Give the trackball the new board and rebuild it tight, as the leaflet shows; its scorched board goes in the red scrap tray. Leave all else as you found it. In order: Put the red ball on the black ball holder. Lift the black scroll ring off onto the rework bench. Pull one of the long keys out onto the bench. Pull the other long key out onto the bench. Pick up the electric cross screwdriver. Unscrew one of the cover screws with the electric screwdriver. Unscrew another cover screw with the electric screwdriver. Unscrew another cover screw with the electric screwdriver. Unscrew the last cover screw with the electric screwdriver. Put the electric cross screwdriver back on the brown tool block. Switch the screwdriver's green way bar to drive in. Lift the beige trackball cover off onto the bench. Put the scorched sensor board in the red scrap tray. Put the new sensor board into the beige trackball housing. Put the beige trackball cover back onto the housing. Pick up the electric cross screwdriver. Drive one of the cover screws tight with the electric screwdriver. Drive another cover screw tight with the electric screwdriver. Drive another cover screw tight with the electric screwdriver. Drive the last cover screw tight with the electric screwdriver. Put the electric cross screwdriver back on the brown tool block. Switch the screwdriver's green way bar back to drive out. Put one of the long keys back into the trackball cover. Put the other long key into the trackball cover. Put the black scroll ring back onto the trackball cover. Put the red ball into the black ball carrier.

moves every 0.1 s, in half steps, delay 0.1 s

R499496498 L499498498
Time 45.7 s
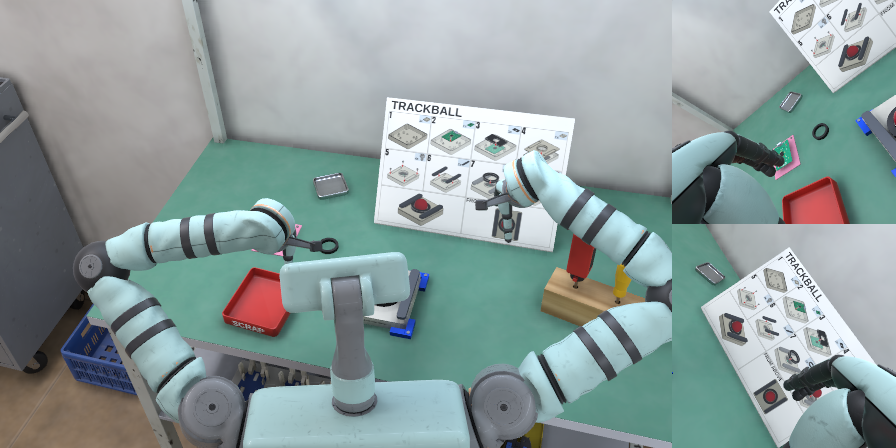C543 R560738506500600500500500600080t513490603i518589604m503590605e611716432 L458746494500600500500500400081t513510603i518411604m503410605e385713462

R499492496 L499492496
R498482494e499490503 L498482494e500478489
R497468493502500499500e501476502 L500468494502500499500e499460481
R499456492e499462498 L500456494e500448478
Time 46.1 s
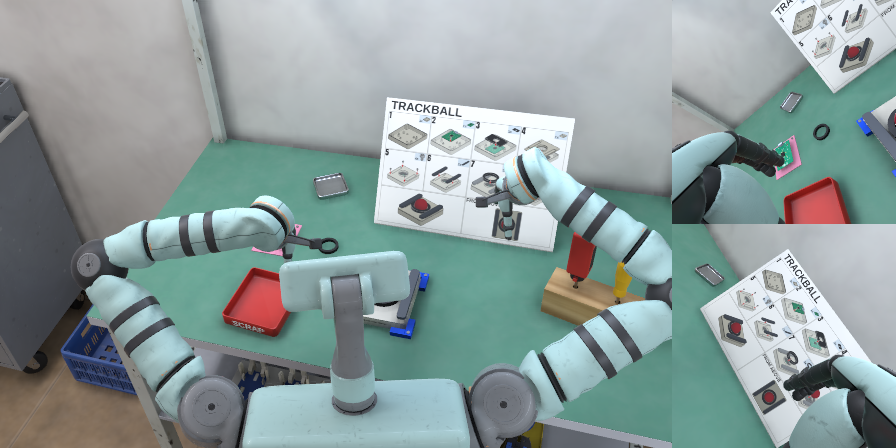C543 R560734506500600501500499600080t513490603i518589604m503590605e611714432 L458742494500600500501500400081t513510603i518411604m503410605e385708459

R500450494e497456499 L499452492e502446478
R499444496e494454502 L498446494e503446480
R497448499e494454500 L498448501e504450483
R500460500e497458497 L499458503e504456488
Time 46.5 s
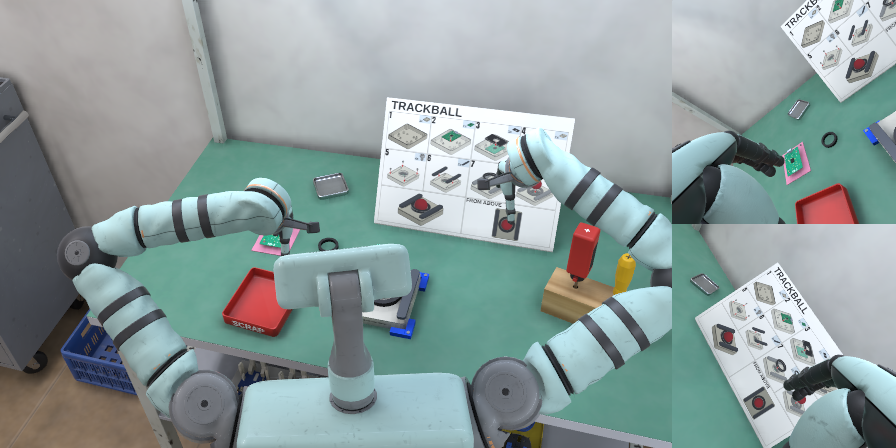C543 R560722505500600501500499600080t513490603i518589604m503590605e610703432 L458730493500600500500500400081t513510603i518411604m503410605e385695454

R500460500e497460497 L499460498e502458489
R499460498e497460497 L499460496502500499500e502458489
R499458496e497460497 L499460496e502458489
R497460499e497460499 L499462498e503460490
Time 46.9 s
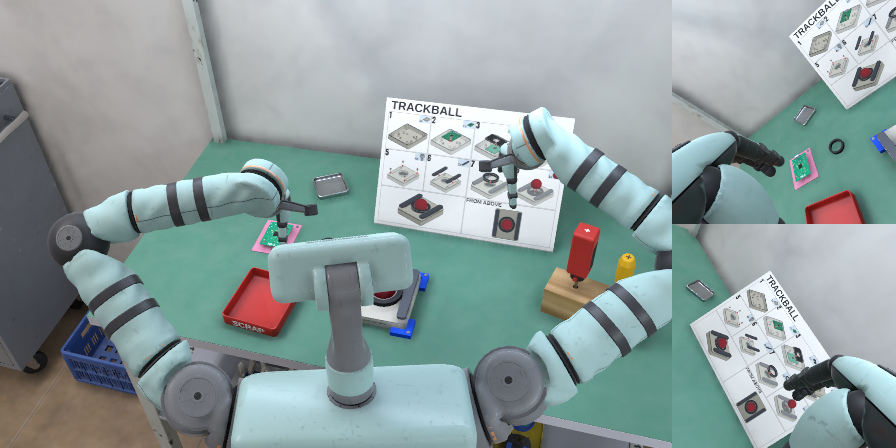C543 R560714505500600501500499600080t513490603i518589604m503590605e609694431 L458722493500600501501501400081t513510603i518411604m503410605e386685450

R497460499e496460500 L497460499e503460492
R500458500e496460500 L498456501e505456490
R498458501e496460500 L498458501500500500500e505456490
R497462499e496462500 L499462498e503460492
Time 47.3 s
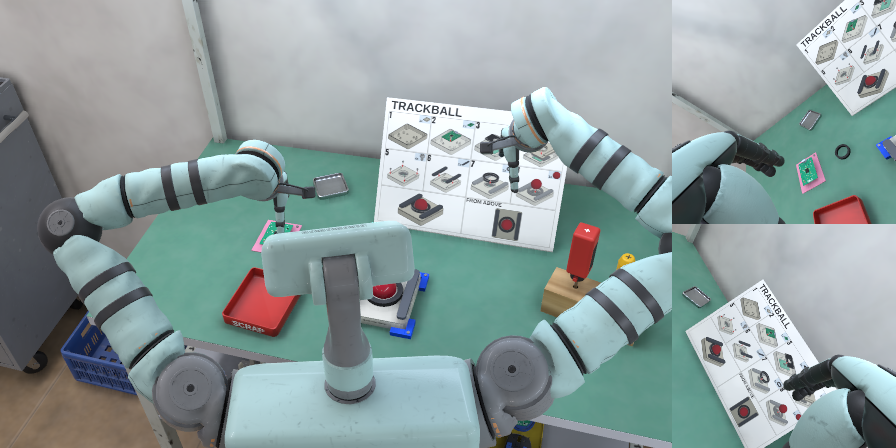C543 R560705505500600501500499600080t513490603i518589604m503590605e609685430 L458713494500600501500501400081t513510603i518411604m503410605e386675448

R499460498e497464499 L499462498e504462494
R499462498e498464501 L499462498e504462494
R498462501e496464501 L497462499e503460492
R498464501e497466503 L497464499500500500500e504460494
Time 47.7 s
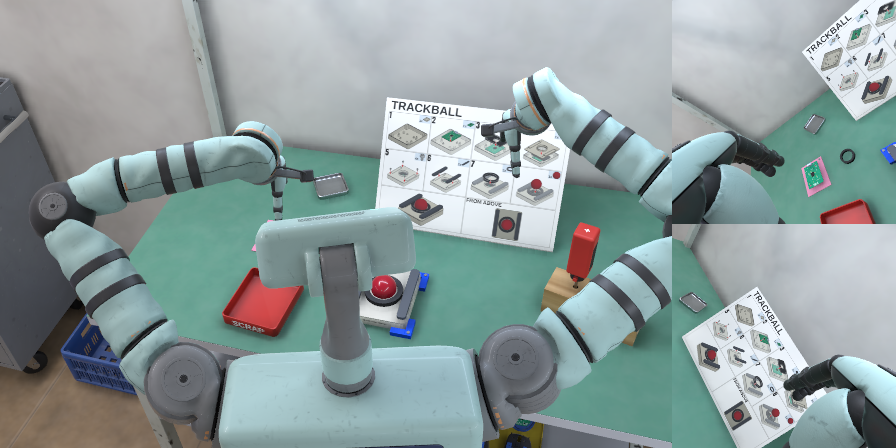C543 R560697506500600501500499600080t513490603i518589604m503590605e608676430 L458705494500600501500501400081t513510603i518411604m503410605e387666446

R497470499500500500500e498466501 L498470501e503462497
R499480498e501476502 L498480501e502472499
R500492500 L499492498500500500500e502488499
L499498498
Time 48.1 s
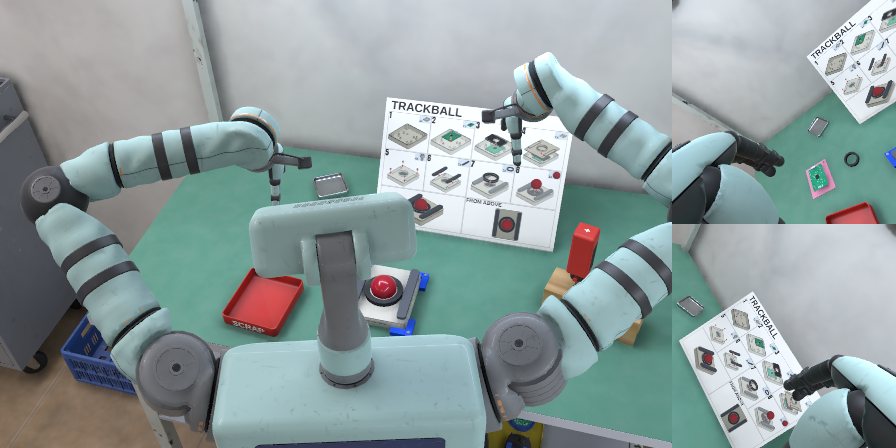C543 R560693506500600500500500600080t513490603i518589604m503590605e608671430 L458701494500600500500500400081t513510603i518411604m503410605e387660445

hold
hold
R498494494500500500500
R498494494 B500501499
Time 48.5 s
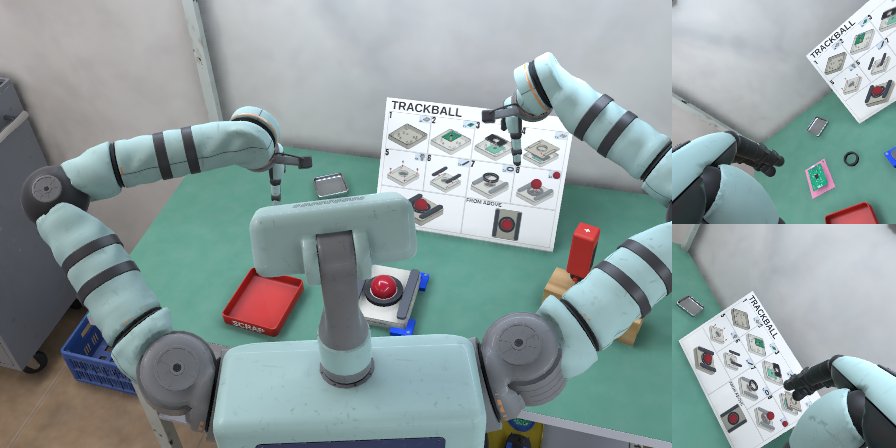C543 R560693506500600500500500600080t513490603i518589604m503590605e608672430 L458701495500600500500500400081t513510603i518411604m503410605e387660445

B502505490
B505513474
B508522459
B511529447
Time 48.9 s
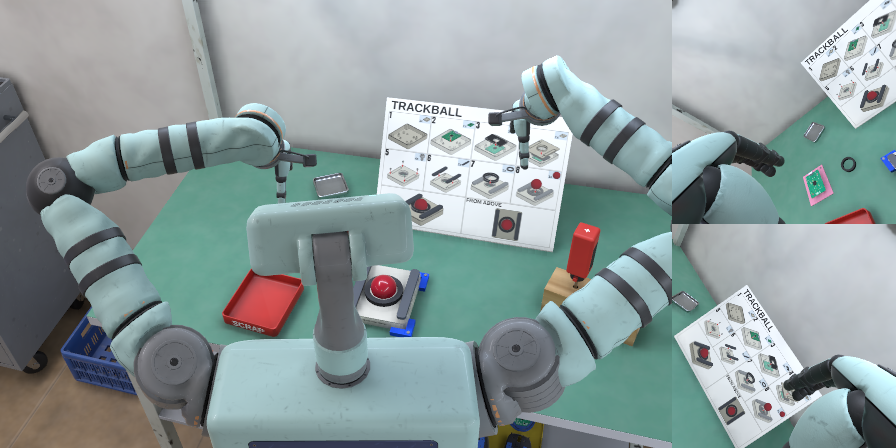C543 R564693502500600500507500600080t513490603i518589604m503590605e605672424 L462701498499600500493500400081t513510603i518411604m503410605e386660454

B512532440
B512532439
B511530445
B509524457
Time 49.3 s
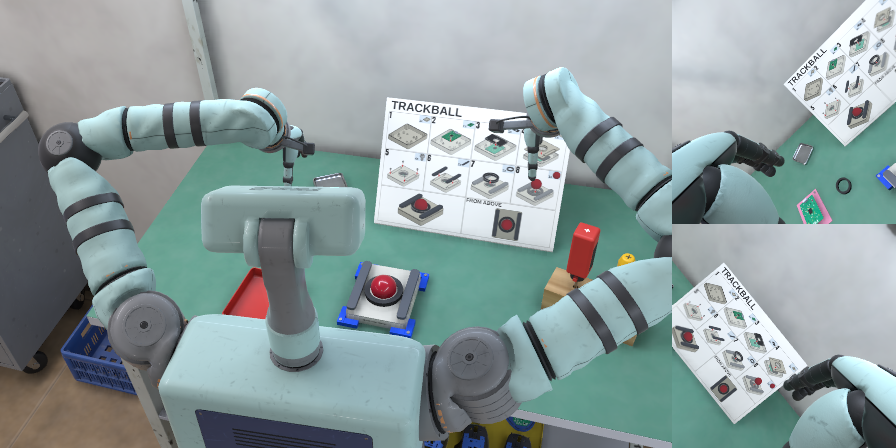C543 R568693493500600500525500597080t513490603i518589604m503590605e596672407 L467701508500600500475500403081t513510603i518411604m503410605e387660477

B506515472
B502506488
hold
hold
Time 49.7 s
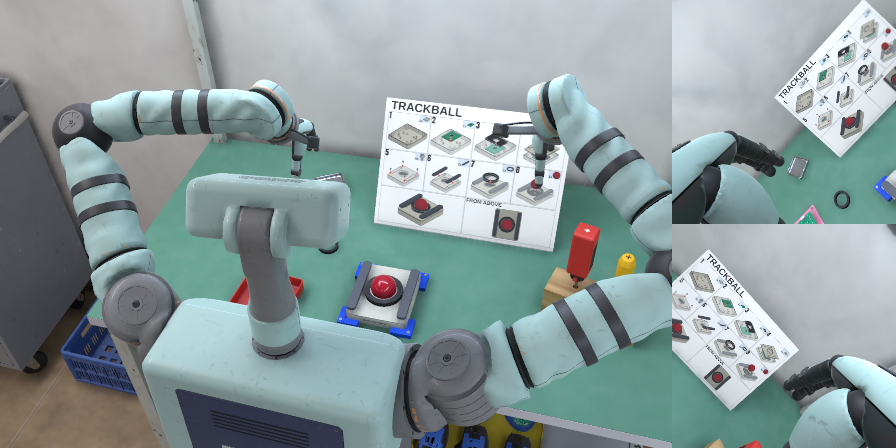C543 R570693490500600500530500595080t513490603i518589604m503590605e593672403 L470701510500600500470500405081t513510603i518411604m503410605e388660484

L500496496500500500500
hold
hold
hold
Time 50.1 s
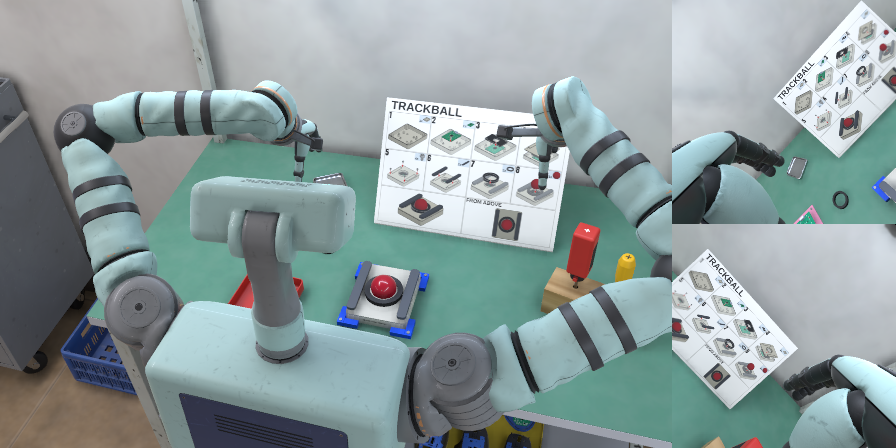C543 R571693490500600500530500595080t513490603i518589604m503590605e593672403 L470701509500600500470500405081t513510603i518411604m503410605e388660484

hold
hold
hold
R497498497
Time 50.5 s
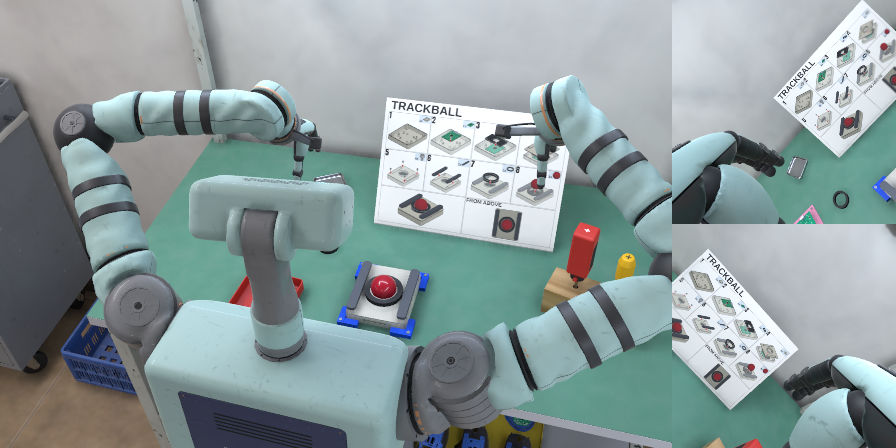C543 R570693490500600500530500595080t513490603i518589604m503590605e593672403 L470701509500600500470500405081t513510603i518411604m503410605e388660484

R490500502500502506500 L497498499
R479502506502504516500
R469506508501506525500
R456508508501510536500e501506508
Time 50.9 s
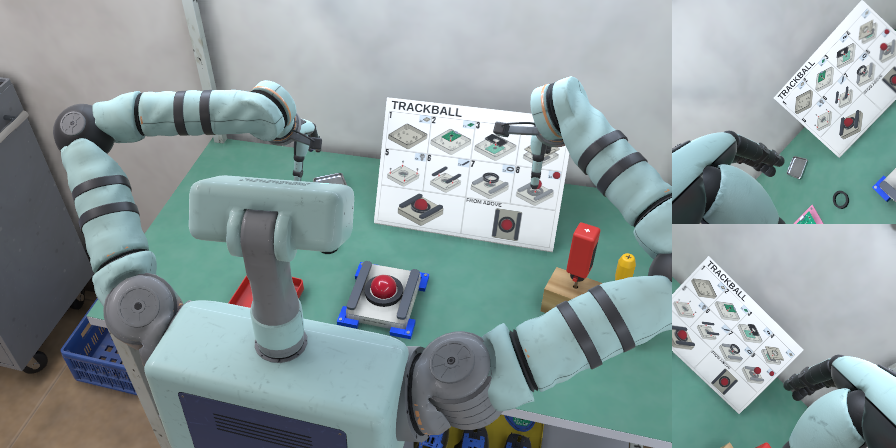C543 R566694491489599501532503595080t513490603i518589604m503590605e594673404 L470701509500600500470500405081t513510603i518411604m503410605e388660484

R446508510501516547500e501506508
R436506511499520558500e502512512
R428502512495524570500e503516514
R422494515488528581500e502516516
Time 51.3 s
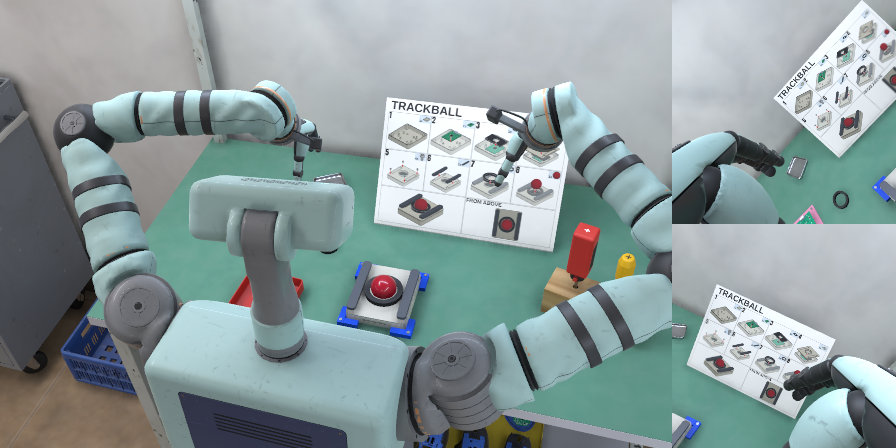C543 R551696494448585504541522588080t513490603i518589604m503590605e594675406 L470701509500600500470500405081t513510603i518411604m503410605e388660484

R420484515481534591500e503520518
R423472516473540598500e505526518
R431462520462542609500e505528518
R443454524450546617500e505532518
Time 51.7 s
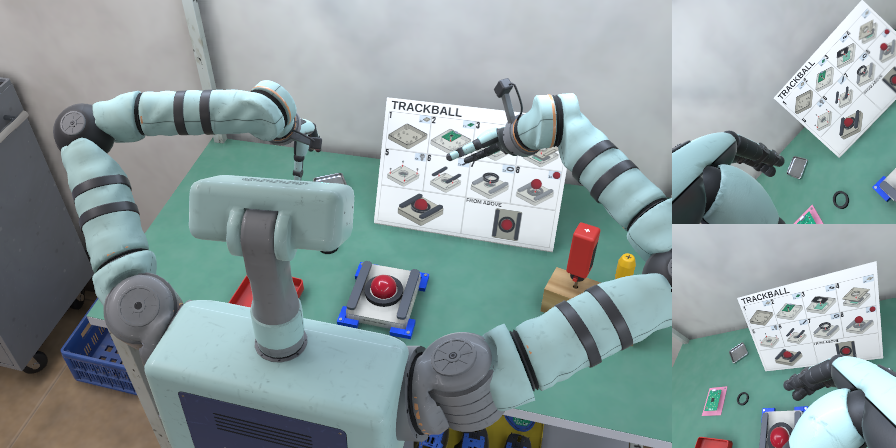C543 R533689499405529514530568566080t513490603i518589604m503590605e595680410 L470701509500600500470500405081t513510603i518411604m503410605e388660484

R460450530439548621500e506536515
R479450536428546626500e504534516
R501454542417544632500
R515470552411540637500
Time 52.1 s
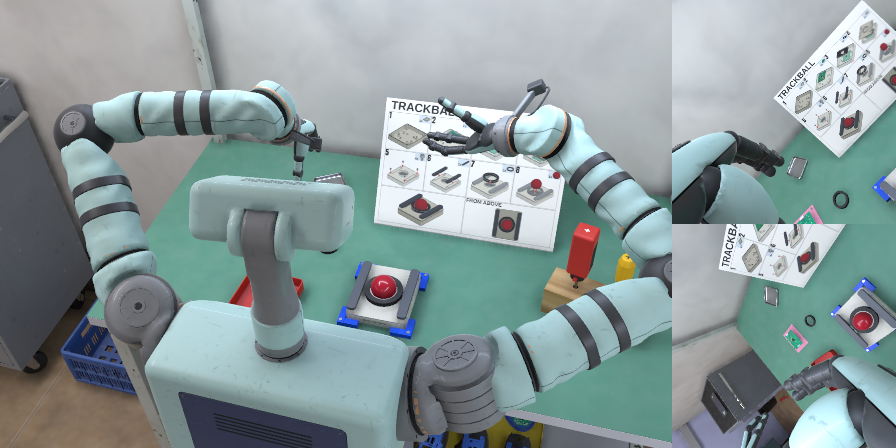C543 R529676508426459553462591517080t513490603i518589604m503590605e596687413 L470701509500600500470500405081t513510603i518411604m503410605e388660484

R523498560414538635500
R526532563422542626500
R530566557424544616500
R532598546420544610500
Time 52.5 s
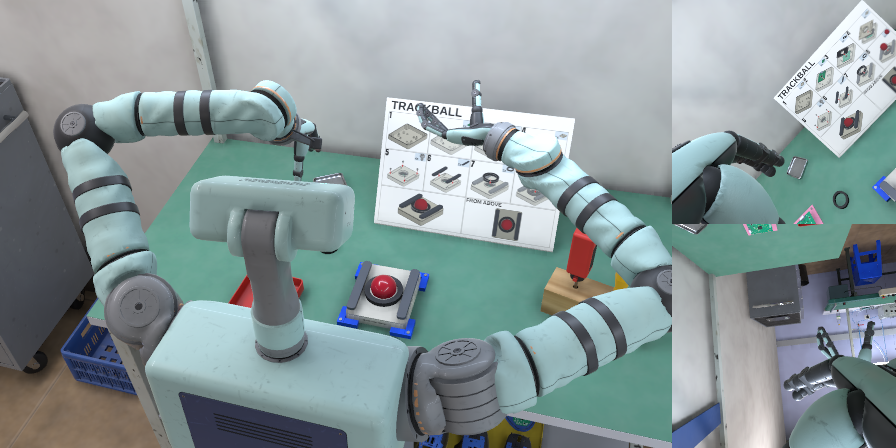C543 R536680522485461591405532498080t513490603i518589604m503590605e596696417 L470701509500600500470500405081t513510603i518411604m503410605e388660484

R530626529416544605500
R524644506417544596500
R513656484415544586500e491570504
R502656465415542575500e488566502
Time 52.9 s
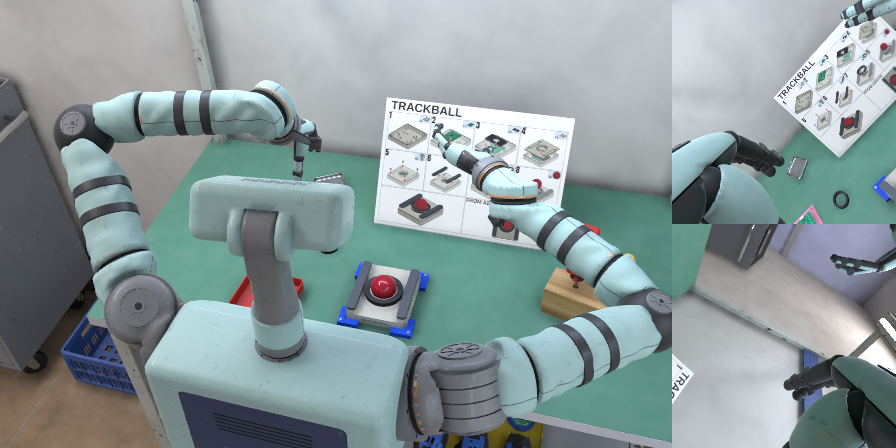C543 R544717527524539589416462540080t513490603i518589604m503590605e594714419 L470701509500600500470500405081t513510603i518411604m503410605e388660484

R489648449420540565500e487558501
R480634435424536554500e489552498
R476614426431532543500e490546495
R475596424438528534500e489540493
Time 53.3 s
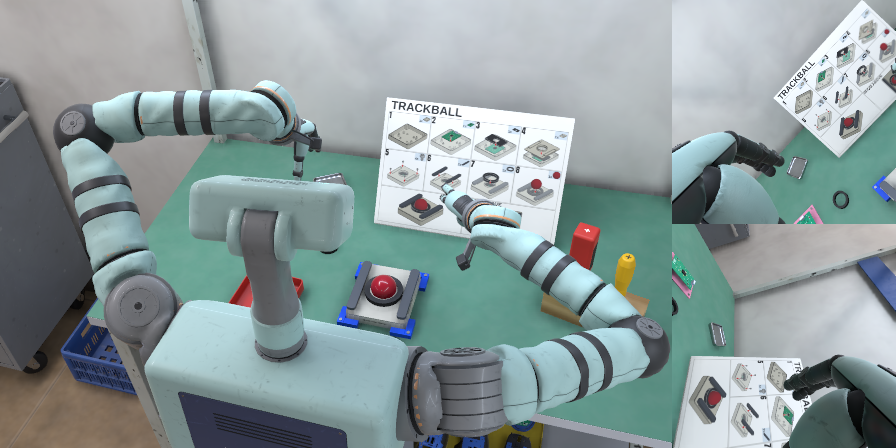C543 R540749512515589544450468581080t513490603i518589604m503590605e592727418 L470701509500600500470500405081t513510603i518411604m503410605e388660484

R475574428446522527500e490534495
R478558436454518520500e490528497
R481542445463514514500e492524497
R486528458474508510500e494516496
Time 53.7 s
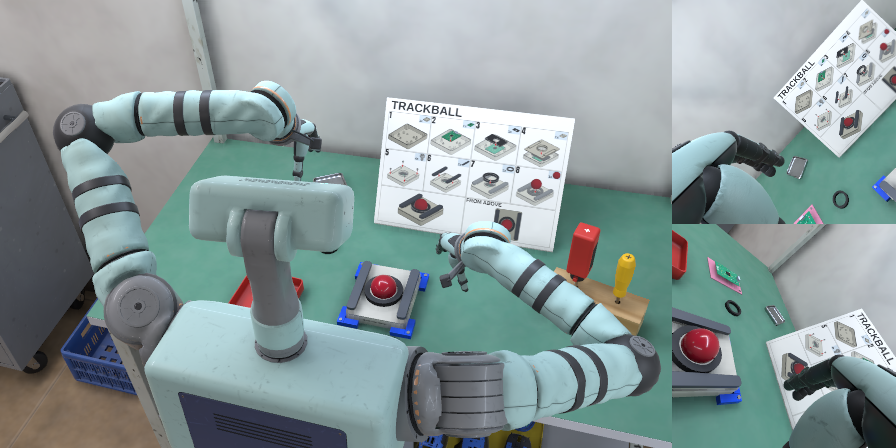C543 R535764496503600508467493594080t513490603i518589604m503590605e590734416 L470701509500600500470500405081t513510603i518411604m503410605e388660484

R489516472483504506500e496510500
R494506485491502504500e496506501
R498500494
hold
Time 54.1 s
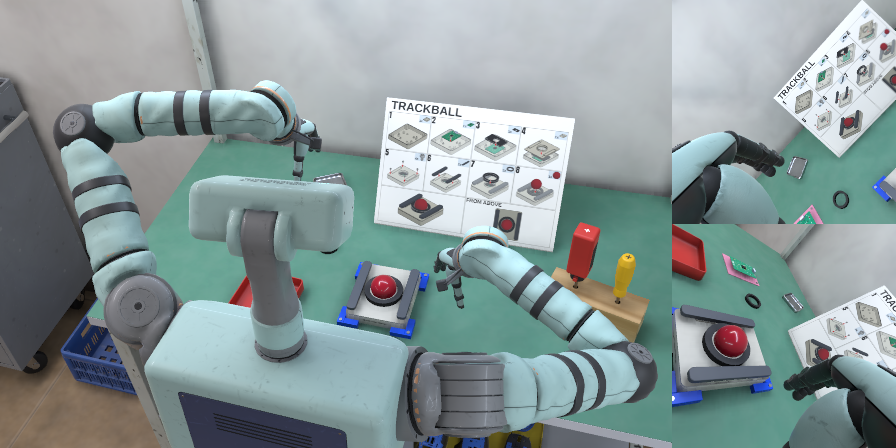C543 R534767492500600500469500595080t513490603i518589604m503590605e590735415 L470701509500600500470500405081t513510603i518411604m503410605e388660484

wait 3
R497496497
R497494497
hold
hold
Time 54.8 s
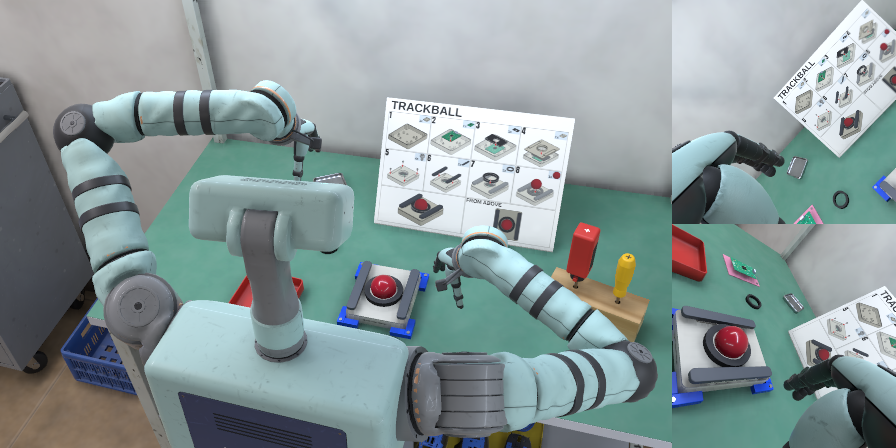C543 R534767492500600500469500595080t513490603i518589604m503590605e590735415 L470701509500600500470500405081t513510603i518411604m503410605e388660484

hold
L500500500
L507512502501504504500
L516530503504510509500e523528526
L526548505507516512500e533550541
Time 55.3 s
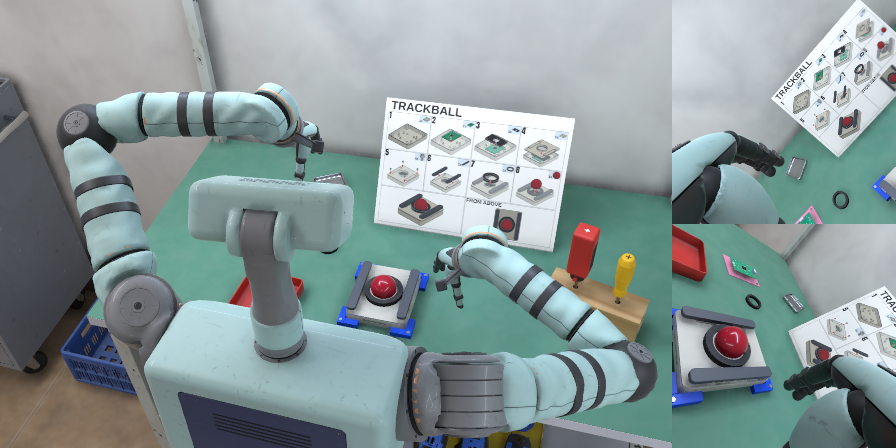C543 R534767492500600500469500595080t513490603i518589604m503590605e590735415 L472705510496600501467500406081t513510603i518411604m503410605e390663486

L536564506508522514500e542568548
L544578503508526514500e550590552
L550588496506526511500e549612550
L554592490506526504500e553630540
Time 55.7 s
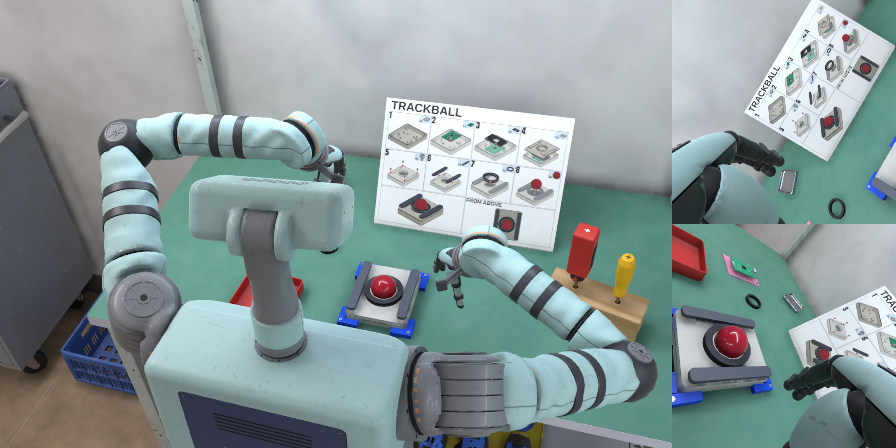C543 R534767492500600500469500595080t513490603i518589604m503590605e590735415 L482722511487599508450500414081t513510603i518411604m503410605e401682497

L552594485504522499500e549654527
L546592480502516493500e544670509
L539584479500510489500e536674487
L526580479498502488500e530672465
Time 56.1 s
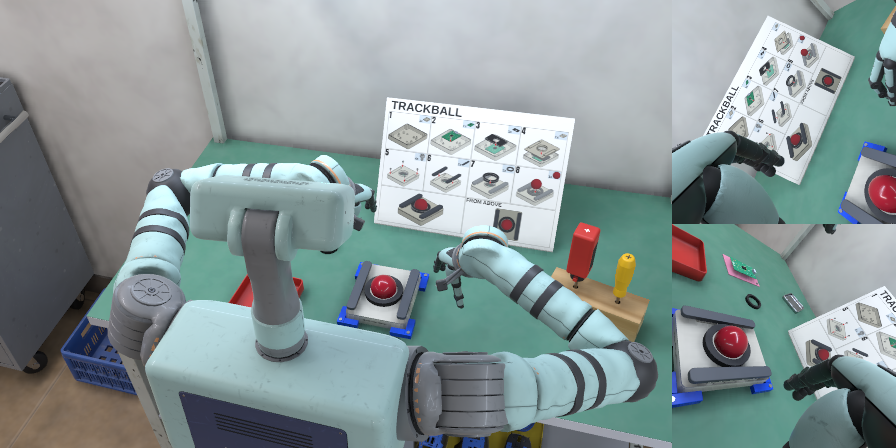C543 R534767492500600500469500595080t513490603i518589604m503590605e590735415 L493743508491599510439503421081t513510603i518411604m503410605e411717500

L511572485495492487500e523658447
L498566490493486488500e516642436
L489558493493484492500e514618430
L483550496494482496500e511592434
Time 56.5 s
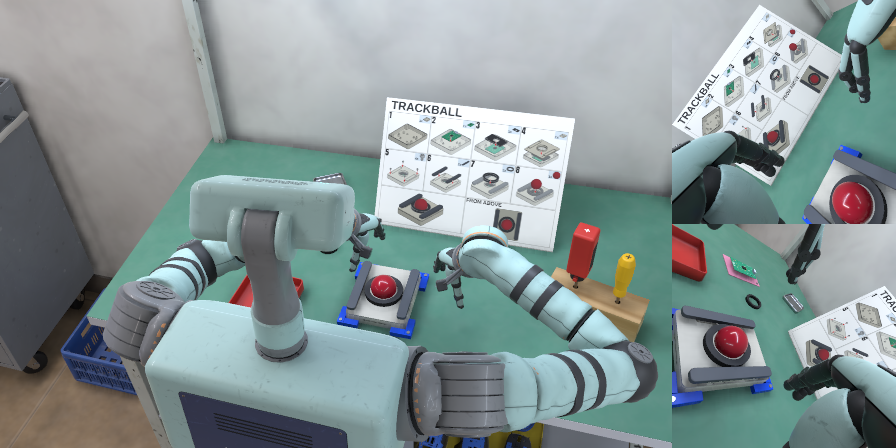C543 R534767492500600500469500595080t513490603i518589604m503590605e590735415 L494758506499600504446503416081t513510603i518411604m503410605e415748486

L481540496495484498500e507566446
L483526496496488500500e505542462
L490512497e504520481
L496502500500498500500
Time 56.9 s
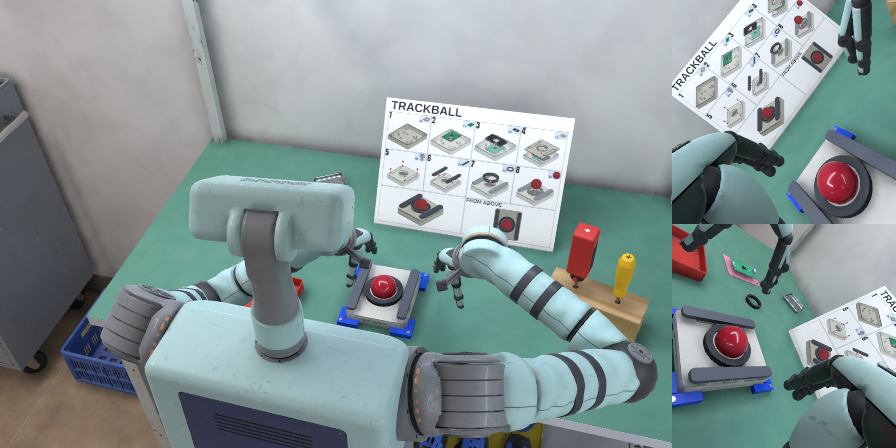C543 R534767492500600500469500595080t513490603i518589604m503590605e590735415 L491764505500600500454500411081t513510603i518411604m503410605e417758477

L497498499
hold
hold
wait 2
L497494497
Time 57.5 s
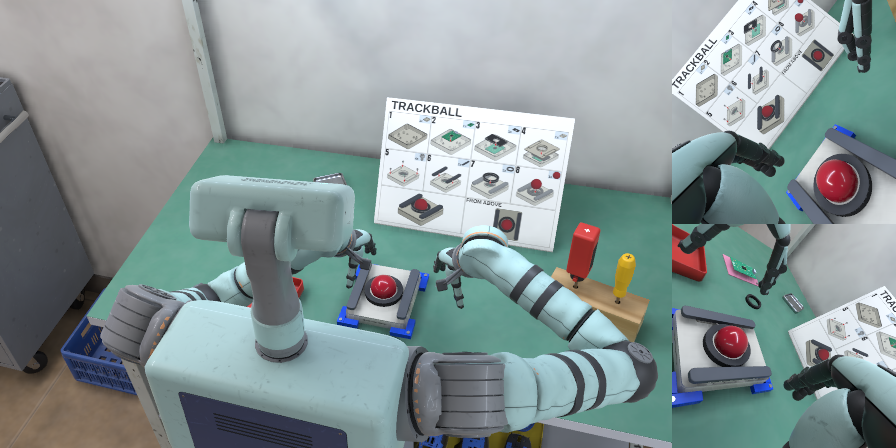C543 R534767492500600500469500595080t513490603i518589604m503590605e590735415 L491765505500600500455500411081t513510603i518411604m503410605e417759477

L495494498
hold
hold
L509512507t500499500i500501500m500501500
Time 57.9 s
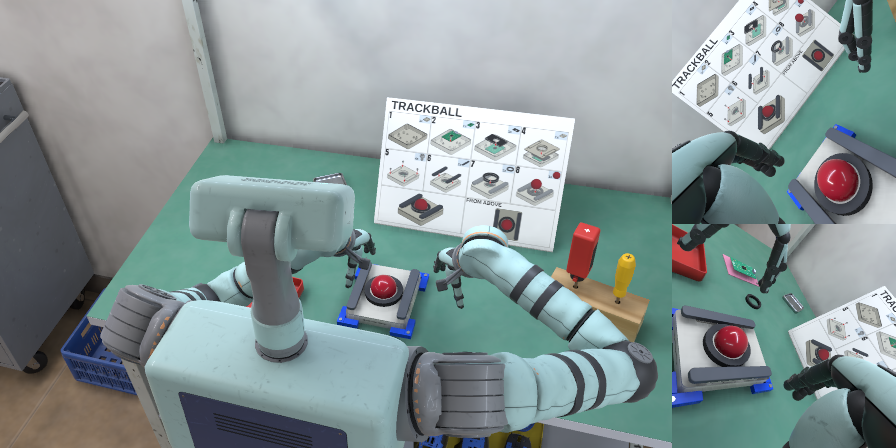C543 R534767492500600500469500595080t513490603i518589604m503590605e590735415 L491764505500600500454500411081t513510603i518411604m503410605e416759477

L522528517t500495501i500505501m500505500
L529540525t500496501i500506501
L535548531t500493501i500506501m500505500
L536552533i500504500m500505500
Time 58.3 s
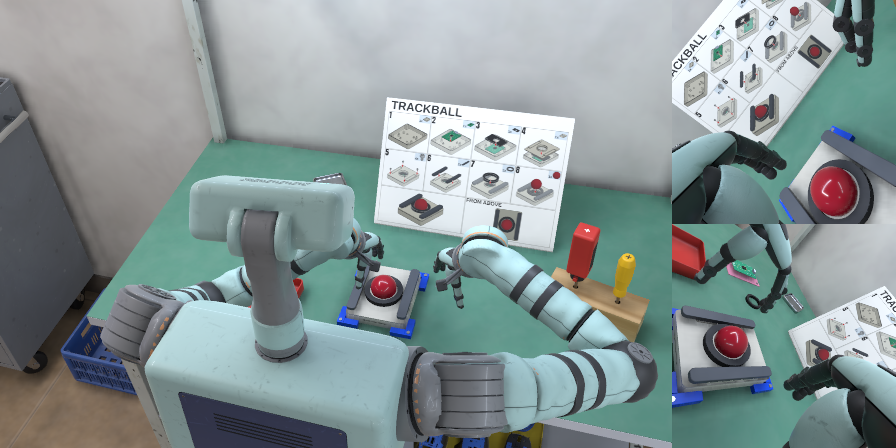C543 R534767492500600500469500595080t513490603i518589604m503590605e590735415 L497773511499600499455499411077t513506604i518417605m503415605e419757478

L533550530t500495501i500502500m500501500
L519550516t500499500m500502500
L505550502t500498500i500501500
L497542497t500494500i500504500m500503500
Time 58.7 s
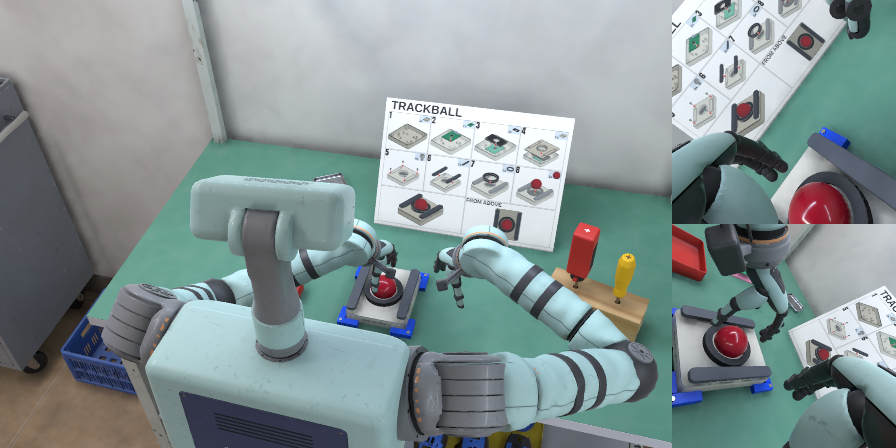C543 R534767492500600500469500595080t513490603i518589604m503590605e590735415 L502784516499600500455499411070t513501605i518419605m503418605e421757479

L497530497t499500500i500501500m500501500
L497514499t500502500i500499500
hold
hold
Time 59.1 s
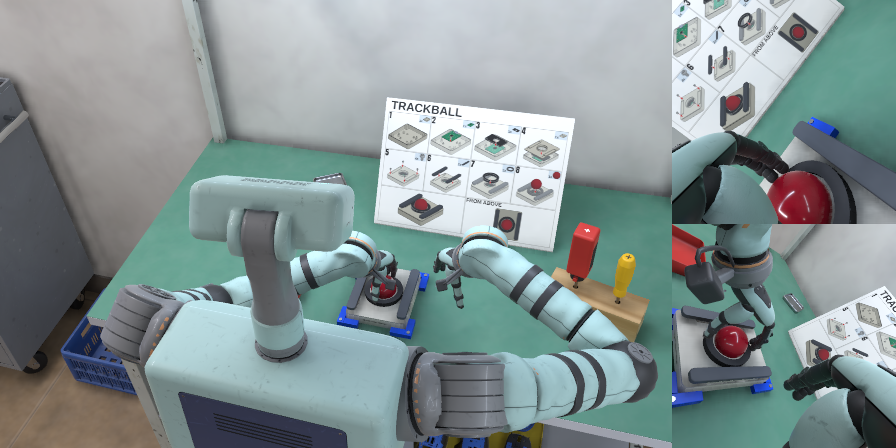C543 R534767492500600500469500595080t513490603i518589604m503590605e590735415 L502790515500600500454500411069t513501605i518420605m504419605e420759477

Lt500499500i500503500m500503500
Lt500493500i500508500m500509500
Lt500490500i500511500m500512500
Lt500491499i500505500m500507500
Lt500497500i500499500m500505500
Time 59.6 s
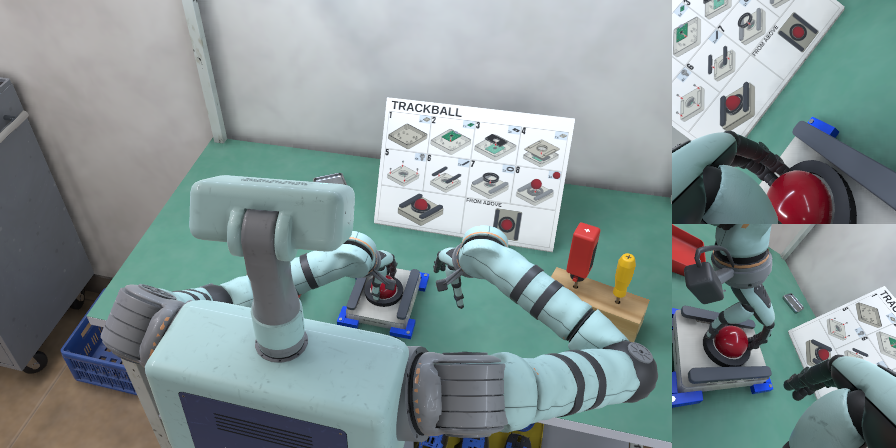C543 R534767492500600500469500595080t513490603i518589604m503590605e590735415 L502790515500600500455500411052t513493605i518428605m504429605e420759477

Lt500497500i500499500m500499500
Li500503500m500502500
Lt500492500i500507500m500503500
Lt500489499i500509499m500506499
hold
Lt501488499i500509500m500506499
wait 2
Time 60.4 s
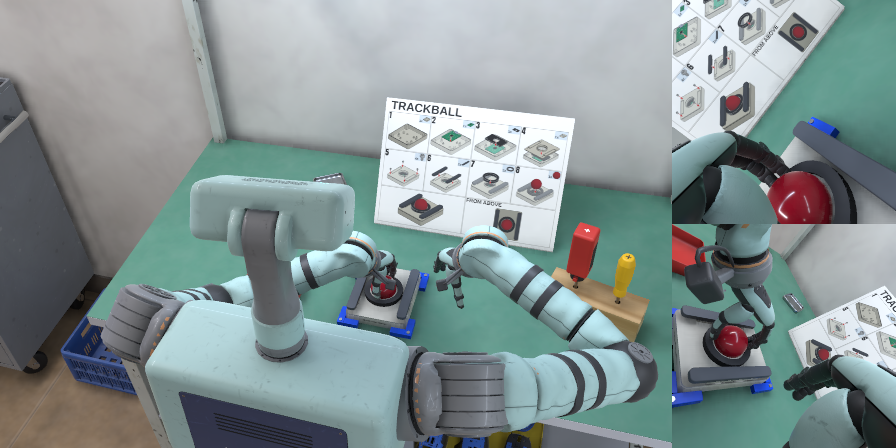C543 R534767492500600500469500595080t513490603i518589604m503590605e590735415 L502790515500600500454500411049t513491605i518429606m503430605e420759477

L497486499i499508499
L497476499
L499472498
L497468499
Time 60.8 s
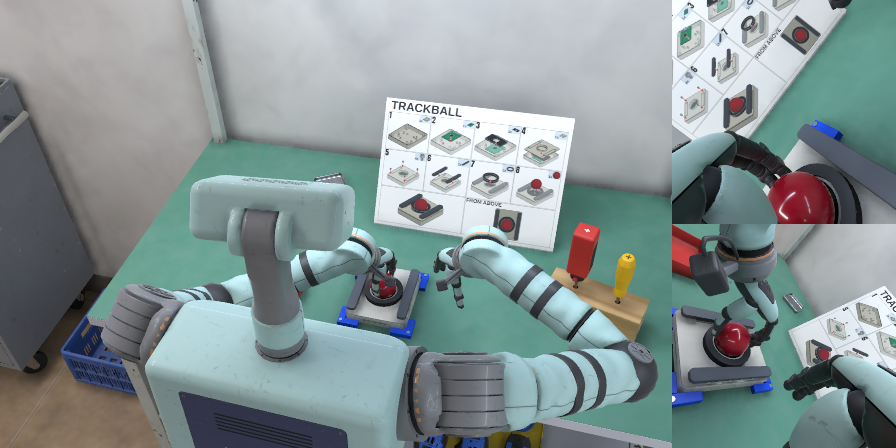C543 R534767492500600500469500595080t513490603i518589604m503590605e590735415 L502787515500600500454500411049t513491605i518430605m503430605e420758477

L496458501e501486515
R496496500499502498500 L489452511
R479494512499506498500 L470466539
R457498529500512500500 L453484567
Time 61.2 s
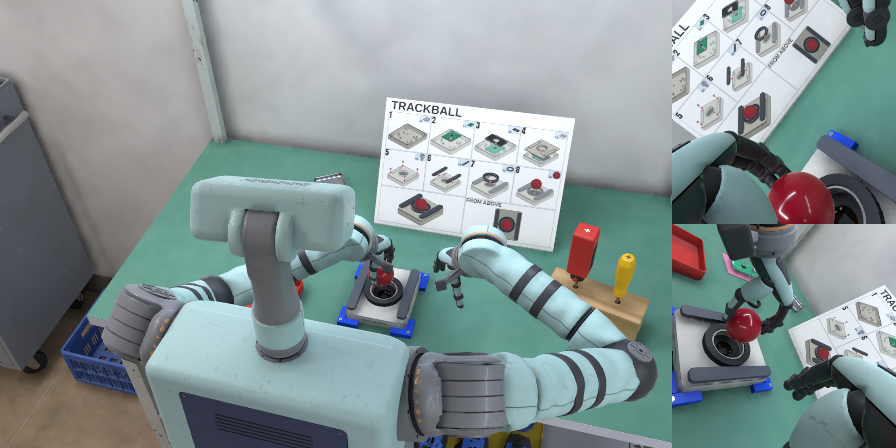C543 R532766493500600500471500596080t513490603i518589604m503590605e589735418 L499778520500600500454500411049t513491605i518430605m503430605e418755481

R439516542500518500500 L441494580
R429534550500522500500 L438496584
R427546551502522499500 L439496581
R429550548502522499500 L441496580
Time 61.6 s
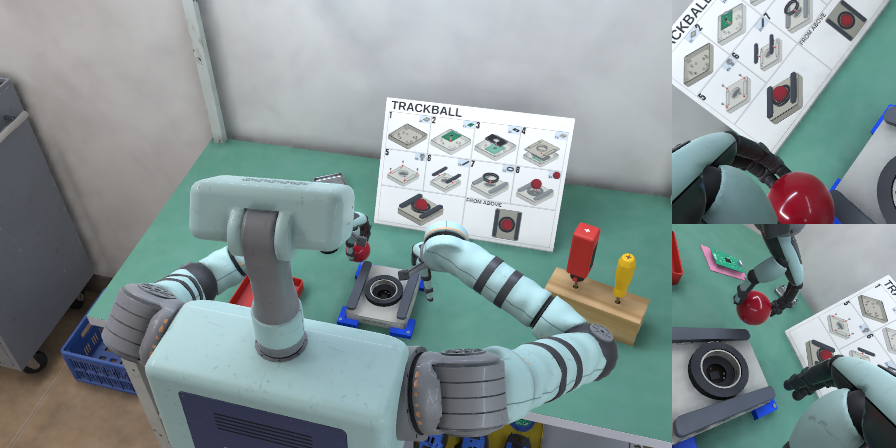C543 R520772503500600499484501599080t513490603i518589604m503590605e580740429 L488778536500600499454499411049t513491605i518430605m503430605e412751484

R430550548502522499500 L442500578
R435548544502522499500 L443508575502500499500
R448536532502516499500 L453530563
R464522522503510501500 L466550547
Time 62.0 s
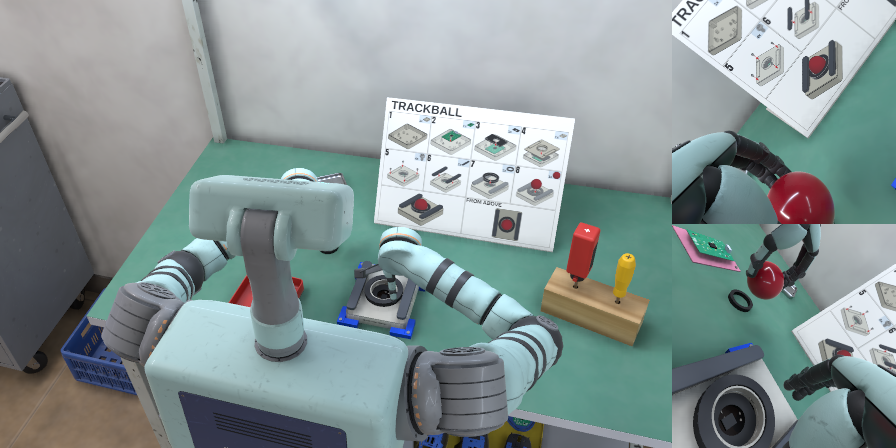C543 R504784514500600499501501600080t513490603i518589604m503590605e559749441 L474782555500600499454500411049t513491605i518430605m503430605e406746488

R483512511503506501500 L479548525
L493536509t499488499
L498528501
L500520496
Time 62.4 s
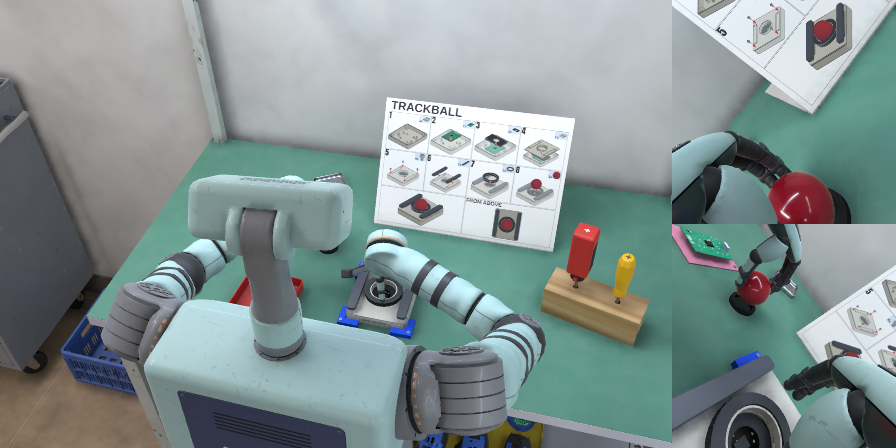C543 R502786516500600500504500600080t513490603i518589604m503590605e556749442 L471792559500600500454500411049t513491605i518430605m503430605e406747487

L500510496
hold
hold
R501510497 Lt500491499i500506500m500504500
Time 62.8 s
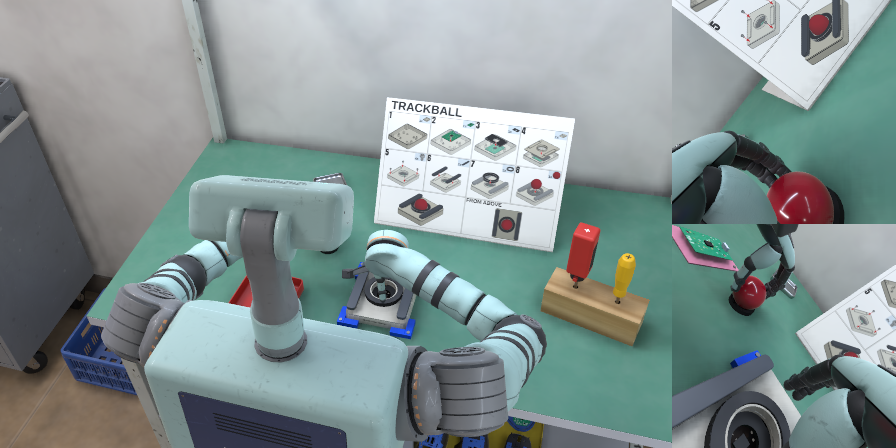C543 R502786515500600500504500600080t513490603i518589604m503590605e556749442 L471793559500600500454500411049t512491605i518430605m503430605e407748486

R501522497 L499498498t500497500i500502500m500501500
R499524498 Lt500501500i500499500m500499500
R499522498 Lt500501500i500499500m500499500
R499512496 L499496496t500502500i500498500m500498500
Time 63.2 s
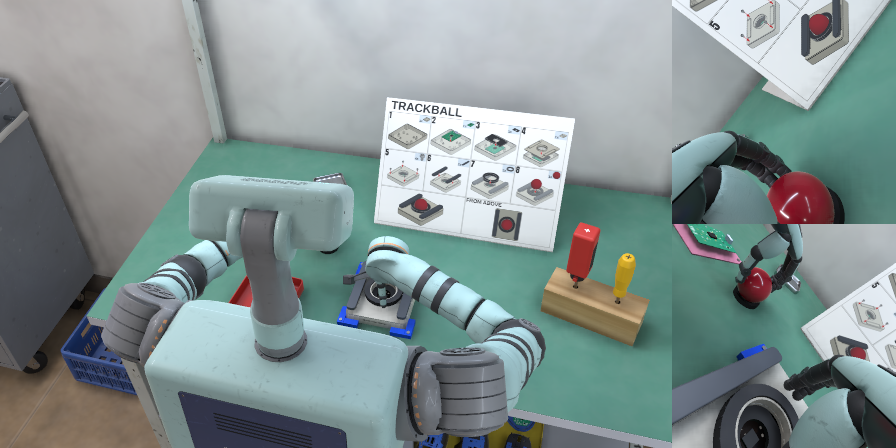C543 R502792515500600500504500600080t513490603i518589604m503590605e556751441 L471793559500600500454500411052t513493605i518428605m503429605e407748487

L499494496t500502500i500498500m500498500
Lt500506500i500494500m500494500
Lt500506500i500493500m500494500
Rt500502501i500498501m500497500 L501496497i500495500
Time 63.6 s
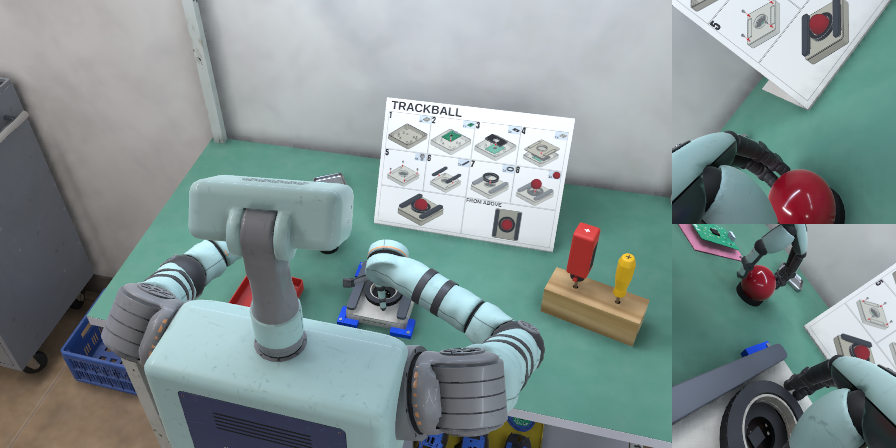C543 R502792515500600500504500600080t513490603i518589604m503590605e556752440 L471793559500600500454500411062t512498605i518422605m503424605e407748486

R501498497t500508501i500492501m500492500 Li500499500
Rt500502501i500496501m500499500
Rt500508502i500495501m500497500
Rt500512502i500493502m500496500
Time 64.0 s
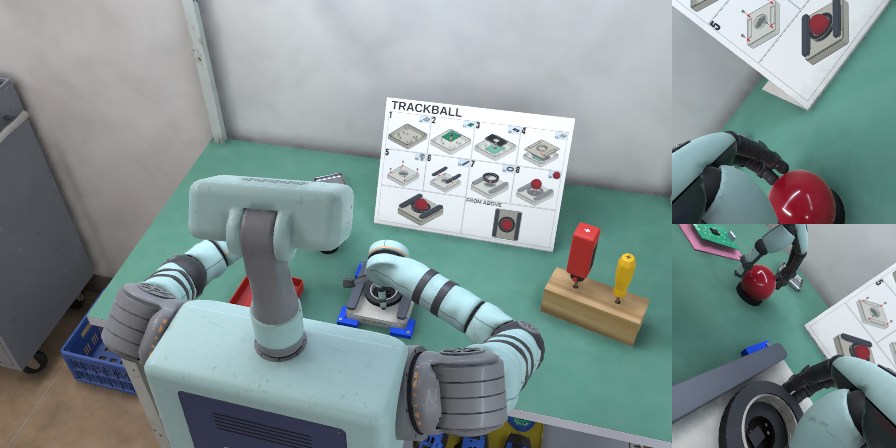C543 R502793515500600500504500600080t513493604i518585605m503586605e556752440 L471793559500600500454500411065t512500605i518421605m503422605e407748486

Rt500515502i500491502m500494500
Rt500514502i499491502
Rt500514502i499489502m500494501
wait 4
R501498497 L503496497
hold
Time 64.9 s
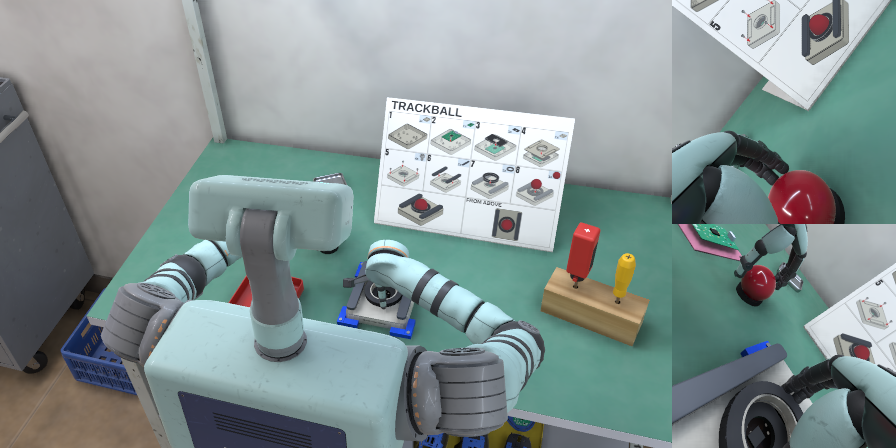C543 R502792515500600500504500600076t513495605i518584606m503584606e556752440 L471793559500600500454500411065t512500605i518421605m503422605e407748487

hold
hold
R501484497 L499482498
R503470497 L499466498t500498500i500503500m500503500
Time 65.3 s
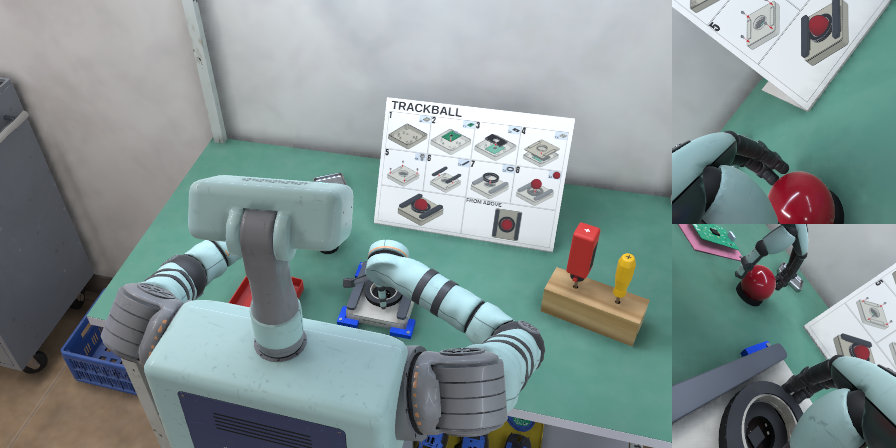C543 R502791515500600500504500600076t513495605i518584606m503584606e556751441 L471791559500600500454500411065t512500605i518421605m503422605e407748487

R509458495 L500460496t500493500i500509500m500508500
R521456492 L502460495500502500500t500489500i500512500m500512500
R554470484 L505462490500516500500t500490500i500512500m500512500
R586488474 L506466481500530500500t500490500i500505500m500505500
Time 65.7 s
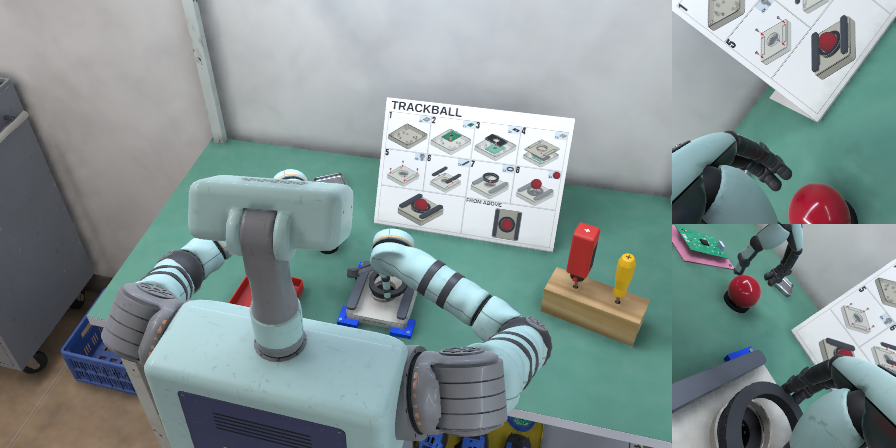C543 R508784514500600500504500600076t513495605i518584606m503584606e561749439 L471784558500600500450500414045t513491605i518433605m503433605e405745488

R600496471 L513478465500536500500t500496500i500505500m500505500
R603498472e569480446 L516492453500538500500t500497500i500504500
R601498473e565474445 L518496451500538500500t500500499i500501500m500501500
R598500471 L518498451500536500500t500496499i500503499m500502499
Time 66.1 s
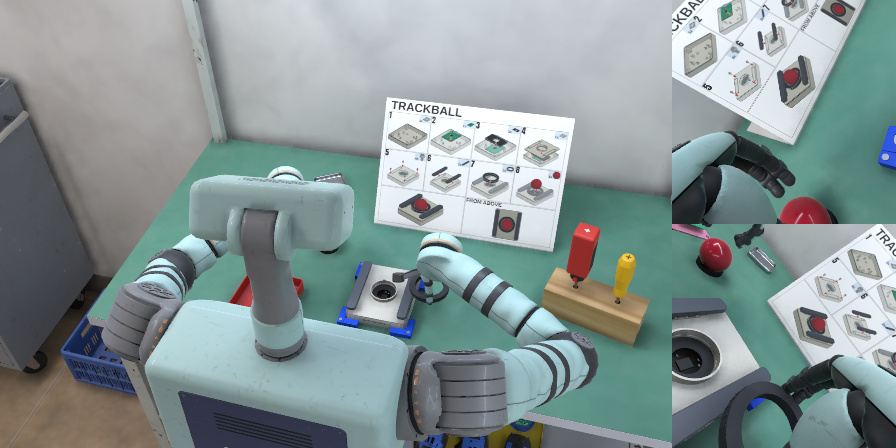C543 R531784508500600500504500600076t513495605i518584606m503584606e577745426 L475781549500600501427500431036t513486605i518438605m503437605e401745487

R594516473 L516498451498536501500t500498500i500501500m500501500
R583534477 L516498451497538499500t500498500i500502500
R561550481 L515498449499538498500t501493499i500505499m500503499
R538558488 L515498449500536500500t500499500i500499500m501500500
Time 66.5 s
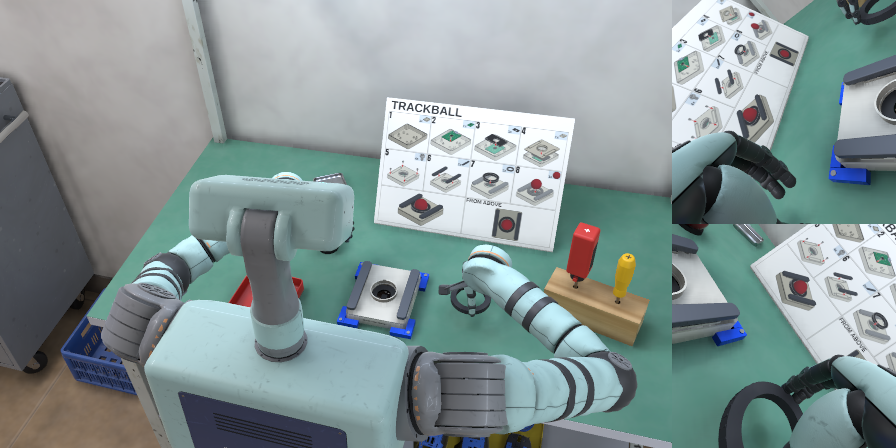C543 R549791503500600500504500600076t513495605i518584606m503584606e585744415 L479781539500600501411501454030t513482604i518440605m503439605e399746486

R519548493 L516498451498536501500i500498500
R506532498 L518498451497538499500m500499501
R499514498 L516498451500538500500
L516498451500536500500t500501500
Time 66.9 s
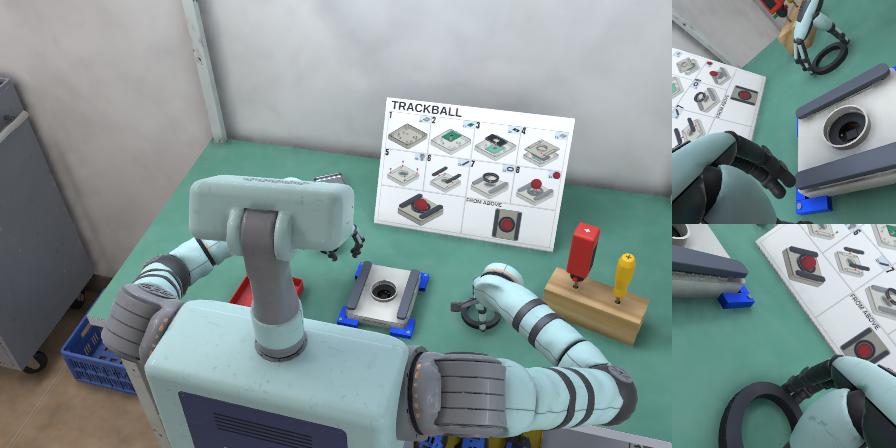C543 R552799503500600500504500600076t513495605i518584606m503584606e584747413 L483781528500600501402500482031t513482604i518438605m503438606e399747486

L516498451498536501500
L516498451498536501500
L515502456500536500500
L514508463499536498500
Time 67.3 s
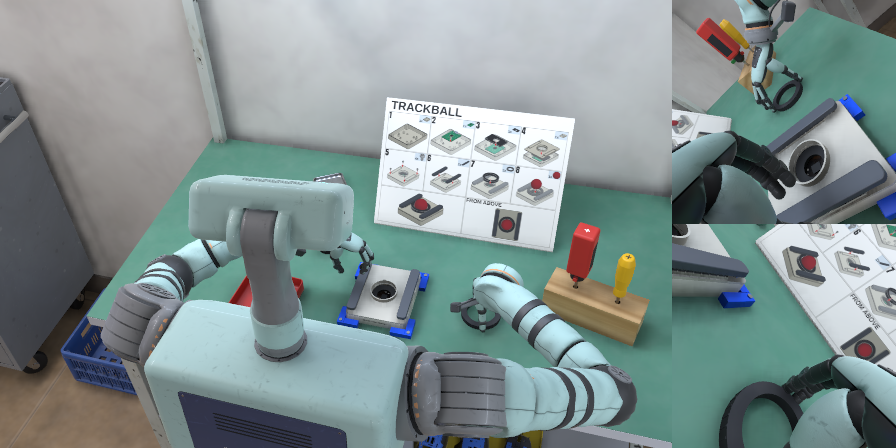C543 R552799503500600500504500600076t513495605i518584606m503584606e584747413 L486782518500600501400500510032t513483604i518438605m503438606e401747486

L507518474497534499500
L503522486498528501500
L502512493500516500500
L499502498
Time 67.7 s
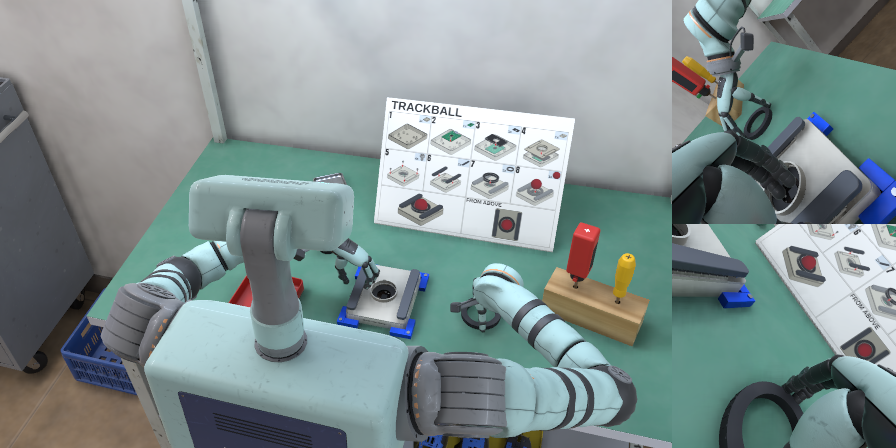C543 R552799503500600500504500600076t513495605i518584606m503584606e584747413 L488786514501600500405500530032t513483604i518438605m503438606e405748486

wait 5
L497498499
hold
hold
hold
Rt500507501i500495501m500498500 L497510499501500502500
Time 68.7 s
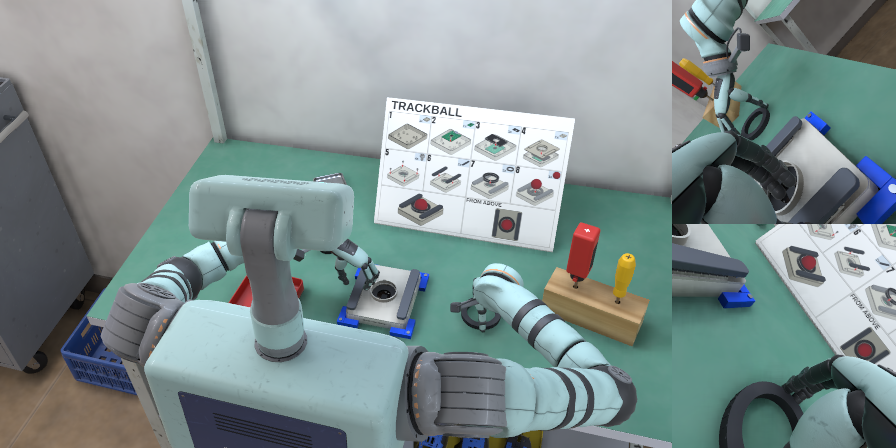C543 R552799503500600500504500600076t513495605i518584606m503584606e584747413 L488786515500600500405500530032t513483604i518438605m503438606e405748486

R499498498t499500500i500499500m500499500 L497522499
Rt500499500i500501500m500501500 L499524498
R499496496t500499500i500501500m500502500 L499522498
Rt500499500i500502500m500503500 L499512496
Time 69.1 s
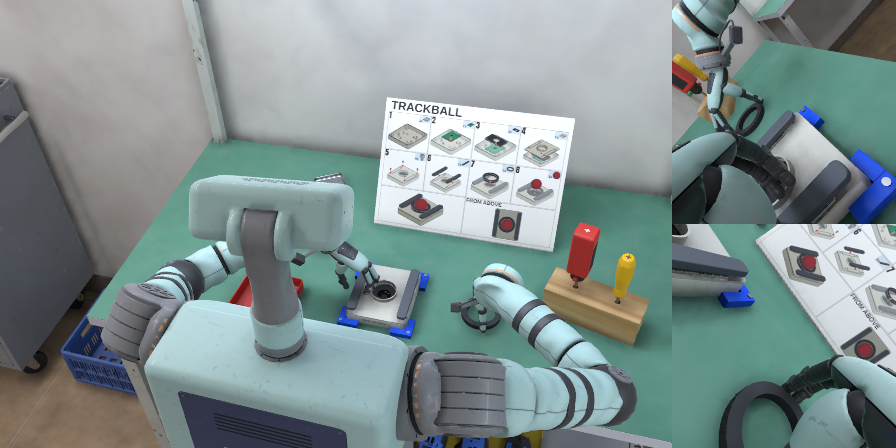C543 R552799503500600500504500600080t512493604i518586605m503585606e584747413 L487791515500600500405500530032t513483604i518438605m503438606e406750484

R497494499t500498499i500502499m500503500 L499502496
hold
Lm500498500
Lt500498500i500502500m500502500
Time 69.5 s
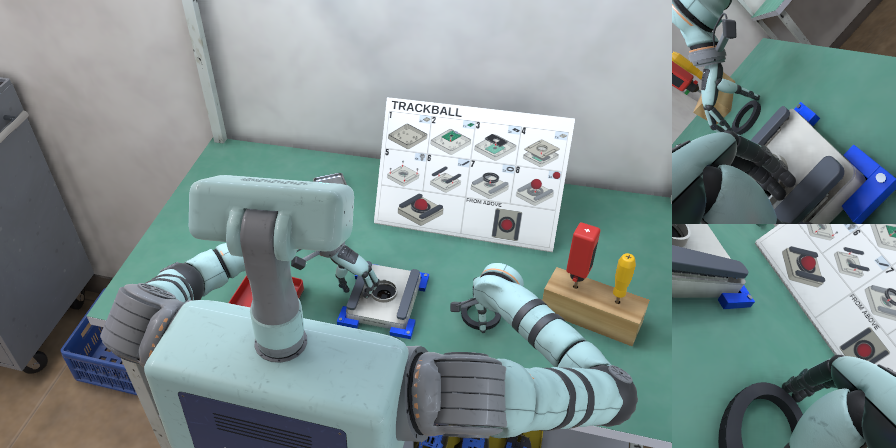C543 R552799502500600500504500600080t512492604i518585605m503588606e584747413 L487792514500600500405500530031t513483604i518438605m503440605e405751484

Lt500495500i500504500m500505500
Ri500504499
Lt500496500i500504500m500505500
Rt500499500 Lt500497500i500504500m500505500
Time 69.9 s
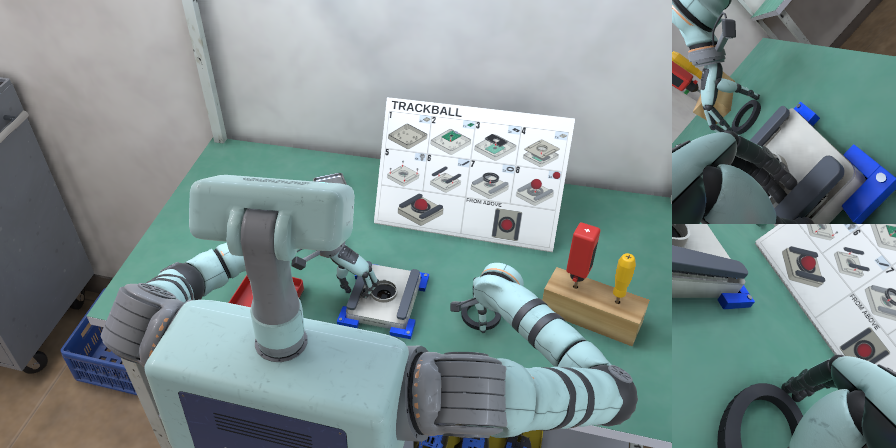C543 R552799502500600500504500600080t512491603i518587605m503588606e584747413 L488792514500600500405500530022t513478604i518442605m503445605e406751484

Rm500501500 Lt500497500i500504500m500505500
Lt500497500i500504500m500500499
Lt500496500i500504500m500499499
Rt501499500 Lt500501500i500502500
Lt501491497i500505498m500506498
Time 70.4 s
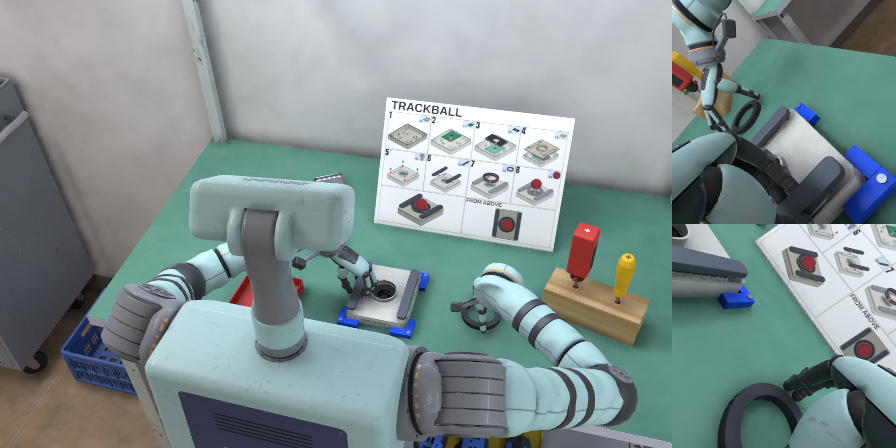C543 R552799502500600500504500600080t513489603i518588604m503589606e584747413 L488792514500600500405500530018t513476605i518446605m503445605e406751484

Lt502480492i499512495m500509497
Lt503472488i499518493m501512496
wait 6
R497496499
hold
hold
R497482497t500503501i500497501m500498500
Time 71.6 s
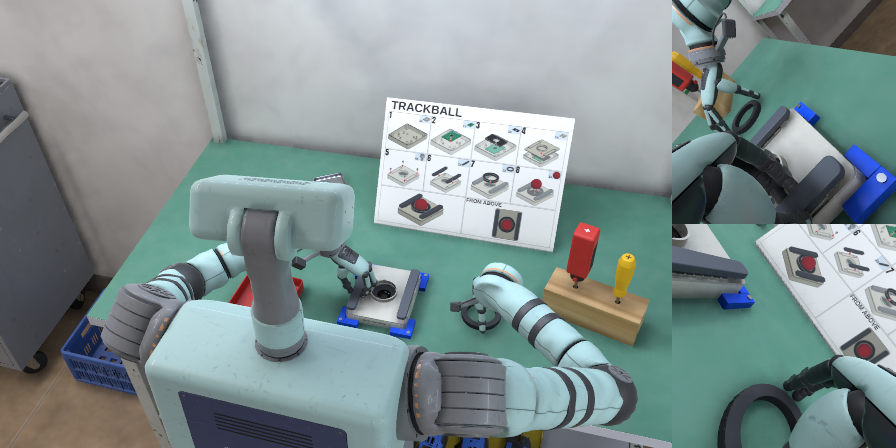C543 R552799503500600500504500600080t513489603i518588604m503589606e584747413 L488792515500600500405500530014t513474604i518447605m504447605e406751484

R496466500500498500500t500508502i500492501m500492500
R487456505500486500500t499512501i500488501m500489500
R476452509500472500500t499512501m500489500
R469456514500464500500t500510500m500489500
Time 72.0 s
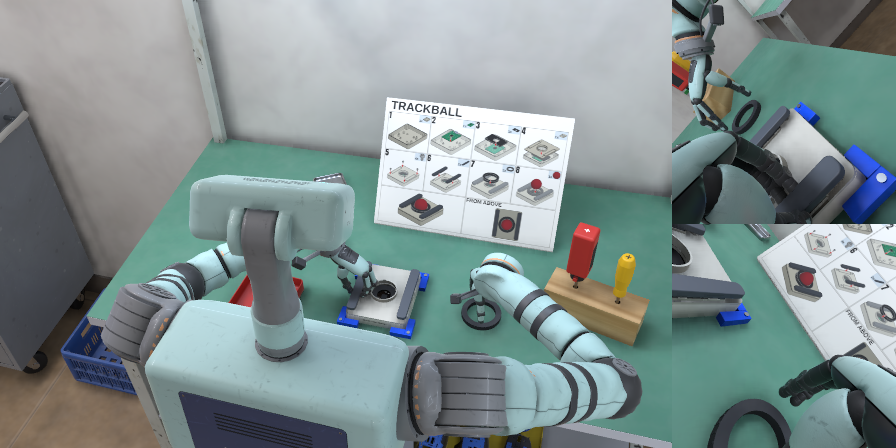C543 R549790504500600500493500600064t513500605i518576607m503579606e586742415 L488792514500600500405500530014t513474604i518447605m504447605e406751484

R463462516500464500500t500510500i500494499m500488500
R457474521500464500500t500509499i500491499m500488499
R451486523500464500500t500510500i500490500m500490500
R449492524501464502500t500508500i500494500m500495500
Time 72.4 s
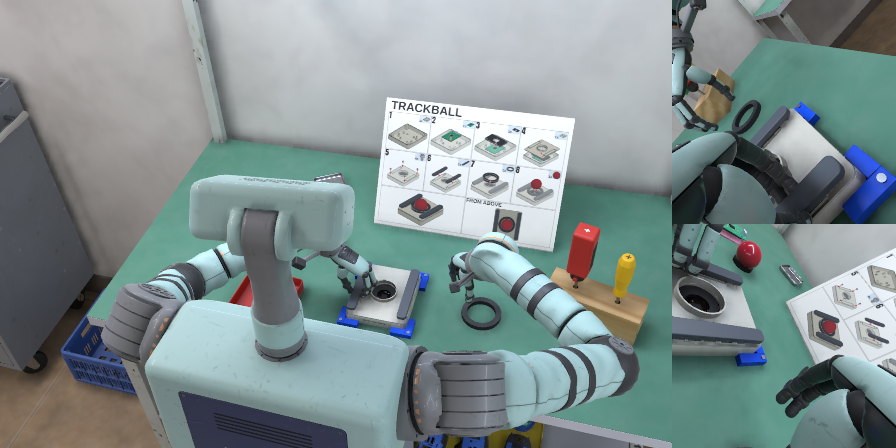C543 R540785508500600500465500594042t513511605i518568605m503565605e584738423 L488792515500600500405500530014t513474604i518447605m504447605e406751484

R447494524501464502500t500503500i500495500m500497500
R446496522500466500500t500503500i500496500
R446498522500466500500t500503499i500496499m500497499
R447498524502464499500t500501500i500498500m500499500
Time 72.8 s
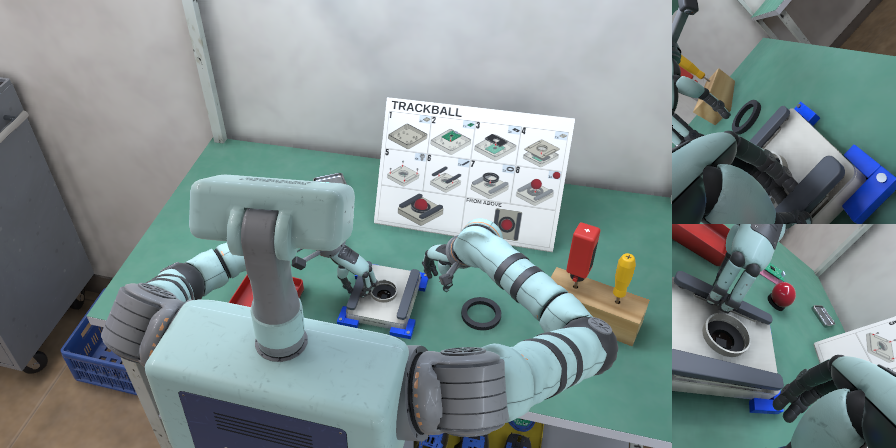C543 R528785514500600499441500580033t513516605i518562605m503562605e578738432 L488792514500600500405500530014t513474604i518447605m504447605e406751484

R447496524502464499500t500501500
R447494524500466500500
R447496524500466500500
R446496522500464500500
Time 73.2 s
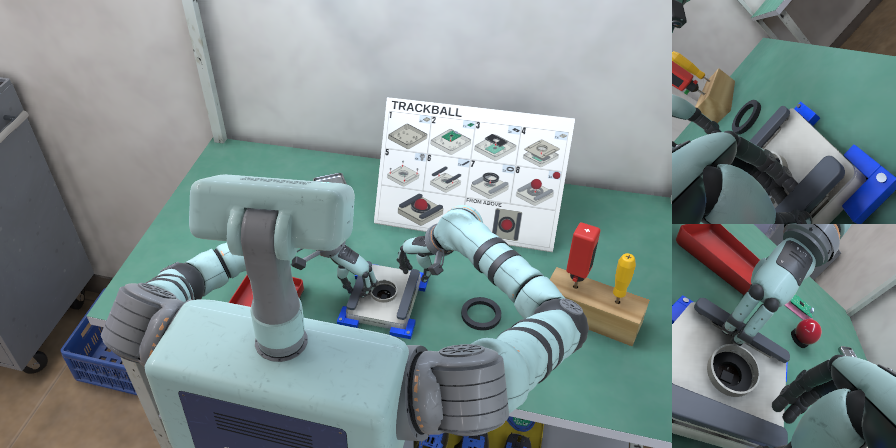C543 R518785519500600500423500564032t513517605i518561605m503561605e571738440 L488792515500600500405500530014t513474604i518447605m504447605e405751484

R448498522500464500500
R458506520502466499500
R469516514502468499500
R481528505500474500500
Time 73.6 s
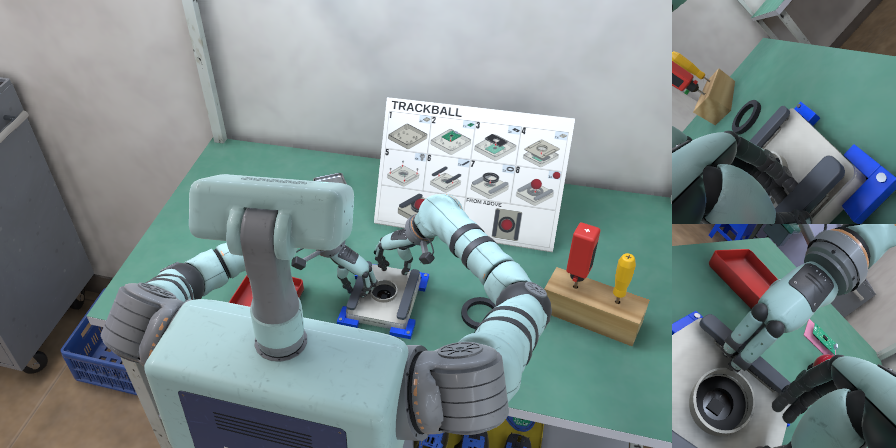C543 R507788525500600499407500538031t513517605i518561605m503561605e555737451 L488792515500600500405500530014t513474604i518447605m504447605e405751484

R493534498502482499500
R499530496502492499500
R501524497
R503516497
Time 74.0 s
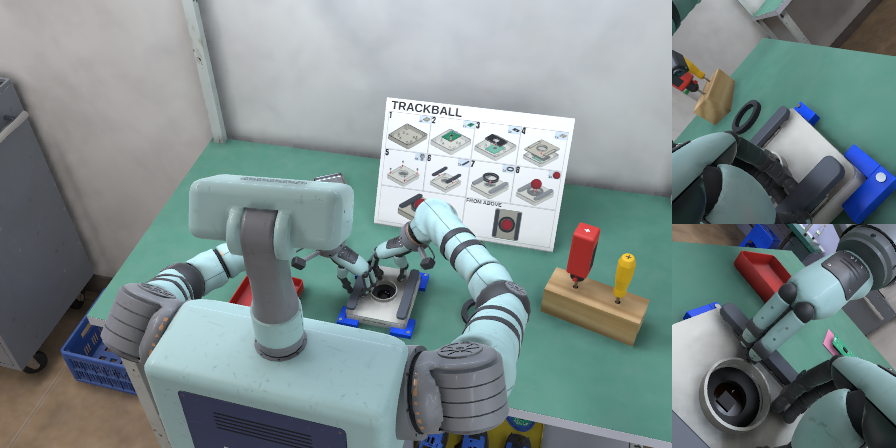C543 R506793525500600500405500530032t513517604i518561605m503561605e550739452 L487792514500600500405500530014t513474604i518447605m504447605e405751484

Ri500501500 L500496500
L500490500
L500482500
Rm501501500 L500478500
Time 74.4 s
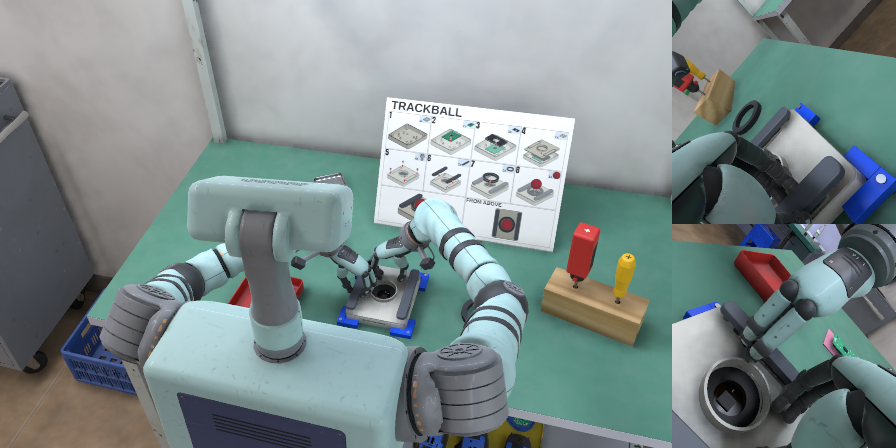C543 R506793525500600500405500530032t513517604i518561605m503561605e550739452 L487791514500600500404500530014t513474604i518447605m504447605e406750484

Rt499497500i500504500m501504500 L500480500
Rt499496500i500506500m501505500 L500476500t504475489m500512495
R501514497t499495500m500505500 L493474503
R501502497i500507501m500505501 L467482510
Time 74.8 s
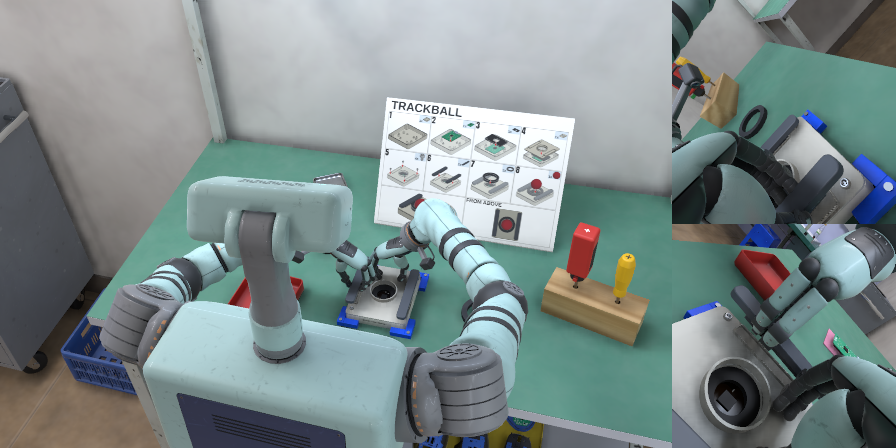C543 R506793525500600500405500530033t513517604i518562605m504564605e550739452 L487787514500600500404500530014t514474604i518447605m504447605e405748486

R503490497t500499501i500501501m499500501 L444496515
R501478497t500504500i500498500 L437520513
R500468494t501515498i500490499m500495499 L445540508
R508466476t502523494i500485497m500493498 L463546503
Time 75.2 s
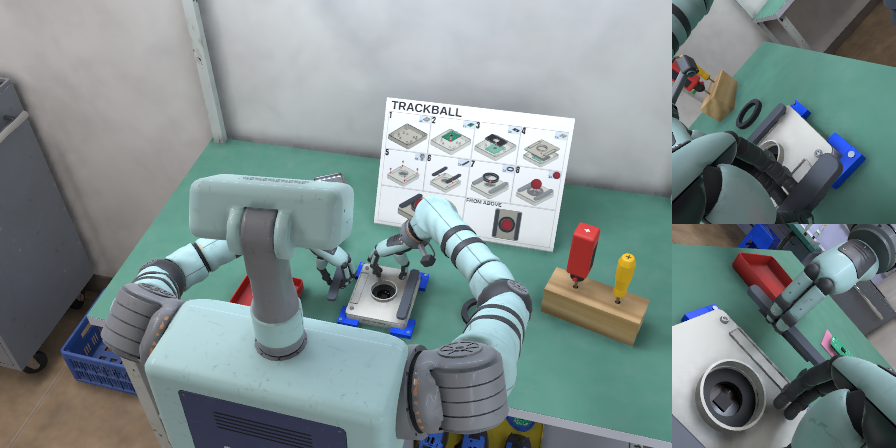C543 R506790525500600500405501530031t513519604i518561605m503564605e552738452 L474791518500600500405500530014t515474604i518447605m504448605e395749483

R515472456t500501500i500499500m500499500 L479544501
R525484435t499491502i500505501m500500501 L494534500
R531492424 L499522498
R525496437 L501510497
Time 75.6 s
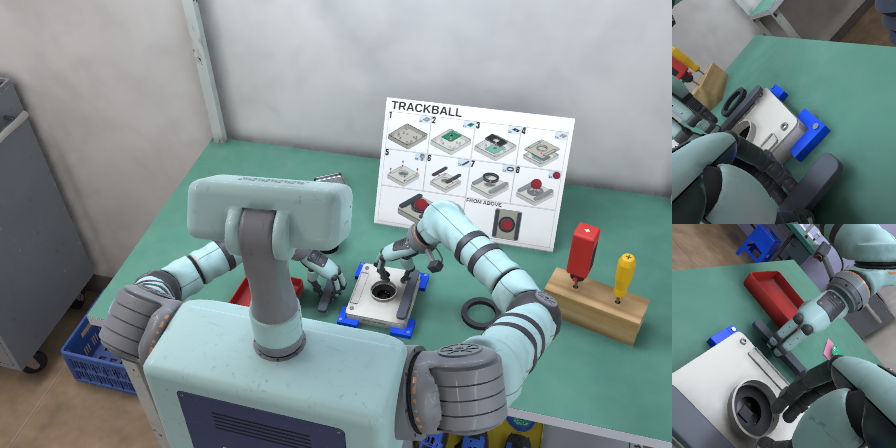C543 R510786514501600501405500530026t513522604i518559605m503562605e562739446 L471798518500600500405500530014t515474604i518447605m504448605e395752481

R515498456t500497500 Lt501474489m500510495
R508498476
hold
hold
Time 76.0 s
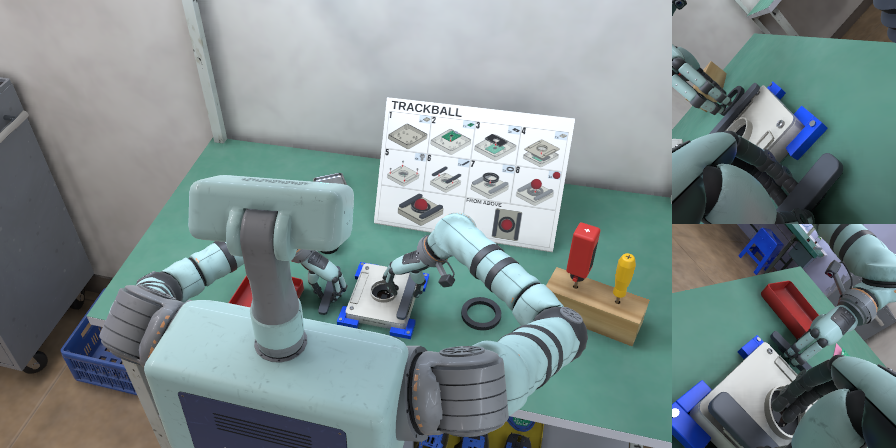C543 R513786506500600500405500530032t512517604i518561605m504562605e571741438 L471799518500600500405500530014t515474604i518447605m504448605e395752481

R499498498
hold
hold
L499498498t500474489
R501498497
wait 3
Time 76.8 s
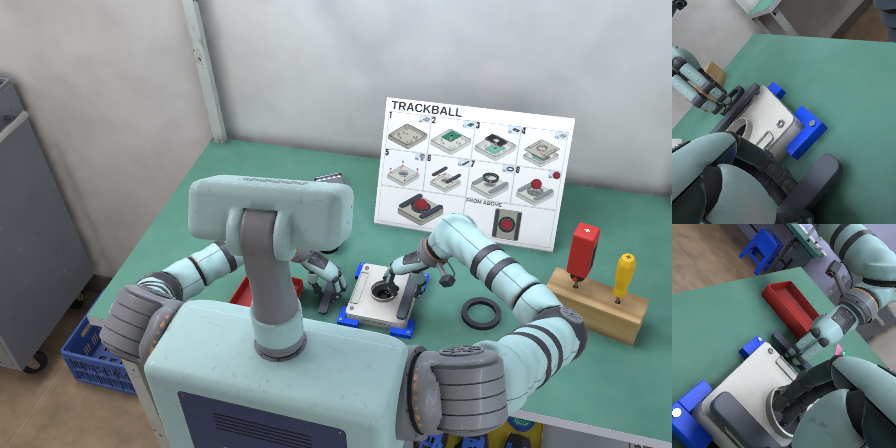C543 R514786506500600500405500530032t512517604i518561605m504562605e571741438 L471799518500600500405500530014t515474604i518447605m504448605e395752481

R500510500
R498524501501498502500
R497526499
R499522498500500500500
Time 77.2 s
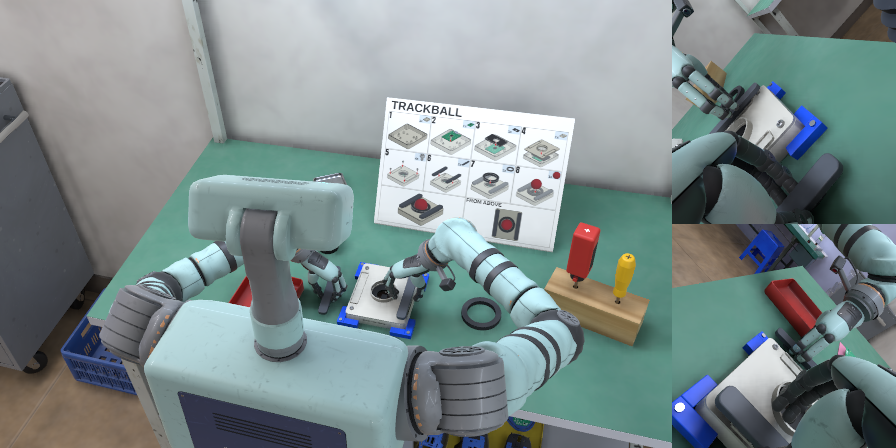C543 R513791507499600500404499529032t512517604i518561605m504562605e569743438 L471799518500600500404500530014t514474604i518447605m504448605e395752481

R499512498
Lt499475489
hold
Rt500503500i500498500m500499501 Lt499480493i499513495m500508497
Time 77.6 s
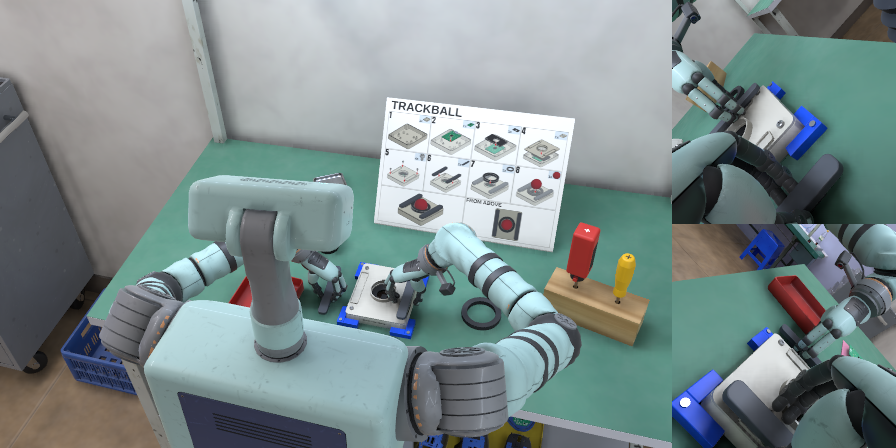C543 R513792507499600500404499529031t512517604i518561605m504560605e568744437 L471799518500600500404500530014t514474604i518448605m504448605e395752481

Rt500505500i500495500m500496501 Lt500493498i500504499m500503499
Lt501501500i500499500m500499500
Rt500504500i500495500m500495500 Lt501501500
Rt500504500i500495500m500495500 Lt500501500i500498500m500498500
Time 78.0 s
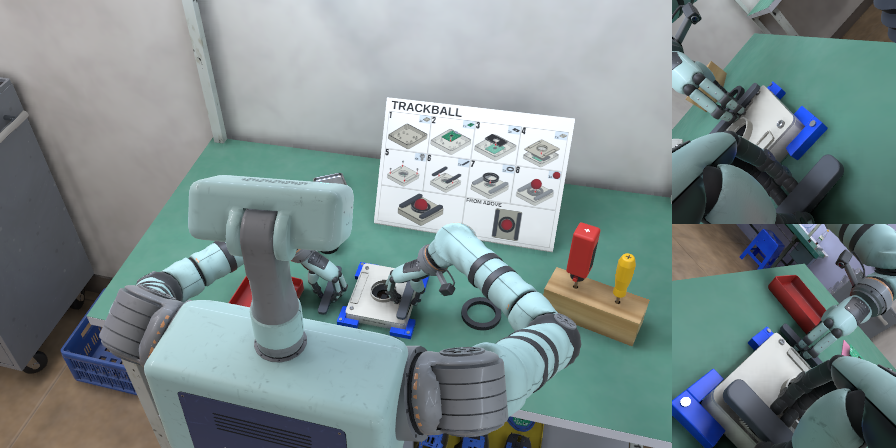C543 R513793507500600500404500529022t512521604i518557605m504556605e568744437 L471799518500600500405500530017t514476604i518446605m504447605e395752481

Rt500504500i500495500m500495500 Lt500502500i500498500m500498500
Rt500501500i500495500m500499500 Lt500506500i500494500m500494500
Ri500499500m500499499 Lt499507500i500493500m500493500
Rt501512497i500493498m500495498 Lt499505500i500495500
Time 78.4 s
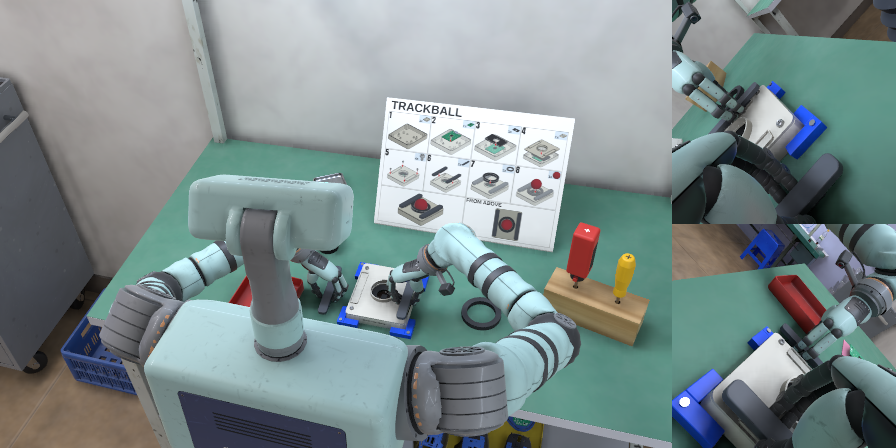C543 R513793507500600500404500529018t512522605i518553606m504553606e568744437 L471799518500600500405500530027t514481604i518441605m504441605e395752481

Rt503523492i499487495m500492497
Rt503529487i499482492m500489495
Rt503528488
Rt503528488i499481492m500488495
hold
Ri498482492 Lt499500500
L499494498
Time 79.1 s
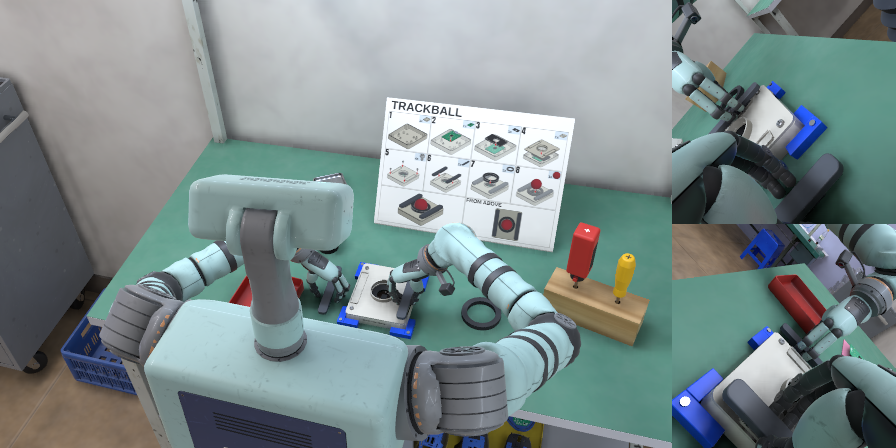C543 R513793507500600500404500529014t513525604i520551605m502552605e568744437 L471799518500600500405500530032t513483604i518438605m503438605e395752481

L499476498
L504456499
L522446502
L543448507
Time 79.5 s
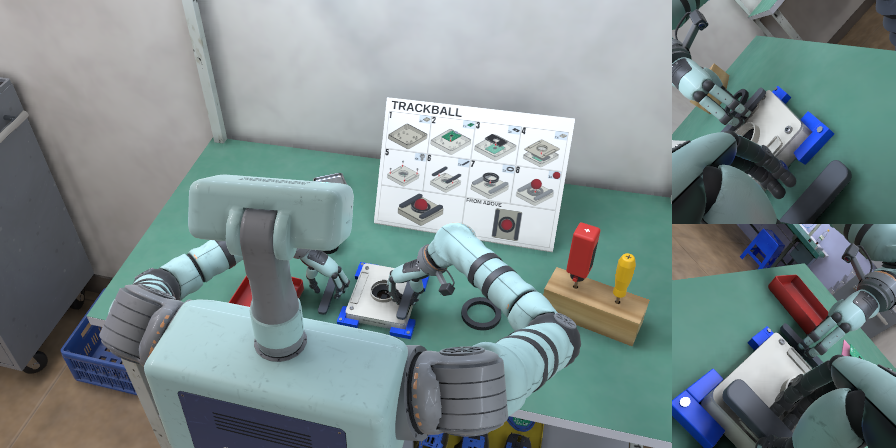C543 R513793507500600500404500529014t512525604i518551605m502552605e568744437 L472793519500600500404500530032t513483604i518438605m503438605e395749483

L567462513
L584478518
L592488517
L589496515
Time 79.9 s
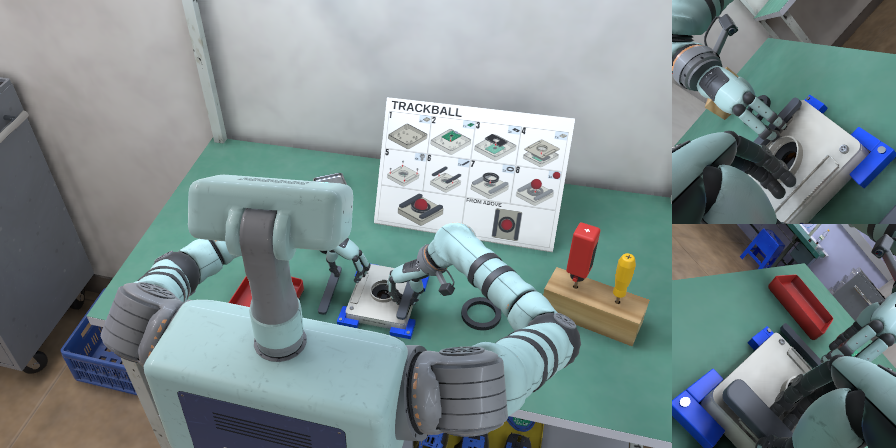C543 R513793507500600500404500529014t512525604i518551605m502552605e568744437 L488787522499600500405500530032t513483604i518438605m504438605e412744489

L576506514
L559516510
L531524503
L508528499
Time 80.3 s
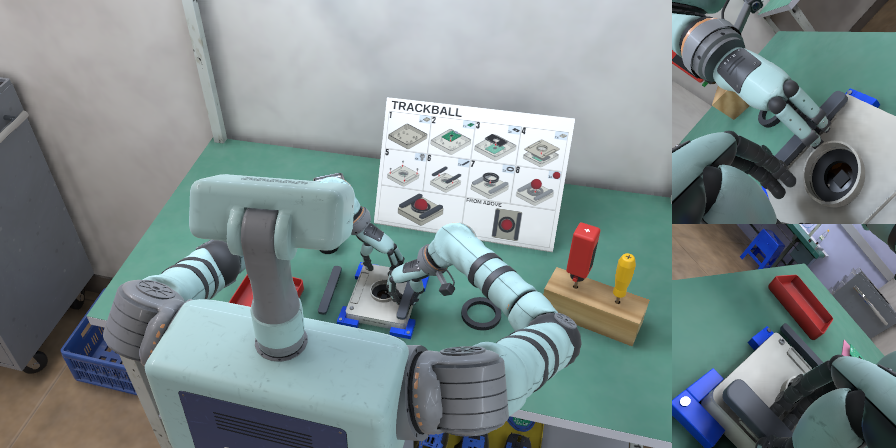C543 R513793507500600500404500529014t512525604i518551605m502552605e568744437 L503789526499600499405500530032t512483604i518438605m504438605e427742489

L499528498
L497522499
L495516498
hold
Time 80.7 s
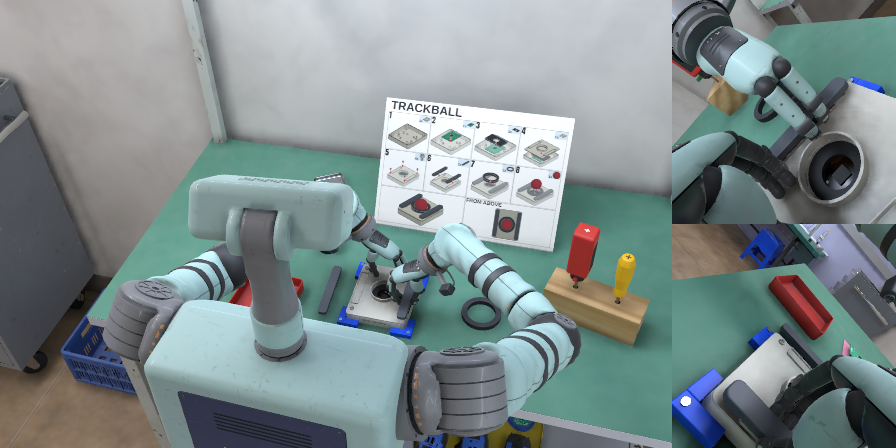C543 R513793507500600500404500529014t512525604i518551605m502552605e568744437 L504793526500600500405500530032t513484604i518439605m504439605e428743488

R500490500
R500482500 Lt501495500i500502500m500501500
R499478498 Lt501492499i499504500m500502500
R500482500
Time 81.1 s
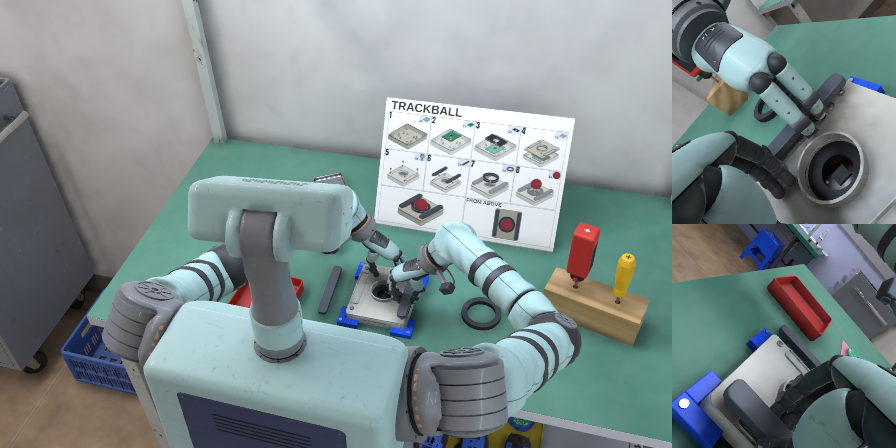C543 R513790507500600500404500529014t512525604i518551605m502552605e569743438 L504793526500600500405500530032t512484604i518439605m504439605e429743488

R503480501 Lt501495500i500502500m499500500
R511480500 Lt500502500i500498500m500497500
R533488496 Lt500507501i500495501m500495501
R555498492 L496514500t500508501i500495501m500495501
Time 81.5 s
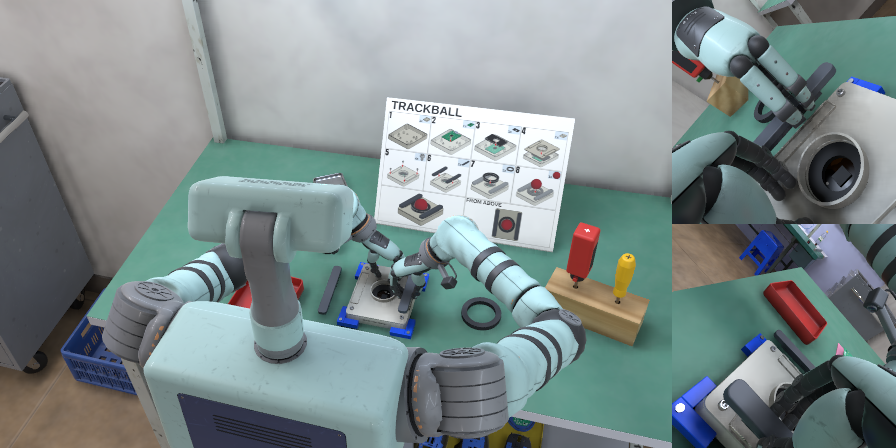C543 R516787506500600500404500529014t512525604i518551605m502552605e572741437 L504793526500600500405500530027t513479603i518439605m503439605e429743488

R561518492 L496504500t500510501i500494501m500495501
R555538492 L496492500t500511501i500493501m500495501
R536544495 L497480499i500493501m500495501
R521540494 L495468498500496500500t500501500i500498500m500498500
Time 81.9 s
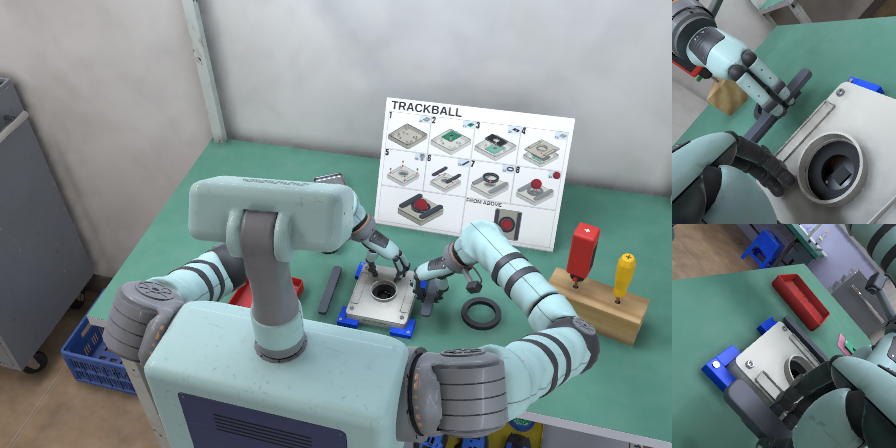C543 R528793505499600500404499529014t512525604i518551605m502552605e574743432 L504792526500600500404500530041t513488604i518434606m503434605e427742488

R506530493 L480462497500484500500t500498500i500501500m500501500
R498520494 L463462497502470499500t500497500i500502499
R497508497 L450470498500464500500i500502500
L440478499497464499500i500501500
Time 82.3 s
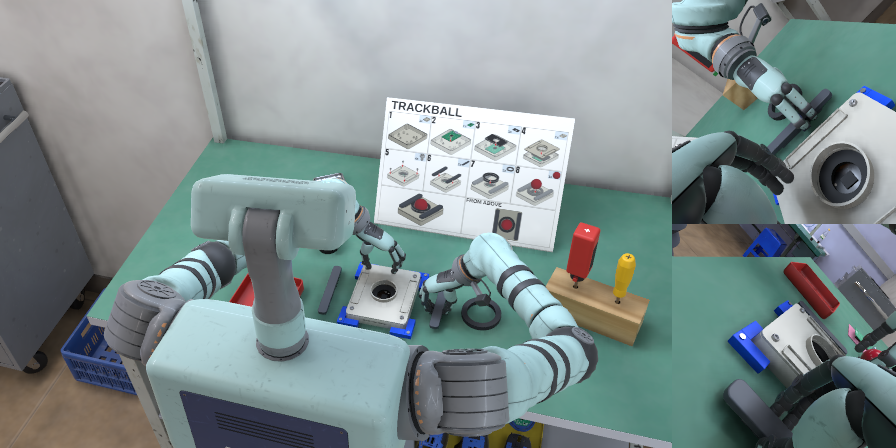C543 R530800504499600500404499529014t512525604i518551605m502552605e573746431 L499785526500600501401499514040t513487604i518434605m503434606e415744489

L438482500499464498500
L438482500500464500500
L438482500498464501500
L439482497498464501500e440504484
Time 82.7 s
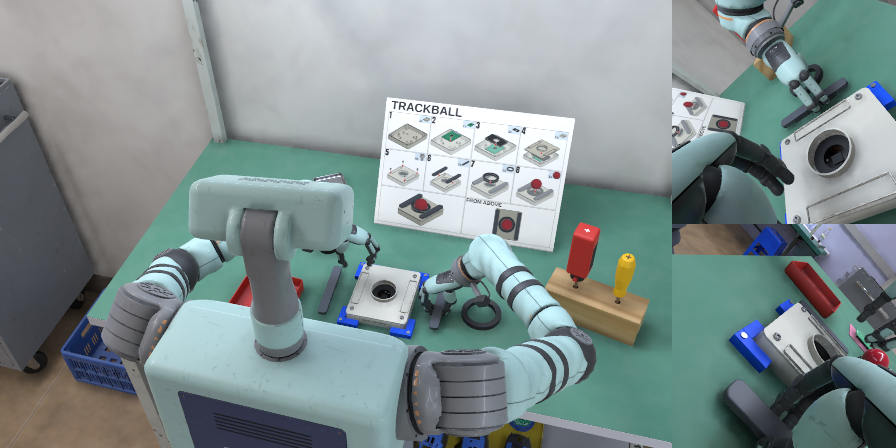C543 R530800504500600500404500529014t512525604i518551605m502552605e573746431 L487782526500600501401500489039t513487604i518435605m503435606e401745488

L439480497500464500500e444504483
L438480500500464500500
L438482500500464500500
L440482499498464501500
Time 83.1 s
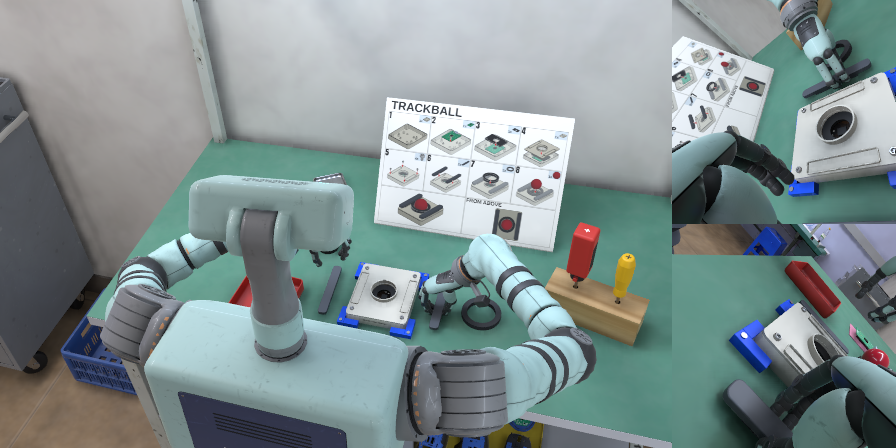C543 R530800504500600500404500529014t512525604i518551605m502552605e573746431 L471777526500600501409500458039t513487604i518435605m503435606e384745482

L448484498498468501500
L459486498500476500500
L477490500500486500500
L493496498
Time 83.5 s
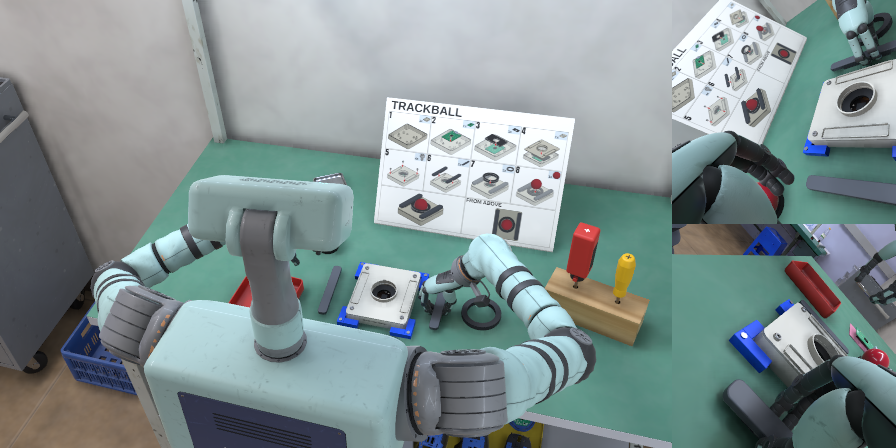C543 R530800504500600500404500529014t512525604i518551605m502551605e573746431 L461774526500600500421501439039t513487604i518435605m503435606e377743479

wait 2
Rt502522492i499486495m502491496
Rt500508498i499495499m501497499
Rt500499500i500501500m499500500
Rt500499500i500501500m499501500
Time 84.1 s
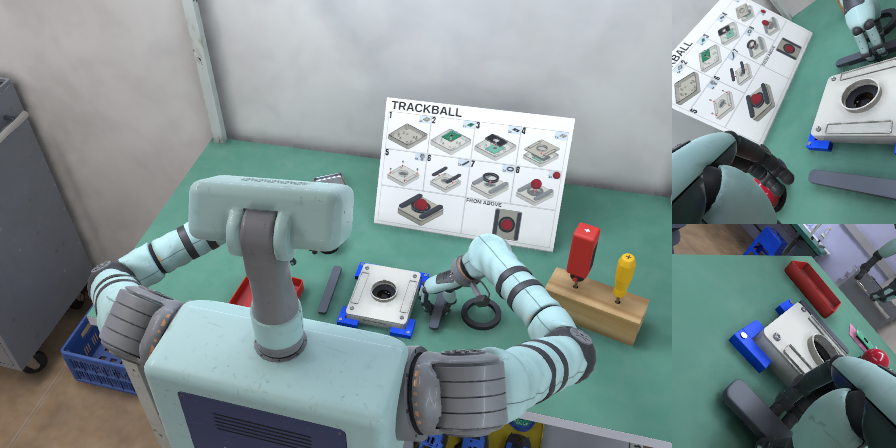C543 R530799504500600500404500529015t512524604i518552605m503552606e573746431 L460774526500600500421500439039t513487604i518435605m503435606e377743479

Rt500499500i500502500m499502500
Rt500499500i500502500m500503500
Rt500495500i500506500m500507500
Rt501493500i500508500m501508500
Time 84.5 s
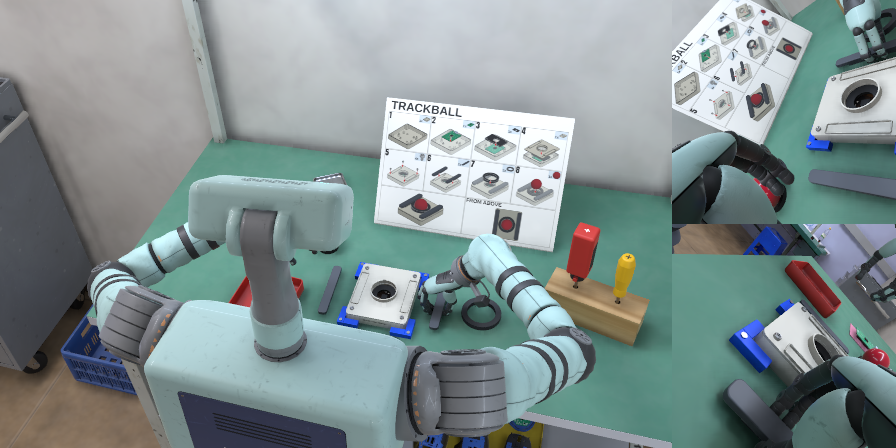C543 R530800504500600500404500529022t512521605i518555605m502556606e573746431 L460774526500600500421500439039t513487604i518435605m503435606e377743479

Rt501495500
Rt500498500
hold
hold
Rt500501500
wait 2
R499476498t500495500i500505500m500505500
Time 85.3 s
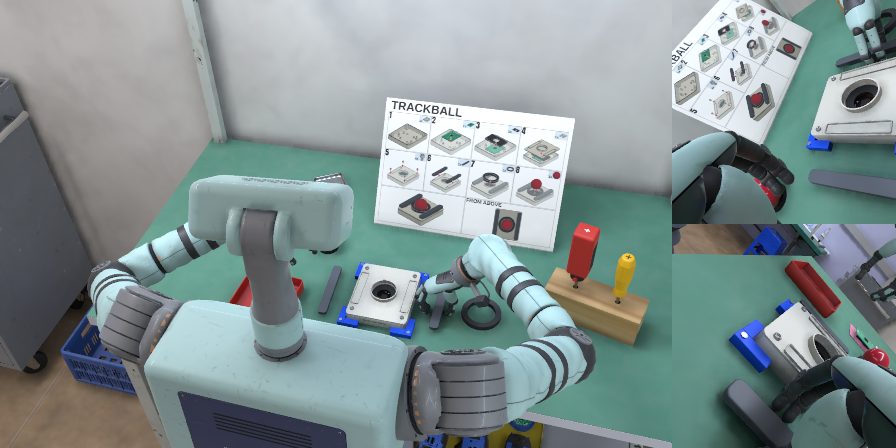C543 R530800504500600500404500529032t512517605i518562605m503562606e573746431 L460774526500600500421500439039t513487604i518435605m503435606e377743479

R501454497500502500500t500489500i500511500m500510500
R502442499500514500500t500486500i500514500m500514500
R506440498500528500500
R518444497500534500500
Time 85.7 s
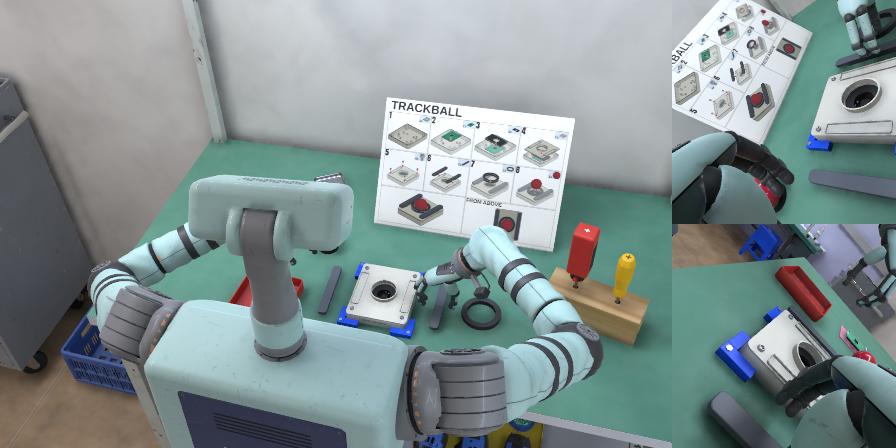C543 R530790505500600500407500537054t512506605i518573606m503573606e578741430 L460775526500600500421500439039t513487604i518435605m503435606e377743479

R531448497501534502500
R539452496499534503500
R544454496498534501500
R544454498500534500500
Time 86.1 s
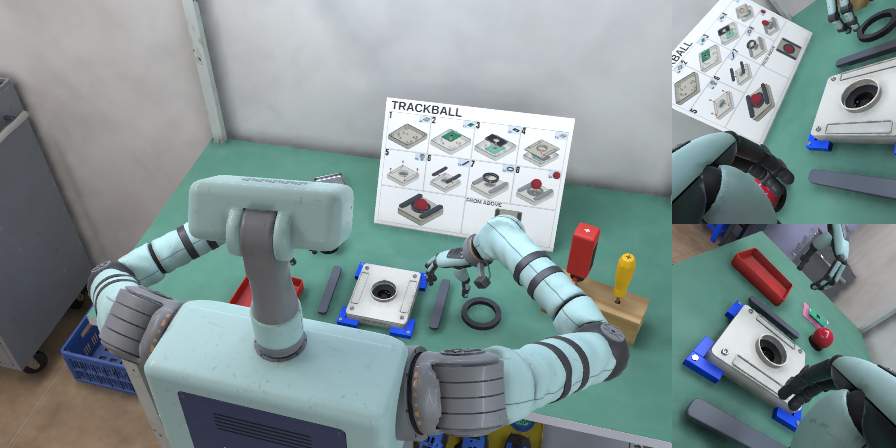C543 R538779504499600500420500560061t512502605i518576605m503577606e586734424 L460774526500600500421500439039t513487604i518435605m503435606e377743479

R544454498500534500500
R544454498500534500500
R544454496500534500500
R544454496500534500500
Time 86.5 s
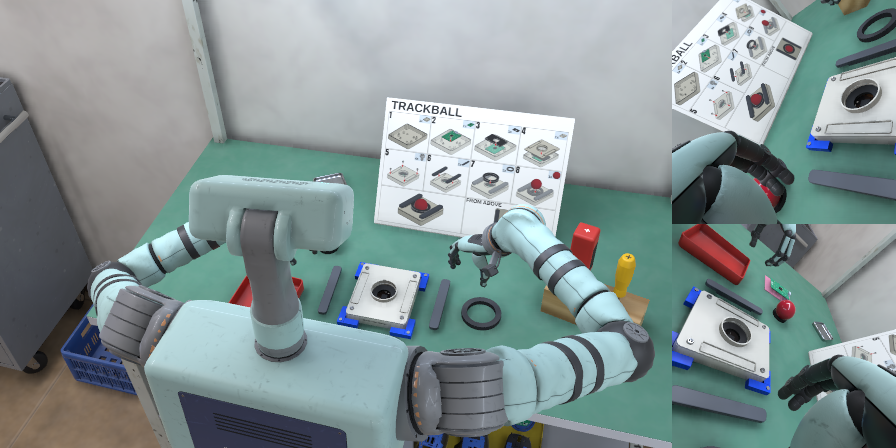C543 R548769505499600500439500579061t512502605i518576605m503577606e591727419 L460774526500600500421500439039t513487604i518435605m503435606e377743479

R544454498500534500500
R542454499500534500500
R542454497499534498500
R544454496500534500500
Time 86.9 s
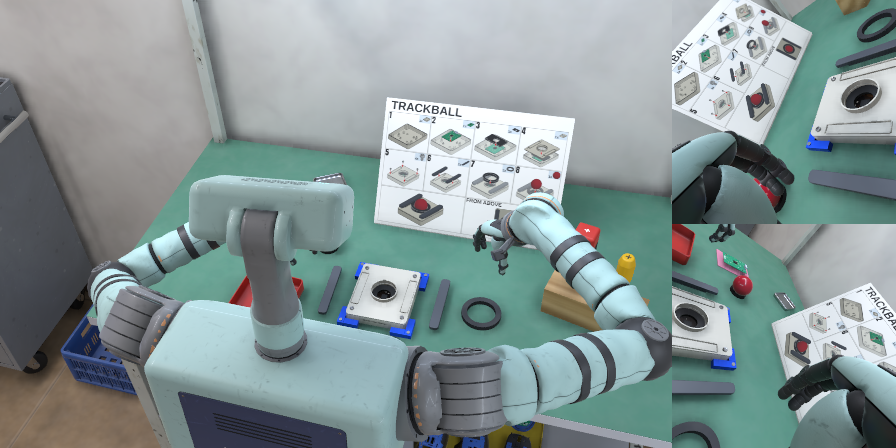C543 R557761504499600500460499591061t512502605i518576605m503577606e594722416 L460774526500600500421500439039t513487604i518435605m503435606e377743479

R544454496500534500500
R544454496498534501500
R544454498500534500500
R544458498499534498500
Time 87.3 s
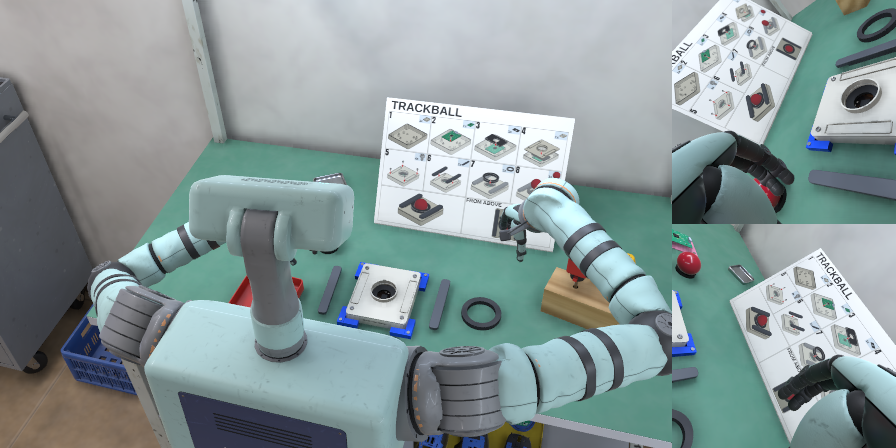C543 R568750504499600500489500599061t512502605i518576605m503577606e597713412 L461774526500600500421500439039t513487604i518435605m503435606e377743479

R546462498499534498500
R550470496500534500500
R552476497500534500500
R555482498499534498500
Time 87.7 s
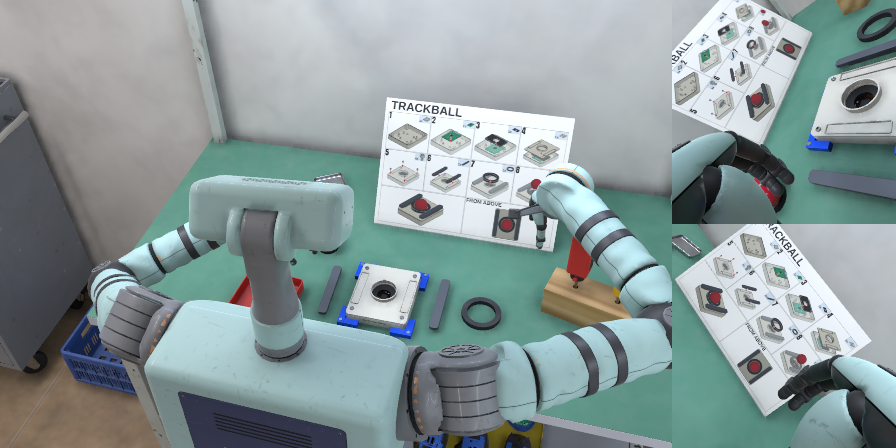C543 R577743504499600500512500599061t512502605i518576605m503577606e598708411 L460774526500600500421500439039t513487604i518435605m503435606e377743479

R557486498499534498500
R559492497500534500500
R559496497502534499500
R550496496501530497500
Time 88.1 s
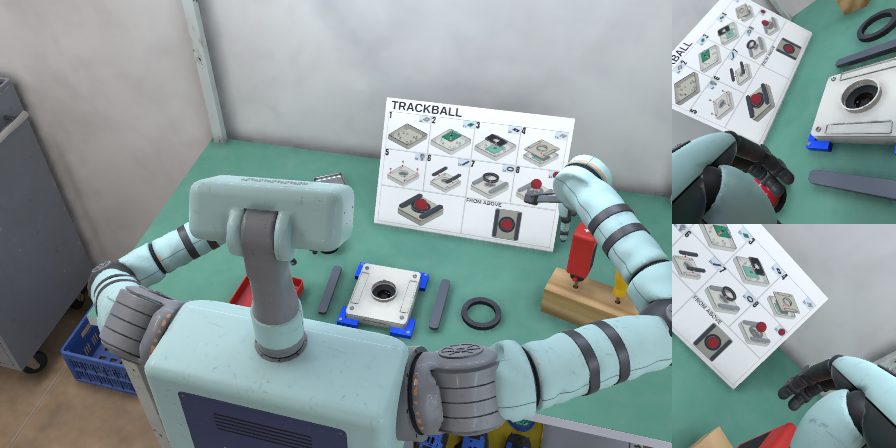C543 R592741504499600500541501591061t512502605i518576605m503577606e598706410 L461774526500600500421500439039t513487604i518435605m503435606e377743479

R537496497499522498500
R521496499499512498500
hold
hold
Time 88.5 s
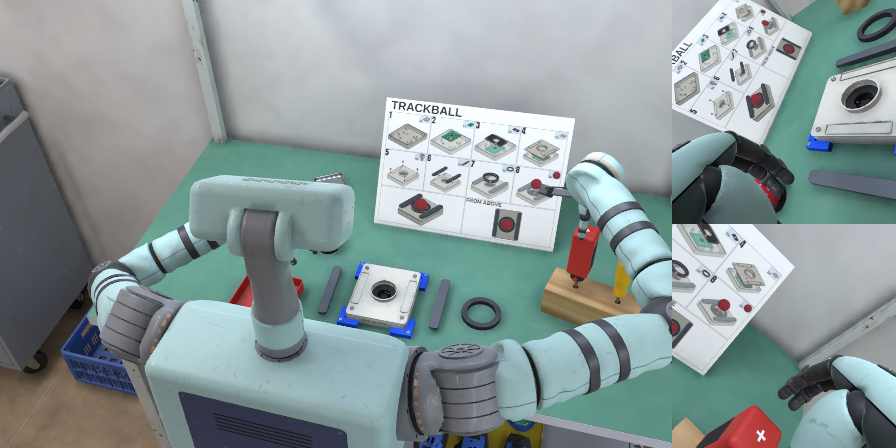C543 R600741504499600500553501585061t512502605i518576605m503577606e598705411 L461774526500600500421500439039t513487604i518435605m503435606e377743479

R497496497
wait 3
R497496499
hold
hold
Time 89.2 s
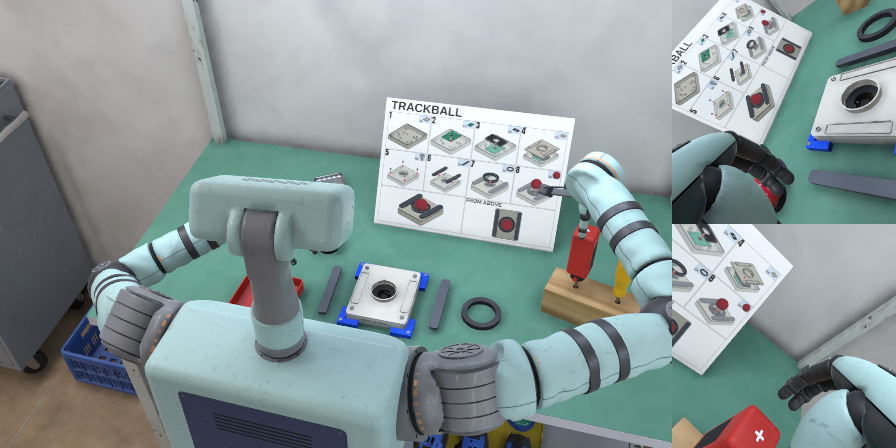C543 R599741504500600500553500585061t512502605i518576605m503577606e598705411 L461774526500600500421500439039t513487604i518435605m503435606e377743479

R497520497
R497544497
R497554497
R497556499
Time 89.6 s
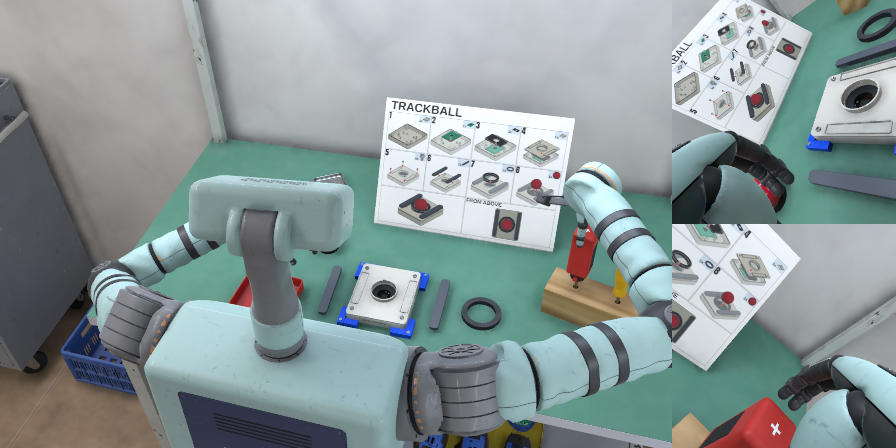C543 R599747504500600500553500585061t512502605i518576605m503577606e598707410 L460774526500600500421500439039t513487604i518435605m503435606e377743479

R499546498
R499530498
R497514497
hold
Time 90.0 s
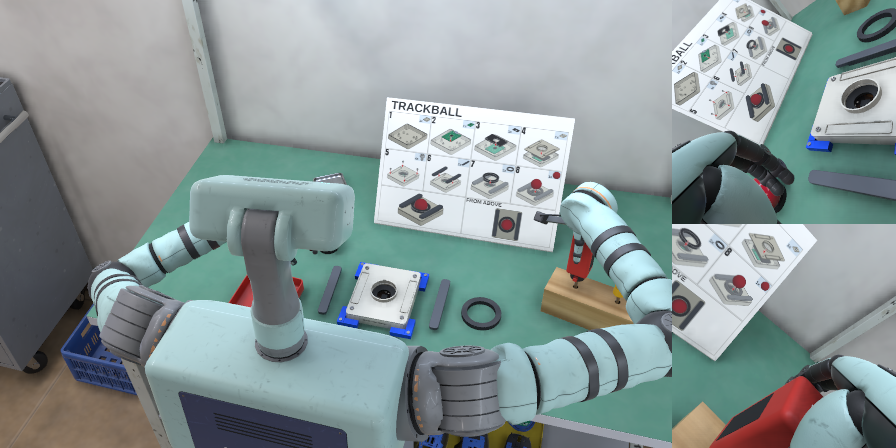C543 R599757504500600500553500585061t512502605i518576605m503577606e598712410 L461774526500600500421500439039t513487604i518435605m503435606e377743479

hold
Rt500502500i500498500m500497500
Rt500508500i500492500m500492500
Rt500511500i500488500m500488500
Rt500511500i500488500m500488500
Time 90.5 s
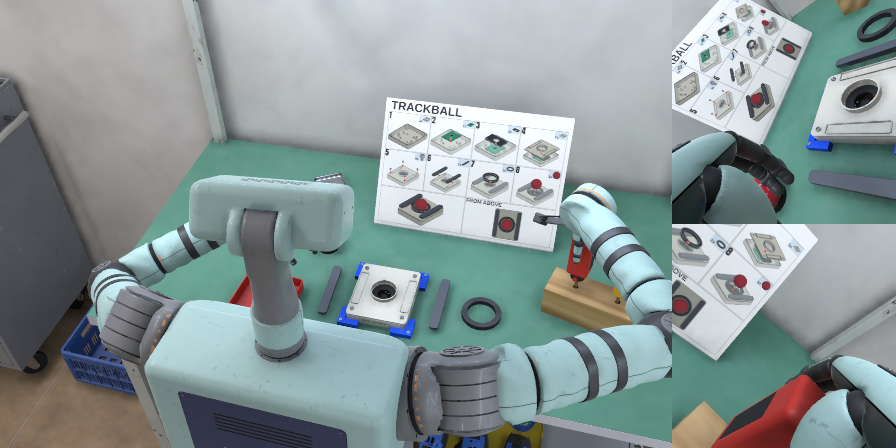C543 R599757504500600500553500585048t512508605i518569605m503570606e598712410 L461774526500600500421500439039t513487604i518435605m503435606e377743479

Rt500510500i500488500m500487500
Rt500506500i500495500m500494500
R499498498t501504499m500498499
Rt501517497i499491498m501496498
Rt502528492i499484495m501492496
Rt502530492i499482495m501490497
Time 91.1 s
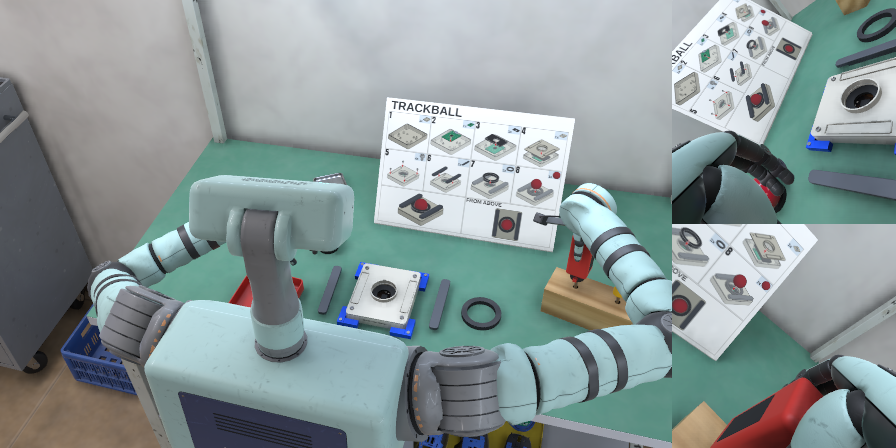C543 R599757504500600500553500585037t513513605i518562606m503563606e598712410 L461774526500600500421500439039t513487604i518435605m503435606e377743479

Rt503531491i499479494m500488496
hold
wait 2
R499478498 L499486498
R499460498 L499472498t500503500i500497500m500497500
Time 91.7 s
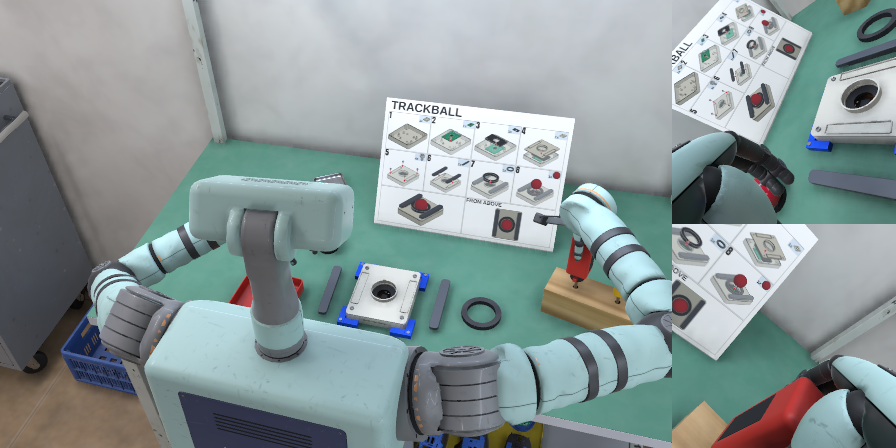C543 R599757504500600500553500585036t513514605i517562605m503562605e598712410 L461774526500600500421500439039t513487604i518435605m503435606e377743479

R497442499 L497468499t500508500i500492500m500492500
R497428497 L497470497t500514500i500487500m500487500
R497424497 L492480495492494490500t500517500i500483500m500483500
R491432499 L487492494484486480500t500516499i500485499m500483500
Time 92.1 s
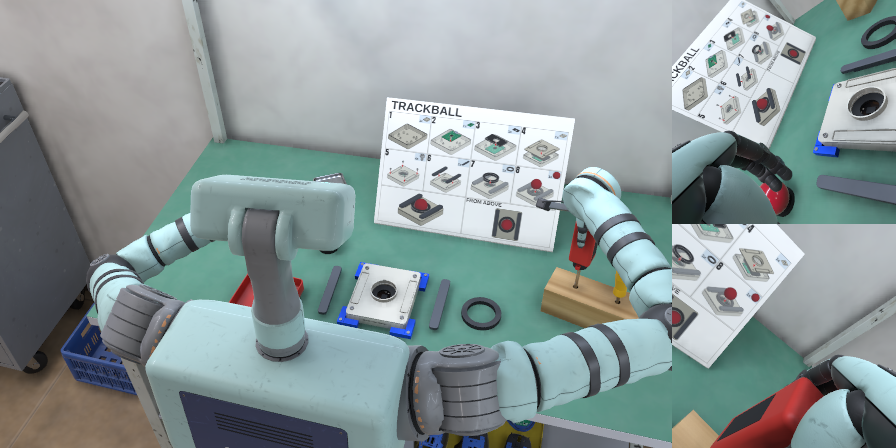C543 R599744504500600500553500585036t513513605i517562605m503562605e598706410 L461768526501600499421500438059t513496605i518424606m503425606e375740481

R457452510500492500500 L485498493481484477500t500511498i500490498
R420474522500486500500 L485500493481484477500m500494499
R405486525500484500500 L485500495481484477500
R403492526502482499500 L485500495481486477500e486520475
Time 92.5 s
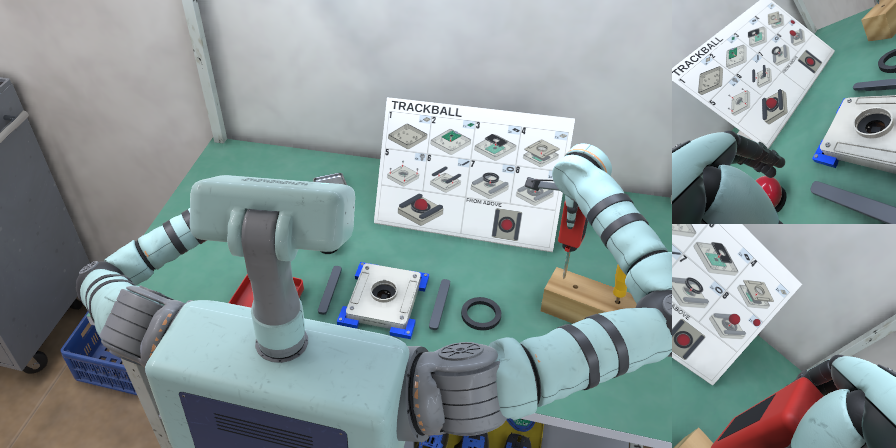C543 R590737506499600500548500587036t513513605i517562605m503562605e597704414 L459768524517598488429503430081t513509603i518412604m503411606e372741477

R403498526500482500500 L486502492483486477500
R403502526500482500500t502531490i500480494m501489497 L488502492483484479500
R402504524500482500500 L486502492481484479500
R404504523500482500500 L486502492481484477500
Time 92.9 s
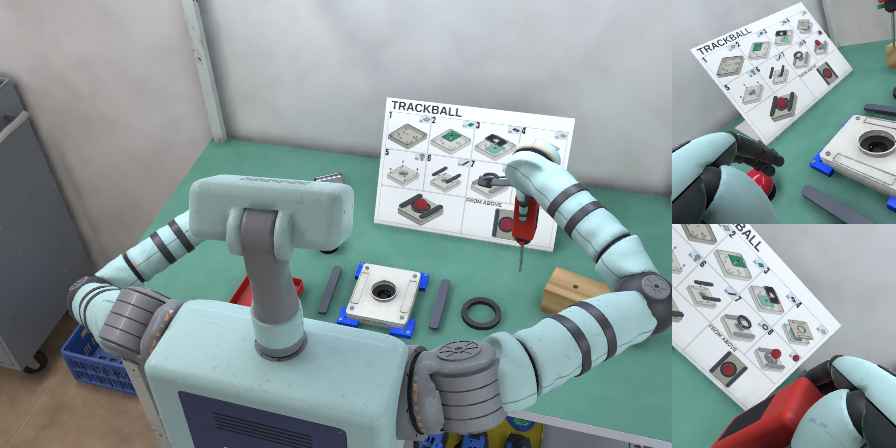C543 R566737513500600500534500594036t513514605i518562605m504562605e591707427 L456769523538590476440504420081t513510603i518411604m503410605e367746470

R405504525500482500500 L488502492481486477500
R405504525501482502500 L488504490481486477500
R405504525501482502500 L488504492483484479500
R405504525500484500500 L488502492484486480500
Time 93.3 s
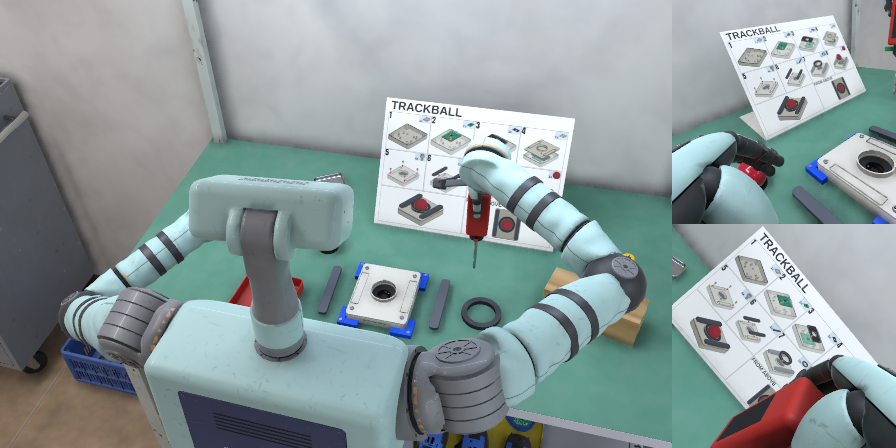C543 R544740520500600499521501598036t512514604i519562605m504563605e583709439 L454770521556577469450501413081t513510603i518411604m503410605e364749464

R404504523502484499500 L493500494491492488500
R404504523503482501500
R407504525501482502500
R407504525501482502500 L501498497500500500500
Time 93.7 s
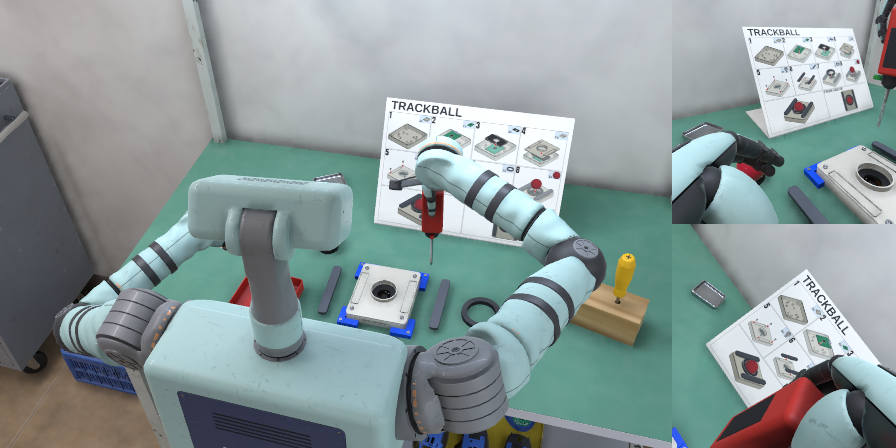C543 R523742526500600500508500600036t512514604i519562605m504563606e570711450 L453770520563571468455500411081t513510603i518411604m503410605e364751461

R406504523501482502500
R409504524502482499500 L500496496
R416508521502484499500
R427512517503486501500
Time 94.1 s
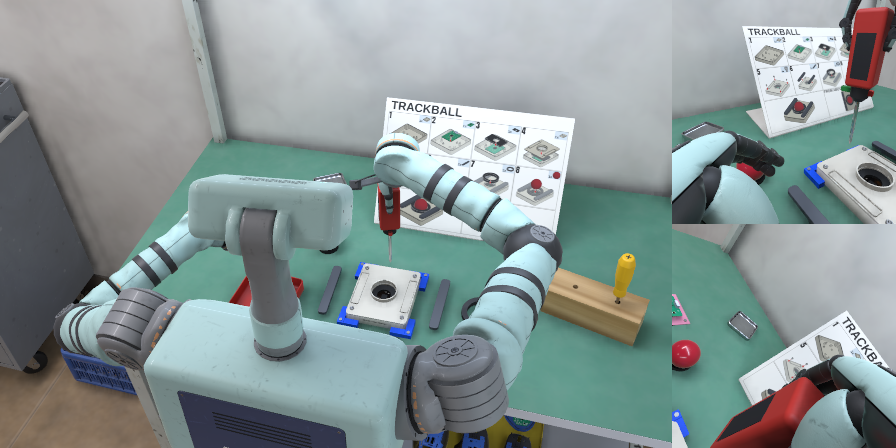C543 R502744532501600499494501600036t512514604i519562605m504563606e555712459 L453770520563571468455500411081t513510603i518411604m503410605e364751461

R457518510503488501500
R484520502501492502500
R499512498501496502500
hold
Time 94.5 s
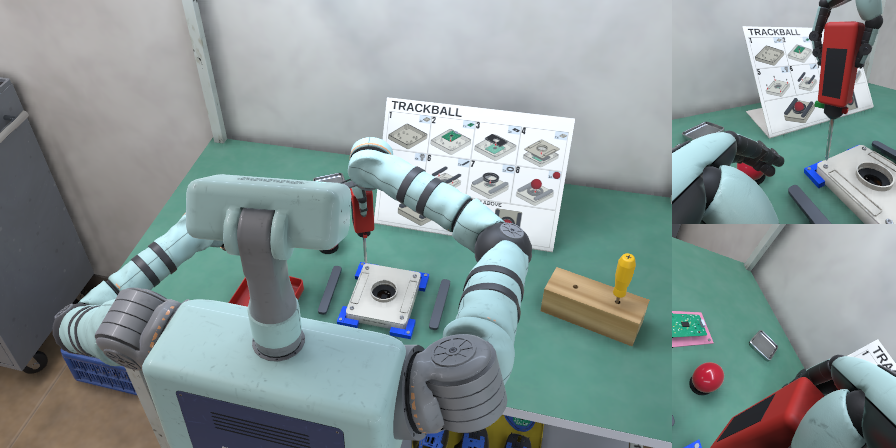C543 R493748534500600499487501599036t512514604i519562605m504563606e551714461 L453770520563571468455500411081t513510603i518411604m503410605e364751461

hold
Rt504530491m499488496
hold
hold
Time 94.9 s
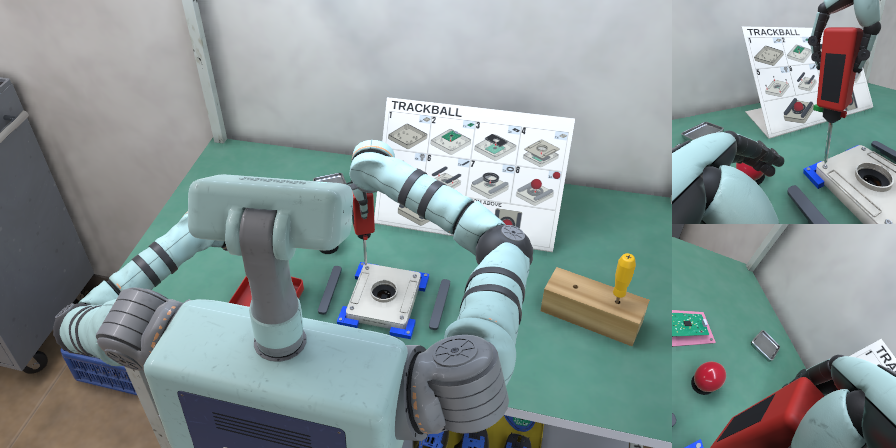C543 R493749534500600500486500599036t512514604i519562605m503563605e551715460 L453770520563571468455500411081t513510603i518411604m503410605e364751461

L503496497
R505494496 L505496496
hold
hold
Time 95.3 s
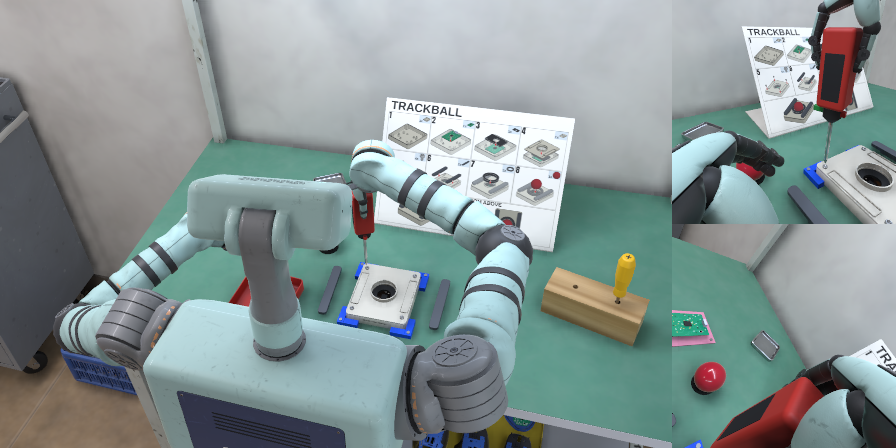C543 R493749534500600500486500599036t513514604i518562605m503562605e551715460 L453770520563571468455500411081t513510603i518411604m503410605e364751461

hold
hold
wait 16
Rt502531491m501489497
hold
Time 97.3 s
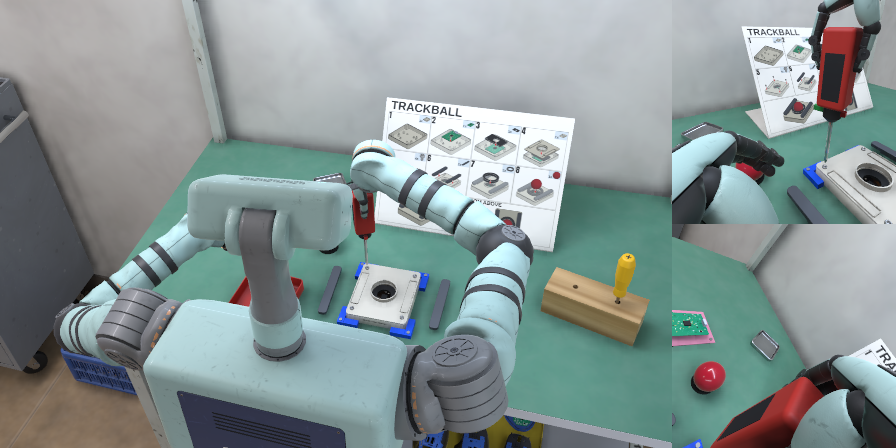C543 R493749534500600500486500599036t513514604i518562605m503562605e551715460 L453770520563571468455500411081t513510603i518411604m503410605e364751461

hold
hold
hold
hold
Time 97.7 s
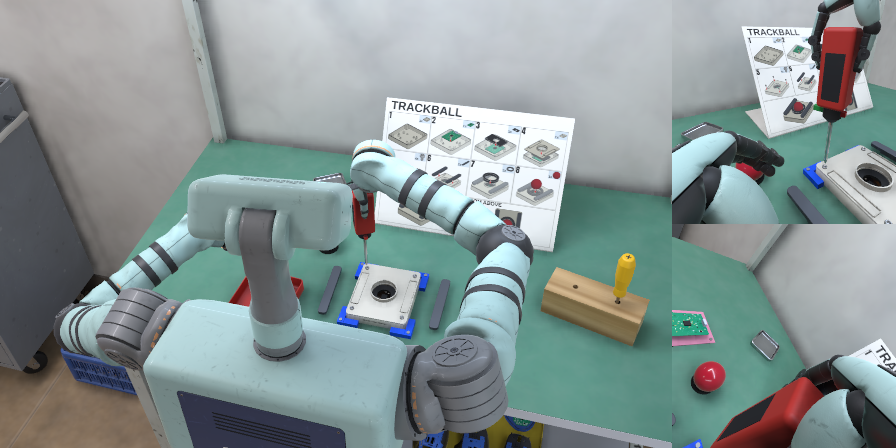C543 R493749534500600500486500599036t512514604i518562605m503563606e551715460 L453770520563571468455500411081t513510603i518411604m503410605e364751461

R502502495
R502510495
R501514497
R501514497
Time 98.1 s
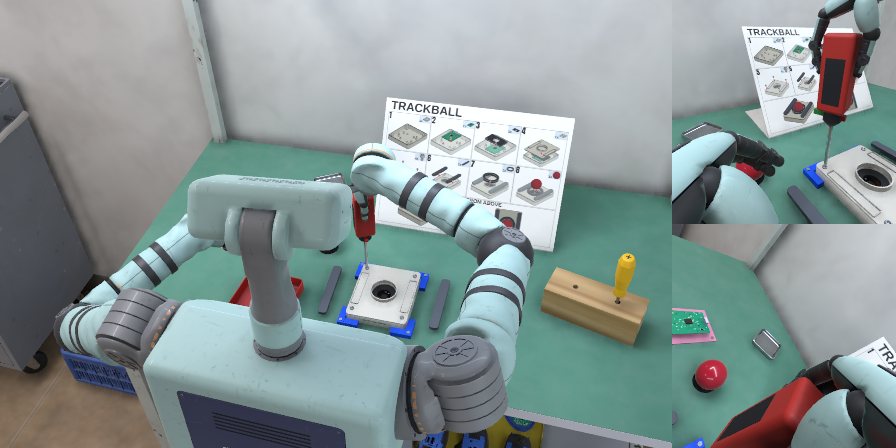C543 R493751534500600500486500599036t512514604i518562605m503563606e551716460 L453770520563571468455500411081t513510603i518411604m503410605e364751461

hold
hold
hold
L502498499
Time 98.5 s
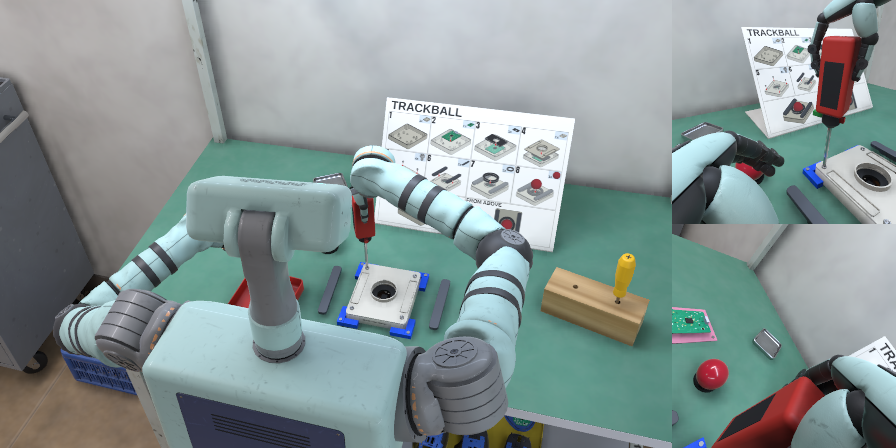C543 R493752534500600500486500599036t512514604i518562605m503563605e551717460 L453770520563571468455500411081t513510603i518411604m503410605e364751462

hold
hold
hold
hold
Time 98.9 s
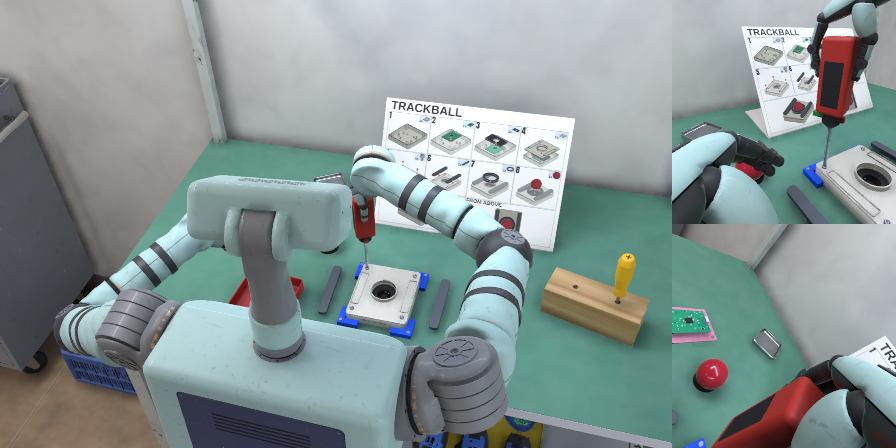C543 R493752534500600500486500599036t512514604i518562605m503563605e551717460 L453770520563571468455500411081t513510603i518411604m503410605e364751461

hold
R503506497
hold
hold
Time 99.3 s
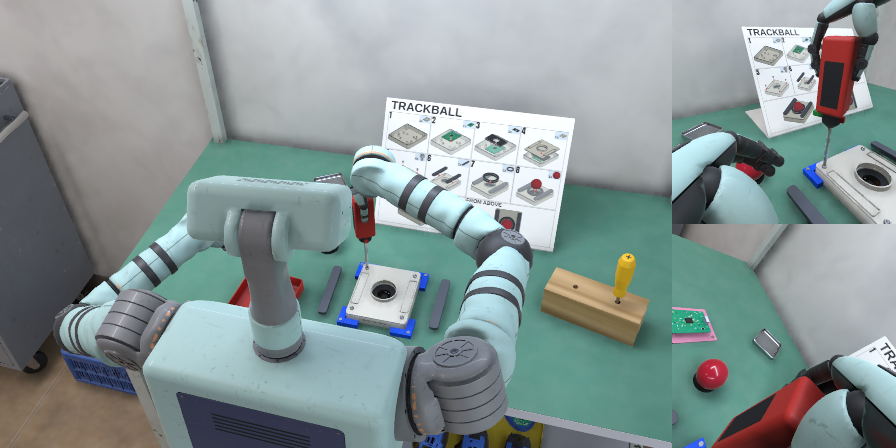C543 R493752534500600500486500599036t512514604i518562605m503562605e551717460 L453770520563571468455500411081t513510603i518411604m503410605e364751461

hold
hold
hold
hold
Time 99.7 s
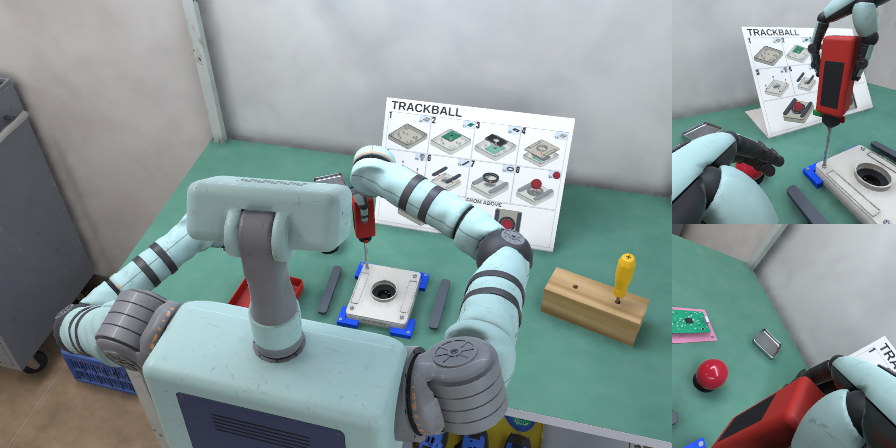C543 R493752534500600500486500599036t512514604i518562605m503562605e551717460 L453770520563571468455500411081t513510603i518411604m503410605e364751461

hold
hold
hold
hold
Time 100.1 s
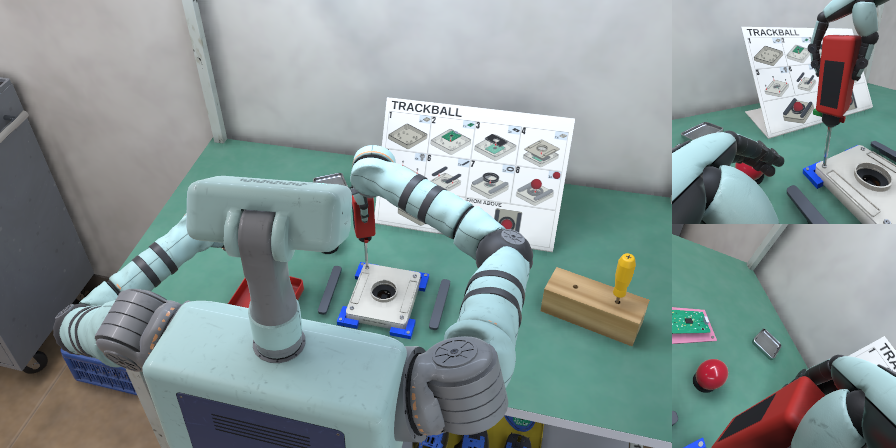C543 R493752534500600500486500599036t512514604i518562605m503562605e551716460 L453770520563571468455500411081t513510603i518411604m503410605e364751461

hold
hold
hold
hold
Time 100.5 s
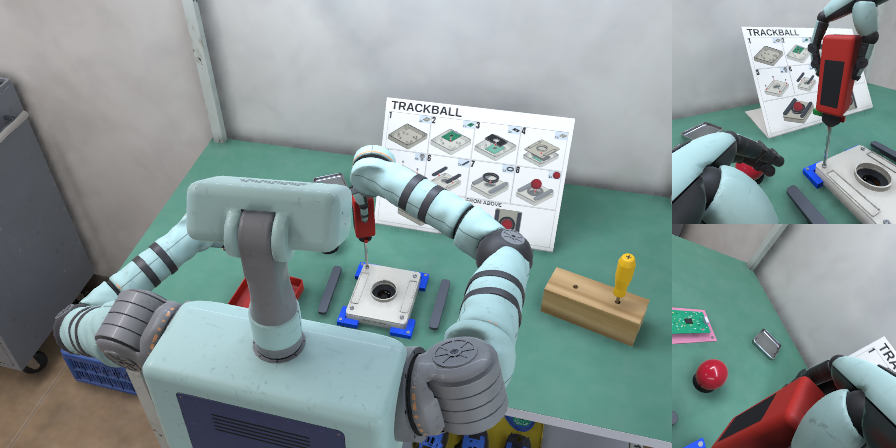C543 R493751534500600500486500599036t512514604i518562605m503562605e551716460 L453770520563571468455500411081t513510603i518411604m503410605e364751461

Rt504531491
hold
hold
hold
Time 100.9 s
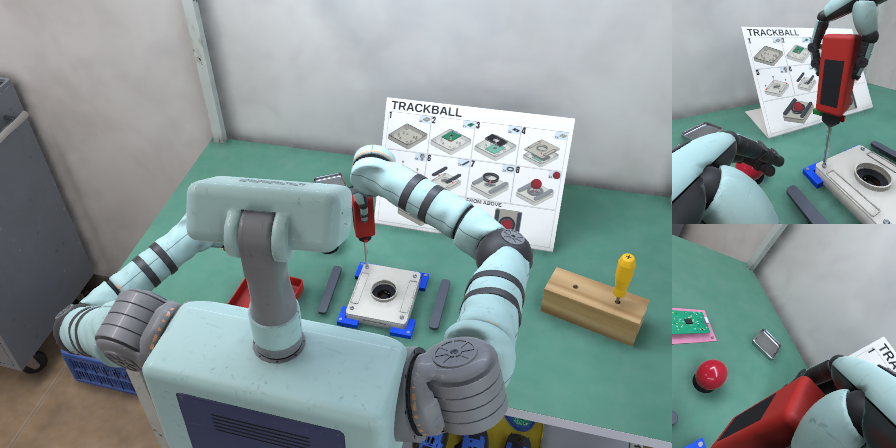C543 R493751534500600500486500599036t513514604i518562605m503562605e551716460 L453770520563571468455500411081t513510603i518411604m503410605e364751462

hold
hold
hold
hold
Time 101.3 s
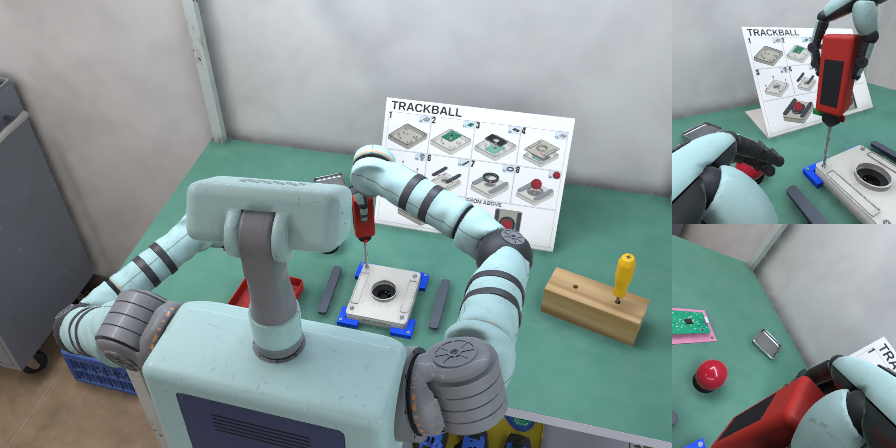C543 R493751534500600500486500599036t513513604i518562605m503562605e551716460 L453770520563571468455500411081t513510603i518411604m503410605e364751461

hold
hold
R503490497
R502470495
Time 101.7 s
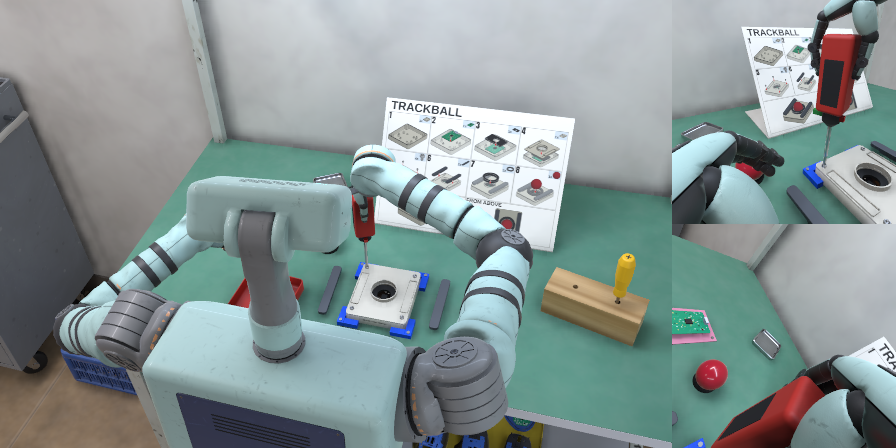C543 R493751534500600500486500599036t513513605i518562605m503562605e551716460 L453770520563571468455500411081t513510603i518411604m503410605e364751462

R498458488
R491458471
R485474444
R479488422
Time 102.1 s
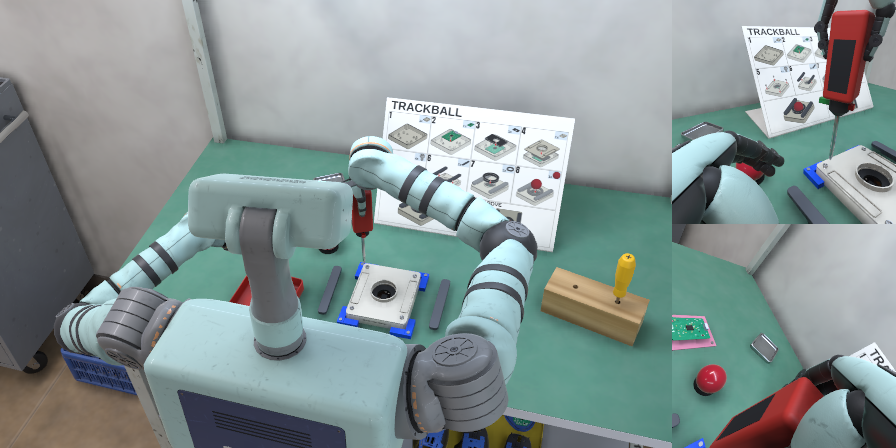C543 R491744528500600500486500599036t513513605i518562605m503562605e554713460 L453770520563571468455500411081t513510603i518411604m503410605e364751461

R476496415498500501500
R477498417
R479502427
R482508441
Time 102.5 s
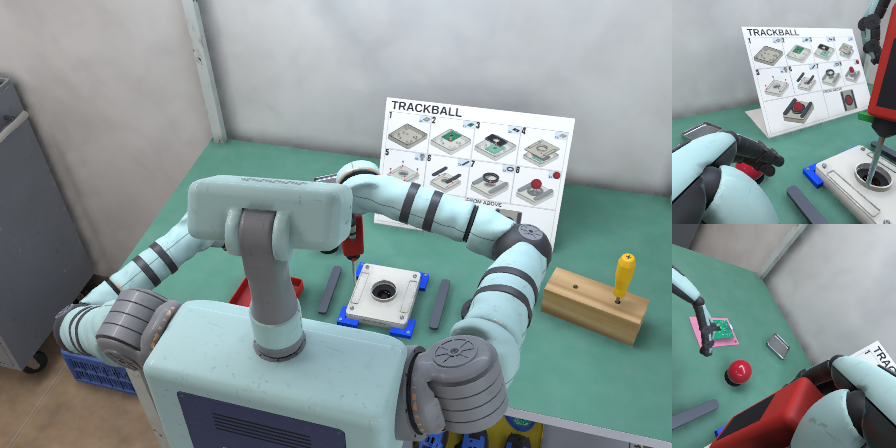C543 R486745510499600500486500599036t513513605i518562605m503562605e558712458 L453770520563571468455500411081t513510603i518411604m503410605e364751461

R488516464
R495518482
R499510492
R500500496497498499500
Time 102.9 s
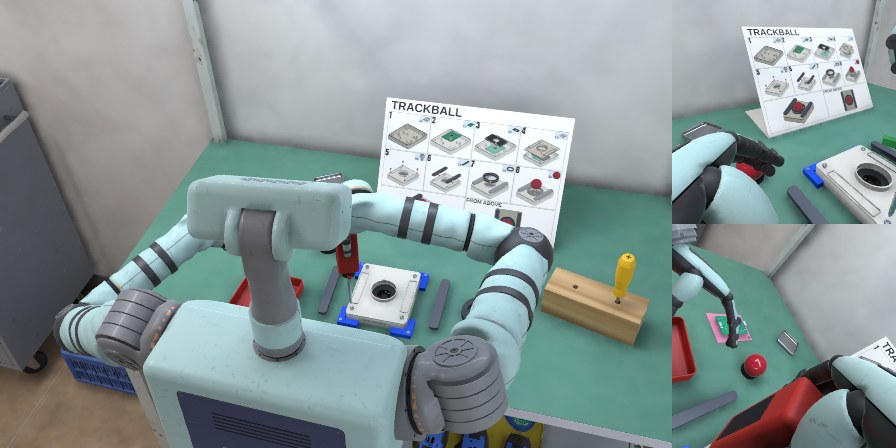C543 R485749506500600500486500599036t513513605i518562605m503562605e558714457 L453770520563571468455500411081t513510603i518411604m503410605e364751461

hold
hold
hold
hold
R503496497
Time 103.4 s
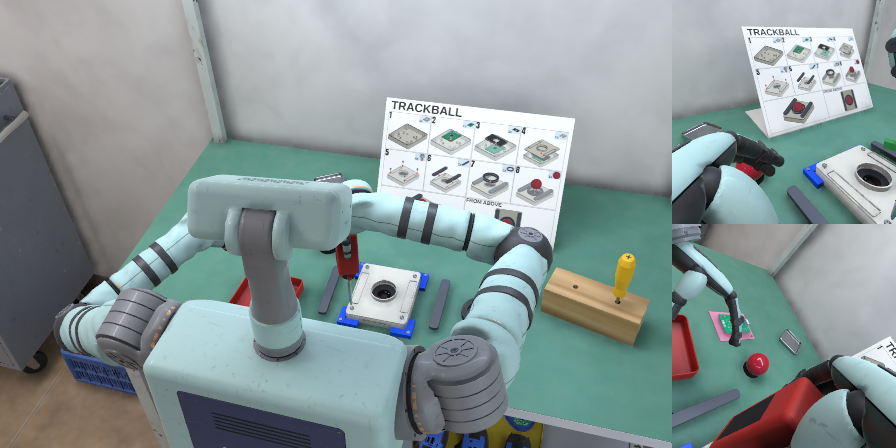C543 R485749505500600499486501599036t513513605i518562605m503562605e558714457 L453770520563571468455500411081t513510603i518411604m503410605e364751461

hold
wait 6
Rt502531491
hold
hold
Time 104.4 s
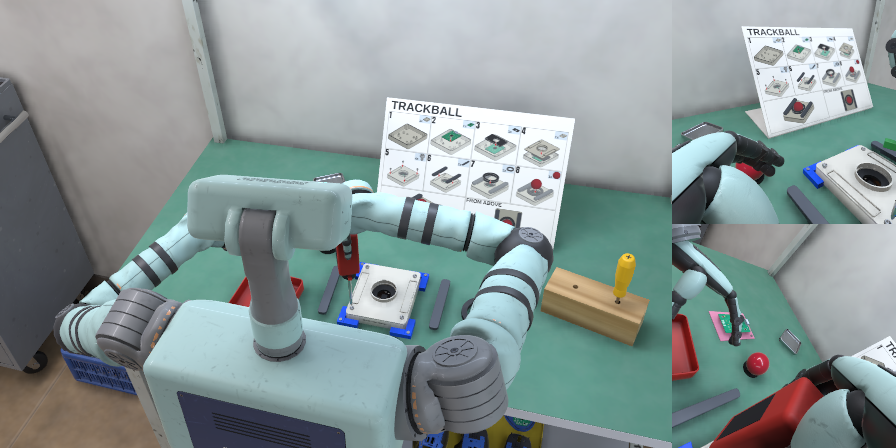C543 R485749505500600499486501599036t513513605i518562605m503562605e558714457 L453770520563571468455500411081t513510603i518411604m503410605e364751461

hold
hold
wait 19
R502502499
R501508502
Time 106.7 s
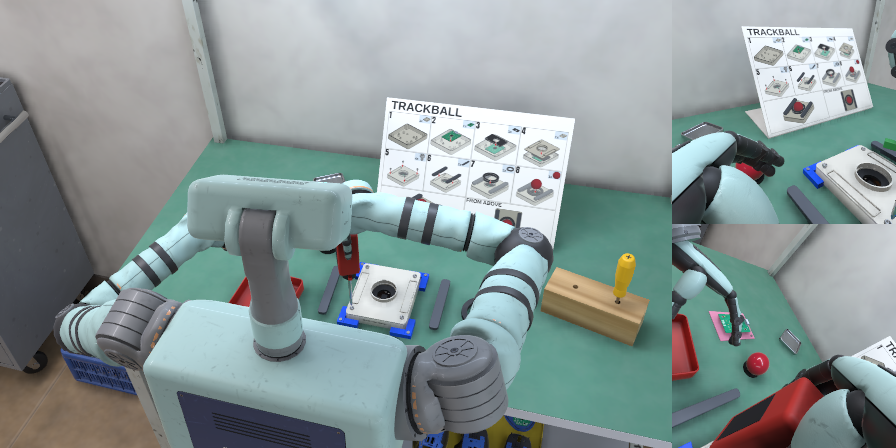C543 R485749506500600499486501599036t513513605i518562605m503562605e558714457 L453770520563571468455500411081t513510603i518411604m503410605e364751461

R500514500
R501516497
hold
hold
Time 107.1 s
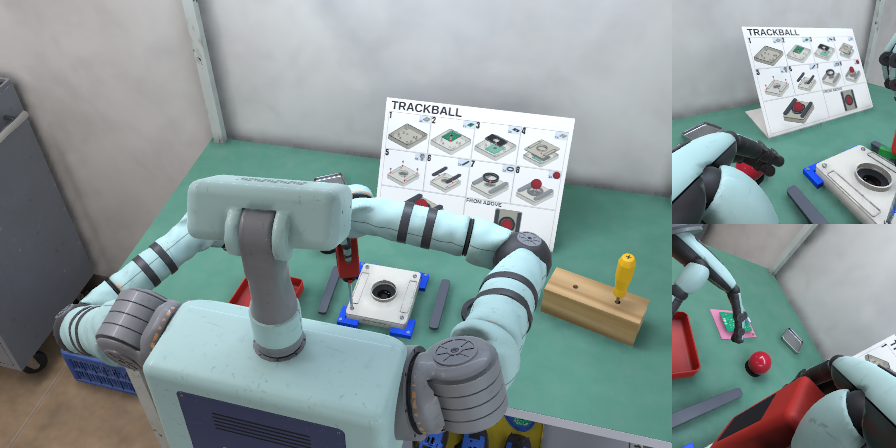C543 R484752506500600499486501599036t513513604i518562605m503562605e558716457 L453770520563571468455500411081t513510603i518411604m503410605e364751461

R504506499
hold
hold
hold
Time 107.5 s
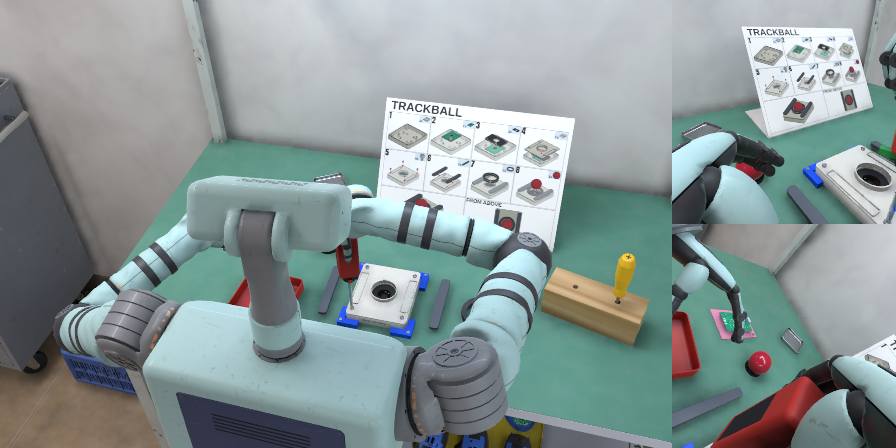C543 R485752506500600499486501599036t513513604i518562605m503562605e558716457 L453770520563571468455500411081t513510603i518411604m503410605e364751461

hold
hold
hold
hold
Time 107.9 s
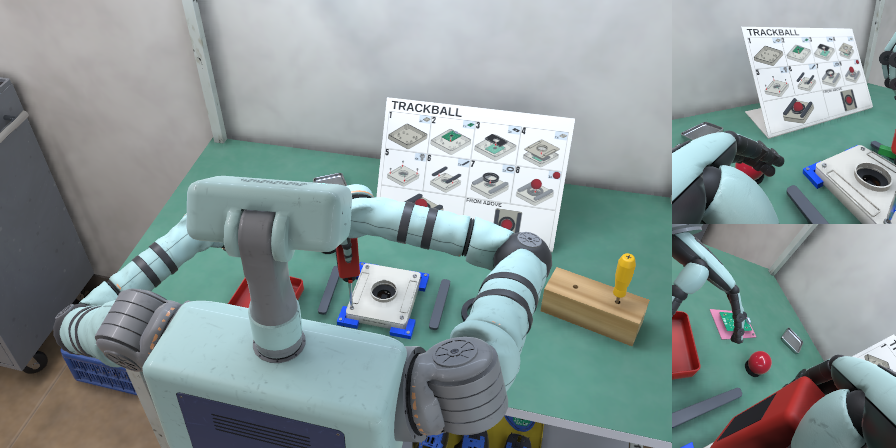C543 R485751506500600499486501599036t513513604i518562605m503562605e558716457 L453770520563571468455500411081t513510603i518411604m503410605e364751461

hold
hold
hold
hold
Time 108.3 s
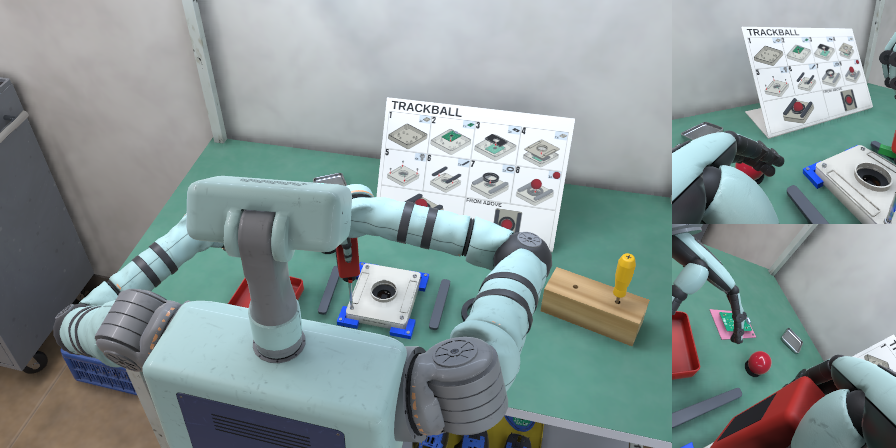C543 R485751506500600499486501599036t513513604i518562605m503562605e558716457 L453770520563571468455500411081t513510603i518411604m503410605e364751461

hold
hold
hold
hold
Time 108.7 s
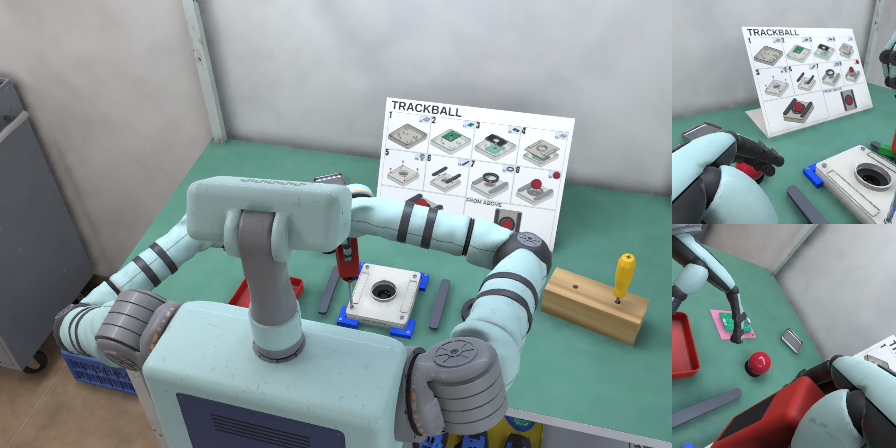C543 R485751506500600499486501599036t513513604i518562605m503562605e558716457 L453770520563571468455500411081t513510603i518411604m503410605e364751461

hold
hold
R503510497
hold
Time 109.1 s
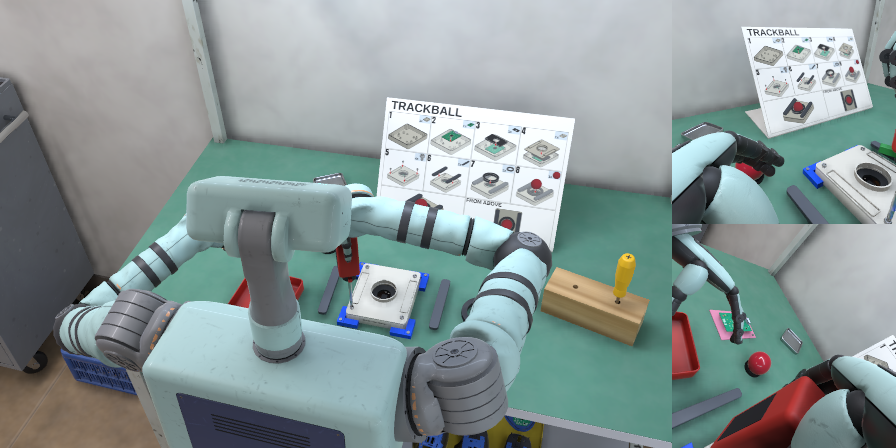C543 R485751506500600499486501599036t513513604i518562605m503562605e558716457 L453770520563571468455500411081t513510603i518411604m503410605e364751462

hold
hold
hold
hold
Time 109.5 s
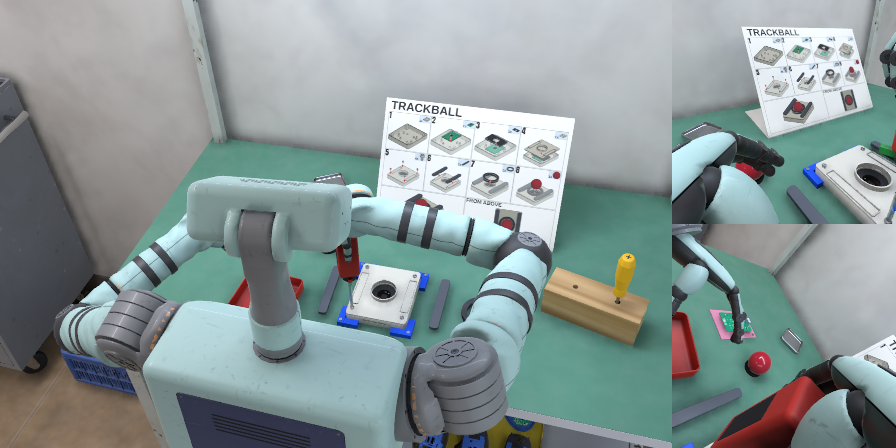C543 R485751506500600499486501599036t513513604i518562605m503562605e558716457 L453770520563571468455500411081t513510603i518411604m503410605e364751462

hold
hold
hold
R503490497
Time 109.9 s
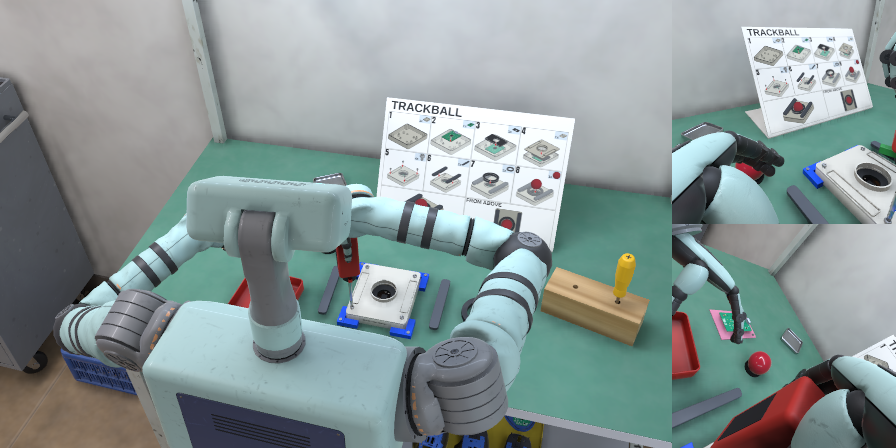C543 R485751506500600499486501599036t513513604i518562605m503562605e558716457 L453770520563571468455500411081t513510603i518411604m503410605e364751462

R505470496
R517460494
R535462485
R565474473502502499500
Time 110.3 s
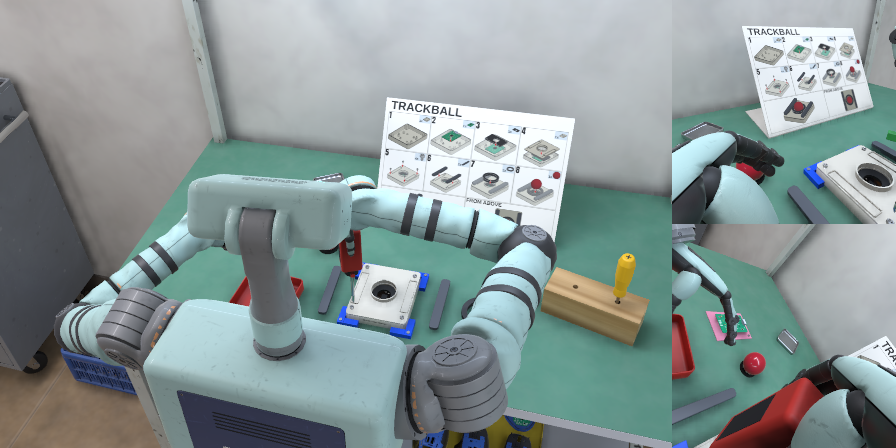C543 R488745505500600499486501599036t513513605i518562605m503562605e562711456 L453770520563571468455500411081t513510603i518411604m503410605e364751461

R588488467
R592498465
R583506471
R553516482
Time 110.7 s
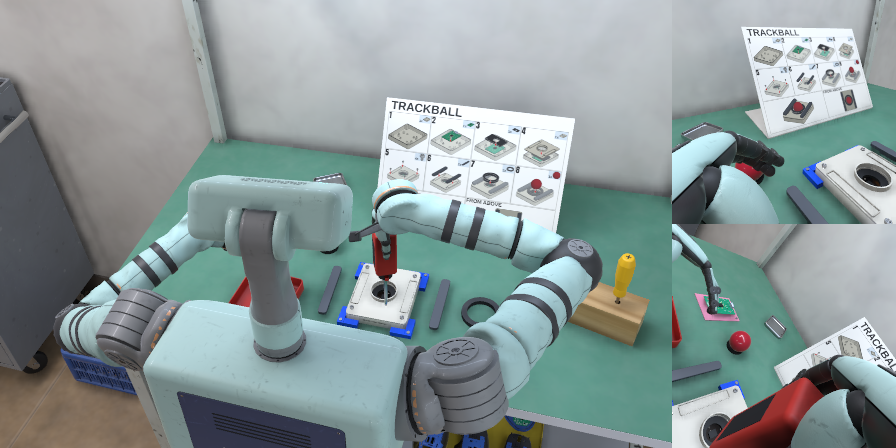C543 R507745499500600500486500599036t513513605i518562605m503562605e578712444 L454770520563571468455500411081t513510603i518411604m503410605e364751461

R522522490
R505512496
R501502497
hold
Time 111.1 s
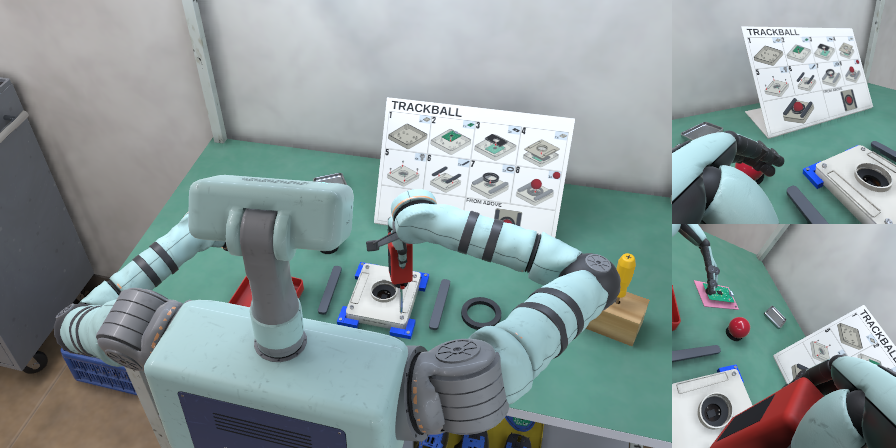C543 R510749498500600499486501599036t513513605i518562605m503562605e580714441 L453770520563571468455500411081t513510603i518411604m503410605e364751461

hold
hold
hold
hold
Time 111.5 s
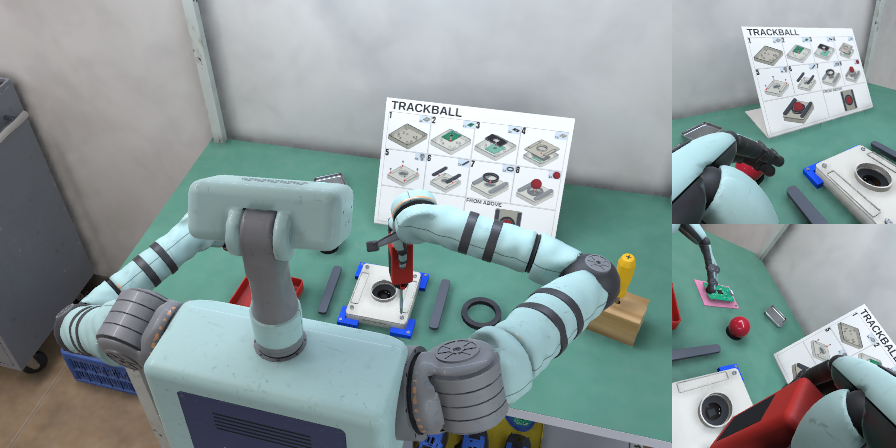C543 R510749498501600499487501599036t513513605i518562605m503562605e580714441 L453770520563571468455500411081t513510603i518411604m503410605e364751461

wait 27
R501502497
R501510497
R501514497
R501514497
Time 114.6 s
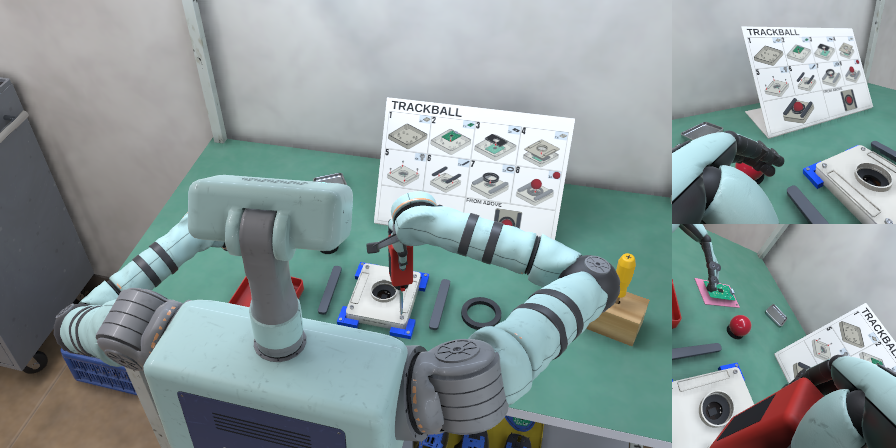C543 R510750498501600499487501599036t513513605i518562605m503562605e580715441 L453770520563571468455500411081t513510603i518411604m503410605e364751461

R500508496
hold
hold
hold
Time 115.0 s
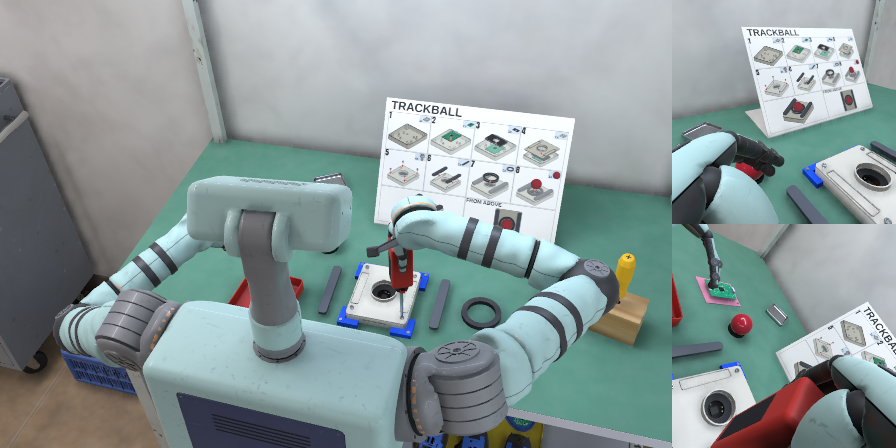C543 R510752497501600500487500599036t513513604i518562605m503562605e580716441 L453770520563571468455500411081t513510603i518411604m503410605e364751461

hold
hold
hold
R501508497
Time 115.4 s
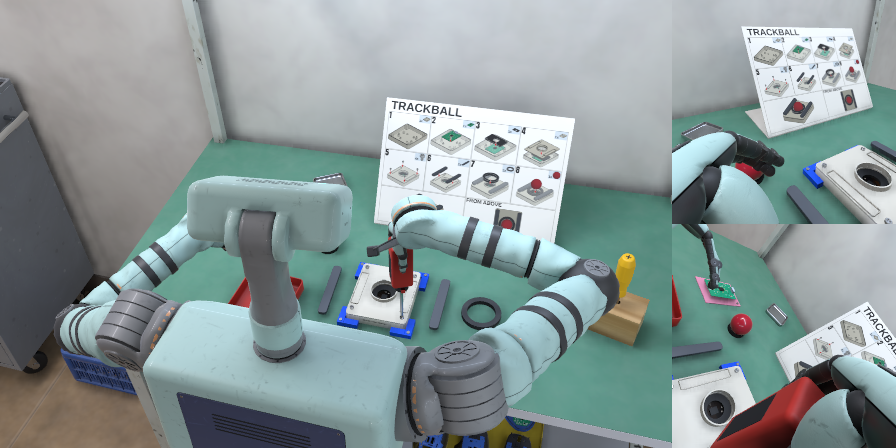C543 R510752498501600500487501599036t513513604i518562605m503562605e580716441 L453770520563571468455500411081t513510603i518411604m503410605e364751461

hold
hold
hold
hold
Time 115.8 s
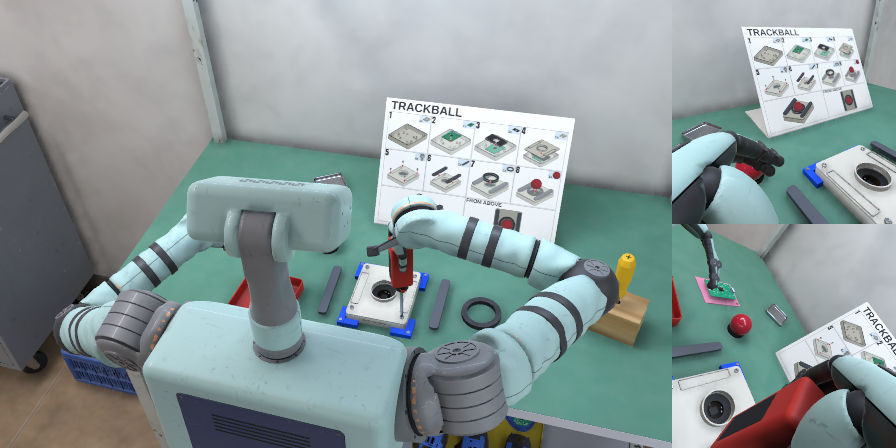C543 R510751498501600500487500599036t513513604i518562605m503562605e580716441 L453770520563571468455500411081t513510603i518411604m503410605e364751461

hold
hold
hold
hold
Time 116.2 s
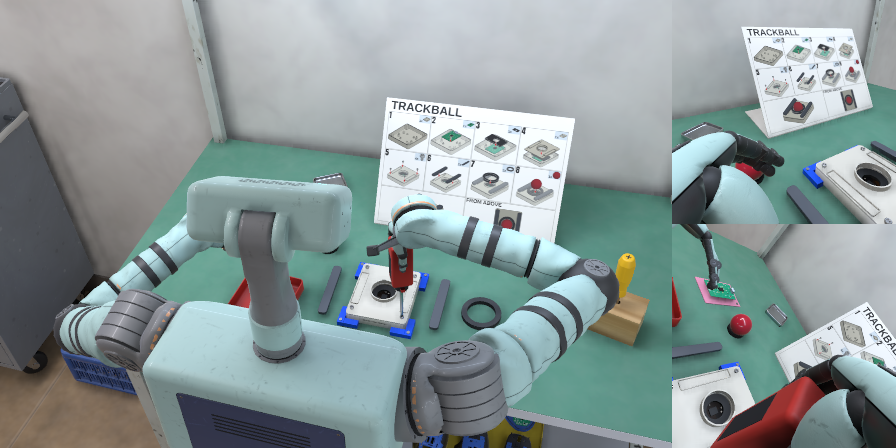C543 R510751498501600500487500599036t513513604i518562605m503562605e580716441 L453770520563571468455500411081t513510603i518411604m503410605e364751462

hold
hold
hold
hold
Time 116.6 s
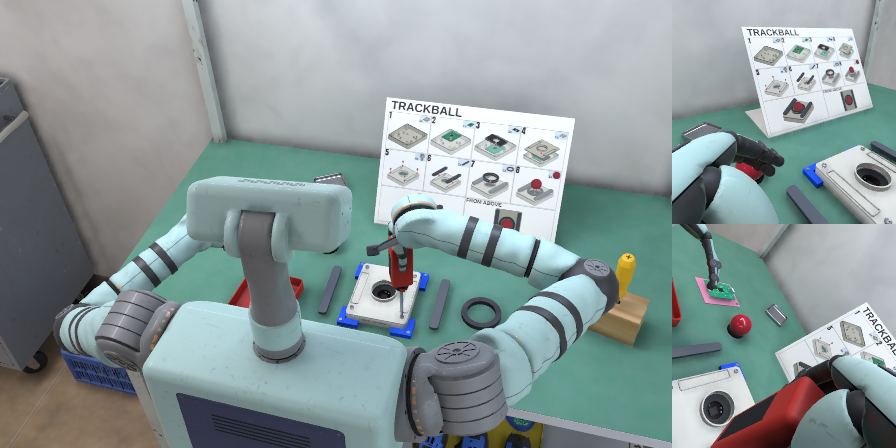C543 R510751498501600500487500599036t513513604i518562605m503562605e580716441 L453770520563571468455500411081t513510603i518411604m503410605e364751462

hold
hold
hold
hold
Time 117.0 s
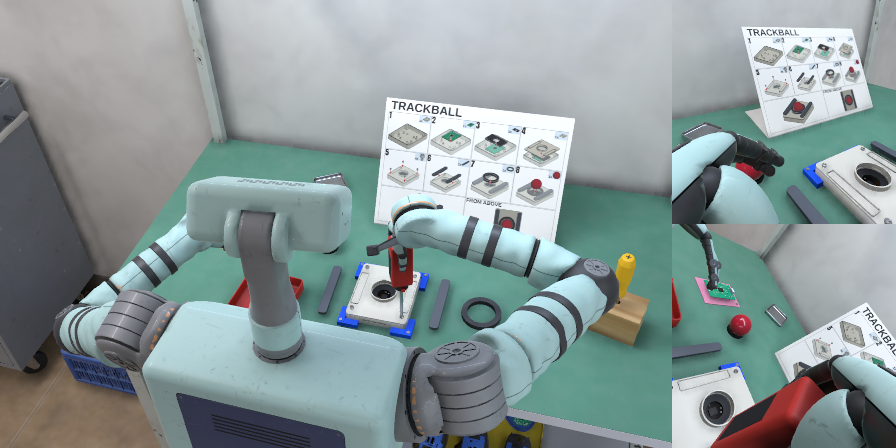C543 R510751498501600500487500599036t513513604i518561605m503562605e580716441 L453770520563571468455500411081t513510603i518411604m503410605e364751462

hold
hold
hold
R503502497
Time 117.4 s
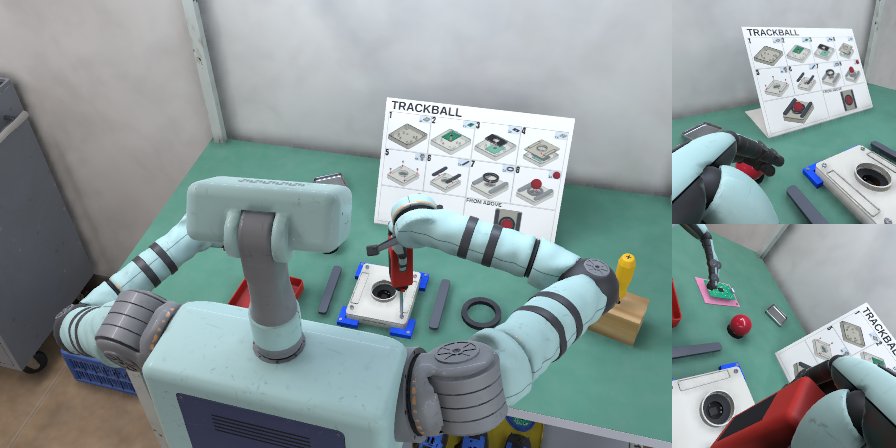C543 R510751498501600500487500599036t513513604i518561605m503562605e580716441 L453770520563571468455500411081t513510603i518411604m503410605e364751462

R503490497
R501480497
R499470498
R503466507
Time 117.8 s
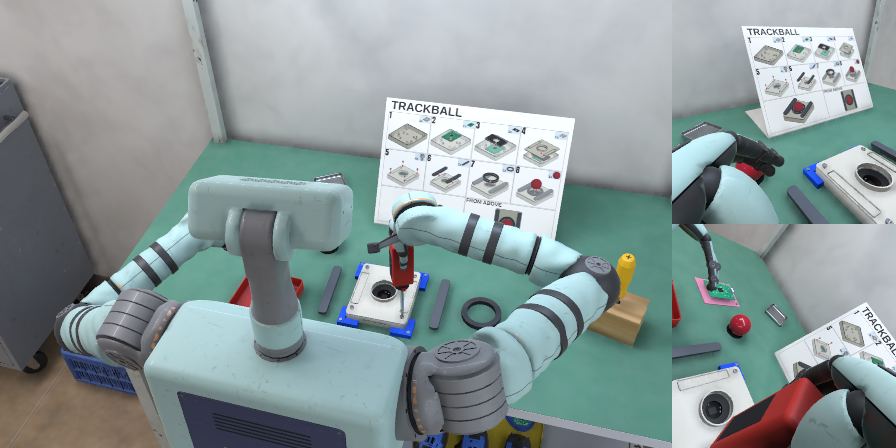C543 R511750498500600499487501599036t513513605i518562605m503562605e580714441 L454770520563571468455500411081t513510603i518411604m503410605e364751462

R508466521
R516476547
R523490572
R525496583
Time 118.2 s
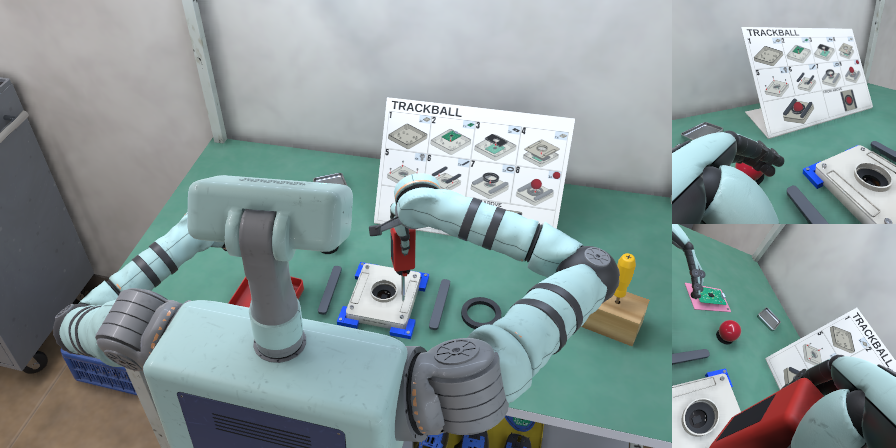C543 R513744506501600499487501599036t513513605i518562605m503562605e578711444 L453770520563571468455500411081t513510603i518411604m503410605e364751461

R526496580
R522500569502500499500
R519508555
R511514530
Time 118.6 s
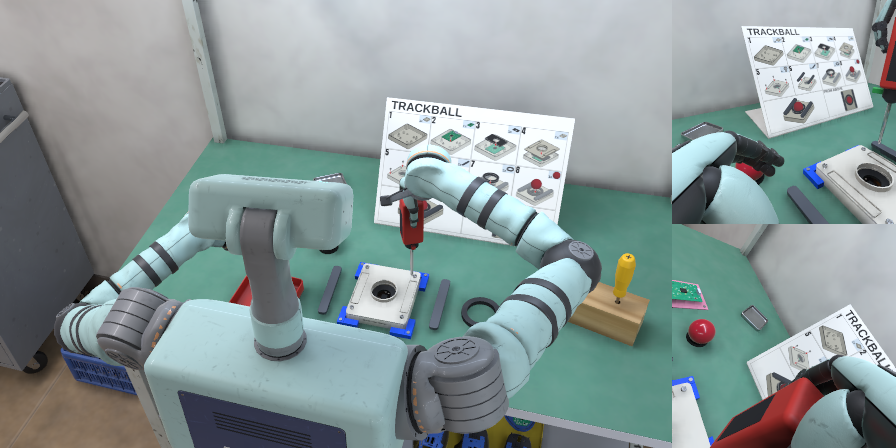C543 R518745524501600498486502599036t513513605i518562605m503562605e572713449 L453770520563571468455500411081t513510603i518411604m503410605e364751461

R505518509
R503510501
R501500497
hold
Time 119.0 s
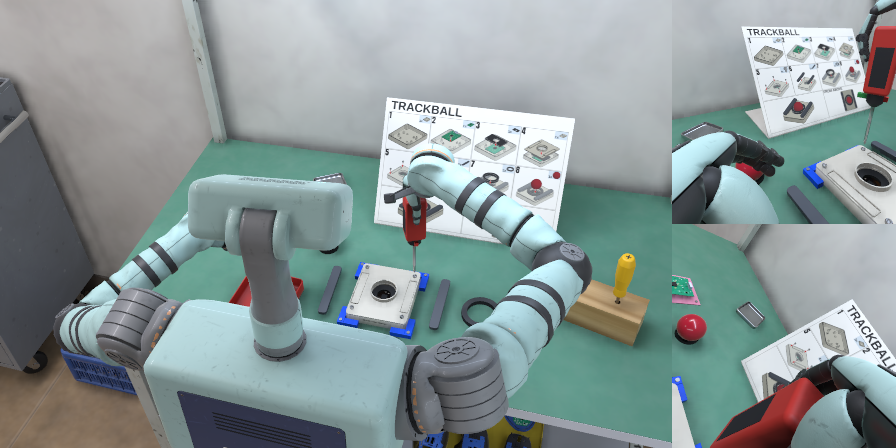C543 R519748527501600499486501599036t513513605i518562605m503562605e571715449 L453770520563571468455500411081t513510603i518411604m503410605e364751461

hold
R499496498
hold
hold
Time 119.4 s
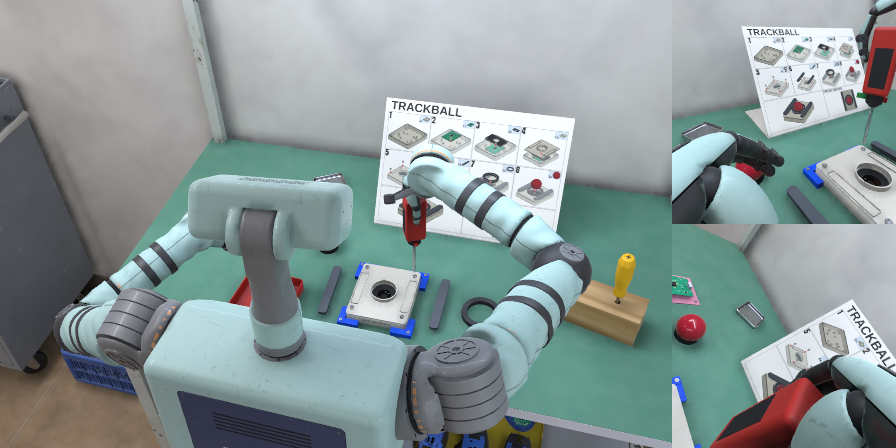C543 R519749527501600499487501599036t513513605i518562605m503562605e571715449 L453770520563571468455500411081t513510603i518411604m503410605e364751461

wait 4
Rt504531490
hold
hold
hold
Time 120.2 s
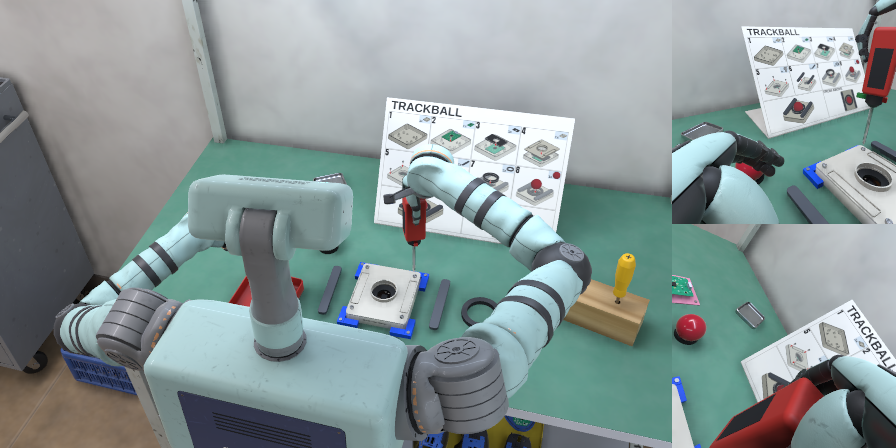C543 R519749527501600499487501599036t513513604i518562605m503562605e571715449 L453770520563571468455500411081t513510603i518411604m503410605e364751461

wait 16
Rt502531491
hold
hold
hold
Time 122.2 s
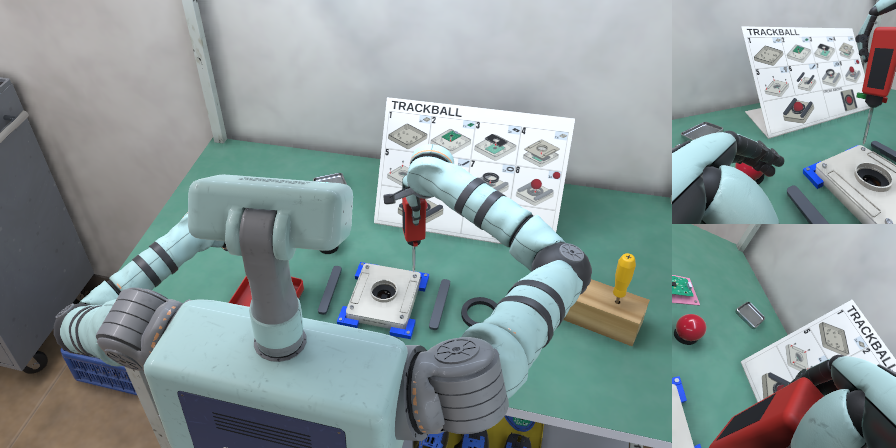C543 R519749527501600499487501599036t513513604i518562605m503562605e571715449 L453770520563571468455500411081t513510603i518411604m503410605e364751461

R502498495
R504502494
R505506496
R501510497
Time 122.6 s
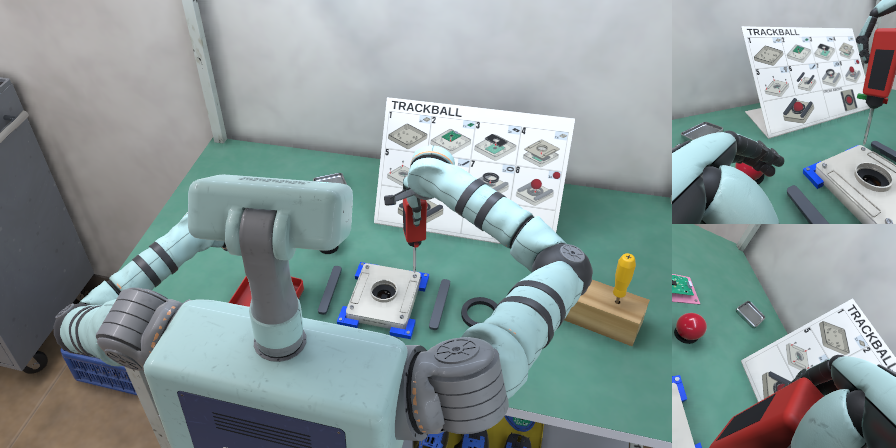C543 R520750526501600499487501599036t513513604i518562605m503562605e572716448 L453770520563571468455500411081t513510603i518411604m503410605e364751461

R499510496
R500508496
hold
R501502497
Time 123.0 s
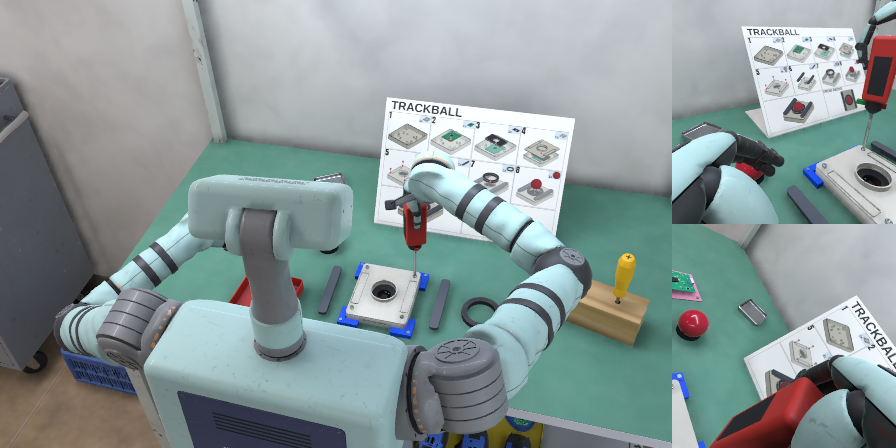C543 R519752526501600499487501599036t513513604i518562605m503562605e572717448 L453770520563571468455500411081t513510603i518411604m503410605e364751461

hold
hold
hold
hold
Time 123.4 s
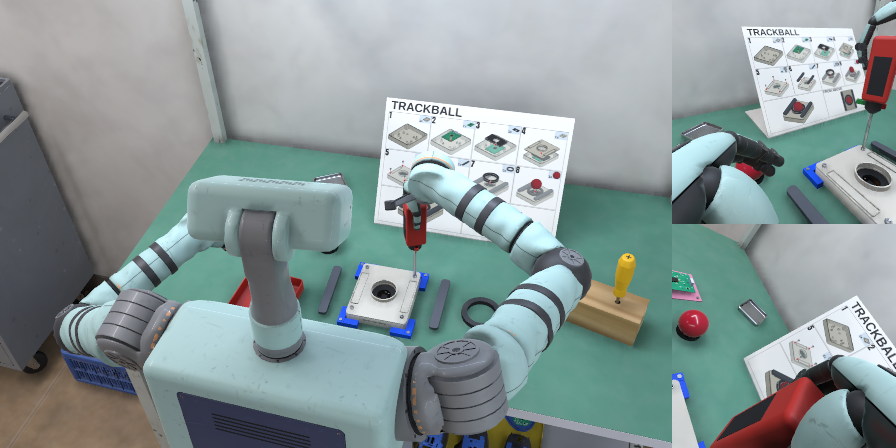C543 R519752526501600499487501599036t513513604i518562605m503562605e571717448 L453770520563571468455500411081t513510603i518411604m503410605e364751461

R503506497
R503508497
hold
hold
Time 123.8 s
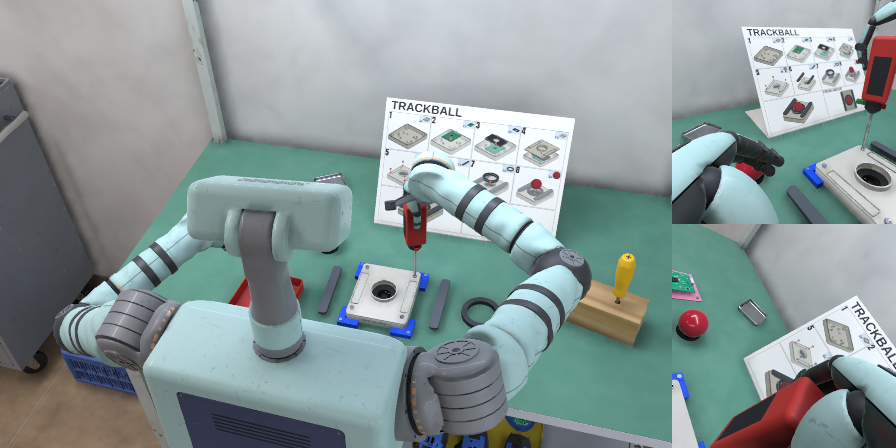C543 R519752526501600499486501599036t513513604i518562605m503562605e571717448 L453770520563571468455500411081t513510603i518411604m503410605e364751461

hold
hold
hold
hold
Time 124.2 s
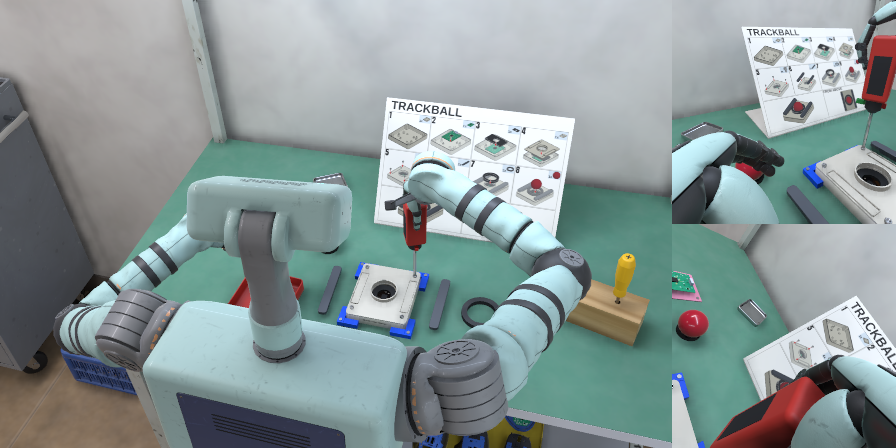C543 R519752526501600499486501599036t513513604i518562605m503562605e571717448 L453770520563571468455500411081t513510603i518411604m503410605e364751461

hold
hold
hold
hold
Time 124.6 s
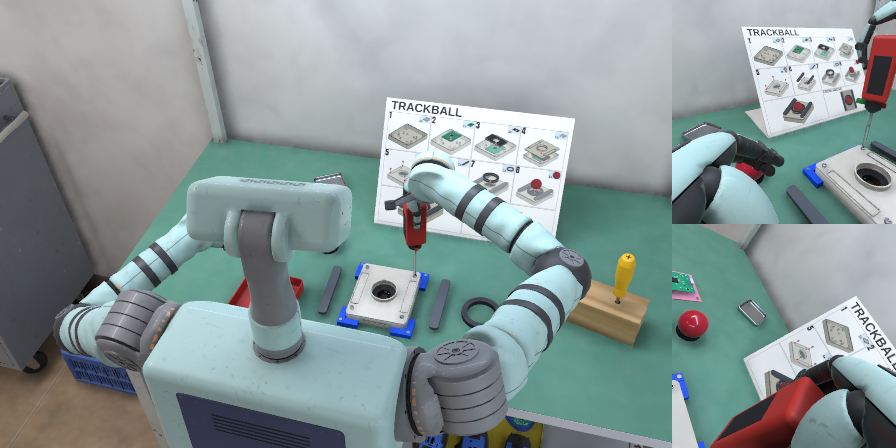C543 R519752526501600499486501599036t513513604i518562605m503562605e571717448 L453770520563571468455500411081t513510603i518411604m503410605e364751461

hold
hold
hold
hold
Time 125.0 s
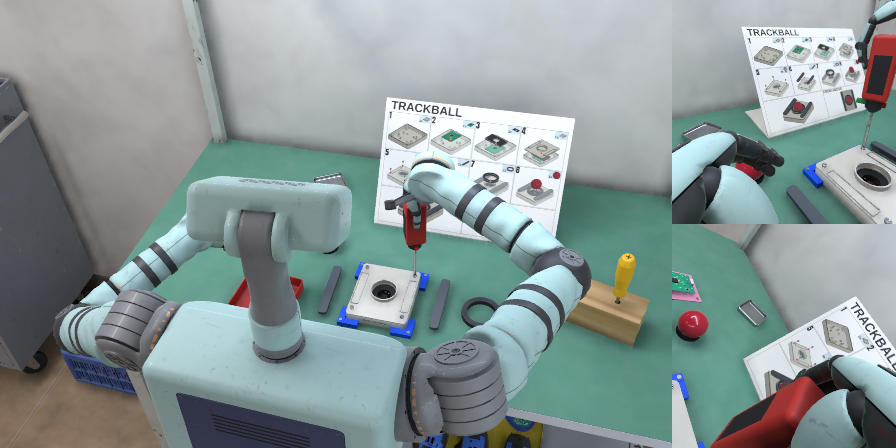C543 R519751526501600499486501599036t513513604i518562605m503562605e571717448 L453770520563571468455500411081t513510603i518411604m503410605e364751461

hold
hold
hold
hold
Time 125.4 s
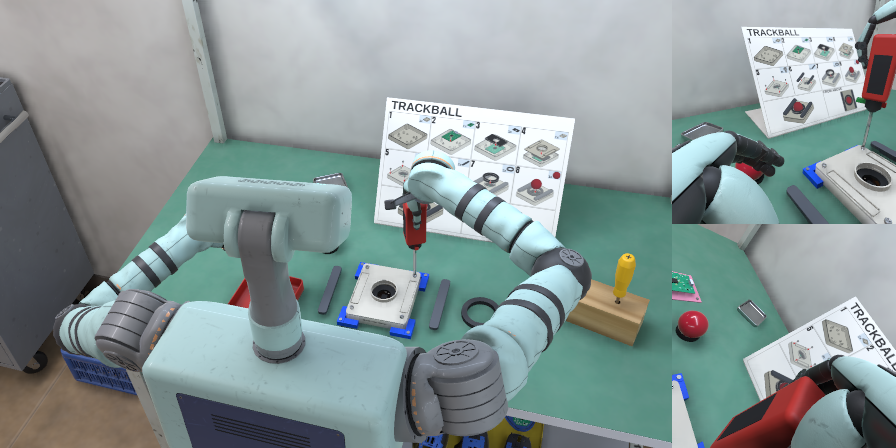C543 R519751526501600499486501599036t513513604i518561605m503562605e571717448 L453770520563571468455500411081t513510603i518411604m503410605e364751462

hold
hold
hold
hold
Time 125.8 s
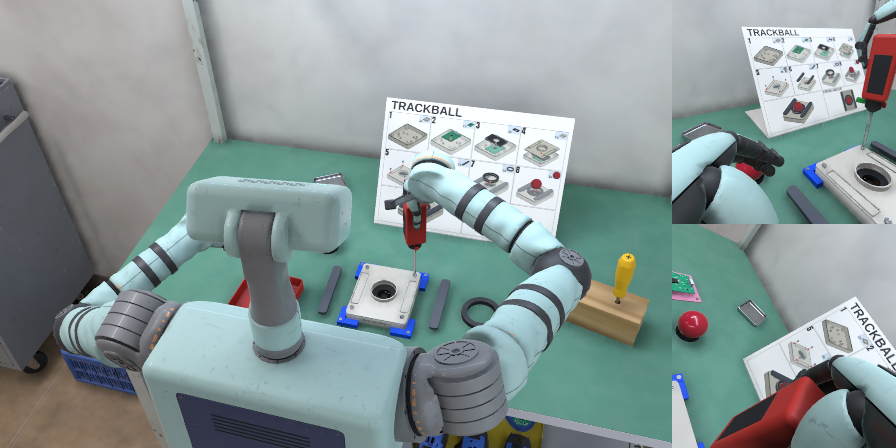C543 R519751526501600499486501599036t513513604i518561605m503562605e571717448 L453770520563571468455500411081t513510603i518411604m503410605e364751462

hold
hold
hold
R503500497 L524490506495500493500
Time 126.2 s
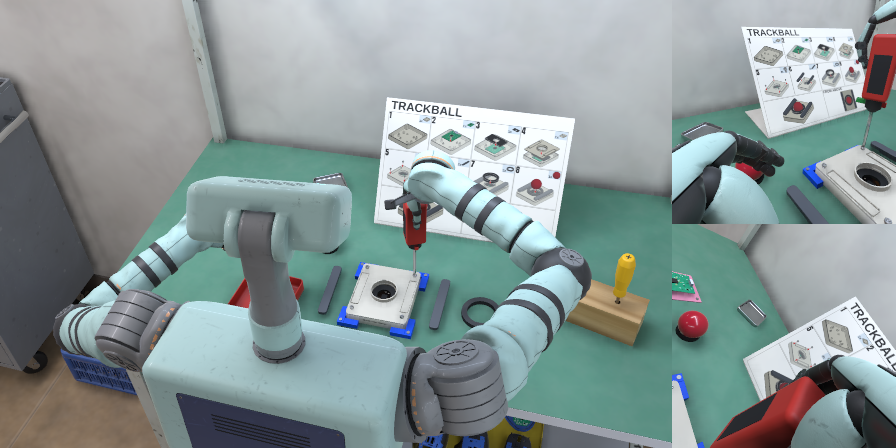C543 R519751526501600499486501599036t513513604i518561605m503562605e571717448 L453770520563571468455500411081t513510603i518411604m503410605e364751462

R501490497499502498500 L548480514493500488500
R501480502499514498500 L569472519491500482500
R498470501500526500500 L582466520490500478500
R495466498502530499500 L588464522489500476500e576520537
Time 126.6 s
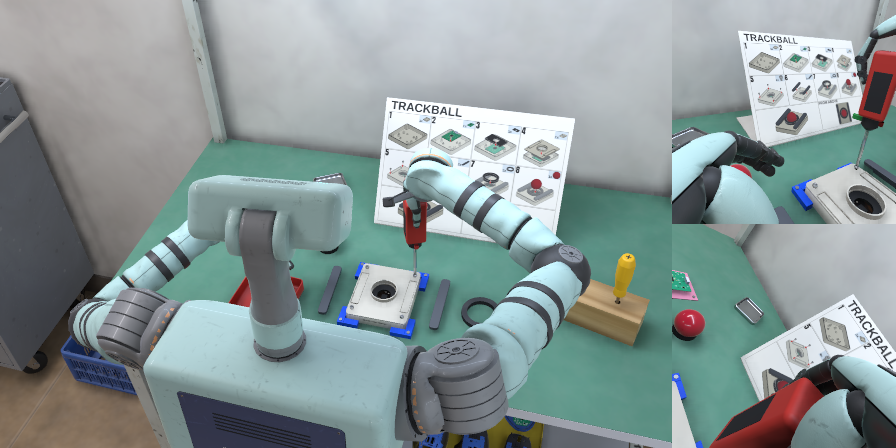C543 R519749527501600498494502600036t513513604i518562605m503562605e570714450 L465766524570562464454500411081t513510603i518411604m503410605e374753469

R492466497502530499500 L589464522488500475500e583520533
R493466498500530500500 L589464522488498475500e585514532
R494468500499530498500 L590464524488498475500
R494470502499530498500 L588466524489498476500
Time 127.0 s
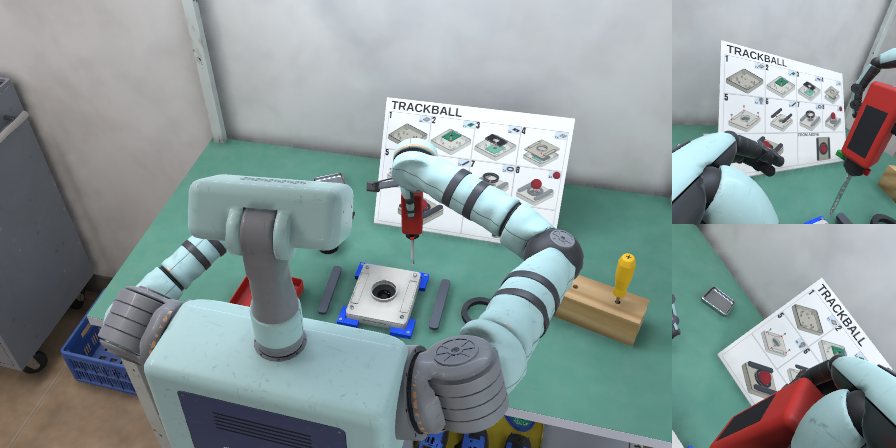C543 R518743527501600499518501598036t513513604i518562605m503562605e566708454 L486757530580543458454500411081t513510603i518411604m503410605e392756476

R494470502500530500500 L581468521490498478500
R494470500502528499500 L563474515491498482500
R494472500501526497500 L543482507496498489500
R495480498499516498500 L520490503498498494500
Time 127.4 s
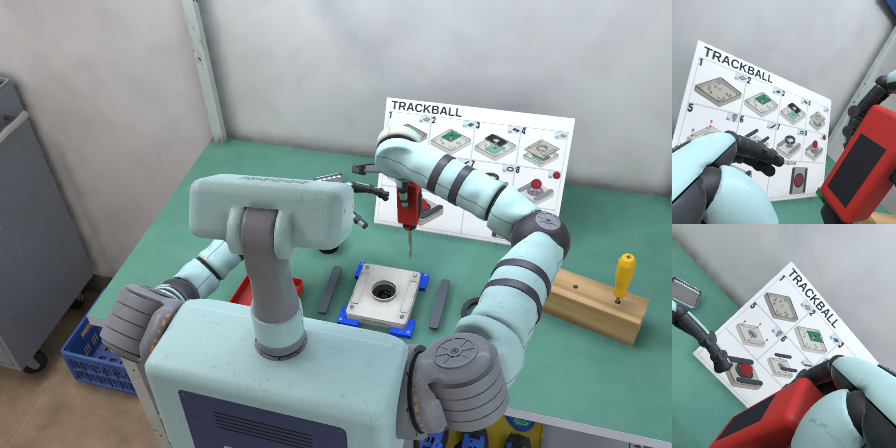C543 R517737528501600499539501592036t513513604i518562605m503562605e561702457 L502751535585528456454500411081t513510603i518411604m503410605e406756480

hold
hold
hold
hold
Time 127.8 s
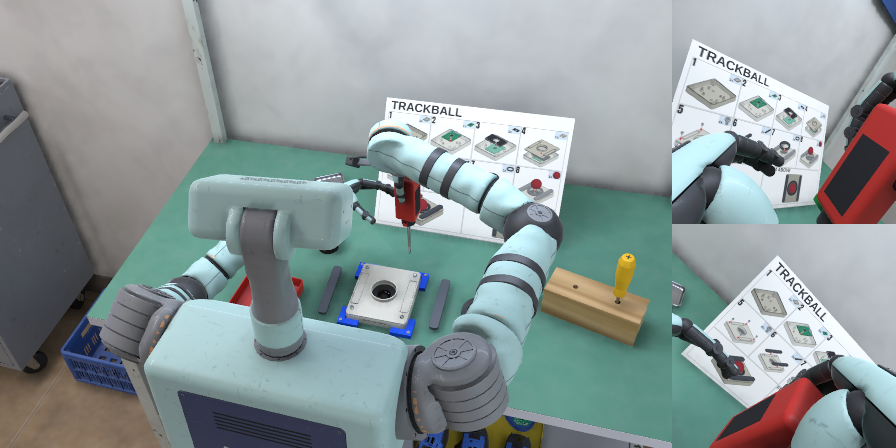C543 R516736528502600498544501590036t513513604i518562605m503562605e560701457 L503751535586526456454500411081t513510603i518411604m503410605e407756480

hold
R499496496
hold
R499496496
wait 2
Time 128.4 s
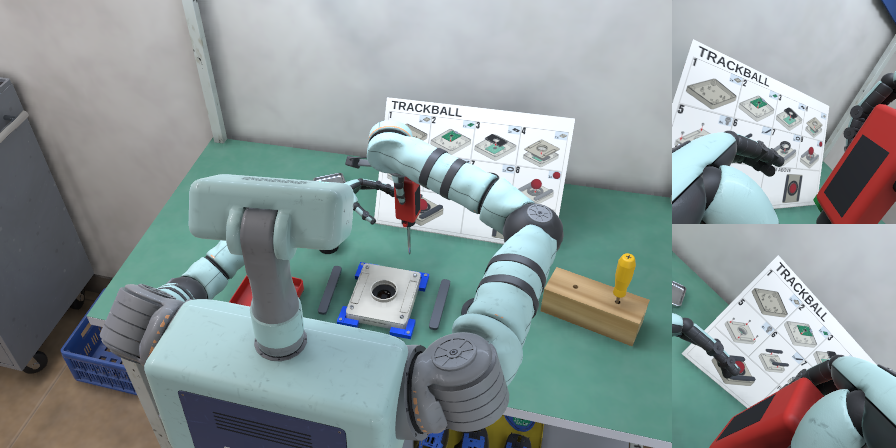C543 R516736528502600498544501590036t513513604i518562605m503562605e560701457 L503751535586526456455500411081t513510603i518411604m503410605e407756480

L499496496
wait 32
Rt501531491i499481495
hold
hold
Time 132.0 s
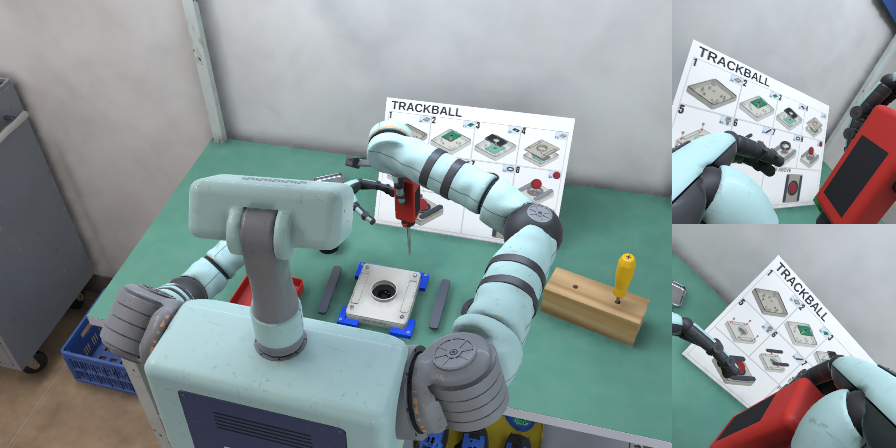C543 R516736528502600498544501590036t513513604i518562605m503562605e560701457 L503751535586526456455500411081t513510603i518411604m503410605e406756480

hold
L516506485
L531514473500498500500
Rt504531490 L535514469
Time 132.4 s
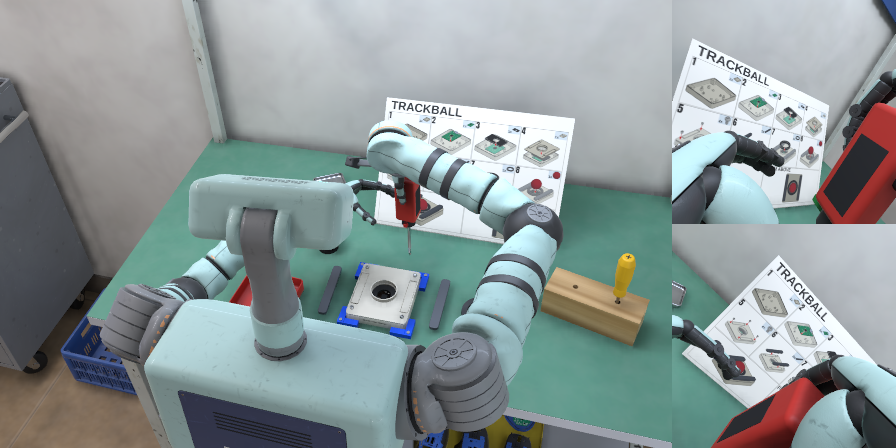C543 R516736528502600498544501590036t511514604i519562605m503563606e560701457 L505752533586526456455500411081t513510603i518411604m503410605e408757479

L535512469
L531508469
L522506473
L510502475
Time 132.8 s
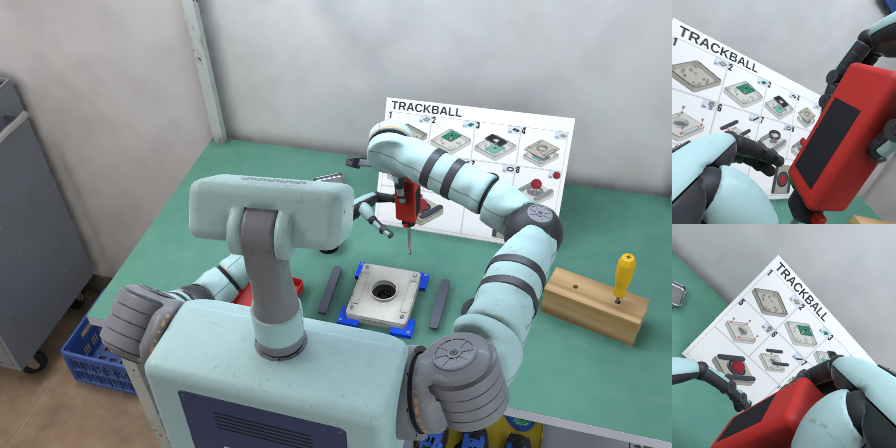C543 R516736528502600498544501590036t512514604i519562605m503563606e560701457 L513755527586526457455500411081t513510603i518411604m503410605e411760476

L497498475
L490496478
L490496480
L494496485
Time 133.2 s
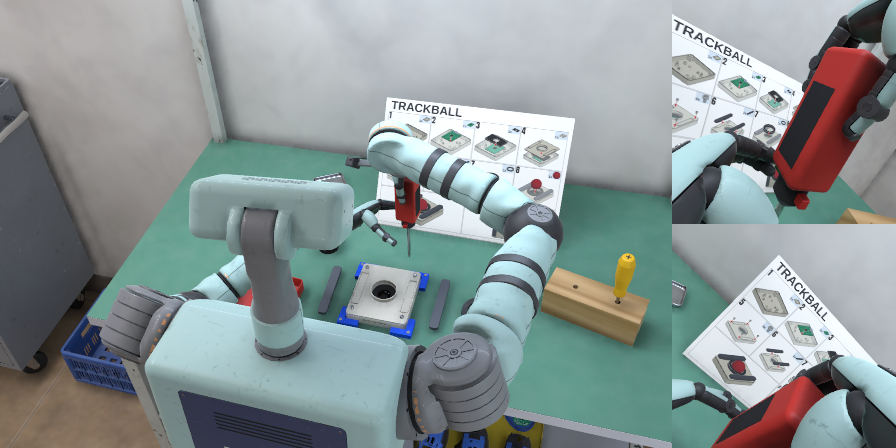C543 R516736528502600498543501590036t512513604i519562605m503562606e560701457 L512756523586526457456500410081t513510603i518408603m503410605e408762474

Li500503501
Li501504501
L500496500
L505496509
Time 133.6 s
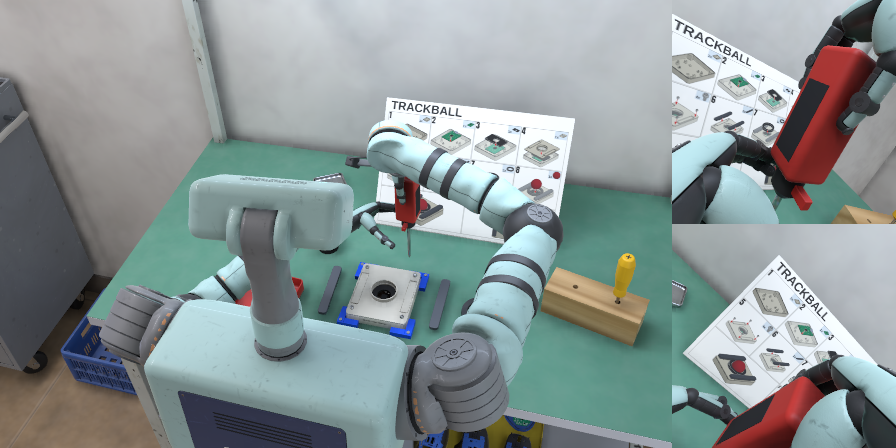C543 R516736528502600498543501590036t511513604i519561605m503562606e560701457 L512756522586526457455500411081t513510603i517410603m503410605e408762474

L511496517502498499500i501505502
L512496519i500502501
Rt505531491 L509496518i500499500
L506496511500500500500
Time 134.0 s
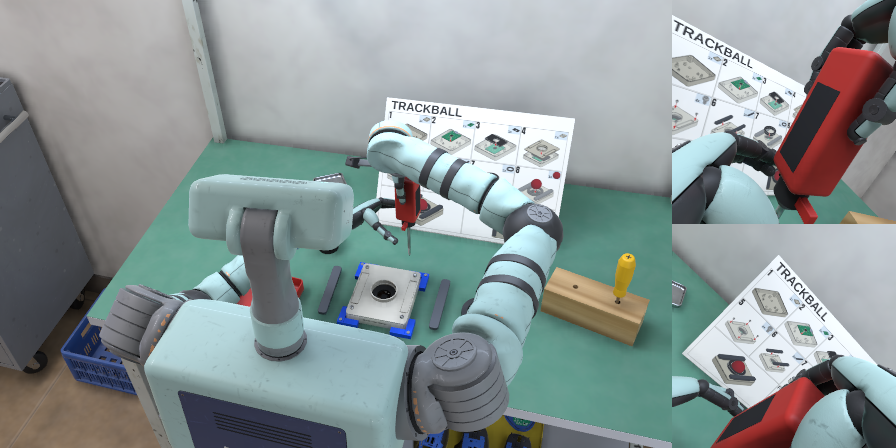C543 R516736528502600498543501590036t512513604i519562605m503562606e560701457 L514756526587526457456500410081t513510603i518414605m503410605e412760476

Li500498499
hold
hold
hold
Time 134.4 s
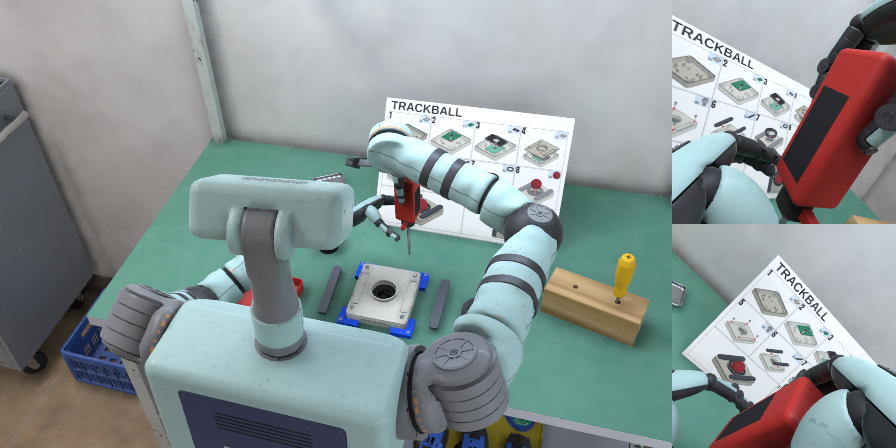C543 R516736528502600498544501590036t513513604i519562606m503562606e560701457 L515756527587526457456500410081t513510603i518411604m503410605e412759477

hold
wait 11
L476490509
L452484520
L442484522504502505500
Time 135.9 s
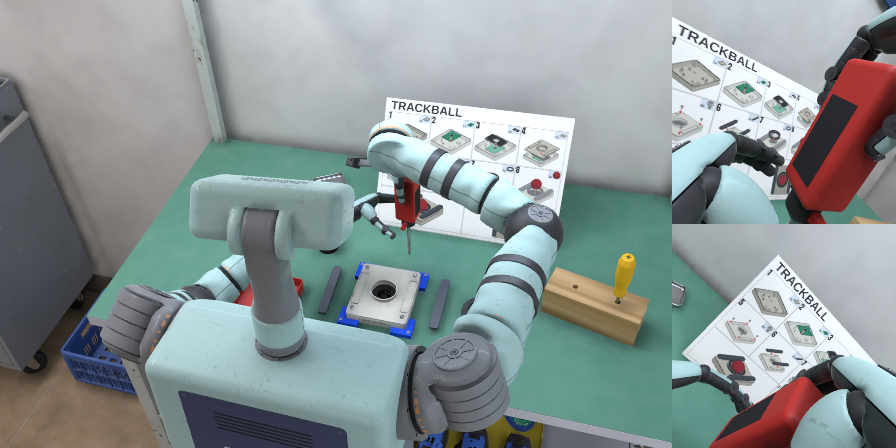C543 R516736528502600498543501590036t513513604i519562606m503562606e560701457 L510754530587526457456500410081t513510603i518411604m503410605e409759477

L440488523511506511500t500495501i499505501m500503500
L459498509517510517500m500506500
R505494496 L481510494521512522500i500504501
R524494491 L495516487523512526500t500498501
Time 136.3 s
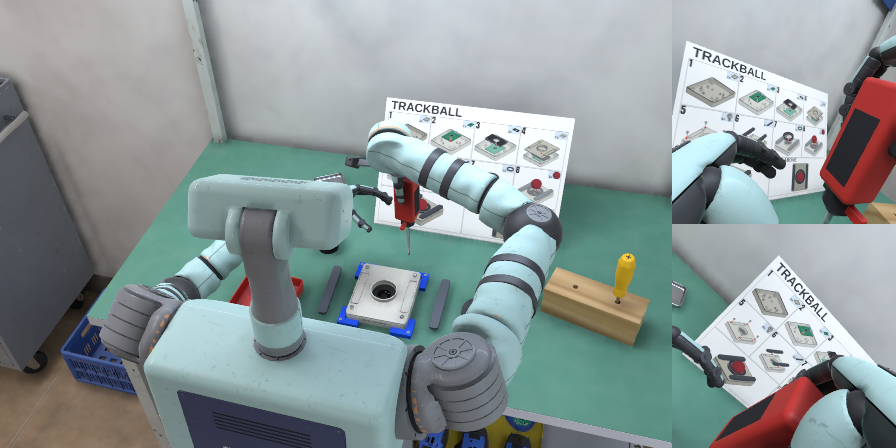C543 R516736528502600498544501590036t513513604i519562606m503562606e560701457 L500756532580542456450505414078t513506604i518416605m503415605e402755480

R547496482501502502500e533514481 L503518484523512528500
R570496476 L504520483523512528500
R587496471500502500500 L506520481524512525500
R593494469500504500500t502531491 L506518481524512525500
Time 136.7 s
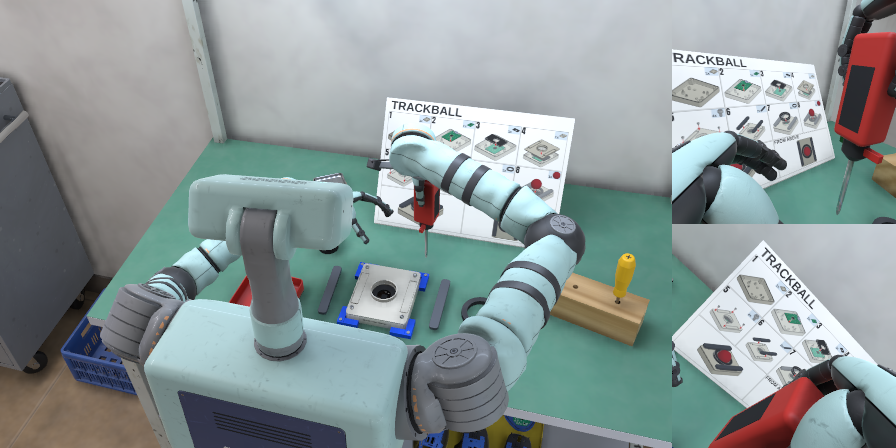C543 R528736525501600499544501590036t514513604i519562606m503562606e568703453 L500761530567562458442508419077t513505604i518416605m503416605e402752483

R592494467500504500500 L504520481523512526500
R593494469 L503522480523512526500e512492508
R594494471500504500500 L505522479523512526500e513494506
R593496469 L505522479523512526500
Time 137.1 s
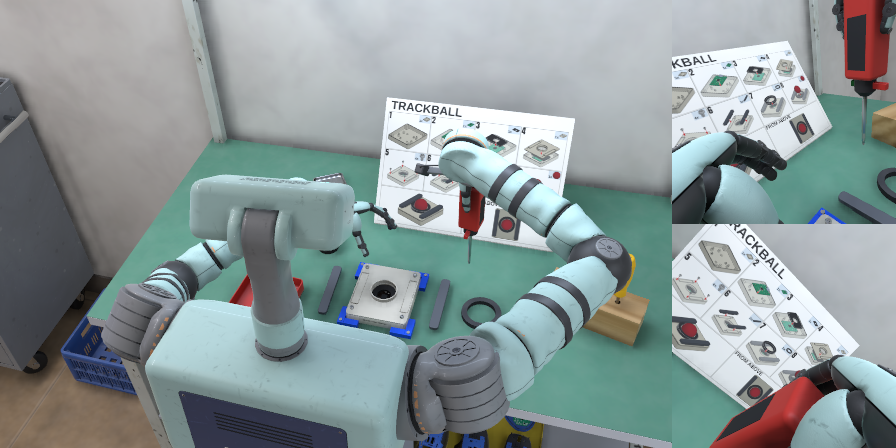C543 R552736518501600499547500588036t513513604i519562606m503562606e584704437 L501768526547582467432509427077t513505605i518416605m503416605e403749485

R593496469499504498500 L504522477523512526500
R593494469 L504524477523512526500
R591494470500502500500 L503526475523512526500
R591496470502504499500 L503526475525512527500
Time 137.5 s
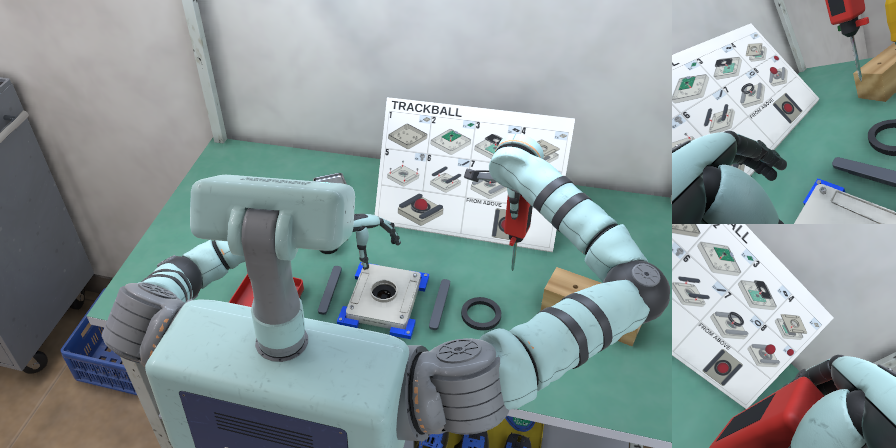C543 R574736512501600499549501587036t513513604i519562606m503562606e593704424 L502774521526594479424507435077t513505605i518416605m503416605e405748486

R590500468502504499500 L503528475525512527500
R587502469500504500500 L503530473523512526500
R580500474500504500500 L503532473520512525500
R561500479500504500500 L501534480515510518500
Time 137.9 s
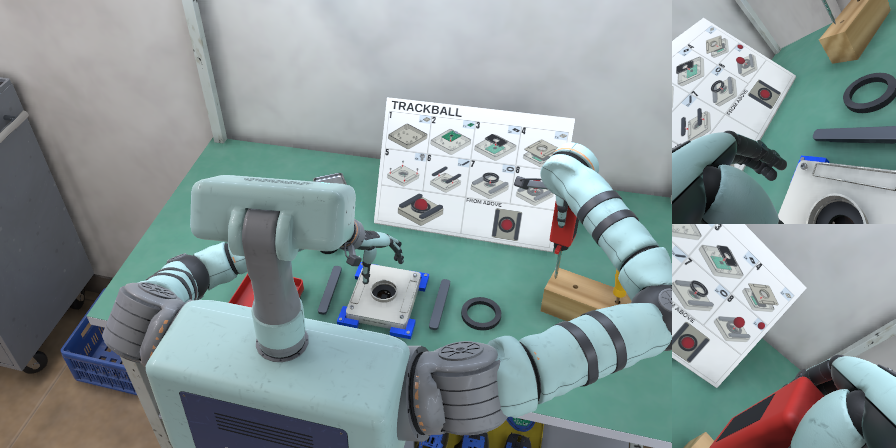C543 R594738506501600499551500586036t513513604i519562606m503562606e597704413 L502782517505600495418502443077t513505605i518416605m503416605e409748487

R539498485 L499532487511506511500
R516496492501502497500 L498520494
hold
hold
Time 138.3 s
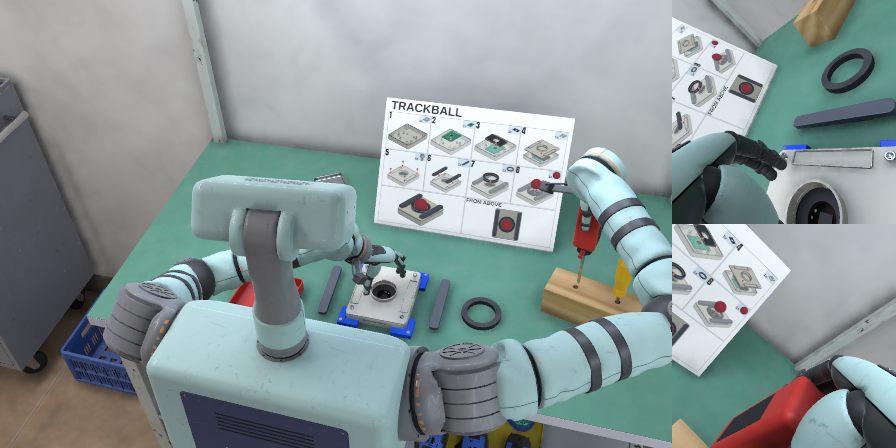C543 R600738504501600500552499585036t513513604i519562606m503562606e598704411 L502787515500600500416500446077t513505605i518416605m503416605e411749485

hold
hold
hold
R496494500
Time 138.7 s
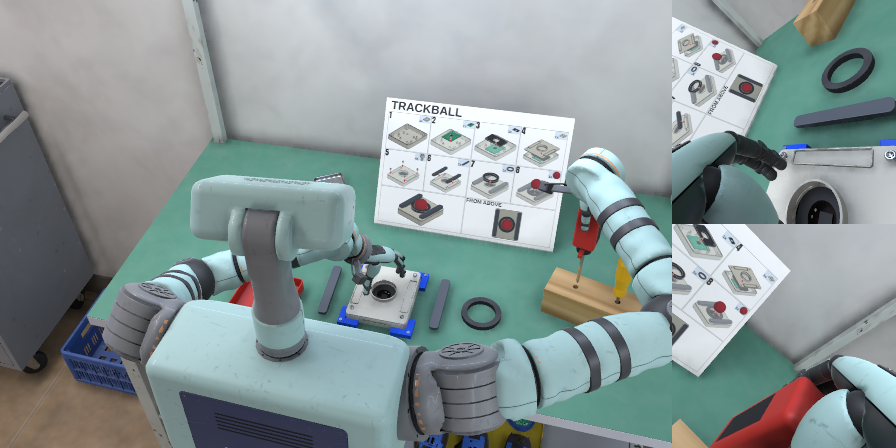C543 R600738504501600500553499585036t513513604i519562606m503562606e598704411 L502787515500600500416500446077t513505605i518416605m503416605e411749486

R494492500 L496496500
hold
R495494498
hold
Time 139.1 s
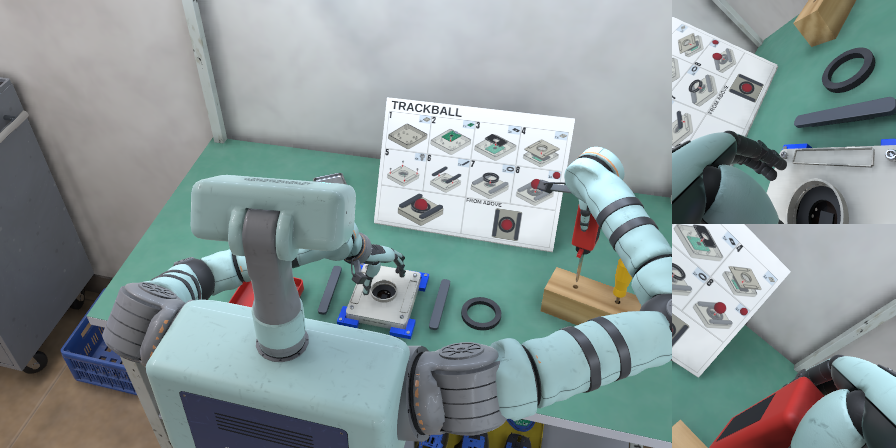C543 R599738504501600500553499585036t513513604i519562606m503562606e598704411 L502787516500600500416500446077t513505605i518416605m503416605e410749486

hold
R497498497 L497508497
R496504495 L497520497
R496510495 L497524497
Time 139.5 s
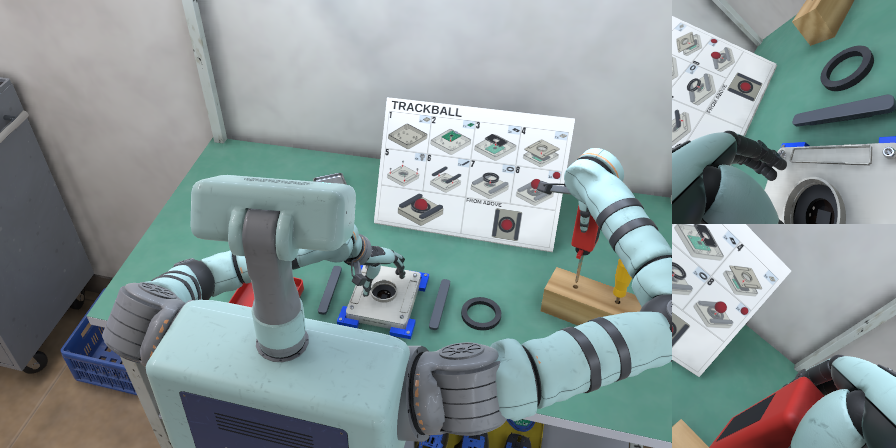C543 R599739504501600500553499585036t513513604i519562606m503562606e598704411 L502790516500600500416500446077t513505605i518416605m503416605e410750485

R497514497 L497520497503500501500
R495516498 L499510496
R497514499 L499500498500500500500
R497506499 L497496499
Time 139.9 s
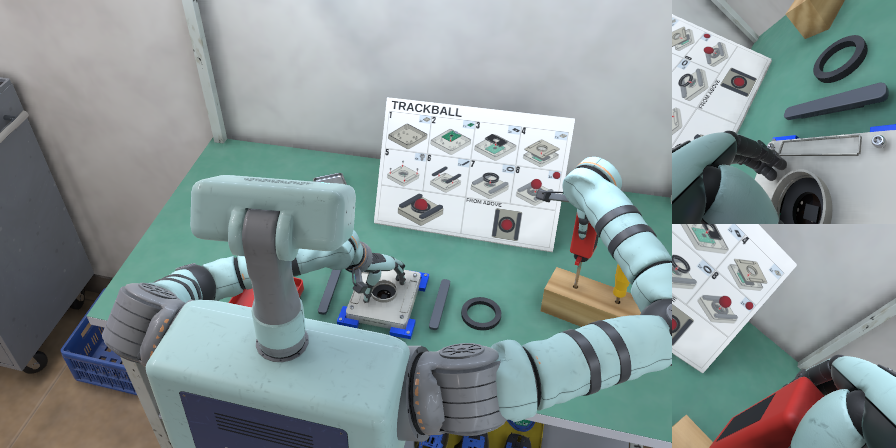C543 R599744504501600500553499585036t513513604i519562606m503562606e598706410 L502793515500600500416500446077t513505605i518416605m503416605e411752484

hold
hold
hold
R497512497t502528492i498482495m500490497
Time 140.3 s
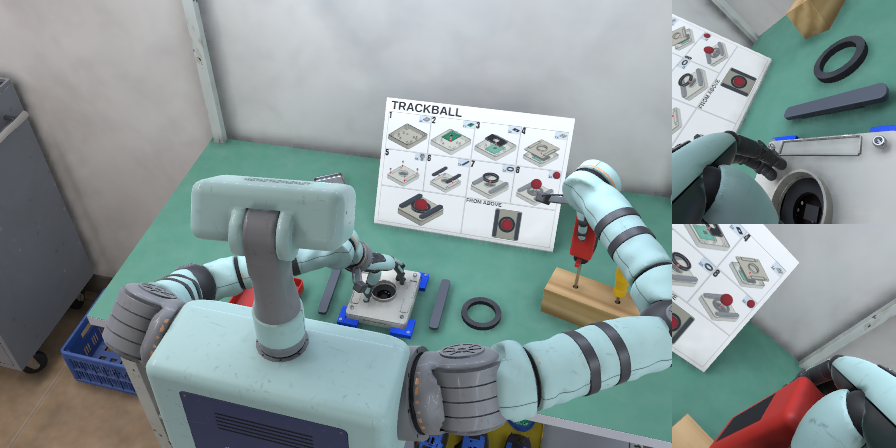C543 R599744504501600500553499585036t513513604i519562606m503562606e598707410 L502793515500600500416500446077t513505605i518416605m503416605e411752484

R497532497t502526493i499483495
R497540499t501525494i499484496m500491498
R497542499t501524495
R497532497i499485496
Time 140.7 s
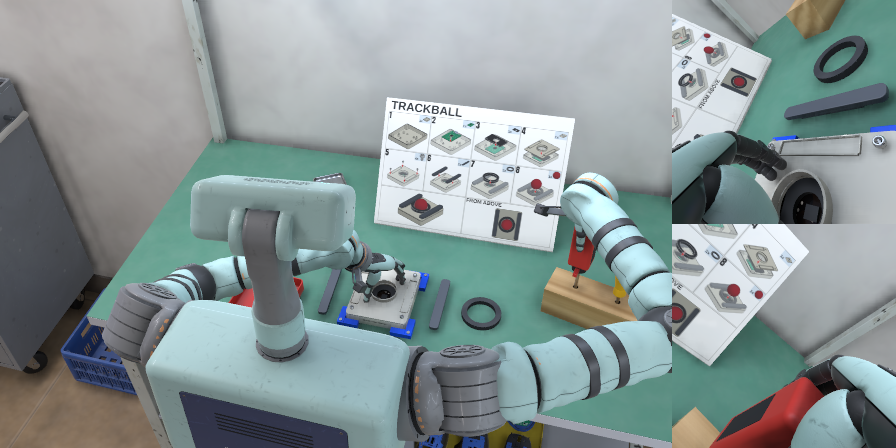C543 R599752504501600500553500585036t513513604i518562606m503562606e598710410 L502793515500600500416500446077t513505605i518416605m503416605e411752484

R497518497t502523494
R495506498t502523495m500492498
hold
Ri500486496
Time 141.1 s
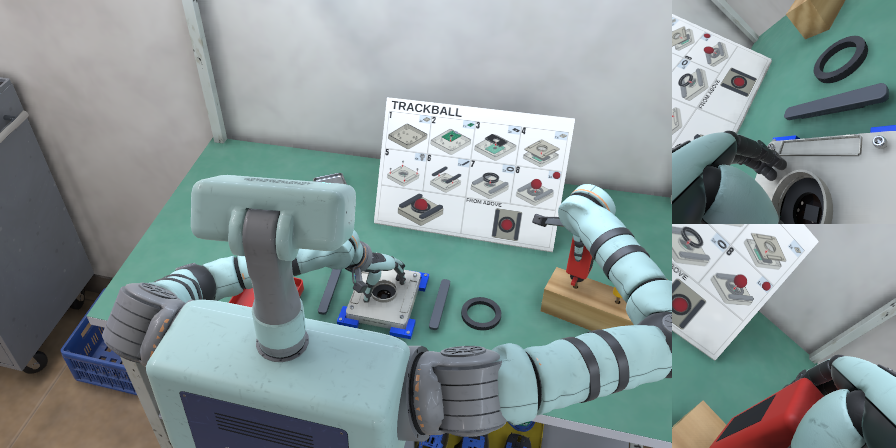C543 R599757504501600500553499585036t512513604i518562605m503562606e598712410 L502793515500600500416500446077t513505605i518416605m503416605e411752484

R497496499t501517497i500489498m501494498 L497498499t500497500i500505500m500503500
Rt500506499i500496499m500498499 Lt500492500i500510500m500509500
Rt500499500i500501500m500501500 Lt500488500i500513500m500512500
Rt500499500i500501500m500501500 Lt500489500i500506500m500512500
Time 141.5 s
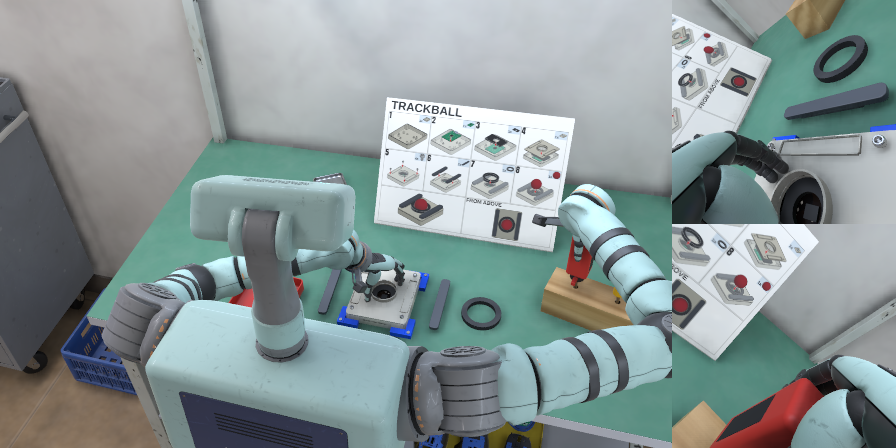C543 R599757504501600500553499585039t512511604i518563605m503563606e598713410 L502793515500600500416500446061t513498605i518426605m503424605e411752484

Rt500499500i500502500m500502500 Lt499496500i500506500m500505500
Rt500499500i500502500m500503500 Lt499500500i500502500m500499500
Rt500496500i499506500m500507500 Lt500492500i500507500m500501500
Rt500492500i499510500m500510500 Lt501483499i499511500m500505500
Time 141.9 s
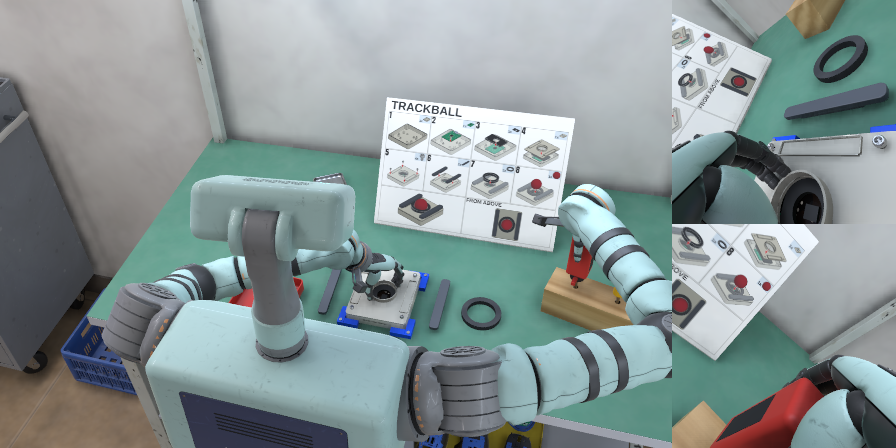C543 R599757504501600500553499585044t512509605i518566605m503567606e598713410 L502793515500600500416500446054t513495605i518428605m503427605e411752484

Rt500495500i500508500m500507499 Lt501478498i499515499m500507499
hold
Lt502478497i500516498m500507499
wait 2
R497476499 L497480499
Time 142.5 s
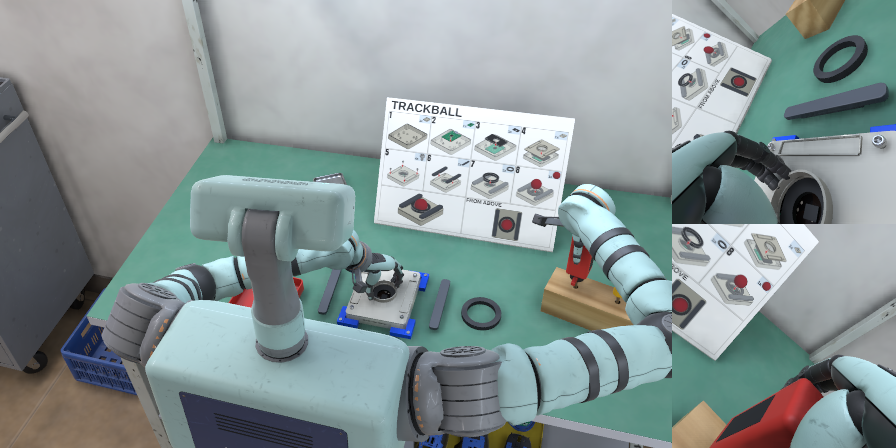C543 R599757504501600500553499585056t512505605i518574605m503574605e598713410 L502793515500600500416500446051t513493605i518429605m503429605e411752484

R497458499 L496462500
R497450497 L484460502
R497446497t500497500i500503500m500503500 L464466505t501480497i499515498m501506499
R497446499t500494500i500507500m500507500 L434478512
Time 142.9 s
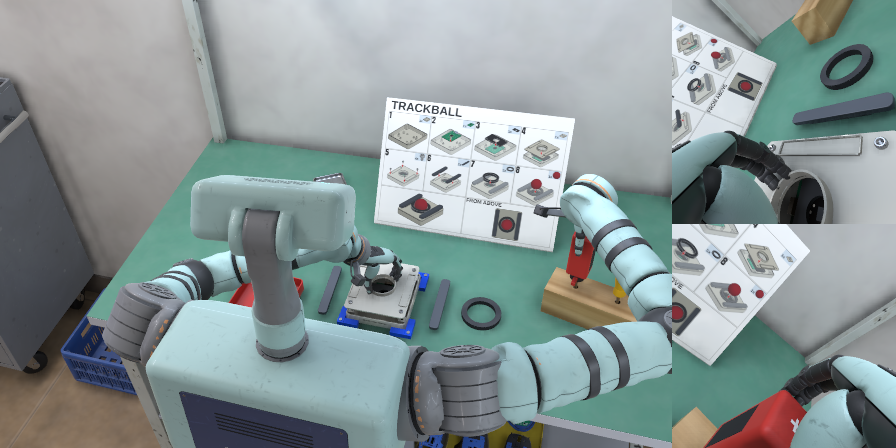C543 R599749504501600500553499585057t512504605i518574605m503574605e598708410 L500786516500600500416500446051t513493605i518429605m503429605e407749486

R489450498 L409492519
R456466497500496500500 L400496523t501481498i499513499m500505499
R424486497500494500500 L396498524t501482498i499512499
R405498497498494501500 L396498524t501483499m500504500
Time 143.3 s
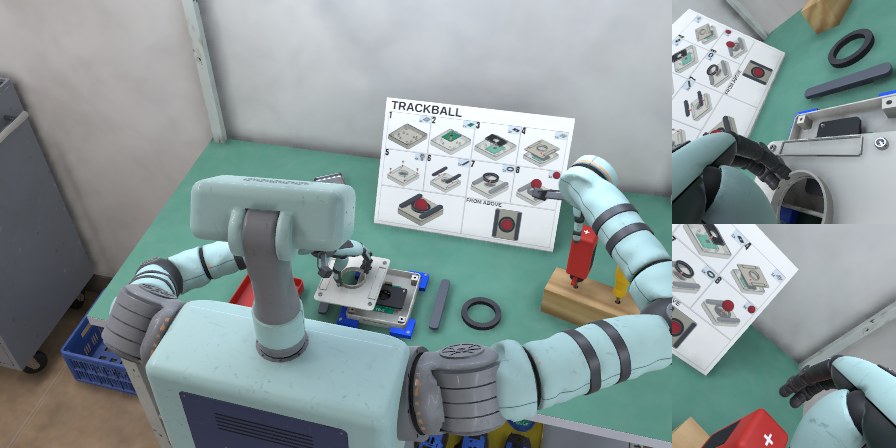C543 R595741504501600500551499586068t512499605i518580606m503580605e598705411 L483785520500600501416500446051t513494604i518429605m504429605e393747484

R399508498498494501500 L398498524t501484499i499512499
R401522503501492502500 L400498523i500511499
R404538506501492502500 L399498521t502483498i500512499
R410550511501494502500 L399498521e437476468
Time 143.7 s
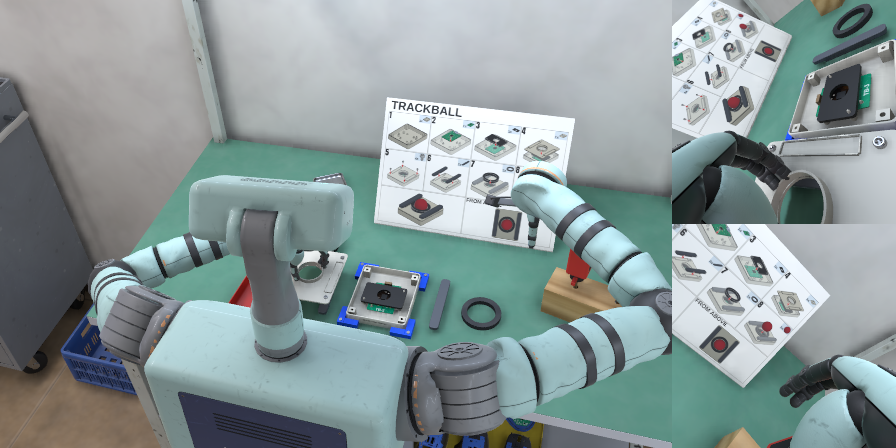C543 R574744504501600500547499588069t512498604i518580605m503580605e596707416 L460785525500600500416500446052t513494604i518429605m503429605e375742479

R412556512498492501500 L400496523
R414558511498492501500 L400498523
R416558510501492502500 L400498523
R417558512501492502500 L400496523
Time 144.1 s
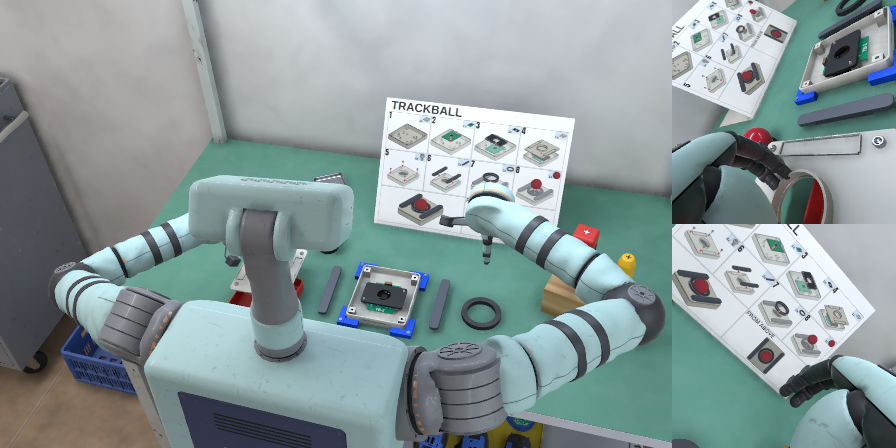C543 R554756507501600499542500591069t512498604i518580605m503580605e590716427 L438785530500600500416500446052t514494604i518429605m503429605e361735472

R417558512501494502500 L401498520
R416558510502494499500 L405510519t500484499i499511499m500504499
R418558510502492499500 L411522519
R417558512501492502500 L433538515
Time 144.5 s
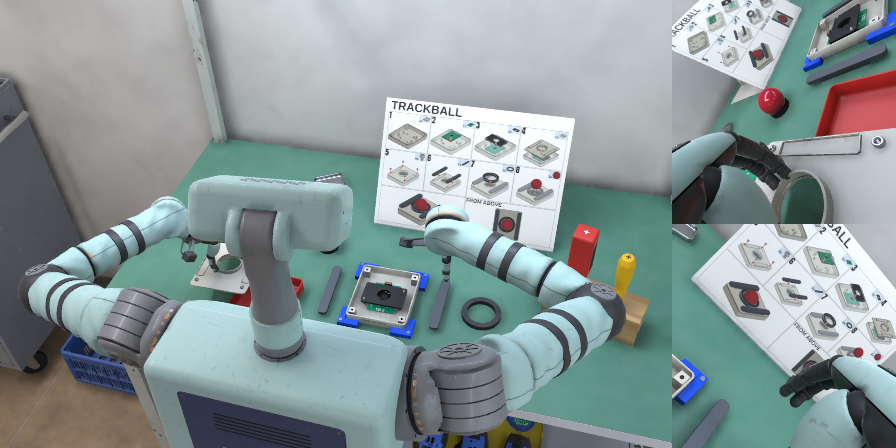C543 R535770510501600500537500593069t512498604i518580605m503580605e581726436 L415786535500600500416500446052t514494604i518429605m503429605e353730465

R417556512501494502500 L457548510
R421554511501494502500 L478542504t501483499i500512499
R429552510501492502500 L493528498
R445540506e454520520 L500512496
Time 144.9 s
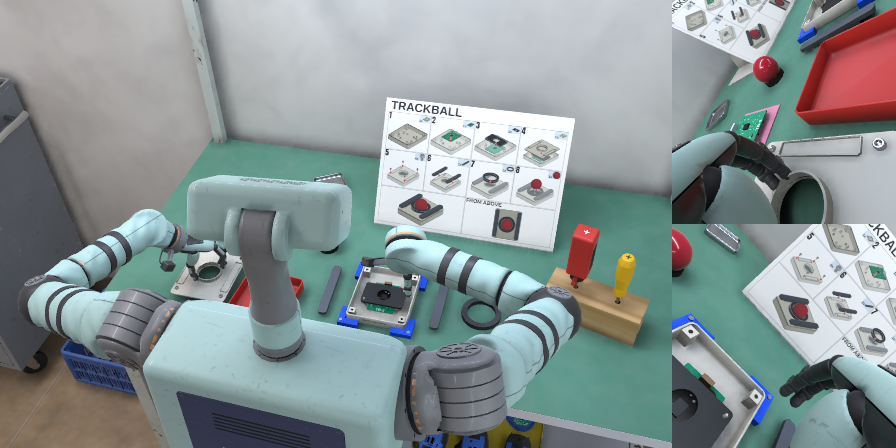C543 R514785513500600499532501595069t512498604i518580605m503580605e564738445 L404797538500600500416500446052t513494604i518429605m503429605e354735463

R463524503502496499500 Lt501481498m500505499
R483510500
hold
R501498497501500502500
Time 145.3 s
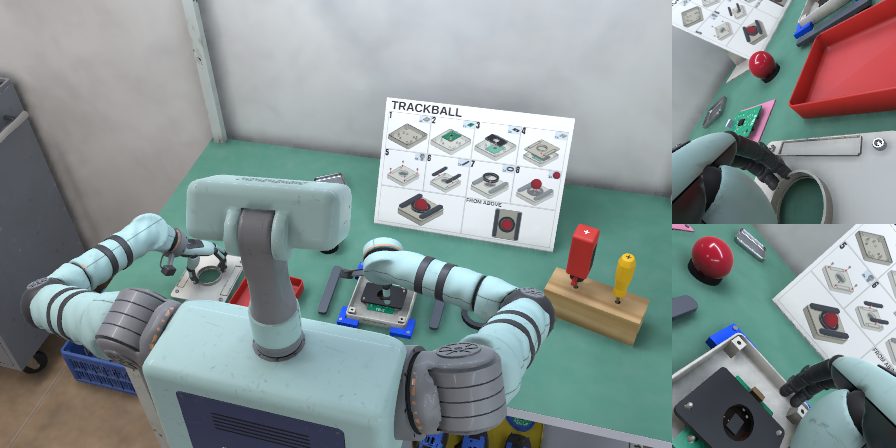C543 R507790514500600500529500596069t512498604i518580605m503580605e560739447 L404798538500600500416500446052t513494604i518429605m503429605e354735463

hold
hold
R503508497 Lt502486499i499510499m500504499
R505522496 L501496497t500495500i500503500m500501500
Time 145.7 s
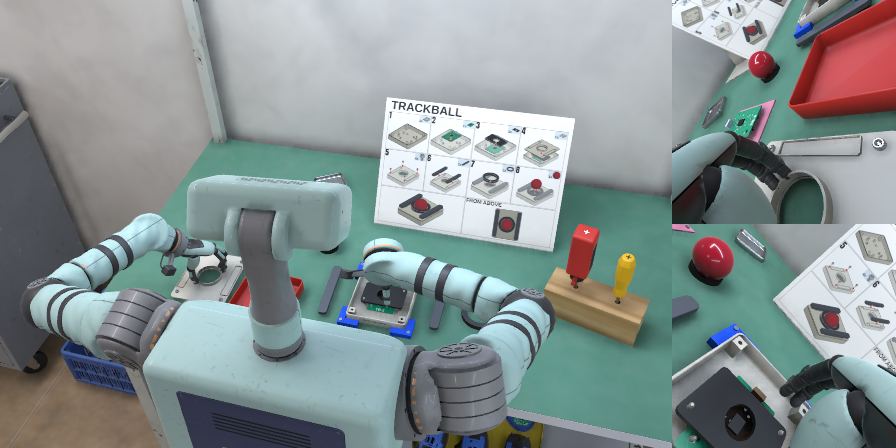C543 R507791514500600500529500596069t512498604i518580605m503580605e560740447 L404798538500600500416500446052t513494604i518429605m503429605e354735463

R503526497 Lt500501500i500499500m500499500
R503524497502502499500 Lt500501500i500499500m500499500
R501512497 L501494497t500502500i500498500m500498500
L501492497t500502500i500498500m500497500
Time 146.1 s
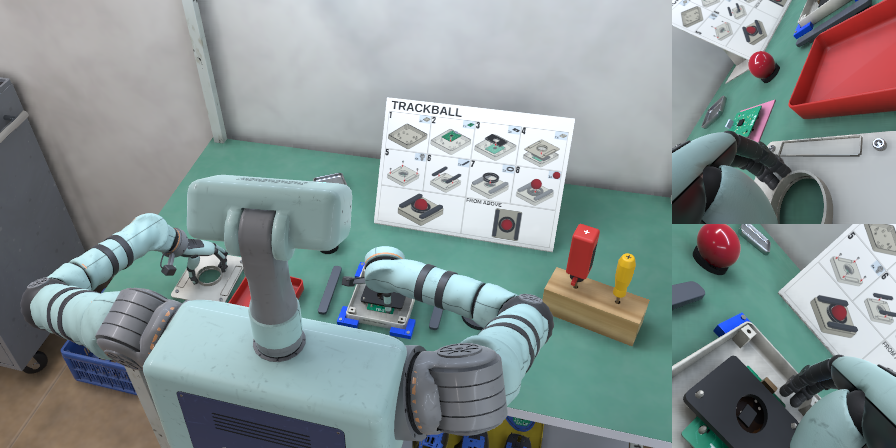C543 R507797514500600500530500595069t512498604i518580605m503580605e559742446 L404798538500600500416500446055t513496604i518428605m503428605e354735463

Lt500505500i500494500m500494500
Lt500508500i500491500m500491500
Rt501503500i500498500m500497500 Li500492500
Rt501508500i500492500m500491500 Lm501495500
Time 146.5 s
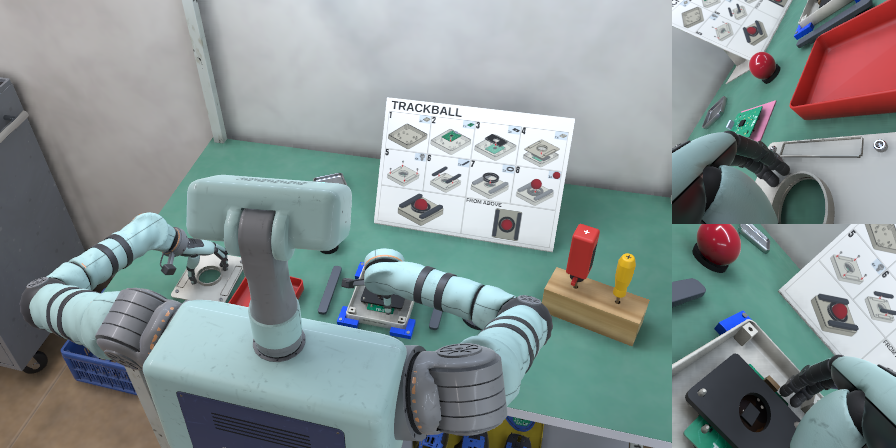C543 R507797514500600500530500595069t512498604i518580605m503580605e559742446 L404797538500600500416500446069t513502605i518420605m503421605e354735463

R501498497t500512500i500489500m500488500 Lt500501500
Rt500501500i499500500m500499500
Rt500505500i500498500m500499500
Rt501511500i500494500m500497500
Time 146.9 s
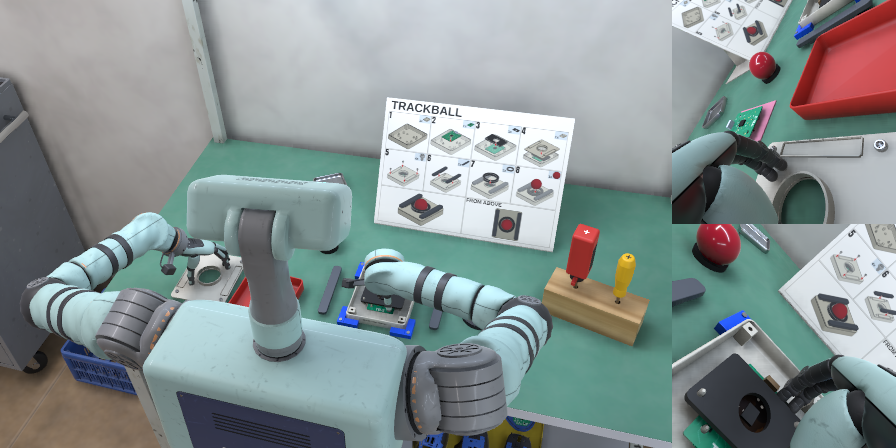C543 R507797514500600500530500595056t513505605i518575606m503574605e559742446 L404797538500600500416500446074t513504604i518417605m504417605e354735463

Rt501518498i500489499m501494499
hold
Rt500516498i499489499m500492499
hold
hold
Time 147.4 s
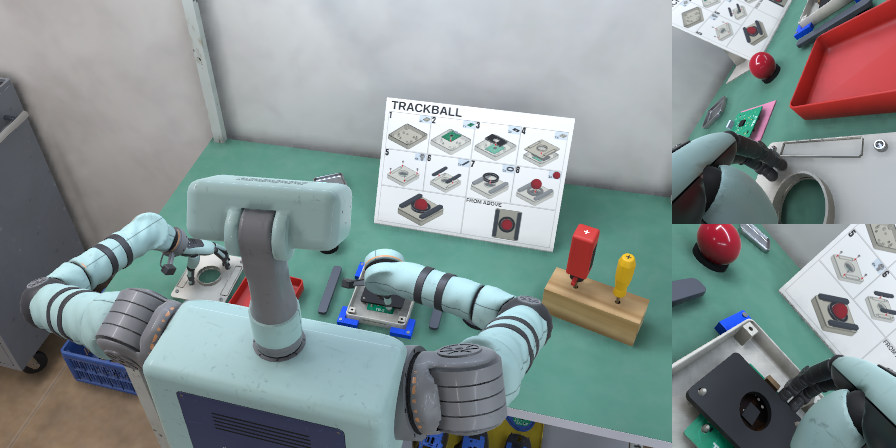C543 R507797514500600500530500595051t513509605i518572605m503572605e559742446 L404797538500600500416500446074t513504604i518417605m504417605e354735463

hold
hold
R506496498 L503496497
hold
R503498497
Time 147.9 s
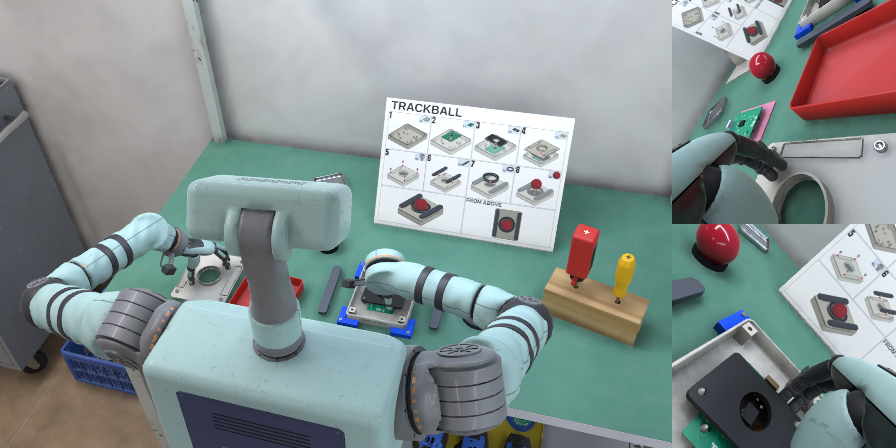C543 R507797514500600500530500595051t513508605i517572605m503572605e559742445 L404797538500600500416500446074t513504604i518417605m504417605e354735463

hold
hold
R503482497 L503482497t500497500i500503500m500503500
R505464496500498500500 L505466496t500492500i500509500m500509500
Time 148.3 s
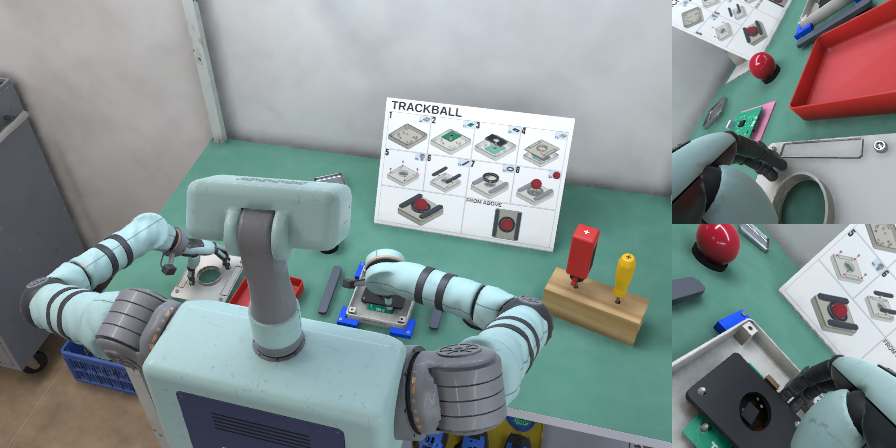C543 R507797514500600500530500595051t513508605i517572605m503572605e559742445 L404797538500600500416500446074t513504604i518417605m504417605e354735463

R515454490500488500500 L513456495500494500500t500488500i500512500m500512500
R527452481500476500500 L529454493500488500500t500489500i500512500m500512500
R553458469501470502500e572460469 L558470489500486500500t500489500i500512500m500512500
R574466457499468503500 L587488486500484500500t500489500i500512500m500512500
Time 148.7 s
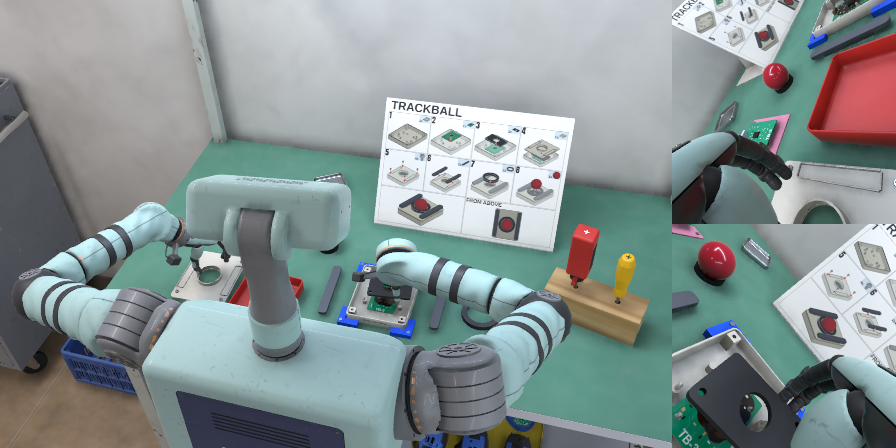C543 R514786510500600501515499599051t513508605i517572605m503572605e571735441 L411788537500600500420500440046t513491605i518432605m504432605e353729465

R581470454498466501500 L599494484500482500500t500490500i500512500m500512500e531528525
R581472454500464500500 L600496481500482500500t500490500i500505500m500505500
R577472454500466500500 L598498482502482499500t500497500i500504500m500505500
R571472456498470501500 L596496483501482497500t500496500i500502500
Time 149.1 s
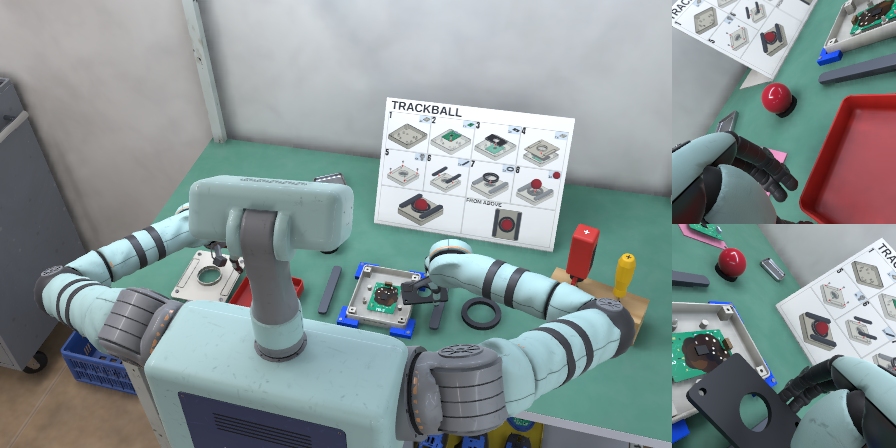C543 R532780501500600501488499599051t513508605i517572605m503572605e588725426 L433788534499600500429500429025t513480605i518442605m504442605e361736471

R557478465498476501500 L596496483499482498500i500503500m500501500
R540486476500482500500 L597496485500482500500t501492498i500506499m500502499
R521492488 L597496485502482499500t500498500i500501500m500501500
L596496483502482499500i500499500m499500500
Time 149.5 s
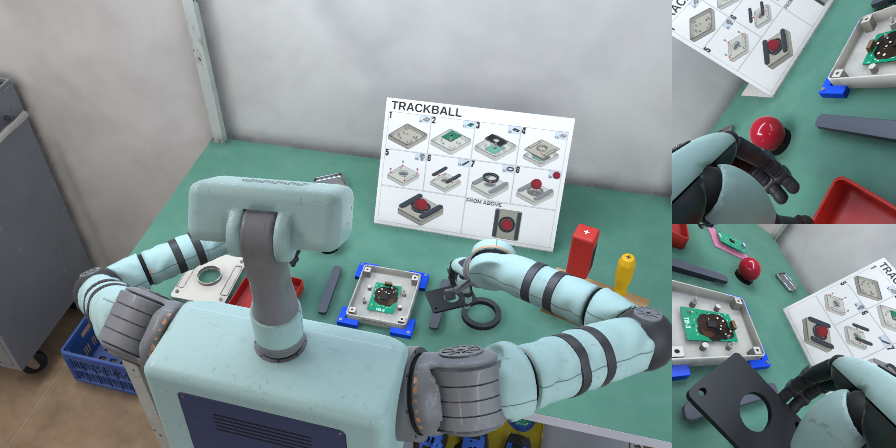C543 R541777496500600501475499597051t513508605i517572605m503572605e594719417 L455788531500600500440500420017t513475604i518447605m504445605e375745477

R499496498498500501500 L596496483500482500500m500499500
L596496483500484500500
L596498483500484500500
R499498498 L596496483502482499500
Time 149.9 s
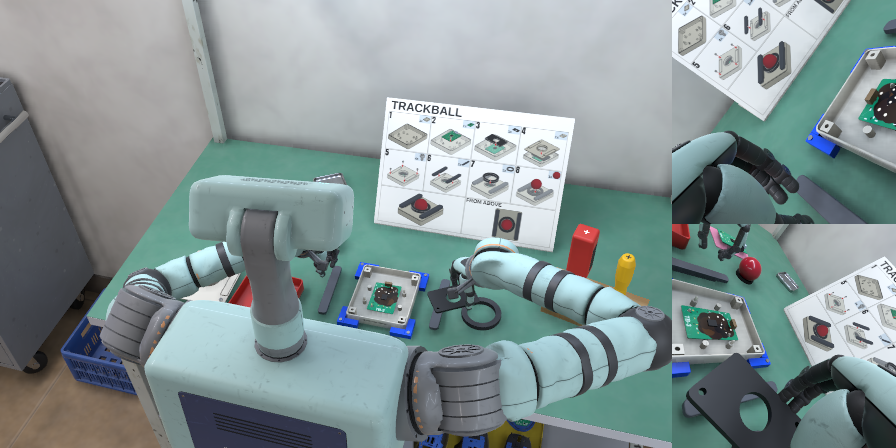C543 R541777496500600500475500597051t513508605i517572605m503572605e594718417 L477788528499600500451499413020t513477605i518445605m504444605e396752482

L596496483502482499500
L594498484500482500500
L588502484500484500500
L573506485502486499500
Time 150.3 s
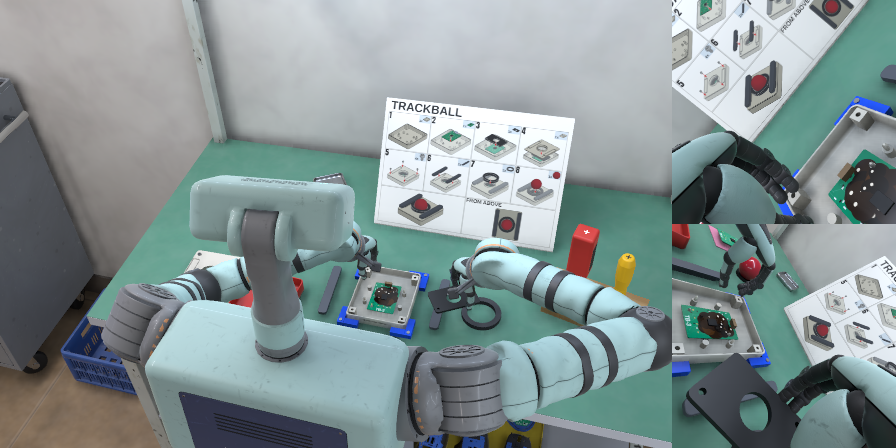C543 R541777496500600500475500597051t513508605i517572605m503572605e594719417 L498789525499600499464499407020t513477605i518445605m504444605e419754482

L544514492501488497500
L516520496501492497500
Rt499517498i501489500 L503512497502496499500
hold
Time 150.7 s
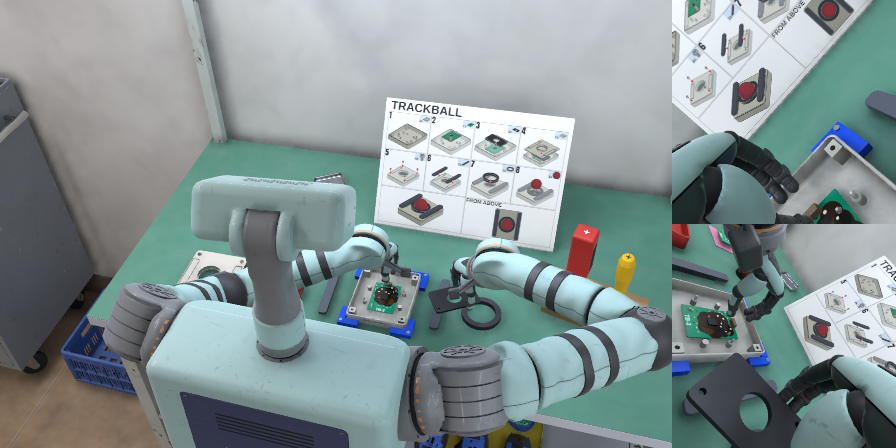C543 R541777496499600500475500597051t513508605i517572605m503572605e594719417 L505792524500600500470500405020t513477605i518445605m504444605e426754480

hold
hold
hold
hold
R496496500 L494498500
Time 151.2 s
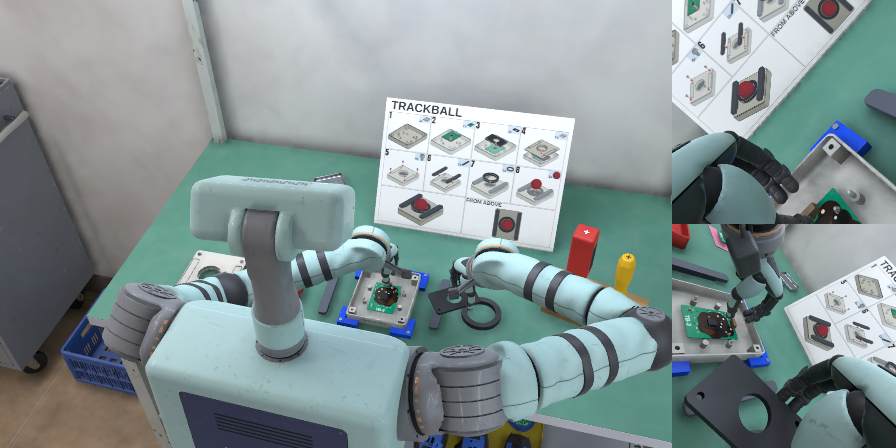C543 R541777496499600500475500597051t511508604i518571606m503572605e594719417 L505792524500600500470500405020t513477605i518445605m504444605e426754480

R494498500t502517498
hold
R497496497
hold
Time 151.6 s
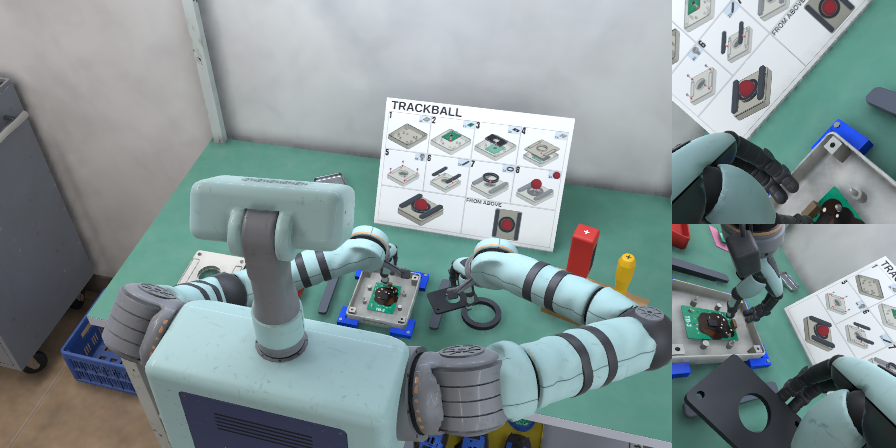C543 R541777496500600500475500597051t512508605i518572606m503572605e594719418 L505792524500600500470500405020t513477605i518445605m504444605e426754480

hold
L497508499499500498500
L498518501
L498518501
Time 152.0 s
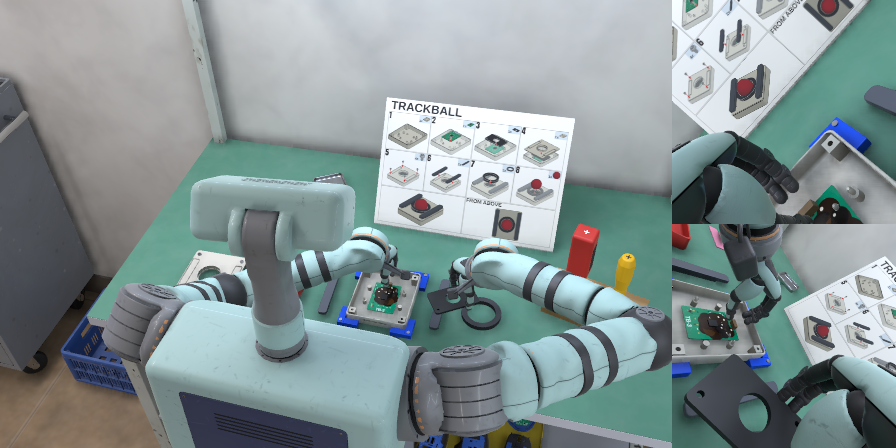C543 R541777496499600500475500597051t512508605i518572606m503572605e594719418 L505795524500600500470500405020t513477605i518445605m504444605e426755480

L497516499
L497510499
hold
hold
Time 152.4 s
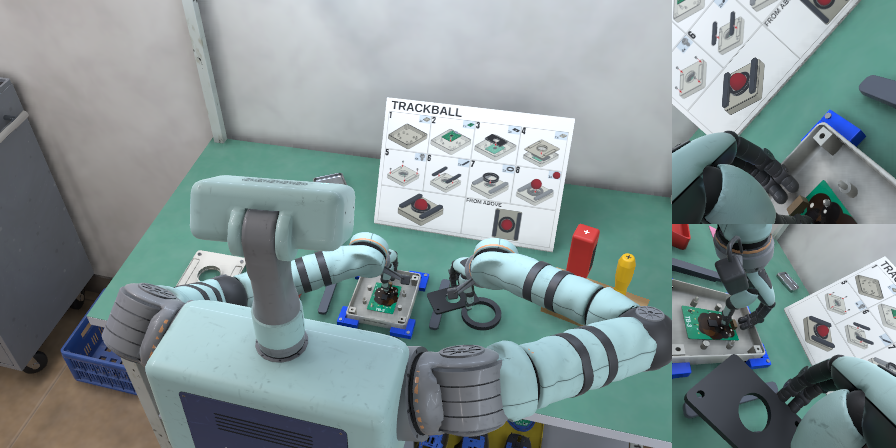C543 R541777495499600500475500597051t512508605i518572606m503572605e594719418 L505797524500600500470500405020t513477605i518445605m504444605e426755479

Lt500496500i500503500m500502501
Lt500494500i500505500m500504501
Lt500494500i500505500m500504500
Rt502517498i499490499 Lt500494500i500505500m500506500
L497498499t500494500i500505500m500506500
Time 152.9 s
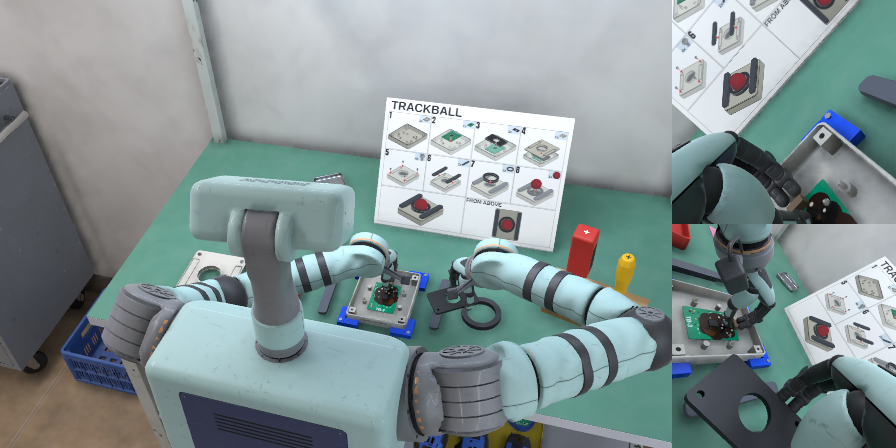C543 R541777495499600500475500597051t513508605i518572606m503572605e594719418 L505797524500600500470500405011t513472605i518450605m504448605e426755479

Lt500493500i500505500m500505500
Lt500493500i500506500m500506500
Lt500496499i500502499m500501499
Lt501493497i499504498m500502498
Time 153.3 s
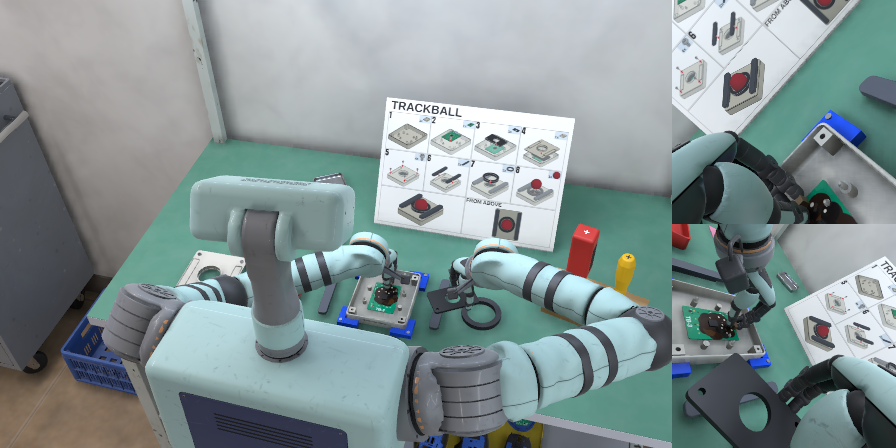C543 R541777496499600500475500597051t513508605i518572605m503572605e594719418 L505797524500600500470500405003t513468606i518453606m504453606e426755479

Lt501491496i499505497m500502498
Lt501490497i499507498m500504499
hold
hold
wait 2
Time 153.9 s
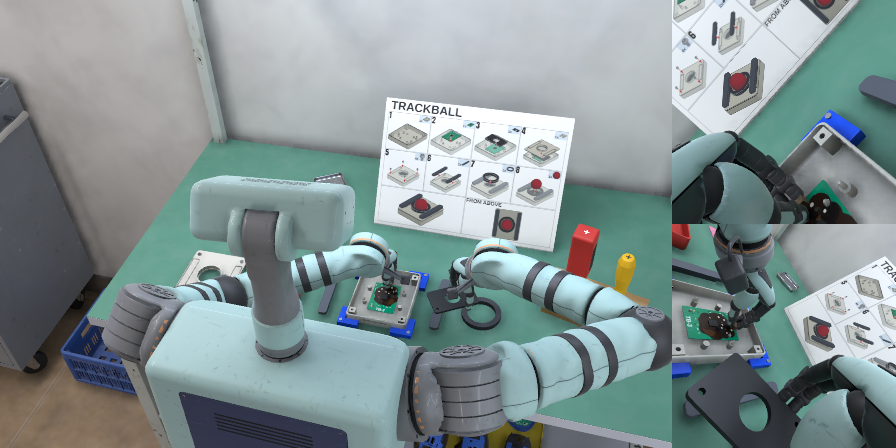C543 R541777496499600500475500597051t513508605i518572605m503572605e594719418 L505797524500600500470500405002t513467605i518453606m504453606e426755479

L497488499
L497478499
L497474499
L497472497
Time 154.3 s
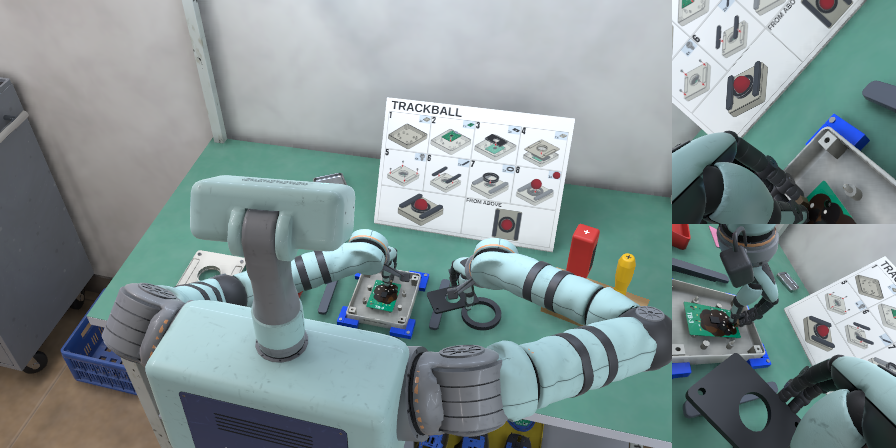C543 R541777496499600500475500597051t513508605i518572605m503572605e594719418 L505794524500600500470500405002t513468605i518454606m504453606e426755480

L495464498e500488511
L489458498
L459470498498502501500
L428486497498504501500
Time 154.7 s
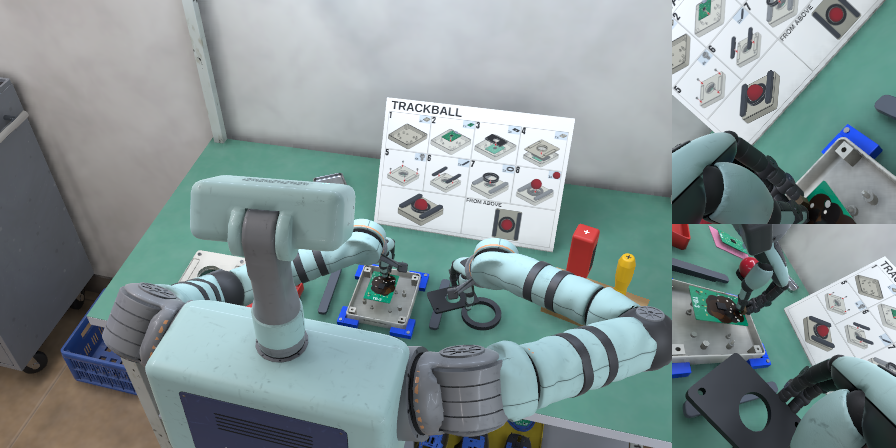C543 R541777496499600500475500597051t513508605i518572605m503572605e594719418 L501787524500600500470500405002t513468605i518454606m504453606e422754481

L411496495500504500500
L404500496
L402500496500502500500e408502490
L402500496500504500500e406494489
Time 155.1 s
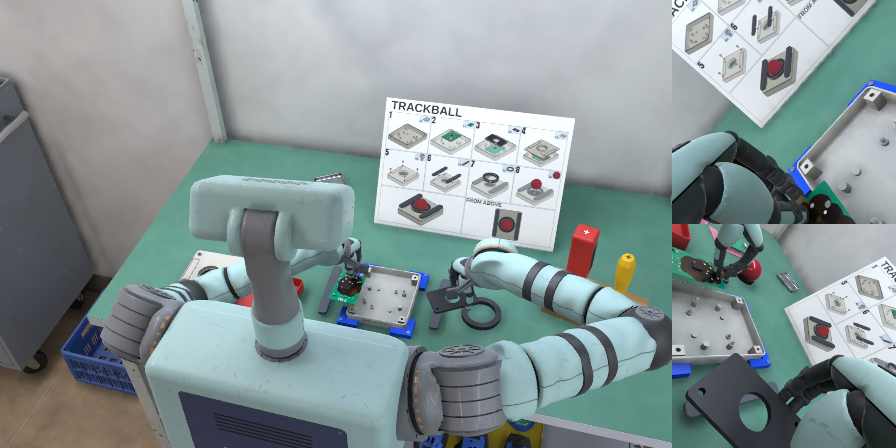C543 R541777496499600500475500597051t513508605i518572605m503572605e594719418 L480787523501600500467500405002t513468605i518454606m504453606e402757479

L402502496e408492483
L404502494498504501500
L404500494
L404500496499502503500
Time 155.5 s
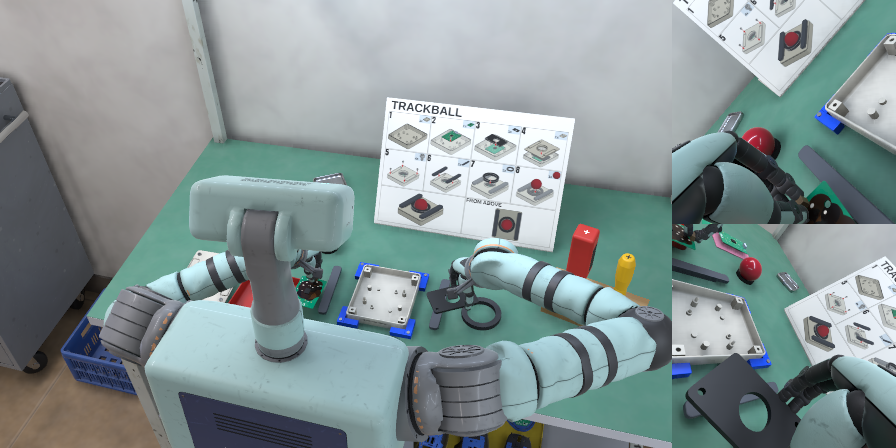C543 R541777496499600500475500597051t513508605i518572605m503572605e594719418 L459787522501600500465500406002t513468605i518454606m504453606e381754473

L409500496499504503500
Rt500517498 L418500497
L437500496500502500500
L458500497
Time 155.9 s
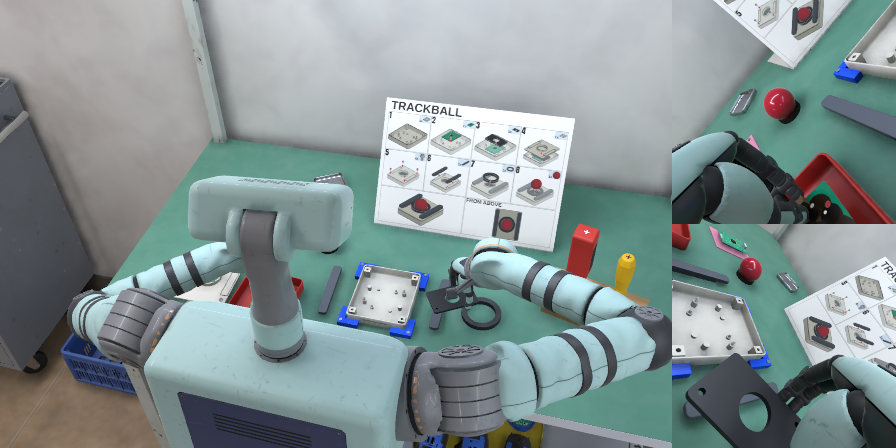C543 R541777496500600500475500597051t513508605i518572605m503572605e594719418 L442788521500600500463500407002t513468605i518454606m504453606e366748466

L478500498
hold
hold
hold
L499496498
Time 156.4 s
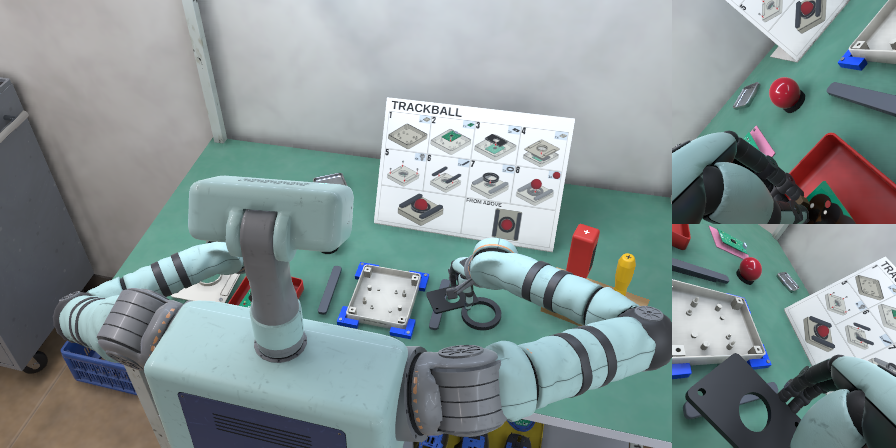C543 R541777496500600500475500597051t513508605i518572605m503572605e594719418 L439788521500600500462500407002t513468605i518454606m504453606e364747465

hold
L501496497
hold
Lt500491497
hold
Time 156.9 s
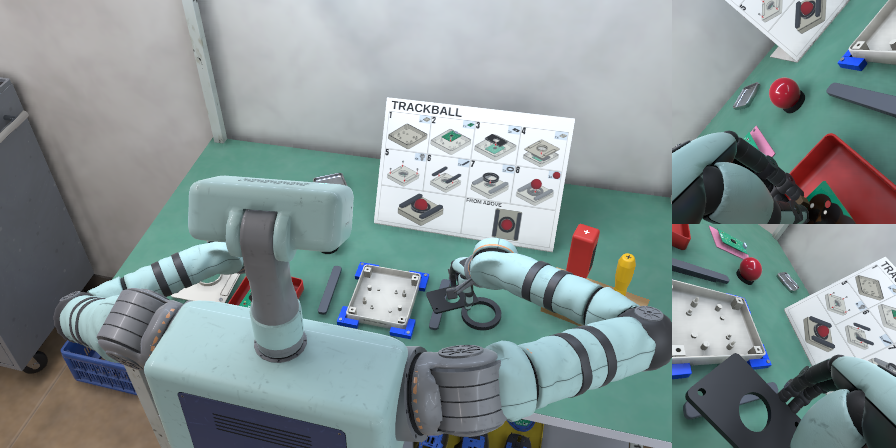C543 R541777496500600500475500597051t513508605i518572605m503572605e594719418 L439788521500600500463500407002t512468605i518454606m504453606e364747465

hold
L500506500500498500500
L502518499500496500500
L501530497
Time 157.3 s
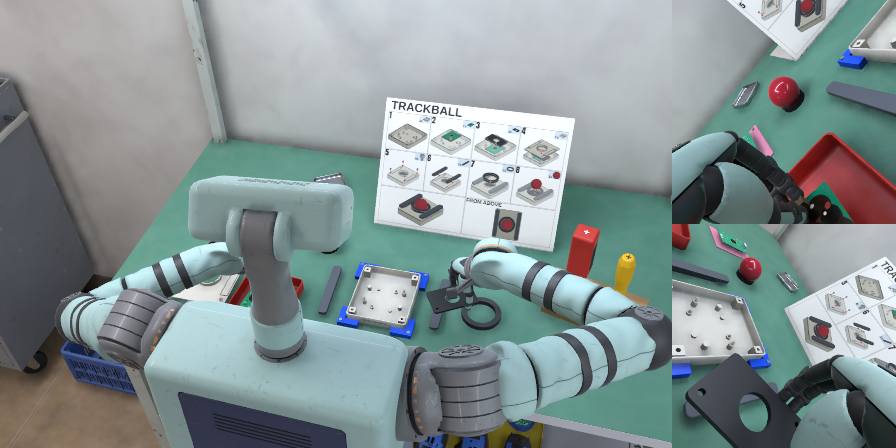C543 R541777496500600500475500597051t513508605i518572605m503572605e594719418 L439790521500600500463500407002t512468605i518454606m504453606e364748465

L499538498
L499532498
L499520498t500493498i500504499m500503499
L499508498t500498499i500501499m500501499
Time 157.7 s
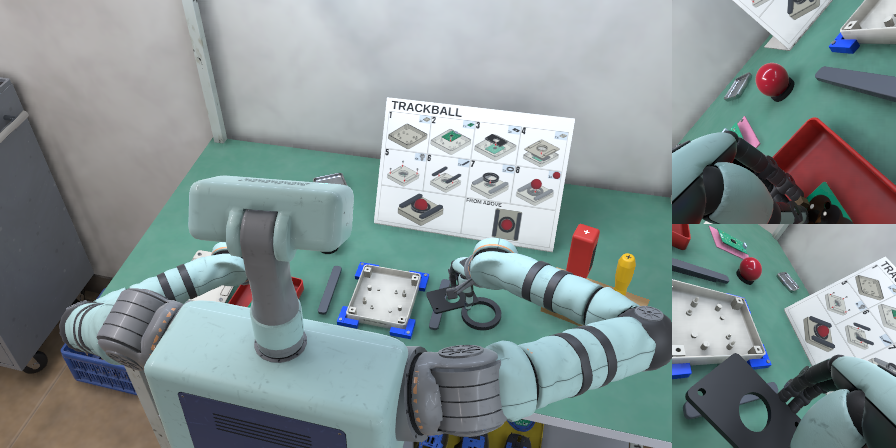C543 R541777496500600500475500597051t513508605i518572605m503572605e594719418 L439798521500600500464500407002t512468605i518454606m503453606e366752463

Lt500501500i500499500m500499500
Lt500501500
Lt500502500i500498500m500498500
L499498498t500502500i500497500m500497500
Lt500505500i500494500m500494500
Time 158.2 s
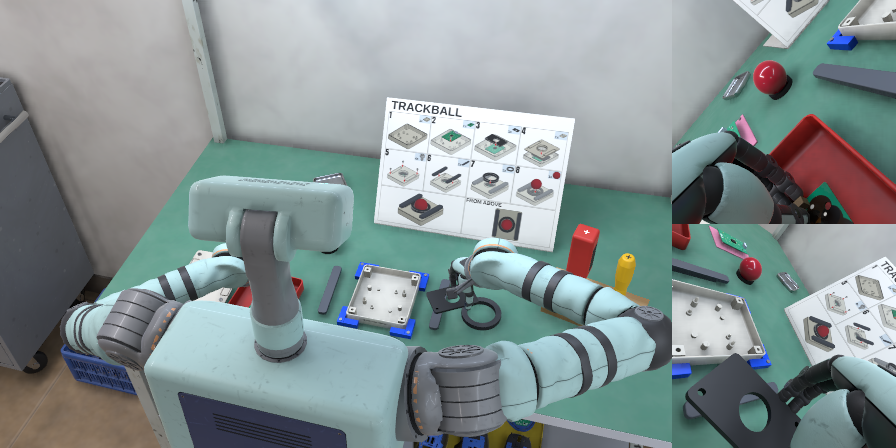C543 R541777496500600500475500597051t513508605i518572605m503572605e594719418 L439798521500600500464500407007t512471605i518452606m503451606e366752463

Lt501508500i500492500m500492500
Lt501507499m500495499
Lt501504499
Li500499500
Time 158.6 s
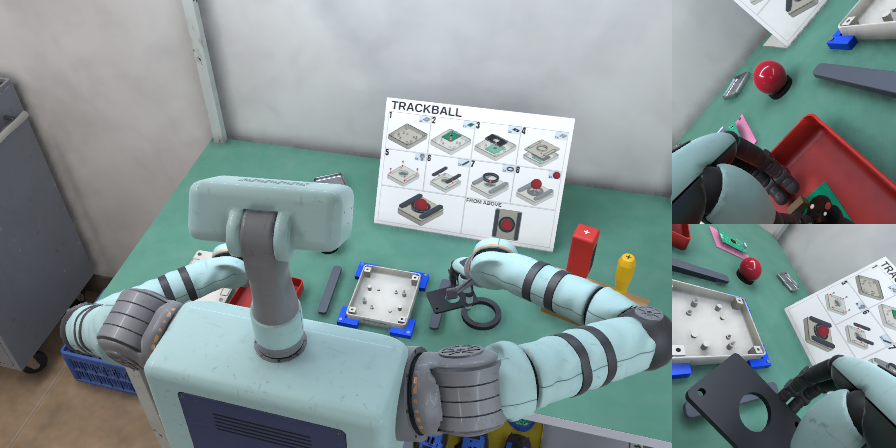C543 R541777496500600500475500597051t513508605i518572605m503572605e594719418 L439798521500600500464500407021t513478605i518444606m503444605e366752463

Rt499517498m501493499 Lt500499500
Lt500499500
hold
hold
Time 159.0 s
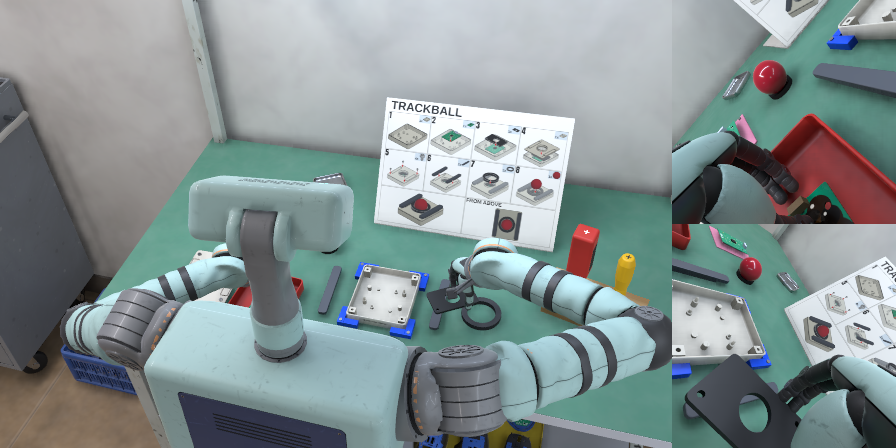C543 R541777496500600500475500597051t512508604i518571605m504572605e594719418 L439798521500600500464500407020t513477605i518444606m503444605e366752463

L499478498
L500458500
L502452510500498500500
L501456525
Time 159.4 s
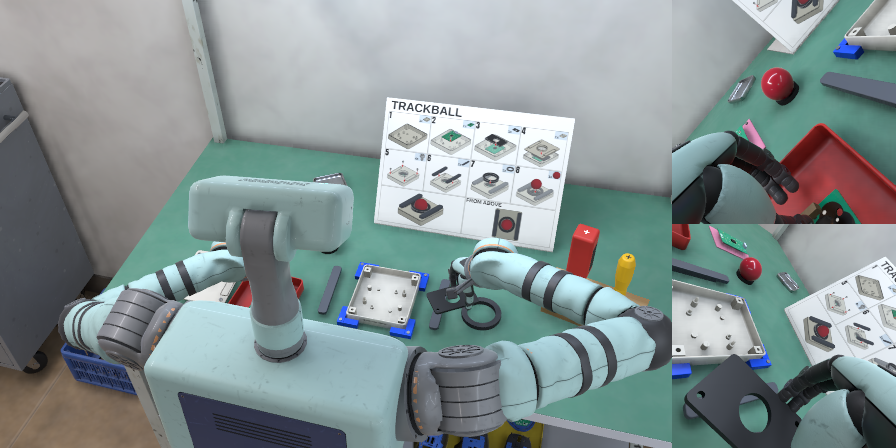C543 R541777496500600500475500597051t512508604i518571605m504572605e594719418 L439791522500600500465500406020t513477604i518444606m503444605e365749465

Rt502517498m500493499 L502472555500498500500
L506488583
L508496593500496500500
L508498593
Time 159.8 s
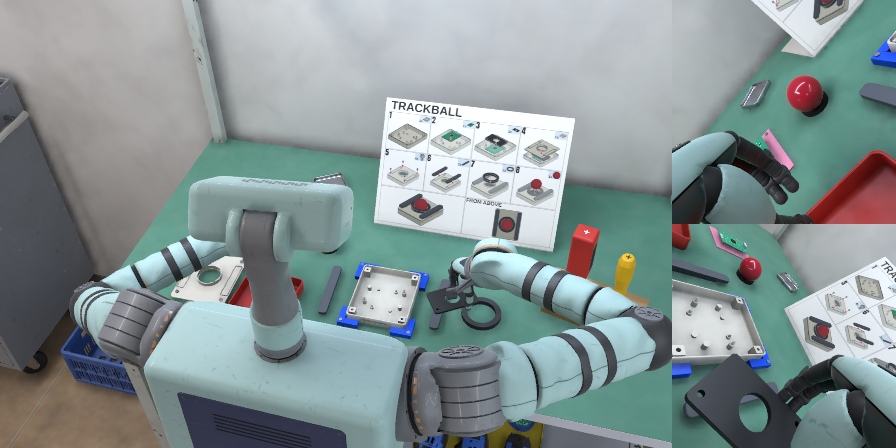C543 R541777496500600500475500597051t513508605i518571605m504572605e594719418 L440788539500600499466499406020t513477604i518444606m503444605e372747474

L506496594503498501500
L505496592504498500500
L507496592504496499500
L507498592502496499500
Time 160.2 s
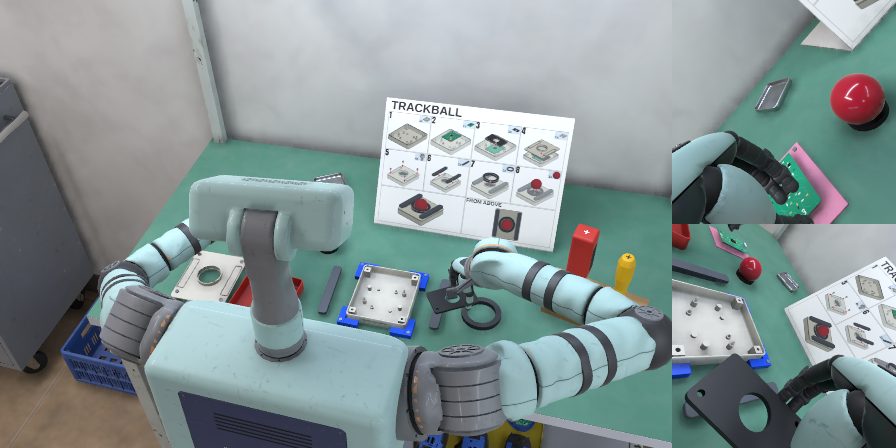C543 R541777496500600500475500597051t513508605i518571605m504572605e594719418 L441788558500600499468499405020t513477604i518444606m503444605e381745481

L507498587
L506500577503498501500
L503510548
L501516519
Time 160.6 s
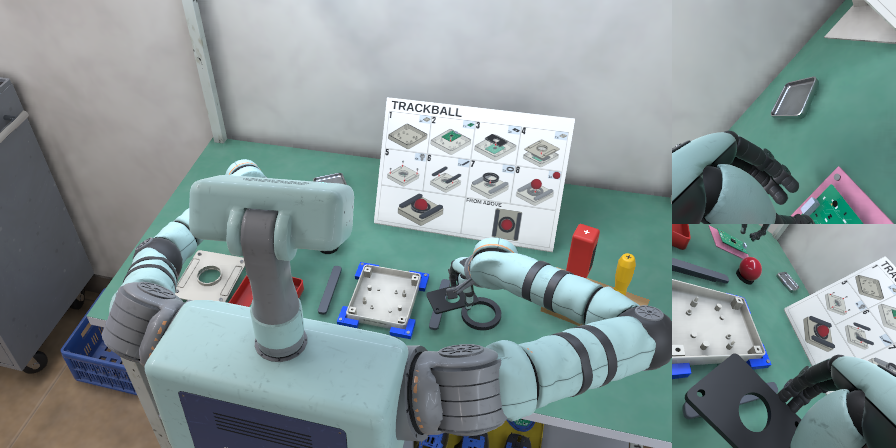C543 R541777496500600500475500597051t513508605i518571605m504572605e594719418 L443790577500600499470499405020t513477604i518444606m503444605e399739491

L499510503
hold
hold
hold
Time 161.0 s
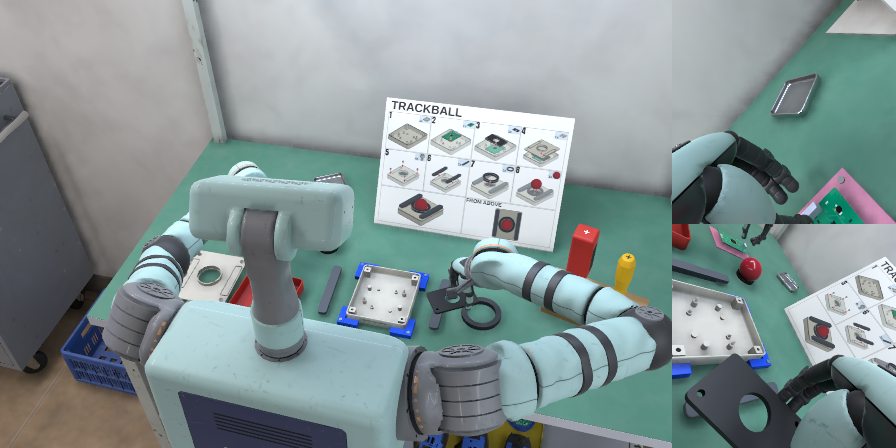C543 R541777496500600500475500597051t513508605i518571605m504572605e594719418 L443791577500600500470500405020t513477604i518444606m503444605e400739491

L499498498
hold
L499502498500498500500
L499512498502498499500
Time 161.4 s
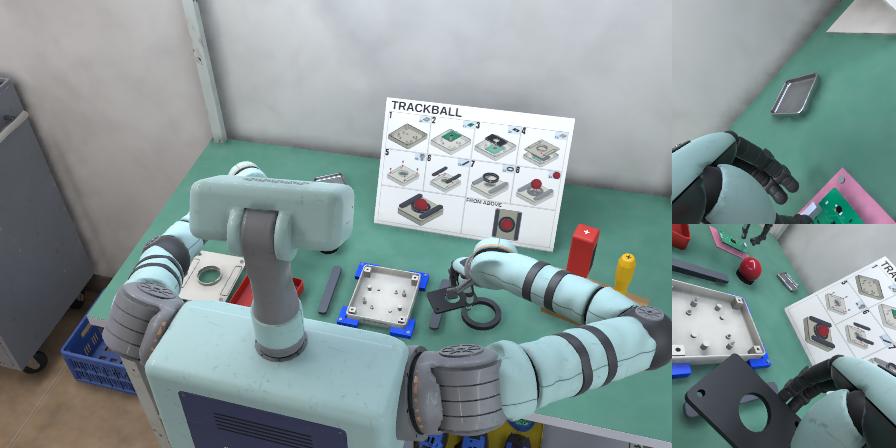C543 R541777496500600500475500597051t513508605i518571605m504572605e594719418 L443792578500600500470500404020t513477604i518444606m503444605e400739491

L499518498
L499518498
L499512498
L499504496
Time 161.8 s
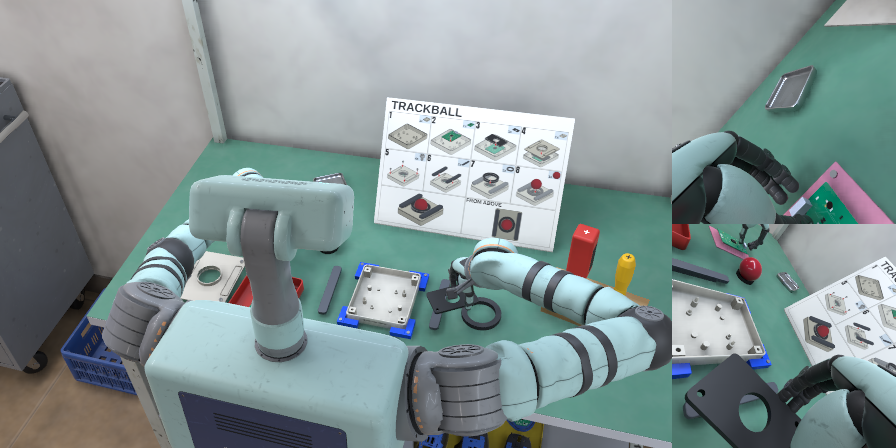C543 R541777496500600500475500597051t513508605i518571605m504572605e594719418 L443796578500600500471500404020t513477604i518444606m503444605e402740491

hold
hold
Rt502517498m499493499 Lt500496500i500506499m500504500
hold
Lt500496500i500506500m500504500
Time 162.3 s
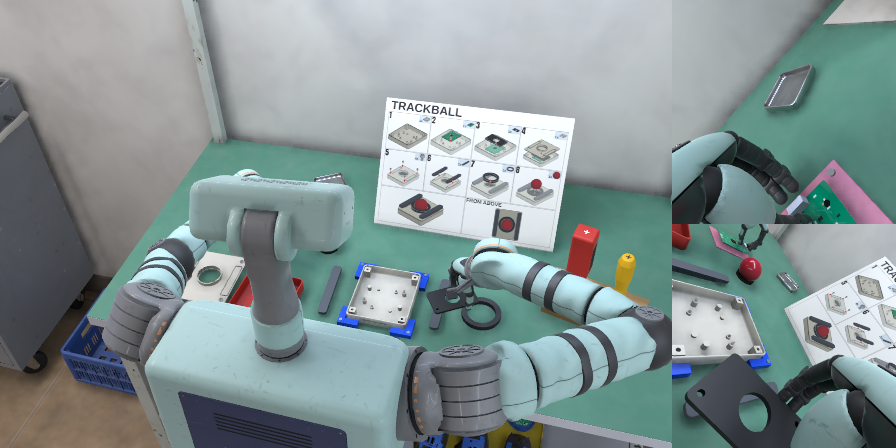C543 R541777496500600500475500597051t513508605i518572605m503572605e594719418 L443796578500600500471500404016t513475604i518447605m503446605e402740490

Lt500496500i500504500m500504500
Lt500496500i500504500m500504500
Lt500495500i500501500m500504500
Lt500495500m500505500
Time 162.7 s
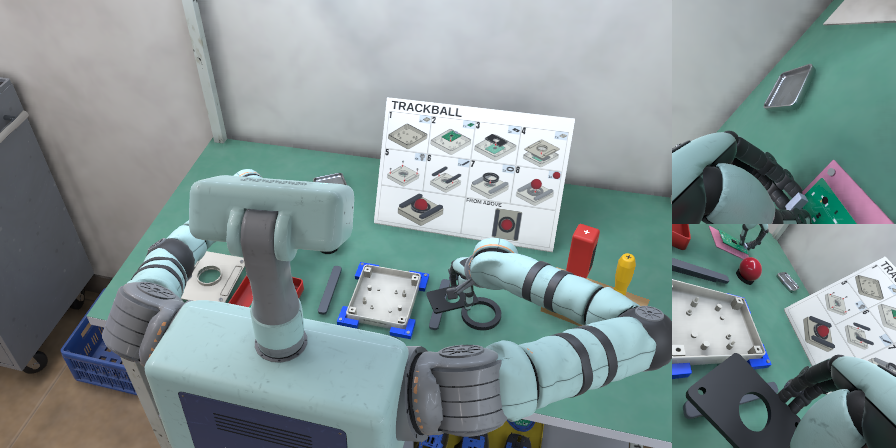C543 R541777496500600500475500597051t514508605i518572605m502572605e594719418 L443796578500600500471500404008t513471605i518451606m503451605e402740490

Lt500495500m500500501
Lt500495500m500499500
Lt500498499i500502499m500502499
Lt500495498i500505499m500505498
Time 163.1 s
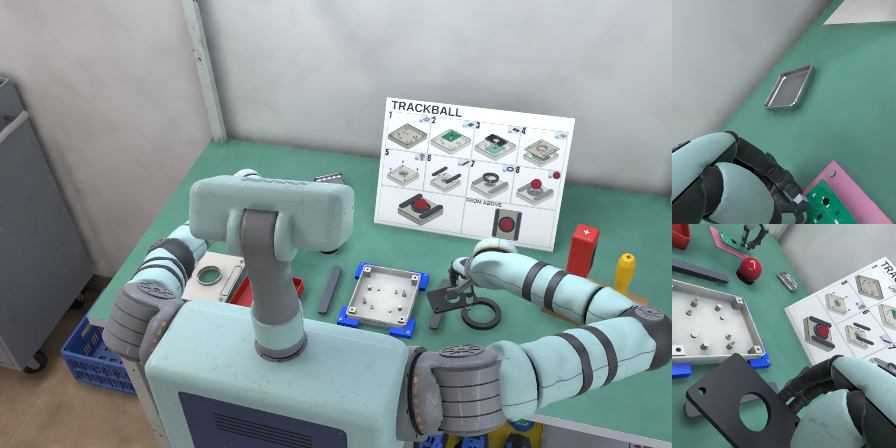C543 R541777496500600500475500597051t514508605i518572605m502572605e594719418 L443796578500600500471500404003t513467605i518451605m503451606e402740490

Lt500494497i499506498
hold
Rt500517498m501493499
Li500504499
hold
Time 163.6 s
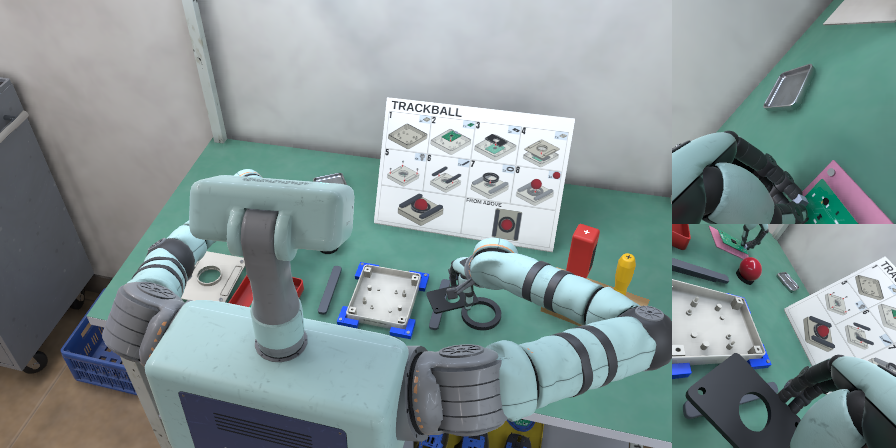C543 R541777496500600500475500597051t514508605i518572605m503572605e594719418 L443796578500600500471500404002t513467604i517452605m503453605e402740490

hold
L499488498
L499478498
L499474498
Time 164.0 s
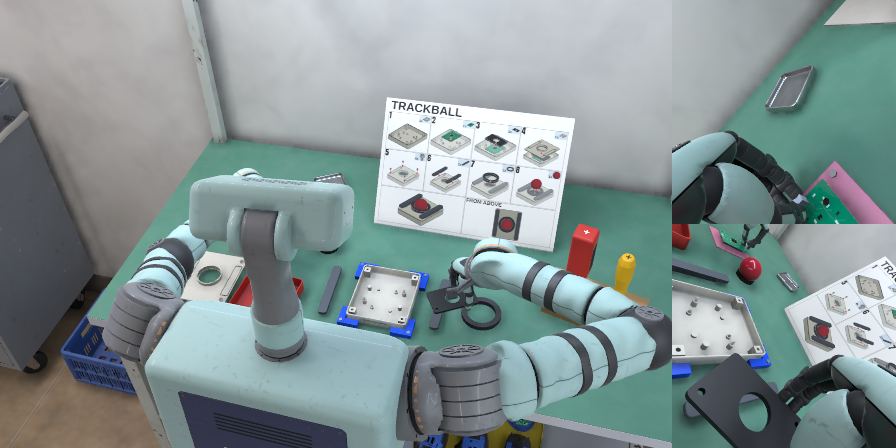C543 R541777496500600500475500597051t513508605i518572605m503572605e594719418 L443795578500600500471500404002t513468604i518453605m503453605e402740491

L500472496
L507464489
L515458484
L528450472
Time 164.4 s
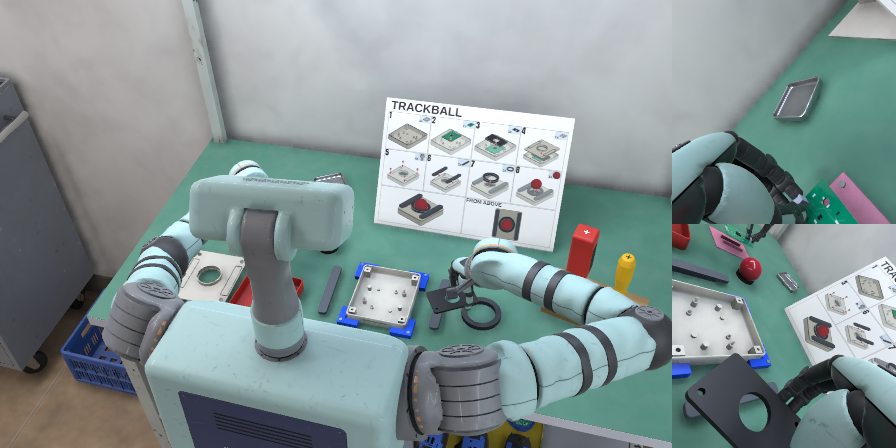C543 R541777496500600500475500597051t513508605i518572605m503572605e594719418 L445788576500600501471501404002t513468604i518453605m503453605e399739491

L543446460e490490502
Rt499517498 L557464448
R499498498 L568484438
L573494434
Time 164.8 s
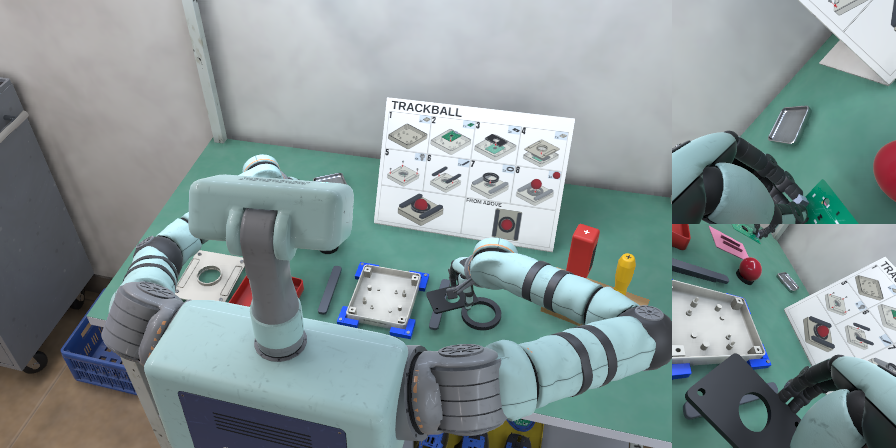C543 R541777496500600500475500597051t513508605i518571605m503572605e594719418 L457780566500600501471501404002t513468604i518453605m503453605e397740490

L573496434
L573498434498500501500
L573498434
L571496434
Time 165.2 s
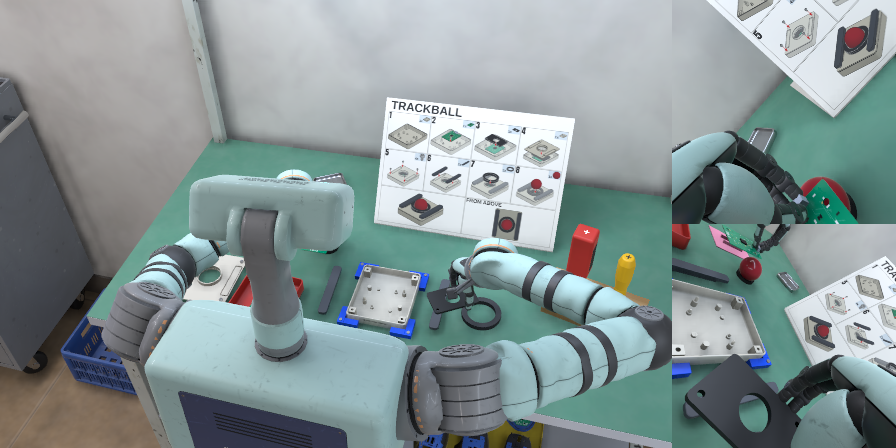C543 R541777496500600500475500597051t512508605i518571605m503572605e594719418 L474780551500600501471500404002t513468604i518453605m503453605e404744488

L571496433
L571496434
L571498434
L571504434e554510490
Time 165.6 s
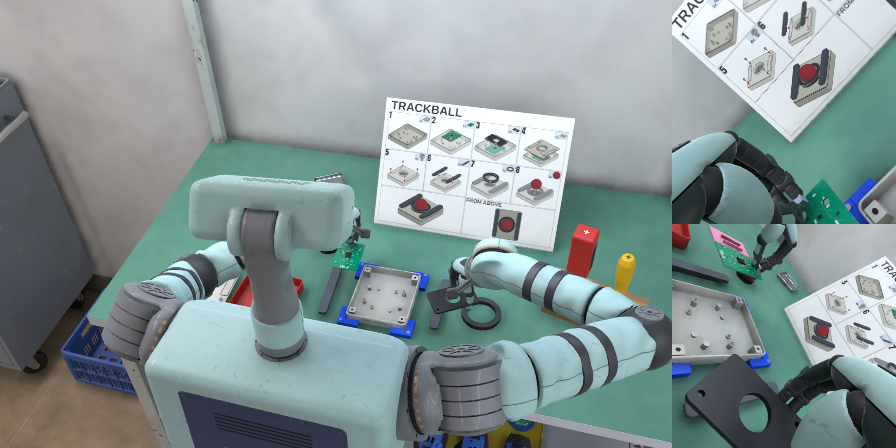C543 R541777496500600500475500597051t512508605i518571605m503572605e594719418 L490780537500600500471500404002t513468604i518453605m503453605e415749486

L568512438
L554534450
L536554465
L521550477
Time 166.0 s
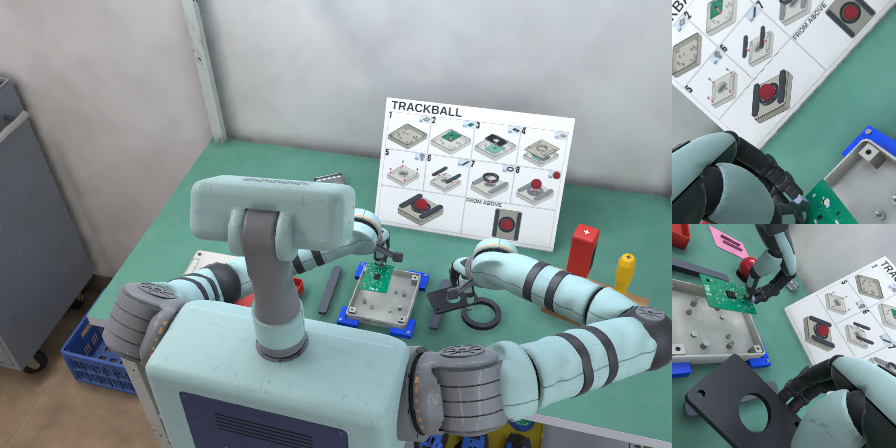C543 R541777496499600500475500597051t512508605i518571605m503572605e594719418 L503788526500600500471500404002t513468604i518453605m503453605e425752482

L510536486
L503518492
hold
hold
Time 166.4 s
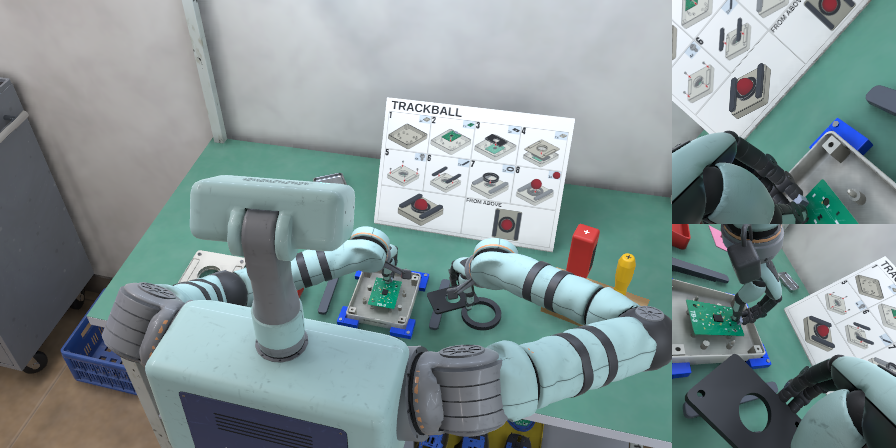C543 R541777496499600500475500597051t512508605i518571605m503572605e594719418 L505794524500600500471500404002t513468604i518453605m503453605e426754480

Rt502517498
hold
hold
hold
L496496500
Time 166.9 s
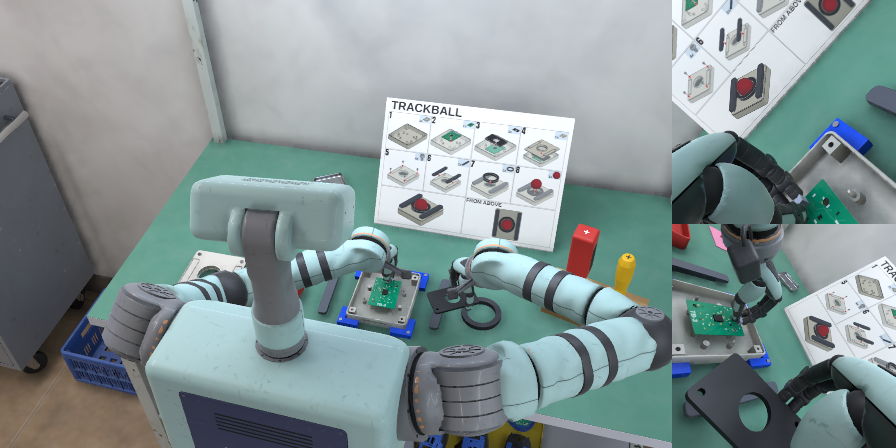C543 R541777496499600500475500597051t513508605i518571605m503572605e594719418 L505794524500600500471500404002t513468604i518453605m503453605e426754480

hold
hold
hold
L497504497500502500500
L497512497500504500500
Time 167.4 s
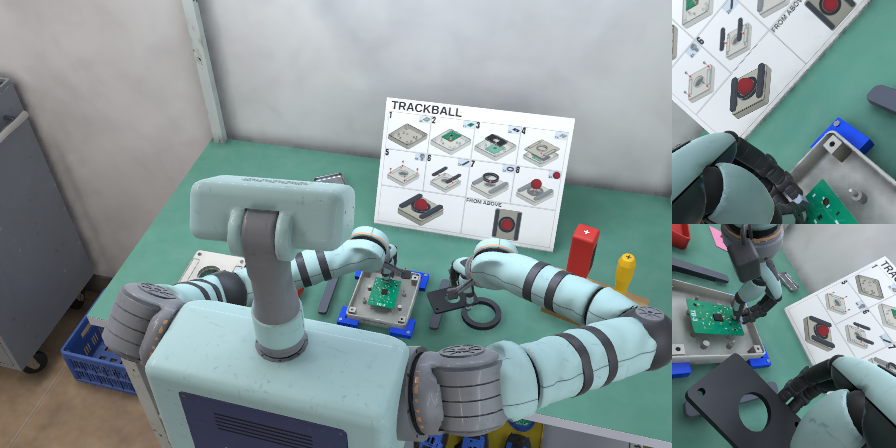C543 R541777496499600500475500597051t513508605i518571605m503572605e594719418 L505794525500600500471500404002t513468604i518453605m503453605e426754480

L497516497
L497514497
L497508499
L497500499
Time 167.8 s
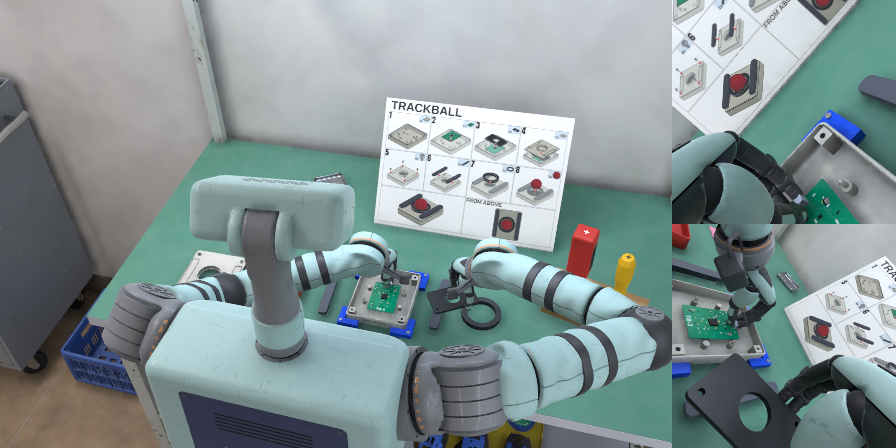C543 R541777496499600500475500597051t513508605i518571605m503572605e594719418 L505797524500600500469500405002t513468604i518453605m503453605e425754480

hold
hold
Rt500517498 Lt500495499i500503499m500502499
Lt500498500i500501500m500501500
Lt500501500i500499500m500499500
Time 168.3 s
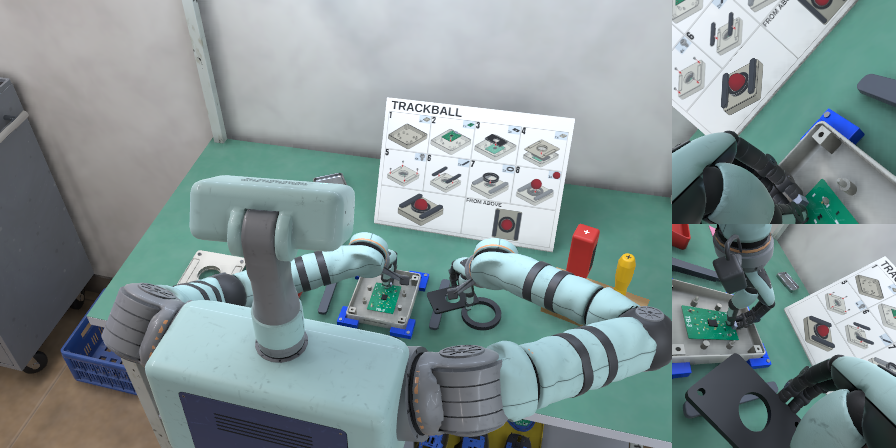C543 R541777496499600500475500597051t513508605i518571605m503572605e594719418 L505797524500600500469500405002t513468604i518453605m503453605e425755480

Lt500502500i500499500m500499500
Lt500502500i500498500m500498500
Lt500503500i500497500m500497500
Lt500507500i500494500m500494500
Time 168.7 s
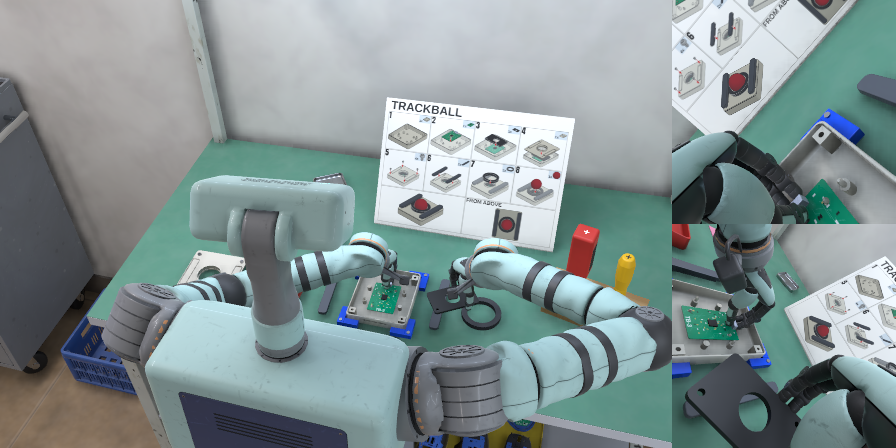C543 R541777496499600500475500597051t513508605i518571605m503572605e594719418 L505797524500600500469500405005t513469604i518451606m503451605e425755480

Lt500510500i500494500m500493500
Lt500511500
Lt500509500
Lt500507501
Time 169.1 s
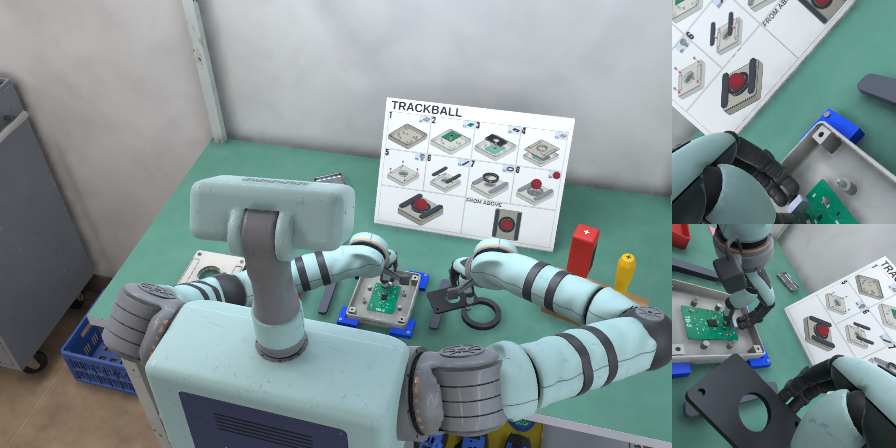C543 R541777496499600500475500597051t513508605i518571605m503572605e594719418 L505798524500600500469500405020t513477604i518445606m503444605e425755480

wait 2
Lt499501501
Lt499501500
L497496499t499500500
L497480499t499499500
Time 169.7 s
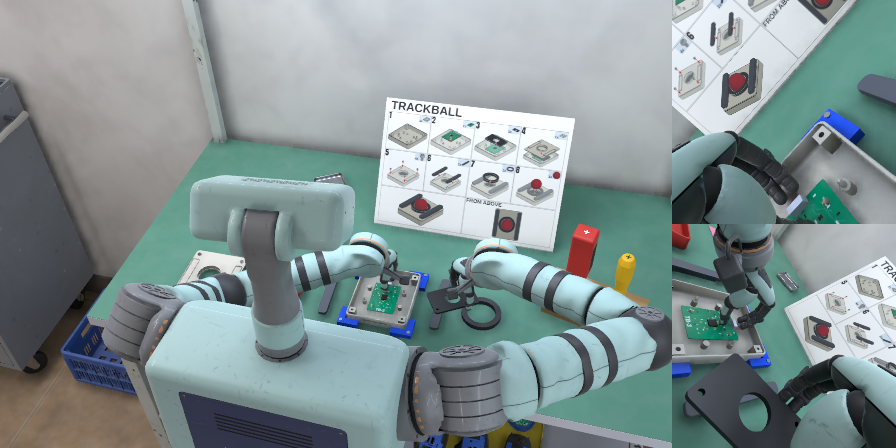C543 R541777496499600500475500597051t513508605i518571605m503572605e594719418 L505797524500600500469500405023t513480605i518444606m503444606e425754480

L496460500500502500500t500498500e494488513
L485450499500512500500t500497500e477484519
R494496500 L468450499500522500500e456486519
R475494512500508500500 L439458502499528498500e425486518
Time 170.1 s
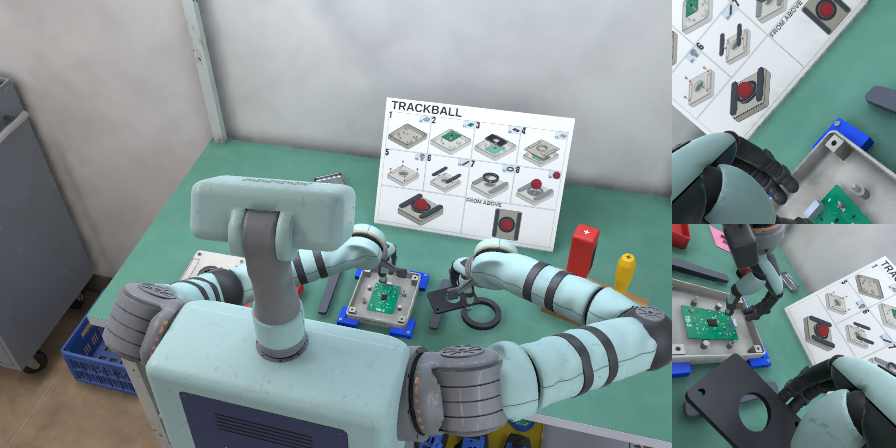C543 R541777496499600500475500597051t513508605i518571605m503572605e594719418 L502789524500600500463500407021t512478605i518444606m503444606e420752483

R453494522500520500500 L415464502499532498500t500499500e401484514
R434506534500528500500 L403468505500532500500
R420522543502532499500 L401470505500532500500
R417530546501536497500 L403470505498534501500
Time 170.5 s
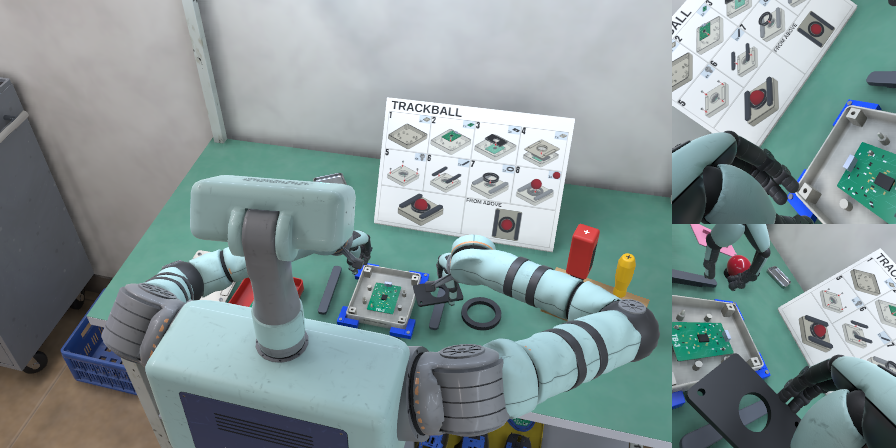C543 R530779502499600500491500600051t513508605i518571605m503572605e585727431 L484782525500600501442501418020t512477605i518444606m503444606e396748484

R418532544501536497500 L405468504498534501500
R421534541502536499500e411542566 L411470502498532501500
R430536535502534499500e414536554 L423470501498526501500t500502500i500498500m501498500
R455534523502526499500 L455464500500516500500t500508500i500492500m501493500
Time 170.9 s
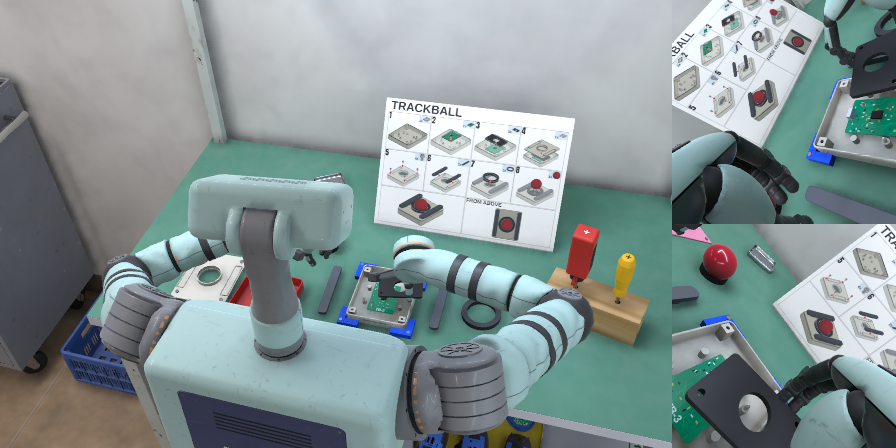C543 R512787512499600500519500598051t513508605i518571605m503572605e566736445 L464776526500600501424501435020t512477605i518444606m503444606e377740482

R479532508502518499500 L481460501t500513500i500487500m500487500
R497518499 L470470505498502501500t500517500i500483500m500485500
R503504497 L442486511498502501500t500518500i500482500m500483500
L422508515500502500500t500517500i500485500m500484500
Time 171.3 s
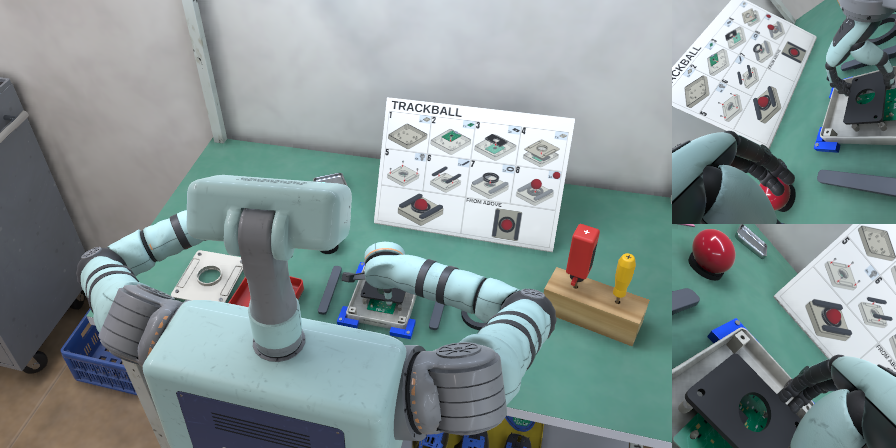C543 R508793514500600500530500595051t513508605i518571605m503572605e560740447 L455770527500600500421500439049t512491605i518429606m503430606e369734480

L412526516500502500500
L411532519500504500500i500496499
L413532518
L413532518501502502500
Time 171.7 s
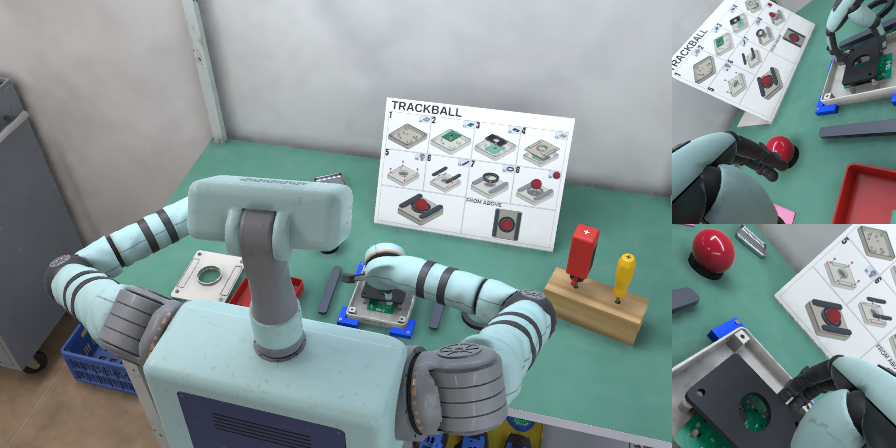C543 R507793514500600500529500596051t513508605i518571605m503572605e560740446 L436775531501600500419501441076t512505605i518417606m503417606e359732471

L415532517501504502500e473500468
L414530515e479504472
L414530515501502502500e484506476
L420532515501504502500
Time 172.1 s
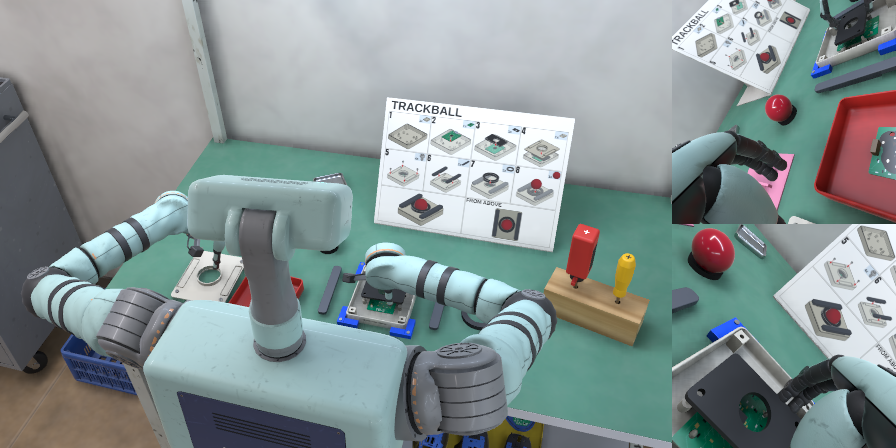C543 R508793514500600500529500596051t513508605i518571605m503572605e560740446 L416783535501600500418501443076t512505605i518417605m503416606e353732464

L430532514
L458530507500502500500
L484526502
L495514498
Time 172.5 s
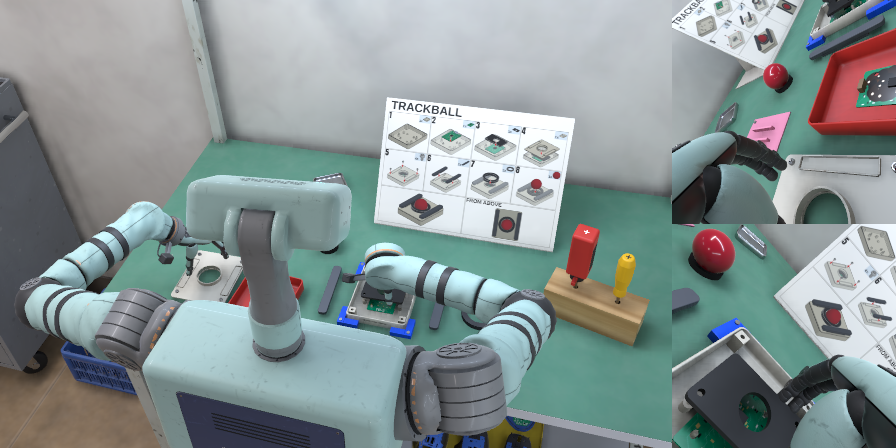C543 R507793514500600500529500596051t513508605i518571605m503572605e560740446 L404791538501600500417501445076t512505605i518417605m503416606e353735462

L500502496501500502500
L501496497
hold
hold
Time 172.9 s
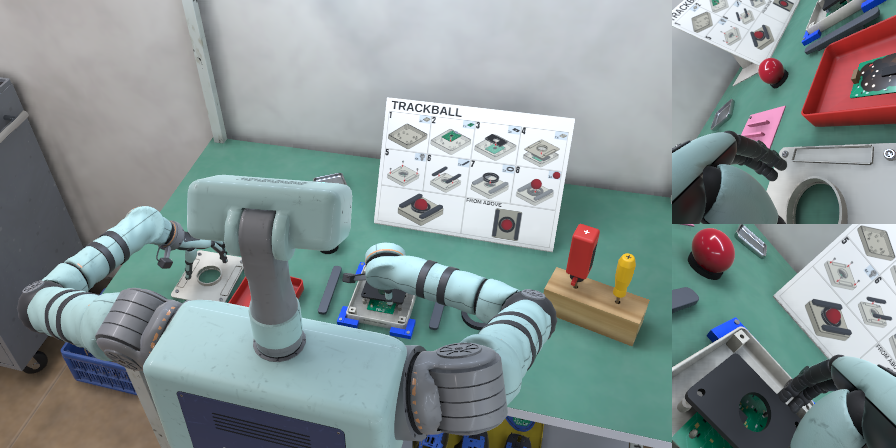C543 R508793514500600500529500596051t513508605i518571605m503572605e560740446 L403792538501600500417501445076t512505605i518417605m503416606e353735462

hold
R504496499t499517498i501490500m500493499 L505496496
L507496495
hold
hold
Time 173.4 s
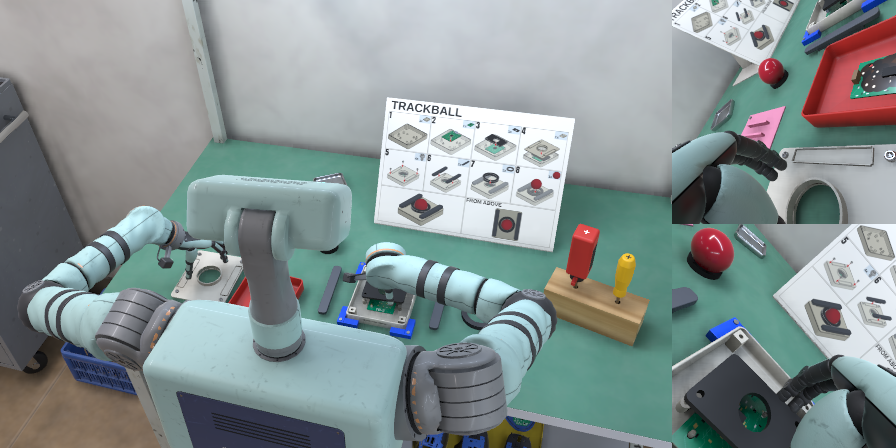C543 R508793514500600500529500596051t512508604i519571606m503572605e561739446 L404792538500600500417500445076t512505605i518417605m503416606e353735462

R501498497
hold
R501500497500502500500 L501500497
R497506497498506501500t502517498i499490499 L501512497501502502500
R495512498498508501500 L501520497
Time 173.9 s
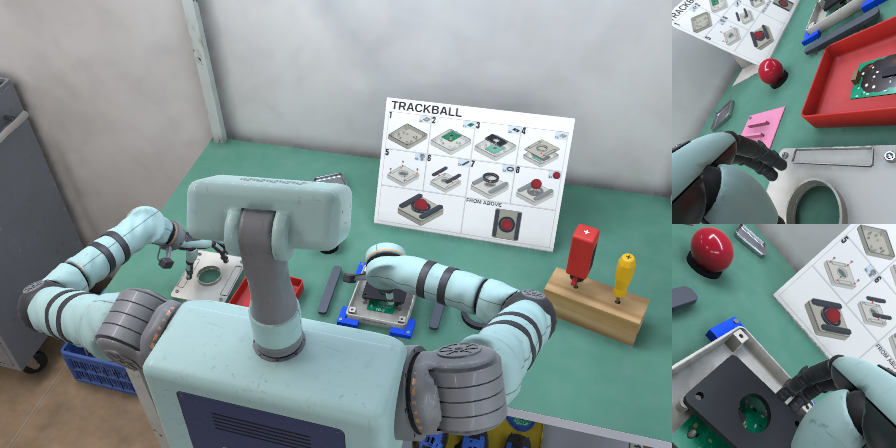C543 R508794514500600500531500595051t512508604i519571606m503572605e560740447 L404793538500600500416500445076t512505605i518417605m503416606e354736462

R499516496 L501520497
R501514497 L501516497498500501500
R501506497
hold
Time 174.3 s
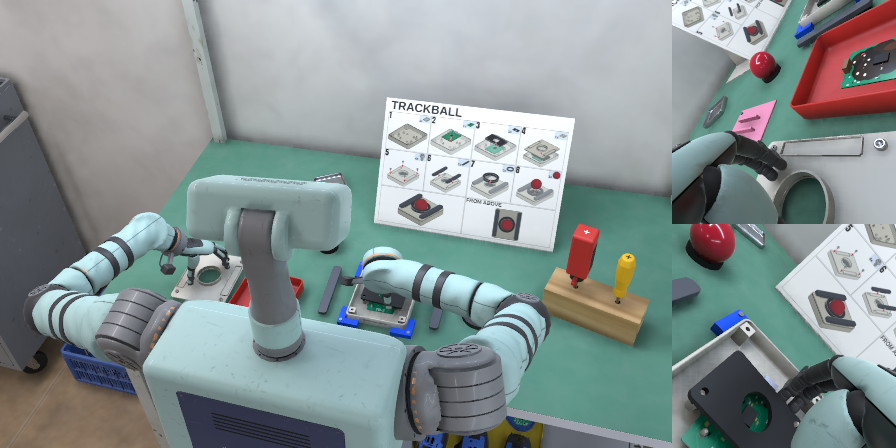C543 R507797514500600499533501594051t512508604i518571605m503572605e558742446 L404798538500600499416499446076t512505605i518417605m503416606e355738462

hold
R501496497t502514499i500492500m500494499
Rt501505500i500497500m500498500
Rt500499500i500501500m500501500
R501496497t500499500i500501500m500501500
R501494497t500498500i500502500m500502500
Rt500498500i500502500m500502500
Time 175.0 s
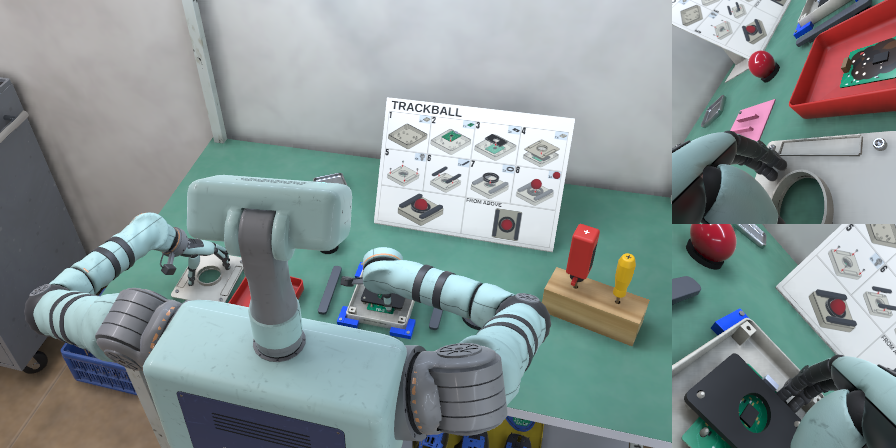C543 R507797514500600499533501594055t512506604i519573605m503574605e558742446 L404798538500600499416499446076t512505605i518417605m503416606e355738462

Rt500495500i500505500m500505500
R501496497t500495500m500504500 Lt500498500i500504501m500502500
Ri499503500 Lt500493500i500510501m500507500
Lt500489500i500513500m500511500
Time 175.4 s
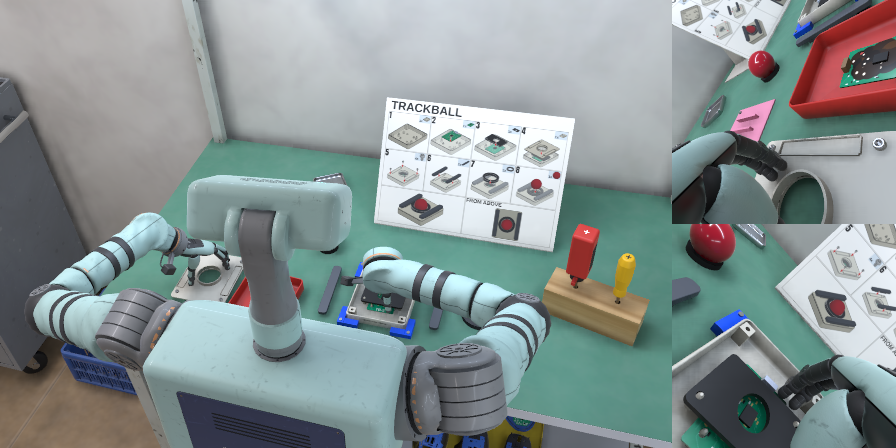C543 R507796514500600499533501594064t512501605i518578605m503578605e558742446 L404798538500600499416499446070t512503605i518421606m503419606e355738462

Lt500490500m500511500
Lt500491499i500502499m500504499
Lt500503500i500497500m500505500
Lt501496500i500506500m500502499
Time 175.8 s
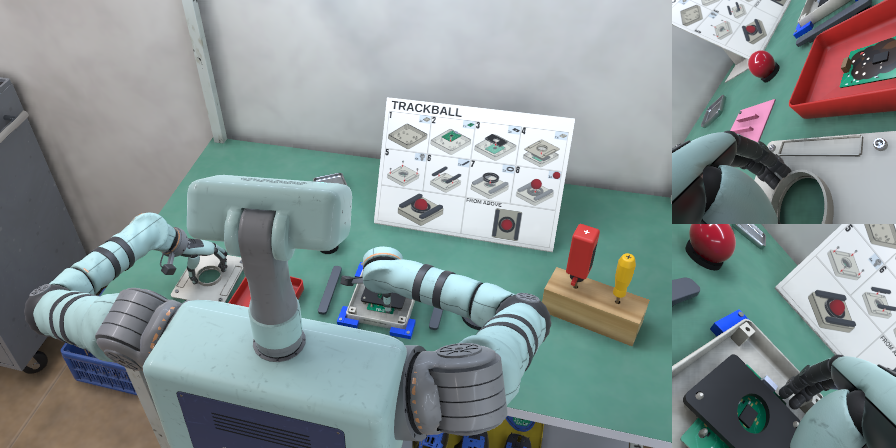C543 R507797514500600499533501594065t512500605i518578605m503578605e558742446 L404798538500600499416499446055t512495605i518427605m504427605e355738462

Lt501488500i499513500m500505500
Lt501479498i499515499m500506499
hold
Lt501478498i500514498m500507499
hold
Li500515498
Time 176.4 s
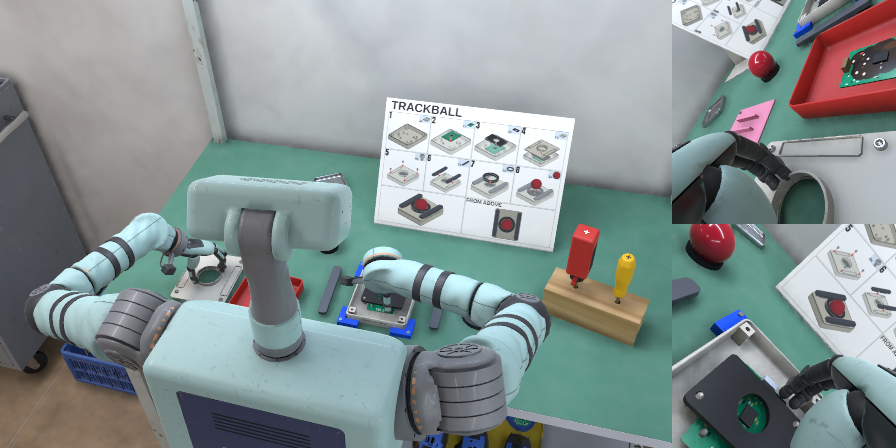C543 R507796514500600499533501594065t512500605i518578605m503578605e558742446 L404798538500600499416499446051t512494605i518430605m503430605e355738462

hold
Rm500499500
R501488497t500502500i500499500 L501484497
R501474497t501507500i500496500m500497500 L501468497
R511460496t500502500i500499500m500499500 L511456496
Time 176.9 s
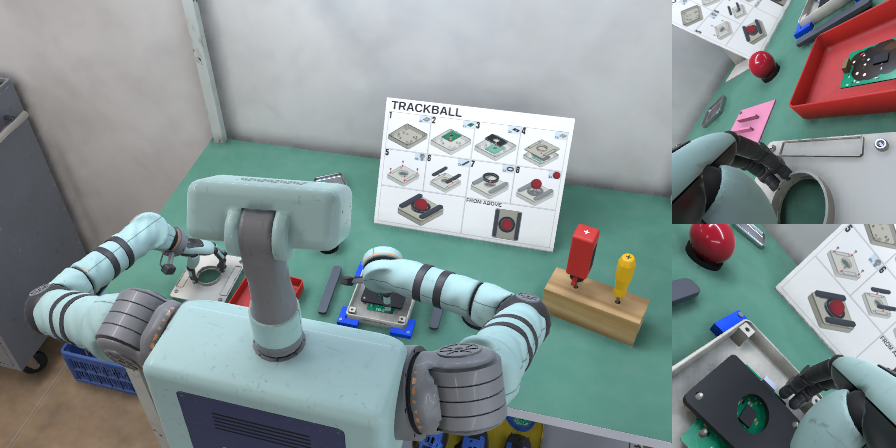C543 R507795514500600499533501594064t512501605i518578605m503577605e559741447 L404796538500600499416499446051t512494605i518430605m503430605e354736462

R528448494500502500500 L527450492
R548444492500506500500t500498500i500501500e542468493 L550454485
R569442489500506500500e554462484 L574462481
R580442487500506500500t500499500e557462474 L590476477
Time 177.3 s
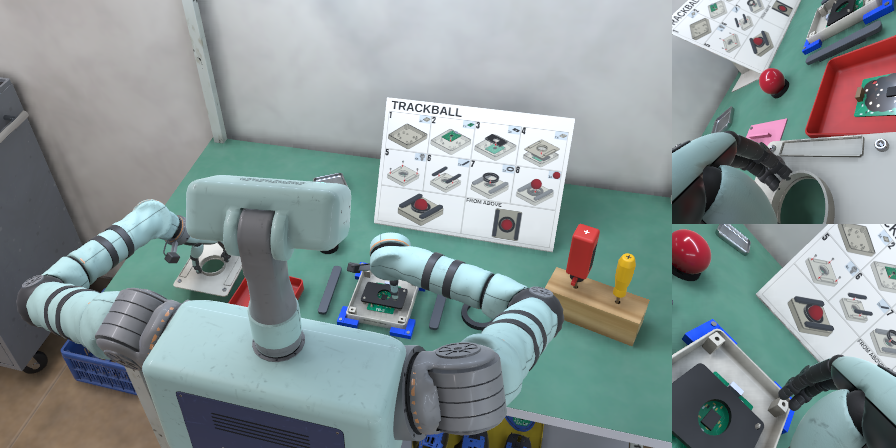C543 R515784513500600500536500593061t513503605i518577605m503576605e568734444 L412787536499600500416499446051t512494605i518430605m503430605e354733465

R583440488500506500500 L593488475
R581442489500506500500 L595494475
R579442487500506500500 L595496475
R579440489500506500500 L595496475
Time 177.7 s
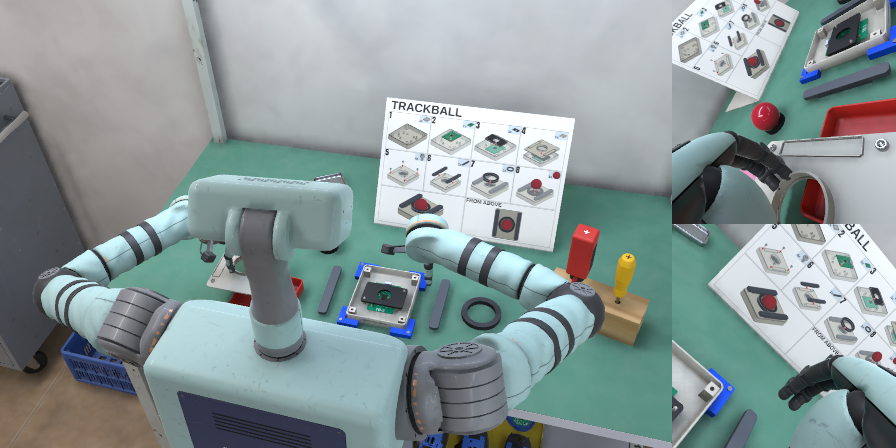C543 R531773511499600500539500592061t513502605i518577605m503576605e578728439 L430785532499600499416499445051t512494605i518430605m503430605e359735469

R579440489500506500500 L595496475
R581442489499506498500 L595496475
R580442487499506498500 L595496475
R580442487498506501500 L595494475
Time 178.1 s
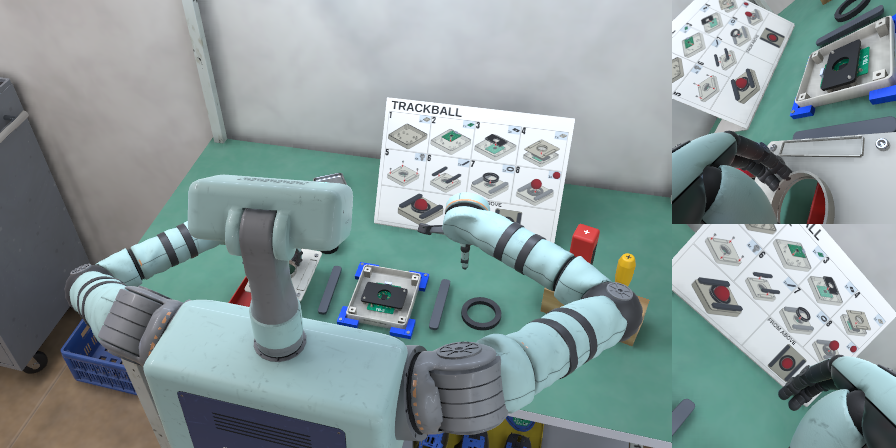C543 R549760509500600500543500590061t513502605i518577605m503576605e587719430 L451785527499600499416499445051t512494605i518430605m503430605e370741476

R579442487498506501500 L593494475e572530522
R579442487500506500500 L593496475
R583446488500506500500 L593496475
R587456486499506498500 L593496475
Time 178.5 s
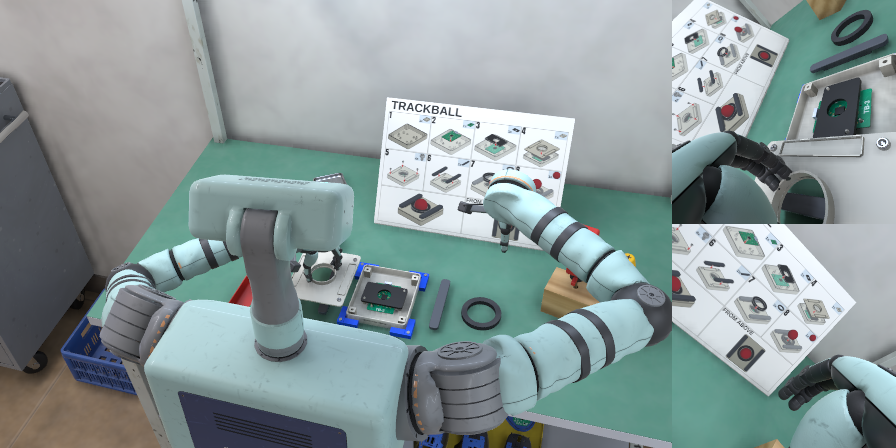C543 R567748507499600500547501588061t513502605i518577605m503576605e594710422 L473785522499600499416499446051t512494605i518430605m503430605e386747482

R589466488501506497500 L593496475
R589478488502506499500 L589498475
R587490486500506500500 L581500478
R570494488500506500500 L558508484t503479497i499514498
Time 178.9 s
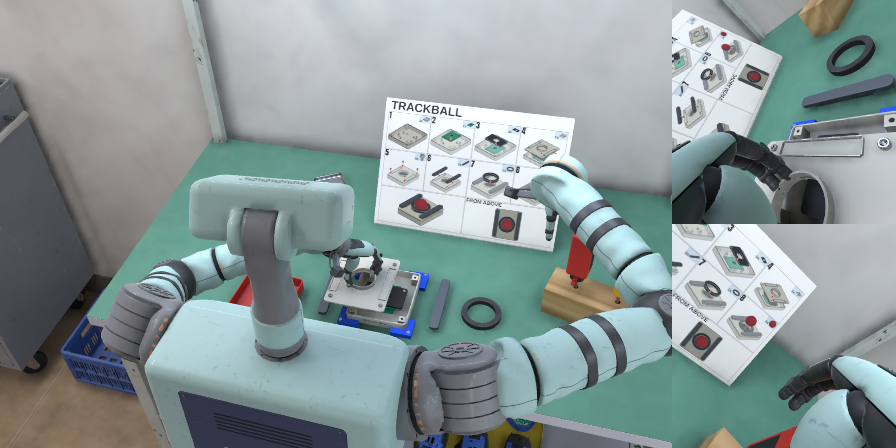C543 R590741505499600500552500586061t513502605i518577605m503576605e598705412 L496785517499600499416499446051t512494605i518430605m503430605e408749485

R550496492 L527518492
R526496495 L505516496
R506494498
R497494499499502498500 Lt500481498i499513498m500506499
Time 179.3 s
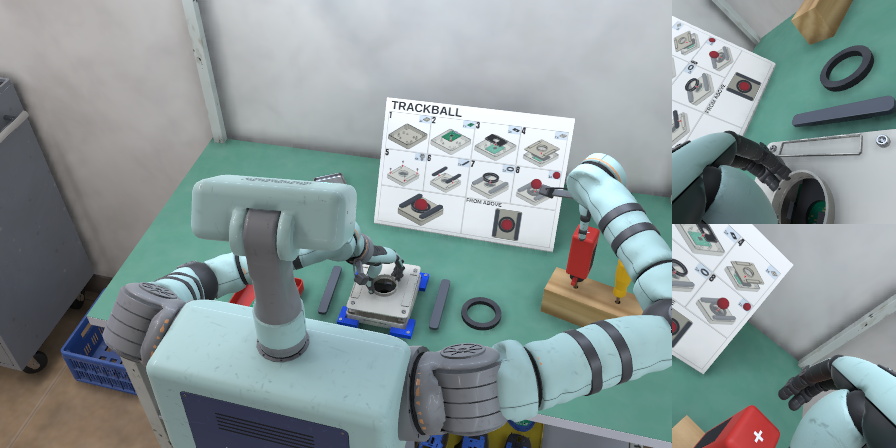C543 R600741503499600500553501585061t513502605i518577605m503576605e598705410 L503789515499600499416499446051t514494605i518430605m503431605e412751484

Lt500482499i499512499m501505499
Lt500484499
Li500511499m501504499
hold
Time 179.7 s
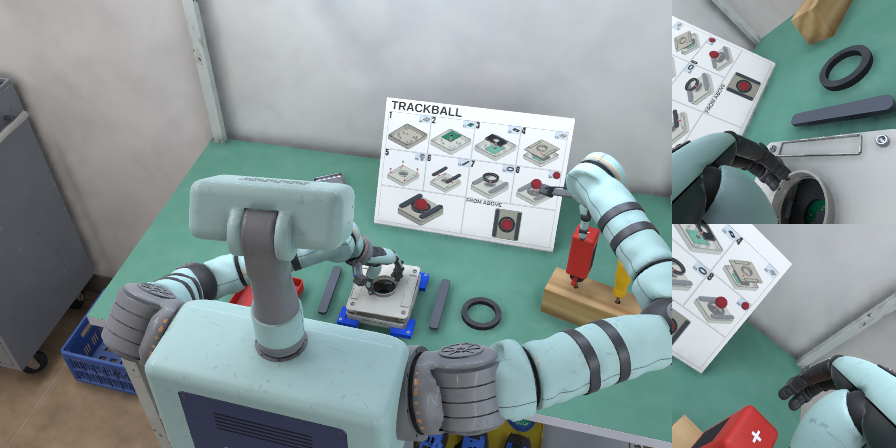C543 R600740503499600499554501584061t513502605i518577605m503576605e598705410 L503789515499600499416499446052t513495605i517430605m504431605e412751484

R493496498 L496498500t500483499m500505499
L494498500
hold
hold
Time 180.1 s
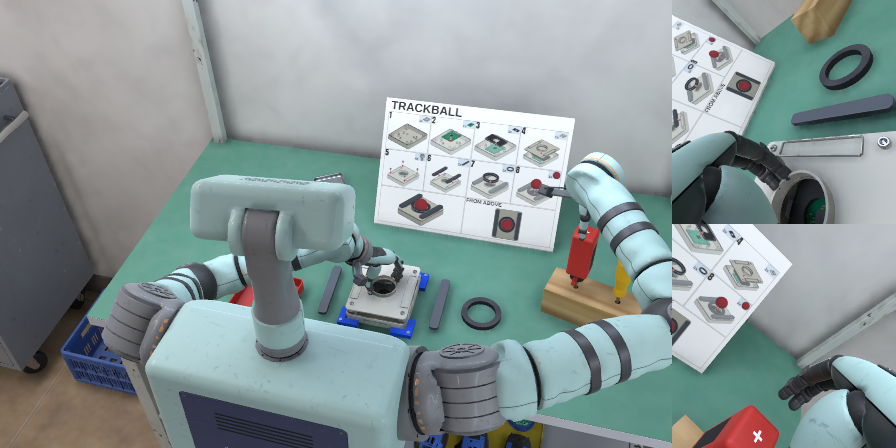C543 R599741503499600500554501584061t513502605i518577605m503576605e598705410 L502789516499600499416499446052t513495605i518430605m504430605e411751484

hold
R495512498502498499500 L499504498502502499500t501482499i499512499
R492530497502496499500 L499512498
R494538496 L499516498501502497500
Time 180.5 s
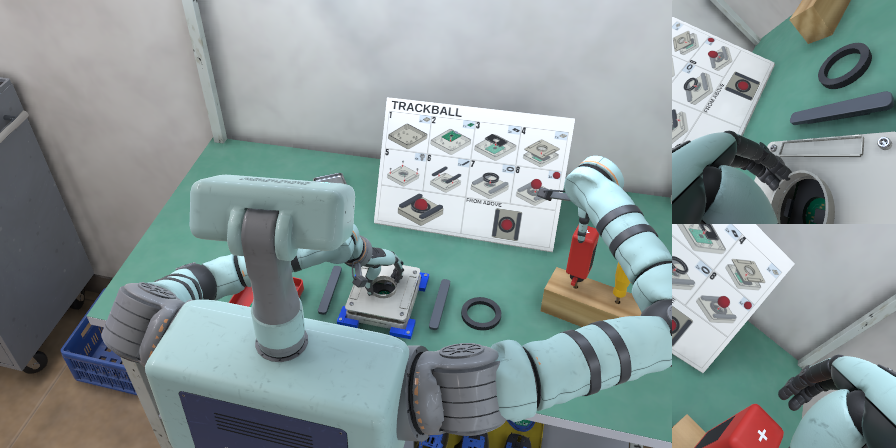C543 R599744503500600500553500585061t513502605i518577605m503576605e598707409 L502790516500600500416500446052t513494605i518430605m504430605e411752484

R497540499 L497516499t501481498
R497540499 L497508499t501480498i500513498m500506499
R496538500
R497530497
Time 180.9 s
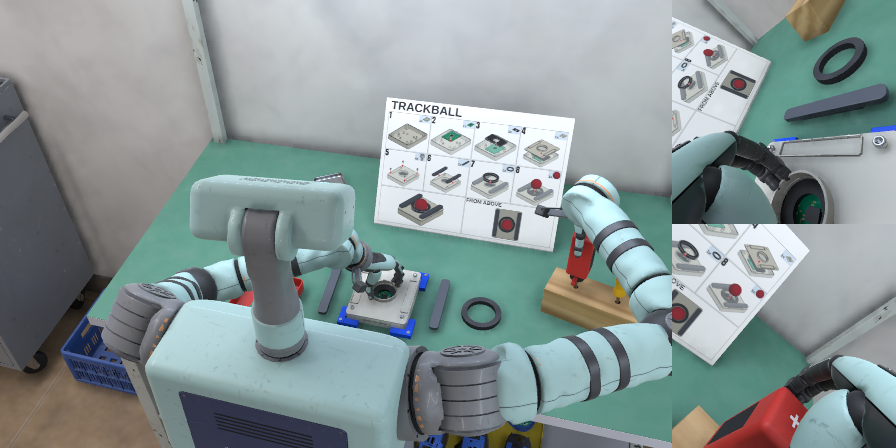C543 R599754503500600500553500585061t513502605i518577605m503576605e598711409 L502793516500600500415501447051t513494605i518430605m503430605e411753483

R497520497
R497508499
Lt501481498i499513499
hold
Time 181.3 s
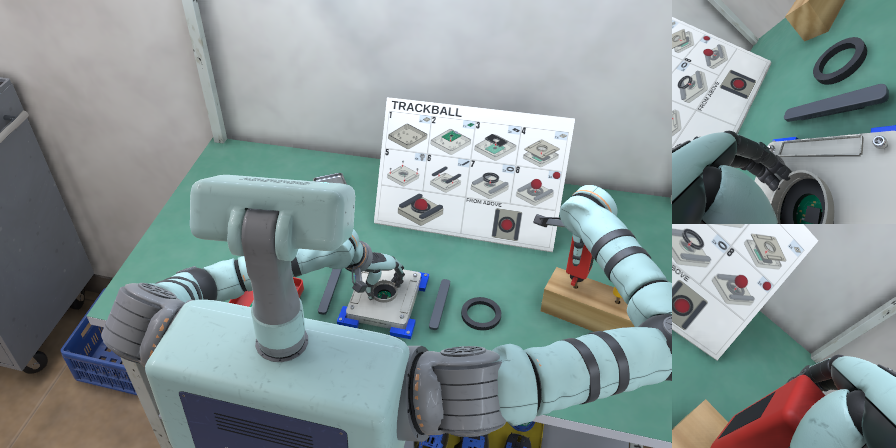C543 R599757503500600500553500585061t513502605i518577605m503576605e598713409 L502793516500600500415501447052t512495605i518430605m503430605e411753483

hold
Lt500491500i500506500m500503500
L497496499t500501500i501500500m500501500
Li500499500m500499500
Lt500501500i500499500m500498500
L497494499t500501500i500498500m500498500
L497492499t500502500i500497500m500497500
Lt500508500i500491500m500491500
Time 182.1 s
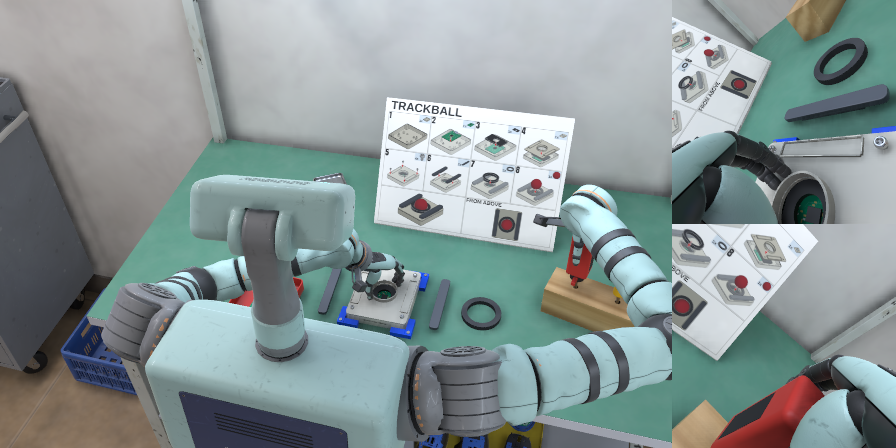C543 R599757503500600500553500585061t513502605i518577605m503576605e598713409 L502792516501600500415501447057t512497605i518427605m503428605e411752483

Lt500508500i500490500m500490500
Rt500502500i500498500m500497500 Lt500505500i500493500
Rt500508500i500492500m500491500
Rt500511500i500489500m500488500
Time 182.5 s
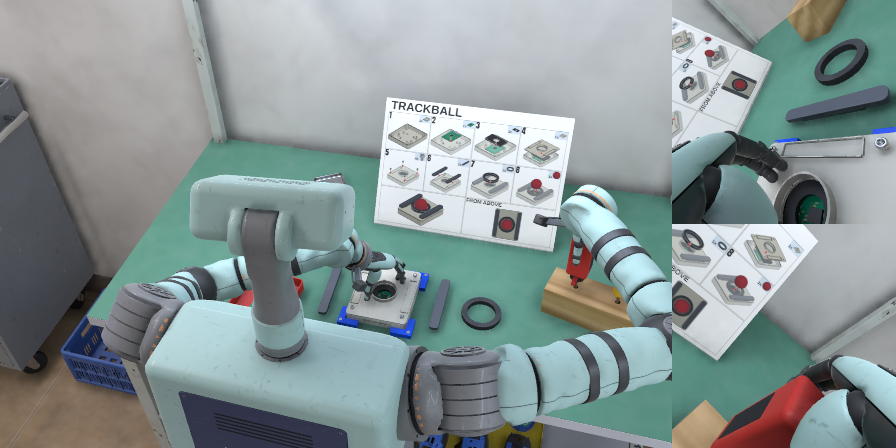C543 R599757503500600500553500585059t513503605i518576605m503575605e598713409 L502792516501600500415501447074t512504605i518417605m503418605e411752483

Rt500511500i500489500m500488500
Rt500510500i500488500m500488500
Rt500510500i500495500m500501500
Rt500504499m500499499
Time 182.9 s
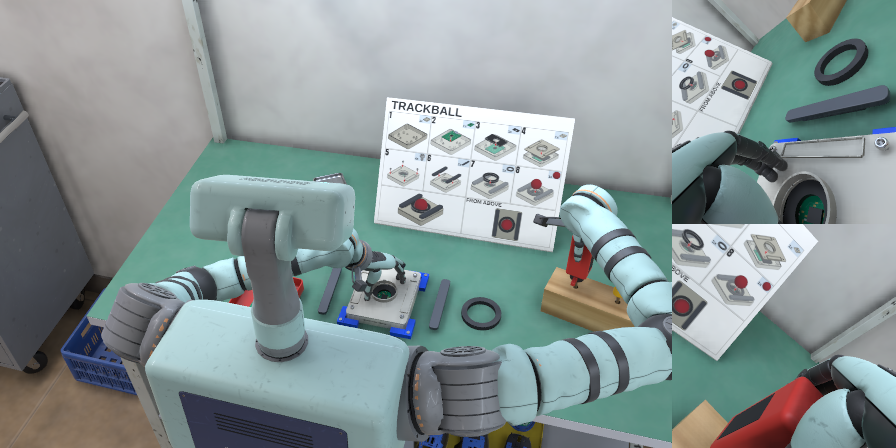C543 R599757503500600500553500585038t512513605i518564606m503565606e598713409 L502792516500600500415501447074t512504605i518417605m503418605e411752483

R497498497t501515497i500491498m500495498
R497498497t502525493i500482495m501489497
Rt502528492i499480495m501489497
Rt503529491i499479494m501487497
Rm500487497
hold
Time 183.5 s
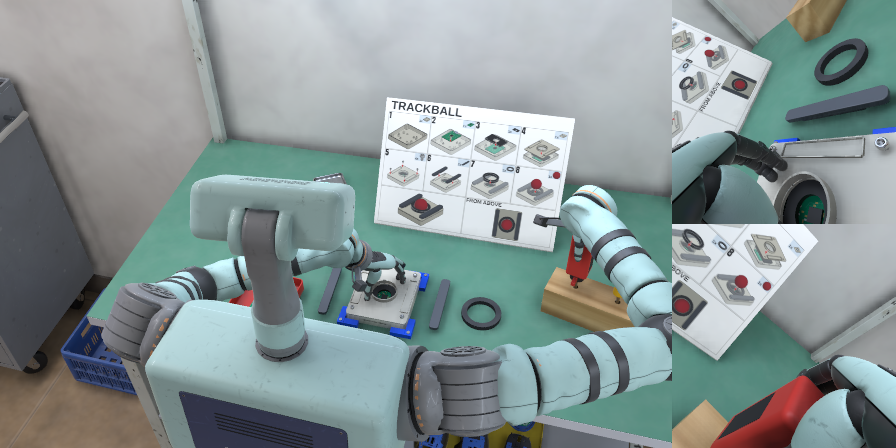C543 R599757503500600500553500585036t513515604i518563605m504564605e598713409 L502792516500600500415501447074t512504605i518417605m503418605e411752483

hold
hold
R497478499 L497482499t500505499i500494499m500493500
R497460499 L493468498499498498500t500506499
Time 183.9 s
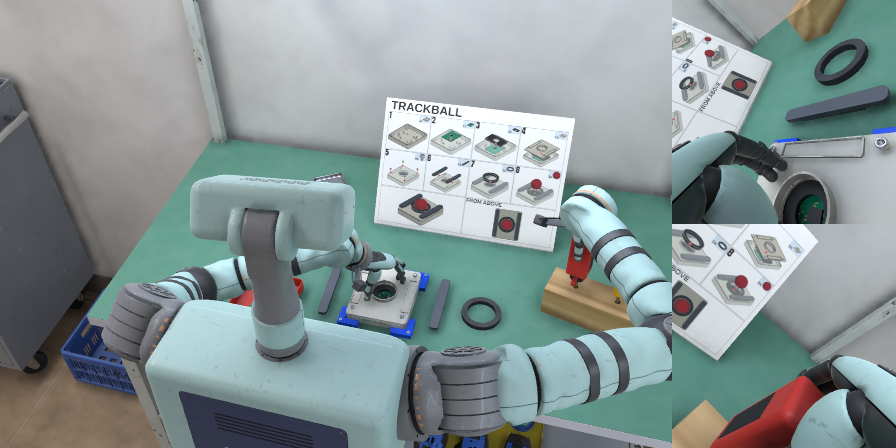C543 R599757503500600500553500585036t513515604i517563605m503563605e598712409 L502792516500600500415501447074t512505605i518417605m503418605e411752483

R497440497 L467468502492492490500i500495499m500494500
R495430498 L440474506482484481500
R493424498 L427474506479482478500
R489428500 L427474506479482478500
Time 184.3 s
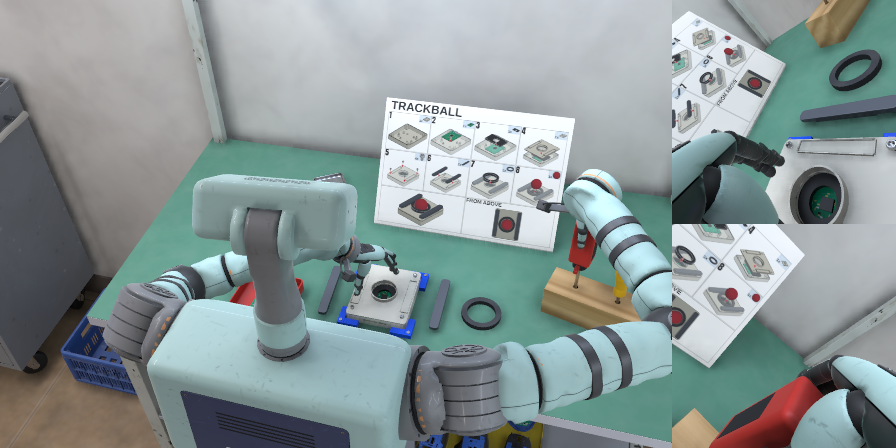C543 R599745503500600500552500585036t513514605i517563605m503563605e598706409 L494786516510599492420504440081t512510603i518411604m503411605e399752482

R459450511499498498500 L430474507479480478500
R426476524499496498500 L431474509478480476500
R406488529500496500500 L431474509478482476500
R402492529500496500500 L428474508477482479500
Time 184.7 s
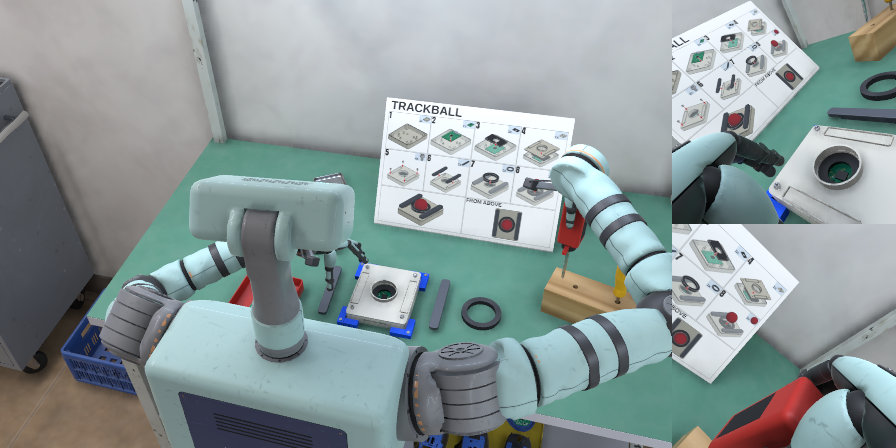C543 R588736507500600500551500586036t514514605i517563605m503563605e596705417 L479780518530593480431506428081t512510603i518411604m503411605e383751476

R404496528500496500500t501530491 L427474506479480478500e440496467
R403500526500496500500 L429474505478480476500e443498464
R404504523501494502500 L431474505478482476500e446492465
R407504525 L433474504479482478500e450488465
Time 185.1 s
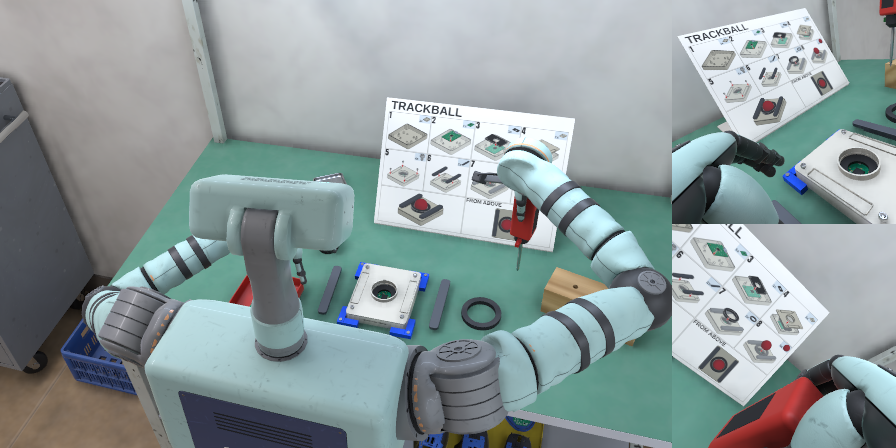C543 R566737513500600500548500588036t513514605i517563605m503563605e590706429 L464774519549582471444505417081t512510603i518411604m503410605e369750468

R406504527502496499500 L444478504482484481500
R406504527502494499500 L456484504486488486500
R407506525 L475490501493494492500
R407506525501496502500
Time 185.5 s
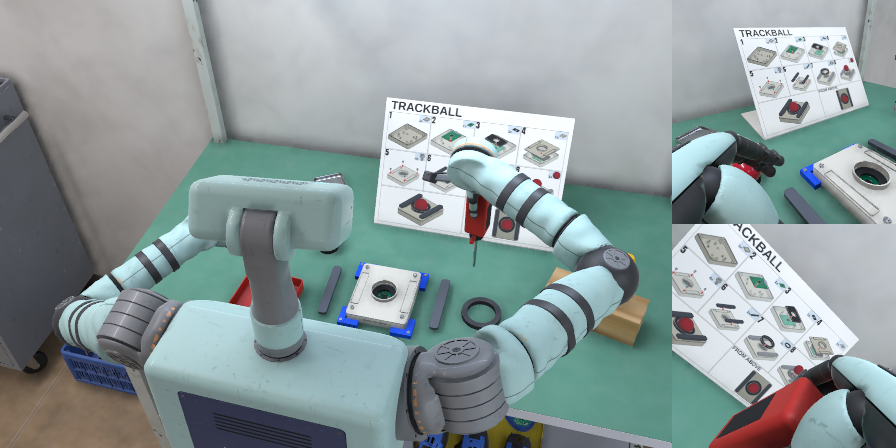C543 R545739520500600500545500589036t513514605i517563605m503563605e580707442 L453770520563571468454501411081t512510603i518411604m503410605e362748462

R407504525501496502500
R407504525500496500500
R407504525502494499500
R406502523
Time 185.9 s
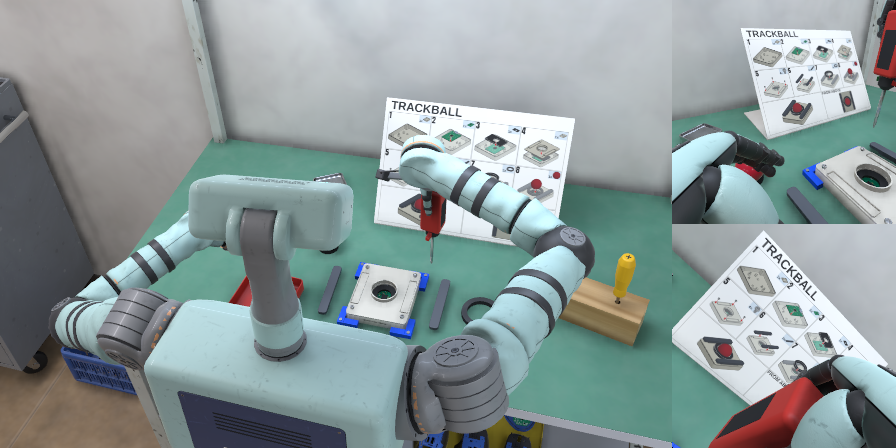C543 R523742526500600500542500591036t513514605i517563605m503563605e566707454 L453770520563571468454501411081t512510603i518411604m503410605e362748462

R408504522501496502500
R410504523501496502500
R417504523502496499500
R426508519502496499500
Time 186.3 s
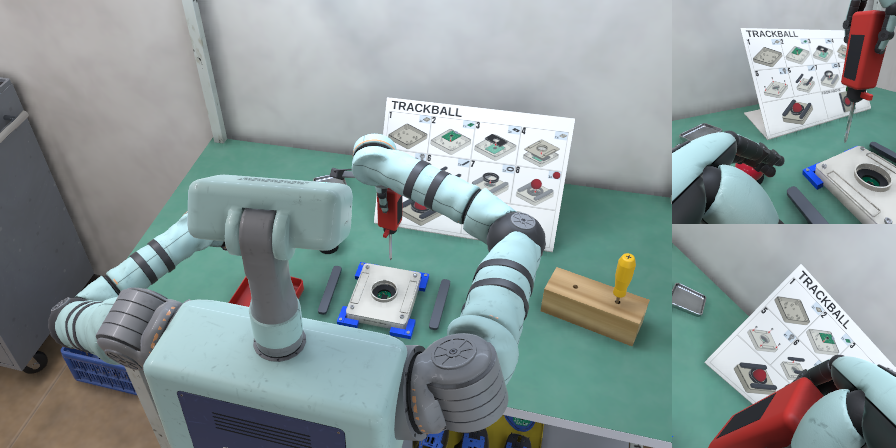C543 R505743531500600500540500592036t513514605i517563605m503563606e553707461 L453770520563571468454501411081t512510603i518411604m503410605e362748462

R452516510503496501500
R482518503
R497510499501498502500
hold
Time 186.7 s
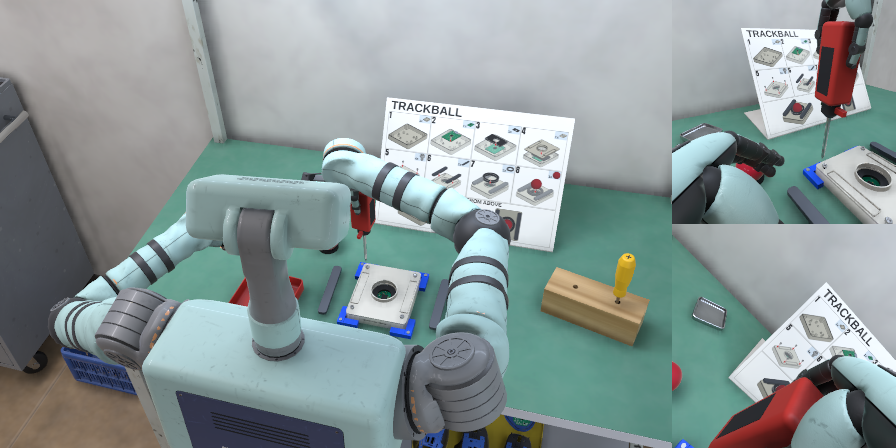C543 R493747534500600501538499592036t513514605i517563605m503563606e542709464 L453770520563571468454501411081t512510603i518411604m503410605e362748462

hold
hold
hold
hold
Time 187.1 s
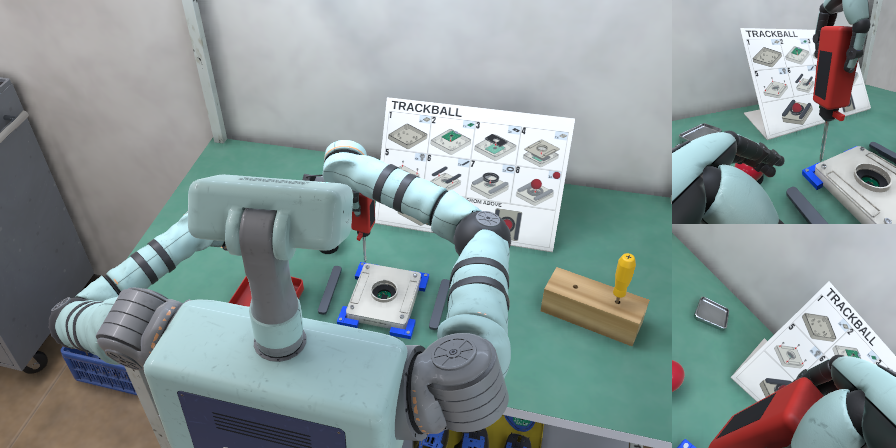C543 R493748534500600500537500593036t513514605i517563605m503563606e542710464 L453770520563571468454501411081t512510603i518411604m503410605e362748462

R504496494
R506496493 L504496494
hold
hold
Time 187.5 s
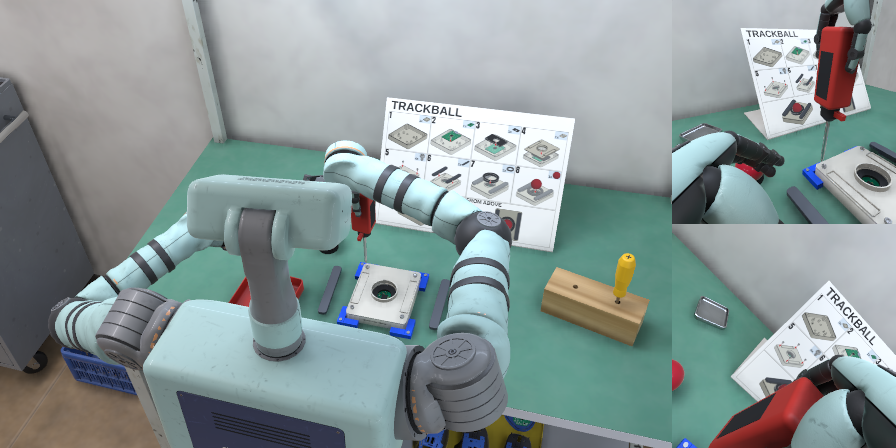C543 R494748534500600500537500593036t513514605i517563605m503563606e543710463 L453770520563571468454501411081t512510603i518411604m503410605e362748462

R501494497
hold
R502494495
R505494490
R507498489
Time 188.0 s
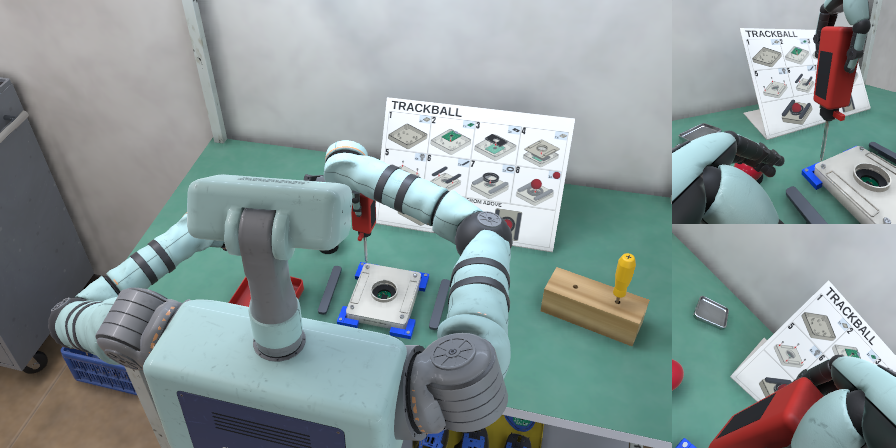C543 R494748534500600500537500593036t513514605i517563605m503563606e544710463 L453770520563571468454501411081t512510603i518411604m503410605e362748462

R504506494
R502510495
R500510496
R501508497
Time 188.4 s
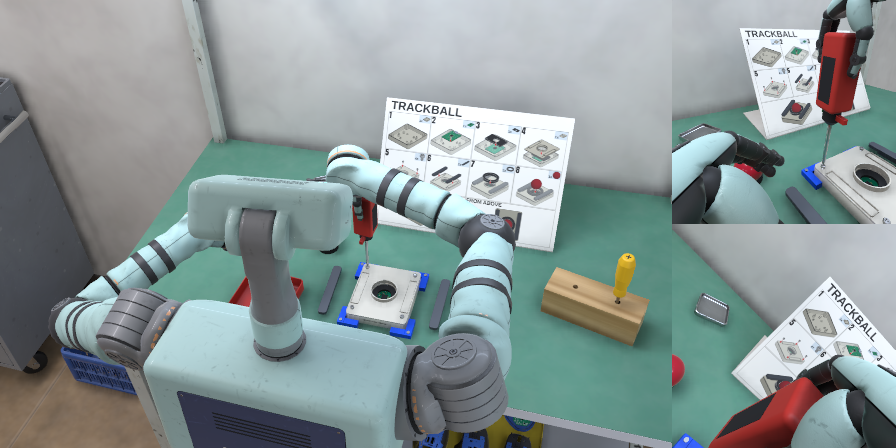C543 R495751533500600500537500593036t513514605i517563605m503563606e544711463 L453770520563571468454501411081t512510603i518411604m503410605e362748462

hold
L502498499
hold
hold
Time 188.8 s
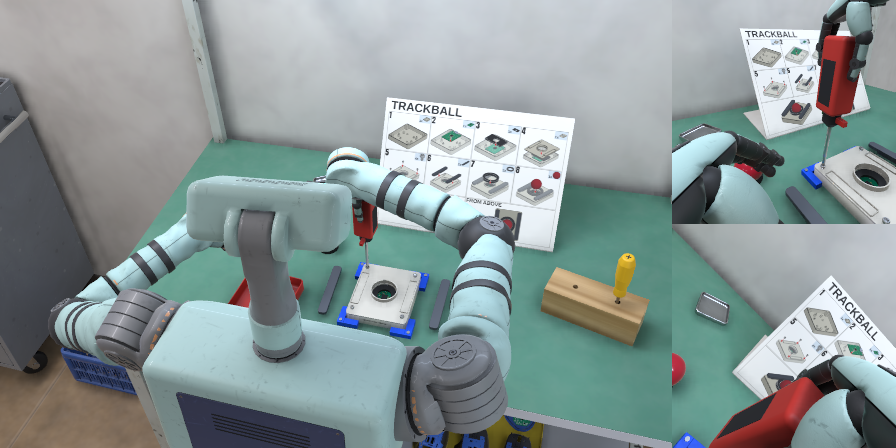C543 R495751533500600501537499593036t512514604i517563605m503563605e544712463 L453770520563571468454501411081t512510603i518411604m503410605e362748463

hold
hold
R501504497
hold
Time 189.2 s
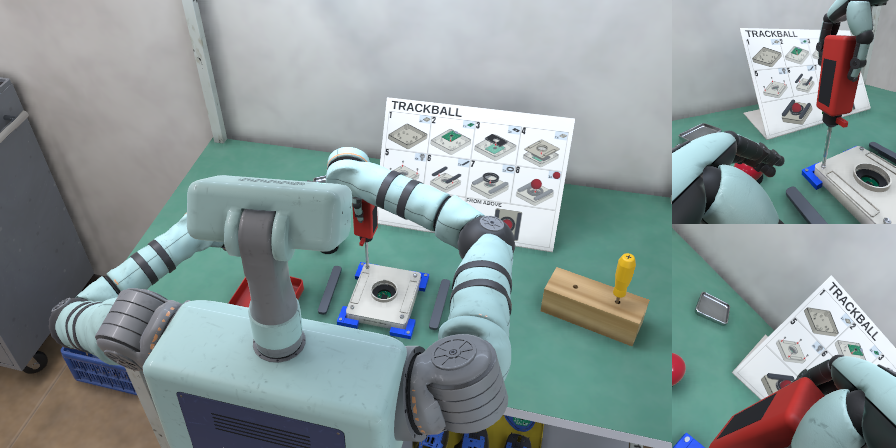C543 R495751533500600501537499593036t512514604i517563605m503563605e544712463 L453770520563571468454501411081t512510603i518411604m503410605e362748463

hold
R501506497
hold
hold
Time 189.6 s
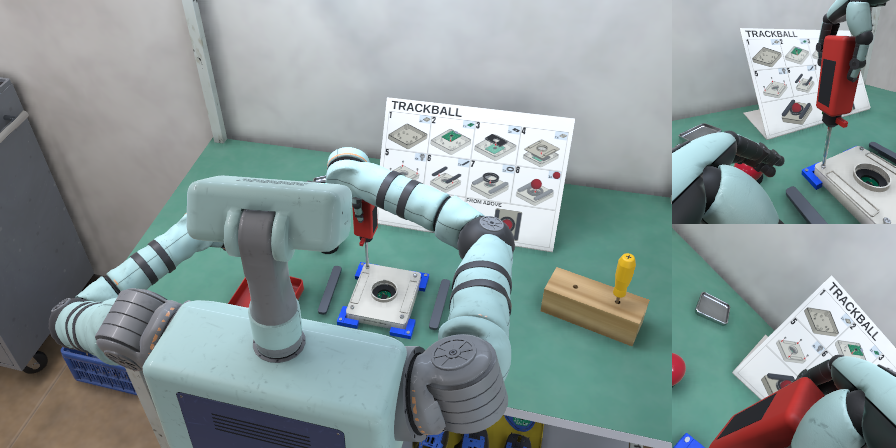C543 R494751533500600501537499593036t512514604i517563605m503563605e544712463 L453770520563571468454501411081t512510603i518411604m503410605e362748463

R501506497
hold
R503508497
hold
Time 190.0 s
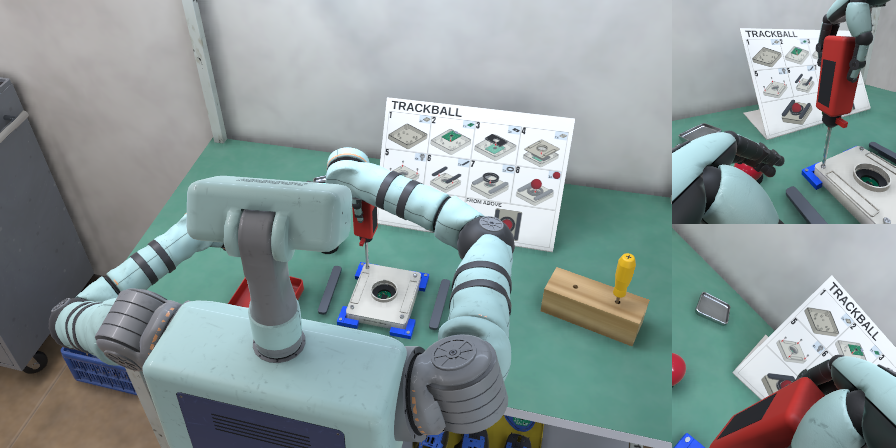C543 R494751533500600501537499593036t512514604i517563605m503563605e544712463 L453770520563571468454501411081t512510603i518411604m503410605e362748463

hold
hold
hold
hold
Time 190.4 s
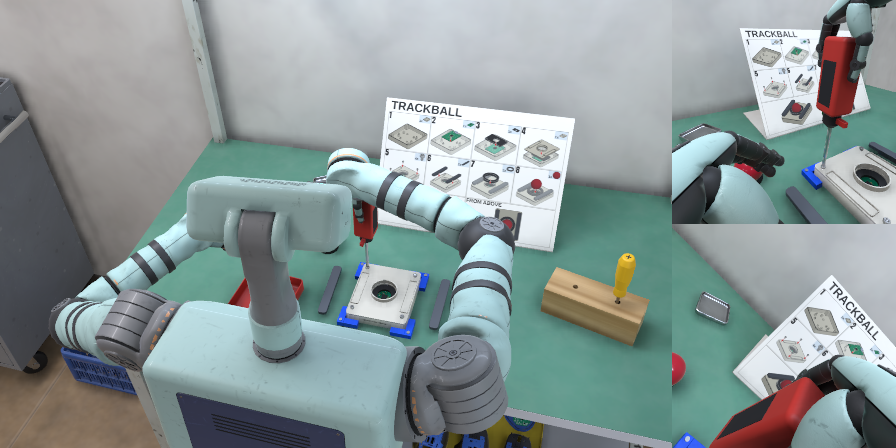C543 R495751533500600501537499593036t512514604i517562605m503563605e544712463 L453770520563571468454501411081t512510603i518411604m503410605e362748463

hold
hold
R501506497
hold
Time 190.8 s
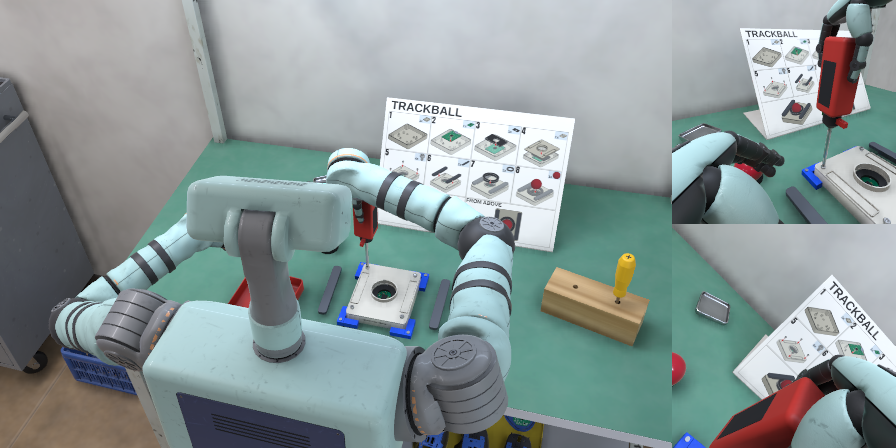C543 R495752533500600501537499593036t512514604i517562605m503563605e544712463 L453770520563571468454501411081t512510603i518411604m503410605e362748463

hold
hold
hold
hold
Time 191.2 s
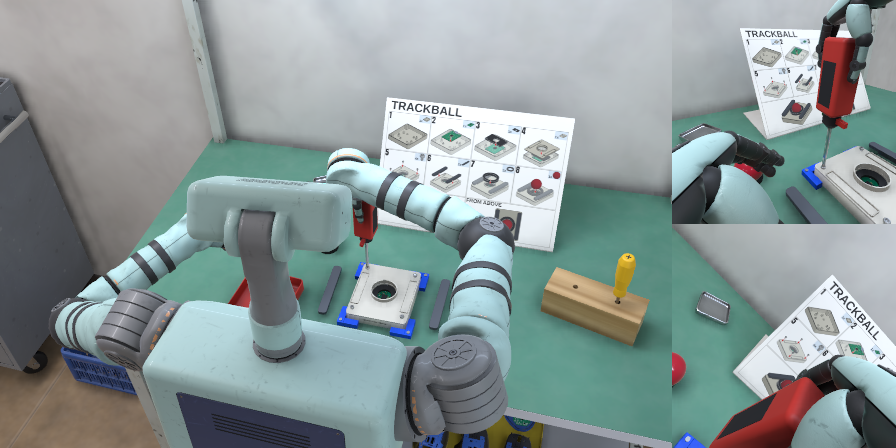C543 R495752533500600501537499593036t512514604i517562605m503563605e544712463 L453770520563571468454501411081t512510603i518411604m503410605e362748463

hold
hold
hold
hold
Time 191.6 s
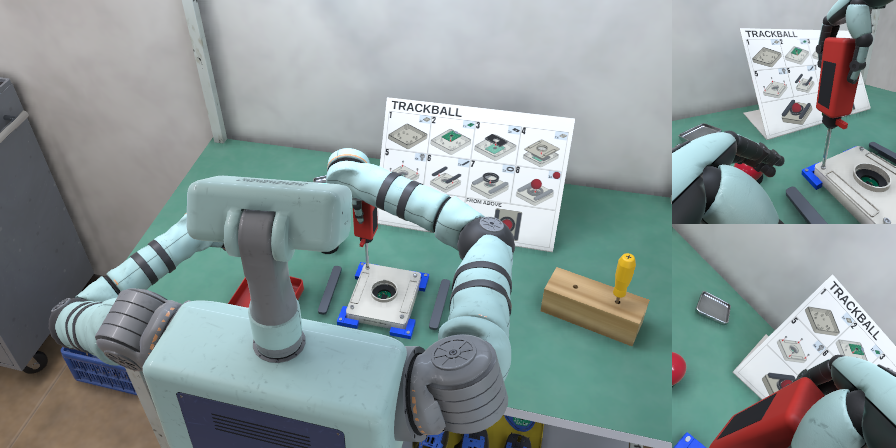C543 R495752533500600501537499593036t512514604i517563605m503563605e544712463 L453770520563571468454501411081t512510603i518411604m503410605e362748463

hold
hold
hold
Rt505530491i500481495m500487495
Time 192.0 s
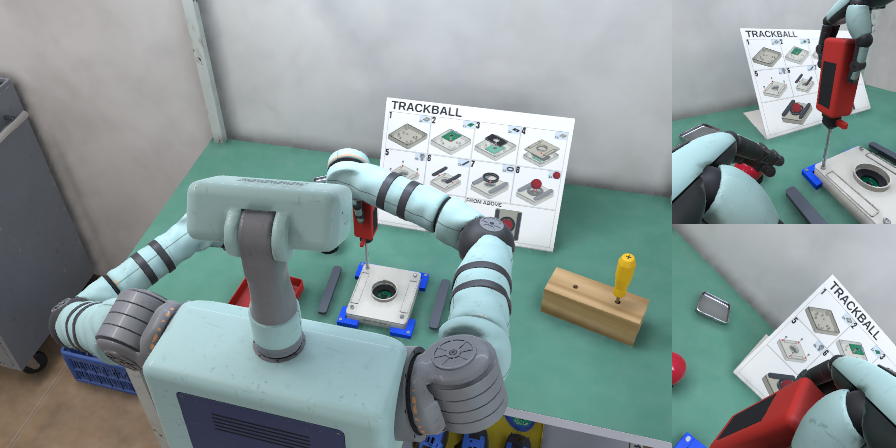C543 R494752533500600501537499593036t511514604i518562605m503563605e544712463 L453770520563571468454501411081t512510603i518411604m503410605e362748463

hold
hold
Rt512531491i498484496
Rt515531491i498485496
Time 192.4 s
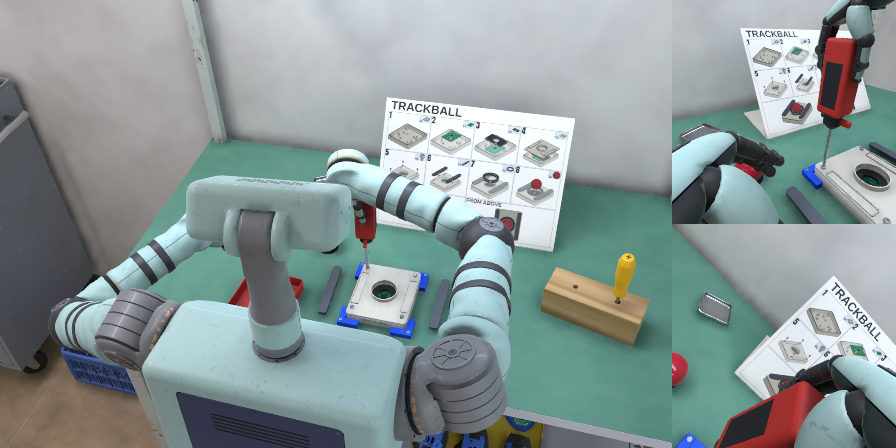C543 R494752533500600501536499593035t503514603i520559605m505564605e544712463 L453770520563571468454501411081t512510603i518411604m503410605e362748463

Rt518531491
hold
Rt519532491
hold
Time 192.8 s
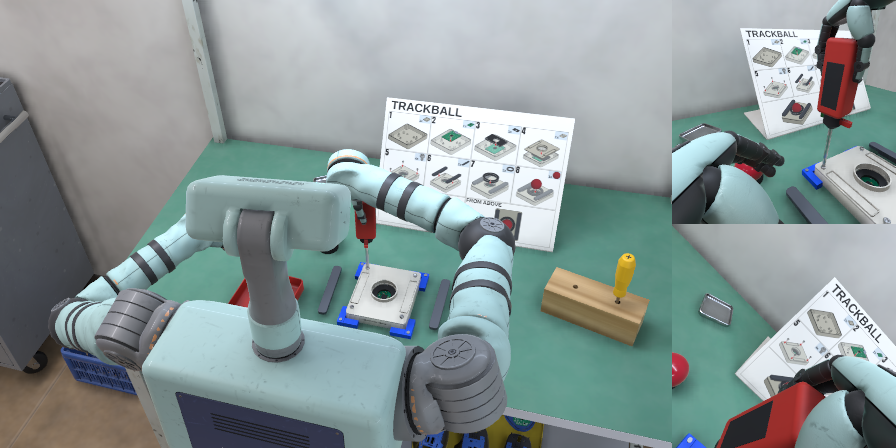C543 R494752533500600501536499593035t504514604i520559605m505564605e544712463 L453770520563571468454501411081t512510603i518411604m503410605e362748463

Rt520532490i497485496
hold
Rt521533490m498486496
hold
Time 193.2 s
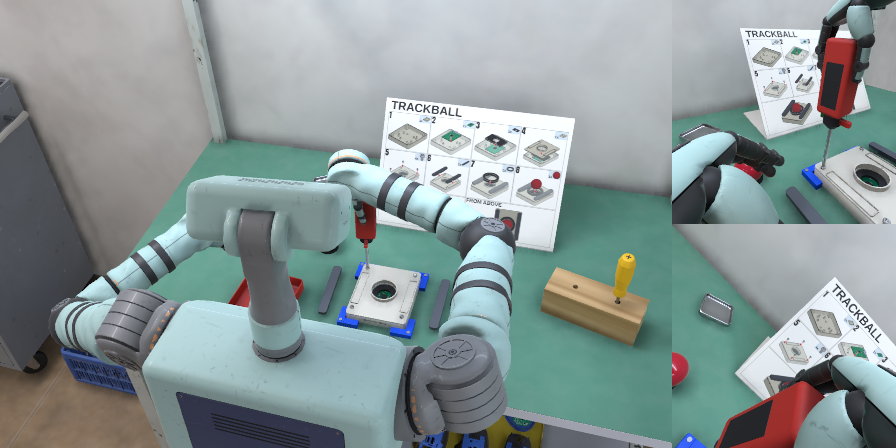C543 R494752533500600501535499594036t506513604i519560605m505564605e544712463 L453770520563571468454501411081t512510603i518411604m503410605e362748463

hold
R506500498500490500500
R506498500500474500500
R506498500498468501500
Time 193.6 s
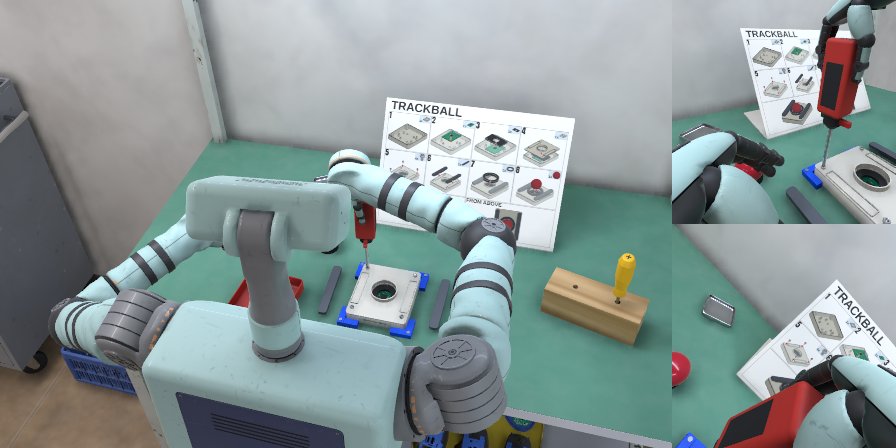C543 R494752533500600501528499596036t509513604i518560605m503563605e547713462 L453770520563571468454501411081t512510603i518411604m503410605e362748463

R504496499498466501500t517533489m500489497
R502494499500466500500
R502494499500466500500
R502494499500466500500t507533489i499482495
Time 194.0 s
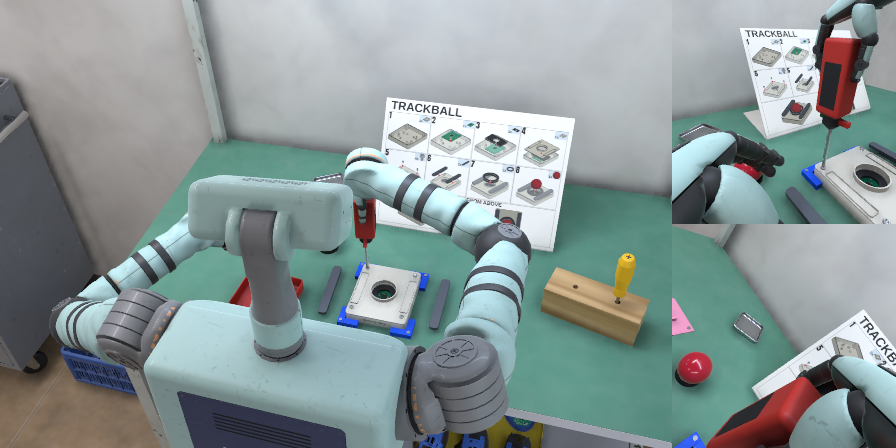C543 R495752533500600500499500600035t520513604i517562605m503560605e552715460 L454770520563571468454501411081t512510603i518411604m503410605e362748463

R501492497501468502500t503532490
R501490497501470502500t499530491
R501488497500470500500t496529491i501480494m500493497
R501488497500470500500t494528492
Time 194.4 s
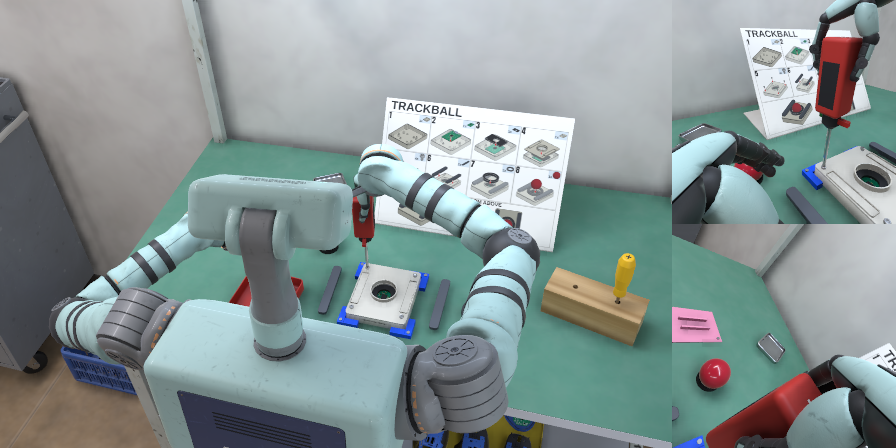C543 R495751534500600500474500596033t526515604i515563605m502559604e554716459 L453770520563571468454501411081t512510603i518411604m503410605e362748462

R501486497500472500500t493528492m501493498
R501478497500484500500t493527492i501480495
R500470496501498502500t493528492
R496468484500516500500
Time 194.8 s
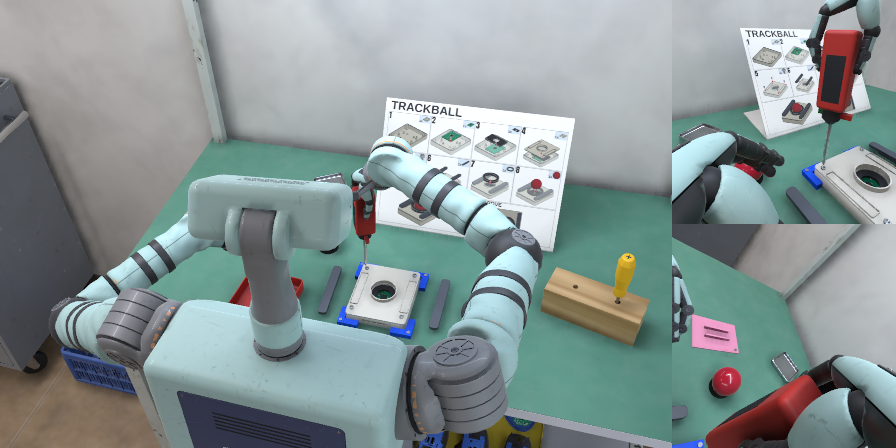C543 R495748534500600500459500591035t521514604i516563605m502561605e555715459 L453770520563571468454501411081t512510603i518411604m503410605e362748462

R492470469499530498500
R487480456499536498500t496528491m501490496 L500496496
R482490447500536500500
R481494445500536500500e499478503
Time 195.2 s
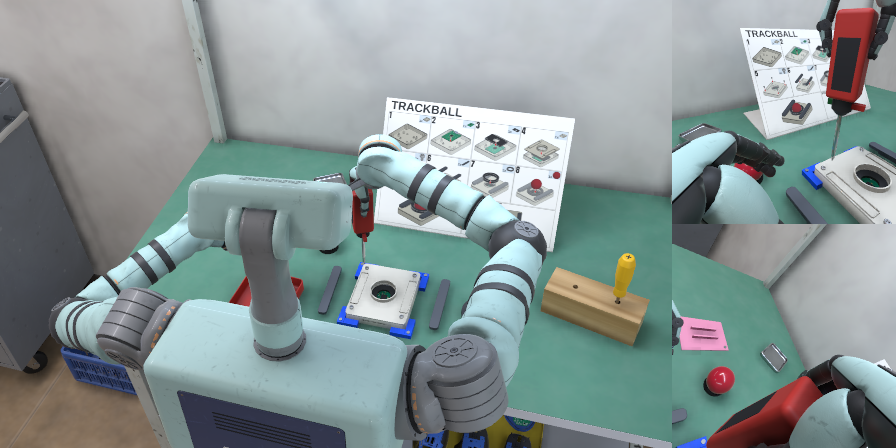C543 R493744528500600500476500597035t517514605i516563606m503562605e556711459 L453770520563571468454501411081t512510603i518411604m503410605e362748462

R481496445497538499500t499530491m501489496e488468509
R481496445497538499500e481470512
R481496445497538499500
R481498445499538498500
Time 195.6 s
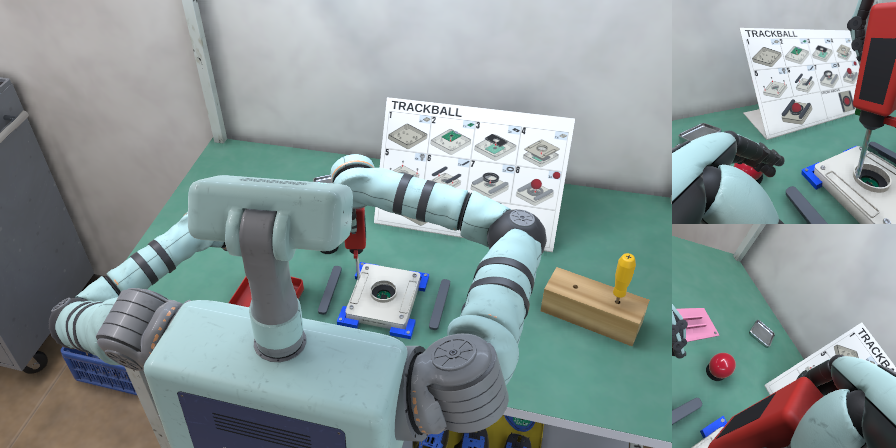C543 R489744517501600500505500600036t514514604i517562606m503562605e555705460 L453770520563571468454501411081t512510603i518411604m503410605e362748463

R485500448499536496500
R490510461497532497500
R494518479497528499500
R498512490500516500500
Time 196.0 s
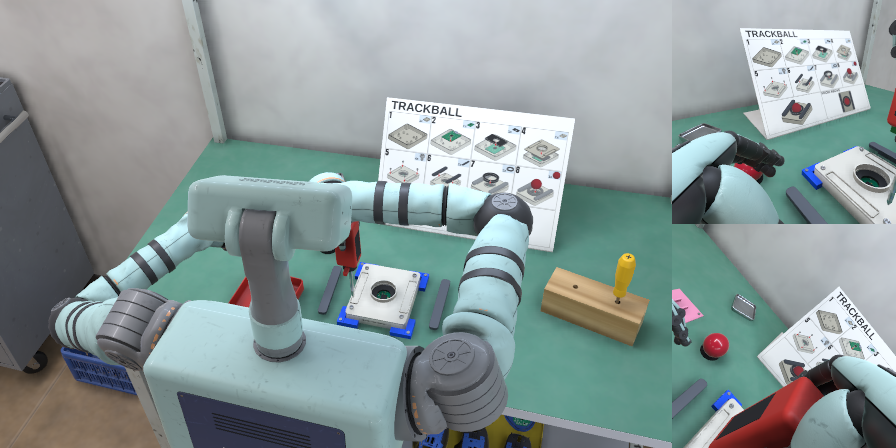C543 R485746506502600498534501594036t513514604i517562606m503562605e547698463 L453770520563571468454501411081t512510603i518411604m503410605e362748463

hold
hold
hold
R499498498
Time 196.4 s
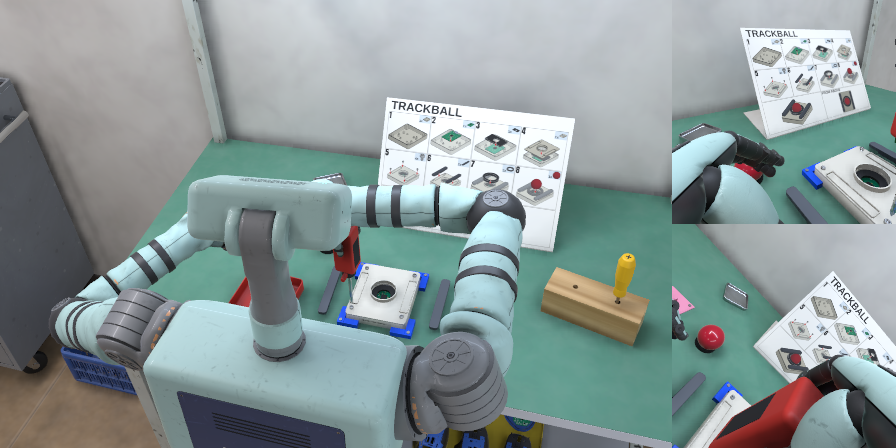C543 R485748506502600499538501593036t513514604i517562606m503562605e547698463 L453770520563571468454501411081t512510603i518411604m503410605e362748463

R497502499t500530491i501481494
R497508499
R499510498
R500512496
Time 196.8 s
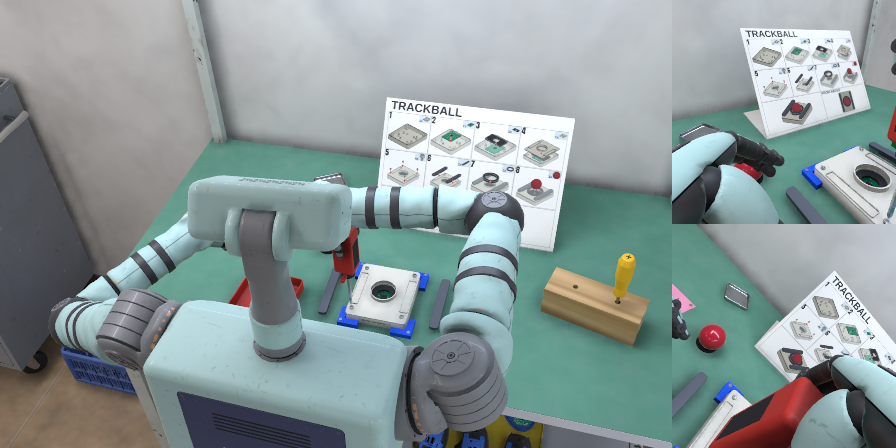C543 R484750506502600498538501593036t512514604i519562605m504563605e546699463 L453770520563571468454501411081t512510603i518411604m503410605e362748463

R502510495
R502510495
Rt504531491i498483495
hold
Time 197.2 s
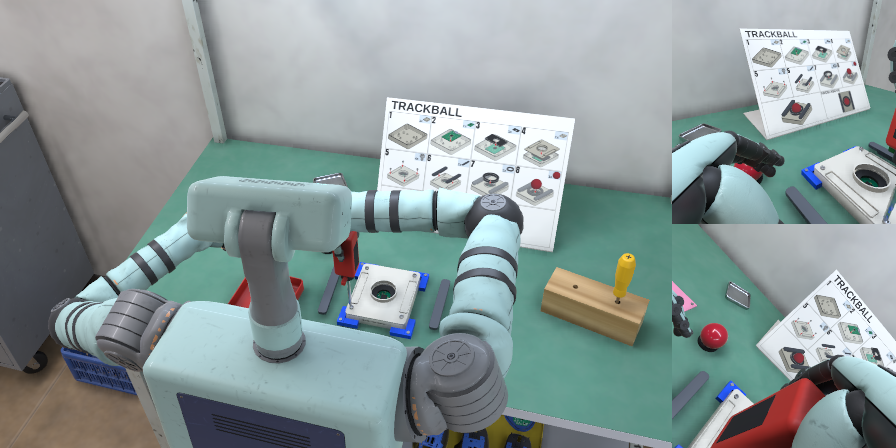C543 R484750506502600499538500593036t510513604i519561605m504562605e546700463 L453770520563571468454501411081t512510603i518411604m503410605e362748463

hold
hold
Rt506531491i500483496
hold
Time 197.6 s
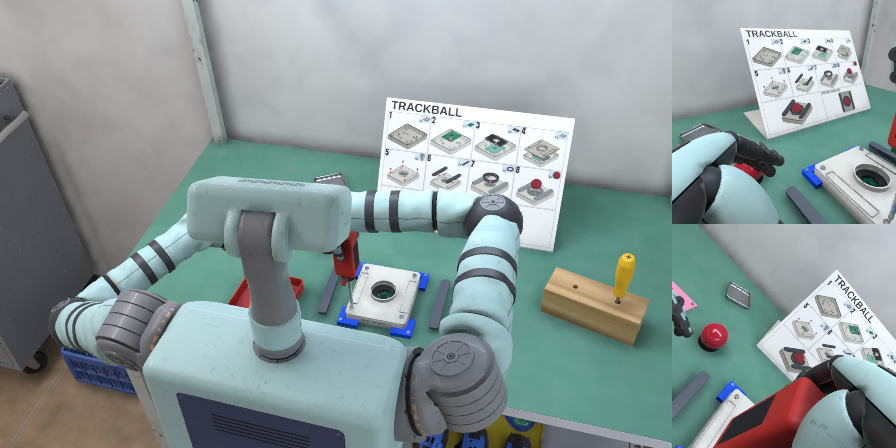C543 R484751506502600499538501593036t510513604i518561605m503562605e546700463 L453770520563571468454501411081t512510603i518411604m503410605e362748463

hold
hold
hold
R503508497
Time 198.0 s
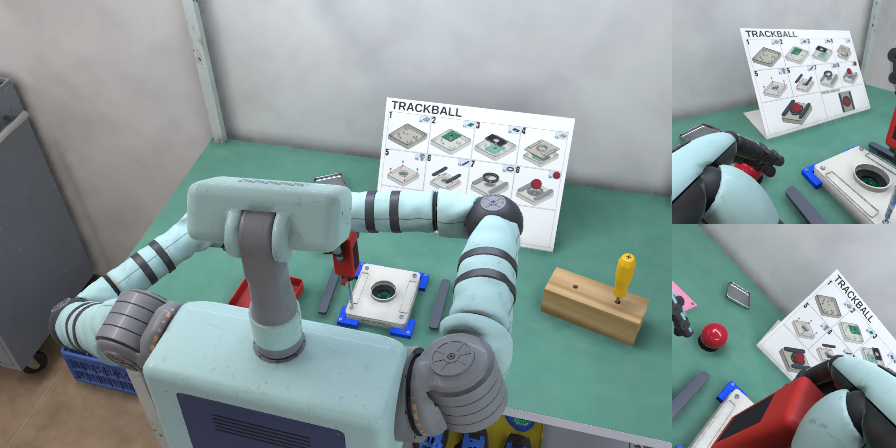C543 R484751506502600499538500593036t512513604i519561605m504562604e546700463 L453770520563571468454501411081t512510603i518411604m503410605e362748463

hold
hold
hold
R501508497
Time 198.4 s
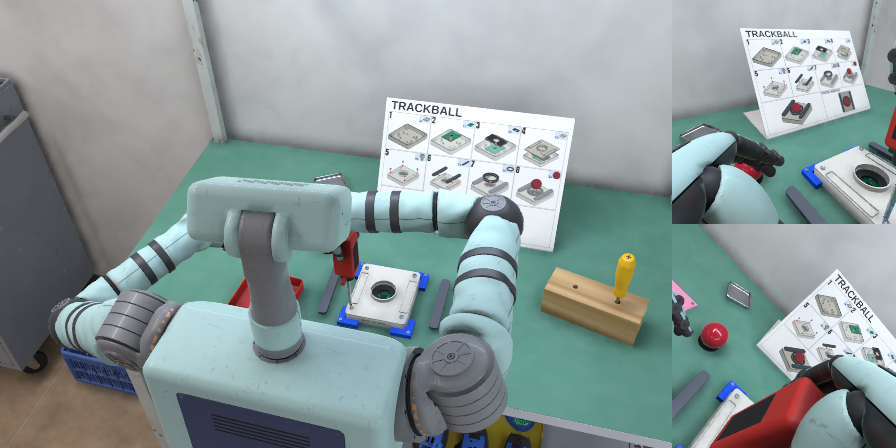C543 R484751506502600499538500593036t512513604i519561605m504562604e546700463 L453770520563571468454501411081t512510603i518411604m503410605e362748463

hold
R503508497
R503510497
Rt505531491
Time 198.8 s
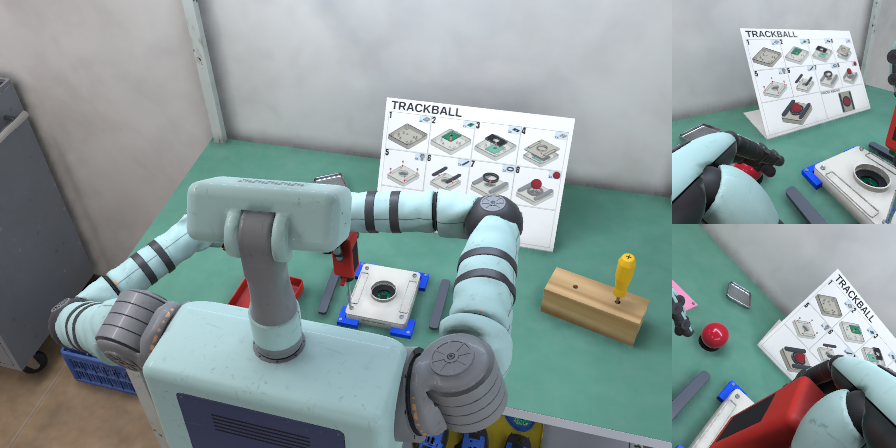C543 R484751506502600499538501593036t512513604i519561605m504562604e546700463 L453770520563571468454501411081t512510603i518411604m503410605e362748463

hold
hold
hold
hold
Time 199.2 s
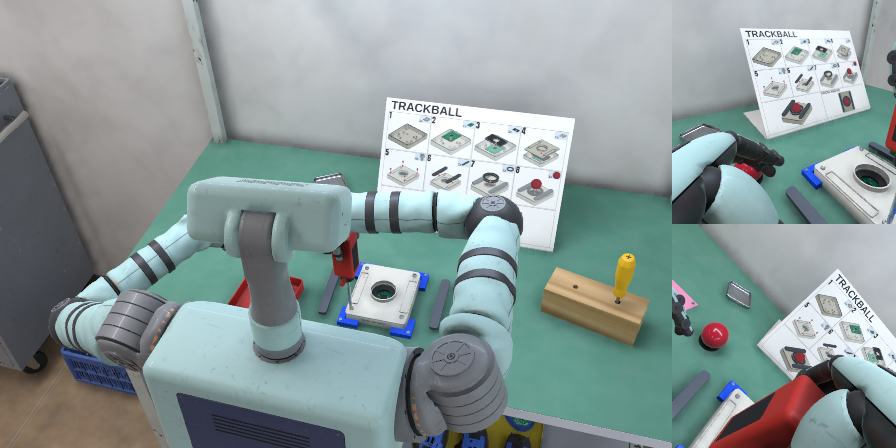C543 R484751506502600499538501593036t513513604i519562605m504562604e546700463 L453770520563571468454501411081t512510603i518411604m503410605e362748463

hold
hold
hold
hold
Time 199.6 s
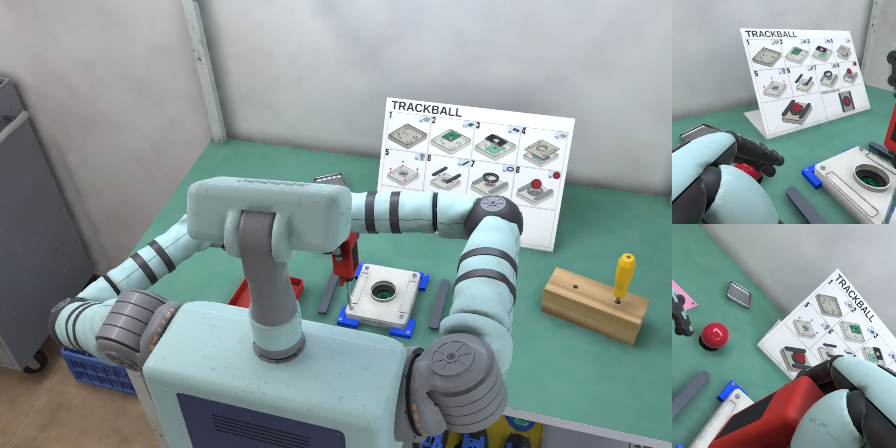C543 R484751506501600499538501593036t514513604i519562605m504562604e546700463 L453770520563571468454501411081t512510603i518411604m503410605e362748463

hold
hold
hold
hold
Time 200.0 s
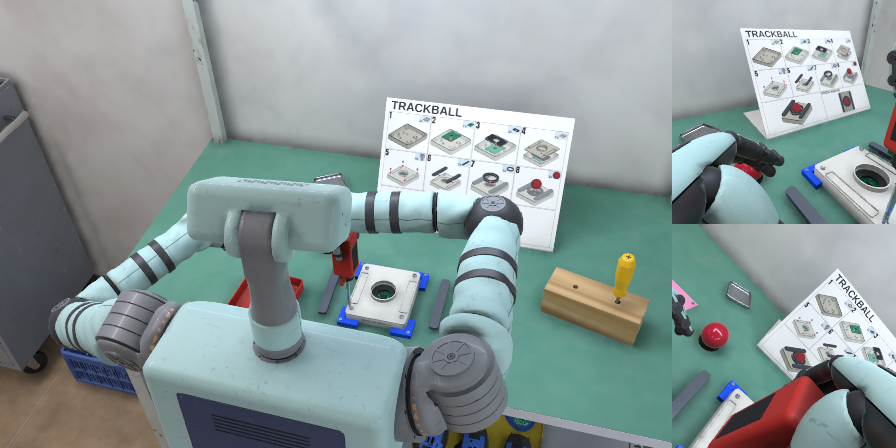C543 R484751506501600499538500593036t514513604i519562605m504562604e546700463 L453770520563571468454501411081t512510603i518411604m503410605e362748463

hold
hold
R503496497
R503484497
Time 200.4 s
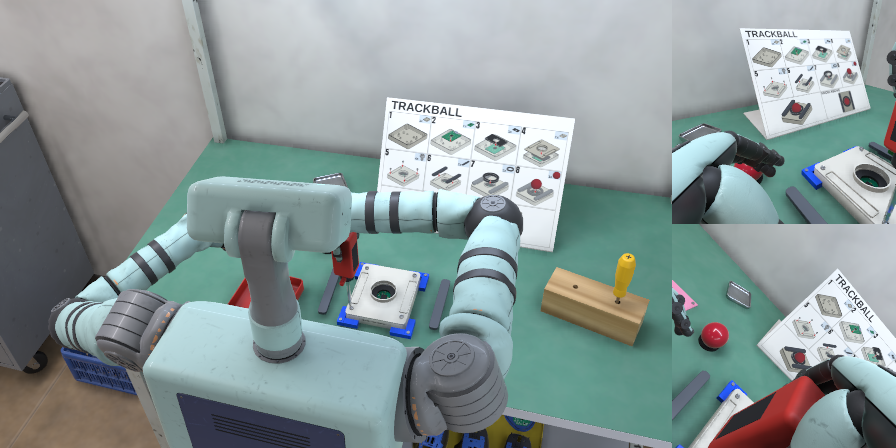C543 R484751506502600499538501593036t514513604i519562605m504562604e546700463 L453770520563571468454501411081t512510603i518411604m503410605e362748463

R501474497i498481495m500489497
R500470496
R502480493
R503494492
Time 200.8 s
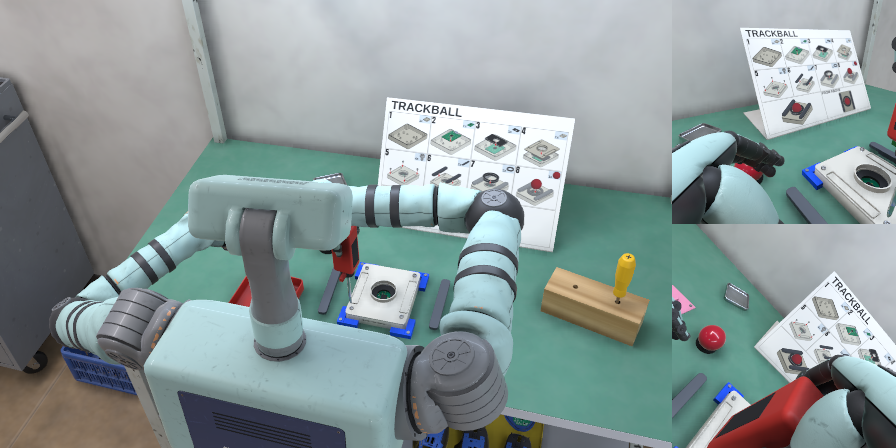C543 R484747506502600498538501593036t515514604i517562605m503562605e546697463 L453770520563571468454501411081t512510603i518411604m503410605e362748463

hold
R503498497t501531491
hold
R501496497
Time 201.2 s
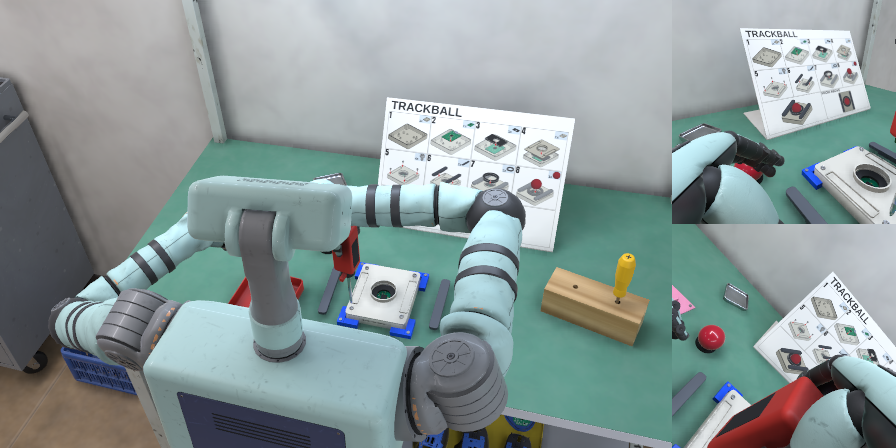C543 R485747506502600498538501593036t515514604i517562605m503562605e547697463 L453770520563571468454501411081t512510603i518411604m503410605e362748463

Rt500531491
R501500497
R499506498
R499510498
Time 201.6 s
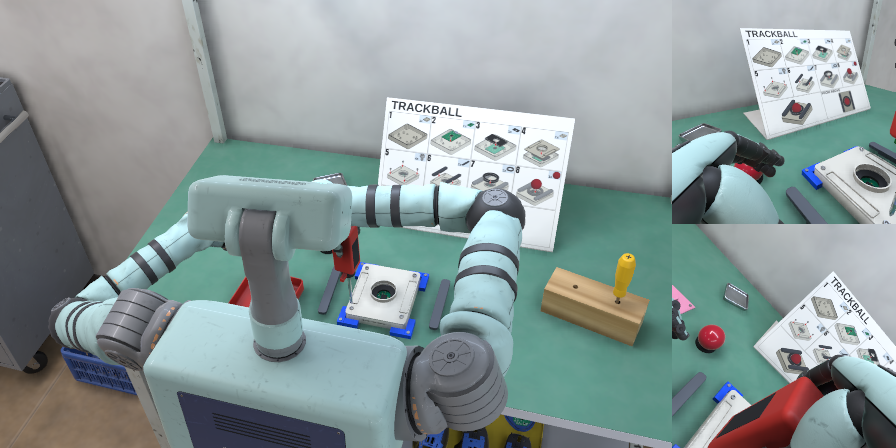C543 R484748506502600499538501593036t514514604i517562605m503562605e547698463 L453770520563571468454501411081t512510603i518411604m503410605e362748463

R501512497
R500514496
R500514496e500522500
Rt500531491
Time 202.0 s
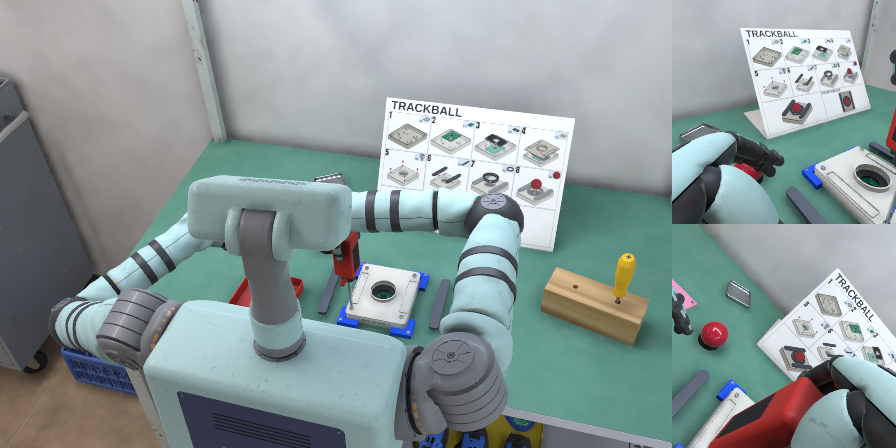C543 R484752506502600499538501593036t514514604i517562605m503562605e546701463 L453770520563571468454501411081t512510603i518411604m503410605e362748463

R503506497
hold
hold
hold
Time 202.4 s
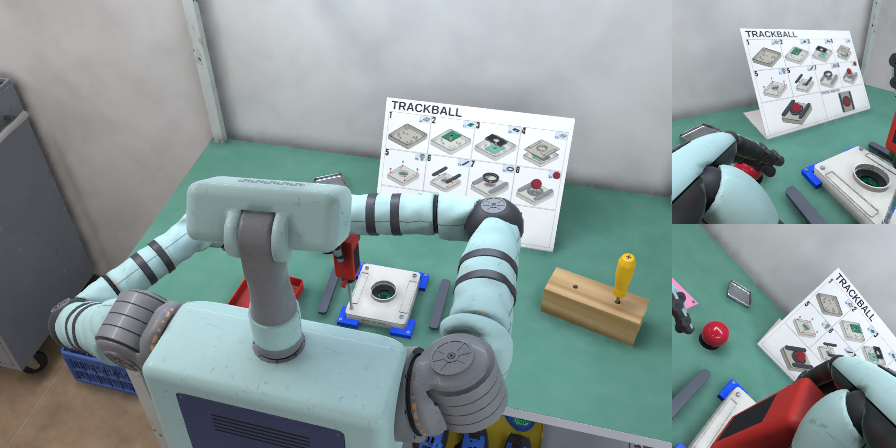C543 R484752506502600499538500593036t510514604i517562605m503563605e546701463 L453770520563571468454501411081t512510603i518411604m503410605e362748463

Rt506530492
hold
Rt509530492i500482495
hold
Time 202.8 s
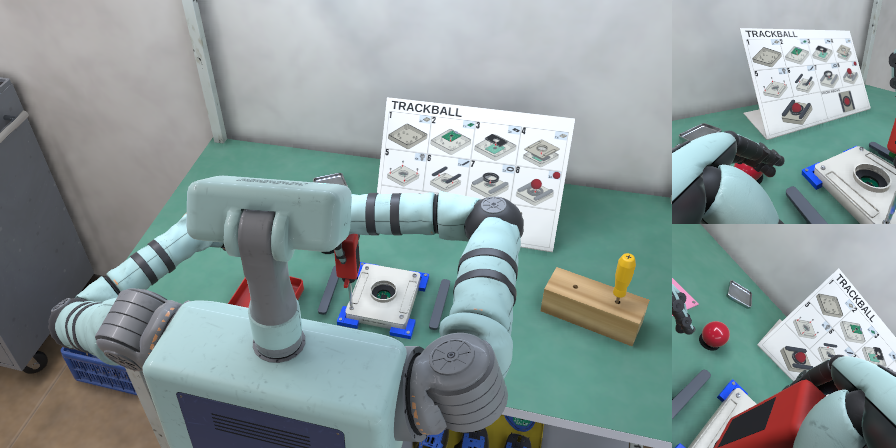C543 R484752506502600499537500593036t506514604i517561605m504563605e547701463 L453770520563571468454501411081t512510603i518411604m503410605e362748463

R503506497t513531491i499484495m500487496
hold
Rt517531491
Rt519532491m498486496
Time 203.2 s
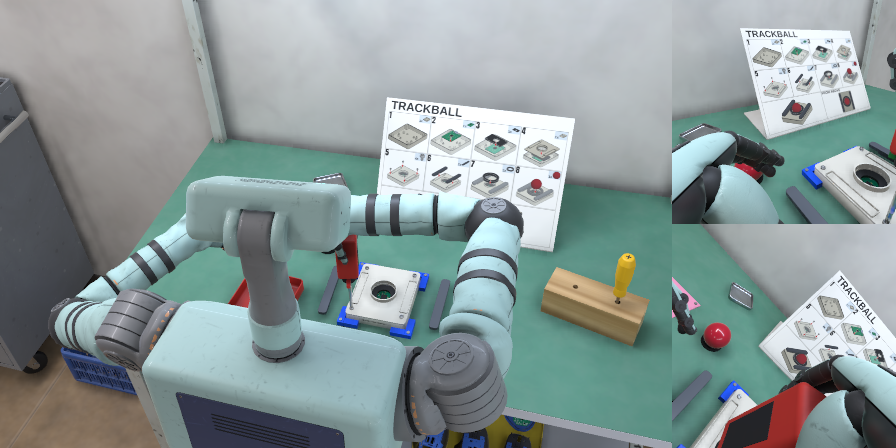C543 R484752506502600500536500593035t502514603i519559605m505564605e547702463 L453770520563571468454501411081t512510603i518411604m503410605e362748463

Rt520532491
R505506496t521532491
Rt522532490
hold
Rt523533490
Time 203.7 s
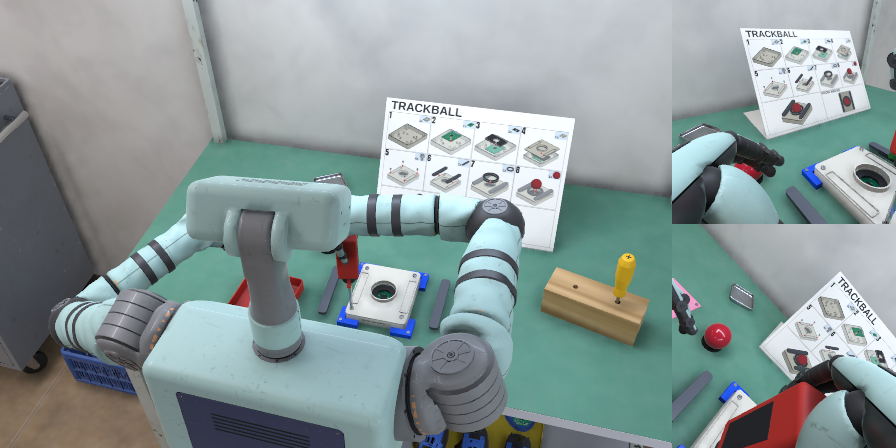C543 R484752506501600500535500594035t503514603i519559605m505564605e547702463 L453770520563571468454501411081t512510603i518411604m503410605e362748463

hold
hold
R503504497498490501500
R503502497498474501500
R503500497500470500500
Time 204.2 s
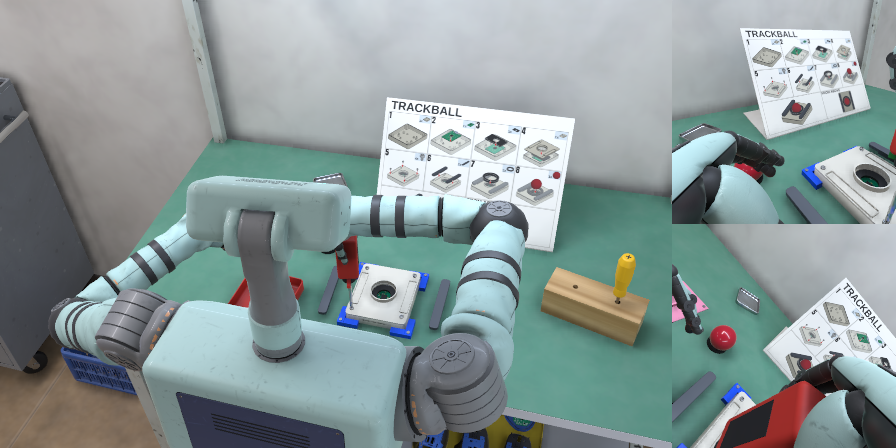C543 R484752506501600499524500597036t508513604i518560605m504563605e550704462 L453770520563571468454501411081t512510603i518411604m503410605e362748463

R501498497500468500500
R499498498500466500500t517533489m498488497
R499496496500466500500
R499496496500466500500
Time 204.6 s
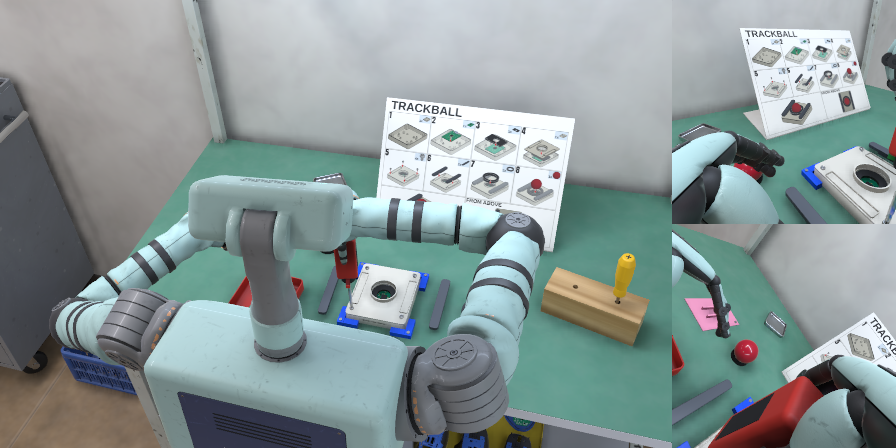C543 R484752506502600500496500600036t518513604i517562605m502561605e556709459 L453770520563571468454501411081t512510603i518411604m503410605e362748463

R501494497500468500500t508532490i499481495m500491498
R500492496500470500500t504531490m501492498
R500490496501472502500
R500488496501470502500t498529491
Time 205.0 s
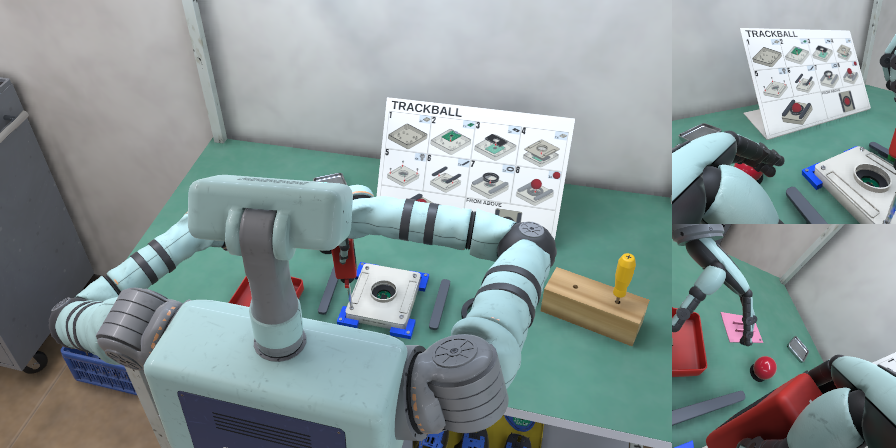C543 R484751506502600500471500596033t525515604i515563605m502560605e560712457 L453770520563571468454501411081t512510603i518411604m503410605e362748463

R500486496500472500500t495528492
R503478497500484500500
R505468496501498502500t493527492
R512466493499516503500t492527492i502480494
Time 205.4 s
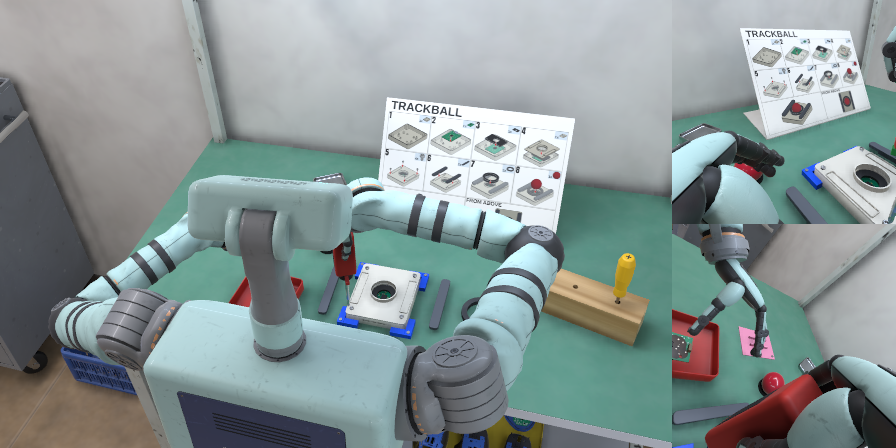C543 R484748505502600501459500591034t524515604i515563605m502560605e562712456 L453770520563571468454501411081t512510603i518411604m503410605e362748462

R524472491498530501500
R537482486500536500500t493527492i502480495
R547490482500536500500
R551494483500536500500t497530491m501490497
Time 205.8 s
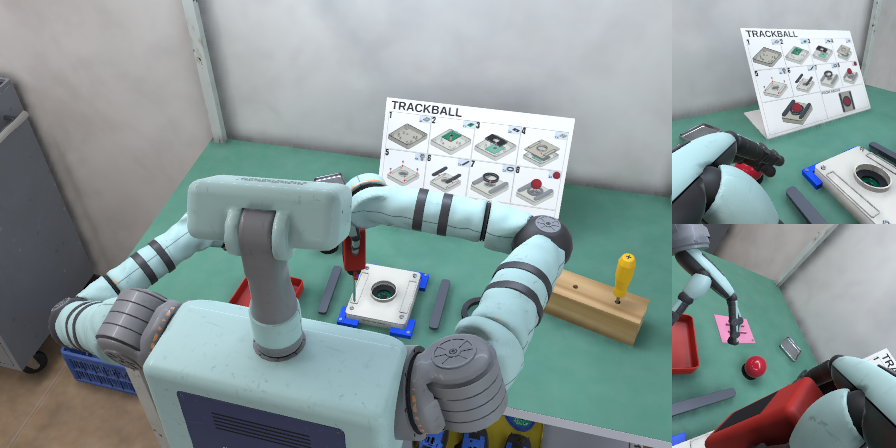C543 R492744503501600500483500599036t516514605i517563605m502562605e566704454 L453770520563571468454501411081t512510603i518411604m503410605e362748463

R553496482500538500500
R553496482499538498500
R551496483499536498500
R549498482498536501500
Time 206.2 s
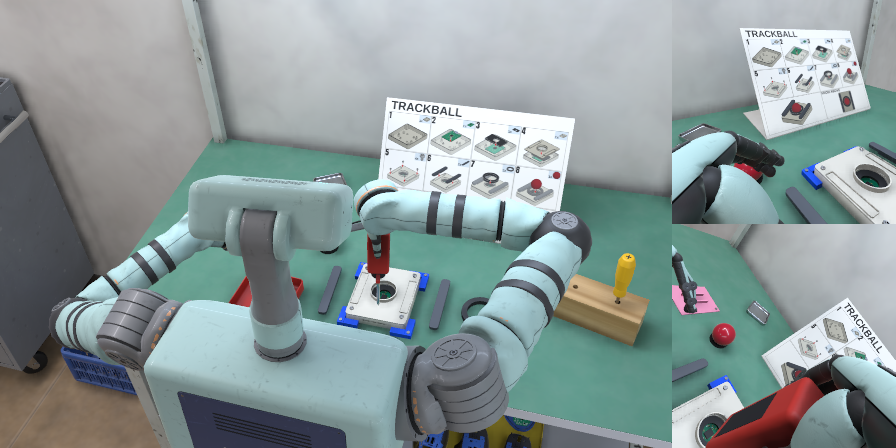C543 R503744500501600500512500599036t514514605i518562605m502562606e571699451 L453770520563571468454501411081t512510603i518411604m503410605e362748463

R545500483498536501500
R532510488499534498500t500529491m501489496
R519518493499528498500
R507512497500516500500
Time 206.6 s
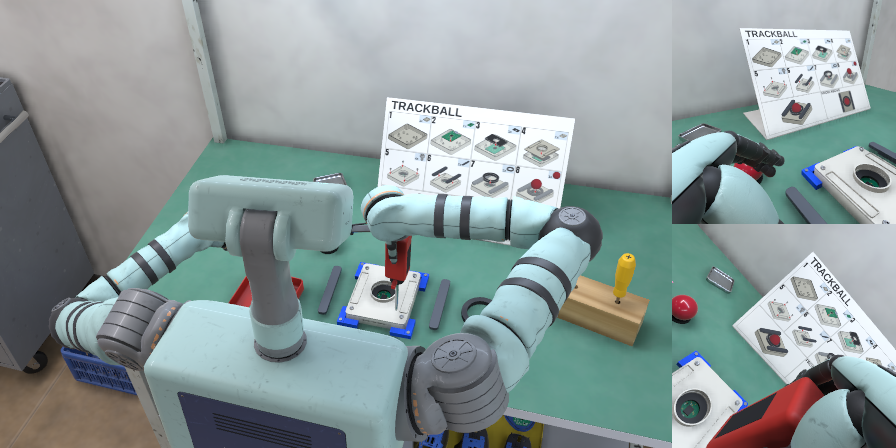C543 R510747498501600499536501593036t513514604i518562605m502563605e572696450 L453770520563571468454501411081t512510603i518411604m503410605e362748463

hold
hold
hold
R507496495
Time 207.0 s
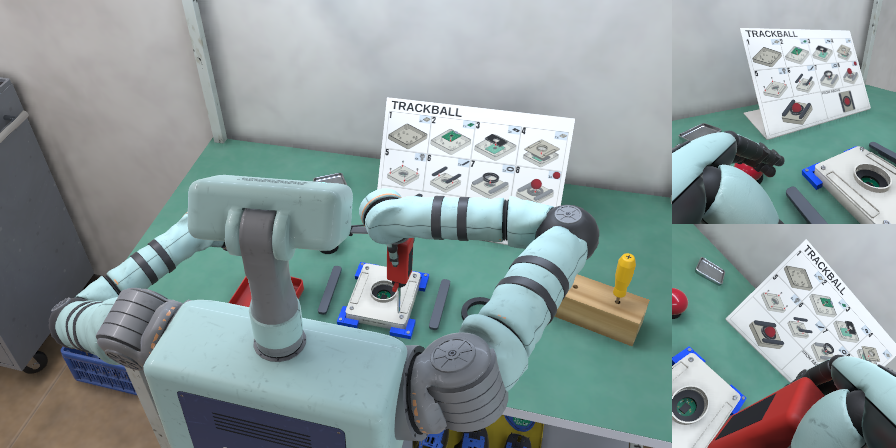C543 R510748498500600499538501592036t513514604i518562605m503563605e571696450 L453770520563571468454501411081t512510603i518411604m503410605e362748463

R509500496
R507506497
R506510498
R504512499
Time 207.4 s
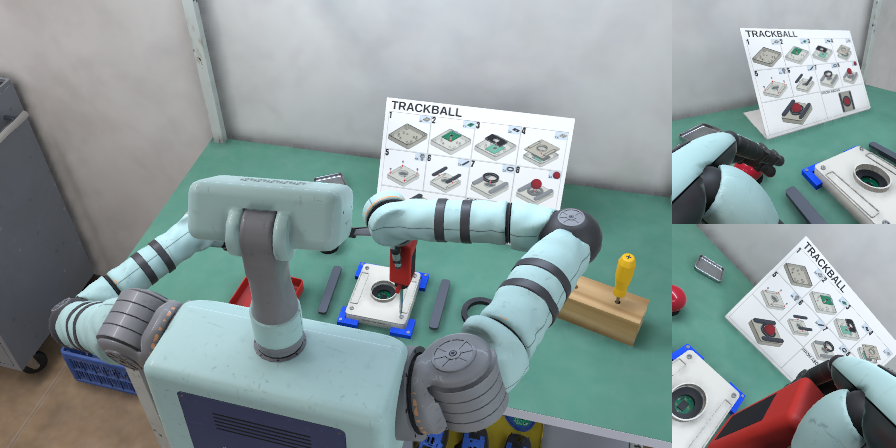C543 R512750498500600499538501592036t512514604i518562605m503563605e572698449 L453770520563571468454501411081t512510603i518411604m503410605e362748463

R501512497e502522499
R500508496e500518500
hold
hold
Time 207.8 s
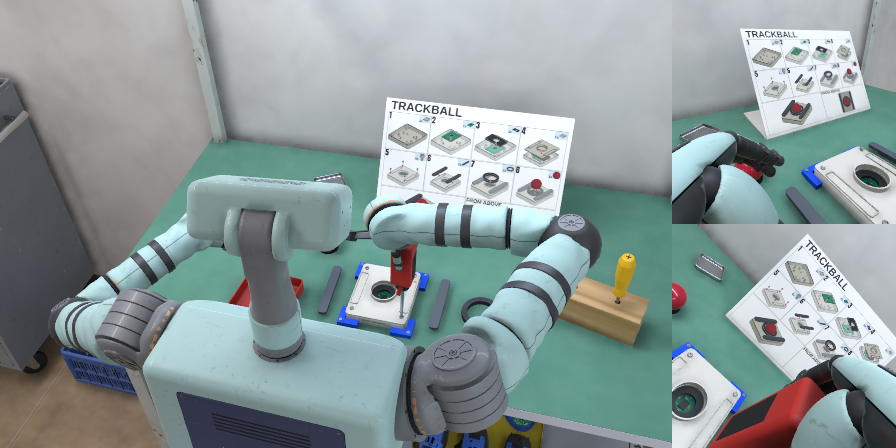C543 R512751498500600499538500592036t511514604i518562605m503563605e573700449 L453770520563571468454501411081t512510603i518411604m503410605e362748462

hold
hold
hold
hold
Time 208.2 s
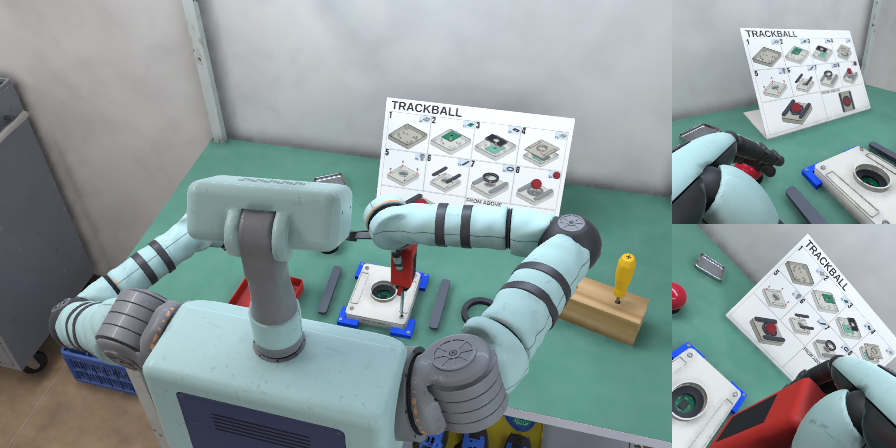C543 R512751498500600499538501592036t511513604i518562605m503563605e573700449 L453770520563571468454501411081t512510603i518411604m503410605e362748463

hold
hold
Rt504531491m501488496
R501506497
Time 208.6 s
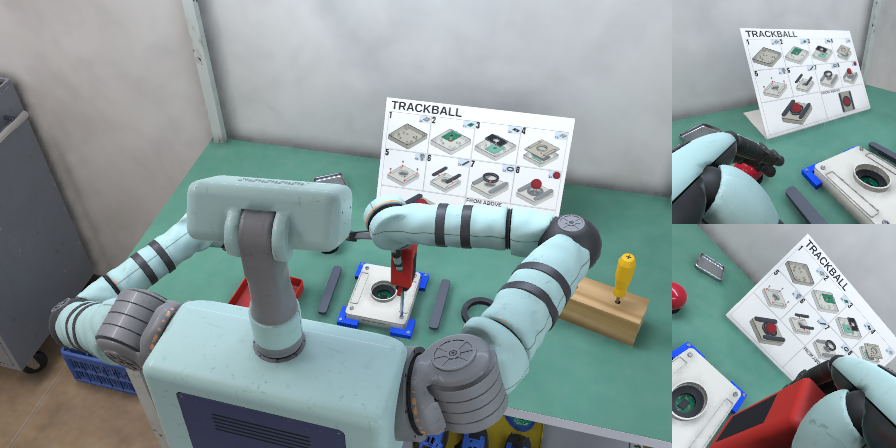C543 R512751498500600499538501592036t511513604i518562605m503563605e573700449 L453770520563571468454501411081t512510603i518411604m503410605e362748463

hold
hold
R501508497
hold
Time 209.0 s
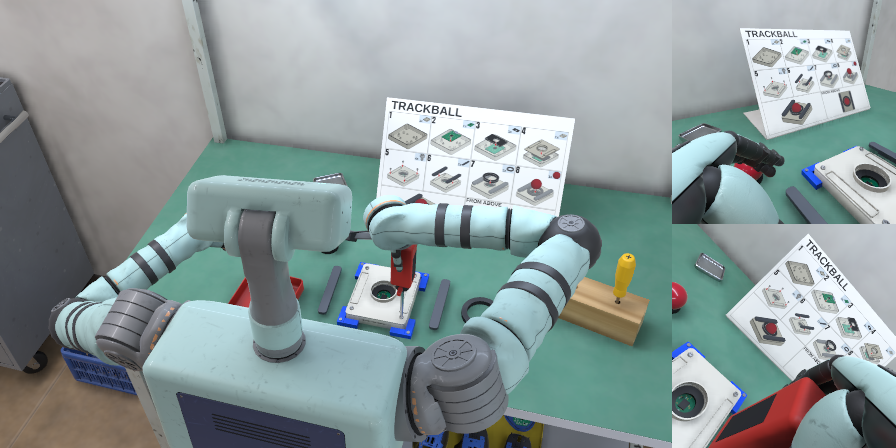C543 R512751498500600499538501592036t511513604i518562605m503563605e573700449 L453770520563571468454501411081t512510603i518411604m503410605e362748463

hold
hold
R502508495t505531492
hold
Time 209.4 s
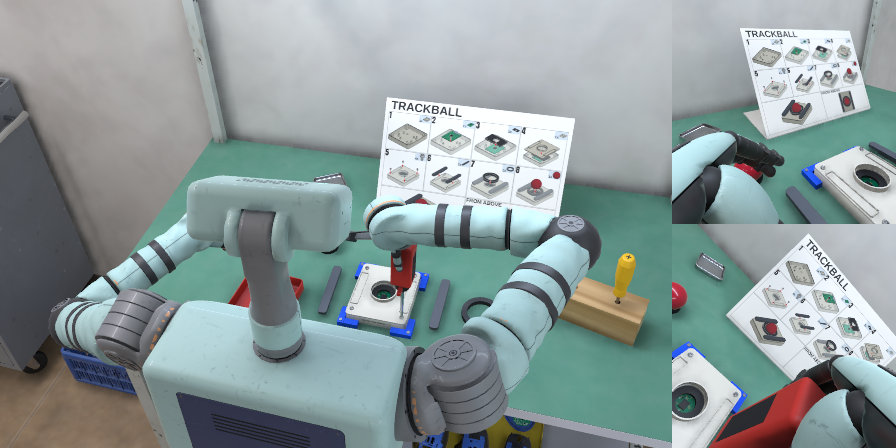C543 R512751498500600499538501592036t511513604i518562605m503563605e573700449 L453770520563571468454501411081t512510603i518411604m503410605e362748463

R501508497
hold
hold
hold
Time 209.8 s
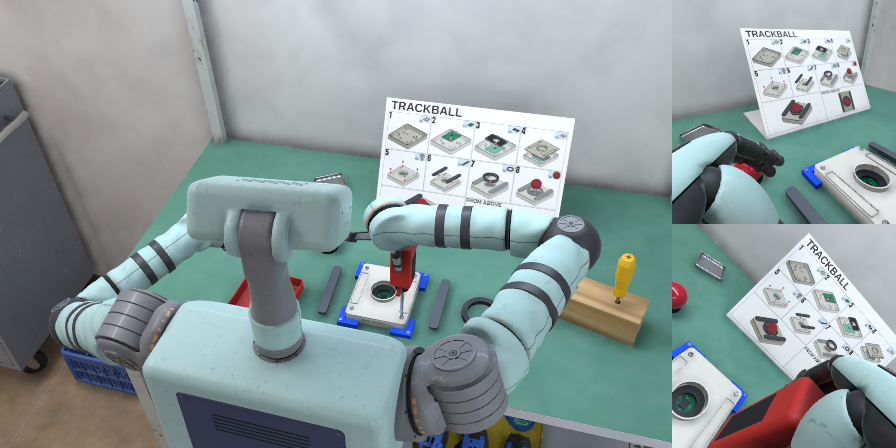C543 R512752498500600499538501592036t513513605i518561605m503562605e573701449 L453770520563571468454501411081t512510603i518411604m503410605e362748463

hold
hold
hold
hold
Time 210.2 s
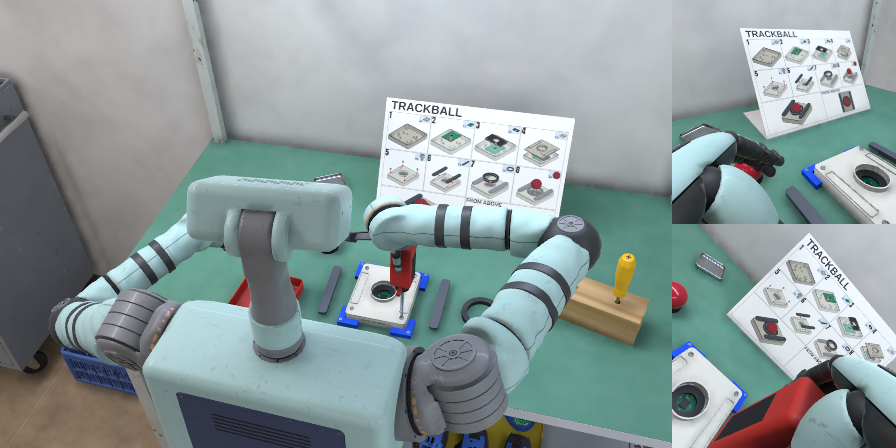C543 R512752498500600499538501592036t513513605i518561605m503562605e573701449 L453770520563571468454501411081t512510603i518411604m503410605e362748463

hold
hold
hold
hold
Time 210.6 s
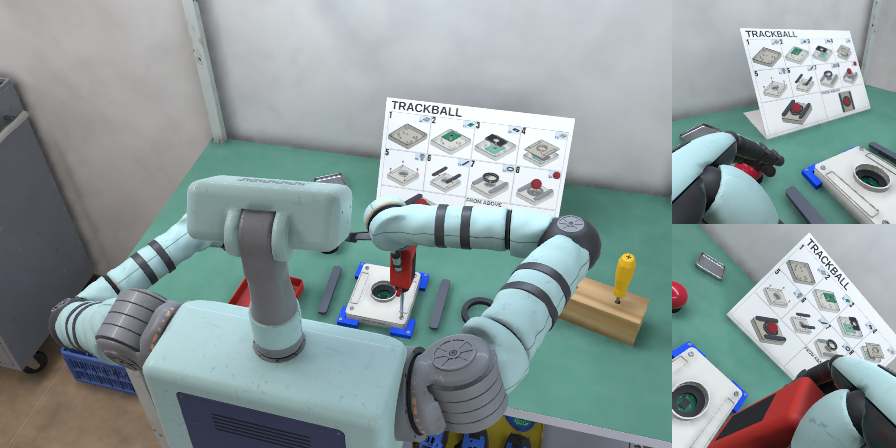C543 R512752498500600499538501592036t513513605i518561605m503562605e573701449 L453770520563571468454501411081t512510603i518411604m503410605e362748463

hold
hold
R503504497t510532491i498484495
Rt514532491
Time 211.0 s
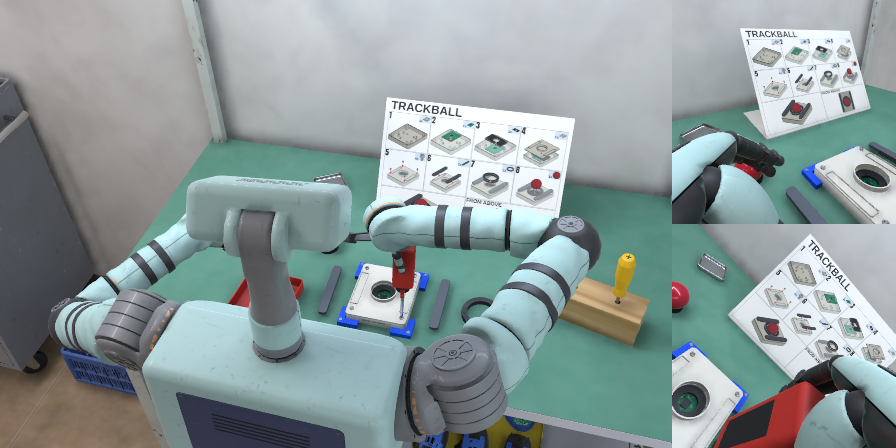C543 R512752498500600499537501593036t504513604i519559605m504563605e573701449 L453770520563571468454501411081t512510603i518411604m503410605e362748463

Rt517532491
R506504500497504499500
R504502500497496499500t519533491
R504500499497480499500
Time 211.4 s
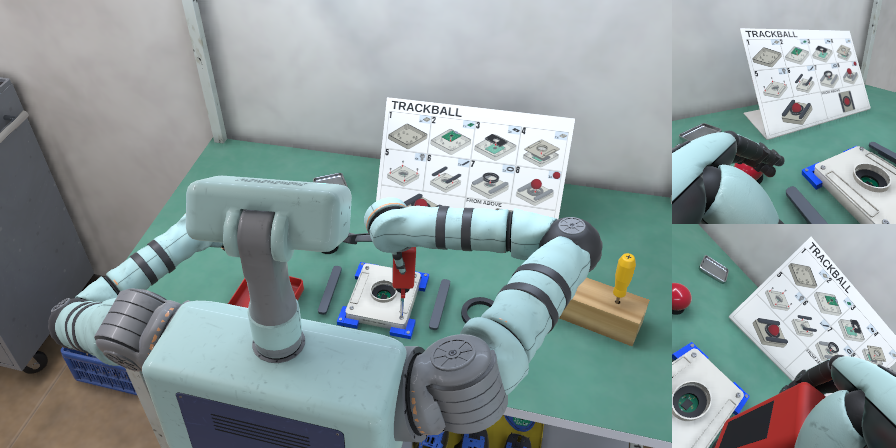C543 R512752498500600500534500594036t505513604i518559605m505563605e574702448 L453770520563571468454501411081t512510603i518411604m503410605e362748463

R502500499497470499500t519533490m498487497
R500498500500466500500
R500496500500466500500
R500496500500466500500m500490497
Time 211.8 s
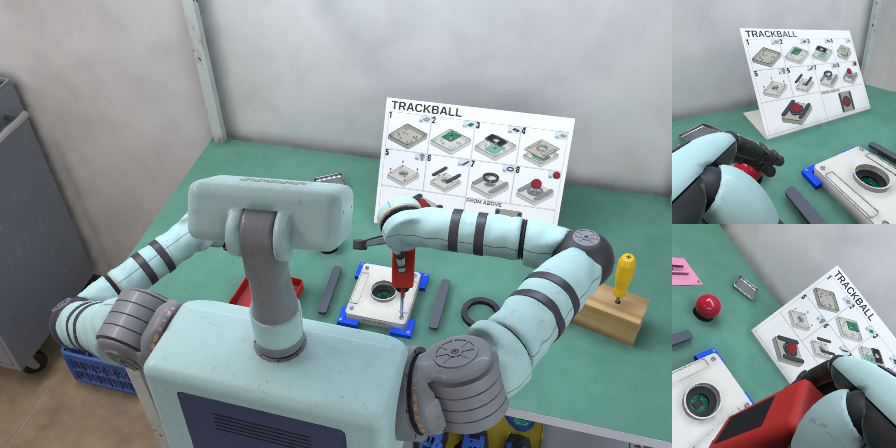C543 R512752498501600499507501600036t514512605i517561605m503561605e578705444 L454770520563571468454501411081t512510603i518411604m503410605e362748463

R498494501500466500500t509533490
R498494501500466500500t505533489i500482495
R497492499500468500500t501532490
R497492497501468502500
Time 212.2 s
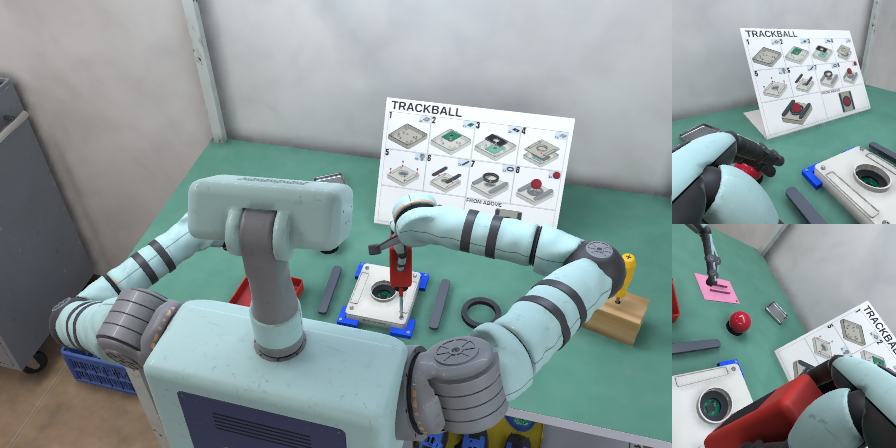C543 R511752499502600499480502598034t522514604i517562605m502560605e581708441 L453770520563571468454501411081t512510603i518411604m503410605e362748462

R499490498501468502500t497530491i500480494
R501488497500470500500t496530491
R499482498500478500500
R499474496t495530491
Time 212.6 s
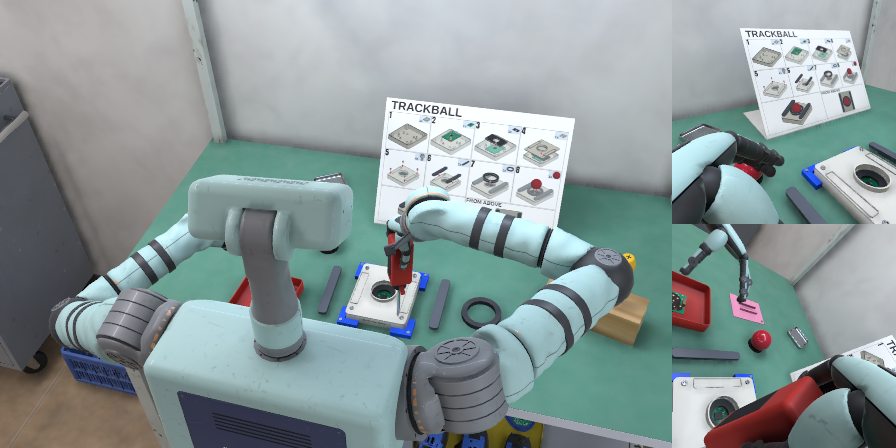C543 R511750499502600499461501592034t521514604i516562605m502560605e583708439 L453770520563571468454501411081t512510603i518411604m503410605e362748462

R501468504500506500500
R506470515500522500500t495530491
R509476529502534499500
R514486542502536499500
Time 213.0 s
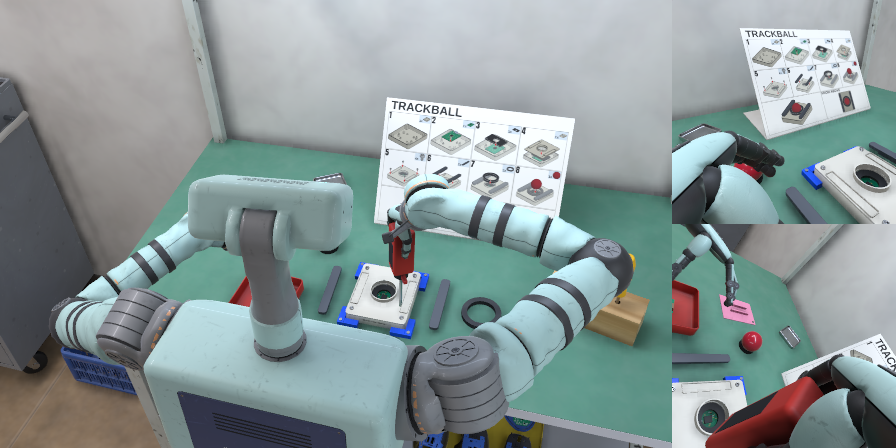C543 R512744503502600499473501596035t516514605i516562605m502562605e581703441 L453770520563571468454501411081t512510603i518411604m503410605e362748462

R516494547501536497500t497530491m502490497
R517496549501538497500
R518496549503538497500
R518494547503536497500
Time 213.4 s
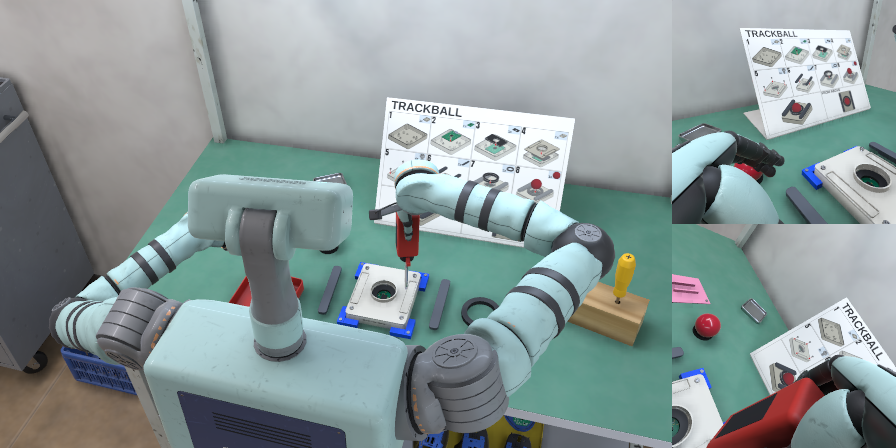C543 R515744513503600499497501600036t513514605i516562605m503563605e577702446 L453770520563571468454501411081t512510603i518411604m503410605e362748462

R516496547504536499500
R515498546504538499500
R513504536501536497500
R508516521501530497500
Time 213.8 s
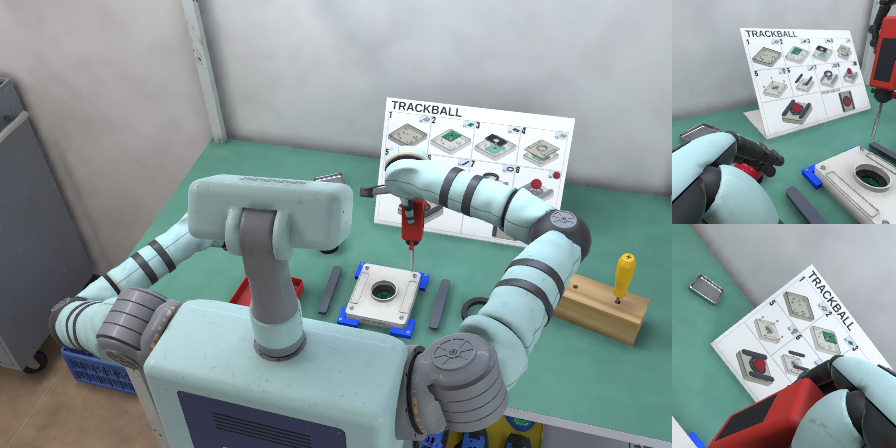C543 R519745524504600499529500596036t511514605i517562605m503563605e567700453 L453770520563571468454501411081t512510603i518411604m503410605e362748462

R504516509504522499500
R503504501
hold
hold
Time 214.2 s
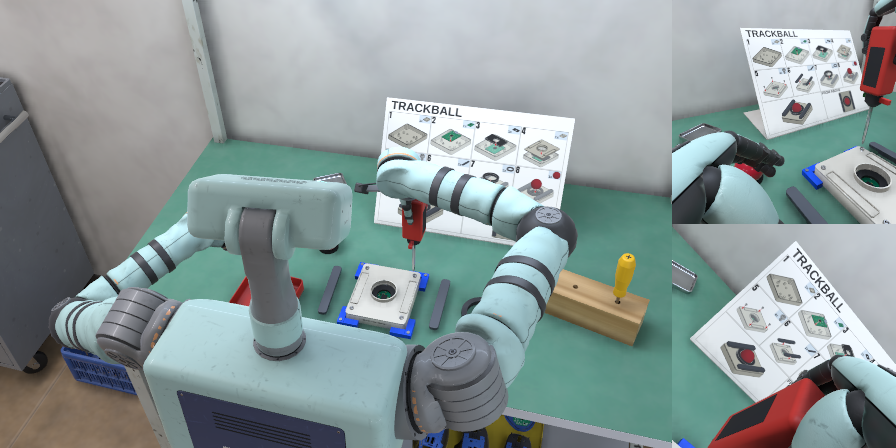C543 R519748526504600500538499593036t511514605i517562605m503563605e565701455 L453770520563571468454501411081t512510603i518411604m503410605e362748462

R505498496
R507502497
R507506497t503530491i501481495m500488496
R503510497
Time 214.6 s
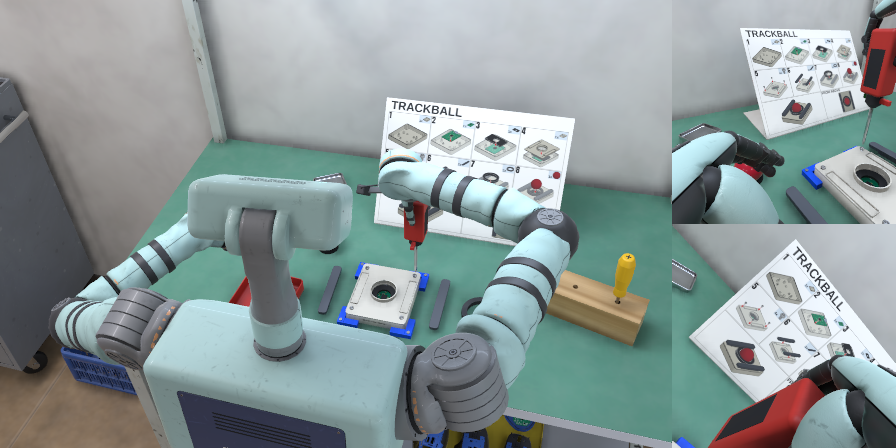C543 R520749526505600500538499593036t511514605i517562605m503563605e566702454 L453770520563571468454501411081t512510603i518411604m503410605e362748462

R501512497
R501512497
R500512496
hold
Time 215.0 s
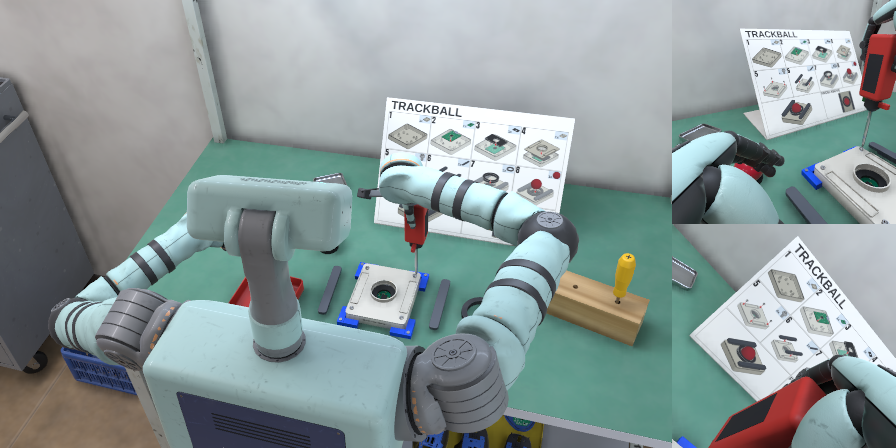C543 R520751526505600500538498593036t511514604i518562605m503563605e566703454 L453770520563571468454501411081t512510603i518411604m503410605e362748462

hold
hold
hold
Rt505530491
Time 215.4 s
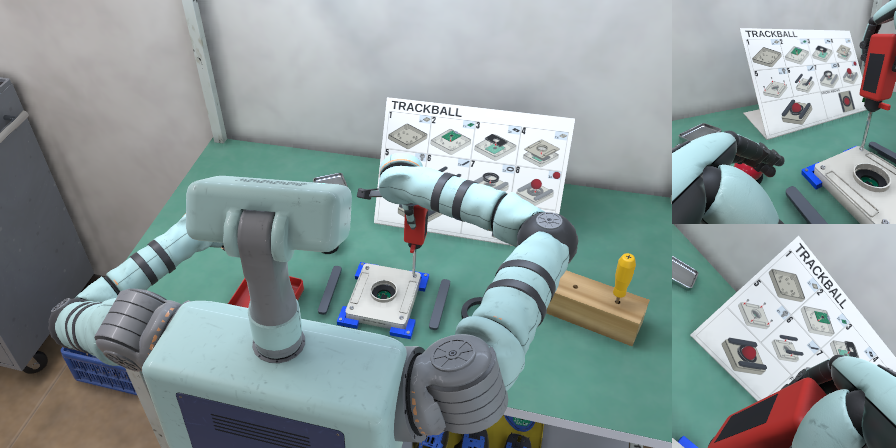C543 R520751526504600500538498593036t510514604i518561605m503563605e566703454 L453770520563571468454501411081t512510603i518411604m503410605e362748463

hold
hold
hold
hold
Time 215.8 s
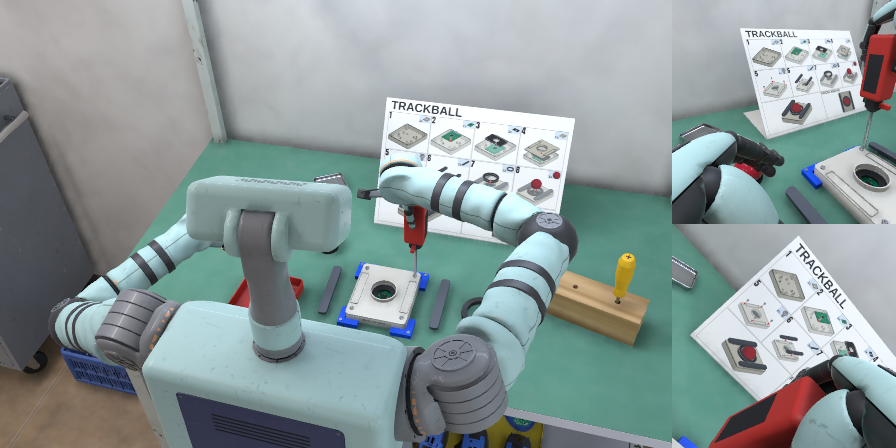C543 R520751526505600500538498593036t511513604i518561605m503563605e566703454 L453770520563571468454501411081t512510603i518411604m503410605e362748462

hold
R503510497t505531491
hold
hold
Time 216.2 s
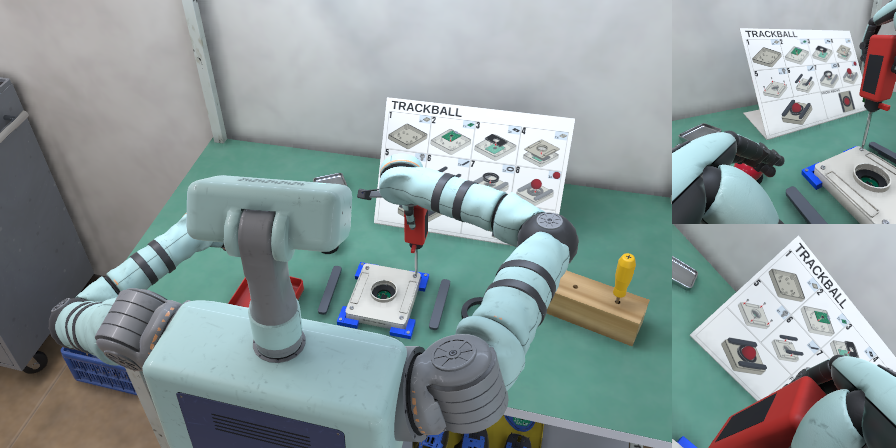C543 R520751526504600500538498593036t512513604i518561605m503563605e566703454 L453770520563571468454501411081t512510603i518411604m503410605e362748462

hold
hold
R501510497
hold
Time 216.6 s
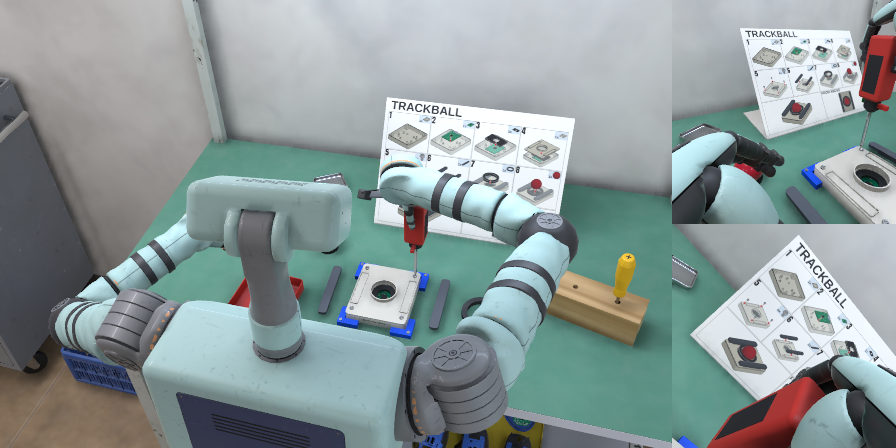C543 R520751526504600500538498593036t513513604i518562605m503563605e566703454 L453770520563571468454501411081t512510603i518411604m503410605e362748463

R503510497
hold
hold
hold
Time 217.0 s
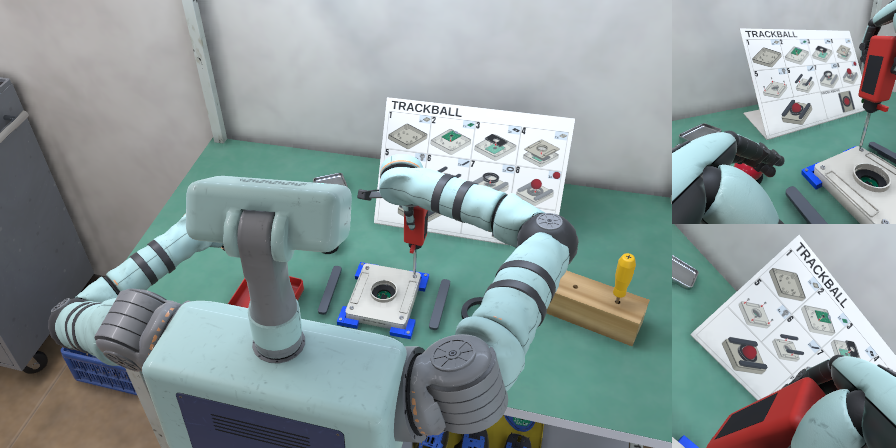C543 R520751526504600500538498593036t513513604i518562605m503562605e566703454 L453770520563571468454501411081t512510603i518411604m503410605e362748463

hold
hold
hold
hold
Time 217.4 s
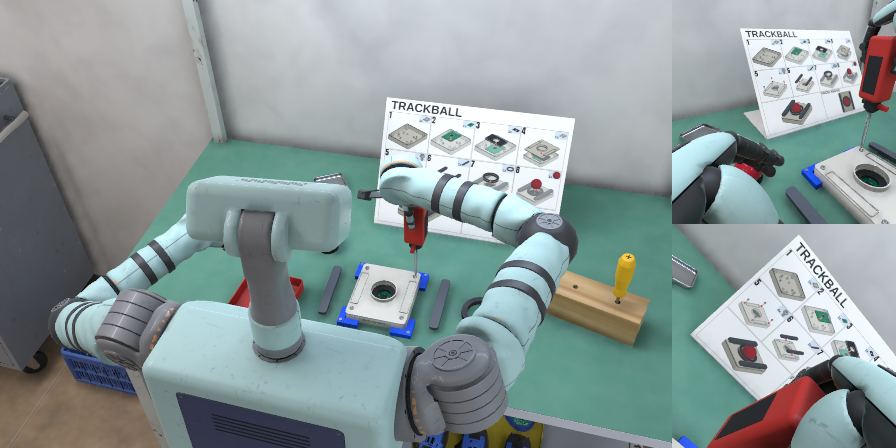C543 R520751526505600500538498593036t513513604i518562605m503562605e566703454 L453770520563571468454501411081t512510603i518411604m503410605e362748463

hold
hold
hold
hold
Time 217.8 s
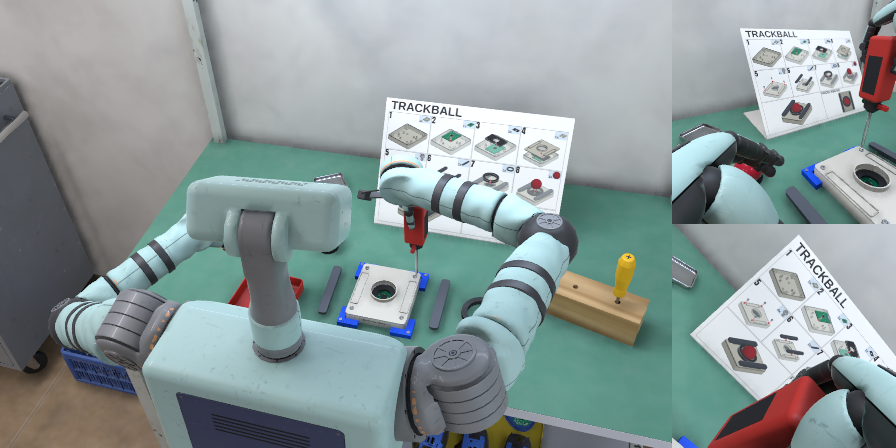C543 R520751526505600500538498593036t513513604i518562605m503562605e566703454 L453770520563571468454501411081t512510603i518411604m503410605e362748463

hold
hold
hold
R501498497
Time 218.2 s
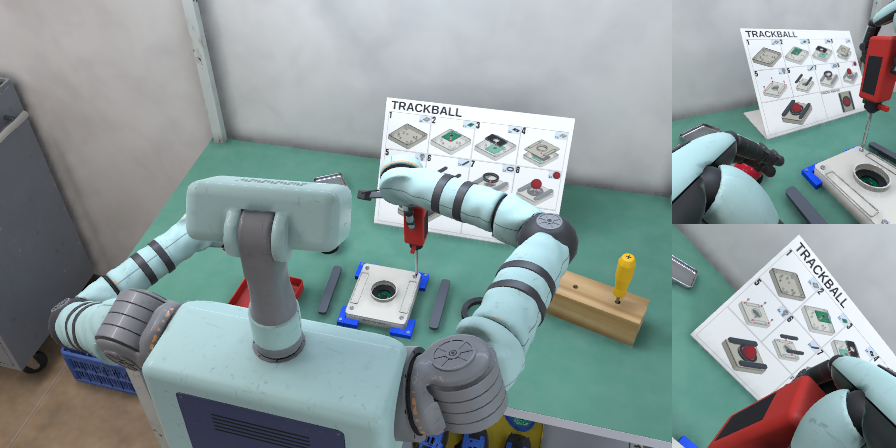C543 R520751526504600500538498593036t513513604i518562605m503562605e566703454 L453770520563571468454501411081t512510603i518411604m503410605e362748463

R501486497
R503476497
R500468496499500498500
R493480494500500496500
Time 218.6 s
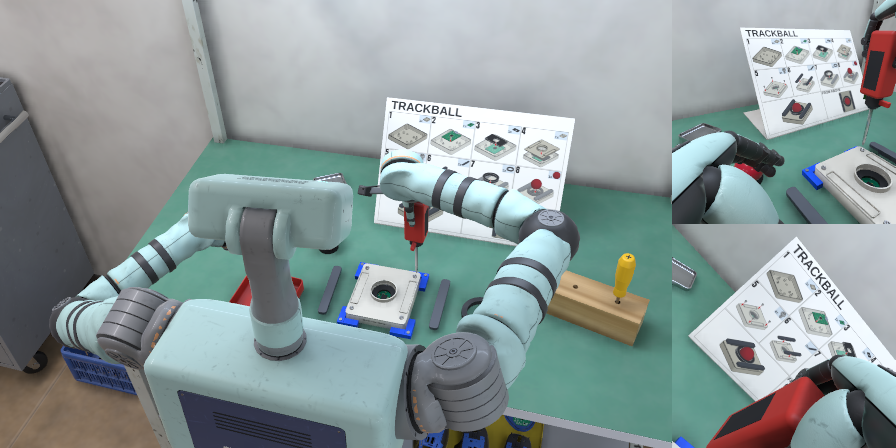C543 R521749526505600499538499593036t514513604i518562605m503562605e566702454 L453770521563571468454501411081t512510603i518411604m503410605e362748462

R489494493500500494500
R494500496500500496500
hold
hold
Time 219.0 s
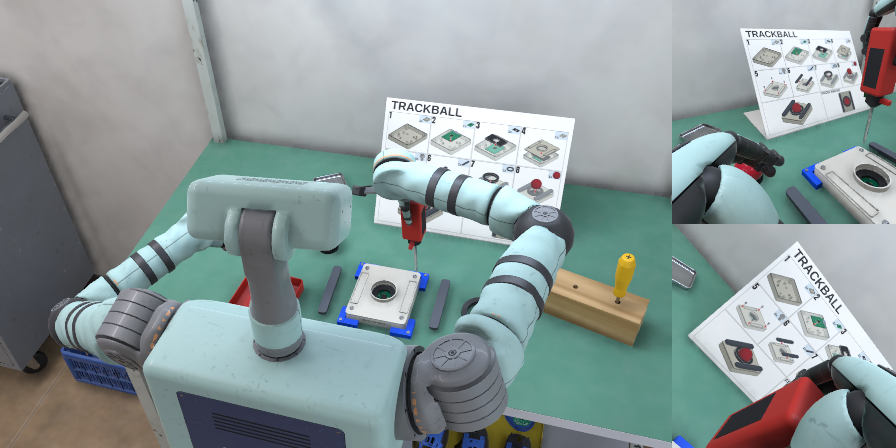C543 R519748526508600500538497593036t514513604i518562605m503562605e564701455 L453770520563571468454501411081t512510603i518411604m503410605e362748462

hold
R499498496
R494502496
R494508496
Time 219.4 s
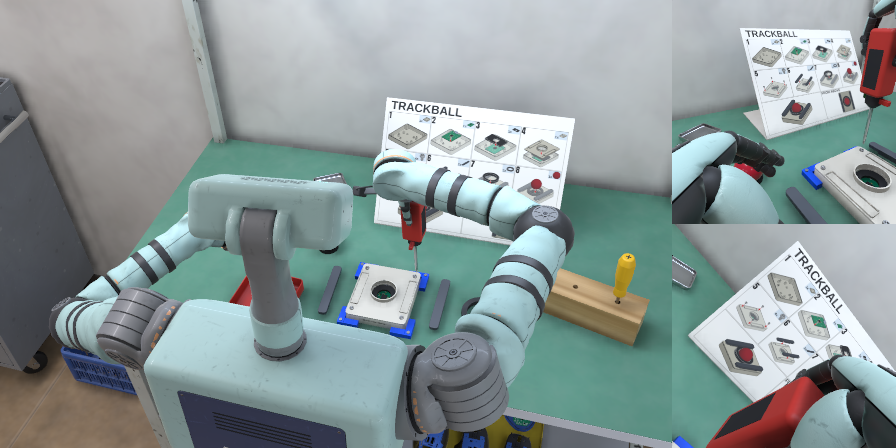C543 R519748526508600500538497593036t514513604i518562605m503562605e564701455 L453770520563571468454501411081t512510603i518411604m503410605e362748462

R499512496
R501514497
R501512497
R500506496
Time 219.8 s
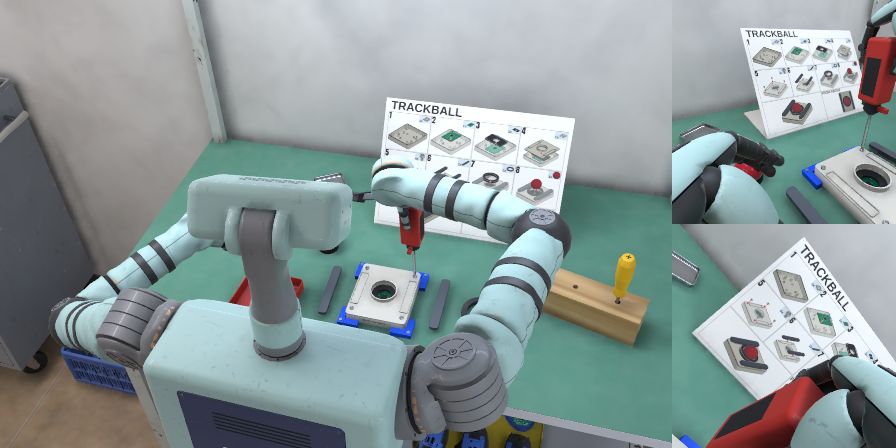C543 R518752526508600500538497593036t514513604i518562605m503562605e563703456 L453770520563571468454501411081t512510603i518411604m503410605e362748462

hold
hold
hold
hold
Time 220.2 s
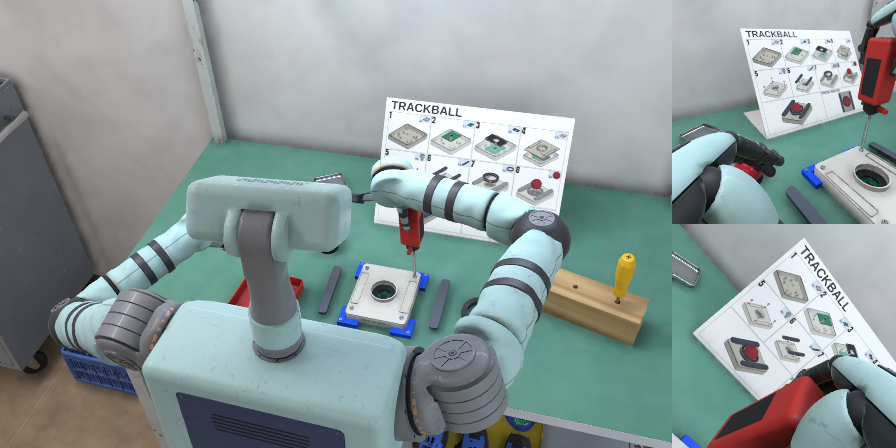C543 R518752526508600500538497593036t514513604i518562605m503562605e563703456 L453770520563571468454501411081t512510603i518411604m503410605e362748462

hold
hold
hold
R503504497
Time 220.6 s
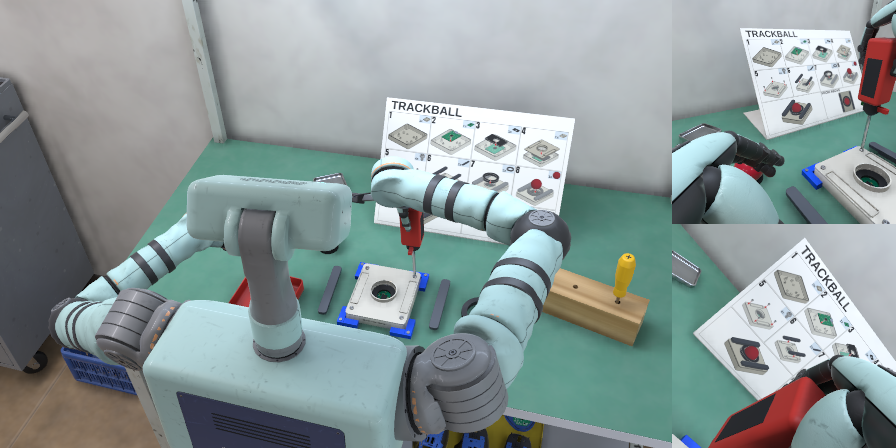C543 R518752526508600500537497593036t511514604i519561605m504563605e563703456 L453770520563571468454501411081t512510603i518411604m503410605e362748462

hold
Rt508531491i498481495
R503506497
hold
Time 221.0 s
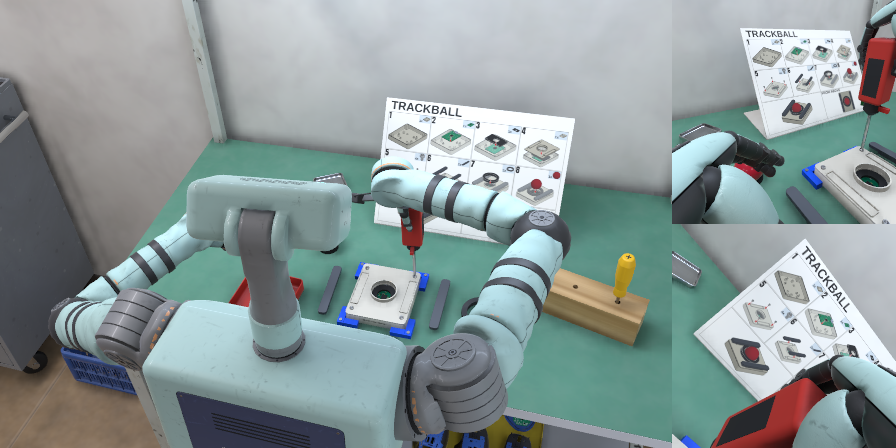C543 R518752526508600500537497593036t508514604i519561605m504564605e563703456 L453770520563571468454501411081t512510603i518411604m503410605e362748462

Rt511531491
hold
Rt514531491m499486497
hold
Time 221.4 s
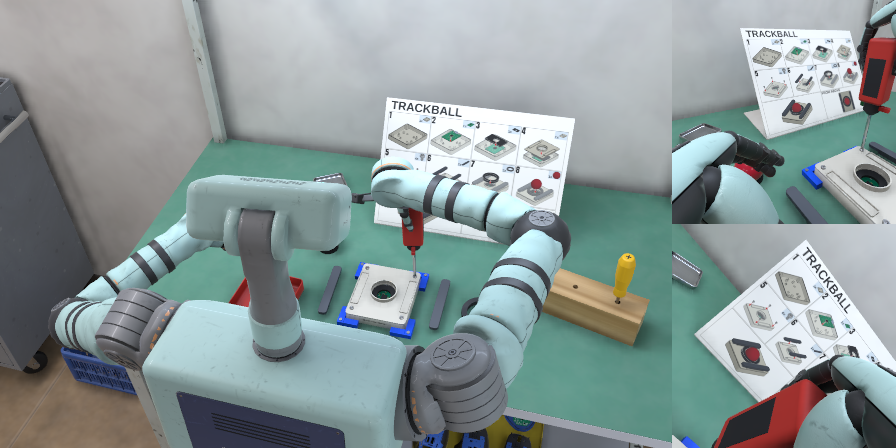C543 R518752526508600500536497593036t505514604i519561605m504565605e563703456 L453770520563571468454501411081t512510603i518411604m503410605e362748462

Rt518531491m499485496
hold
Rt520531490
R504506494
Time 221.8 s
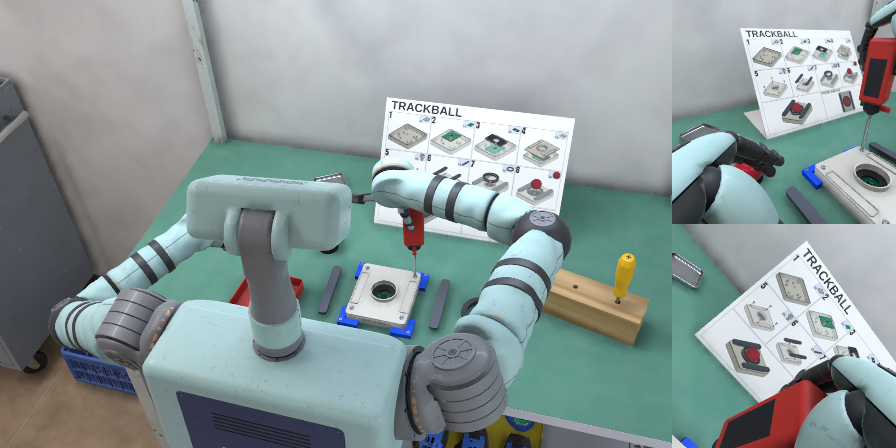C543 R518752526508600501536497593036t504514604i519560605m505565605e564703455 L453770520563571468454501411081t512510603i518411604m503410605e362748462

Rt522532490m498484496
R504506494498502501500 L506496498
R504502494498490501500 L523488504496500495500
R502500495498476501500 L547480512493500488500
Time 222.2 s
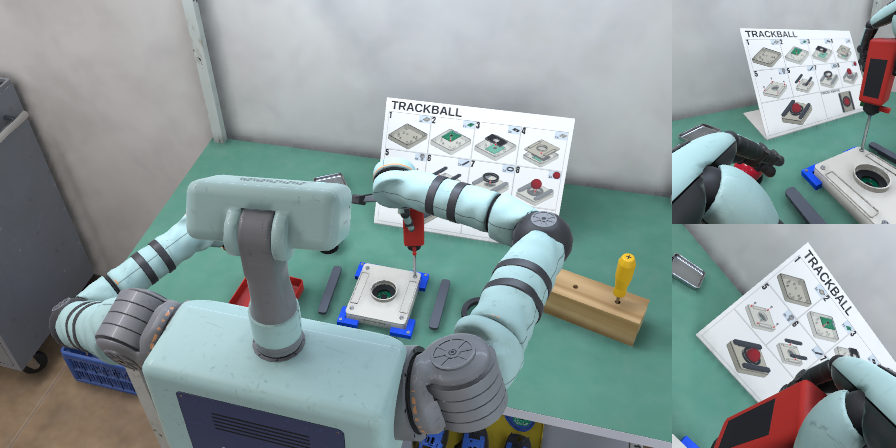C543 R518752526508600501530497595036t507514604i519561605m504565605e565704455 L455769521564569467454500411081t512510603i518411604m503410605e364748464

R502498495498468501500 L569474519491500482500
R502498493501466502500 L583466522490500478500
R502496493501466502500t515532489i498481494m500488496 L588464522489500476500
R500496494500466500500 L588464524488498475500
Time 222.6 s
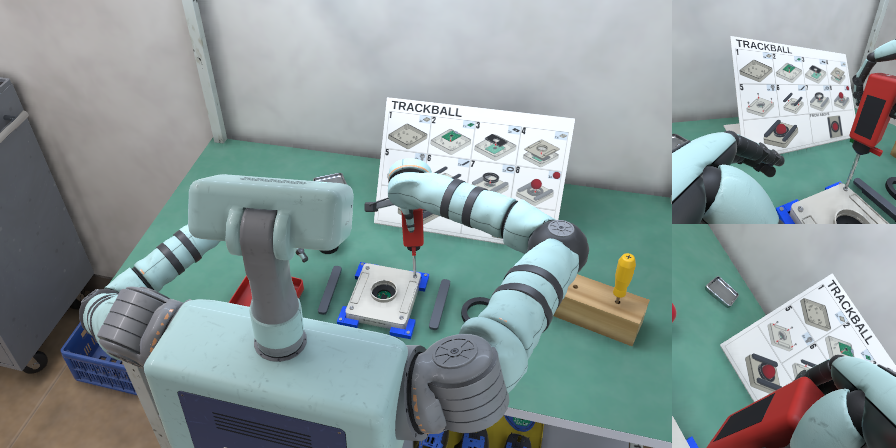C543 R518752526508600503503497600036t517513605i518561605m503562605e570706451 L473762526574555461453501412081t512510603i518411604m503410605e377752472

R498496494500468500500 L588464524486498475500
R498494494501468502500t506532490m500491497 L588464522486498475500
R500492496501468502500t502531490 L587464521489498476500
R500490496500470500500t499530491 L582468520490498478500
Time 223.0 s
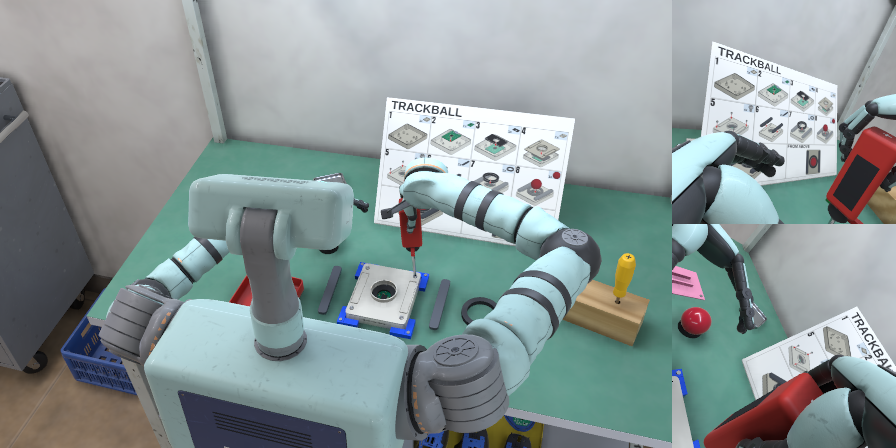C543 R518752525506600505476497597033t525515604i515562605m502559604e574708448 L493755532582536457453500412081t512510603i518411604m503410605e394754479

R502488495500472500500t496529491m501493498 L563474515491498482500
R500484496500472500500t494529492 L541482508495498487500
R499478496500482500500t493529492 L519488504
R499472496501498502500t492529492
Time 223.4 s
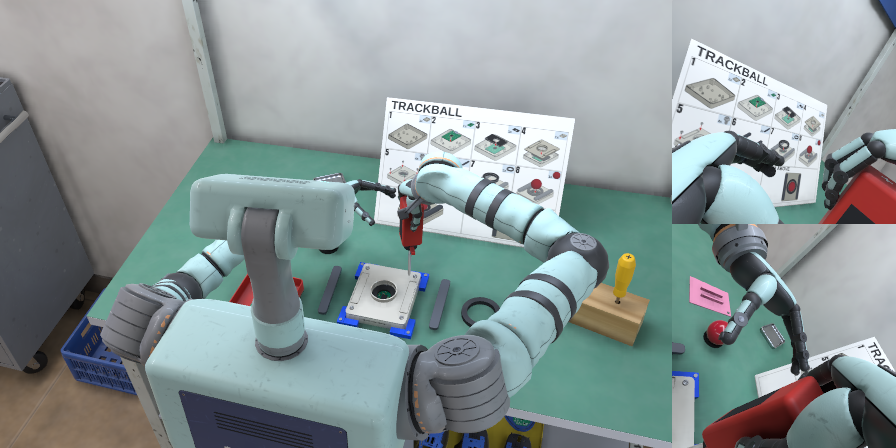C543 R519749525506600506458497591034t524515604i515562605m502560605e576707446 L503751535586526455454500411081t512510603i518411604m503410605e405754481

R497474499501516502500t492528492
R496478501498528501500
R497480503498534501500 L499498498
R497482503500536500500t496529491i501481494
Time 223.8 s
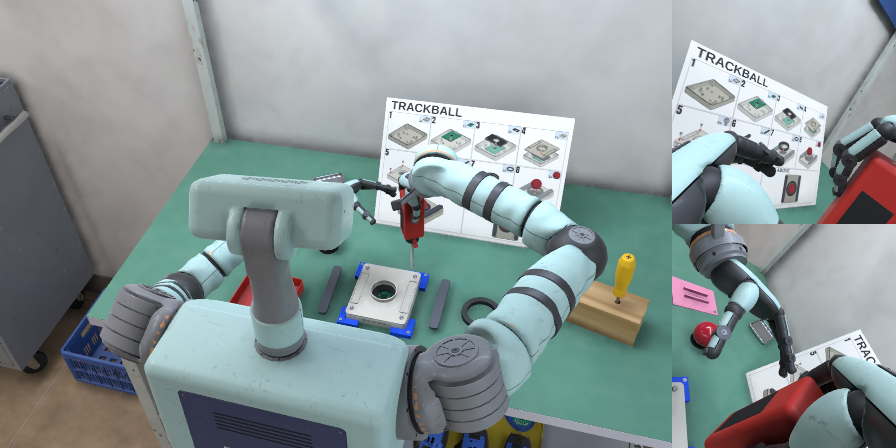C543 R518745526506600504475498597035t518514605i516562605m502561605e574704448 L503751535586526456454501411081t512510603i518411604m503410605e405754481

R497480503500534500500
R496480501500534500500t497530491m501490497
R496480501500534500500
R496480501500534500500
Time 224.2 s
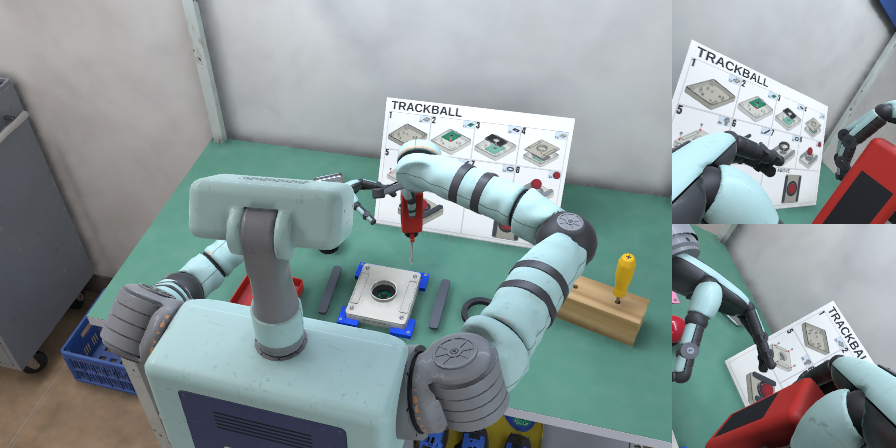C543 R518742527506600502502498600036t514514605i516562605m502562605e570699451 L503751535586526456454501411081t512510603i518411604m503410605e405754481

R498480501500534500500
R496480501500534500500
R497480503498534501500
R497478503499534503500
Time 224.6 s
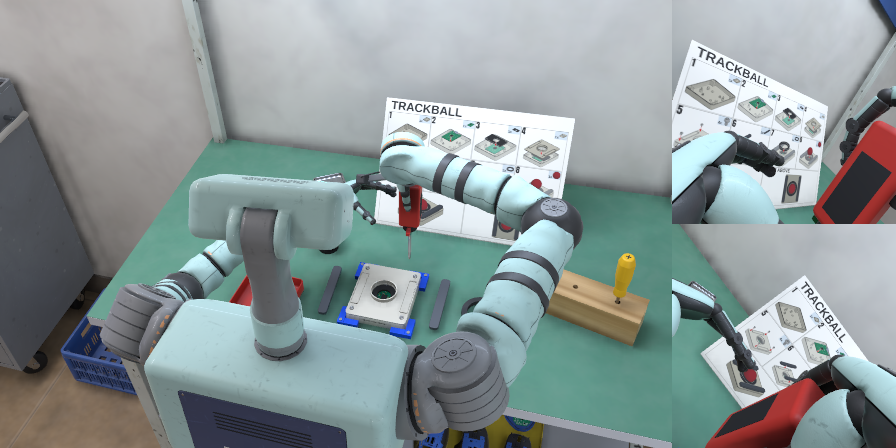C543 R517739528505600500528499596036t513514605i516562605m503562605e564694455 L503751535586526456454501411081t512510603i518411604m503410605e405754481

R498480501500532500500t499530491i501481495
R498482501500528500500
R500486500500518500500
hold
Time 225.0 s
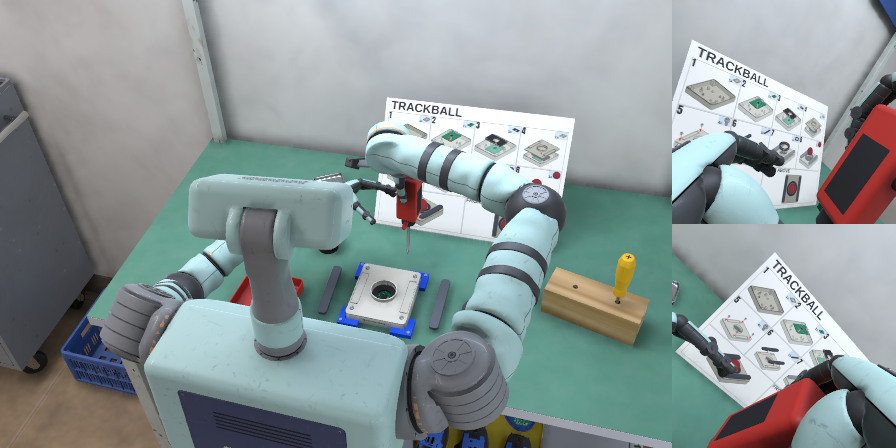C543 R517736529504600498547499588036t511514604i518562605m503563606e559690457 L503751535586526456454501411081t512510603i518411604m503410605e405754481

Rt502530491m501487496
R500496496
L504496494
L518500487500496500500
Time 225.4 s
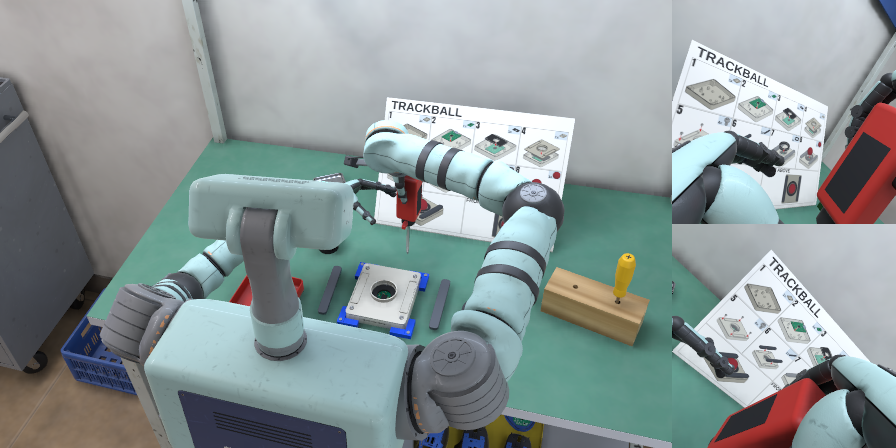C543 R517736528505600498547499588036t511514604i518562605m504563606e559690457 L503751535586526456454501411081t512510603i518411604m503410605e405754481

L533506481500492500500
L541510478500494500500
L542508480500496500500e531512492
Rt504530491 L537506486
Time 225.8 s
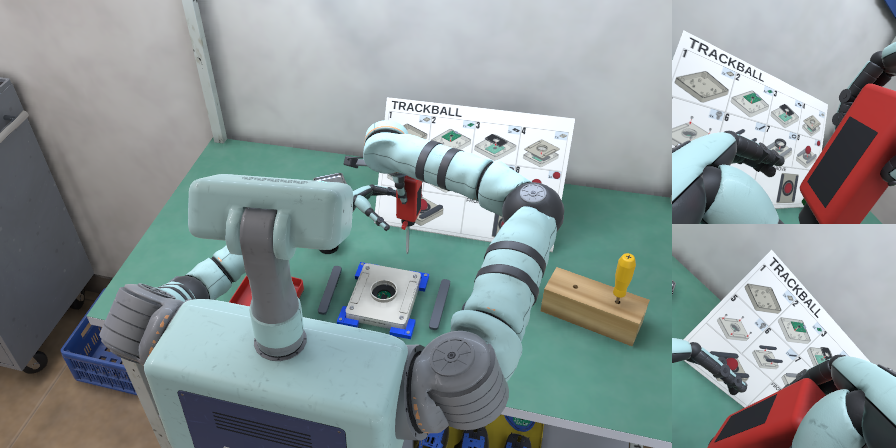C543 R517736528505600498547499588036t511514604i518562605m504563606e559690457 L512753531588526460458500409081t512510603i518411604m503410605e409756480

L532504494500498500500
L523500504
L512498510
L508496514
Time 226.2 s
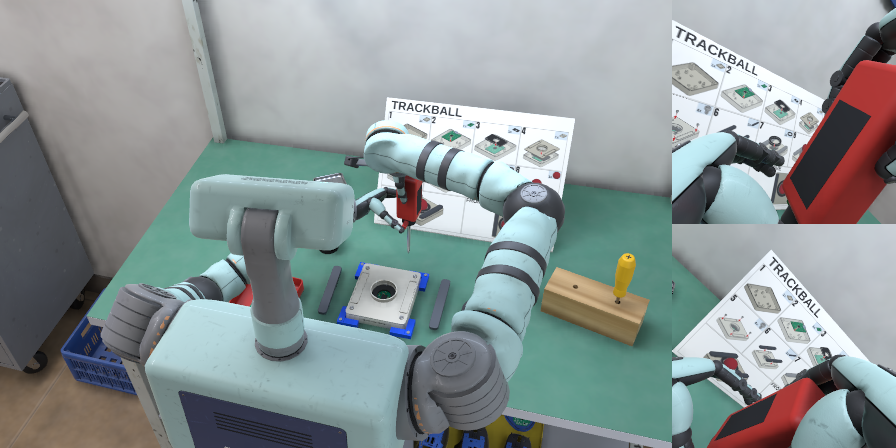C543 R517736529505600498547499588036t512514604i518562605m504563605e559690457 L517754532588526460459500409081t512512603i518411604m503410605e414756480

L508496514t501498501
L505496507
Lt501497501
L499496498t501495502
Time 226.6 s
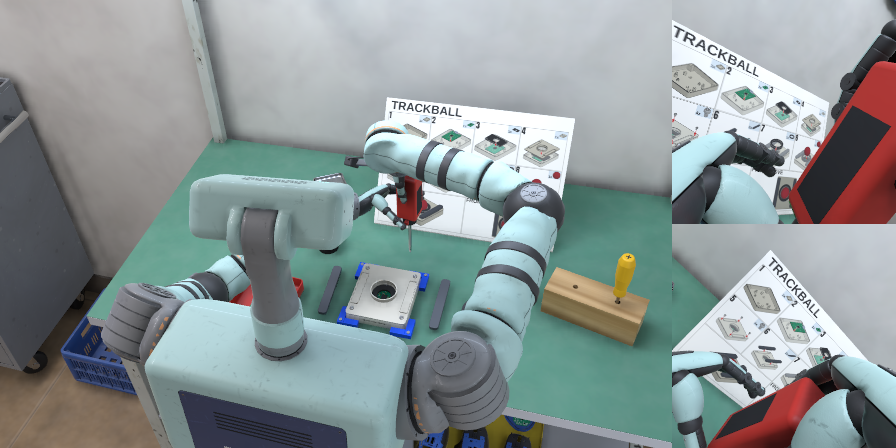C543 R517736529505600499548499588036t512514605i518562605m504563605e559690457 L518754535588526460459500409081t512514602i518411604m503410605e416755481

L499496496
L495496487t502494502
L489496476
L488496473
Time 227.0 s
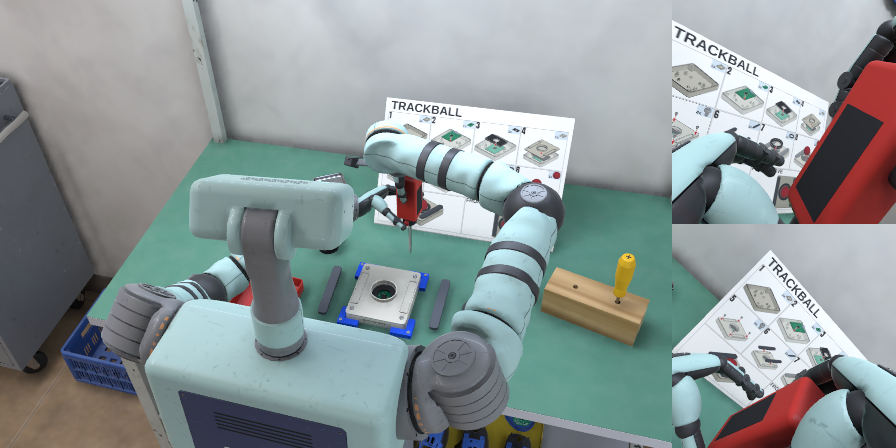C543 R517736529505600499547499588036t512514605i518562605m504563605e559690457 L518754533588526460459500409081t513509604i518411604m503410605e416755481

L490496474t500501500
L494496483t499503499
L497496493
hold
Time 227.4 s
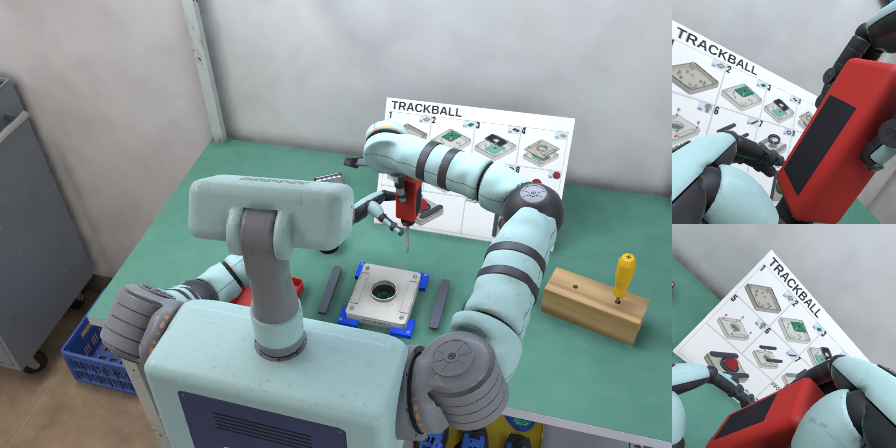C543 R517736528505600498547499588036t512514605i518562605m504563605e559690457 L516754529588526460459500409081t513510603i518411604m503410605e412757479

hold
L478490508
L451484518
L436482522505506502500
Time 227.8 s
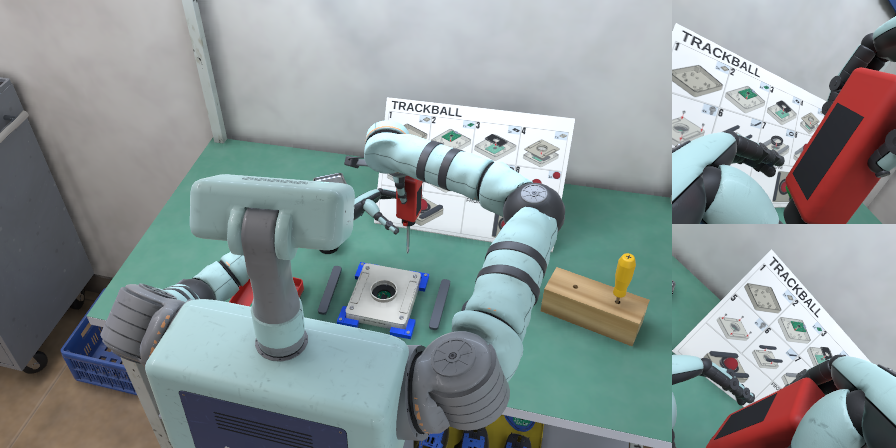C543 R517736528504600498547499588036t512514605i518562605m504563605e559690457 L511753532588526460459500409081t513510603i518411604m503410605e408757479

L429488522510510505500t500493501i500503501m500503500
L445500512518516508500t500487501i500508501m500508500
R505494496 L463510499523522510500t500484501i500511501m500511500
R524494489 L476514492526524512500t500487500i500512500m500512500
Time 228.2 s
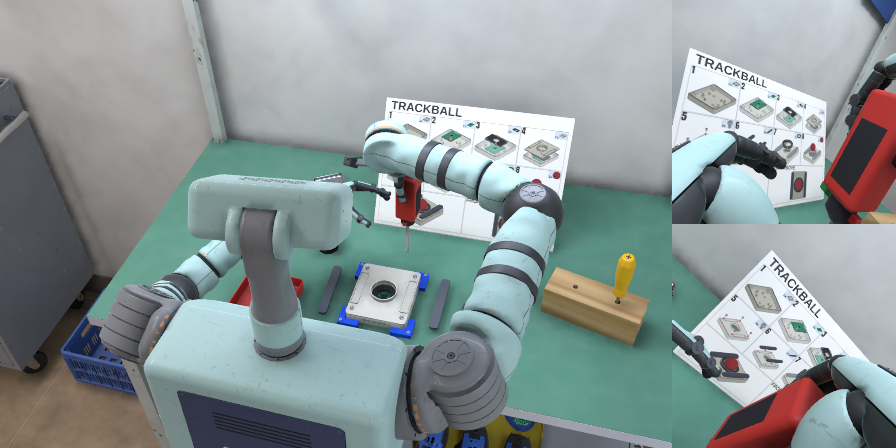C543 R517736528505600498547499588036t512514605i518562605m504563605e559690457 L498754534581536454448509415068t513499604i518419606m503418605e402754481

R547496482500502500500 L483518489526524513500t500487500i500511500m500512500
R570496476t503531491 L487518488526524513500t500488500i500511500m500512500
R585494470500502500500 L486518486526524512500t500492500i500512500m500512500
R592494467500504500500 L486518486524524512500t500499500i500503500m500504500
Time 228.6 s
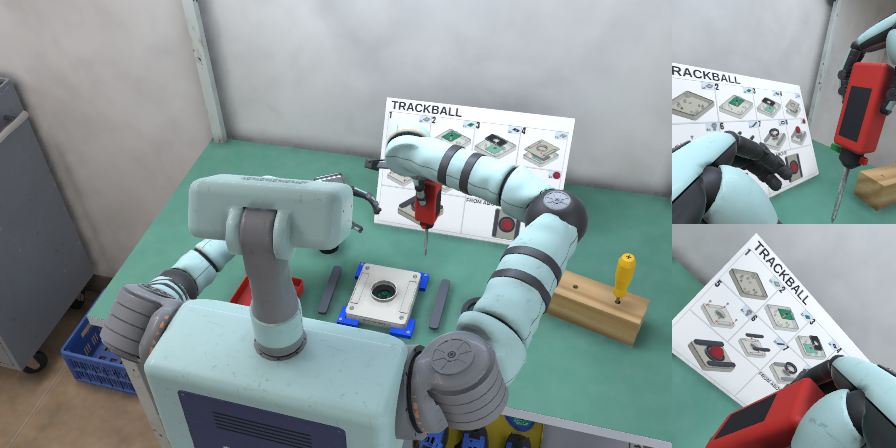C543 R531736524505600499548499588036t513514605i518562605m504563605e571691450 L494759532568553450432519429040t513485604i518433606m503432606e402752482

R593494469499504498500 L486518486524524512500t500492499i500503500m500502500
R593494469499504498500 L484520487526524512500t499500500i500503500m500503500
R593496469 L484520487526524513500t500496499i500505499m500503499
R591496470500504500500 L484520487526524513500t501488497i499512498m500507498
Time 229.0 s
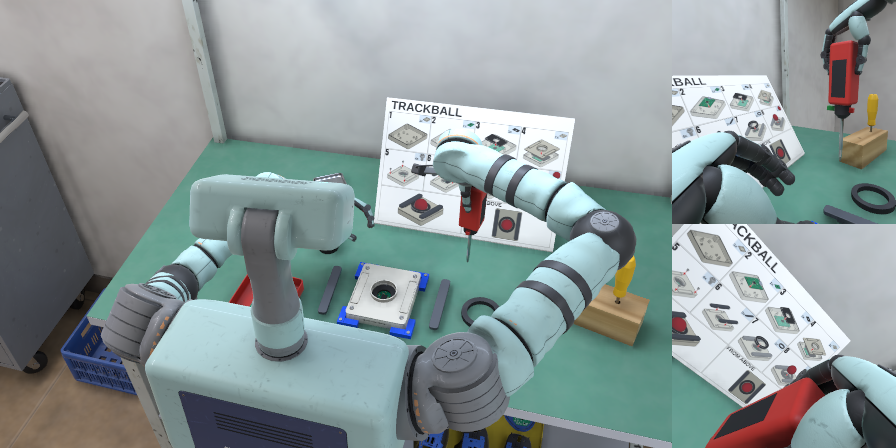C543 R553736518505600499551499586036t513514605i518562605m504563605e583691437 L490765530553569450419524447033t513482604i518437605m503436605e402750484

R592494467 L484520485526524512500t500499500i500502500m500501500
R592494467499504498500 L481520484526524512500t500494500i500504500m500503500
R591496470499504498500 L481522484524524512500t499507502i500495501m500499501
R591496470499504498500 L479524484524524512500
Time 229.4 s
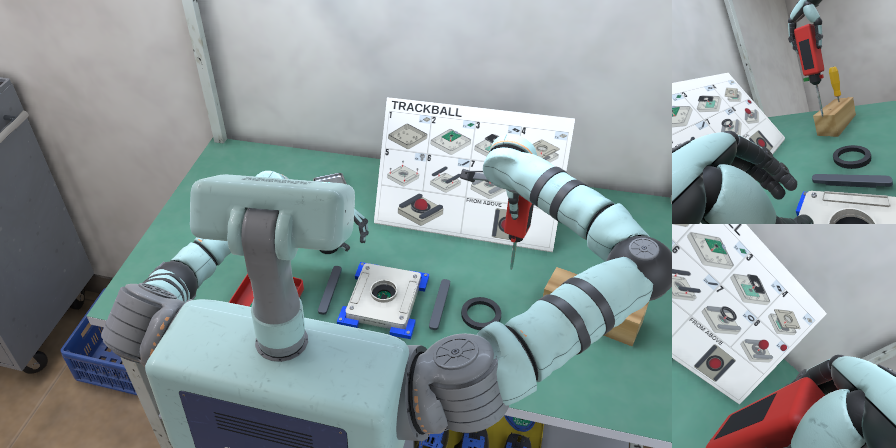C543 R574736511505600498553499585036t513514605i518562605m504563605e592692424 L486771527537583457408524468023t513477604i518442605m503439605e402750485

R591498470499506498500 L479524484526524512500
R585502470 L478524483526524512500t500503500
R579502472499504498500e512500463 L478524481526524513500
R560500477e508498476 L476524481526524513500
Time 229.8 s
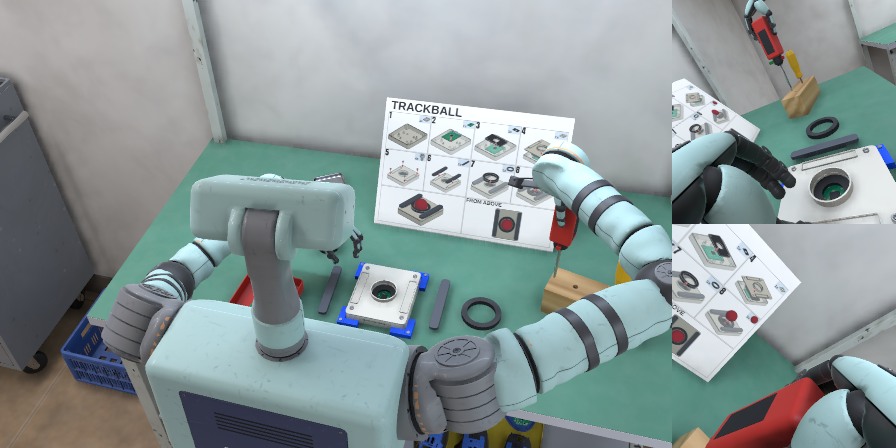C543 R594737505506600497556499583036t513514605i518562605m504563605e596692414 L481778524521593470402519490031t512483605i517438605m503438605e400750484

R539498485500504500500e504498483 L473526480524524512500
R517496494 L473528480524524512500
R501494497 L473528480526524512500
L473528480526524512500
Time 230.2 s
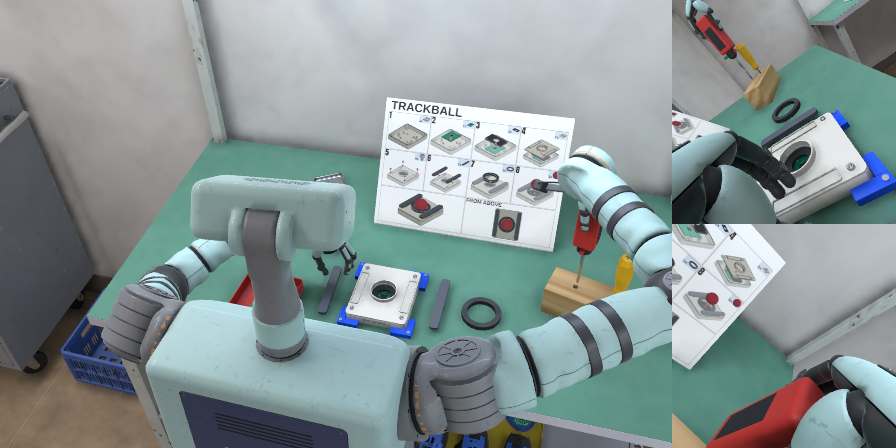C543 R600738504506600497557499582036t513514605i518562605m504563605e597692412 L476784521509598484401511509032t512483604i517438605m503438605e397751483

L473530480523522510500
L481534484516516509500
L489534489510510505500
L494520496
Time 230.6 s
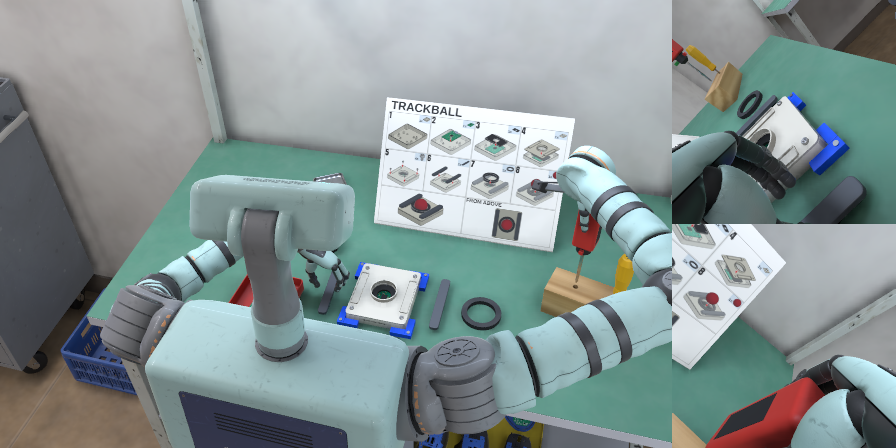C543 R600738504506600497557499582036t513514605i518562605m504563605e597692412 L471793518501600499403501525032t512483604i517438605m503438605e394754479

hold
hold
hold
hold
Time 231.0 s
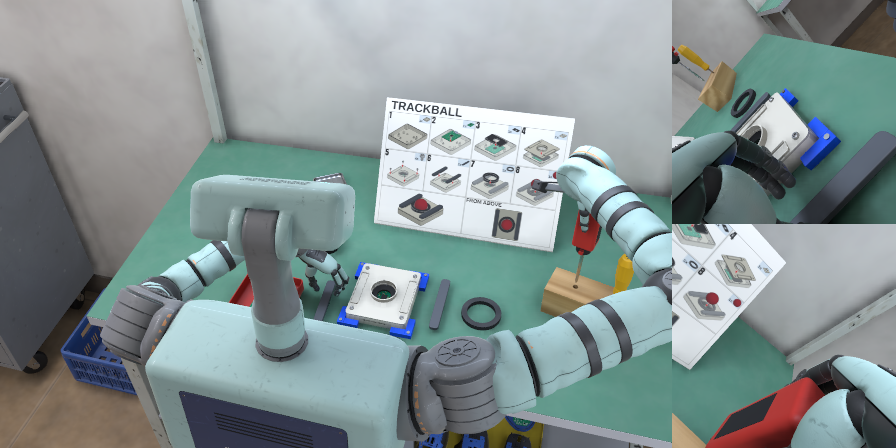C543 R600738504506600497557499582036t513514605i518562605m504563605e597692412 L471793518500600500403501525032t512483604i517438605m503438605e394754479

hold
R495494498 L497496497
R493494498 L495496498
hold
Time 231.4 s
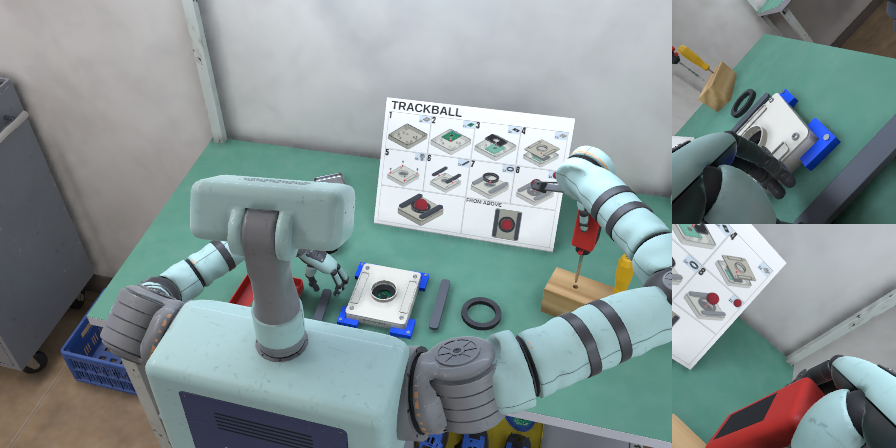C543 R599738504506600497557499582036t513514605i518562605m504563605e597692412 L471793518500600500403501525032t512483604i517438605m503438605e394754479

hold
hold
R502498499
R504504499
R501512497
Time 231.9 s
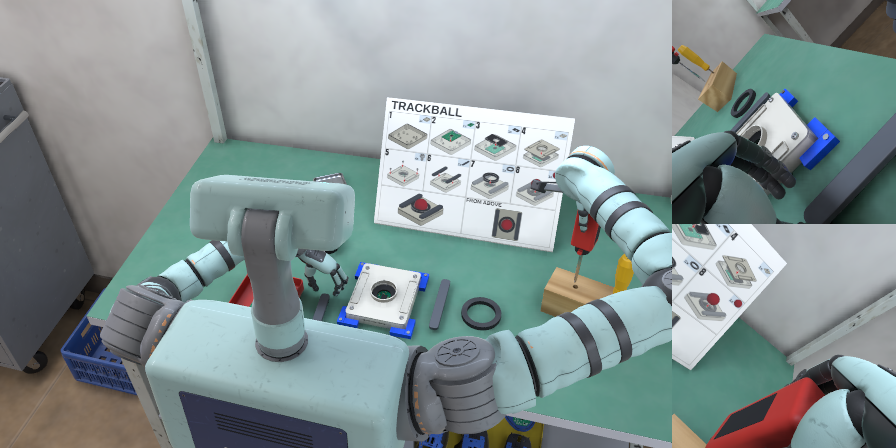C543 R600739504506600497557499582036t513514605i518562605m504563605e597693412 L471793518500600500403501525032t512483604i517438605m503438605e394754479

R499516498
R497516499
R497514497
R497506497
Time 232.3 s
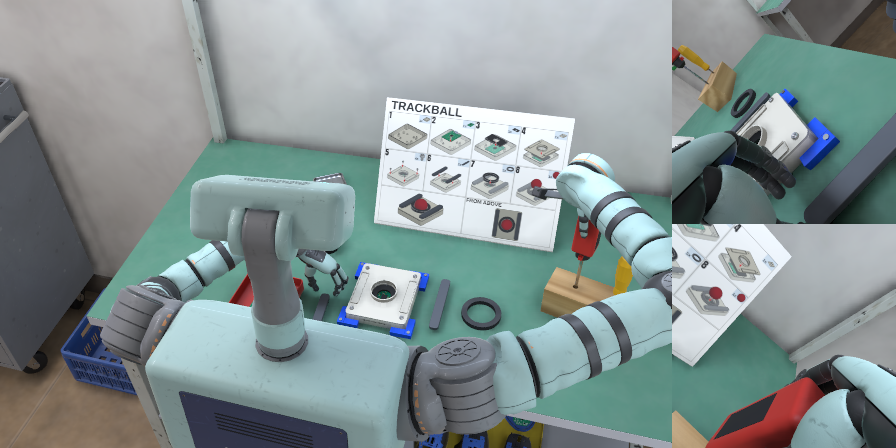C543 R600743504506600497557499582036t513514605i518562605m504563605e597695412 L471793518500600500403501525032t512483604i517438605m503438605e394754479

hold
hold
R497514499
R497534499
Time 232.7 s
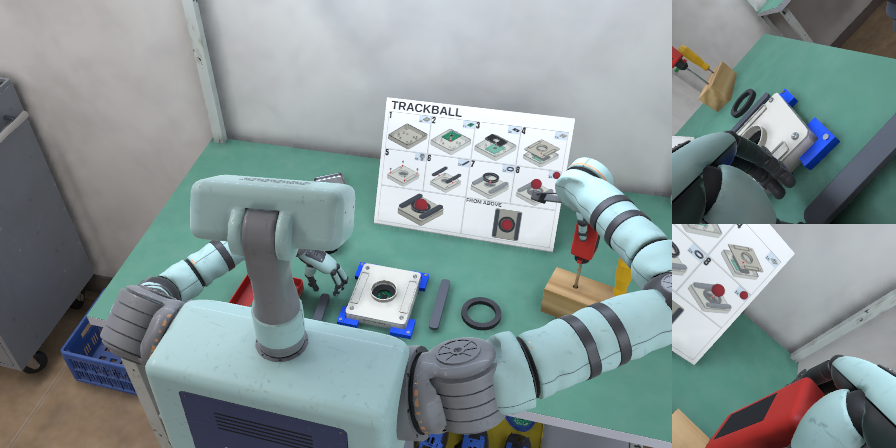C543 R600745504506600497557499582036t513514605i518562605m504563605e597695412 L471793518500600500403501525032t512483604i517438605m503438605e394754479

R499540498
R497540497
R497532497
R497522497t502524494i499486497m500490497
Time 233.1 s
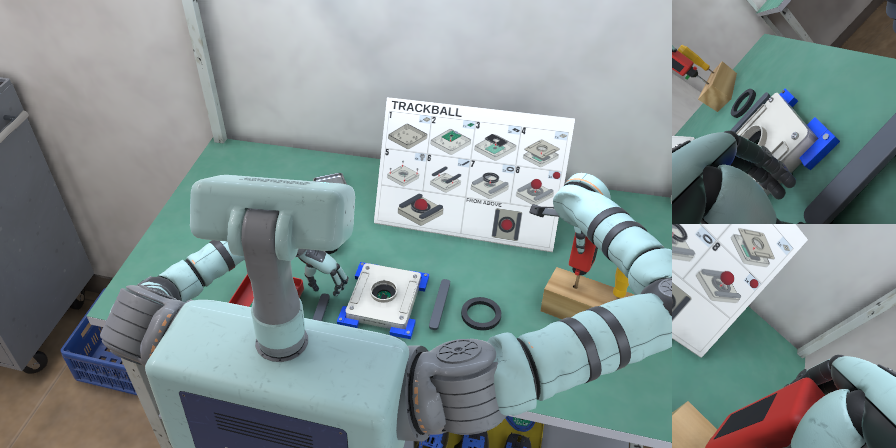C543 R600755504506600497557499582036t513514605i518562605m504563605e597700413 L471793518500600500403501525032t512483604i517438605m503438605e394754479

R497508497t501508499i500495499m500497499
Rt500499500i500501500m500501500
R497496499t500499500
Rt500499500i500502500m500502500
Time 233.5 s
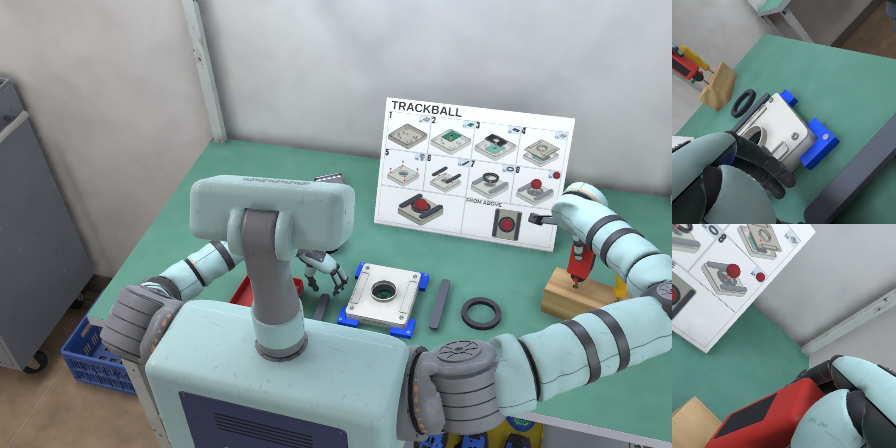C543 R600757504506600497557499582039t513512605i518563605m503564605e597700413 L471793518501600500403501525032t512483604i517438605m503438605e394754479

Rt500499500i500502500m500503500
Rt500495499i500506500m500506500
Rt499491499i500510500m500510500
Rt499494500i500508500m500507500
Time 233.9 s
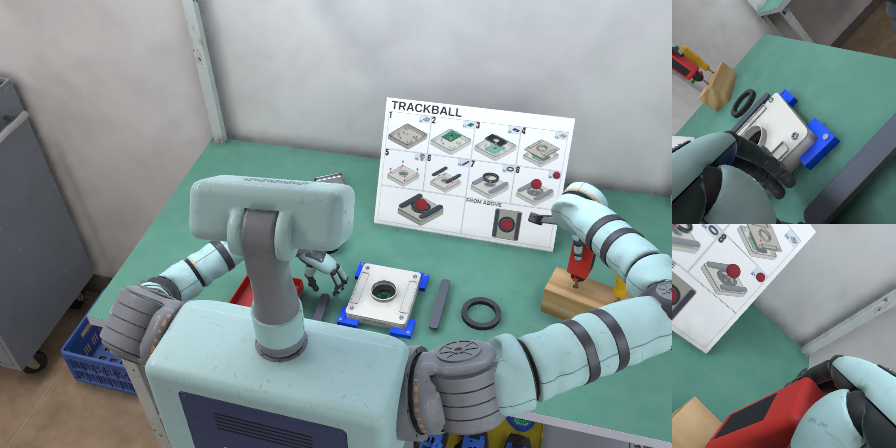C543 R600757504506600497557499582047t513509604i518568605m503568605e597700413 L471793518500600500403501525032t512483604i517438605m503438605e394754479

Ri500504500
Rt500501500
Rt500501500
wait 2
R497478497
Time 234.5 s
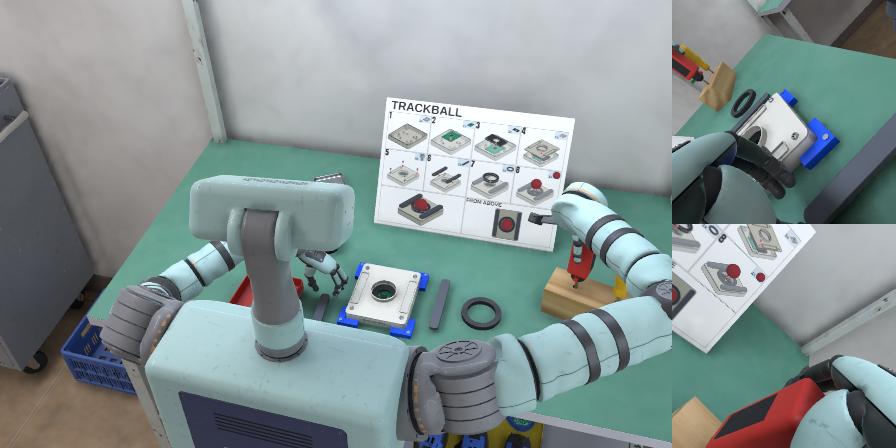C543 R600757504506600497557499582056t512505604i518574605m503574605e597700413 L471793518500600500403501525032t512483604i517438605m503438605e394754479

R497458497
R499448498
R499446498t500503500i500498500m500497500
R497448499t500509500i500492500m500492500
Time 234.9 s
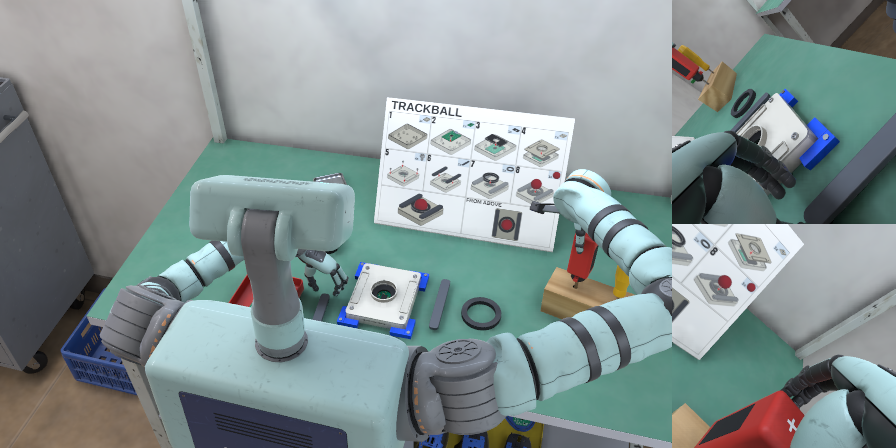C543 R600747504506600497557499582056t512505604i518573605m503574605e597697412 L471793518500600500403501525032t512483604i517438605m503438605e394754479

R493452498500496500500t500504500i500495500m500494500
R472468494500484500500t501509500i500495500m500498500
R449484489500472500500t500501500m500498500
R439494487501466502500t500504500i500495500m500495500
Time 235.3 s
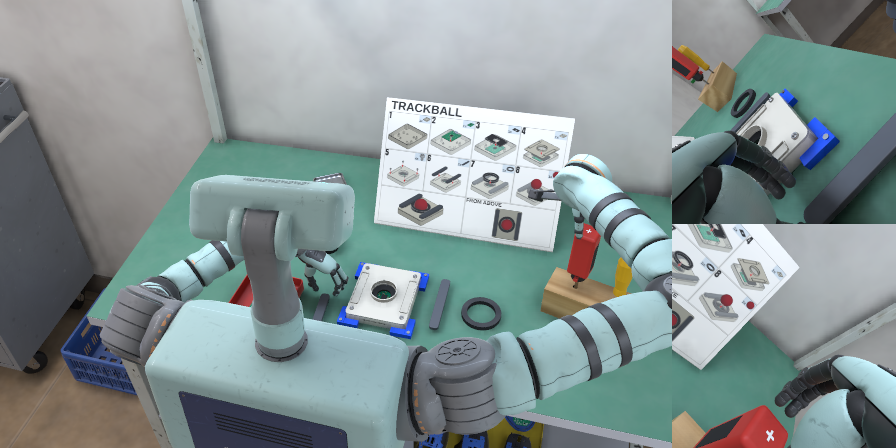C543 R594741503507600498547499588042t513513604i518567605m503568606e598694410 L471793518500600500403501525032t512483604i517438605m503438605e394754479

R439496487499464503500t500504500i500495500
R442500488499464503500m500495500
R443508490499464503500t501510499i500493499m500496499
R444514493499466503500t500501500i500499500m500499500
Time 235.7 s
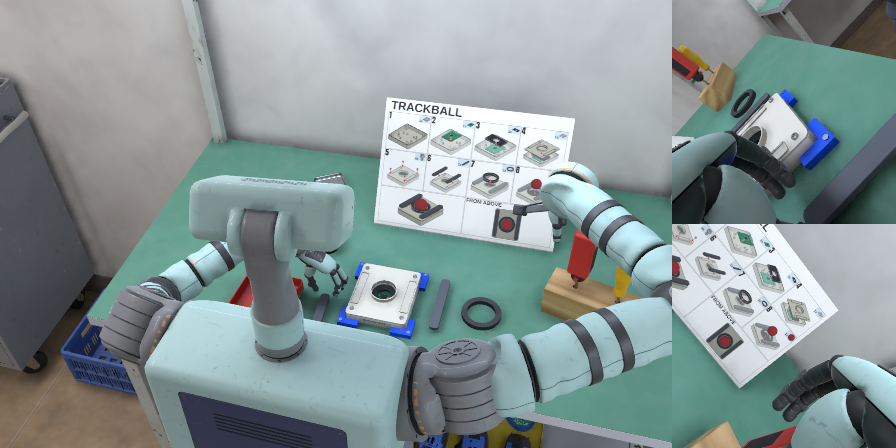C543 R583741501506600499524499597033t513516604i518562605m503562605e598694408 L471793518501600500403501525032t512483604i517438605m503438605e394754479

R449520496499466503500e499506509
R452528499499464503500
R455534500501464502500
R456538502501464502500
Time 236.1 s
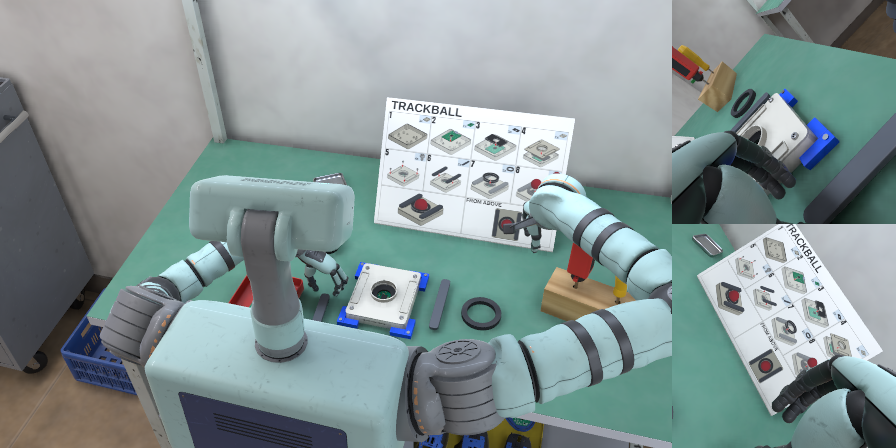C543 R572747500505600500497500600031t513517604i518561605m503562605e598696408 L471793518501600500403501525032t512483604i517438605m503438605e394754479

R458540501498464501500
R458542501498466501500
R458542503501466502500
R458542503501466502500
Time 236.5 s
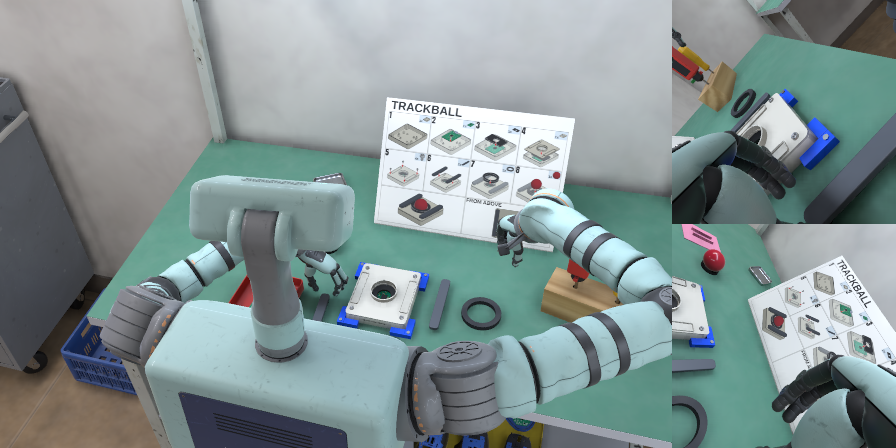C543 R561759501504600501467501594032t513517604i518561605m503562605e598704413 L471793518500600500403501525032t512483604i517438605m503438605e394754479

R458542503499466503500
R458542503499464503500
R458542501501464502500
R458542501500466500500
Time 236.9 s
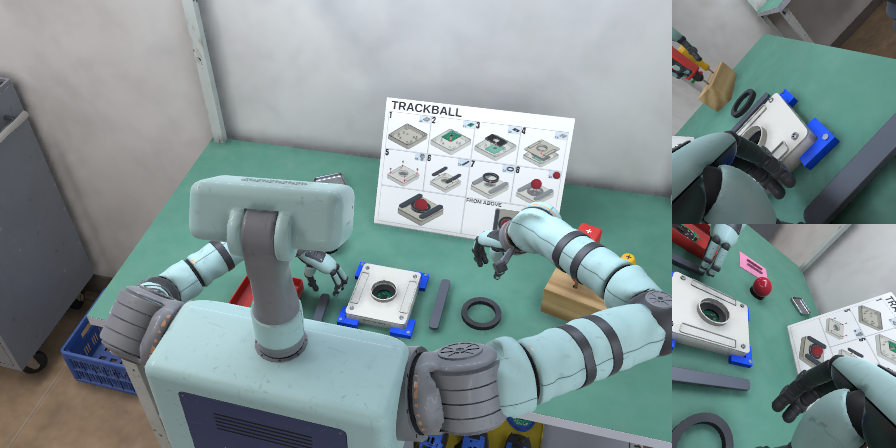C543 R553768502503600501445501584032t513517604i518561605m503562605e596709417 L471793518500600500403501525032t512483604i517438605m503438605e394754479

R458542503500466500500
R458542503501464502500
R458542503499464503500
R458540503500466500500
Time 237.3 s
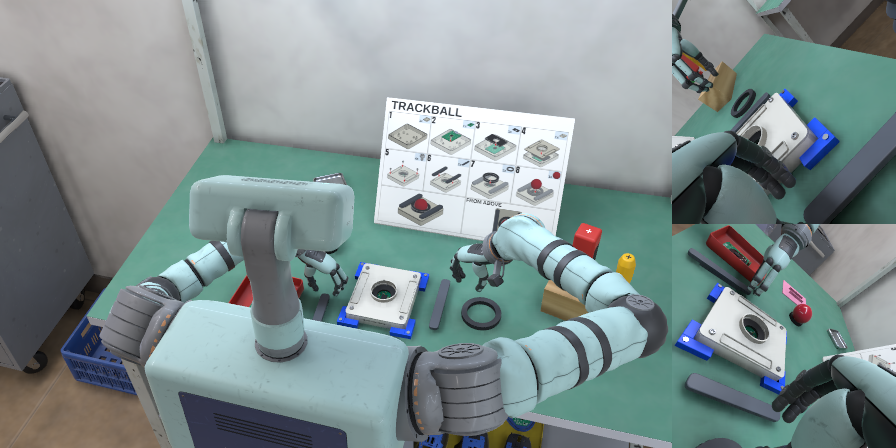C543 R543779503501600501422500563032t513517604i518561605m503562605e591720425 L471793518500600500403501525032t512483604i517438605m503438605e394754479

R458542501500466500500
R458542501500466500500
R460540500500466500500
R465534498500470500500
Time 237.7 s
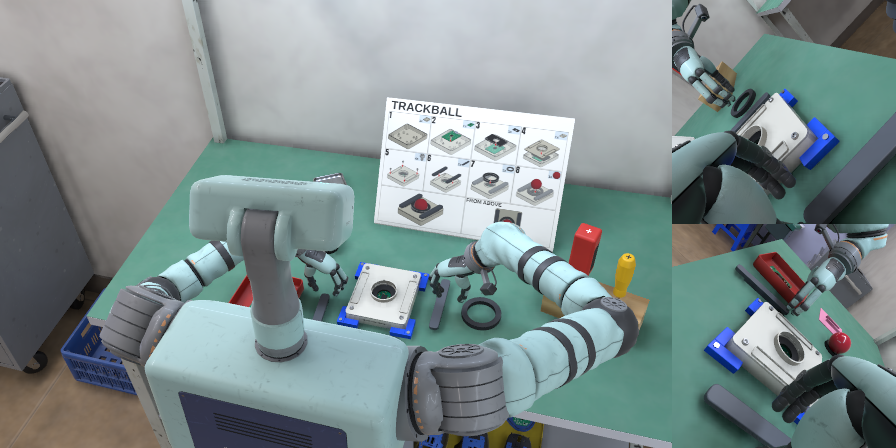C543 R534789504501600500408500540032t513517604i518561605m503562605e584729431 L471793518500600500403501525032t512483604i517438605m503438605e394754479

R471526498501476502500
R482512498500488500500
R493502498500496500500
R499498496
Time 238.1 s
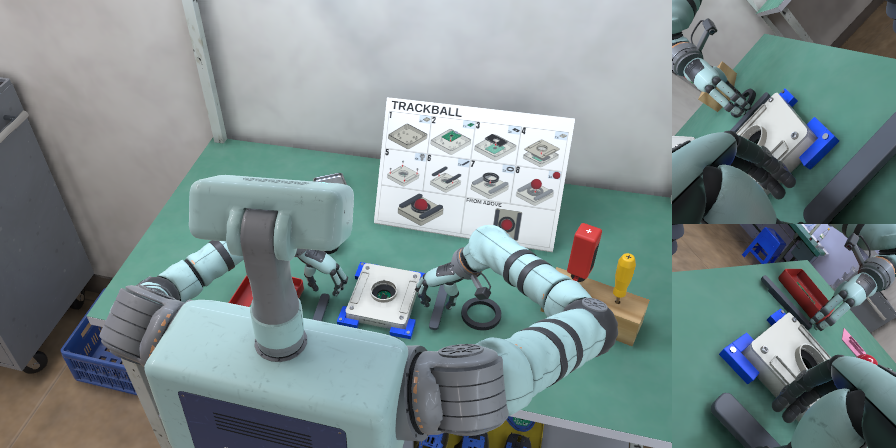C543 R530793504500600500404500529032t513517604i518561605m503562605e580732434 L471793518501600500403501525032t512483604i517438605m503438605e394754479

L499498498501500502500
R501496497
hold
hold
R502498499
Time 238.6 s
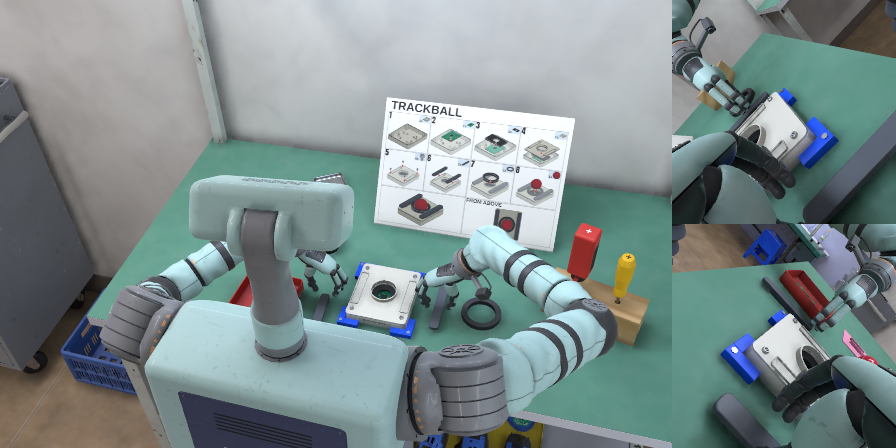C543 R530793504500600500404500529032t513517604i518561605m503562605e580732434 L471793518500600500403500525032t512483604i517438605m503438605e394754479

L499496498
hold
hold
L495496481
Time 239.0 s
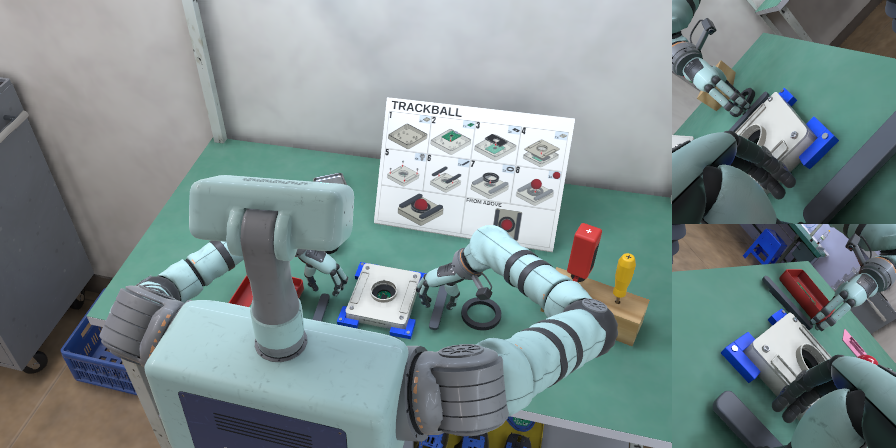C543 R530793504500600500404500529032t513517604i518561605m503562605e580732434 L471793518500600500403500525032t512483604i517438605m503438605e394754479

L490496461
L485498448
L481498443499498498500e469518469
L482498442499498498500
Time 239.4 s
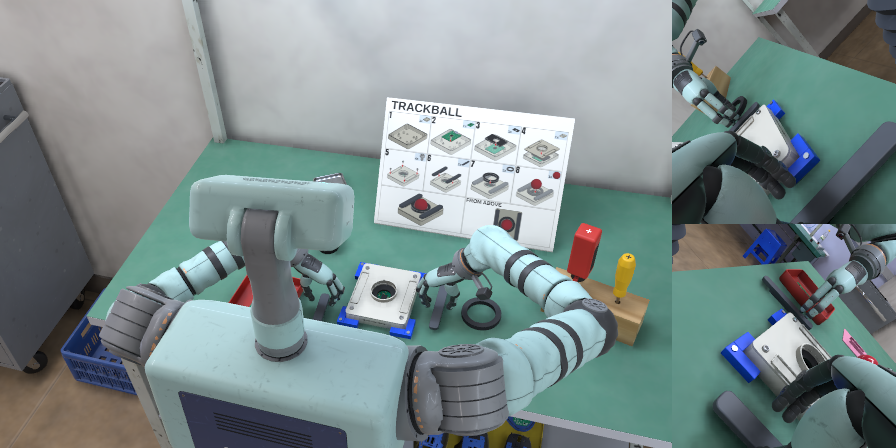C543 R530793504500600500404500529032t513517604i518561605m503562605e580732434 L468793507500600500403500525032t512483604i517438605m503438605e387757474

L483498444500498500500
L487498454
L492498467
L495498482
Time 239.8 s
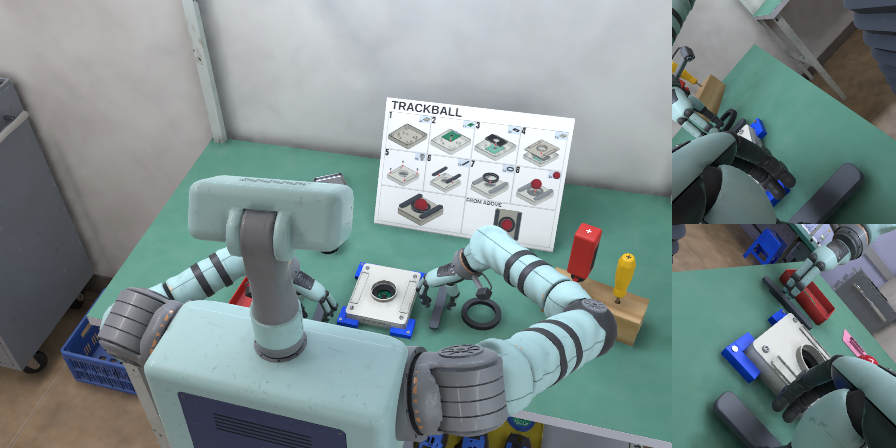C543 R530793504500600500404500529032t513517604i518561605m503562605e580732434 L465793498500600500403500524032t512483604i517438605m503438605e381758469

hold
hold
hold
hold
L501498497
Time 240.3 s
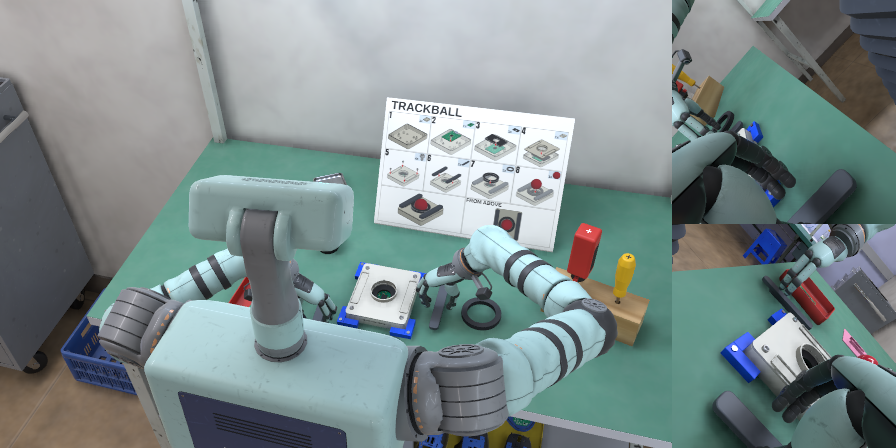C543 R530793504500600500404500529032t513517604i518561605m503562605e580732434 L465793497500600500403500524032t512483604i517438605m503438605e381758468

hold
hold
hold
R499508498500502500500 L499508498
R499520496499502498500 L499520498
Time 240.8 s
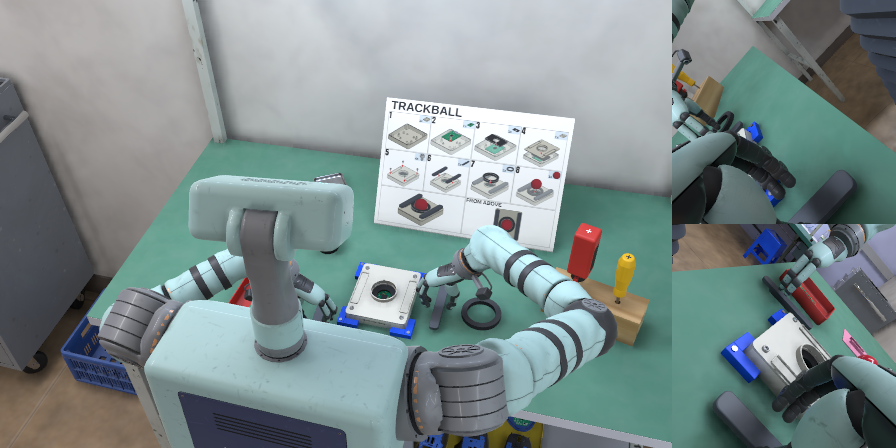C543 R530794504500600500404500529032t513517604i518561605m503562605e580733434 L465794497500600500403500524032t512483604i517438605m503438605e381759468

R499522496 L499522498
R499520496 L497520499
R499510498 L497512499
hold
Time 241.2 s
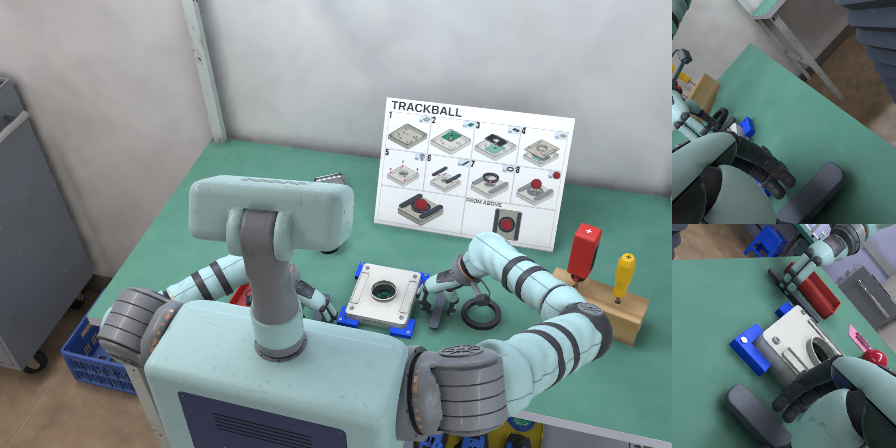C543 R530799503501600500405501530032t513517604i518561605m503562605e578735434 L465799497500600500403500524032t512483604i517438605m503438605e382761466

hold
Rt500502500i500497500m500497500 Lt500497500i500503500m500503500
Rt500508500i500491500m500491500 Lt500491500i500509500m500508500
Rt500505500i500495500m500496500 Lt500497500i500502500m500501500
Rt500506499i500496499m500498499 Lt501492498i500505499m500502499
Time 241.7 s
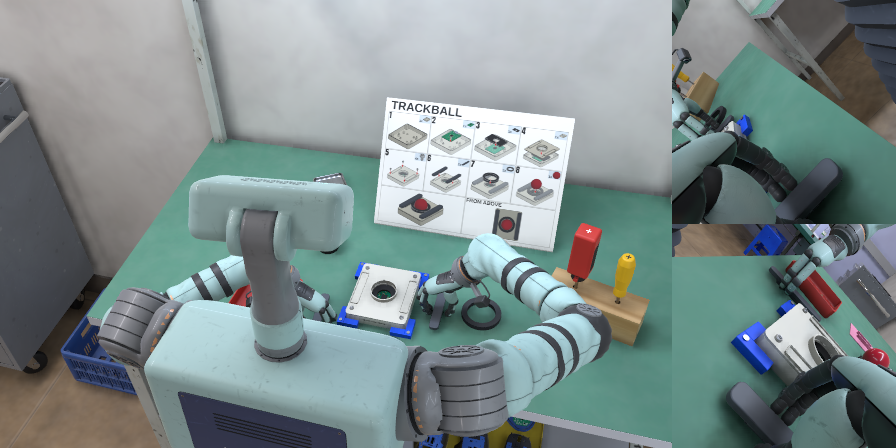C543 R530799504501600500405501530021t513522604i518555606m503556606e578735434 L465799497500600500403500524021t512477605i517444606m503443605e382761466

Rt500501500i500497500m500497500 Lt500497500i500504500m500504500
Rt500503500i500496500m500495500 Lt500497500m500505500
Rt500498500i500501500 Lt500503501i500499500m500504500
Rt500503499i500498499m500500499 Lt500498499i500503499m500500499
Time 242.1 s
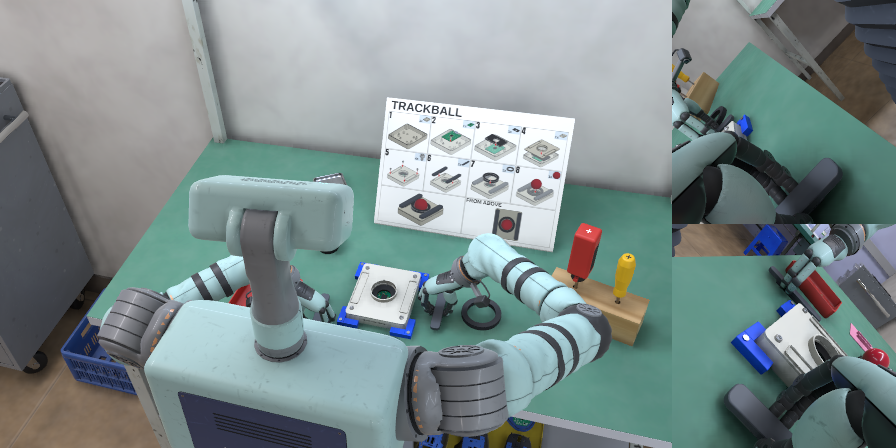C543 R530799504501600500405501530018t513523605i518553606m503554606e578735434 L465799497500600500403500524018t513476605i517446606m503446605e382761466

Rt501510497i500494498m500499498 Lt501491497i500506498m500501499
R499498498t501517495i499490497m500497498 Lt501484495i500510497m500503499
Li500510497m500505499
Ri499490497m500495499 Li499511497
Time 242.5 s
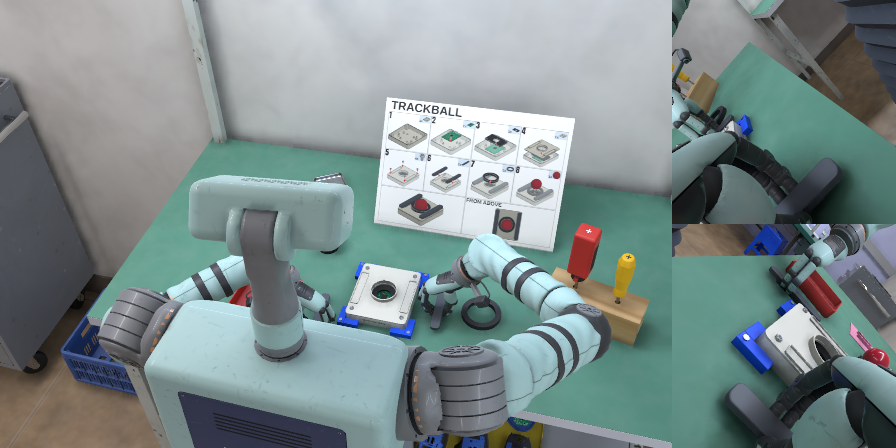C543 R530799504501600500405501530015t513525604i517553605m503554605e578735434 L465799497500600500403500524015t513474604i518447605m503446605e382761466

Lt502486496
Lm501505498
hold
R499496498 L499496498
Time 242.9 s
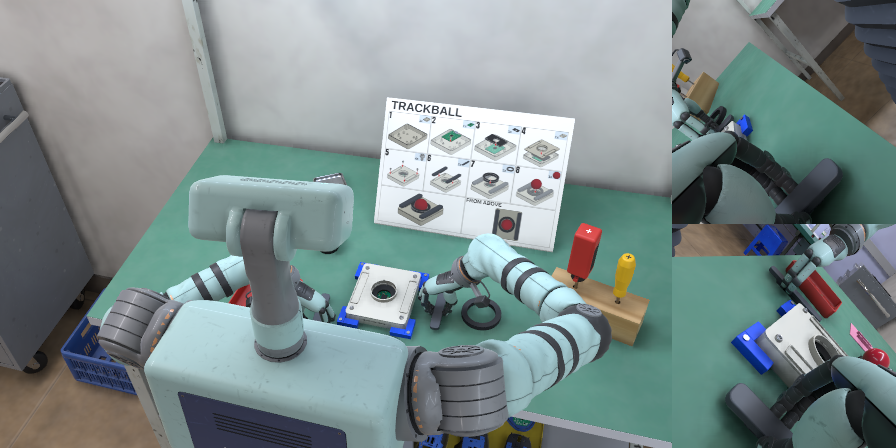C543 R530799504501600500405501530015t513525604i517553605m503553605e578735434 L465799497500600500403500524015t513474604i517447605m504446605e382761466

R499490498 L499490498
R499484498 L501482497
R499480498 L499480498
R499478498 L500480500
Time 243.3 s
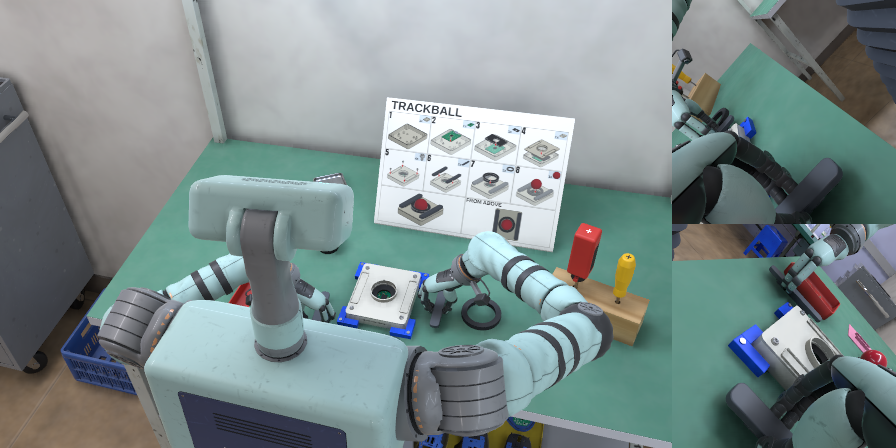C543 R530797504501600500405501530015t513525604i517553605m503553605e579734434 L465797497500600500403500524015t513474604i517447605m504446605e382760467

R493472498 L508470503
R485466499 L517460511500502500500
R471460502 L532454522500504500500e535484536
R455458504 L546452532500504500500
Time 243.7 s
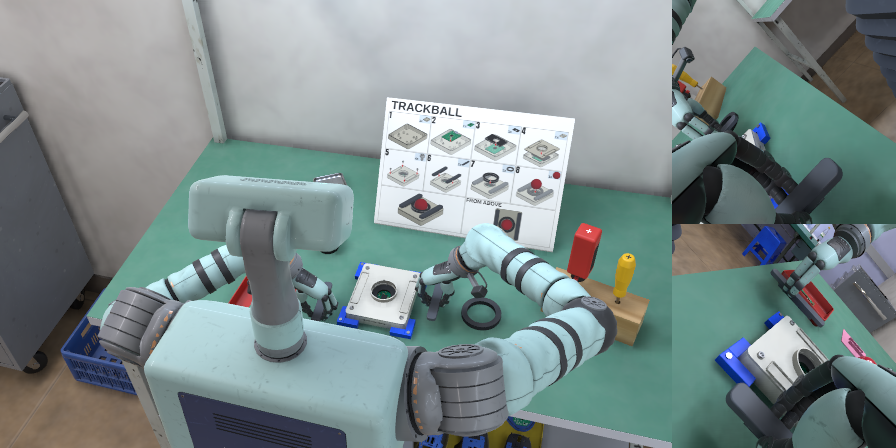C543 R526790504501600500405501530015t513525604i517553605m503553605e580730435 L469789500500600500403500525015t513474604i517447605m504446605e385756473

R441472507500502500500e482484530 L559468542500504500500
R434490508e473494531 L567486547500504500500
R453506505e476508522 L564498544502504499500
R477514500501500502500e485512510 L555508537502504499500
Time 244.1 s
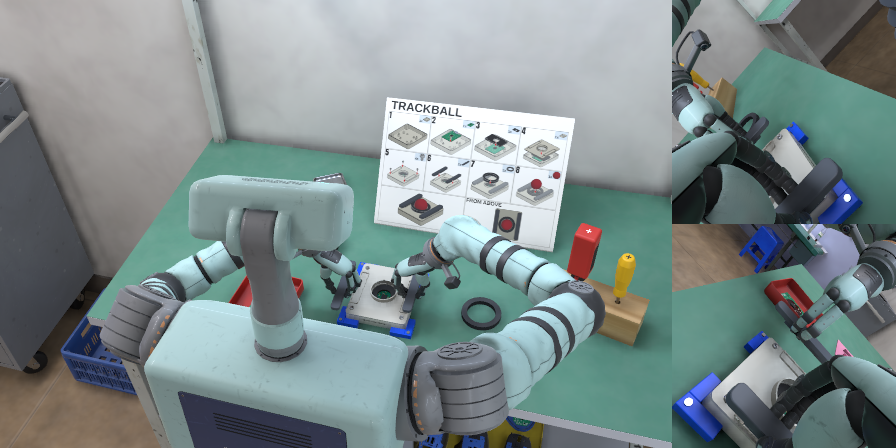C543 R515787506501600500405501531015t513525604i517553605m503553605e576728440 L481785509500600499404500528015t513474604i517447605m504446605e397753481

R492510497e493510503 L534516521502504499500
L515518507
R499498496 L502514499
hold
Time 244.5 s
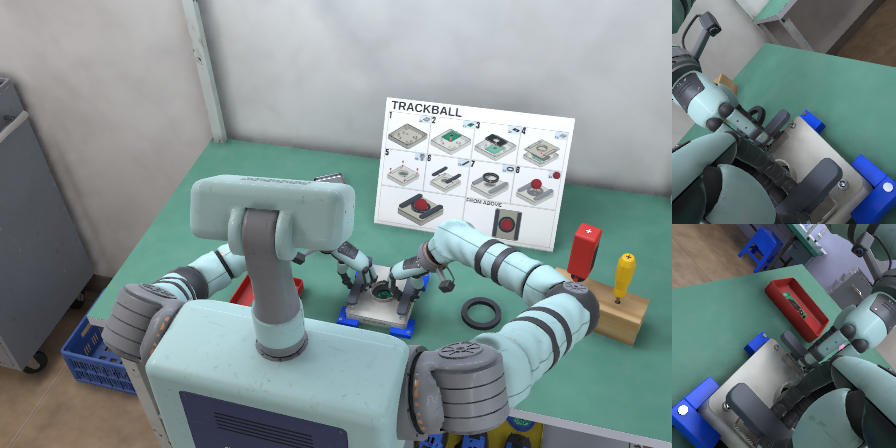C543 R513789506500600500405500531015t513525604i517553605m503553605e574730441 L488789514500600500405500530015t513474604i517447605m504446605e407753483

L497498499
hold
hold
R499502498500502500500 L499502498
R500506500 L498508501
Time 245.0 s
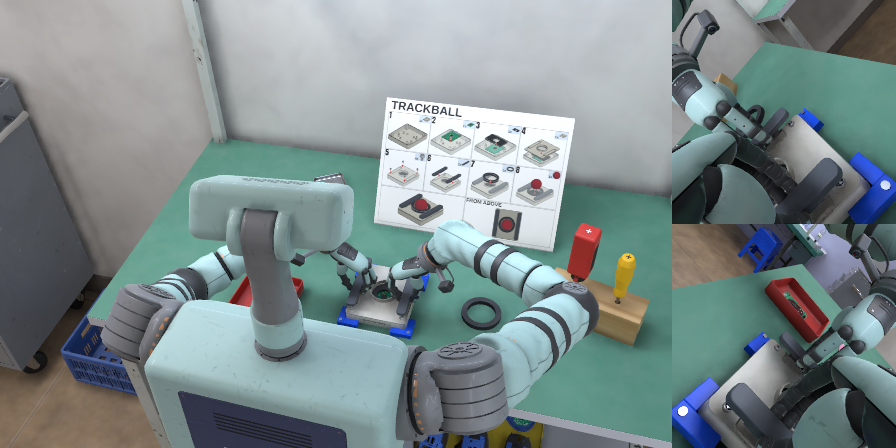C543 R513789506500600500405500531015t513525604i517553605m503553605e574730441 L488789514500600500405500530015t513474604i517447605m504446605e407753483

R498506501 L498508501
R498504501 L498504501
R497504499 L497502499
R497502499 L497502499
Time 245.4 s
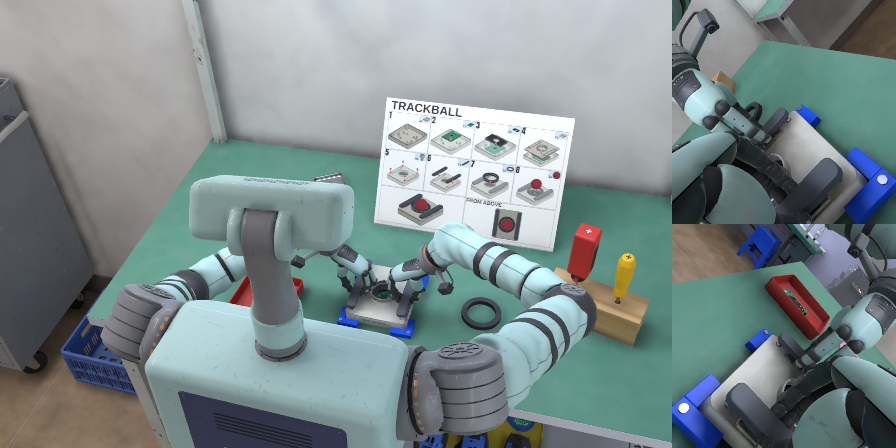C543 R513791506500600500405500532015t513525604i517553605m503553605e574731441 L487791515500600500405500530015t513474604i517447605m504446605e407754482

R499500498 L499500498
R503500497 L501500497
R503500497 L503500497
R503498497 L503498497
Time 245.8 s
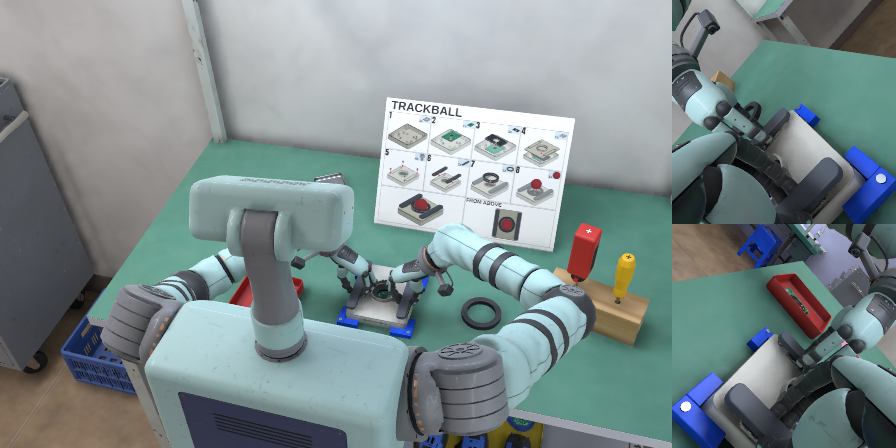C543 R513792506500600500405500531015t513525604i517553605m503553605e574732441 L488792514500600500405500530015t513474604i517447605m504446605e407754482

R500498496 L499498498
R497498497 L497498497
R497498497
L497498497
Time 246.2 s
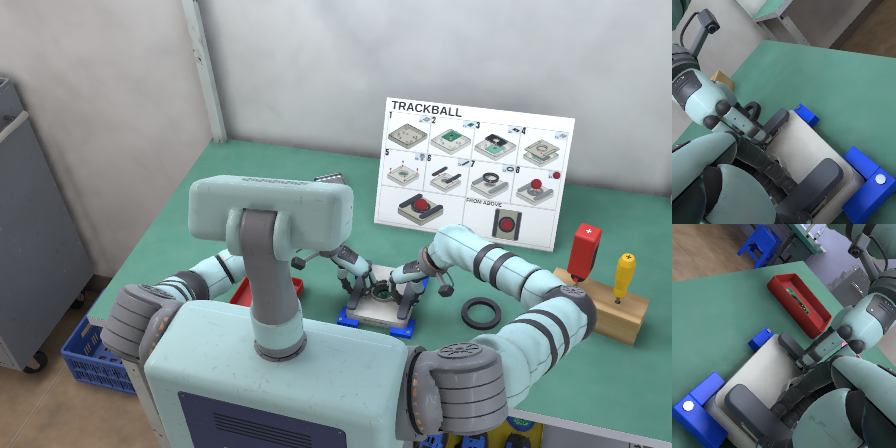C543 R513792506500600500405500532015t513525604i517553605m503553605e574732441 L487792514500600500405500530015t513474604i517447605m504446605e407754482

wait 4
R497498497
hold
hold
Rt501510497i500492497m500497498 Lt501489497i500508497m500503499
Rt500504499i500497499m500499499 Lt500496499i500503499m500501500
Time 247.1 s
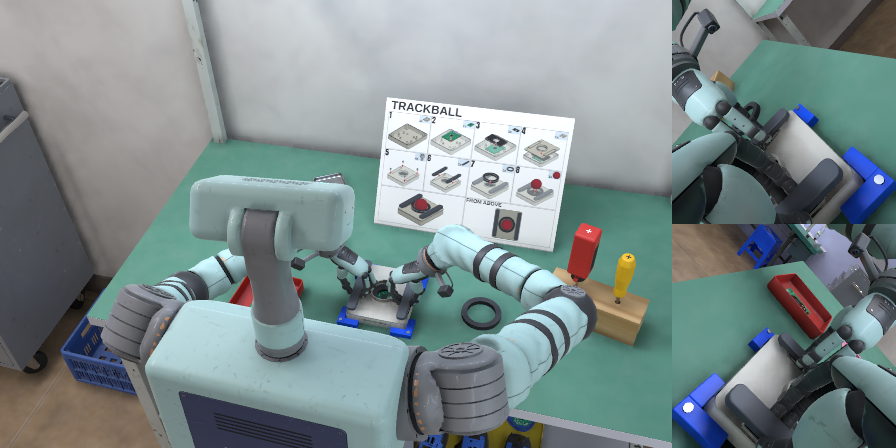C543 R513792506500600500405500532015t513525604i517553605m503553605e574732441 L487792514500600500405500530015t513474604i517447605m504446605e407754482

Rt500499500i500501500m500501500 Lt500501500i500499500m500499500
Rt500499500i500502500 Lt500501500i500499500m500499500
Rt500499500i500502500m500502500 Lt500502500i500498500m500498500
Rt500498500i500503500m500503500 Lt500502500i500498500m500498500
Rm500503500 Lt500503500i500497500m500497500
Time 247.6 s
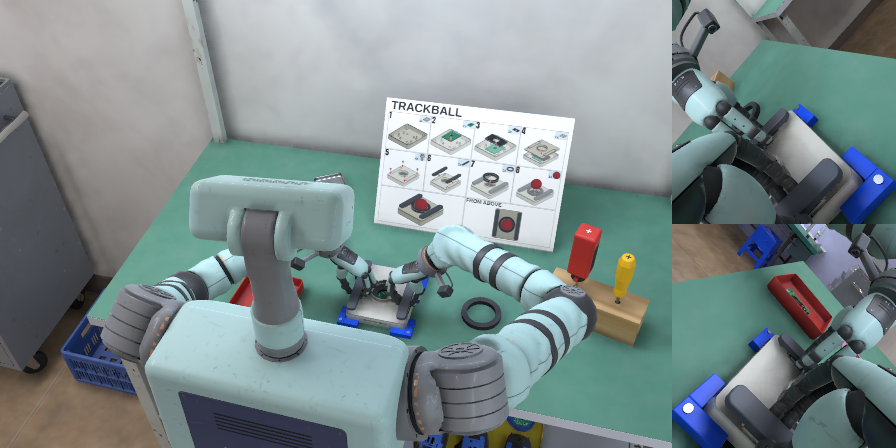C543 R513792506500600500405500531019t512522604i517555605m503555605e574732441 L487792514500600500405500530020t513477604i517444605m504444605e407754482

L499496498t500502500m500498500
Ri500502500m500502500 Lt500502500i500498500
hold
hold
Rt501499500
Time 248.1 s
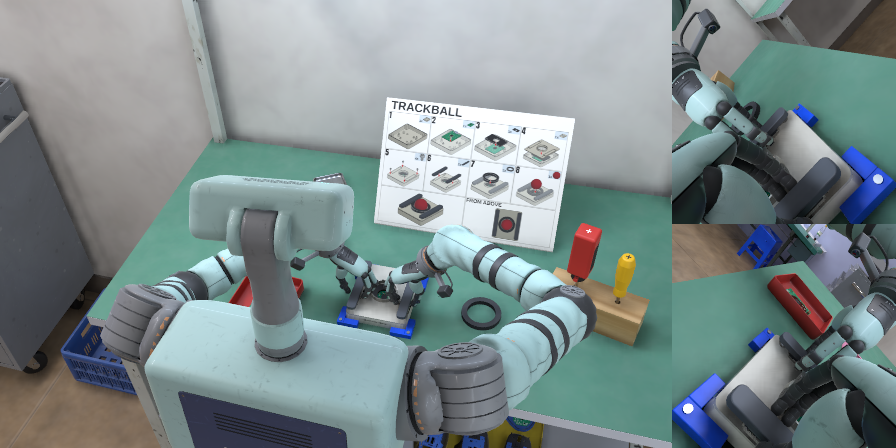C543 R513792506500600500405500532025t513521604i517558605m503558605e574732441 L487792514500600500405500530025t512479604i517441606m504442605e407754482

hold
Ri501501500
hold
R499494498 L499494498
R503482501 L499482503
R510470505 L495470510
R523478515500498500500 L491476527
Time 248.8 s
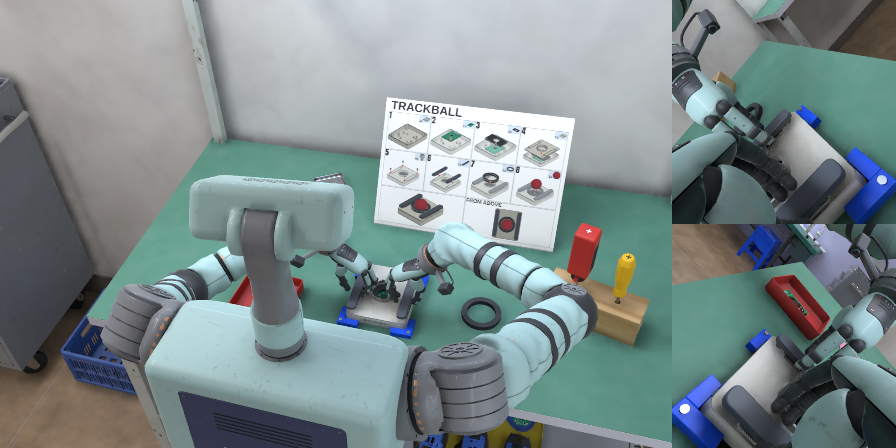C543 R514789506500600500405500531025t513521604i518559605m503558605e574730441 L487789515500600500405500530025t512479604i517441606m504442605e406752483

R533492524 L489492538
R526504518500498500500 L492504529
R514510508 L495510515
R505512502 L497512503503498501500
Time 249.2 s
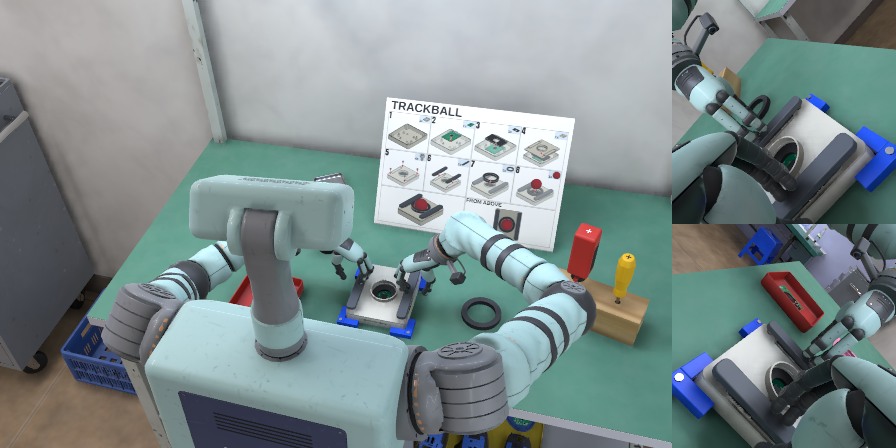C543 R519790511500600500405500530025t513520604i518559605m503558605e573731442 L485789522501600500405501530025t512479604i517441605m504442605e408750485

R502516499 L497516499
R502516499 Lm500499500
R504514499i499500501m501501501 Li501500500
R504504499 L496506501
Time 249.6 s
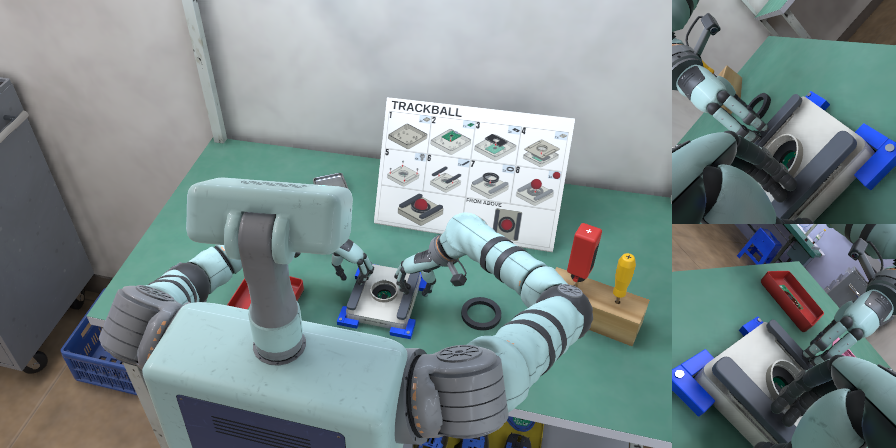C543 R519790510499600500405499530025t513520604i518559605m503558604e572732442 L485790521501600501404501530025t512479604i517442605m504442605e409751485

R502496499 L496496501
R503488501m500501501 L498488501m499499501
R502484499m500500501 L497482499m499500500
R498484494m500499500 L498484494
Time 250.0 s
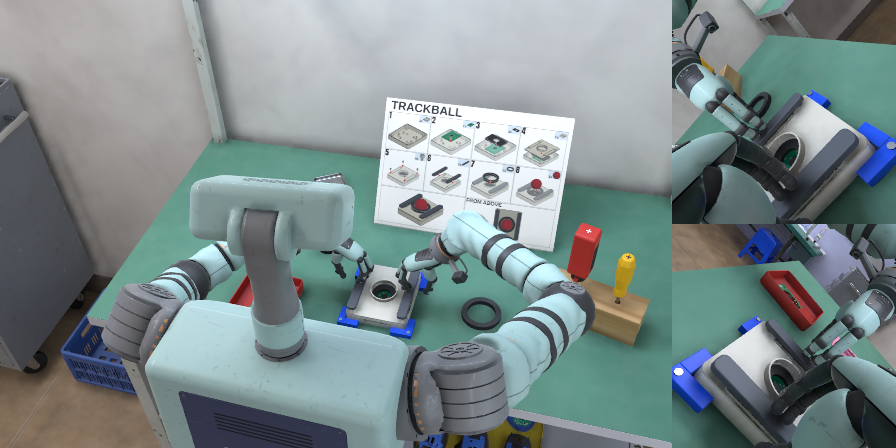C543 R520788511500600500405500530026t513520604i517559606m504559606e574730442 L485788522500600501404500529026t512479604i518442605m503441606e408750485

hold
R499496496 L499496496m501500500
hold
R502498499500502500500t500497501i501503500m500503500 L500496500500498500500t500504500i500496500m500497500
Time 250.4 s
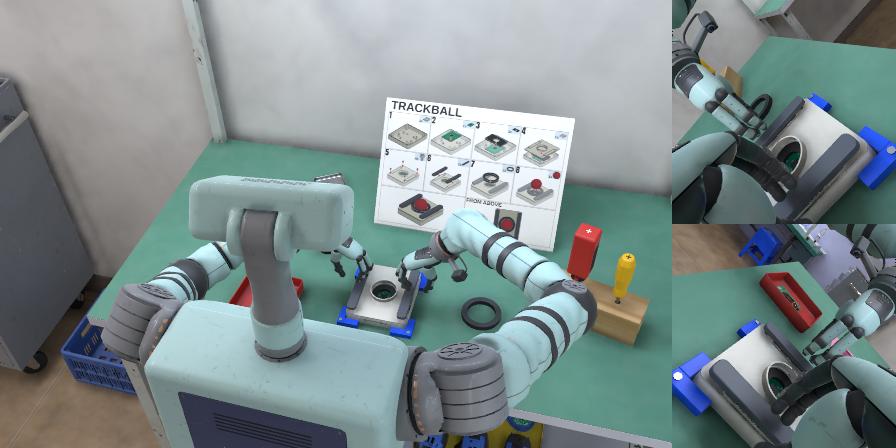C543 R520788511500600500405500530025t513520604i517559606m504558605e574730442 L485788522500600501404499530025t512479604i518442605m504441605e407749485

R511494496500514500500t500491501i501508500m500509500 L499484503499486498500t500510500i500491500m500491500
R524490491500528500500t500486501i500513500m500514500 L498470505499472498500t500515500i500486500m500486500
R531488486500534500500t500483500i500516500m500516500 L493472509500464500500t500517500i500483500m500483500
R531490486500534500500t500482500i500518500m500518500 L491480516500462500500t500514500i500486500m500486500
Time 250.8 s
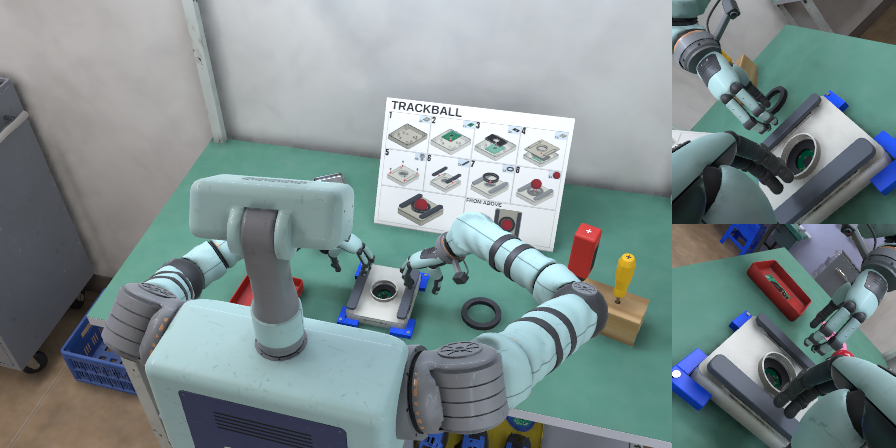C543 R524786509500600500411500546051t513508605i518571606m504572606e579728438 L484783524500600500401500511052t512493604i518428605m503428605e404749485

R531492491500534500500t500482499i500517499m500518500 L489488528500464500500
R531494492500534500500t500487498 L487496535500464500500
R533496490500534500500i500506498e522480479 L486500537500464500500
R532498488500534500500t500497499 L484500536502464499500e500506496
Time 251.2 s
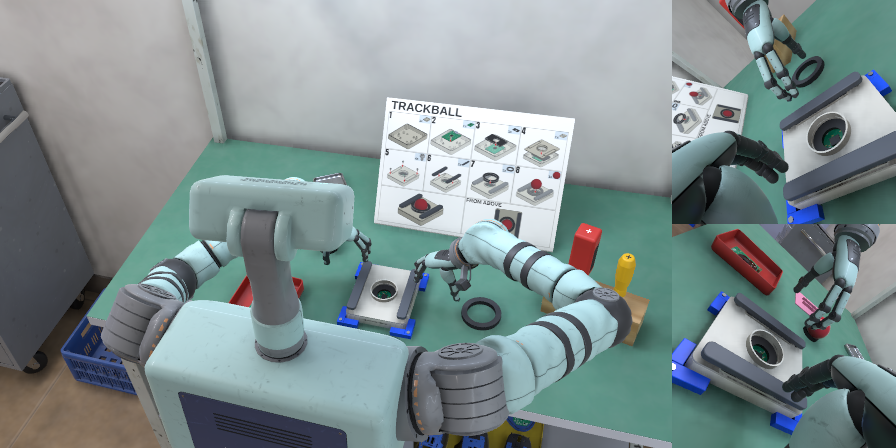C543 R532786508500600500427500568080t513490603i518588605m504589606e585724432 L482782531500600500401500483069t512502604i518420605m503419605e402749485

R532496488500532500500 L484498536502464499500
R532496488500532500500 L486500535502464499500
R533498490500534500500 L486500535500464500500
R531500491500534500500 L484500538500464500500
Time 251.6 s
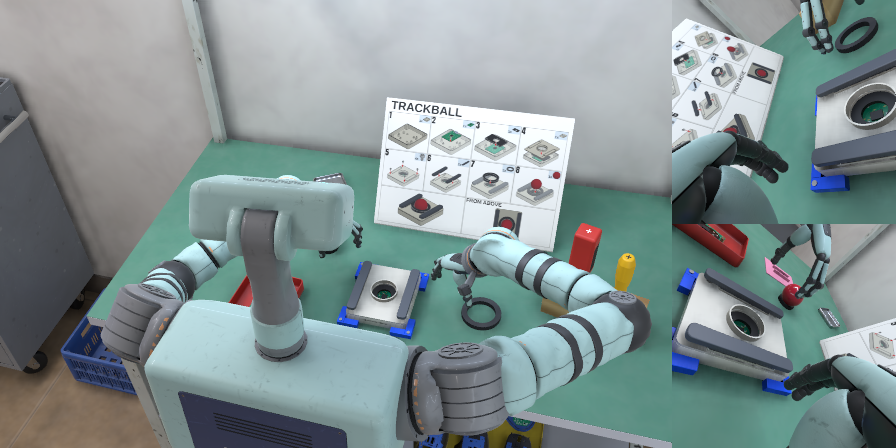C543 R539785506500600500447500585080t513490603i518589604m504589606e589721426 L478783540500600500410500456070t512502604i518420605m503419605e401749485

R531500491500534500500 L484500538503464501500
R528504489500534500500 L486498535503464501500
R526508490499534498500 L486498535502464499500
R524510491499534498500 L486498537502464499500
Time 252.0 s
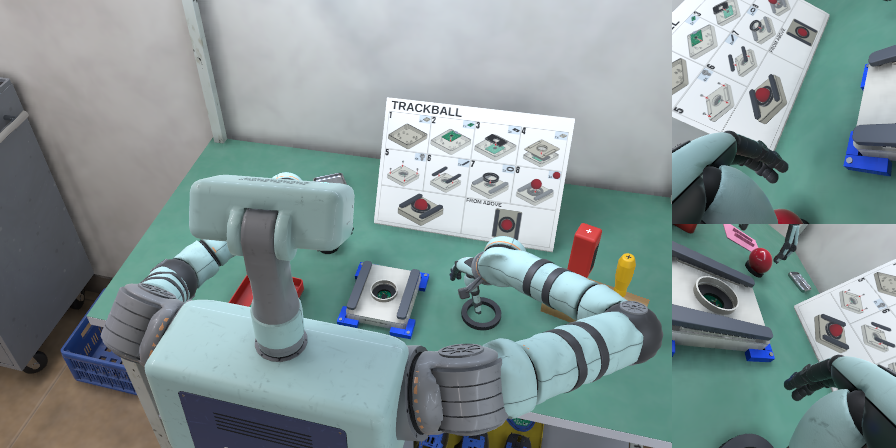C543 R546787504500600500471500596080t513490603i518589604m504589606e591722422 L475783548500600500426500433070t512502604i518420605m503419605e403749485

R522516492500534500500 L486500537500464500500
R521520492502534499500 L486500535500464500500
R519520493500532500500 L485500534503466501500
R515518494500528500500 L487498528503470501500
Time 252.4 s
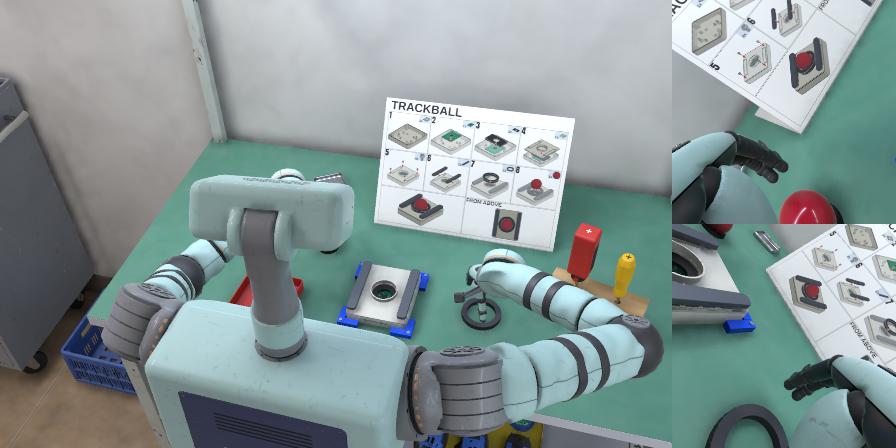C543 R551792503499600500497500600080t513490603i518589604m504589606e591727419 L472784557500600500447500415070t512502604i518420605m503419605e406748486

R509510495499516498500 L491498516502482499500
L497498503500494500500
hold
R497498499502500499500
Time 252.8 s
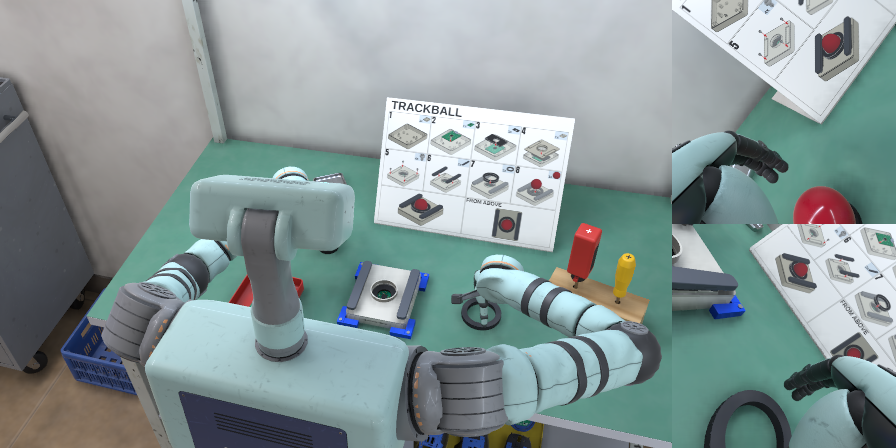C543 R552793502500600499504501600080t513490603i518589604m504589606e591729419 L471784559500600500454500411070t512502604i518420605m503419605e408747487

hold
hold
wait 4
R499510498 L497518499
R501522497 L497540497
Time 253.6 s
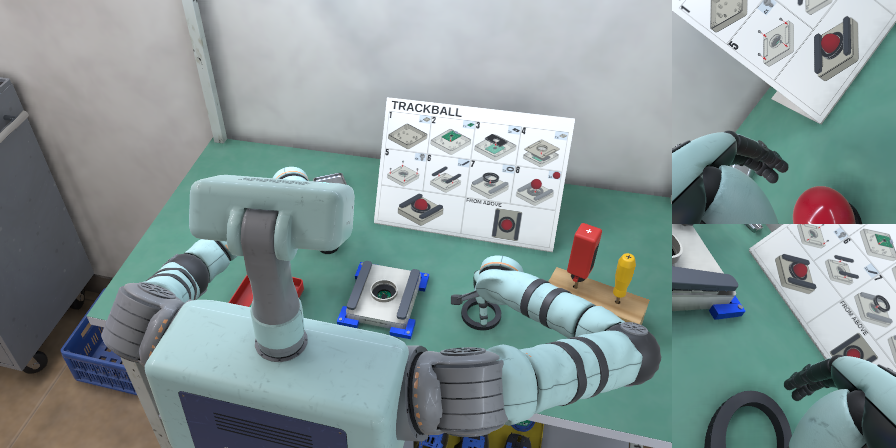C543 R552794502500600500504500600080t513490603i518589604m504589606e590730419 L471785559500600500454500411070t512502604i518420605m503419605e408748486

R499524498 L497540497
R497522499 L497530499
R499512498500500500500 L499514498
hold
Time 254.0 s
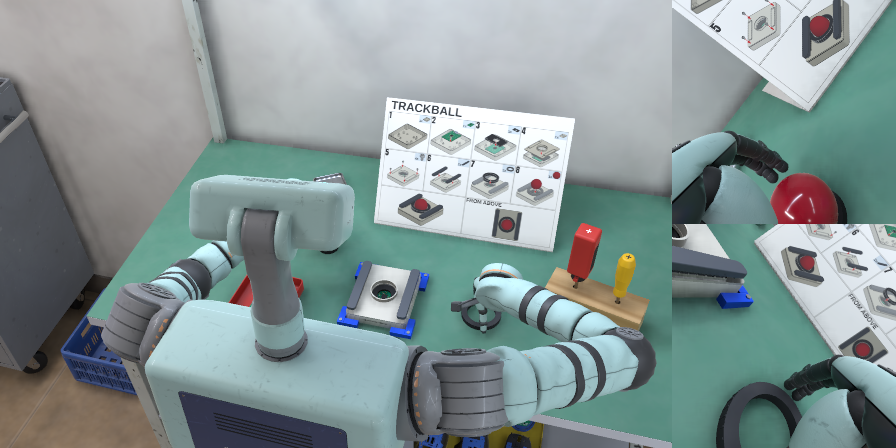C543 R552799502500600500504500600080t513490603i518589604m504589606e589733419 L471793559500600500454500411070t512502604i518420605m503419605e409750485

hold
Rt500508502i500493502m500498500 Lt500496500i500503500m500503500
Rt500510502i500490502m500492500 Lt500490500i500509500m500508500
Rt500509501i500491501m500490499 L497498499t500488500i500512500m500512500
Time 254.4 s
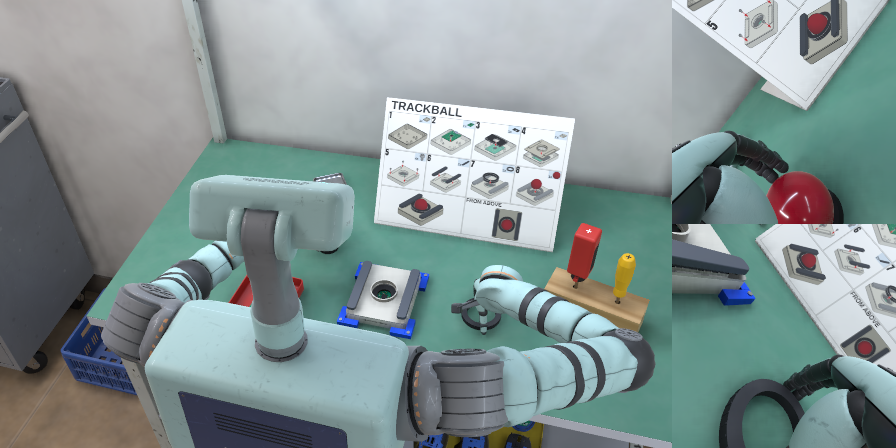C543 R553800502500600500504500600079t513494604i518585605m504587606e589733419 L471793559500600500454500411063t512498604i518423605m503422605e409750485

Rt500504501i500497501m500502500 Lt500496500i500502500m500501500
Rt500510502i499495501m500503500 Lt501493500i500504500m500502500
Rt500516503i499492502m500501501 Lt501488500i499506500m500502500
Rt500516502i499489502m500497500 Lt501486499i499509500
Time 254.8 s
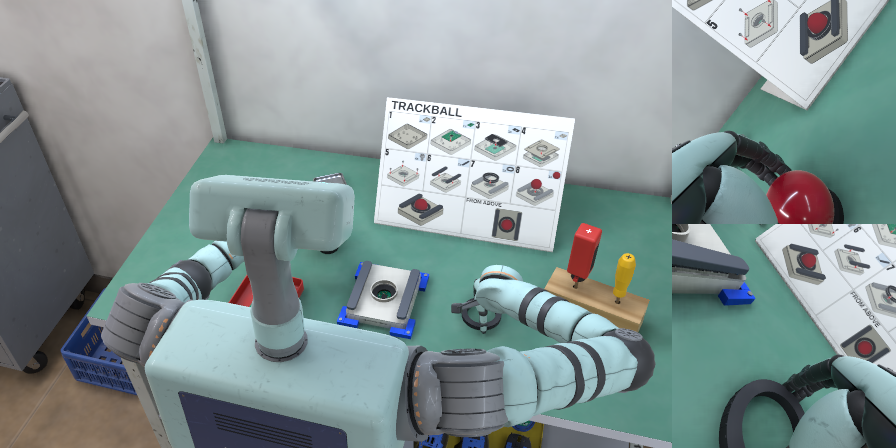C543 R552800502500600500504500600077t513495605i518585605m504586606e589733419 L471793559500600500454500411051t513492604i518429605m503428605e409750485

Lt501485498i499509499m500505499
Rt501514501i500487502m500497500 Li500510499
hold
hold
R497484499 L499474498
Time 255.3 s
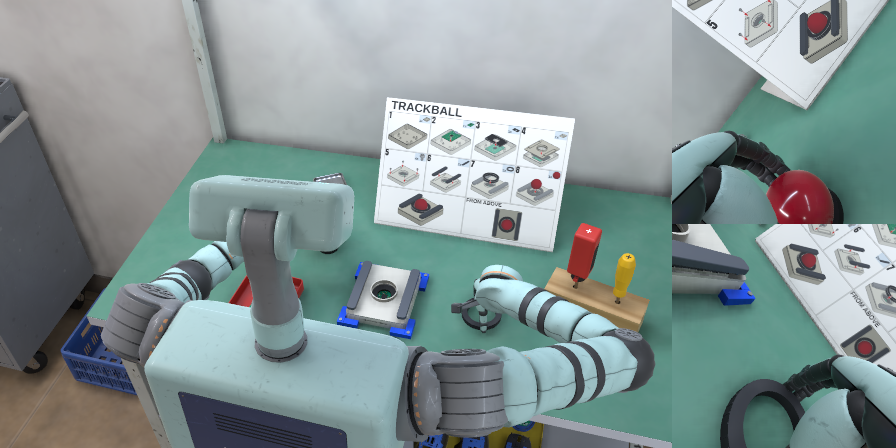C543 R553800502500600500504500600076t513496605i518585605m504586606e589733419 L471794559500600500454500411049t513491604i518429605m503430605e409750485

R496468500 L500452494
R487456501 L499442479
R474448504 L498440460
R454442509 L499452436
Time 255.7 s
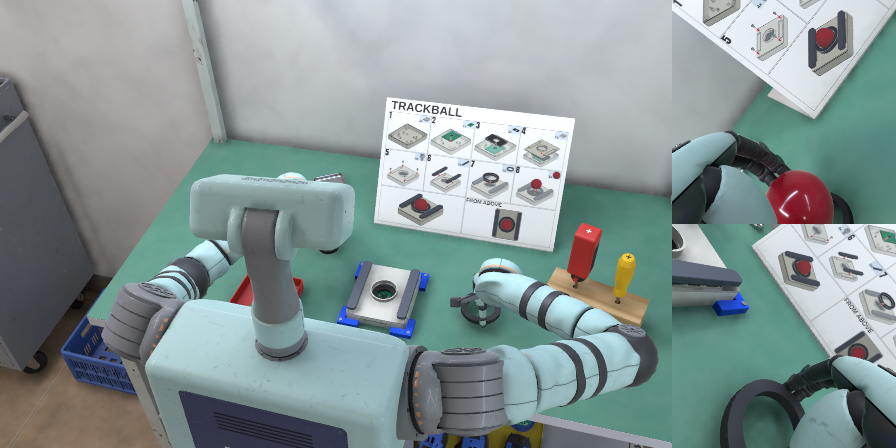C543 R551793503500600500504500600076t513496604i518584605m504586606e590729420 L471784556500600500454500411049t513491604i518429605m503429605e405749485

R437446515e483484545 L501470423
R422466519 L500484434
R410486523 L501492452
R409496524 L501496474
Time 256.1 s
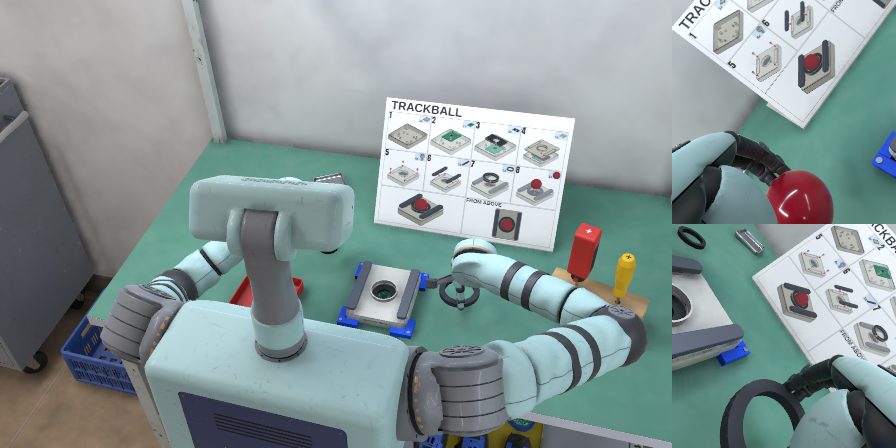C543 R536784506500600500504500600076t513496604i518584605m504586606e584729431 L472778542500600501454501411049t513491604i518429605m503429605e401754481

R409498524
R409496524500500500500 L499496496500500500500
R410498521 L499496498
R417500519e439510547
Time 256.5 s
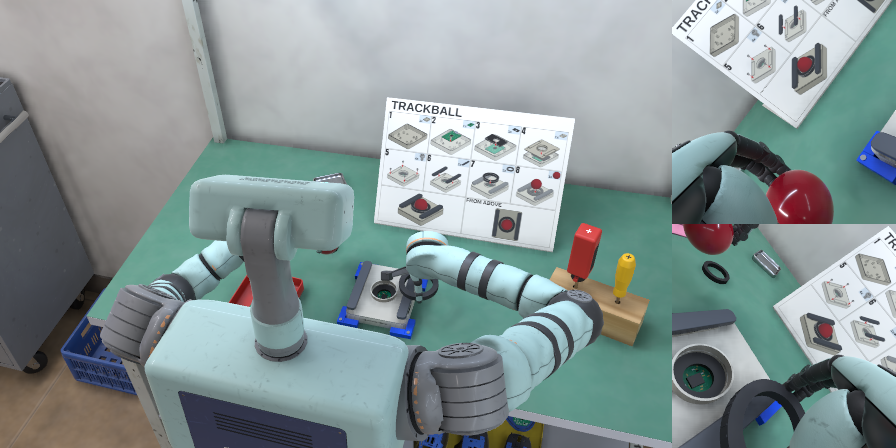C543 R515784512500600499504501600076t513496604i518584605m504586606e570734443 L472778540500600501454500411049t513491604i518429605m503429605e401754481

R429506516e446508538
R457514510
R484520502
R497512497t502515502i499488502
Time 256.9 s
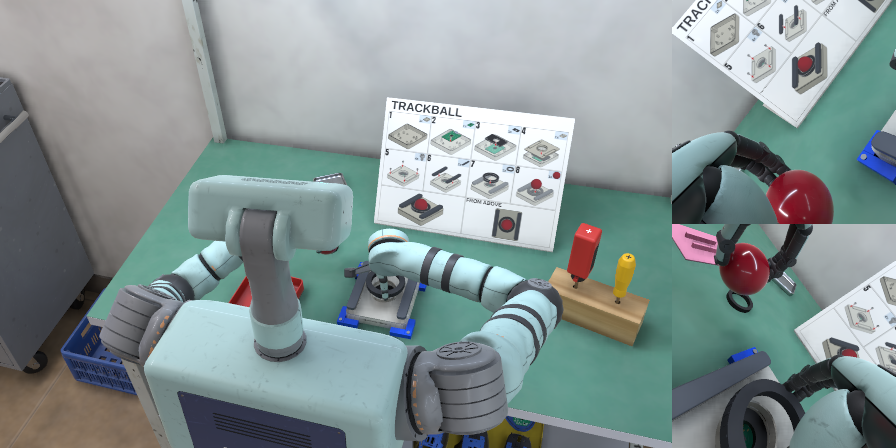C543 R502787516500600499504501600076t513496604i518584605m504586606e562736448 L472778541500600500454500411049t513491604i518429605m503429605e401754481

hold
hold
hold
hold
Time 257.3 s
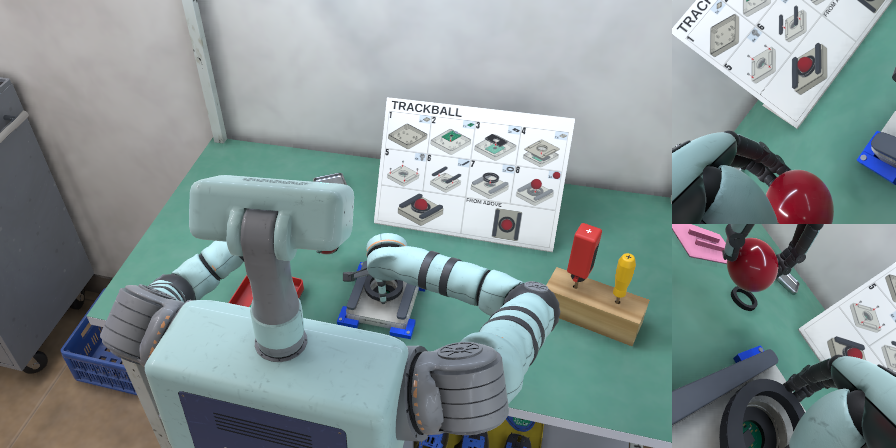C543 R502788515500600499504500600076t514496605i518585605m504586606e561736448 L472778540500600500454500411049t513491604i518429605m503429605e401754481

hold
Lt500486499
R502496499
hold
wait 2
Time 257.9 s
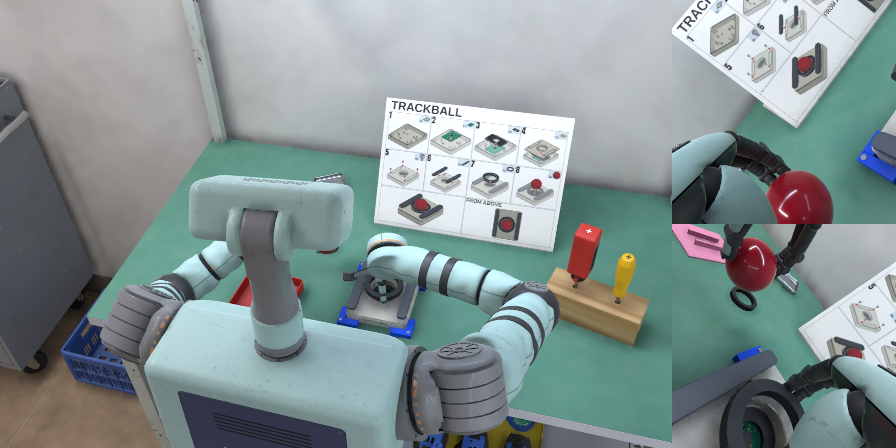C543 R502788516500600500504500600076t514496605i518585605m504586606e561736448 L472778540500600500454500411049t512491604i518429605m503429605e401754481

R499502496t500514502
R498506494
R499508496
R501510497
R501512497
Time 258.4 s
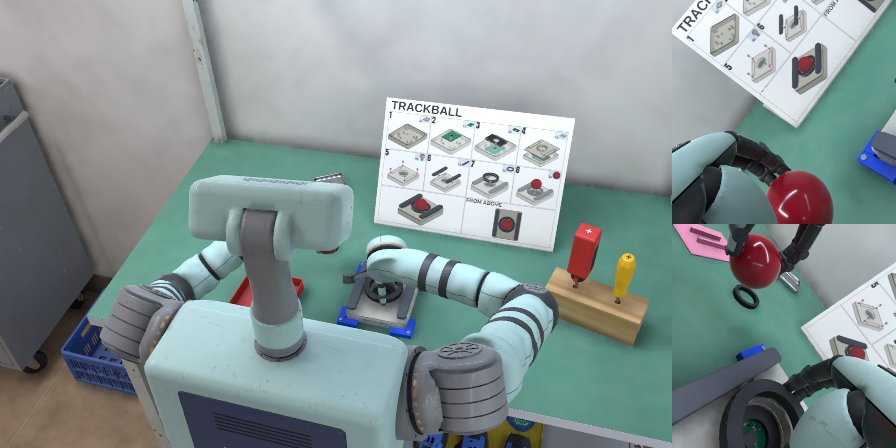C543 R502790515500600500504500600076t513496605i518585605m504586606e561737448 L472778540500600500454500411049t512491604i518429605m503429605e401754481

R501512497502500499500
hold
R499500496
hold
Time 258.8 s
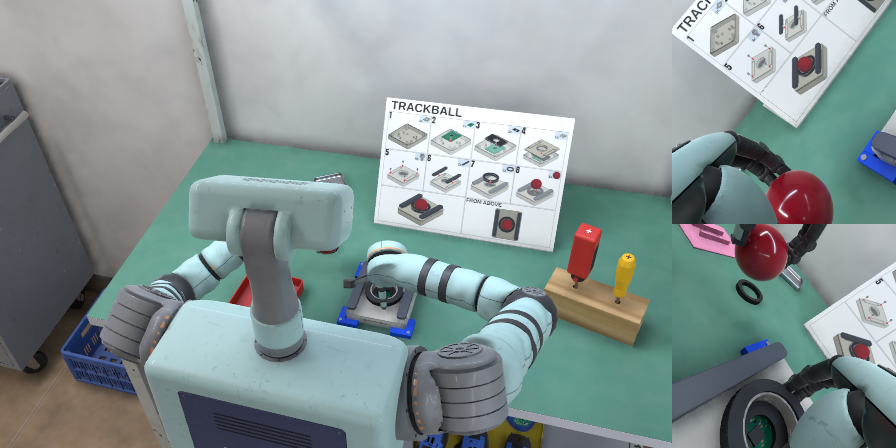C543 R502793515500600500504500600076t513496605i518585605m504586606e561739447 L472778540500600500454500411049t512491604i518429605m503429605e401754481

hold
Rt500511501i500491501
R501496497t500504501i500497501m500499500
Rt500499500i500501500m500501500
R499496498t500499500i500501500m500502500
Rt500499500i500502500m500502500
R499494498t500499500i500502500m500502500
Rt500497499i500502499m500502500
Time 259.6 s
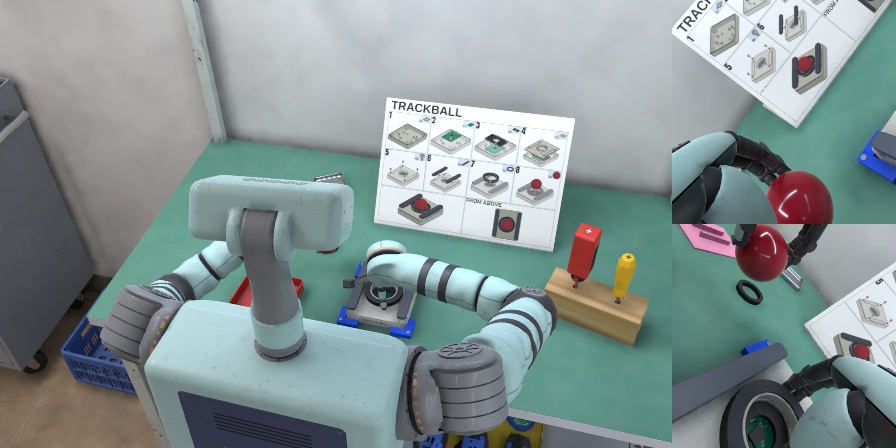C543 R502793515500600500504500600080t513493604i518588605m504587606e561739447 L472778540500600500454500411049t512491604i518429605m503429605e401754481

R501496497i500502499
hold
Ri500502499
Rt500499500
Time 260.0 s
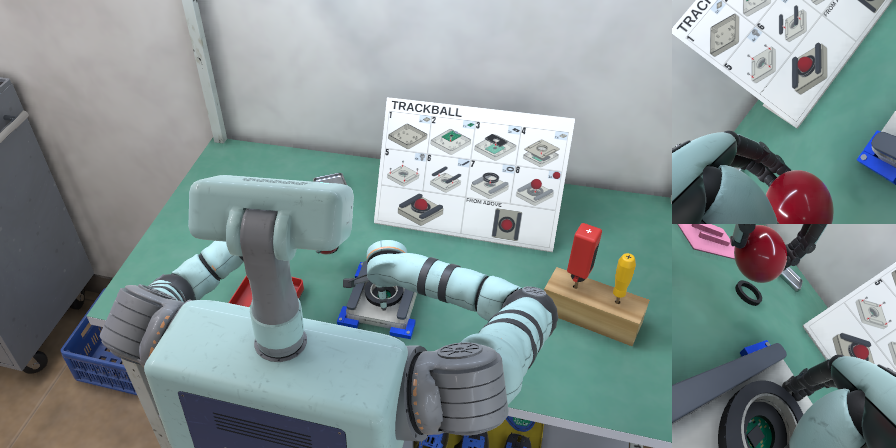C543 R502792515500600500504500600080t512490603i518586605m504589606e561739447 L472778540500600500454500411049t512491604i518429605m503429605e401754481

Ri500503499 Lt502486498m500503500
hold
R499488498i500504499
R499474498i500502500
R510464492500498500500
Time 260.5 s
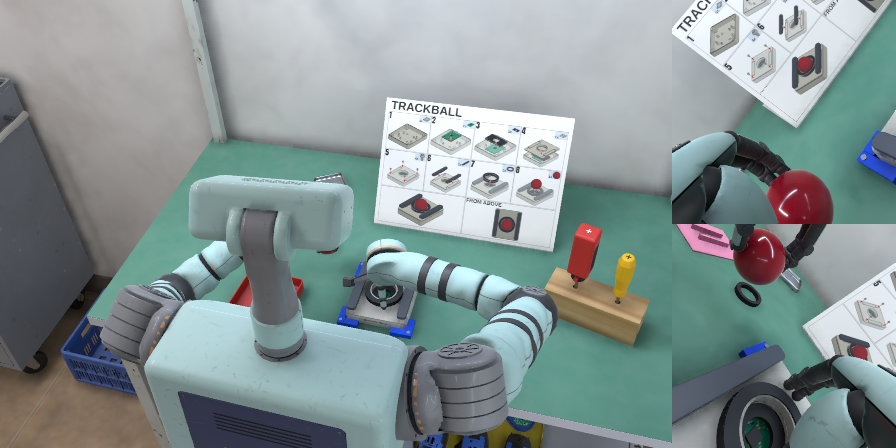C543 R502790515500600500504500600080t512490603i518590604m504589606e561738447 L472778540500600500454500411049t513491604i518429605m503429605e401754481

R528458483m500501500
R548458473500496500500 L510494488
R569462463i500501500e567468462 L528490472
R582466458500496500500 L549488456
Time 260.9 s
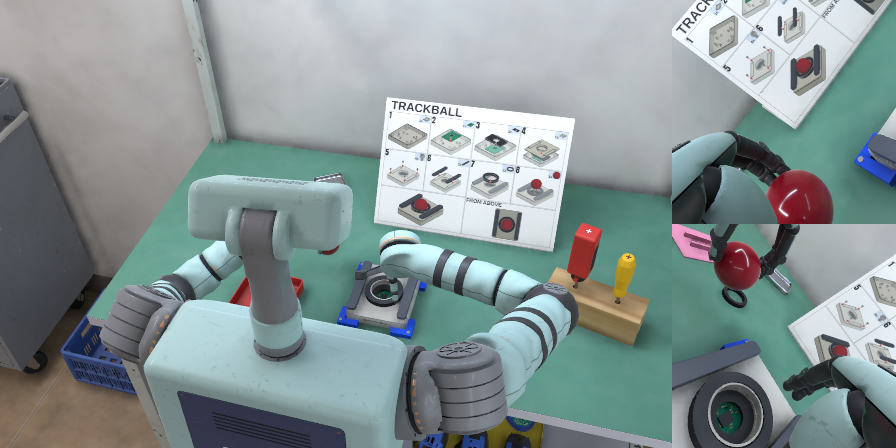C543 R512782510500600501502499600080t512490603i518588605m504590606e572732442 L474778538500600500454500411049t513491604i518429605m503429605e402755480

R586468455498494501500t500499500 L566492443
R587470454498496501500 L576498435
R586470457500496500500 L577500432
R582470458498496501500 L570512437
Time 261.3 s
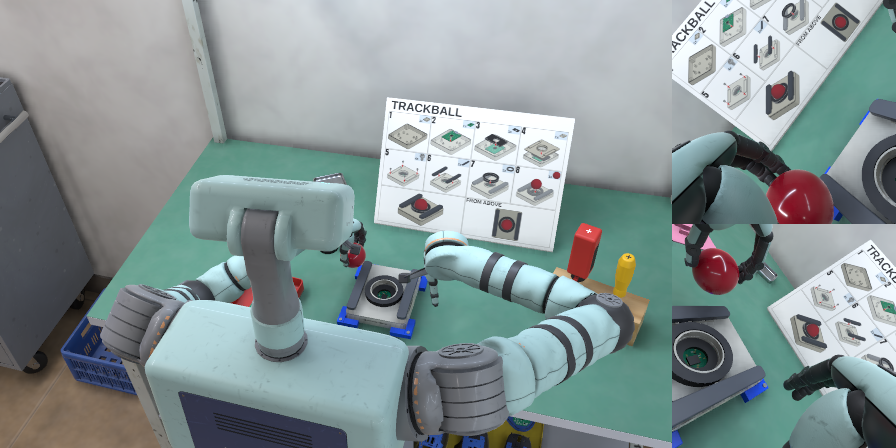C543 R532775501500600501498499600080t512489603i518589604m504590606e588725428 L491778525500600501454500411049t513491604i518429605m503429605e414758478

R577470460498496501500 L560530445
R564474465 L545538460
R546480474499498498500 L525536476
R527486486 L508530488
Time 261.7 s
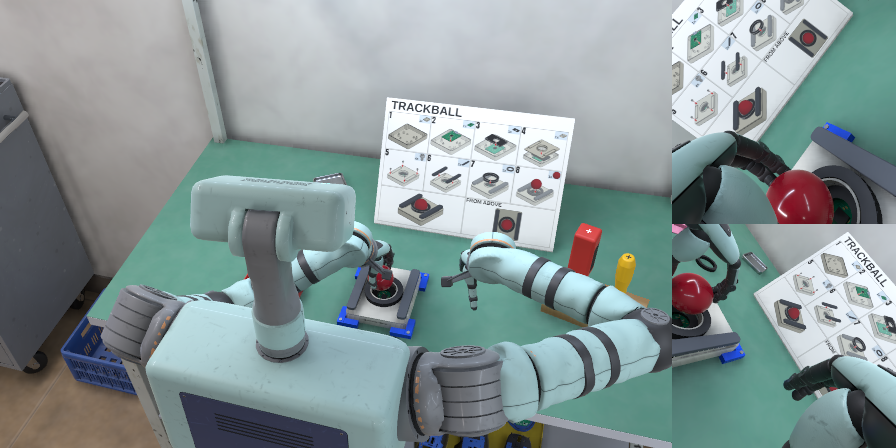C543 R546770494500600501495499600080t512489603i518589604m504590606e596717414 L502786516499600501454500411049t513491604i518429605m503429605e422761474

L500524496
L497516499
hold
hold
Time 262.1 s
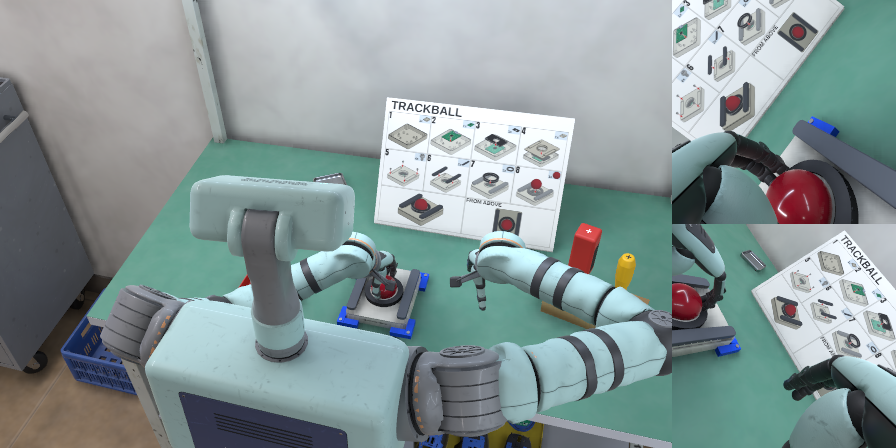C543 R548770493500600500495500600080t512489603i518589604m504590606e596716413 L502790515500600501454500411049t513491604i518429605m503429605e421762473

hold
hold
hold
L496498500
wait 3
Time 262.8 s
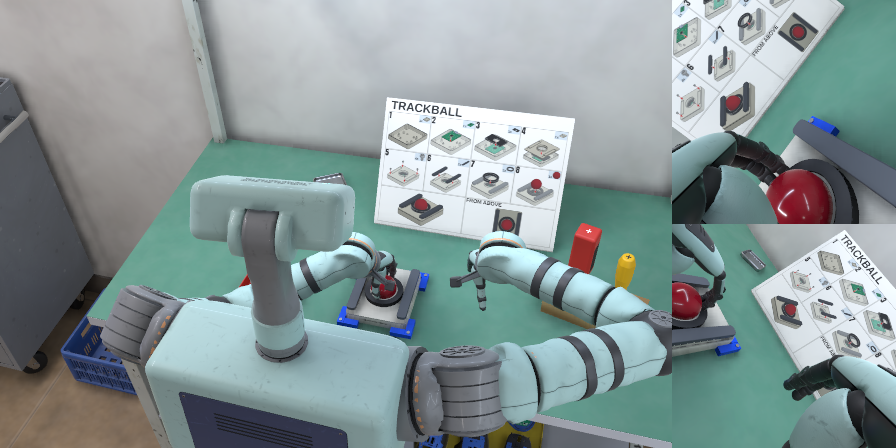C543 R548770493500600500495500600080t512489603i518589604m504590606e596716413 L502790515500600501454500411050t513491604i518428605m503429605e421762473

Lt500493500i499505500m500502500
L497496497t500501500i500501500m500501500
Li500499500m500499500
L497496499t500501500i500499500m500498500
R495496498 L497494499t500502500i500498500m500497500
Lt500503500i500497500m500497500
Lt500508500i500493500m500493500
L497496499t500507500i500495500m500495500
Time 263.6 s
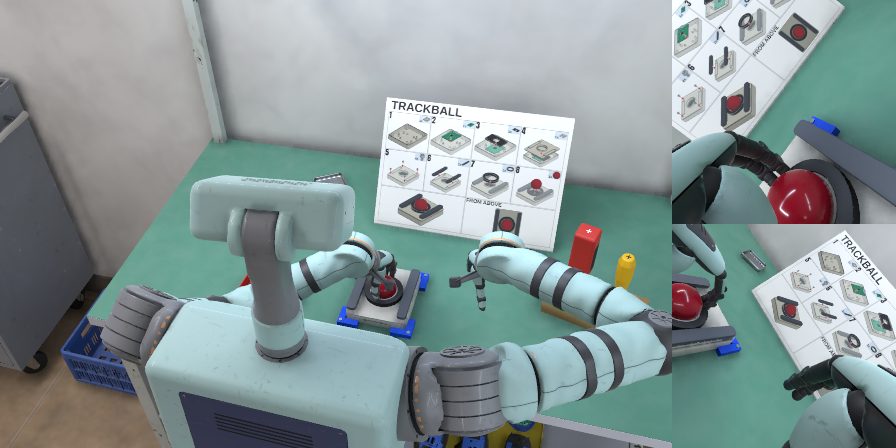C543 R547770493500600500495500600080t512489603i518589604m504590606e596716413 L502790515500600501454500411056t513494604i518425605m503425605e421762473

hold
hold
hold
L497482499e501492508
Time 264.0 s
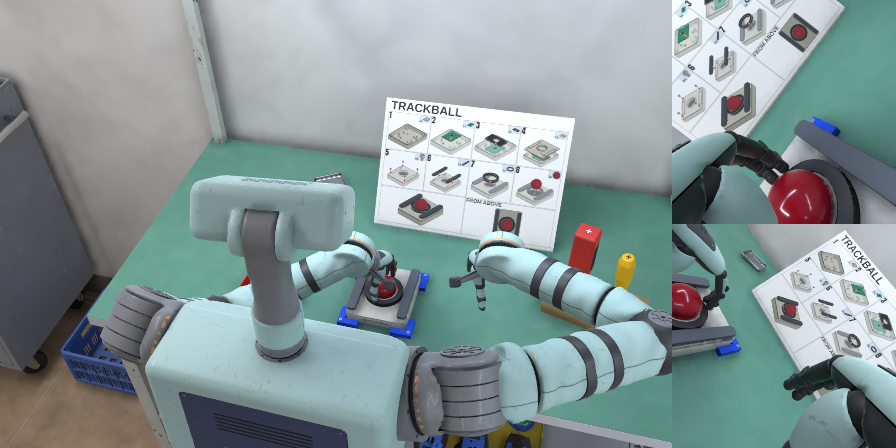C543 R547770493500600500495500600080t512489603i518589604m504590606e596716413 L502790516500600501454500411066t513500604i518421605m503421605e421762473

L497468499i499501500
L497460499
L495460498
L483460500500502500500
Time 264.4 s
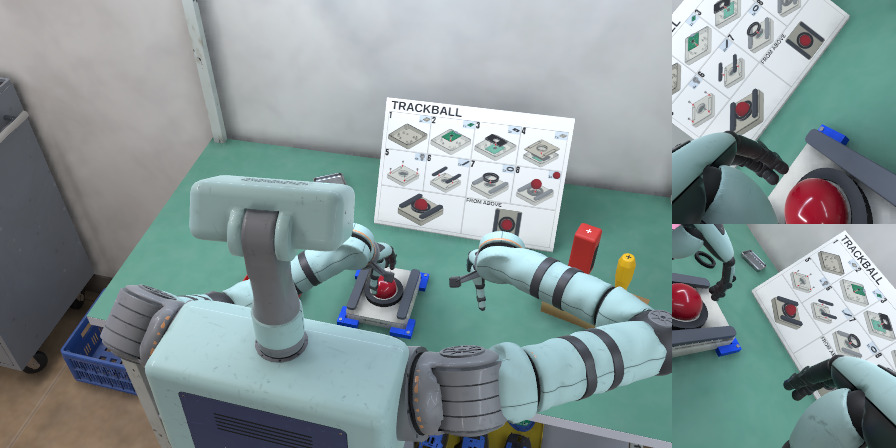C543 R547770493500600500495500600080t512489603i518589604m504590606e596716413 L501782515500600501454501411066t513500604i517422605m503421605e422761474

L467458504
L441462507500504500500
L419470511
L411472512500504500500e429496505
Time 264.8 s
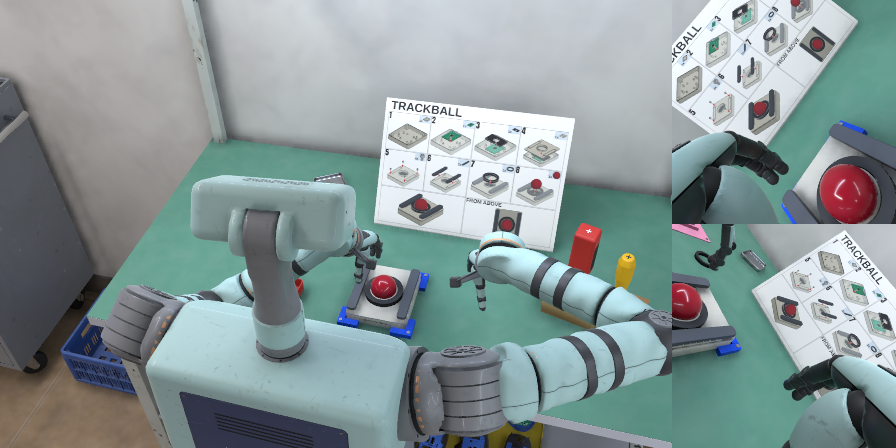C543 R547770493500600500495500600080t512489603i518589604m504590606e596716413 L490774517500600501452501412066t513500604i517422605m503421605e414761475

L411472512500506500500
L412472512499506503500
R499498498 L412474512499504503500
L416474510500504500500
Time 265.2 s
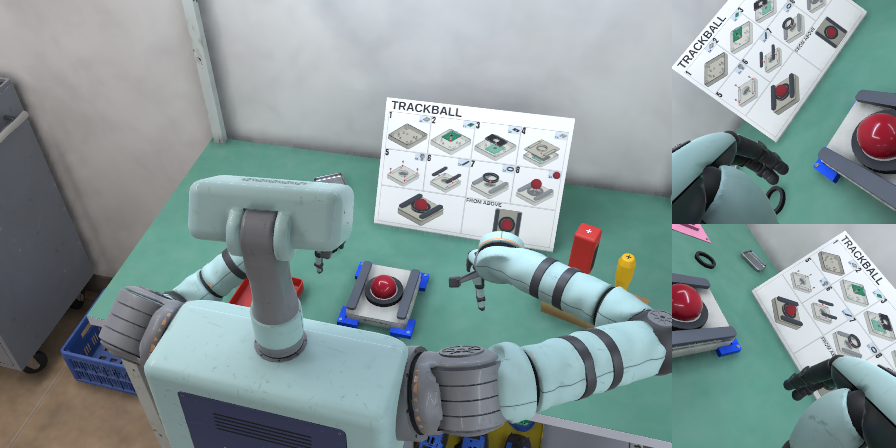C543 R547770493500600500495500600080t512489603i518589604m504590606e596716413 L473769520500600501449501414066t513500604i517422605m503421605e401760475

L424476509500504500500
L441482507
L461486504
L482492503
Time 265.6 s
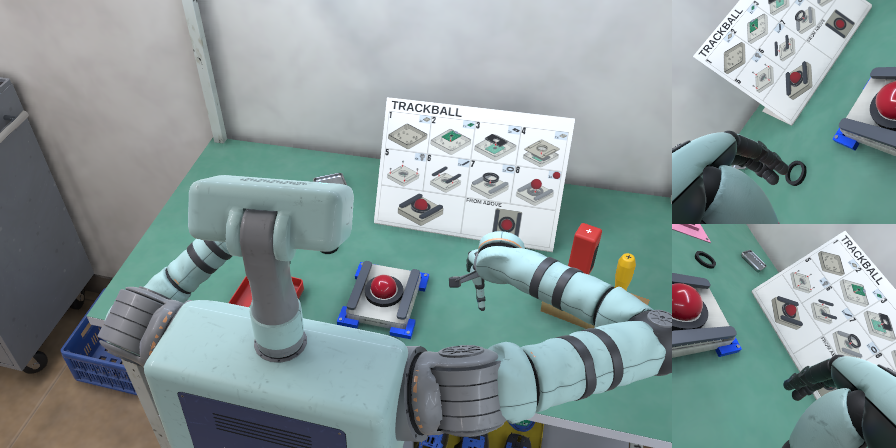C543 R547770493500600500495500600080t512489603i518589604m504590606e596716413 L457765522500600501447501415066t513500604i517422605m503421605e386757473

L494496500
hold
hold
L499498498
hold
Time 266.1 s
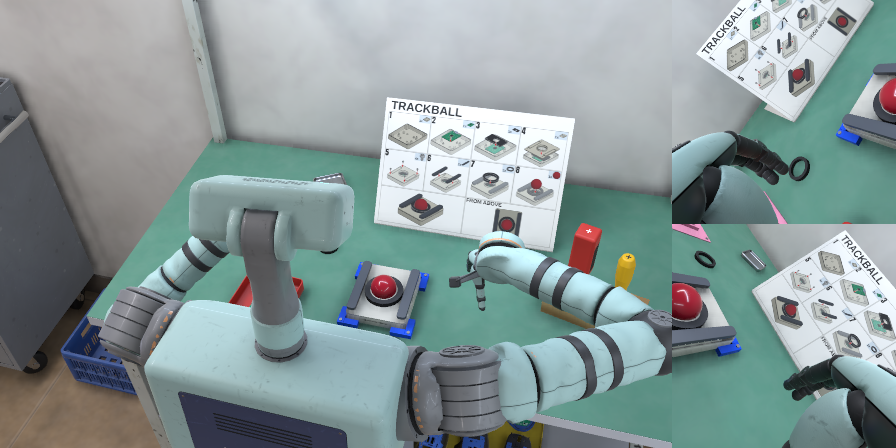C543 R547770493500600500495500600080t512489603i518589604m504590606e596716413 L456765522500600501447501415066t513500604i517422605m503421605e386757473

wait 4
L499496498500502500500
hold
hold
hold
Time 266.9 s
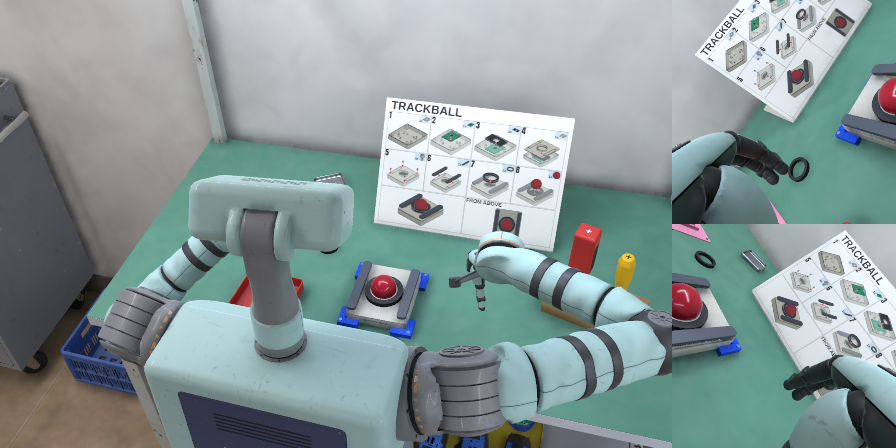C543 R547770493500600500495500600080t512489603i518589604m504590606e596716413 L457765522500600501446500416066t513500604i517422605m503421605e386756473

hold
hold
hold
hold
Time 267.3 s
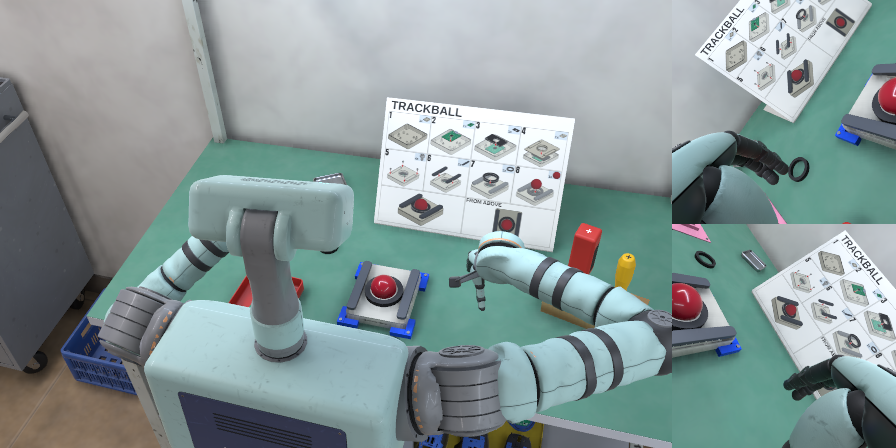C543 R547770493500600500495500600080t512489603i518589604m504590606e596716413 L457765522500600501446500416066t513500604i517422605m503421605e386756473

done
